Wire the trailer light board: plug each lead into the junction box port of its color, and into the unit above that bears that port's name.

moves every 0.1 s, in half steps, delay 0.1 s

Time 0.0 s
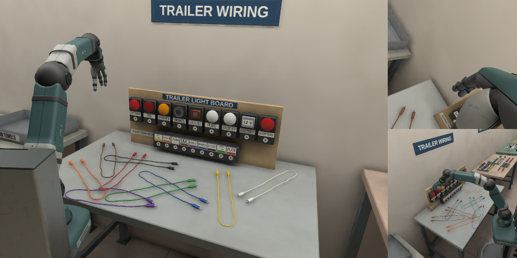C520 R389571578499600500500500600096t515488623i521606624m504606625e395541463

hold
Rm500498500
Ri498500500m500481499
Ri496500500m500456485
Ri495500500m501444462
Rm502457456
Ri498500500m502480467
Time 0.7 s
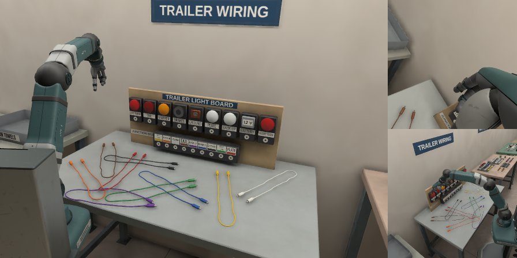C520 R390571578499600500500500600077t515488623i517605624m505554601e395541463

Rm501495486
Rm501498493
Rm500500495
R500498500
R500492500e500492500
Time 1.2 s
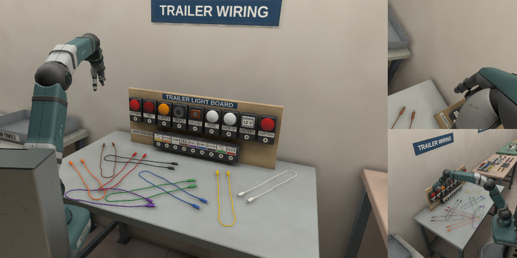C520 R390571578499600500500500600072t515488623i516605624m506543575e395541463

R500484500e500484500
R500478500e500476500
R500472500e500470500
R500464500e500462500
R500456500e500458500
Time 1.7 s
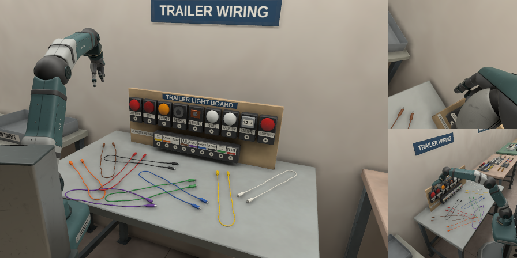C520 R389565578499600500500500600072t515488623i516605624m506543574e395536463

R500450500e499458502
R500448500e499460502
R500452500e499460502
R500458500e500460500
R502460501e500458500
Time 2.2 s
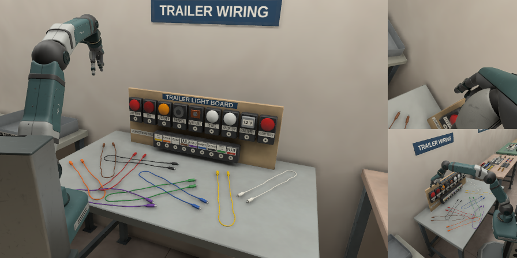C520 R389552578499600500500500600072t515488623i516605624m506543574e395525464

R502460501e501458498
R500458500e500458500
R500456500e500458500
R500456500e500458500
R500460500e501458498
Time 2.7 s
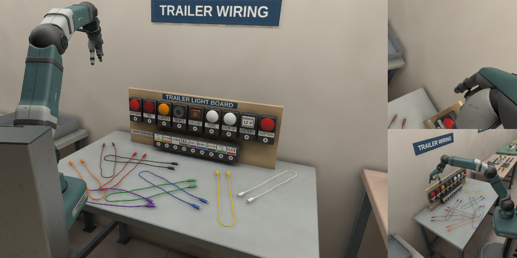C520 R390539578499600500500500600072t515488623i516605624m506543574e395511464

R501462498e501458498
R501460498e501458498
R500458500e500460500
R500458500e499460502
R500460500e500460500
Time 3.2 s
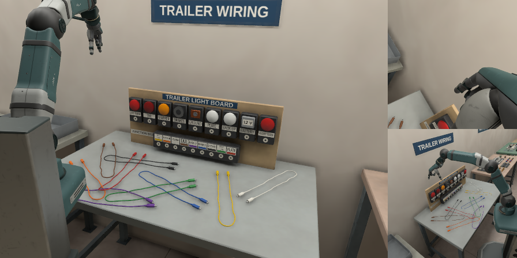C520 R390529578499600500500500600072t515488623i516605624m506543574e395502464

R500460500e500460500
R500462500e500460500
R500460500e500460500
R500460500e500460500
R500460500e500460500
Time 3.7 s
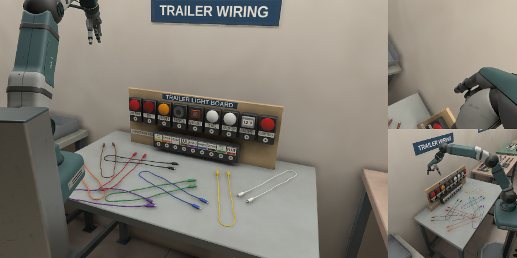C520 R389518578499600500500500600072t515488623i516605624m506543574e395492464

R500460500e500460500
R500462500e500460500
R500460500e500460500
R500458500e500458500
R500458500e500458500
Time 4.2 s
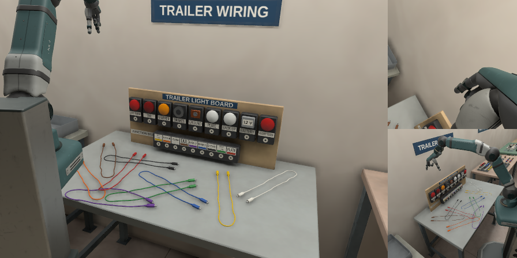C520 R389507578499600500500500600072t515488623i516605624m506543574e395481464

R500460500e500458500
R502460501e500458500
R502458501e500458500
R500456500e500458500
R500458500e500458500
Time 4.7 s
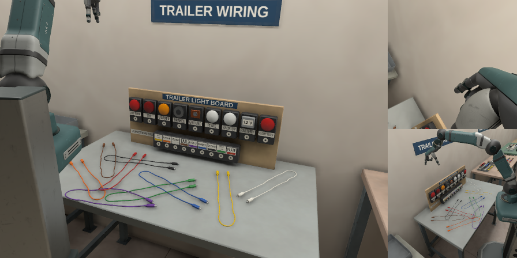C520 R390496578499600500500500600072t515488623i516605624m506543574e395469464

R500462500e501458498
R500466500e501458496
R500472500e499458496
R500478500e501470498
R500486500e501484498
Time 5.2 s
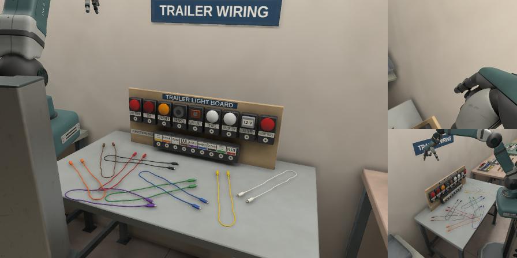C520 R389487578499600500500500600072t515488623i516605624m506543574e395458463

hold
hold
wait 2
B500500497
B500500487
B500500471
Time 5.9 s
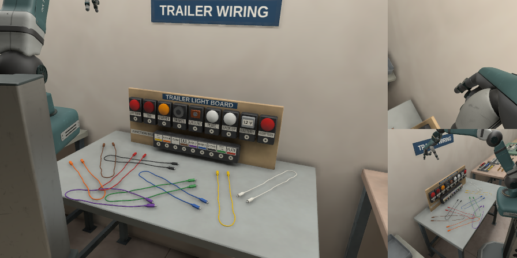C520 R390486578499600500500500600072t515488623i516605624m506543574e395456463

R504500499 B500500457
B500500445
R504498501 B500500436
R502498501 B500500430
B500500428
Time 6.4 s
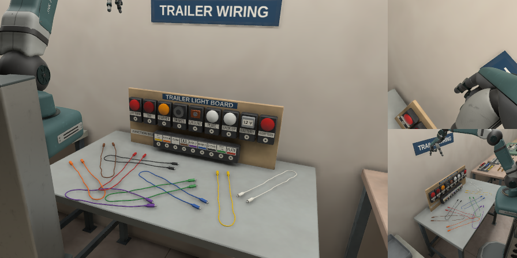C520 R419486576499600500517500599072t515488623i516605624m506543574e405456462

B500500429
B500500432
B500500438
B500500448
B500500460
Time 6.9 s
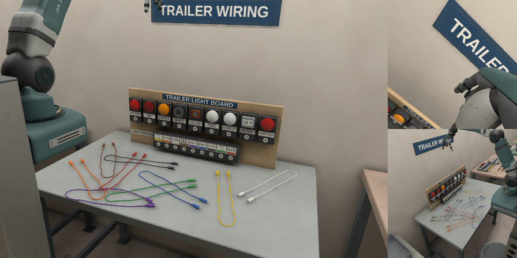C520 R462486565499600500542500591072t515488623i516605624m506543574e418456458

R498500499 B500500474
hold
R496498501 B508500507
B523500523
B538501538
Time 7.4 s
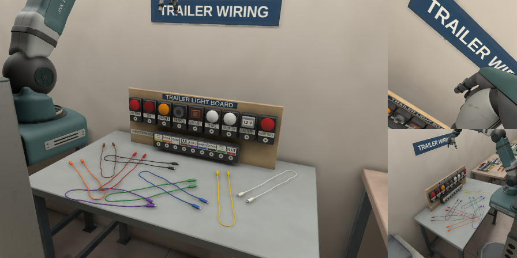C520 R473485560500600501548499588072t515488623i516605624m506543574e423456460

R506508514 B547502546
B547502546
R496498499 B539501537
B524501524
hold
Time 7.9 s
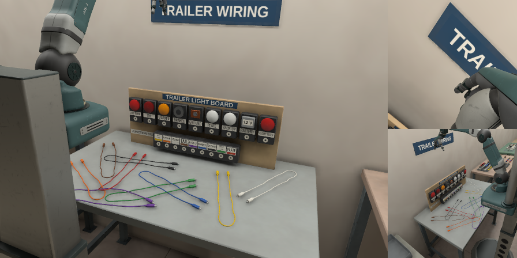C520 R459486593499600500534500594072t515488623i516605624m506543574e424456483

R503496490
hold
hold
hold
hold
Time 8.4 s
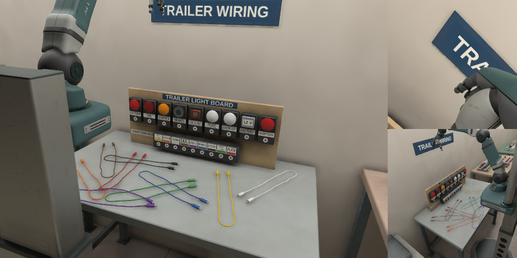C520 R458485592499600500533500594072t515488623i516605624m506543574e424456483

hold
R500520494t500503501i499497501
R498548491t500512501i499489501
R497578487503506503500t500511501i500489501
R496602478507512506500t500512500i500488498
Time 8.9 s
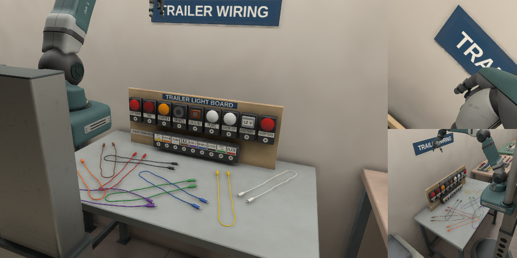C520 R458491592499600500533500594066t515491624i515601625m506543574e424455481

R497614474510518509500t500509496i500488490
R497618474513522512500t500511490i501485483
R497620474515524514500t501513483i501488485
R495620474514526516500i501490492
R495618474516526517500t500511491i500497498
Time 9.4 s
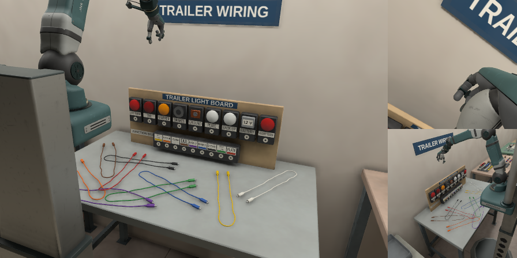C520 R456524586489599513551494586032t517513612i516577609m506543574e421451472

R497618474518526517500t499503496i500496499
R497620474519528520500t500503499
R497622474519528520500t500499499
R497620474519526520500t500502499i500497499m500500498
R495620474519524520500t500499500i500499500m500501500
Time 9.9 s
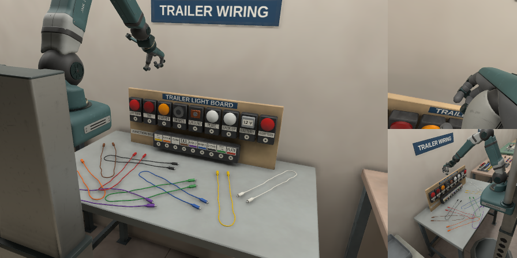C520 R454553580479592532570492571024t516519606i517572607m506543574e423453477

R495620474519524520500t500502500i500498500m500500499
R497620474519522520500t500499500i500500501m500500501
R497620474517520519500t500502500i500498500m500500499
R495622474516518519500t501500500i500501500m500500501
R495622474514516516500t500502500i500498499m500500499
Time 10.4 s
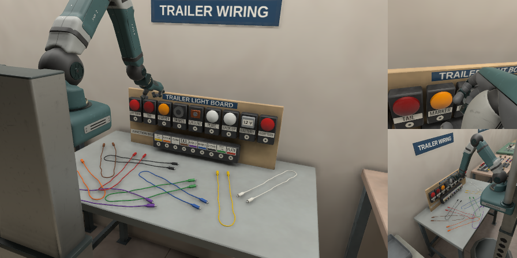C520 R452586574472580552585495552022t516520606i517570608m506544573e431466496

R494620476513514514500i500502500m500500501
R494618478508508508500t500501500
R494618478503504503500
R492620477
R491618481
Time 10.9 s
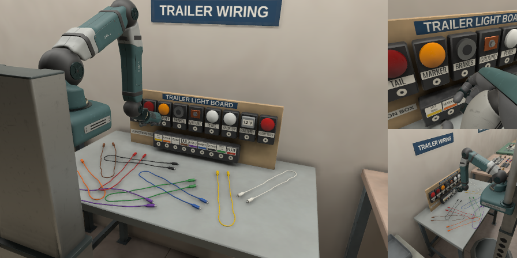C520 R450622567470572562590500543021t516522606i517572607m506544574e441501519

R491614487500498500500
R492602492
R492576498500498500500
R495546503
R498522501
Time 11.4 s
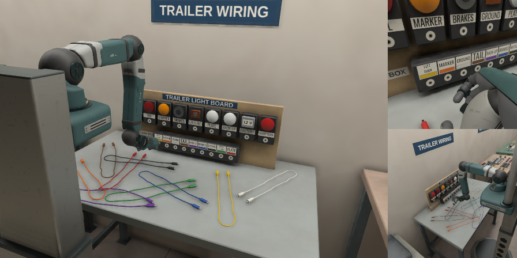C520 R447646565469572562590500544021t517522606i517572607m506544574e441523524

hold
hold
R502498501
hold
hold
R492506512500496500500
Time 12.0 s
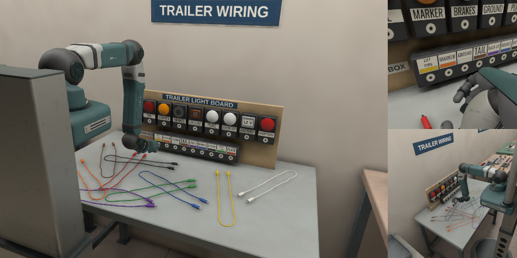C520 R447649565469572562589500545021t517522606i517572607m506544574e441526524

R484514527500494500500
R477518537500492500500
R476522541500492500500
R477528537500492500500
R481534530500494500500
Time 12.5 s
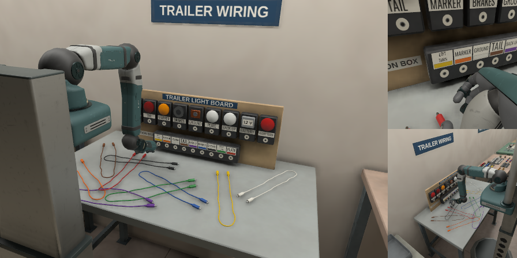C520 R442655575465572560586500550021t517522606i517572607m506544574e436531526

R489538518
R495536509
R499526502
R500516500
hold
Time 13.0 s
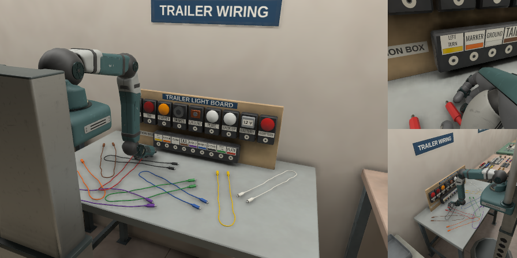C520 R440662577464572559586500552021t517522606i517572607m506544574e435538526

hold
hold
R501502498t500505501i500496501
R502500499t500505500
Ri500495500
R502502499i500495500
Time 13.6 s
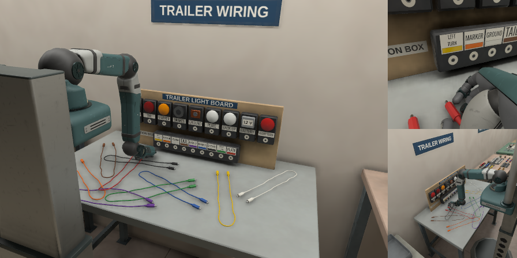C520 R440662577464572559586500552015t517526606i517568608m506544574e435539526

Rt500502500i500495500
Ri500495500
Rt500502500i500495500
Rt501503500i501495500
Rt500504500i500495500
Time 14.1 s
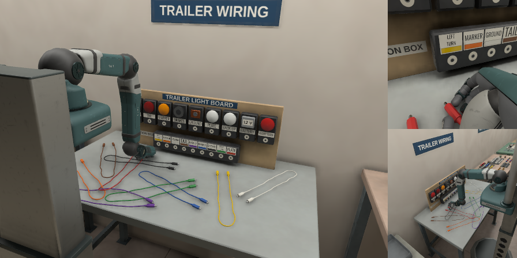C520 R441663577464572560586500551009t517529606i518562608m506544574e435539526

Rt500504500i500500499
R500500500t500500499i500499499
Rt500503498i501496498m500500498
Rt500505497i501492497m500500497
Rt500503499i501496499m500500497
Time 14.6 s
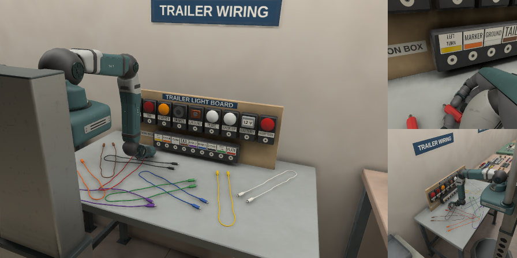C520 R441663577464572559586500551006t518531606i518559607m506544573e435539526

Rt500503499i501496498m500500497
Rm500500497
Rt500505498i501494498m500500497
Rm500500497
Rm500500497
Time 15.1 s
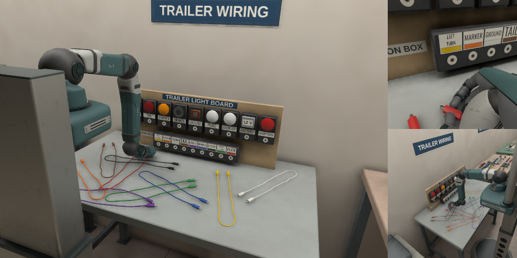C520 R441663577464572559586500551003t518533606i519558608m506544568e435539526

Rt500504498i501494497m500500497
Rm500500497
Rt500503499m500500497
Rt500501500i501496498m500501498
R500498500i500497498
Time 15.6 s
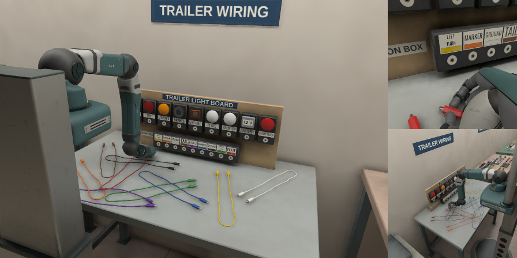C520 R441663577464572559586500551002t518534605i519557608m506544564e435539526

R500490500t499500500m500500501
R498476499m500499502
R492458498t500499500m500499503
R480444499500496500500i500497499
R457444497500490500500m500500502
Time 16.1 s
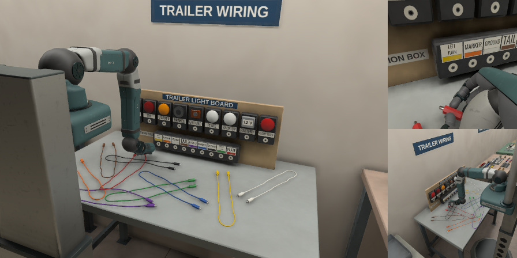C520 R440656577464572559586500552003t517533606i518557608m506544565e435534526

R435454495500486500500i500498499m500500502
R419472492500482500500t500502500i500497499
R410490494500482500500t500503499
R407504497502480501500t500502499
R408514502502480501500
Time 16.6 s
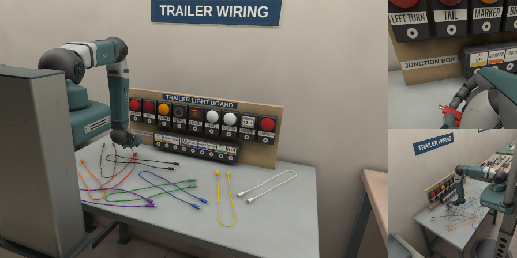C520 R420648575456572554577500563002t518533606i518557608m506544567e425524528

R411522507500480500500
R413528513499482502500
R419534521499482502500
R428540528500484500500
R441540534500488500500
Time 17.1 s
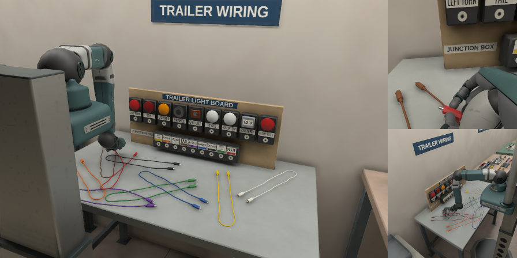C520 R398655579448572546565500576002t518534606i518557608m506544567e410530529

R454536531500492500500i501496498
R471524523500494500500t501502499
R486514515m500500499
Rt500501500i500497498
hold
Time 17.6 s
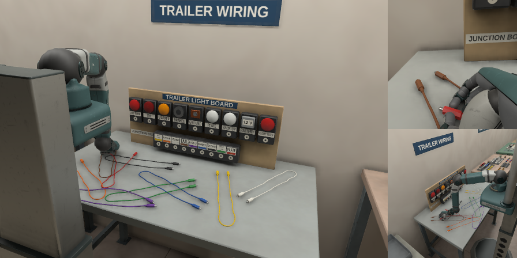C520 R389662585445572542561500579002t518534606i519557608m506544567e403539529

Rt500502499m500500501
Rt500502499
hold
Rm500500501
R500502500t500498500i500501499m500500502
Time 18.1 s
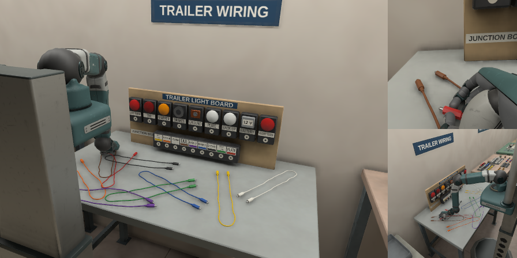C520 R389662585445572542561500579002t518534606i518557608m506544567e403539529

Rt499494501i499508500m500500505
Rt499492501i499511500m500500506
Rt499492501i499510500m500500506
Rt499495500i499505500
Rm500500503
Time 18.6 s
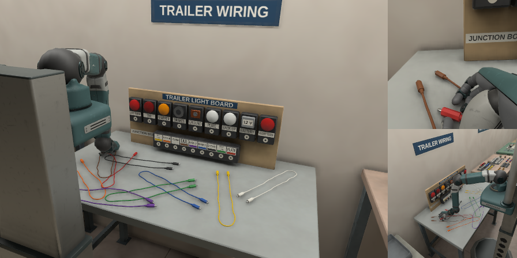C520 R389662585445572542561500579015t518526607i517568608m506544574e403539529

Rt499498499
Rt499499499
hold
R500498500m499500500
R500490500t499501500
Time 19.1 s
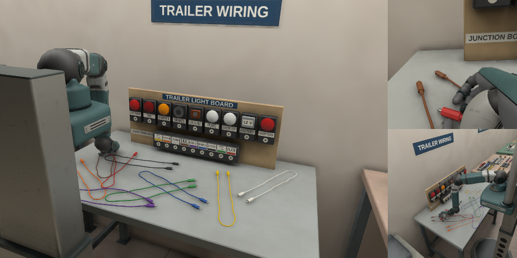C520 R389662585445572542561500579017t517524606i517569608m506543576e403539529

R500480500m500500499
R498472499t500501501
R498468501
R500470500
R500472500
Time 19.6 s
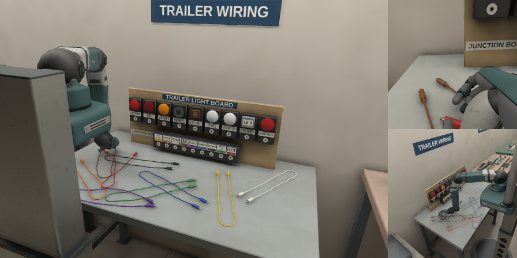C520 R389656585445572542561500579017t516525607i517569608m506543575e403534529

R500482500
R500490500
R500496500
hold
hold
R514488494500502500500t501501500i500499500
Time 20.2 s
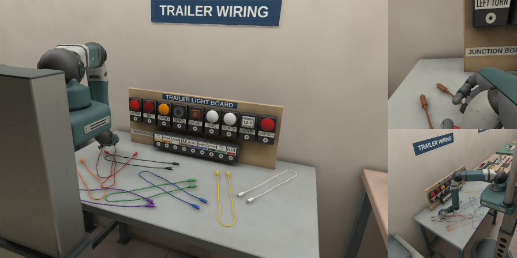C520 R389653585445572542561500579016t516525607i517569608m506543575e403529529

R536478483500506500500
R571480468499512498500
R599488457497518497500
R613494452497522497500
R616498449497524497500
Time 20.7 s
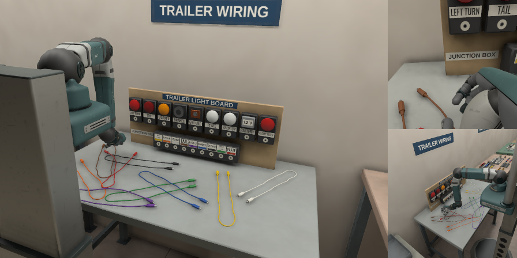C520 R403649579450573546567500574015t517526607i517568608m506543575e412524529

R616498449497524497500
R618498449497526497500
R618500449497526497500
R617500451497526495500
R618498449495526496500
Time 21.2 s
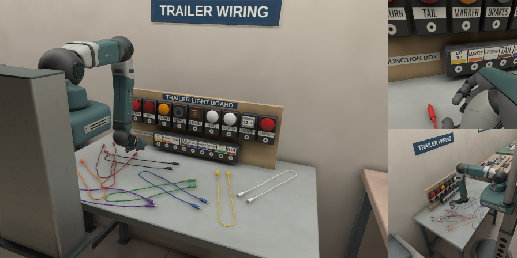C520 R437648564465576554584500554015t517526607i517568608m506543575e437523525

R618496449495526496500
R618496449495526496500
R620496450495526496500
R618496449494526498500
R618496447494526498500
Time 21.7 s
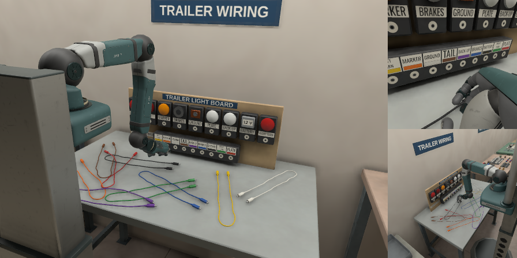C520 R468647550481580557595499532015t517526607i517568608m506543575e459520514

R618494447494526498500
R620494450494524498500
R620494450494524498500
R620494450494524498500
R620494450494522498500
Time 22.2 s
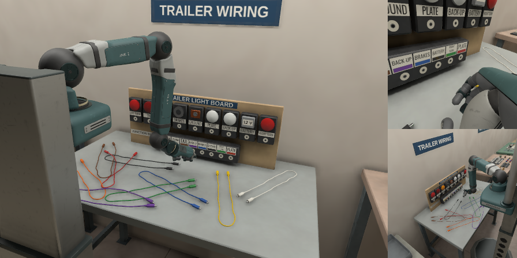C520 R497646538493582556599500512015t517526607i517568608m506543575e472517502

R619496452496520499500
R614504457496518499500
R604510462496516499500
R575518477498510499500
R540522490
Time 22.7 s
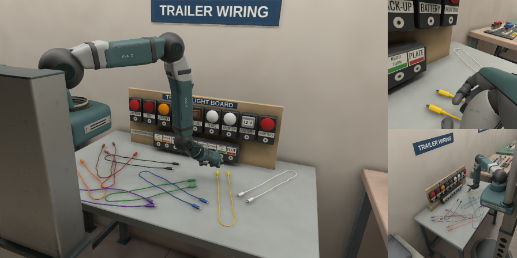C520 R527647527503584554600500494015t517526607i517568608m506543575e483518489

R518514497498502499500
hold
hold
hold
R501506513500498500500
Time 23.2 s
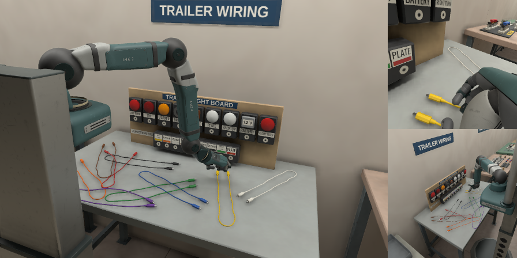C520 R533650525504585553600500492015t517526607i517568608m506543575e484521487

R501512527500496500500
R500518539500494500500
R501522542500494500500
R500528537500494500500
R500536531500496500500
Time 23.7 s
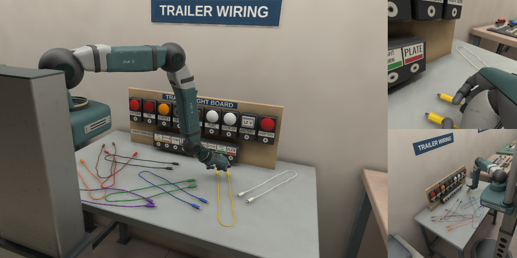C520 R533654534502585553600500496015t517526607i517568608m506543575e482528491

R501536519
R500534508500498500500
R499524502
R500514500
R501506498
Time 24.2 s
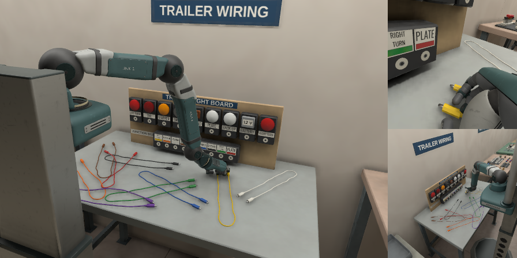C520 R533662537501585553600500498015t517526607i517568608m506543575e482536492

hold
hold
hold
R501502498t500505500i501495500
R502502499
R503502497500502500500i501495500
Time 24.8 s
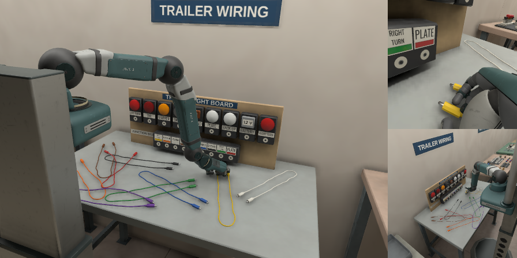C520 R533663537501585553600500498014t518526607i517567608m506543574e482536492

Ri501495500
R502502499t499502500i500495500
Ri500495500
Rt499503500i500495500
Rt500504500i501495500
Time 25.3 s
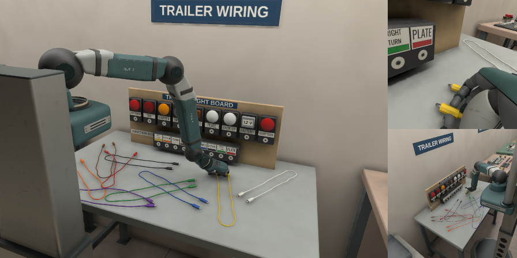C520 R534663537501585553600500498004t518532607i518558608m506543574e482536491

Rt500501500i500499500
R500502500t500501498i500498498m500500499
Rt500503497i501496497m500500497
R500502500504504499500
R500500500511508499500t500502499i501497499m500500497
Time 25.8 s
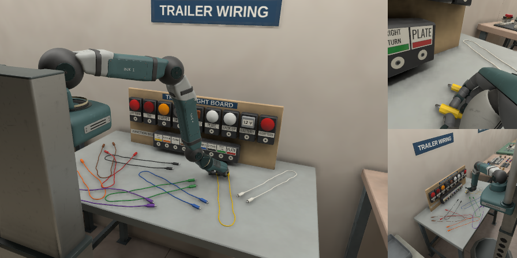C520 R534663537501585553600500497002t518533606i519557607m506543573e482537491

R498500499519512499500t500501500i500498499m500500497
R498500499525516499500m500500497
R500500500523514498500m500500497
R501500498517510498500
R501500498509506498500
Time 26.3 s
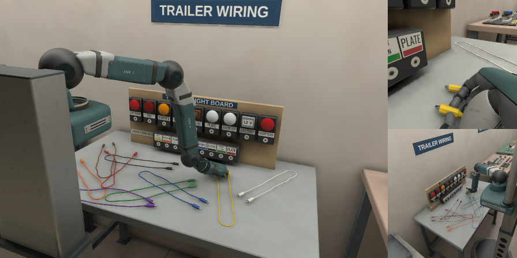C520 R534663537510574567599500486002t518534606i519557608m506544568e482541491

hold
hold
R500500500500500500500i501496499m500500501
Rt500505498i501493497
Rt501509496i502490495m500501499
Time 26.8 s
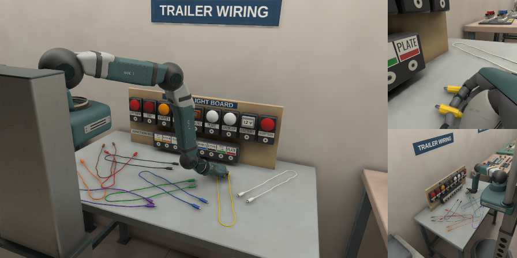C520 R534662537511572569599500484002t518534606i519557608m506543568e482541491

Rt501510495i502490494m500500497
Rt501511495i502489494
Rm500500497
hold
R499492502m500501498
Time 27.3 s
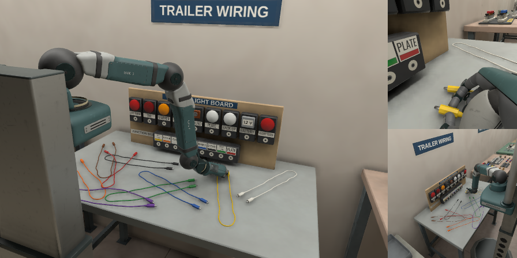C520 R534662537511572568599500484001t518534606i520556608m506544565e482541491

R499482502
R500468500
R498454501
R486438505503502505500
R472426511505504512500
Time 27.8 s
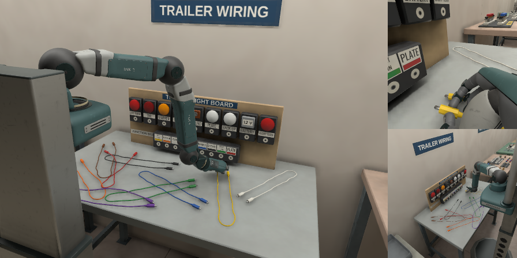C520 R534654537511572569599500484002t518534607i519556608m506545563e482531492

R450422522507504519500t502512494i502488493
R431424531508504523500t502514492i502486491
R415434537510502525500t502517491i503484490
R404446540509502527500t502519489i504483488
R399462545507502529500t503521487i505481486
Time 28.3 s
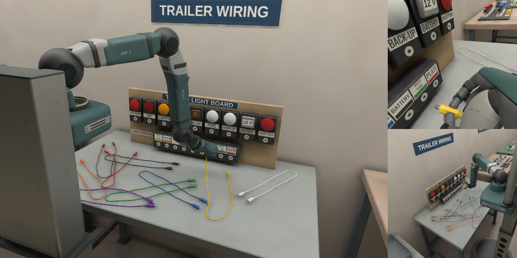C520 R517635544500567574596520482001t518534606i519556608m506545563e473508498

R396474548506502531500t503523485i505479484
R393486549504502530500
R391498551502502532500
R391510551500504531500
R394518552498504529500
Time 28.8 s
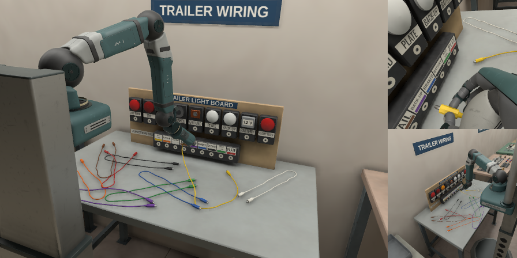C520 R492630555486562577588544481001t518534606i519556608m506545563e462500506

R396530552497502526500
R400538553495502526500
R406548555494504523500t503520487i505480485m500501499
R412556555494504521500t503522486i505479484
R427562555493504517500
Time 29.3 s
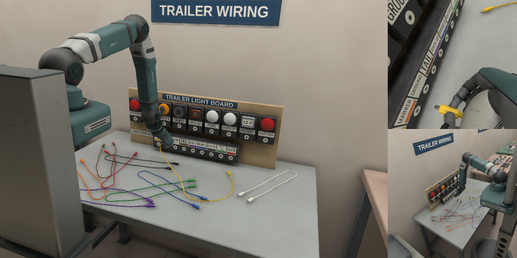C520 R465639570473559576573564476001t518534606i519556608m506545563e447505517

R441562554494502513500
R465548544495502509500
R487530532496502505500
R498512516
R501502504t503519489i505482487
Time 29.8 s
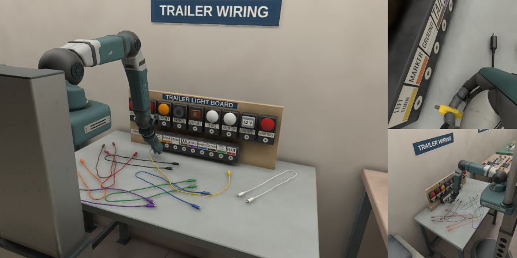C520 R452653583469559574565570471001t518534607i519556608m506546562e438519524

Rt502515492i503485490m500500499
Rt502511494i503488493
Rt501510494i502489493
hold
R503500505
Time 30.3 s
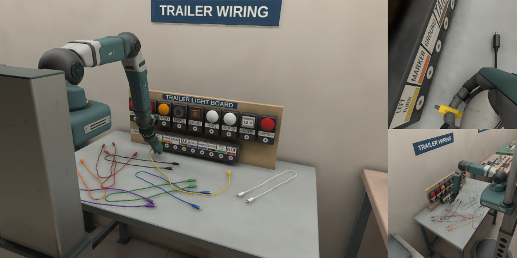C520 R452653583469559574565570471002t518534607i521556609m506546561e438519524

R504500509
R502500507
R501500502t504511494m500500501
R500500500500502500500
hold
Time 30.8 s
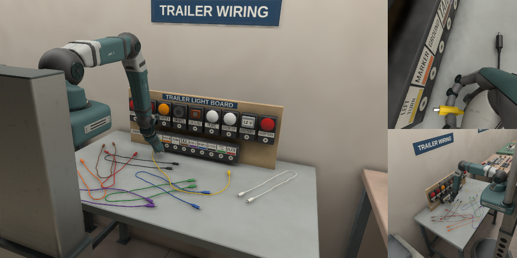C520 R453653584469559574565570471001t516534607i525555608m506546561e438519524

R500500500500500500500t505511494i496489493
hold
hold
Rt504511494i500489494
hold
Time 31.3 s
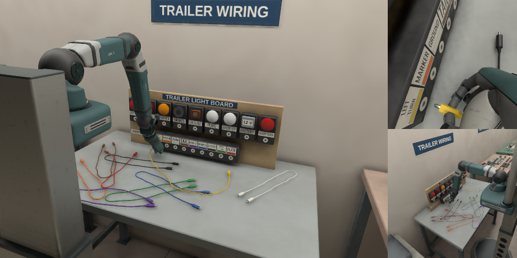C520 R453653584469559574565570471002t519534607i519555608m506546562e438519524

hold
hold
hold
hold
R505488483504492493500t502510496i500490494
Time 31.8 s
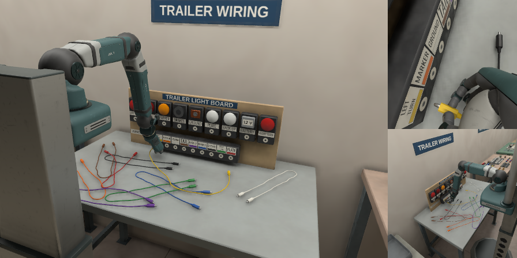C520 R453653584469559574565570471002t520534606i520556609m506546562e438519524

R511476468509482484500t502508496i500492495
R530468465511474474500t501506497i500494496
R546468467514468464500t500505498i501495497
R547482463513466460500
R537504456512468458500i501494497
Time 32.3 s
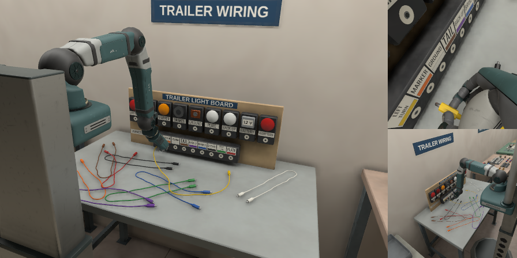C520 R461646575467561572585552496002t520534607i518556608m506546562e445515521

R523522453510470457500t500506497
R512532456508470457500i501493496
R505544466505472458500t500507497
R498550477505472460500
R492546490505476466500
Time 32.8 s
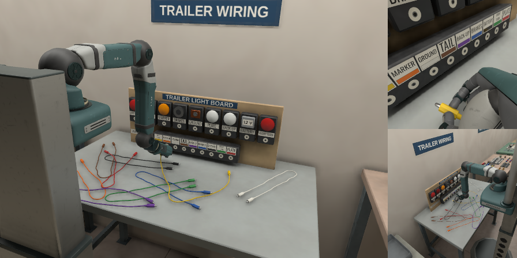C520 R464654565472568568596519522002t519534607i518556608m506546562e451525520

R489540501503480474500t500506497
R491528510500486484500t500505498i501494497
R495516511501492490500t500503499i501496498
R498508506m500499502
Rm500499503
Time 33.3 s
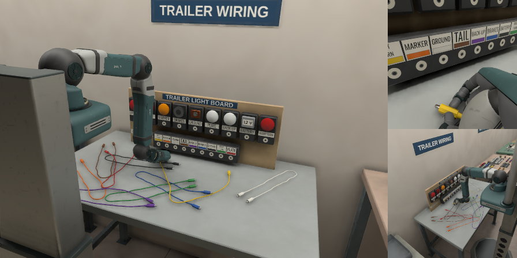C520 R462662566476572565594500535003t519533607i519556608m506546562e449538520

R500500500t499503498m500499503
R499500502500500500500t499504498i501495498
Ri501496498
Rm500500501
hold
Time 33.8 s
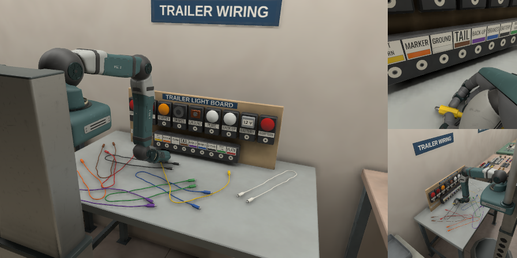C520 R462662566476572565594500535002t519533607i519556609m506544566e449539520

Rt499505498i500495497m500500501
Rt500508496i501491495
Rt500512494i502488493m500500499
Rt501513493i503487492m500500498
Rt500512494i502489493m500500497
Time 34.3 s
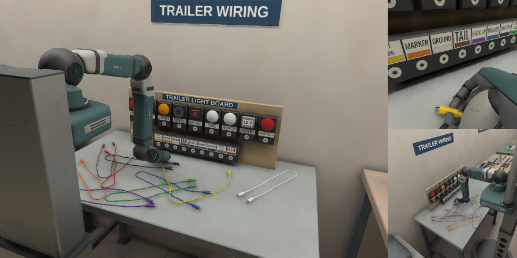C520 R462662566476572565594500535002t518534607i519556608m506544565e449539520

Rm500501498
hold
Rt501515492i498486491
Rt502517490i497485490m500500499
Rt503520488i498483488
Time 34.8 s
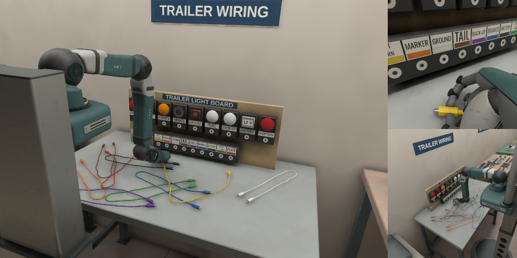C520 R462662566476572565594500535002t517534607i521556609m506545563e449539520

R500498500t503522486i502479485
R500490500t503524485i504477483
R500478500t503523485i504478483
R498464499t503519488i504481486m500500499
R498454499500504506500t502515491i503484489m500501498
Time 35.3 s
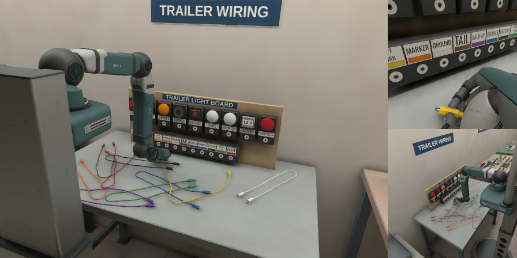C520 R463659566476572565594500535001t517534607i519556609m506545563e449536520

R498448501499512520500t502512494i502488492m500501499
R493448504497520532500
R485450508495526542500i502487492m500500501
R476460512493528548500m500499501
R465480521491530547500t502514492i500486491
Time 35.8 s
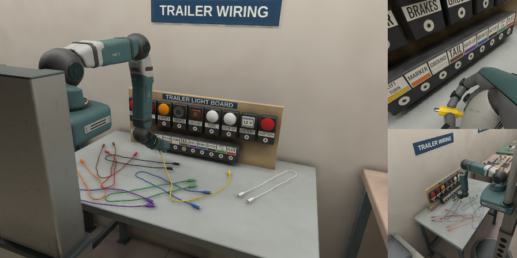C520 R459645568467565569594530516002t517534607i518556609m506546562e447516520

R459504528489530547500t502515491i503485490
R465520536486534544500t502513493i503487492
R477528539484536541500t502516491i502485490
R488532542486536536500t503518490i503483488
R497530541488534530500t503520488i504481486
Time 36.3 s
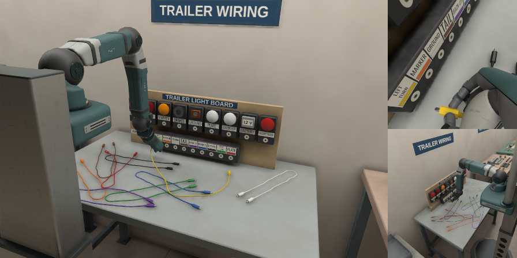C520 R452648577465559573577563486001t517534607i519556609m507545562e440514523

R503522534490524520500t503522486i504479484
R507512521493514511500t504524484i505477482
R504504509t503521487i504480485
Rt503517490i504483488m500501499
R501500498500500500500t502513493i503486491
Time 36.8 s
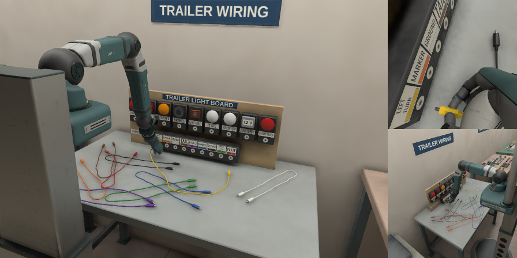C520 R452653583469559574565570471001t517534607i519556609m507545562e438519524

Rt502512493i503488492
R501500502
R504500507
R504500509t502512494m500499501
hold
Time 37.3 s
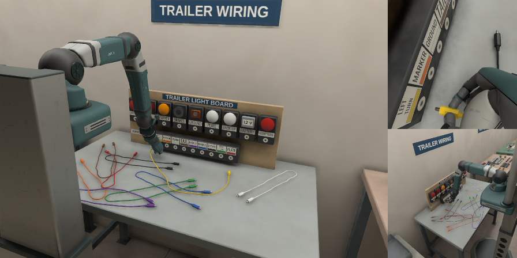C520 R453653584469559574565570471002t517534607i518556609m506546561e438519524

hold
R500500500
hold
R501500502502502501500
R503500505504504501500
R504500507508506500500
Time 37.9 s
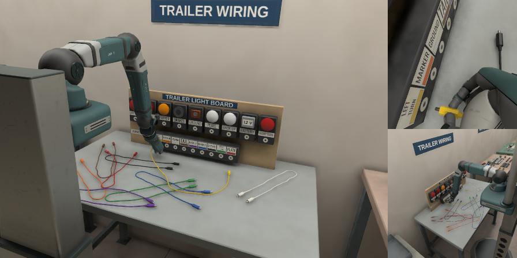C520 R453653585470559575564571471002t517534607i518556609m507545562e438520524

R504498509510508501500
R504498509510508503500
R503498511508506502500
R503500511
R504500509502502501500
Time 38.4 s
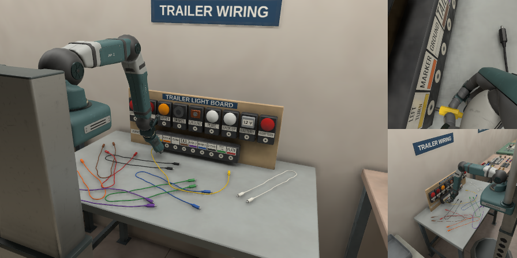C520 R454652588474552581562574472002t517534607i518556609m507545562e438521525

R506500510
R506498510
R504498507
R502498507t502514492i503486491
Rt502517490i504484489
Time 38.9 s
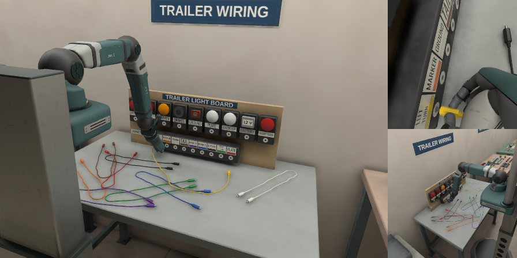C520 R455652590474552581561574472002t517534607i518556609m507545562e438522525

Rt502519489i504482487
Rt503521487i505480485
Rt504523486i505478484
Rt504524485i505477483
hold
Ri505477482
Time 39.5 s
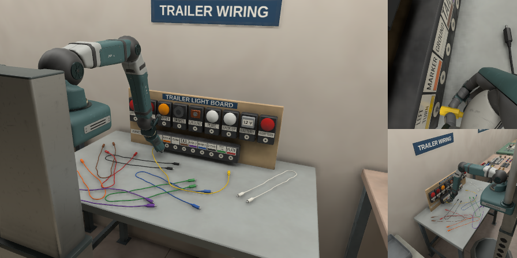C520 R455652590474552581561574472001t516535607i518556609m507545562e438522525

hold
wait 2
R502498507
R503498511
R505498514
R505498514
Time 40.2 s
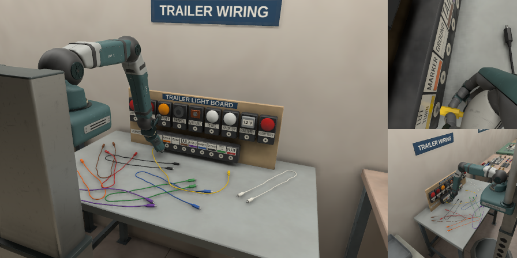C520 R455652590474552581561574472001t516535607i519556609m507545562e438523525

R504496516
R506496516
R505496518
R506496522
R506496524
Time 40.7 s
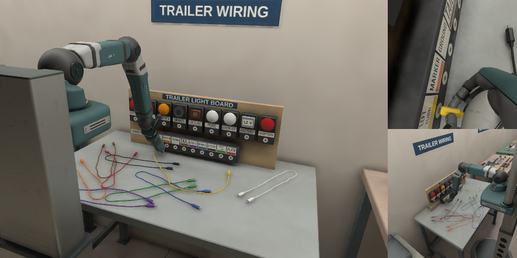C520 R455652591474552581561574472001t515535607i519556609m507545562e438523525

R506496524502498499500
hold
R505496518
hold
hold
R503496511
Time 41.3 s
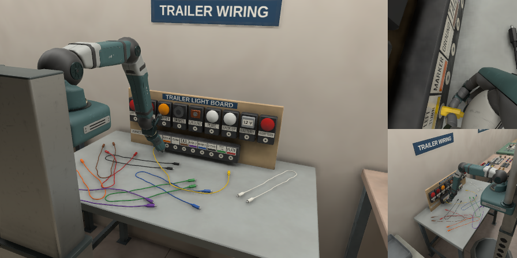C520 R456653592474552581562574472001t515535607i519556609m507545562e438524525

R500498506
R498498501
R497498497
hold
hold
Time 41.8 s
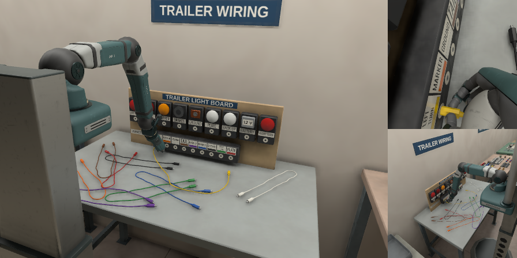C520 R456653592474552582562574473001t515535607i519556610m507545562e438523525

R500498500t504518489i504482487
R501498502t501507497i501493496
Rt500499500i500501500
Rt500496500i500503500
R504492499500502500500t500494501i500505500
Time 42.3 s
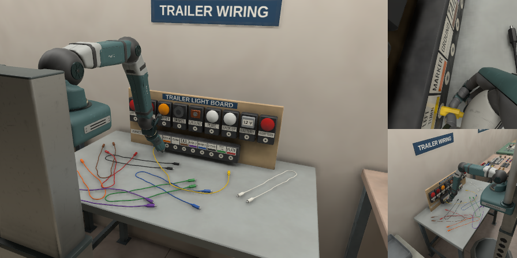C520 R456652592474552581562574473003t515534607i518558610m507545562e438523525

R510486492t500490498i499514498m500499505
R513480483500504500500t501492499m500498507
R516474473500504500500t501496499i499507498m500499509
R511468460500504500500i499500500
R504468449500504500500i500498500m500500505
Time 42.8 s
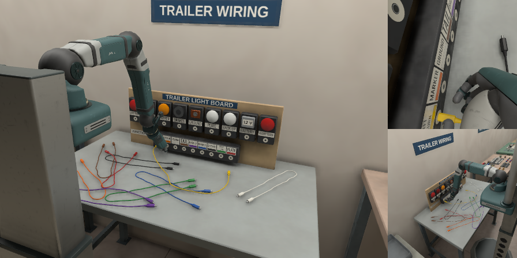C520 R459646586477552582561574471017t516525606i517570608m507543571e440516523

R495474449
R493480459t501500500
R496490478
R498498493
hold
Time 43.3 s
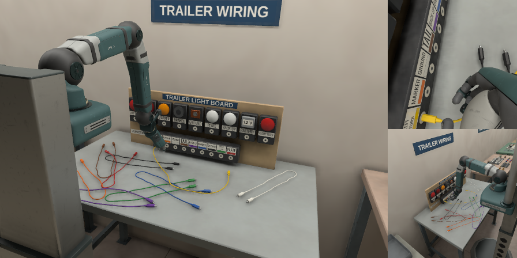C520 R458642577478552583561574470016t517525606i517569608m506543574e441509521

hold
R485492488501494498500t500499500i500501500
R465486476502486492500
R430488475504468485500
R400492479506452477500
R384498478510444472500
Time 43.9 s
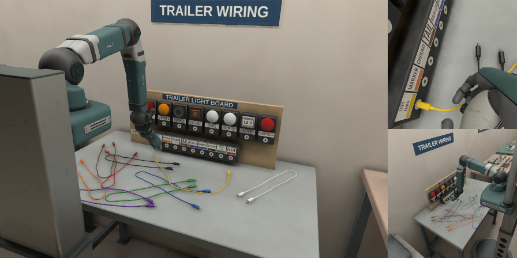C520 R446640573468553579571569483017t517524606i517570608m506543574e435507523

R381502473511440468500
R384504470513438466500
R389506467514440464500
R390510461516440465500
R391510460518440464500
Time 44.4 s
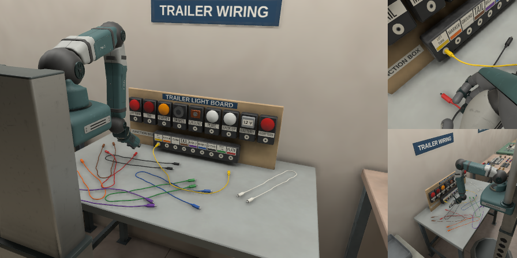C520 R419641565447558562584545529018t517524606i517570608m506543574e422511526

R390514453518440464500
R389520451520442466500
R393530452519446470500
R403536459517452476500
R430534475512468485500
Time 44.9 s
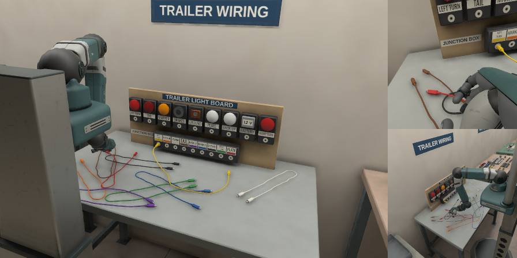C520 R390646553441569541565510576018t517524606i517570608m506543574e402523529

R460528489507482491500
R482516497503492497500
hold
hold
R500500500500500500500
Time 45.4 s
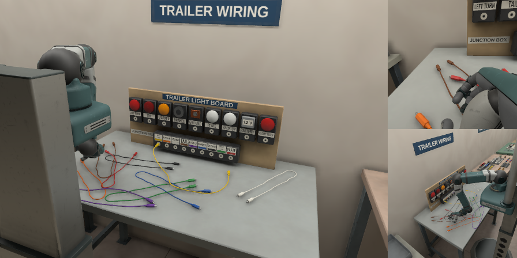C520 R380652549440572536551500586018t517524606i517570608m506543574e394531528

R498500501
R485502508500496500500
R473506515500494500500
R463510521500492500500
R458512524500492500500
R458518526500492500500
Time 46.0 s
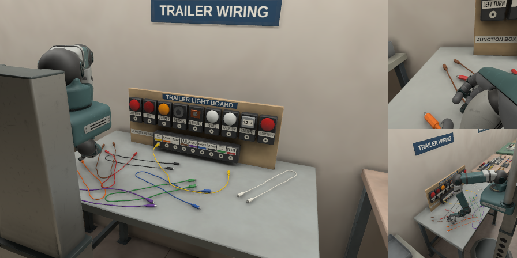C520 R375653552439572533548500588018t517524606i517570608m506543574e390532527

R463526521500492500500
R476532512
R490534506
R499526502
R500516500
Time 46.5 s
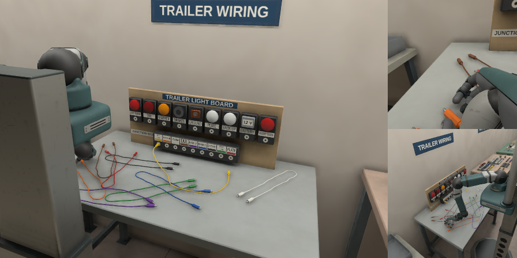C520 R367661557437572530543500590018t517524606i517570608m506543574e386538525

hold
hold
Ri499500500
Rt500505500i500495500
R502500499
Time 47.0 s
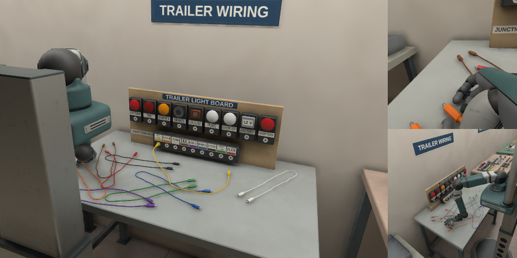C520 R367663557437572530543500590018t517524606i517570608m506543574e386540525

hold
R501500498i500495500
R501500498i500495500
Rt500501500
Rt500503500i500495500
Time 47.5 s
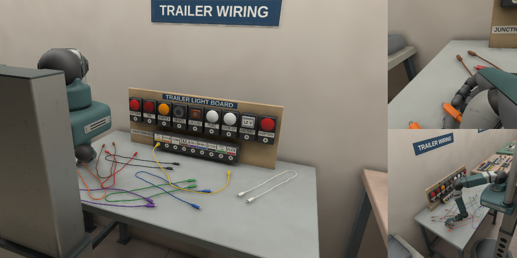C520 R367663557437572530543500590009t517529606i518563608m507543574e386540525

R501500498t500504500i500495500
Rt500504500i501495500
Rt500501500i500499500
Rt500501499i500498498
Rt501503498i501496497m500500497
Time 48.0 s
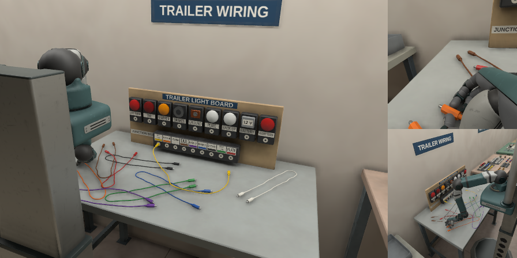C520 R367663556437572530543500590004t518532607i518558608m507543574e386540525

Rt501505498i501495497
Rm500500497
Rt500509496i502491495m500500497
Rt501514493i503487492m500500497
Rm500500497
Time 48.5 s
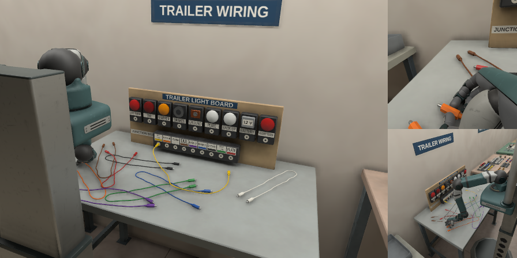C520 R367663556437572530543500590002t518533606i519557607m507543570e386540525

Rt502515492i503485491m500500497
Rt502515493m500500497
Rt501511495i502488494m500500497
Rt501509496i502490494m500500497
R500492500m500501498
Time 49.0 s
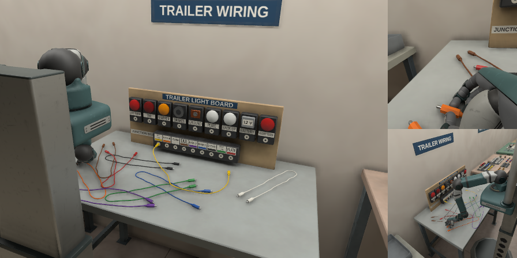C520 R367663556437572530543500590001t518535606i520557608m507544565e386540525

R500482500i498489493m500501498
R500468500
R502454501
R512440501495506503500
R526430503492512508500
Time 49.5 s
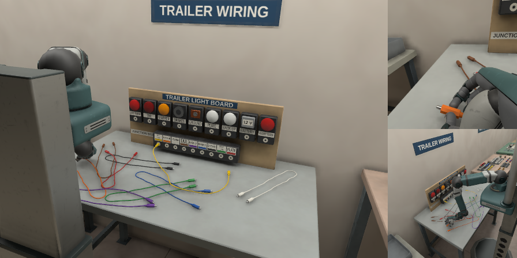C520 R368654556437572530544500590001t517535606i518557608m507545563e387529526

R546426504489522511500t502510495
R566426508486528513500t503513494i503487492
R584436511484534514500t503515492i503485490
R594448513483540516500t503517490i504483488
R600460513483542518500t503519489i504481487
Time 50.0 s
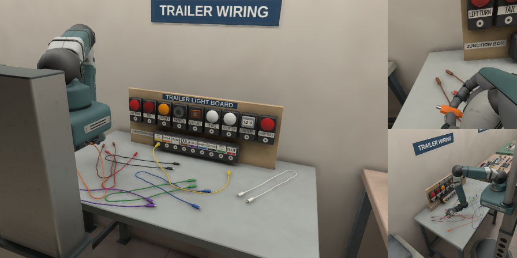C520 R382637558437569536561515578001t517535606i519556608m507545563e397511526

R602470514483544518500t504521487i505480485
R606482515484546520500
R610492516484548520500
R611500518486548519500
R609510518486546519500
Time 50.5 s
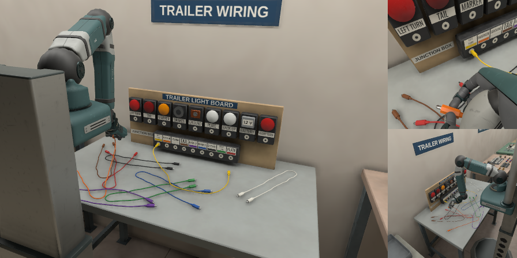C520 R409630562443564551582538543001t517535606i518556608m507545563e416499523

R607518519486546519500
R607526519486546519500
R604534520489544518500
R602540522489540516500
R599548523491538516500
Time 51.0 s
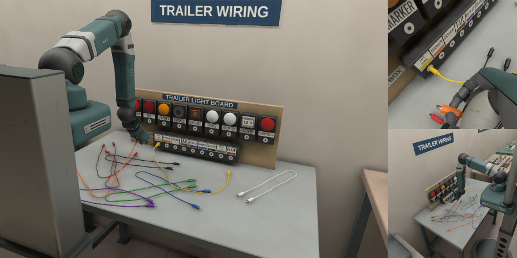C520 R437635568456561566582557502001t517535606i518556608m507545563e432501521

R593552525492536514500
R583554529492532512500
R572554532493526511500
R550542528496516507500
R532524521499508504500
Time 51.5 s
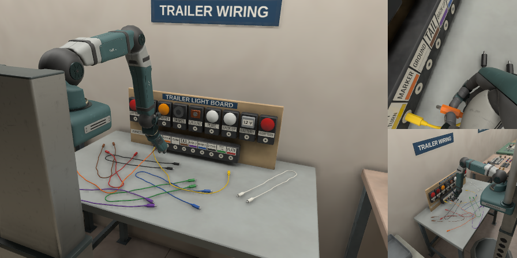C520 R461651577470562573569567472001t517535606i518556608m507545563e445517521

R516510511499504502500
Rt503517490i504482488m500501499
Rt503513493i503486491m500501498
Rt502509495i502489493
Rt502509496m500500499
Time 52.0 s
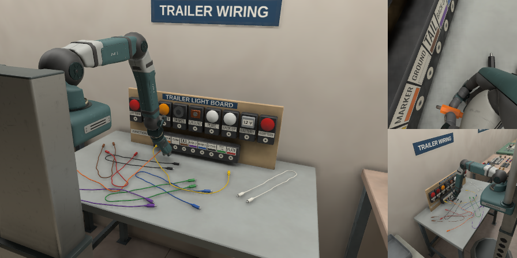C520 R464653579472562573567567469001t517535606i519556608m507545562e445519521

R501500504i502490494m500500501
R504500509
hold
R501500502
hold
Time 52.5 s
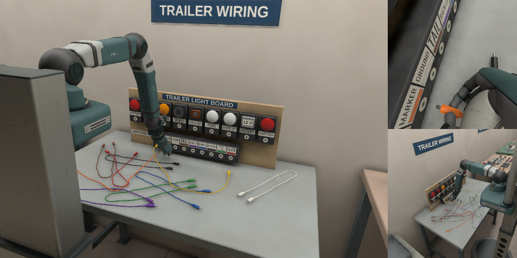C520 R465653580472562574567567470002t518535606i518556608m507546562e445519521

hold
R502498509504500499500
R502498517507500498500
R503498518507500498500
R504498516
R505500514502500499500
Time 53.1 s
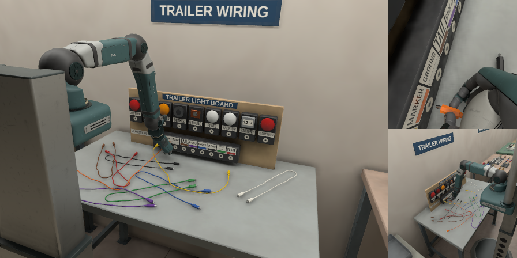C520 R465652583473559576568567472002t518535606i518556608m507546562e445520522

R505500514
R503498511
R504498509
Rt503510495i503489492
R502498507t503512494i503487491
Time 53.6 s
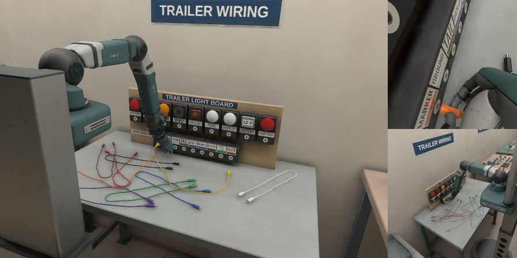C520 R466652585473559576569567473002t517535606i518556608m507546562e445522522

Rt504514492i504485489
Rt504517491i504483488
Rt504520489i505480486
R504498509t504521488i505479485
R503498511
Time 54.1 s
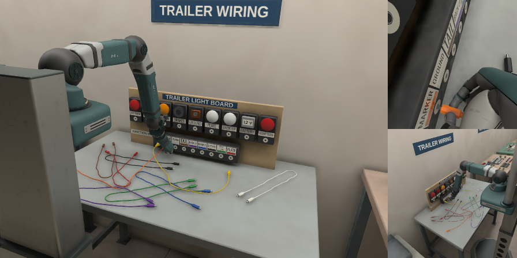C520 R466652585473559576569567473001t517535606i518557608m507546562e445522522

R505498514i505479484
R506498516
R507496519
R505496518
R505496518
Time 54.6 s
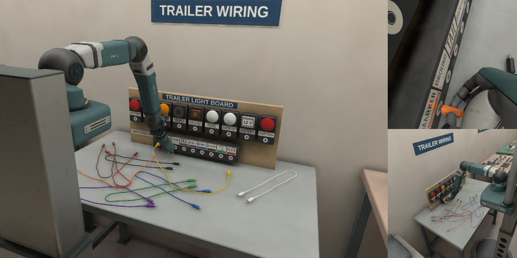C520 R467653587473559576568568472001t516535606i518557608m507546562e445522522

R505496520
R505496520
R505496518
hold
Rt504521487i505479485
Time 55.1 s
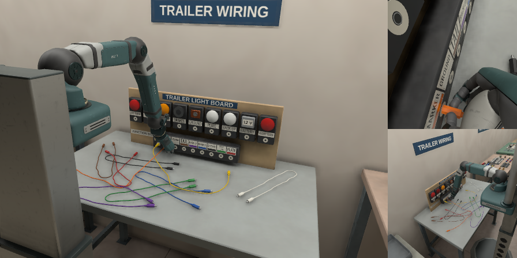C520 R467653588473559576568568472001t516535605i518557608m507546562e445523522

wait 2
R501496511
R498498506
R498498501
R497498497
hold
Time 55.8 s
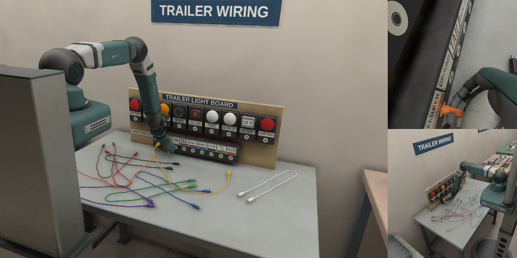C520 R467653588473558576568568473001t516535606i518557608m507546562e445523522

hold
Rt503516491i504483489
R499500502t501506497i501494497
Rt500499500i500501500
R501498502t500496501i500503500
R504492499t500494501i499505500
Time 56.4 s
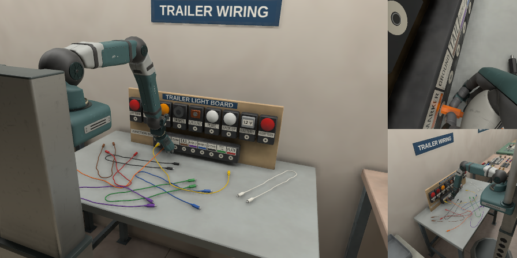C520 R467652587473559576569568473003t516535606i518558609m507546562e445523522

R510486492500502500500t500490501i499512499m500499505
R513478483500504500500i499512499m500499506
R513470475500504500500t500496500i499506499m500498508
R509468461500504500500m500499507
R501466451500504500500t501501500i500498500
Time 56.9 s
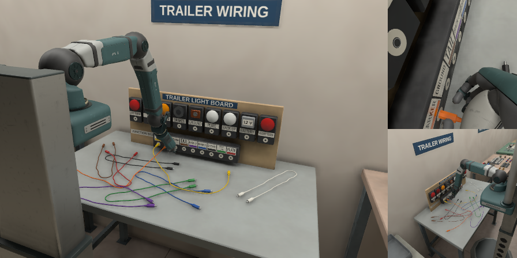C520 R469648584474559577568567471018t516525607i517571608m507544568e447517521

R495472451500504500500m500500504
R493480459
R496490476
hold
R500500500
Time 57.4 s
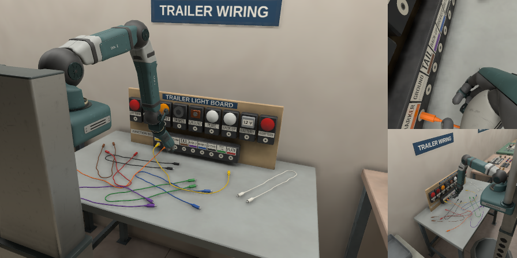C520 R469642573477558578567567470016t517526607i517569608m507543574e448508518

hold
Ri500499500
R502498494497490495500
R504494487495478486500
R510492480494464478500
R515494477490454470500
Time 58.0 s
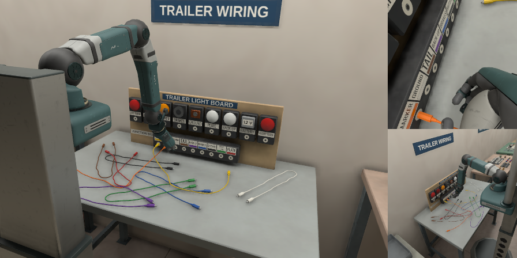C520 R469641572474561575573563474015t517526607i517568608m507543574e449507517

R518496478486448467500
R519498483487446465500
R521498485487446465500
R520498487485446465500
R518498488485446465500
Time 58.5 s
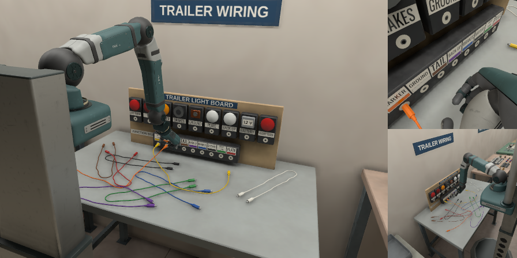C520 R473641565464578551593537508015t517526607i517568608m507543574e453505514

R518500488485446465500
R518500488483446464500
R518502488483446464500
R517502490483446464500
R515504490483446464500
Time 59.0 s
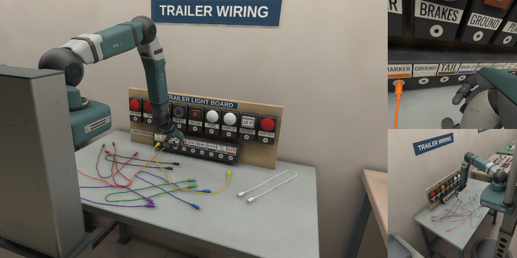C520 R479641561475595521585511551015t517526607i517568608m507543574e456505512

R518506488483448464500
R518510488483448464500
R515514492482450466500
R510518492484454469500
R505516495488466476500
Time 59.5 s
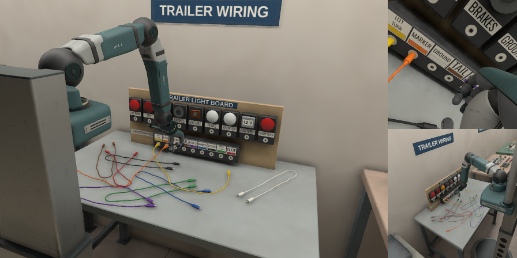C520 R485644557506600497549500587015t517526607i517568608m507543574e457507512

R502512499494478486500
R500506500498490493500
hold
hold
hold
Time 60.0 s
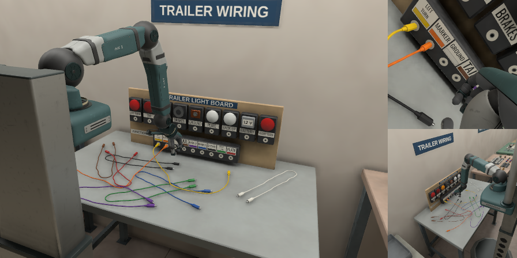C520 R485646557516598494536500593015t517526607i517568608m507543574e457509513

R500518500
R502536499
R502548499
R500552500500500500500
R500550500
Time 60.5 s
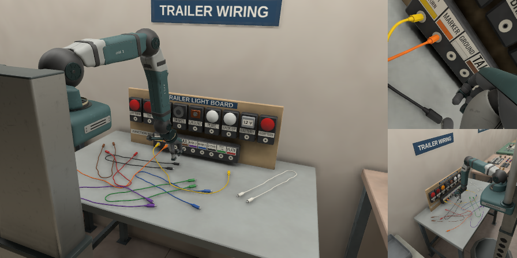C520 R486654556516598494536500593015t517526607i517568608m507543574e458515514

R501542498
R501530498
R500518500
hold
R498502499
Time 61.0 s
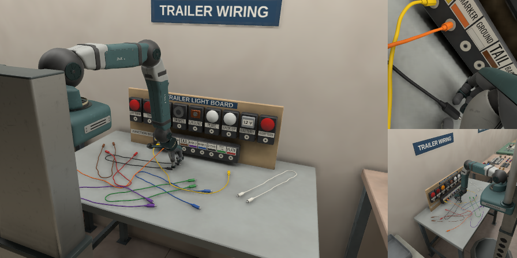C520 R486663556516598494536500593015t517526607i517567607m507543574e459525515

Ri500501500
hold
hold
Rt500505500i500496501
R498500499
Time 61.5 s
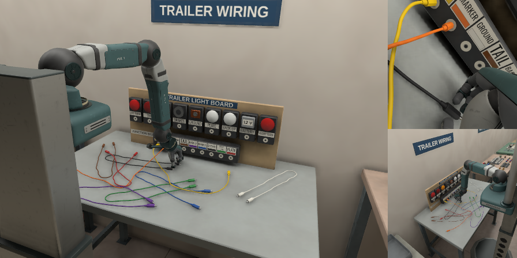C520 R486663556516598494536500593014t517527607i517567607m507543574e459525515

R498500501
Ri501495500
R498502499i501495500
Rt501501500i501495500
Rt500502499i500495500
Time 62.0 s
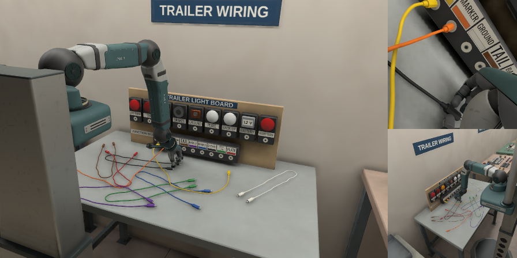C520 R485663556516599494536500593006t517531607i518560607m507543574e459525515

Rt500503500i500496501
Rt500504500i500496501
Rt500502499i500498499m500500499
R500500500t501505497i501496497m500500497
R500492500t501505496i501495496
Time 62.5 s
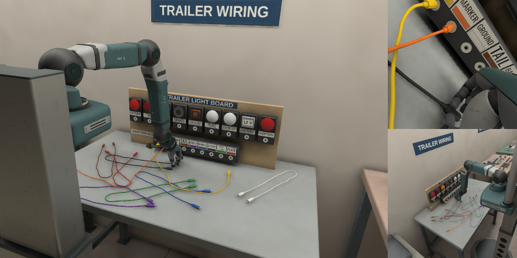C520 R485663556516599494536500593003t517533607i518557608m507543574e459524515

R500480500t501504497i501496497m500500497
R497462497501502502500t500504498i501496498m500500497
R490448491503506505500t499501500i500497499m500500497
R474442480504510507500m500500497
R457448467506512510500
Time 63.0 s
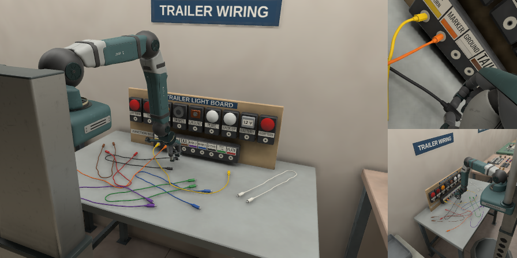C520 R482652554513599496540499592002t518534606i518557608m507544568e457514514

R444470455507514512500
R438492448506514514500
R442512440506516514500
R451526437506518514500t500501499
R469538433506522514500
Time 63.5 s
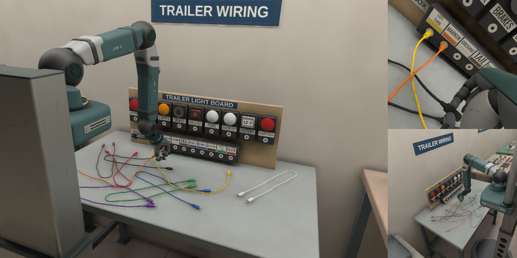C520 R468650542502600501551498586002t518534606i518558608m507543567e455509514

R488546432507526512500
R506548439506526510500
R517544453504524507500
R519530468503518505500
R514518481501510502500
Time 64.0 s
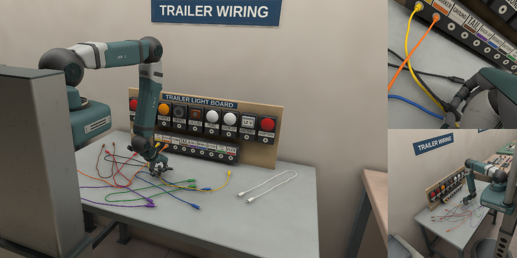C520 R466662527493600507569500572002t518534606i518557608m507543567e461522513

R507508489500504500500
hold
hold
Rt499502500
R500504500
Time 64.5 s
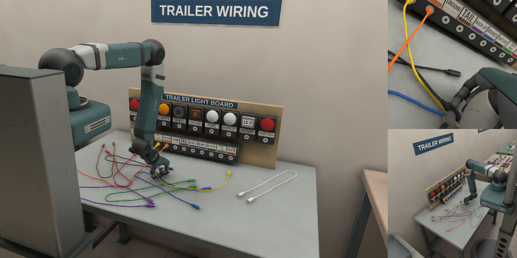C520 R468663525493599508572500570001t519534605i518558608m507543567e463524511

R500500500i501495498m500501499
Rm500501498
hold
hold
R500500500
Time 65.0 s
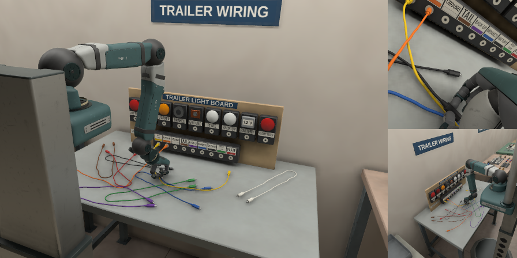C520 R468662525493599508572500570002t519534605i518558608m507544566e463524511

hold
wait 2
Rt499503499m500500499
R500502500500500500500t499501500i500498499m499500500
R498504501t499497501i500503500m500499504
R498506501t498493502i499509500m500500506
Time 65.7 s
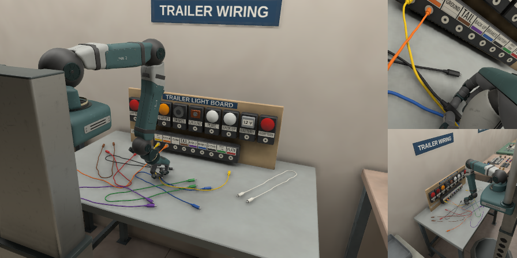C520 R468662525493599508572500569002t519534606i518557608m507544565e464524511

Rt498491501i499510499m500500504
Rt499491501i499509499m500500506
Rt499492501i499504500
Rt499494501
Rt499495502
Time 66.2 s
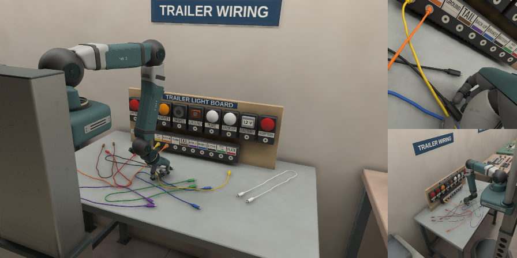C520 R468663525493599508572500569016t517525605i517569607m507544574e463524511

hold
hold
R498496499
R498488499t500498502
R500478500
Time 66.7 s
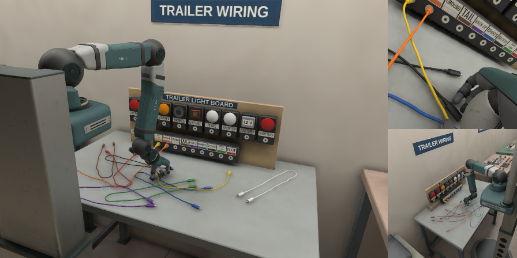C520 R468662525493599508572500570019t517522607i517569608m507544574e463523511

R500470500t500502500
R500468500t500503499
R499470502
R499476502
R500484500
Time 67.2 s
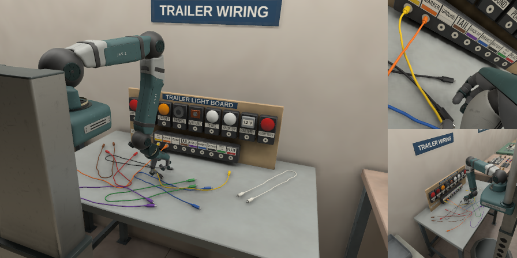C520 R468655525493599508572500570017t517524607i517569608m507544574e463515510

hold
R500498500
hold
hold
R501498498i500501500
R512488493502506501500
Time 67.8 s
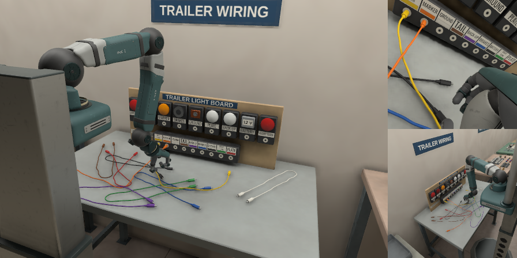C520 R468653525493599508572500570017t517525607i517569608m507544574e463514510

R530478483503516503500
R560480465509530505500t500499500
R585488447513544504500
R598496438515550504500
R602498437517552505500
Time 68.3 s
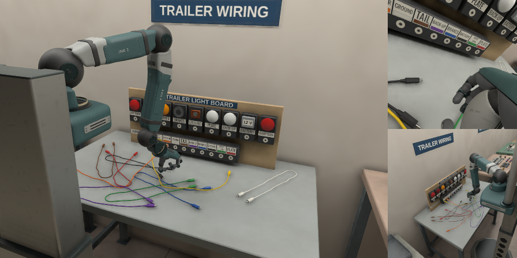C520 R482649517493598517587497548018t517524607i517570608m507544574e471511502

R602498437520554503500
R602496437522552502500
R605496436522550502500
R605496436523548500500
R602494437523546498500
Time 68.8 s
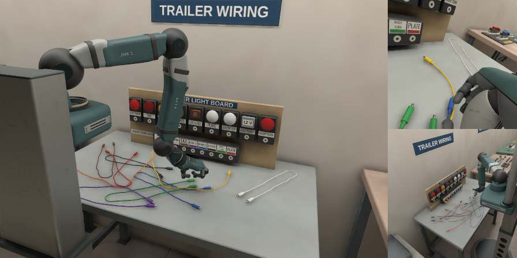C520 R512648500505592540600496497018t517524607i517570608m507544574e487514480

R602492439523544498500
R603492441521540498500
R603494443521536498500
R599500450518532497500
R590506458515526498500
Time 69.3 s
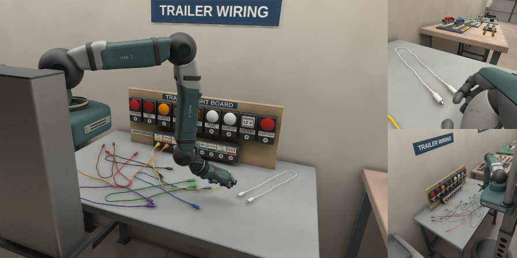C520 R537646487522583552593498464018t517524607i517570608m507544574e492516467

R565516476511516499500
R536520491505508497500
R513514497
R502504499500500500500
hold
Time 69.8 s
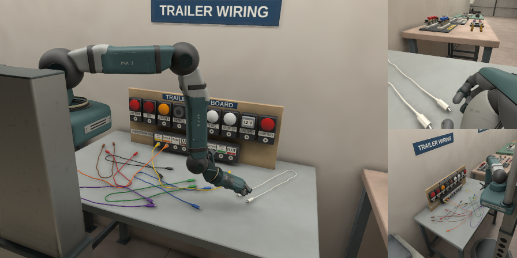C520 R549649483528579555589500454018t517524607i517570608m507544574e494523462

hold
R505506514500498500500
R511514528498494499500
R515520537496490501500
R518522540493488502500
R517528538493488504500
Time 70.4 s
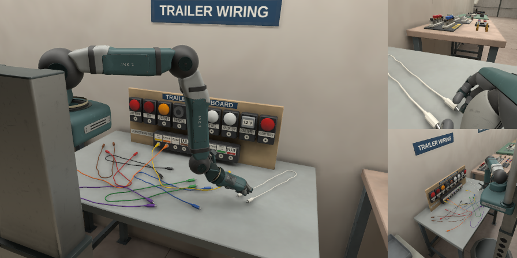C520 R551652488526580555591500458018t517524607i517570608m507544574e494526464

R512534532493490504500
R507536519496494501500
R502534509
R499524502
R500516500500500500500
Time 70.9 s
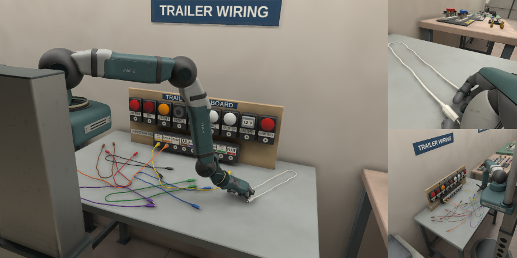C520 R554661495520583553594500465018t517524607i517570608m507544574e493535468

hold
hold
hold
R502502499t500505500i500495500
R504502499
R504502499
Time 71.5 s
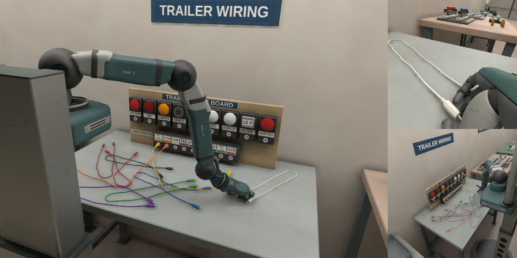C520 R554663495520583553594500465017t517525606i517569608m507544574e493536468

R504502501i501495500
R504502501i501495500
Rt499497500
Ri500495500
R502500499i500495500
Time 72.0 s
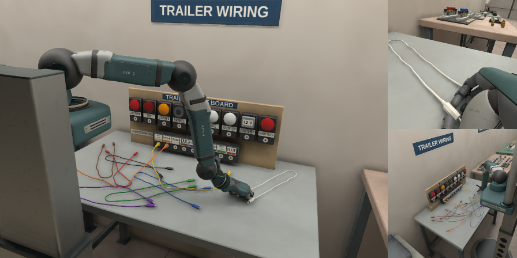C520 R555663495520583552594500465009t518529606i518561608m507544574e493537468

hold
Ri501495500
Ri501495500
Ri501495500
Rt500501500i500499499
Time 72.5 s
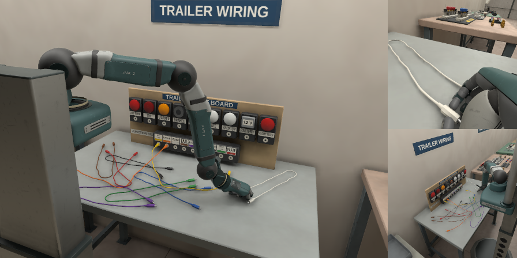C520 R555663495520583552594500465008t517526606i519554608m507544574e493537468

Rt500505499i500497497m500500497
Rt501508498i501495496
Rm500500497
Rt501504499i501495498m500500497
Rt500500499i501495498m500500497
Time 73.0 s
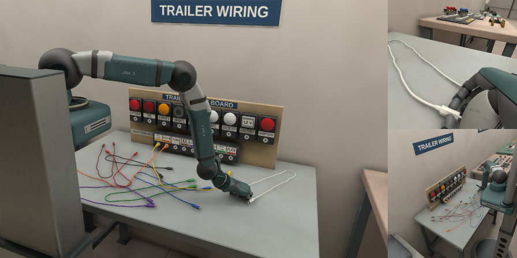C520 R555663495520583552594500465003t518532606i519554608m507544571e493537468

Rm500500497
Rm500500497
Rt500501500m500500497
hold
R499498502t500501500i500497498m500500497
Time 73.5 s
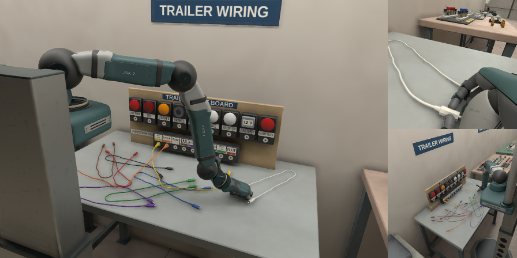C520 R555663495520583552594500465003t518530605i520554608m507544567e493537468

R499488502m500501498
R499474498t500500499m500501500
R495458488500502500500m500500502
R490450476500504500500
R481450455500508500500i500497499m500499502
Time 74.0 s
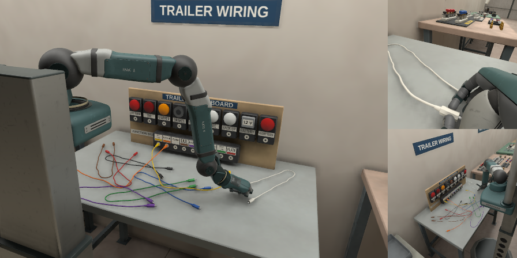C520 R555658494520583552593500464004t517530606i519554608m507545565e493531467

R471458438502512501500
R466472428502514499500
R463484423502516499500
R461494425502516499500i501496498
R458506426504518499500t500502500m500501499
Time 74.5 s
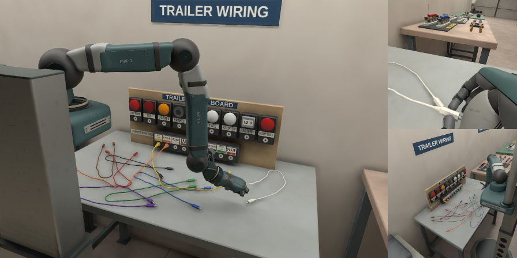C520 R547648477527582551589500454004t517530606i519554608m507544567e494520459

R456518428504518499500
R455530431503516497500t500501500
R455542438503516497500m500500501
R455548444502514499500
R459546453501512498500
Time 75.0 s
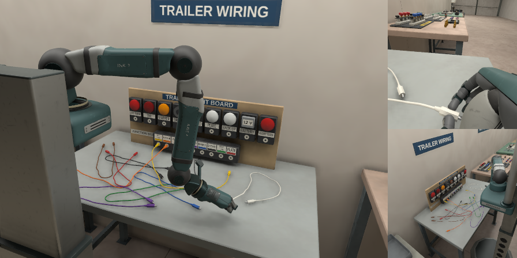C520 R535654459536579549581500441004t517530606i519553609m507544566e496526448

R467540462500510500500
R478528473500506500500
R490514485500504500500
R496506493
hold
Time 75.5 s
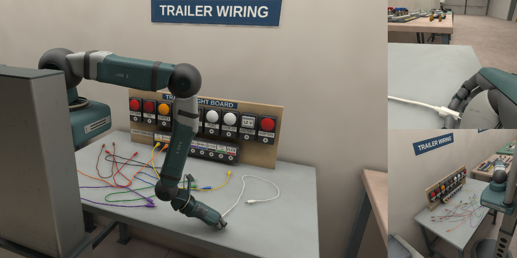C520 R528662450540579547576500435004t517530606i519553609m507544567e496536442

hold
Ri500497498m500500501
Ri500499500
Rt500499500i500501500m500500499
Rt500497501i500503500m500500499
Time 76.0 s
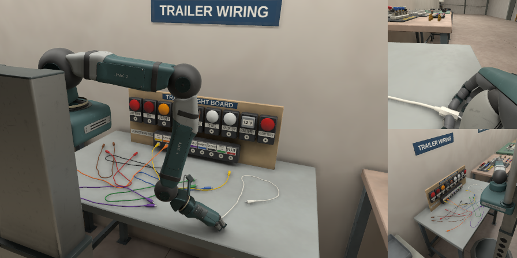C520 R528663450540579547576500435004t517530606i519554609m507544568e496536442

Rt500495500i500505499
Rt499491500i499516499m500500503
Rt498489500i498513499m500499505
Rt498490500m499500505
Rt498493500i499502500m499500504
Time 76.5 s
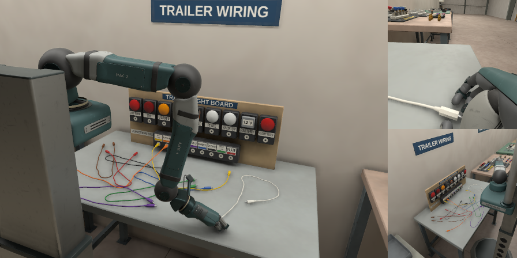C520 R528663450540579547576500435021t517520606i518568608m507544571e496536442

Rt499496500
R500500500m500500502
R500494500t500499499
R500486500t500500499
R500476500t501504499
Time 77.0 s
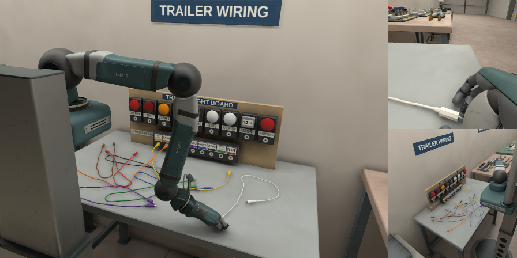C520 R528661450540579547576500435025t516516607i517569608m506544574e496534442

R500468500t501508500
R500468500t501508500
R500470500
R500478500
R502486501
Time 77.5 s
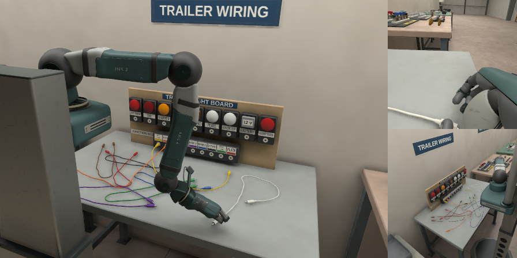C520 R528654450540579547576500435017t517524607i517569608m506544574e496528442

hold
R499498502
hold
hold
R500496500490492506500
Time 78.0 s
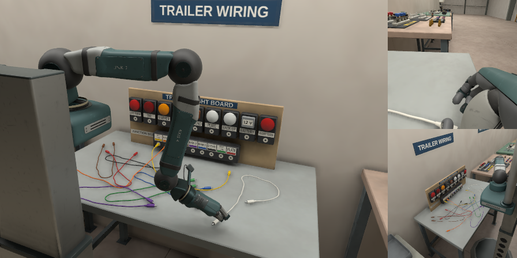C520 R528653450540579547576500435017t517525607i517569608m506544574e496526442

R502490501480484511500
R503486503470470519500
R505482505460458526500
R507482506459452530500
R505484505460448531500
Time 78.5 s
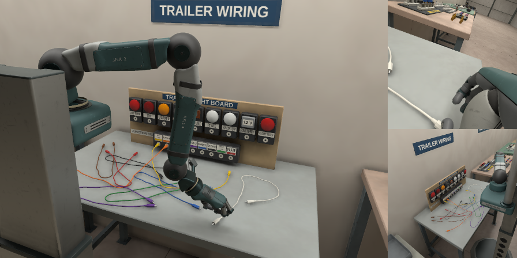C520 R527650450511595529592501461017t517525607i517569608m506544574e494513443

R505484505461444529500
R506484508465442530500
R506486508469442531500
R506488508471440529500
R504490507474438528500
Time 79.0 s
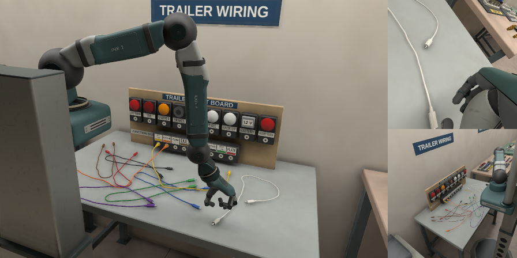C520 R527646450478597494597523510017t517525607i517569608m506544574e492503446

R504490509476436527500
R504490509480436528500
R504490509482436528500
R502492509486434529500
R502492509488434528500
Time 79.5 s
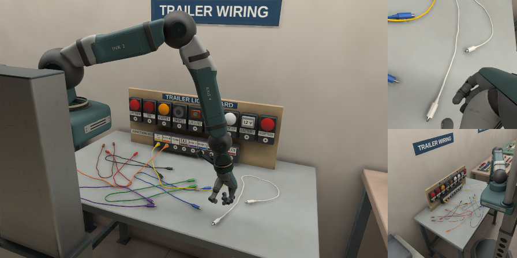C520 R528644451468587463571548552017t517525607i517569608m506544574e491502450

R504494509492434529500
R504494509494434528500
R503496511498434529500
R503498511500434529500
R503500511504434530500
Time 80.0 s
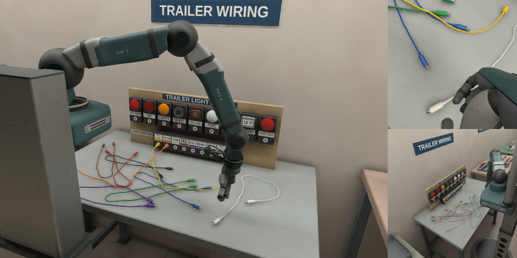C520 R529642453477577441514563577017t517525607i517569608m506544574e493508454

R501502511506434531500
R502506509510436532500
R502510509514436533500
R502510509516438533500
R500510506520440534500
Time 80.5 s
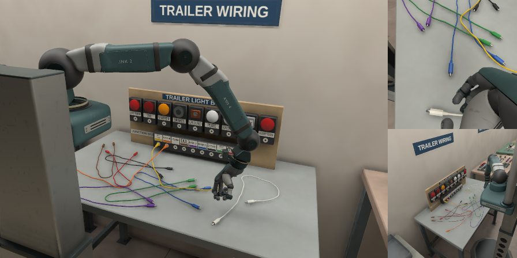C520 R531643455493579439450550571017t517525607i517569608m506544574e495520458

R499512504523442535500
R498514506525444536500
R500514506528448535500
R499514504528454533500
R499512502522466525500
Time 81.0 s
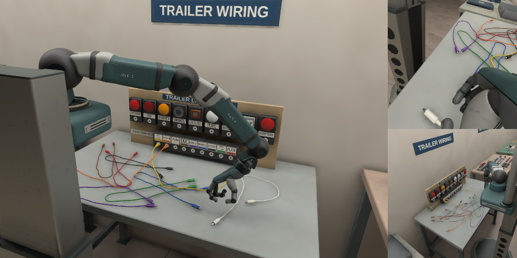C520 R531647457493590456409513540017t517525607i517569608m506544574e495539459

R498510501515480514500
R498504501506490508500
R499500502
R499500502500500500500
R500500500
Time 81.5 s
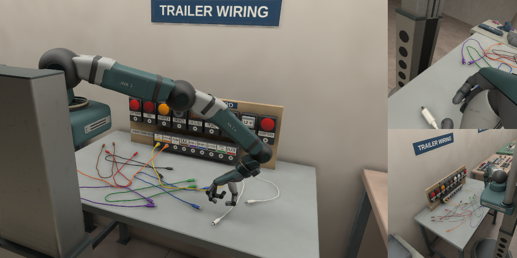C520 R530648458489593464404499528017t517525607i517569608m506544574e493550459

R501502498t499497500i500499500
R494510490500502500500t500500499i501497499m500500499
R488516482500504500500t499498500i500499500m500499500
R486524475500506500500t500502499i500498499m500500499
R485528473500506500500t500501500i499502500m500500501
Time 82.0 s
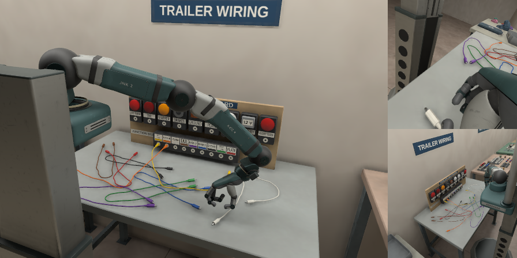C520 R528652454488593464405499530017t517524606i517567607m506543574e493551457

R485536477500506500500
R488538482
R492538490
R499532498
R499524502
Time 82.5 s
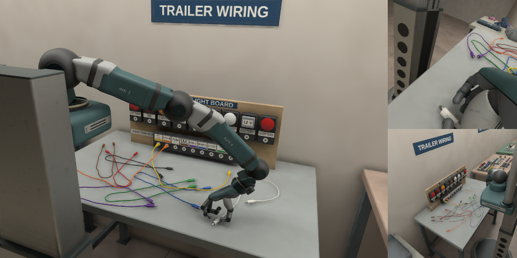C520 R526661450487593465406499533016t517525606i517569607m506544574e491558454

R499514502
hold
R500502500
hold
Rt500499501
Rt500504501i500495501
R500502500
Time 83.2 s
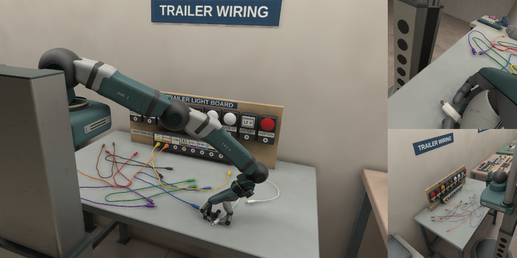C520 R526663450487593465406500533016t517525606i517569607m506544574e489564454

R501502502
Rt500503500i501495500
Ri501494500
Rt500502500
R500502500t500502500i501495500
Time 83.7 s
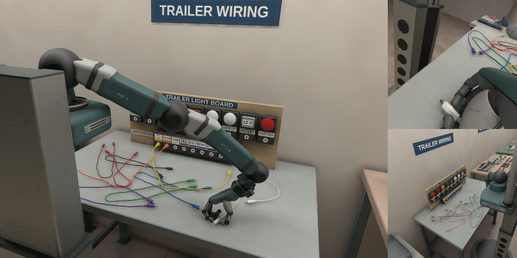C520 R526663451487593465406500533007t518530606i518561608m506543574e488565454

Rt499503500i500495500
Rt499504500i500497500
Rt500500499i500499499m500500499
R499502502t500502498i500497497m500500497
Rt501504498i501495497
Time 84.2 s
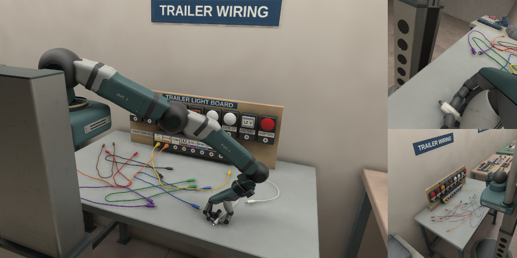C520 R526663451487593465406499533004t518532606i518558608m506544573e488566454

Rt500503499i500496498m500500497
Ri500497500m500500497
Rt500501500i500498500m500500497
Rm500500497
R498500499t500501499i501497498m500500497
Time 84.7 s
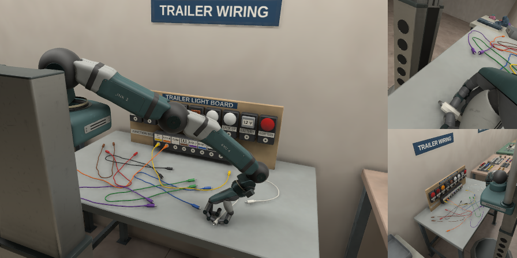C520 R526663451487593465406499533002t518533606i518557608m506544569e488566454

R500492500t500502499i501496498m500500497
R500478500t500501499i501497498
R500456508501498498500i500497499
R497438518497498497500
R492434535487508486500
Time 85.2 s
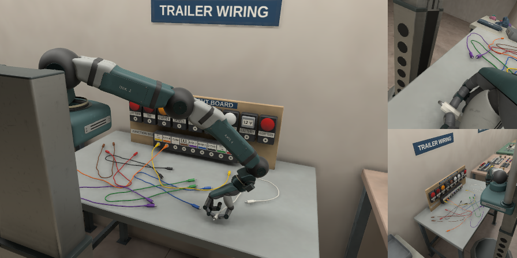C520 R526657452488593464405500532002t518533606i519557608m506544566e492555455

R490442551476522475500i501496498
R487456556470534465500t500502499m500501499
R485472554471542461500t500503498i501495497m500501498
R487482548476546460500
R488488544482548462500t501504498i501494497
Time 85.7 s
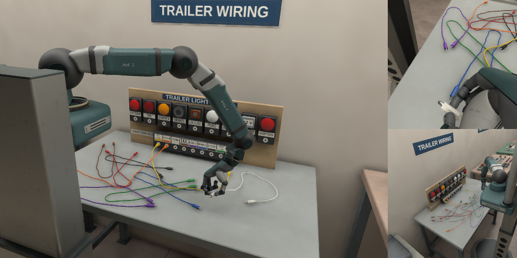C520 R524644466501583445422535552002t518534606i519557608m506545564e494526466

R488492542485552463500m500500499
R489494540490554462500
R487496538494556463500
R488498536499556466500
R486500536503558468500
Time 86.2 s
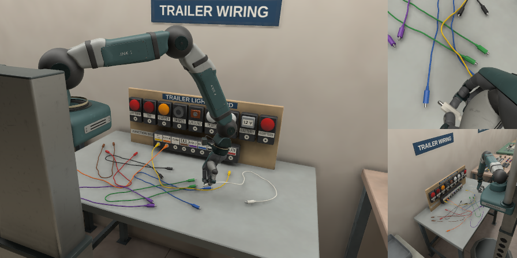C520 R520642478498576436472561574002t518534606i519557608m506545563e489512473

R486500536507558469500
R486500536510558470500
R484502535514558473500
R484504535518560474500
R482504535521560475500
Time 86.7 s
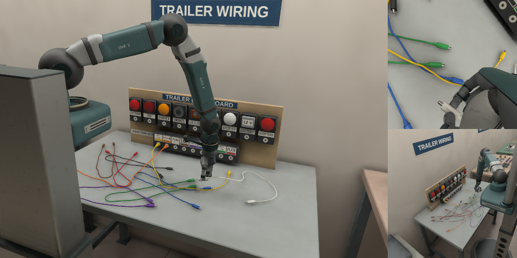C520 R516643488487583446531555578002t518534606i519557608m506545563e485503477

R480504534525558478500
R478506533528556481500
R480508536532556482500
R480510536536554483500
R478512535537552485500
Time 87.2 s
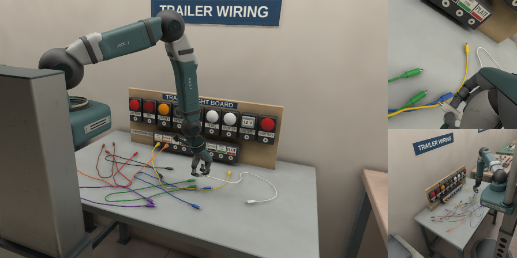C520 R511645498483596478577526558002t518534606i519557608m506545563e482500481

R476512535541550488500
R474514534544548489500
R473516536548546492500
R473520538551544495500
R472522542554540498500
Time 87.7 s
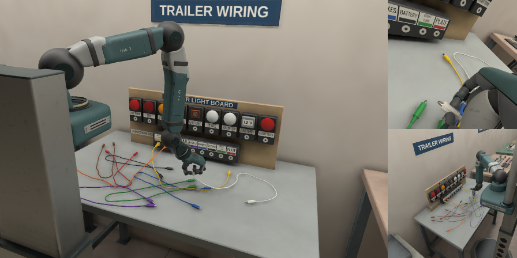C520 R505649510493597524598502522002t518534606i519557608m506545563e482509487

R473526546556536499500
R472530550558530501500
R470536558546518504500
R471540567532504505500
R478540566518496503500t501503498i501496498
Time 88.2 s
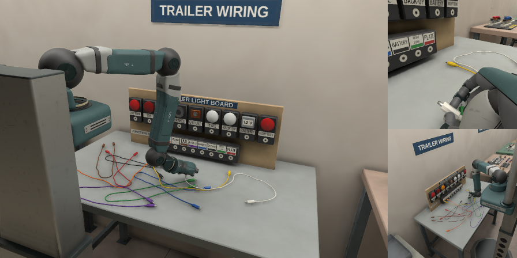C520 R498656525503575566600499496002t518534606i519557608m506545563e479530496

R486534558506492500500t501502498
R493522542500492500500
R497512526500494500500t500501499
R499506512t500499500i500497499
Rm500500502
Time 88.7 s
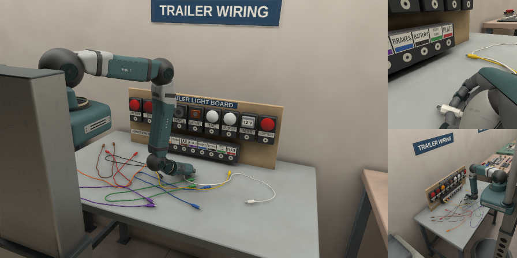C520 R495663537499572570600500502002t519534605i519557608m506545563e473539503

hold
Rt499501499i500497498
Rt500504498i501495497
Rt501510495i502490494m500500501
Rt502516492i504484490
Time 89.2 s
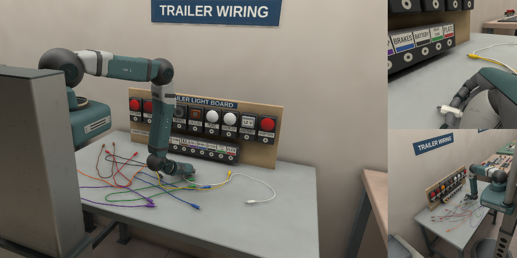C520 R495663537499572570600500502002t518534605i519557607m506545565e472540503

Rt502520488i504480486m500500499
hold
Rt502522487i505479485m500500498
hold
R500500500
R500494500
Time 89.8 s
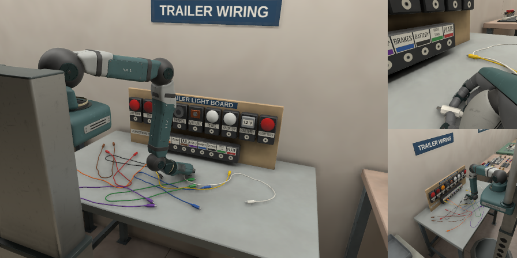C520 R495663537499572570600500502001t518535606i518557608m506544564e472539503

R500484500
R500468500t502518489i504481486m500501499
R499454502499500502500t502514492i503484489m500501498
R499444512501504511500t501510495i502488493
R496440528504508522500t502509495i502489493
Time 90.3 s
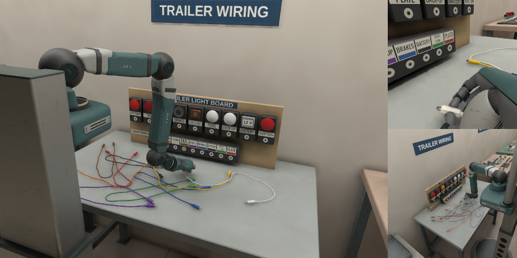C520 R495656537499572569600500502001t518535606i519556609m506545563e473533503

R491448554503512534500
R484460574503514542500
R473474584500516546500t503512494i496488492m500500501
R463490583498518545500t503514492i497486490
R452504578496520545500t504516490i498484488
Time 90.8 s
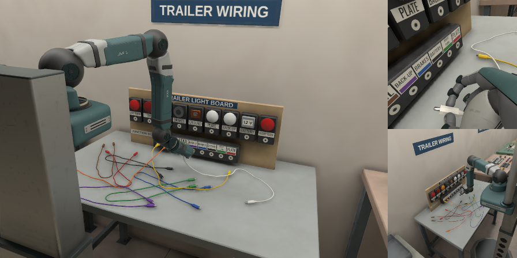C520 R491644553485567573594532491002t517534607i524556609m506545562e465514508

R442518569493520542500t504518489i501482487
R440532558490518535500t504520487i503480485
R446540547490516528500t504522486i504479484
R467532537493512519500
R491522526495508509500
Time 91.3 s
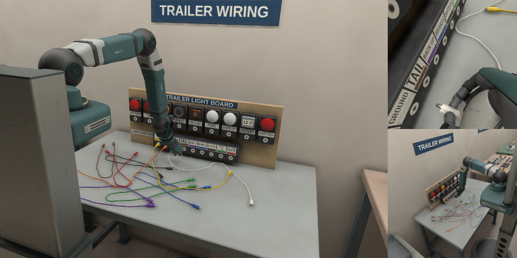C520 R477650570475564573574561473001t518535606i519556608m506545562e454516517

R501512513499504504500t503520488i504481486
R501502504499502502500t503516491i504484489m500500499
Rt502512494i502487492m500500498
Rt502510495i502490494m500500499
hold
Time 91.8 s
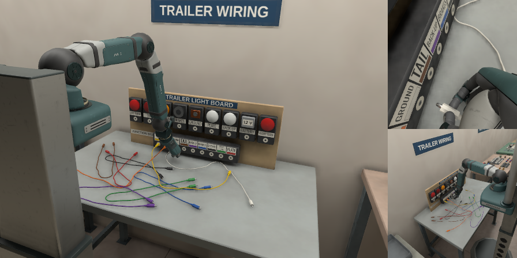C520 R476653574474564573570564468001t519535606i519556608m506545562e452519518

Ri501489493m500500501
hold
hold
R503500505
R504500509
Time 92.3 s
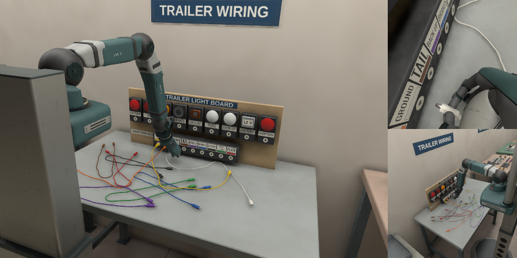C520 R476653574474564573570564468002t519534606i520556609m506545562e452519518

R502500507
hold
hold
R503500505494494500500
R504500509487488501500
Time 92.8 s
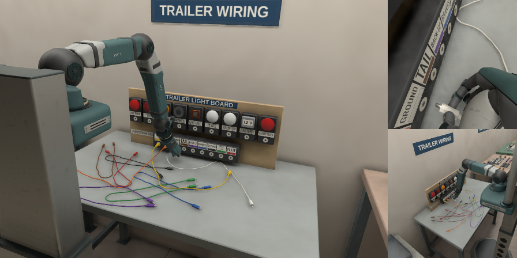C520 R476653575474564573570564469002t519534606i520556609m506545562e452519518

R503500511485484500500
R503500511483484502500
R504500509485486502500
R505500512489490501500
R505500512496494501500
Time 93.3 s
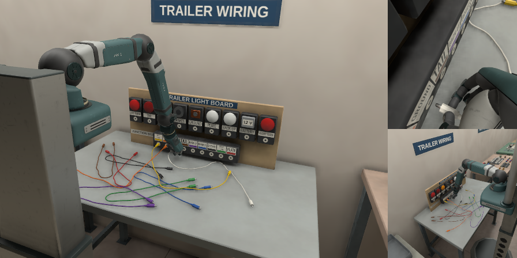C520 R477653578464573559574560470002t519534606i520556609m506545562e452521518

R503500511
R503498511
R504498509
hold
Rt502512494i501487491
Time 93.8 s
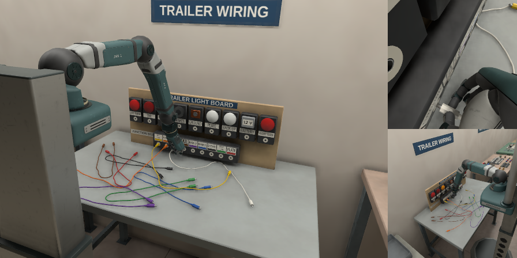C520 R478653580463574557574560470002t519534606i520556609m506545562e452522518

Rt502515492i502485489
R501500502t503517491i503483488
Rt503519489i503481486
Rt503517490i503484488
Rt503519489i504482487
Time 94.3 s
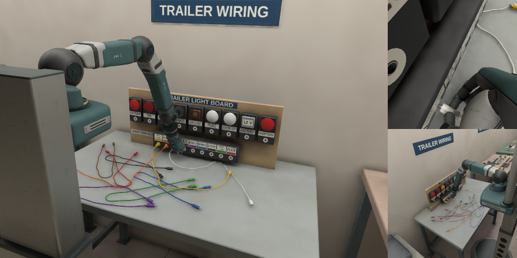C520 R478653581463573557574560470001t518534606i519556608m506545562e452522518

R502500501t504521487i505481485
Rt504522486i505480484
hold
hold
R501500502
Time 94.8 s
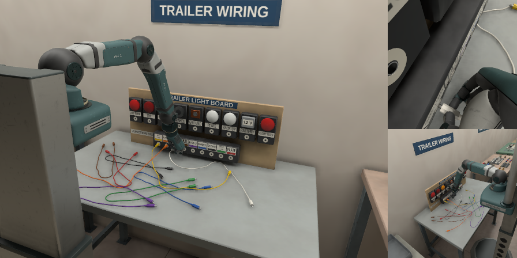C520 R478653581463573557574560470001t518534606i519556608m506545562e452522518

R502500507
R504498509500500500500
R505498512
R507498512
R506498514
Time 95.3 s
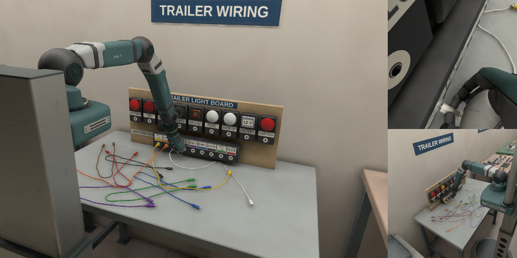C520 R478653581463574557574560470001t518534606i519556608m506545562e452522518

R506498514
R506498514
R506498516
R505498518
hold
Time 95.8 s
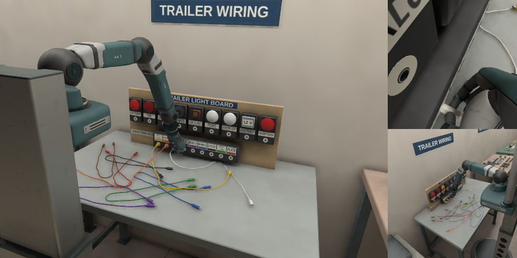C520 R479653582463574557574560470001t517535606i519556608m506545562e452523518

Rt503521486i505479484
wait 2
R504500509
R501500504
R498500499
R497500497
hold
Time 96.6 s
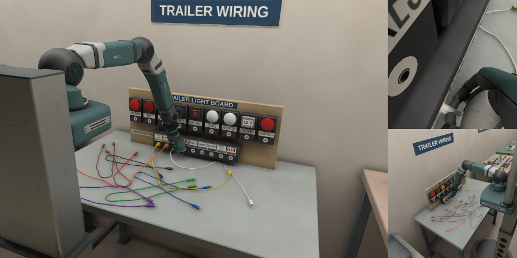C520 R479653582463573557574560470001t517535606i518556609m506545562e452522518

R499502498t503518489i504482487
Rt503517489
Rt503519488i505481486
Rt502516491i503484489
R500500500t500506497i501494497
R499500502t500499500i500501500
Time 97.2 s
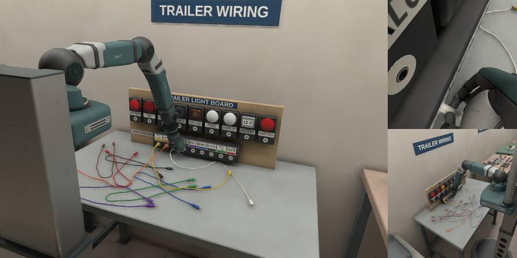C520 R479653582463574557574560470001t518535606i519556609m506545562e452522518

Rt500497500i500503500
R501500502t500494500i499505500
R504494499t499488500i498514499m500499505
R508486492500502500500t499491500m500499506
R511474484500504500500t499496500i499507499m500498508
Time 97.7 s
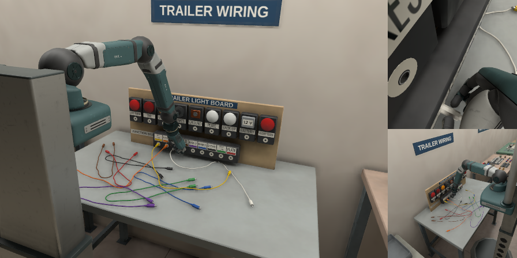C520 R479652582463574557574560470014t517526606i517566608m506545564e452522518

R511468476500504500500t500501500m500499507
R506466462500504500500i500498500
R501466451500504500500m500500504
R495470451500504500500
R493478459
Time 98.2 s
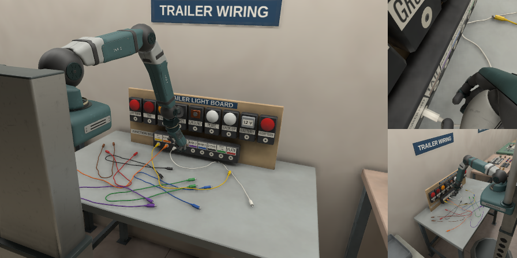C520 R480643571466573559573560467016t517525606i517568608m506543574e454509514

R494490476
hold
hold
hold
R487498488502498499500t500499500i500502500
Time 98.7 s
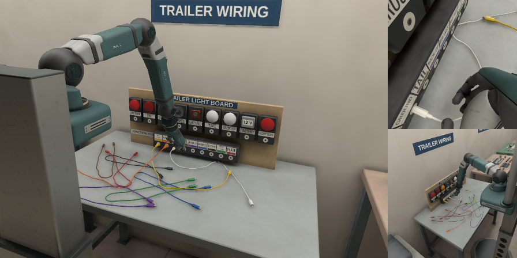C520 R480642568466574559573560467016t517525606i517568608m506543574e455506513

R467498476504492495500
R436504476507480491500
R407514485510468486500
R390520499515460483500
R388518515517456482500
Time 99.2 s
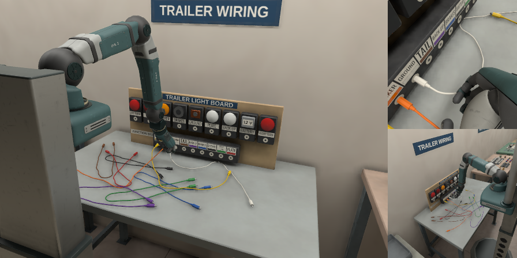C520 R464643564462573557582555485018t517524606i517570608m506543574e450505516

R391514528518454480500
R390514536520452479500
R392510545520452479500
R394508554522454479500
R399504559522456479500
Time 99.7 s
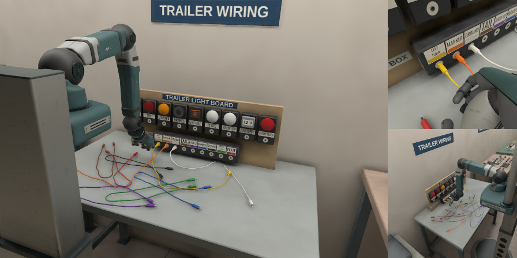C520 R435647573453572550588536531018t517524606i517570608m506543574e434512524

R401502564522458479500
R406502572522462479500
R411504575522466481500
R419508575521470483500
R429514570518476486500
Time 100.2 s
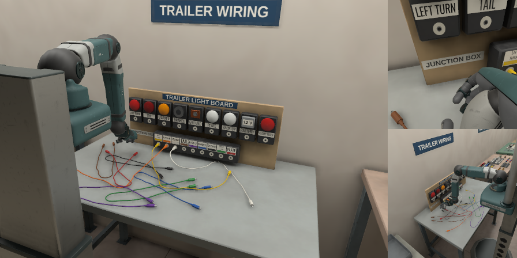C520 R410648592449572547575510566018t517524606i517570608m506543574e417522529

R451520551511484491500
R473520530507492496500
R490512514
hold
R500500500500500500500
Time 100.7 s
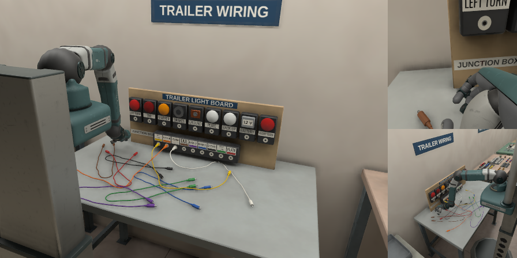C520 R401652601449572547568500574018t517524606i517570608m506543574e411532529

hold
R499500502
R490502512500498500500
R479506523500496500500
R469510531500494500500
R464514534500494500500
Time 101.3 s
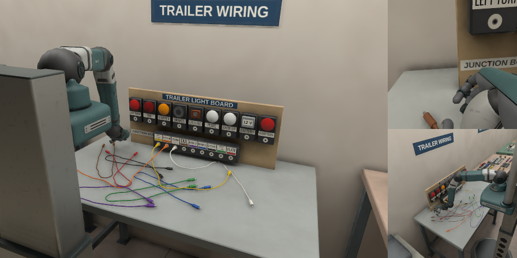C520 R397653606448572546566500576018t517524606i517570608m506543574e408535529

R466518532500494500500
R472526527500496500500
R483532518
R492534508500498500500
R498526501
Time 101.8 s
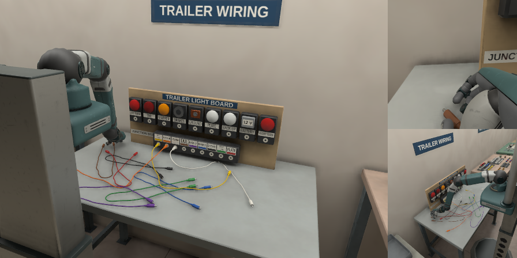C520 R390661612446572543563500578018t517524606i517570608m506543574e405545528

R502516499
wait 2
R500502500
R500502500
Rt500505500i500495500
hold
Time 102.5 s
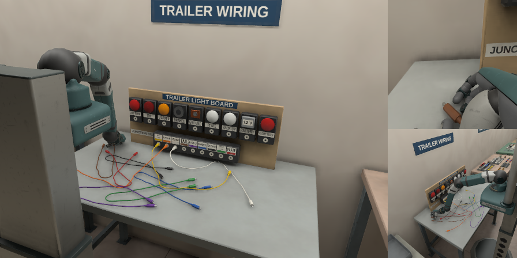C520 R391663612446572544563500578018t517524606i517570607m506543574e405547528

R501502498
R501502496i501495500
hold
Rt500501500i501496500
R501500498t500502500i500496500
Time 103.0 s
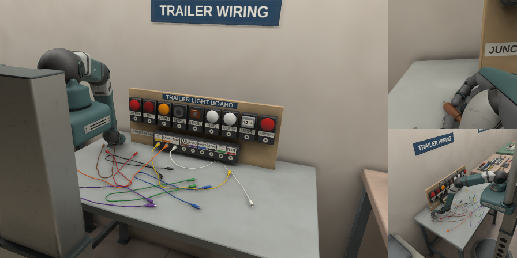C520 R391663611446572544563500578009t518529606i518563607m506543574e406547528

Rt499503500i500496500
Rt499504500i500496500
Rt500499500i499500500
Rt500501499i500499499m500500499
Rt501503498i501497498m500500497
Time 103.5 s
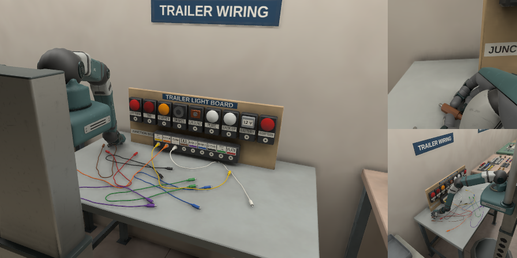C520 R391663611446572544563500578006t518531606i518560607m506543574e406547528

Rt500505498i501496498
Rt500503499m500500497
Rm500500497
Rm500500497
Rm500500497
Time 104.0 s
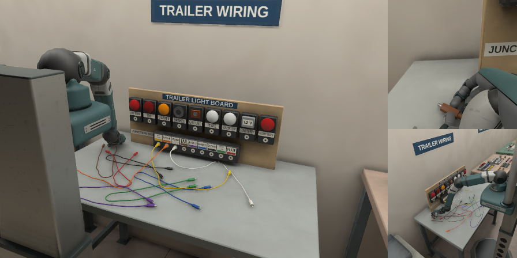C520 R391663611446572544563500578003t518533605i519558607m506544569e406547528

Rm500500497
hold
Ri500497499m500500497
Rt499500501i500497500m500501498
Rm500501500
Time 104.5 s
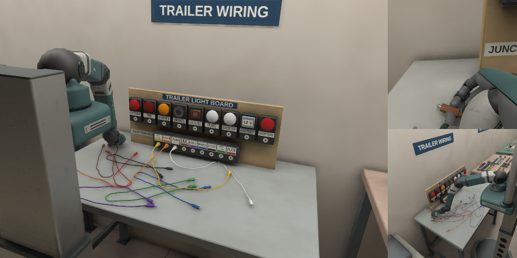C520 R391663611446572544563500578002t518534605i518558607m507544565e406547528

Rm500500501
R500502500500500500500t500502499i501497498m500500502
Rt500506497i501494496
Rt501510495i502490494m500500499
Rm500500498
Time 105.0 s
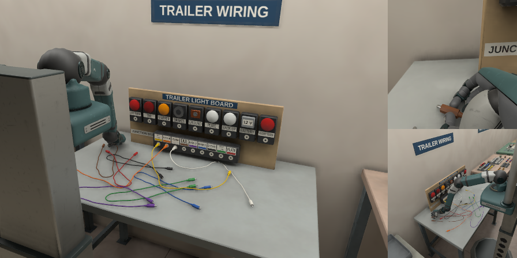C520 R391663611446572544563500578002t518534605i518557607m507544566e406547528

R500500500i502490494m500500497
Ri502490495
Ri502491495m500501498
Rt501508496
R500492500
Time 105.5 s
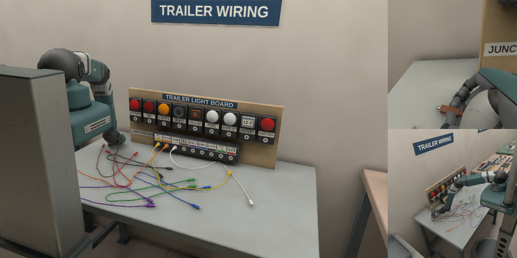C520 R391663611446572544563500578002t518535605i519557607m507545563e406547528

R500482500
R500468500
R501454498
R506440485
R515432469500502500500
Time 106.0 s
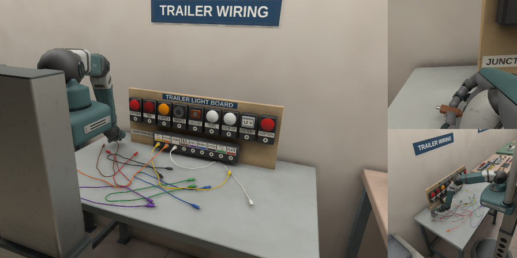C520 R391655611446572544563500578002t518535605i519557608m507545563e406540529

R529430448499506502500t502509496i502490494
R541434428498508501500t502511494i502488492
R551442421494514507500t502514493i502486490
R558450418490520512500t502516491i501484488
R566460419488524515500t503518490i503482487
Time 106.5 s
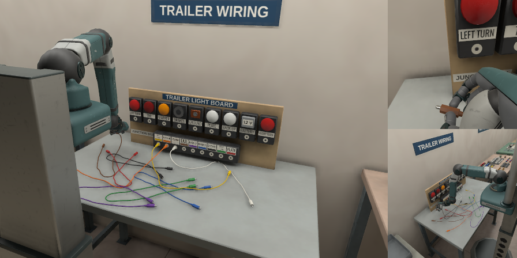C520 R402637594448571547569504572001t517535605i519557607m507545563e410517528

R574468421485528517500t503520488i504480485
R581476425485532519500
R586484428486536519500t503521488i504479485
R593492434486540521500t504521488
R599498440486542521500
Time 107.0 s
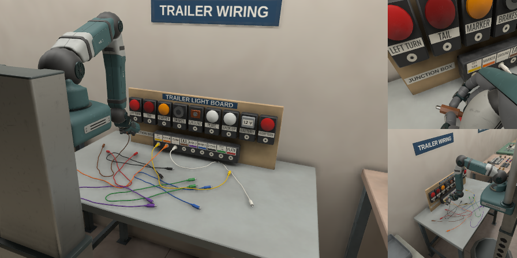C520 R422630573450569553585524547001t517535606i519557608m507545563e422502524

R604508448486544521500
R607516459486546521500
R608522468488546522500
R608528476488546520500
R609536487488542520500
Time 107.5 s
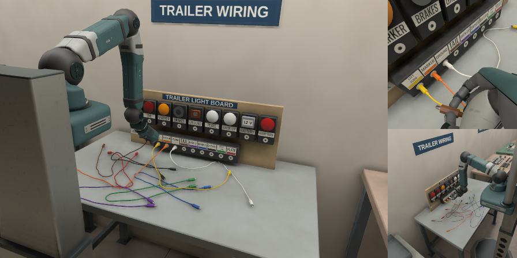C520 R450633562461566564589546506001t517535606i519557608m507545563e439499518

R609542495491540518500
R607546504492536514500
R602550516494532515500
R593550525495526511500
R581548531496520507500
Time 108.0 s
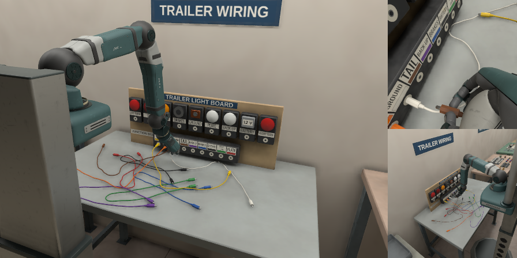C520 R477646564474566571577559473001t517535606i519557608m507545563e454509515

R557536528
R532524521500504500500
R514510510t504520489i505480485
R506502502500500500500t503518490i504482486
Rt503514493i503485489m500500498
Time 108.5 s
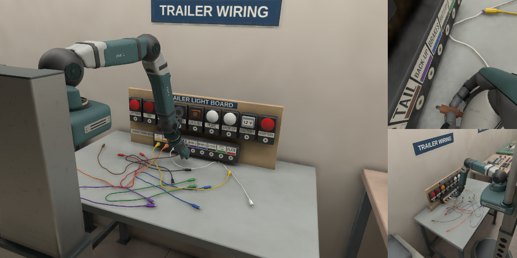C520 R487653570477566572573560468001t517535606i518557608m507545563e459520514

Rt503509496i503489493
Ri502489493m500500499
Ri500488492m500500501
hold
R499500502
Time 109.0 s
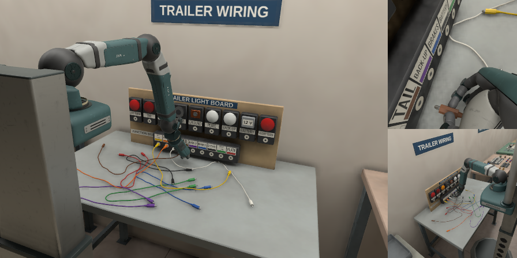C520 R488653570477566571573560468002t518534606i520556608m507545562e459520514

R502500507
R504500509
R502500507
hold
hold
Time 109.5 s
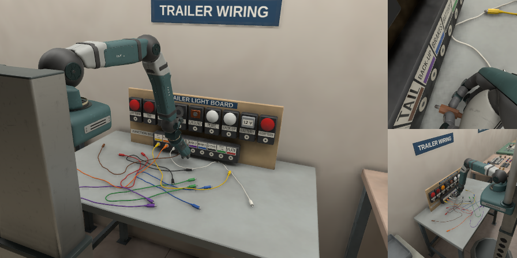C520 R488653571477566571573560468002t519534606i520556608m507545562e459520514

hold
hold
R502498507496496501500
R505498514493494502500
R504498516494494500500
R504498516496494501500
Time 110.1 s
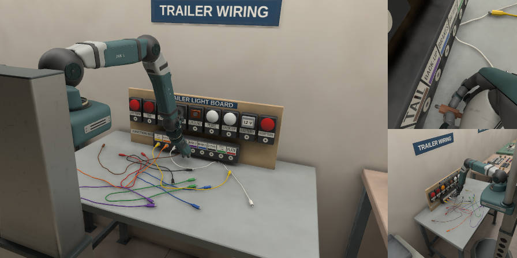C520 R489653573475568569573560468002t519534606i520556608m507545562e459520514

R505498514
R505498512
R504500509500498500500
R504498509
R502498507
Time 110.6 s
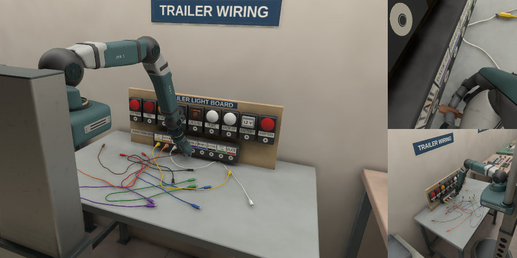C520 R490653576473569567574559469002t519534606i520557608m507545562e458522515

R503500505500500500500t503513494i502487491
Rt503515493i502485490
Rt503517491i503484488
R501500502t503519489i504482487
Rt504522486i505480484
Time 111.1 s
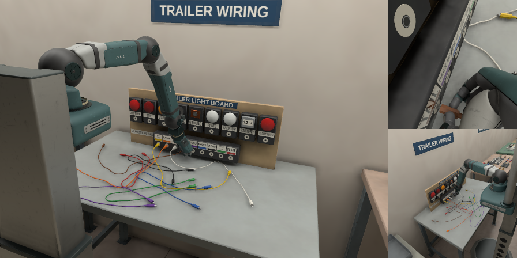C520 R490653576473569567574559469002t518534606i519556608m507545562e458522515

R503500505
R502500509t504523486i505479484
R503500511
R505498512
R505498514
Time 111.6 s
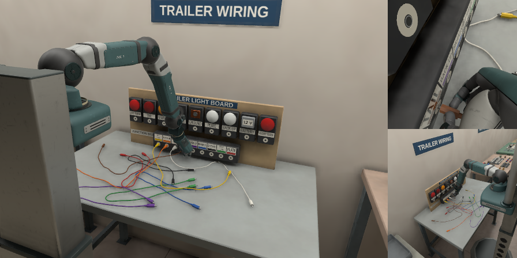C520 R490653577473569567574559468001t518535606i518557608m507545562e458522515

R506498516
R507498519
R506500516
R506498516
R505498518
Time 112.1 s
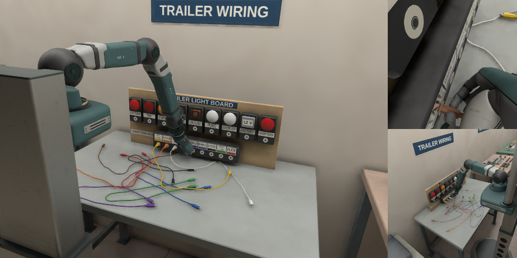C520 R490653578473569567574560468001t518535606i518557608m507545562e458523515

R505498518
R505498518501498498500t503522486i505479485
hold
hold
R503498511
R501500504
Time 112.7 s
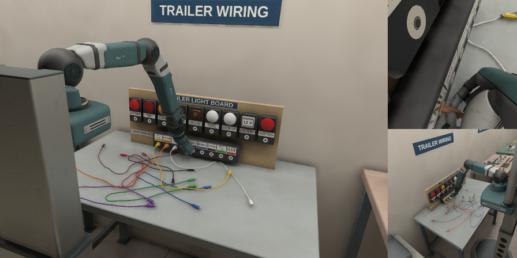C520 R490653578472569566574559469001t517535606i518557608m507545562e458523515

R500500500
R497500497500500500500
hold
hold
R498500499t503517490i504483489
R499500502t501506497i501493497
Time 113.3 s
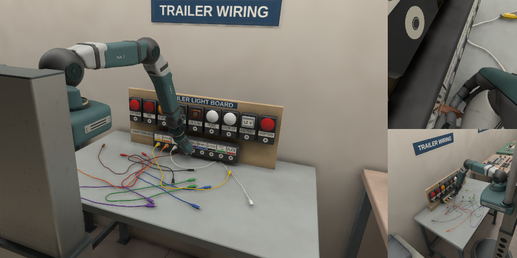C520 R490653578473569567574559469001t517536606i518557609m507545562e458523515

Rt500499500i500501500
R502500501t500496501i500503500
R504494499t500494501i499505499
R508486494500502500500t500490501i499512499m500499505
R511476482500504500500i499510499m500498507
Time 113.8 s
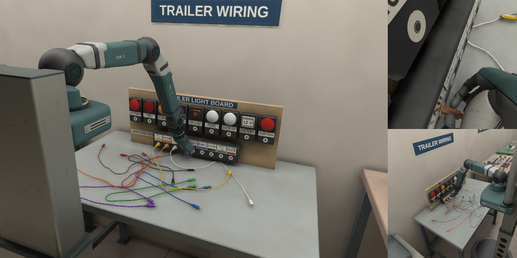C520 R491652578473569567574559469007t517531607i518561608m507545562e458522515

R511468474500504500500t500496500i499506500m500499508
R504466462500504500500i500501500m500499507
R499466452500506500500m500500505
R495470451t500500499
R493478459500504500500
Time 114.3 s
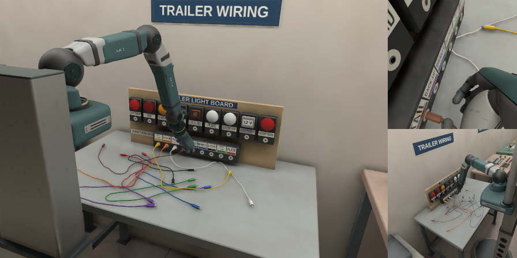C520 R492643568476569568573559465016t517525607i517569608m507543573e460512512

R494488478
Rm500500501
hold
hold
R500500492497488495500i500499499
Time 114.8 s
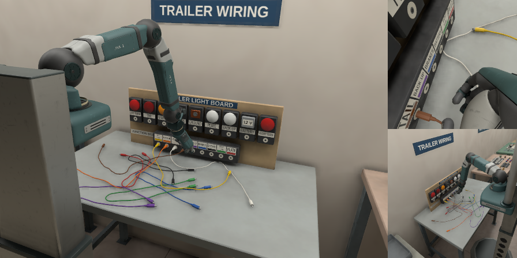C520 R491641564477569568572559465016t517525606i517569608m506543574e460507510

R502502486495476488500
R505506481493462479500i500499500
R508512477491448471500
R508514477489442466500
R509512482489442466500
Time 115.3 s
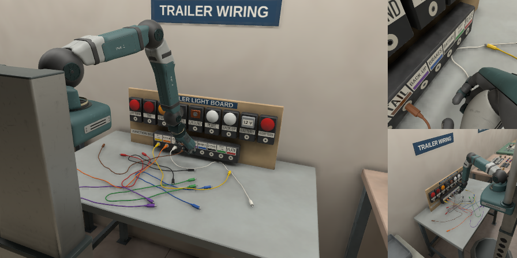C520 R492643558469580552591540493016t517525606i517568608m506543574e463508508

R511510484487442463500
R511508484485442463500
R511508484485444463500
R511506484483444462500
R511504484482444462500
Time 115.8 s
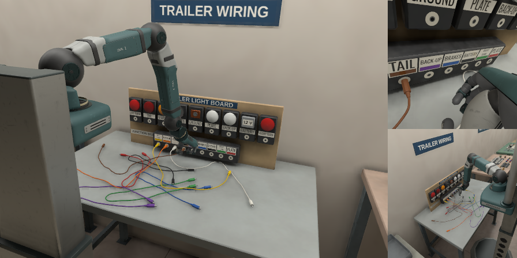C520 R495646554477593527593513535016t517525606i517568608m506543574e465510507

R511502484482446462500
R510500486482448460500
R510498486480448459500
R509498484478448459500
R509496484479448457500
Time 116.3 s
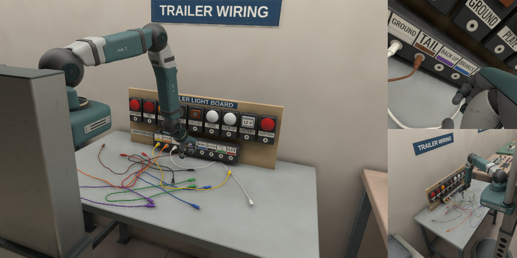C520 R499646548509600502561493579016t517525606i517568608m506543574e466510506

R511494484479450457500
R511494482477452456500
R511496482476454458500
R511498482478460461500
R508504488485470471500
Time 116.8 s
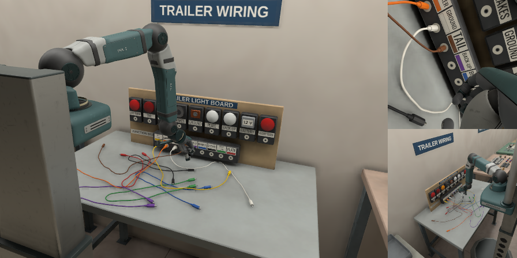C520 R503645543545589494522495598016t517525606i517568608m506543574e466511506

R504508495491482481500
R502506499494490490500
hold
hold
hold
R500518500
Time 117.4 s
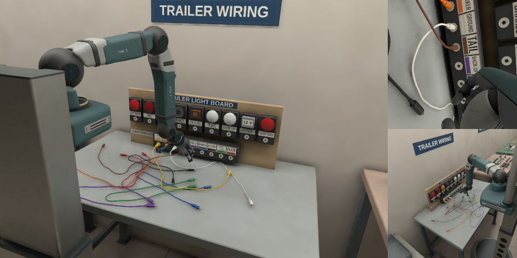C520 R505646542556583495509500600016t517525606i517568608m506543574e467513506

R500536500501500498500
R501550498501498496500
R502554501500496494500
R500550500
R500540500
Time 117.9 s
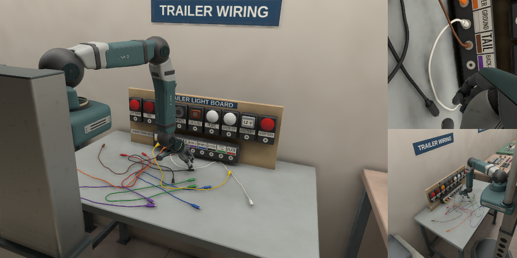C520 R505657542559581496507500600016t517525606i517568608m506543574e468525507

R498528499
R498518499
hold
hold
R498504499t501505500i501496500
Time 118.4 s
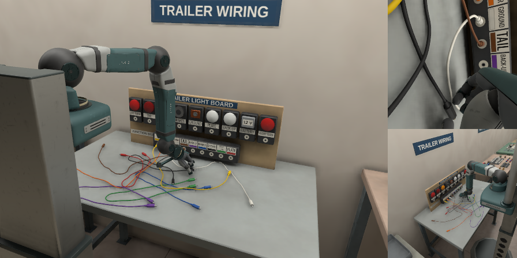C520 R505662542559581496507499600015t517525606i517567607m506543574e468529507

R496504499
Ri501496501
R497504497i500496501
R497504497t500502500i500496500
Rt500502500i500499500
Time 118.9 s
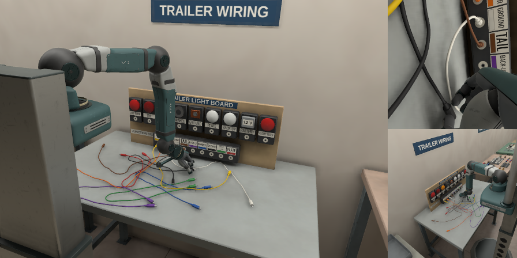C520 R505662543559581496507499600009t518530606i518565608m507543574e468529508

Rt500503500i500501500
R497504495t500503500i500501500
Rt500503500
hold
Rt500502500
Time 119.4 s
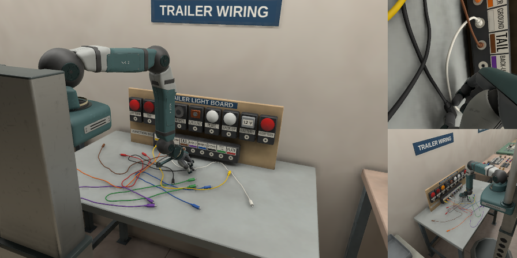C520 R504662542559581496507499600006t518534606i518565607m507543574e468529508

Rt500502500
Rt500498500i500499500
Rt501501498i501496499m500500498
Rt501504497i501493498m500500497
Rt501506497i502492497m500500497
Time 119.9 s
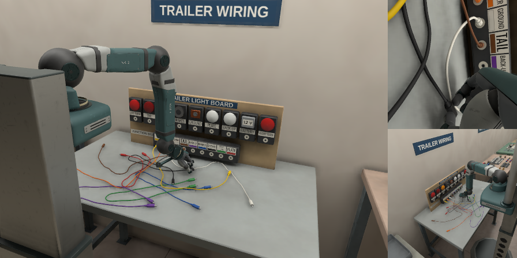C520 R504662542559581496507499600005t518534606i518564607m507543574e468529508

Rt500500501i500499501m500500502
Ri500499500m500500502
Rt500502499i500496499m500500499
Rt500506497i501493498m500500497
Rm500500497
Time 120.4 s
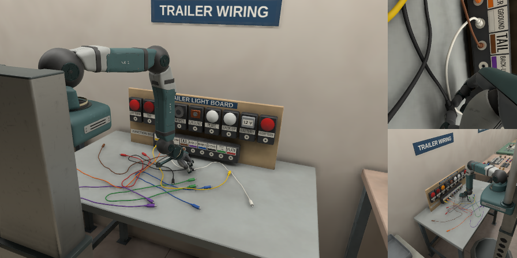C520 R504662542559581496507499600001t518536606i518561606m507543573e468529508

Rm500500497
R500500500500500500500i501493497m500500497
Rt500506497m500500497
Rm500500497
Rm500500497
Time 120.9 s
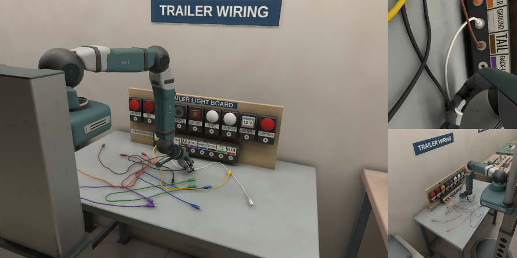C520 R504661543559581496507499600000t518537605i518561607m507543568e468529508

R500500500
Rt501507497m500500497
hold
hold
Ri501493497m500501499
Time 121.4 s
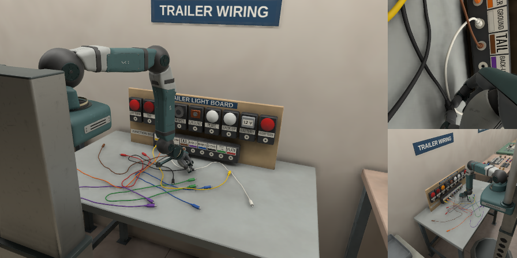C520 R504661542559581496507499600000t518537606i518561607m507543563e468529508

R501502498t500504498i501495498m500501501
R501504498t500496501i500502500m500500506
R501506498t499491500i499507500m500499509
Rt499488502i499508501m499500509
Ri498509502
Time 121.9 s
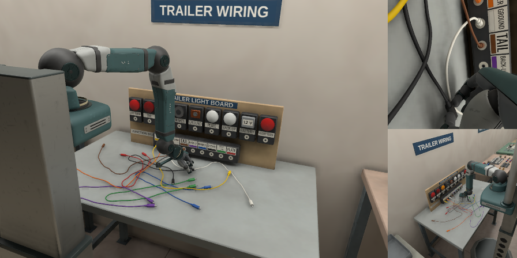C520 R504662542559581496507499600006t518532606i518563606m507543570e468529508

Rt500495500i499508502m500500502
Rt500499499m500500501
Ri499505502
hold
R502502499i499503502
R502496499
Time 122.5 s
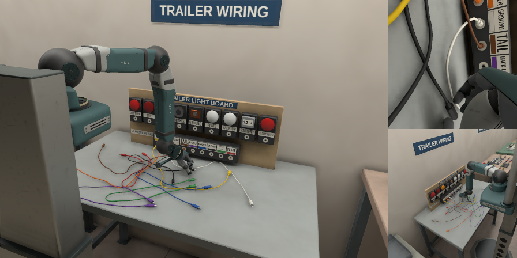C520 R504662542559581497507499600016t517525606i517570607m506544574e468530508

R502488499
R504476501i500500501
R502468499i501497499
R501468498
R500472500
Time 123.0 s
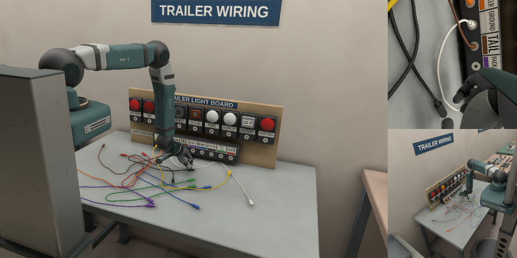C520 R504656542559581496507499600017t517525606i517570608m506544574e468525508

R500478500i500499500
R501486498
hold
hold
hold
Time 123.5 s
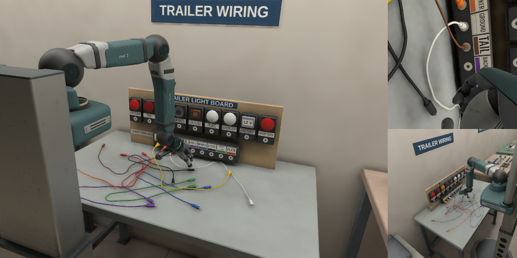C520 R504652542559581496507500600016t517525606i517569608m506544574e468520507

R497490495502508509500i500499500
R494480486505518520500
R487478472507532533500
R480484459509544544500
R477488454510552548500
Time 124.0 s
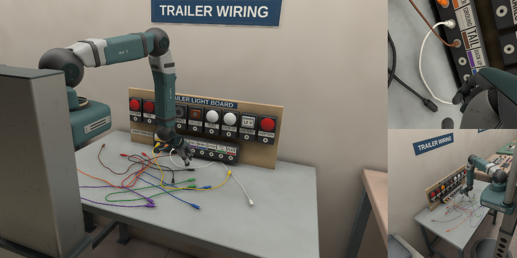C520 R501649538542590491525498597016t517525606i517568608m506544574e468514506

R479492455510556548500
R481496457508556546500
R480498459507558543500
R482498460505560541500
R482498460504560538500
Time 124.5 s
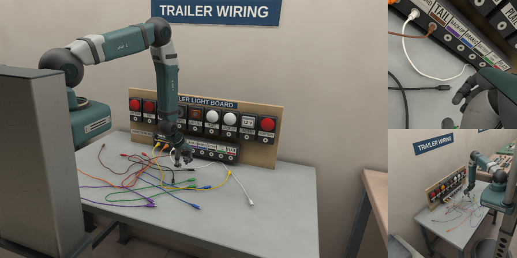C520 R493648525490599491573513567016t517525606i517568608m506544574e471505499

R482498462503562536500
R483496464501564535500
R483496464499564533500
R481498464498564531500
R481498464496566530500
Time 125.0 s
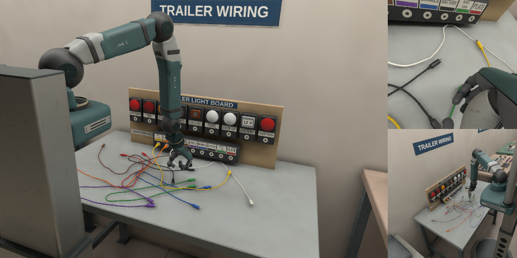C520 R487647517461592507590537523016t517525606i517568608m506544574e472501496

R481496464494566529500
R481496464493568527500
R481496464491568525500
R480494466487566523500
R480494467485566523500
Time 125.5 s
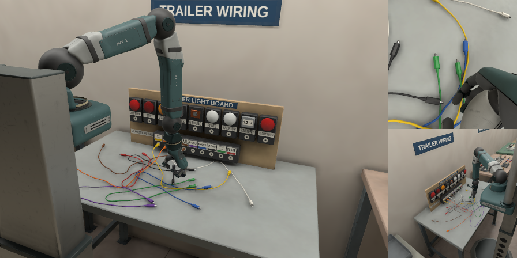C520 R481645508451581531574558465016t517525606i517568608m506544574e474499492

R478494467482568520500
R477494465481568517500
R476494466479566517500
R476494466475566516500
R476492466472566513500
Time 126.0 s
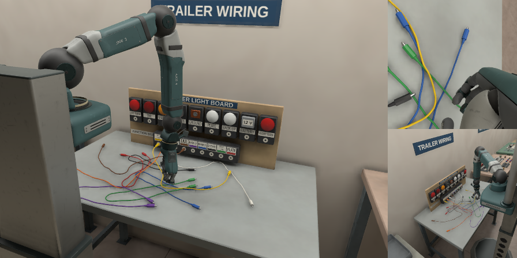C520 R475644499462580545526557422016t517525606i517568608m506544574e475497490

R476492466470564512500
R474492466466562509500
R473494463465562507500
R471496461461562506500
R472498459459560505500
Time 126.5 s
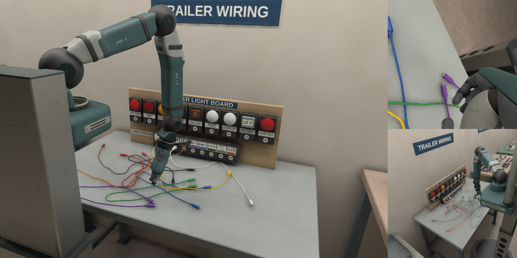C520 R468642488481592535464527411016t517525606i517568608m506544574e475497490

R474506460458556503500
R475514462461550500500
R484520475469536500500
R492520490480522499500
R497514497
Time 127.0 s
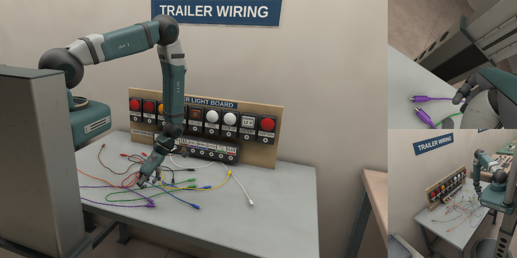C520 R463646479490599511431501427016t517525606i517568608m506544574e477505491

R498504499498502501500
R500500500
R500500500500500500500
R500504500
R502518501
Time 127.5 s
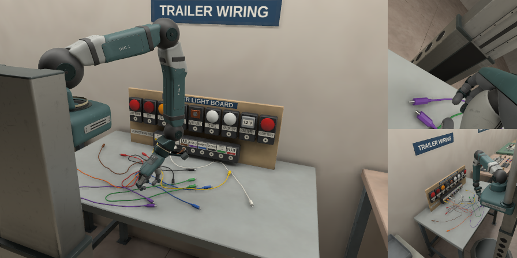C520 R463647479490599509430500428016t517525606i517568608m506544574e478506492

R502534499
R502546499
R502552499500502500500
R501550498
R498542499
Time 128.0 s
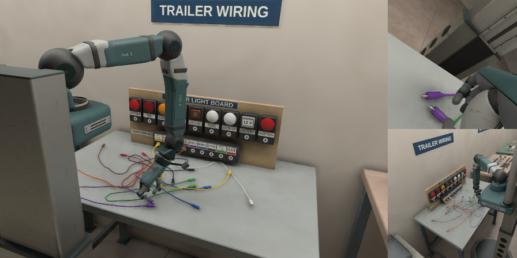C520 R463657479489599509430499429016t517525606i517568608m506544574e480516493

R500528500
R500518500
hold
hold
hold
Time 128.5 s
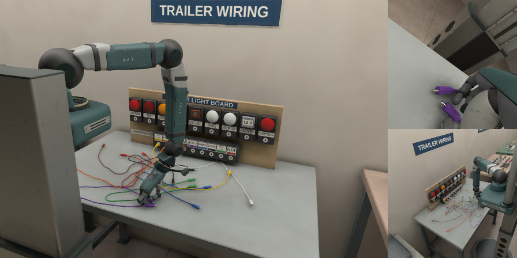C520 R463663479490599509430499429015t517525606i517568607m506544574e481523493

hold
Rt500505500i500495500
R499502502500498500500
R498502501
R498500501i500496500
Rt500502500i500496501
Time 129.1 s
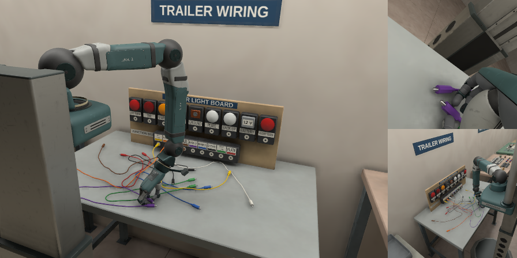C520 R463663479490599509430499428009t517530606i518563607m506544574e480523493

Ri500496500
Rt501503500i501496500
Rt501503500i501495500
Rt500504500
Rt500499500i499500500
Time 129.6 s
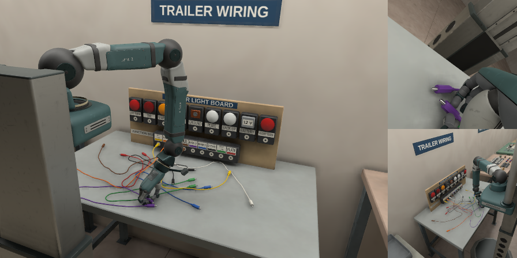C520 R463663479490599509430499428004t518533606i519558607m506544574e480522494

R499500502t500501499i500499499m500500499
R499492502t501504497i501497497m500500497
R500480500502498499500t501505497i501496497
R502462501507496498500t501505498i501495498m500500497
R502448501514492495500m500500497
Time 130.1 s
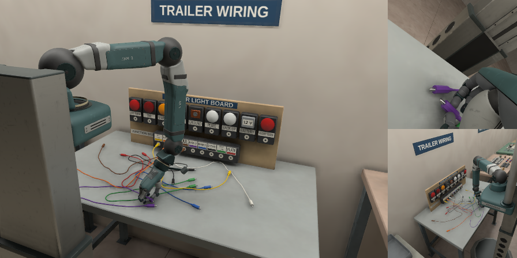C520 R463661479490599510431500428002t518534605i519557607m506544572e480520494

R503448503527480491500m500500497
R505454504540466484500t500505498i500495498m500500497
R509460505544460477500m500500497
R512464503542458474500
R516470502537456471500i501494498m500500497
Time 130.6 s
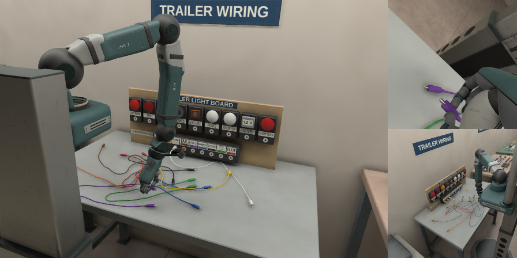C520 R465647481498592539455534417002t518534606i518557607m506544567e478499487

R520476501534456466500
R524488494531458463500
R528502487526458457500m500501498
R527512485521458454500
R525518484513460452500
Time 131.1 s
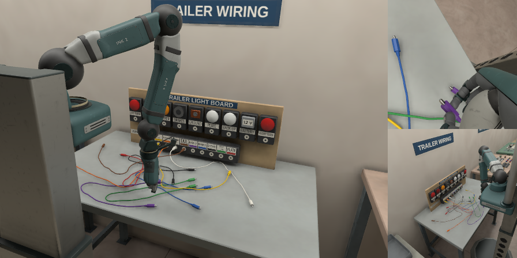C520 R471643481505578562501562422002t518534606i518557608m506544564e481498480

R520524481507460450500
R512526478502460449500
R508528479496462447500
R505532483492464446500
R505534489488464445500
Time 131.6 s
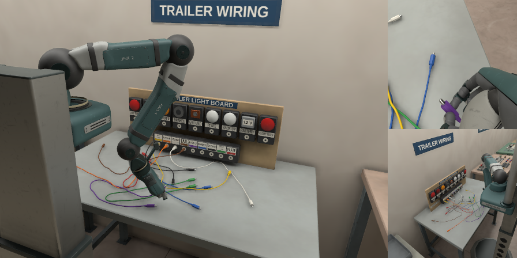C520 R475648476514571569556552436002t518534606i518557608m506545563e491521473

R509536498486464446500
R512538510483466450500
R514536518484468454500
R515534529488474468500
R515534535494480484500
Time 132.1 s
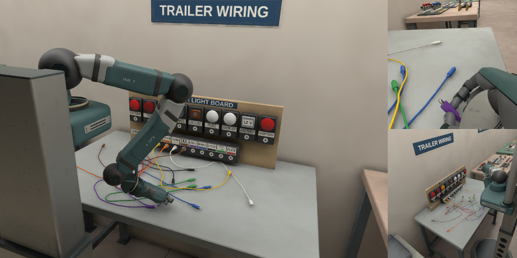C520 R479657477525572565590508456002t518534606i518557608m506545563e490549471

R512526532498488493500
R508514523501494498500t500503499i501496498
R503506511t499502499i500498498m500500501
Rm500500502
R499502502500500500500i501497498
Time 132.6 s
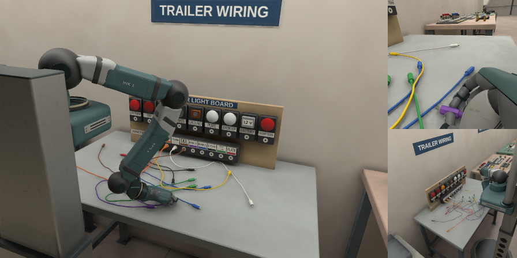C520 R481663484524572565594500466002t518534606i519557608m506545563e487554476

Rt500503499i501496498
R500502500t500505498i501494497
Rt501511495i502488494m500500501
Rt502519489i504482488
Rt503522487i505480486m500500499
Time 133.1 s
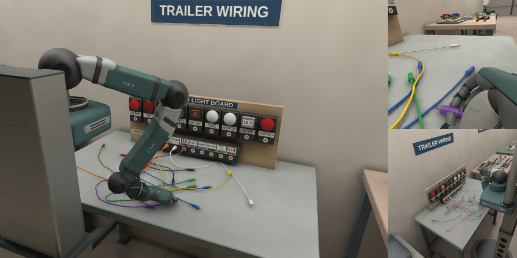C520 R481663484524572565594500466002t518534606i519557607m506545565e487554476

Ri505479485
Rm500500498
hold
hold
R500494500
R500484500
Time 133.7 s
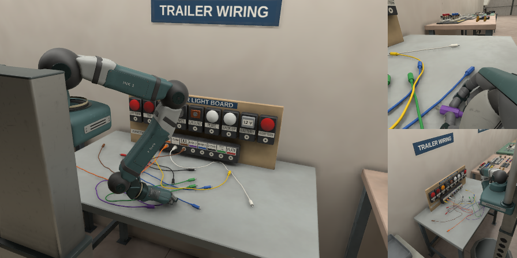C520 R481663484524572565594500466001t518535606i519556608m506545563e487554476

R500468500
R501454504
R503444518503498505500
R509438536503496511500
R517438561506492516500
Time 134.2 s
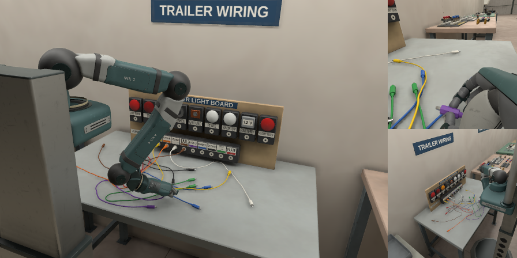C520 R482653485522572566594501467001t518534606i518556608m506545563e488544478

R521444582507490519500
R523456596507490521500
R524466600504492522500
R525476604504496524500
R523484606503498526500
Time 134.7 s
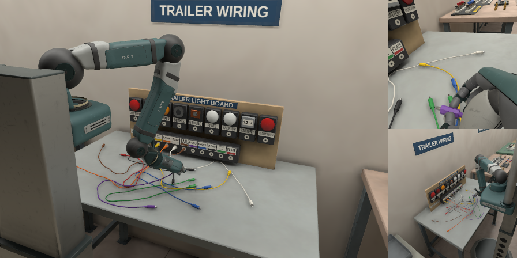C520 R487640507505570571595519474001t518534606i518556608m506545563e481516491

R522492608501500527500
R522498608499502527500
R521508605497504524500
R521518603498504522500
R520532601496506522500
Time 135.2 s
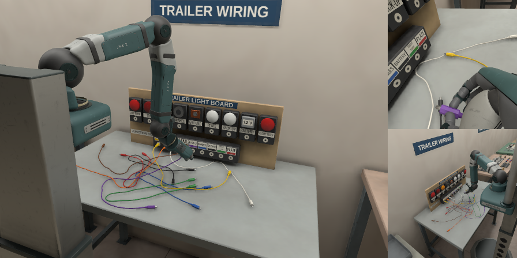C520 R493638536489568572587542474001t518535606i518556608m506545563e469504501

R517542596495506519500
R515550587496506515500
R517550575496504513500
R514540554497504510500
R510524532
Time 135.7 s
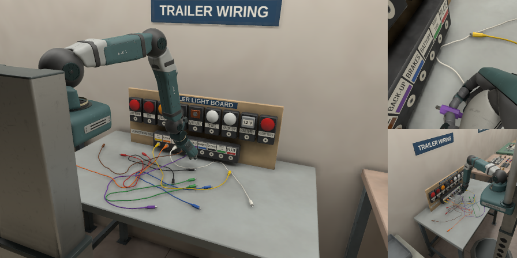C520 R498650561481568571577555468001t518535606i518556608m506545563e465516509

R505510514499500502500
hold
R502500499
hold
hold
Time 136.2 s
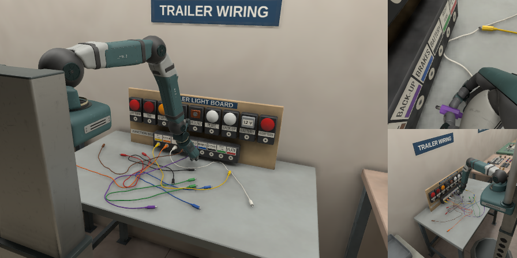C520 R499653565480568570576556467001t518535606i518556608m506545563e465521510

R503500505
R503500511
R505500518502498499500
R507498521503498497500
R506498516t502522486i505479483
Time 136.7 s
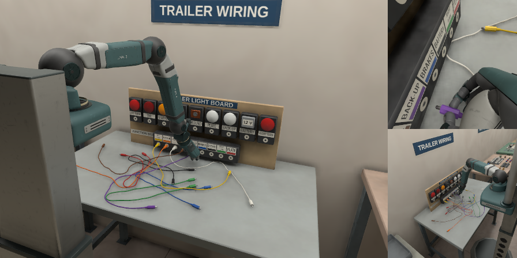C520 R500653568480568571576556468001t518535606i518556608m506545563e464522510

R505500514
R503500511
R503500511
R504498509
R504498509500498500500
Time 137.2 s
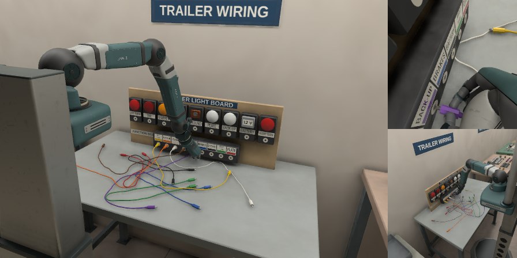C520 R502653571480567571577556469001t518535606i519556608m506545563e464524511

hold
hold
hold
R504498509
R505498514
R506498516
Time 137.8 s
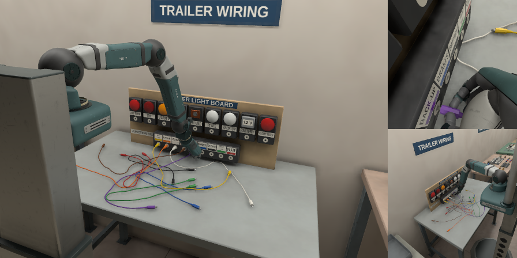C520 R502653572479568571577556469001t517535606i519556608m506545563e464524511

R505498518
R507498521
R507498521
hold
Rt505522486i505479485
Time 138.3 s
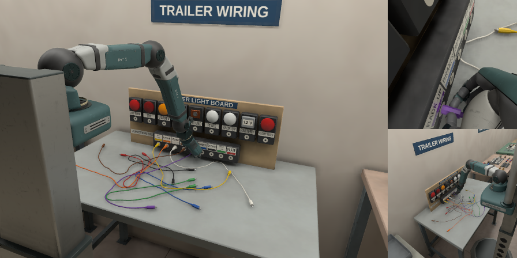C520 R502653574479568571576556469001t516535606i518557608m506545563e463526511

R505498518501498498500
hold
hold
R503498511
R501498504
R500500500
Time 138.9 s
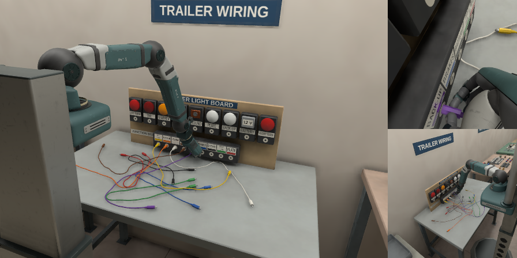C520 R502653574479568571577556469000t515535606i518557608m506545563e463525511

R499500498
R497500497500500500500
hold
hold
R500500500t503517490i504484489
R501500502t501506497i501494497
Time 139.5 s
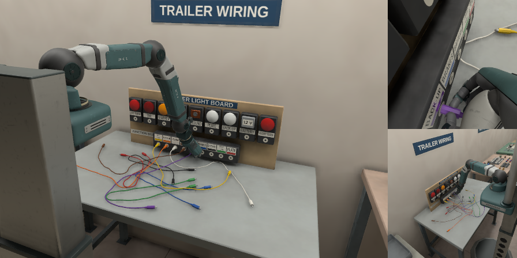C520 R502653574479568571577556469000t517535606i518556608m506545563e464525511

Rt500499500i500501500
R501498502t500496501i500503500
R504492499t500495501i499505500
R508484494500502500500t500490500i499513499m500499505
R508474486500504500500m500500506
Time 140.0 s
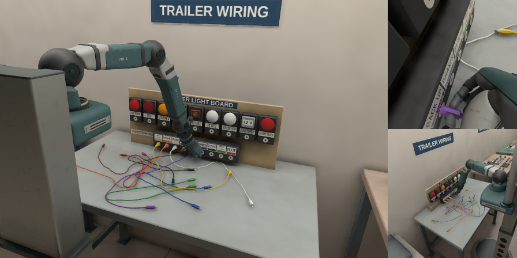C520 R503652574479568571577556469006t516532607i518559609m506545563e464524511

R509468475500504500500t500496499i499507499m500500506
R504466462500506500500t501500500i500501500m500500506
R499464452500506500500t501501500i500499500m500499505
R494470453500504500500
R493478459500504500500m500500502
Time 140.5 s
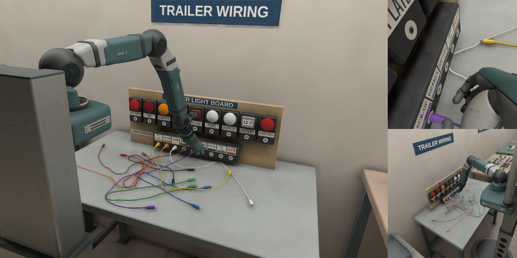C520 R504644566482567572575556466017t517525607i517569608m506544572e465514508

R494490476
hold
hold
hold
R510498486499498496500
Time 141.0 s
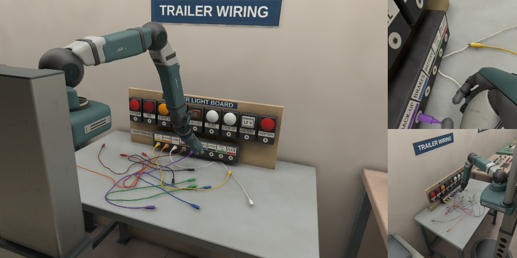C520 R503641560484567572575556465016t517525607i517569608m506544574e466509506

R529500471500496492500i500499500
R562510463498492483500
R592520461497486474500
R604518452494480467500
R603512441492478462500
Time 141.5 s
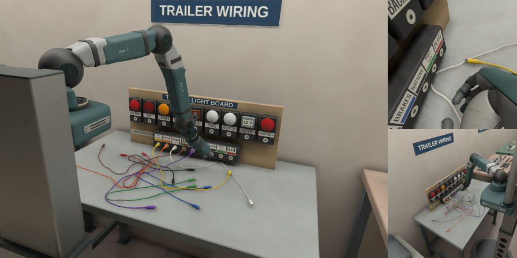C520 R515643553488570570583546469016t517525607i517568608m506544574e472513501

R597506427488480459500
R589502419486482461500
R577506415485486465500
R564512420485490471500
R540522447489494480500
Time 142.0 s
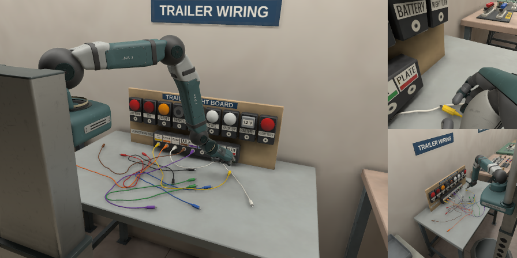C520 R542646531503581559598508483016t517525607i517568608m506544574e485521486

R521526477495496488500
R508518494
hold
R501500498500500500500
hold
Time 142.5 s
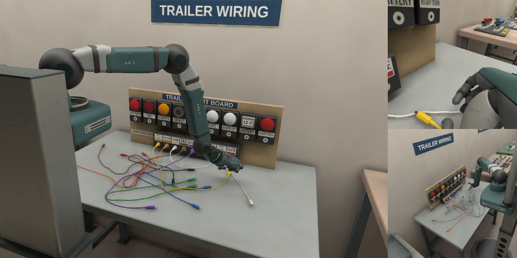C520 R546650526508583555599500485016t517525607i517568608m506544574e486526484

R499500502
R503506513500498500500
R505510528498496499500
R506516539498492499500
R507520543496492499500
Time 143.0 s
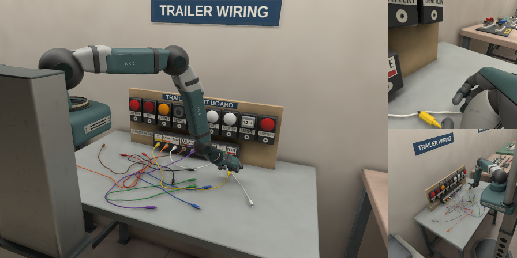C520 R546651529507583555599500487016t517525607i517568608m506544574e486528485

R508528539496492501500
R506534531496492501500
R503534518
R502532507
R501524502
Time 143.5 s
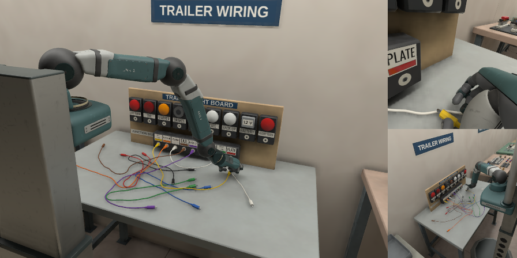C520 R548659538503585553600500494016t517525607i517568608m506544574e484538488

R500516500
hold
hold
hold
R501502498t500505500i500495500
R499502496
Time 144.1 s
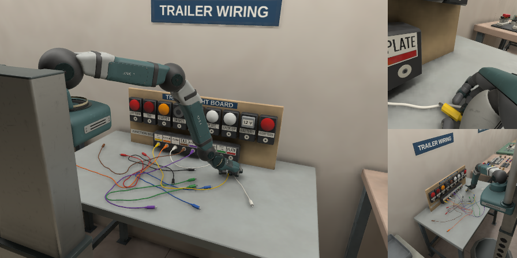C520 R548663538503585553600500494015t518525606i517568608m506544574e483542488

hold
Ri501495500
hold
R499502498t499498500i500495500
Rt499497500i500495500
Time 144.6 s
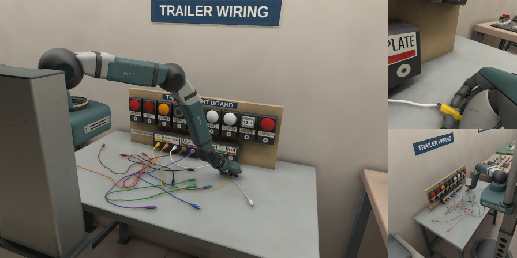C520 R548663538503585553600500494007t518530606i518561608m506544574e483542488

Ri500495500
Ri501495500
Ri501495500
Ri501495500
Ri501495500
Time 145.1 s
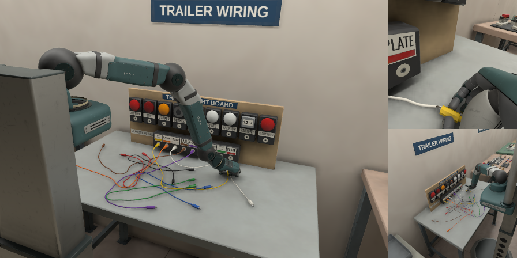C520 R548663538504585553600500494006t518528606i519555608m506544574e483542488

Ri501495499
R500498500i500495498
R500490500t500501500i500498498
R499476498t500505499i500495497m500500498
R497458487500502500500m500500497
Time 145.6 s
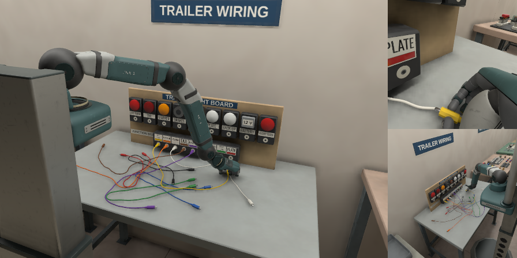C520 R548661537504585553600500493005t517528606i519552609m506544574e484539488

R496446468500504500500t500503499i501496497m500500497
R493448442502508501500t500502499m500500497
R488460422502512501500i501494496m500500497
R488474409504516499500t500502499m500500497
R487484405504518499500i501493496m500500497
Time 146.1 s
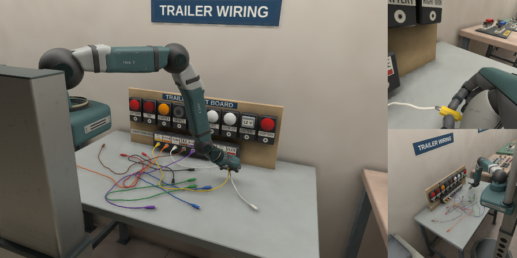C520 R546649523508584553599500486004t518530606i519553609m506544569e486525484

R489492404506520500500t500503499m500500497
R489498404506522500500
R492502402507522498500m500501498
R492504400507522498500i502492495m500501498
R494510401507524498500t500501499i502493496
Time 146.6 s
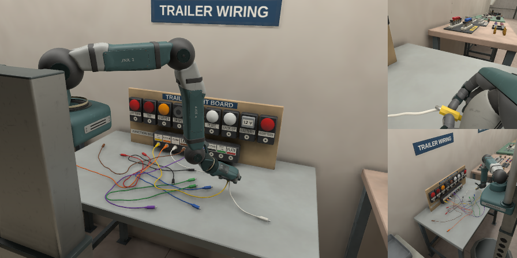C520 R543648497520581556594500466003t518531606i518554610m507544566e491520472

R498514402507524496500m500500501
R502518403507524496500m500499502
R506522404507524498500
R515530409505524497500i500494496m500499502
R524538420505520497500
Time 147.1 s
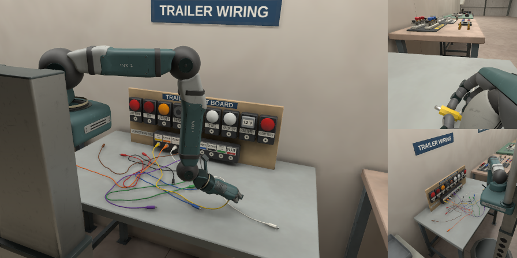C520 R543652472535576555584500446003t518531606i520553610m507544566e495525458

R537542442503516497500
R541542466502510499500
R533530484
R520516495i501493496
R509506498i501494496
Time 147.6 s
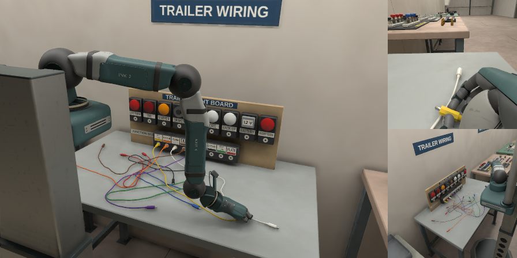C520 R552662461541574553578500438003t518531606i519553610m506543568e496537449

R502502499t499501499
hold
hold
Rt499502499
Ri500496498
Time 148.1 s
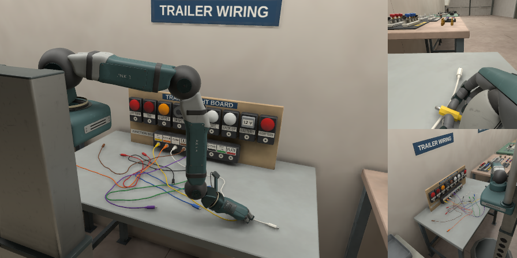C520 R553662461542574553578500438003t519530606i519553609m506543568e496538449

Rt500501500i500499500
Rt500498500i500501500
Rt499495502i500503500
Rt499493500i500508499m500500501
Rt498489500i498518498m500500503
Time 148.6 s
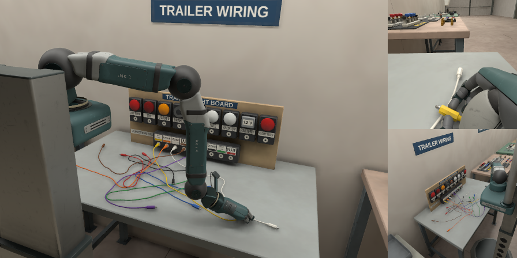C520 R553662461541574552578500438007t519527607i519556610m507543568e496538449

Rt498491500i498517497m500500505
Rt498496499i498508498m500500505
Rt499502500i499500500
Rt500504499
R500498500m500500501
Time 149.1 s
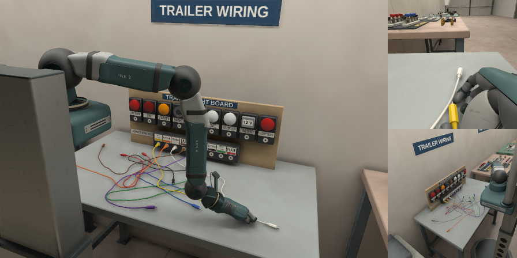C520 R553662461541574553578500438022t517520607i517570608m506543573e496538449

R500490500t500504500
R500480500t500502500i500497499m500500499
R500472500t500503500m500500497
R500468500t500499500i500499500m500500501
R500470500t501500500i500501500
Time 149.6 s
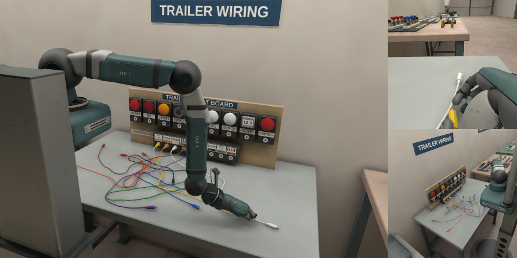C520 R553658461542574553578500438016t517524606i517567607m506543572e496534449

R500474500t501501500m500500502
R502482501i500501500
R499490502t500501500
hold
R500498500
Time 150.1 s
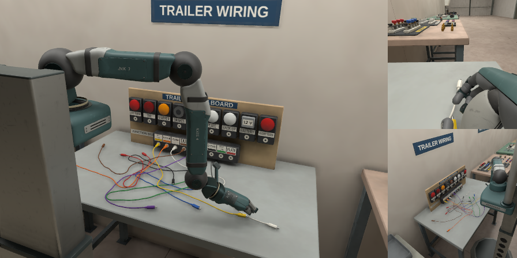C520 R553653461542574553578500438016t517525606i517569607m506543574e496528449

hold
hold
R495486509506502510500t499497500i499503500
R486474519511506522500
R473476536519512536500
R463482552524518550500i500501500
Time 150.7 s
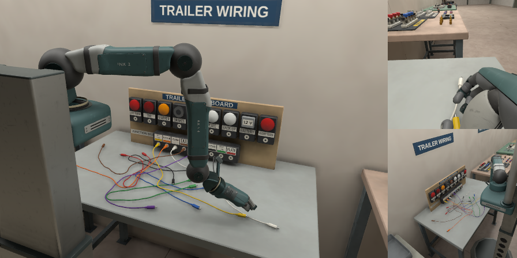C520 R551649464535575556575512436020t517523606i517571608m506543574e496523450

R459486557521524558500
R460490555517526561500
R462490554510528561500
R462488554504532559500
R463488552498534560500
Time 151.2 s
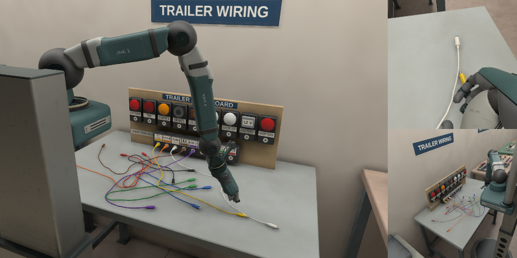C520 R538646480508577563534558426020t516522606i517572608m506543574e491507462

R465488551492534558500
R465486553485534556500
R464486554479534554500
R462486556471532552500
R461488558465528551500
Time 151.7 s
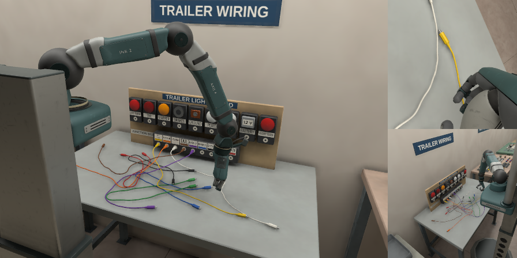C520 R529643493488583554484552416020t516522606i517572608m506543574e489509471

R461494560461524545500
R464504554460520539500
R475518537468514526500
R488526515479510515500
R498520501490506508500
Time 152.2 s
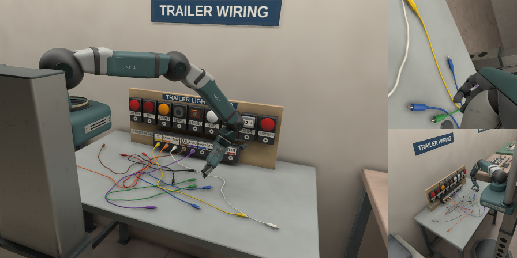C520 R519644506466589529454512412020t516522606i517572608m506543574e486536484

hold
hold
hold
R500518500
R500536500
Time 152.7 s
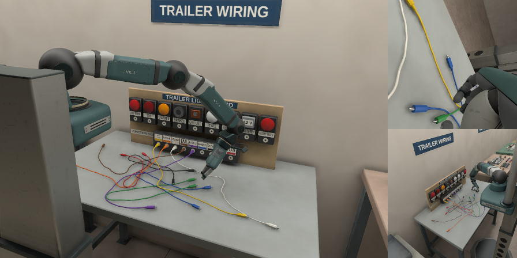C520 R519646506466589529453510412020t516522606i517572608m506543574e486539484

R500548500
R500554500
R500552500
R500542500
R500528500
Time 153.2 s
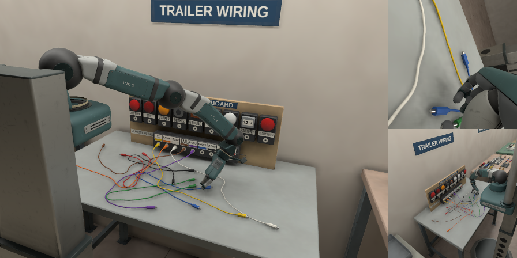C520 R519659506465589528453510412020t516522606i517572608m506543574e483555483

R500518500
hold
hold
hold
Rt501505500i501495500
R498502499
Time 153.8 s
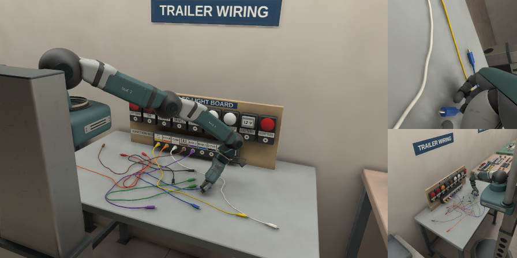C520 R519662506466589529453510412019t517523606i517571607m506543574e480564481

hold
Ri500496501
R500500500t500501500i500496501
Rt500502500i500496501
Rt500503500i500495500
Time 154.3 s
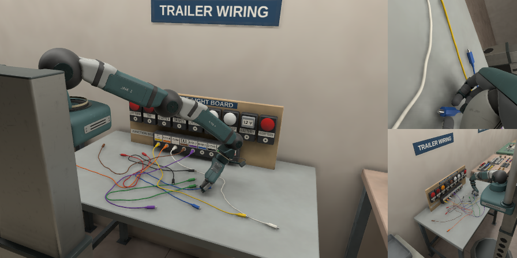C520 R518662505466589528453510412012t517528606i518564608m506543574e481563482

Rt500504500i500495500
R498502499i500495500
Rt500503500i500497500
Rt500500499i500499499
Rt501502498i501498498m500500498
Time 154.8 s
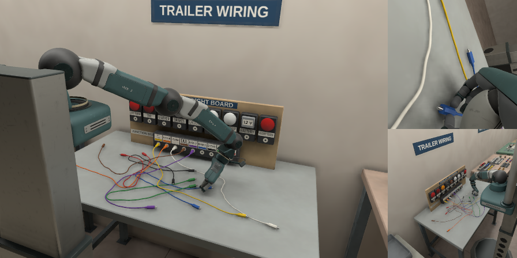C520 R518662506466590529453510412005t517531607i518560608m507543574e481562482

Rt501504497i501495497m500500497
Rt501504498i501496498m500500497
R500498500t500504499i500495499m500500497
R502490501i501495499m500500497
R502482501502498499500i501494498m500500497
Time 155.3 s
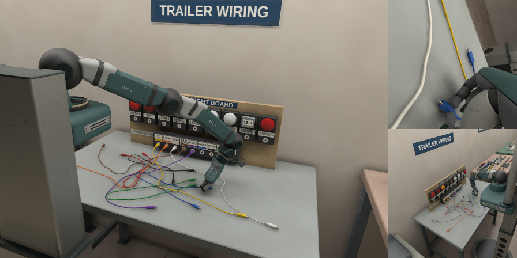C520 R518662506466590528453510412002t518534605i518558607m507543570e481562482

R500474500512492493500t500502500i501495498m500500497
R500470500520486487500t500501500i501496498m500500497
R500468500526480480500t500502499i501495497m500500497
R499470502535472472500t500503499m500500497
R499470502536466466500i501494497
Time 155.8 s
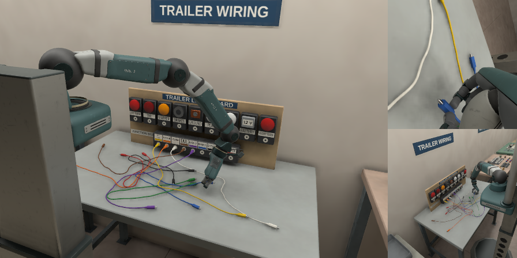C520 R519655506472588540467530411002t518534606i519558608m507543566e486537484

R498474501535464464500m500501498
R499478504533462461500t500505498i501493496
R502480509530460459500
R506486510526460457500m500501499
R506498508522460456500
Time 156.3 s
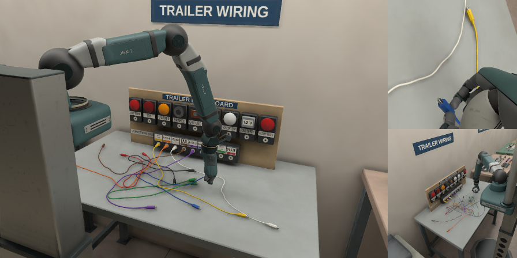C520 R520648508485580558516560421002t518534606i518557608m507544563e485511482

R506510502519460453500
R502516492516462448500
R497518487512464447500
R494520484509466446500
R494522484505468445500
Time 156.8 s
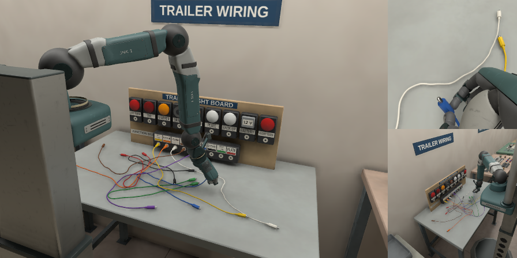C520 R521651507500575566571546447002t518534606i518557608m507545563e486513480

R495524488503470445500
R497526497499470442500
R499528510497470443500
R503530526496476453500
R507532541501484475500
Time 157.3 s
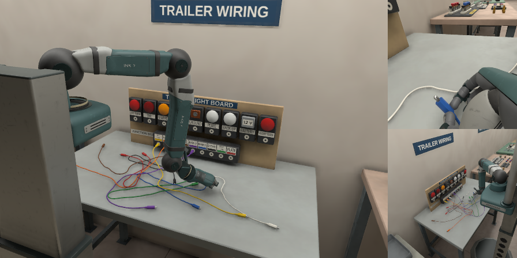C520 R521657507517573566595506469002t518534606i518557608m507545563e488529481

R509528544500490492500t499504498i501494497
R507520533501494498500t499502499i501496498
R505510518m500500501
Ri501497499m500499502
R499502502m500499503
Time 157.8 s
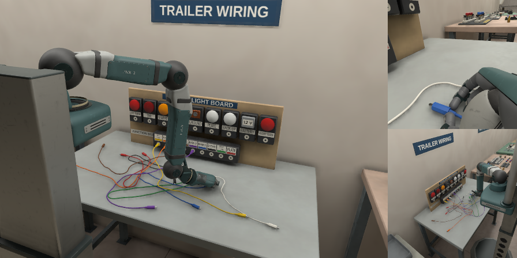C520 R523663515517572567597500476002t518534606i519556607m507545563e486539485

hold
hold
Rt500501499i500498499
Rt500501500i500499500m500500499
Rt500498500i500502500
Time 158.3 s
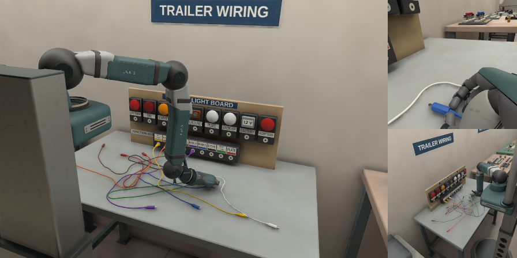C520 R523663515517572568597500476002t518534606i519556608m507544566e486539485

Rt500495501i500504500
Rt499491500i499512500m500500502
Rt499488501m500499505
Rt498489501i498508500m500500506
Rt498492500m500500506
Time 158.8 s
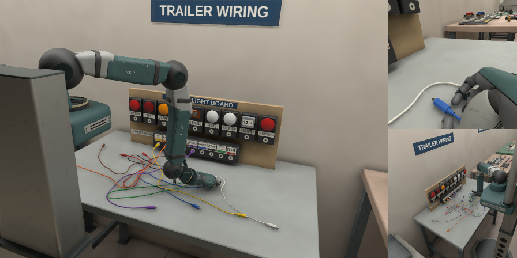C520 R523663515517572568597500476016t518525606i518567608m507544568e486539485

Rm500500505
Rt499499500i500499500
R500498500t499504499i500497499m500500501
R500490500t500507499i501495498m500500497
R500480500500500500500t500507499i501495498
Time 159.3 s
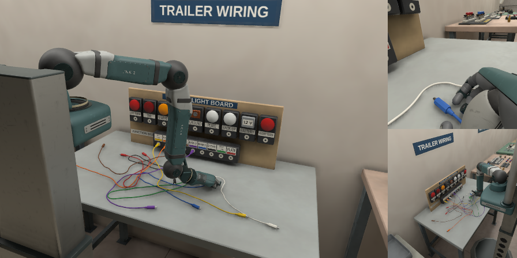C520 R523662515517572568597500476017t516523606i518566607m507544573e486538485

R500470500t501505499m500500497
R500466500t500500501i499504502m500500503
R498470499t500498501
R500476500i499505502
R501482502
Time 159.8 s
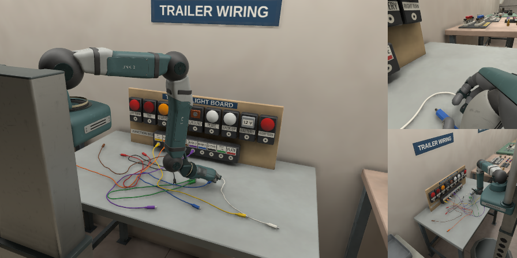C520 R522655515517572567597500476014t517526606i517567607m507543574e486532485

R499490502
hold
hold
hold
R495490486500502500500i500499500
R490482470500504500500
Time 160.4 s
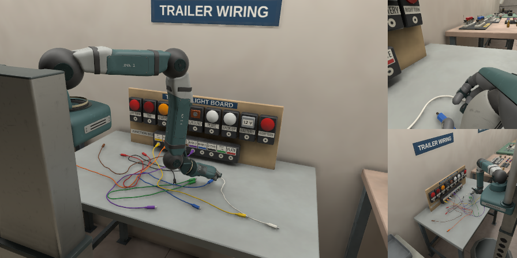C520 R522653515517572568597500476016t517525606i517569608m507544574e486529485

R481484447500508500500
R477494432500512500500
R481506447500510500500
R489516472
R496512491
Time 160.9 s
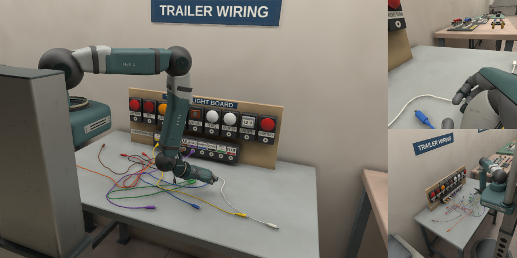C520 R518650503522572566595500469015t517525606i517568608m507544574e489527479

hold
hold
R507502512500498500500t500499500i500502500
R513504528500496500500
R518506540500494500500
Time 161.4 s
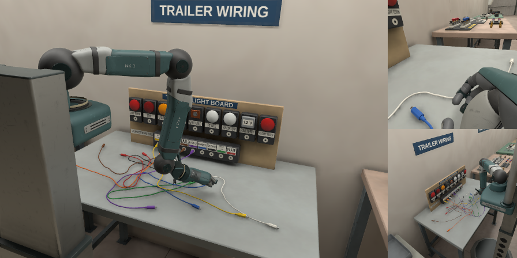C520 R519652503522572566595500469016t517525606i517569608m507544574e489529480

R521508545500492500500
R521508545500492500500
R519510545500494500500
R517518542500494500500
R515526535500496500500
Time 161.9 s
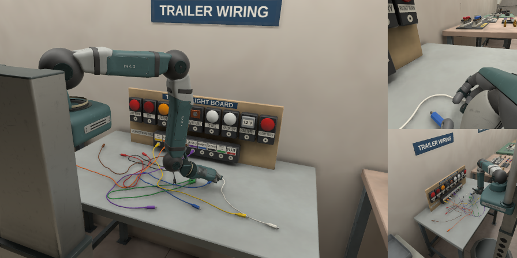C520 R523654514518572567597500475017t517525606i517570608m507544574e487531484

R509530521500496500500
R504532507
R501524502
R500516500
hold
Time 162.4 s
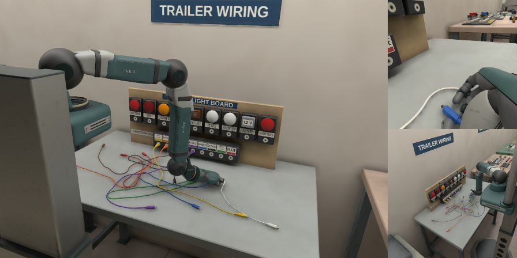C520 R526662519516572568597500477017t517525606i517570608m507544574e485538486

hold
R499502498t500505500i500495500
hold
R499500498
R499500498i500495500
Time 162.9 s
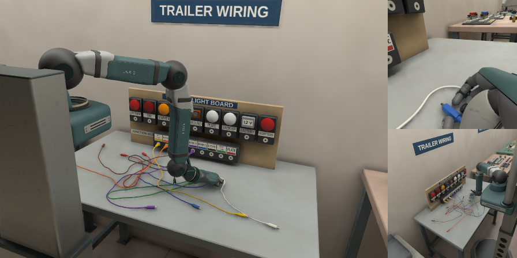C520 R526663519516572568597500477011t517529606i517565608m507544574e485539486

R499500498i500495500
Rt500501500
Rt500503500i500495500
Rt500504500i500495500
Rt500500501i500498500
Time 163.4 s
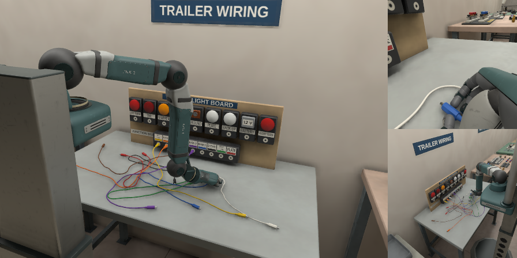C520 R525663519516572568597500477005t517531606i518559608m507544574e485539486

Rt500501499i500499499
Rt501503498i501498498m500500497
Rt501505497i501496497
Rm500500497
Rt500506497i501493496m500500497
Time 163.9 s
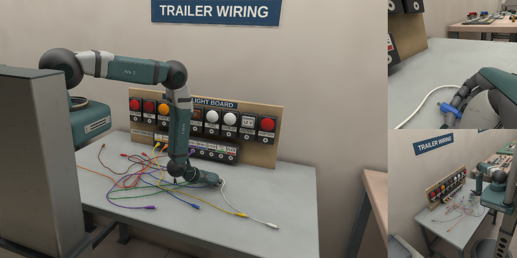C520 R525663519516572568597500477003t518533605i519558607m507544572e485539486

Rt500508497i501491495m500500497
Rt500510496i502489494m500500497
Rt501511494i503487492m500500497
Rt501507497i502491495m500500497
Rt501505498i501493496m500500497
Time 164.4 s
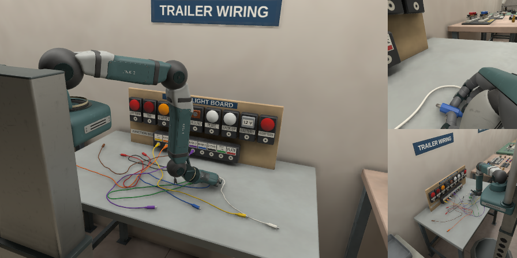C520 R525663519516572568597500477001t517535604i518557607m507544567e485539486

Rm500500497
Rm500500497
Rt501508497i502489495m500501498
R500492500
R500482500
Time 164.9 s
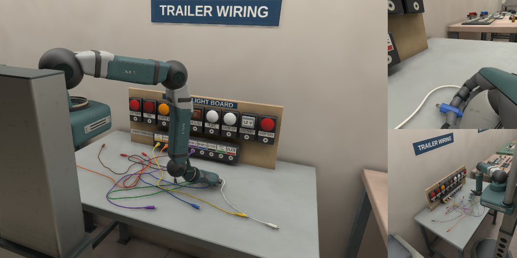C520 R525662519516572567597500477001t517535605i518557608m507544563e485539486

R500468500
R499456502501500502500
R498444514502502509500
R498440531504502516500
R497446557506504524500t502510496i502489493
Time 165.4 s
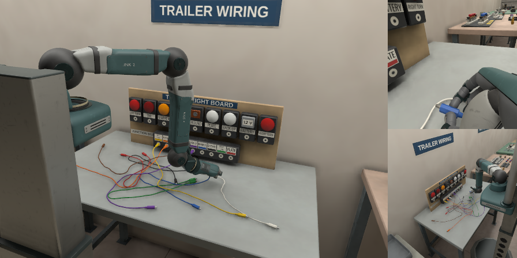C520 R525651520514572568597504476001t517535605i518557608m507545563e485529486

R492458583506504533500t502509496
R483476593503504536500t502510496
R475490597502506538500t502512494i503487491
R464504592501506535500t503515493i504485490
R456518585497506534500t503517491i504483488
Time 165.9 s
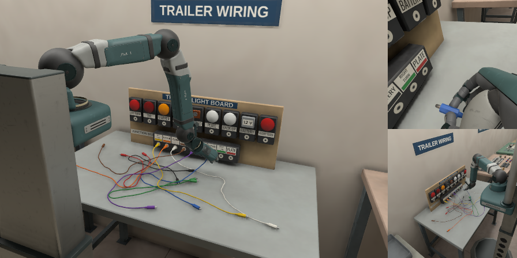C520 R519644545494570571588537471001t517535605i518557608m507545563e476515498

R453532574496506530500t503519489i504481486
R456540561496506524500t504521488i505479485
R475534545496504515500
R494522529497502510500
R500510515t504519488i505481485
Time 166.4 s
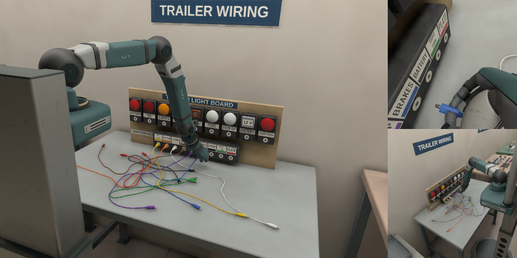C520 R511652560483570569578552466001t517535606i518557608m507545563e470521505

Rt503515491i504484488m500501499
Rt503511494i503488491m500501498
Rt502509496i502490493
hold
R503500505m500500501
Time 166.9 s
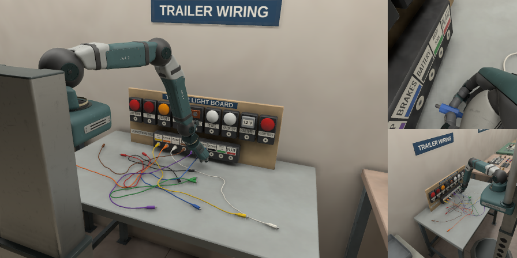C520 R511653561483570569578553466002t517535606i518557608m507546561e470522505

R504500509
R502502507
R501500502
hold
hold
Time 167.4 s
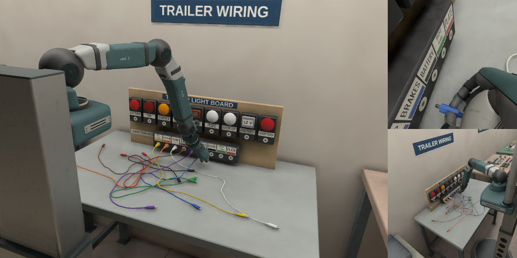C520 R512653562483570569578553466002t517535606i518557608m507546562e470523506

R502500509498498499500
R502500515498496499500
R502500517498496499500
R504498516498496499500
R505500514
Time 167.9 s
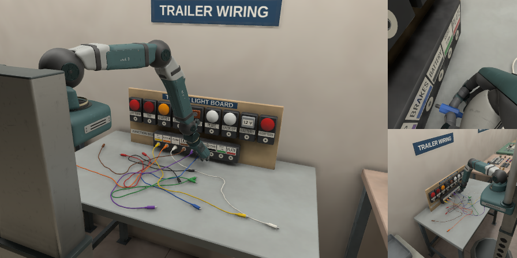C520 R512653565481571568579552467002t517535606i518557608m507546562e469524506

R505500512
R504500509
R504498509
Rt503510496i503489493
R501498504501500498500t503512494i503487491m500499500
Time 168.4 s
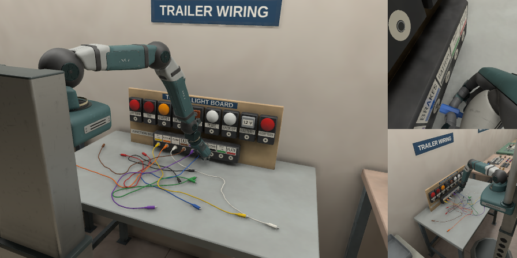C520 R513653567480571568579552468002t517535606i519557608m507546562e469526507

Rt503514493i501484488
Rt504516491i498481485
Rt505518490i503480484
Rt505520489i504478483
Rt505518490i505480485
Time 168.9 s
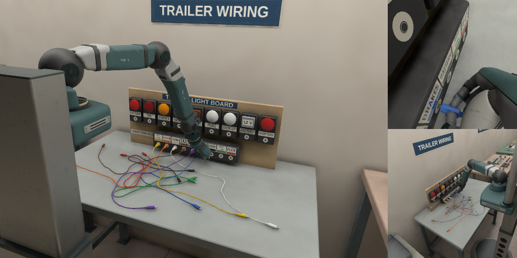C520 R513653568481571568579552468000t517536605i518557608m507545562e469526507

R502500501500500500500t504514494i504484489m500501499
Rt504510496i503487492
Rt503510496
Rt503513494i503485490
Rt504516492i504483487m500499501
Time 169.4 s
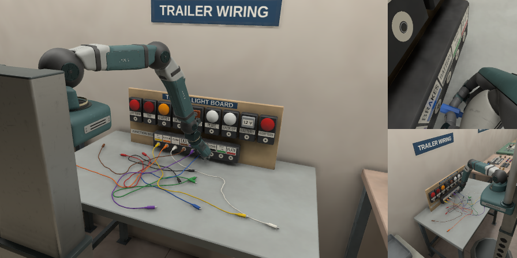C520 R513653568481571568579552468001t517535605i518557608m507546561e469526507

R501500504t504518490i505481485
R502500507t505520489i505479484
R504500509500498500500
R505500512t505520489
R506500514
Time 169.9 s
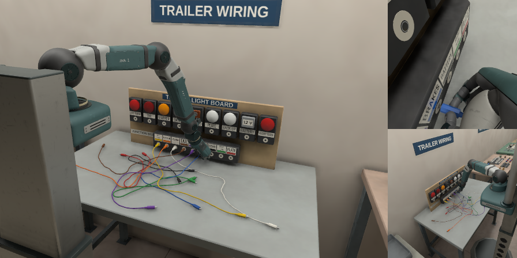C520 R513653568480571568579552469001t517535605i518557608m507545562e469526507

R506498516
R508498517
R508498517
R506498514
R506498516
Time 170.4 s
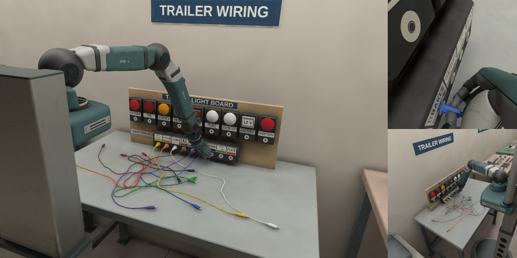C520 R514653569480571567579552469000t517536605i518557608m507545562e468527507

hold
Rt504520488i505479485
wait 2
R504498509
R501500502
R500500500
R499500496
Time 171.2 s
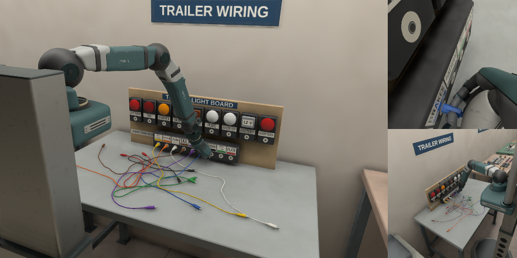C520 R514653570480571568579552469000t516536605i518557608m507545562e468527507

hold
R499500498500500500500t504519489i505481486
Rt503517490i504482488
Rt502513493i503486491m500501499
Rt501508495i502490494
R500500500t501503498i501496498m500500499
R501500502t500499500i500501500m500499501
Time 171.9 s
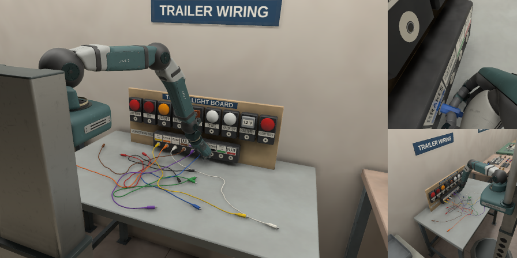C520 R514653569480571568580552469001t517535605i518557608m507546561e469527507

Rt500497500i499503500
Rt500495500i499505499
R504494499t500490501i499512499m500499505
R506484493500502500500t500490502i499510499m500498507
R509472484t500495501i499506500m500499509
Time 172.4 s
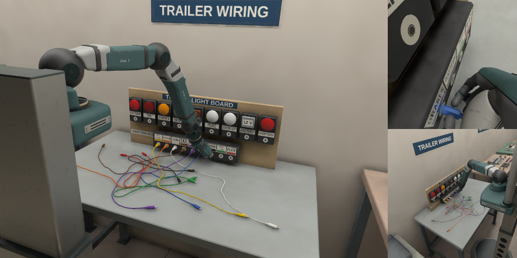C520 R514652569481571568580552469012t516528606i517566608m507544565e469526507

R509468475500504500500
R504464464500506500500i500499500m499501505
R496464453500506500500
R492470452500504500500
R492478461500504500500
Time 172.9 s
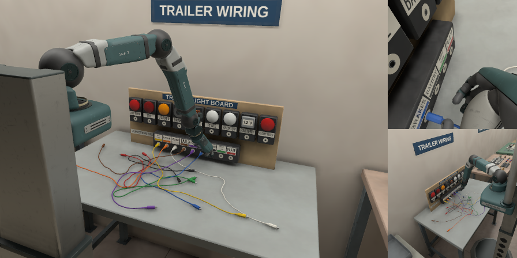C520 R515643560484571569578552465017t517525607i517569608m506544574e470515504

R494488478
hold
R500500500
hold
R501500498498498499500
R498500493495490495500t501503499i501497499m500500499
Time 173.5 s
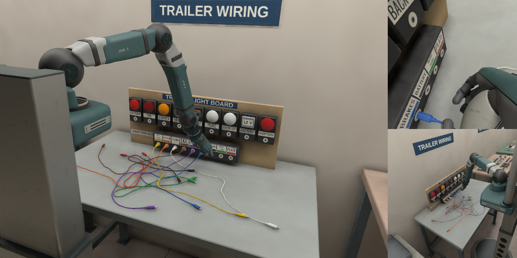C520 R514641556485571569578552464017t517525607i517569608m506544574e471511502

R495502486493478488500t501500500i500499500m500500501
R493504479487462480500t501501500
R490508475483448472500m500500501
R490510475480442467500
R488510476478440467500
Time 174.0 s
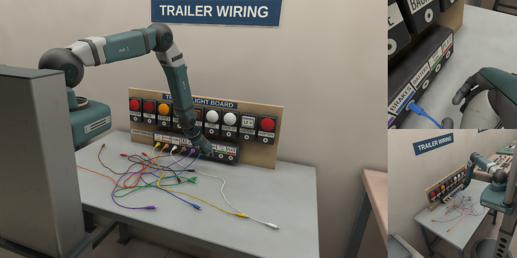C520 R512643550478581554593534487015t518526606i517568608m506543574e472510500

R489508480478440467500
R488508482477440465500
R488508482477442465500
R488508482476444466500
R488506484475444464500
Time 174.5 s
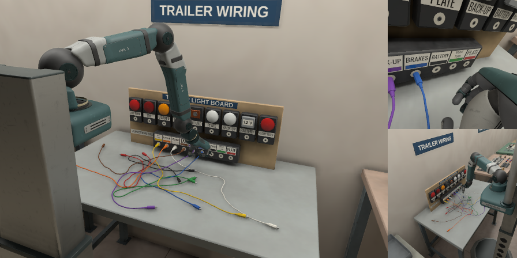C520 R509645543485596523593506537015t518526606i517568608m506543574e472510500

R486506484475442464500
R486506484475444464500
R483506485475444464500
R480502488473444462500
R477498492475444462500
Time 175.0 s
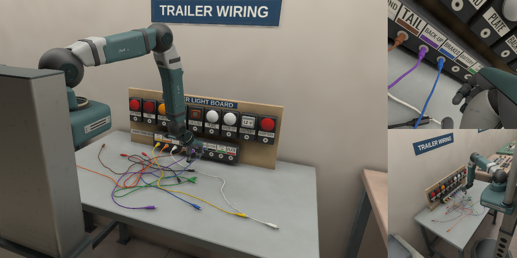C520 R507647539510599499565494576015t518526606i517568608m506543574e471510501

R484492504477448465500
R491490516478452467500
R495496517484464475500
R499506512490478485500
R500506506496490493500
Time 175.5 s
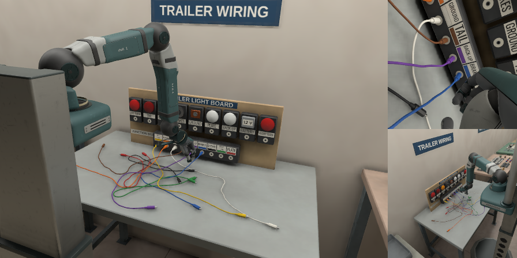C520 R505645540543590491524498597015t518526606i517568608m506543574e468510504

hold
hold
R502512499
R507526498499502502500
R507536496
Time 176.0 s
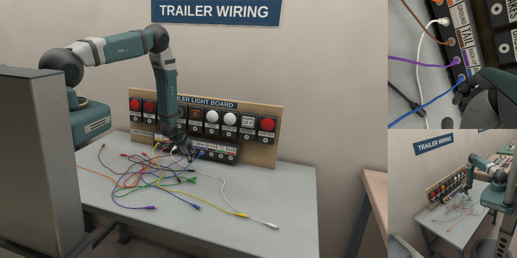C520 R505647540546588491520499598015t518526606i517568608m506543574e468512505

R507540496500502500500
R501544496
R497542497
R490536499500498500500
R485528500
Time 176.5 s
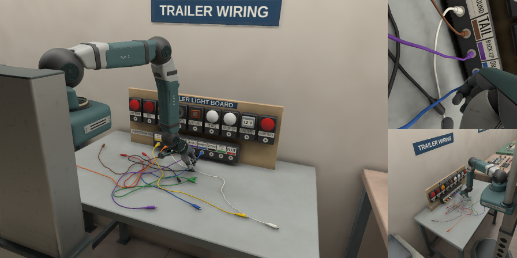C520 R506659539546588490521500598015t518526606i517568608m506543574e470524506

R488518499500498500500
R494512498
R498506499
hold
hold
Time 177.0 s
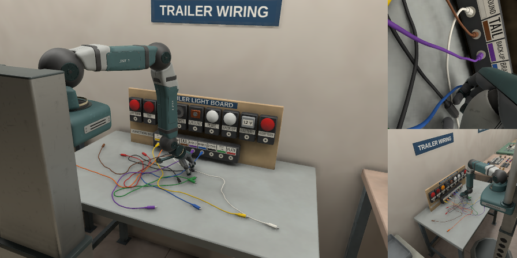C520 R504662539546588491520500598015t518526606i517568607m506543574e469526506

R498504501t500505500i500496501
R497504503
R497502503498498499500i500496501
Ri501495501
R498504499t500501500i501495500
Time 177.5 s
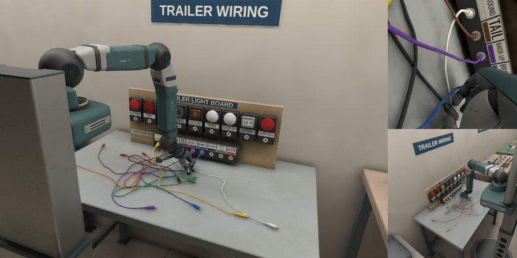C520 R504662540546588491519499598008t518531606i518564608m506543574e469526507

Rt500501500i501495500
Rt500502500i501495500
Rt500503500i500495500
Rt500503500i500498500
R501504498t500500499
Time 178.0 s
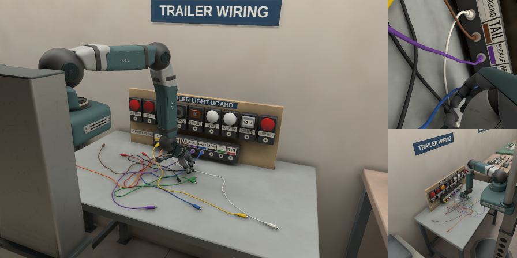C520 R504662541546588492519499598004t517533607i518559607m506543574e469526507

Rt501503498i501496498m500500498
Rt501506497i501493497m500500497
Rt501508497i501492497m500500497
Rm500500497
Rm500500497
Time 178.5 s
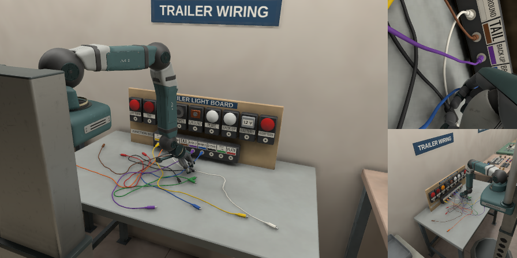C520 R504662541546588491519500598002t518534606i518558607m506543571e469526507

Rt501508496i502492496m500500497
Rm500500497
hold
Rm500500497
hold
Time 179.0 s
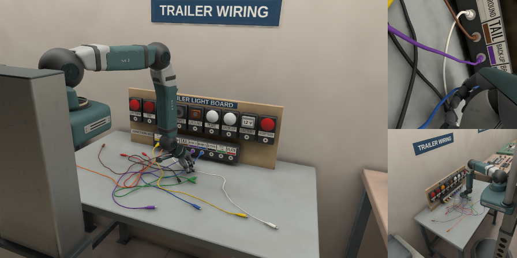C520 R504662541546588491519500598001t518535606i519558607m506544567e469526507

Rt500507497i500492497m500500497
R501500498t500506497i500493497
R501492496t500505498m500501498
R506484493500502500500i501494498
R509478490m500501499
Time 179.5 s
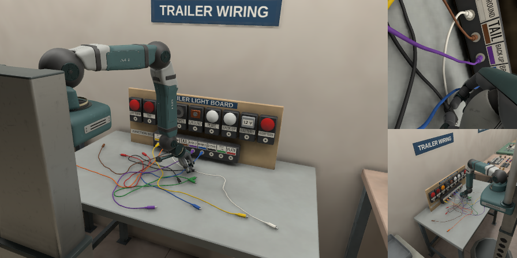C520 R504660540546588491519500598002t518534606i518558608m506544563e469524506

R510478486500504500500
R510482486
R507490491
hold
hold
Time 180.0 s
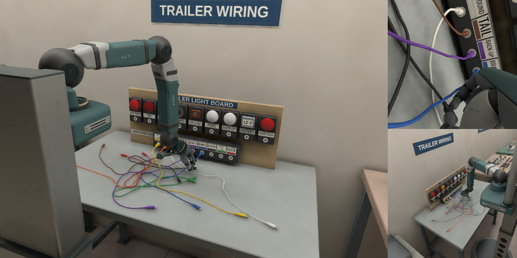C520 R506656538546588490521500598002t518534606i518558608m506545563e470521505

R501500498500500500500t500505498
R503500497500502500500
R514494481500506500500
R526490459500510500500t500506497
R533490441499516502500
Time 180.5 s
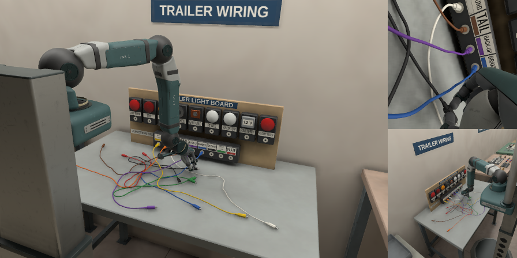C520 R508655535546588489524500597002t518534607i518557608m506545563e471520504

R536494429501518502500
R537498425501520502500i500498499
R537502427501520502500t500500502i500498502m500499511
R523504453499512502500
Rt500502502
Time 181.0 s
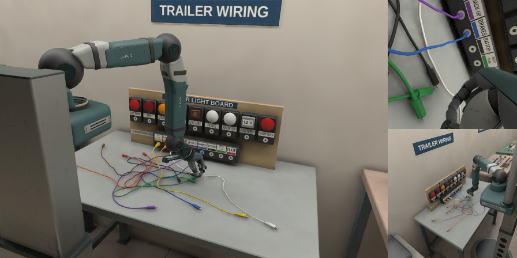C520 R516655516541589482540500591000t518539606i519552608m506543571e480518493

Rt500504501
R500500500t499500500
R512506480500506500500t500502498i501497498m500500499
R530516452501514502500m500500497
R538524444501518502500
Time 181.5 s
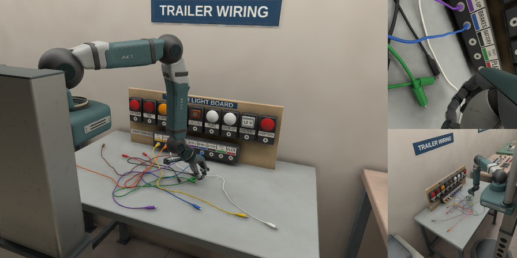C520 R518656513540589481543500590000t517540606i519552608m506543573e481519492

R539528450500514500500m500500497
R530524467500510500500m500500498
R518518480500506500500m500500498
R511510491
hold
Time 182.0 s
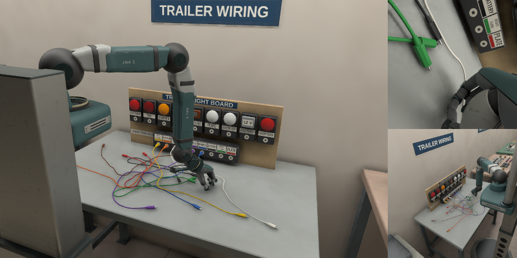C520 R526662503537590477552500585000t518540606i520551608m506544569e486525484

hold
Rt500501499
Rt500499500i500501500
Rt500493501i499509500m500500503
Rt499487501i498516501m500500505
Rt499487501i497515500m500500505
Rt500491500
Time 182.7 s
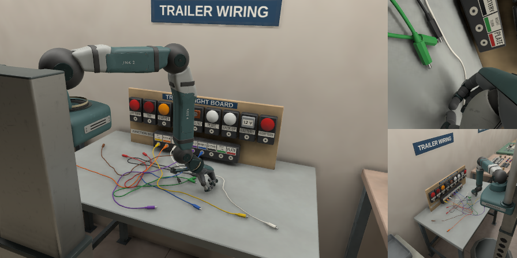C520 R526662503537590477552500585002t517534606i519559608m506543571e486525484

Ri499505500
Ri500502500
hold
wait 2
R500494500
R500486500
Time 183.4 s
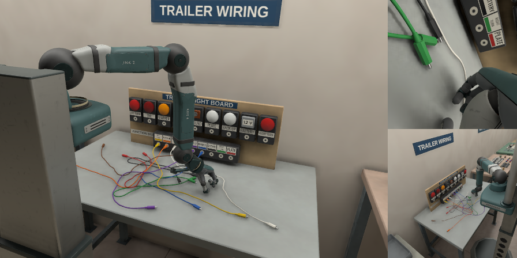C520 R526662503537590477552500585016t517525606i517569608m506543574e486525484

R500476500
R500468500
R501468498
R501470498
R500478500
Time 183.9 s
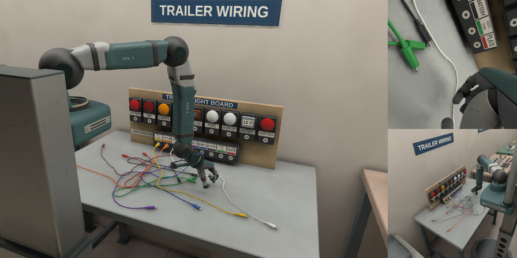C520 R526655503537590477552500585016t517525606i517569608m506543574e485518484

R500486500
R500494500
hold
hold
R493490509500498500500i500499500
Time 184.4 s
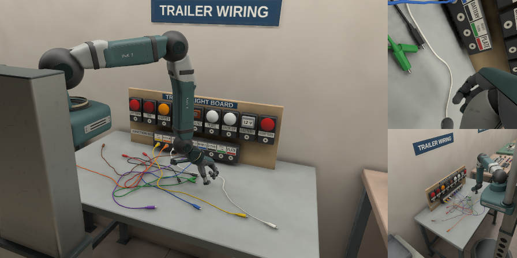C520 R526652503537590477552500585016t517525606i517569608m506543574e485516484

R485484523502496501500
R471486546506498508500
R458490563512504516500
R453486572516512523500
R453480574518516526500
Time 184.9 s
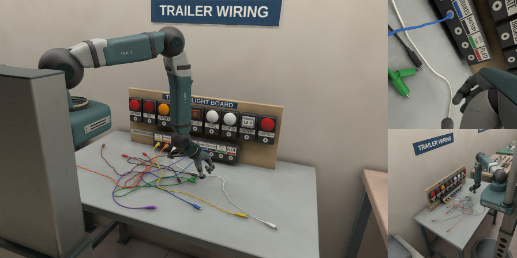C520 R520649512532593481552499585016t517525606i517568608m506543574e481512489

R453474572516516525500
R458476563513514522500
R471492546506508514500
R483510524502502507500
R493512511
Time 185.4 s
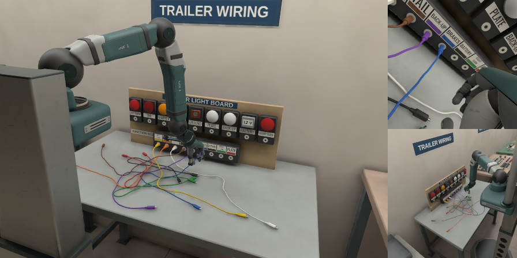C520 R509645529511599491563500578016t517525606i517568608m506543574e473507497

hold
hold
hold
R498516499
R499536498
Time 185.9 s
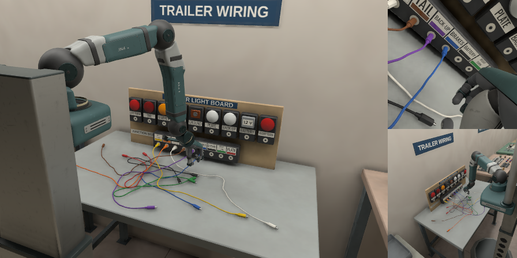C520 R508647530511599491563500578016t517525606i517568608m506543574e473508498

R499548498
R499552498
R499550498
R499542498
R498528499
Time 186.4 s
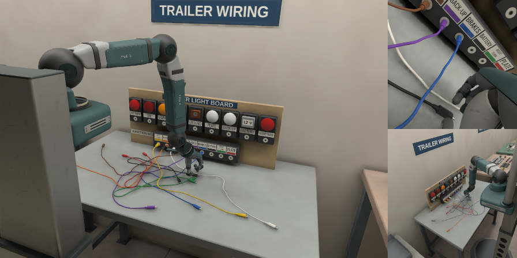C520 R508661529510599491563501578016t517525606i517568608m506543574e475521499

R500518500
R500508500
Rt500501500
R499504498500500500500
hold
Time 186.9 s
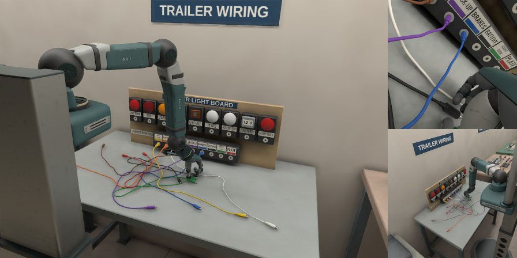C520 R508662530511599491563500578015t517525606i517568607m506543574e475523500

hold
Rt499500500
Rt500505500i500496501
R500502500
R498502501i500496501
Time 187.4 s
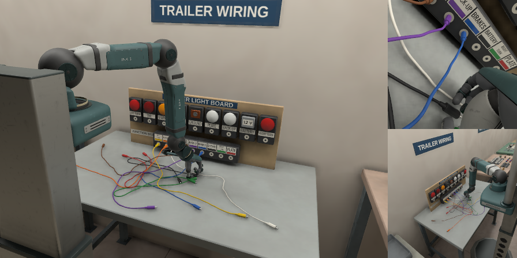C520 R508662530511599492563500578013t517528607i517567607m506543574e475523500

R498504501i500495500
Rt500501500i501495500
Rt500501500i501495500
R496504499t500502500i500495500
Rt500503500i500496501
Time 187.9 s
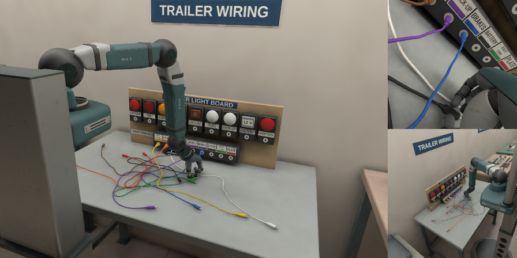C520 R508662530511599492563500578006t518531607i518561607m506543574e475523500

Rt500503500i500496501
Rt500503500i500496501
Rt500501499i500498499
R499504498t501505497i501494497m500500498
R508496492t501510494i502490494m500500497
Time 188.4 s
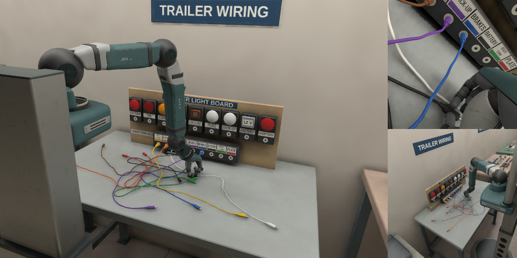C520 R508662530511599492563500578002t518534606i518558608m506543574e475523500

R519486484498502499500t502512493i503487493m500500497
R527480476497502495500t501512494m500500497
R531478469496498493500m500500497
R529482464494496492500m500500497
R526488459492496492500m500500497
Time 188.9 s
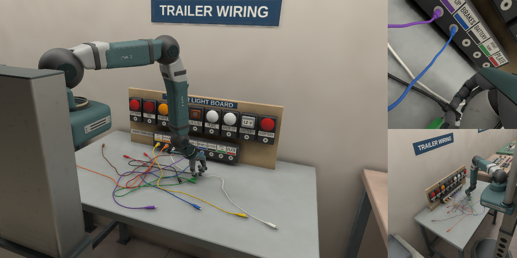C520 R513658525515598489562499578000t518535606i518557608m506544569e478520497

R522494456492496490500m500500497
R523502454492496490500
R521510454492498492500m500500497
R520516456493500494500
R521518462495502495500
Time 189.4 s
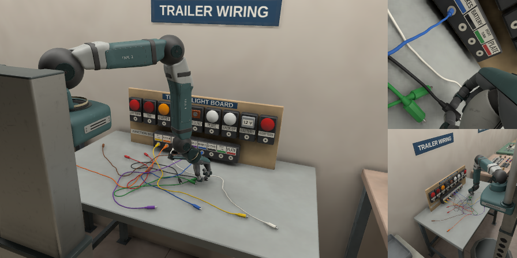C520 R520659512523596483560500580000t518535606i518557608m506544564e483520489

R519520470m500501498
R514516479499504498500
R508510488
hold
hold
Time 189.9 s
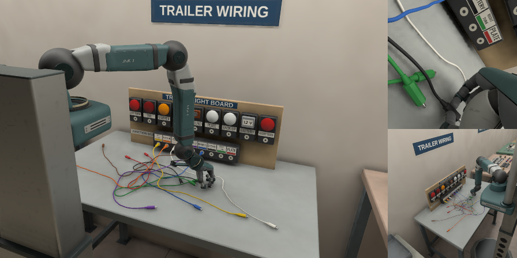C520 R523662507524595481562500579001t518535606i518557608m506545563e485523486

hold
R502502499
hold
Rt500510495i502489494
Rt500505498i501495497
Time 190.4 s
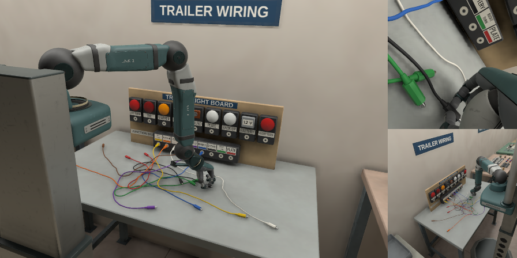C520 R523662507524595481562500579001t518535606i518557608m506545563e485523486

Rt500499500i500501500
Rt500497501i500503500
Rt500495501i499504500
Rt499492499i499511499m500499504
Rt499491500m500499506
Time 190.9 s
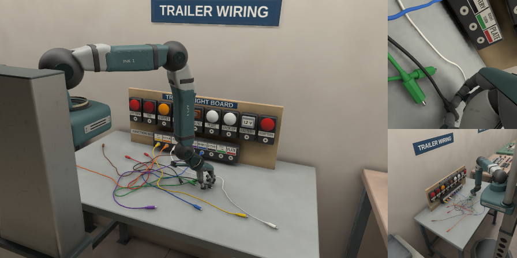C520 R523662507524595481562500579006t518532606i518561608m506545563e485524486

R500500500t499495500i499506500
Rm500500506
Rm500500506
hold
R500494500
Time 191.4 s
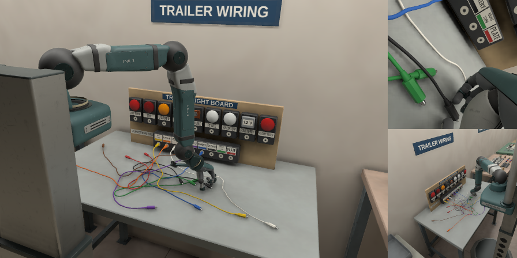C520 R523662507524595481562500579016t517525606i517569608m506543572e485524486

R500486500m500500501
R500476500
R498470499
R500468500
R500470500
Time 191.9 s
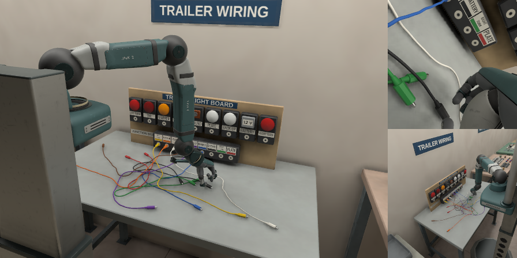C520 R523657507525595481562500579016t517525606i517569608m506543574e485519486

R500478500
R500486500
R500492500
hold
hold
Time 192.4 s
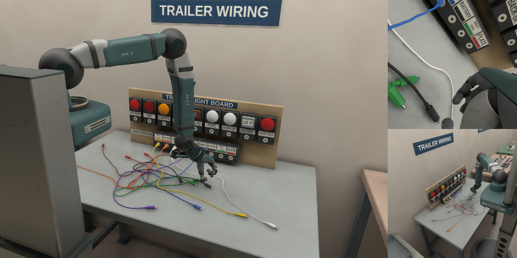C520 R523652507525595481562500579016t517525606i517569608m506543574e484514486

R501498498504510507500i500499500
R501494498508520517500
R502490499513534527500
R502488499518548534500
R502488499519554536500
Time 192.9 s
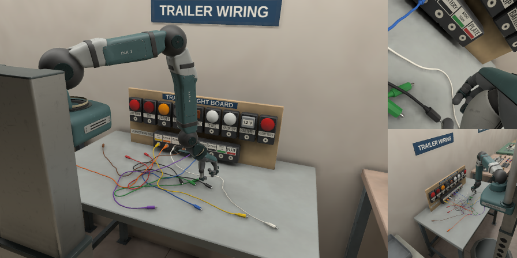C520 R522651507507599486575504566016t517525606i517568608m506543574e484511484

R502488499517556536500
R501490496515558535500
R501490496514560533500
R501490498512562532500
R501490498510562532500
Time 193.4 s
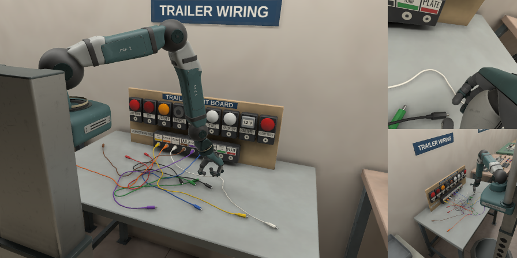C520 R521648507472596507595526520016t517525606i517568608m506543574e484507481

R501492498506562531500
R499492498504562530500
R499490498503564528500
R501490498501564527500
R499490498497564526500
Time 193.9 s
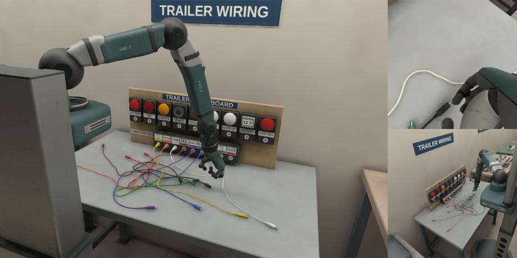C520 R520645508459584536576553463016t517525606i517568608m506543574e484506480

R499490498495564526500
R498490499492564523500
R498490501490564522500
R498490501486564521500
R498490501482566520500
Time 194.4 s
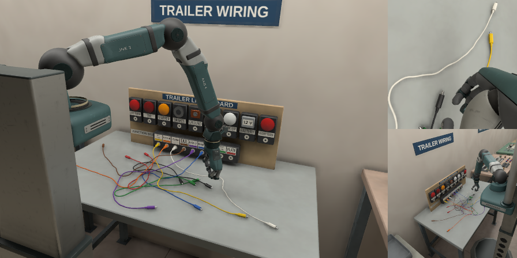C520 R520642508469580552529560425016t517525606i517568608m506543574e484507481

R499492502481564517500
R499496504477562516500
R499502504473562515500
R499506504472562513500
R499510504468560510500
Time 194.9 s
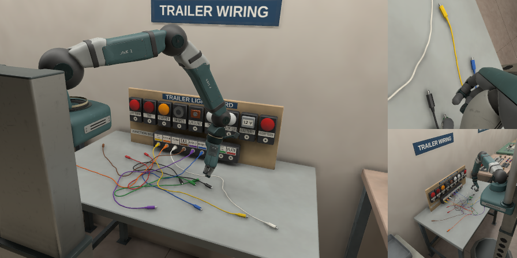C520 R521642509485587548476544413016t517525606i517568608m506543574e484511483

R499512504464560509500
R499514502464556509500
R499514502465550505500
R499510502472536503500
R500506500483522502500
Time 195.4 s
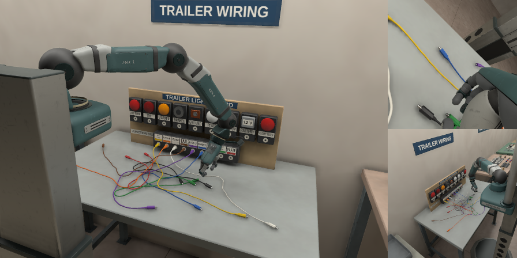C520 R521645509497598521431513429016t517525606i517568608m506543574e484528488

R500504500492510500500
hold
R501500498500500500500
R501500498
R500504500
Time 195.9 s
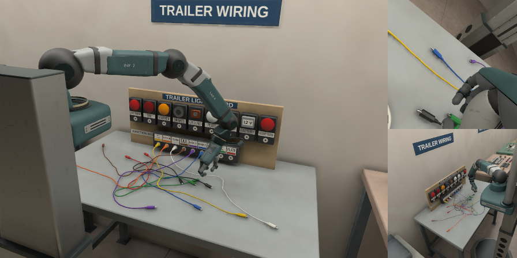C520 R521646508498598517427510432016t517525606i517568608m506543574e484530488

R500518500
R500534500
R500546500
R500554500
R500550500
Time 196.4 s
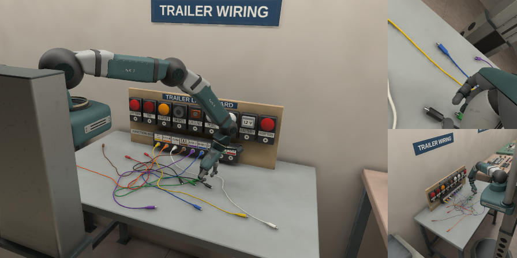C520 R521654508498598517427510432016t517525606i517568608m506543574e484537488

R500542500
R500528500
R500518500
hold
hold
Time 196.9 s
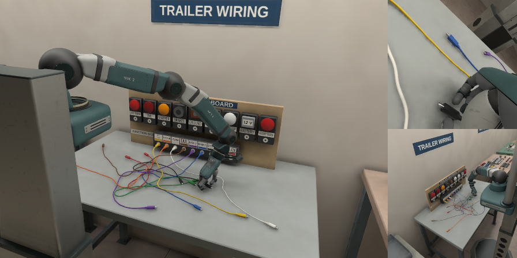C520 R521662508498598517427510432015t517525606i517568608m506543574e483549487

hold
Rt501505500i501495500
R498502501
Rt500504500i500495500
Rt500502500i500495500
R500500500t500502500i501495500
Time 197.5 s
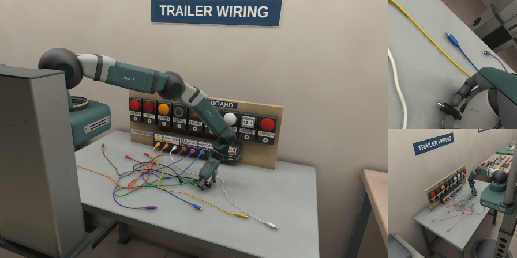C520 R520662509498598517428510432009t518530606i518563608m506543574e482549487

Rt500502500i501495500
Rt500503500i501495500
Rt500503500i500495500
Rt500499500i500499500
Rt500501498i500498498m500500499
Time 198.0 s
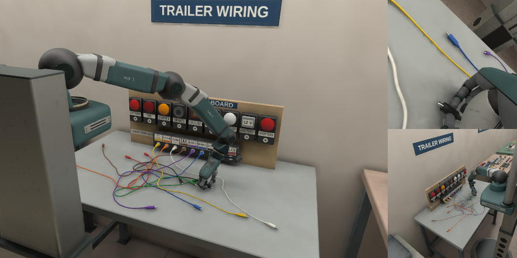C520 R520662509498598517428511432003t517532607i518557608m506543574e482549487

Rt501504497i501497497m500500497
Rt501506497i501496497
R498498499m500500497
R498490499i501494498m500500497
R499480502502498499500t500504499m500500497
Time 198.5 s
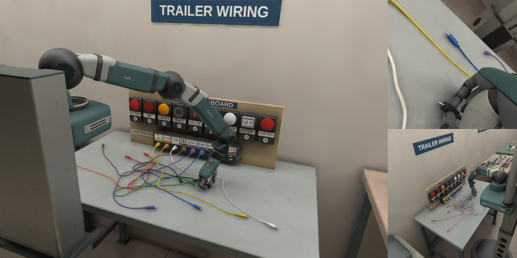C520 R520662508498599517428510432001t518534605i519557607m507543570e482548487

R501466502510490494500m500500497
R501458502519480491500
R501456502529468485500m500500497
R500460506535460479500
R502464509534456474500
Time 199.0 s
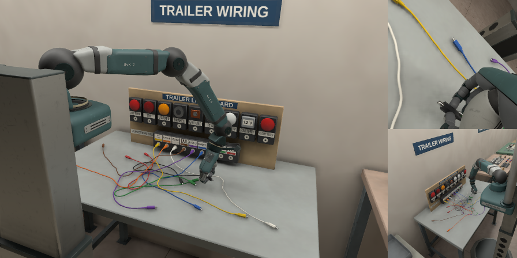C520 R521653510503594534443529423001t518534606i519557608m507544566e484529488

R501468511532452474500m500501498
R503472513529452471500
R504476516525452470500
R505480518522450467500
R505484520518450465500
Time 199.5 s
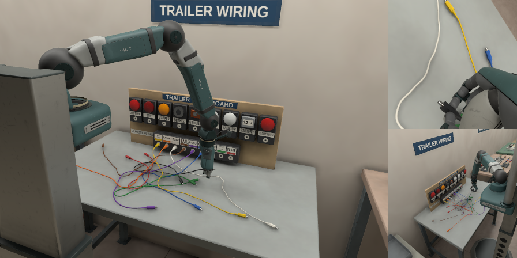C520 R522644515505580560492560420002t518534606i519557608m507545564e482508486

R504488522516450463500
R504492524513452462500
R501500525511452461500
R499510525507452458500
R497518520506454456500
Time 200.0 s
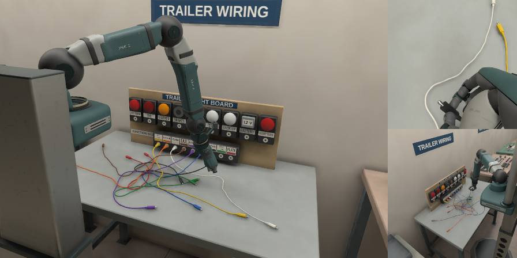C520 R523642521501571570549561437002t518534606i519557608m507545564e481504486

R495522517504456455500
R492526514501458452500
R490530514499460450500
R492532514497462449500
R493532519495464451500
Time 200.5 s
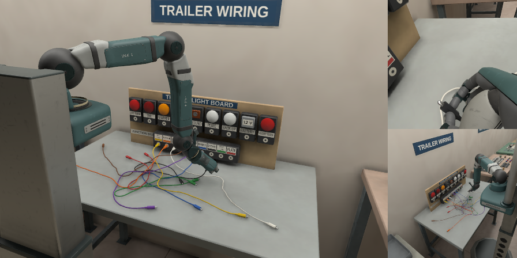C520 R521649526503571571589530466002t518534606i519557608m507545564e482516489

R492538531495468457500
R493546542497474466500
R495544548499482481500
R499538548500488494500
R500524537
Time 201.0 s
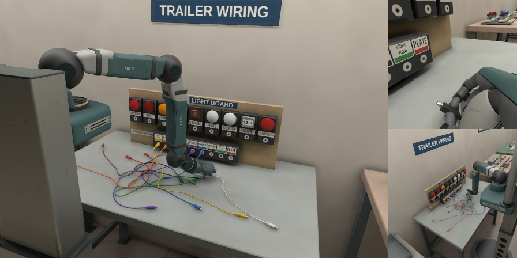C520 R520660535507572569599500489002t518534606i519556608m507545564e480535494

R500514523500496500500
R501506513
Rt500506497i501493496m500501499
hold
hold
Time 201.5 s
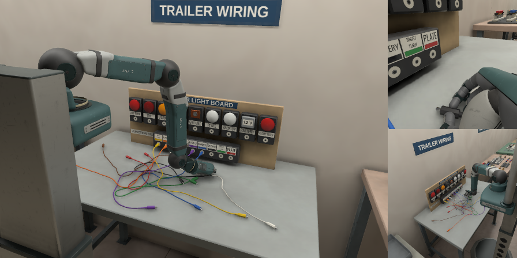C520 R520662540506572569600500492002t518534606i519556608m507545563e478540496

hold
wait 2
Rt501511494i503488493m500499501
Rt502519489i504482488m500499502
Rt502523486i505479485m500500501
Ri505478484
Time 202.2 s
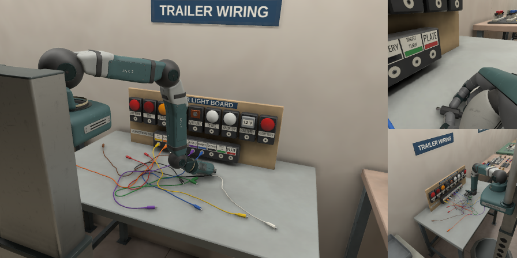C520 R520662540506572569600500492002t518534606i518556608m507545563e478540496

Rm500501499
Rt503523485
hold
R498494501
R498484501
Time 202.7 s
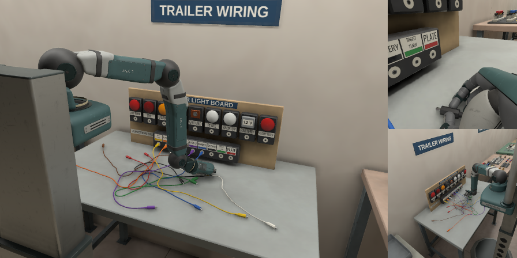C520 R520662540506572569600500492002t518534607i519556609m507545563e478540496

R500468500
R501456502501502502500
R503448511502506517500
R506450522500512531500
R512466539499518541500
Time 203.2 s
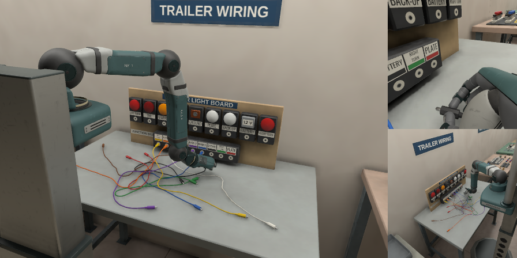C520 R520653541504572569599505489002t518534607i519556609m507545563e478529497

R515486552497522547500
R510504553496524546500
R504516545493522542500
R503518534494516529500
R505516526495510517500
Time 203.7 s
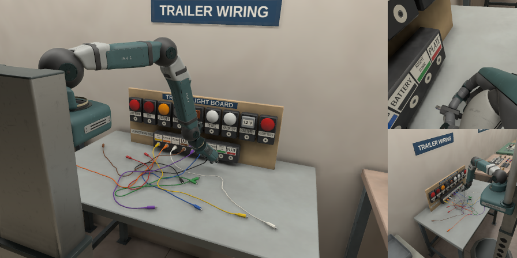C520 R522651553489572569586542470001t518534607i519556609m507545563e475522500

R505510514497506510500
hold
hold
hold
R503500505498498499500
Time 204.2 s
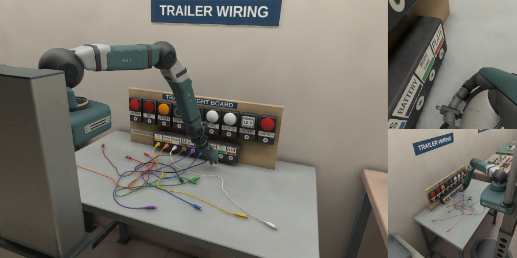C520 R523653556486572568580549465001t518534607i519556609m507545563e474525501

R505500512498498501500
R505500518495496503500
R507498521495496505500
R506498516
R505498514
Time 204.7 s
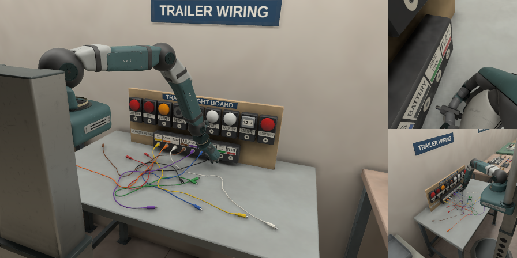C520 R524653560483574565580549465001t518534607i519556609m507545563e474527502

R505500512500498500500
R503500511
R503500511
R504498509
hold
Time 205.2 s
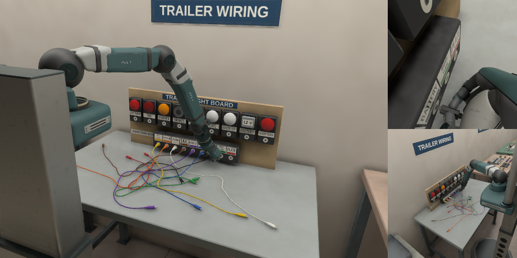C520 R525653563482574565580550466001t518534607i519556609m507545563e473529502

hold
hold
R504500509500498500500
R505498514
R506498516
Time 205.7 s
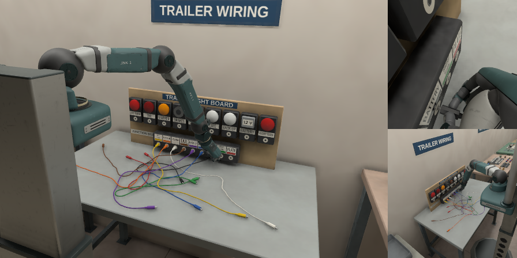C520 R525653564481574565580550466001t518535606i519556609m507545563e473529503

R507498519
R507498521501498498500
R507498519
R507498519
hold
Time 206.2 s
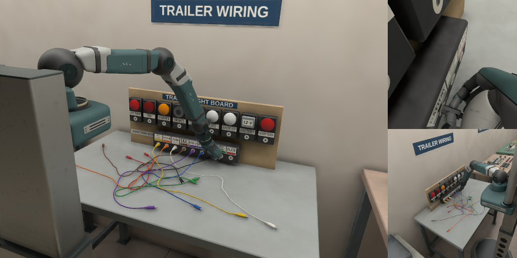C520 R526653565481574564580550467001t517535606i518556609m507545563e473531503

hold
R505498512
R501498504
R500500500
R499500498500500500500
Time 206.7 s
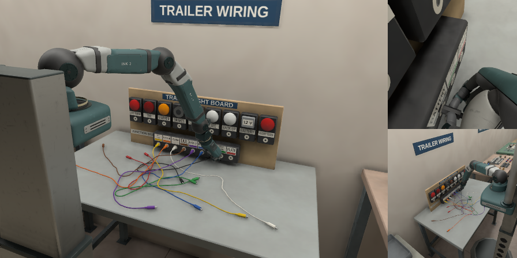C520 R526653565481574565580550467001t517535606i518556609m507545563e473530503

R499500498
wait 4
R499498498
hold
hold
R500498500t501513493i502487492
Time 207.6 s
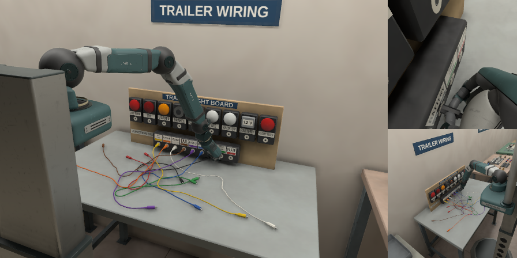C520 R526653565481574565580550466001t518535606i519556609m507545563e473529503

Rt500500499i500499500
R501498502t500498500i499502500
Rt500496500i498504500
R502492499t499490500i498512499m500499503
R506484493500502500500t499489501i498514498m500499506
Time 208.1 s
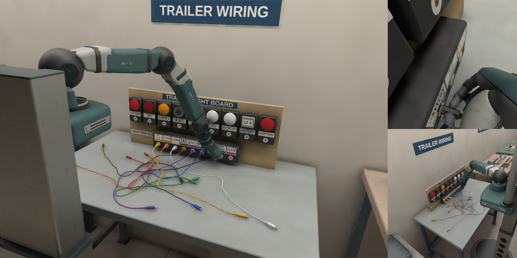C520 R526652565481574565580550466008t518530607i518561609m507545563e473529503

R508474486500504500500t499494500i498509498
R506468477500504500500t500499500i500502499m500500506
R502462463500504500500m500500505
R497464451500506500500m500499505
R493470450500506500500i500499500
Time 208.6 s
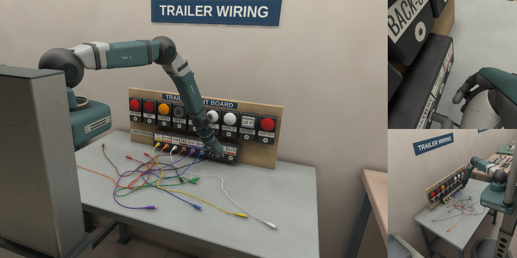C520 R527644557484574566579549463017t517524607i517569607m507544573e475518499

R490478460
R494488478499502502500
hold
hold
R500500500500500500500
R499500498498498499500i500501500
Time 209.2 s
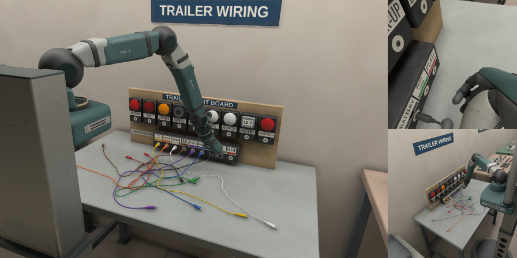C520 R526640551485574566578550461016t517525607i517568607m507543574e475512497

R498498493494488498500
R497498487486476498500
R495498480476460497500t500499500
R492498477470446496500
R492500477468436497500
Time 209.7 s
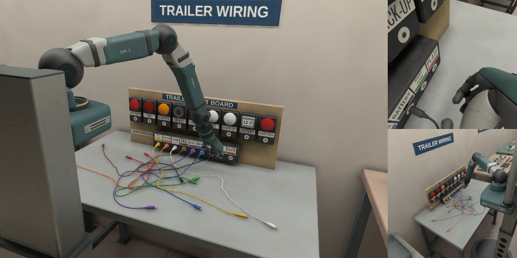C520 R525640548476581554584545471017t517525607i517569607m507543574e476511496

R492500477469434500500
R491502479471434500500
R491502481475432501500
R490504483476430504500
R492504485478430506500
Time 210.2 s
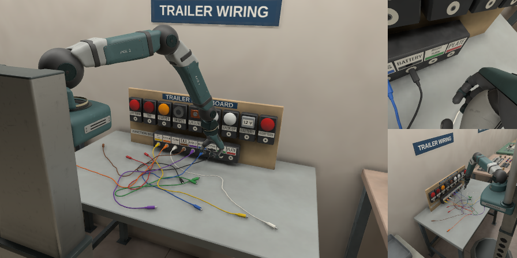C520 R521641539456590504589543519017t517524607i517569607m507543574e477513495

R491504487479430507500
R491504487481430507500
R490504485483430510500
R489502487485430510500
R489504487487430511500
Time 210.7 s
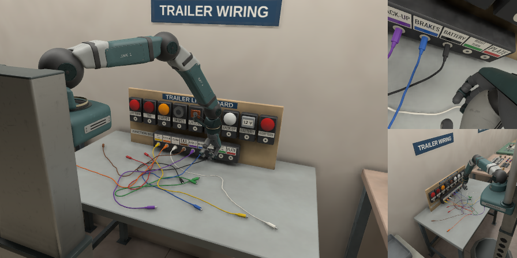C520 R519642534461584463562554557018t517524607i517569607m507543574e477518497

R489504487488430513500
R487504486489428516500
R489504487491428516500
R487504486493430517500
R487502486495430517500
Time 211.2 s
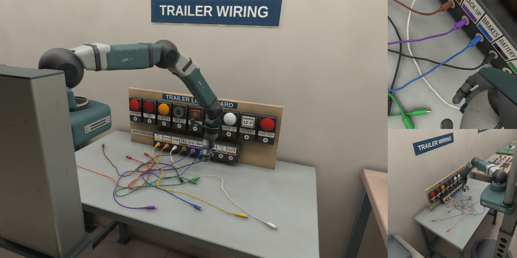C520 R517643530485575436508565575018t517524607i517569607m507543574e476524499

R486502484497430520500
R486502484498432522500
R485502486499432525500
R485502486501432525500
R486502484503432526500
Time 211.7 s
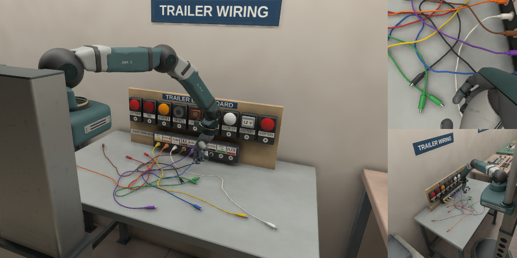C520 R514643525514574434450563560018t517524607i517569607m507543574e475528501

R484500481505434528500
R484500481504434530500
R484498483506436533500
R482498483507436533500
R480496482511436534500
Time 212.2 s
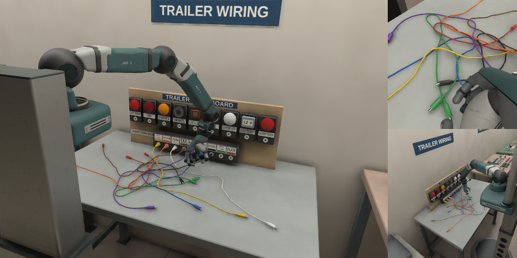C520 R511644521529583453410541517018t517524607i517569607m507543574e474529501

R478494482513438537500
R478496483513440537500
R482504489515444537500
R488512497513450535500
R494516500511464528500
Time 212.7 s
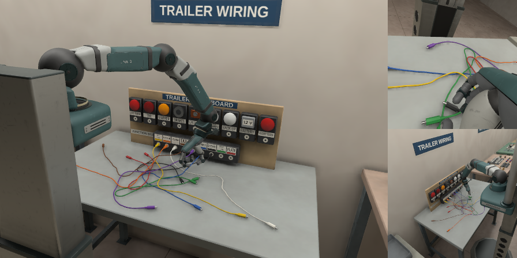C520 R504644518516597482408508462018t517524607i517569607m507543574e475529501

R496514499507478519500
R498508499504490509500
hold
hold
R500500500500500500500
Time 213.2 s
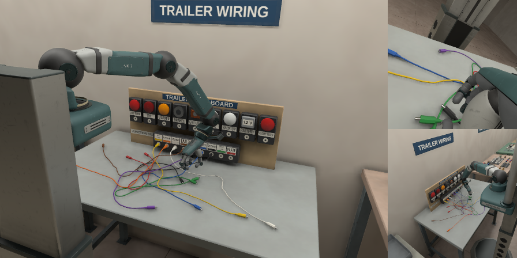C520 R503647518507599488414500448018t517524607i517569607m507543574e475533501

hold
R501508496
R503522488500502500500
R506538485500504500500
R508548486501504498500
R506550487501504498500
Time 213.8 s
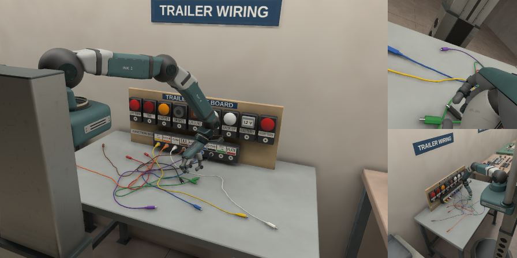C520 R504653516507599488413500450018t517524607i517569607m507543574e476540499

R504544495
R501534498500500500500
R500522500
R500512500
hold
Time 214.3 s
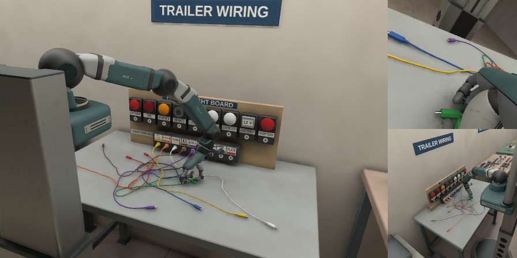C520 R505662515507599488413500451018t517524607i517569607m507543574e475549497

hold
hold
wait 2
R499500502
hold
hold
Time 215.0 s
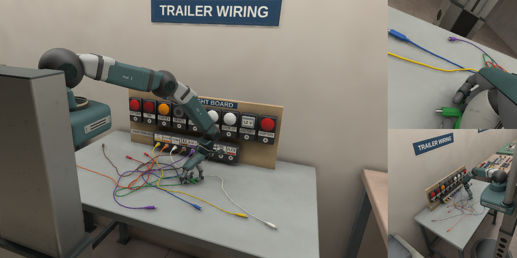C520 R505662515507599488413500451018t517524607i517569607m507543574e475549497

hold
Rt500505499i500495500
R498500501
Rt500505500i500495500
Ri500495500
Ri500495500
R500500500t500502500i500495500
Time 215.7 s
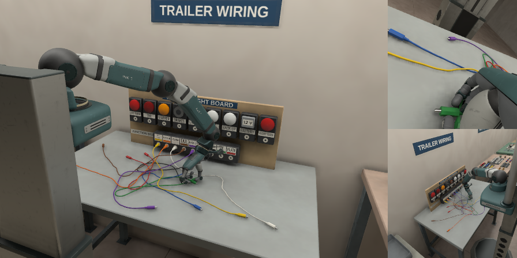C520 R505662515507599488413500451010t517529606i518564608m507543574e475549498

Rt500503500i500495500
R498500501t500503500i500495500
Rt500501500i500499500
Rt500501499i500499499
Rt501503497i501497497m500500497
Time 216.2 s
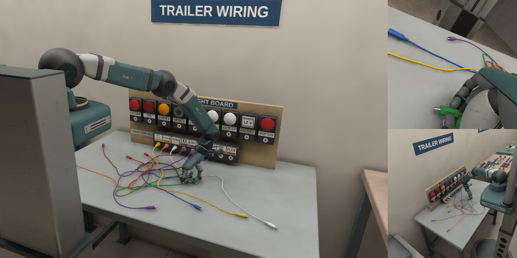C520 R504662515507599488413500451004t517532607i518558608m507543574e475549498

Rt501504497i501495497
Ri501496498m500500497
Rt500504498i501495498m500500497
Rt500504499m500500497
Ri501494498m500500497
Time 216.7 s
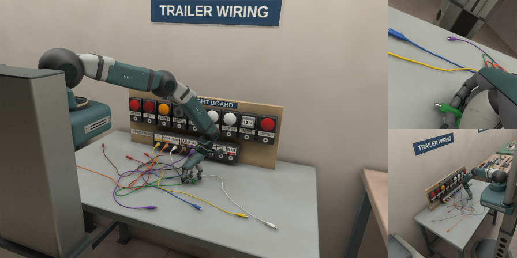C520 R504662515507599488413500451002t518534605i519558607m507543570e475549498

Rm500500497
hold
Rm500500497
hold
hold
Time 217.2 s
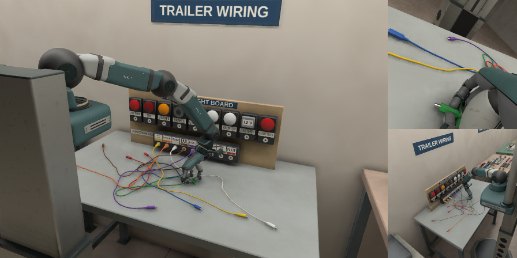C520 R504662515507599488413500451002t518534606i519557608m507543566e475549498

Rm500501498
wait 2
R500496500
R500488500
R499472502
R496448505500498500500
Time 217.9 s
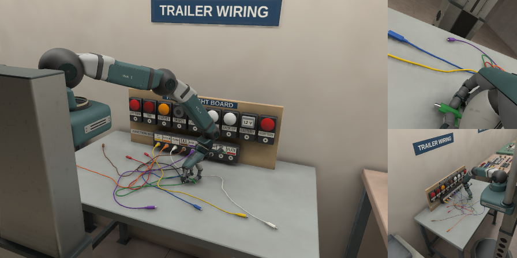C520 R504659515507599488413500451002t518534606i519557608m507544563e475546498

R491432510500502494500
R481428517496518478500
R471434523493532465500
R466446526493542459500
R464460525495548457500
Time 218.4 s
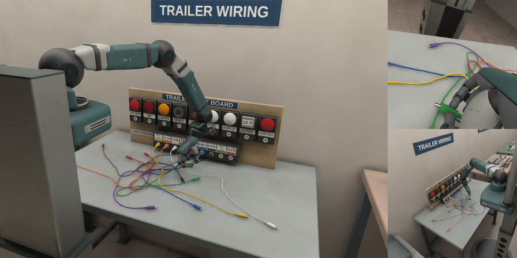C520 R499642521527594480407520469002t518534606i519557608m507544563e471519504

R463472521499552458500
R464478519502554461500
R464484517506556464500
R465488515510558465500
R463492513512560470500
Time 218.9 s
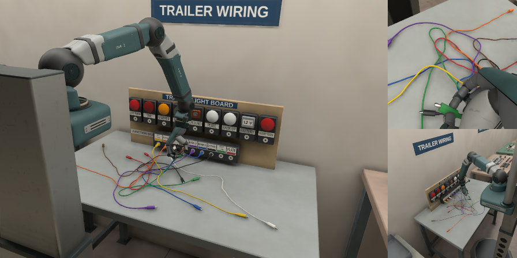C520 R490636526543583465414550512002t518534606i519557608m507544563e464506507

R464496511516560473500
R464500509517560476500
R466500509520560481500
R465502507521560483500
R465504507525562486500
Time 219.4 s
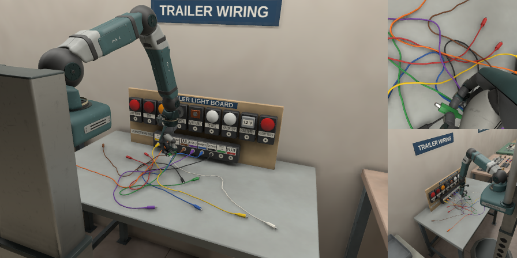C520 R480635529539580454448560561002t518534606i519557608m507544563e457497508

R465506505526562488500
R464508504527560493500
R464508504528560495500
R464510504532560498500
R464512503533558501500
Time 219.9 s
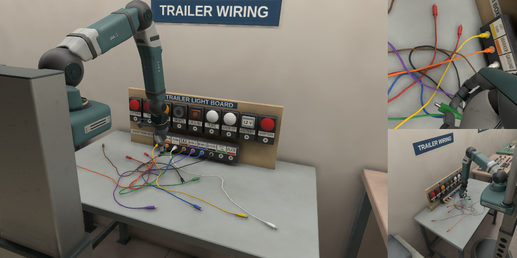C520 R470638530519589458498543590002t518534606i519557608m507544563e453493508

R464512503534558505500
R464514503535556508500
R463516500537554510500
R463518500540554513500
R462518502541552516500
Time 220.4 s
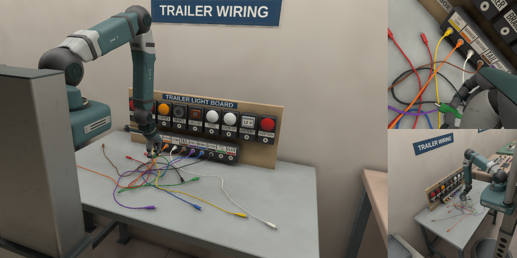C520 R459642531497599486545514588002t518534606i519557608m507544563e451496511

R460520503542548520500
R458524503544546522500
R458526503544544527500
R455528504546540529500
R452532508547536532500
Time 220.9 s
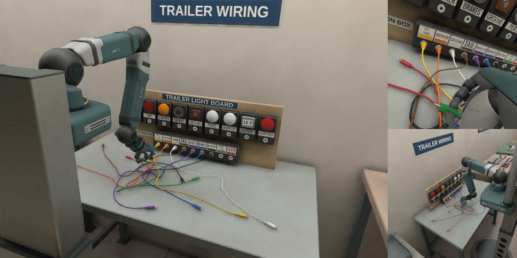C520 R448648534480593530578497562002t518534606i519557608m507544563e449514518

R447538512545528533500
R438546520533514530500
R436548528521500520500
R445542535512490510500
R457534534503488503500
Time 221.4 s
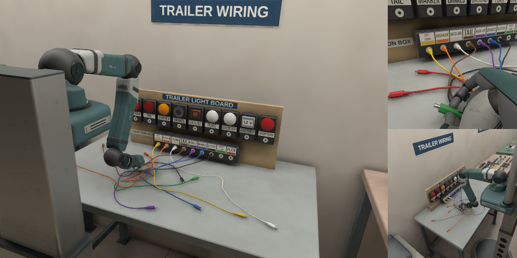C520 R432658541466573560587500550002t518534606i519557608m507544563e438539525

R474522526500492500500
R488512515500494500500
R494504507t500506497i501494497m500501499
hold
hold
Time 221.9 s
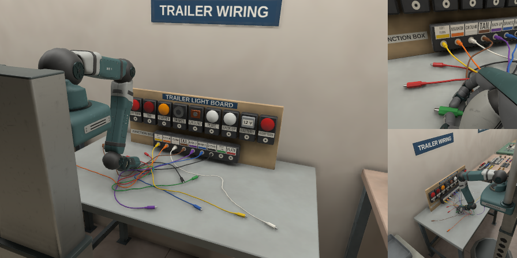C520 R427662546462572558583500555002t518534606i519557608m507545563e431544526

hold
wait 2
Rt501511494i502489494m500499502
Rt502519489i503482489
Rt503522486i504479485
Rm500500499
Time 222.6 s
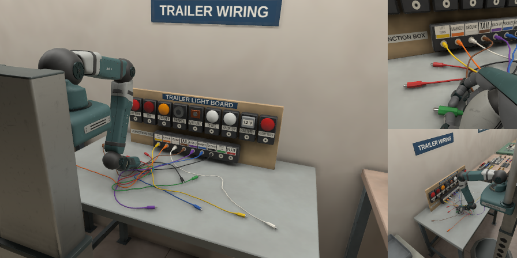C520 R427662546462572558583500555001t518534606i520557608m507544564e431544526

Rt503523486i504478484
hold
hold
R500494500
R500482500
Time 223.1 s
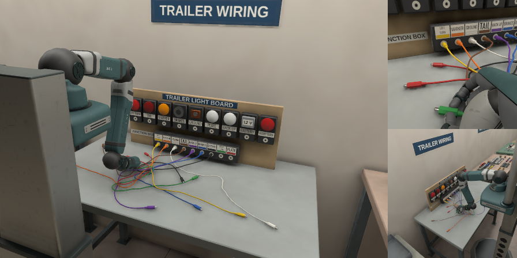C520 R427662546462572558583500555001t517535607i518557609m507545563e431543526

R500468500
R502454499500502500500
R515438500499504502500
R531428500499510504500
R556424499496518507500
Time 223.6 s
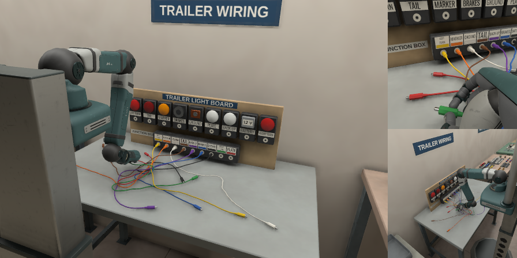C520 R428652545462572558584500554001t517535607i518556609m507545563e433533527

R578426497493528511500
R594436497489532516500
R602448497489536518500
R609460497489536518500
R613470498489538518500
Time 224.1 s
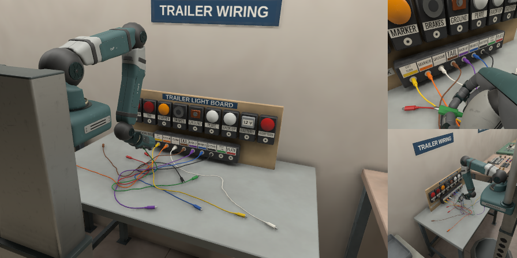C520 R449634545470572562594514530001t517535607i518556609m507545563e447508518

R617482497490538520500
R619490497490538520500
R621500498491536518500
R619508497491534516500
R619518497493532517500
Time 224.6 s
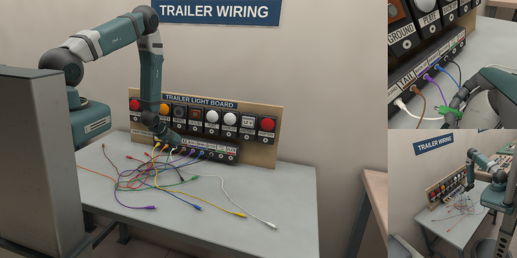C520 R480630545478573565594533495001t517535607i518556609m507545563e460496505

R616524499494528515500i505478482
R614532500494524513500
R613538504495522509500
R610546507499516504500
R605552510500512500500
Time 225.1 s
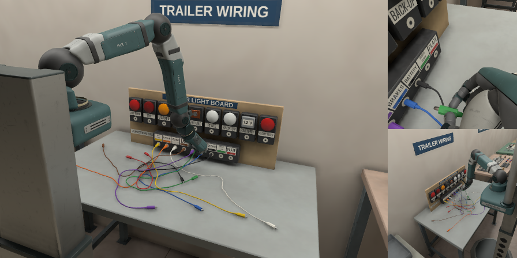C520 R513639546485574566584545469001t517535607i519556609m507545563e473508498

R593556515500508500500
R580556520501506498500
R555544519
R531526517
R514512510
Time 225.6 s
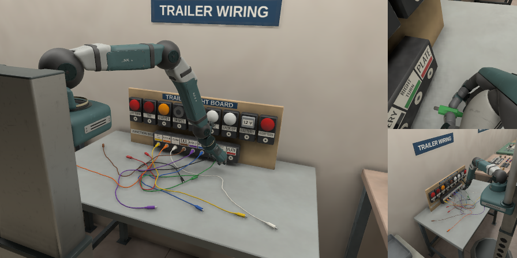C520 R533651551489574567582545464001t517535607i519556609m507545563e478525497

hold
hold
hold
R501500504502502501500
R503500511
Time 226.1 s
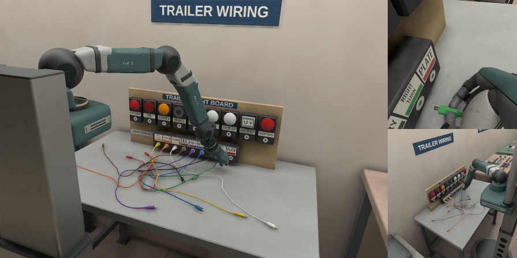C520 R535653552489574567582544464001t517535607i519556609m507545563e478528497

R504500516504504501500
R506498516506508500500
R505498514506506500500
R503500511
R503500511
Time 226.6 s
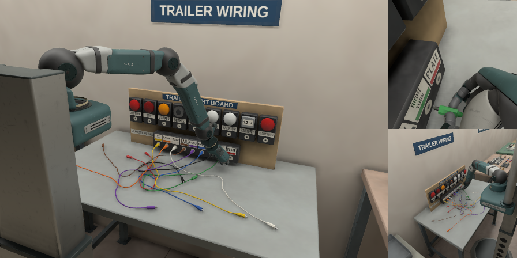C520 R536653556492571570580546463001t517535607i519556609m507545563e478530498

R505500512
R503500511500498500500
R504498509
hold
R502498507
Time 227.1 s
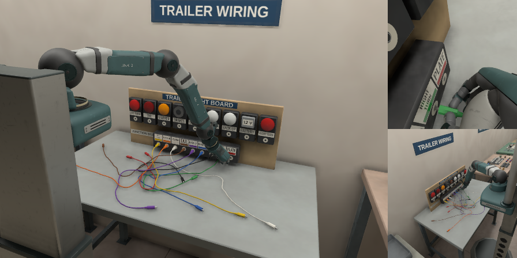C520 R537653558492571570580546463001t517535607i519556609m507545563e477532498

hold
hold
R504498509
R505498514
R505496518
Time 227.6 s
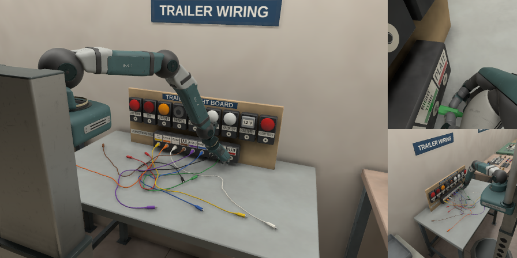C520 R537653558491570570580547463001t517535607i519557609m507545563e477532498

R507496521501498498500
R509496521
R507498521
R507498519500498500500
hold
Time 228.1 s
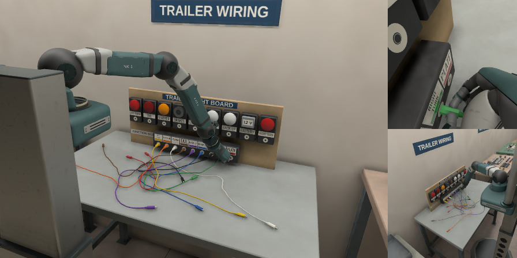C520 R537653560491570571581547464000t516535606i518557609m507545563e477534499

R505498518501498498500
hold
hold
R503498511
R501498504501500498500
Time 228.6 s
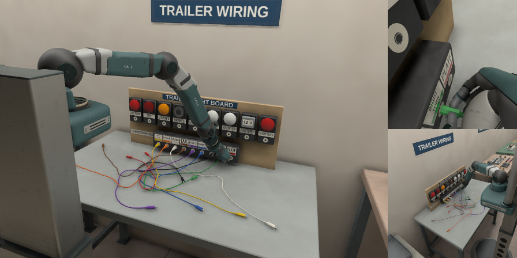C520 R537653560491570570581547464000t515535606i518557609m507545563e477534499

R499500502
R498500499
R498500499
hold
R498500499
hold
Rt503517490i503482488
R499500502t501506497i501493497
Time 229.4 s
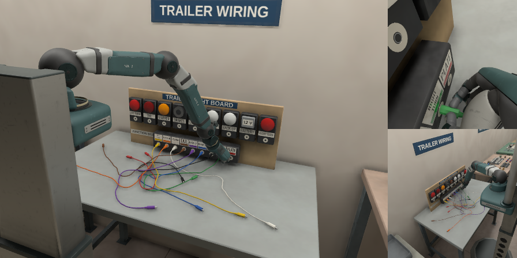C520 R537653560491570570581546464000t516535606i519557609m507545563e477533499

Rt500499500i500501500
R501498504500500500500t500496501i500503500
Rt499494501i499505500
R502492499t499490500i498513499m500499505
R504484493500502500500t500493500i498512498m500498507
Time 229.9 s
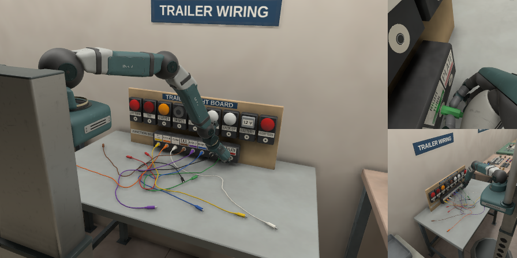C520 R537653561491570570581546464007t516530607i518561609m507545563e477533499

R508472486t501496499i499507499m500498508
R508464477500504500500i500501500m500500506
R502462463500506500500m500501504
R494464453500506500500i500499500m500501503
R490470452500506500500
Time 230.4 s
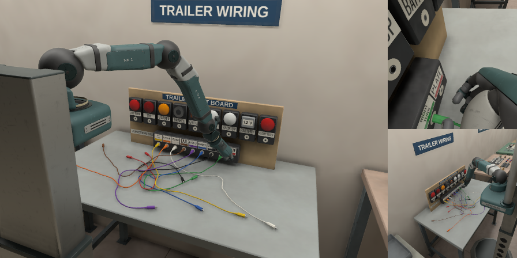C520 R539644554494570571580546461017t517525606i517569608m507543573e478524497

R490478460
R494488478
hold
R500500500
hold
R497500497t500498500i500502500
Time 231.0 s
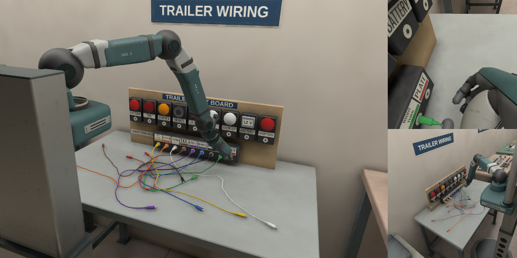C520 R537640547496570571579546459017t517525606i517569608m507543574e479515494

R482496489498496499500
R464494480495490496500
R430498483490474491500
R398504493487460486500
R382506507484450483500
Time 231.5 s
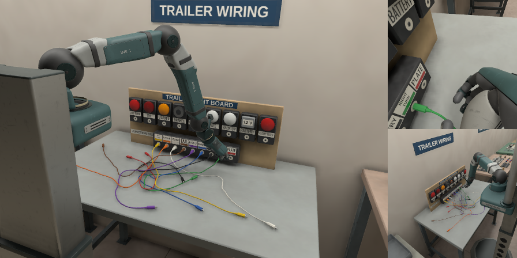C520 R529640544491574567584542465019t517523606i517571608m507543574e477511494

R381506519482444483500
R384504530481438480500
R388502538481436478500
R391500543484436477500
R396498546484436477500
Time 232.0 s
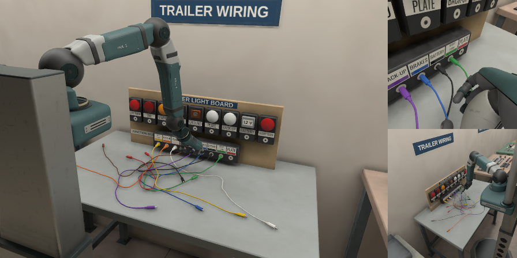C520 R498641548476586544597523509020t517523606i517571608m507543574e467506503

R399496551485436477500
R400496555485436477500
R401496558488436476500
R402496562488436474500
R400496568490434475500
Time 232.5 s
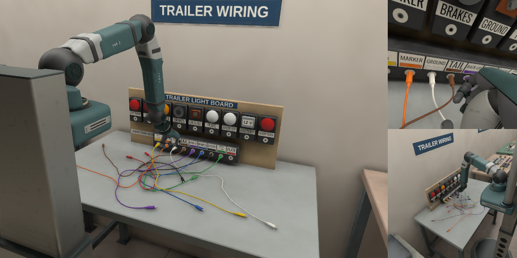C520 R472641560478596516578507562020t517523606i517571608m507543574e452503514

R399498574492436475500
R403508575494442478500
R414518570495450480500
R443526549497466487500
R472528526500482494500
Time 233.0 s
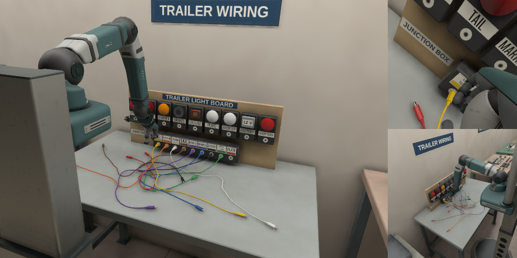C520 R447643580498600500530500595020t517523606i517571608m507543574e434508523

R489518509501494498500
hold
hold
hold
R500518500
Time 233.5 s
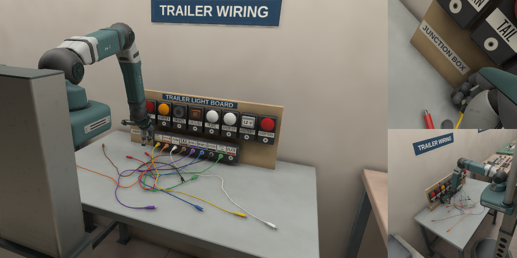C520 R444646582500600500526500597020t517523606i517571608m507543574e433511524

R498536499
R498550499
R499554502
R500550500
R500540500
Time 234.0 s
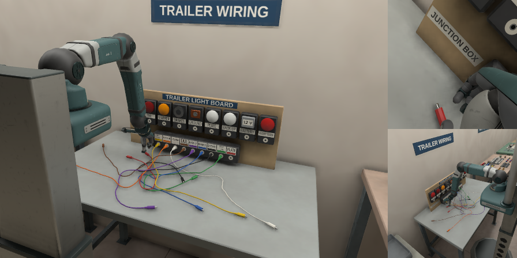C520 R444658582500600500526500597020t517523606i517571608m507543574e433520526

R500528500
R500516500
R500508500
hold
hold
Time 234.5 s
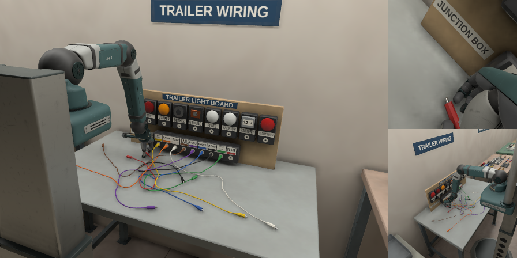C520 R444663582500600500526500597019t517523606i517571608m507543574e433527526

R501500498t500505500i500495500
hold
R502500499t501504500
R502500499t501502500i501495500
Ri501495500
R501500498t500502500i501495500
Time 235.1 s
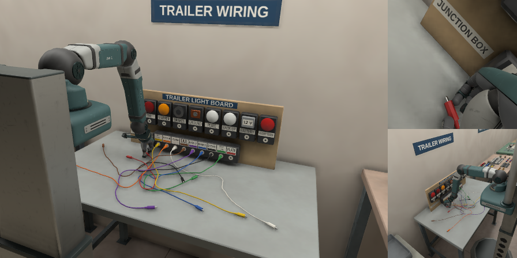C520 R444663582500600500526500597011t518528606i518565608m507543574e433527526

Rt500503500i500495500
Rt500504500i500495500
Rt500501500i499500500
Rt500501499i500499499
Rt500503498i500497498m500500497
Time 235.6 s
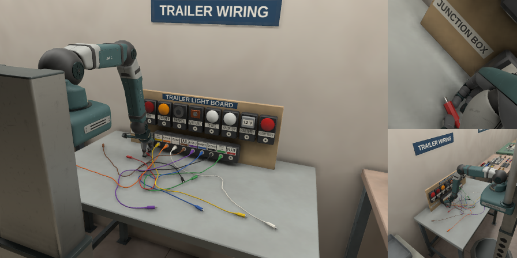C520 R444663582500600500526500596007t518530607i518560608m507543574e433527526

Rt500504498i501495497
Rm500500497
Rt501504499i501494498m500500497
Rm500500497
Rt501504499m500500497
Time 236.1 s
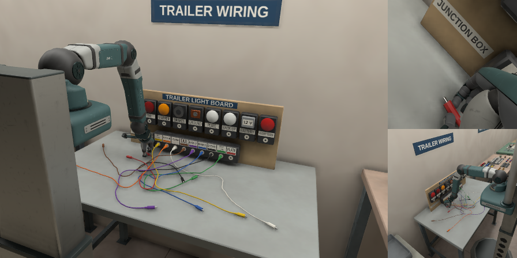C520 R444663582500600500526500596003t518533606i518558607m507544569e433527526

Rt500505498i501495498m500500497
Ri501494498m500500497
Rm500500497
hold
Rm500501498
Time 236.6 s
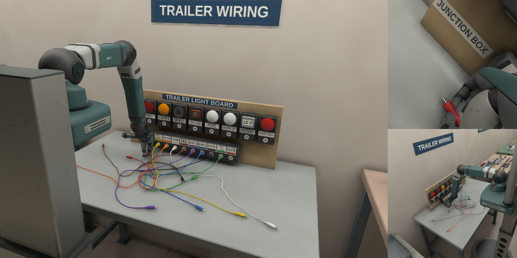C520 R444663582500600500526500596002t518533606i518558608m507544565e433527526

hold
R501500498499502502500t500503498i501495498m500501498
R499500496501508504500i501496498
R496500493505516512500t500502499
R491500487509530521500t500501499i500497498m500500501
R488502482513540528500m500500502
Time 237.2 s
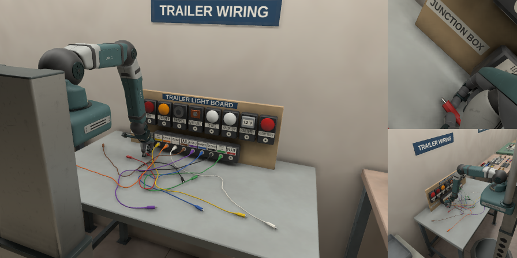C520 R444663581494600503535500594003t517534606i519558608m507545563e434526526

R487502480516544531500
R487502478520546533500m500500502
R488502476526546534500m500499502
R486502475530542533500i500497499
R485502473535538532500m500500502
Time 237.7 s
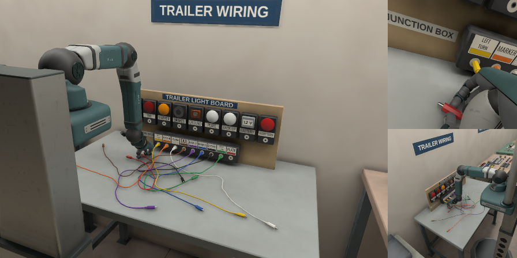C520 R439663576470591529570500571002t517534606i518558607m507544566e434529526

R487502473535534530500
R489502478529524524500
R493502488521514514500
R495502495511506507500
hold
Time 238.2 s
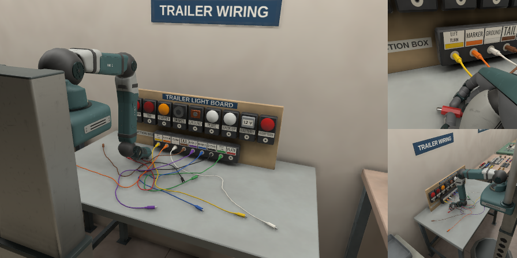C520 R436662572463573558584500554002t517534606i518557608m507544567e433538526

hold
hold
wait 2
Rt501505498i501494497m500499501
Rt501510495i502489494
Rt502515492i503484491m500500499
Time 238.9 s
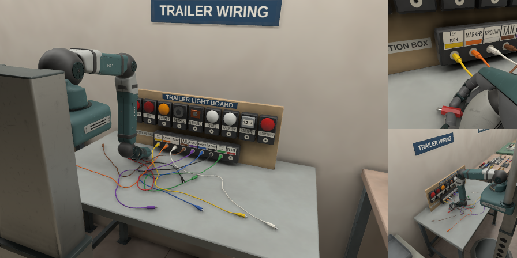C520 R436662572463572558584500554002t517534606i518557608m507544567e433538526

Rt503518490i504482489m500500497
Rt502519489i504481488
R502500501t503520488i504481486m500500497
R502492501t503522486i505479484m500501498
R500482500t503523486
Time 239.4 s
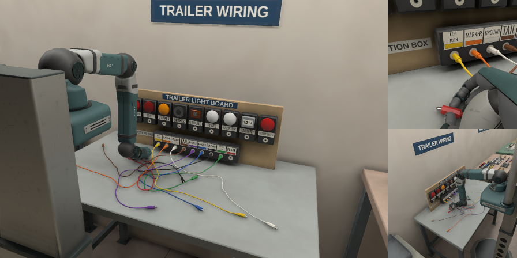C520 R436662572463572558584500554001t518534606i519556608m507544565e433538526

R500468500i505478484m500501499
R495458503
R471460515502492501500
R440468529500486500500
R419466538500480500500
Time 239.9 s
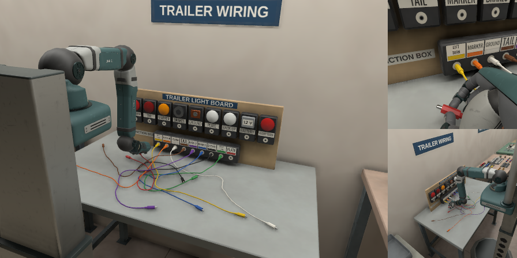C520 R433654573462572558583500555001t518535606i518556609m507545563e431530527

R406458539500478500500
R404448532500480500500
R408438525500480500500
R415426516500482500500
R421416507499484502500
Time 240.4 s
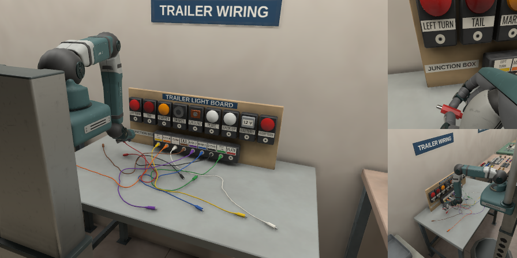C520 R410642582452572550572500570001t518535606i518556609m507545563e416518528

R439406496499488502500
R460398487499492502500
R485392477498498501500
R506392471497502503500
R527398464495508503500
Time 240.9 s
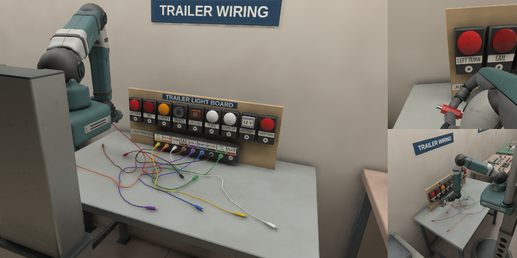C520 R398613579447572545566501575001t518535606i518556609m507545563e409487517

R542406462495512505500
R559414460495516505500
R572422458493518504500
R583434456493522504500
R591446457493526504500
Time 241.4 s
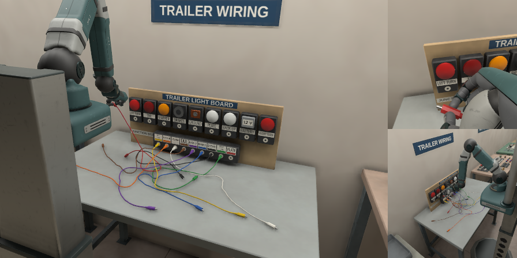C520 R409591570450573547574507567001t518535606i518556609m507545563e415467501

R599460459492528506500
R607470459492530506500
R611480460494532507500
R613488460494534507500
R614498461492534506500
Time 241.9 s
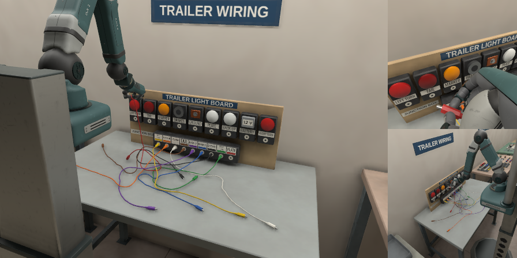C520 R438580557461573556589516542001t518535607i518556609m507545563e425456484

R616506463492534506500
R617514466493534509500
R617522466493534509500
R615528465494532507500
R615534467496532507500
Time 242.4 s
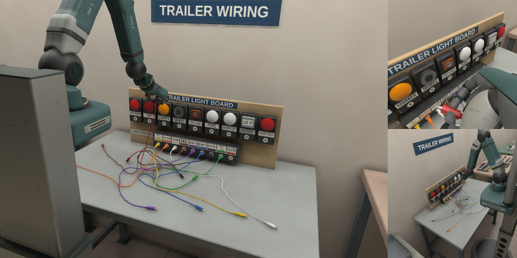C520 R466583548473574562596525513001t518535607i518556609m507545563e436458481

R614542471495530509500
R611550473495528509500
R609556474496526507500
R606558477496524507500
R600564482496522507500
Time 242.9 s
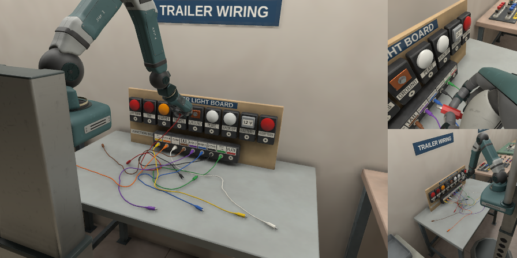C520 R492593542482574564594532489001t518535607i518556609m507545563e449466485

R597568485498520506500
R592572488498518506500
R590576490498516506500
R586580490499514504500
R579584491499514504500
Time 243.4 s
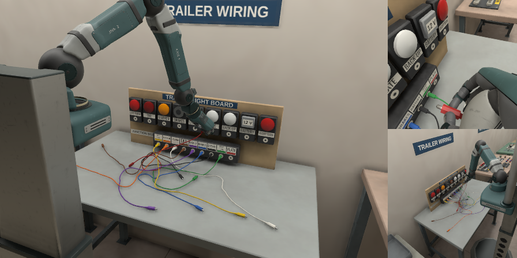C520 R517612540489575565588537472001t518535607i518556609m507545563e467484489

R574586494499512504500
R572590495499510502500
R568594496500508500500
R562594501500506500500
R553586519
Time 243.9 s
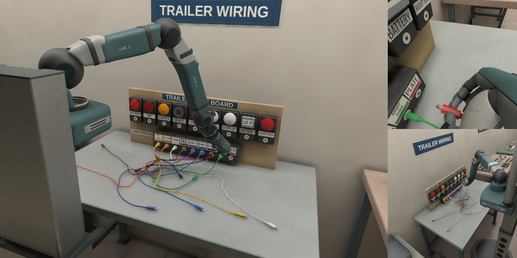C520 R538639539493575566584540462001t518535607i518556609m507545563e481515490

R546572536
R531546538501498498500
R516524531501496498500
R508508517
hold
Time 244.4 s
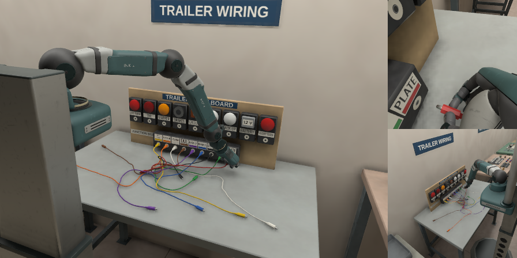C520 R546653547492575565584540463001t518535607i518556609m507545563e482532492

hold
R500498500
hold
hold
hold
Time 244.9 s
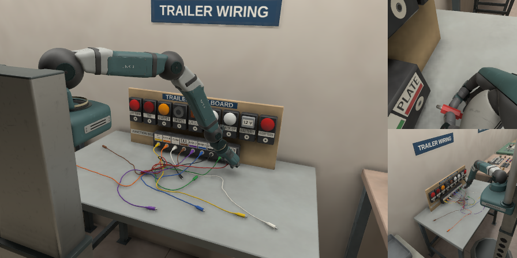C520 R547653547493575566584540464001t518535607i518556609m507545563e482532492

R502500509497498503500
R504500516492496508500
R505500518488494513500
R505498518486494513500
R505498518491494510500
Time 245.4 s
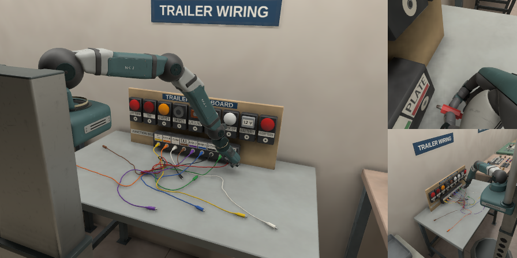C520 R547653550485578560582544464001t518535607i518556609m507545563e481536493

R504498516495496505500
R503500513
R503500511500498500500
R504500509
R504498509
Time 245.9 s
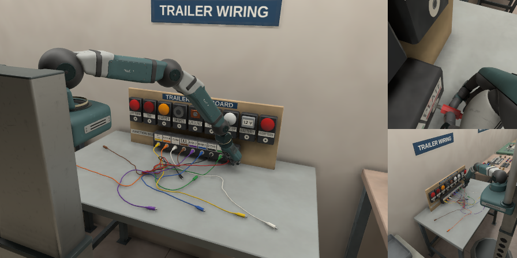C520 R548653554481580557582545465001t518535607i518556609m507545563e480540494

hold
R502498507
hold
hold
hold
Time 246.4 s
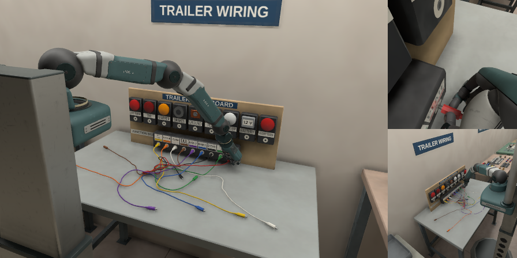C520 R548653554481580557582545464001t517535606i518556609m507545563e480540494

hold
hold
hold
R504498509
R505498514500498500500
R505498518
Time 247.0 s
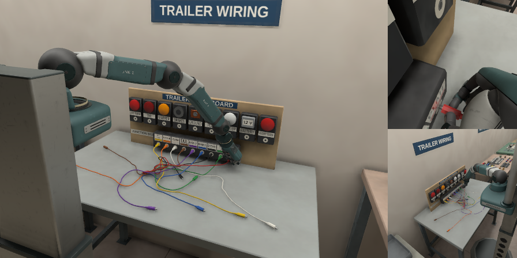C520 R549653555481580557582545465000t517535606i518556609m507545563e480541494

R507498521
R506496522501498498500
R508496523
hold
R506498516
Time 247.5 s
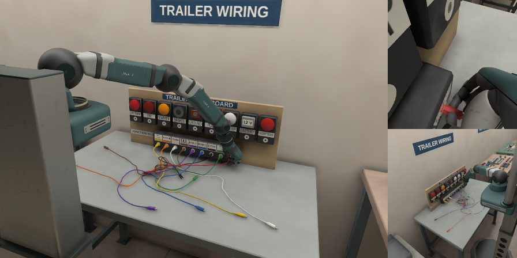C520 R549653556480580557582546465000t516536606i518556609m507545563e479544494

hold
hold
R503498511
R501498504
R498500501
R496500499
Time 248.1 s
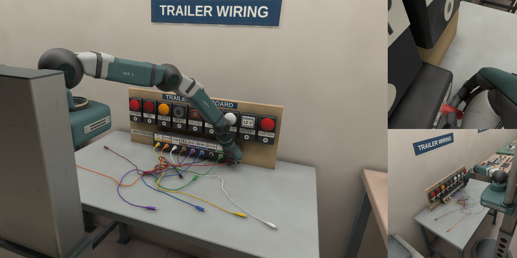C520 R549653556480580557582545465000t516536606i518556609m507545563e479542494

hold
R498500499
R498500499500500500500
hold
Rt503517489i504483488
R499500502t501506497i501493497
R499500504t500499500i500501500
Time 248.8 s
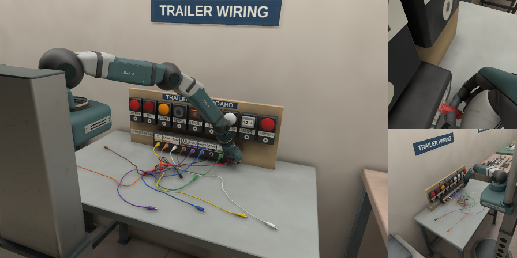C520 R549653556480580557582545465000t517535606i518556609m507545563e479542494

Rt500497500i500503500
R499500504t500495500i500505500
R502492501t499488500i498513499m500499505
R506482493500502500500t500491500i498513498m500499506
R509472484t500496500i499508499m499500506
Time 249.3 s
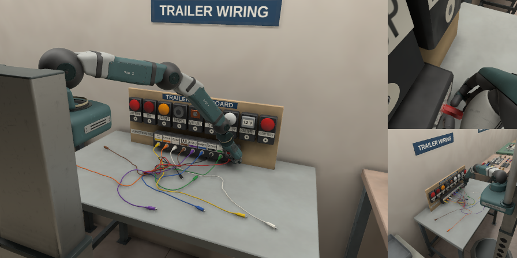C520 R549652556481580557582545465014t516527606i517566608m507544565e479542494

R506466477500504500500i500501500m499500506
R501462465499506502500i500498500m500499505
R496462453499506502500i500498500m500499504
R491468450500504500500
R491478458500504500500
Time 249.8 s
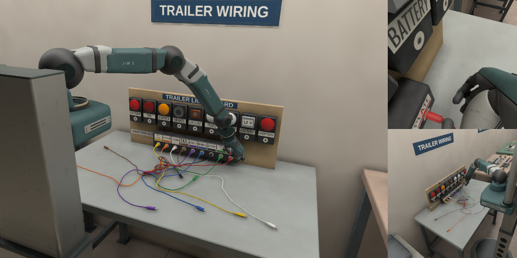C520 R549642546483580558580545461016t517525606i517569608m506543574e482524491

R494490476
hold
hold
hold
R482498489499494498500t500499500
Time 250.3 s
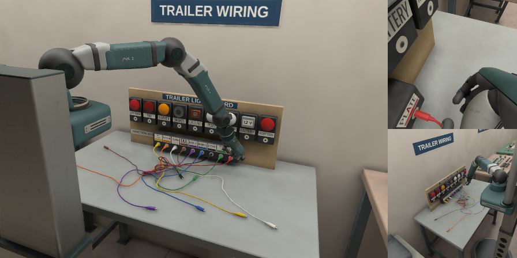C520 R549640543484580558580545460016t517525606i517569608m506543574e483521490

R461498477498486493500t500502499i500497499
R426506475495472486500t500499500i500499500
R394514477493458479500t500502500i500498500
R381512471488448474500t501500501i500501501
R378506462487444472500
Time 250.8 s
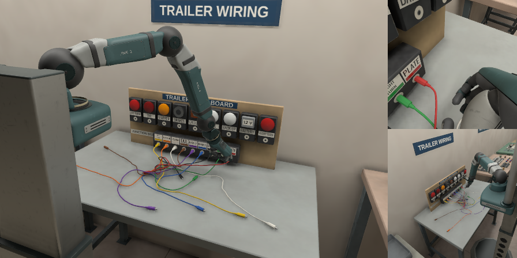C520 R527643536481586548594530484014t517526606i517567608m506543574e479510491

R380500453486446469500
R382498445486450469500
R391504443487456472500
R404512449488464474500
R434524467492474483500
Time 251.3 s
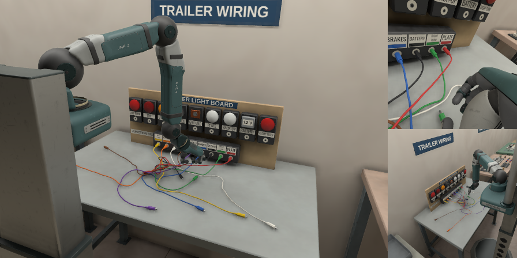C520 R498644521489595529597503525015t518526607i517568608m506543574e476506494

R466530489496486493500
R486522498499494498500
hold
hold
hold
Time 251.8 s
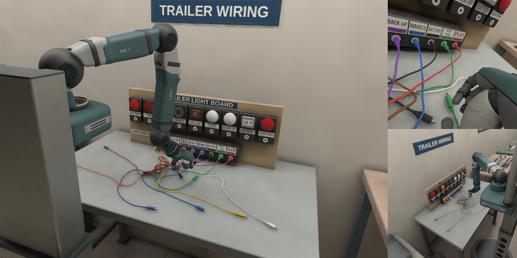C520 R494648519491596526595500532015t518526607i517568608m506543574e476510496

R500516508496494499500
R500532516492488498500
R499542520489480495500
R497546518485476494500
R499544512489484495500
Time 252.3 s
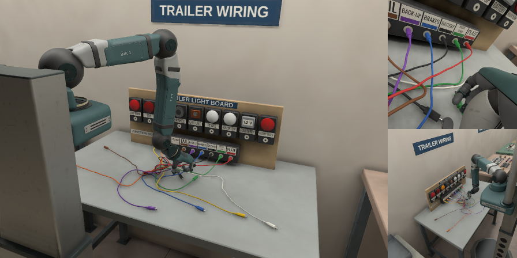C520 R493656522491598517590500544015t518526607i517568608m506543574e475517499

R501538504
R500528500
R500518500500500500500
R499508504
R496502507500498500500
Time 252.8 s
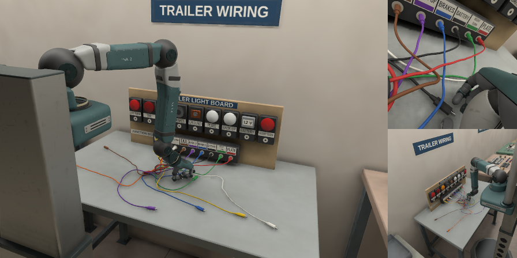C520 R493663523492599515588500547015t518526607i517568608m506543574e476523500

R495498511
R494498513500496500500
R494500513
R495502511500498500500
hold
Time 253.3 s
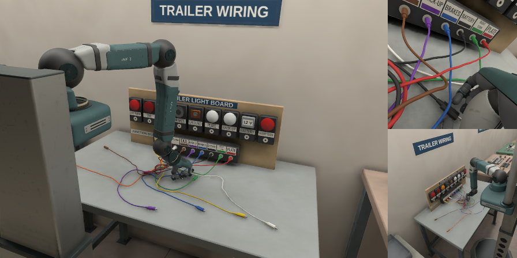C520 R492663526491598515587500549015t518526607i517568608m506543574e474523501

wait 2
R499500502t500505500i500495500
hold
R499500502500498500500i501495500
R499500502i501495500
R499500502t500501500i501495500
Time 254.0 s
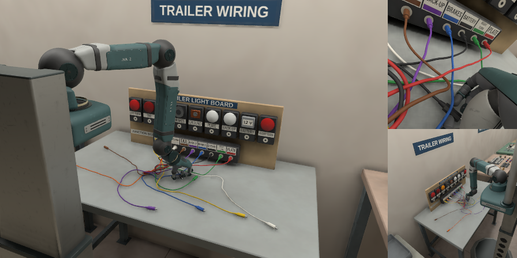C520 R492663526491599515587500549009t518530607i518564608m506543574e474524502

R499500502t500497500i501495500
Ri500495500
Ri500495500
Ri500495500
Rt500499500i501495500
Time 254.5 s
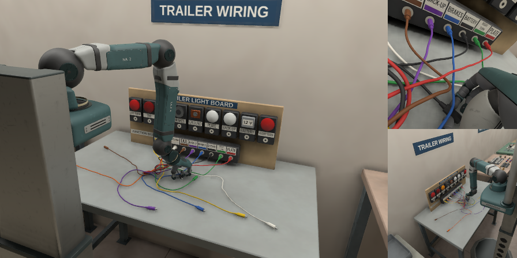C520 R492663527491599515587500550007t518528607i519556608m506543574e474524502

Ri501495499
R501500498497494497500t500503499i500498498
R501500496489484493500t500506498i500498497m500500497
R502498494483470487500t500505498i500499498
R502498492476460481500i500497499m500500497
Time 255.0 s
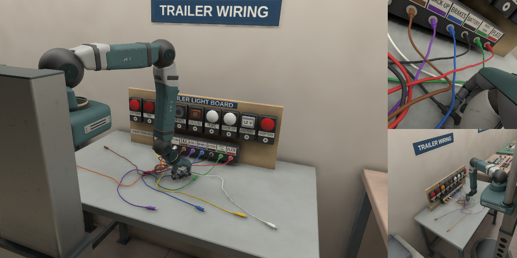C520 R492663526493599511584500554004t518529606i519553608m506543573e474523502

R503500490474452474500t500501499m500500497
R505500489475448470500i501497499m500500497
R505498491478450467500m500500497
R505500491479450465500m500501498
R503500490482450462500
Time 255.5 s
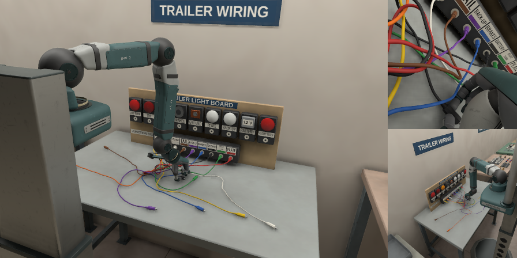C520 R494662523517598490553499585003t518531606i519554608m506543568e473522502

R503500490485454456500
R503502490488458453500
R503502490490462452500
R500500492492472461500i500496499m500500501
R500500494497482472500
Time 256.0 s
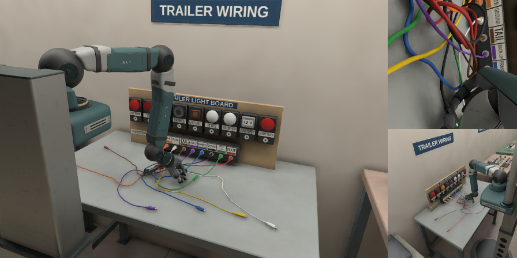C520 R496662521562578493511500599004t518531606i519555608m506544567e472531504

R501502496500492484500
hold
hold
hold
hold
hold
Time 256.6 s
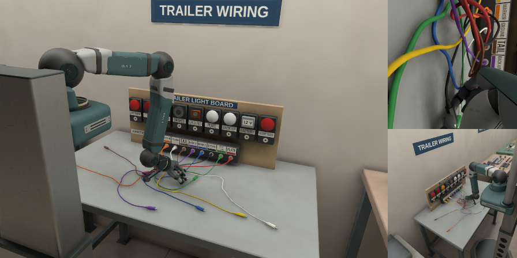C520 R497661520569572496506499600004t518531606i519555609m506544568e472534504

hold
Rt500504499i501494497
Rt501511495i503488492
Rt501519490i504481486m500500499
Rt502522486i505477482m500500497
Rt502522486
Rm500500497
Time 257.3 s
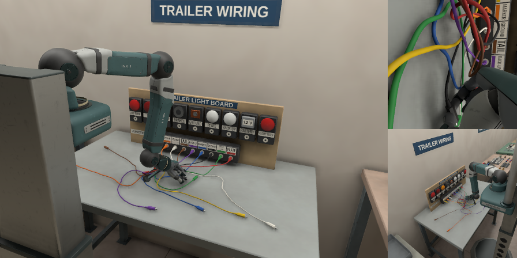C520 R497661520569572496506499600001t518533606i519554608m506544567e472534504

Rm500501498
hold
R502498501
R516486496498502499500
R532472488498508499500
R552464483500512500500t502522486i505476482m500500499
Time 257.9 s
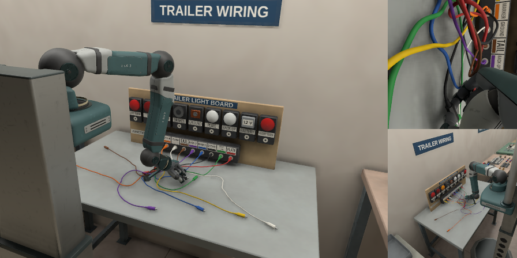C520 R498660520569572495506500600001t518534606i519555609m506545564e473532503

R569462482500514500500
R580468482500516500500
R585476484500516500500
R587482485500514500500
R587486485501514498500
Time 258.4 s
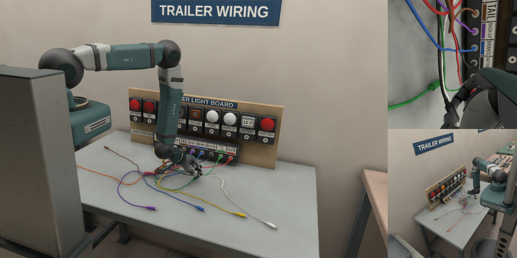C520 R516652515568572487519500598001t518534607i519555609m506545563e480523494

R587488487501512498500
R589490487500512500500
R588492489500512500500
R584492488500510500500
R565494491500508500500
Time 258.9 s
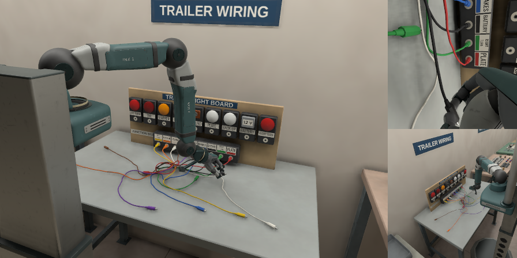C520 R540649511566572479531500595001t518534607i519555609m506545563e485522486

R543496495
R521498498500502500500
hold
hold
hold
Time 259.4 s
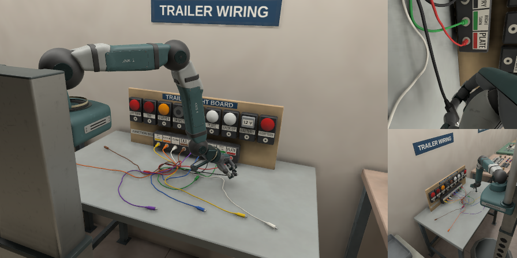C520 R550648509565572476535500594001t518534607i519555609m506545563e487523483

R521494500500502500500
R544486500500504500500
R562480501500504500500
R574476502500506500500
R579470505500506500500
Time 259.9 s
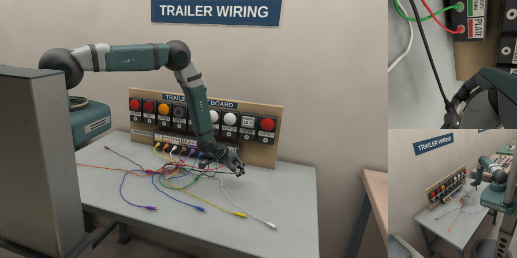C520 R560645509564572474537500593001t518534607i519555609m506545563e488523481

R578466509
R573462514500502500500
R568460517500502500500
R554468515
R537478510
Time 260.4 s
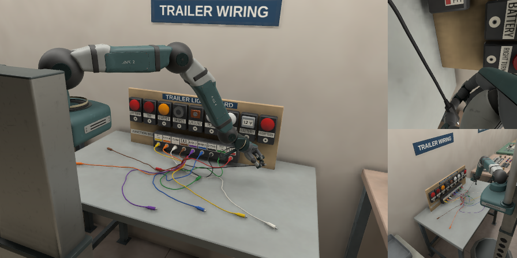C520 R580635512563572472540501592001t517534607i519555609m506545563e489524478

R517488505
hold
hold
hold
R494492507494494498500
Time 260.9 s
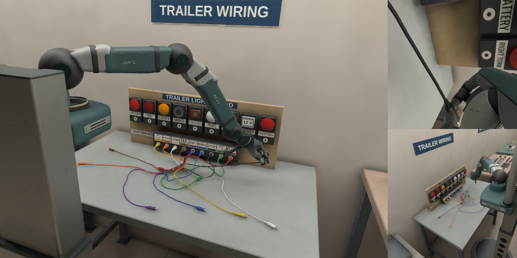C520 R583633513563572472540501591001t517534607i519555609m506545563e489525478

R488482513484486498500
R482472522472474496500
R477468525464466494500
R474470528460462493500
R474476528458460493500
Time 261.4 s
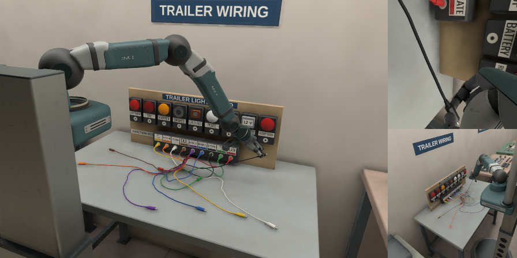C520 R579627518572563471521521596001t517534607i519555609m506545563e487518480

R474480526460460493500
R474482528460460493500
R476486529460458493500
R476490529462458494500
R476494529463456492500
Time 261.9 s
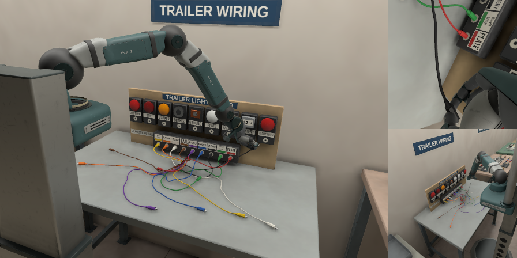C520 R573622526586548481487555583001t517534607i519555609m506545563e484511485

R475494530465456492500
R476498533465456492500
R478502533467454493500
R480506536467454493500
R482508536469454493500
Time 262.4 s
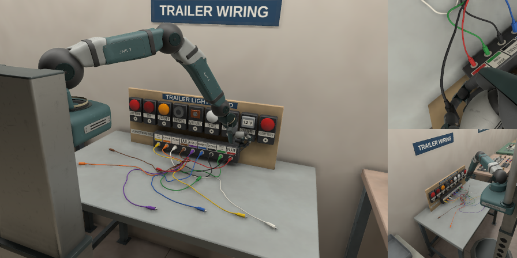C520 R566621536592539508462581545001t517534607i519555609m506545563e480510490

R485510539471456494500
R490510543474458495500
R499508535480468497500
R502504523488480497500
R501502513494490498500
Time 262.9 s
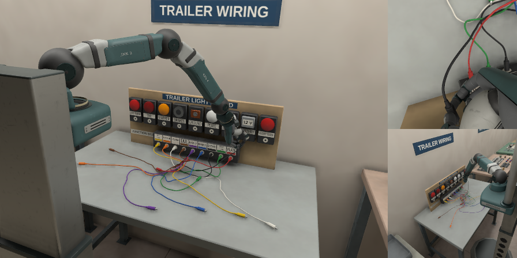C520 R565623546588539528456588515001t517534607i519555609m506545563e479514493

hold
hold
hold
R503498505501504502500
R506498508502508507500
R506500510501510511500
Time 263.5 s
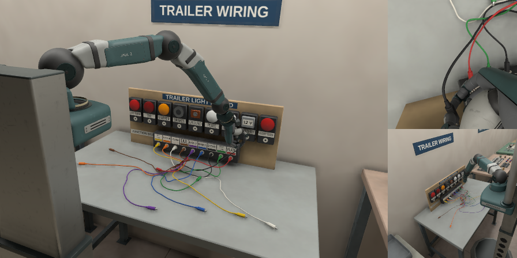C520 R565623548587540529455588513001t517534607i519555609m506545563e479517494

R506500510501514513500
R508500510503516513500
R508498510501514511500
R505500512500510506500
R505498512501504504500
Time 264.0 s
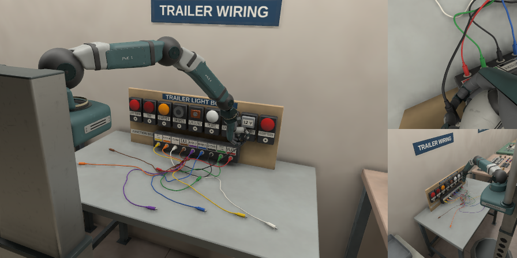C520 R567624550585549518448583521001t517534607i519555609m506545563e479522495

R505500512
R503500511
R503498511
R504498509
hold
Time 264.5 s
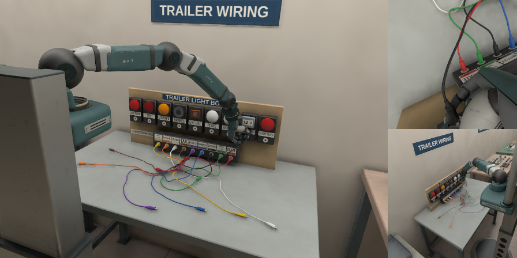C520 R568623553585550518447582521001t517534606i519555609m506545563e479525496

hold
R504498509
R506498514
R508498517501498498500
R509496519
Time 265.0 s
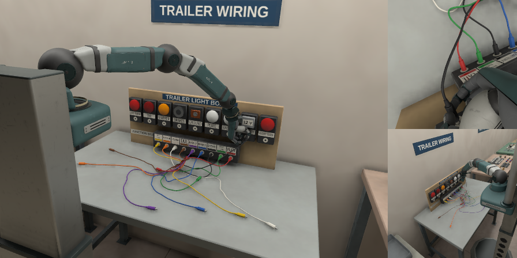C520 R568624553584551518446582521001t518534606i519555609m506545563e479527496

R510494524
R511494522
R511492520501498498500
hold
hold
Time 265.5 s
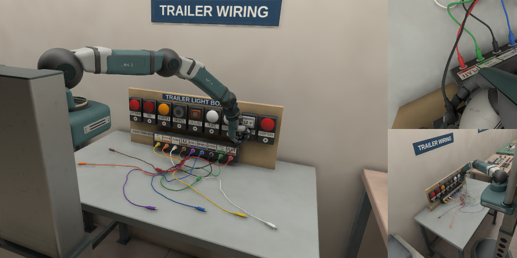C520 R568624555584551519446582521000t519535606i519555609m506545563e479531496

R506494508
R503496503
R502496499
R502496499500502500500
R502496499
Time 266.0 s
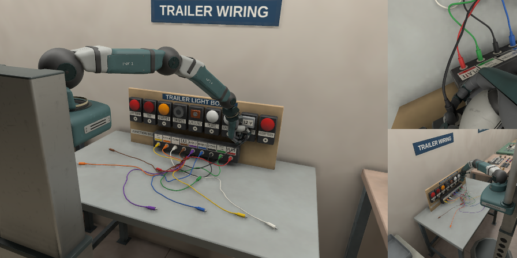C520 R568624555584550519447582520001t518534606i519555609m506545563e479529496

hold
hold
hold
R501498502t502512494i503486492
R503498505t501500500i500499500
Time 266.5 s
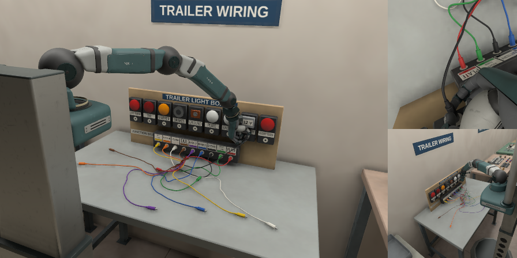C520 R568624555584550518447582521000t517535606i519555609m506545563e479529496

Rt500498500i500502500
Rt500495501i500503499
R496494505t499489499i499512498m500499503
R487488503500498500500t499487501i499514498m500499506
R474480497t500494501i499512498
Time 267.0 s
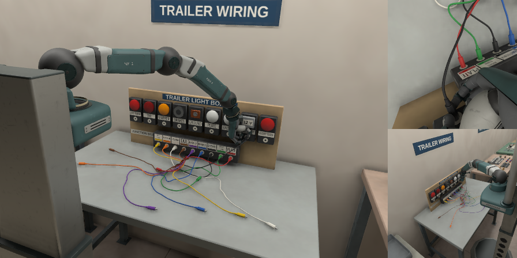C520 R568623555584550518447582521009t517529607i518560609m506545563e479528496

R467474491500498500500t499497500i500503499m500500506
R465468478i500499500m500500506
R463470463t499501499i500497500
R468476458500502500500
R477484463t500502500m500500501
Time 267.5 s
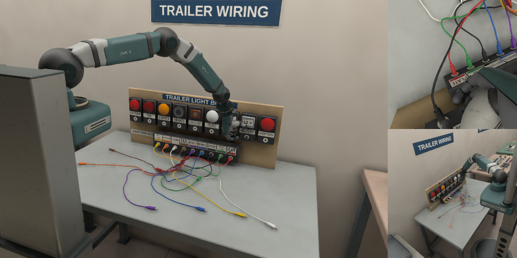C520 R560617551584550519447582521019t517523606i517569607m506544573e476511496

R487492478
R496498493
R501500498
Rm500500501
R496498499499502502500t500499500
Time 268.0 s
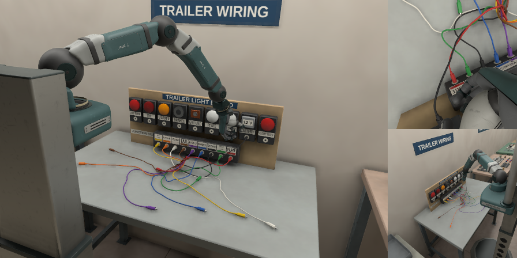C520 R556614546585550519447582521017t517525606i517568607m506544574e475504494

R479498494503510503500t500502499i500498499m500500499
R457498492511518505500t499500500i499500500m500499500
R422504503520534512500t500502500i500498500m500500499
R396512515528548518500t500500501i500500501m500500501
R389518519531556523500
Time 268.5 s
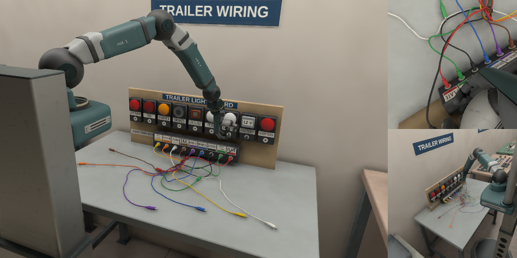C520 R544615546584554508448575540015t517526606i517567607m506544574e470497496

R394522516532560526500i500501500
R401522512534562526500
R407522507534562528500
R410522502532560527500
R413524501531560529500
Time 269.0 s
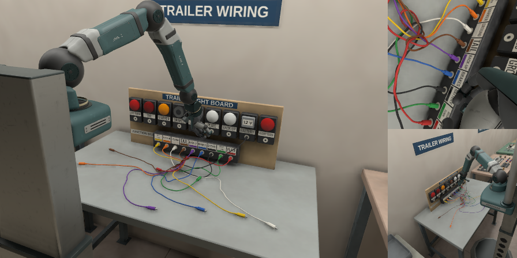C520 R517622548566573484470545584015t517526607i517568607m506544574e462492501

R414526497531560529500
R415526491531560531500
R414528487531560531500
R413530484533558532500
R410536481532558534500
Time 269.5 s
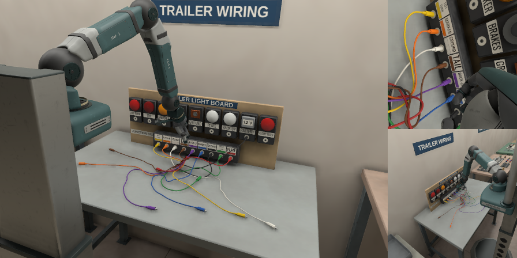C520 R492629546532593482514514598015t517526607i517568607m506544574e457492505

R407542476530556535500
R410550473528552535500
R419556471526546532500
R445552481519534522500
R472540490511520513500
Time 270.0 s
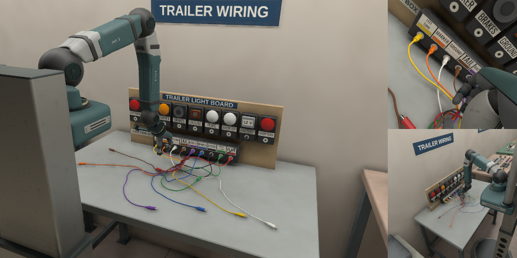C520 R470641540501600499554501584015t517526607i517568607m506544574e455500511

R488522497
R496506499501502502500
hold
hold
R499516502
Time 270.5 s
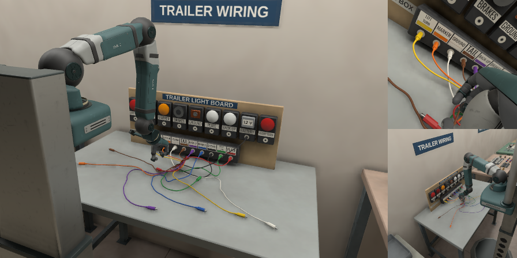C520 R466646539494600504561500579015t517526607i517568607m506544574e455506513

R499534504501502502500
R497546503503506503500
R499550504503506503500
R499548502503504503500
R500540500
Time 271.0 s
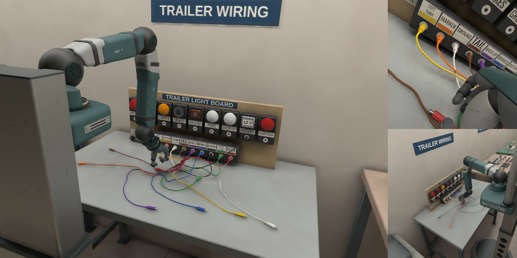C520 R465657540492600506564500577015t517526607i517568607m506544574e456518516

R500526500
R500516500500500500500
hold
hold
hold
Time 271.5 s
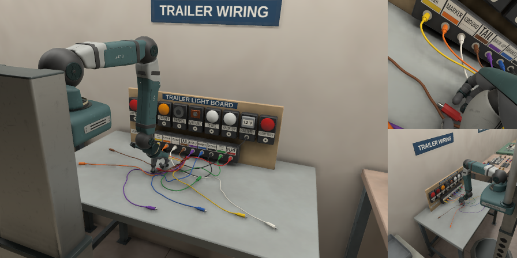C520 R465662540492599507564500577015t517526607i517568607m506544574e456522516

R501500498t501505499i501495500
R503500497
hold
Rt500502500i500495500
hold
Rt499497500i500495500
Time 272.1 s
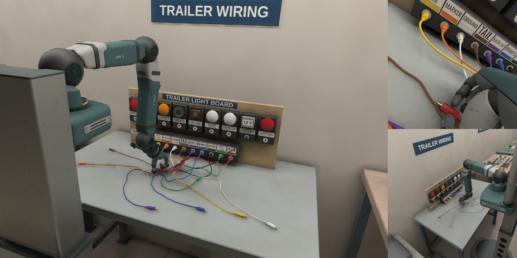C520 R466662540492599507564500576008t518531606i518563607m506544574e457522516

R502500499t500496500i501495500
Ri501495500
Ri500495500
Ri500495500
Ri501495500
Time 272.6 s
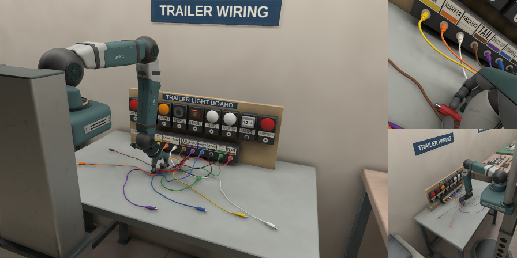C520 R466662540492599506564500576007t518527606i519556608m506544574e457522516

Rt500503500i500499499m500500499
Rt500506499i500498498m500500497
Rt500507498i500497497
Rm500500497
Rt500504498i501493496m500500497
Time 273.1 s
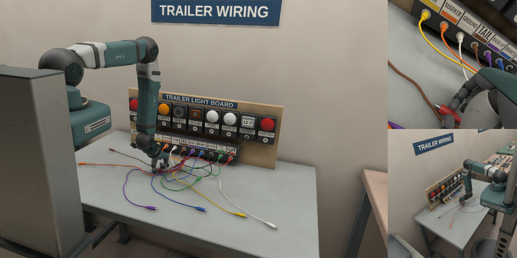C520 R466662540492599506564500576003t518531606i519554608m507544572e457522516

Rm500500497
Ri502493497m500500497
R500500500m500500497
hold
Rm500500497
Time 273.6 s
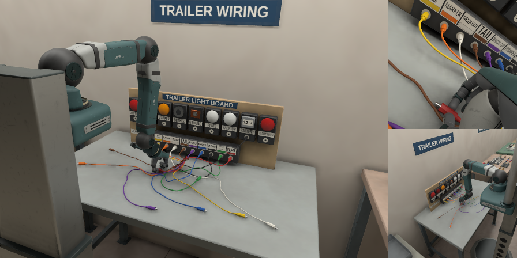C520 R466662540492599506564500576002t518533607i520555609m507544568e457522516

hold
R499500502501504502500t499502498i499494496m500500497
R499500504505510505500t499501499i499494497m500501498
R498500508509518511500i500495497
R497502512518530517500t499500498
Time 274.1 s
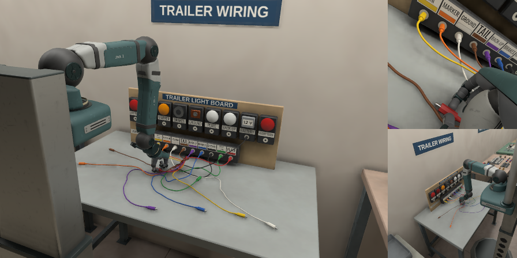C520 R466662540491599508567500574002t518532607i519554609m507544564e457522516

R497502518527540522500m500500501
R496502522534544526500t500500499m500499502
R496502524541544526500i500496498
R497504524546540523500m500500502
R498504522544534520500m500500502
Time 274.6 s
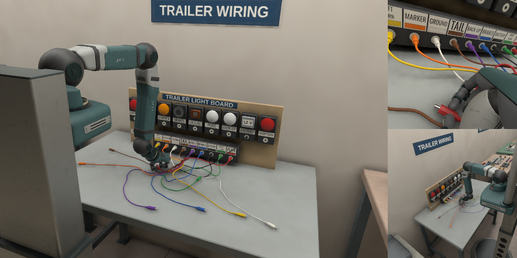C520 R464662546479589540589500546003t518531606i519554608m507544565e456529517

R498502516536524514500
R499502510525514509500
R498502506
Rm500500501
hold
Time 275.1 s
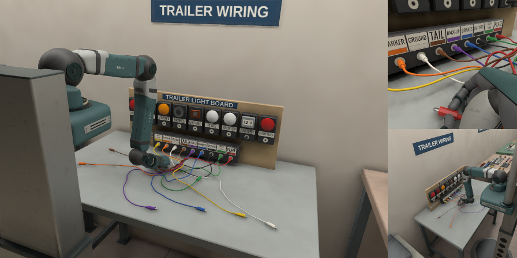C520 R464662552480572566596500529003t518531607i519554608m507544567e454539517

hold
Rt499503499i501494497m500500501
Rt500510495i502488492
Rt501518490i504482486m500500499
Rt502521487i505478482m500500497
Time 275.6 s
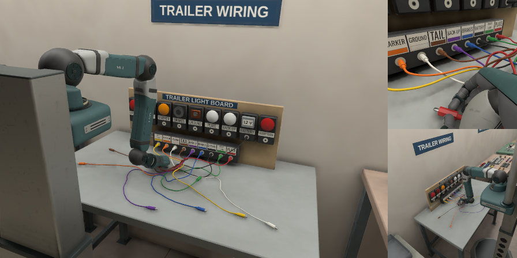C520 R464662551480572566596500529002t518532607i519554609m507544568e454539517

Rt502521486
Rt502522485i505476480m500500497
R500500500m500501498
R500492500
R500482500
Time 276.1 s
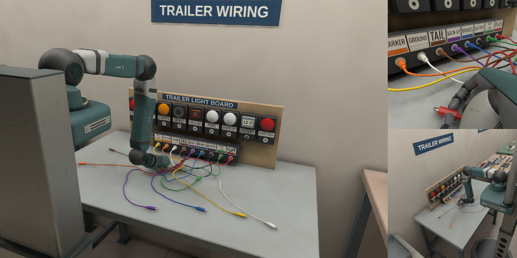C520 R464662551480572566596500529002t518533608i519555610m507544564e454538517

R500468500
R502456501
R508444500502502501500
R516436500502504501500
R527428499500506500500
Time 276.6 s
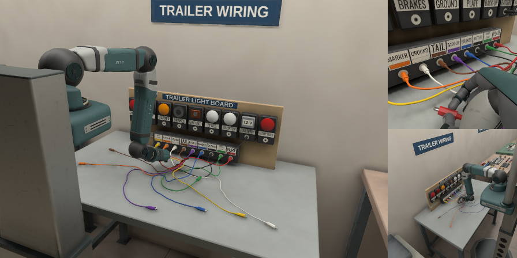C520 R465650551481572567596500528002t518533608i519555610m507545564e456525517

R538424498499510504500
R552428493497516510500
R563438488495522517500
R574452487494528523500
R582462487494534529500
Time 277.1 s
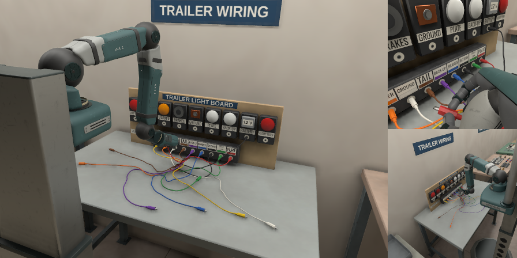C520 R479632549484572568599510513002t518533608i519555610m507545564e461504508

R588470491493536531500
R591476494493538533500
R593484501493536533500
R593488507492534531500
R591492517493530525500
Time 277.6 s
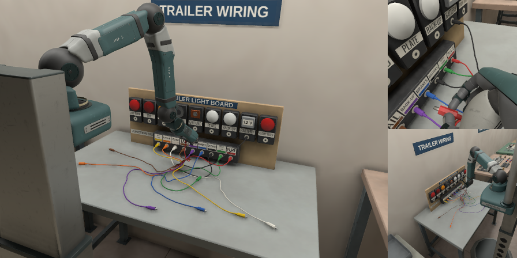C520 R502625549485571569590539479002t518533608i519555610m507545564e466494498

R586494528494524521500
R571498542496514513500
R554498552498506508500
R533500544
R516500531500498500500
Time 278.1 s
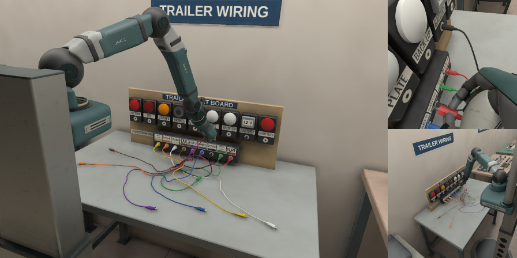C520 R521624559485571569579550465002t518533608i519555610m507545564e469500499

R506500514
hold
hold
hold
R503498505498498501500
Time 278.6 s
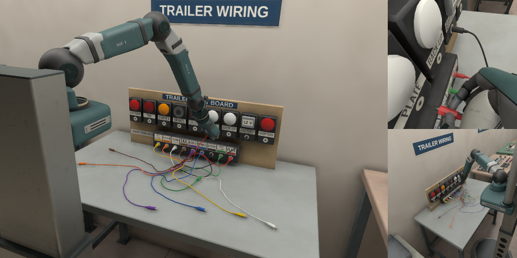C520 R522624562485571569579550465002t518533608i519555610m507545564e469501500

R505498512
R506500516495496503500
R506500516493494504500
R506498514
R505498512
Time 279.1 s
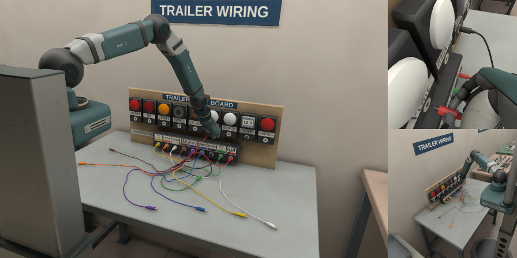C520 R523624566481574565579551466002t518533608i519555610m507545564e469504501

R505498512500498500500
R505498512
R504500509
R504500509
hold
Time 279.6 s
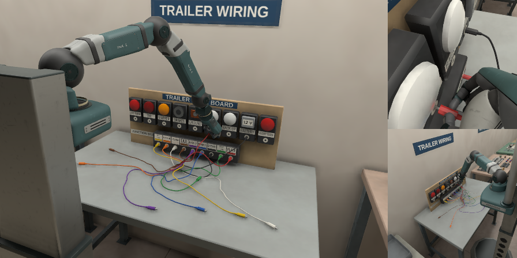C520 R524624568480574564579551466001t518534607i519555610m507545564e469505501

hold
hold
hold
R504496507
R505496514500498500500
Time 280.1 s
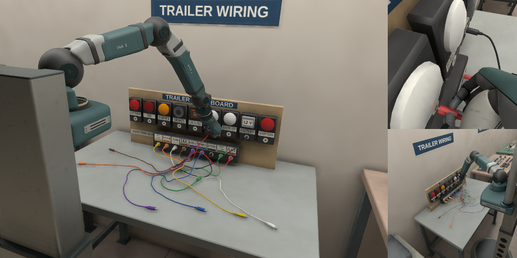C520 R524624568480574564579551466001t518534607i519555610m507545564e469505501

R508496517
R507496519t502520486m500500499
R507498519
R507498521
R507498521
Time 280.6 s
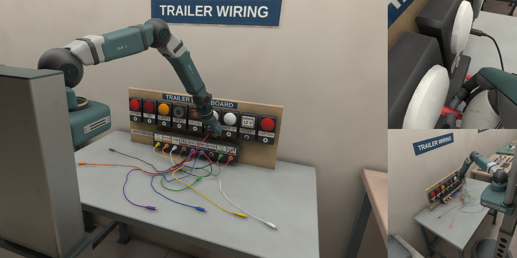C520 R525624570479574564579551467001t516534607i518555610m507545563e469507502

Rt504521485i506476480
hold
R507498519501498498500
hold
hold
R503500511
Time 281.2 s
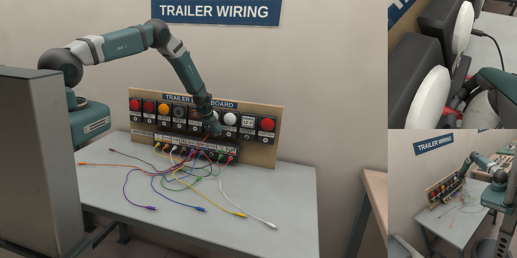C520 R525624570479574564579551467001t516534607i518555610m507545563e469507502

R501500504
R499500502501500498500
R499500498
R499500498500500500500
hold
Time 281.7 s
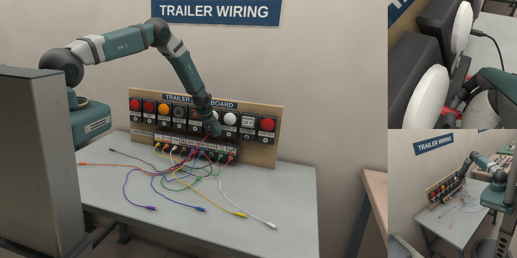C520 R525624570480574564580550467001t516534607i518555610m507545563e469506502

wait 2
R499500502t503517489i505481486
R501500502t501506497i502493496
Rt500499500i500501500
Rt500496500i500503500
R504494501500502500500t500494501i499505500
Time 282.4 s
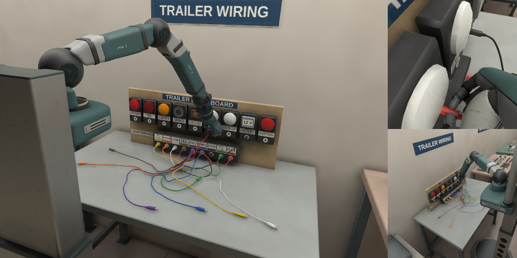C520 R525624570480574564580551467002t517534607i519555610m507545563e469506502

R505484495t499488500i498516498m500499505
R508474486500502500500t500491500i498513498m500498507
R509466475500504500500t500497499i499508498m500499509
R504462462500506500500t501502499i500501499
R497464451500506500500m499501504
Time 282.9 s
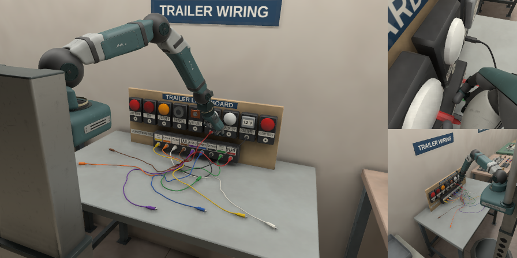C520 R527619567481574565579551466019t516523607i517570608m507543569e469502500

R492470452500504500500i500499500m499500502
R490478460500504500500m500500502
R494488476m500500501
hold
hold
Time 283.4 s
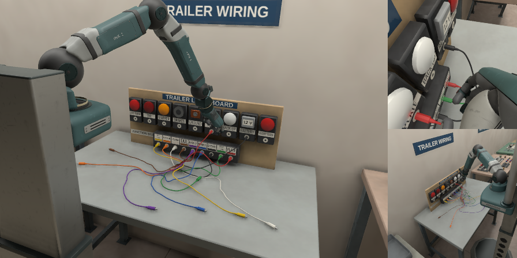C520 R525612556484574566578551462016t517525606i517569608m506543574e468491494

hold
R495502482
R488510459501500496500
R483530435504496485500
R475550416507490473500
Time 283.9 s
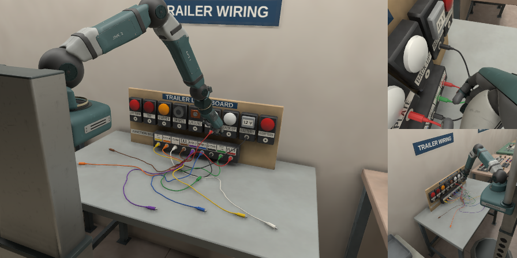C520 R524613552485574566578550462016t517525606i517569608m506543574e468490493

R468554404508484465500
R466548399505484458500
R464546399504486455500
R463550401502488455500
R465560407500494461500
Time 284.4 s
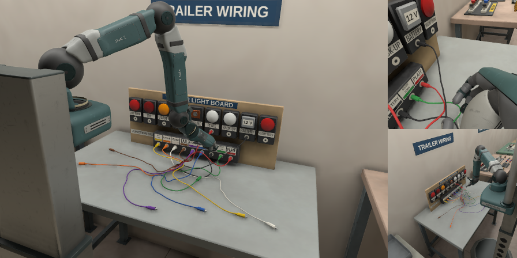C520 R516626527501573568594522475016t517525606i517569608m506543574e475496488

R470572419498498470500
R479586442498502483500
R486592467
R495572486
R501546498
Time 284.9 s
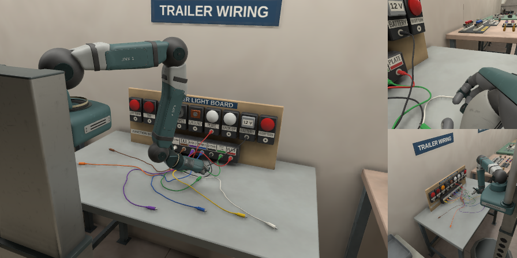C520 R509646509516572567597500477016t517525606i517569608m506543574e485523486

R500522500
hold
hold
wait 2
R506502516500498500500
R510506532500494500500
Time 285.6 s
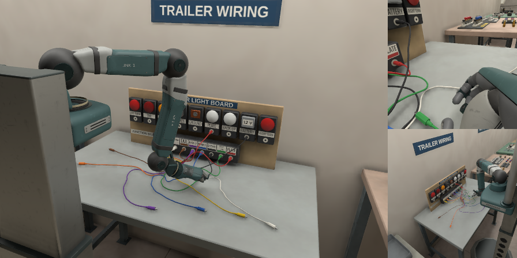C520 R509652509516572567597500477016t517525606i517569608m506543574e486529486

R511510544500492500500
R511512549500492500500
R512518547500492500500
R510526540500494500500
R505532526500496500500
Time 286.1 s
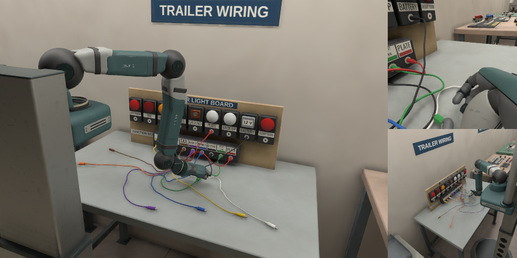C520 R512655520512572568599500483016t517525606i517569608m506543574e483532491

R503534511
R501526502
R500516500
R500508500
hold
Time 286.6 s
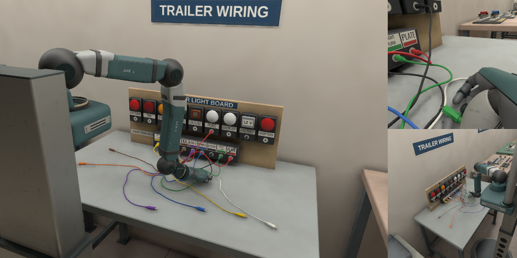C520 R513662524510572569599500485016t517525606i517569608m506543574e481539492

hold
hold
Rt499500500
R499502498t500505500i501495500
R499500498
R499500498i501495500
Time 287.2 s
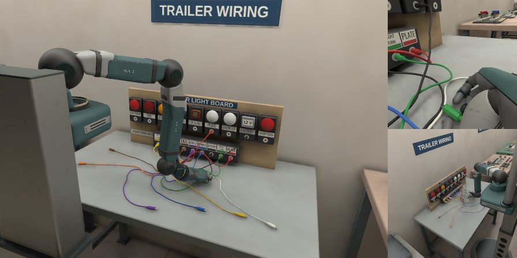C520 R513662524510572569599500485015t518526607i517568608m506543574e481539492

R499500498i500495500
Ri500495500
Rt499497500i500495500
Ri500495500
R501500498i500495500
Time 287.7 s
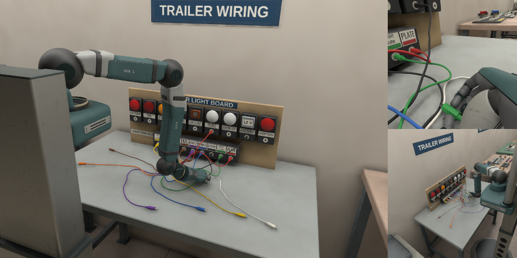C520 R512662523510572569599500485007t518530607i518560608m506543574e481539492

Ri501495500
Ri501495500
Ri501495500
Ri500499500
Rt500504499i500498498
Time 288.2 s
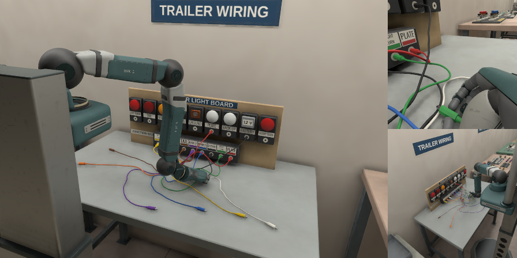C520 R512662523511572569599500485007t517526607i519554609m506543574e482539491

Rt500506498i500496497m500500497
Rt501507498i501495497
Ri501494497m500500497
Rt500504499m500500497
Rt500504498i501492496m500500497
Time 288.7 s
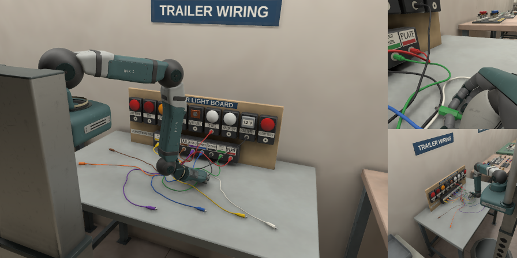C520 R512662523511572569599500485003t518532606i519554609m506544571e482539491

Rt501509496i503487493m500500497
Rt501516492i504481487m500500497
Rt502520488i506477482m500500497
Rt502522486i506475480m500500497
Rm500500497
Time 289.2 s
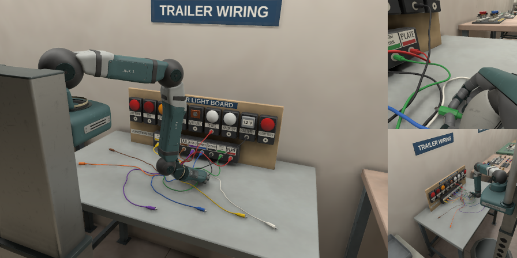C520 R512662523511572569599500485001t518533607i518555610m506544567e482539491

Rt503522486i506475479
Rm500501498
R499498502
R499490502
R499476502t503520486i506476480
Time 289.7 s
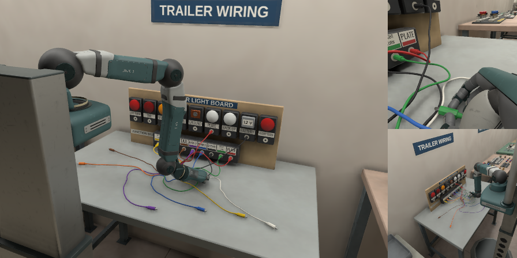C520 R512662523511572568599500485001t518534607i519555610m506545563e482538491

R500460500t502516490i505479484m500501499
R500446500t502512493i504483488m500501498
R502432499t501509494i503485490
R505418495500502500500
R511406489500504500500t501511494i504484489m500500501
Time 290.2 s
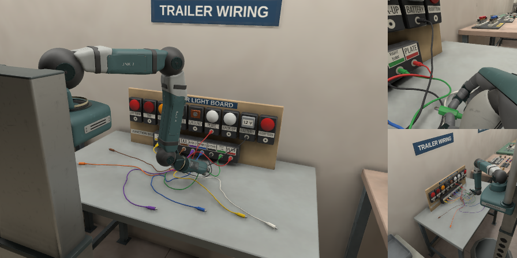C520 R513650523511572568599500485002t518534607i518555610m506546561e482527491

R521404483500506500500t502513492i504482487
R534408476500510500500t502515491i504480485
R548418470500512500500
R566432464500514500500t501511493i503484489
R578450464500516500500t501510494i503485490
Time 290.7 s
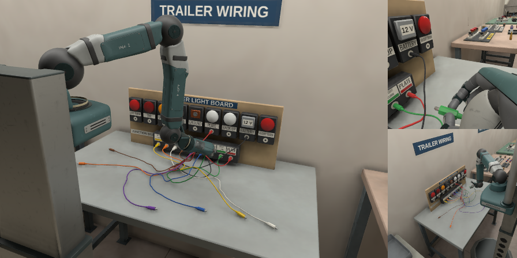C520 R522624516516572567597500477002t518533607i519555610m506546562e481499482

R591468465500516500500
R597484471500514500500
R603494479500512500500
R604504485500510500500t501512493i503483488
R604510493500508500500t502514491i504481486m500499500
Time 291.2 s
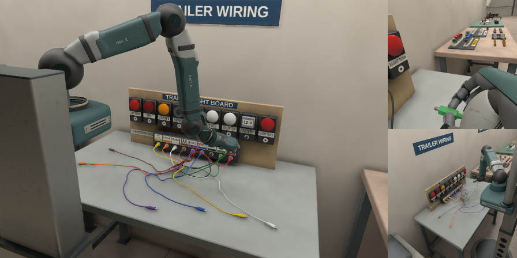C520 R545618509524572565594500465002t518533607i519555610m506546562e484497474

R601512501500506500500t502517490i505479484
R595514508t502519488i505477482
R578514509499502498500t503521486i506476480
R554510509t503522485i506475479
R529506506
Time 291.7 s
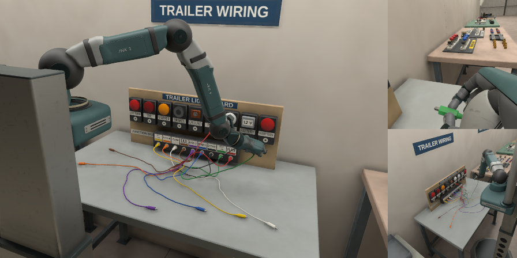C520 R572622510527572564592500461001t518534607i518555610m506545562e489510472

R510502501t503520486i506476480
Rt502516490i505479484m500501499
Rt502512492i504483487
Rt501509494i503485490
R499500498 B501500500
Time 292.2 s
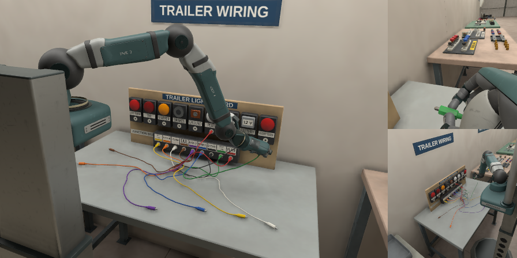C520 R574622511528572564592500461002t518534607i518555610m506546561e489511471

R498500493500502500500m500500501 B504500500
R496500491 B506500500
R497500489 B507500498
R499500489 B505500497
R500500492
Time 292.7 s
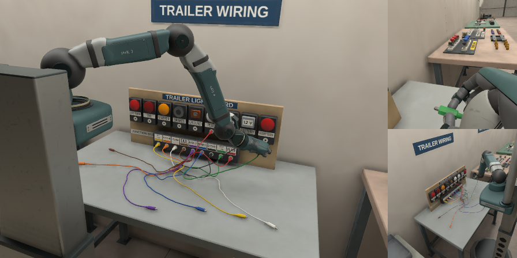C520 R574622512528572563592500460002t518533607i519555611m506546562e490510473

hold
R497500503
R496500507
R498500508
hold
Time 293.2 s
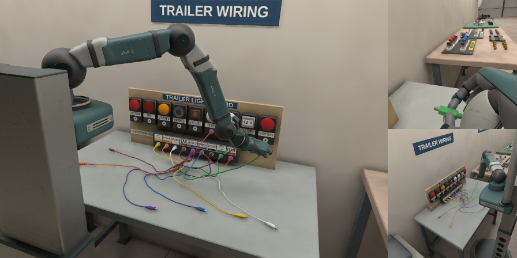C520 R574622511528572563591500459002t518533607i519555611m506546562e490510473

hold
hold
R506502516500498500500
R515504537499496504500
R526506563500496516500
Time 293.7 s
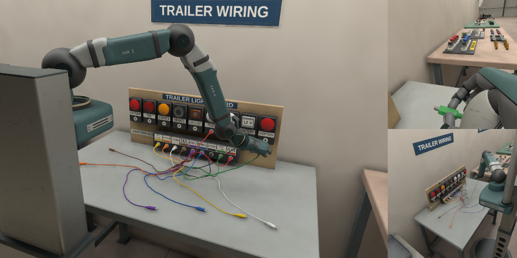C520 R574622513528572564592500460002t518533607i519555611m506546562e490511474

R533508584498498531500
R538506589496500538500t501511494i503484489m500499500
R533504584494500536500t502513492i504482487
R522500562496500524500t502516490i504480485
R512498539499500510500t502518489i505478483
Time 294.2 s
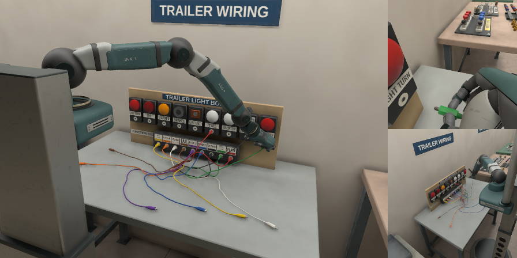C520 R583624535505578562589524462002t518533607i518555610m506545562e489525482

R505498518499500502500t503520487i506477481
Rt503519487
R499500502500500500500t502515490i504480485m500501499
Rt502511493i504484489
R500500500t501510494i503485490
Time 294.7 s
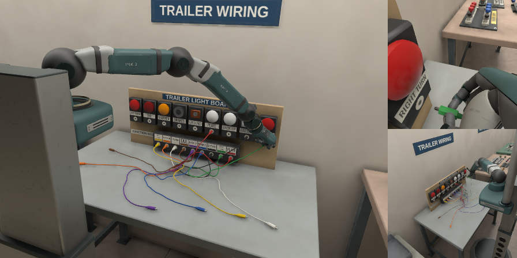C520 R584624538503579562588527462001t518534607i518555610m506545562e489528483

hold
Rm500499501
hold
R502500499
hold
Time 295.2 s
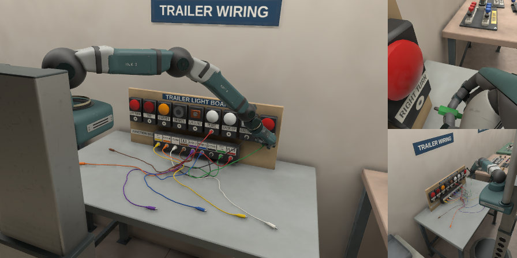C520 R584624539503578562588527462002t518533607i519555611m506545562e489528483

hold
hold
R500498506
R503498511502500499500
R504498516503500497500
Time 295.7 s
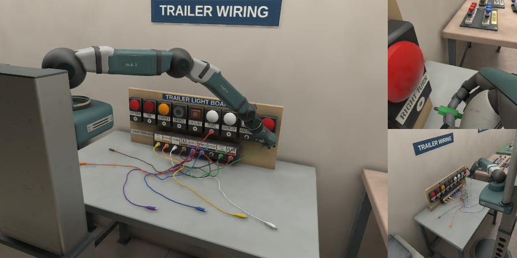C520 R585624539503578562588527462002t518533607i519555611m506545562e489529483

R504498516504500495500
R505498514503500497500
R505500512502500499500
R503500511
R503498511
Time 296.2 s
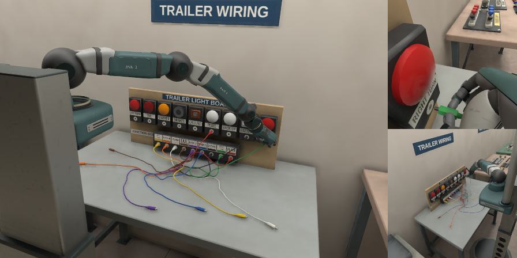C520 R586624543505577564589525463002t518533607i519555611m506545562e488532485

R503498511500498500500
R504500509
R502500507
Rt502512493i503483488
Rt503514491i504481486
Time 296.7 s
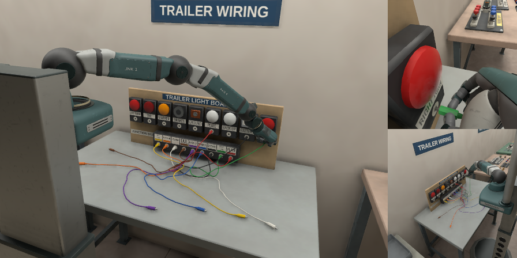C520 R587624545505577564589525463001t517534607i519555611m506545562e488535485

Rt503516490i504479484
Rt504520487i506477481
R502498507t504522486i506475479
R502498509
R503498511
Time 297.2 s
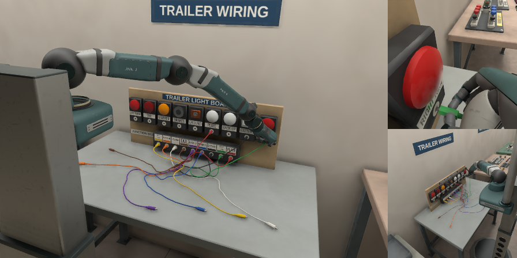C520 R587624545505577564589526463001t517534607i518555610m506545562e488535485

R503498511
R505498514501498498500
R504498516
R504498516
R504498516500498500500
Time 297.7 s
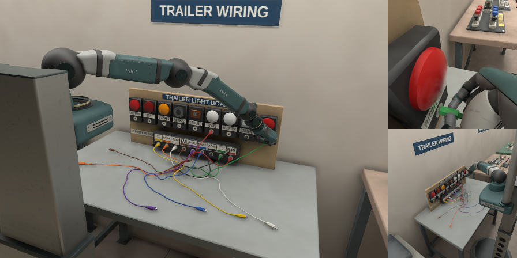C520 R587624547504576564590525464001t517534607i518555610m506545562e488538485

R504498516
R503498518
hold
hold
hold
R502498509
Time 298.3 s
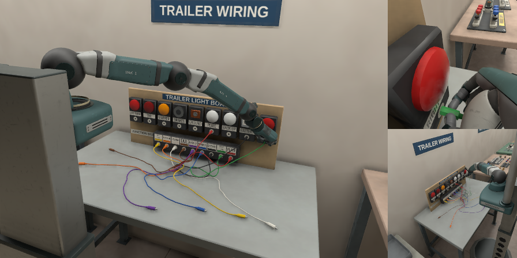C520 R587624547504576564590526464001t516534607i518555610m506545562e487540485

R501498504
R498498499
R497500497500500500500
R497500497
hold
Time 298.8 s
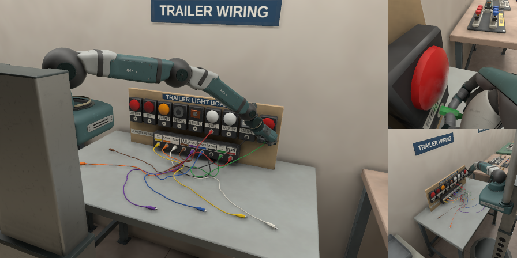C520 R587624547505576564590525464001t517534607i518555610m506545562e488537485

R498498499
hold
Rt502517489i505480485
R500498500t500506497i501492496
R501498502t500499500i500501500
Rt500497500i500503500
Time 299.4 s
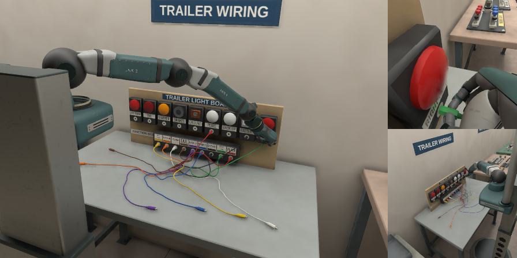C520 R587624546505577564590525464001t518534607i518555610m506545562e488537485

Rt501494500i500505500
R500492500t499487500i498516497m500499505
R502482494t499488499i498514497m500499506
R501470488500502500500t499497499i499508497m500501507
R500464479t500503499m500500506
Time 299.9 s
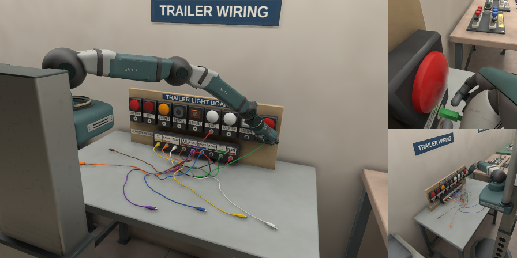C520 R587622546505577564590525464019t517522607i517568609m506544566e488535485

R495460465500504500500i500498500m500500505
R489460456499504502500m500499504
R487466455499504502500
R488476459500504500500
R492488477m500500501
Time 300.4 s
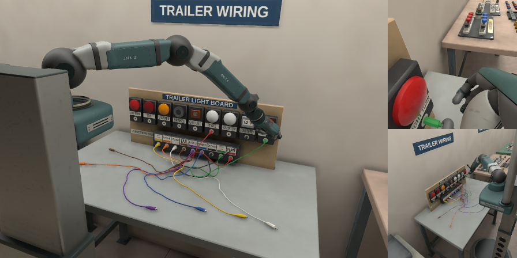C520 R586612537507577564588525460017t517525606i517569608m506544573e489517482

hold
R500502500499500502500
hold
hold
R498502479495496496500i500499499
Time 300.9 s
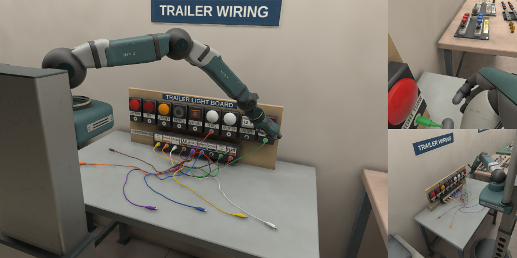C520 R585611534508577564588525459016t517525606i517569608m506544574e488514481

R496508453488488490500t500501500i500499500
R497526427478478483500
R499548406466468480500
R500554396457460476500
R498552396451456474500
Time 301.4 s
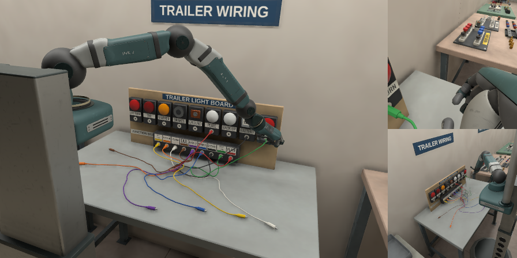C520 R584617519507586551595510470015t517526606i517568608m506544574e490512475

R495544399449454474500
R494538403447456475500
R493532405445456474500
R491530404444458476500
R490530402442458478500
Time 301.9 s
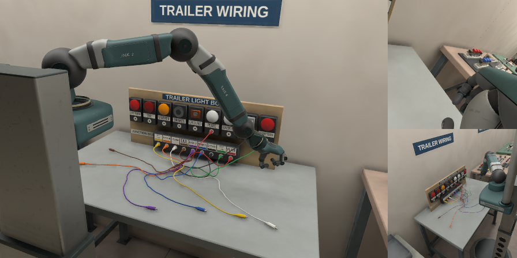C520 R583629491517598510597482514015t517526606i517568608m506544574e493513465

R488528401441460480500
R485530396441462482500
R485532390438464483500
R484538392442470486500
R483542402449476488500
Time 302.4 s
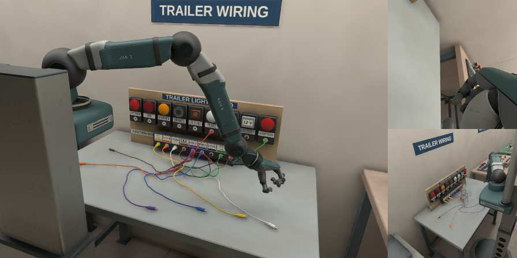C520 R579636462538587467581486557015t517526606i517568608m506544574e496516455

R488542432465484492500
R494534463480490497500
R498518485490496497500
hold
R501500498
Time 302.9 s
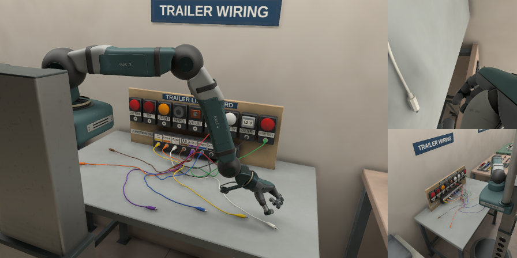C520 R577645446548572450572500570015t517526606i517568608m506544574e497524449

hold
R500502500
R499516502
R498534501
R498548499
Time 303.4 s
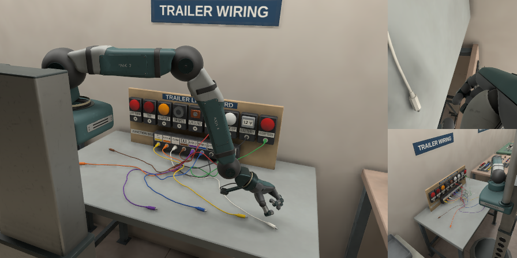C520 R577648446549572450572500570015t517526606i517568608m506544574e497528449

R500554500
R498550499
R498540501
R499528502
R499518502
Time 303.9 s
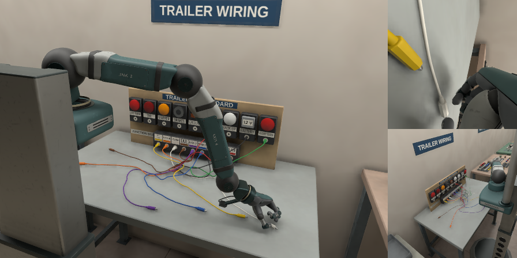C520 R577659446548572450572500570015t517526606i517568608m506544574e497538449

hold
hold
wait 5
R498500501t501504500i501495500
hold
R498500501i501495500
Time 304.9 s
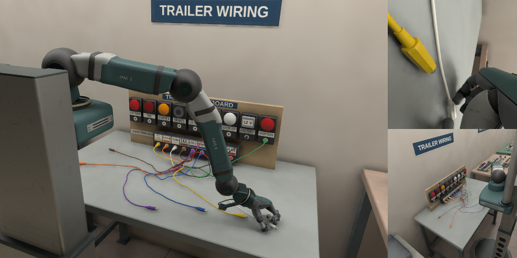C520 R576662446549572450572500570014t517526606i517567608m506544574e497540449

Rt500503500i500495500
R499500502i500495500
Rt500498500i501495500
Rt500496500i501495500
Ri501495500
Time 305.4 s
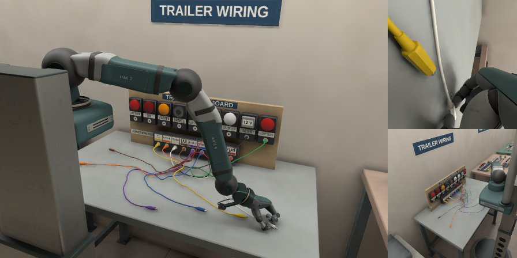C520 R576662446549572450572500570006t518531606i518559608m506544574e497540449

R498502499i500495500
Ri500495500
Rt500501500i500499500
Rt500504499i500498498m500500498
Rt500506498i501496497m500500497
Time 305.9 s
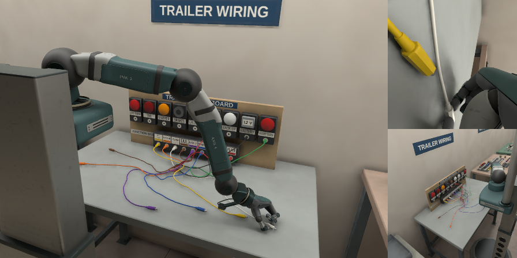C520 R576661446549572450572500570007t517527606i519554608m506544574e497540449

Rt500506498i501495497m500500497
Rm500500497
Rm500500497
Rm500500497
Rm500500497
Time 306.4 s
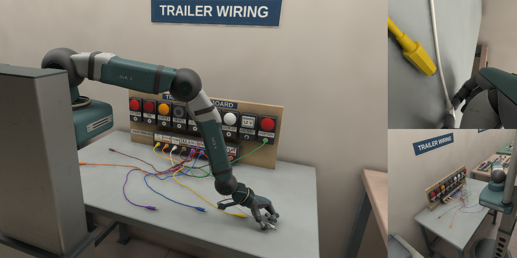C520 R576661446549572450572500570003t517531607i519555608m507544569e497540449

hold
R500500500m500500497
hold
Rt500502498m500500497
hold
Rt500502499i501495497
Rt500501499i500498499
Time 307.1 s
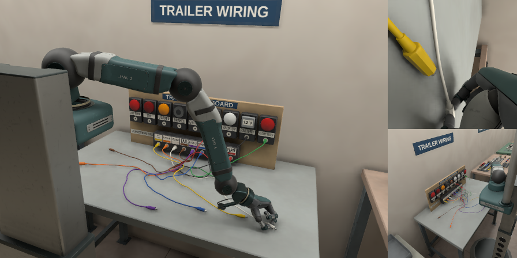C520 R576661446549572450572500570003t518531607i519555608m507544564e497540449

R502502501t500499500i500501500m500500501
Rt500497501i500503500
Rt500495500i500505500
hold
Rt500497500i499503500
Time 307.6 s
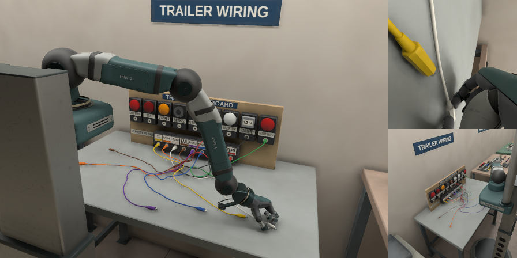C520 R576662446549572450572500570008t517528607i519558608m507544565e497540449

Rt500499500
Rt500501500i499502501
hold
R501502498t500502500
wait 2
Rt500504500i500497500m500500509
Rt501505500i501495500
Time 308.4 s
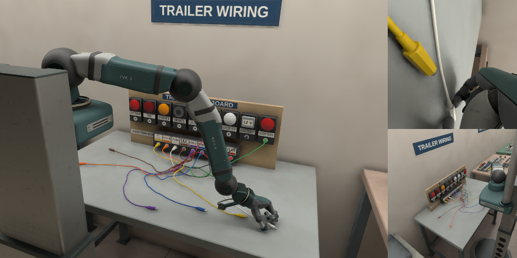C520 R576662446549572450572500570009t517528606i518561608m507544565e497540449

hold
Rt501504500i501495500
Rt500500499i500499499
Rt500502498i500498498m500500499
Rt501504497i501496497m500500497
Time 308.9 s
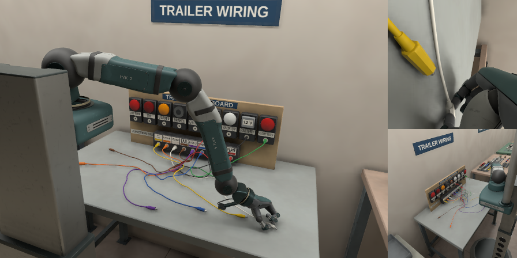C520 R576661446549572450572500570003t518532607i519557608m507544574e497540449

Rt501505498i501495498
Ri501494498m500500497
Rt500504498m500500497
Rm500500497
Ri501494497m500500497
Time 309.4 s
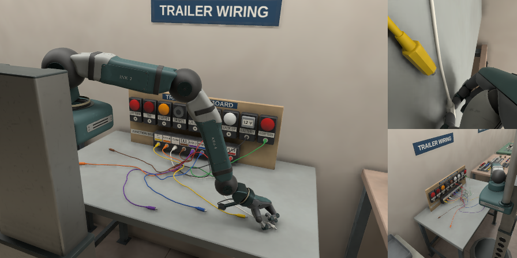C520 R576662446549572450572500570002t518533606i519557608m507544570e497540449

hold
Rm500500497
hold
Rt500505497i501493496m500500497
Rt501512493i503487492m500501499
Rt502519488i504481486
Rt503521487i505479485m500501499
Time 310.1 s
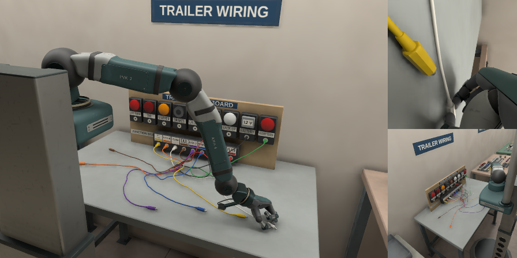C520 R576662446549572450572500570002t518534606i518557608m507544564e497540449

Rt503522486i505478484
hold
Rm500500499
hold
R500496500
R500488500
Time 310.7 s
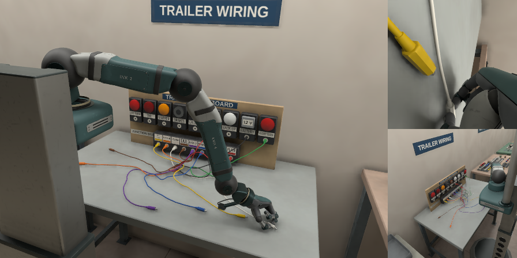C520 R576661446549572450572500570002t518534607i519557608m507545563e497540449

R500472500t502520488i504480486
R500456500t501516490i503484489m500501498
R490442508496496501500t500512493i502487492
R478434519491490504500t500510494i502488493m500500499
R459430534488484507500t501512493i502487491
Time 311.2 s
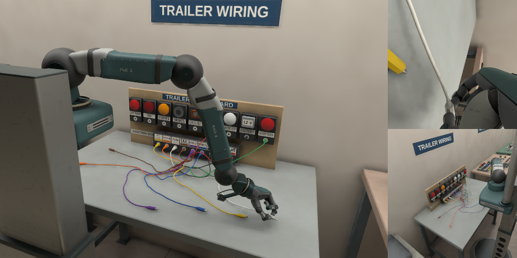C520 R574649448550571450569503572002t517534606i521556609m507546561e497526450

R443432551483478508500t502514492i501485489m500499501
R433440562481472507500t503517490i502482487
R431450570479470507500t503519488i505481486
R430458574479466507500t502521486i505479484
R429464578478464506500t502523485i505478483
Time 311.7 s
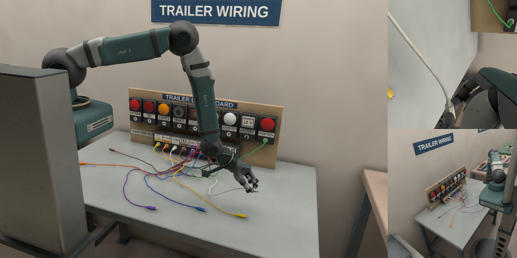C520 R559634463557566452550518584002t518533607i518557608m507545562e493508458

R430470582478462506500
R431474585478460506500
R432476587476456506500
R434478590476454504500
R436484590476454504500
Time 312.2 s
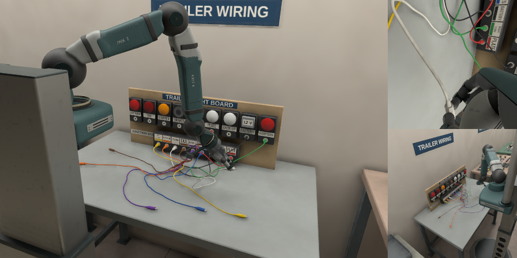C520 R541626486570560462515539591002t518533607i519556609m507545562e485495472

R435486592476454504500
R437488593477452502500
R439490593479452500500
R440492596479452500500
R442494596479452500500
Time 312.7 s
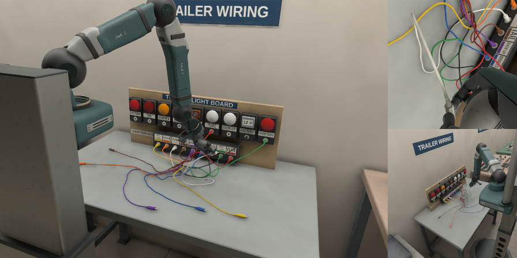C520 R525623512582555484476558578002t518534607i519556609m507545562e475489487

R444496597482454499500
R446498597482454497500
R448500600482456497500
R450500600484456498500
R453502601486458498500
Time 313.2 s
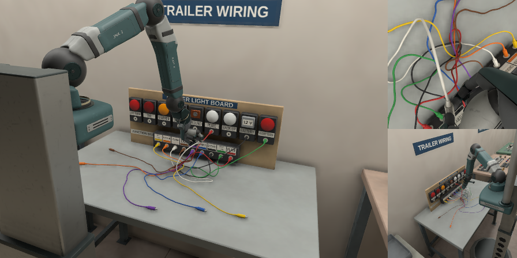C520 R512622539584553511449570549002t518534607i519556609m507545562e464488499

R455504602486462498500
R462506600488466497500
R470506595490470497500
R481506576492478498500
R492502552496486499500
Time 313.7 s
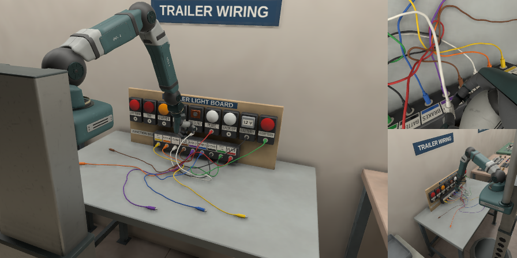C520 R503623565578554531439576522002t518534607i519556609m507545562e456494510

R497500526
R498500508500498500500t502520487i504481486
Rt501516490i503484489m500501499
Rt500512493i502487492
Rt500510494i502489493
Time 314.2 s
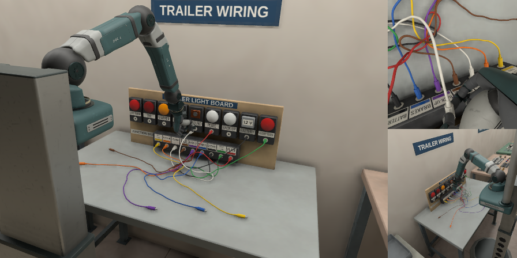C520 R502623570577554534438576519003t518534607i520556609m507546561e454496512

Rm500500501
hold
R501500502
R502500507
R504500509
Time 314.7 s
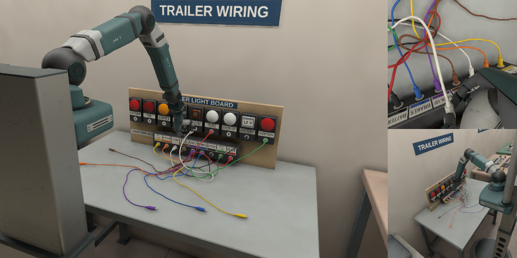C520 R503623571577554534438576519003t517534607i519557609m507546562e454496512

hold
hold
hold
R501498502505498495500
R501498504513498491500
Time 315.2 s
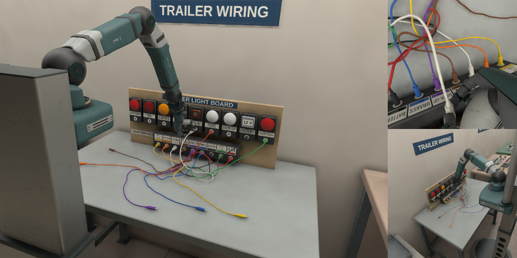C520 R503623572577554534439577519003t517534607i519557609m507546562e454497513

R501498502518498488500
R501498502521498485500
R499498502521496485500
R499498502521496485500
R501498502521498483500
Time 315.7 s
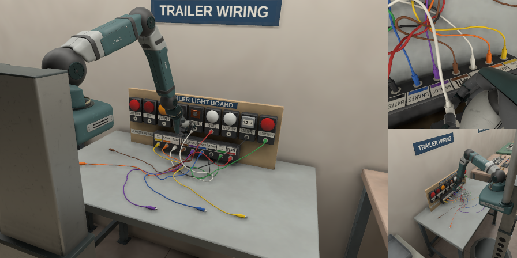C520 R504622573582537544448580531003t517534607i519557609m507546562e455498513

R500498500521498483500
R500498500521498485500
R501498502521498485500
R501500502521498483500
R499500502521498483500
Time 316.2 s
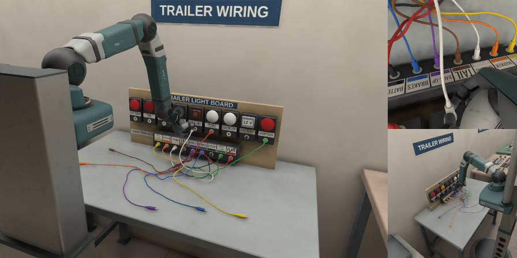C520 R504621574585513551460579547003t517534607i519557609m507546562e456504515

R499500502519498483500
R501498502519498484500t502510495
R501498504516498488500
R502500507511498491500
R504500509i502488492
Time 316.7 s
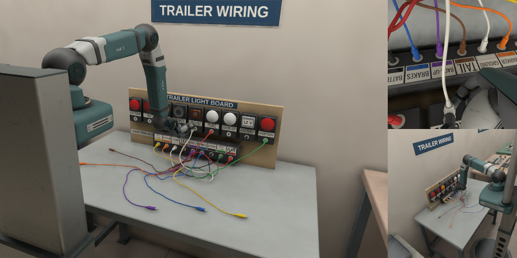C520 R504620575585495553469576558003t518534607i519557609m507546562e457511517

R504500509502500499500
R503498511
R504498509
R502500507
R499500502
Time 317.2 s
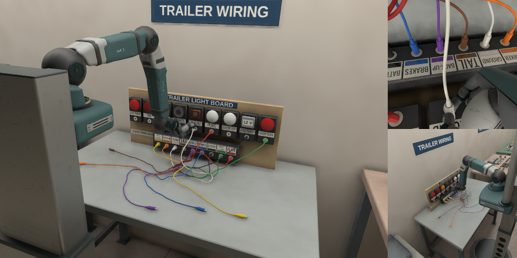C520 R506620578585493553470575559003t518533607i518556608m507546562e457513517

hold
hold
R501500504
R502500507
R502502507500500500500
R502502507t501512493m500499500
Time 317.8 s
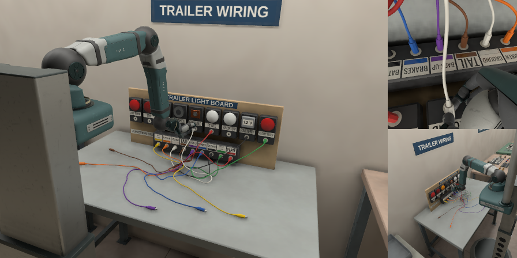C520 R506620578585493553470575559003t519533607i519556608m507546562e457514517

R502502509t500514492i503486491
R503500511t500517490i503484489
R503500511t500519489i504483488
R506500510t500521487i504482487
R508500510501500498500t500523485i504480485
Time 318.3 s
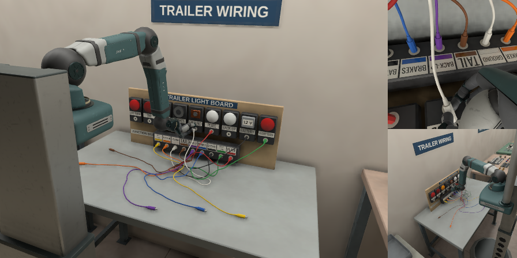C520 R506620579584493553469575559002t520533607i519555607m507545562e456514518

R509498513
R509498513
R509498513
hold
hold
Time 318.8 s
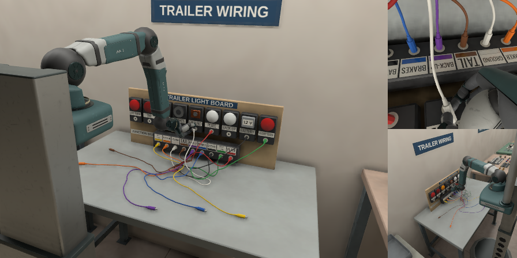C520 R506620580584493554469575558002t521533608i519554608m507545562e456514518

R504498495
R498498479
R496502470
R495500472502502501500t500519487i504483487
R494498476t499515490i503486490m500501499
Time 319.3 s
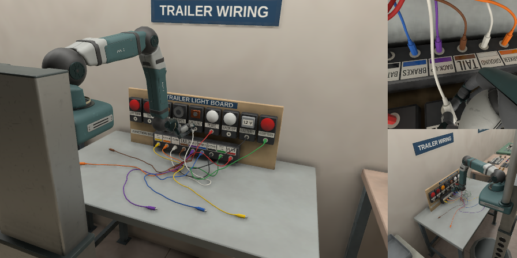C520 R504620576584492553470575559002t520533607i519555608m507545562e457513517

R494500478500502500500t498511493i502490493
R498500485i502490494
R500500494
hold
Rt501510495i501489493m500499501
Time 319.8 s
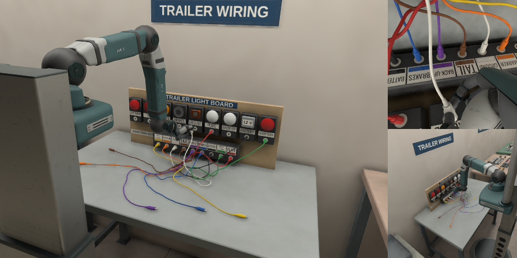C520 R503620572585492552470575559002t518534607i520556609m507546561e457512517

hold
hold
hold
hold
hold
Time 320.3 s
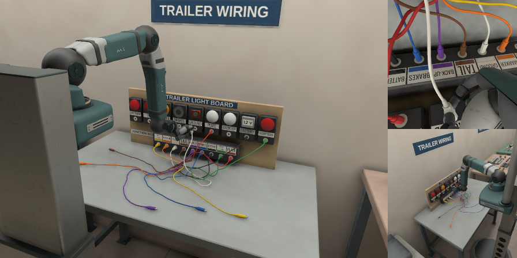C520 R503620572585492552470575559002t518534607i521556609m507545562e457512517

hold
R483506487502502507500
R462514473506504516500t502507497i500491494
R438526475509504527500t502505497i499492494
R424536483513506535500t502504498i499493495
R419542486514508541500t501504498i500494496
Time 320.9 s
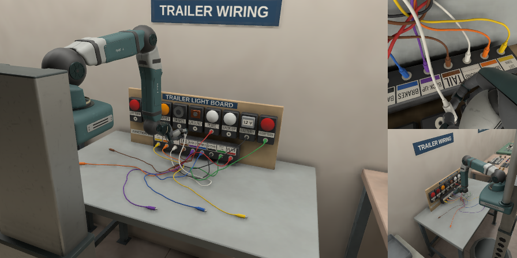C520 R494624568587502550461566564002t519533607i519556608m507545562e455512518

R419542484514510545500t500504498i501495497
R418542480514512547500
R420542476511514549500i501494497
R423542472511514549500t500505498i501494496
R426544469510516548500i501493496
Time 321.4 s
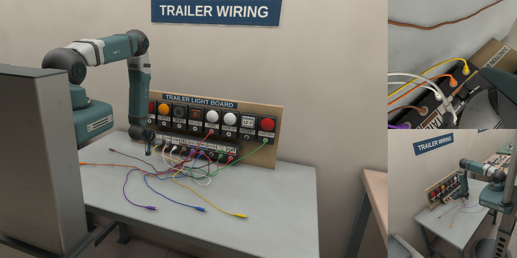C520 R470638561583537542446533578002t520533607i519556608m507545562e445518524

R429546466508518548500t500506497
R433548463508518546500
R440552461507518541500
R452556464505516535500
R472554474503514528500
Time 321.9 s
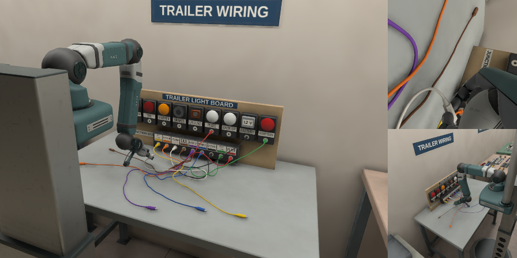C520 R453653551569565533452506588002t520533607i519556608m507545562e439528528

R492548485502514521500
R504534495501510513500t500504498i501494497
R508520500500506506500t499502499i501496498m500500501
R506510502i501497498m500500502
R502504501499502502500i501496498m500500503
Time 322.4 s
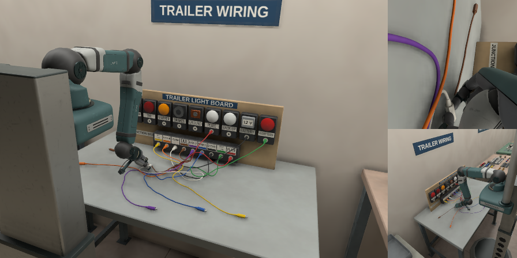C520 R452661549564572528459500591003t519533607i519556608m507545563e439534527

Ri501495497
Rt501503499i501494497m500500501
Rm500500499
Rt501504498i501493496m500500498
Ri501492496
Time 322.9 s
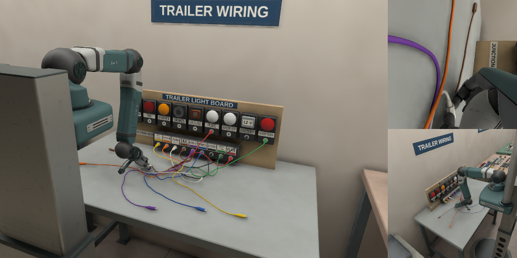C520 R452661549563572528460500592003t518533607i519557608m507545565e440534527

Rt502505498i501493496
hold
Rm500500499
hold
hold
Rt502507497i502490494m500500501
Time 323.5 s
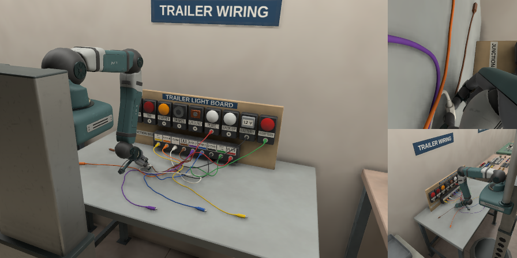C520 R452661549563572528460500592003t518533607i518557608m507545563e440534527

Rt503514493i504484490m500500502
Rt503522488i505479484
Rt504522487i506478483m499500500
Rm500500499
Rt504523486
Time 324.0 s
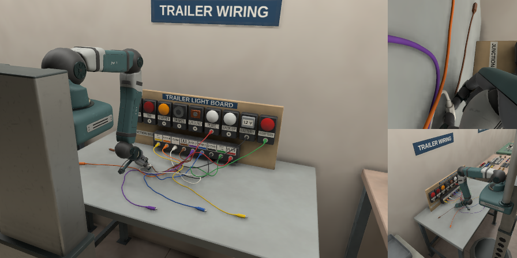C520 R452661549563572528460500592003t519533607i519556608m506545564e440534527

R502502501
R502494501
R502484501
R502468501t502522487i505480485
R502454501499498498500t499517490i504484489m500501498
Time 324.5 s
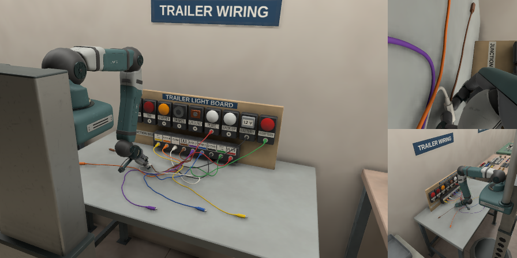C520 R452659549563572528460500592002t522533607i519555607m507545563e440532527

R512442503492494490500t498513493i503487492
R529436508483488481500t498510495i502489493
R556440515472484474500
R580450520467480470500m500500501
R591460525463476469500t499512494i500488492
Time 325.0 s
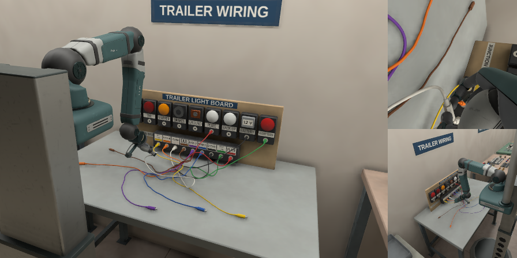C520 R461643551571566524452521585003t521533607i522555608m507546561e442514525

R589466524460472470500t500515492i500486489
R584466525462470473500t501517491i501484488
R582466527463468477500t501519489i502482486
R583462529462466479500t501521487i504481485
R582456533464464482500t501523486i505480484
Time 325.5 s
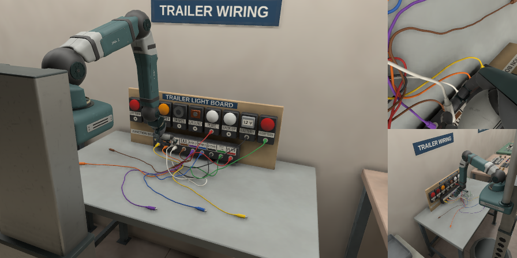C520 R484634558580555524442560555003t521533607i519555608m507546562e450500517

R578456540466464487500
R571458544470466490500
R550472539481476493500
R527486528490486497500
R510496515496494499500t500521487i505481485
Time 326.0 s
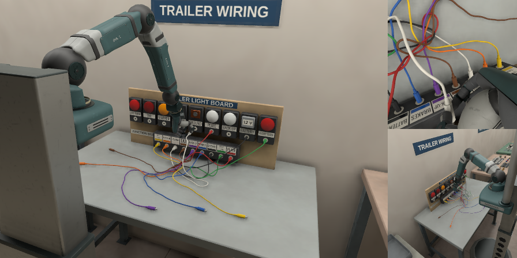C520 R502624569578554533438576521002t522533608i519555608m507546562e454496512

R503500505498498499500t499517490i504484488m500500499
Rt498513493i503487491
Rt498511495i502489493
R500500500
R501500504m500500501
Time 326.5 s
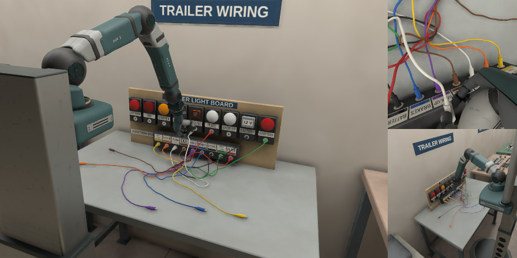C520 R502624570577554533438576519003t521533608i520555608m507546561e454496512

R504500509
R502500507
hold
hold
R503498505
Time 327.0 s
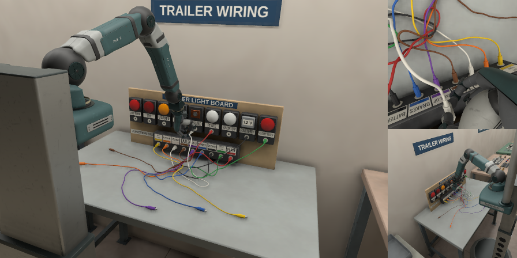C520 R503623572577554533438576519003t520533608i522555608m507546562e454497513

R503498511500502500500
R504500516501504502500
R504500516501506502500
R504498516501504502500
R505498512t502511494i500488491
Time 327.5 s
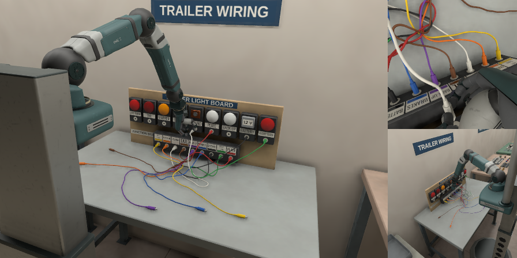C520 R504623575577555531438575521003t520533608i522555608m507546562e454499514

R505500512
R504500509
R502500509i502490493
R504498509
hold
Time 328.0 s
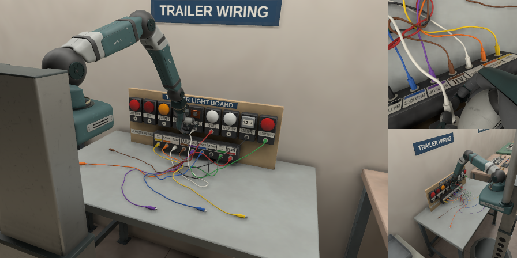C520 R505623578577555531437575521003t522533607i521555608m507546562e454500514

Rt499512494i499488491
hold
hold
R501498502t501514493i502486490
Rt501517491i503484489
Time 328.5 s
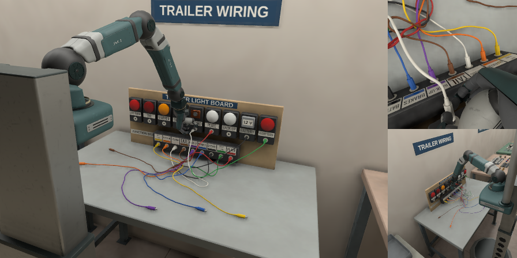C520 R505623578577556531437575521003t521533607i519555607m507546562e454500514

Rt501519490i504483488
Rt500521488i504481486
Rt500522486i505479484
hold
hold
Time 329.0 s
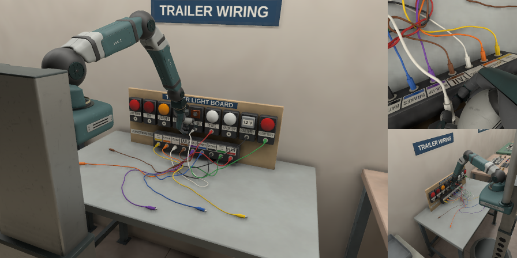C520 R505623578577556531437575521002t523534607i519555608m507546562e454500514

R505496505
R506498510
R505496512
R507496512
R508496515
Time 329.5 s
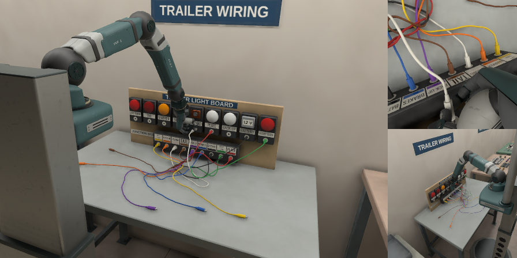C520 R505624578577556531437575521001t525535606i519555608m507546562e454501514

R510494517t497520488i505479483
R510494517
R512494518t495521486i505479486
R513494520
R515492523
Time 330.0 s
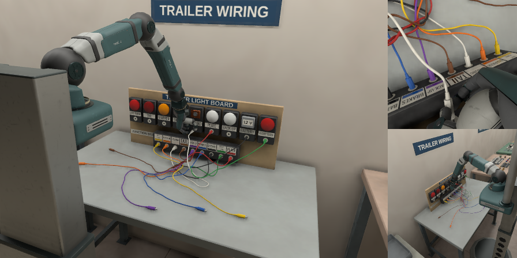C520 R505624579577556531437575521000t526536606i519556607m507546562e454502515

hold
hold
hold
R509492507t497510494i502488494
R505492497t499500500i500499500
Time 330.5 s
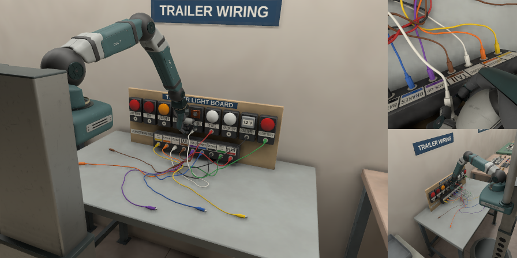C520 R505624579577556531437575521000t527537606i519556608m507546562e455502515

R503496497t500498500i499501500
R502498499t500496500i497503499
R501498498t498493501i498507499m500499503
R499500496t495491502i499508499m500498507
R499500496t493497501m500498507
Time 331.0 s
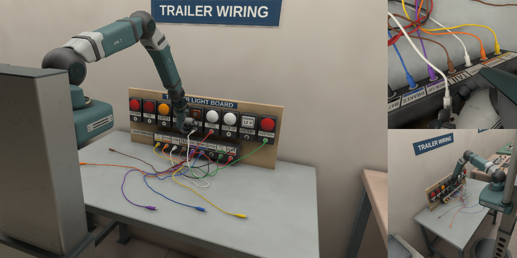C520 R505623578577555532437575521010t525529607i518563607m507544565e454500514

Rt494500499i500502500m500499507
Rt495502499i500499500m499500505
Rm499500504
hold
hold
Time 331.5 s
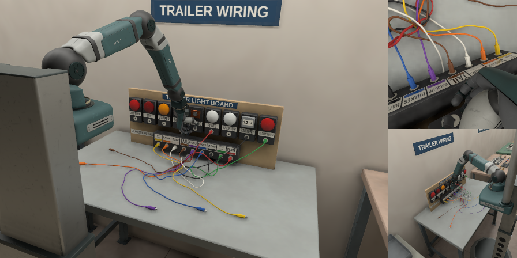C520 R505623578577555531437575521010t518529606i518565607m506543573e454500514

hold
hold
hold
hold
hold
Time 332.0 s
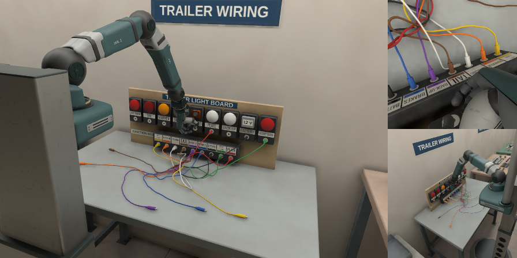C520 R505623578577555531437575521010t518529606i518565607m506543573e454500514

Rt499496500i499504500
hold
hold
R498498499i500501500m500500501
R494494500
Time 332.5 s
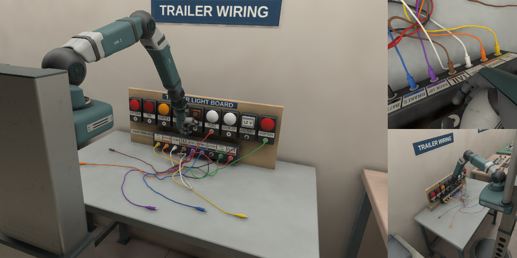C520 R505623578577555531437575521015t517526606i517569607m506543574e454500514

R487488501500498500500
R480480499500496500500
R472474494500496500500
R469468485500496500500
R470468475
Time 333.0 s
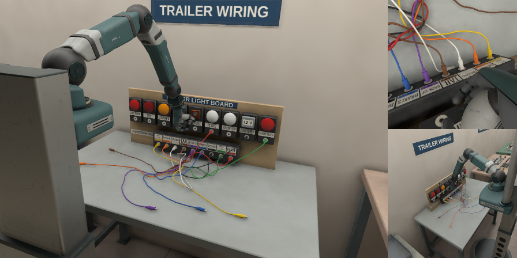C520 R500618577576555533437575520015t517526606i517569608m506543574e452496513

R474474472
R480482474
R490490483
hold
hold
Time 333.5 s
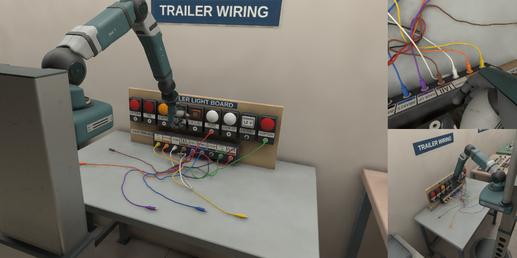C520 R495613572576555534437575519015t517526606i517569608m506543574e449487510

hold
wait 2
Rt501497504i499504506m500500504
Rt501488513i499515515m499505522
Rt500474517i501528516m498528543
Rt500470513i502530510m499552545
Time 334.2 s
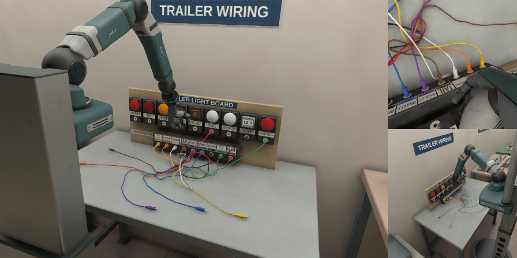C520 R495613572576555534437575519028t518519615i516579619m505544588e449487510

Rt500474504i504518503m499553528
Rt498486499i502506500m499539509
Rt498493498i503503499m500520500
Ri502503499
Rt499498500
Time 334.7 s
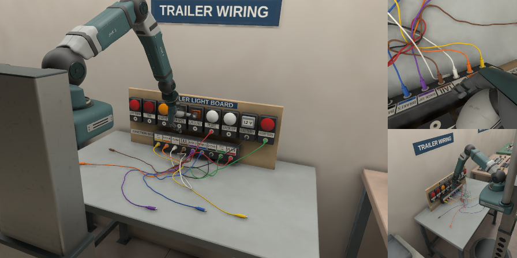C520 R495613572576555534437575519096t516488623i521603625m504606625e449487510

Rm500501500
hold
R498498499500502500500t500513501i500494500m500492500
R496490493503510503500i500489500m500488500
R493482481506520508500t500514501i500488500m500488500
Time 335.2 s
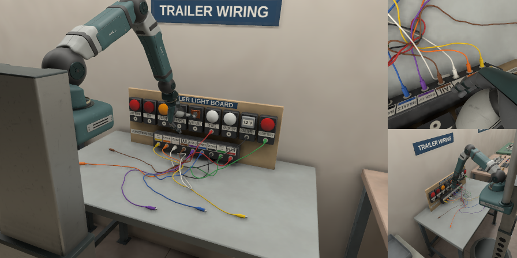C520 R495613571576556533436574521093t515493624i521600626m504603625e449487510

R488482468511536513500t500513500i500489500m500488500
R485486456516548519500t500513500i500487500m500488500
R486492455519552520500t500512500i500487500m500488500
R487498457519552520500t500511500i500488500m500488500
R489504458519552522500t500510500i500488500m500488500
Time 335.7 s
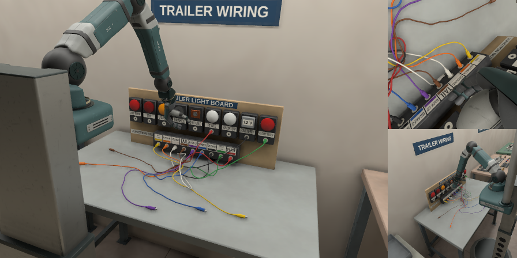C520 R491609561576564512441560554054t515513624i521580625m504583625e447480506

R492506461519554522500t500509500i500488500m500488500
R494506463519552522500t500509500i500495500m500488500
R494508463519552522500t500508500i500495500m500495500
R493510465521552522500t500503500i500497500m500495500
R495510465521552522500t500503500
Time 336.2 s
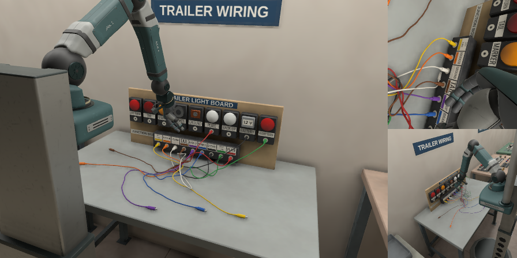C520 R488612550562578490467537587028t515526624i521568625m504568625e448477502

R495510465521552522500i500498499
R495512465521552522500t501507499i500495499m500497499
R497514466521550520500t500502500i500498500m500499500
R499514466523550521500t500499500i500501501m500501500
R499516466523552521500t499498501
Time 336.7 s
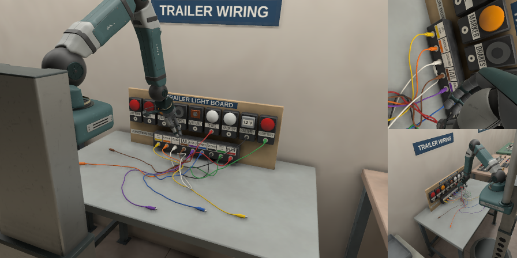C520 R485616539535592484512512598020t515529624i521564625m504565625e452478500

R499516466523550523500t500498500m500501500
R499518466523550521500i500501500
R499522466525550521500
R503524468525550521500
R506526471525550521500
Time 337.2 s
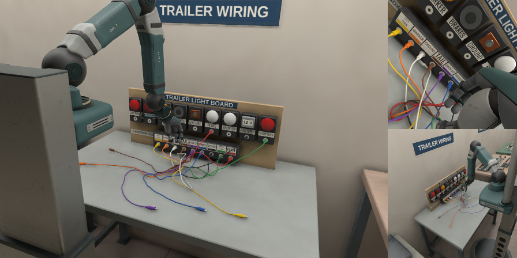C520 R484621532512599494552499586023t515528624i521566626m504566625e457481499

R509530475525550521500
R513534483527548522500
R519536497528548520500
R524538511529546523500
R523538521529544523500
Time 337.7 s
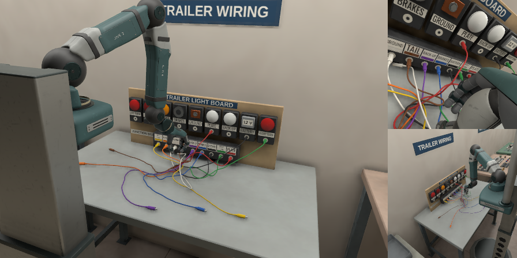C520 R487631530493597521587496549024t515528624i521566626m504566625e467493501

R522534525528538520500
R516528517521528514500
R508522508512516508500
R502512501505508504500
hold
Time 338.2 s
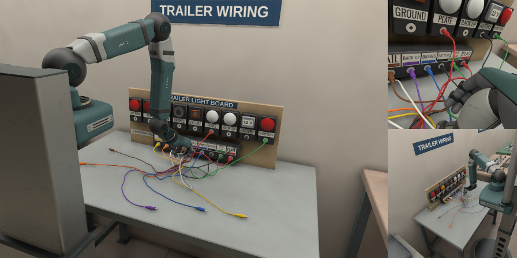C520 R490637534489591539596500528024t515528624i521566626m504566625e469502503

hold
hold
R499524502
R497548503500498500500
R496556501
R498548499
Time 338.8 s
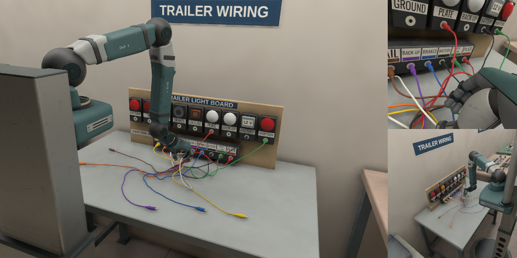C520 R490644535488591539596500528024t515528624i521566626m504566625e471511505

R500536500
R500528500
R501520498
R500510500
R500504500
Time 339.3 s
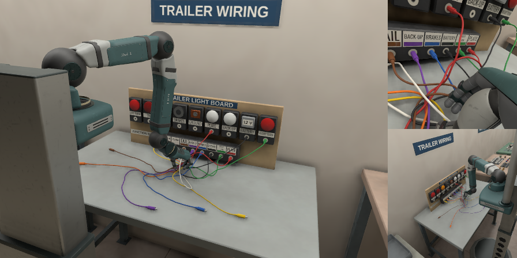C520 R490652535489591539596500528024t515528624i521566626m504566625e472518506

hold
hold
Rt500505500i500494500m500495500
hold
Ri500494500m500495500
Rt500504500i500494500m500495500
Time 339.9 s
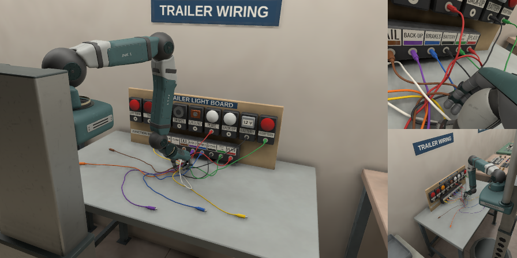C520 R490652535489591539596500528017t515531624i521562626m504563625e472518506

Rt500503500i500494500m500495500
Rt500504500i500494500m500495500
Rt500504500i500493499m500495500
Rt500504500i500493499m500495500
Rt500504500i500494499m500495500
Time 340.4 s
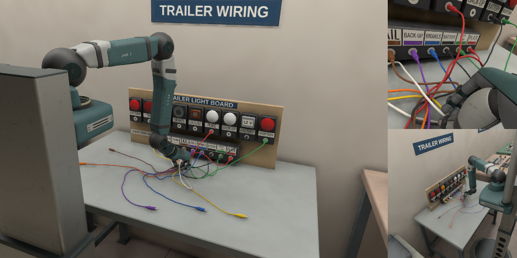C520 R490652535489591539596500528003t515536624i521553626m504555625e472518506

Rt500505500i500494499m500495500
Rt500506500m500494500
Rt500508499
Rt500507498m500498499
Rt501512496i499493497m500496497
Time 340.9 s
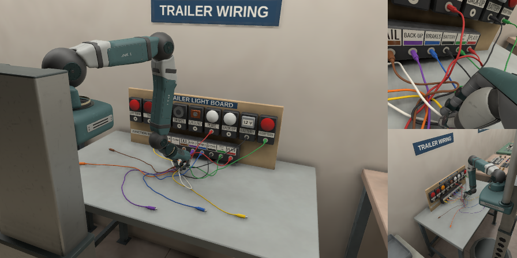C520 R490652535489591539596500528000t515537626i522549625m504550627e472518506

Rt501516494i498490496m500495496
Rt502516494
Rm501494497
hold
hold
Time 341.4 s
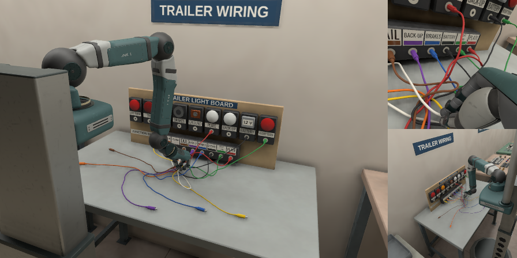C520 R490652535489591539596500528000t514538625i520548625m504550625e472518506

hold
hold
R499484502
R496464505
R495448511500498500500
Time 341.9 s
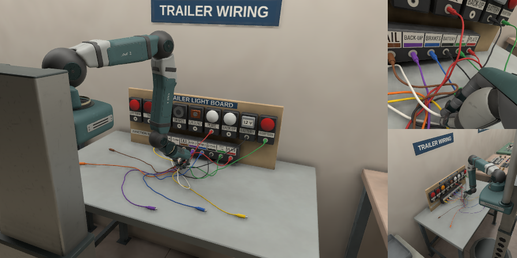C520 R490649535488591539596500528000t514538625i520547625m504550626e471514506

R494438515500496500500
R493436519500496500500
R494438521500496500500
R495452517500496500500
R495468511
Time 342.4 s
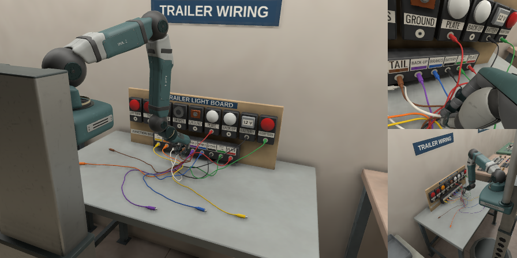C520 R488633540487591539595500532000t514538625i520547625m504550626e466498504

R498484508500498500500
R499494504
hold
hold
hold
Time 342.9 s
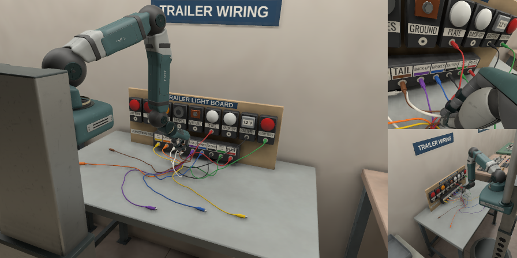C520 R488631540487591539595500532000t514538625i520547625m504550626e465496504

hold
R503480503
R505458504
R508440502
R508428500500502500500
R507422496
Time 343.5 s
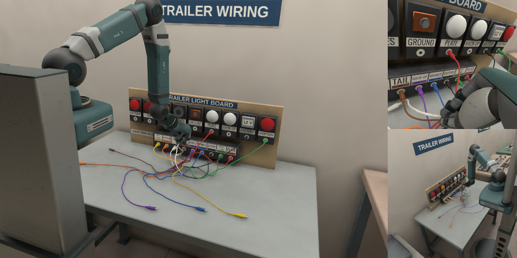C520 R489621541487591539595500532000t514538625i520547625m504550626e463489501

R507422491500502500500
R507424483500504500500
R506428472500506500500
R505436458499508502500
R504446447499510502500
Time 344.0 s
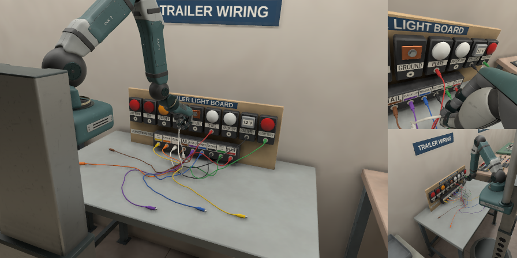C520 R491599534489591539596500527000t514538625i520547625m504550626e453468487

R503460437500512500500
R500472432500512500500
R501484444500510500500
R502492461500508500500
R501498480
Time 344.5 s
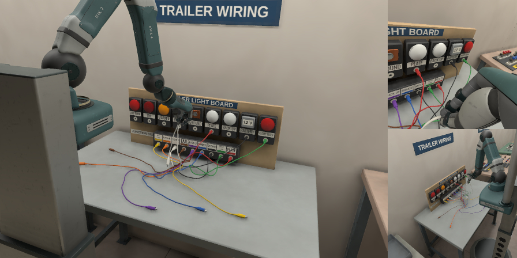C520 R491592520493591540598500517000t514538625i520547625m504550626e450460477

hold
hold
hold
hold
hold
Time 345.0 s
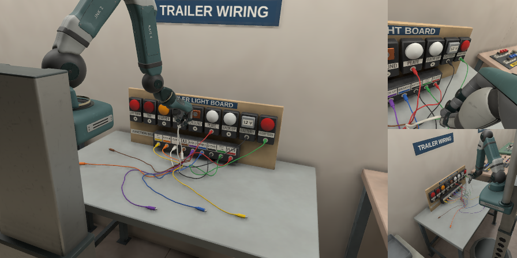C520 R491592519493591540599500517000t514538625i520547625m504550626e450460476

hold
hold
hold
hold
hold
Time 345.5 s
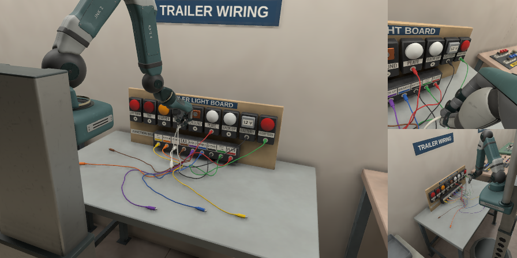C520 R491592519493591540599500517000t514538625i520547625m504550626e450460476

hold
hold
hold
hold
hold
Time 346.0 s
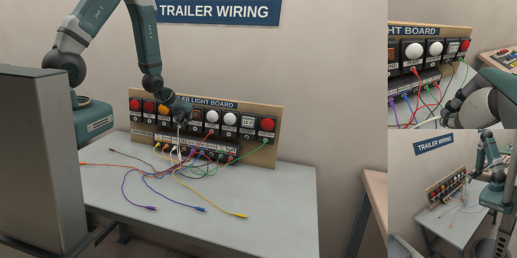C520 R491592519493591540599500517000t514538625i520547625m504550626e450460476

hold
hold
hold
hold
hold
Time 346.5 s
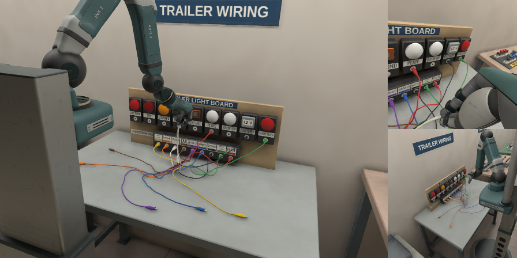C520 R491592519493591540599500517000t514538625i520547625m504550626e450460476

hold
hold
hold
hold
hold
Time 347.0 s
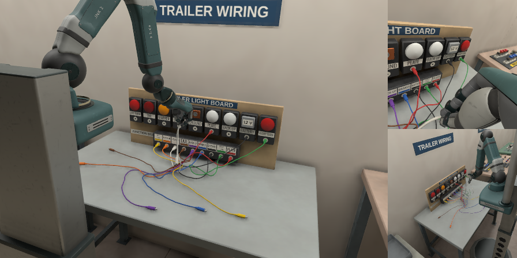C520 R491592519493591540599500517000t514538625i520547625m504550626e450460476

hold
hold
hold
hold
hold
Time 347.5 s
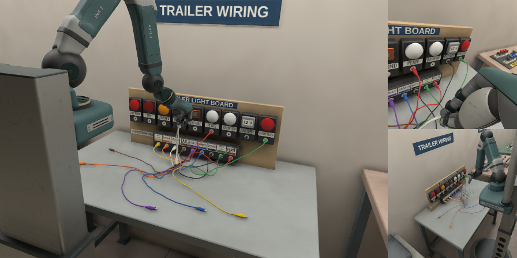C520 R491592519493591540599500517000t514538625i520547625m504550626e450460476

hold
hold
hold
hold
R512500485500506500500
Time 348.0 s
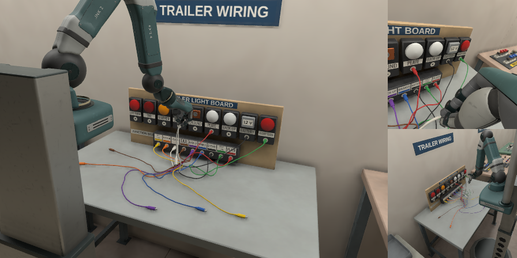C520 R491592519493591540599500517000t514538625i520547625m504550626e450460476

R525500470500510500500
R537500456500514500500
R547500449500518500500
R556502449500520500500
R560502454500518500500
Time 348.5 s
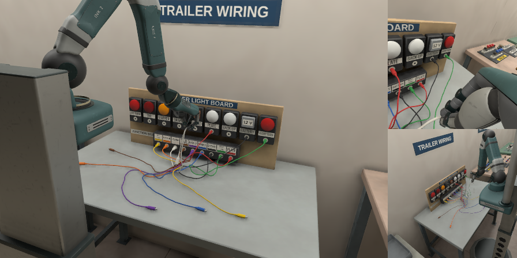C520 R500592509498591541600500505000t514538625i520547625m504550626e453460472

R566504464498516499500
R570506472498514499500
R571508474500512500500
R573510476500512500500
R569514475500512500500
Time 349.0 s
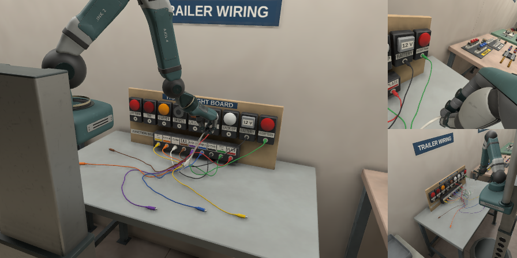C520 R518594501503591541600500491000t514538625i520547625m504550626e460463468

R562520469501512498500
R547530457501512498500
R529538448500512500500
R506542441500512500500
R490542439500512500500
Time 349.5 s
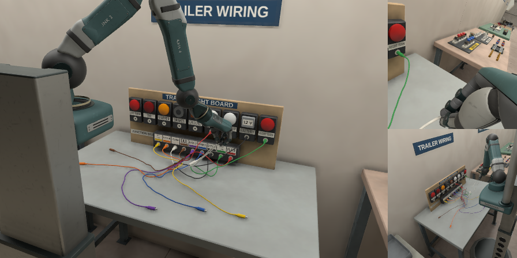C520 R530603489508591540598500479000t514538625i520547624m504550626e472472464

R479544442498512499500
R473544447499510498500
R466546451498510499500
R463548454500510500500
R462550458500508500500
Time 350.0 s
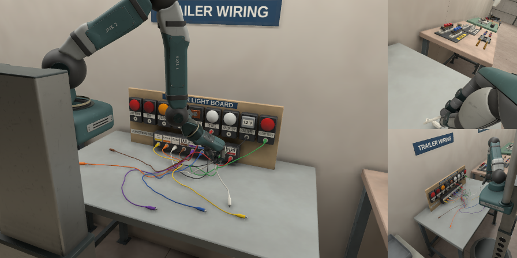C520 R523614477512591539596500471000t514538625i520547624m504550626e478479460

R463554461498508499500
R464556465498508499500
R465558468500508500500
R468560473499506502500
R471564476500506500500
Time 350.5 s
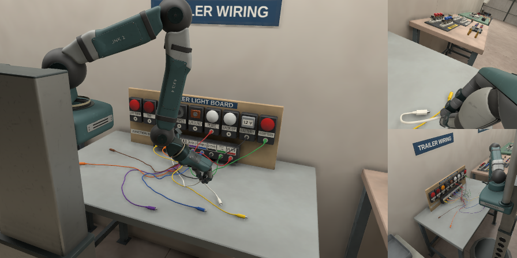C520 R513629468515591538593500464000t514538625i520547624m504550626e488493457

R474566480500504500500
R478568483
R482570489500502500500
R485568494
R489554495
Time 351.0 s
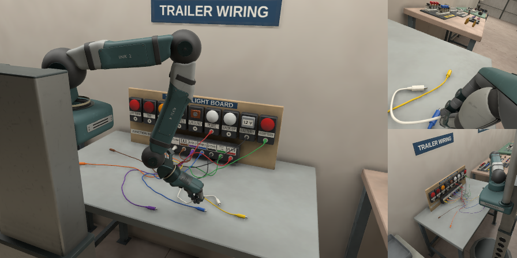C520 R507648464516591538592500461000t514538625i520547624m504550626e495514455

R493536496
R496516499
hold
R498500499
hold
Rt502515495i500493497m500495498
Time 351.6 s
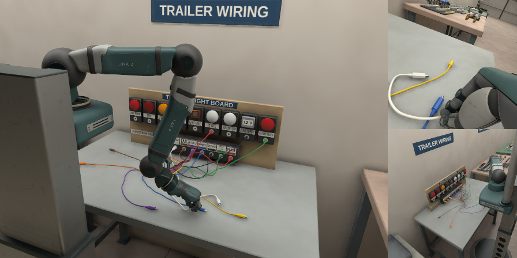C520 R506654464516591538592500461000t514538625i520547624m504550626e497524455

R501500498500500500500t502509497i500499499m500501499
Rt501496499i501512501m500511500
Rt500488499i500519502m500517500
Rt500485500i500519501m500516500
Ri500513500m500511500
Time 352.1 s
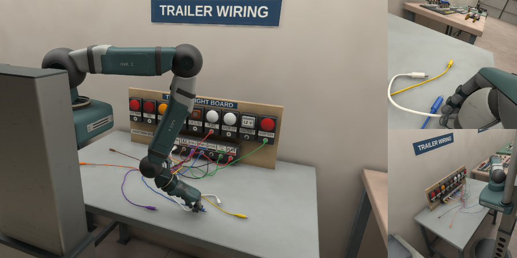C520 R506654463516591537592500461013t515533624i521560626m504561625e497524454

Rt500495500m500505500
hold
hold
hold
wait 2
R500498500
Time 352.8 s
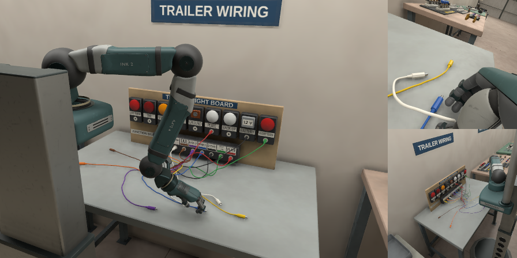C520 R506654463516591537592500461029t515525624i521569625m504569625e497524454

R500490500
R500482500
R500474500
R500468500
R499468502
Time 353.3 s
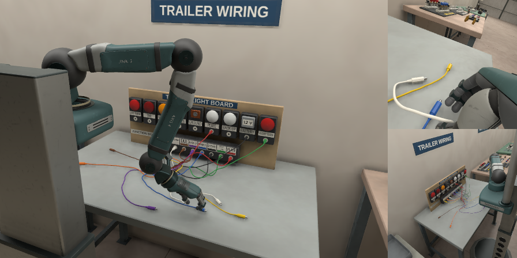C520 R506650463516591537592500461029t515525624i521569625m504569625e496520454

R499472502
R500482500
R502488501
hold
hold
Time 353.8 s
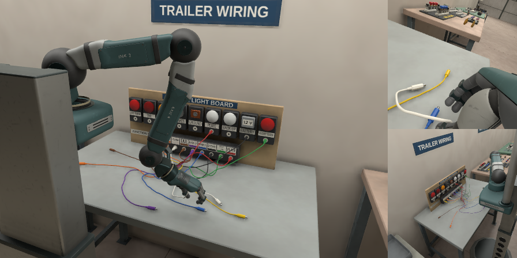C520 R506644463516591537592500461029t515525624i521569625m504569625e495513454

hold
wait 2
Rt500496501i499505501m500496498
Rt500485502i498517502m500483486
Rt500472501i496527501m501476469
Rt500469498i495528498m502481458
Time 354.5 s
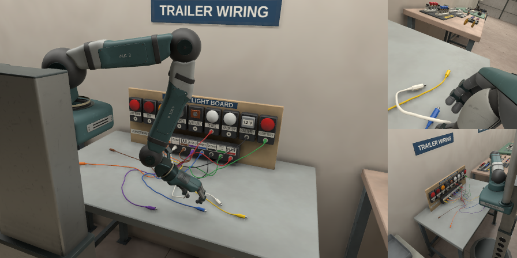C520 R506644463516591537592500461033t515521625i520575627m504563622e495513454

Rt500476497i496521496m502491465
Rm501497482
Rm500498493
Rm500500496
hold
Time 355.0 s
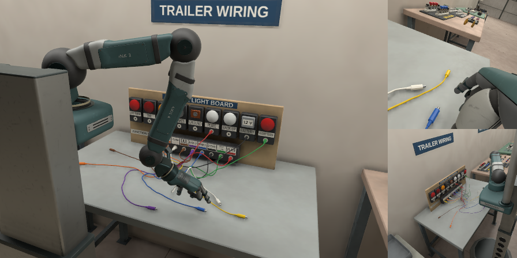C520 R506644463516591537592500461071t515488623i515605624m506543577e495513454

hold
hold
hold
hold
hold
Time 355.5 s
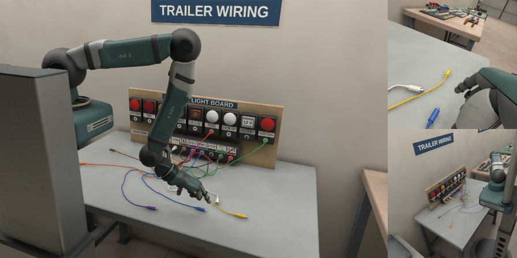C520 R506644463516591537592500461072t515488623i515605624m506543574e495513454

hold
hold
hold
hold
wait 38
R501494502493490504500t501506502i500488502
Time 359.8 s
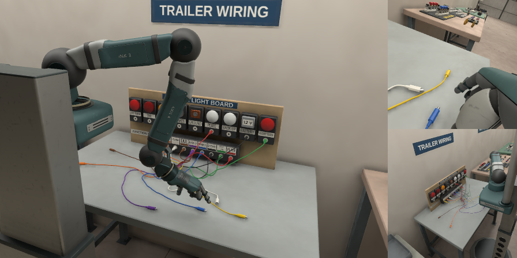C520 R506644463516591537592500461072t515488623i515605624m506543574e495513454

R505488505483480508500t501512501i500482498
R513492512472464513500t500511501i500484496
R520498518464450517500t500511499i500487487
R521500520461444520500t500509495i501489485
R521502520463440521500t500511488i501489488
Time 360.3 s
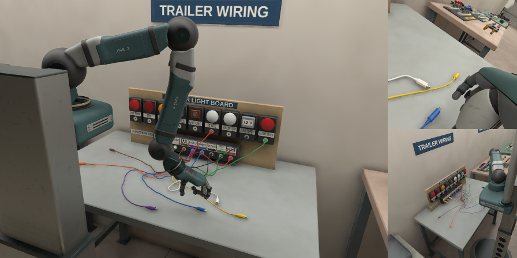C520 R508643465497598517599505490046t515502624i515583617m506543574e492502458

R519502520466438520500t500512483i501490494
R517502519468438518500t501511486i501491498
R517504519470436519500t501511492i501495500
R516504519472436519500t501511497i500497500
R516502519474434520500t499501499i500497499
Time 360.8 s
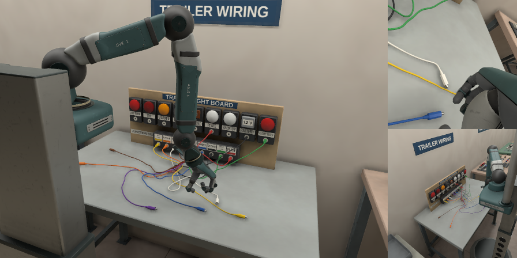C520 R512644468481596482590525537024t517518607i517569607m506543574e489498462

R514502518476434520500t500499500i500499500
R514504518480434521500t501500500
R512504518482434520500t501502500
R512502518484432520500t501505500
R512502516486432521500t499501500i500498500
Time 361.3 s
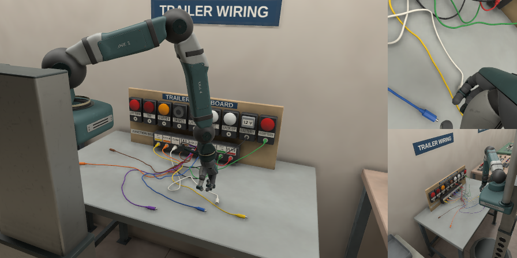C520 R517645472485586451547550573018t517522606i517568608m506543574e489501468

R512502516487432523500t500502500i499500500
R513500514491432525500i500498499
R512500516493432525500i500501500
R510500515497432524500
R511500513499432527500
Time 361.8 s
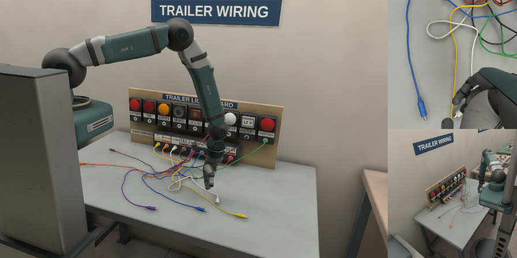C520 R521645476504579439484561577015t517525606i517567607m506543574e490507473

R513498514501434527500
R513500514504434530500
R515498514506436531500
R515496514510436532500
R514496516512436532500
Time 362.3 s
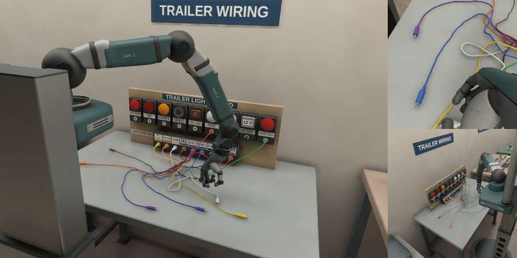C520 R525644480519585450423544546015t517525606i517568608m506543574e491518477

R516498517515438535500
R518498517517440536500
R517504515519446536500
R515510512520452534500
R509514507516464525500
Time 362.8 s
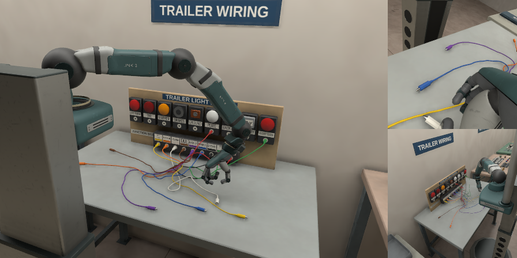C520 R529644484512595472401513504015t517525606i517568608m506543574e491531478

R503512503512478516500
R499508502506490508500
hold
R499500502500500500500
hold
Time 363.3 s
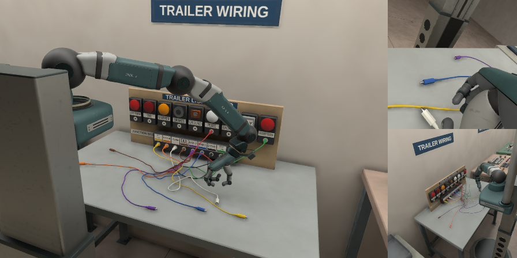C520 R530647486502599483401500486015t517525606i517568608m506543574e491542477

R501502498
R500512494500502500500
R499522487
R498530483500504500500
R497538481500504500500
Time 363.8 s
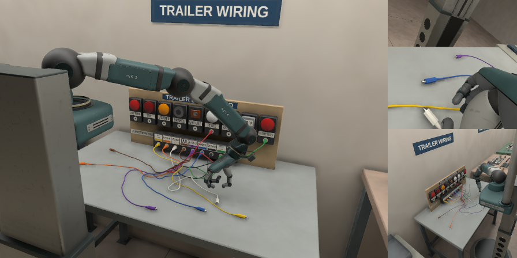C520 R530649484502599483401500487015t517525606i517568608m506543574e491544476

R498540485
R498542491500502500500
R499538498
R500532500
R500522500
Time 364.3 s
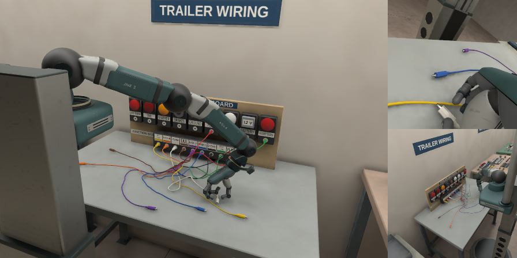C520 R530660481501598483401499489015t517525606i517568608m506543574e489557473

R500512500
R500506500
hold
hold
R499502502t500505500i500496501
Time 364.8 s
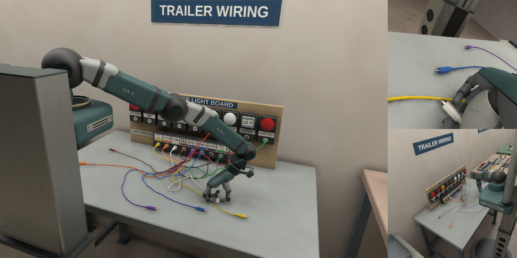C520 R529663481501598483401499489015t517525606i517568607m506543574e486564472

hold
R499502504i500496501
R499504504i500495500
Rt500501500i500495500
R499504502t500501500
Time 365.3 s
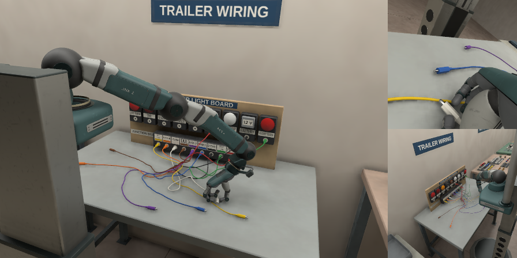C520 R529663481501598482401499489009t517530606i518564607m506543574e486563473

Rt501502500i500501501
Rt500503500
Rt500503500
Rt500503500
Rt500503500
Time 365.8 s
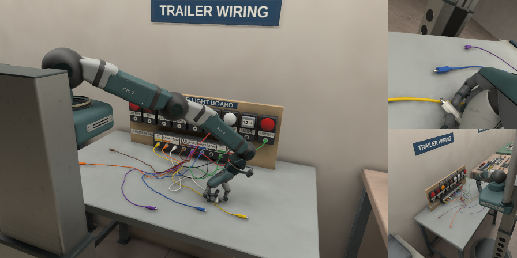C520 R529663481501598482401499489005t517534606i518563607m506543574e486563473

Rt500503500
Rt500498500i500500501
Rt500500499i500498500m500500499
Rt500502498i500496499m500500497
Rt501504497i501495498
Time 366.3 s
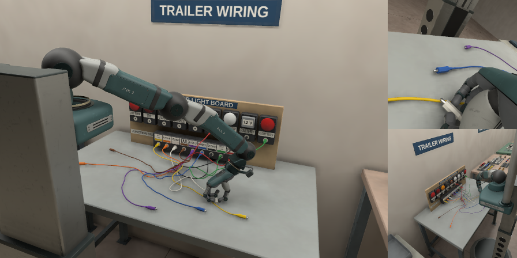C520 R529663481501598482401499489004t517534606i518562607m506543574e486563473

Rt501504498m500500497
Rm500500497
Rm500500497
Rm500500497
Rt500503499i500497500m500500497
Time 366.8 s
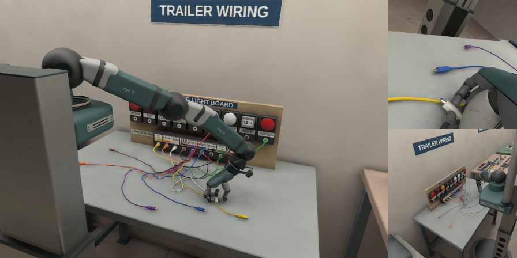C520 R529663482501598482401500489000t518536605i519560606m506543569e486563473

Rm500500497
Ri500496500m500500497
R499500502t500504498m500500497
R499492502m500501498
R499478502m500501498
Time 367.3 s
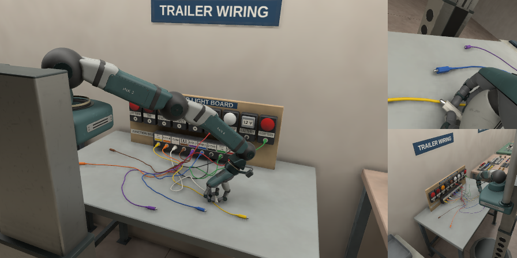C520 R529663481502598482401500489000t518536605i518559607m506543565e487562473

R498454506501498498500i501496498m500501499
R494434515499500496500i501495498m500501499
R486428527490512485500
R479432538483528472500
R474444543479538463500
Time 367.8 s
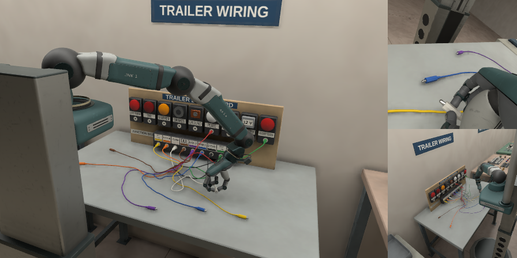C520 R528650485507598479400505492001t517536605i518559607m506545563e491539478

R472458540482546462500
R473470536486550461500t501505498
R474476534490554462500
R474482534493556465500
R474486532497556466500
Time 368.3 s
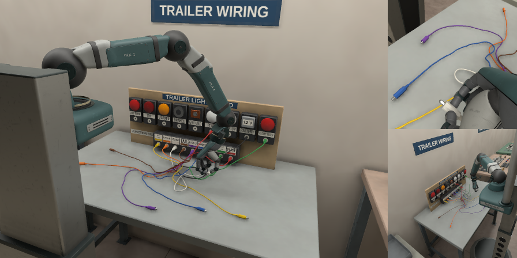C520 R521639496526586457414541529001t517536605i518559607m506545563e485514487

R473490530501558467500
R474492528504558470500
R474496528508560471500
R472498527511560474500
R472498526515560477500
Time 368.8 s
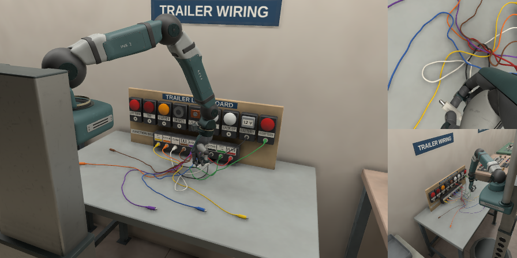C520 R513636505522579443462561570001t517536605i518559607m506545563e478500492

R472500526517560478500
R471502523520560481500
R471504523523560484500
R469506523527560485500
R469508523528560487500
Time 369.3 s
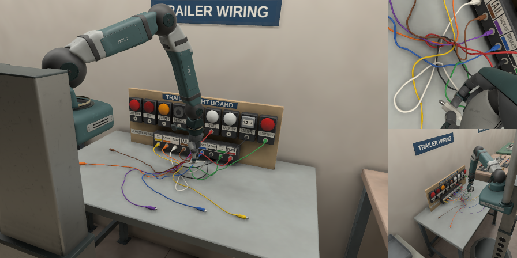C520 R506637511507585448512551585001t517536605i518559607m506545563e474496493

R467510522532558490500
R467512522533556493500
R467512520536556496500
R466514520538554496500
R466516520542552499500
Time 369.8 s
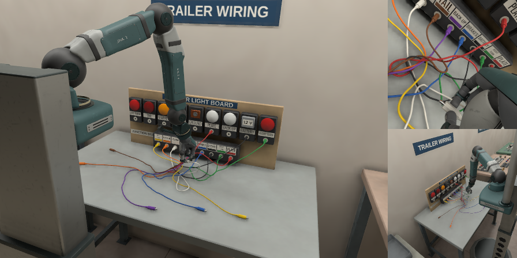C520 R497640518494597475561523576001t517536605i518559607m506545563e472495496

R464518519543550502500
R463522521546548504500
R463524521550546507500
R463526523551544510500
R462530525553540512500
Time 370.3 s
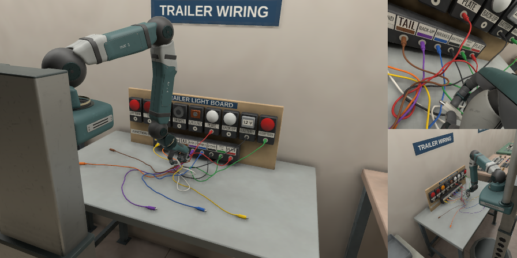C520 R487645525490597521590499544001t517536605i518559607m506545563e472507502

R459534528554536515500
R456538533553528517500
R453546543541516516500
R455550552528502512500
R462546554513492506500
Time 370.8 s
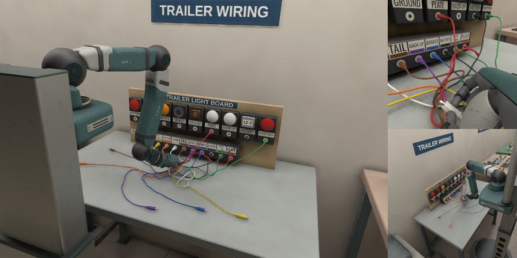C520 R475655537490575566599500516001t517536605i518559607m506545563e465535513

R472536548504490501500
R484524535500492500500
R492514523500494500500
R497506512
hold
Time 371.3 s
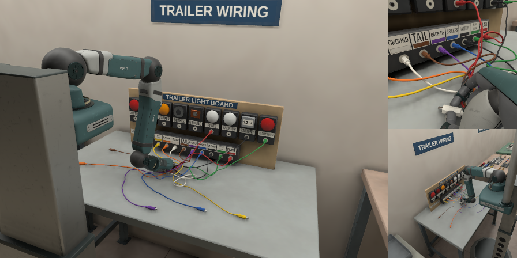C520 R470662547485572568597500522001t518536605i518559608m506545562e460540517

hold
Rt501507497i501493497m500500501
Rt502514492i503487492m500499502
Rt503521487i504481487
Rt503522486i503480486m500500501
Rm500501500
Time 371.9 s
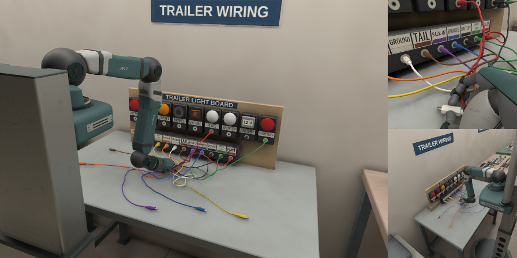C520 R469662547484572568597500523000t518536606i523559608m506544563e460540517

hold
hold
hold
hold
R498494501
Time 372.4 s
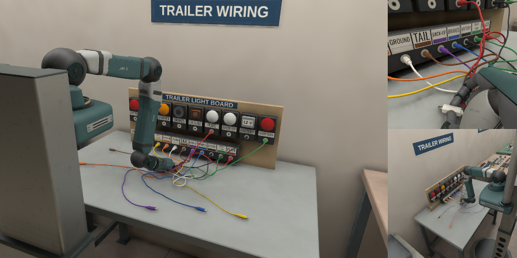C520 R469662547485572568597500523000t517537606i518559608m506545563e460540517

R498484501
R499468502
R499454502499500502500
R507442504499506510500
R518434509497514518500
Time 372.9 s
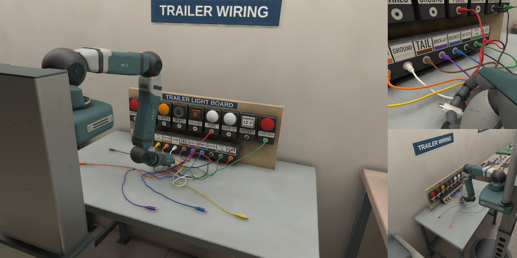C520 R469656547484572567597500522000t517538606i518559608m506545563e460534517

R542436520496522528500
R562442530494530536500
R571448534494534538500
R571450536492534537500
R570448540492534537500
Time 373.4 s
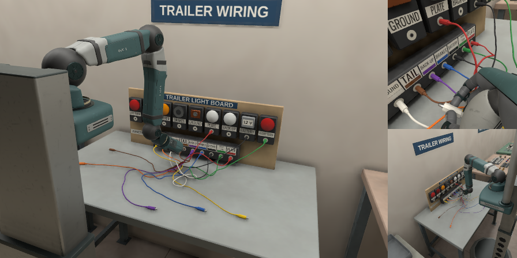C520 R481640553480569569596527500000t517538606i518559608m506545563e462510513

R567446543490534535500
R561448548492530531500
R555452550493526527500
R538468544493518519500
R521486531495508509500
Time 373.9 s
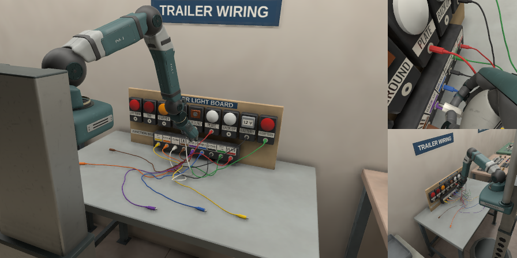C520 R498626566480568571579554471000t517538606i518559608m506545563e461496507

R508496515
hold
R501502498500500500500
hold
R500500500
hold
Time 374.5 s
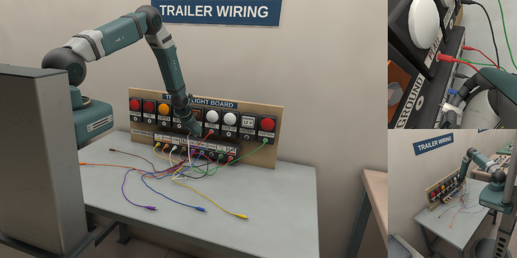C520 R501624570480568570576557467000t517538606i518559608m506545563e461496507

R501500504498498501500
R503500511493496502500
R503498518489490503500
R502498521486486505500
R503498519486488505500
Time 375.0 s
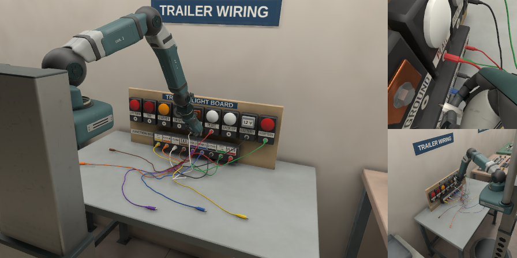C520 R501624572475572565576556468000t517538606i518559608m506545563e461497508

R505498518491492502500
R504498516
R503500513500498500500
R503500511
R506498510
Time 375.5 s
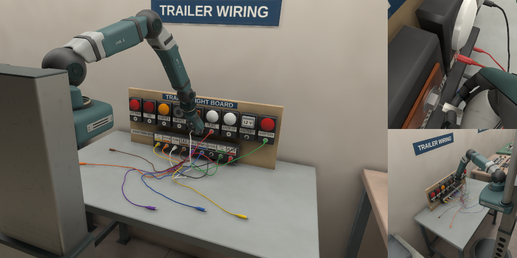C520 R502624576470574560577556469000t517538606i518559608m506545563e461500509

R504498507
hold
hold
R504498509
R506498514500498500500
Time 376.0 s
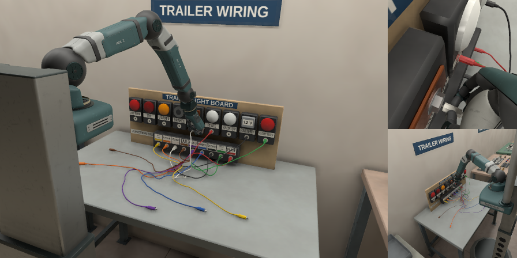C520 R503624577470574560577556469000t517538606i518559608m506545563e461500510

R505500518
R505500518
R507498521
R507500521
hold
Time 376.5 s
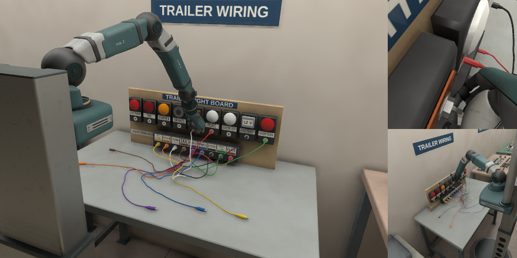C520 R503624579470575559577556469000t516538605i518560608m506545563e461502510

R505500518
hold
hold
R503500511
R501502504
R498502499
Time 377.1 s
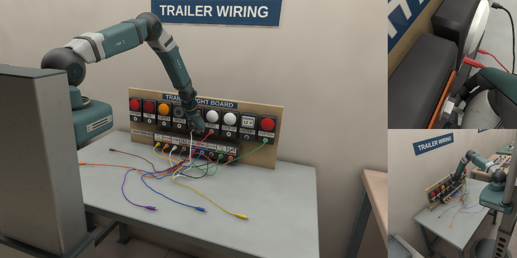C520 R503624579470574560577556469000t516538605i518559608m506545563e461502510

R497502497
R497502497
hold
R498502499500500500500
hold
Rt503516490i504484490
Rt501506497i501494497
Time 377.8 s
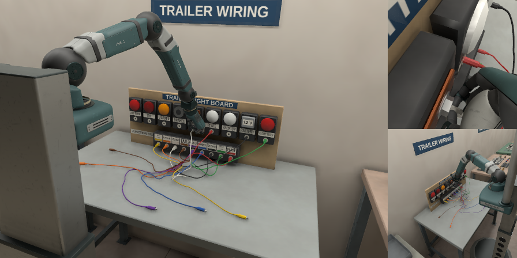C520 R503624579470574560577556469000t517538605i518559608m506545563e461501510

R499502502t500499500i500501500
Rt500497500i500503500
R499500502t500495500i500505500
R502494499t500489502i499510500m500499505
R508484494500502500500t500489502m500500506
R511474484500504500500t500492502i499504500m500500506
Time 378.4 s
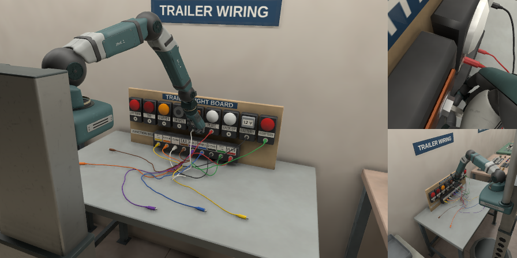C520 R503623579470575559577556469008t517532606i518565608m506545564e461501510

R511468476500504500500t500497500m500500506
R504466462500504500500m500499505
R499464452500506500500
R495468451
R493478459500504500500
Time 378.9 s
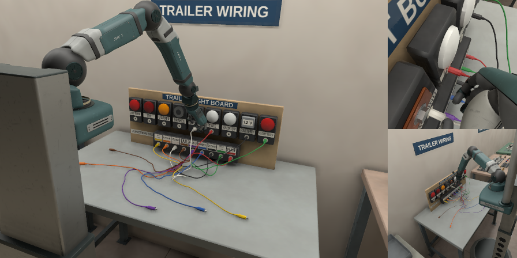C520 R505615571473574561576556466017t517525607i517569608m506544573e461491505

R494490476
hold
hold
Rm500500501
R499500496500498500500t500501500i500499500
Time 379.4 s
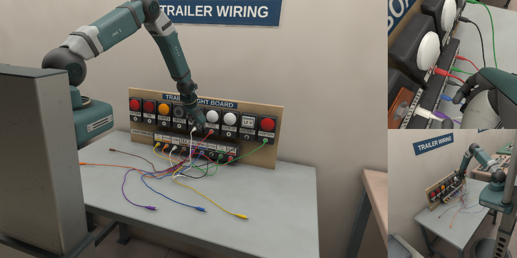C520 R504612565474574561575556465017t517525607i517569608m506544574e460487502

R498500479499492496500
R500502454498486491500
R503514422495472482500
R506530396491458471500
R510536389489450464500
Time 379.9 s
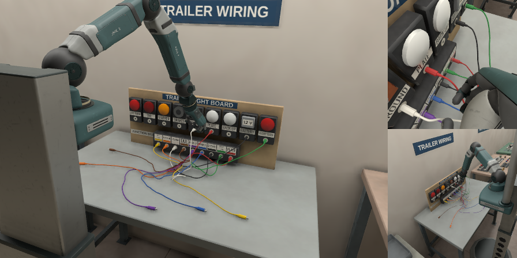C520 R504614555472578557583549473016t517526607i517568608m506544574e462484498

R511536391484446460500
R512536395478444459500
R513534400477446456500
R513532402473448455500
R512528404469448456500
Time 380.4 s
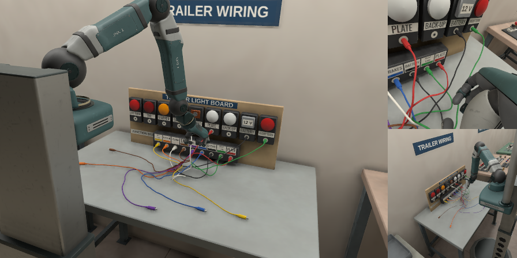C520 R506624526482594530598514515016t517526607i517568608m506544574e471486490

R511528406466452457500
R513526406464454457500
R512528404460456456500
R513528402456458457500
R514528396453462458500
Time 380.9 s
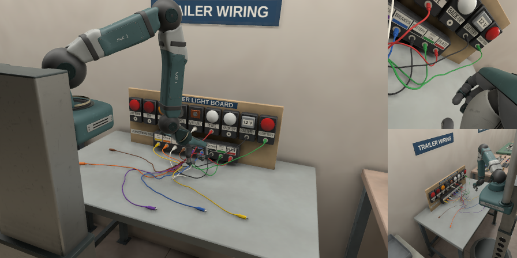C520 R510631499516599497582488556015t517526607i517568608m506544574e481494481

R513532392451468460500
R513540394452474464500
R512546404455480469500
R510544434467486478500
R505536466480492488500
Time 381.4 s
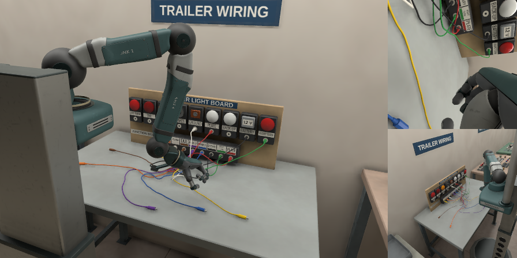C520 R515642469554576465558497581015t517526607i517568608m506544574e493516467

R502520486491496495500
R499506496
hold
R500500500500500500500
R500504500
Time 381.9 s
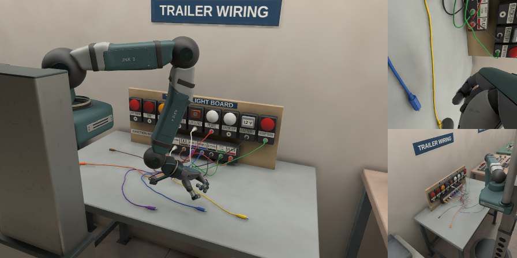C520 R515645466558572461556500583015t517526607i517568608m506544574e494519466

R500518500
R502534499
R502546499
R500554500
R500550500
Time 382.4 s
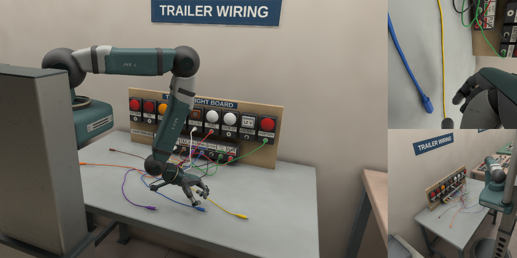C520 R516655466558572461556500583015t517526607i517568608m506544574e495529466

R500542500
R499528502
R498516501
R500508500
hold
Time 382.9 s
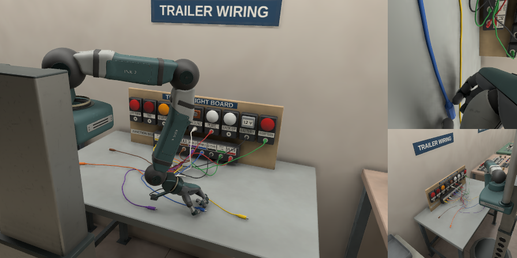C520 R516662466558572461556500583015t517526607i517568608m506544574e495535466

hold
R498500501t501504500i501495500
hold
R498500501i501495500
R498500501t500503500i500495500
Ri500495500
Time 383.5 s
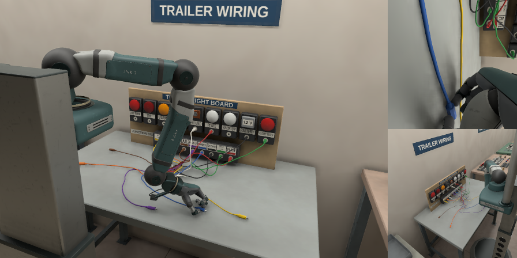C520 R515662466558572461556500583009t517529607i518563608m506544574e495536467

Rt500502500i500495500
Rt501503500i501495500
Rt501503500i501495500
Ri500497500
Rt500500499i500498499m500500499
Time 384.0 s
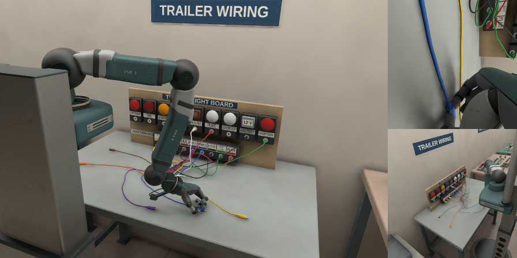C520 R515661466558572462555500583003t518533607i519558609m506544574e495536467

Rt501504497i501495496m500500497
Rt501511493i502489492
Rt502518490i504483489m500500497
Rt501515492i503485490m500500497
Rt501513493i503486492m500500497
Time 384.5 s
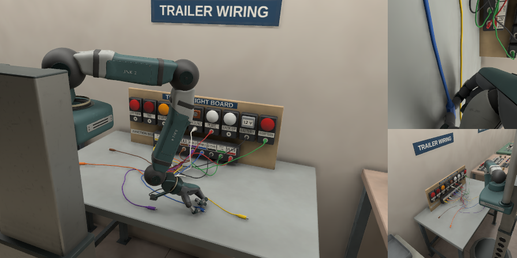C520 R515662466558572462555500583002t518534606i518557608m506544571e495536467

Rt501512494i503487493m500500497
Rt501514493i502485491m500500497
Ri503486491m500500497
R500500500t502516491i504484489m500500497
R498494499t502518490i503482488m500500497
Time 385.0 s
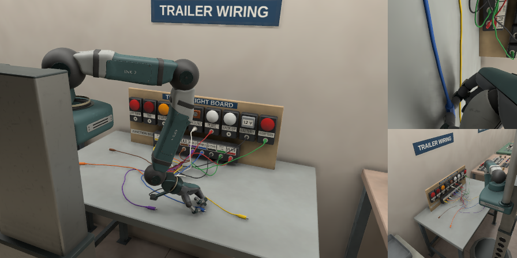C520 R515661466558572462556500583002t518534606i519557608m506544566e495536467

R500482500t502520488i504480486m500500497
R500468500t502516491i504483489
R499456502498498499500t501512493i503487491m500501498
R496442513496492501500t500510495i502489493
R490432528489484503500
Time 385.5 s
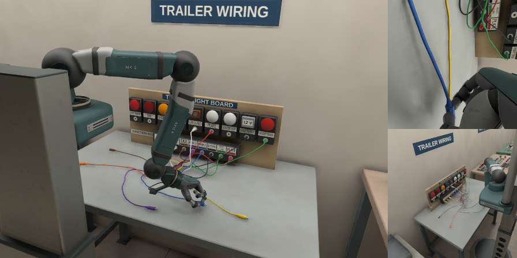C520 R515654467558572462554501584002t518534607i518557609m506544563e495529467

R480430549484474504500
R473432567482466503500t501511494i503488492
R469440581479460502500t501513492i503486490
R465448588477456502500t502516491i504484489
R464456592477454502500t501518489i504482487
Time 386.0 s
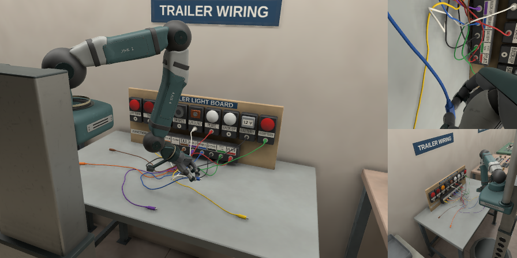C520 R508634486568567470523519595002t518534607i519557609m506545562e485504482

R464462594477452502500t502520488i504480485
R464468594475452499500t502522486i505479483
R461472595475452499500
R461476597475452499500
R463480598476452497500
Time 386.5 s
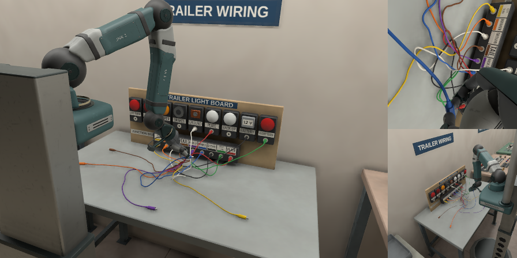C520 R500626509577562486485539591002t518534607i519557609m506545562e472492494

R462484600478452496500
R460486601478452496500
R460488601478452496500
R462492601478454496500
R464496602481456495500
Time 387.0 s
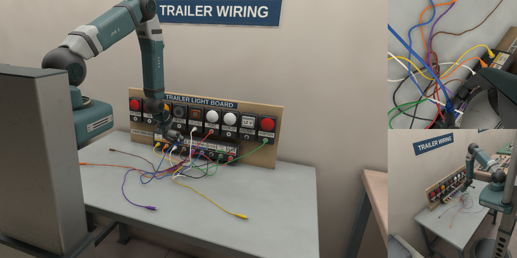C520 R491622537581559509451558565002t518534607i519557609m506545562e457486504

R464498602483458495500
R464502602483460495500
R467504603485462496500
R475506599487468494500
R481506592491472495500
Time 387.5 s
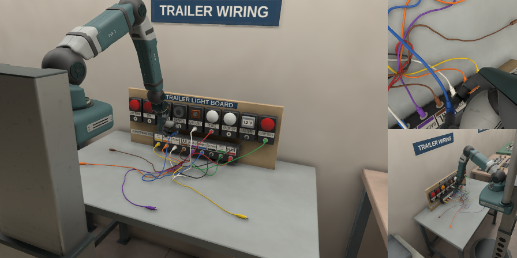C520 R483623568576558530435570530002t518534607i519557609m506545562e446490514

R489506570492482498500
R497502543496490499500
R499500520
Rt502520488i505480484
Rt501516490i503483487
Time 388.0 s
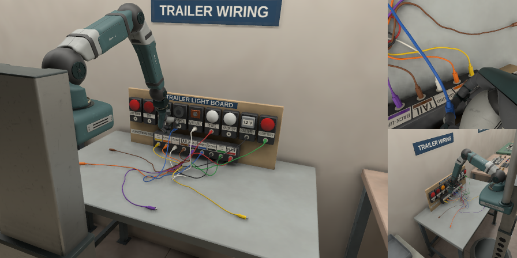C520 R482623578573558535433572521002t518534607i519557609m506545562e444494517

Rt501512493i503486490m500501499
Rt500509495i502489492
hold
Rm500500501
R502500501
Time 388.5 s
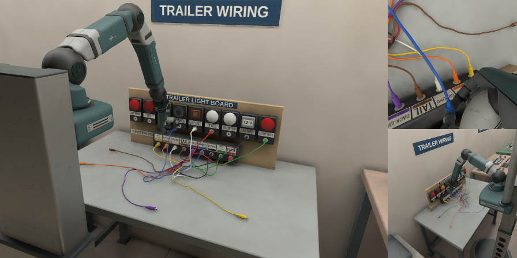C520 R482624578573558535433571521003t518534607i518557608m506546561e444495517

R503500505
R504500509
hold
hold
hold
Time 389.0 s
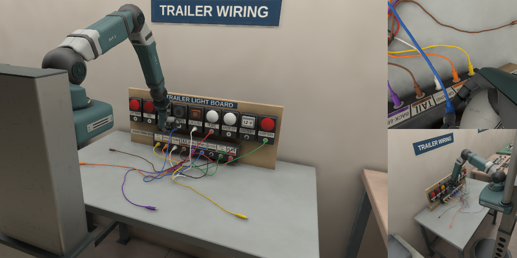C520 R482624580573558535433571521003t518534607i518557608m506546562e444495517

R504498507503496497500
R506498514506492493500
R506500516506492493500
R506500514504494495500
R505500512
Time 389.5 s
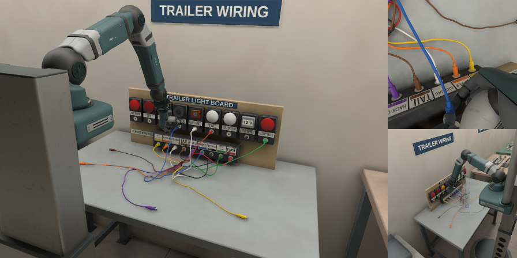C520 R484623583574554540435573520003t518534607i518557608m506546562e444496518

R505500512
R503500511
R504500509
hold
Rt500512494i503486491
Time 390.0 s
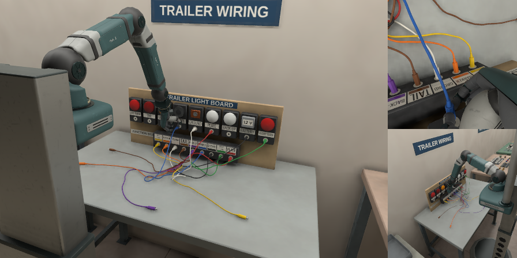C520 R485623585574553541436574520003t518534607i519557608m506546562e444498518

Rt500514492i503485489
Rt501516491i504483487
R501498504t501519489i504480485
R502500507t502521487i505479483
R504500509
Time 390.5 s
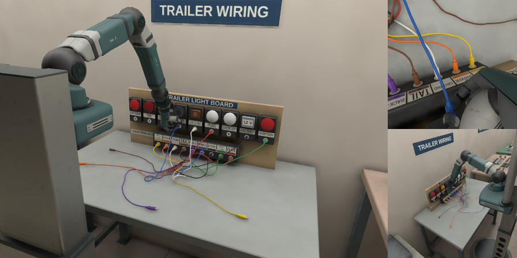C520 R485623585574553541436574520003t518534607i519557608m506546562e444498518

R505498512
R507498512
R507498512502500499500
R508498515
R508498515
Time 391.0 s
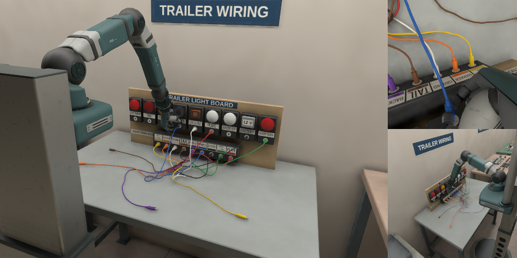C520 R485623586574553541436574520003t520533607i519556607m506546562e444499519

R510498517t499522486i504480485
R510498515500500500500
R508498515
R508498515
hold
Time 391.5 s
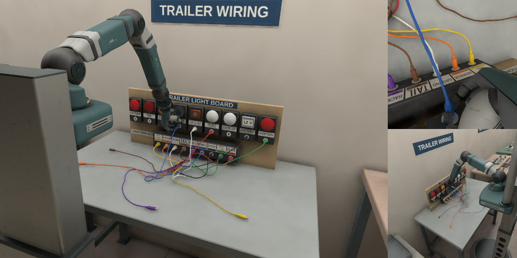C520 R485623588574553541436574520003t521533607i520556606m506546562e444499519

hold
R506498508
R506500502
R505500497
R502500494
hold
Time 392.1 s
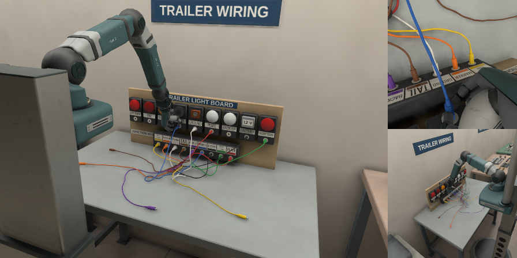C520 R485623587574553542436574520003t520534607i519556607m506546562e444499519

hold
hold
R502500501t500517490i503484489
R503500503t500506497i501494497
Rt500499500i500501500
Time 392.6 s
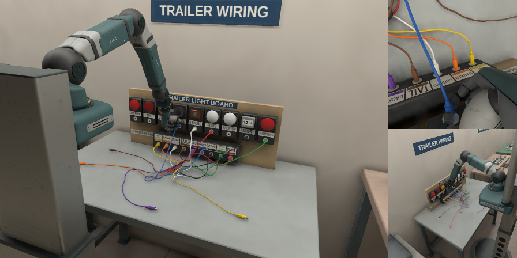C520 R485623587574553541436574520003t519534607i519557607m506546562e445499519

R501498502t500497500i500503500
R498494501t500494500i500505500
R487486501500498500500t498489501i498512500m500499505
R478478496500496500500t498493501i498510500m500499506
R472472490500496500500t498497499i498506500m500498508
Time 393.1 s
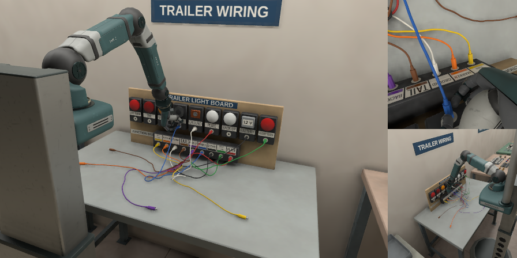C520 R484622587574553542436574520012t519527607i519562607m506545563e444497519

R467470476500496500500t499501499m500499507
R466468464
R470472459500498500500m500500503
R477480463m500500502
R489490478
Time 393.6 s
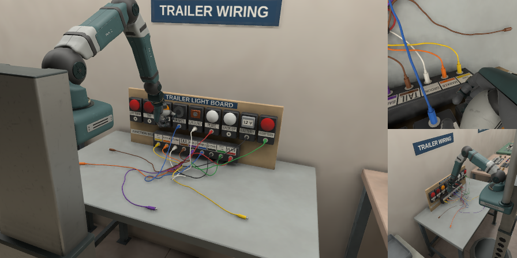C520 R475613579572553545435574518016t517525607i517569607m506544573e439485514

R498498493
hold
hold
R482502491502508507500t500501500
R461508483506520514500
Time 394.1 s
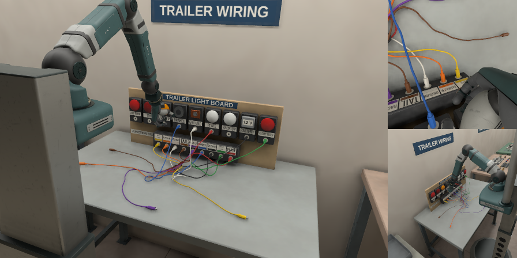C520 R474613578572553544435573519016t517525607i517569607m506543574e438484513

R437522487512536524500
R418536496518550534500
R415540506518556540500
R421538509516556542500
R426532513516556542500
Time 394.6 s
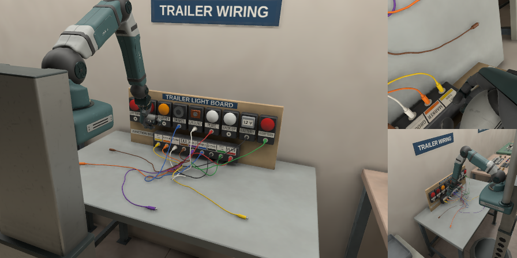C520 R456621575569569523432549555016t517526607i517569607m506543574e431488518

R430530514515558544500
R432530514515558544500
R434528515515556544500
R434526515513556545500
R434524515512556547500
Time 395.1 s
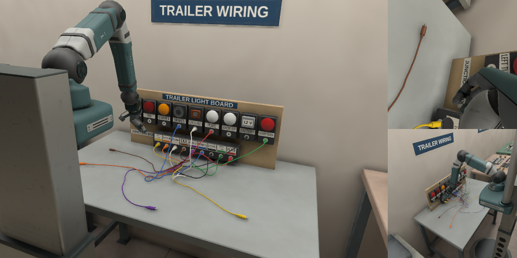C520 R439629578547588505455519587016t517526607i517569607m506543574e425493522

R432526514512554547500
R431526516512554547500
R427528517510552548500
R422530518509552550500
R422538520507550550500
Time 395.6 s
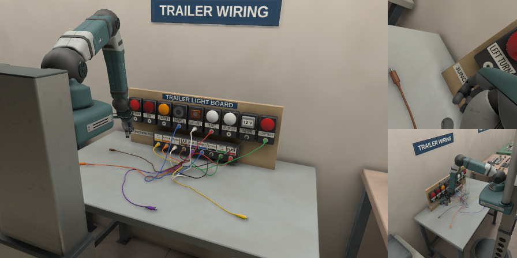C520 R419637583506600501500499600016t517526607i517569607m506543574e418501526

R426544519506544545500
R446542514505532535500
R469534506502520521500
R489518503501510511500
R498506501
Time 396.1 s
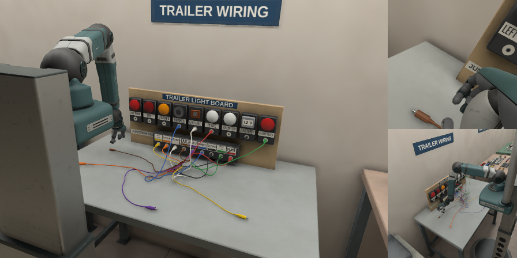C520 R402648587472595510536500593016t517526607i517569607m506543574e410514530

hold
hold
R491508504500498500500
R481518509500496500500
R474528512500494500500
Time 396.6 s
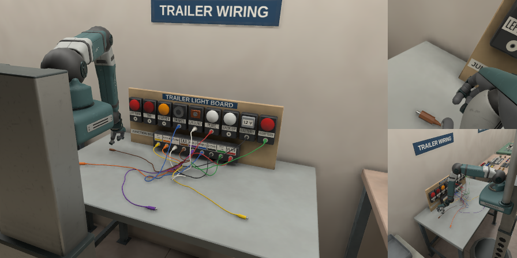C520 R401649588471595511536500593016t517526607i517569607m506543574e410515530

R473532513502494501500
R478536513502496501500
R483538510500496500500
R491538504
R498532501
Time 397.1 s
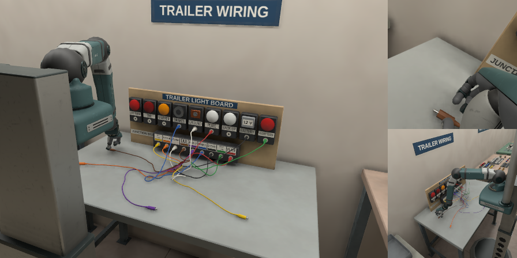C520 R395660591471595509531500595016t517526607i517569607m506543574e406527532

R500522500
R501514498
hold
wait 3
R502502501t500504500i500495500
R504500501
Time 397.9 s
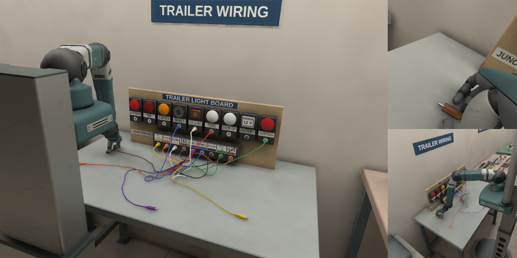C520 R395663591471595510532500595015t517526606i517568607m506543574e406530532

Rt500504500
R502500499i500495500
Rt500502500i500495500
Rt500498500i501495500
Rt500496500i501495500
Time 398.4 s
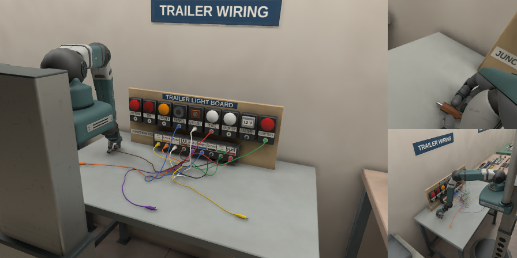C520 R395663591471595510532500595007t518530606i518562608m506543574e406530532

Ri501495500
Ri501495500
Ri500495500
Ri500495500
Rt500503499i500499499m500500499
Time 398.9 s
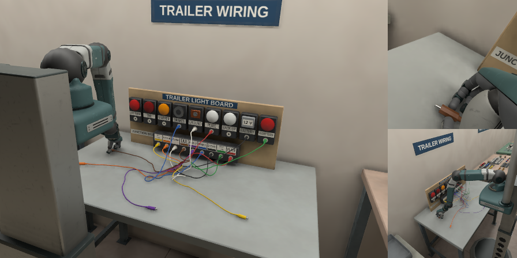C520 R395663591471595510532500595007t517527606i519554608m506543574e406530532

Rt500506499i500497498m500500497
Rt500507498i501496497
Rm500500497
Rt500505498i501494497m500500497
Rm500500497
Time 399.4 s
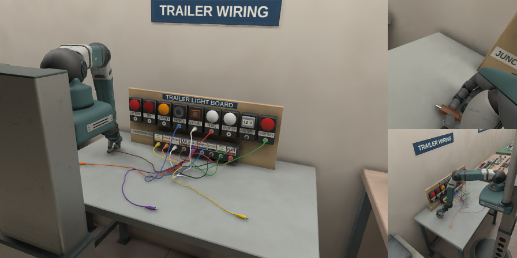C520 R395663591471595510532500595002t518531606i519554608m507544571e406530532

Rt500503498m500500497
Rm500500497
R502502501499502502500
R502502501503506505500t500501498i501494497m500500497
R500502500505512512500t500501499i501495498m500500497
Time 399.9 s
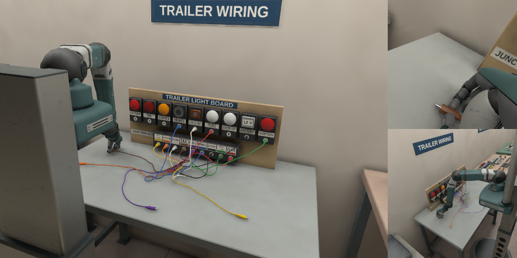C520 R395663591470595510532500595002t518532606i519554608m507544567e407530532

R501502498509522521500t500500499m500501498
R501502498514532531500i501496498
R501502496519536536500m500500501
R501502496523534537500
R501504498521524531500m500500502
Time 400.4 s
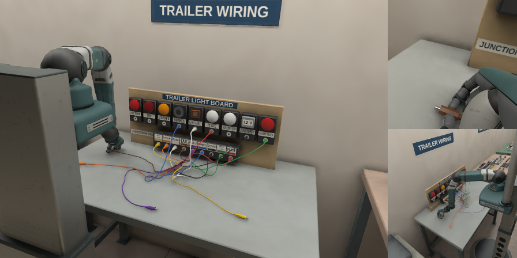C520 R395663591453583531555500583003t518531606i519554608m507544565e407536532

R500502500517516521500
R500502500509508513500m500500502
hold
hold
Rt500502499i501494497m500500501
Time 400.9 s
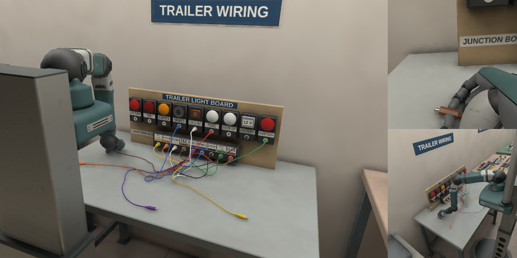C520 R395662592446572544564500577003t518531606i519554608m507544567e407540531

Rt500509496i502488492
Rt502517491i504481486m500500499
Rt502521488i505478483m500500498
Rt502520487i505478482m500500497
Rt502521486i505476481m500500497
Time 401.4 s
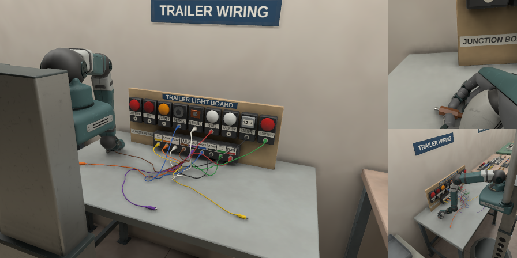C520 R395662592446572544564500577002t518533607i519554609m507544567e407540531

R500500500i506476481
R500492500
R500482500i506477481m500501499
R499468502
R502456501499502502500
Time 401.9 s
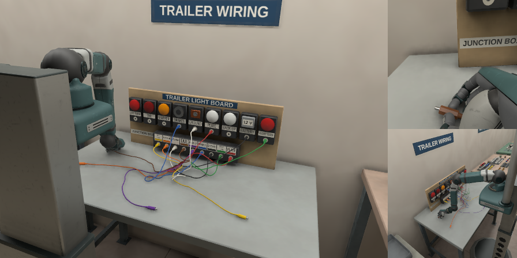C520 R395661592446572544564500577001t518533607i519554609m507544564e407538532

R511442497495510511500
R522434494488520522500
R542444491482530528500
R557456489481538532500
R561468488480542534500
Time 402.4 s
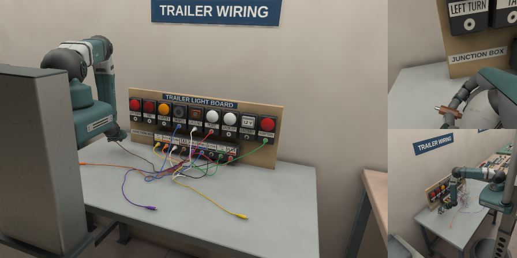C520 R401645590443567547575519564001t518534607i519554609m507545563e412518531

R563474488481544532500
R561474488481544530500
R561474490483544531500
R560472494483544531500
R559470496482546528500
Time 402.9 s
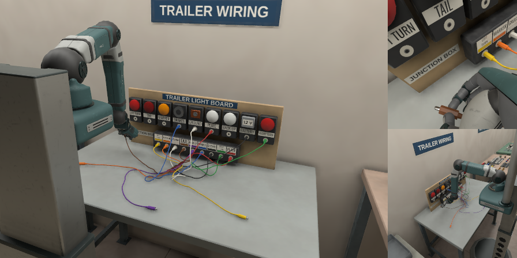C520 R417637587446558561582551525001t518534607i519554609m507545563e421506528

R561466498482546526500
R562462502484546527500
R561460513485546525500
R556460522488542522500
R544470527492530514500
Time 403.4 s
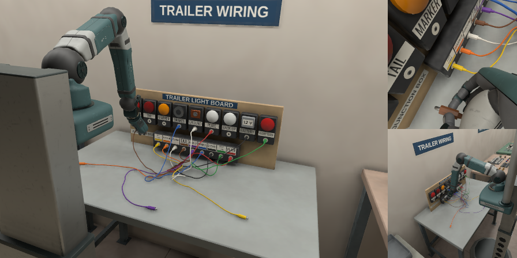C520 R432628588459555572570570486001t518534607i519554609m507545563e426497524

R528484526493518509500
R512496516
R505500505
R502500501500500500500
hold
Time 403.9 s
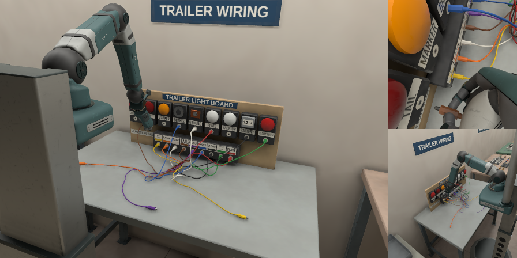C520 R439624593466556576561574472001t518534607i519554609m507545563e428495522

hold
R501500504
R503498511
R506498516
R508498517499498498500
R506500514
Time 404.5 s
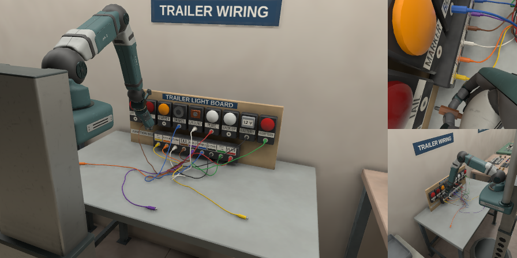C520 R440624596466556576561574472001t518534607i519554609m507545563e429496523

R505500514
R505500512500500500500
R506500510
R504498509
R504498509
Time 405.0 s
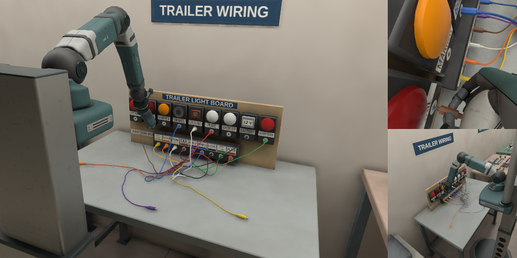C520 R441624599466557575562574472001t518534607i519554609m507545563e429497523

hold
hold
hold
hold
R503498511
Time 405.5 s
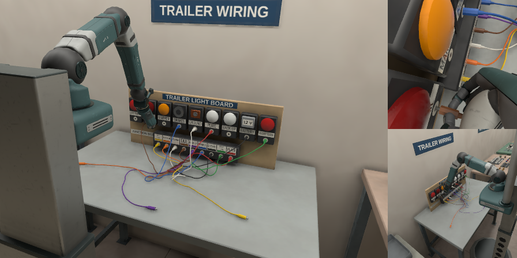C520 R441624600466557575562574472001t518534607i519555609m507545563e429498523

R504498516
R505498520
R505496520
R506496522
R505496526t503519487i506476480
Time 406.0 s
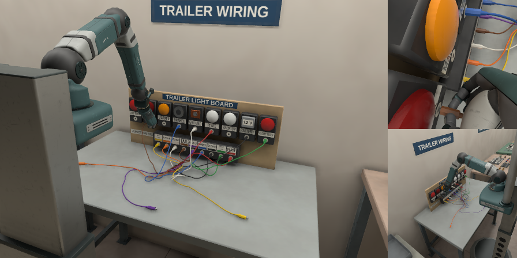C520 R442624601466557574562574472001t516534607i518555609m507545563e430498524

R505496526t505521486i506476481
hold
hold
hold
R501496511
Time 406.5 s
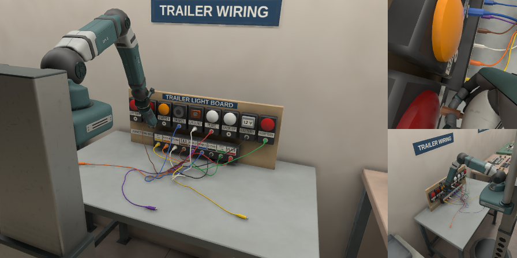C520 R442624602466557574562574472001t515534607i518555609m507545563e430499524

R498498506
R498498501
R497498497
hold
hold
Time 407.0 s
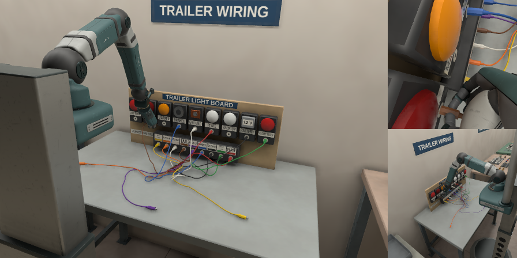C520 R442624601466557575562574472001t517534607i518555609m507545563e430499524

hold
hold
R499498502t501512494i503486492
R501498504t500500501i500499500
Rt500498500i500502500
Rt500495501i499504500
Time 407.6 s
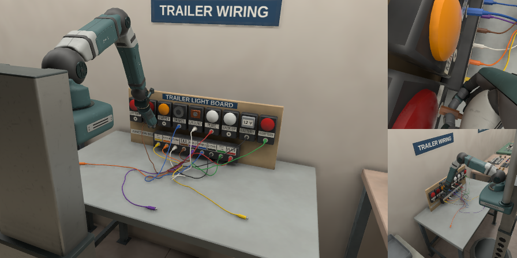C520 R442624601466557575562574472003t517533608i518556610m507545563e429498524

R504494499500502500500t500490498i499512498m500499503
R510486492t500489499i499515497m500499506
R515478481500502500500t500496499i499511498m500498507
R516474473500504500500i500503499m500499507
R511470461500504500500m499500505
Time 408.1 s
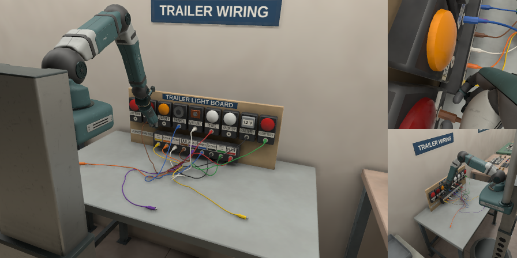C520 R444620599467557575561574471019t517523607i517571608m507543569e430496522

R504468449i500498500
R497472449500502500500m500501502
R493480457m500500501
R494490476
hold
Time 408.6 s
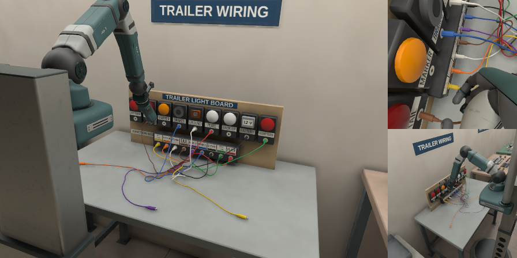C520 R444613587469556576561574470017t517525607i517569607m506544574e431485516

hold
hold
hold
hold
R487498486499492496500t500502499i500498500
R470500473500480492500t500504499i500496499m500500498
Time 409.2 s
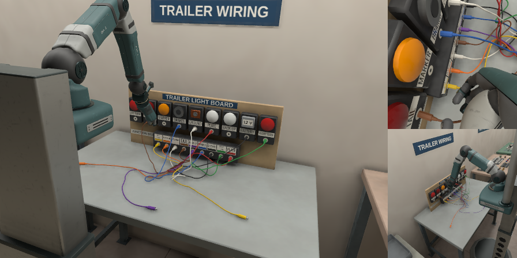C520 R444613587468557576561574471017t517525607i517569607m506543574e430484516

R443510468502460484500t500501500i500499500m500500501
R418522467502444478500i500501500m500500501
R411530467501438473500
R417532469504436472500
R422530468504436472500
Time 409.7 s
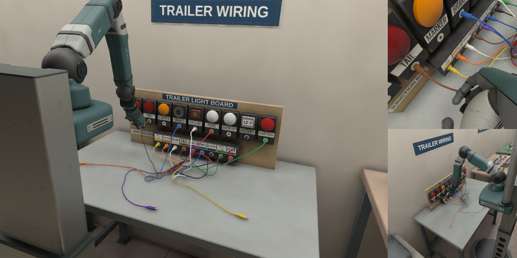C520 R423619577448565555581558508015t517526607i517568607m506543574e423485518

R424530467504436470500
R429528466506436471500
R429528464506438471500
R431528464506438471500
R432528462507438469500
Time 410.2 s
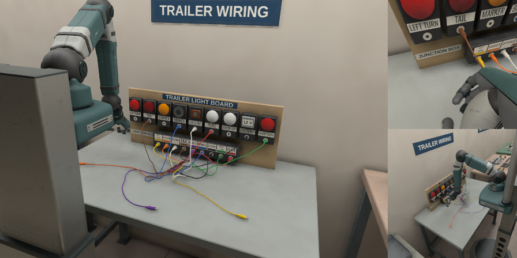C520 R406627568444578528577536554015t517526607i517568607m506543574e415490521

R432530461508438469500
R433532457510438470500
R431534456510438470500
R432538454510438470500
R432544454512442472500
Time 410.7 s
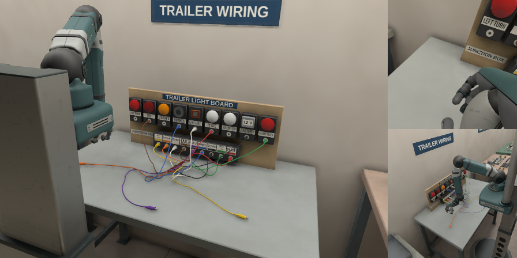C520 R387637555463593505535509593015t517526607i517568607m506543574e400499525

R437548458511446476500
R454544471509460482500
R471536484505476489500
R488520492
hold
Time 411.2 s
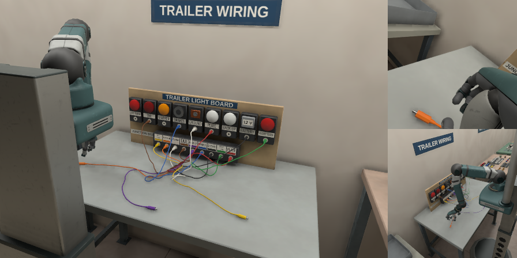C520 R378647548476597501505500600015t517526607i517568607m506543574e391509526

hold
R489510501500498500500
R481520503500494500500
R474528505501490498500
R472532505501488496500
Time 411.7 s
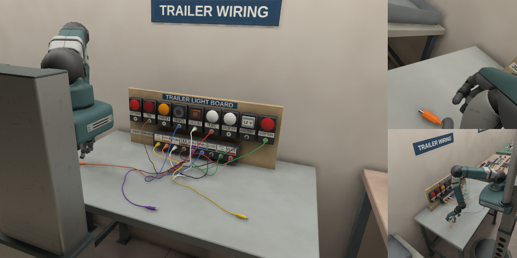C520 R374651549477597500501500600015t517526607i517568607m506543574e388513527

R477538502501488496500
R483540502499492496500
R491536502
R498530501
R500522500
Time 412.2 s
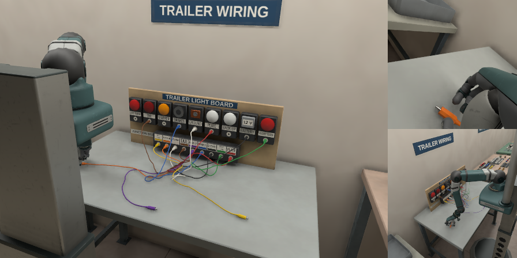C520 R370661549479598498494501600015t517526607i517568607m506543574e385521527

R500514500
R500506500
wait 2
R502500501t500505500i500495500
hold
R502500499
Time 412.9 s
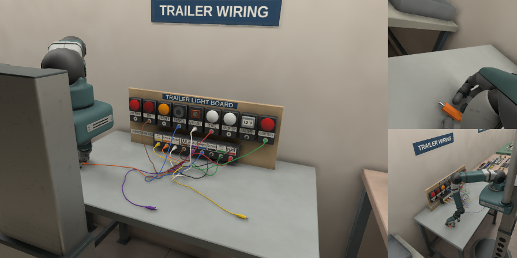C520 R370663549479598498494500600014t517527606i517568607m506543574e385524527

R502500499i501495500
R502500501t500501500i500495500
R502500501t500497500
Rt500496500i500495500
Ri501495500
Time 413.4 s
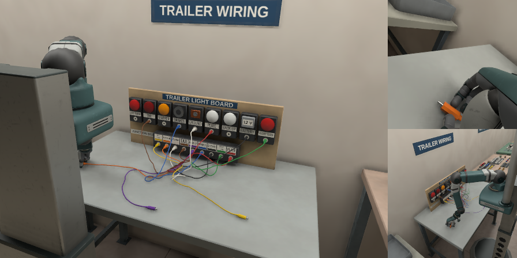C520 R371663549479598499495500600006t517531606i518560608m506543574e385524527

Ri501495500
Ri501495500
Ri500495500
Rt500502499i500499499
Rt500505499i500498498m500500498
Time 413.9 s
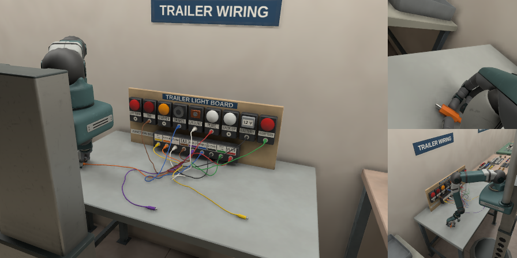C520 R371663549479598499495500600006t517527606i519553608m506543574e385524527

Rt501507498i501496497m500500497
hold
Rt500505498i501494497m500500497
Rm500500497
Rt500503498m500500497
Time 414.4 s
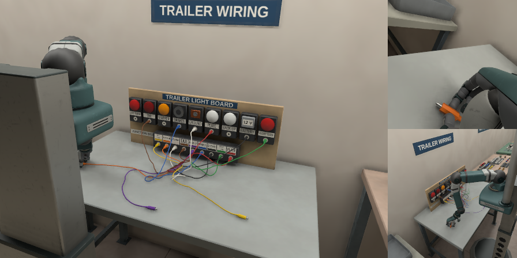C520 R371663549479598499495500600002t518532606i519554608m506543571e385524527

Rm500500497
R500500500499502502500
R500500500501506504500t500501498i501494497m500500497
R500500500501512511500t500500499i501495498m500500497
R500502500501522519500
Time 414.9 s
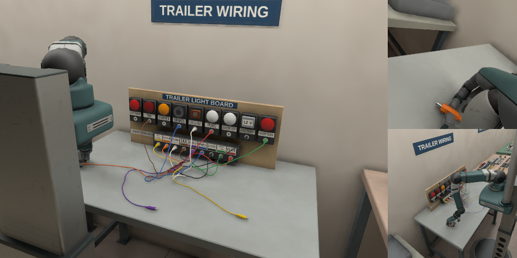C520 R371663549478598499496500600002t518533606i519555608m506544567e385524527

R501502498501532527500m500501499
R499502498503536534500i501496498
R499502498508536539500m500500501
R499502498512534541500t499500499
R500502500512532541500m500500502
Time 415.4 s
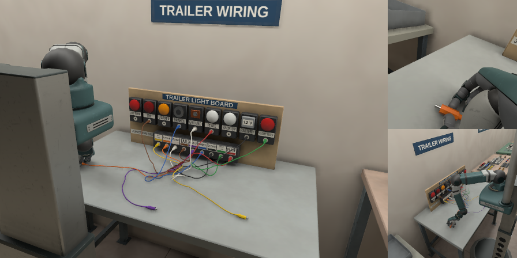C520 R370663549454588512524500597003t518532606i519554609m506544565e386531528

R500502500511524534500
R500502500510514524500
R498502499505506512500
Ri500497498m500500501
hold
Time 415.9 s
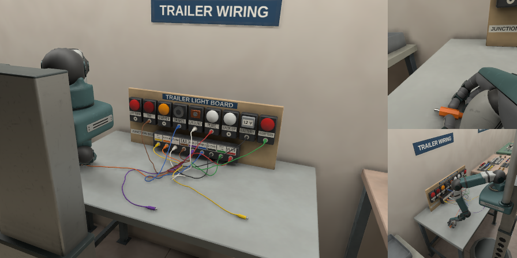C520 R369662550437572529542500591004t517531606i519554608m506544567e386541527

hold
hold
hold
R502502501
hold
hold
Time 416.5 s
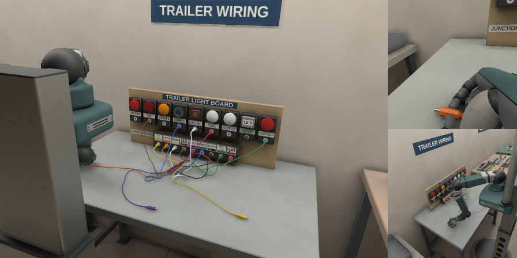C520 R369663550437572529542500591004t517531606i519554608m506544567e386541527

hold
Rt501506498i502492496m500500501
Rt501514494i503485490
Rt502521488i504479484m500500499
Rt502521487i504478482m500500497
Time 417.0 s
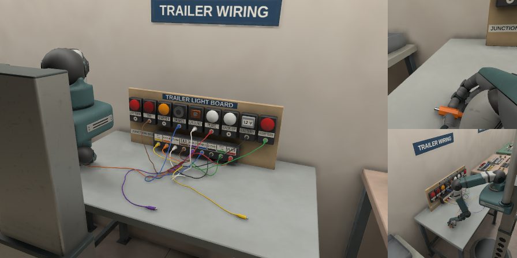C520 R369663550437572529542500591002t518532607i520554608m506544568e386541527

Rt502522486i505477481
Ri505476481m500500497
R500500500i505477482m500501497
R500492500
R499482502i506476481
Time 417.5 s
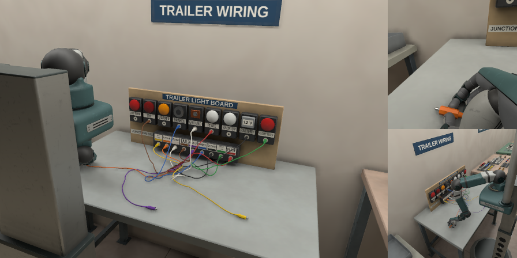C520 R369662550437572529542500591002t518534607i519555609m506545563e386540527

R499468502
R502454501
R512440503496508505500
R527428507491516510500
R552424514486526513500
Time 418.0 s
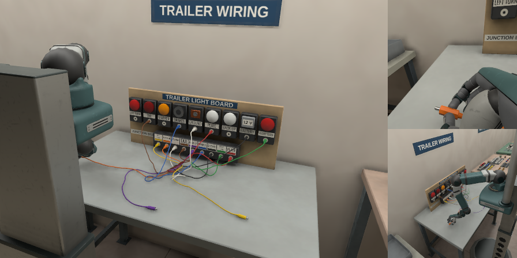C520 R371650551436571530545503589001t517534607i519555609m506545563e387531528

R573426520483534516500
R586434526481540517500
R594442528480544519500
R600452530482548522500
R602460530482550522500
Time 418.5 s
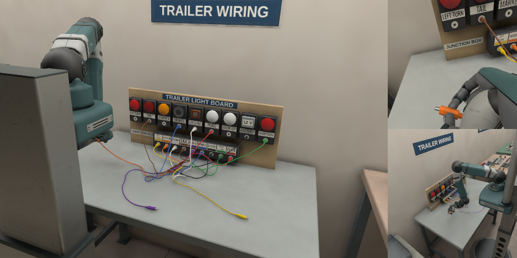C520 R392632557438566541571526566001t517534607i519555609m506545563e402507528

R604466531482550522500
R605472533483550522500
R606478536483550522500
R608482536483550522500
R610488537486550521500
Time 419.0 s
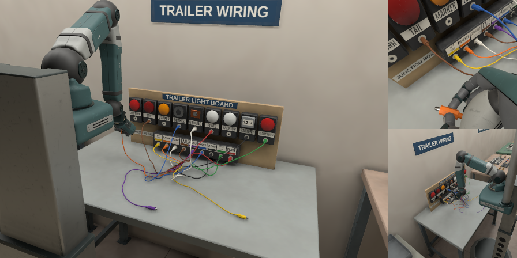C520 R419624566447561559583551522001t517534607i519555609m506545563e420492522

R610492539488548520500
R609496540489546518500
R606502544489542518500
R599506548490536514500
R588508549492530512500
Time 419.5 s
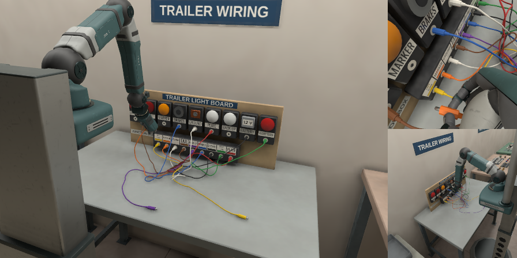C520 R450623579465560572572566479001t517534607i519555609m506545563e436491518

R564506540495522509500
R536502529498512506500
R517500515
R505500504500500500500
R502500499
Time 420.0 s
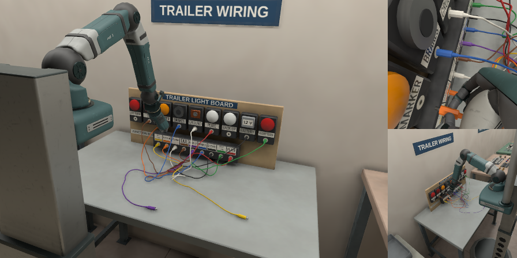C520 R459624586470560574566569470001t517534607i519555609m506545563e440494519

hold
hold
hold
R501500504502500501500
R503500511504502499500
R506500516504502499500
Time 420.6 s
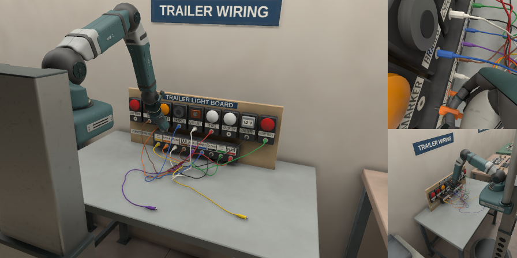C520 R460624587471559575566569471001t517534607i519555609m506545563e440495519

R507500519506504500500t502520486i506476479
R506498516
R505498514
R505500512
R504500509
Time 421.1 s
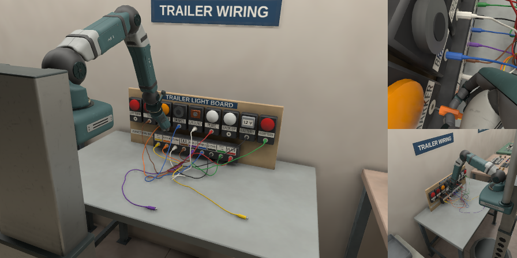C520 R462624591472557577566570472001t517534607i519555609m506545563e440496519

R504500509
R504498509
hold
hold
R503498511
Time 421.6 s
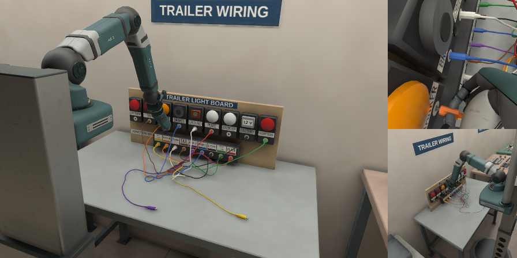C520 R462624592472557577565570471001t517534607i519555609m506545563e440497520

R506498516
R505498518
R505496520
R506496522
R507496521
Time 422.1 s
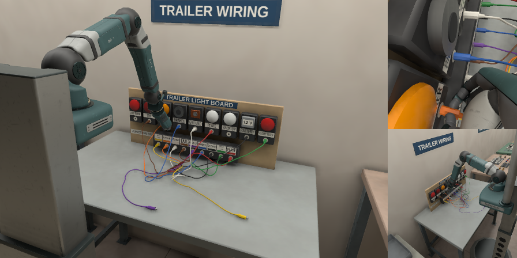C520 R463624594472558577565570471001t517534607i519555609m506545563e440498520

R507496521
Rt504521485i506477481
hold
hold
R503498513
R500498506
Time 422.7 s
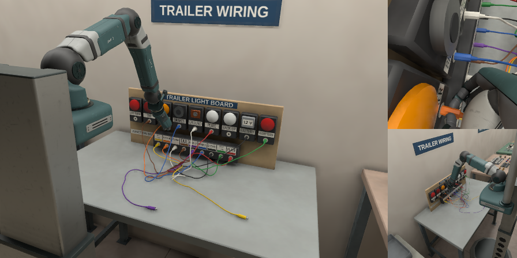C520 R463624594472558577565570471001t516534607i518555609m506545563e441499520

R499500502
R499500498
R499500498
hold
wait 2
R498498499
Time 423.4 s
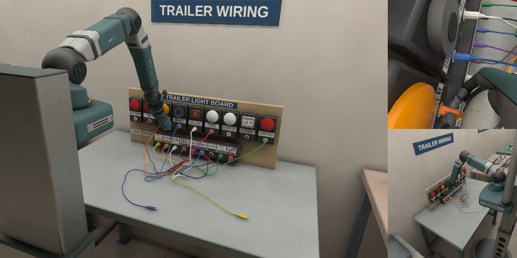C520 R463624594472557577566570472001t517534607i518555609m506545563e440498520

R497498497
hold
hold
R500498500t501517489i504481487
R499498502t500506497i501493496
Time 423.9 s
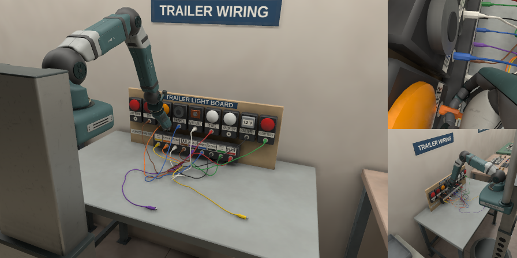C520 R462624594472557577565570472001t518534607i518555609m506545563e440498520

Rt500499500i500501500
R501496502t500496500i500503500
R505492497t500494501i499504499
R510486492500502500500t499489500i498514498m500499505
R513478483500504500500t499492500i498514497m500499506
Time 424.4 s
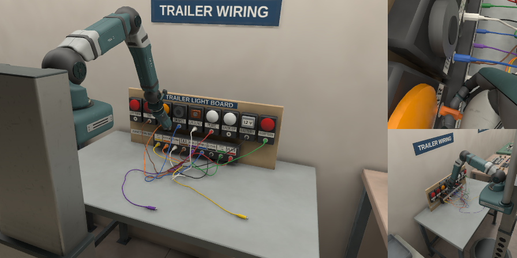C520 R463622593473557577565570471011t517528608i518561609m506545564e441496519

R513472475500504500500t500497499i499508499m500500506
R509468461500504500500t500501499m500500506
R504468449500504500500i500498500m500499505
R497472449m500499504
R493480459500502500500
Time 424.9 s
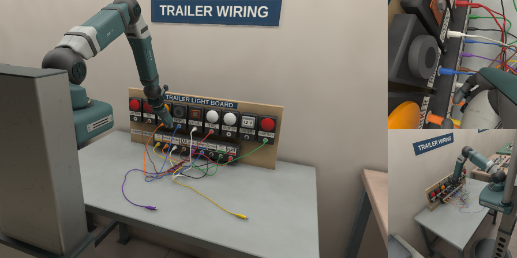C520 R465615584475557578564570469017t517525606i517569608m506544572e441488515

R494490478m500500501
hold
R500500500
hold
hold
hold
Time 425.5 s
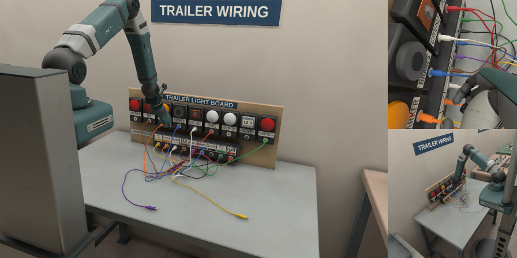C520 R464613580476557579564570469016t517525606i517569607m506543574e441484512

hold
R501500502
hold
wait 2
R509498482499496496500t500502500i500498500
R522496458498492491500t500504499i500496499m500500498
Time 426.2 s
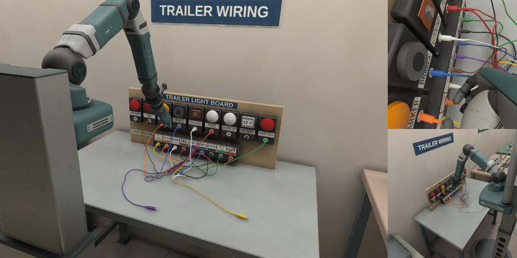C520 R465613580476557578565570469016t517525606i517569607m506543574e441484512

R549498435498488483500t500501500i500499500m500500501
R572506420496482476500i500501500m500500501
R584512413491478471500
R589514410489474466500t500499500
R589516410487472463500
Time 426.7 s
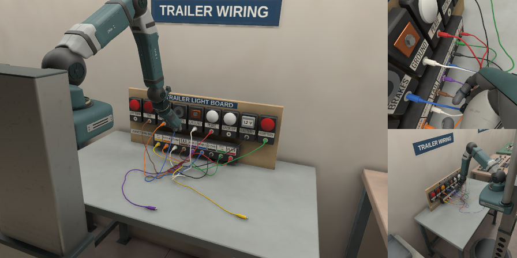C520 R478614562476564573579556476014t517526606i517568607m506543574e451482505

R587518410483470462500
R585518409478468461500
R583518409474466460500
R580518406472464459500
R578518405468464458500
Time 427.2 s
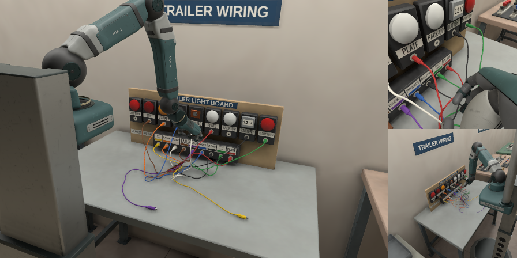C520 R503620535485585550598518499015t517526606i517568607m506543574e469486492

R575518407464462457500
R574520406462462458500
R572522404457464461500
R571522401454466463500
R568522403454466464500
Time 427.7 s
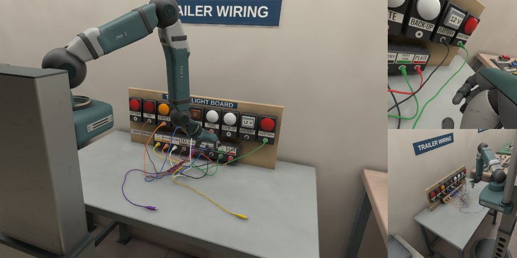C520 R521625511505598519595489529015t517526606i517568607m506543574e479491482

R565526400451468466500
R563528399451470468500
R561528399452474472500
R559532398453478475500
R557536398453480477500
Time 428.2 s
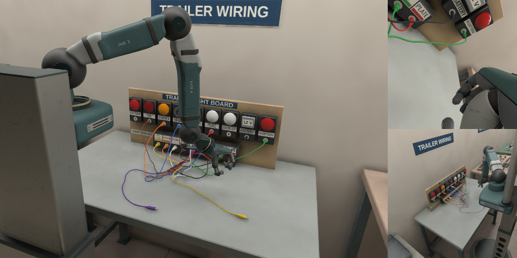C520 R539632483534592481578484561015t517526606i517568607m506543574e488500469

R552542402457484482500
R543548412462488486500
R527544439474490491500
R513534468483494493500
R506518487
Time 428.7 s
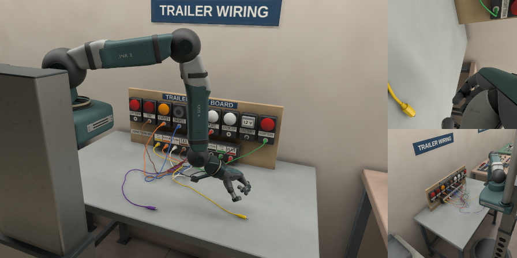C520 R552643459551574456567498575015t517526606i517568607m506543574e495514457

hold
R498500499
hold
hold
hold
R500518500
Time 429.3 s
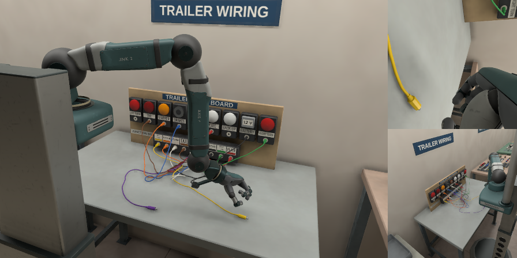C520 R553645457552572455566500575015t517526606i517568607m506543574e496517456

R500536500
R502548499
R502552501
R500550500
R499542502
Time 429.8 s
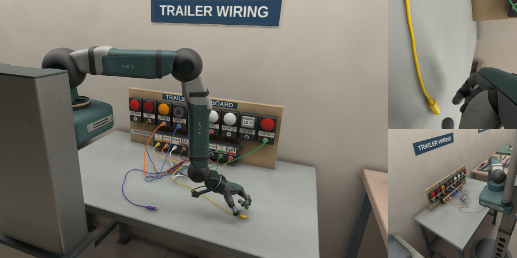C520 R553656457552572455566500575015t517526606i517568607m506543574e497527456

R499530502
R499518502
hold
hold
hold
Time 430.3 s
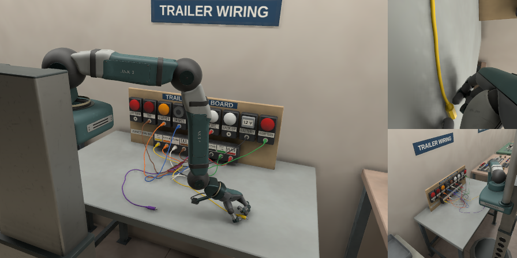C520 R553662457552572455566500575015t517526606i517568607m506543574e497534456

R498500499t501505500i501495500
R498500501
R498500501
R498500501i500495500
hold
Rt500497500i500495500
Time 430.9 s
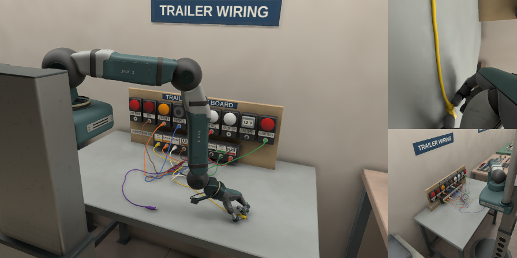C520 R552662457552572455566500575007t517531606i518562608m506543574e497534456

Rt500496500i501495500
hold
Ri501495500
Ri500495500
hold
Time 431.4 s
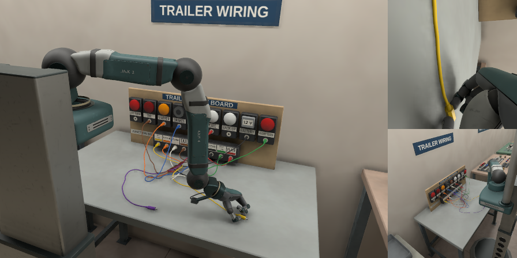C520 R552662458552572455566499575007t517527606i519556608m506543574e497534456

Rt500501500i499500500
Rt500503499i500499499m500500499
Rt501506499i501497498m500500497
Ri501496498
Rt500502499m500500497
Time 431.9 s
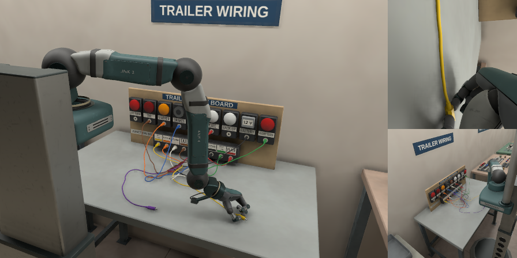C520 R552662457552572455566500575004t518530606i519554608m507543573e497534456

R500502500t500502498m500500497
Ri501495497m500500497
Rm500500497
Rm500500497
Rm500500497
Rm500500497
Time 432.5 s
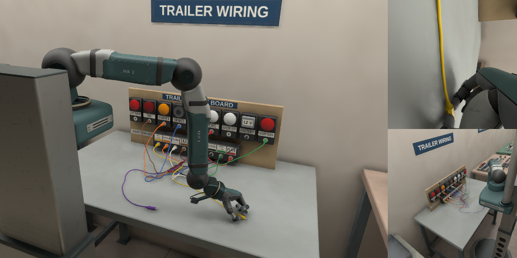C520 R552661457552572455566499575004t518531606i519555608m507544566e497533456

Rt500506497i501491494
Rt501513494i503485490m500501499
Rt502520489i505480484m500501499
Ri505479483m500501499
Rt502521487i506476482m500501498
hold
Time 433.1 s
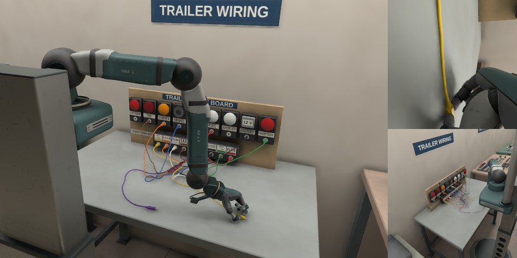C520 R552661457552572455566500575003t518532607i519556608m507545564e497533456

hold
R502494501
R502484499
R502468499t501520486
R496454501498498499500t500516489i505480485m500500499
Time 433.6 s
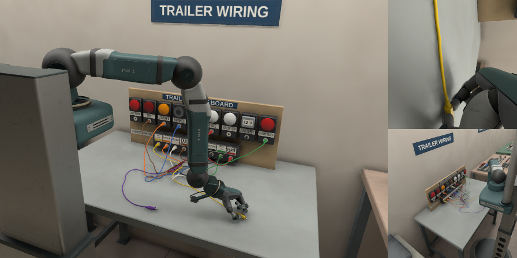C520 R552659457552572455566500575003t519532608i518555610m507545563e497530456

R479446507498496501500t500512492i504484488m500501498
R457442513497494503500t499509493i503486490m500500499
R431446525495490503500t499510493i503485490
R412454534493484504500t499513491i504483487m500499501
R403464542493480504500t500515490i504481485
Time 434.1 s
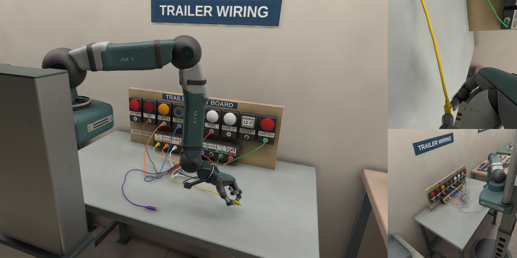C520 R541645462554572456560503580003t519532608i519555610m507545561e494513461

R402472548492478506500t500517489i504479484
R403478552492476506500t500519487i505478482
R404478554491472504500t501521485i506476479
R405480559491470504500
R406484563490468506500
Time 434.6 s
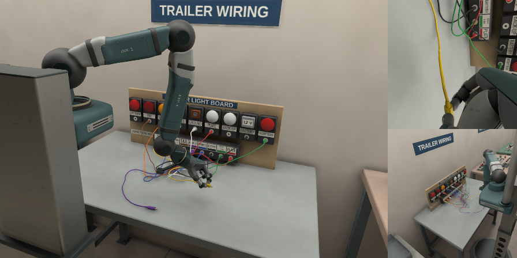C520 R518638474560571462543511590003t519532608i519555610m507545562e490507472

R409486566490464506500i506476480
R411486569489462503500
R412486571491460504500
R411488573489458503500
R413488576489456503500
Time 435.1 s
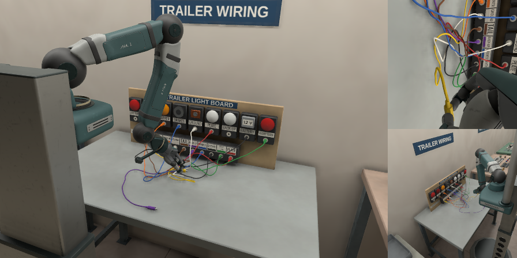C520 R494633493567570477511522597003t519533608i518555610m507545562e479503491

R416488579489456501500
R418490581489456501500
R419490582489456501500
R419490582489456501500
R421490584490458499500
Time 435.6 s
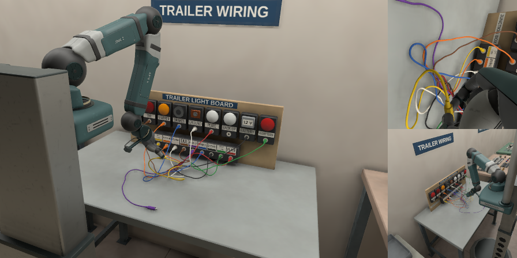C520 R472630514572570498471532590002t519533608i518555610m507545562e459496509

R422490586490458499500
R424492587490460499500
R426492588490462497500
R428492590490464497500
R428492590490468497500
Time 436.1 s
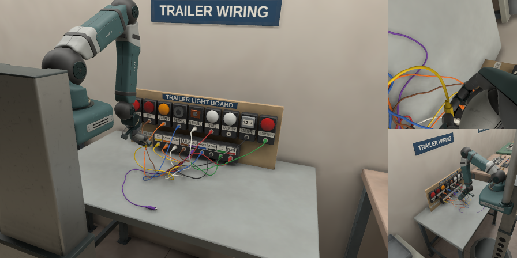C520 R451628541569569520439542567002t519533608i518555610m507545562e433488517

R429492592492470498500
R433492594493472496500
R435492594493472496500t500521485i506476479
R436492596493476496500
R440494598492478498500
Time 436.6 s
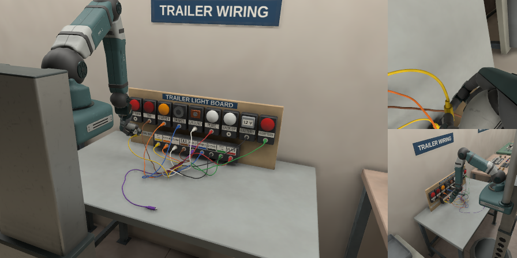C520 R434625566564569533425549544002t519533608i519555610m507545562e419487520

R444494599493480496500
R448492600495482496500
R455494597497486497500
R464494592497488497500
R479496569
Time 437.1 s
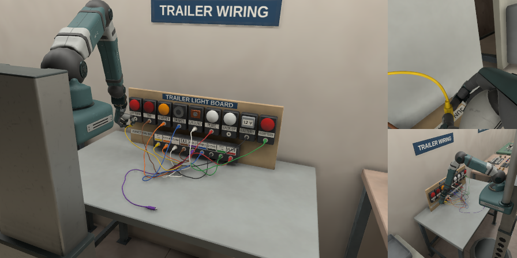C520 R422624591561569539421553529002t519533608i519555610m507545562e413493523

R490498545498496499500
R497498520
R498498506t499519486i505477480
Rt499517488i505478482
Rt498513491i504481486m500501499
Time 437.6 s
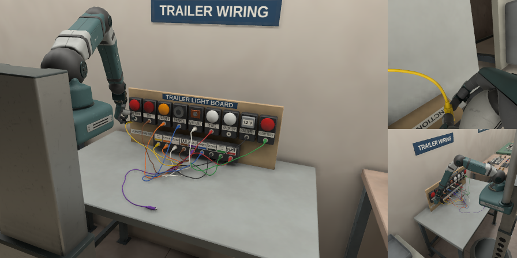C520 R420623602560569540420555525002t518533608i519555610m507545562e412498526

Rt498508494i503485489
hold
Rm500500501
R500500500
R502500507
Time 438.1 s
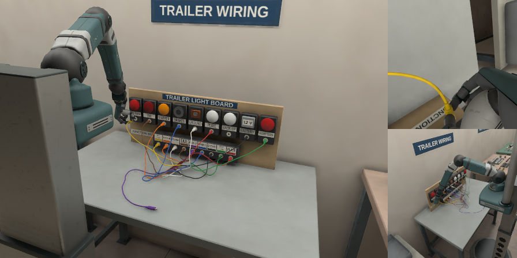C520 R420623602560569540420554525003t516533608i519555610m507546561e412498525

R504500509
hold
hold
R500500500
hold
R501500502502500501500
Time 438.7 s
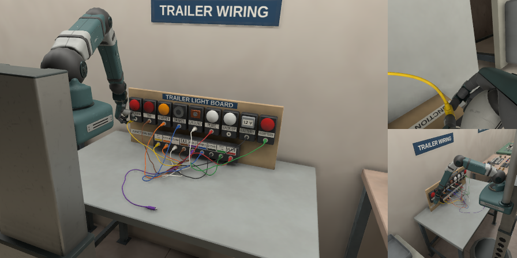C520 R420624603560569540420555526003t516533608i519555610m507546562e412499526

R504500507504502501500
R505498512504502501500
R506498514504502501500
R506500514504502501500
R505500512
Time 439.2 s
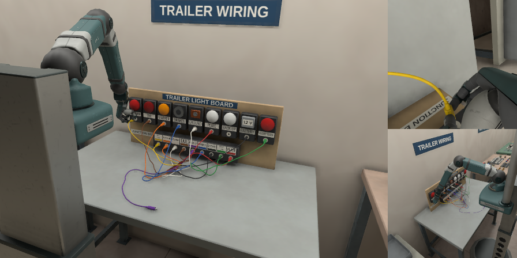C520 R422623606560568541420553529003t515533608i519555610m507546562e412500526

R503498511
R503498511
R504500509
Rt502509494i504483487
Rt502512493i504481485
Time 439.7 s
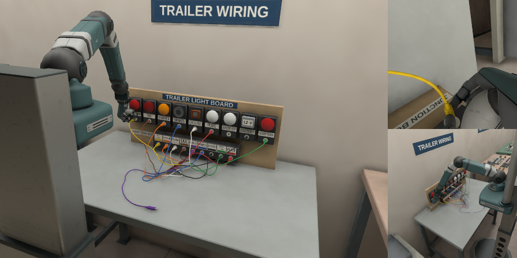C520 R422623608561568541421553529003t516533608i519555610m507546562e413501527

Rt502514491i505479483
Rt502517489i505478481
Rt503520487i506476478
R504500507
R506500510
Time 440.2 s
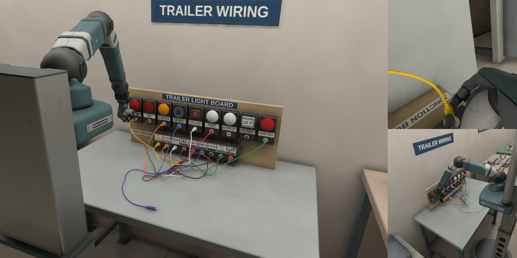C520 R422623608561568541421553529003t516533608i519555610m507546562e413501527

R505500514502502501500
R506500516
R506500514
R508498517
R509498519
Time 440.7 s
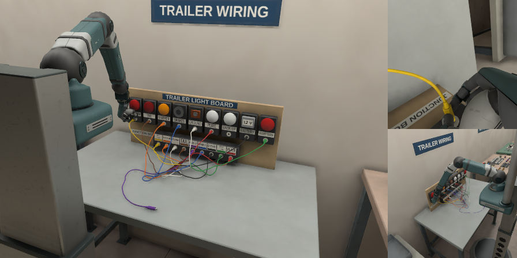C520 R422623609561568541421553530003t519532608i519555608m507546562e413502527

R509498519t500521486i505477481
R509498519t500523484i505478484
R511498520
hold
hold
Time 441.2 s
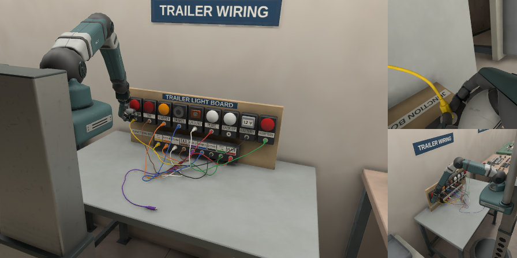C520 R423623611561568541421553530003t521532608i519555609m507546562e413503527

hold
hold
Ri505477482
Rt499516491i503484489
R506502502t500504498i501496498
R505502497t500498500i500501500
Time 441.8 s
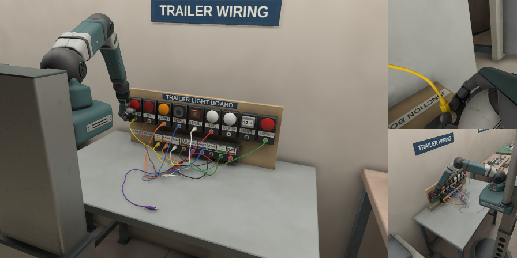C520 R423623612561568541421553530003t522533608i519555609m507546562e413503527

Rt500496501i499503500
R502502494t499493500i498508499m500500501
R498502485t498493501i498510499m500499505
R495500482t497499499i499509499m500499506
R495498488500498500500t498502499i500503500m500500506
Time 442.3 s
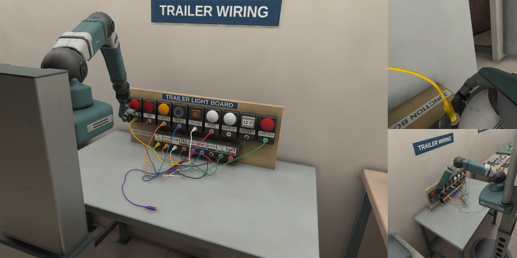C520 R423623609561568541421553530014t520526608i518564608m507545565e413502527

Rt498504498i500499500m500500506
Rm500499505
Rm500499504
Rt500504500i501495500m500499503
R502502501i501495500
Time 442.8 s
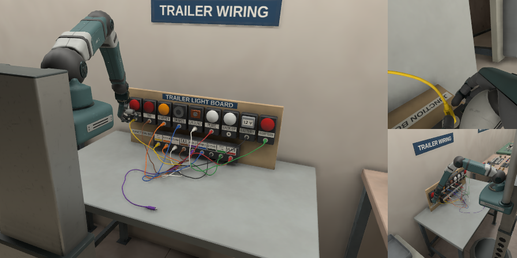C520 R422623609561568542421553530009t518530606i518564608m507544574e413501527

Ri501495500
R503504503t500502500i501495500
Ri500495500
R502502501t499497500i500495500
Rt500499499i500499499
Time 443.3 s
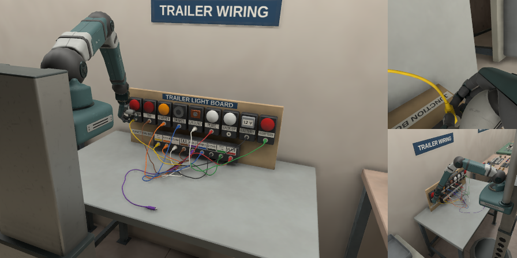C520 R423624609561568542421553530003t518533607i519557608m507543574e413502527

Rt500502499i500498498m500500499
Rt501505498i501496497m500500497
Rt501506498i501495497
Ri501494497m500500497
Rt501510495i502489494m500500497
Ri502489493m500500497
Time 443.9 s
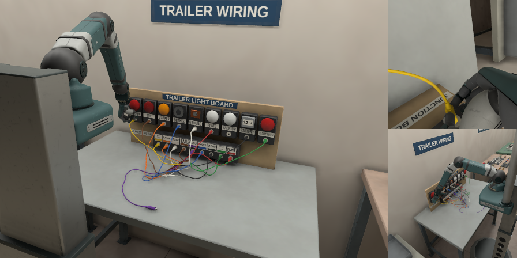C520 R423624609561568542421553530002t518533606i518557608m507543571e413502527

Rt501509495i502490494m500500497
Rm500500497
Rm500500497
Rm500500497
hold
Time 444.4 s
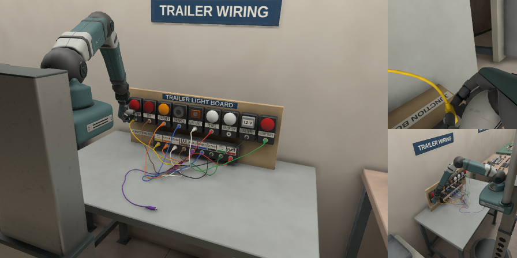C520 R423624609561568542421553530002t518534606i518557608m507544566e413502527

R500500500496502501500m500501497
R500498500491504502500
R500496500491504502500
R499496498491502502500
R500496500494502500500
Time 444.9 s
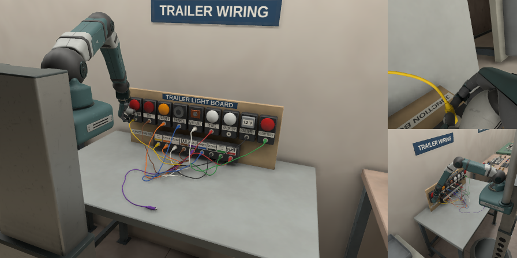C520 R423623609561571536421554528002t518534606i518557608m507545563e413502527

R501498502t501510494i503488493
Ri502489493m500501499
Rt500509495
Rt501512493i503487492
Rt501514491i503485490
Rt502517490i504482488
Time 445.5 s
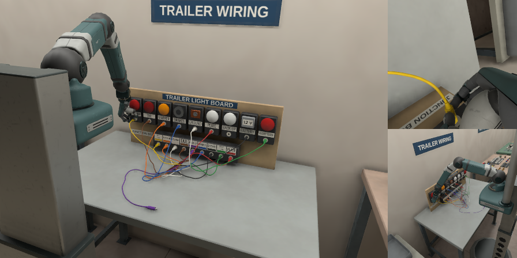C520 R423623609561572534421554527003t518534606i518557608m507545562e413503527

R501498504t502519488i505480486
R503498505t501518489i503482487
R504498507t501519488i504480486
R504498509t502521486i505479484
R505498512500502500500i504479485
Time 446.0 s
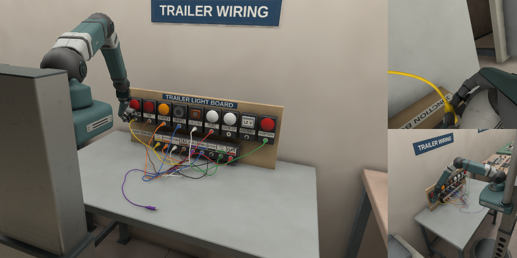C520 R423623609561572534421554527003t518534606i519557608m507545562e413503527

R505498514
R506498514
R506498514
R508498515
R508498517
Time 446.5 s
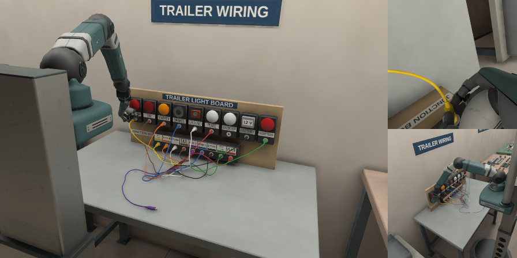C520 R423623610561572534421554527002t520534606i519557608m507545562e413504528

R508498517
hold
hold
R505498505t500519490i503481487
R502498499t500509495i502491495
R501498496t500499500i499500500
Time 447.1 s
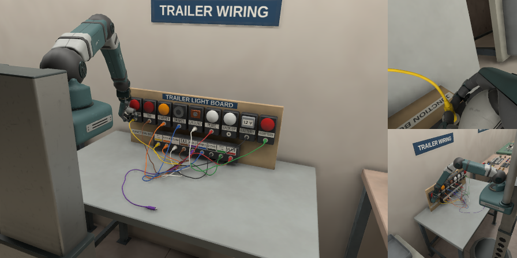C520 R423623610561572534421554527002t520534606i519557608m507545562e413503527

Rt500497500i499502500
R498500491500500500500t500494501i499504500
R497500487t499493500i499507499m500499504
R496502491t498497500i499507499m500498507
Ri499504500m500499508
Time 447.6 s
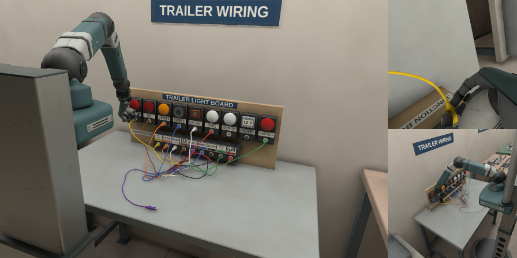C520 R423623608561572534421554528011t520529606i519563608m507545564e413502527

Rt498501500i499500500m499499507
Rm499500505
R501500498
R498498493500498500500m500500502
R495498488
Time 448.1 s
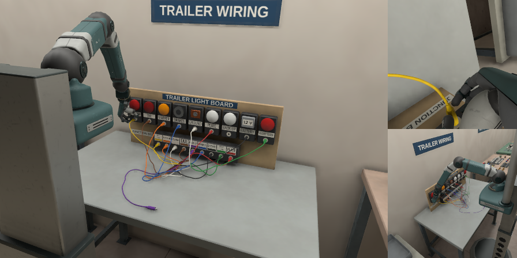C520 R423623608561572534421554528010t518529606i517565608m506543573e413502527

R494500484
R495500486
R498500491
hold
hold
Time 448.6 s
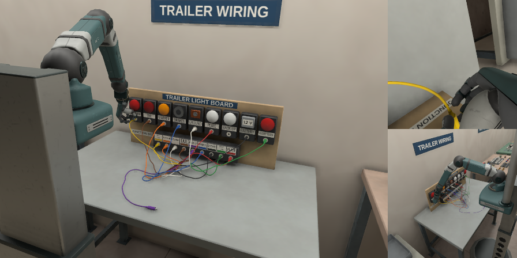C520 R421623605560572535420554527010t518529606i517565608m506543574e412500526

hold
Rt500505500i501495500
hold
Ri501495500
Ri500495500
Rt500501500i500495500
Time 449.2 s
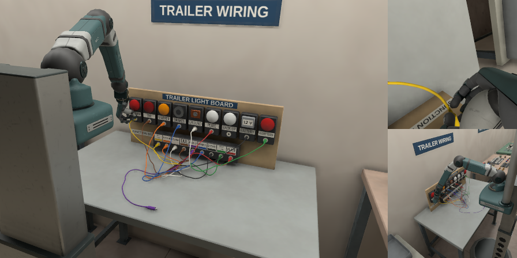C520 R421623605560572535420554527002t518534606i518559608m506543574e412500526

Rt500497500i500495500
Rt500496500i501495500
Ri501495500
Rt500503499i500498498
Rt500506498i500497497m500500497
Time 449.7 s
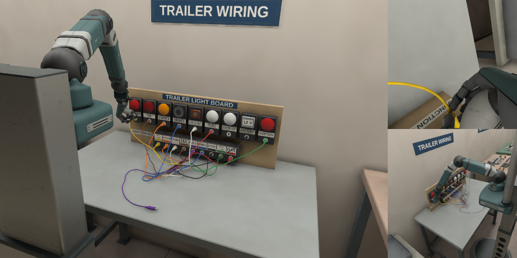C520 R421623605560572535420554527002t518532606i519554609m506543574e412500526

Rt501508497i501495496
Ri501495497m500500497
Rm500500497
Rm500500497
Rm500500497
Rm500500497
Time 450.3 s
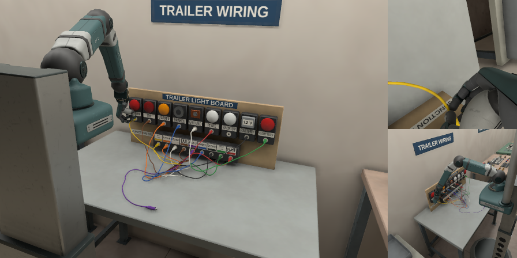C520 R421623605560572535420554527000t518536605i519554608m506543569e412500526

Rm500500497
hold
Rm500500497
hold
hold
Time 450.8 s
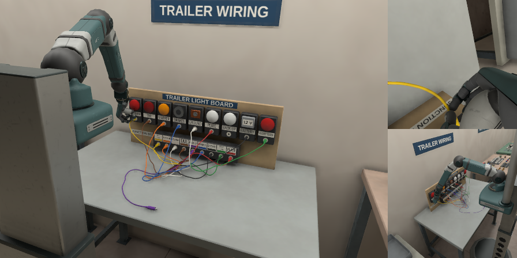C520 R421623605560572535420554527000t518536605i519554608m506544565e412500526

Rt501510496i502490494m500501500
Rt502517491i504483489
Rt503520487i505480485
Rt503521486i505479484m500501499
Rt503522485i505478483
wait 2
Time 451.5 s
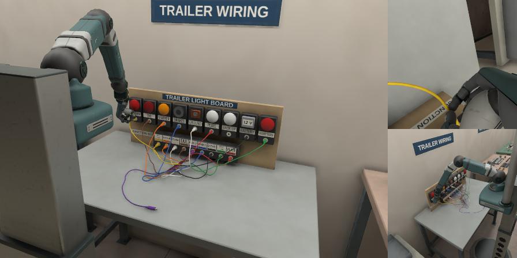C520 R421623604560572535420554527000t518537606i519553609m506545563e412500526

R499500502
hold
R500500506
R502498509t503523484i505478481
R503498511
R506498516
R507498519
R507498521
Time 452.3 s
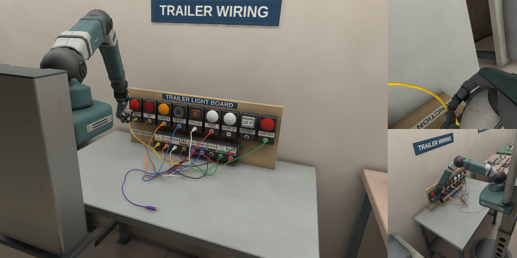C520 R421623605560572534420554527000t518537606i519553609m506545563e412500526

hold
hold
Rt503518488i504482486
R506504502i504481486
Rt503519488
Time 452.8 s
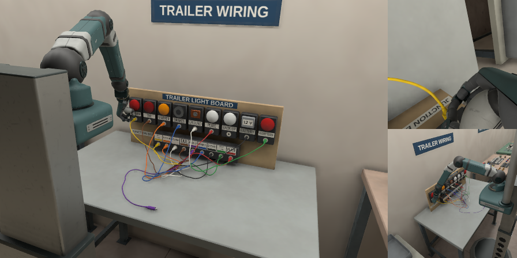C520 R421622607561572535420554527000t518541604i520550606m506545563e413501527

R507504506
R509504507
hold
Rt503519487
R501502502
Rt503518487i504482485
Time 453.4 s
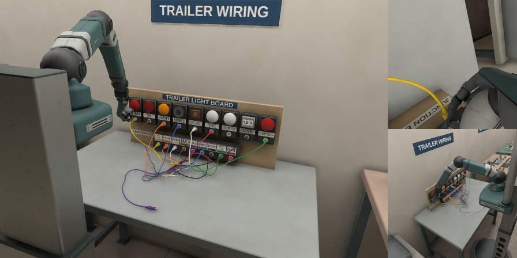C520 R421622607561572535420554527000t518541604i520550607m506545563e413501527

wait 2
Rt503517486i505483485
Rt502515489i504486488m500501498
Rt502510492i503489491m500501497
Rt501506495i502493495
R504502501t501502498i502497498m500501498
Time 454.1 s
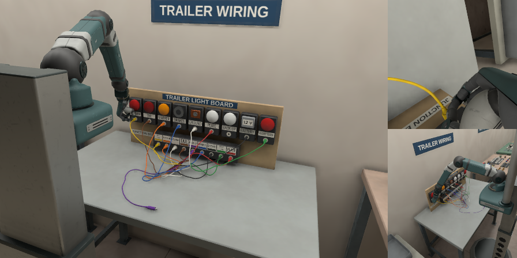C520 R421622607560572535420554527000t518541604i519550606m506546561e413501527

Rt500497500i501502500m500501498
R502502499t499496501i500503501m500499501
Rt499496501m500498504
Rt500499501i500501502m500498506
Rt501510495i501492496m500499506
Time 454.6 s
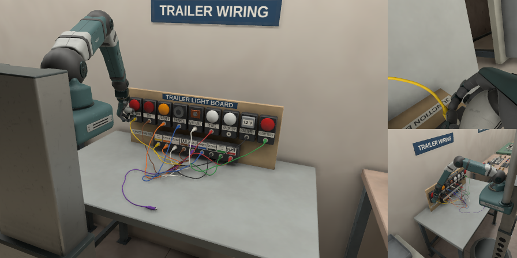C520 R422622607560572535420554527000t517537604i520552605m506545561e413501527

Rt502512494i502490495
Rt500503498i500499498m500499504
Rt500491502i499514503m500500502
Rt500486502i498521503m500498505
R498498501t499485503i497520503m500498504
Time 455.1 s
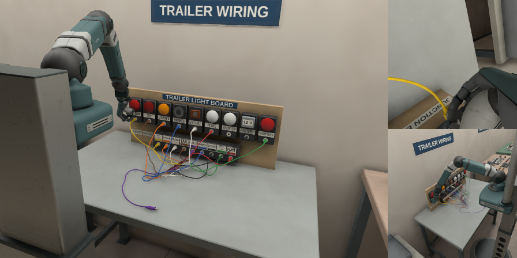C520 R422622607560572535420554527000t517536604i519556606m506544568e413501527

R494490500500498500500i498511501m500500506
R490480499i499503500
R485472496500496500500t500499500i500499500
R478468490500496500500t500501500
R474464480500496500500
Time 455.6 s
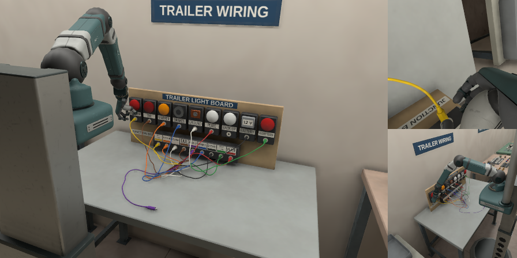C520 R419619607560572536420554526019t517524606i517571608m506543574e412498525

R476464473500496500500i500499500
R479472469500496500500
R486482475498496499500t500501500i500499500
R493490488
hold
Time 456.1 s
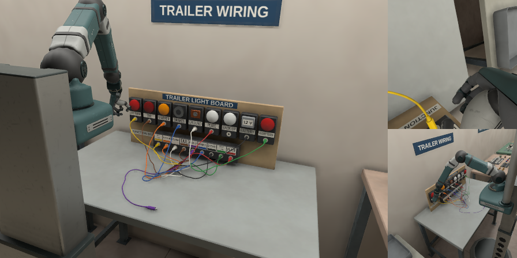C520 R413611600559572538419554522017t517525606i517569608m506543575e409488521

hold
R501490496501510504500i500499500
R500476492499522510500
R498462483499538518500
R498456477497552524500
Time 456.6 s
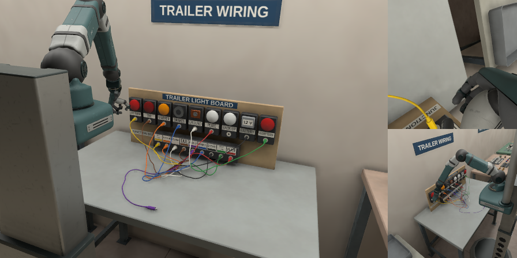C520 R413608599559574533419551528016t517526606i517568608m506543575e409486519

R499456473497556526500
R501460473499558527500
R501462473499558527500
R501464475499558527500
R503468476497558526500
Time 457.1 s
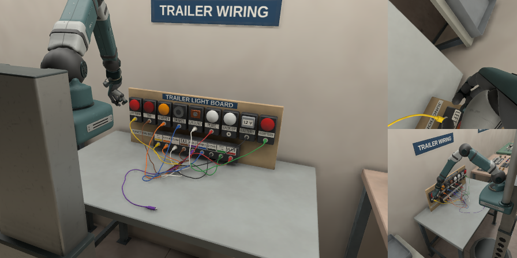C520 R412597591548587505434533567015t517526606i517568608m506543575e410476512

R503470476497558526500
R505472474499558527500
R506472472499558527500
R507474473499558527500
R509478474499558527500
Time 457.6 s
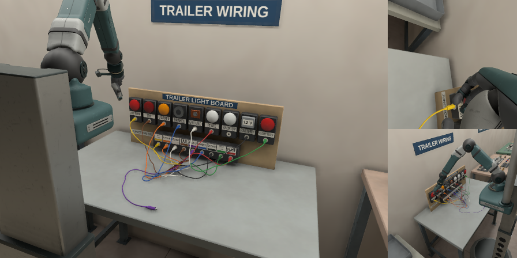C520 R412589583518597483476521595015t517526606i517568608m506543575e413467503

R515488477499560525500
R522498481501560525500
R523512492501558525500
R522524502499558525500
R521530508501558525500
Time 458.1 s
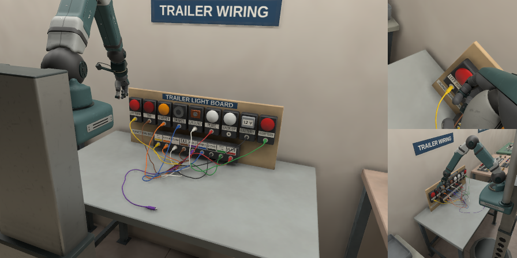C520 R415587578488598482521520596015t517526606i517568608m506543575e415465501

R518530511501558525500
R518530511501558525500
R515530512503558526500
R515532514503558526500
R514532516503558526500
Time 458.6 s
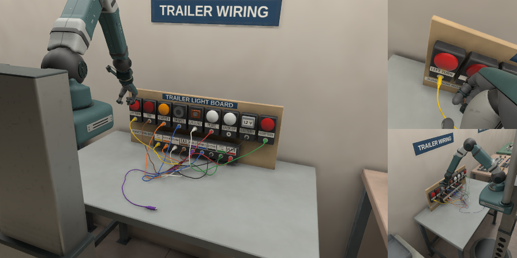C520 R418595581459591499562529573015t517526606i517568608m506543575e418470506

R514532516503558526500
R512532516503558526500
R512532518503558528500
R512534518503558528500
R511536520503558528500
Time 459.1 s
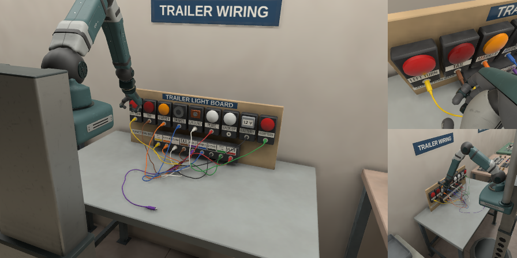C520 R420605588444577532583548529015t517526606i517568608m506543575e420478513

R511536522503558528500
R512538526503558528500
R511540528503558528500
R508540531503554526500
R506538533504550524500
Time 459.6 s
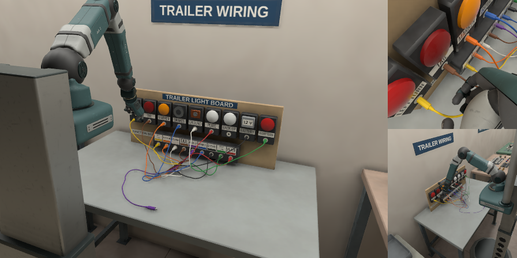C520 R423614595451563560574567491015t517526606i517568608m506543575e421486519

R503530528503538518500
R501518519501524511500
R502508509500512506500
hold
hold
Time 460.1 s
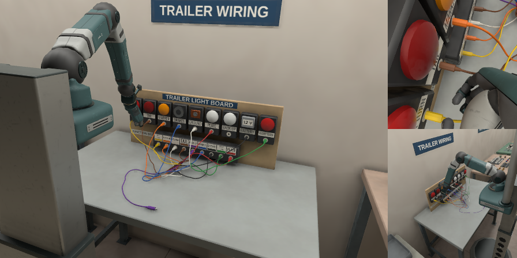C520 R424620602462555574558577472015t517526606i517568608m506543575e420494523

hold
R494506515500498500500
R488512528
R488516528500496500500
R490514520
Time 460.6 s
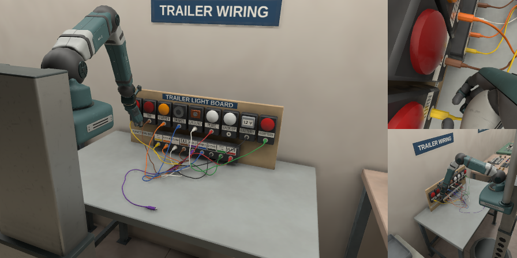C520 R422622606461555574558577473015t517526606i517568608m506543575e419498525

R492510512
R494506507
R496504501
hold
R500500500
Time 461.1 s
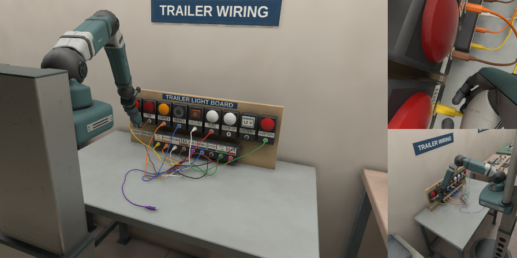C520 R421624608461555573558577473015t517526606i517568608m506543575e418500526

hold
R501500498t501504500i501496500
R498500493500498500500t501505499i501494498m500500499
R495500486t501503500i500497500
R495500482t501506498i501494497m500500498
R496500484t500500501i500501501m500500501
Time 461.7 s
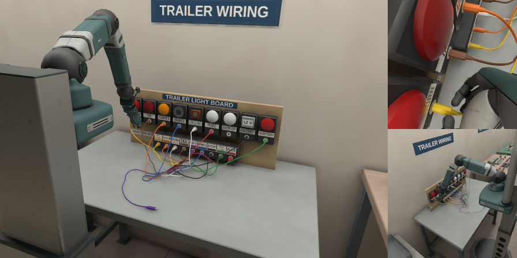C520 R420624605460555573558577474008t518530606i518563607m507543573e418499526

R498500491t500504498i501494498m500500499
R499500498t499498501i499503502m500500501
hold
Rt500497501
hold
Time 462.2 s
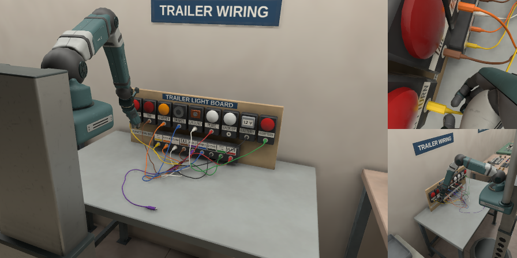C520 R420624604460555573558577474008t517531606i518564608m507543574e418499526

Rt501504500i501495500
Rt500505500
Ri501495499
Ri501495500
Ri500495500
Rt500501500i500495500
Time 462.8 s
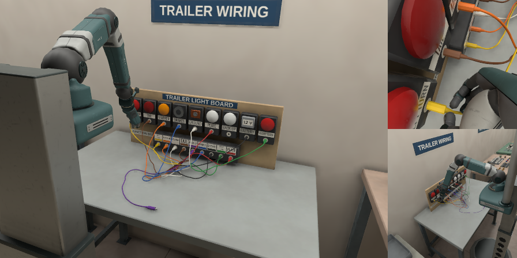C520 R420624604460555573558577474001t517535606i519558608m507543574e418499526

Rt500502500i500495500
Rt500503500i501495499
Rt500503500i500500499
Rt500500499i500498499
Rt501503498i501496498m500500499
Rt501505497i501493497m500500497
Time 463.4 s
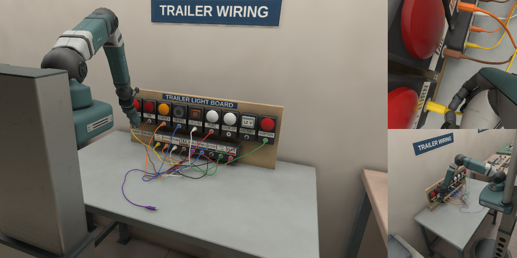C520 R420624604460555573558577474000t518536606i519553608m507543574e418499526

hold
Rm500500497
Rm500500497
Rm500500497
Ri501494496m500500497
hold
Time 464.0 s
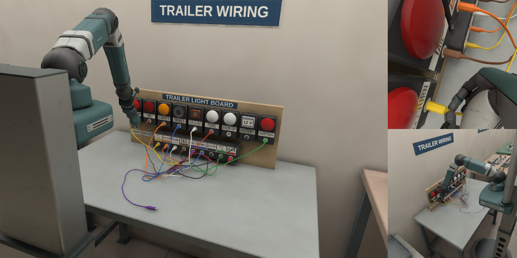C520 R420624604460555573558577474000t518536606i519553608m507544569e418499526

Rm500500497
Rt501508496i502492495m500500497
Rt502515491i503486490m500501498
Rt503522485i505480484m500501498
Rt503523485i503479483
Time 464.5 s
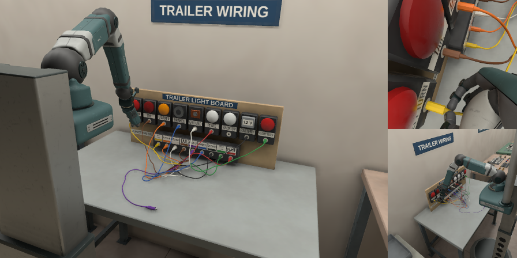C520 R420624604460555573558577474000t518536606i520553608m507544565e418499526

Rm500501498
Ri505479483
Rt504523484
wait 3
R498502499
hold
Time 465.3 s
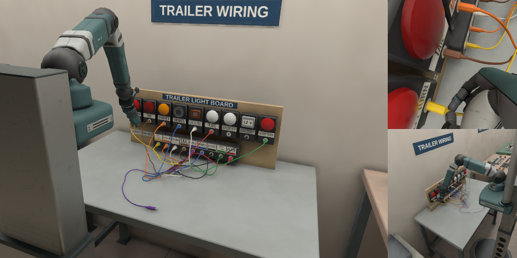C520 R420624604460555573558577474000t517537607i519553609m507545563e418499526

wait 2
R500498500
hold
R501496502
R500496506i505478482
R501496511
R503498513
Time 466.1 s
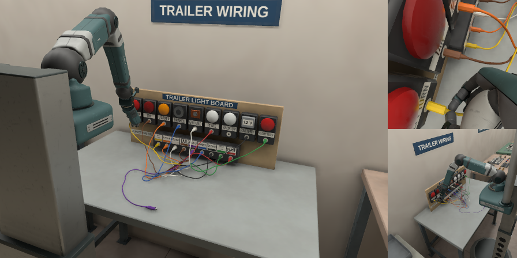C520 R420624604460556573558577473000t517537607i519553609m507545563e418498525

R503498518
R503496519
R503498518
hold
hold
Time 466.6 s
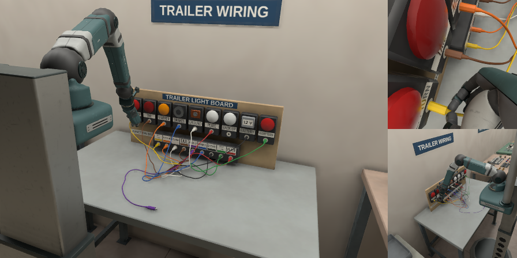C520 R420624605460556573558577473000t515537607i519553609m507545563e418499526

R503498519
R504498522
R504498524
R505498526
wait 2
R507496529
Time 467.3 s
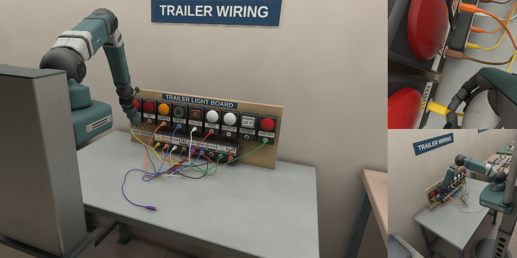C520 R420624605460556572558577473000t515537607i519553609m507545563e418499526

R506496531
R507496533
R507496535
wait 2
R505498528
R503498519
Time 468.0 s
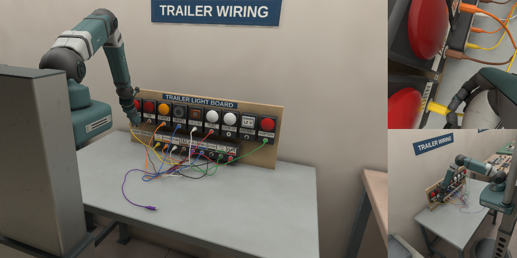C520 R420624605460556572558576473000t515537606i519553609m507545563e418500526

R502500509
R499500502
R498500499
hold
R498500501
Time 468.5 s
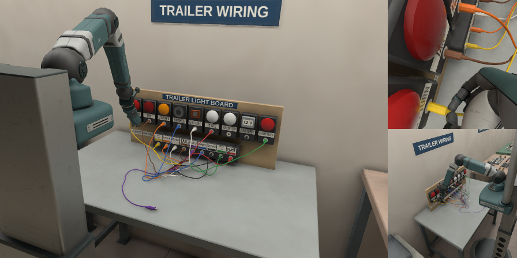C520 R420624605460555573558577473000t515537607i519553609m507545563e418499526

Rt506522485i505479483
Rt506524483i505477481
hold
Rt506521486i505480484m500500501
Rt504510494i502493492m500499505
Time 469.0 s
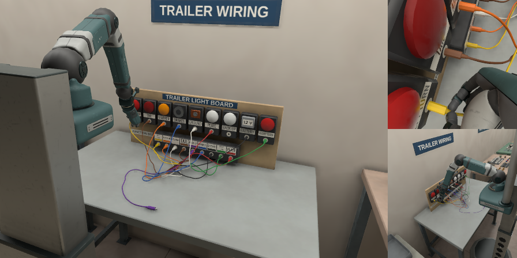C520 R420624605460555573558577473000t515538607i519553609m507545563e418499526

Rt502494499i499510498
R500498500t501488500i498516499m499500506
R507496498t501487500i498517500m499500506
R512490493500502500500t500490501i498510500m500500506
R516482488t500496500i499502500m500499504
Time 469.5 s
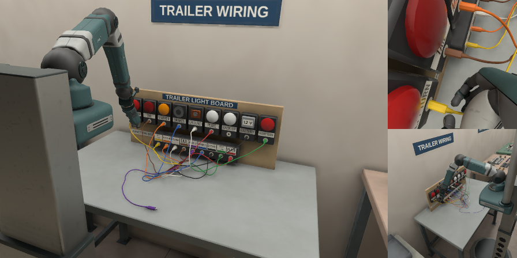C520 R420623604460555573558577474015t517527606i518569608m506544571e418498525

R517476482500504500500t500499500
R516474473
R512470464500502500500
R505470460
R499476465
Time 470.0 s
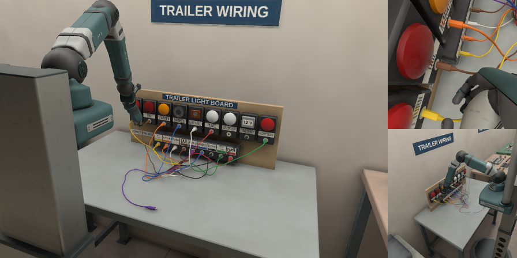C520 R424616597462555574558577472016t517525606i517569608m506544574e420489520

R496486476
R499494489
hold
hold
hold
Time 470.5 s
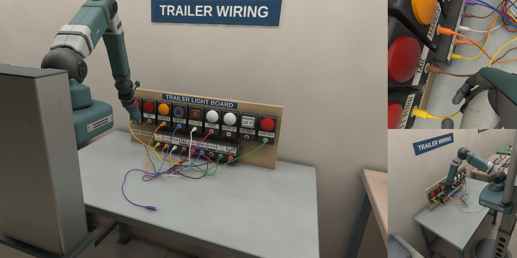C520 R423614593462555574558577472016t517525606i517569608m506544574e420486519

R499512518
R500524537
R501532548
R501530548
R497524541500498500500
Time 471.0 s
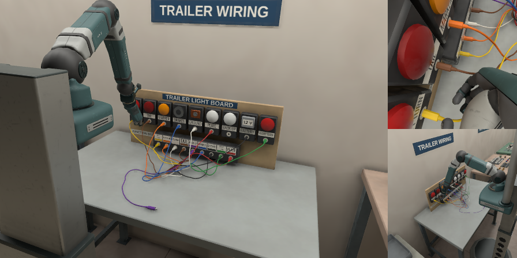C520 R423620602462555574558577472016t517525606i517569608m506544574e420494523

R492520531
R492516523
R491514516500498500500
R493510511
R496506505
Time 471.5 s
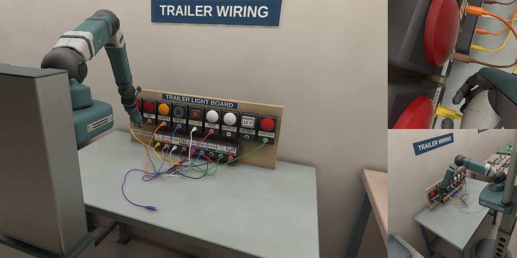C520 R421624608461556573558577473016t517525606i517569608m506544574e419500526

R497502503
hold
hold
Rm500500501
Rt501505500i501495500
hold
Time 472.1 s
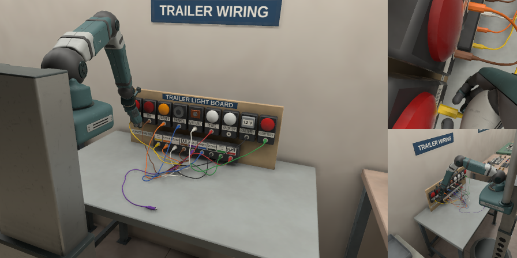C520 R421624609460555573558577473015t517526606i517568608m506543574e418501526

Rt500504500i500495500
Rt500502500i500495500
Ri501495500
Rt500502500i501495500
Rt500503500i501495500
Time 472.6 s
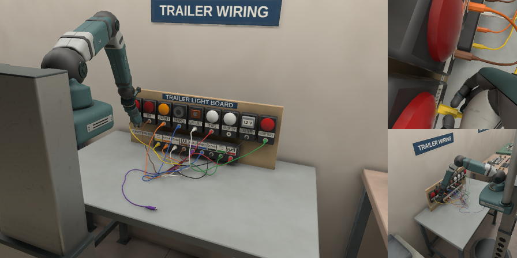C520 R421624609460555573558577473007t518530606i518561608m506543574e418501526

Rt500504500i500495500
Rt500501500i500495500
Rt500499500i500499500
Rt500502499i500498498m500500499
Rt501505498i501496497m500500497
Rt501506497i501495496
Ri501495497m500500497
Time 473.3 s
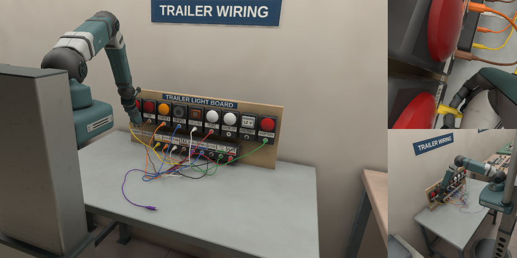C520 R421624609460555573558577473002t518533606i519556608m506543573e418501526

Rt500505498i501494498m500500497
Ri501494498m500500497
Rm500500497
Ri501494497m500500497
hold
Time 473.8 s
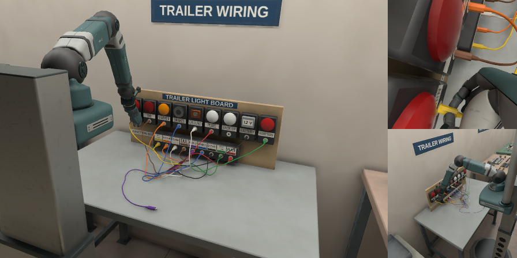C520 R421624609460555573558577473001t518534606i519556608m506544568e418501526

Rt501507496i502492495m500500497
Rt501514492i503486491m500501498
Rt502522486i504480485m500501498
Ri504480485m500501498
Rt503523486i505479485
hold
Rm500500499
hold
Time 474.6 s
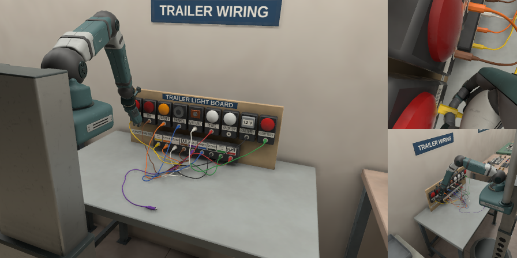C520 R421624609460555573558577473001t518534607i519555608m506545563e418501526

R501502498
R501502498500500500500
R499502498
R499502496
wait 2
R501500498t501513493i502488493
R500500500t499500500i500499500
Rt500498500i499502500
R501500502t499495500i498504500
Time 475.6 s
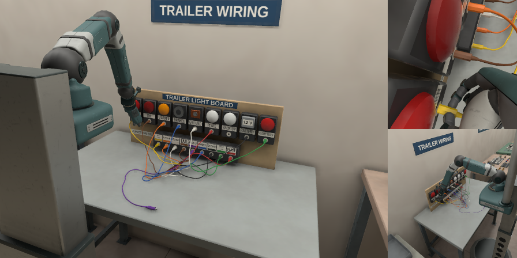C520 R421624608460555573558577473002t518533607i520556609m506545563e418501526

R505496497t499490499i498512498m500499503
R510488492500502500500t499488500i498514498m500500506
R515478483t500495500i499509499m500500506
R518472474500504500500t500501500m500500506
R511470460i500499500m500499505
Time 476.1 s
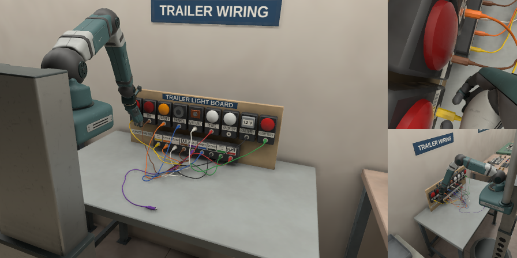C520 R423621606462555574558577472020t517522607i517570607m506544569e420496524

R504470449i500499500m500499505
R497474449
R495480459
R496490478
R498498493
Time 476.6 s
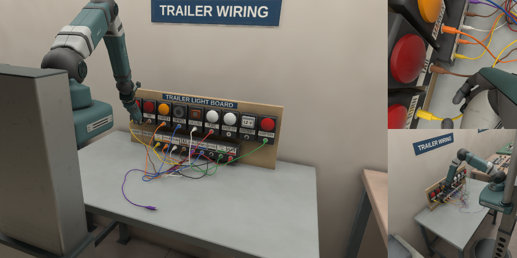C520 R424615595462555574557577472016t517525607i517569607m506543574e420487520

hold
hold
R501498480498500501500
R504500454493502502500
R514508425485506502500
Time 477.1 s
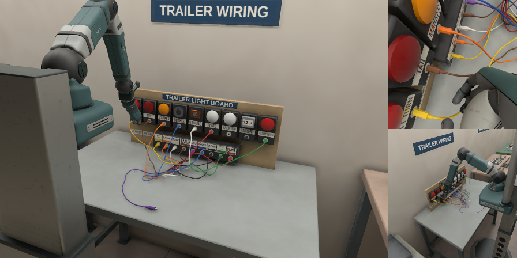C520 R423614592462556574557577471016t517525607i517569607m506543574e420486519

R525520401479510502500
R532524393474512503500
R534526391472512505500
R538528392469514506500
R539528390467518507500
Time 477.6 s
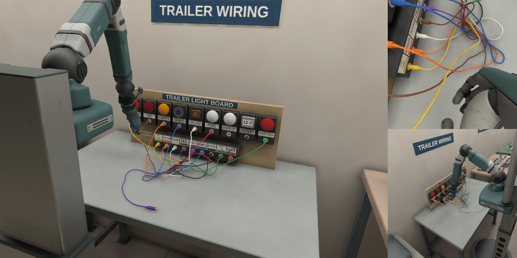C520 R430619567466568565551571452016t517525607i517569607m506543574e424481515

R540526391464520509500
R540526391464520509500
R540524391464522511500
R540524393463526513500
R540522393465528513500
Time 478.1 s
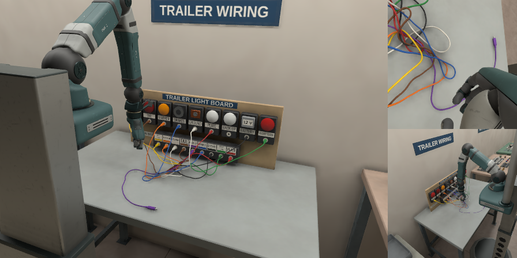C520 R440627536470583547535555424016t517525607i517569607m506543574e435481512

R540522393465530515500
R540522393466534518500
R539522395468538518500
R540520393470544519500
R540520391471548521500
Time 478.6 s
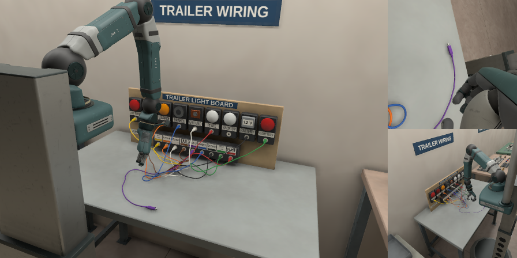C520 R452634502467590528497529404016t517525607i517569607m506543574e461490503

R540524391475552522500
R540526393480554521500
R538532399484552520500
R535538410486548519500
R524538442490534514500
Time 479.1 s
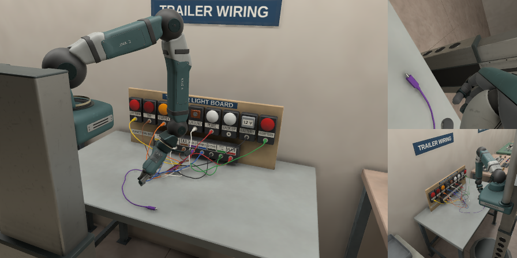C520 R462639476462588528453508412016t517525607i517569607m506543574e483501483

R511534474494518507500
R502520494
R500506500
hold
hold
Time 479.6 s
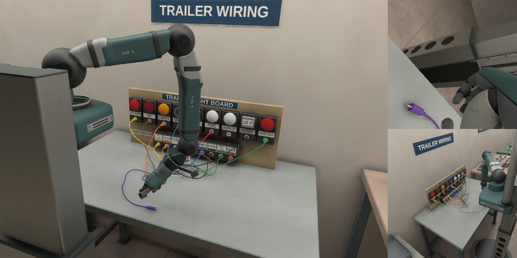C520 R465646467461587531438500421016t517525607i517569607m506543574e491511472

hold
hold
R501500502
hold
hold
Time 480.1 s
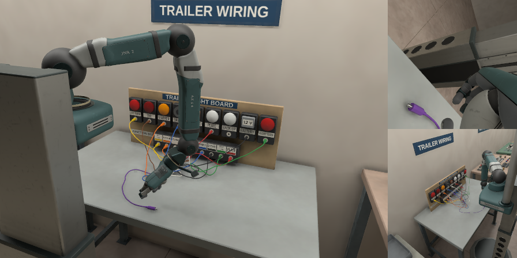C520 R465646468461587531438500421016t517525607i517569607m506543574e491510473

hold
R500516500501500502500
R502534499501498502500
R502548501503498503500
R502554501503496503500
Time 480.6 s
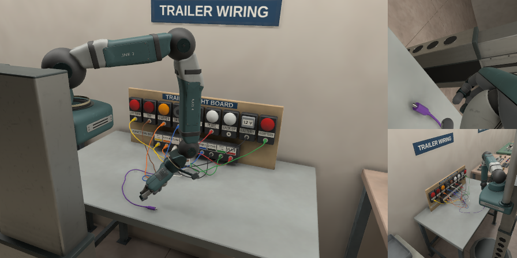C520 R465649467460586531439500421016t517525607i517569607m506543574e492514473

R500550500501498502500
R500542500
R500530500
R500518500
hold
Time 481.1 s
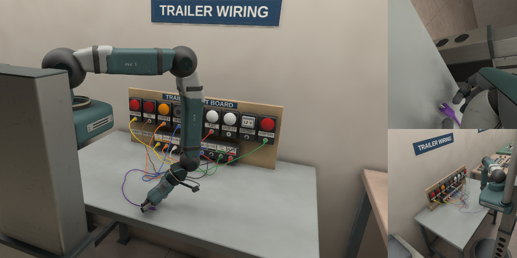C520 R465662468458585532440500420016t517525607i517569607m506543574e493528473

R500502500
Rt500499500
hold
Rt501504500i501496501
hold
R498500499i501495500
Rt500503500i500495500
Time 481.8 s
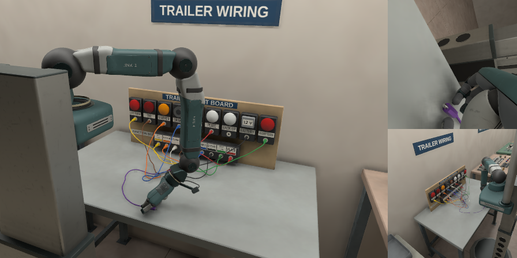C520 R465662468458585532440500420013t517527607i518566608m506543574e493528473

R499502502t500502500i500495500
R498502501502498501500t500502500i500495500
Rt500502500i500495500
R500500500500500500500t500503500i500496501
Rt500503500i500496501
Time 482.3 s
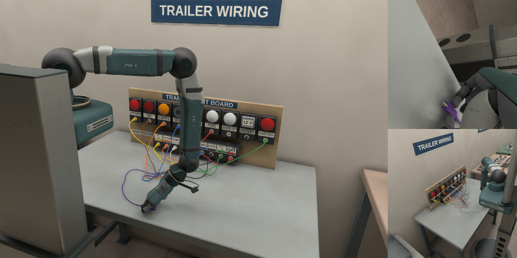C520 R465662468458585532441500420005t517531606i518560607m506543574e493528474

R500502500t500499500i500499500
Rt500501499i500498499m500500499
R500502500t501503497i501496497m500500497
R500492500t501505497
R500482500502498499500m500500497
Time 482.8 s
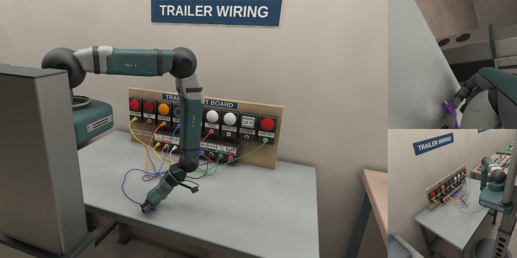C520 R465662468458585531440500420003t518533606i518558607m506543573e493527474

R498470499513492489500t500502500m500500497
R500464500525486476500t499500500i500497499m500500497
R500466500533478463500m500500497
R499470502536472458500t500501500i501496499m500500497
R499474504535468456500t500502499i501496498
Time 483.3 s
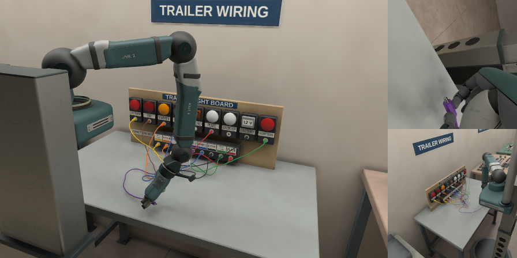C520 R465655468468585542451523416002t518534606i518558608m507543568e492514472

R501476504532466453500t500503499i501495498m500500497
R505478505528464452500i501495497
R506482508524462451500t500504499i501494497m500501498
R504492507520462450500t500504498m500501498
R503502505516462448500t500505498i501493496
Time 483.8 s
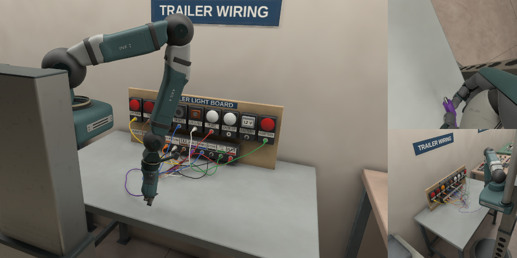C520 R466649470488581558498558418002t518534606i519557608m507544565e490503469

R501512496511464445500m500501499
R499520489508468442500
R498522485504470441500
R497522482498472439500
R498524485494474438500
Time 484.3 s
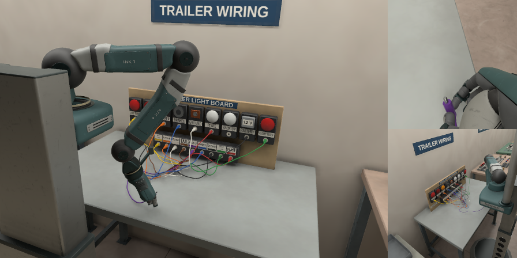C520 R467652469511577563557547433003t518534606i518557608m507545563e495533465

R499526489490474439500
R504528501487472442500
R509530513488472447500
R515532529493476465500
R518532538497480487500
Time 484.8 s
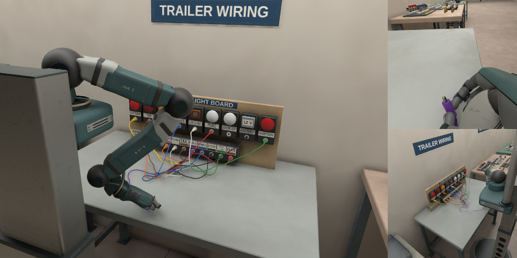C520 R469658469533573560586503449002t518534606i519557608m507545563e489562465

R518526534499486498500t499504498i501495497
R512516524500492500500t499502499i501497498
R505508512t499502500m500499501
Rm500499502
R499504502500500500500t499502499i500496498
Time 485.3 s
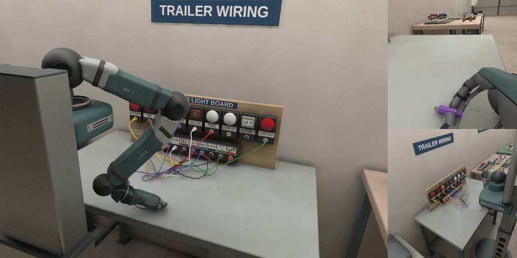C520 R472662475529572563591500458002t518534606i519557607m507545563e488562471

Rt500503499i501495498
Rt500506498i501493497
Rt501512494i503487493
Rt502520489i504481487
Rt503522487i505479485m500501499
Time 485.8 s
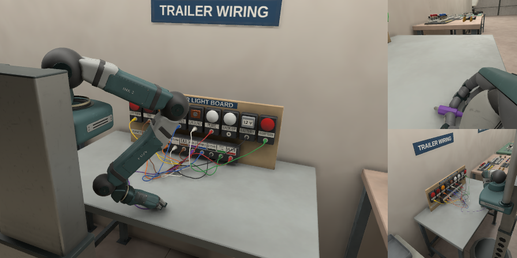C520 R472662475529572563591500458002t518534606i519557607m507544565e487562471

hold
Rm500501498
hold
R500502500
R500494500
R500484500
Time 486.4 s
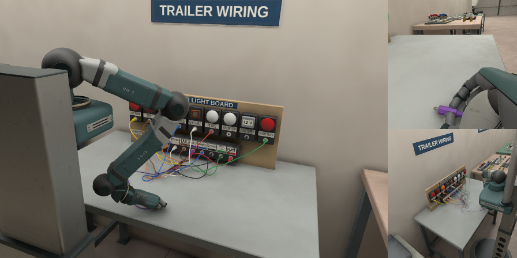C520 R472662475529572563591500458002t518534607i519556608m507545563e488562471

R500468500t502521487i504480485
R503456503t502517490i504483488m500500499
R513444520500494500500t501513493i503487491m500501498
R524436540500488500500t501511494i502488492m500500499
R539436563502484501500t501514492i503486490
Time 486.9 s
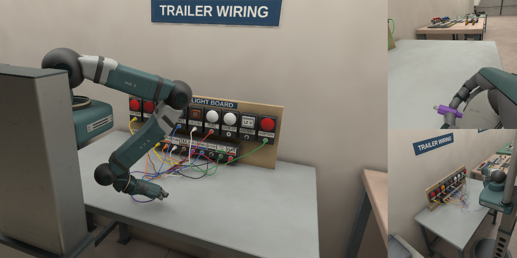C520 R474651478527572564592500461002t517534607i518556608m507546562e490553473

R550442580503482505500t502516491i504484489
R559448589502484509500t502518489i502482486m500500501
R562454592503488513500t503520488i504481485
R564458592502492517500t503522486i505479483
R566460593501494519500
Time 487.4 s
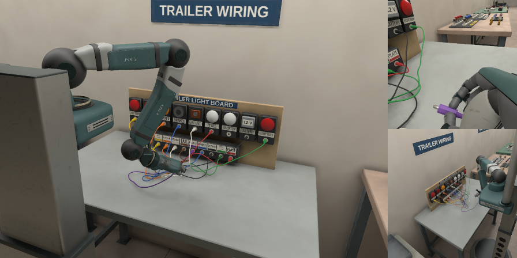C520 R491636503511572568596510474002t517534607i519556608m507546562e485515489

R568462593500498521500
R570466592499500520500
R573470589499502520500
R576472587499504520500
R576474585497506520500
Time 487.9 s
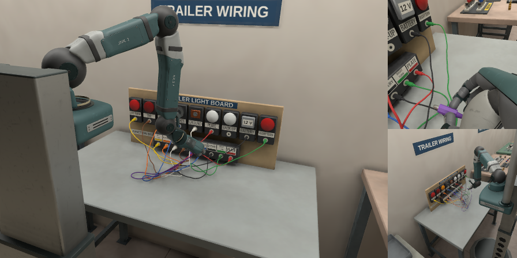C520 R510627527498573568592528473002t517534607i519556608m507546562e475495492

R581478582497506520500
R586482578495508517500
R590488572496508515500
R591498560496510513500
R588504549497508510500
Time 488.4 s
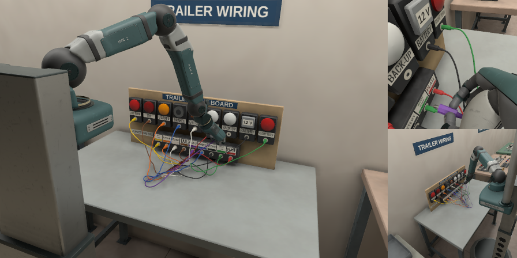C520 R531623547491574567585540467002t517534607i519556608m507546562e474496493

R565506536
R536504527
R515502514
Rt502519489i504482486
Rt502515492i503485489m500500498
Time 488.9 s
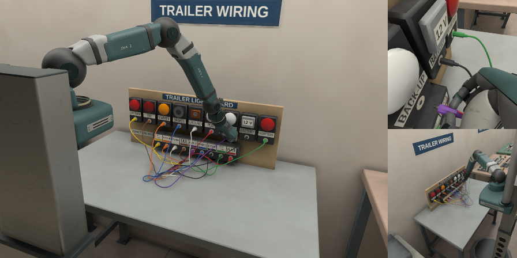C520 R543624554490574566583543464002t517534607i519556608m507546562e478506495

Rt502510495i503488492
Ri502489492m500500499
Rm500500501
hold
hold
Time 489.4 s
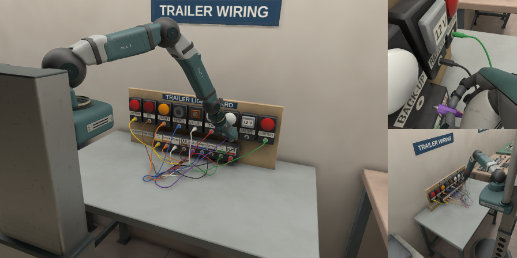C520 R543624554491574566583542464002t518534607i522556608m507546561e478506495

hold
hold
R503500505494500507500
R506500510490498512500
R507500512486496515500
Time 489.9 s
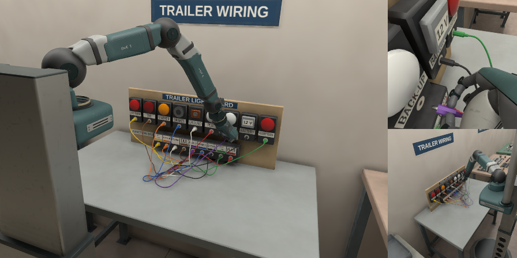C520 R543624555488575565582544463002t517534607i523556608m507546562e478506495

R505500512485496519500
R505498512488496515500
R505498512491496510500
R505500512
R505500512
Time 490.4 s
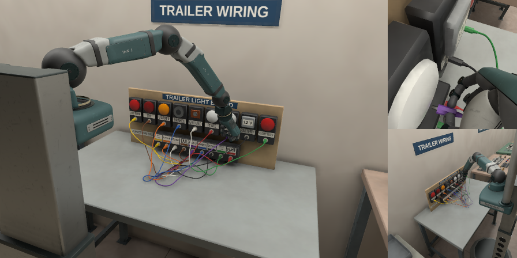C520 R544624558476580555577550461002t517534607i523556608m507546562e478512497

R503498511
R504498509500498500500t503511494
Rt504513494i499488492
Rt504515492i499486490
R501500504t505517490i501484489
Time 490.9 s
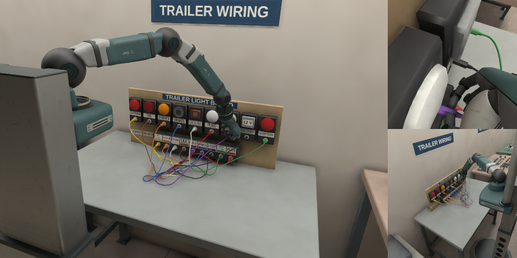C520 R545624559476580555578550462002t517534607i520556608m507546562e478514497

Rt505519489i504483488
Rt504521487i504482486
Rt504523486i505480485
hold
hold
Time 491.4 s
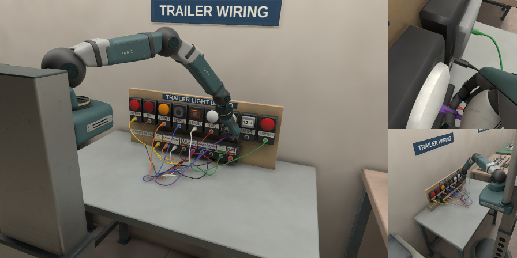C520 R544624560476580555578550462002t518534607i519556608m507546562e478513498

R505502505i505480484
R504500507
R506500510
R505500512
R505500512
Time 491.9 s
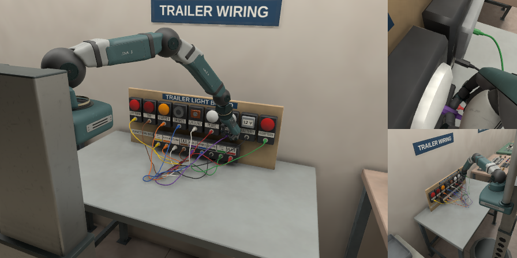C520 R544624560476580555578550462002t518534607i519555608m507546562e478514498

R506498514500498500500
R508498517
R508500517
R506498516
R506498516
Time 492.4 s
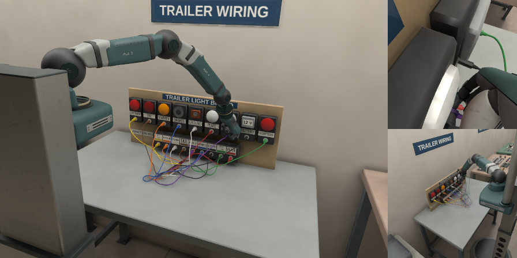C520 R545624562475580555578550462001t517535606i519556608m507546562e478515498

R506498516t504522486
R506498516
hold
hold
hold
hold
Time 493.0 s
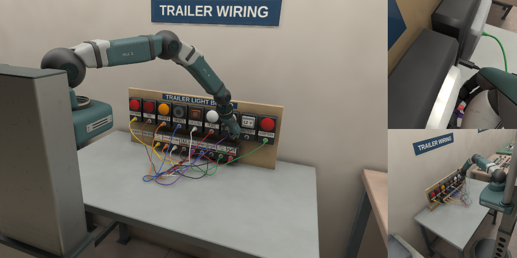C520 R545624562475580555578551462001t516535605i518557608m507546562e478516499

R504498509
R501500504
R499500502
R501500498
R501500498
hold
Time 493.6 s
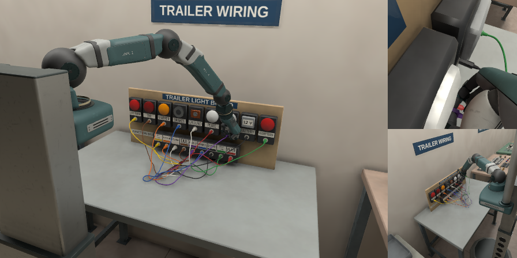C520 R545624562475580555578550462001t517535606i518557608m507546562e478515498

R500500500
hold
Rt503517490i504483489
R501500502t501506497i501494497
R501500504t500499500i500501500
Rt500496501i500503500
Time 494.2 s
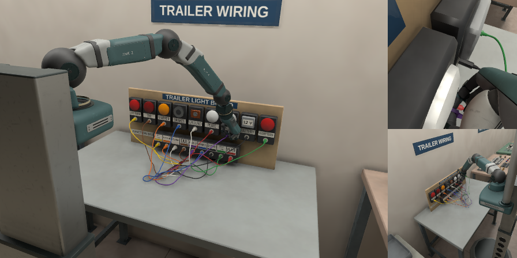C520 R545624562475580555578550462002t517535606i518557609m507546562e478515498

R501500502t500494501i499505500
R504494499500502500500t500490500i499513499m500499505
R506484493t500492501m500499506
R509472484500502500500t500496499i499507499m500498508
R507466475500504500500t501500500i500501500m500499507
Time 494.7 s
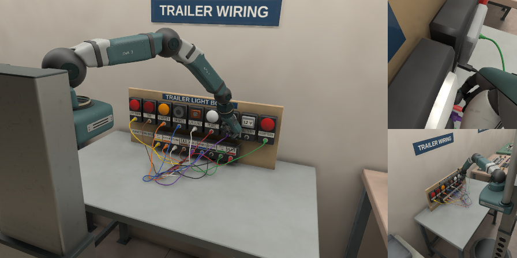C520 R546622561476580555578550462017t517525607i517569608m507544567e478514498

R502462463500506500500
R496464453500506500500i500499500m500500504
R493468450500506500500
R490474454
R485464450499504502500
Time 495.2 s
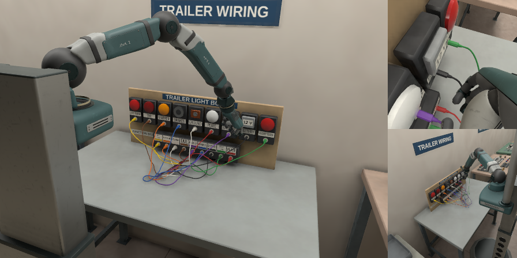C520 R545612550479580557576550458016t517525606i517569608m507543574e477501493

R479448440499506502500
R475438433500508500500
R475438433500508500500
R479448447499506502500
R486462461499504502500
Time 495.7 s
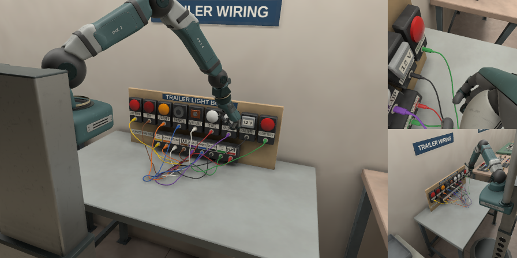C520 R539598534483580558573550453016t518526607i517569608m507543574e472483484

R491474473
R495484482499502502500
R496492491
R499498498
hold
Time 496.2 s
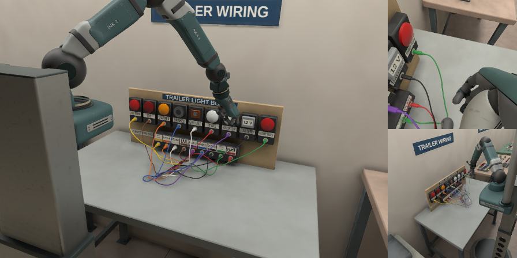C520 R537593529484580558571550451016t518526607i517569608m507543574e469476479

hold
hold
hold
hold
hold
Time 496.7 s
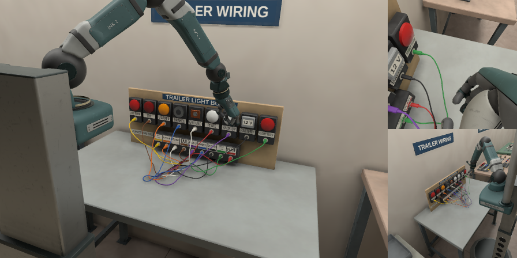C520 R537593529483580558571550451016t518526607i517569608m507543574e469475479

hold
hold
hold
hold
hold
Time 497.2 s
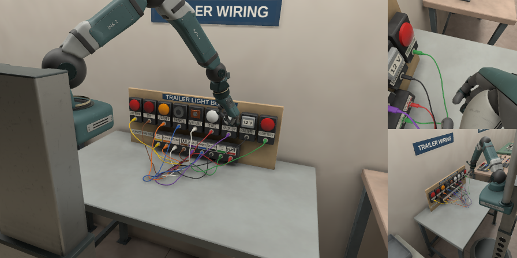C520 R537593529483580558571550451016t518526607i517569608m507543574e469476479

done
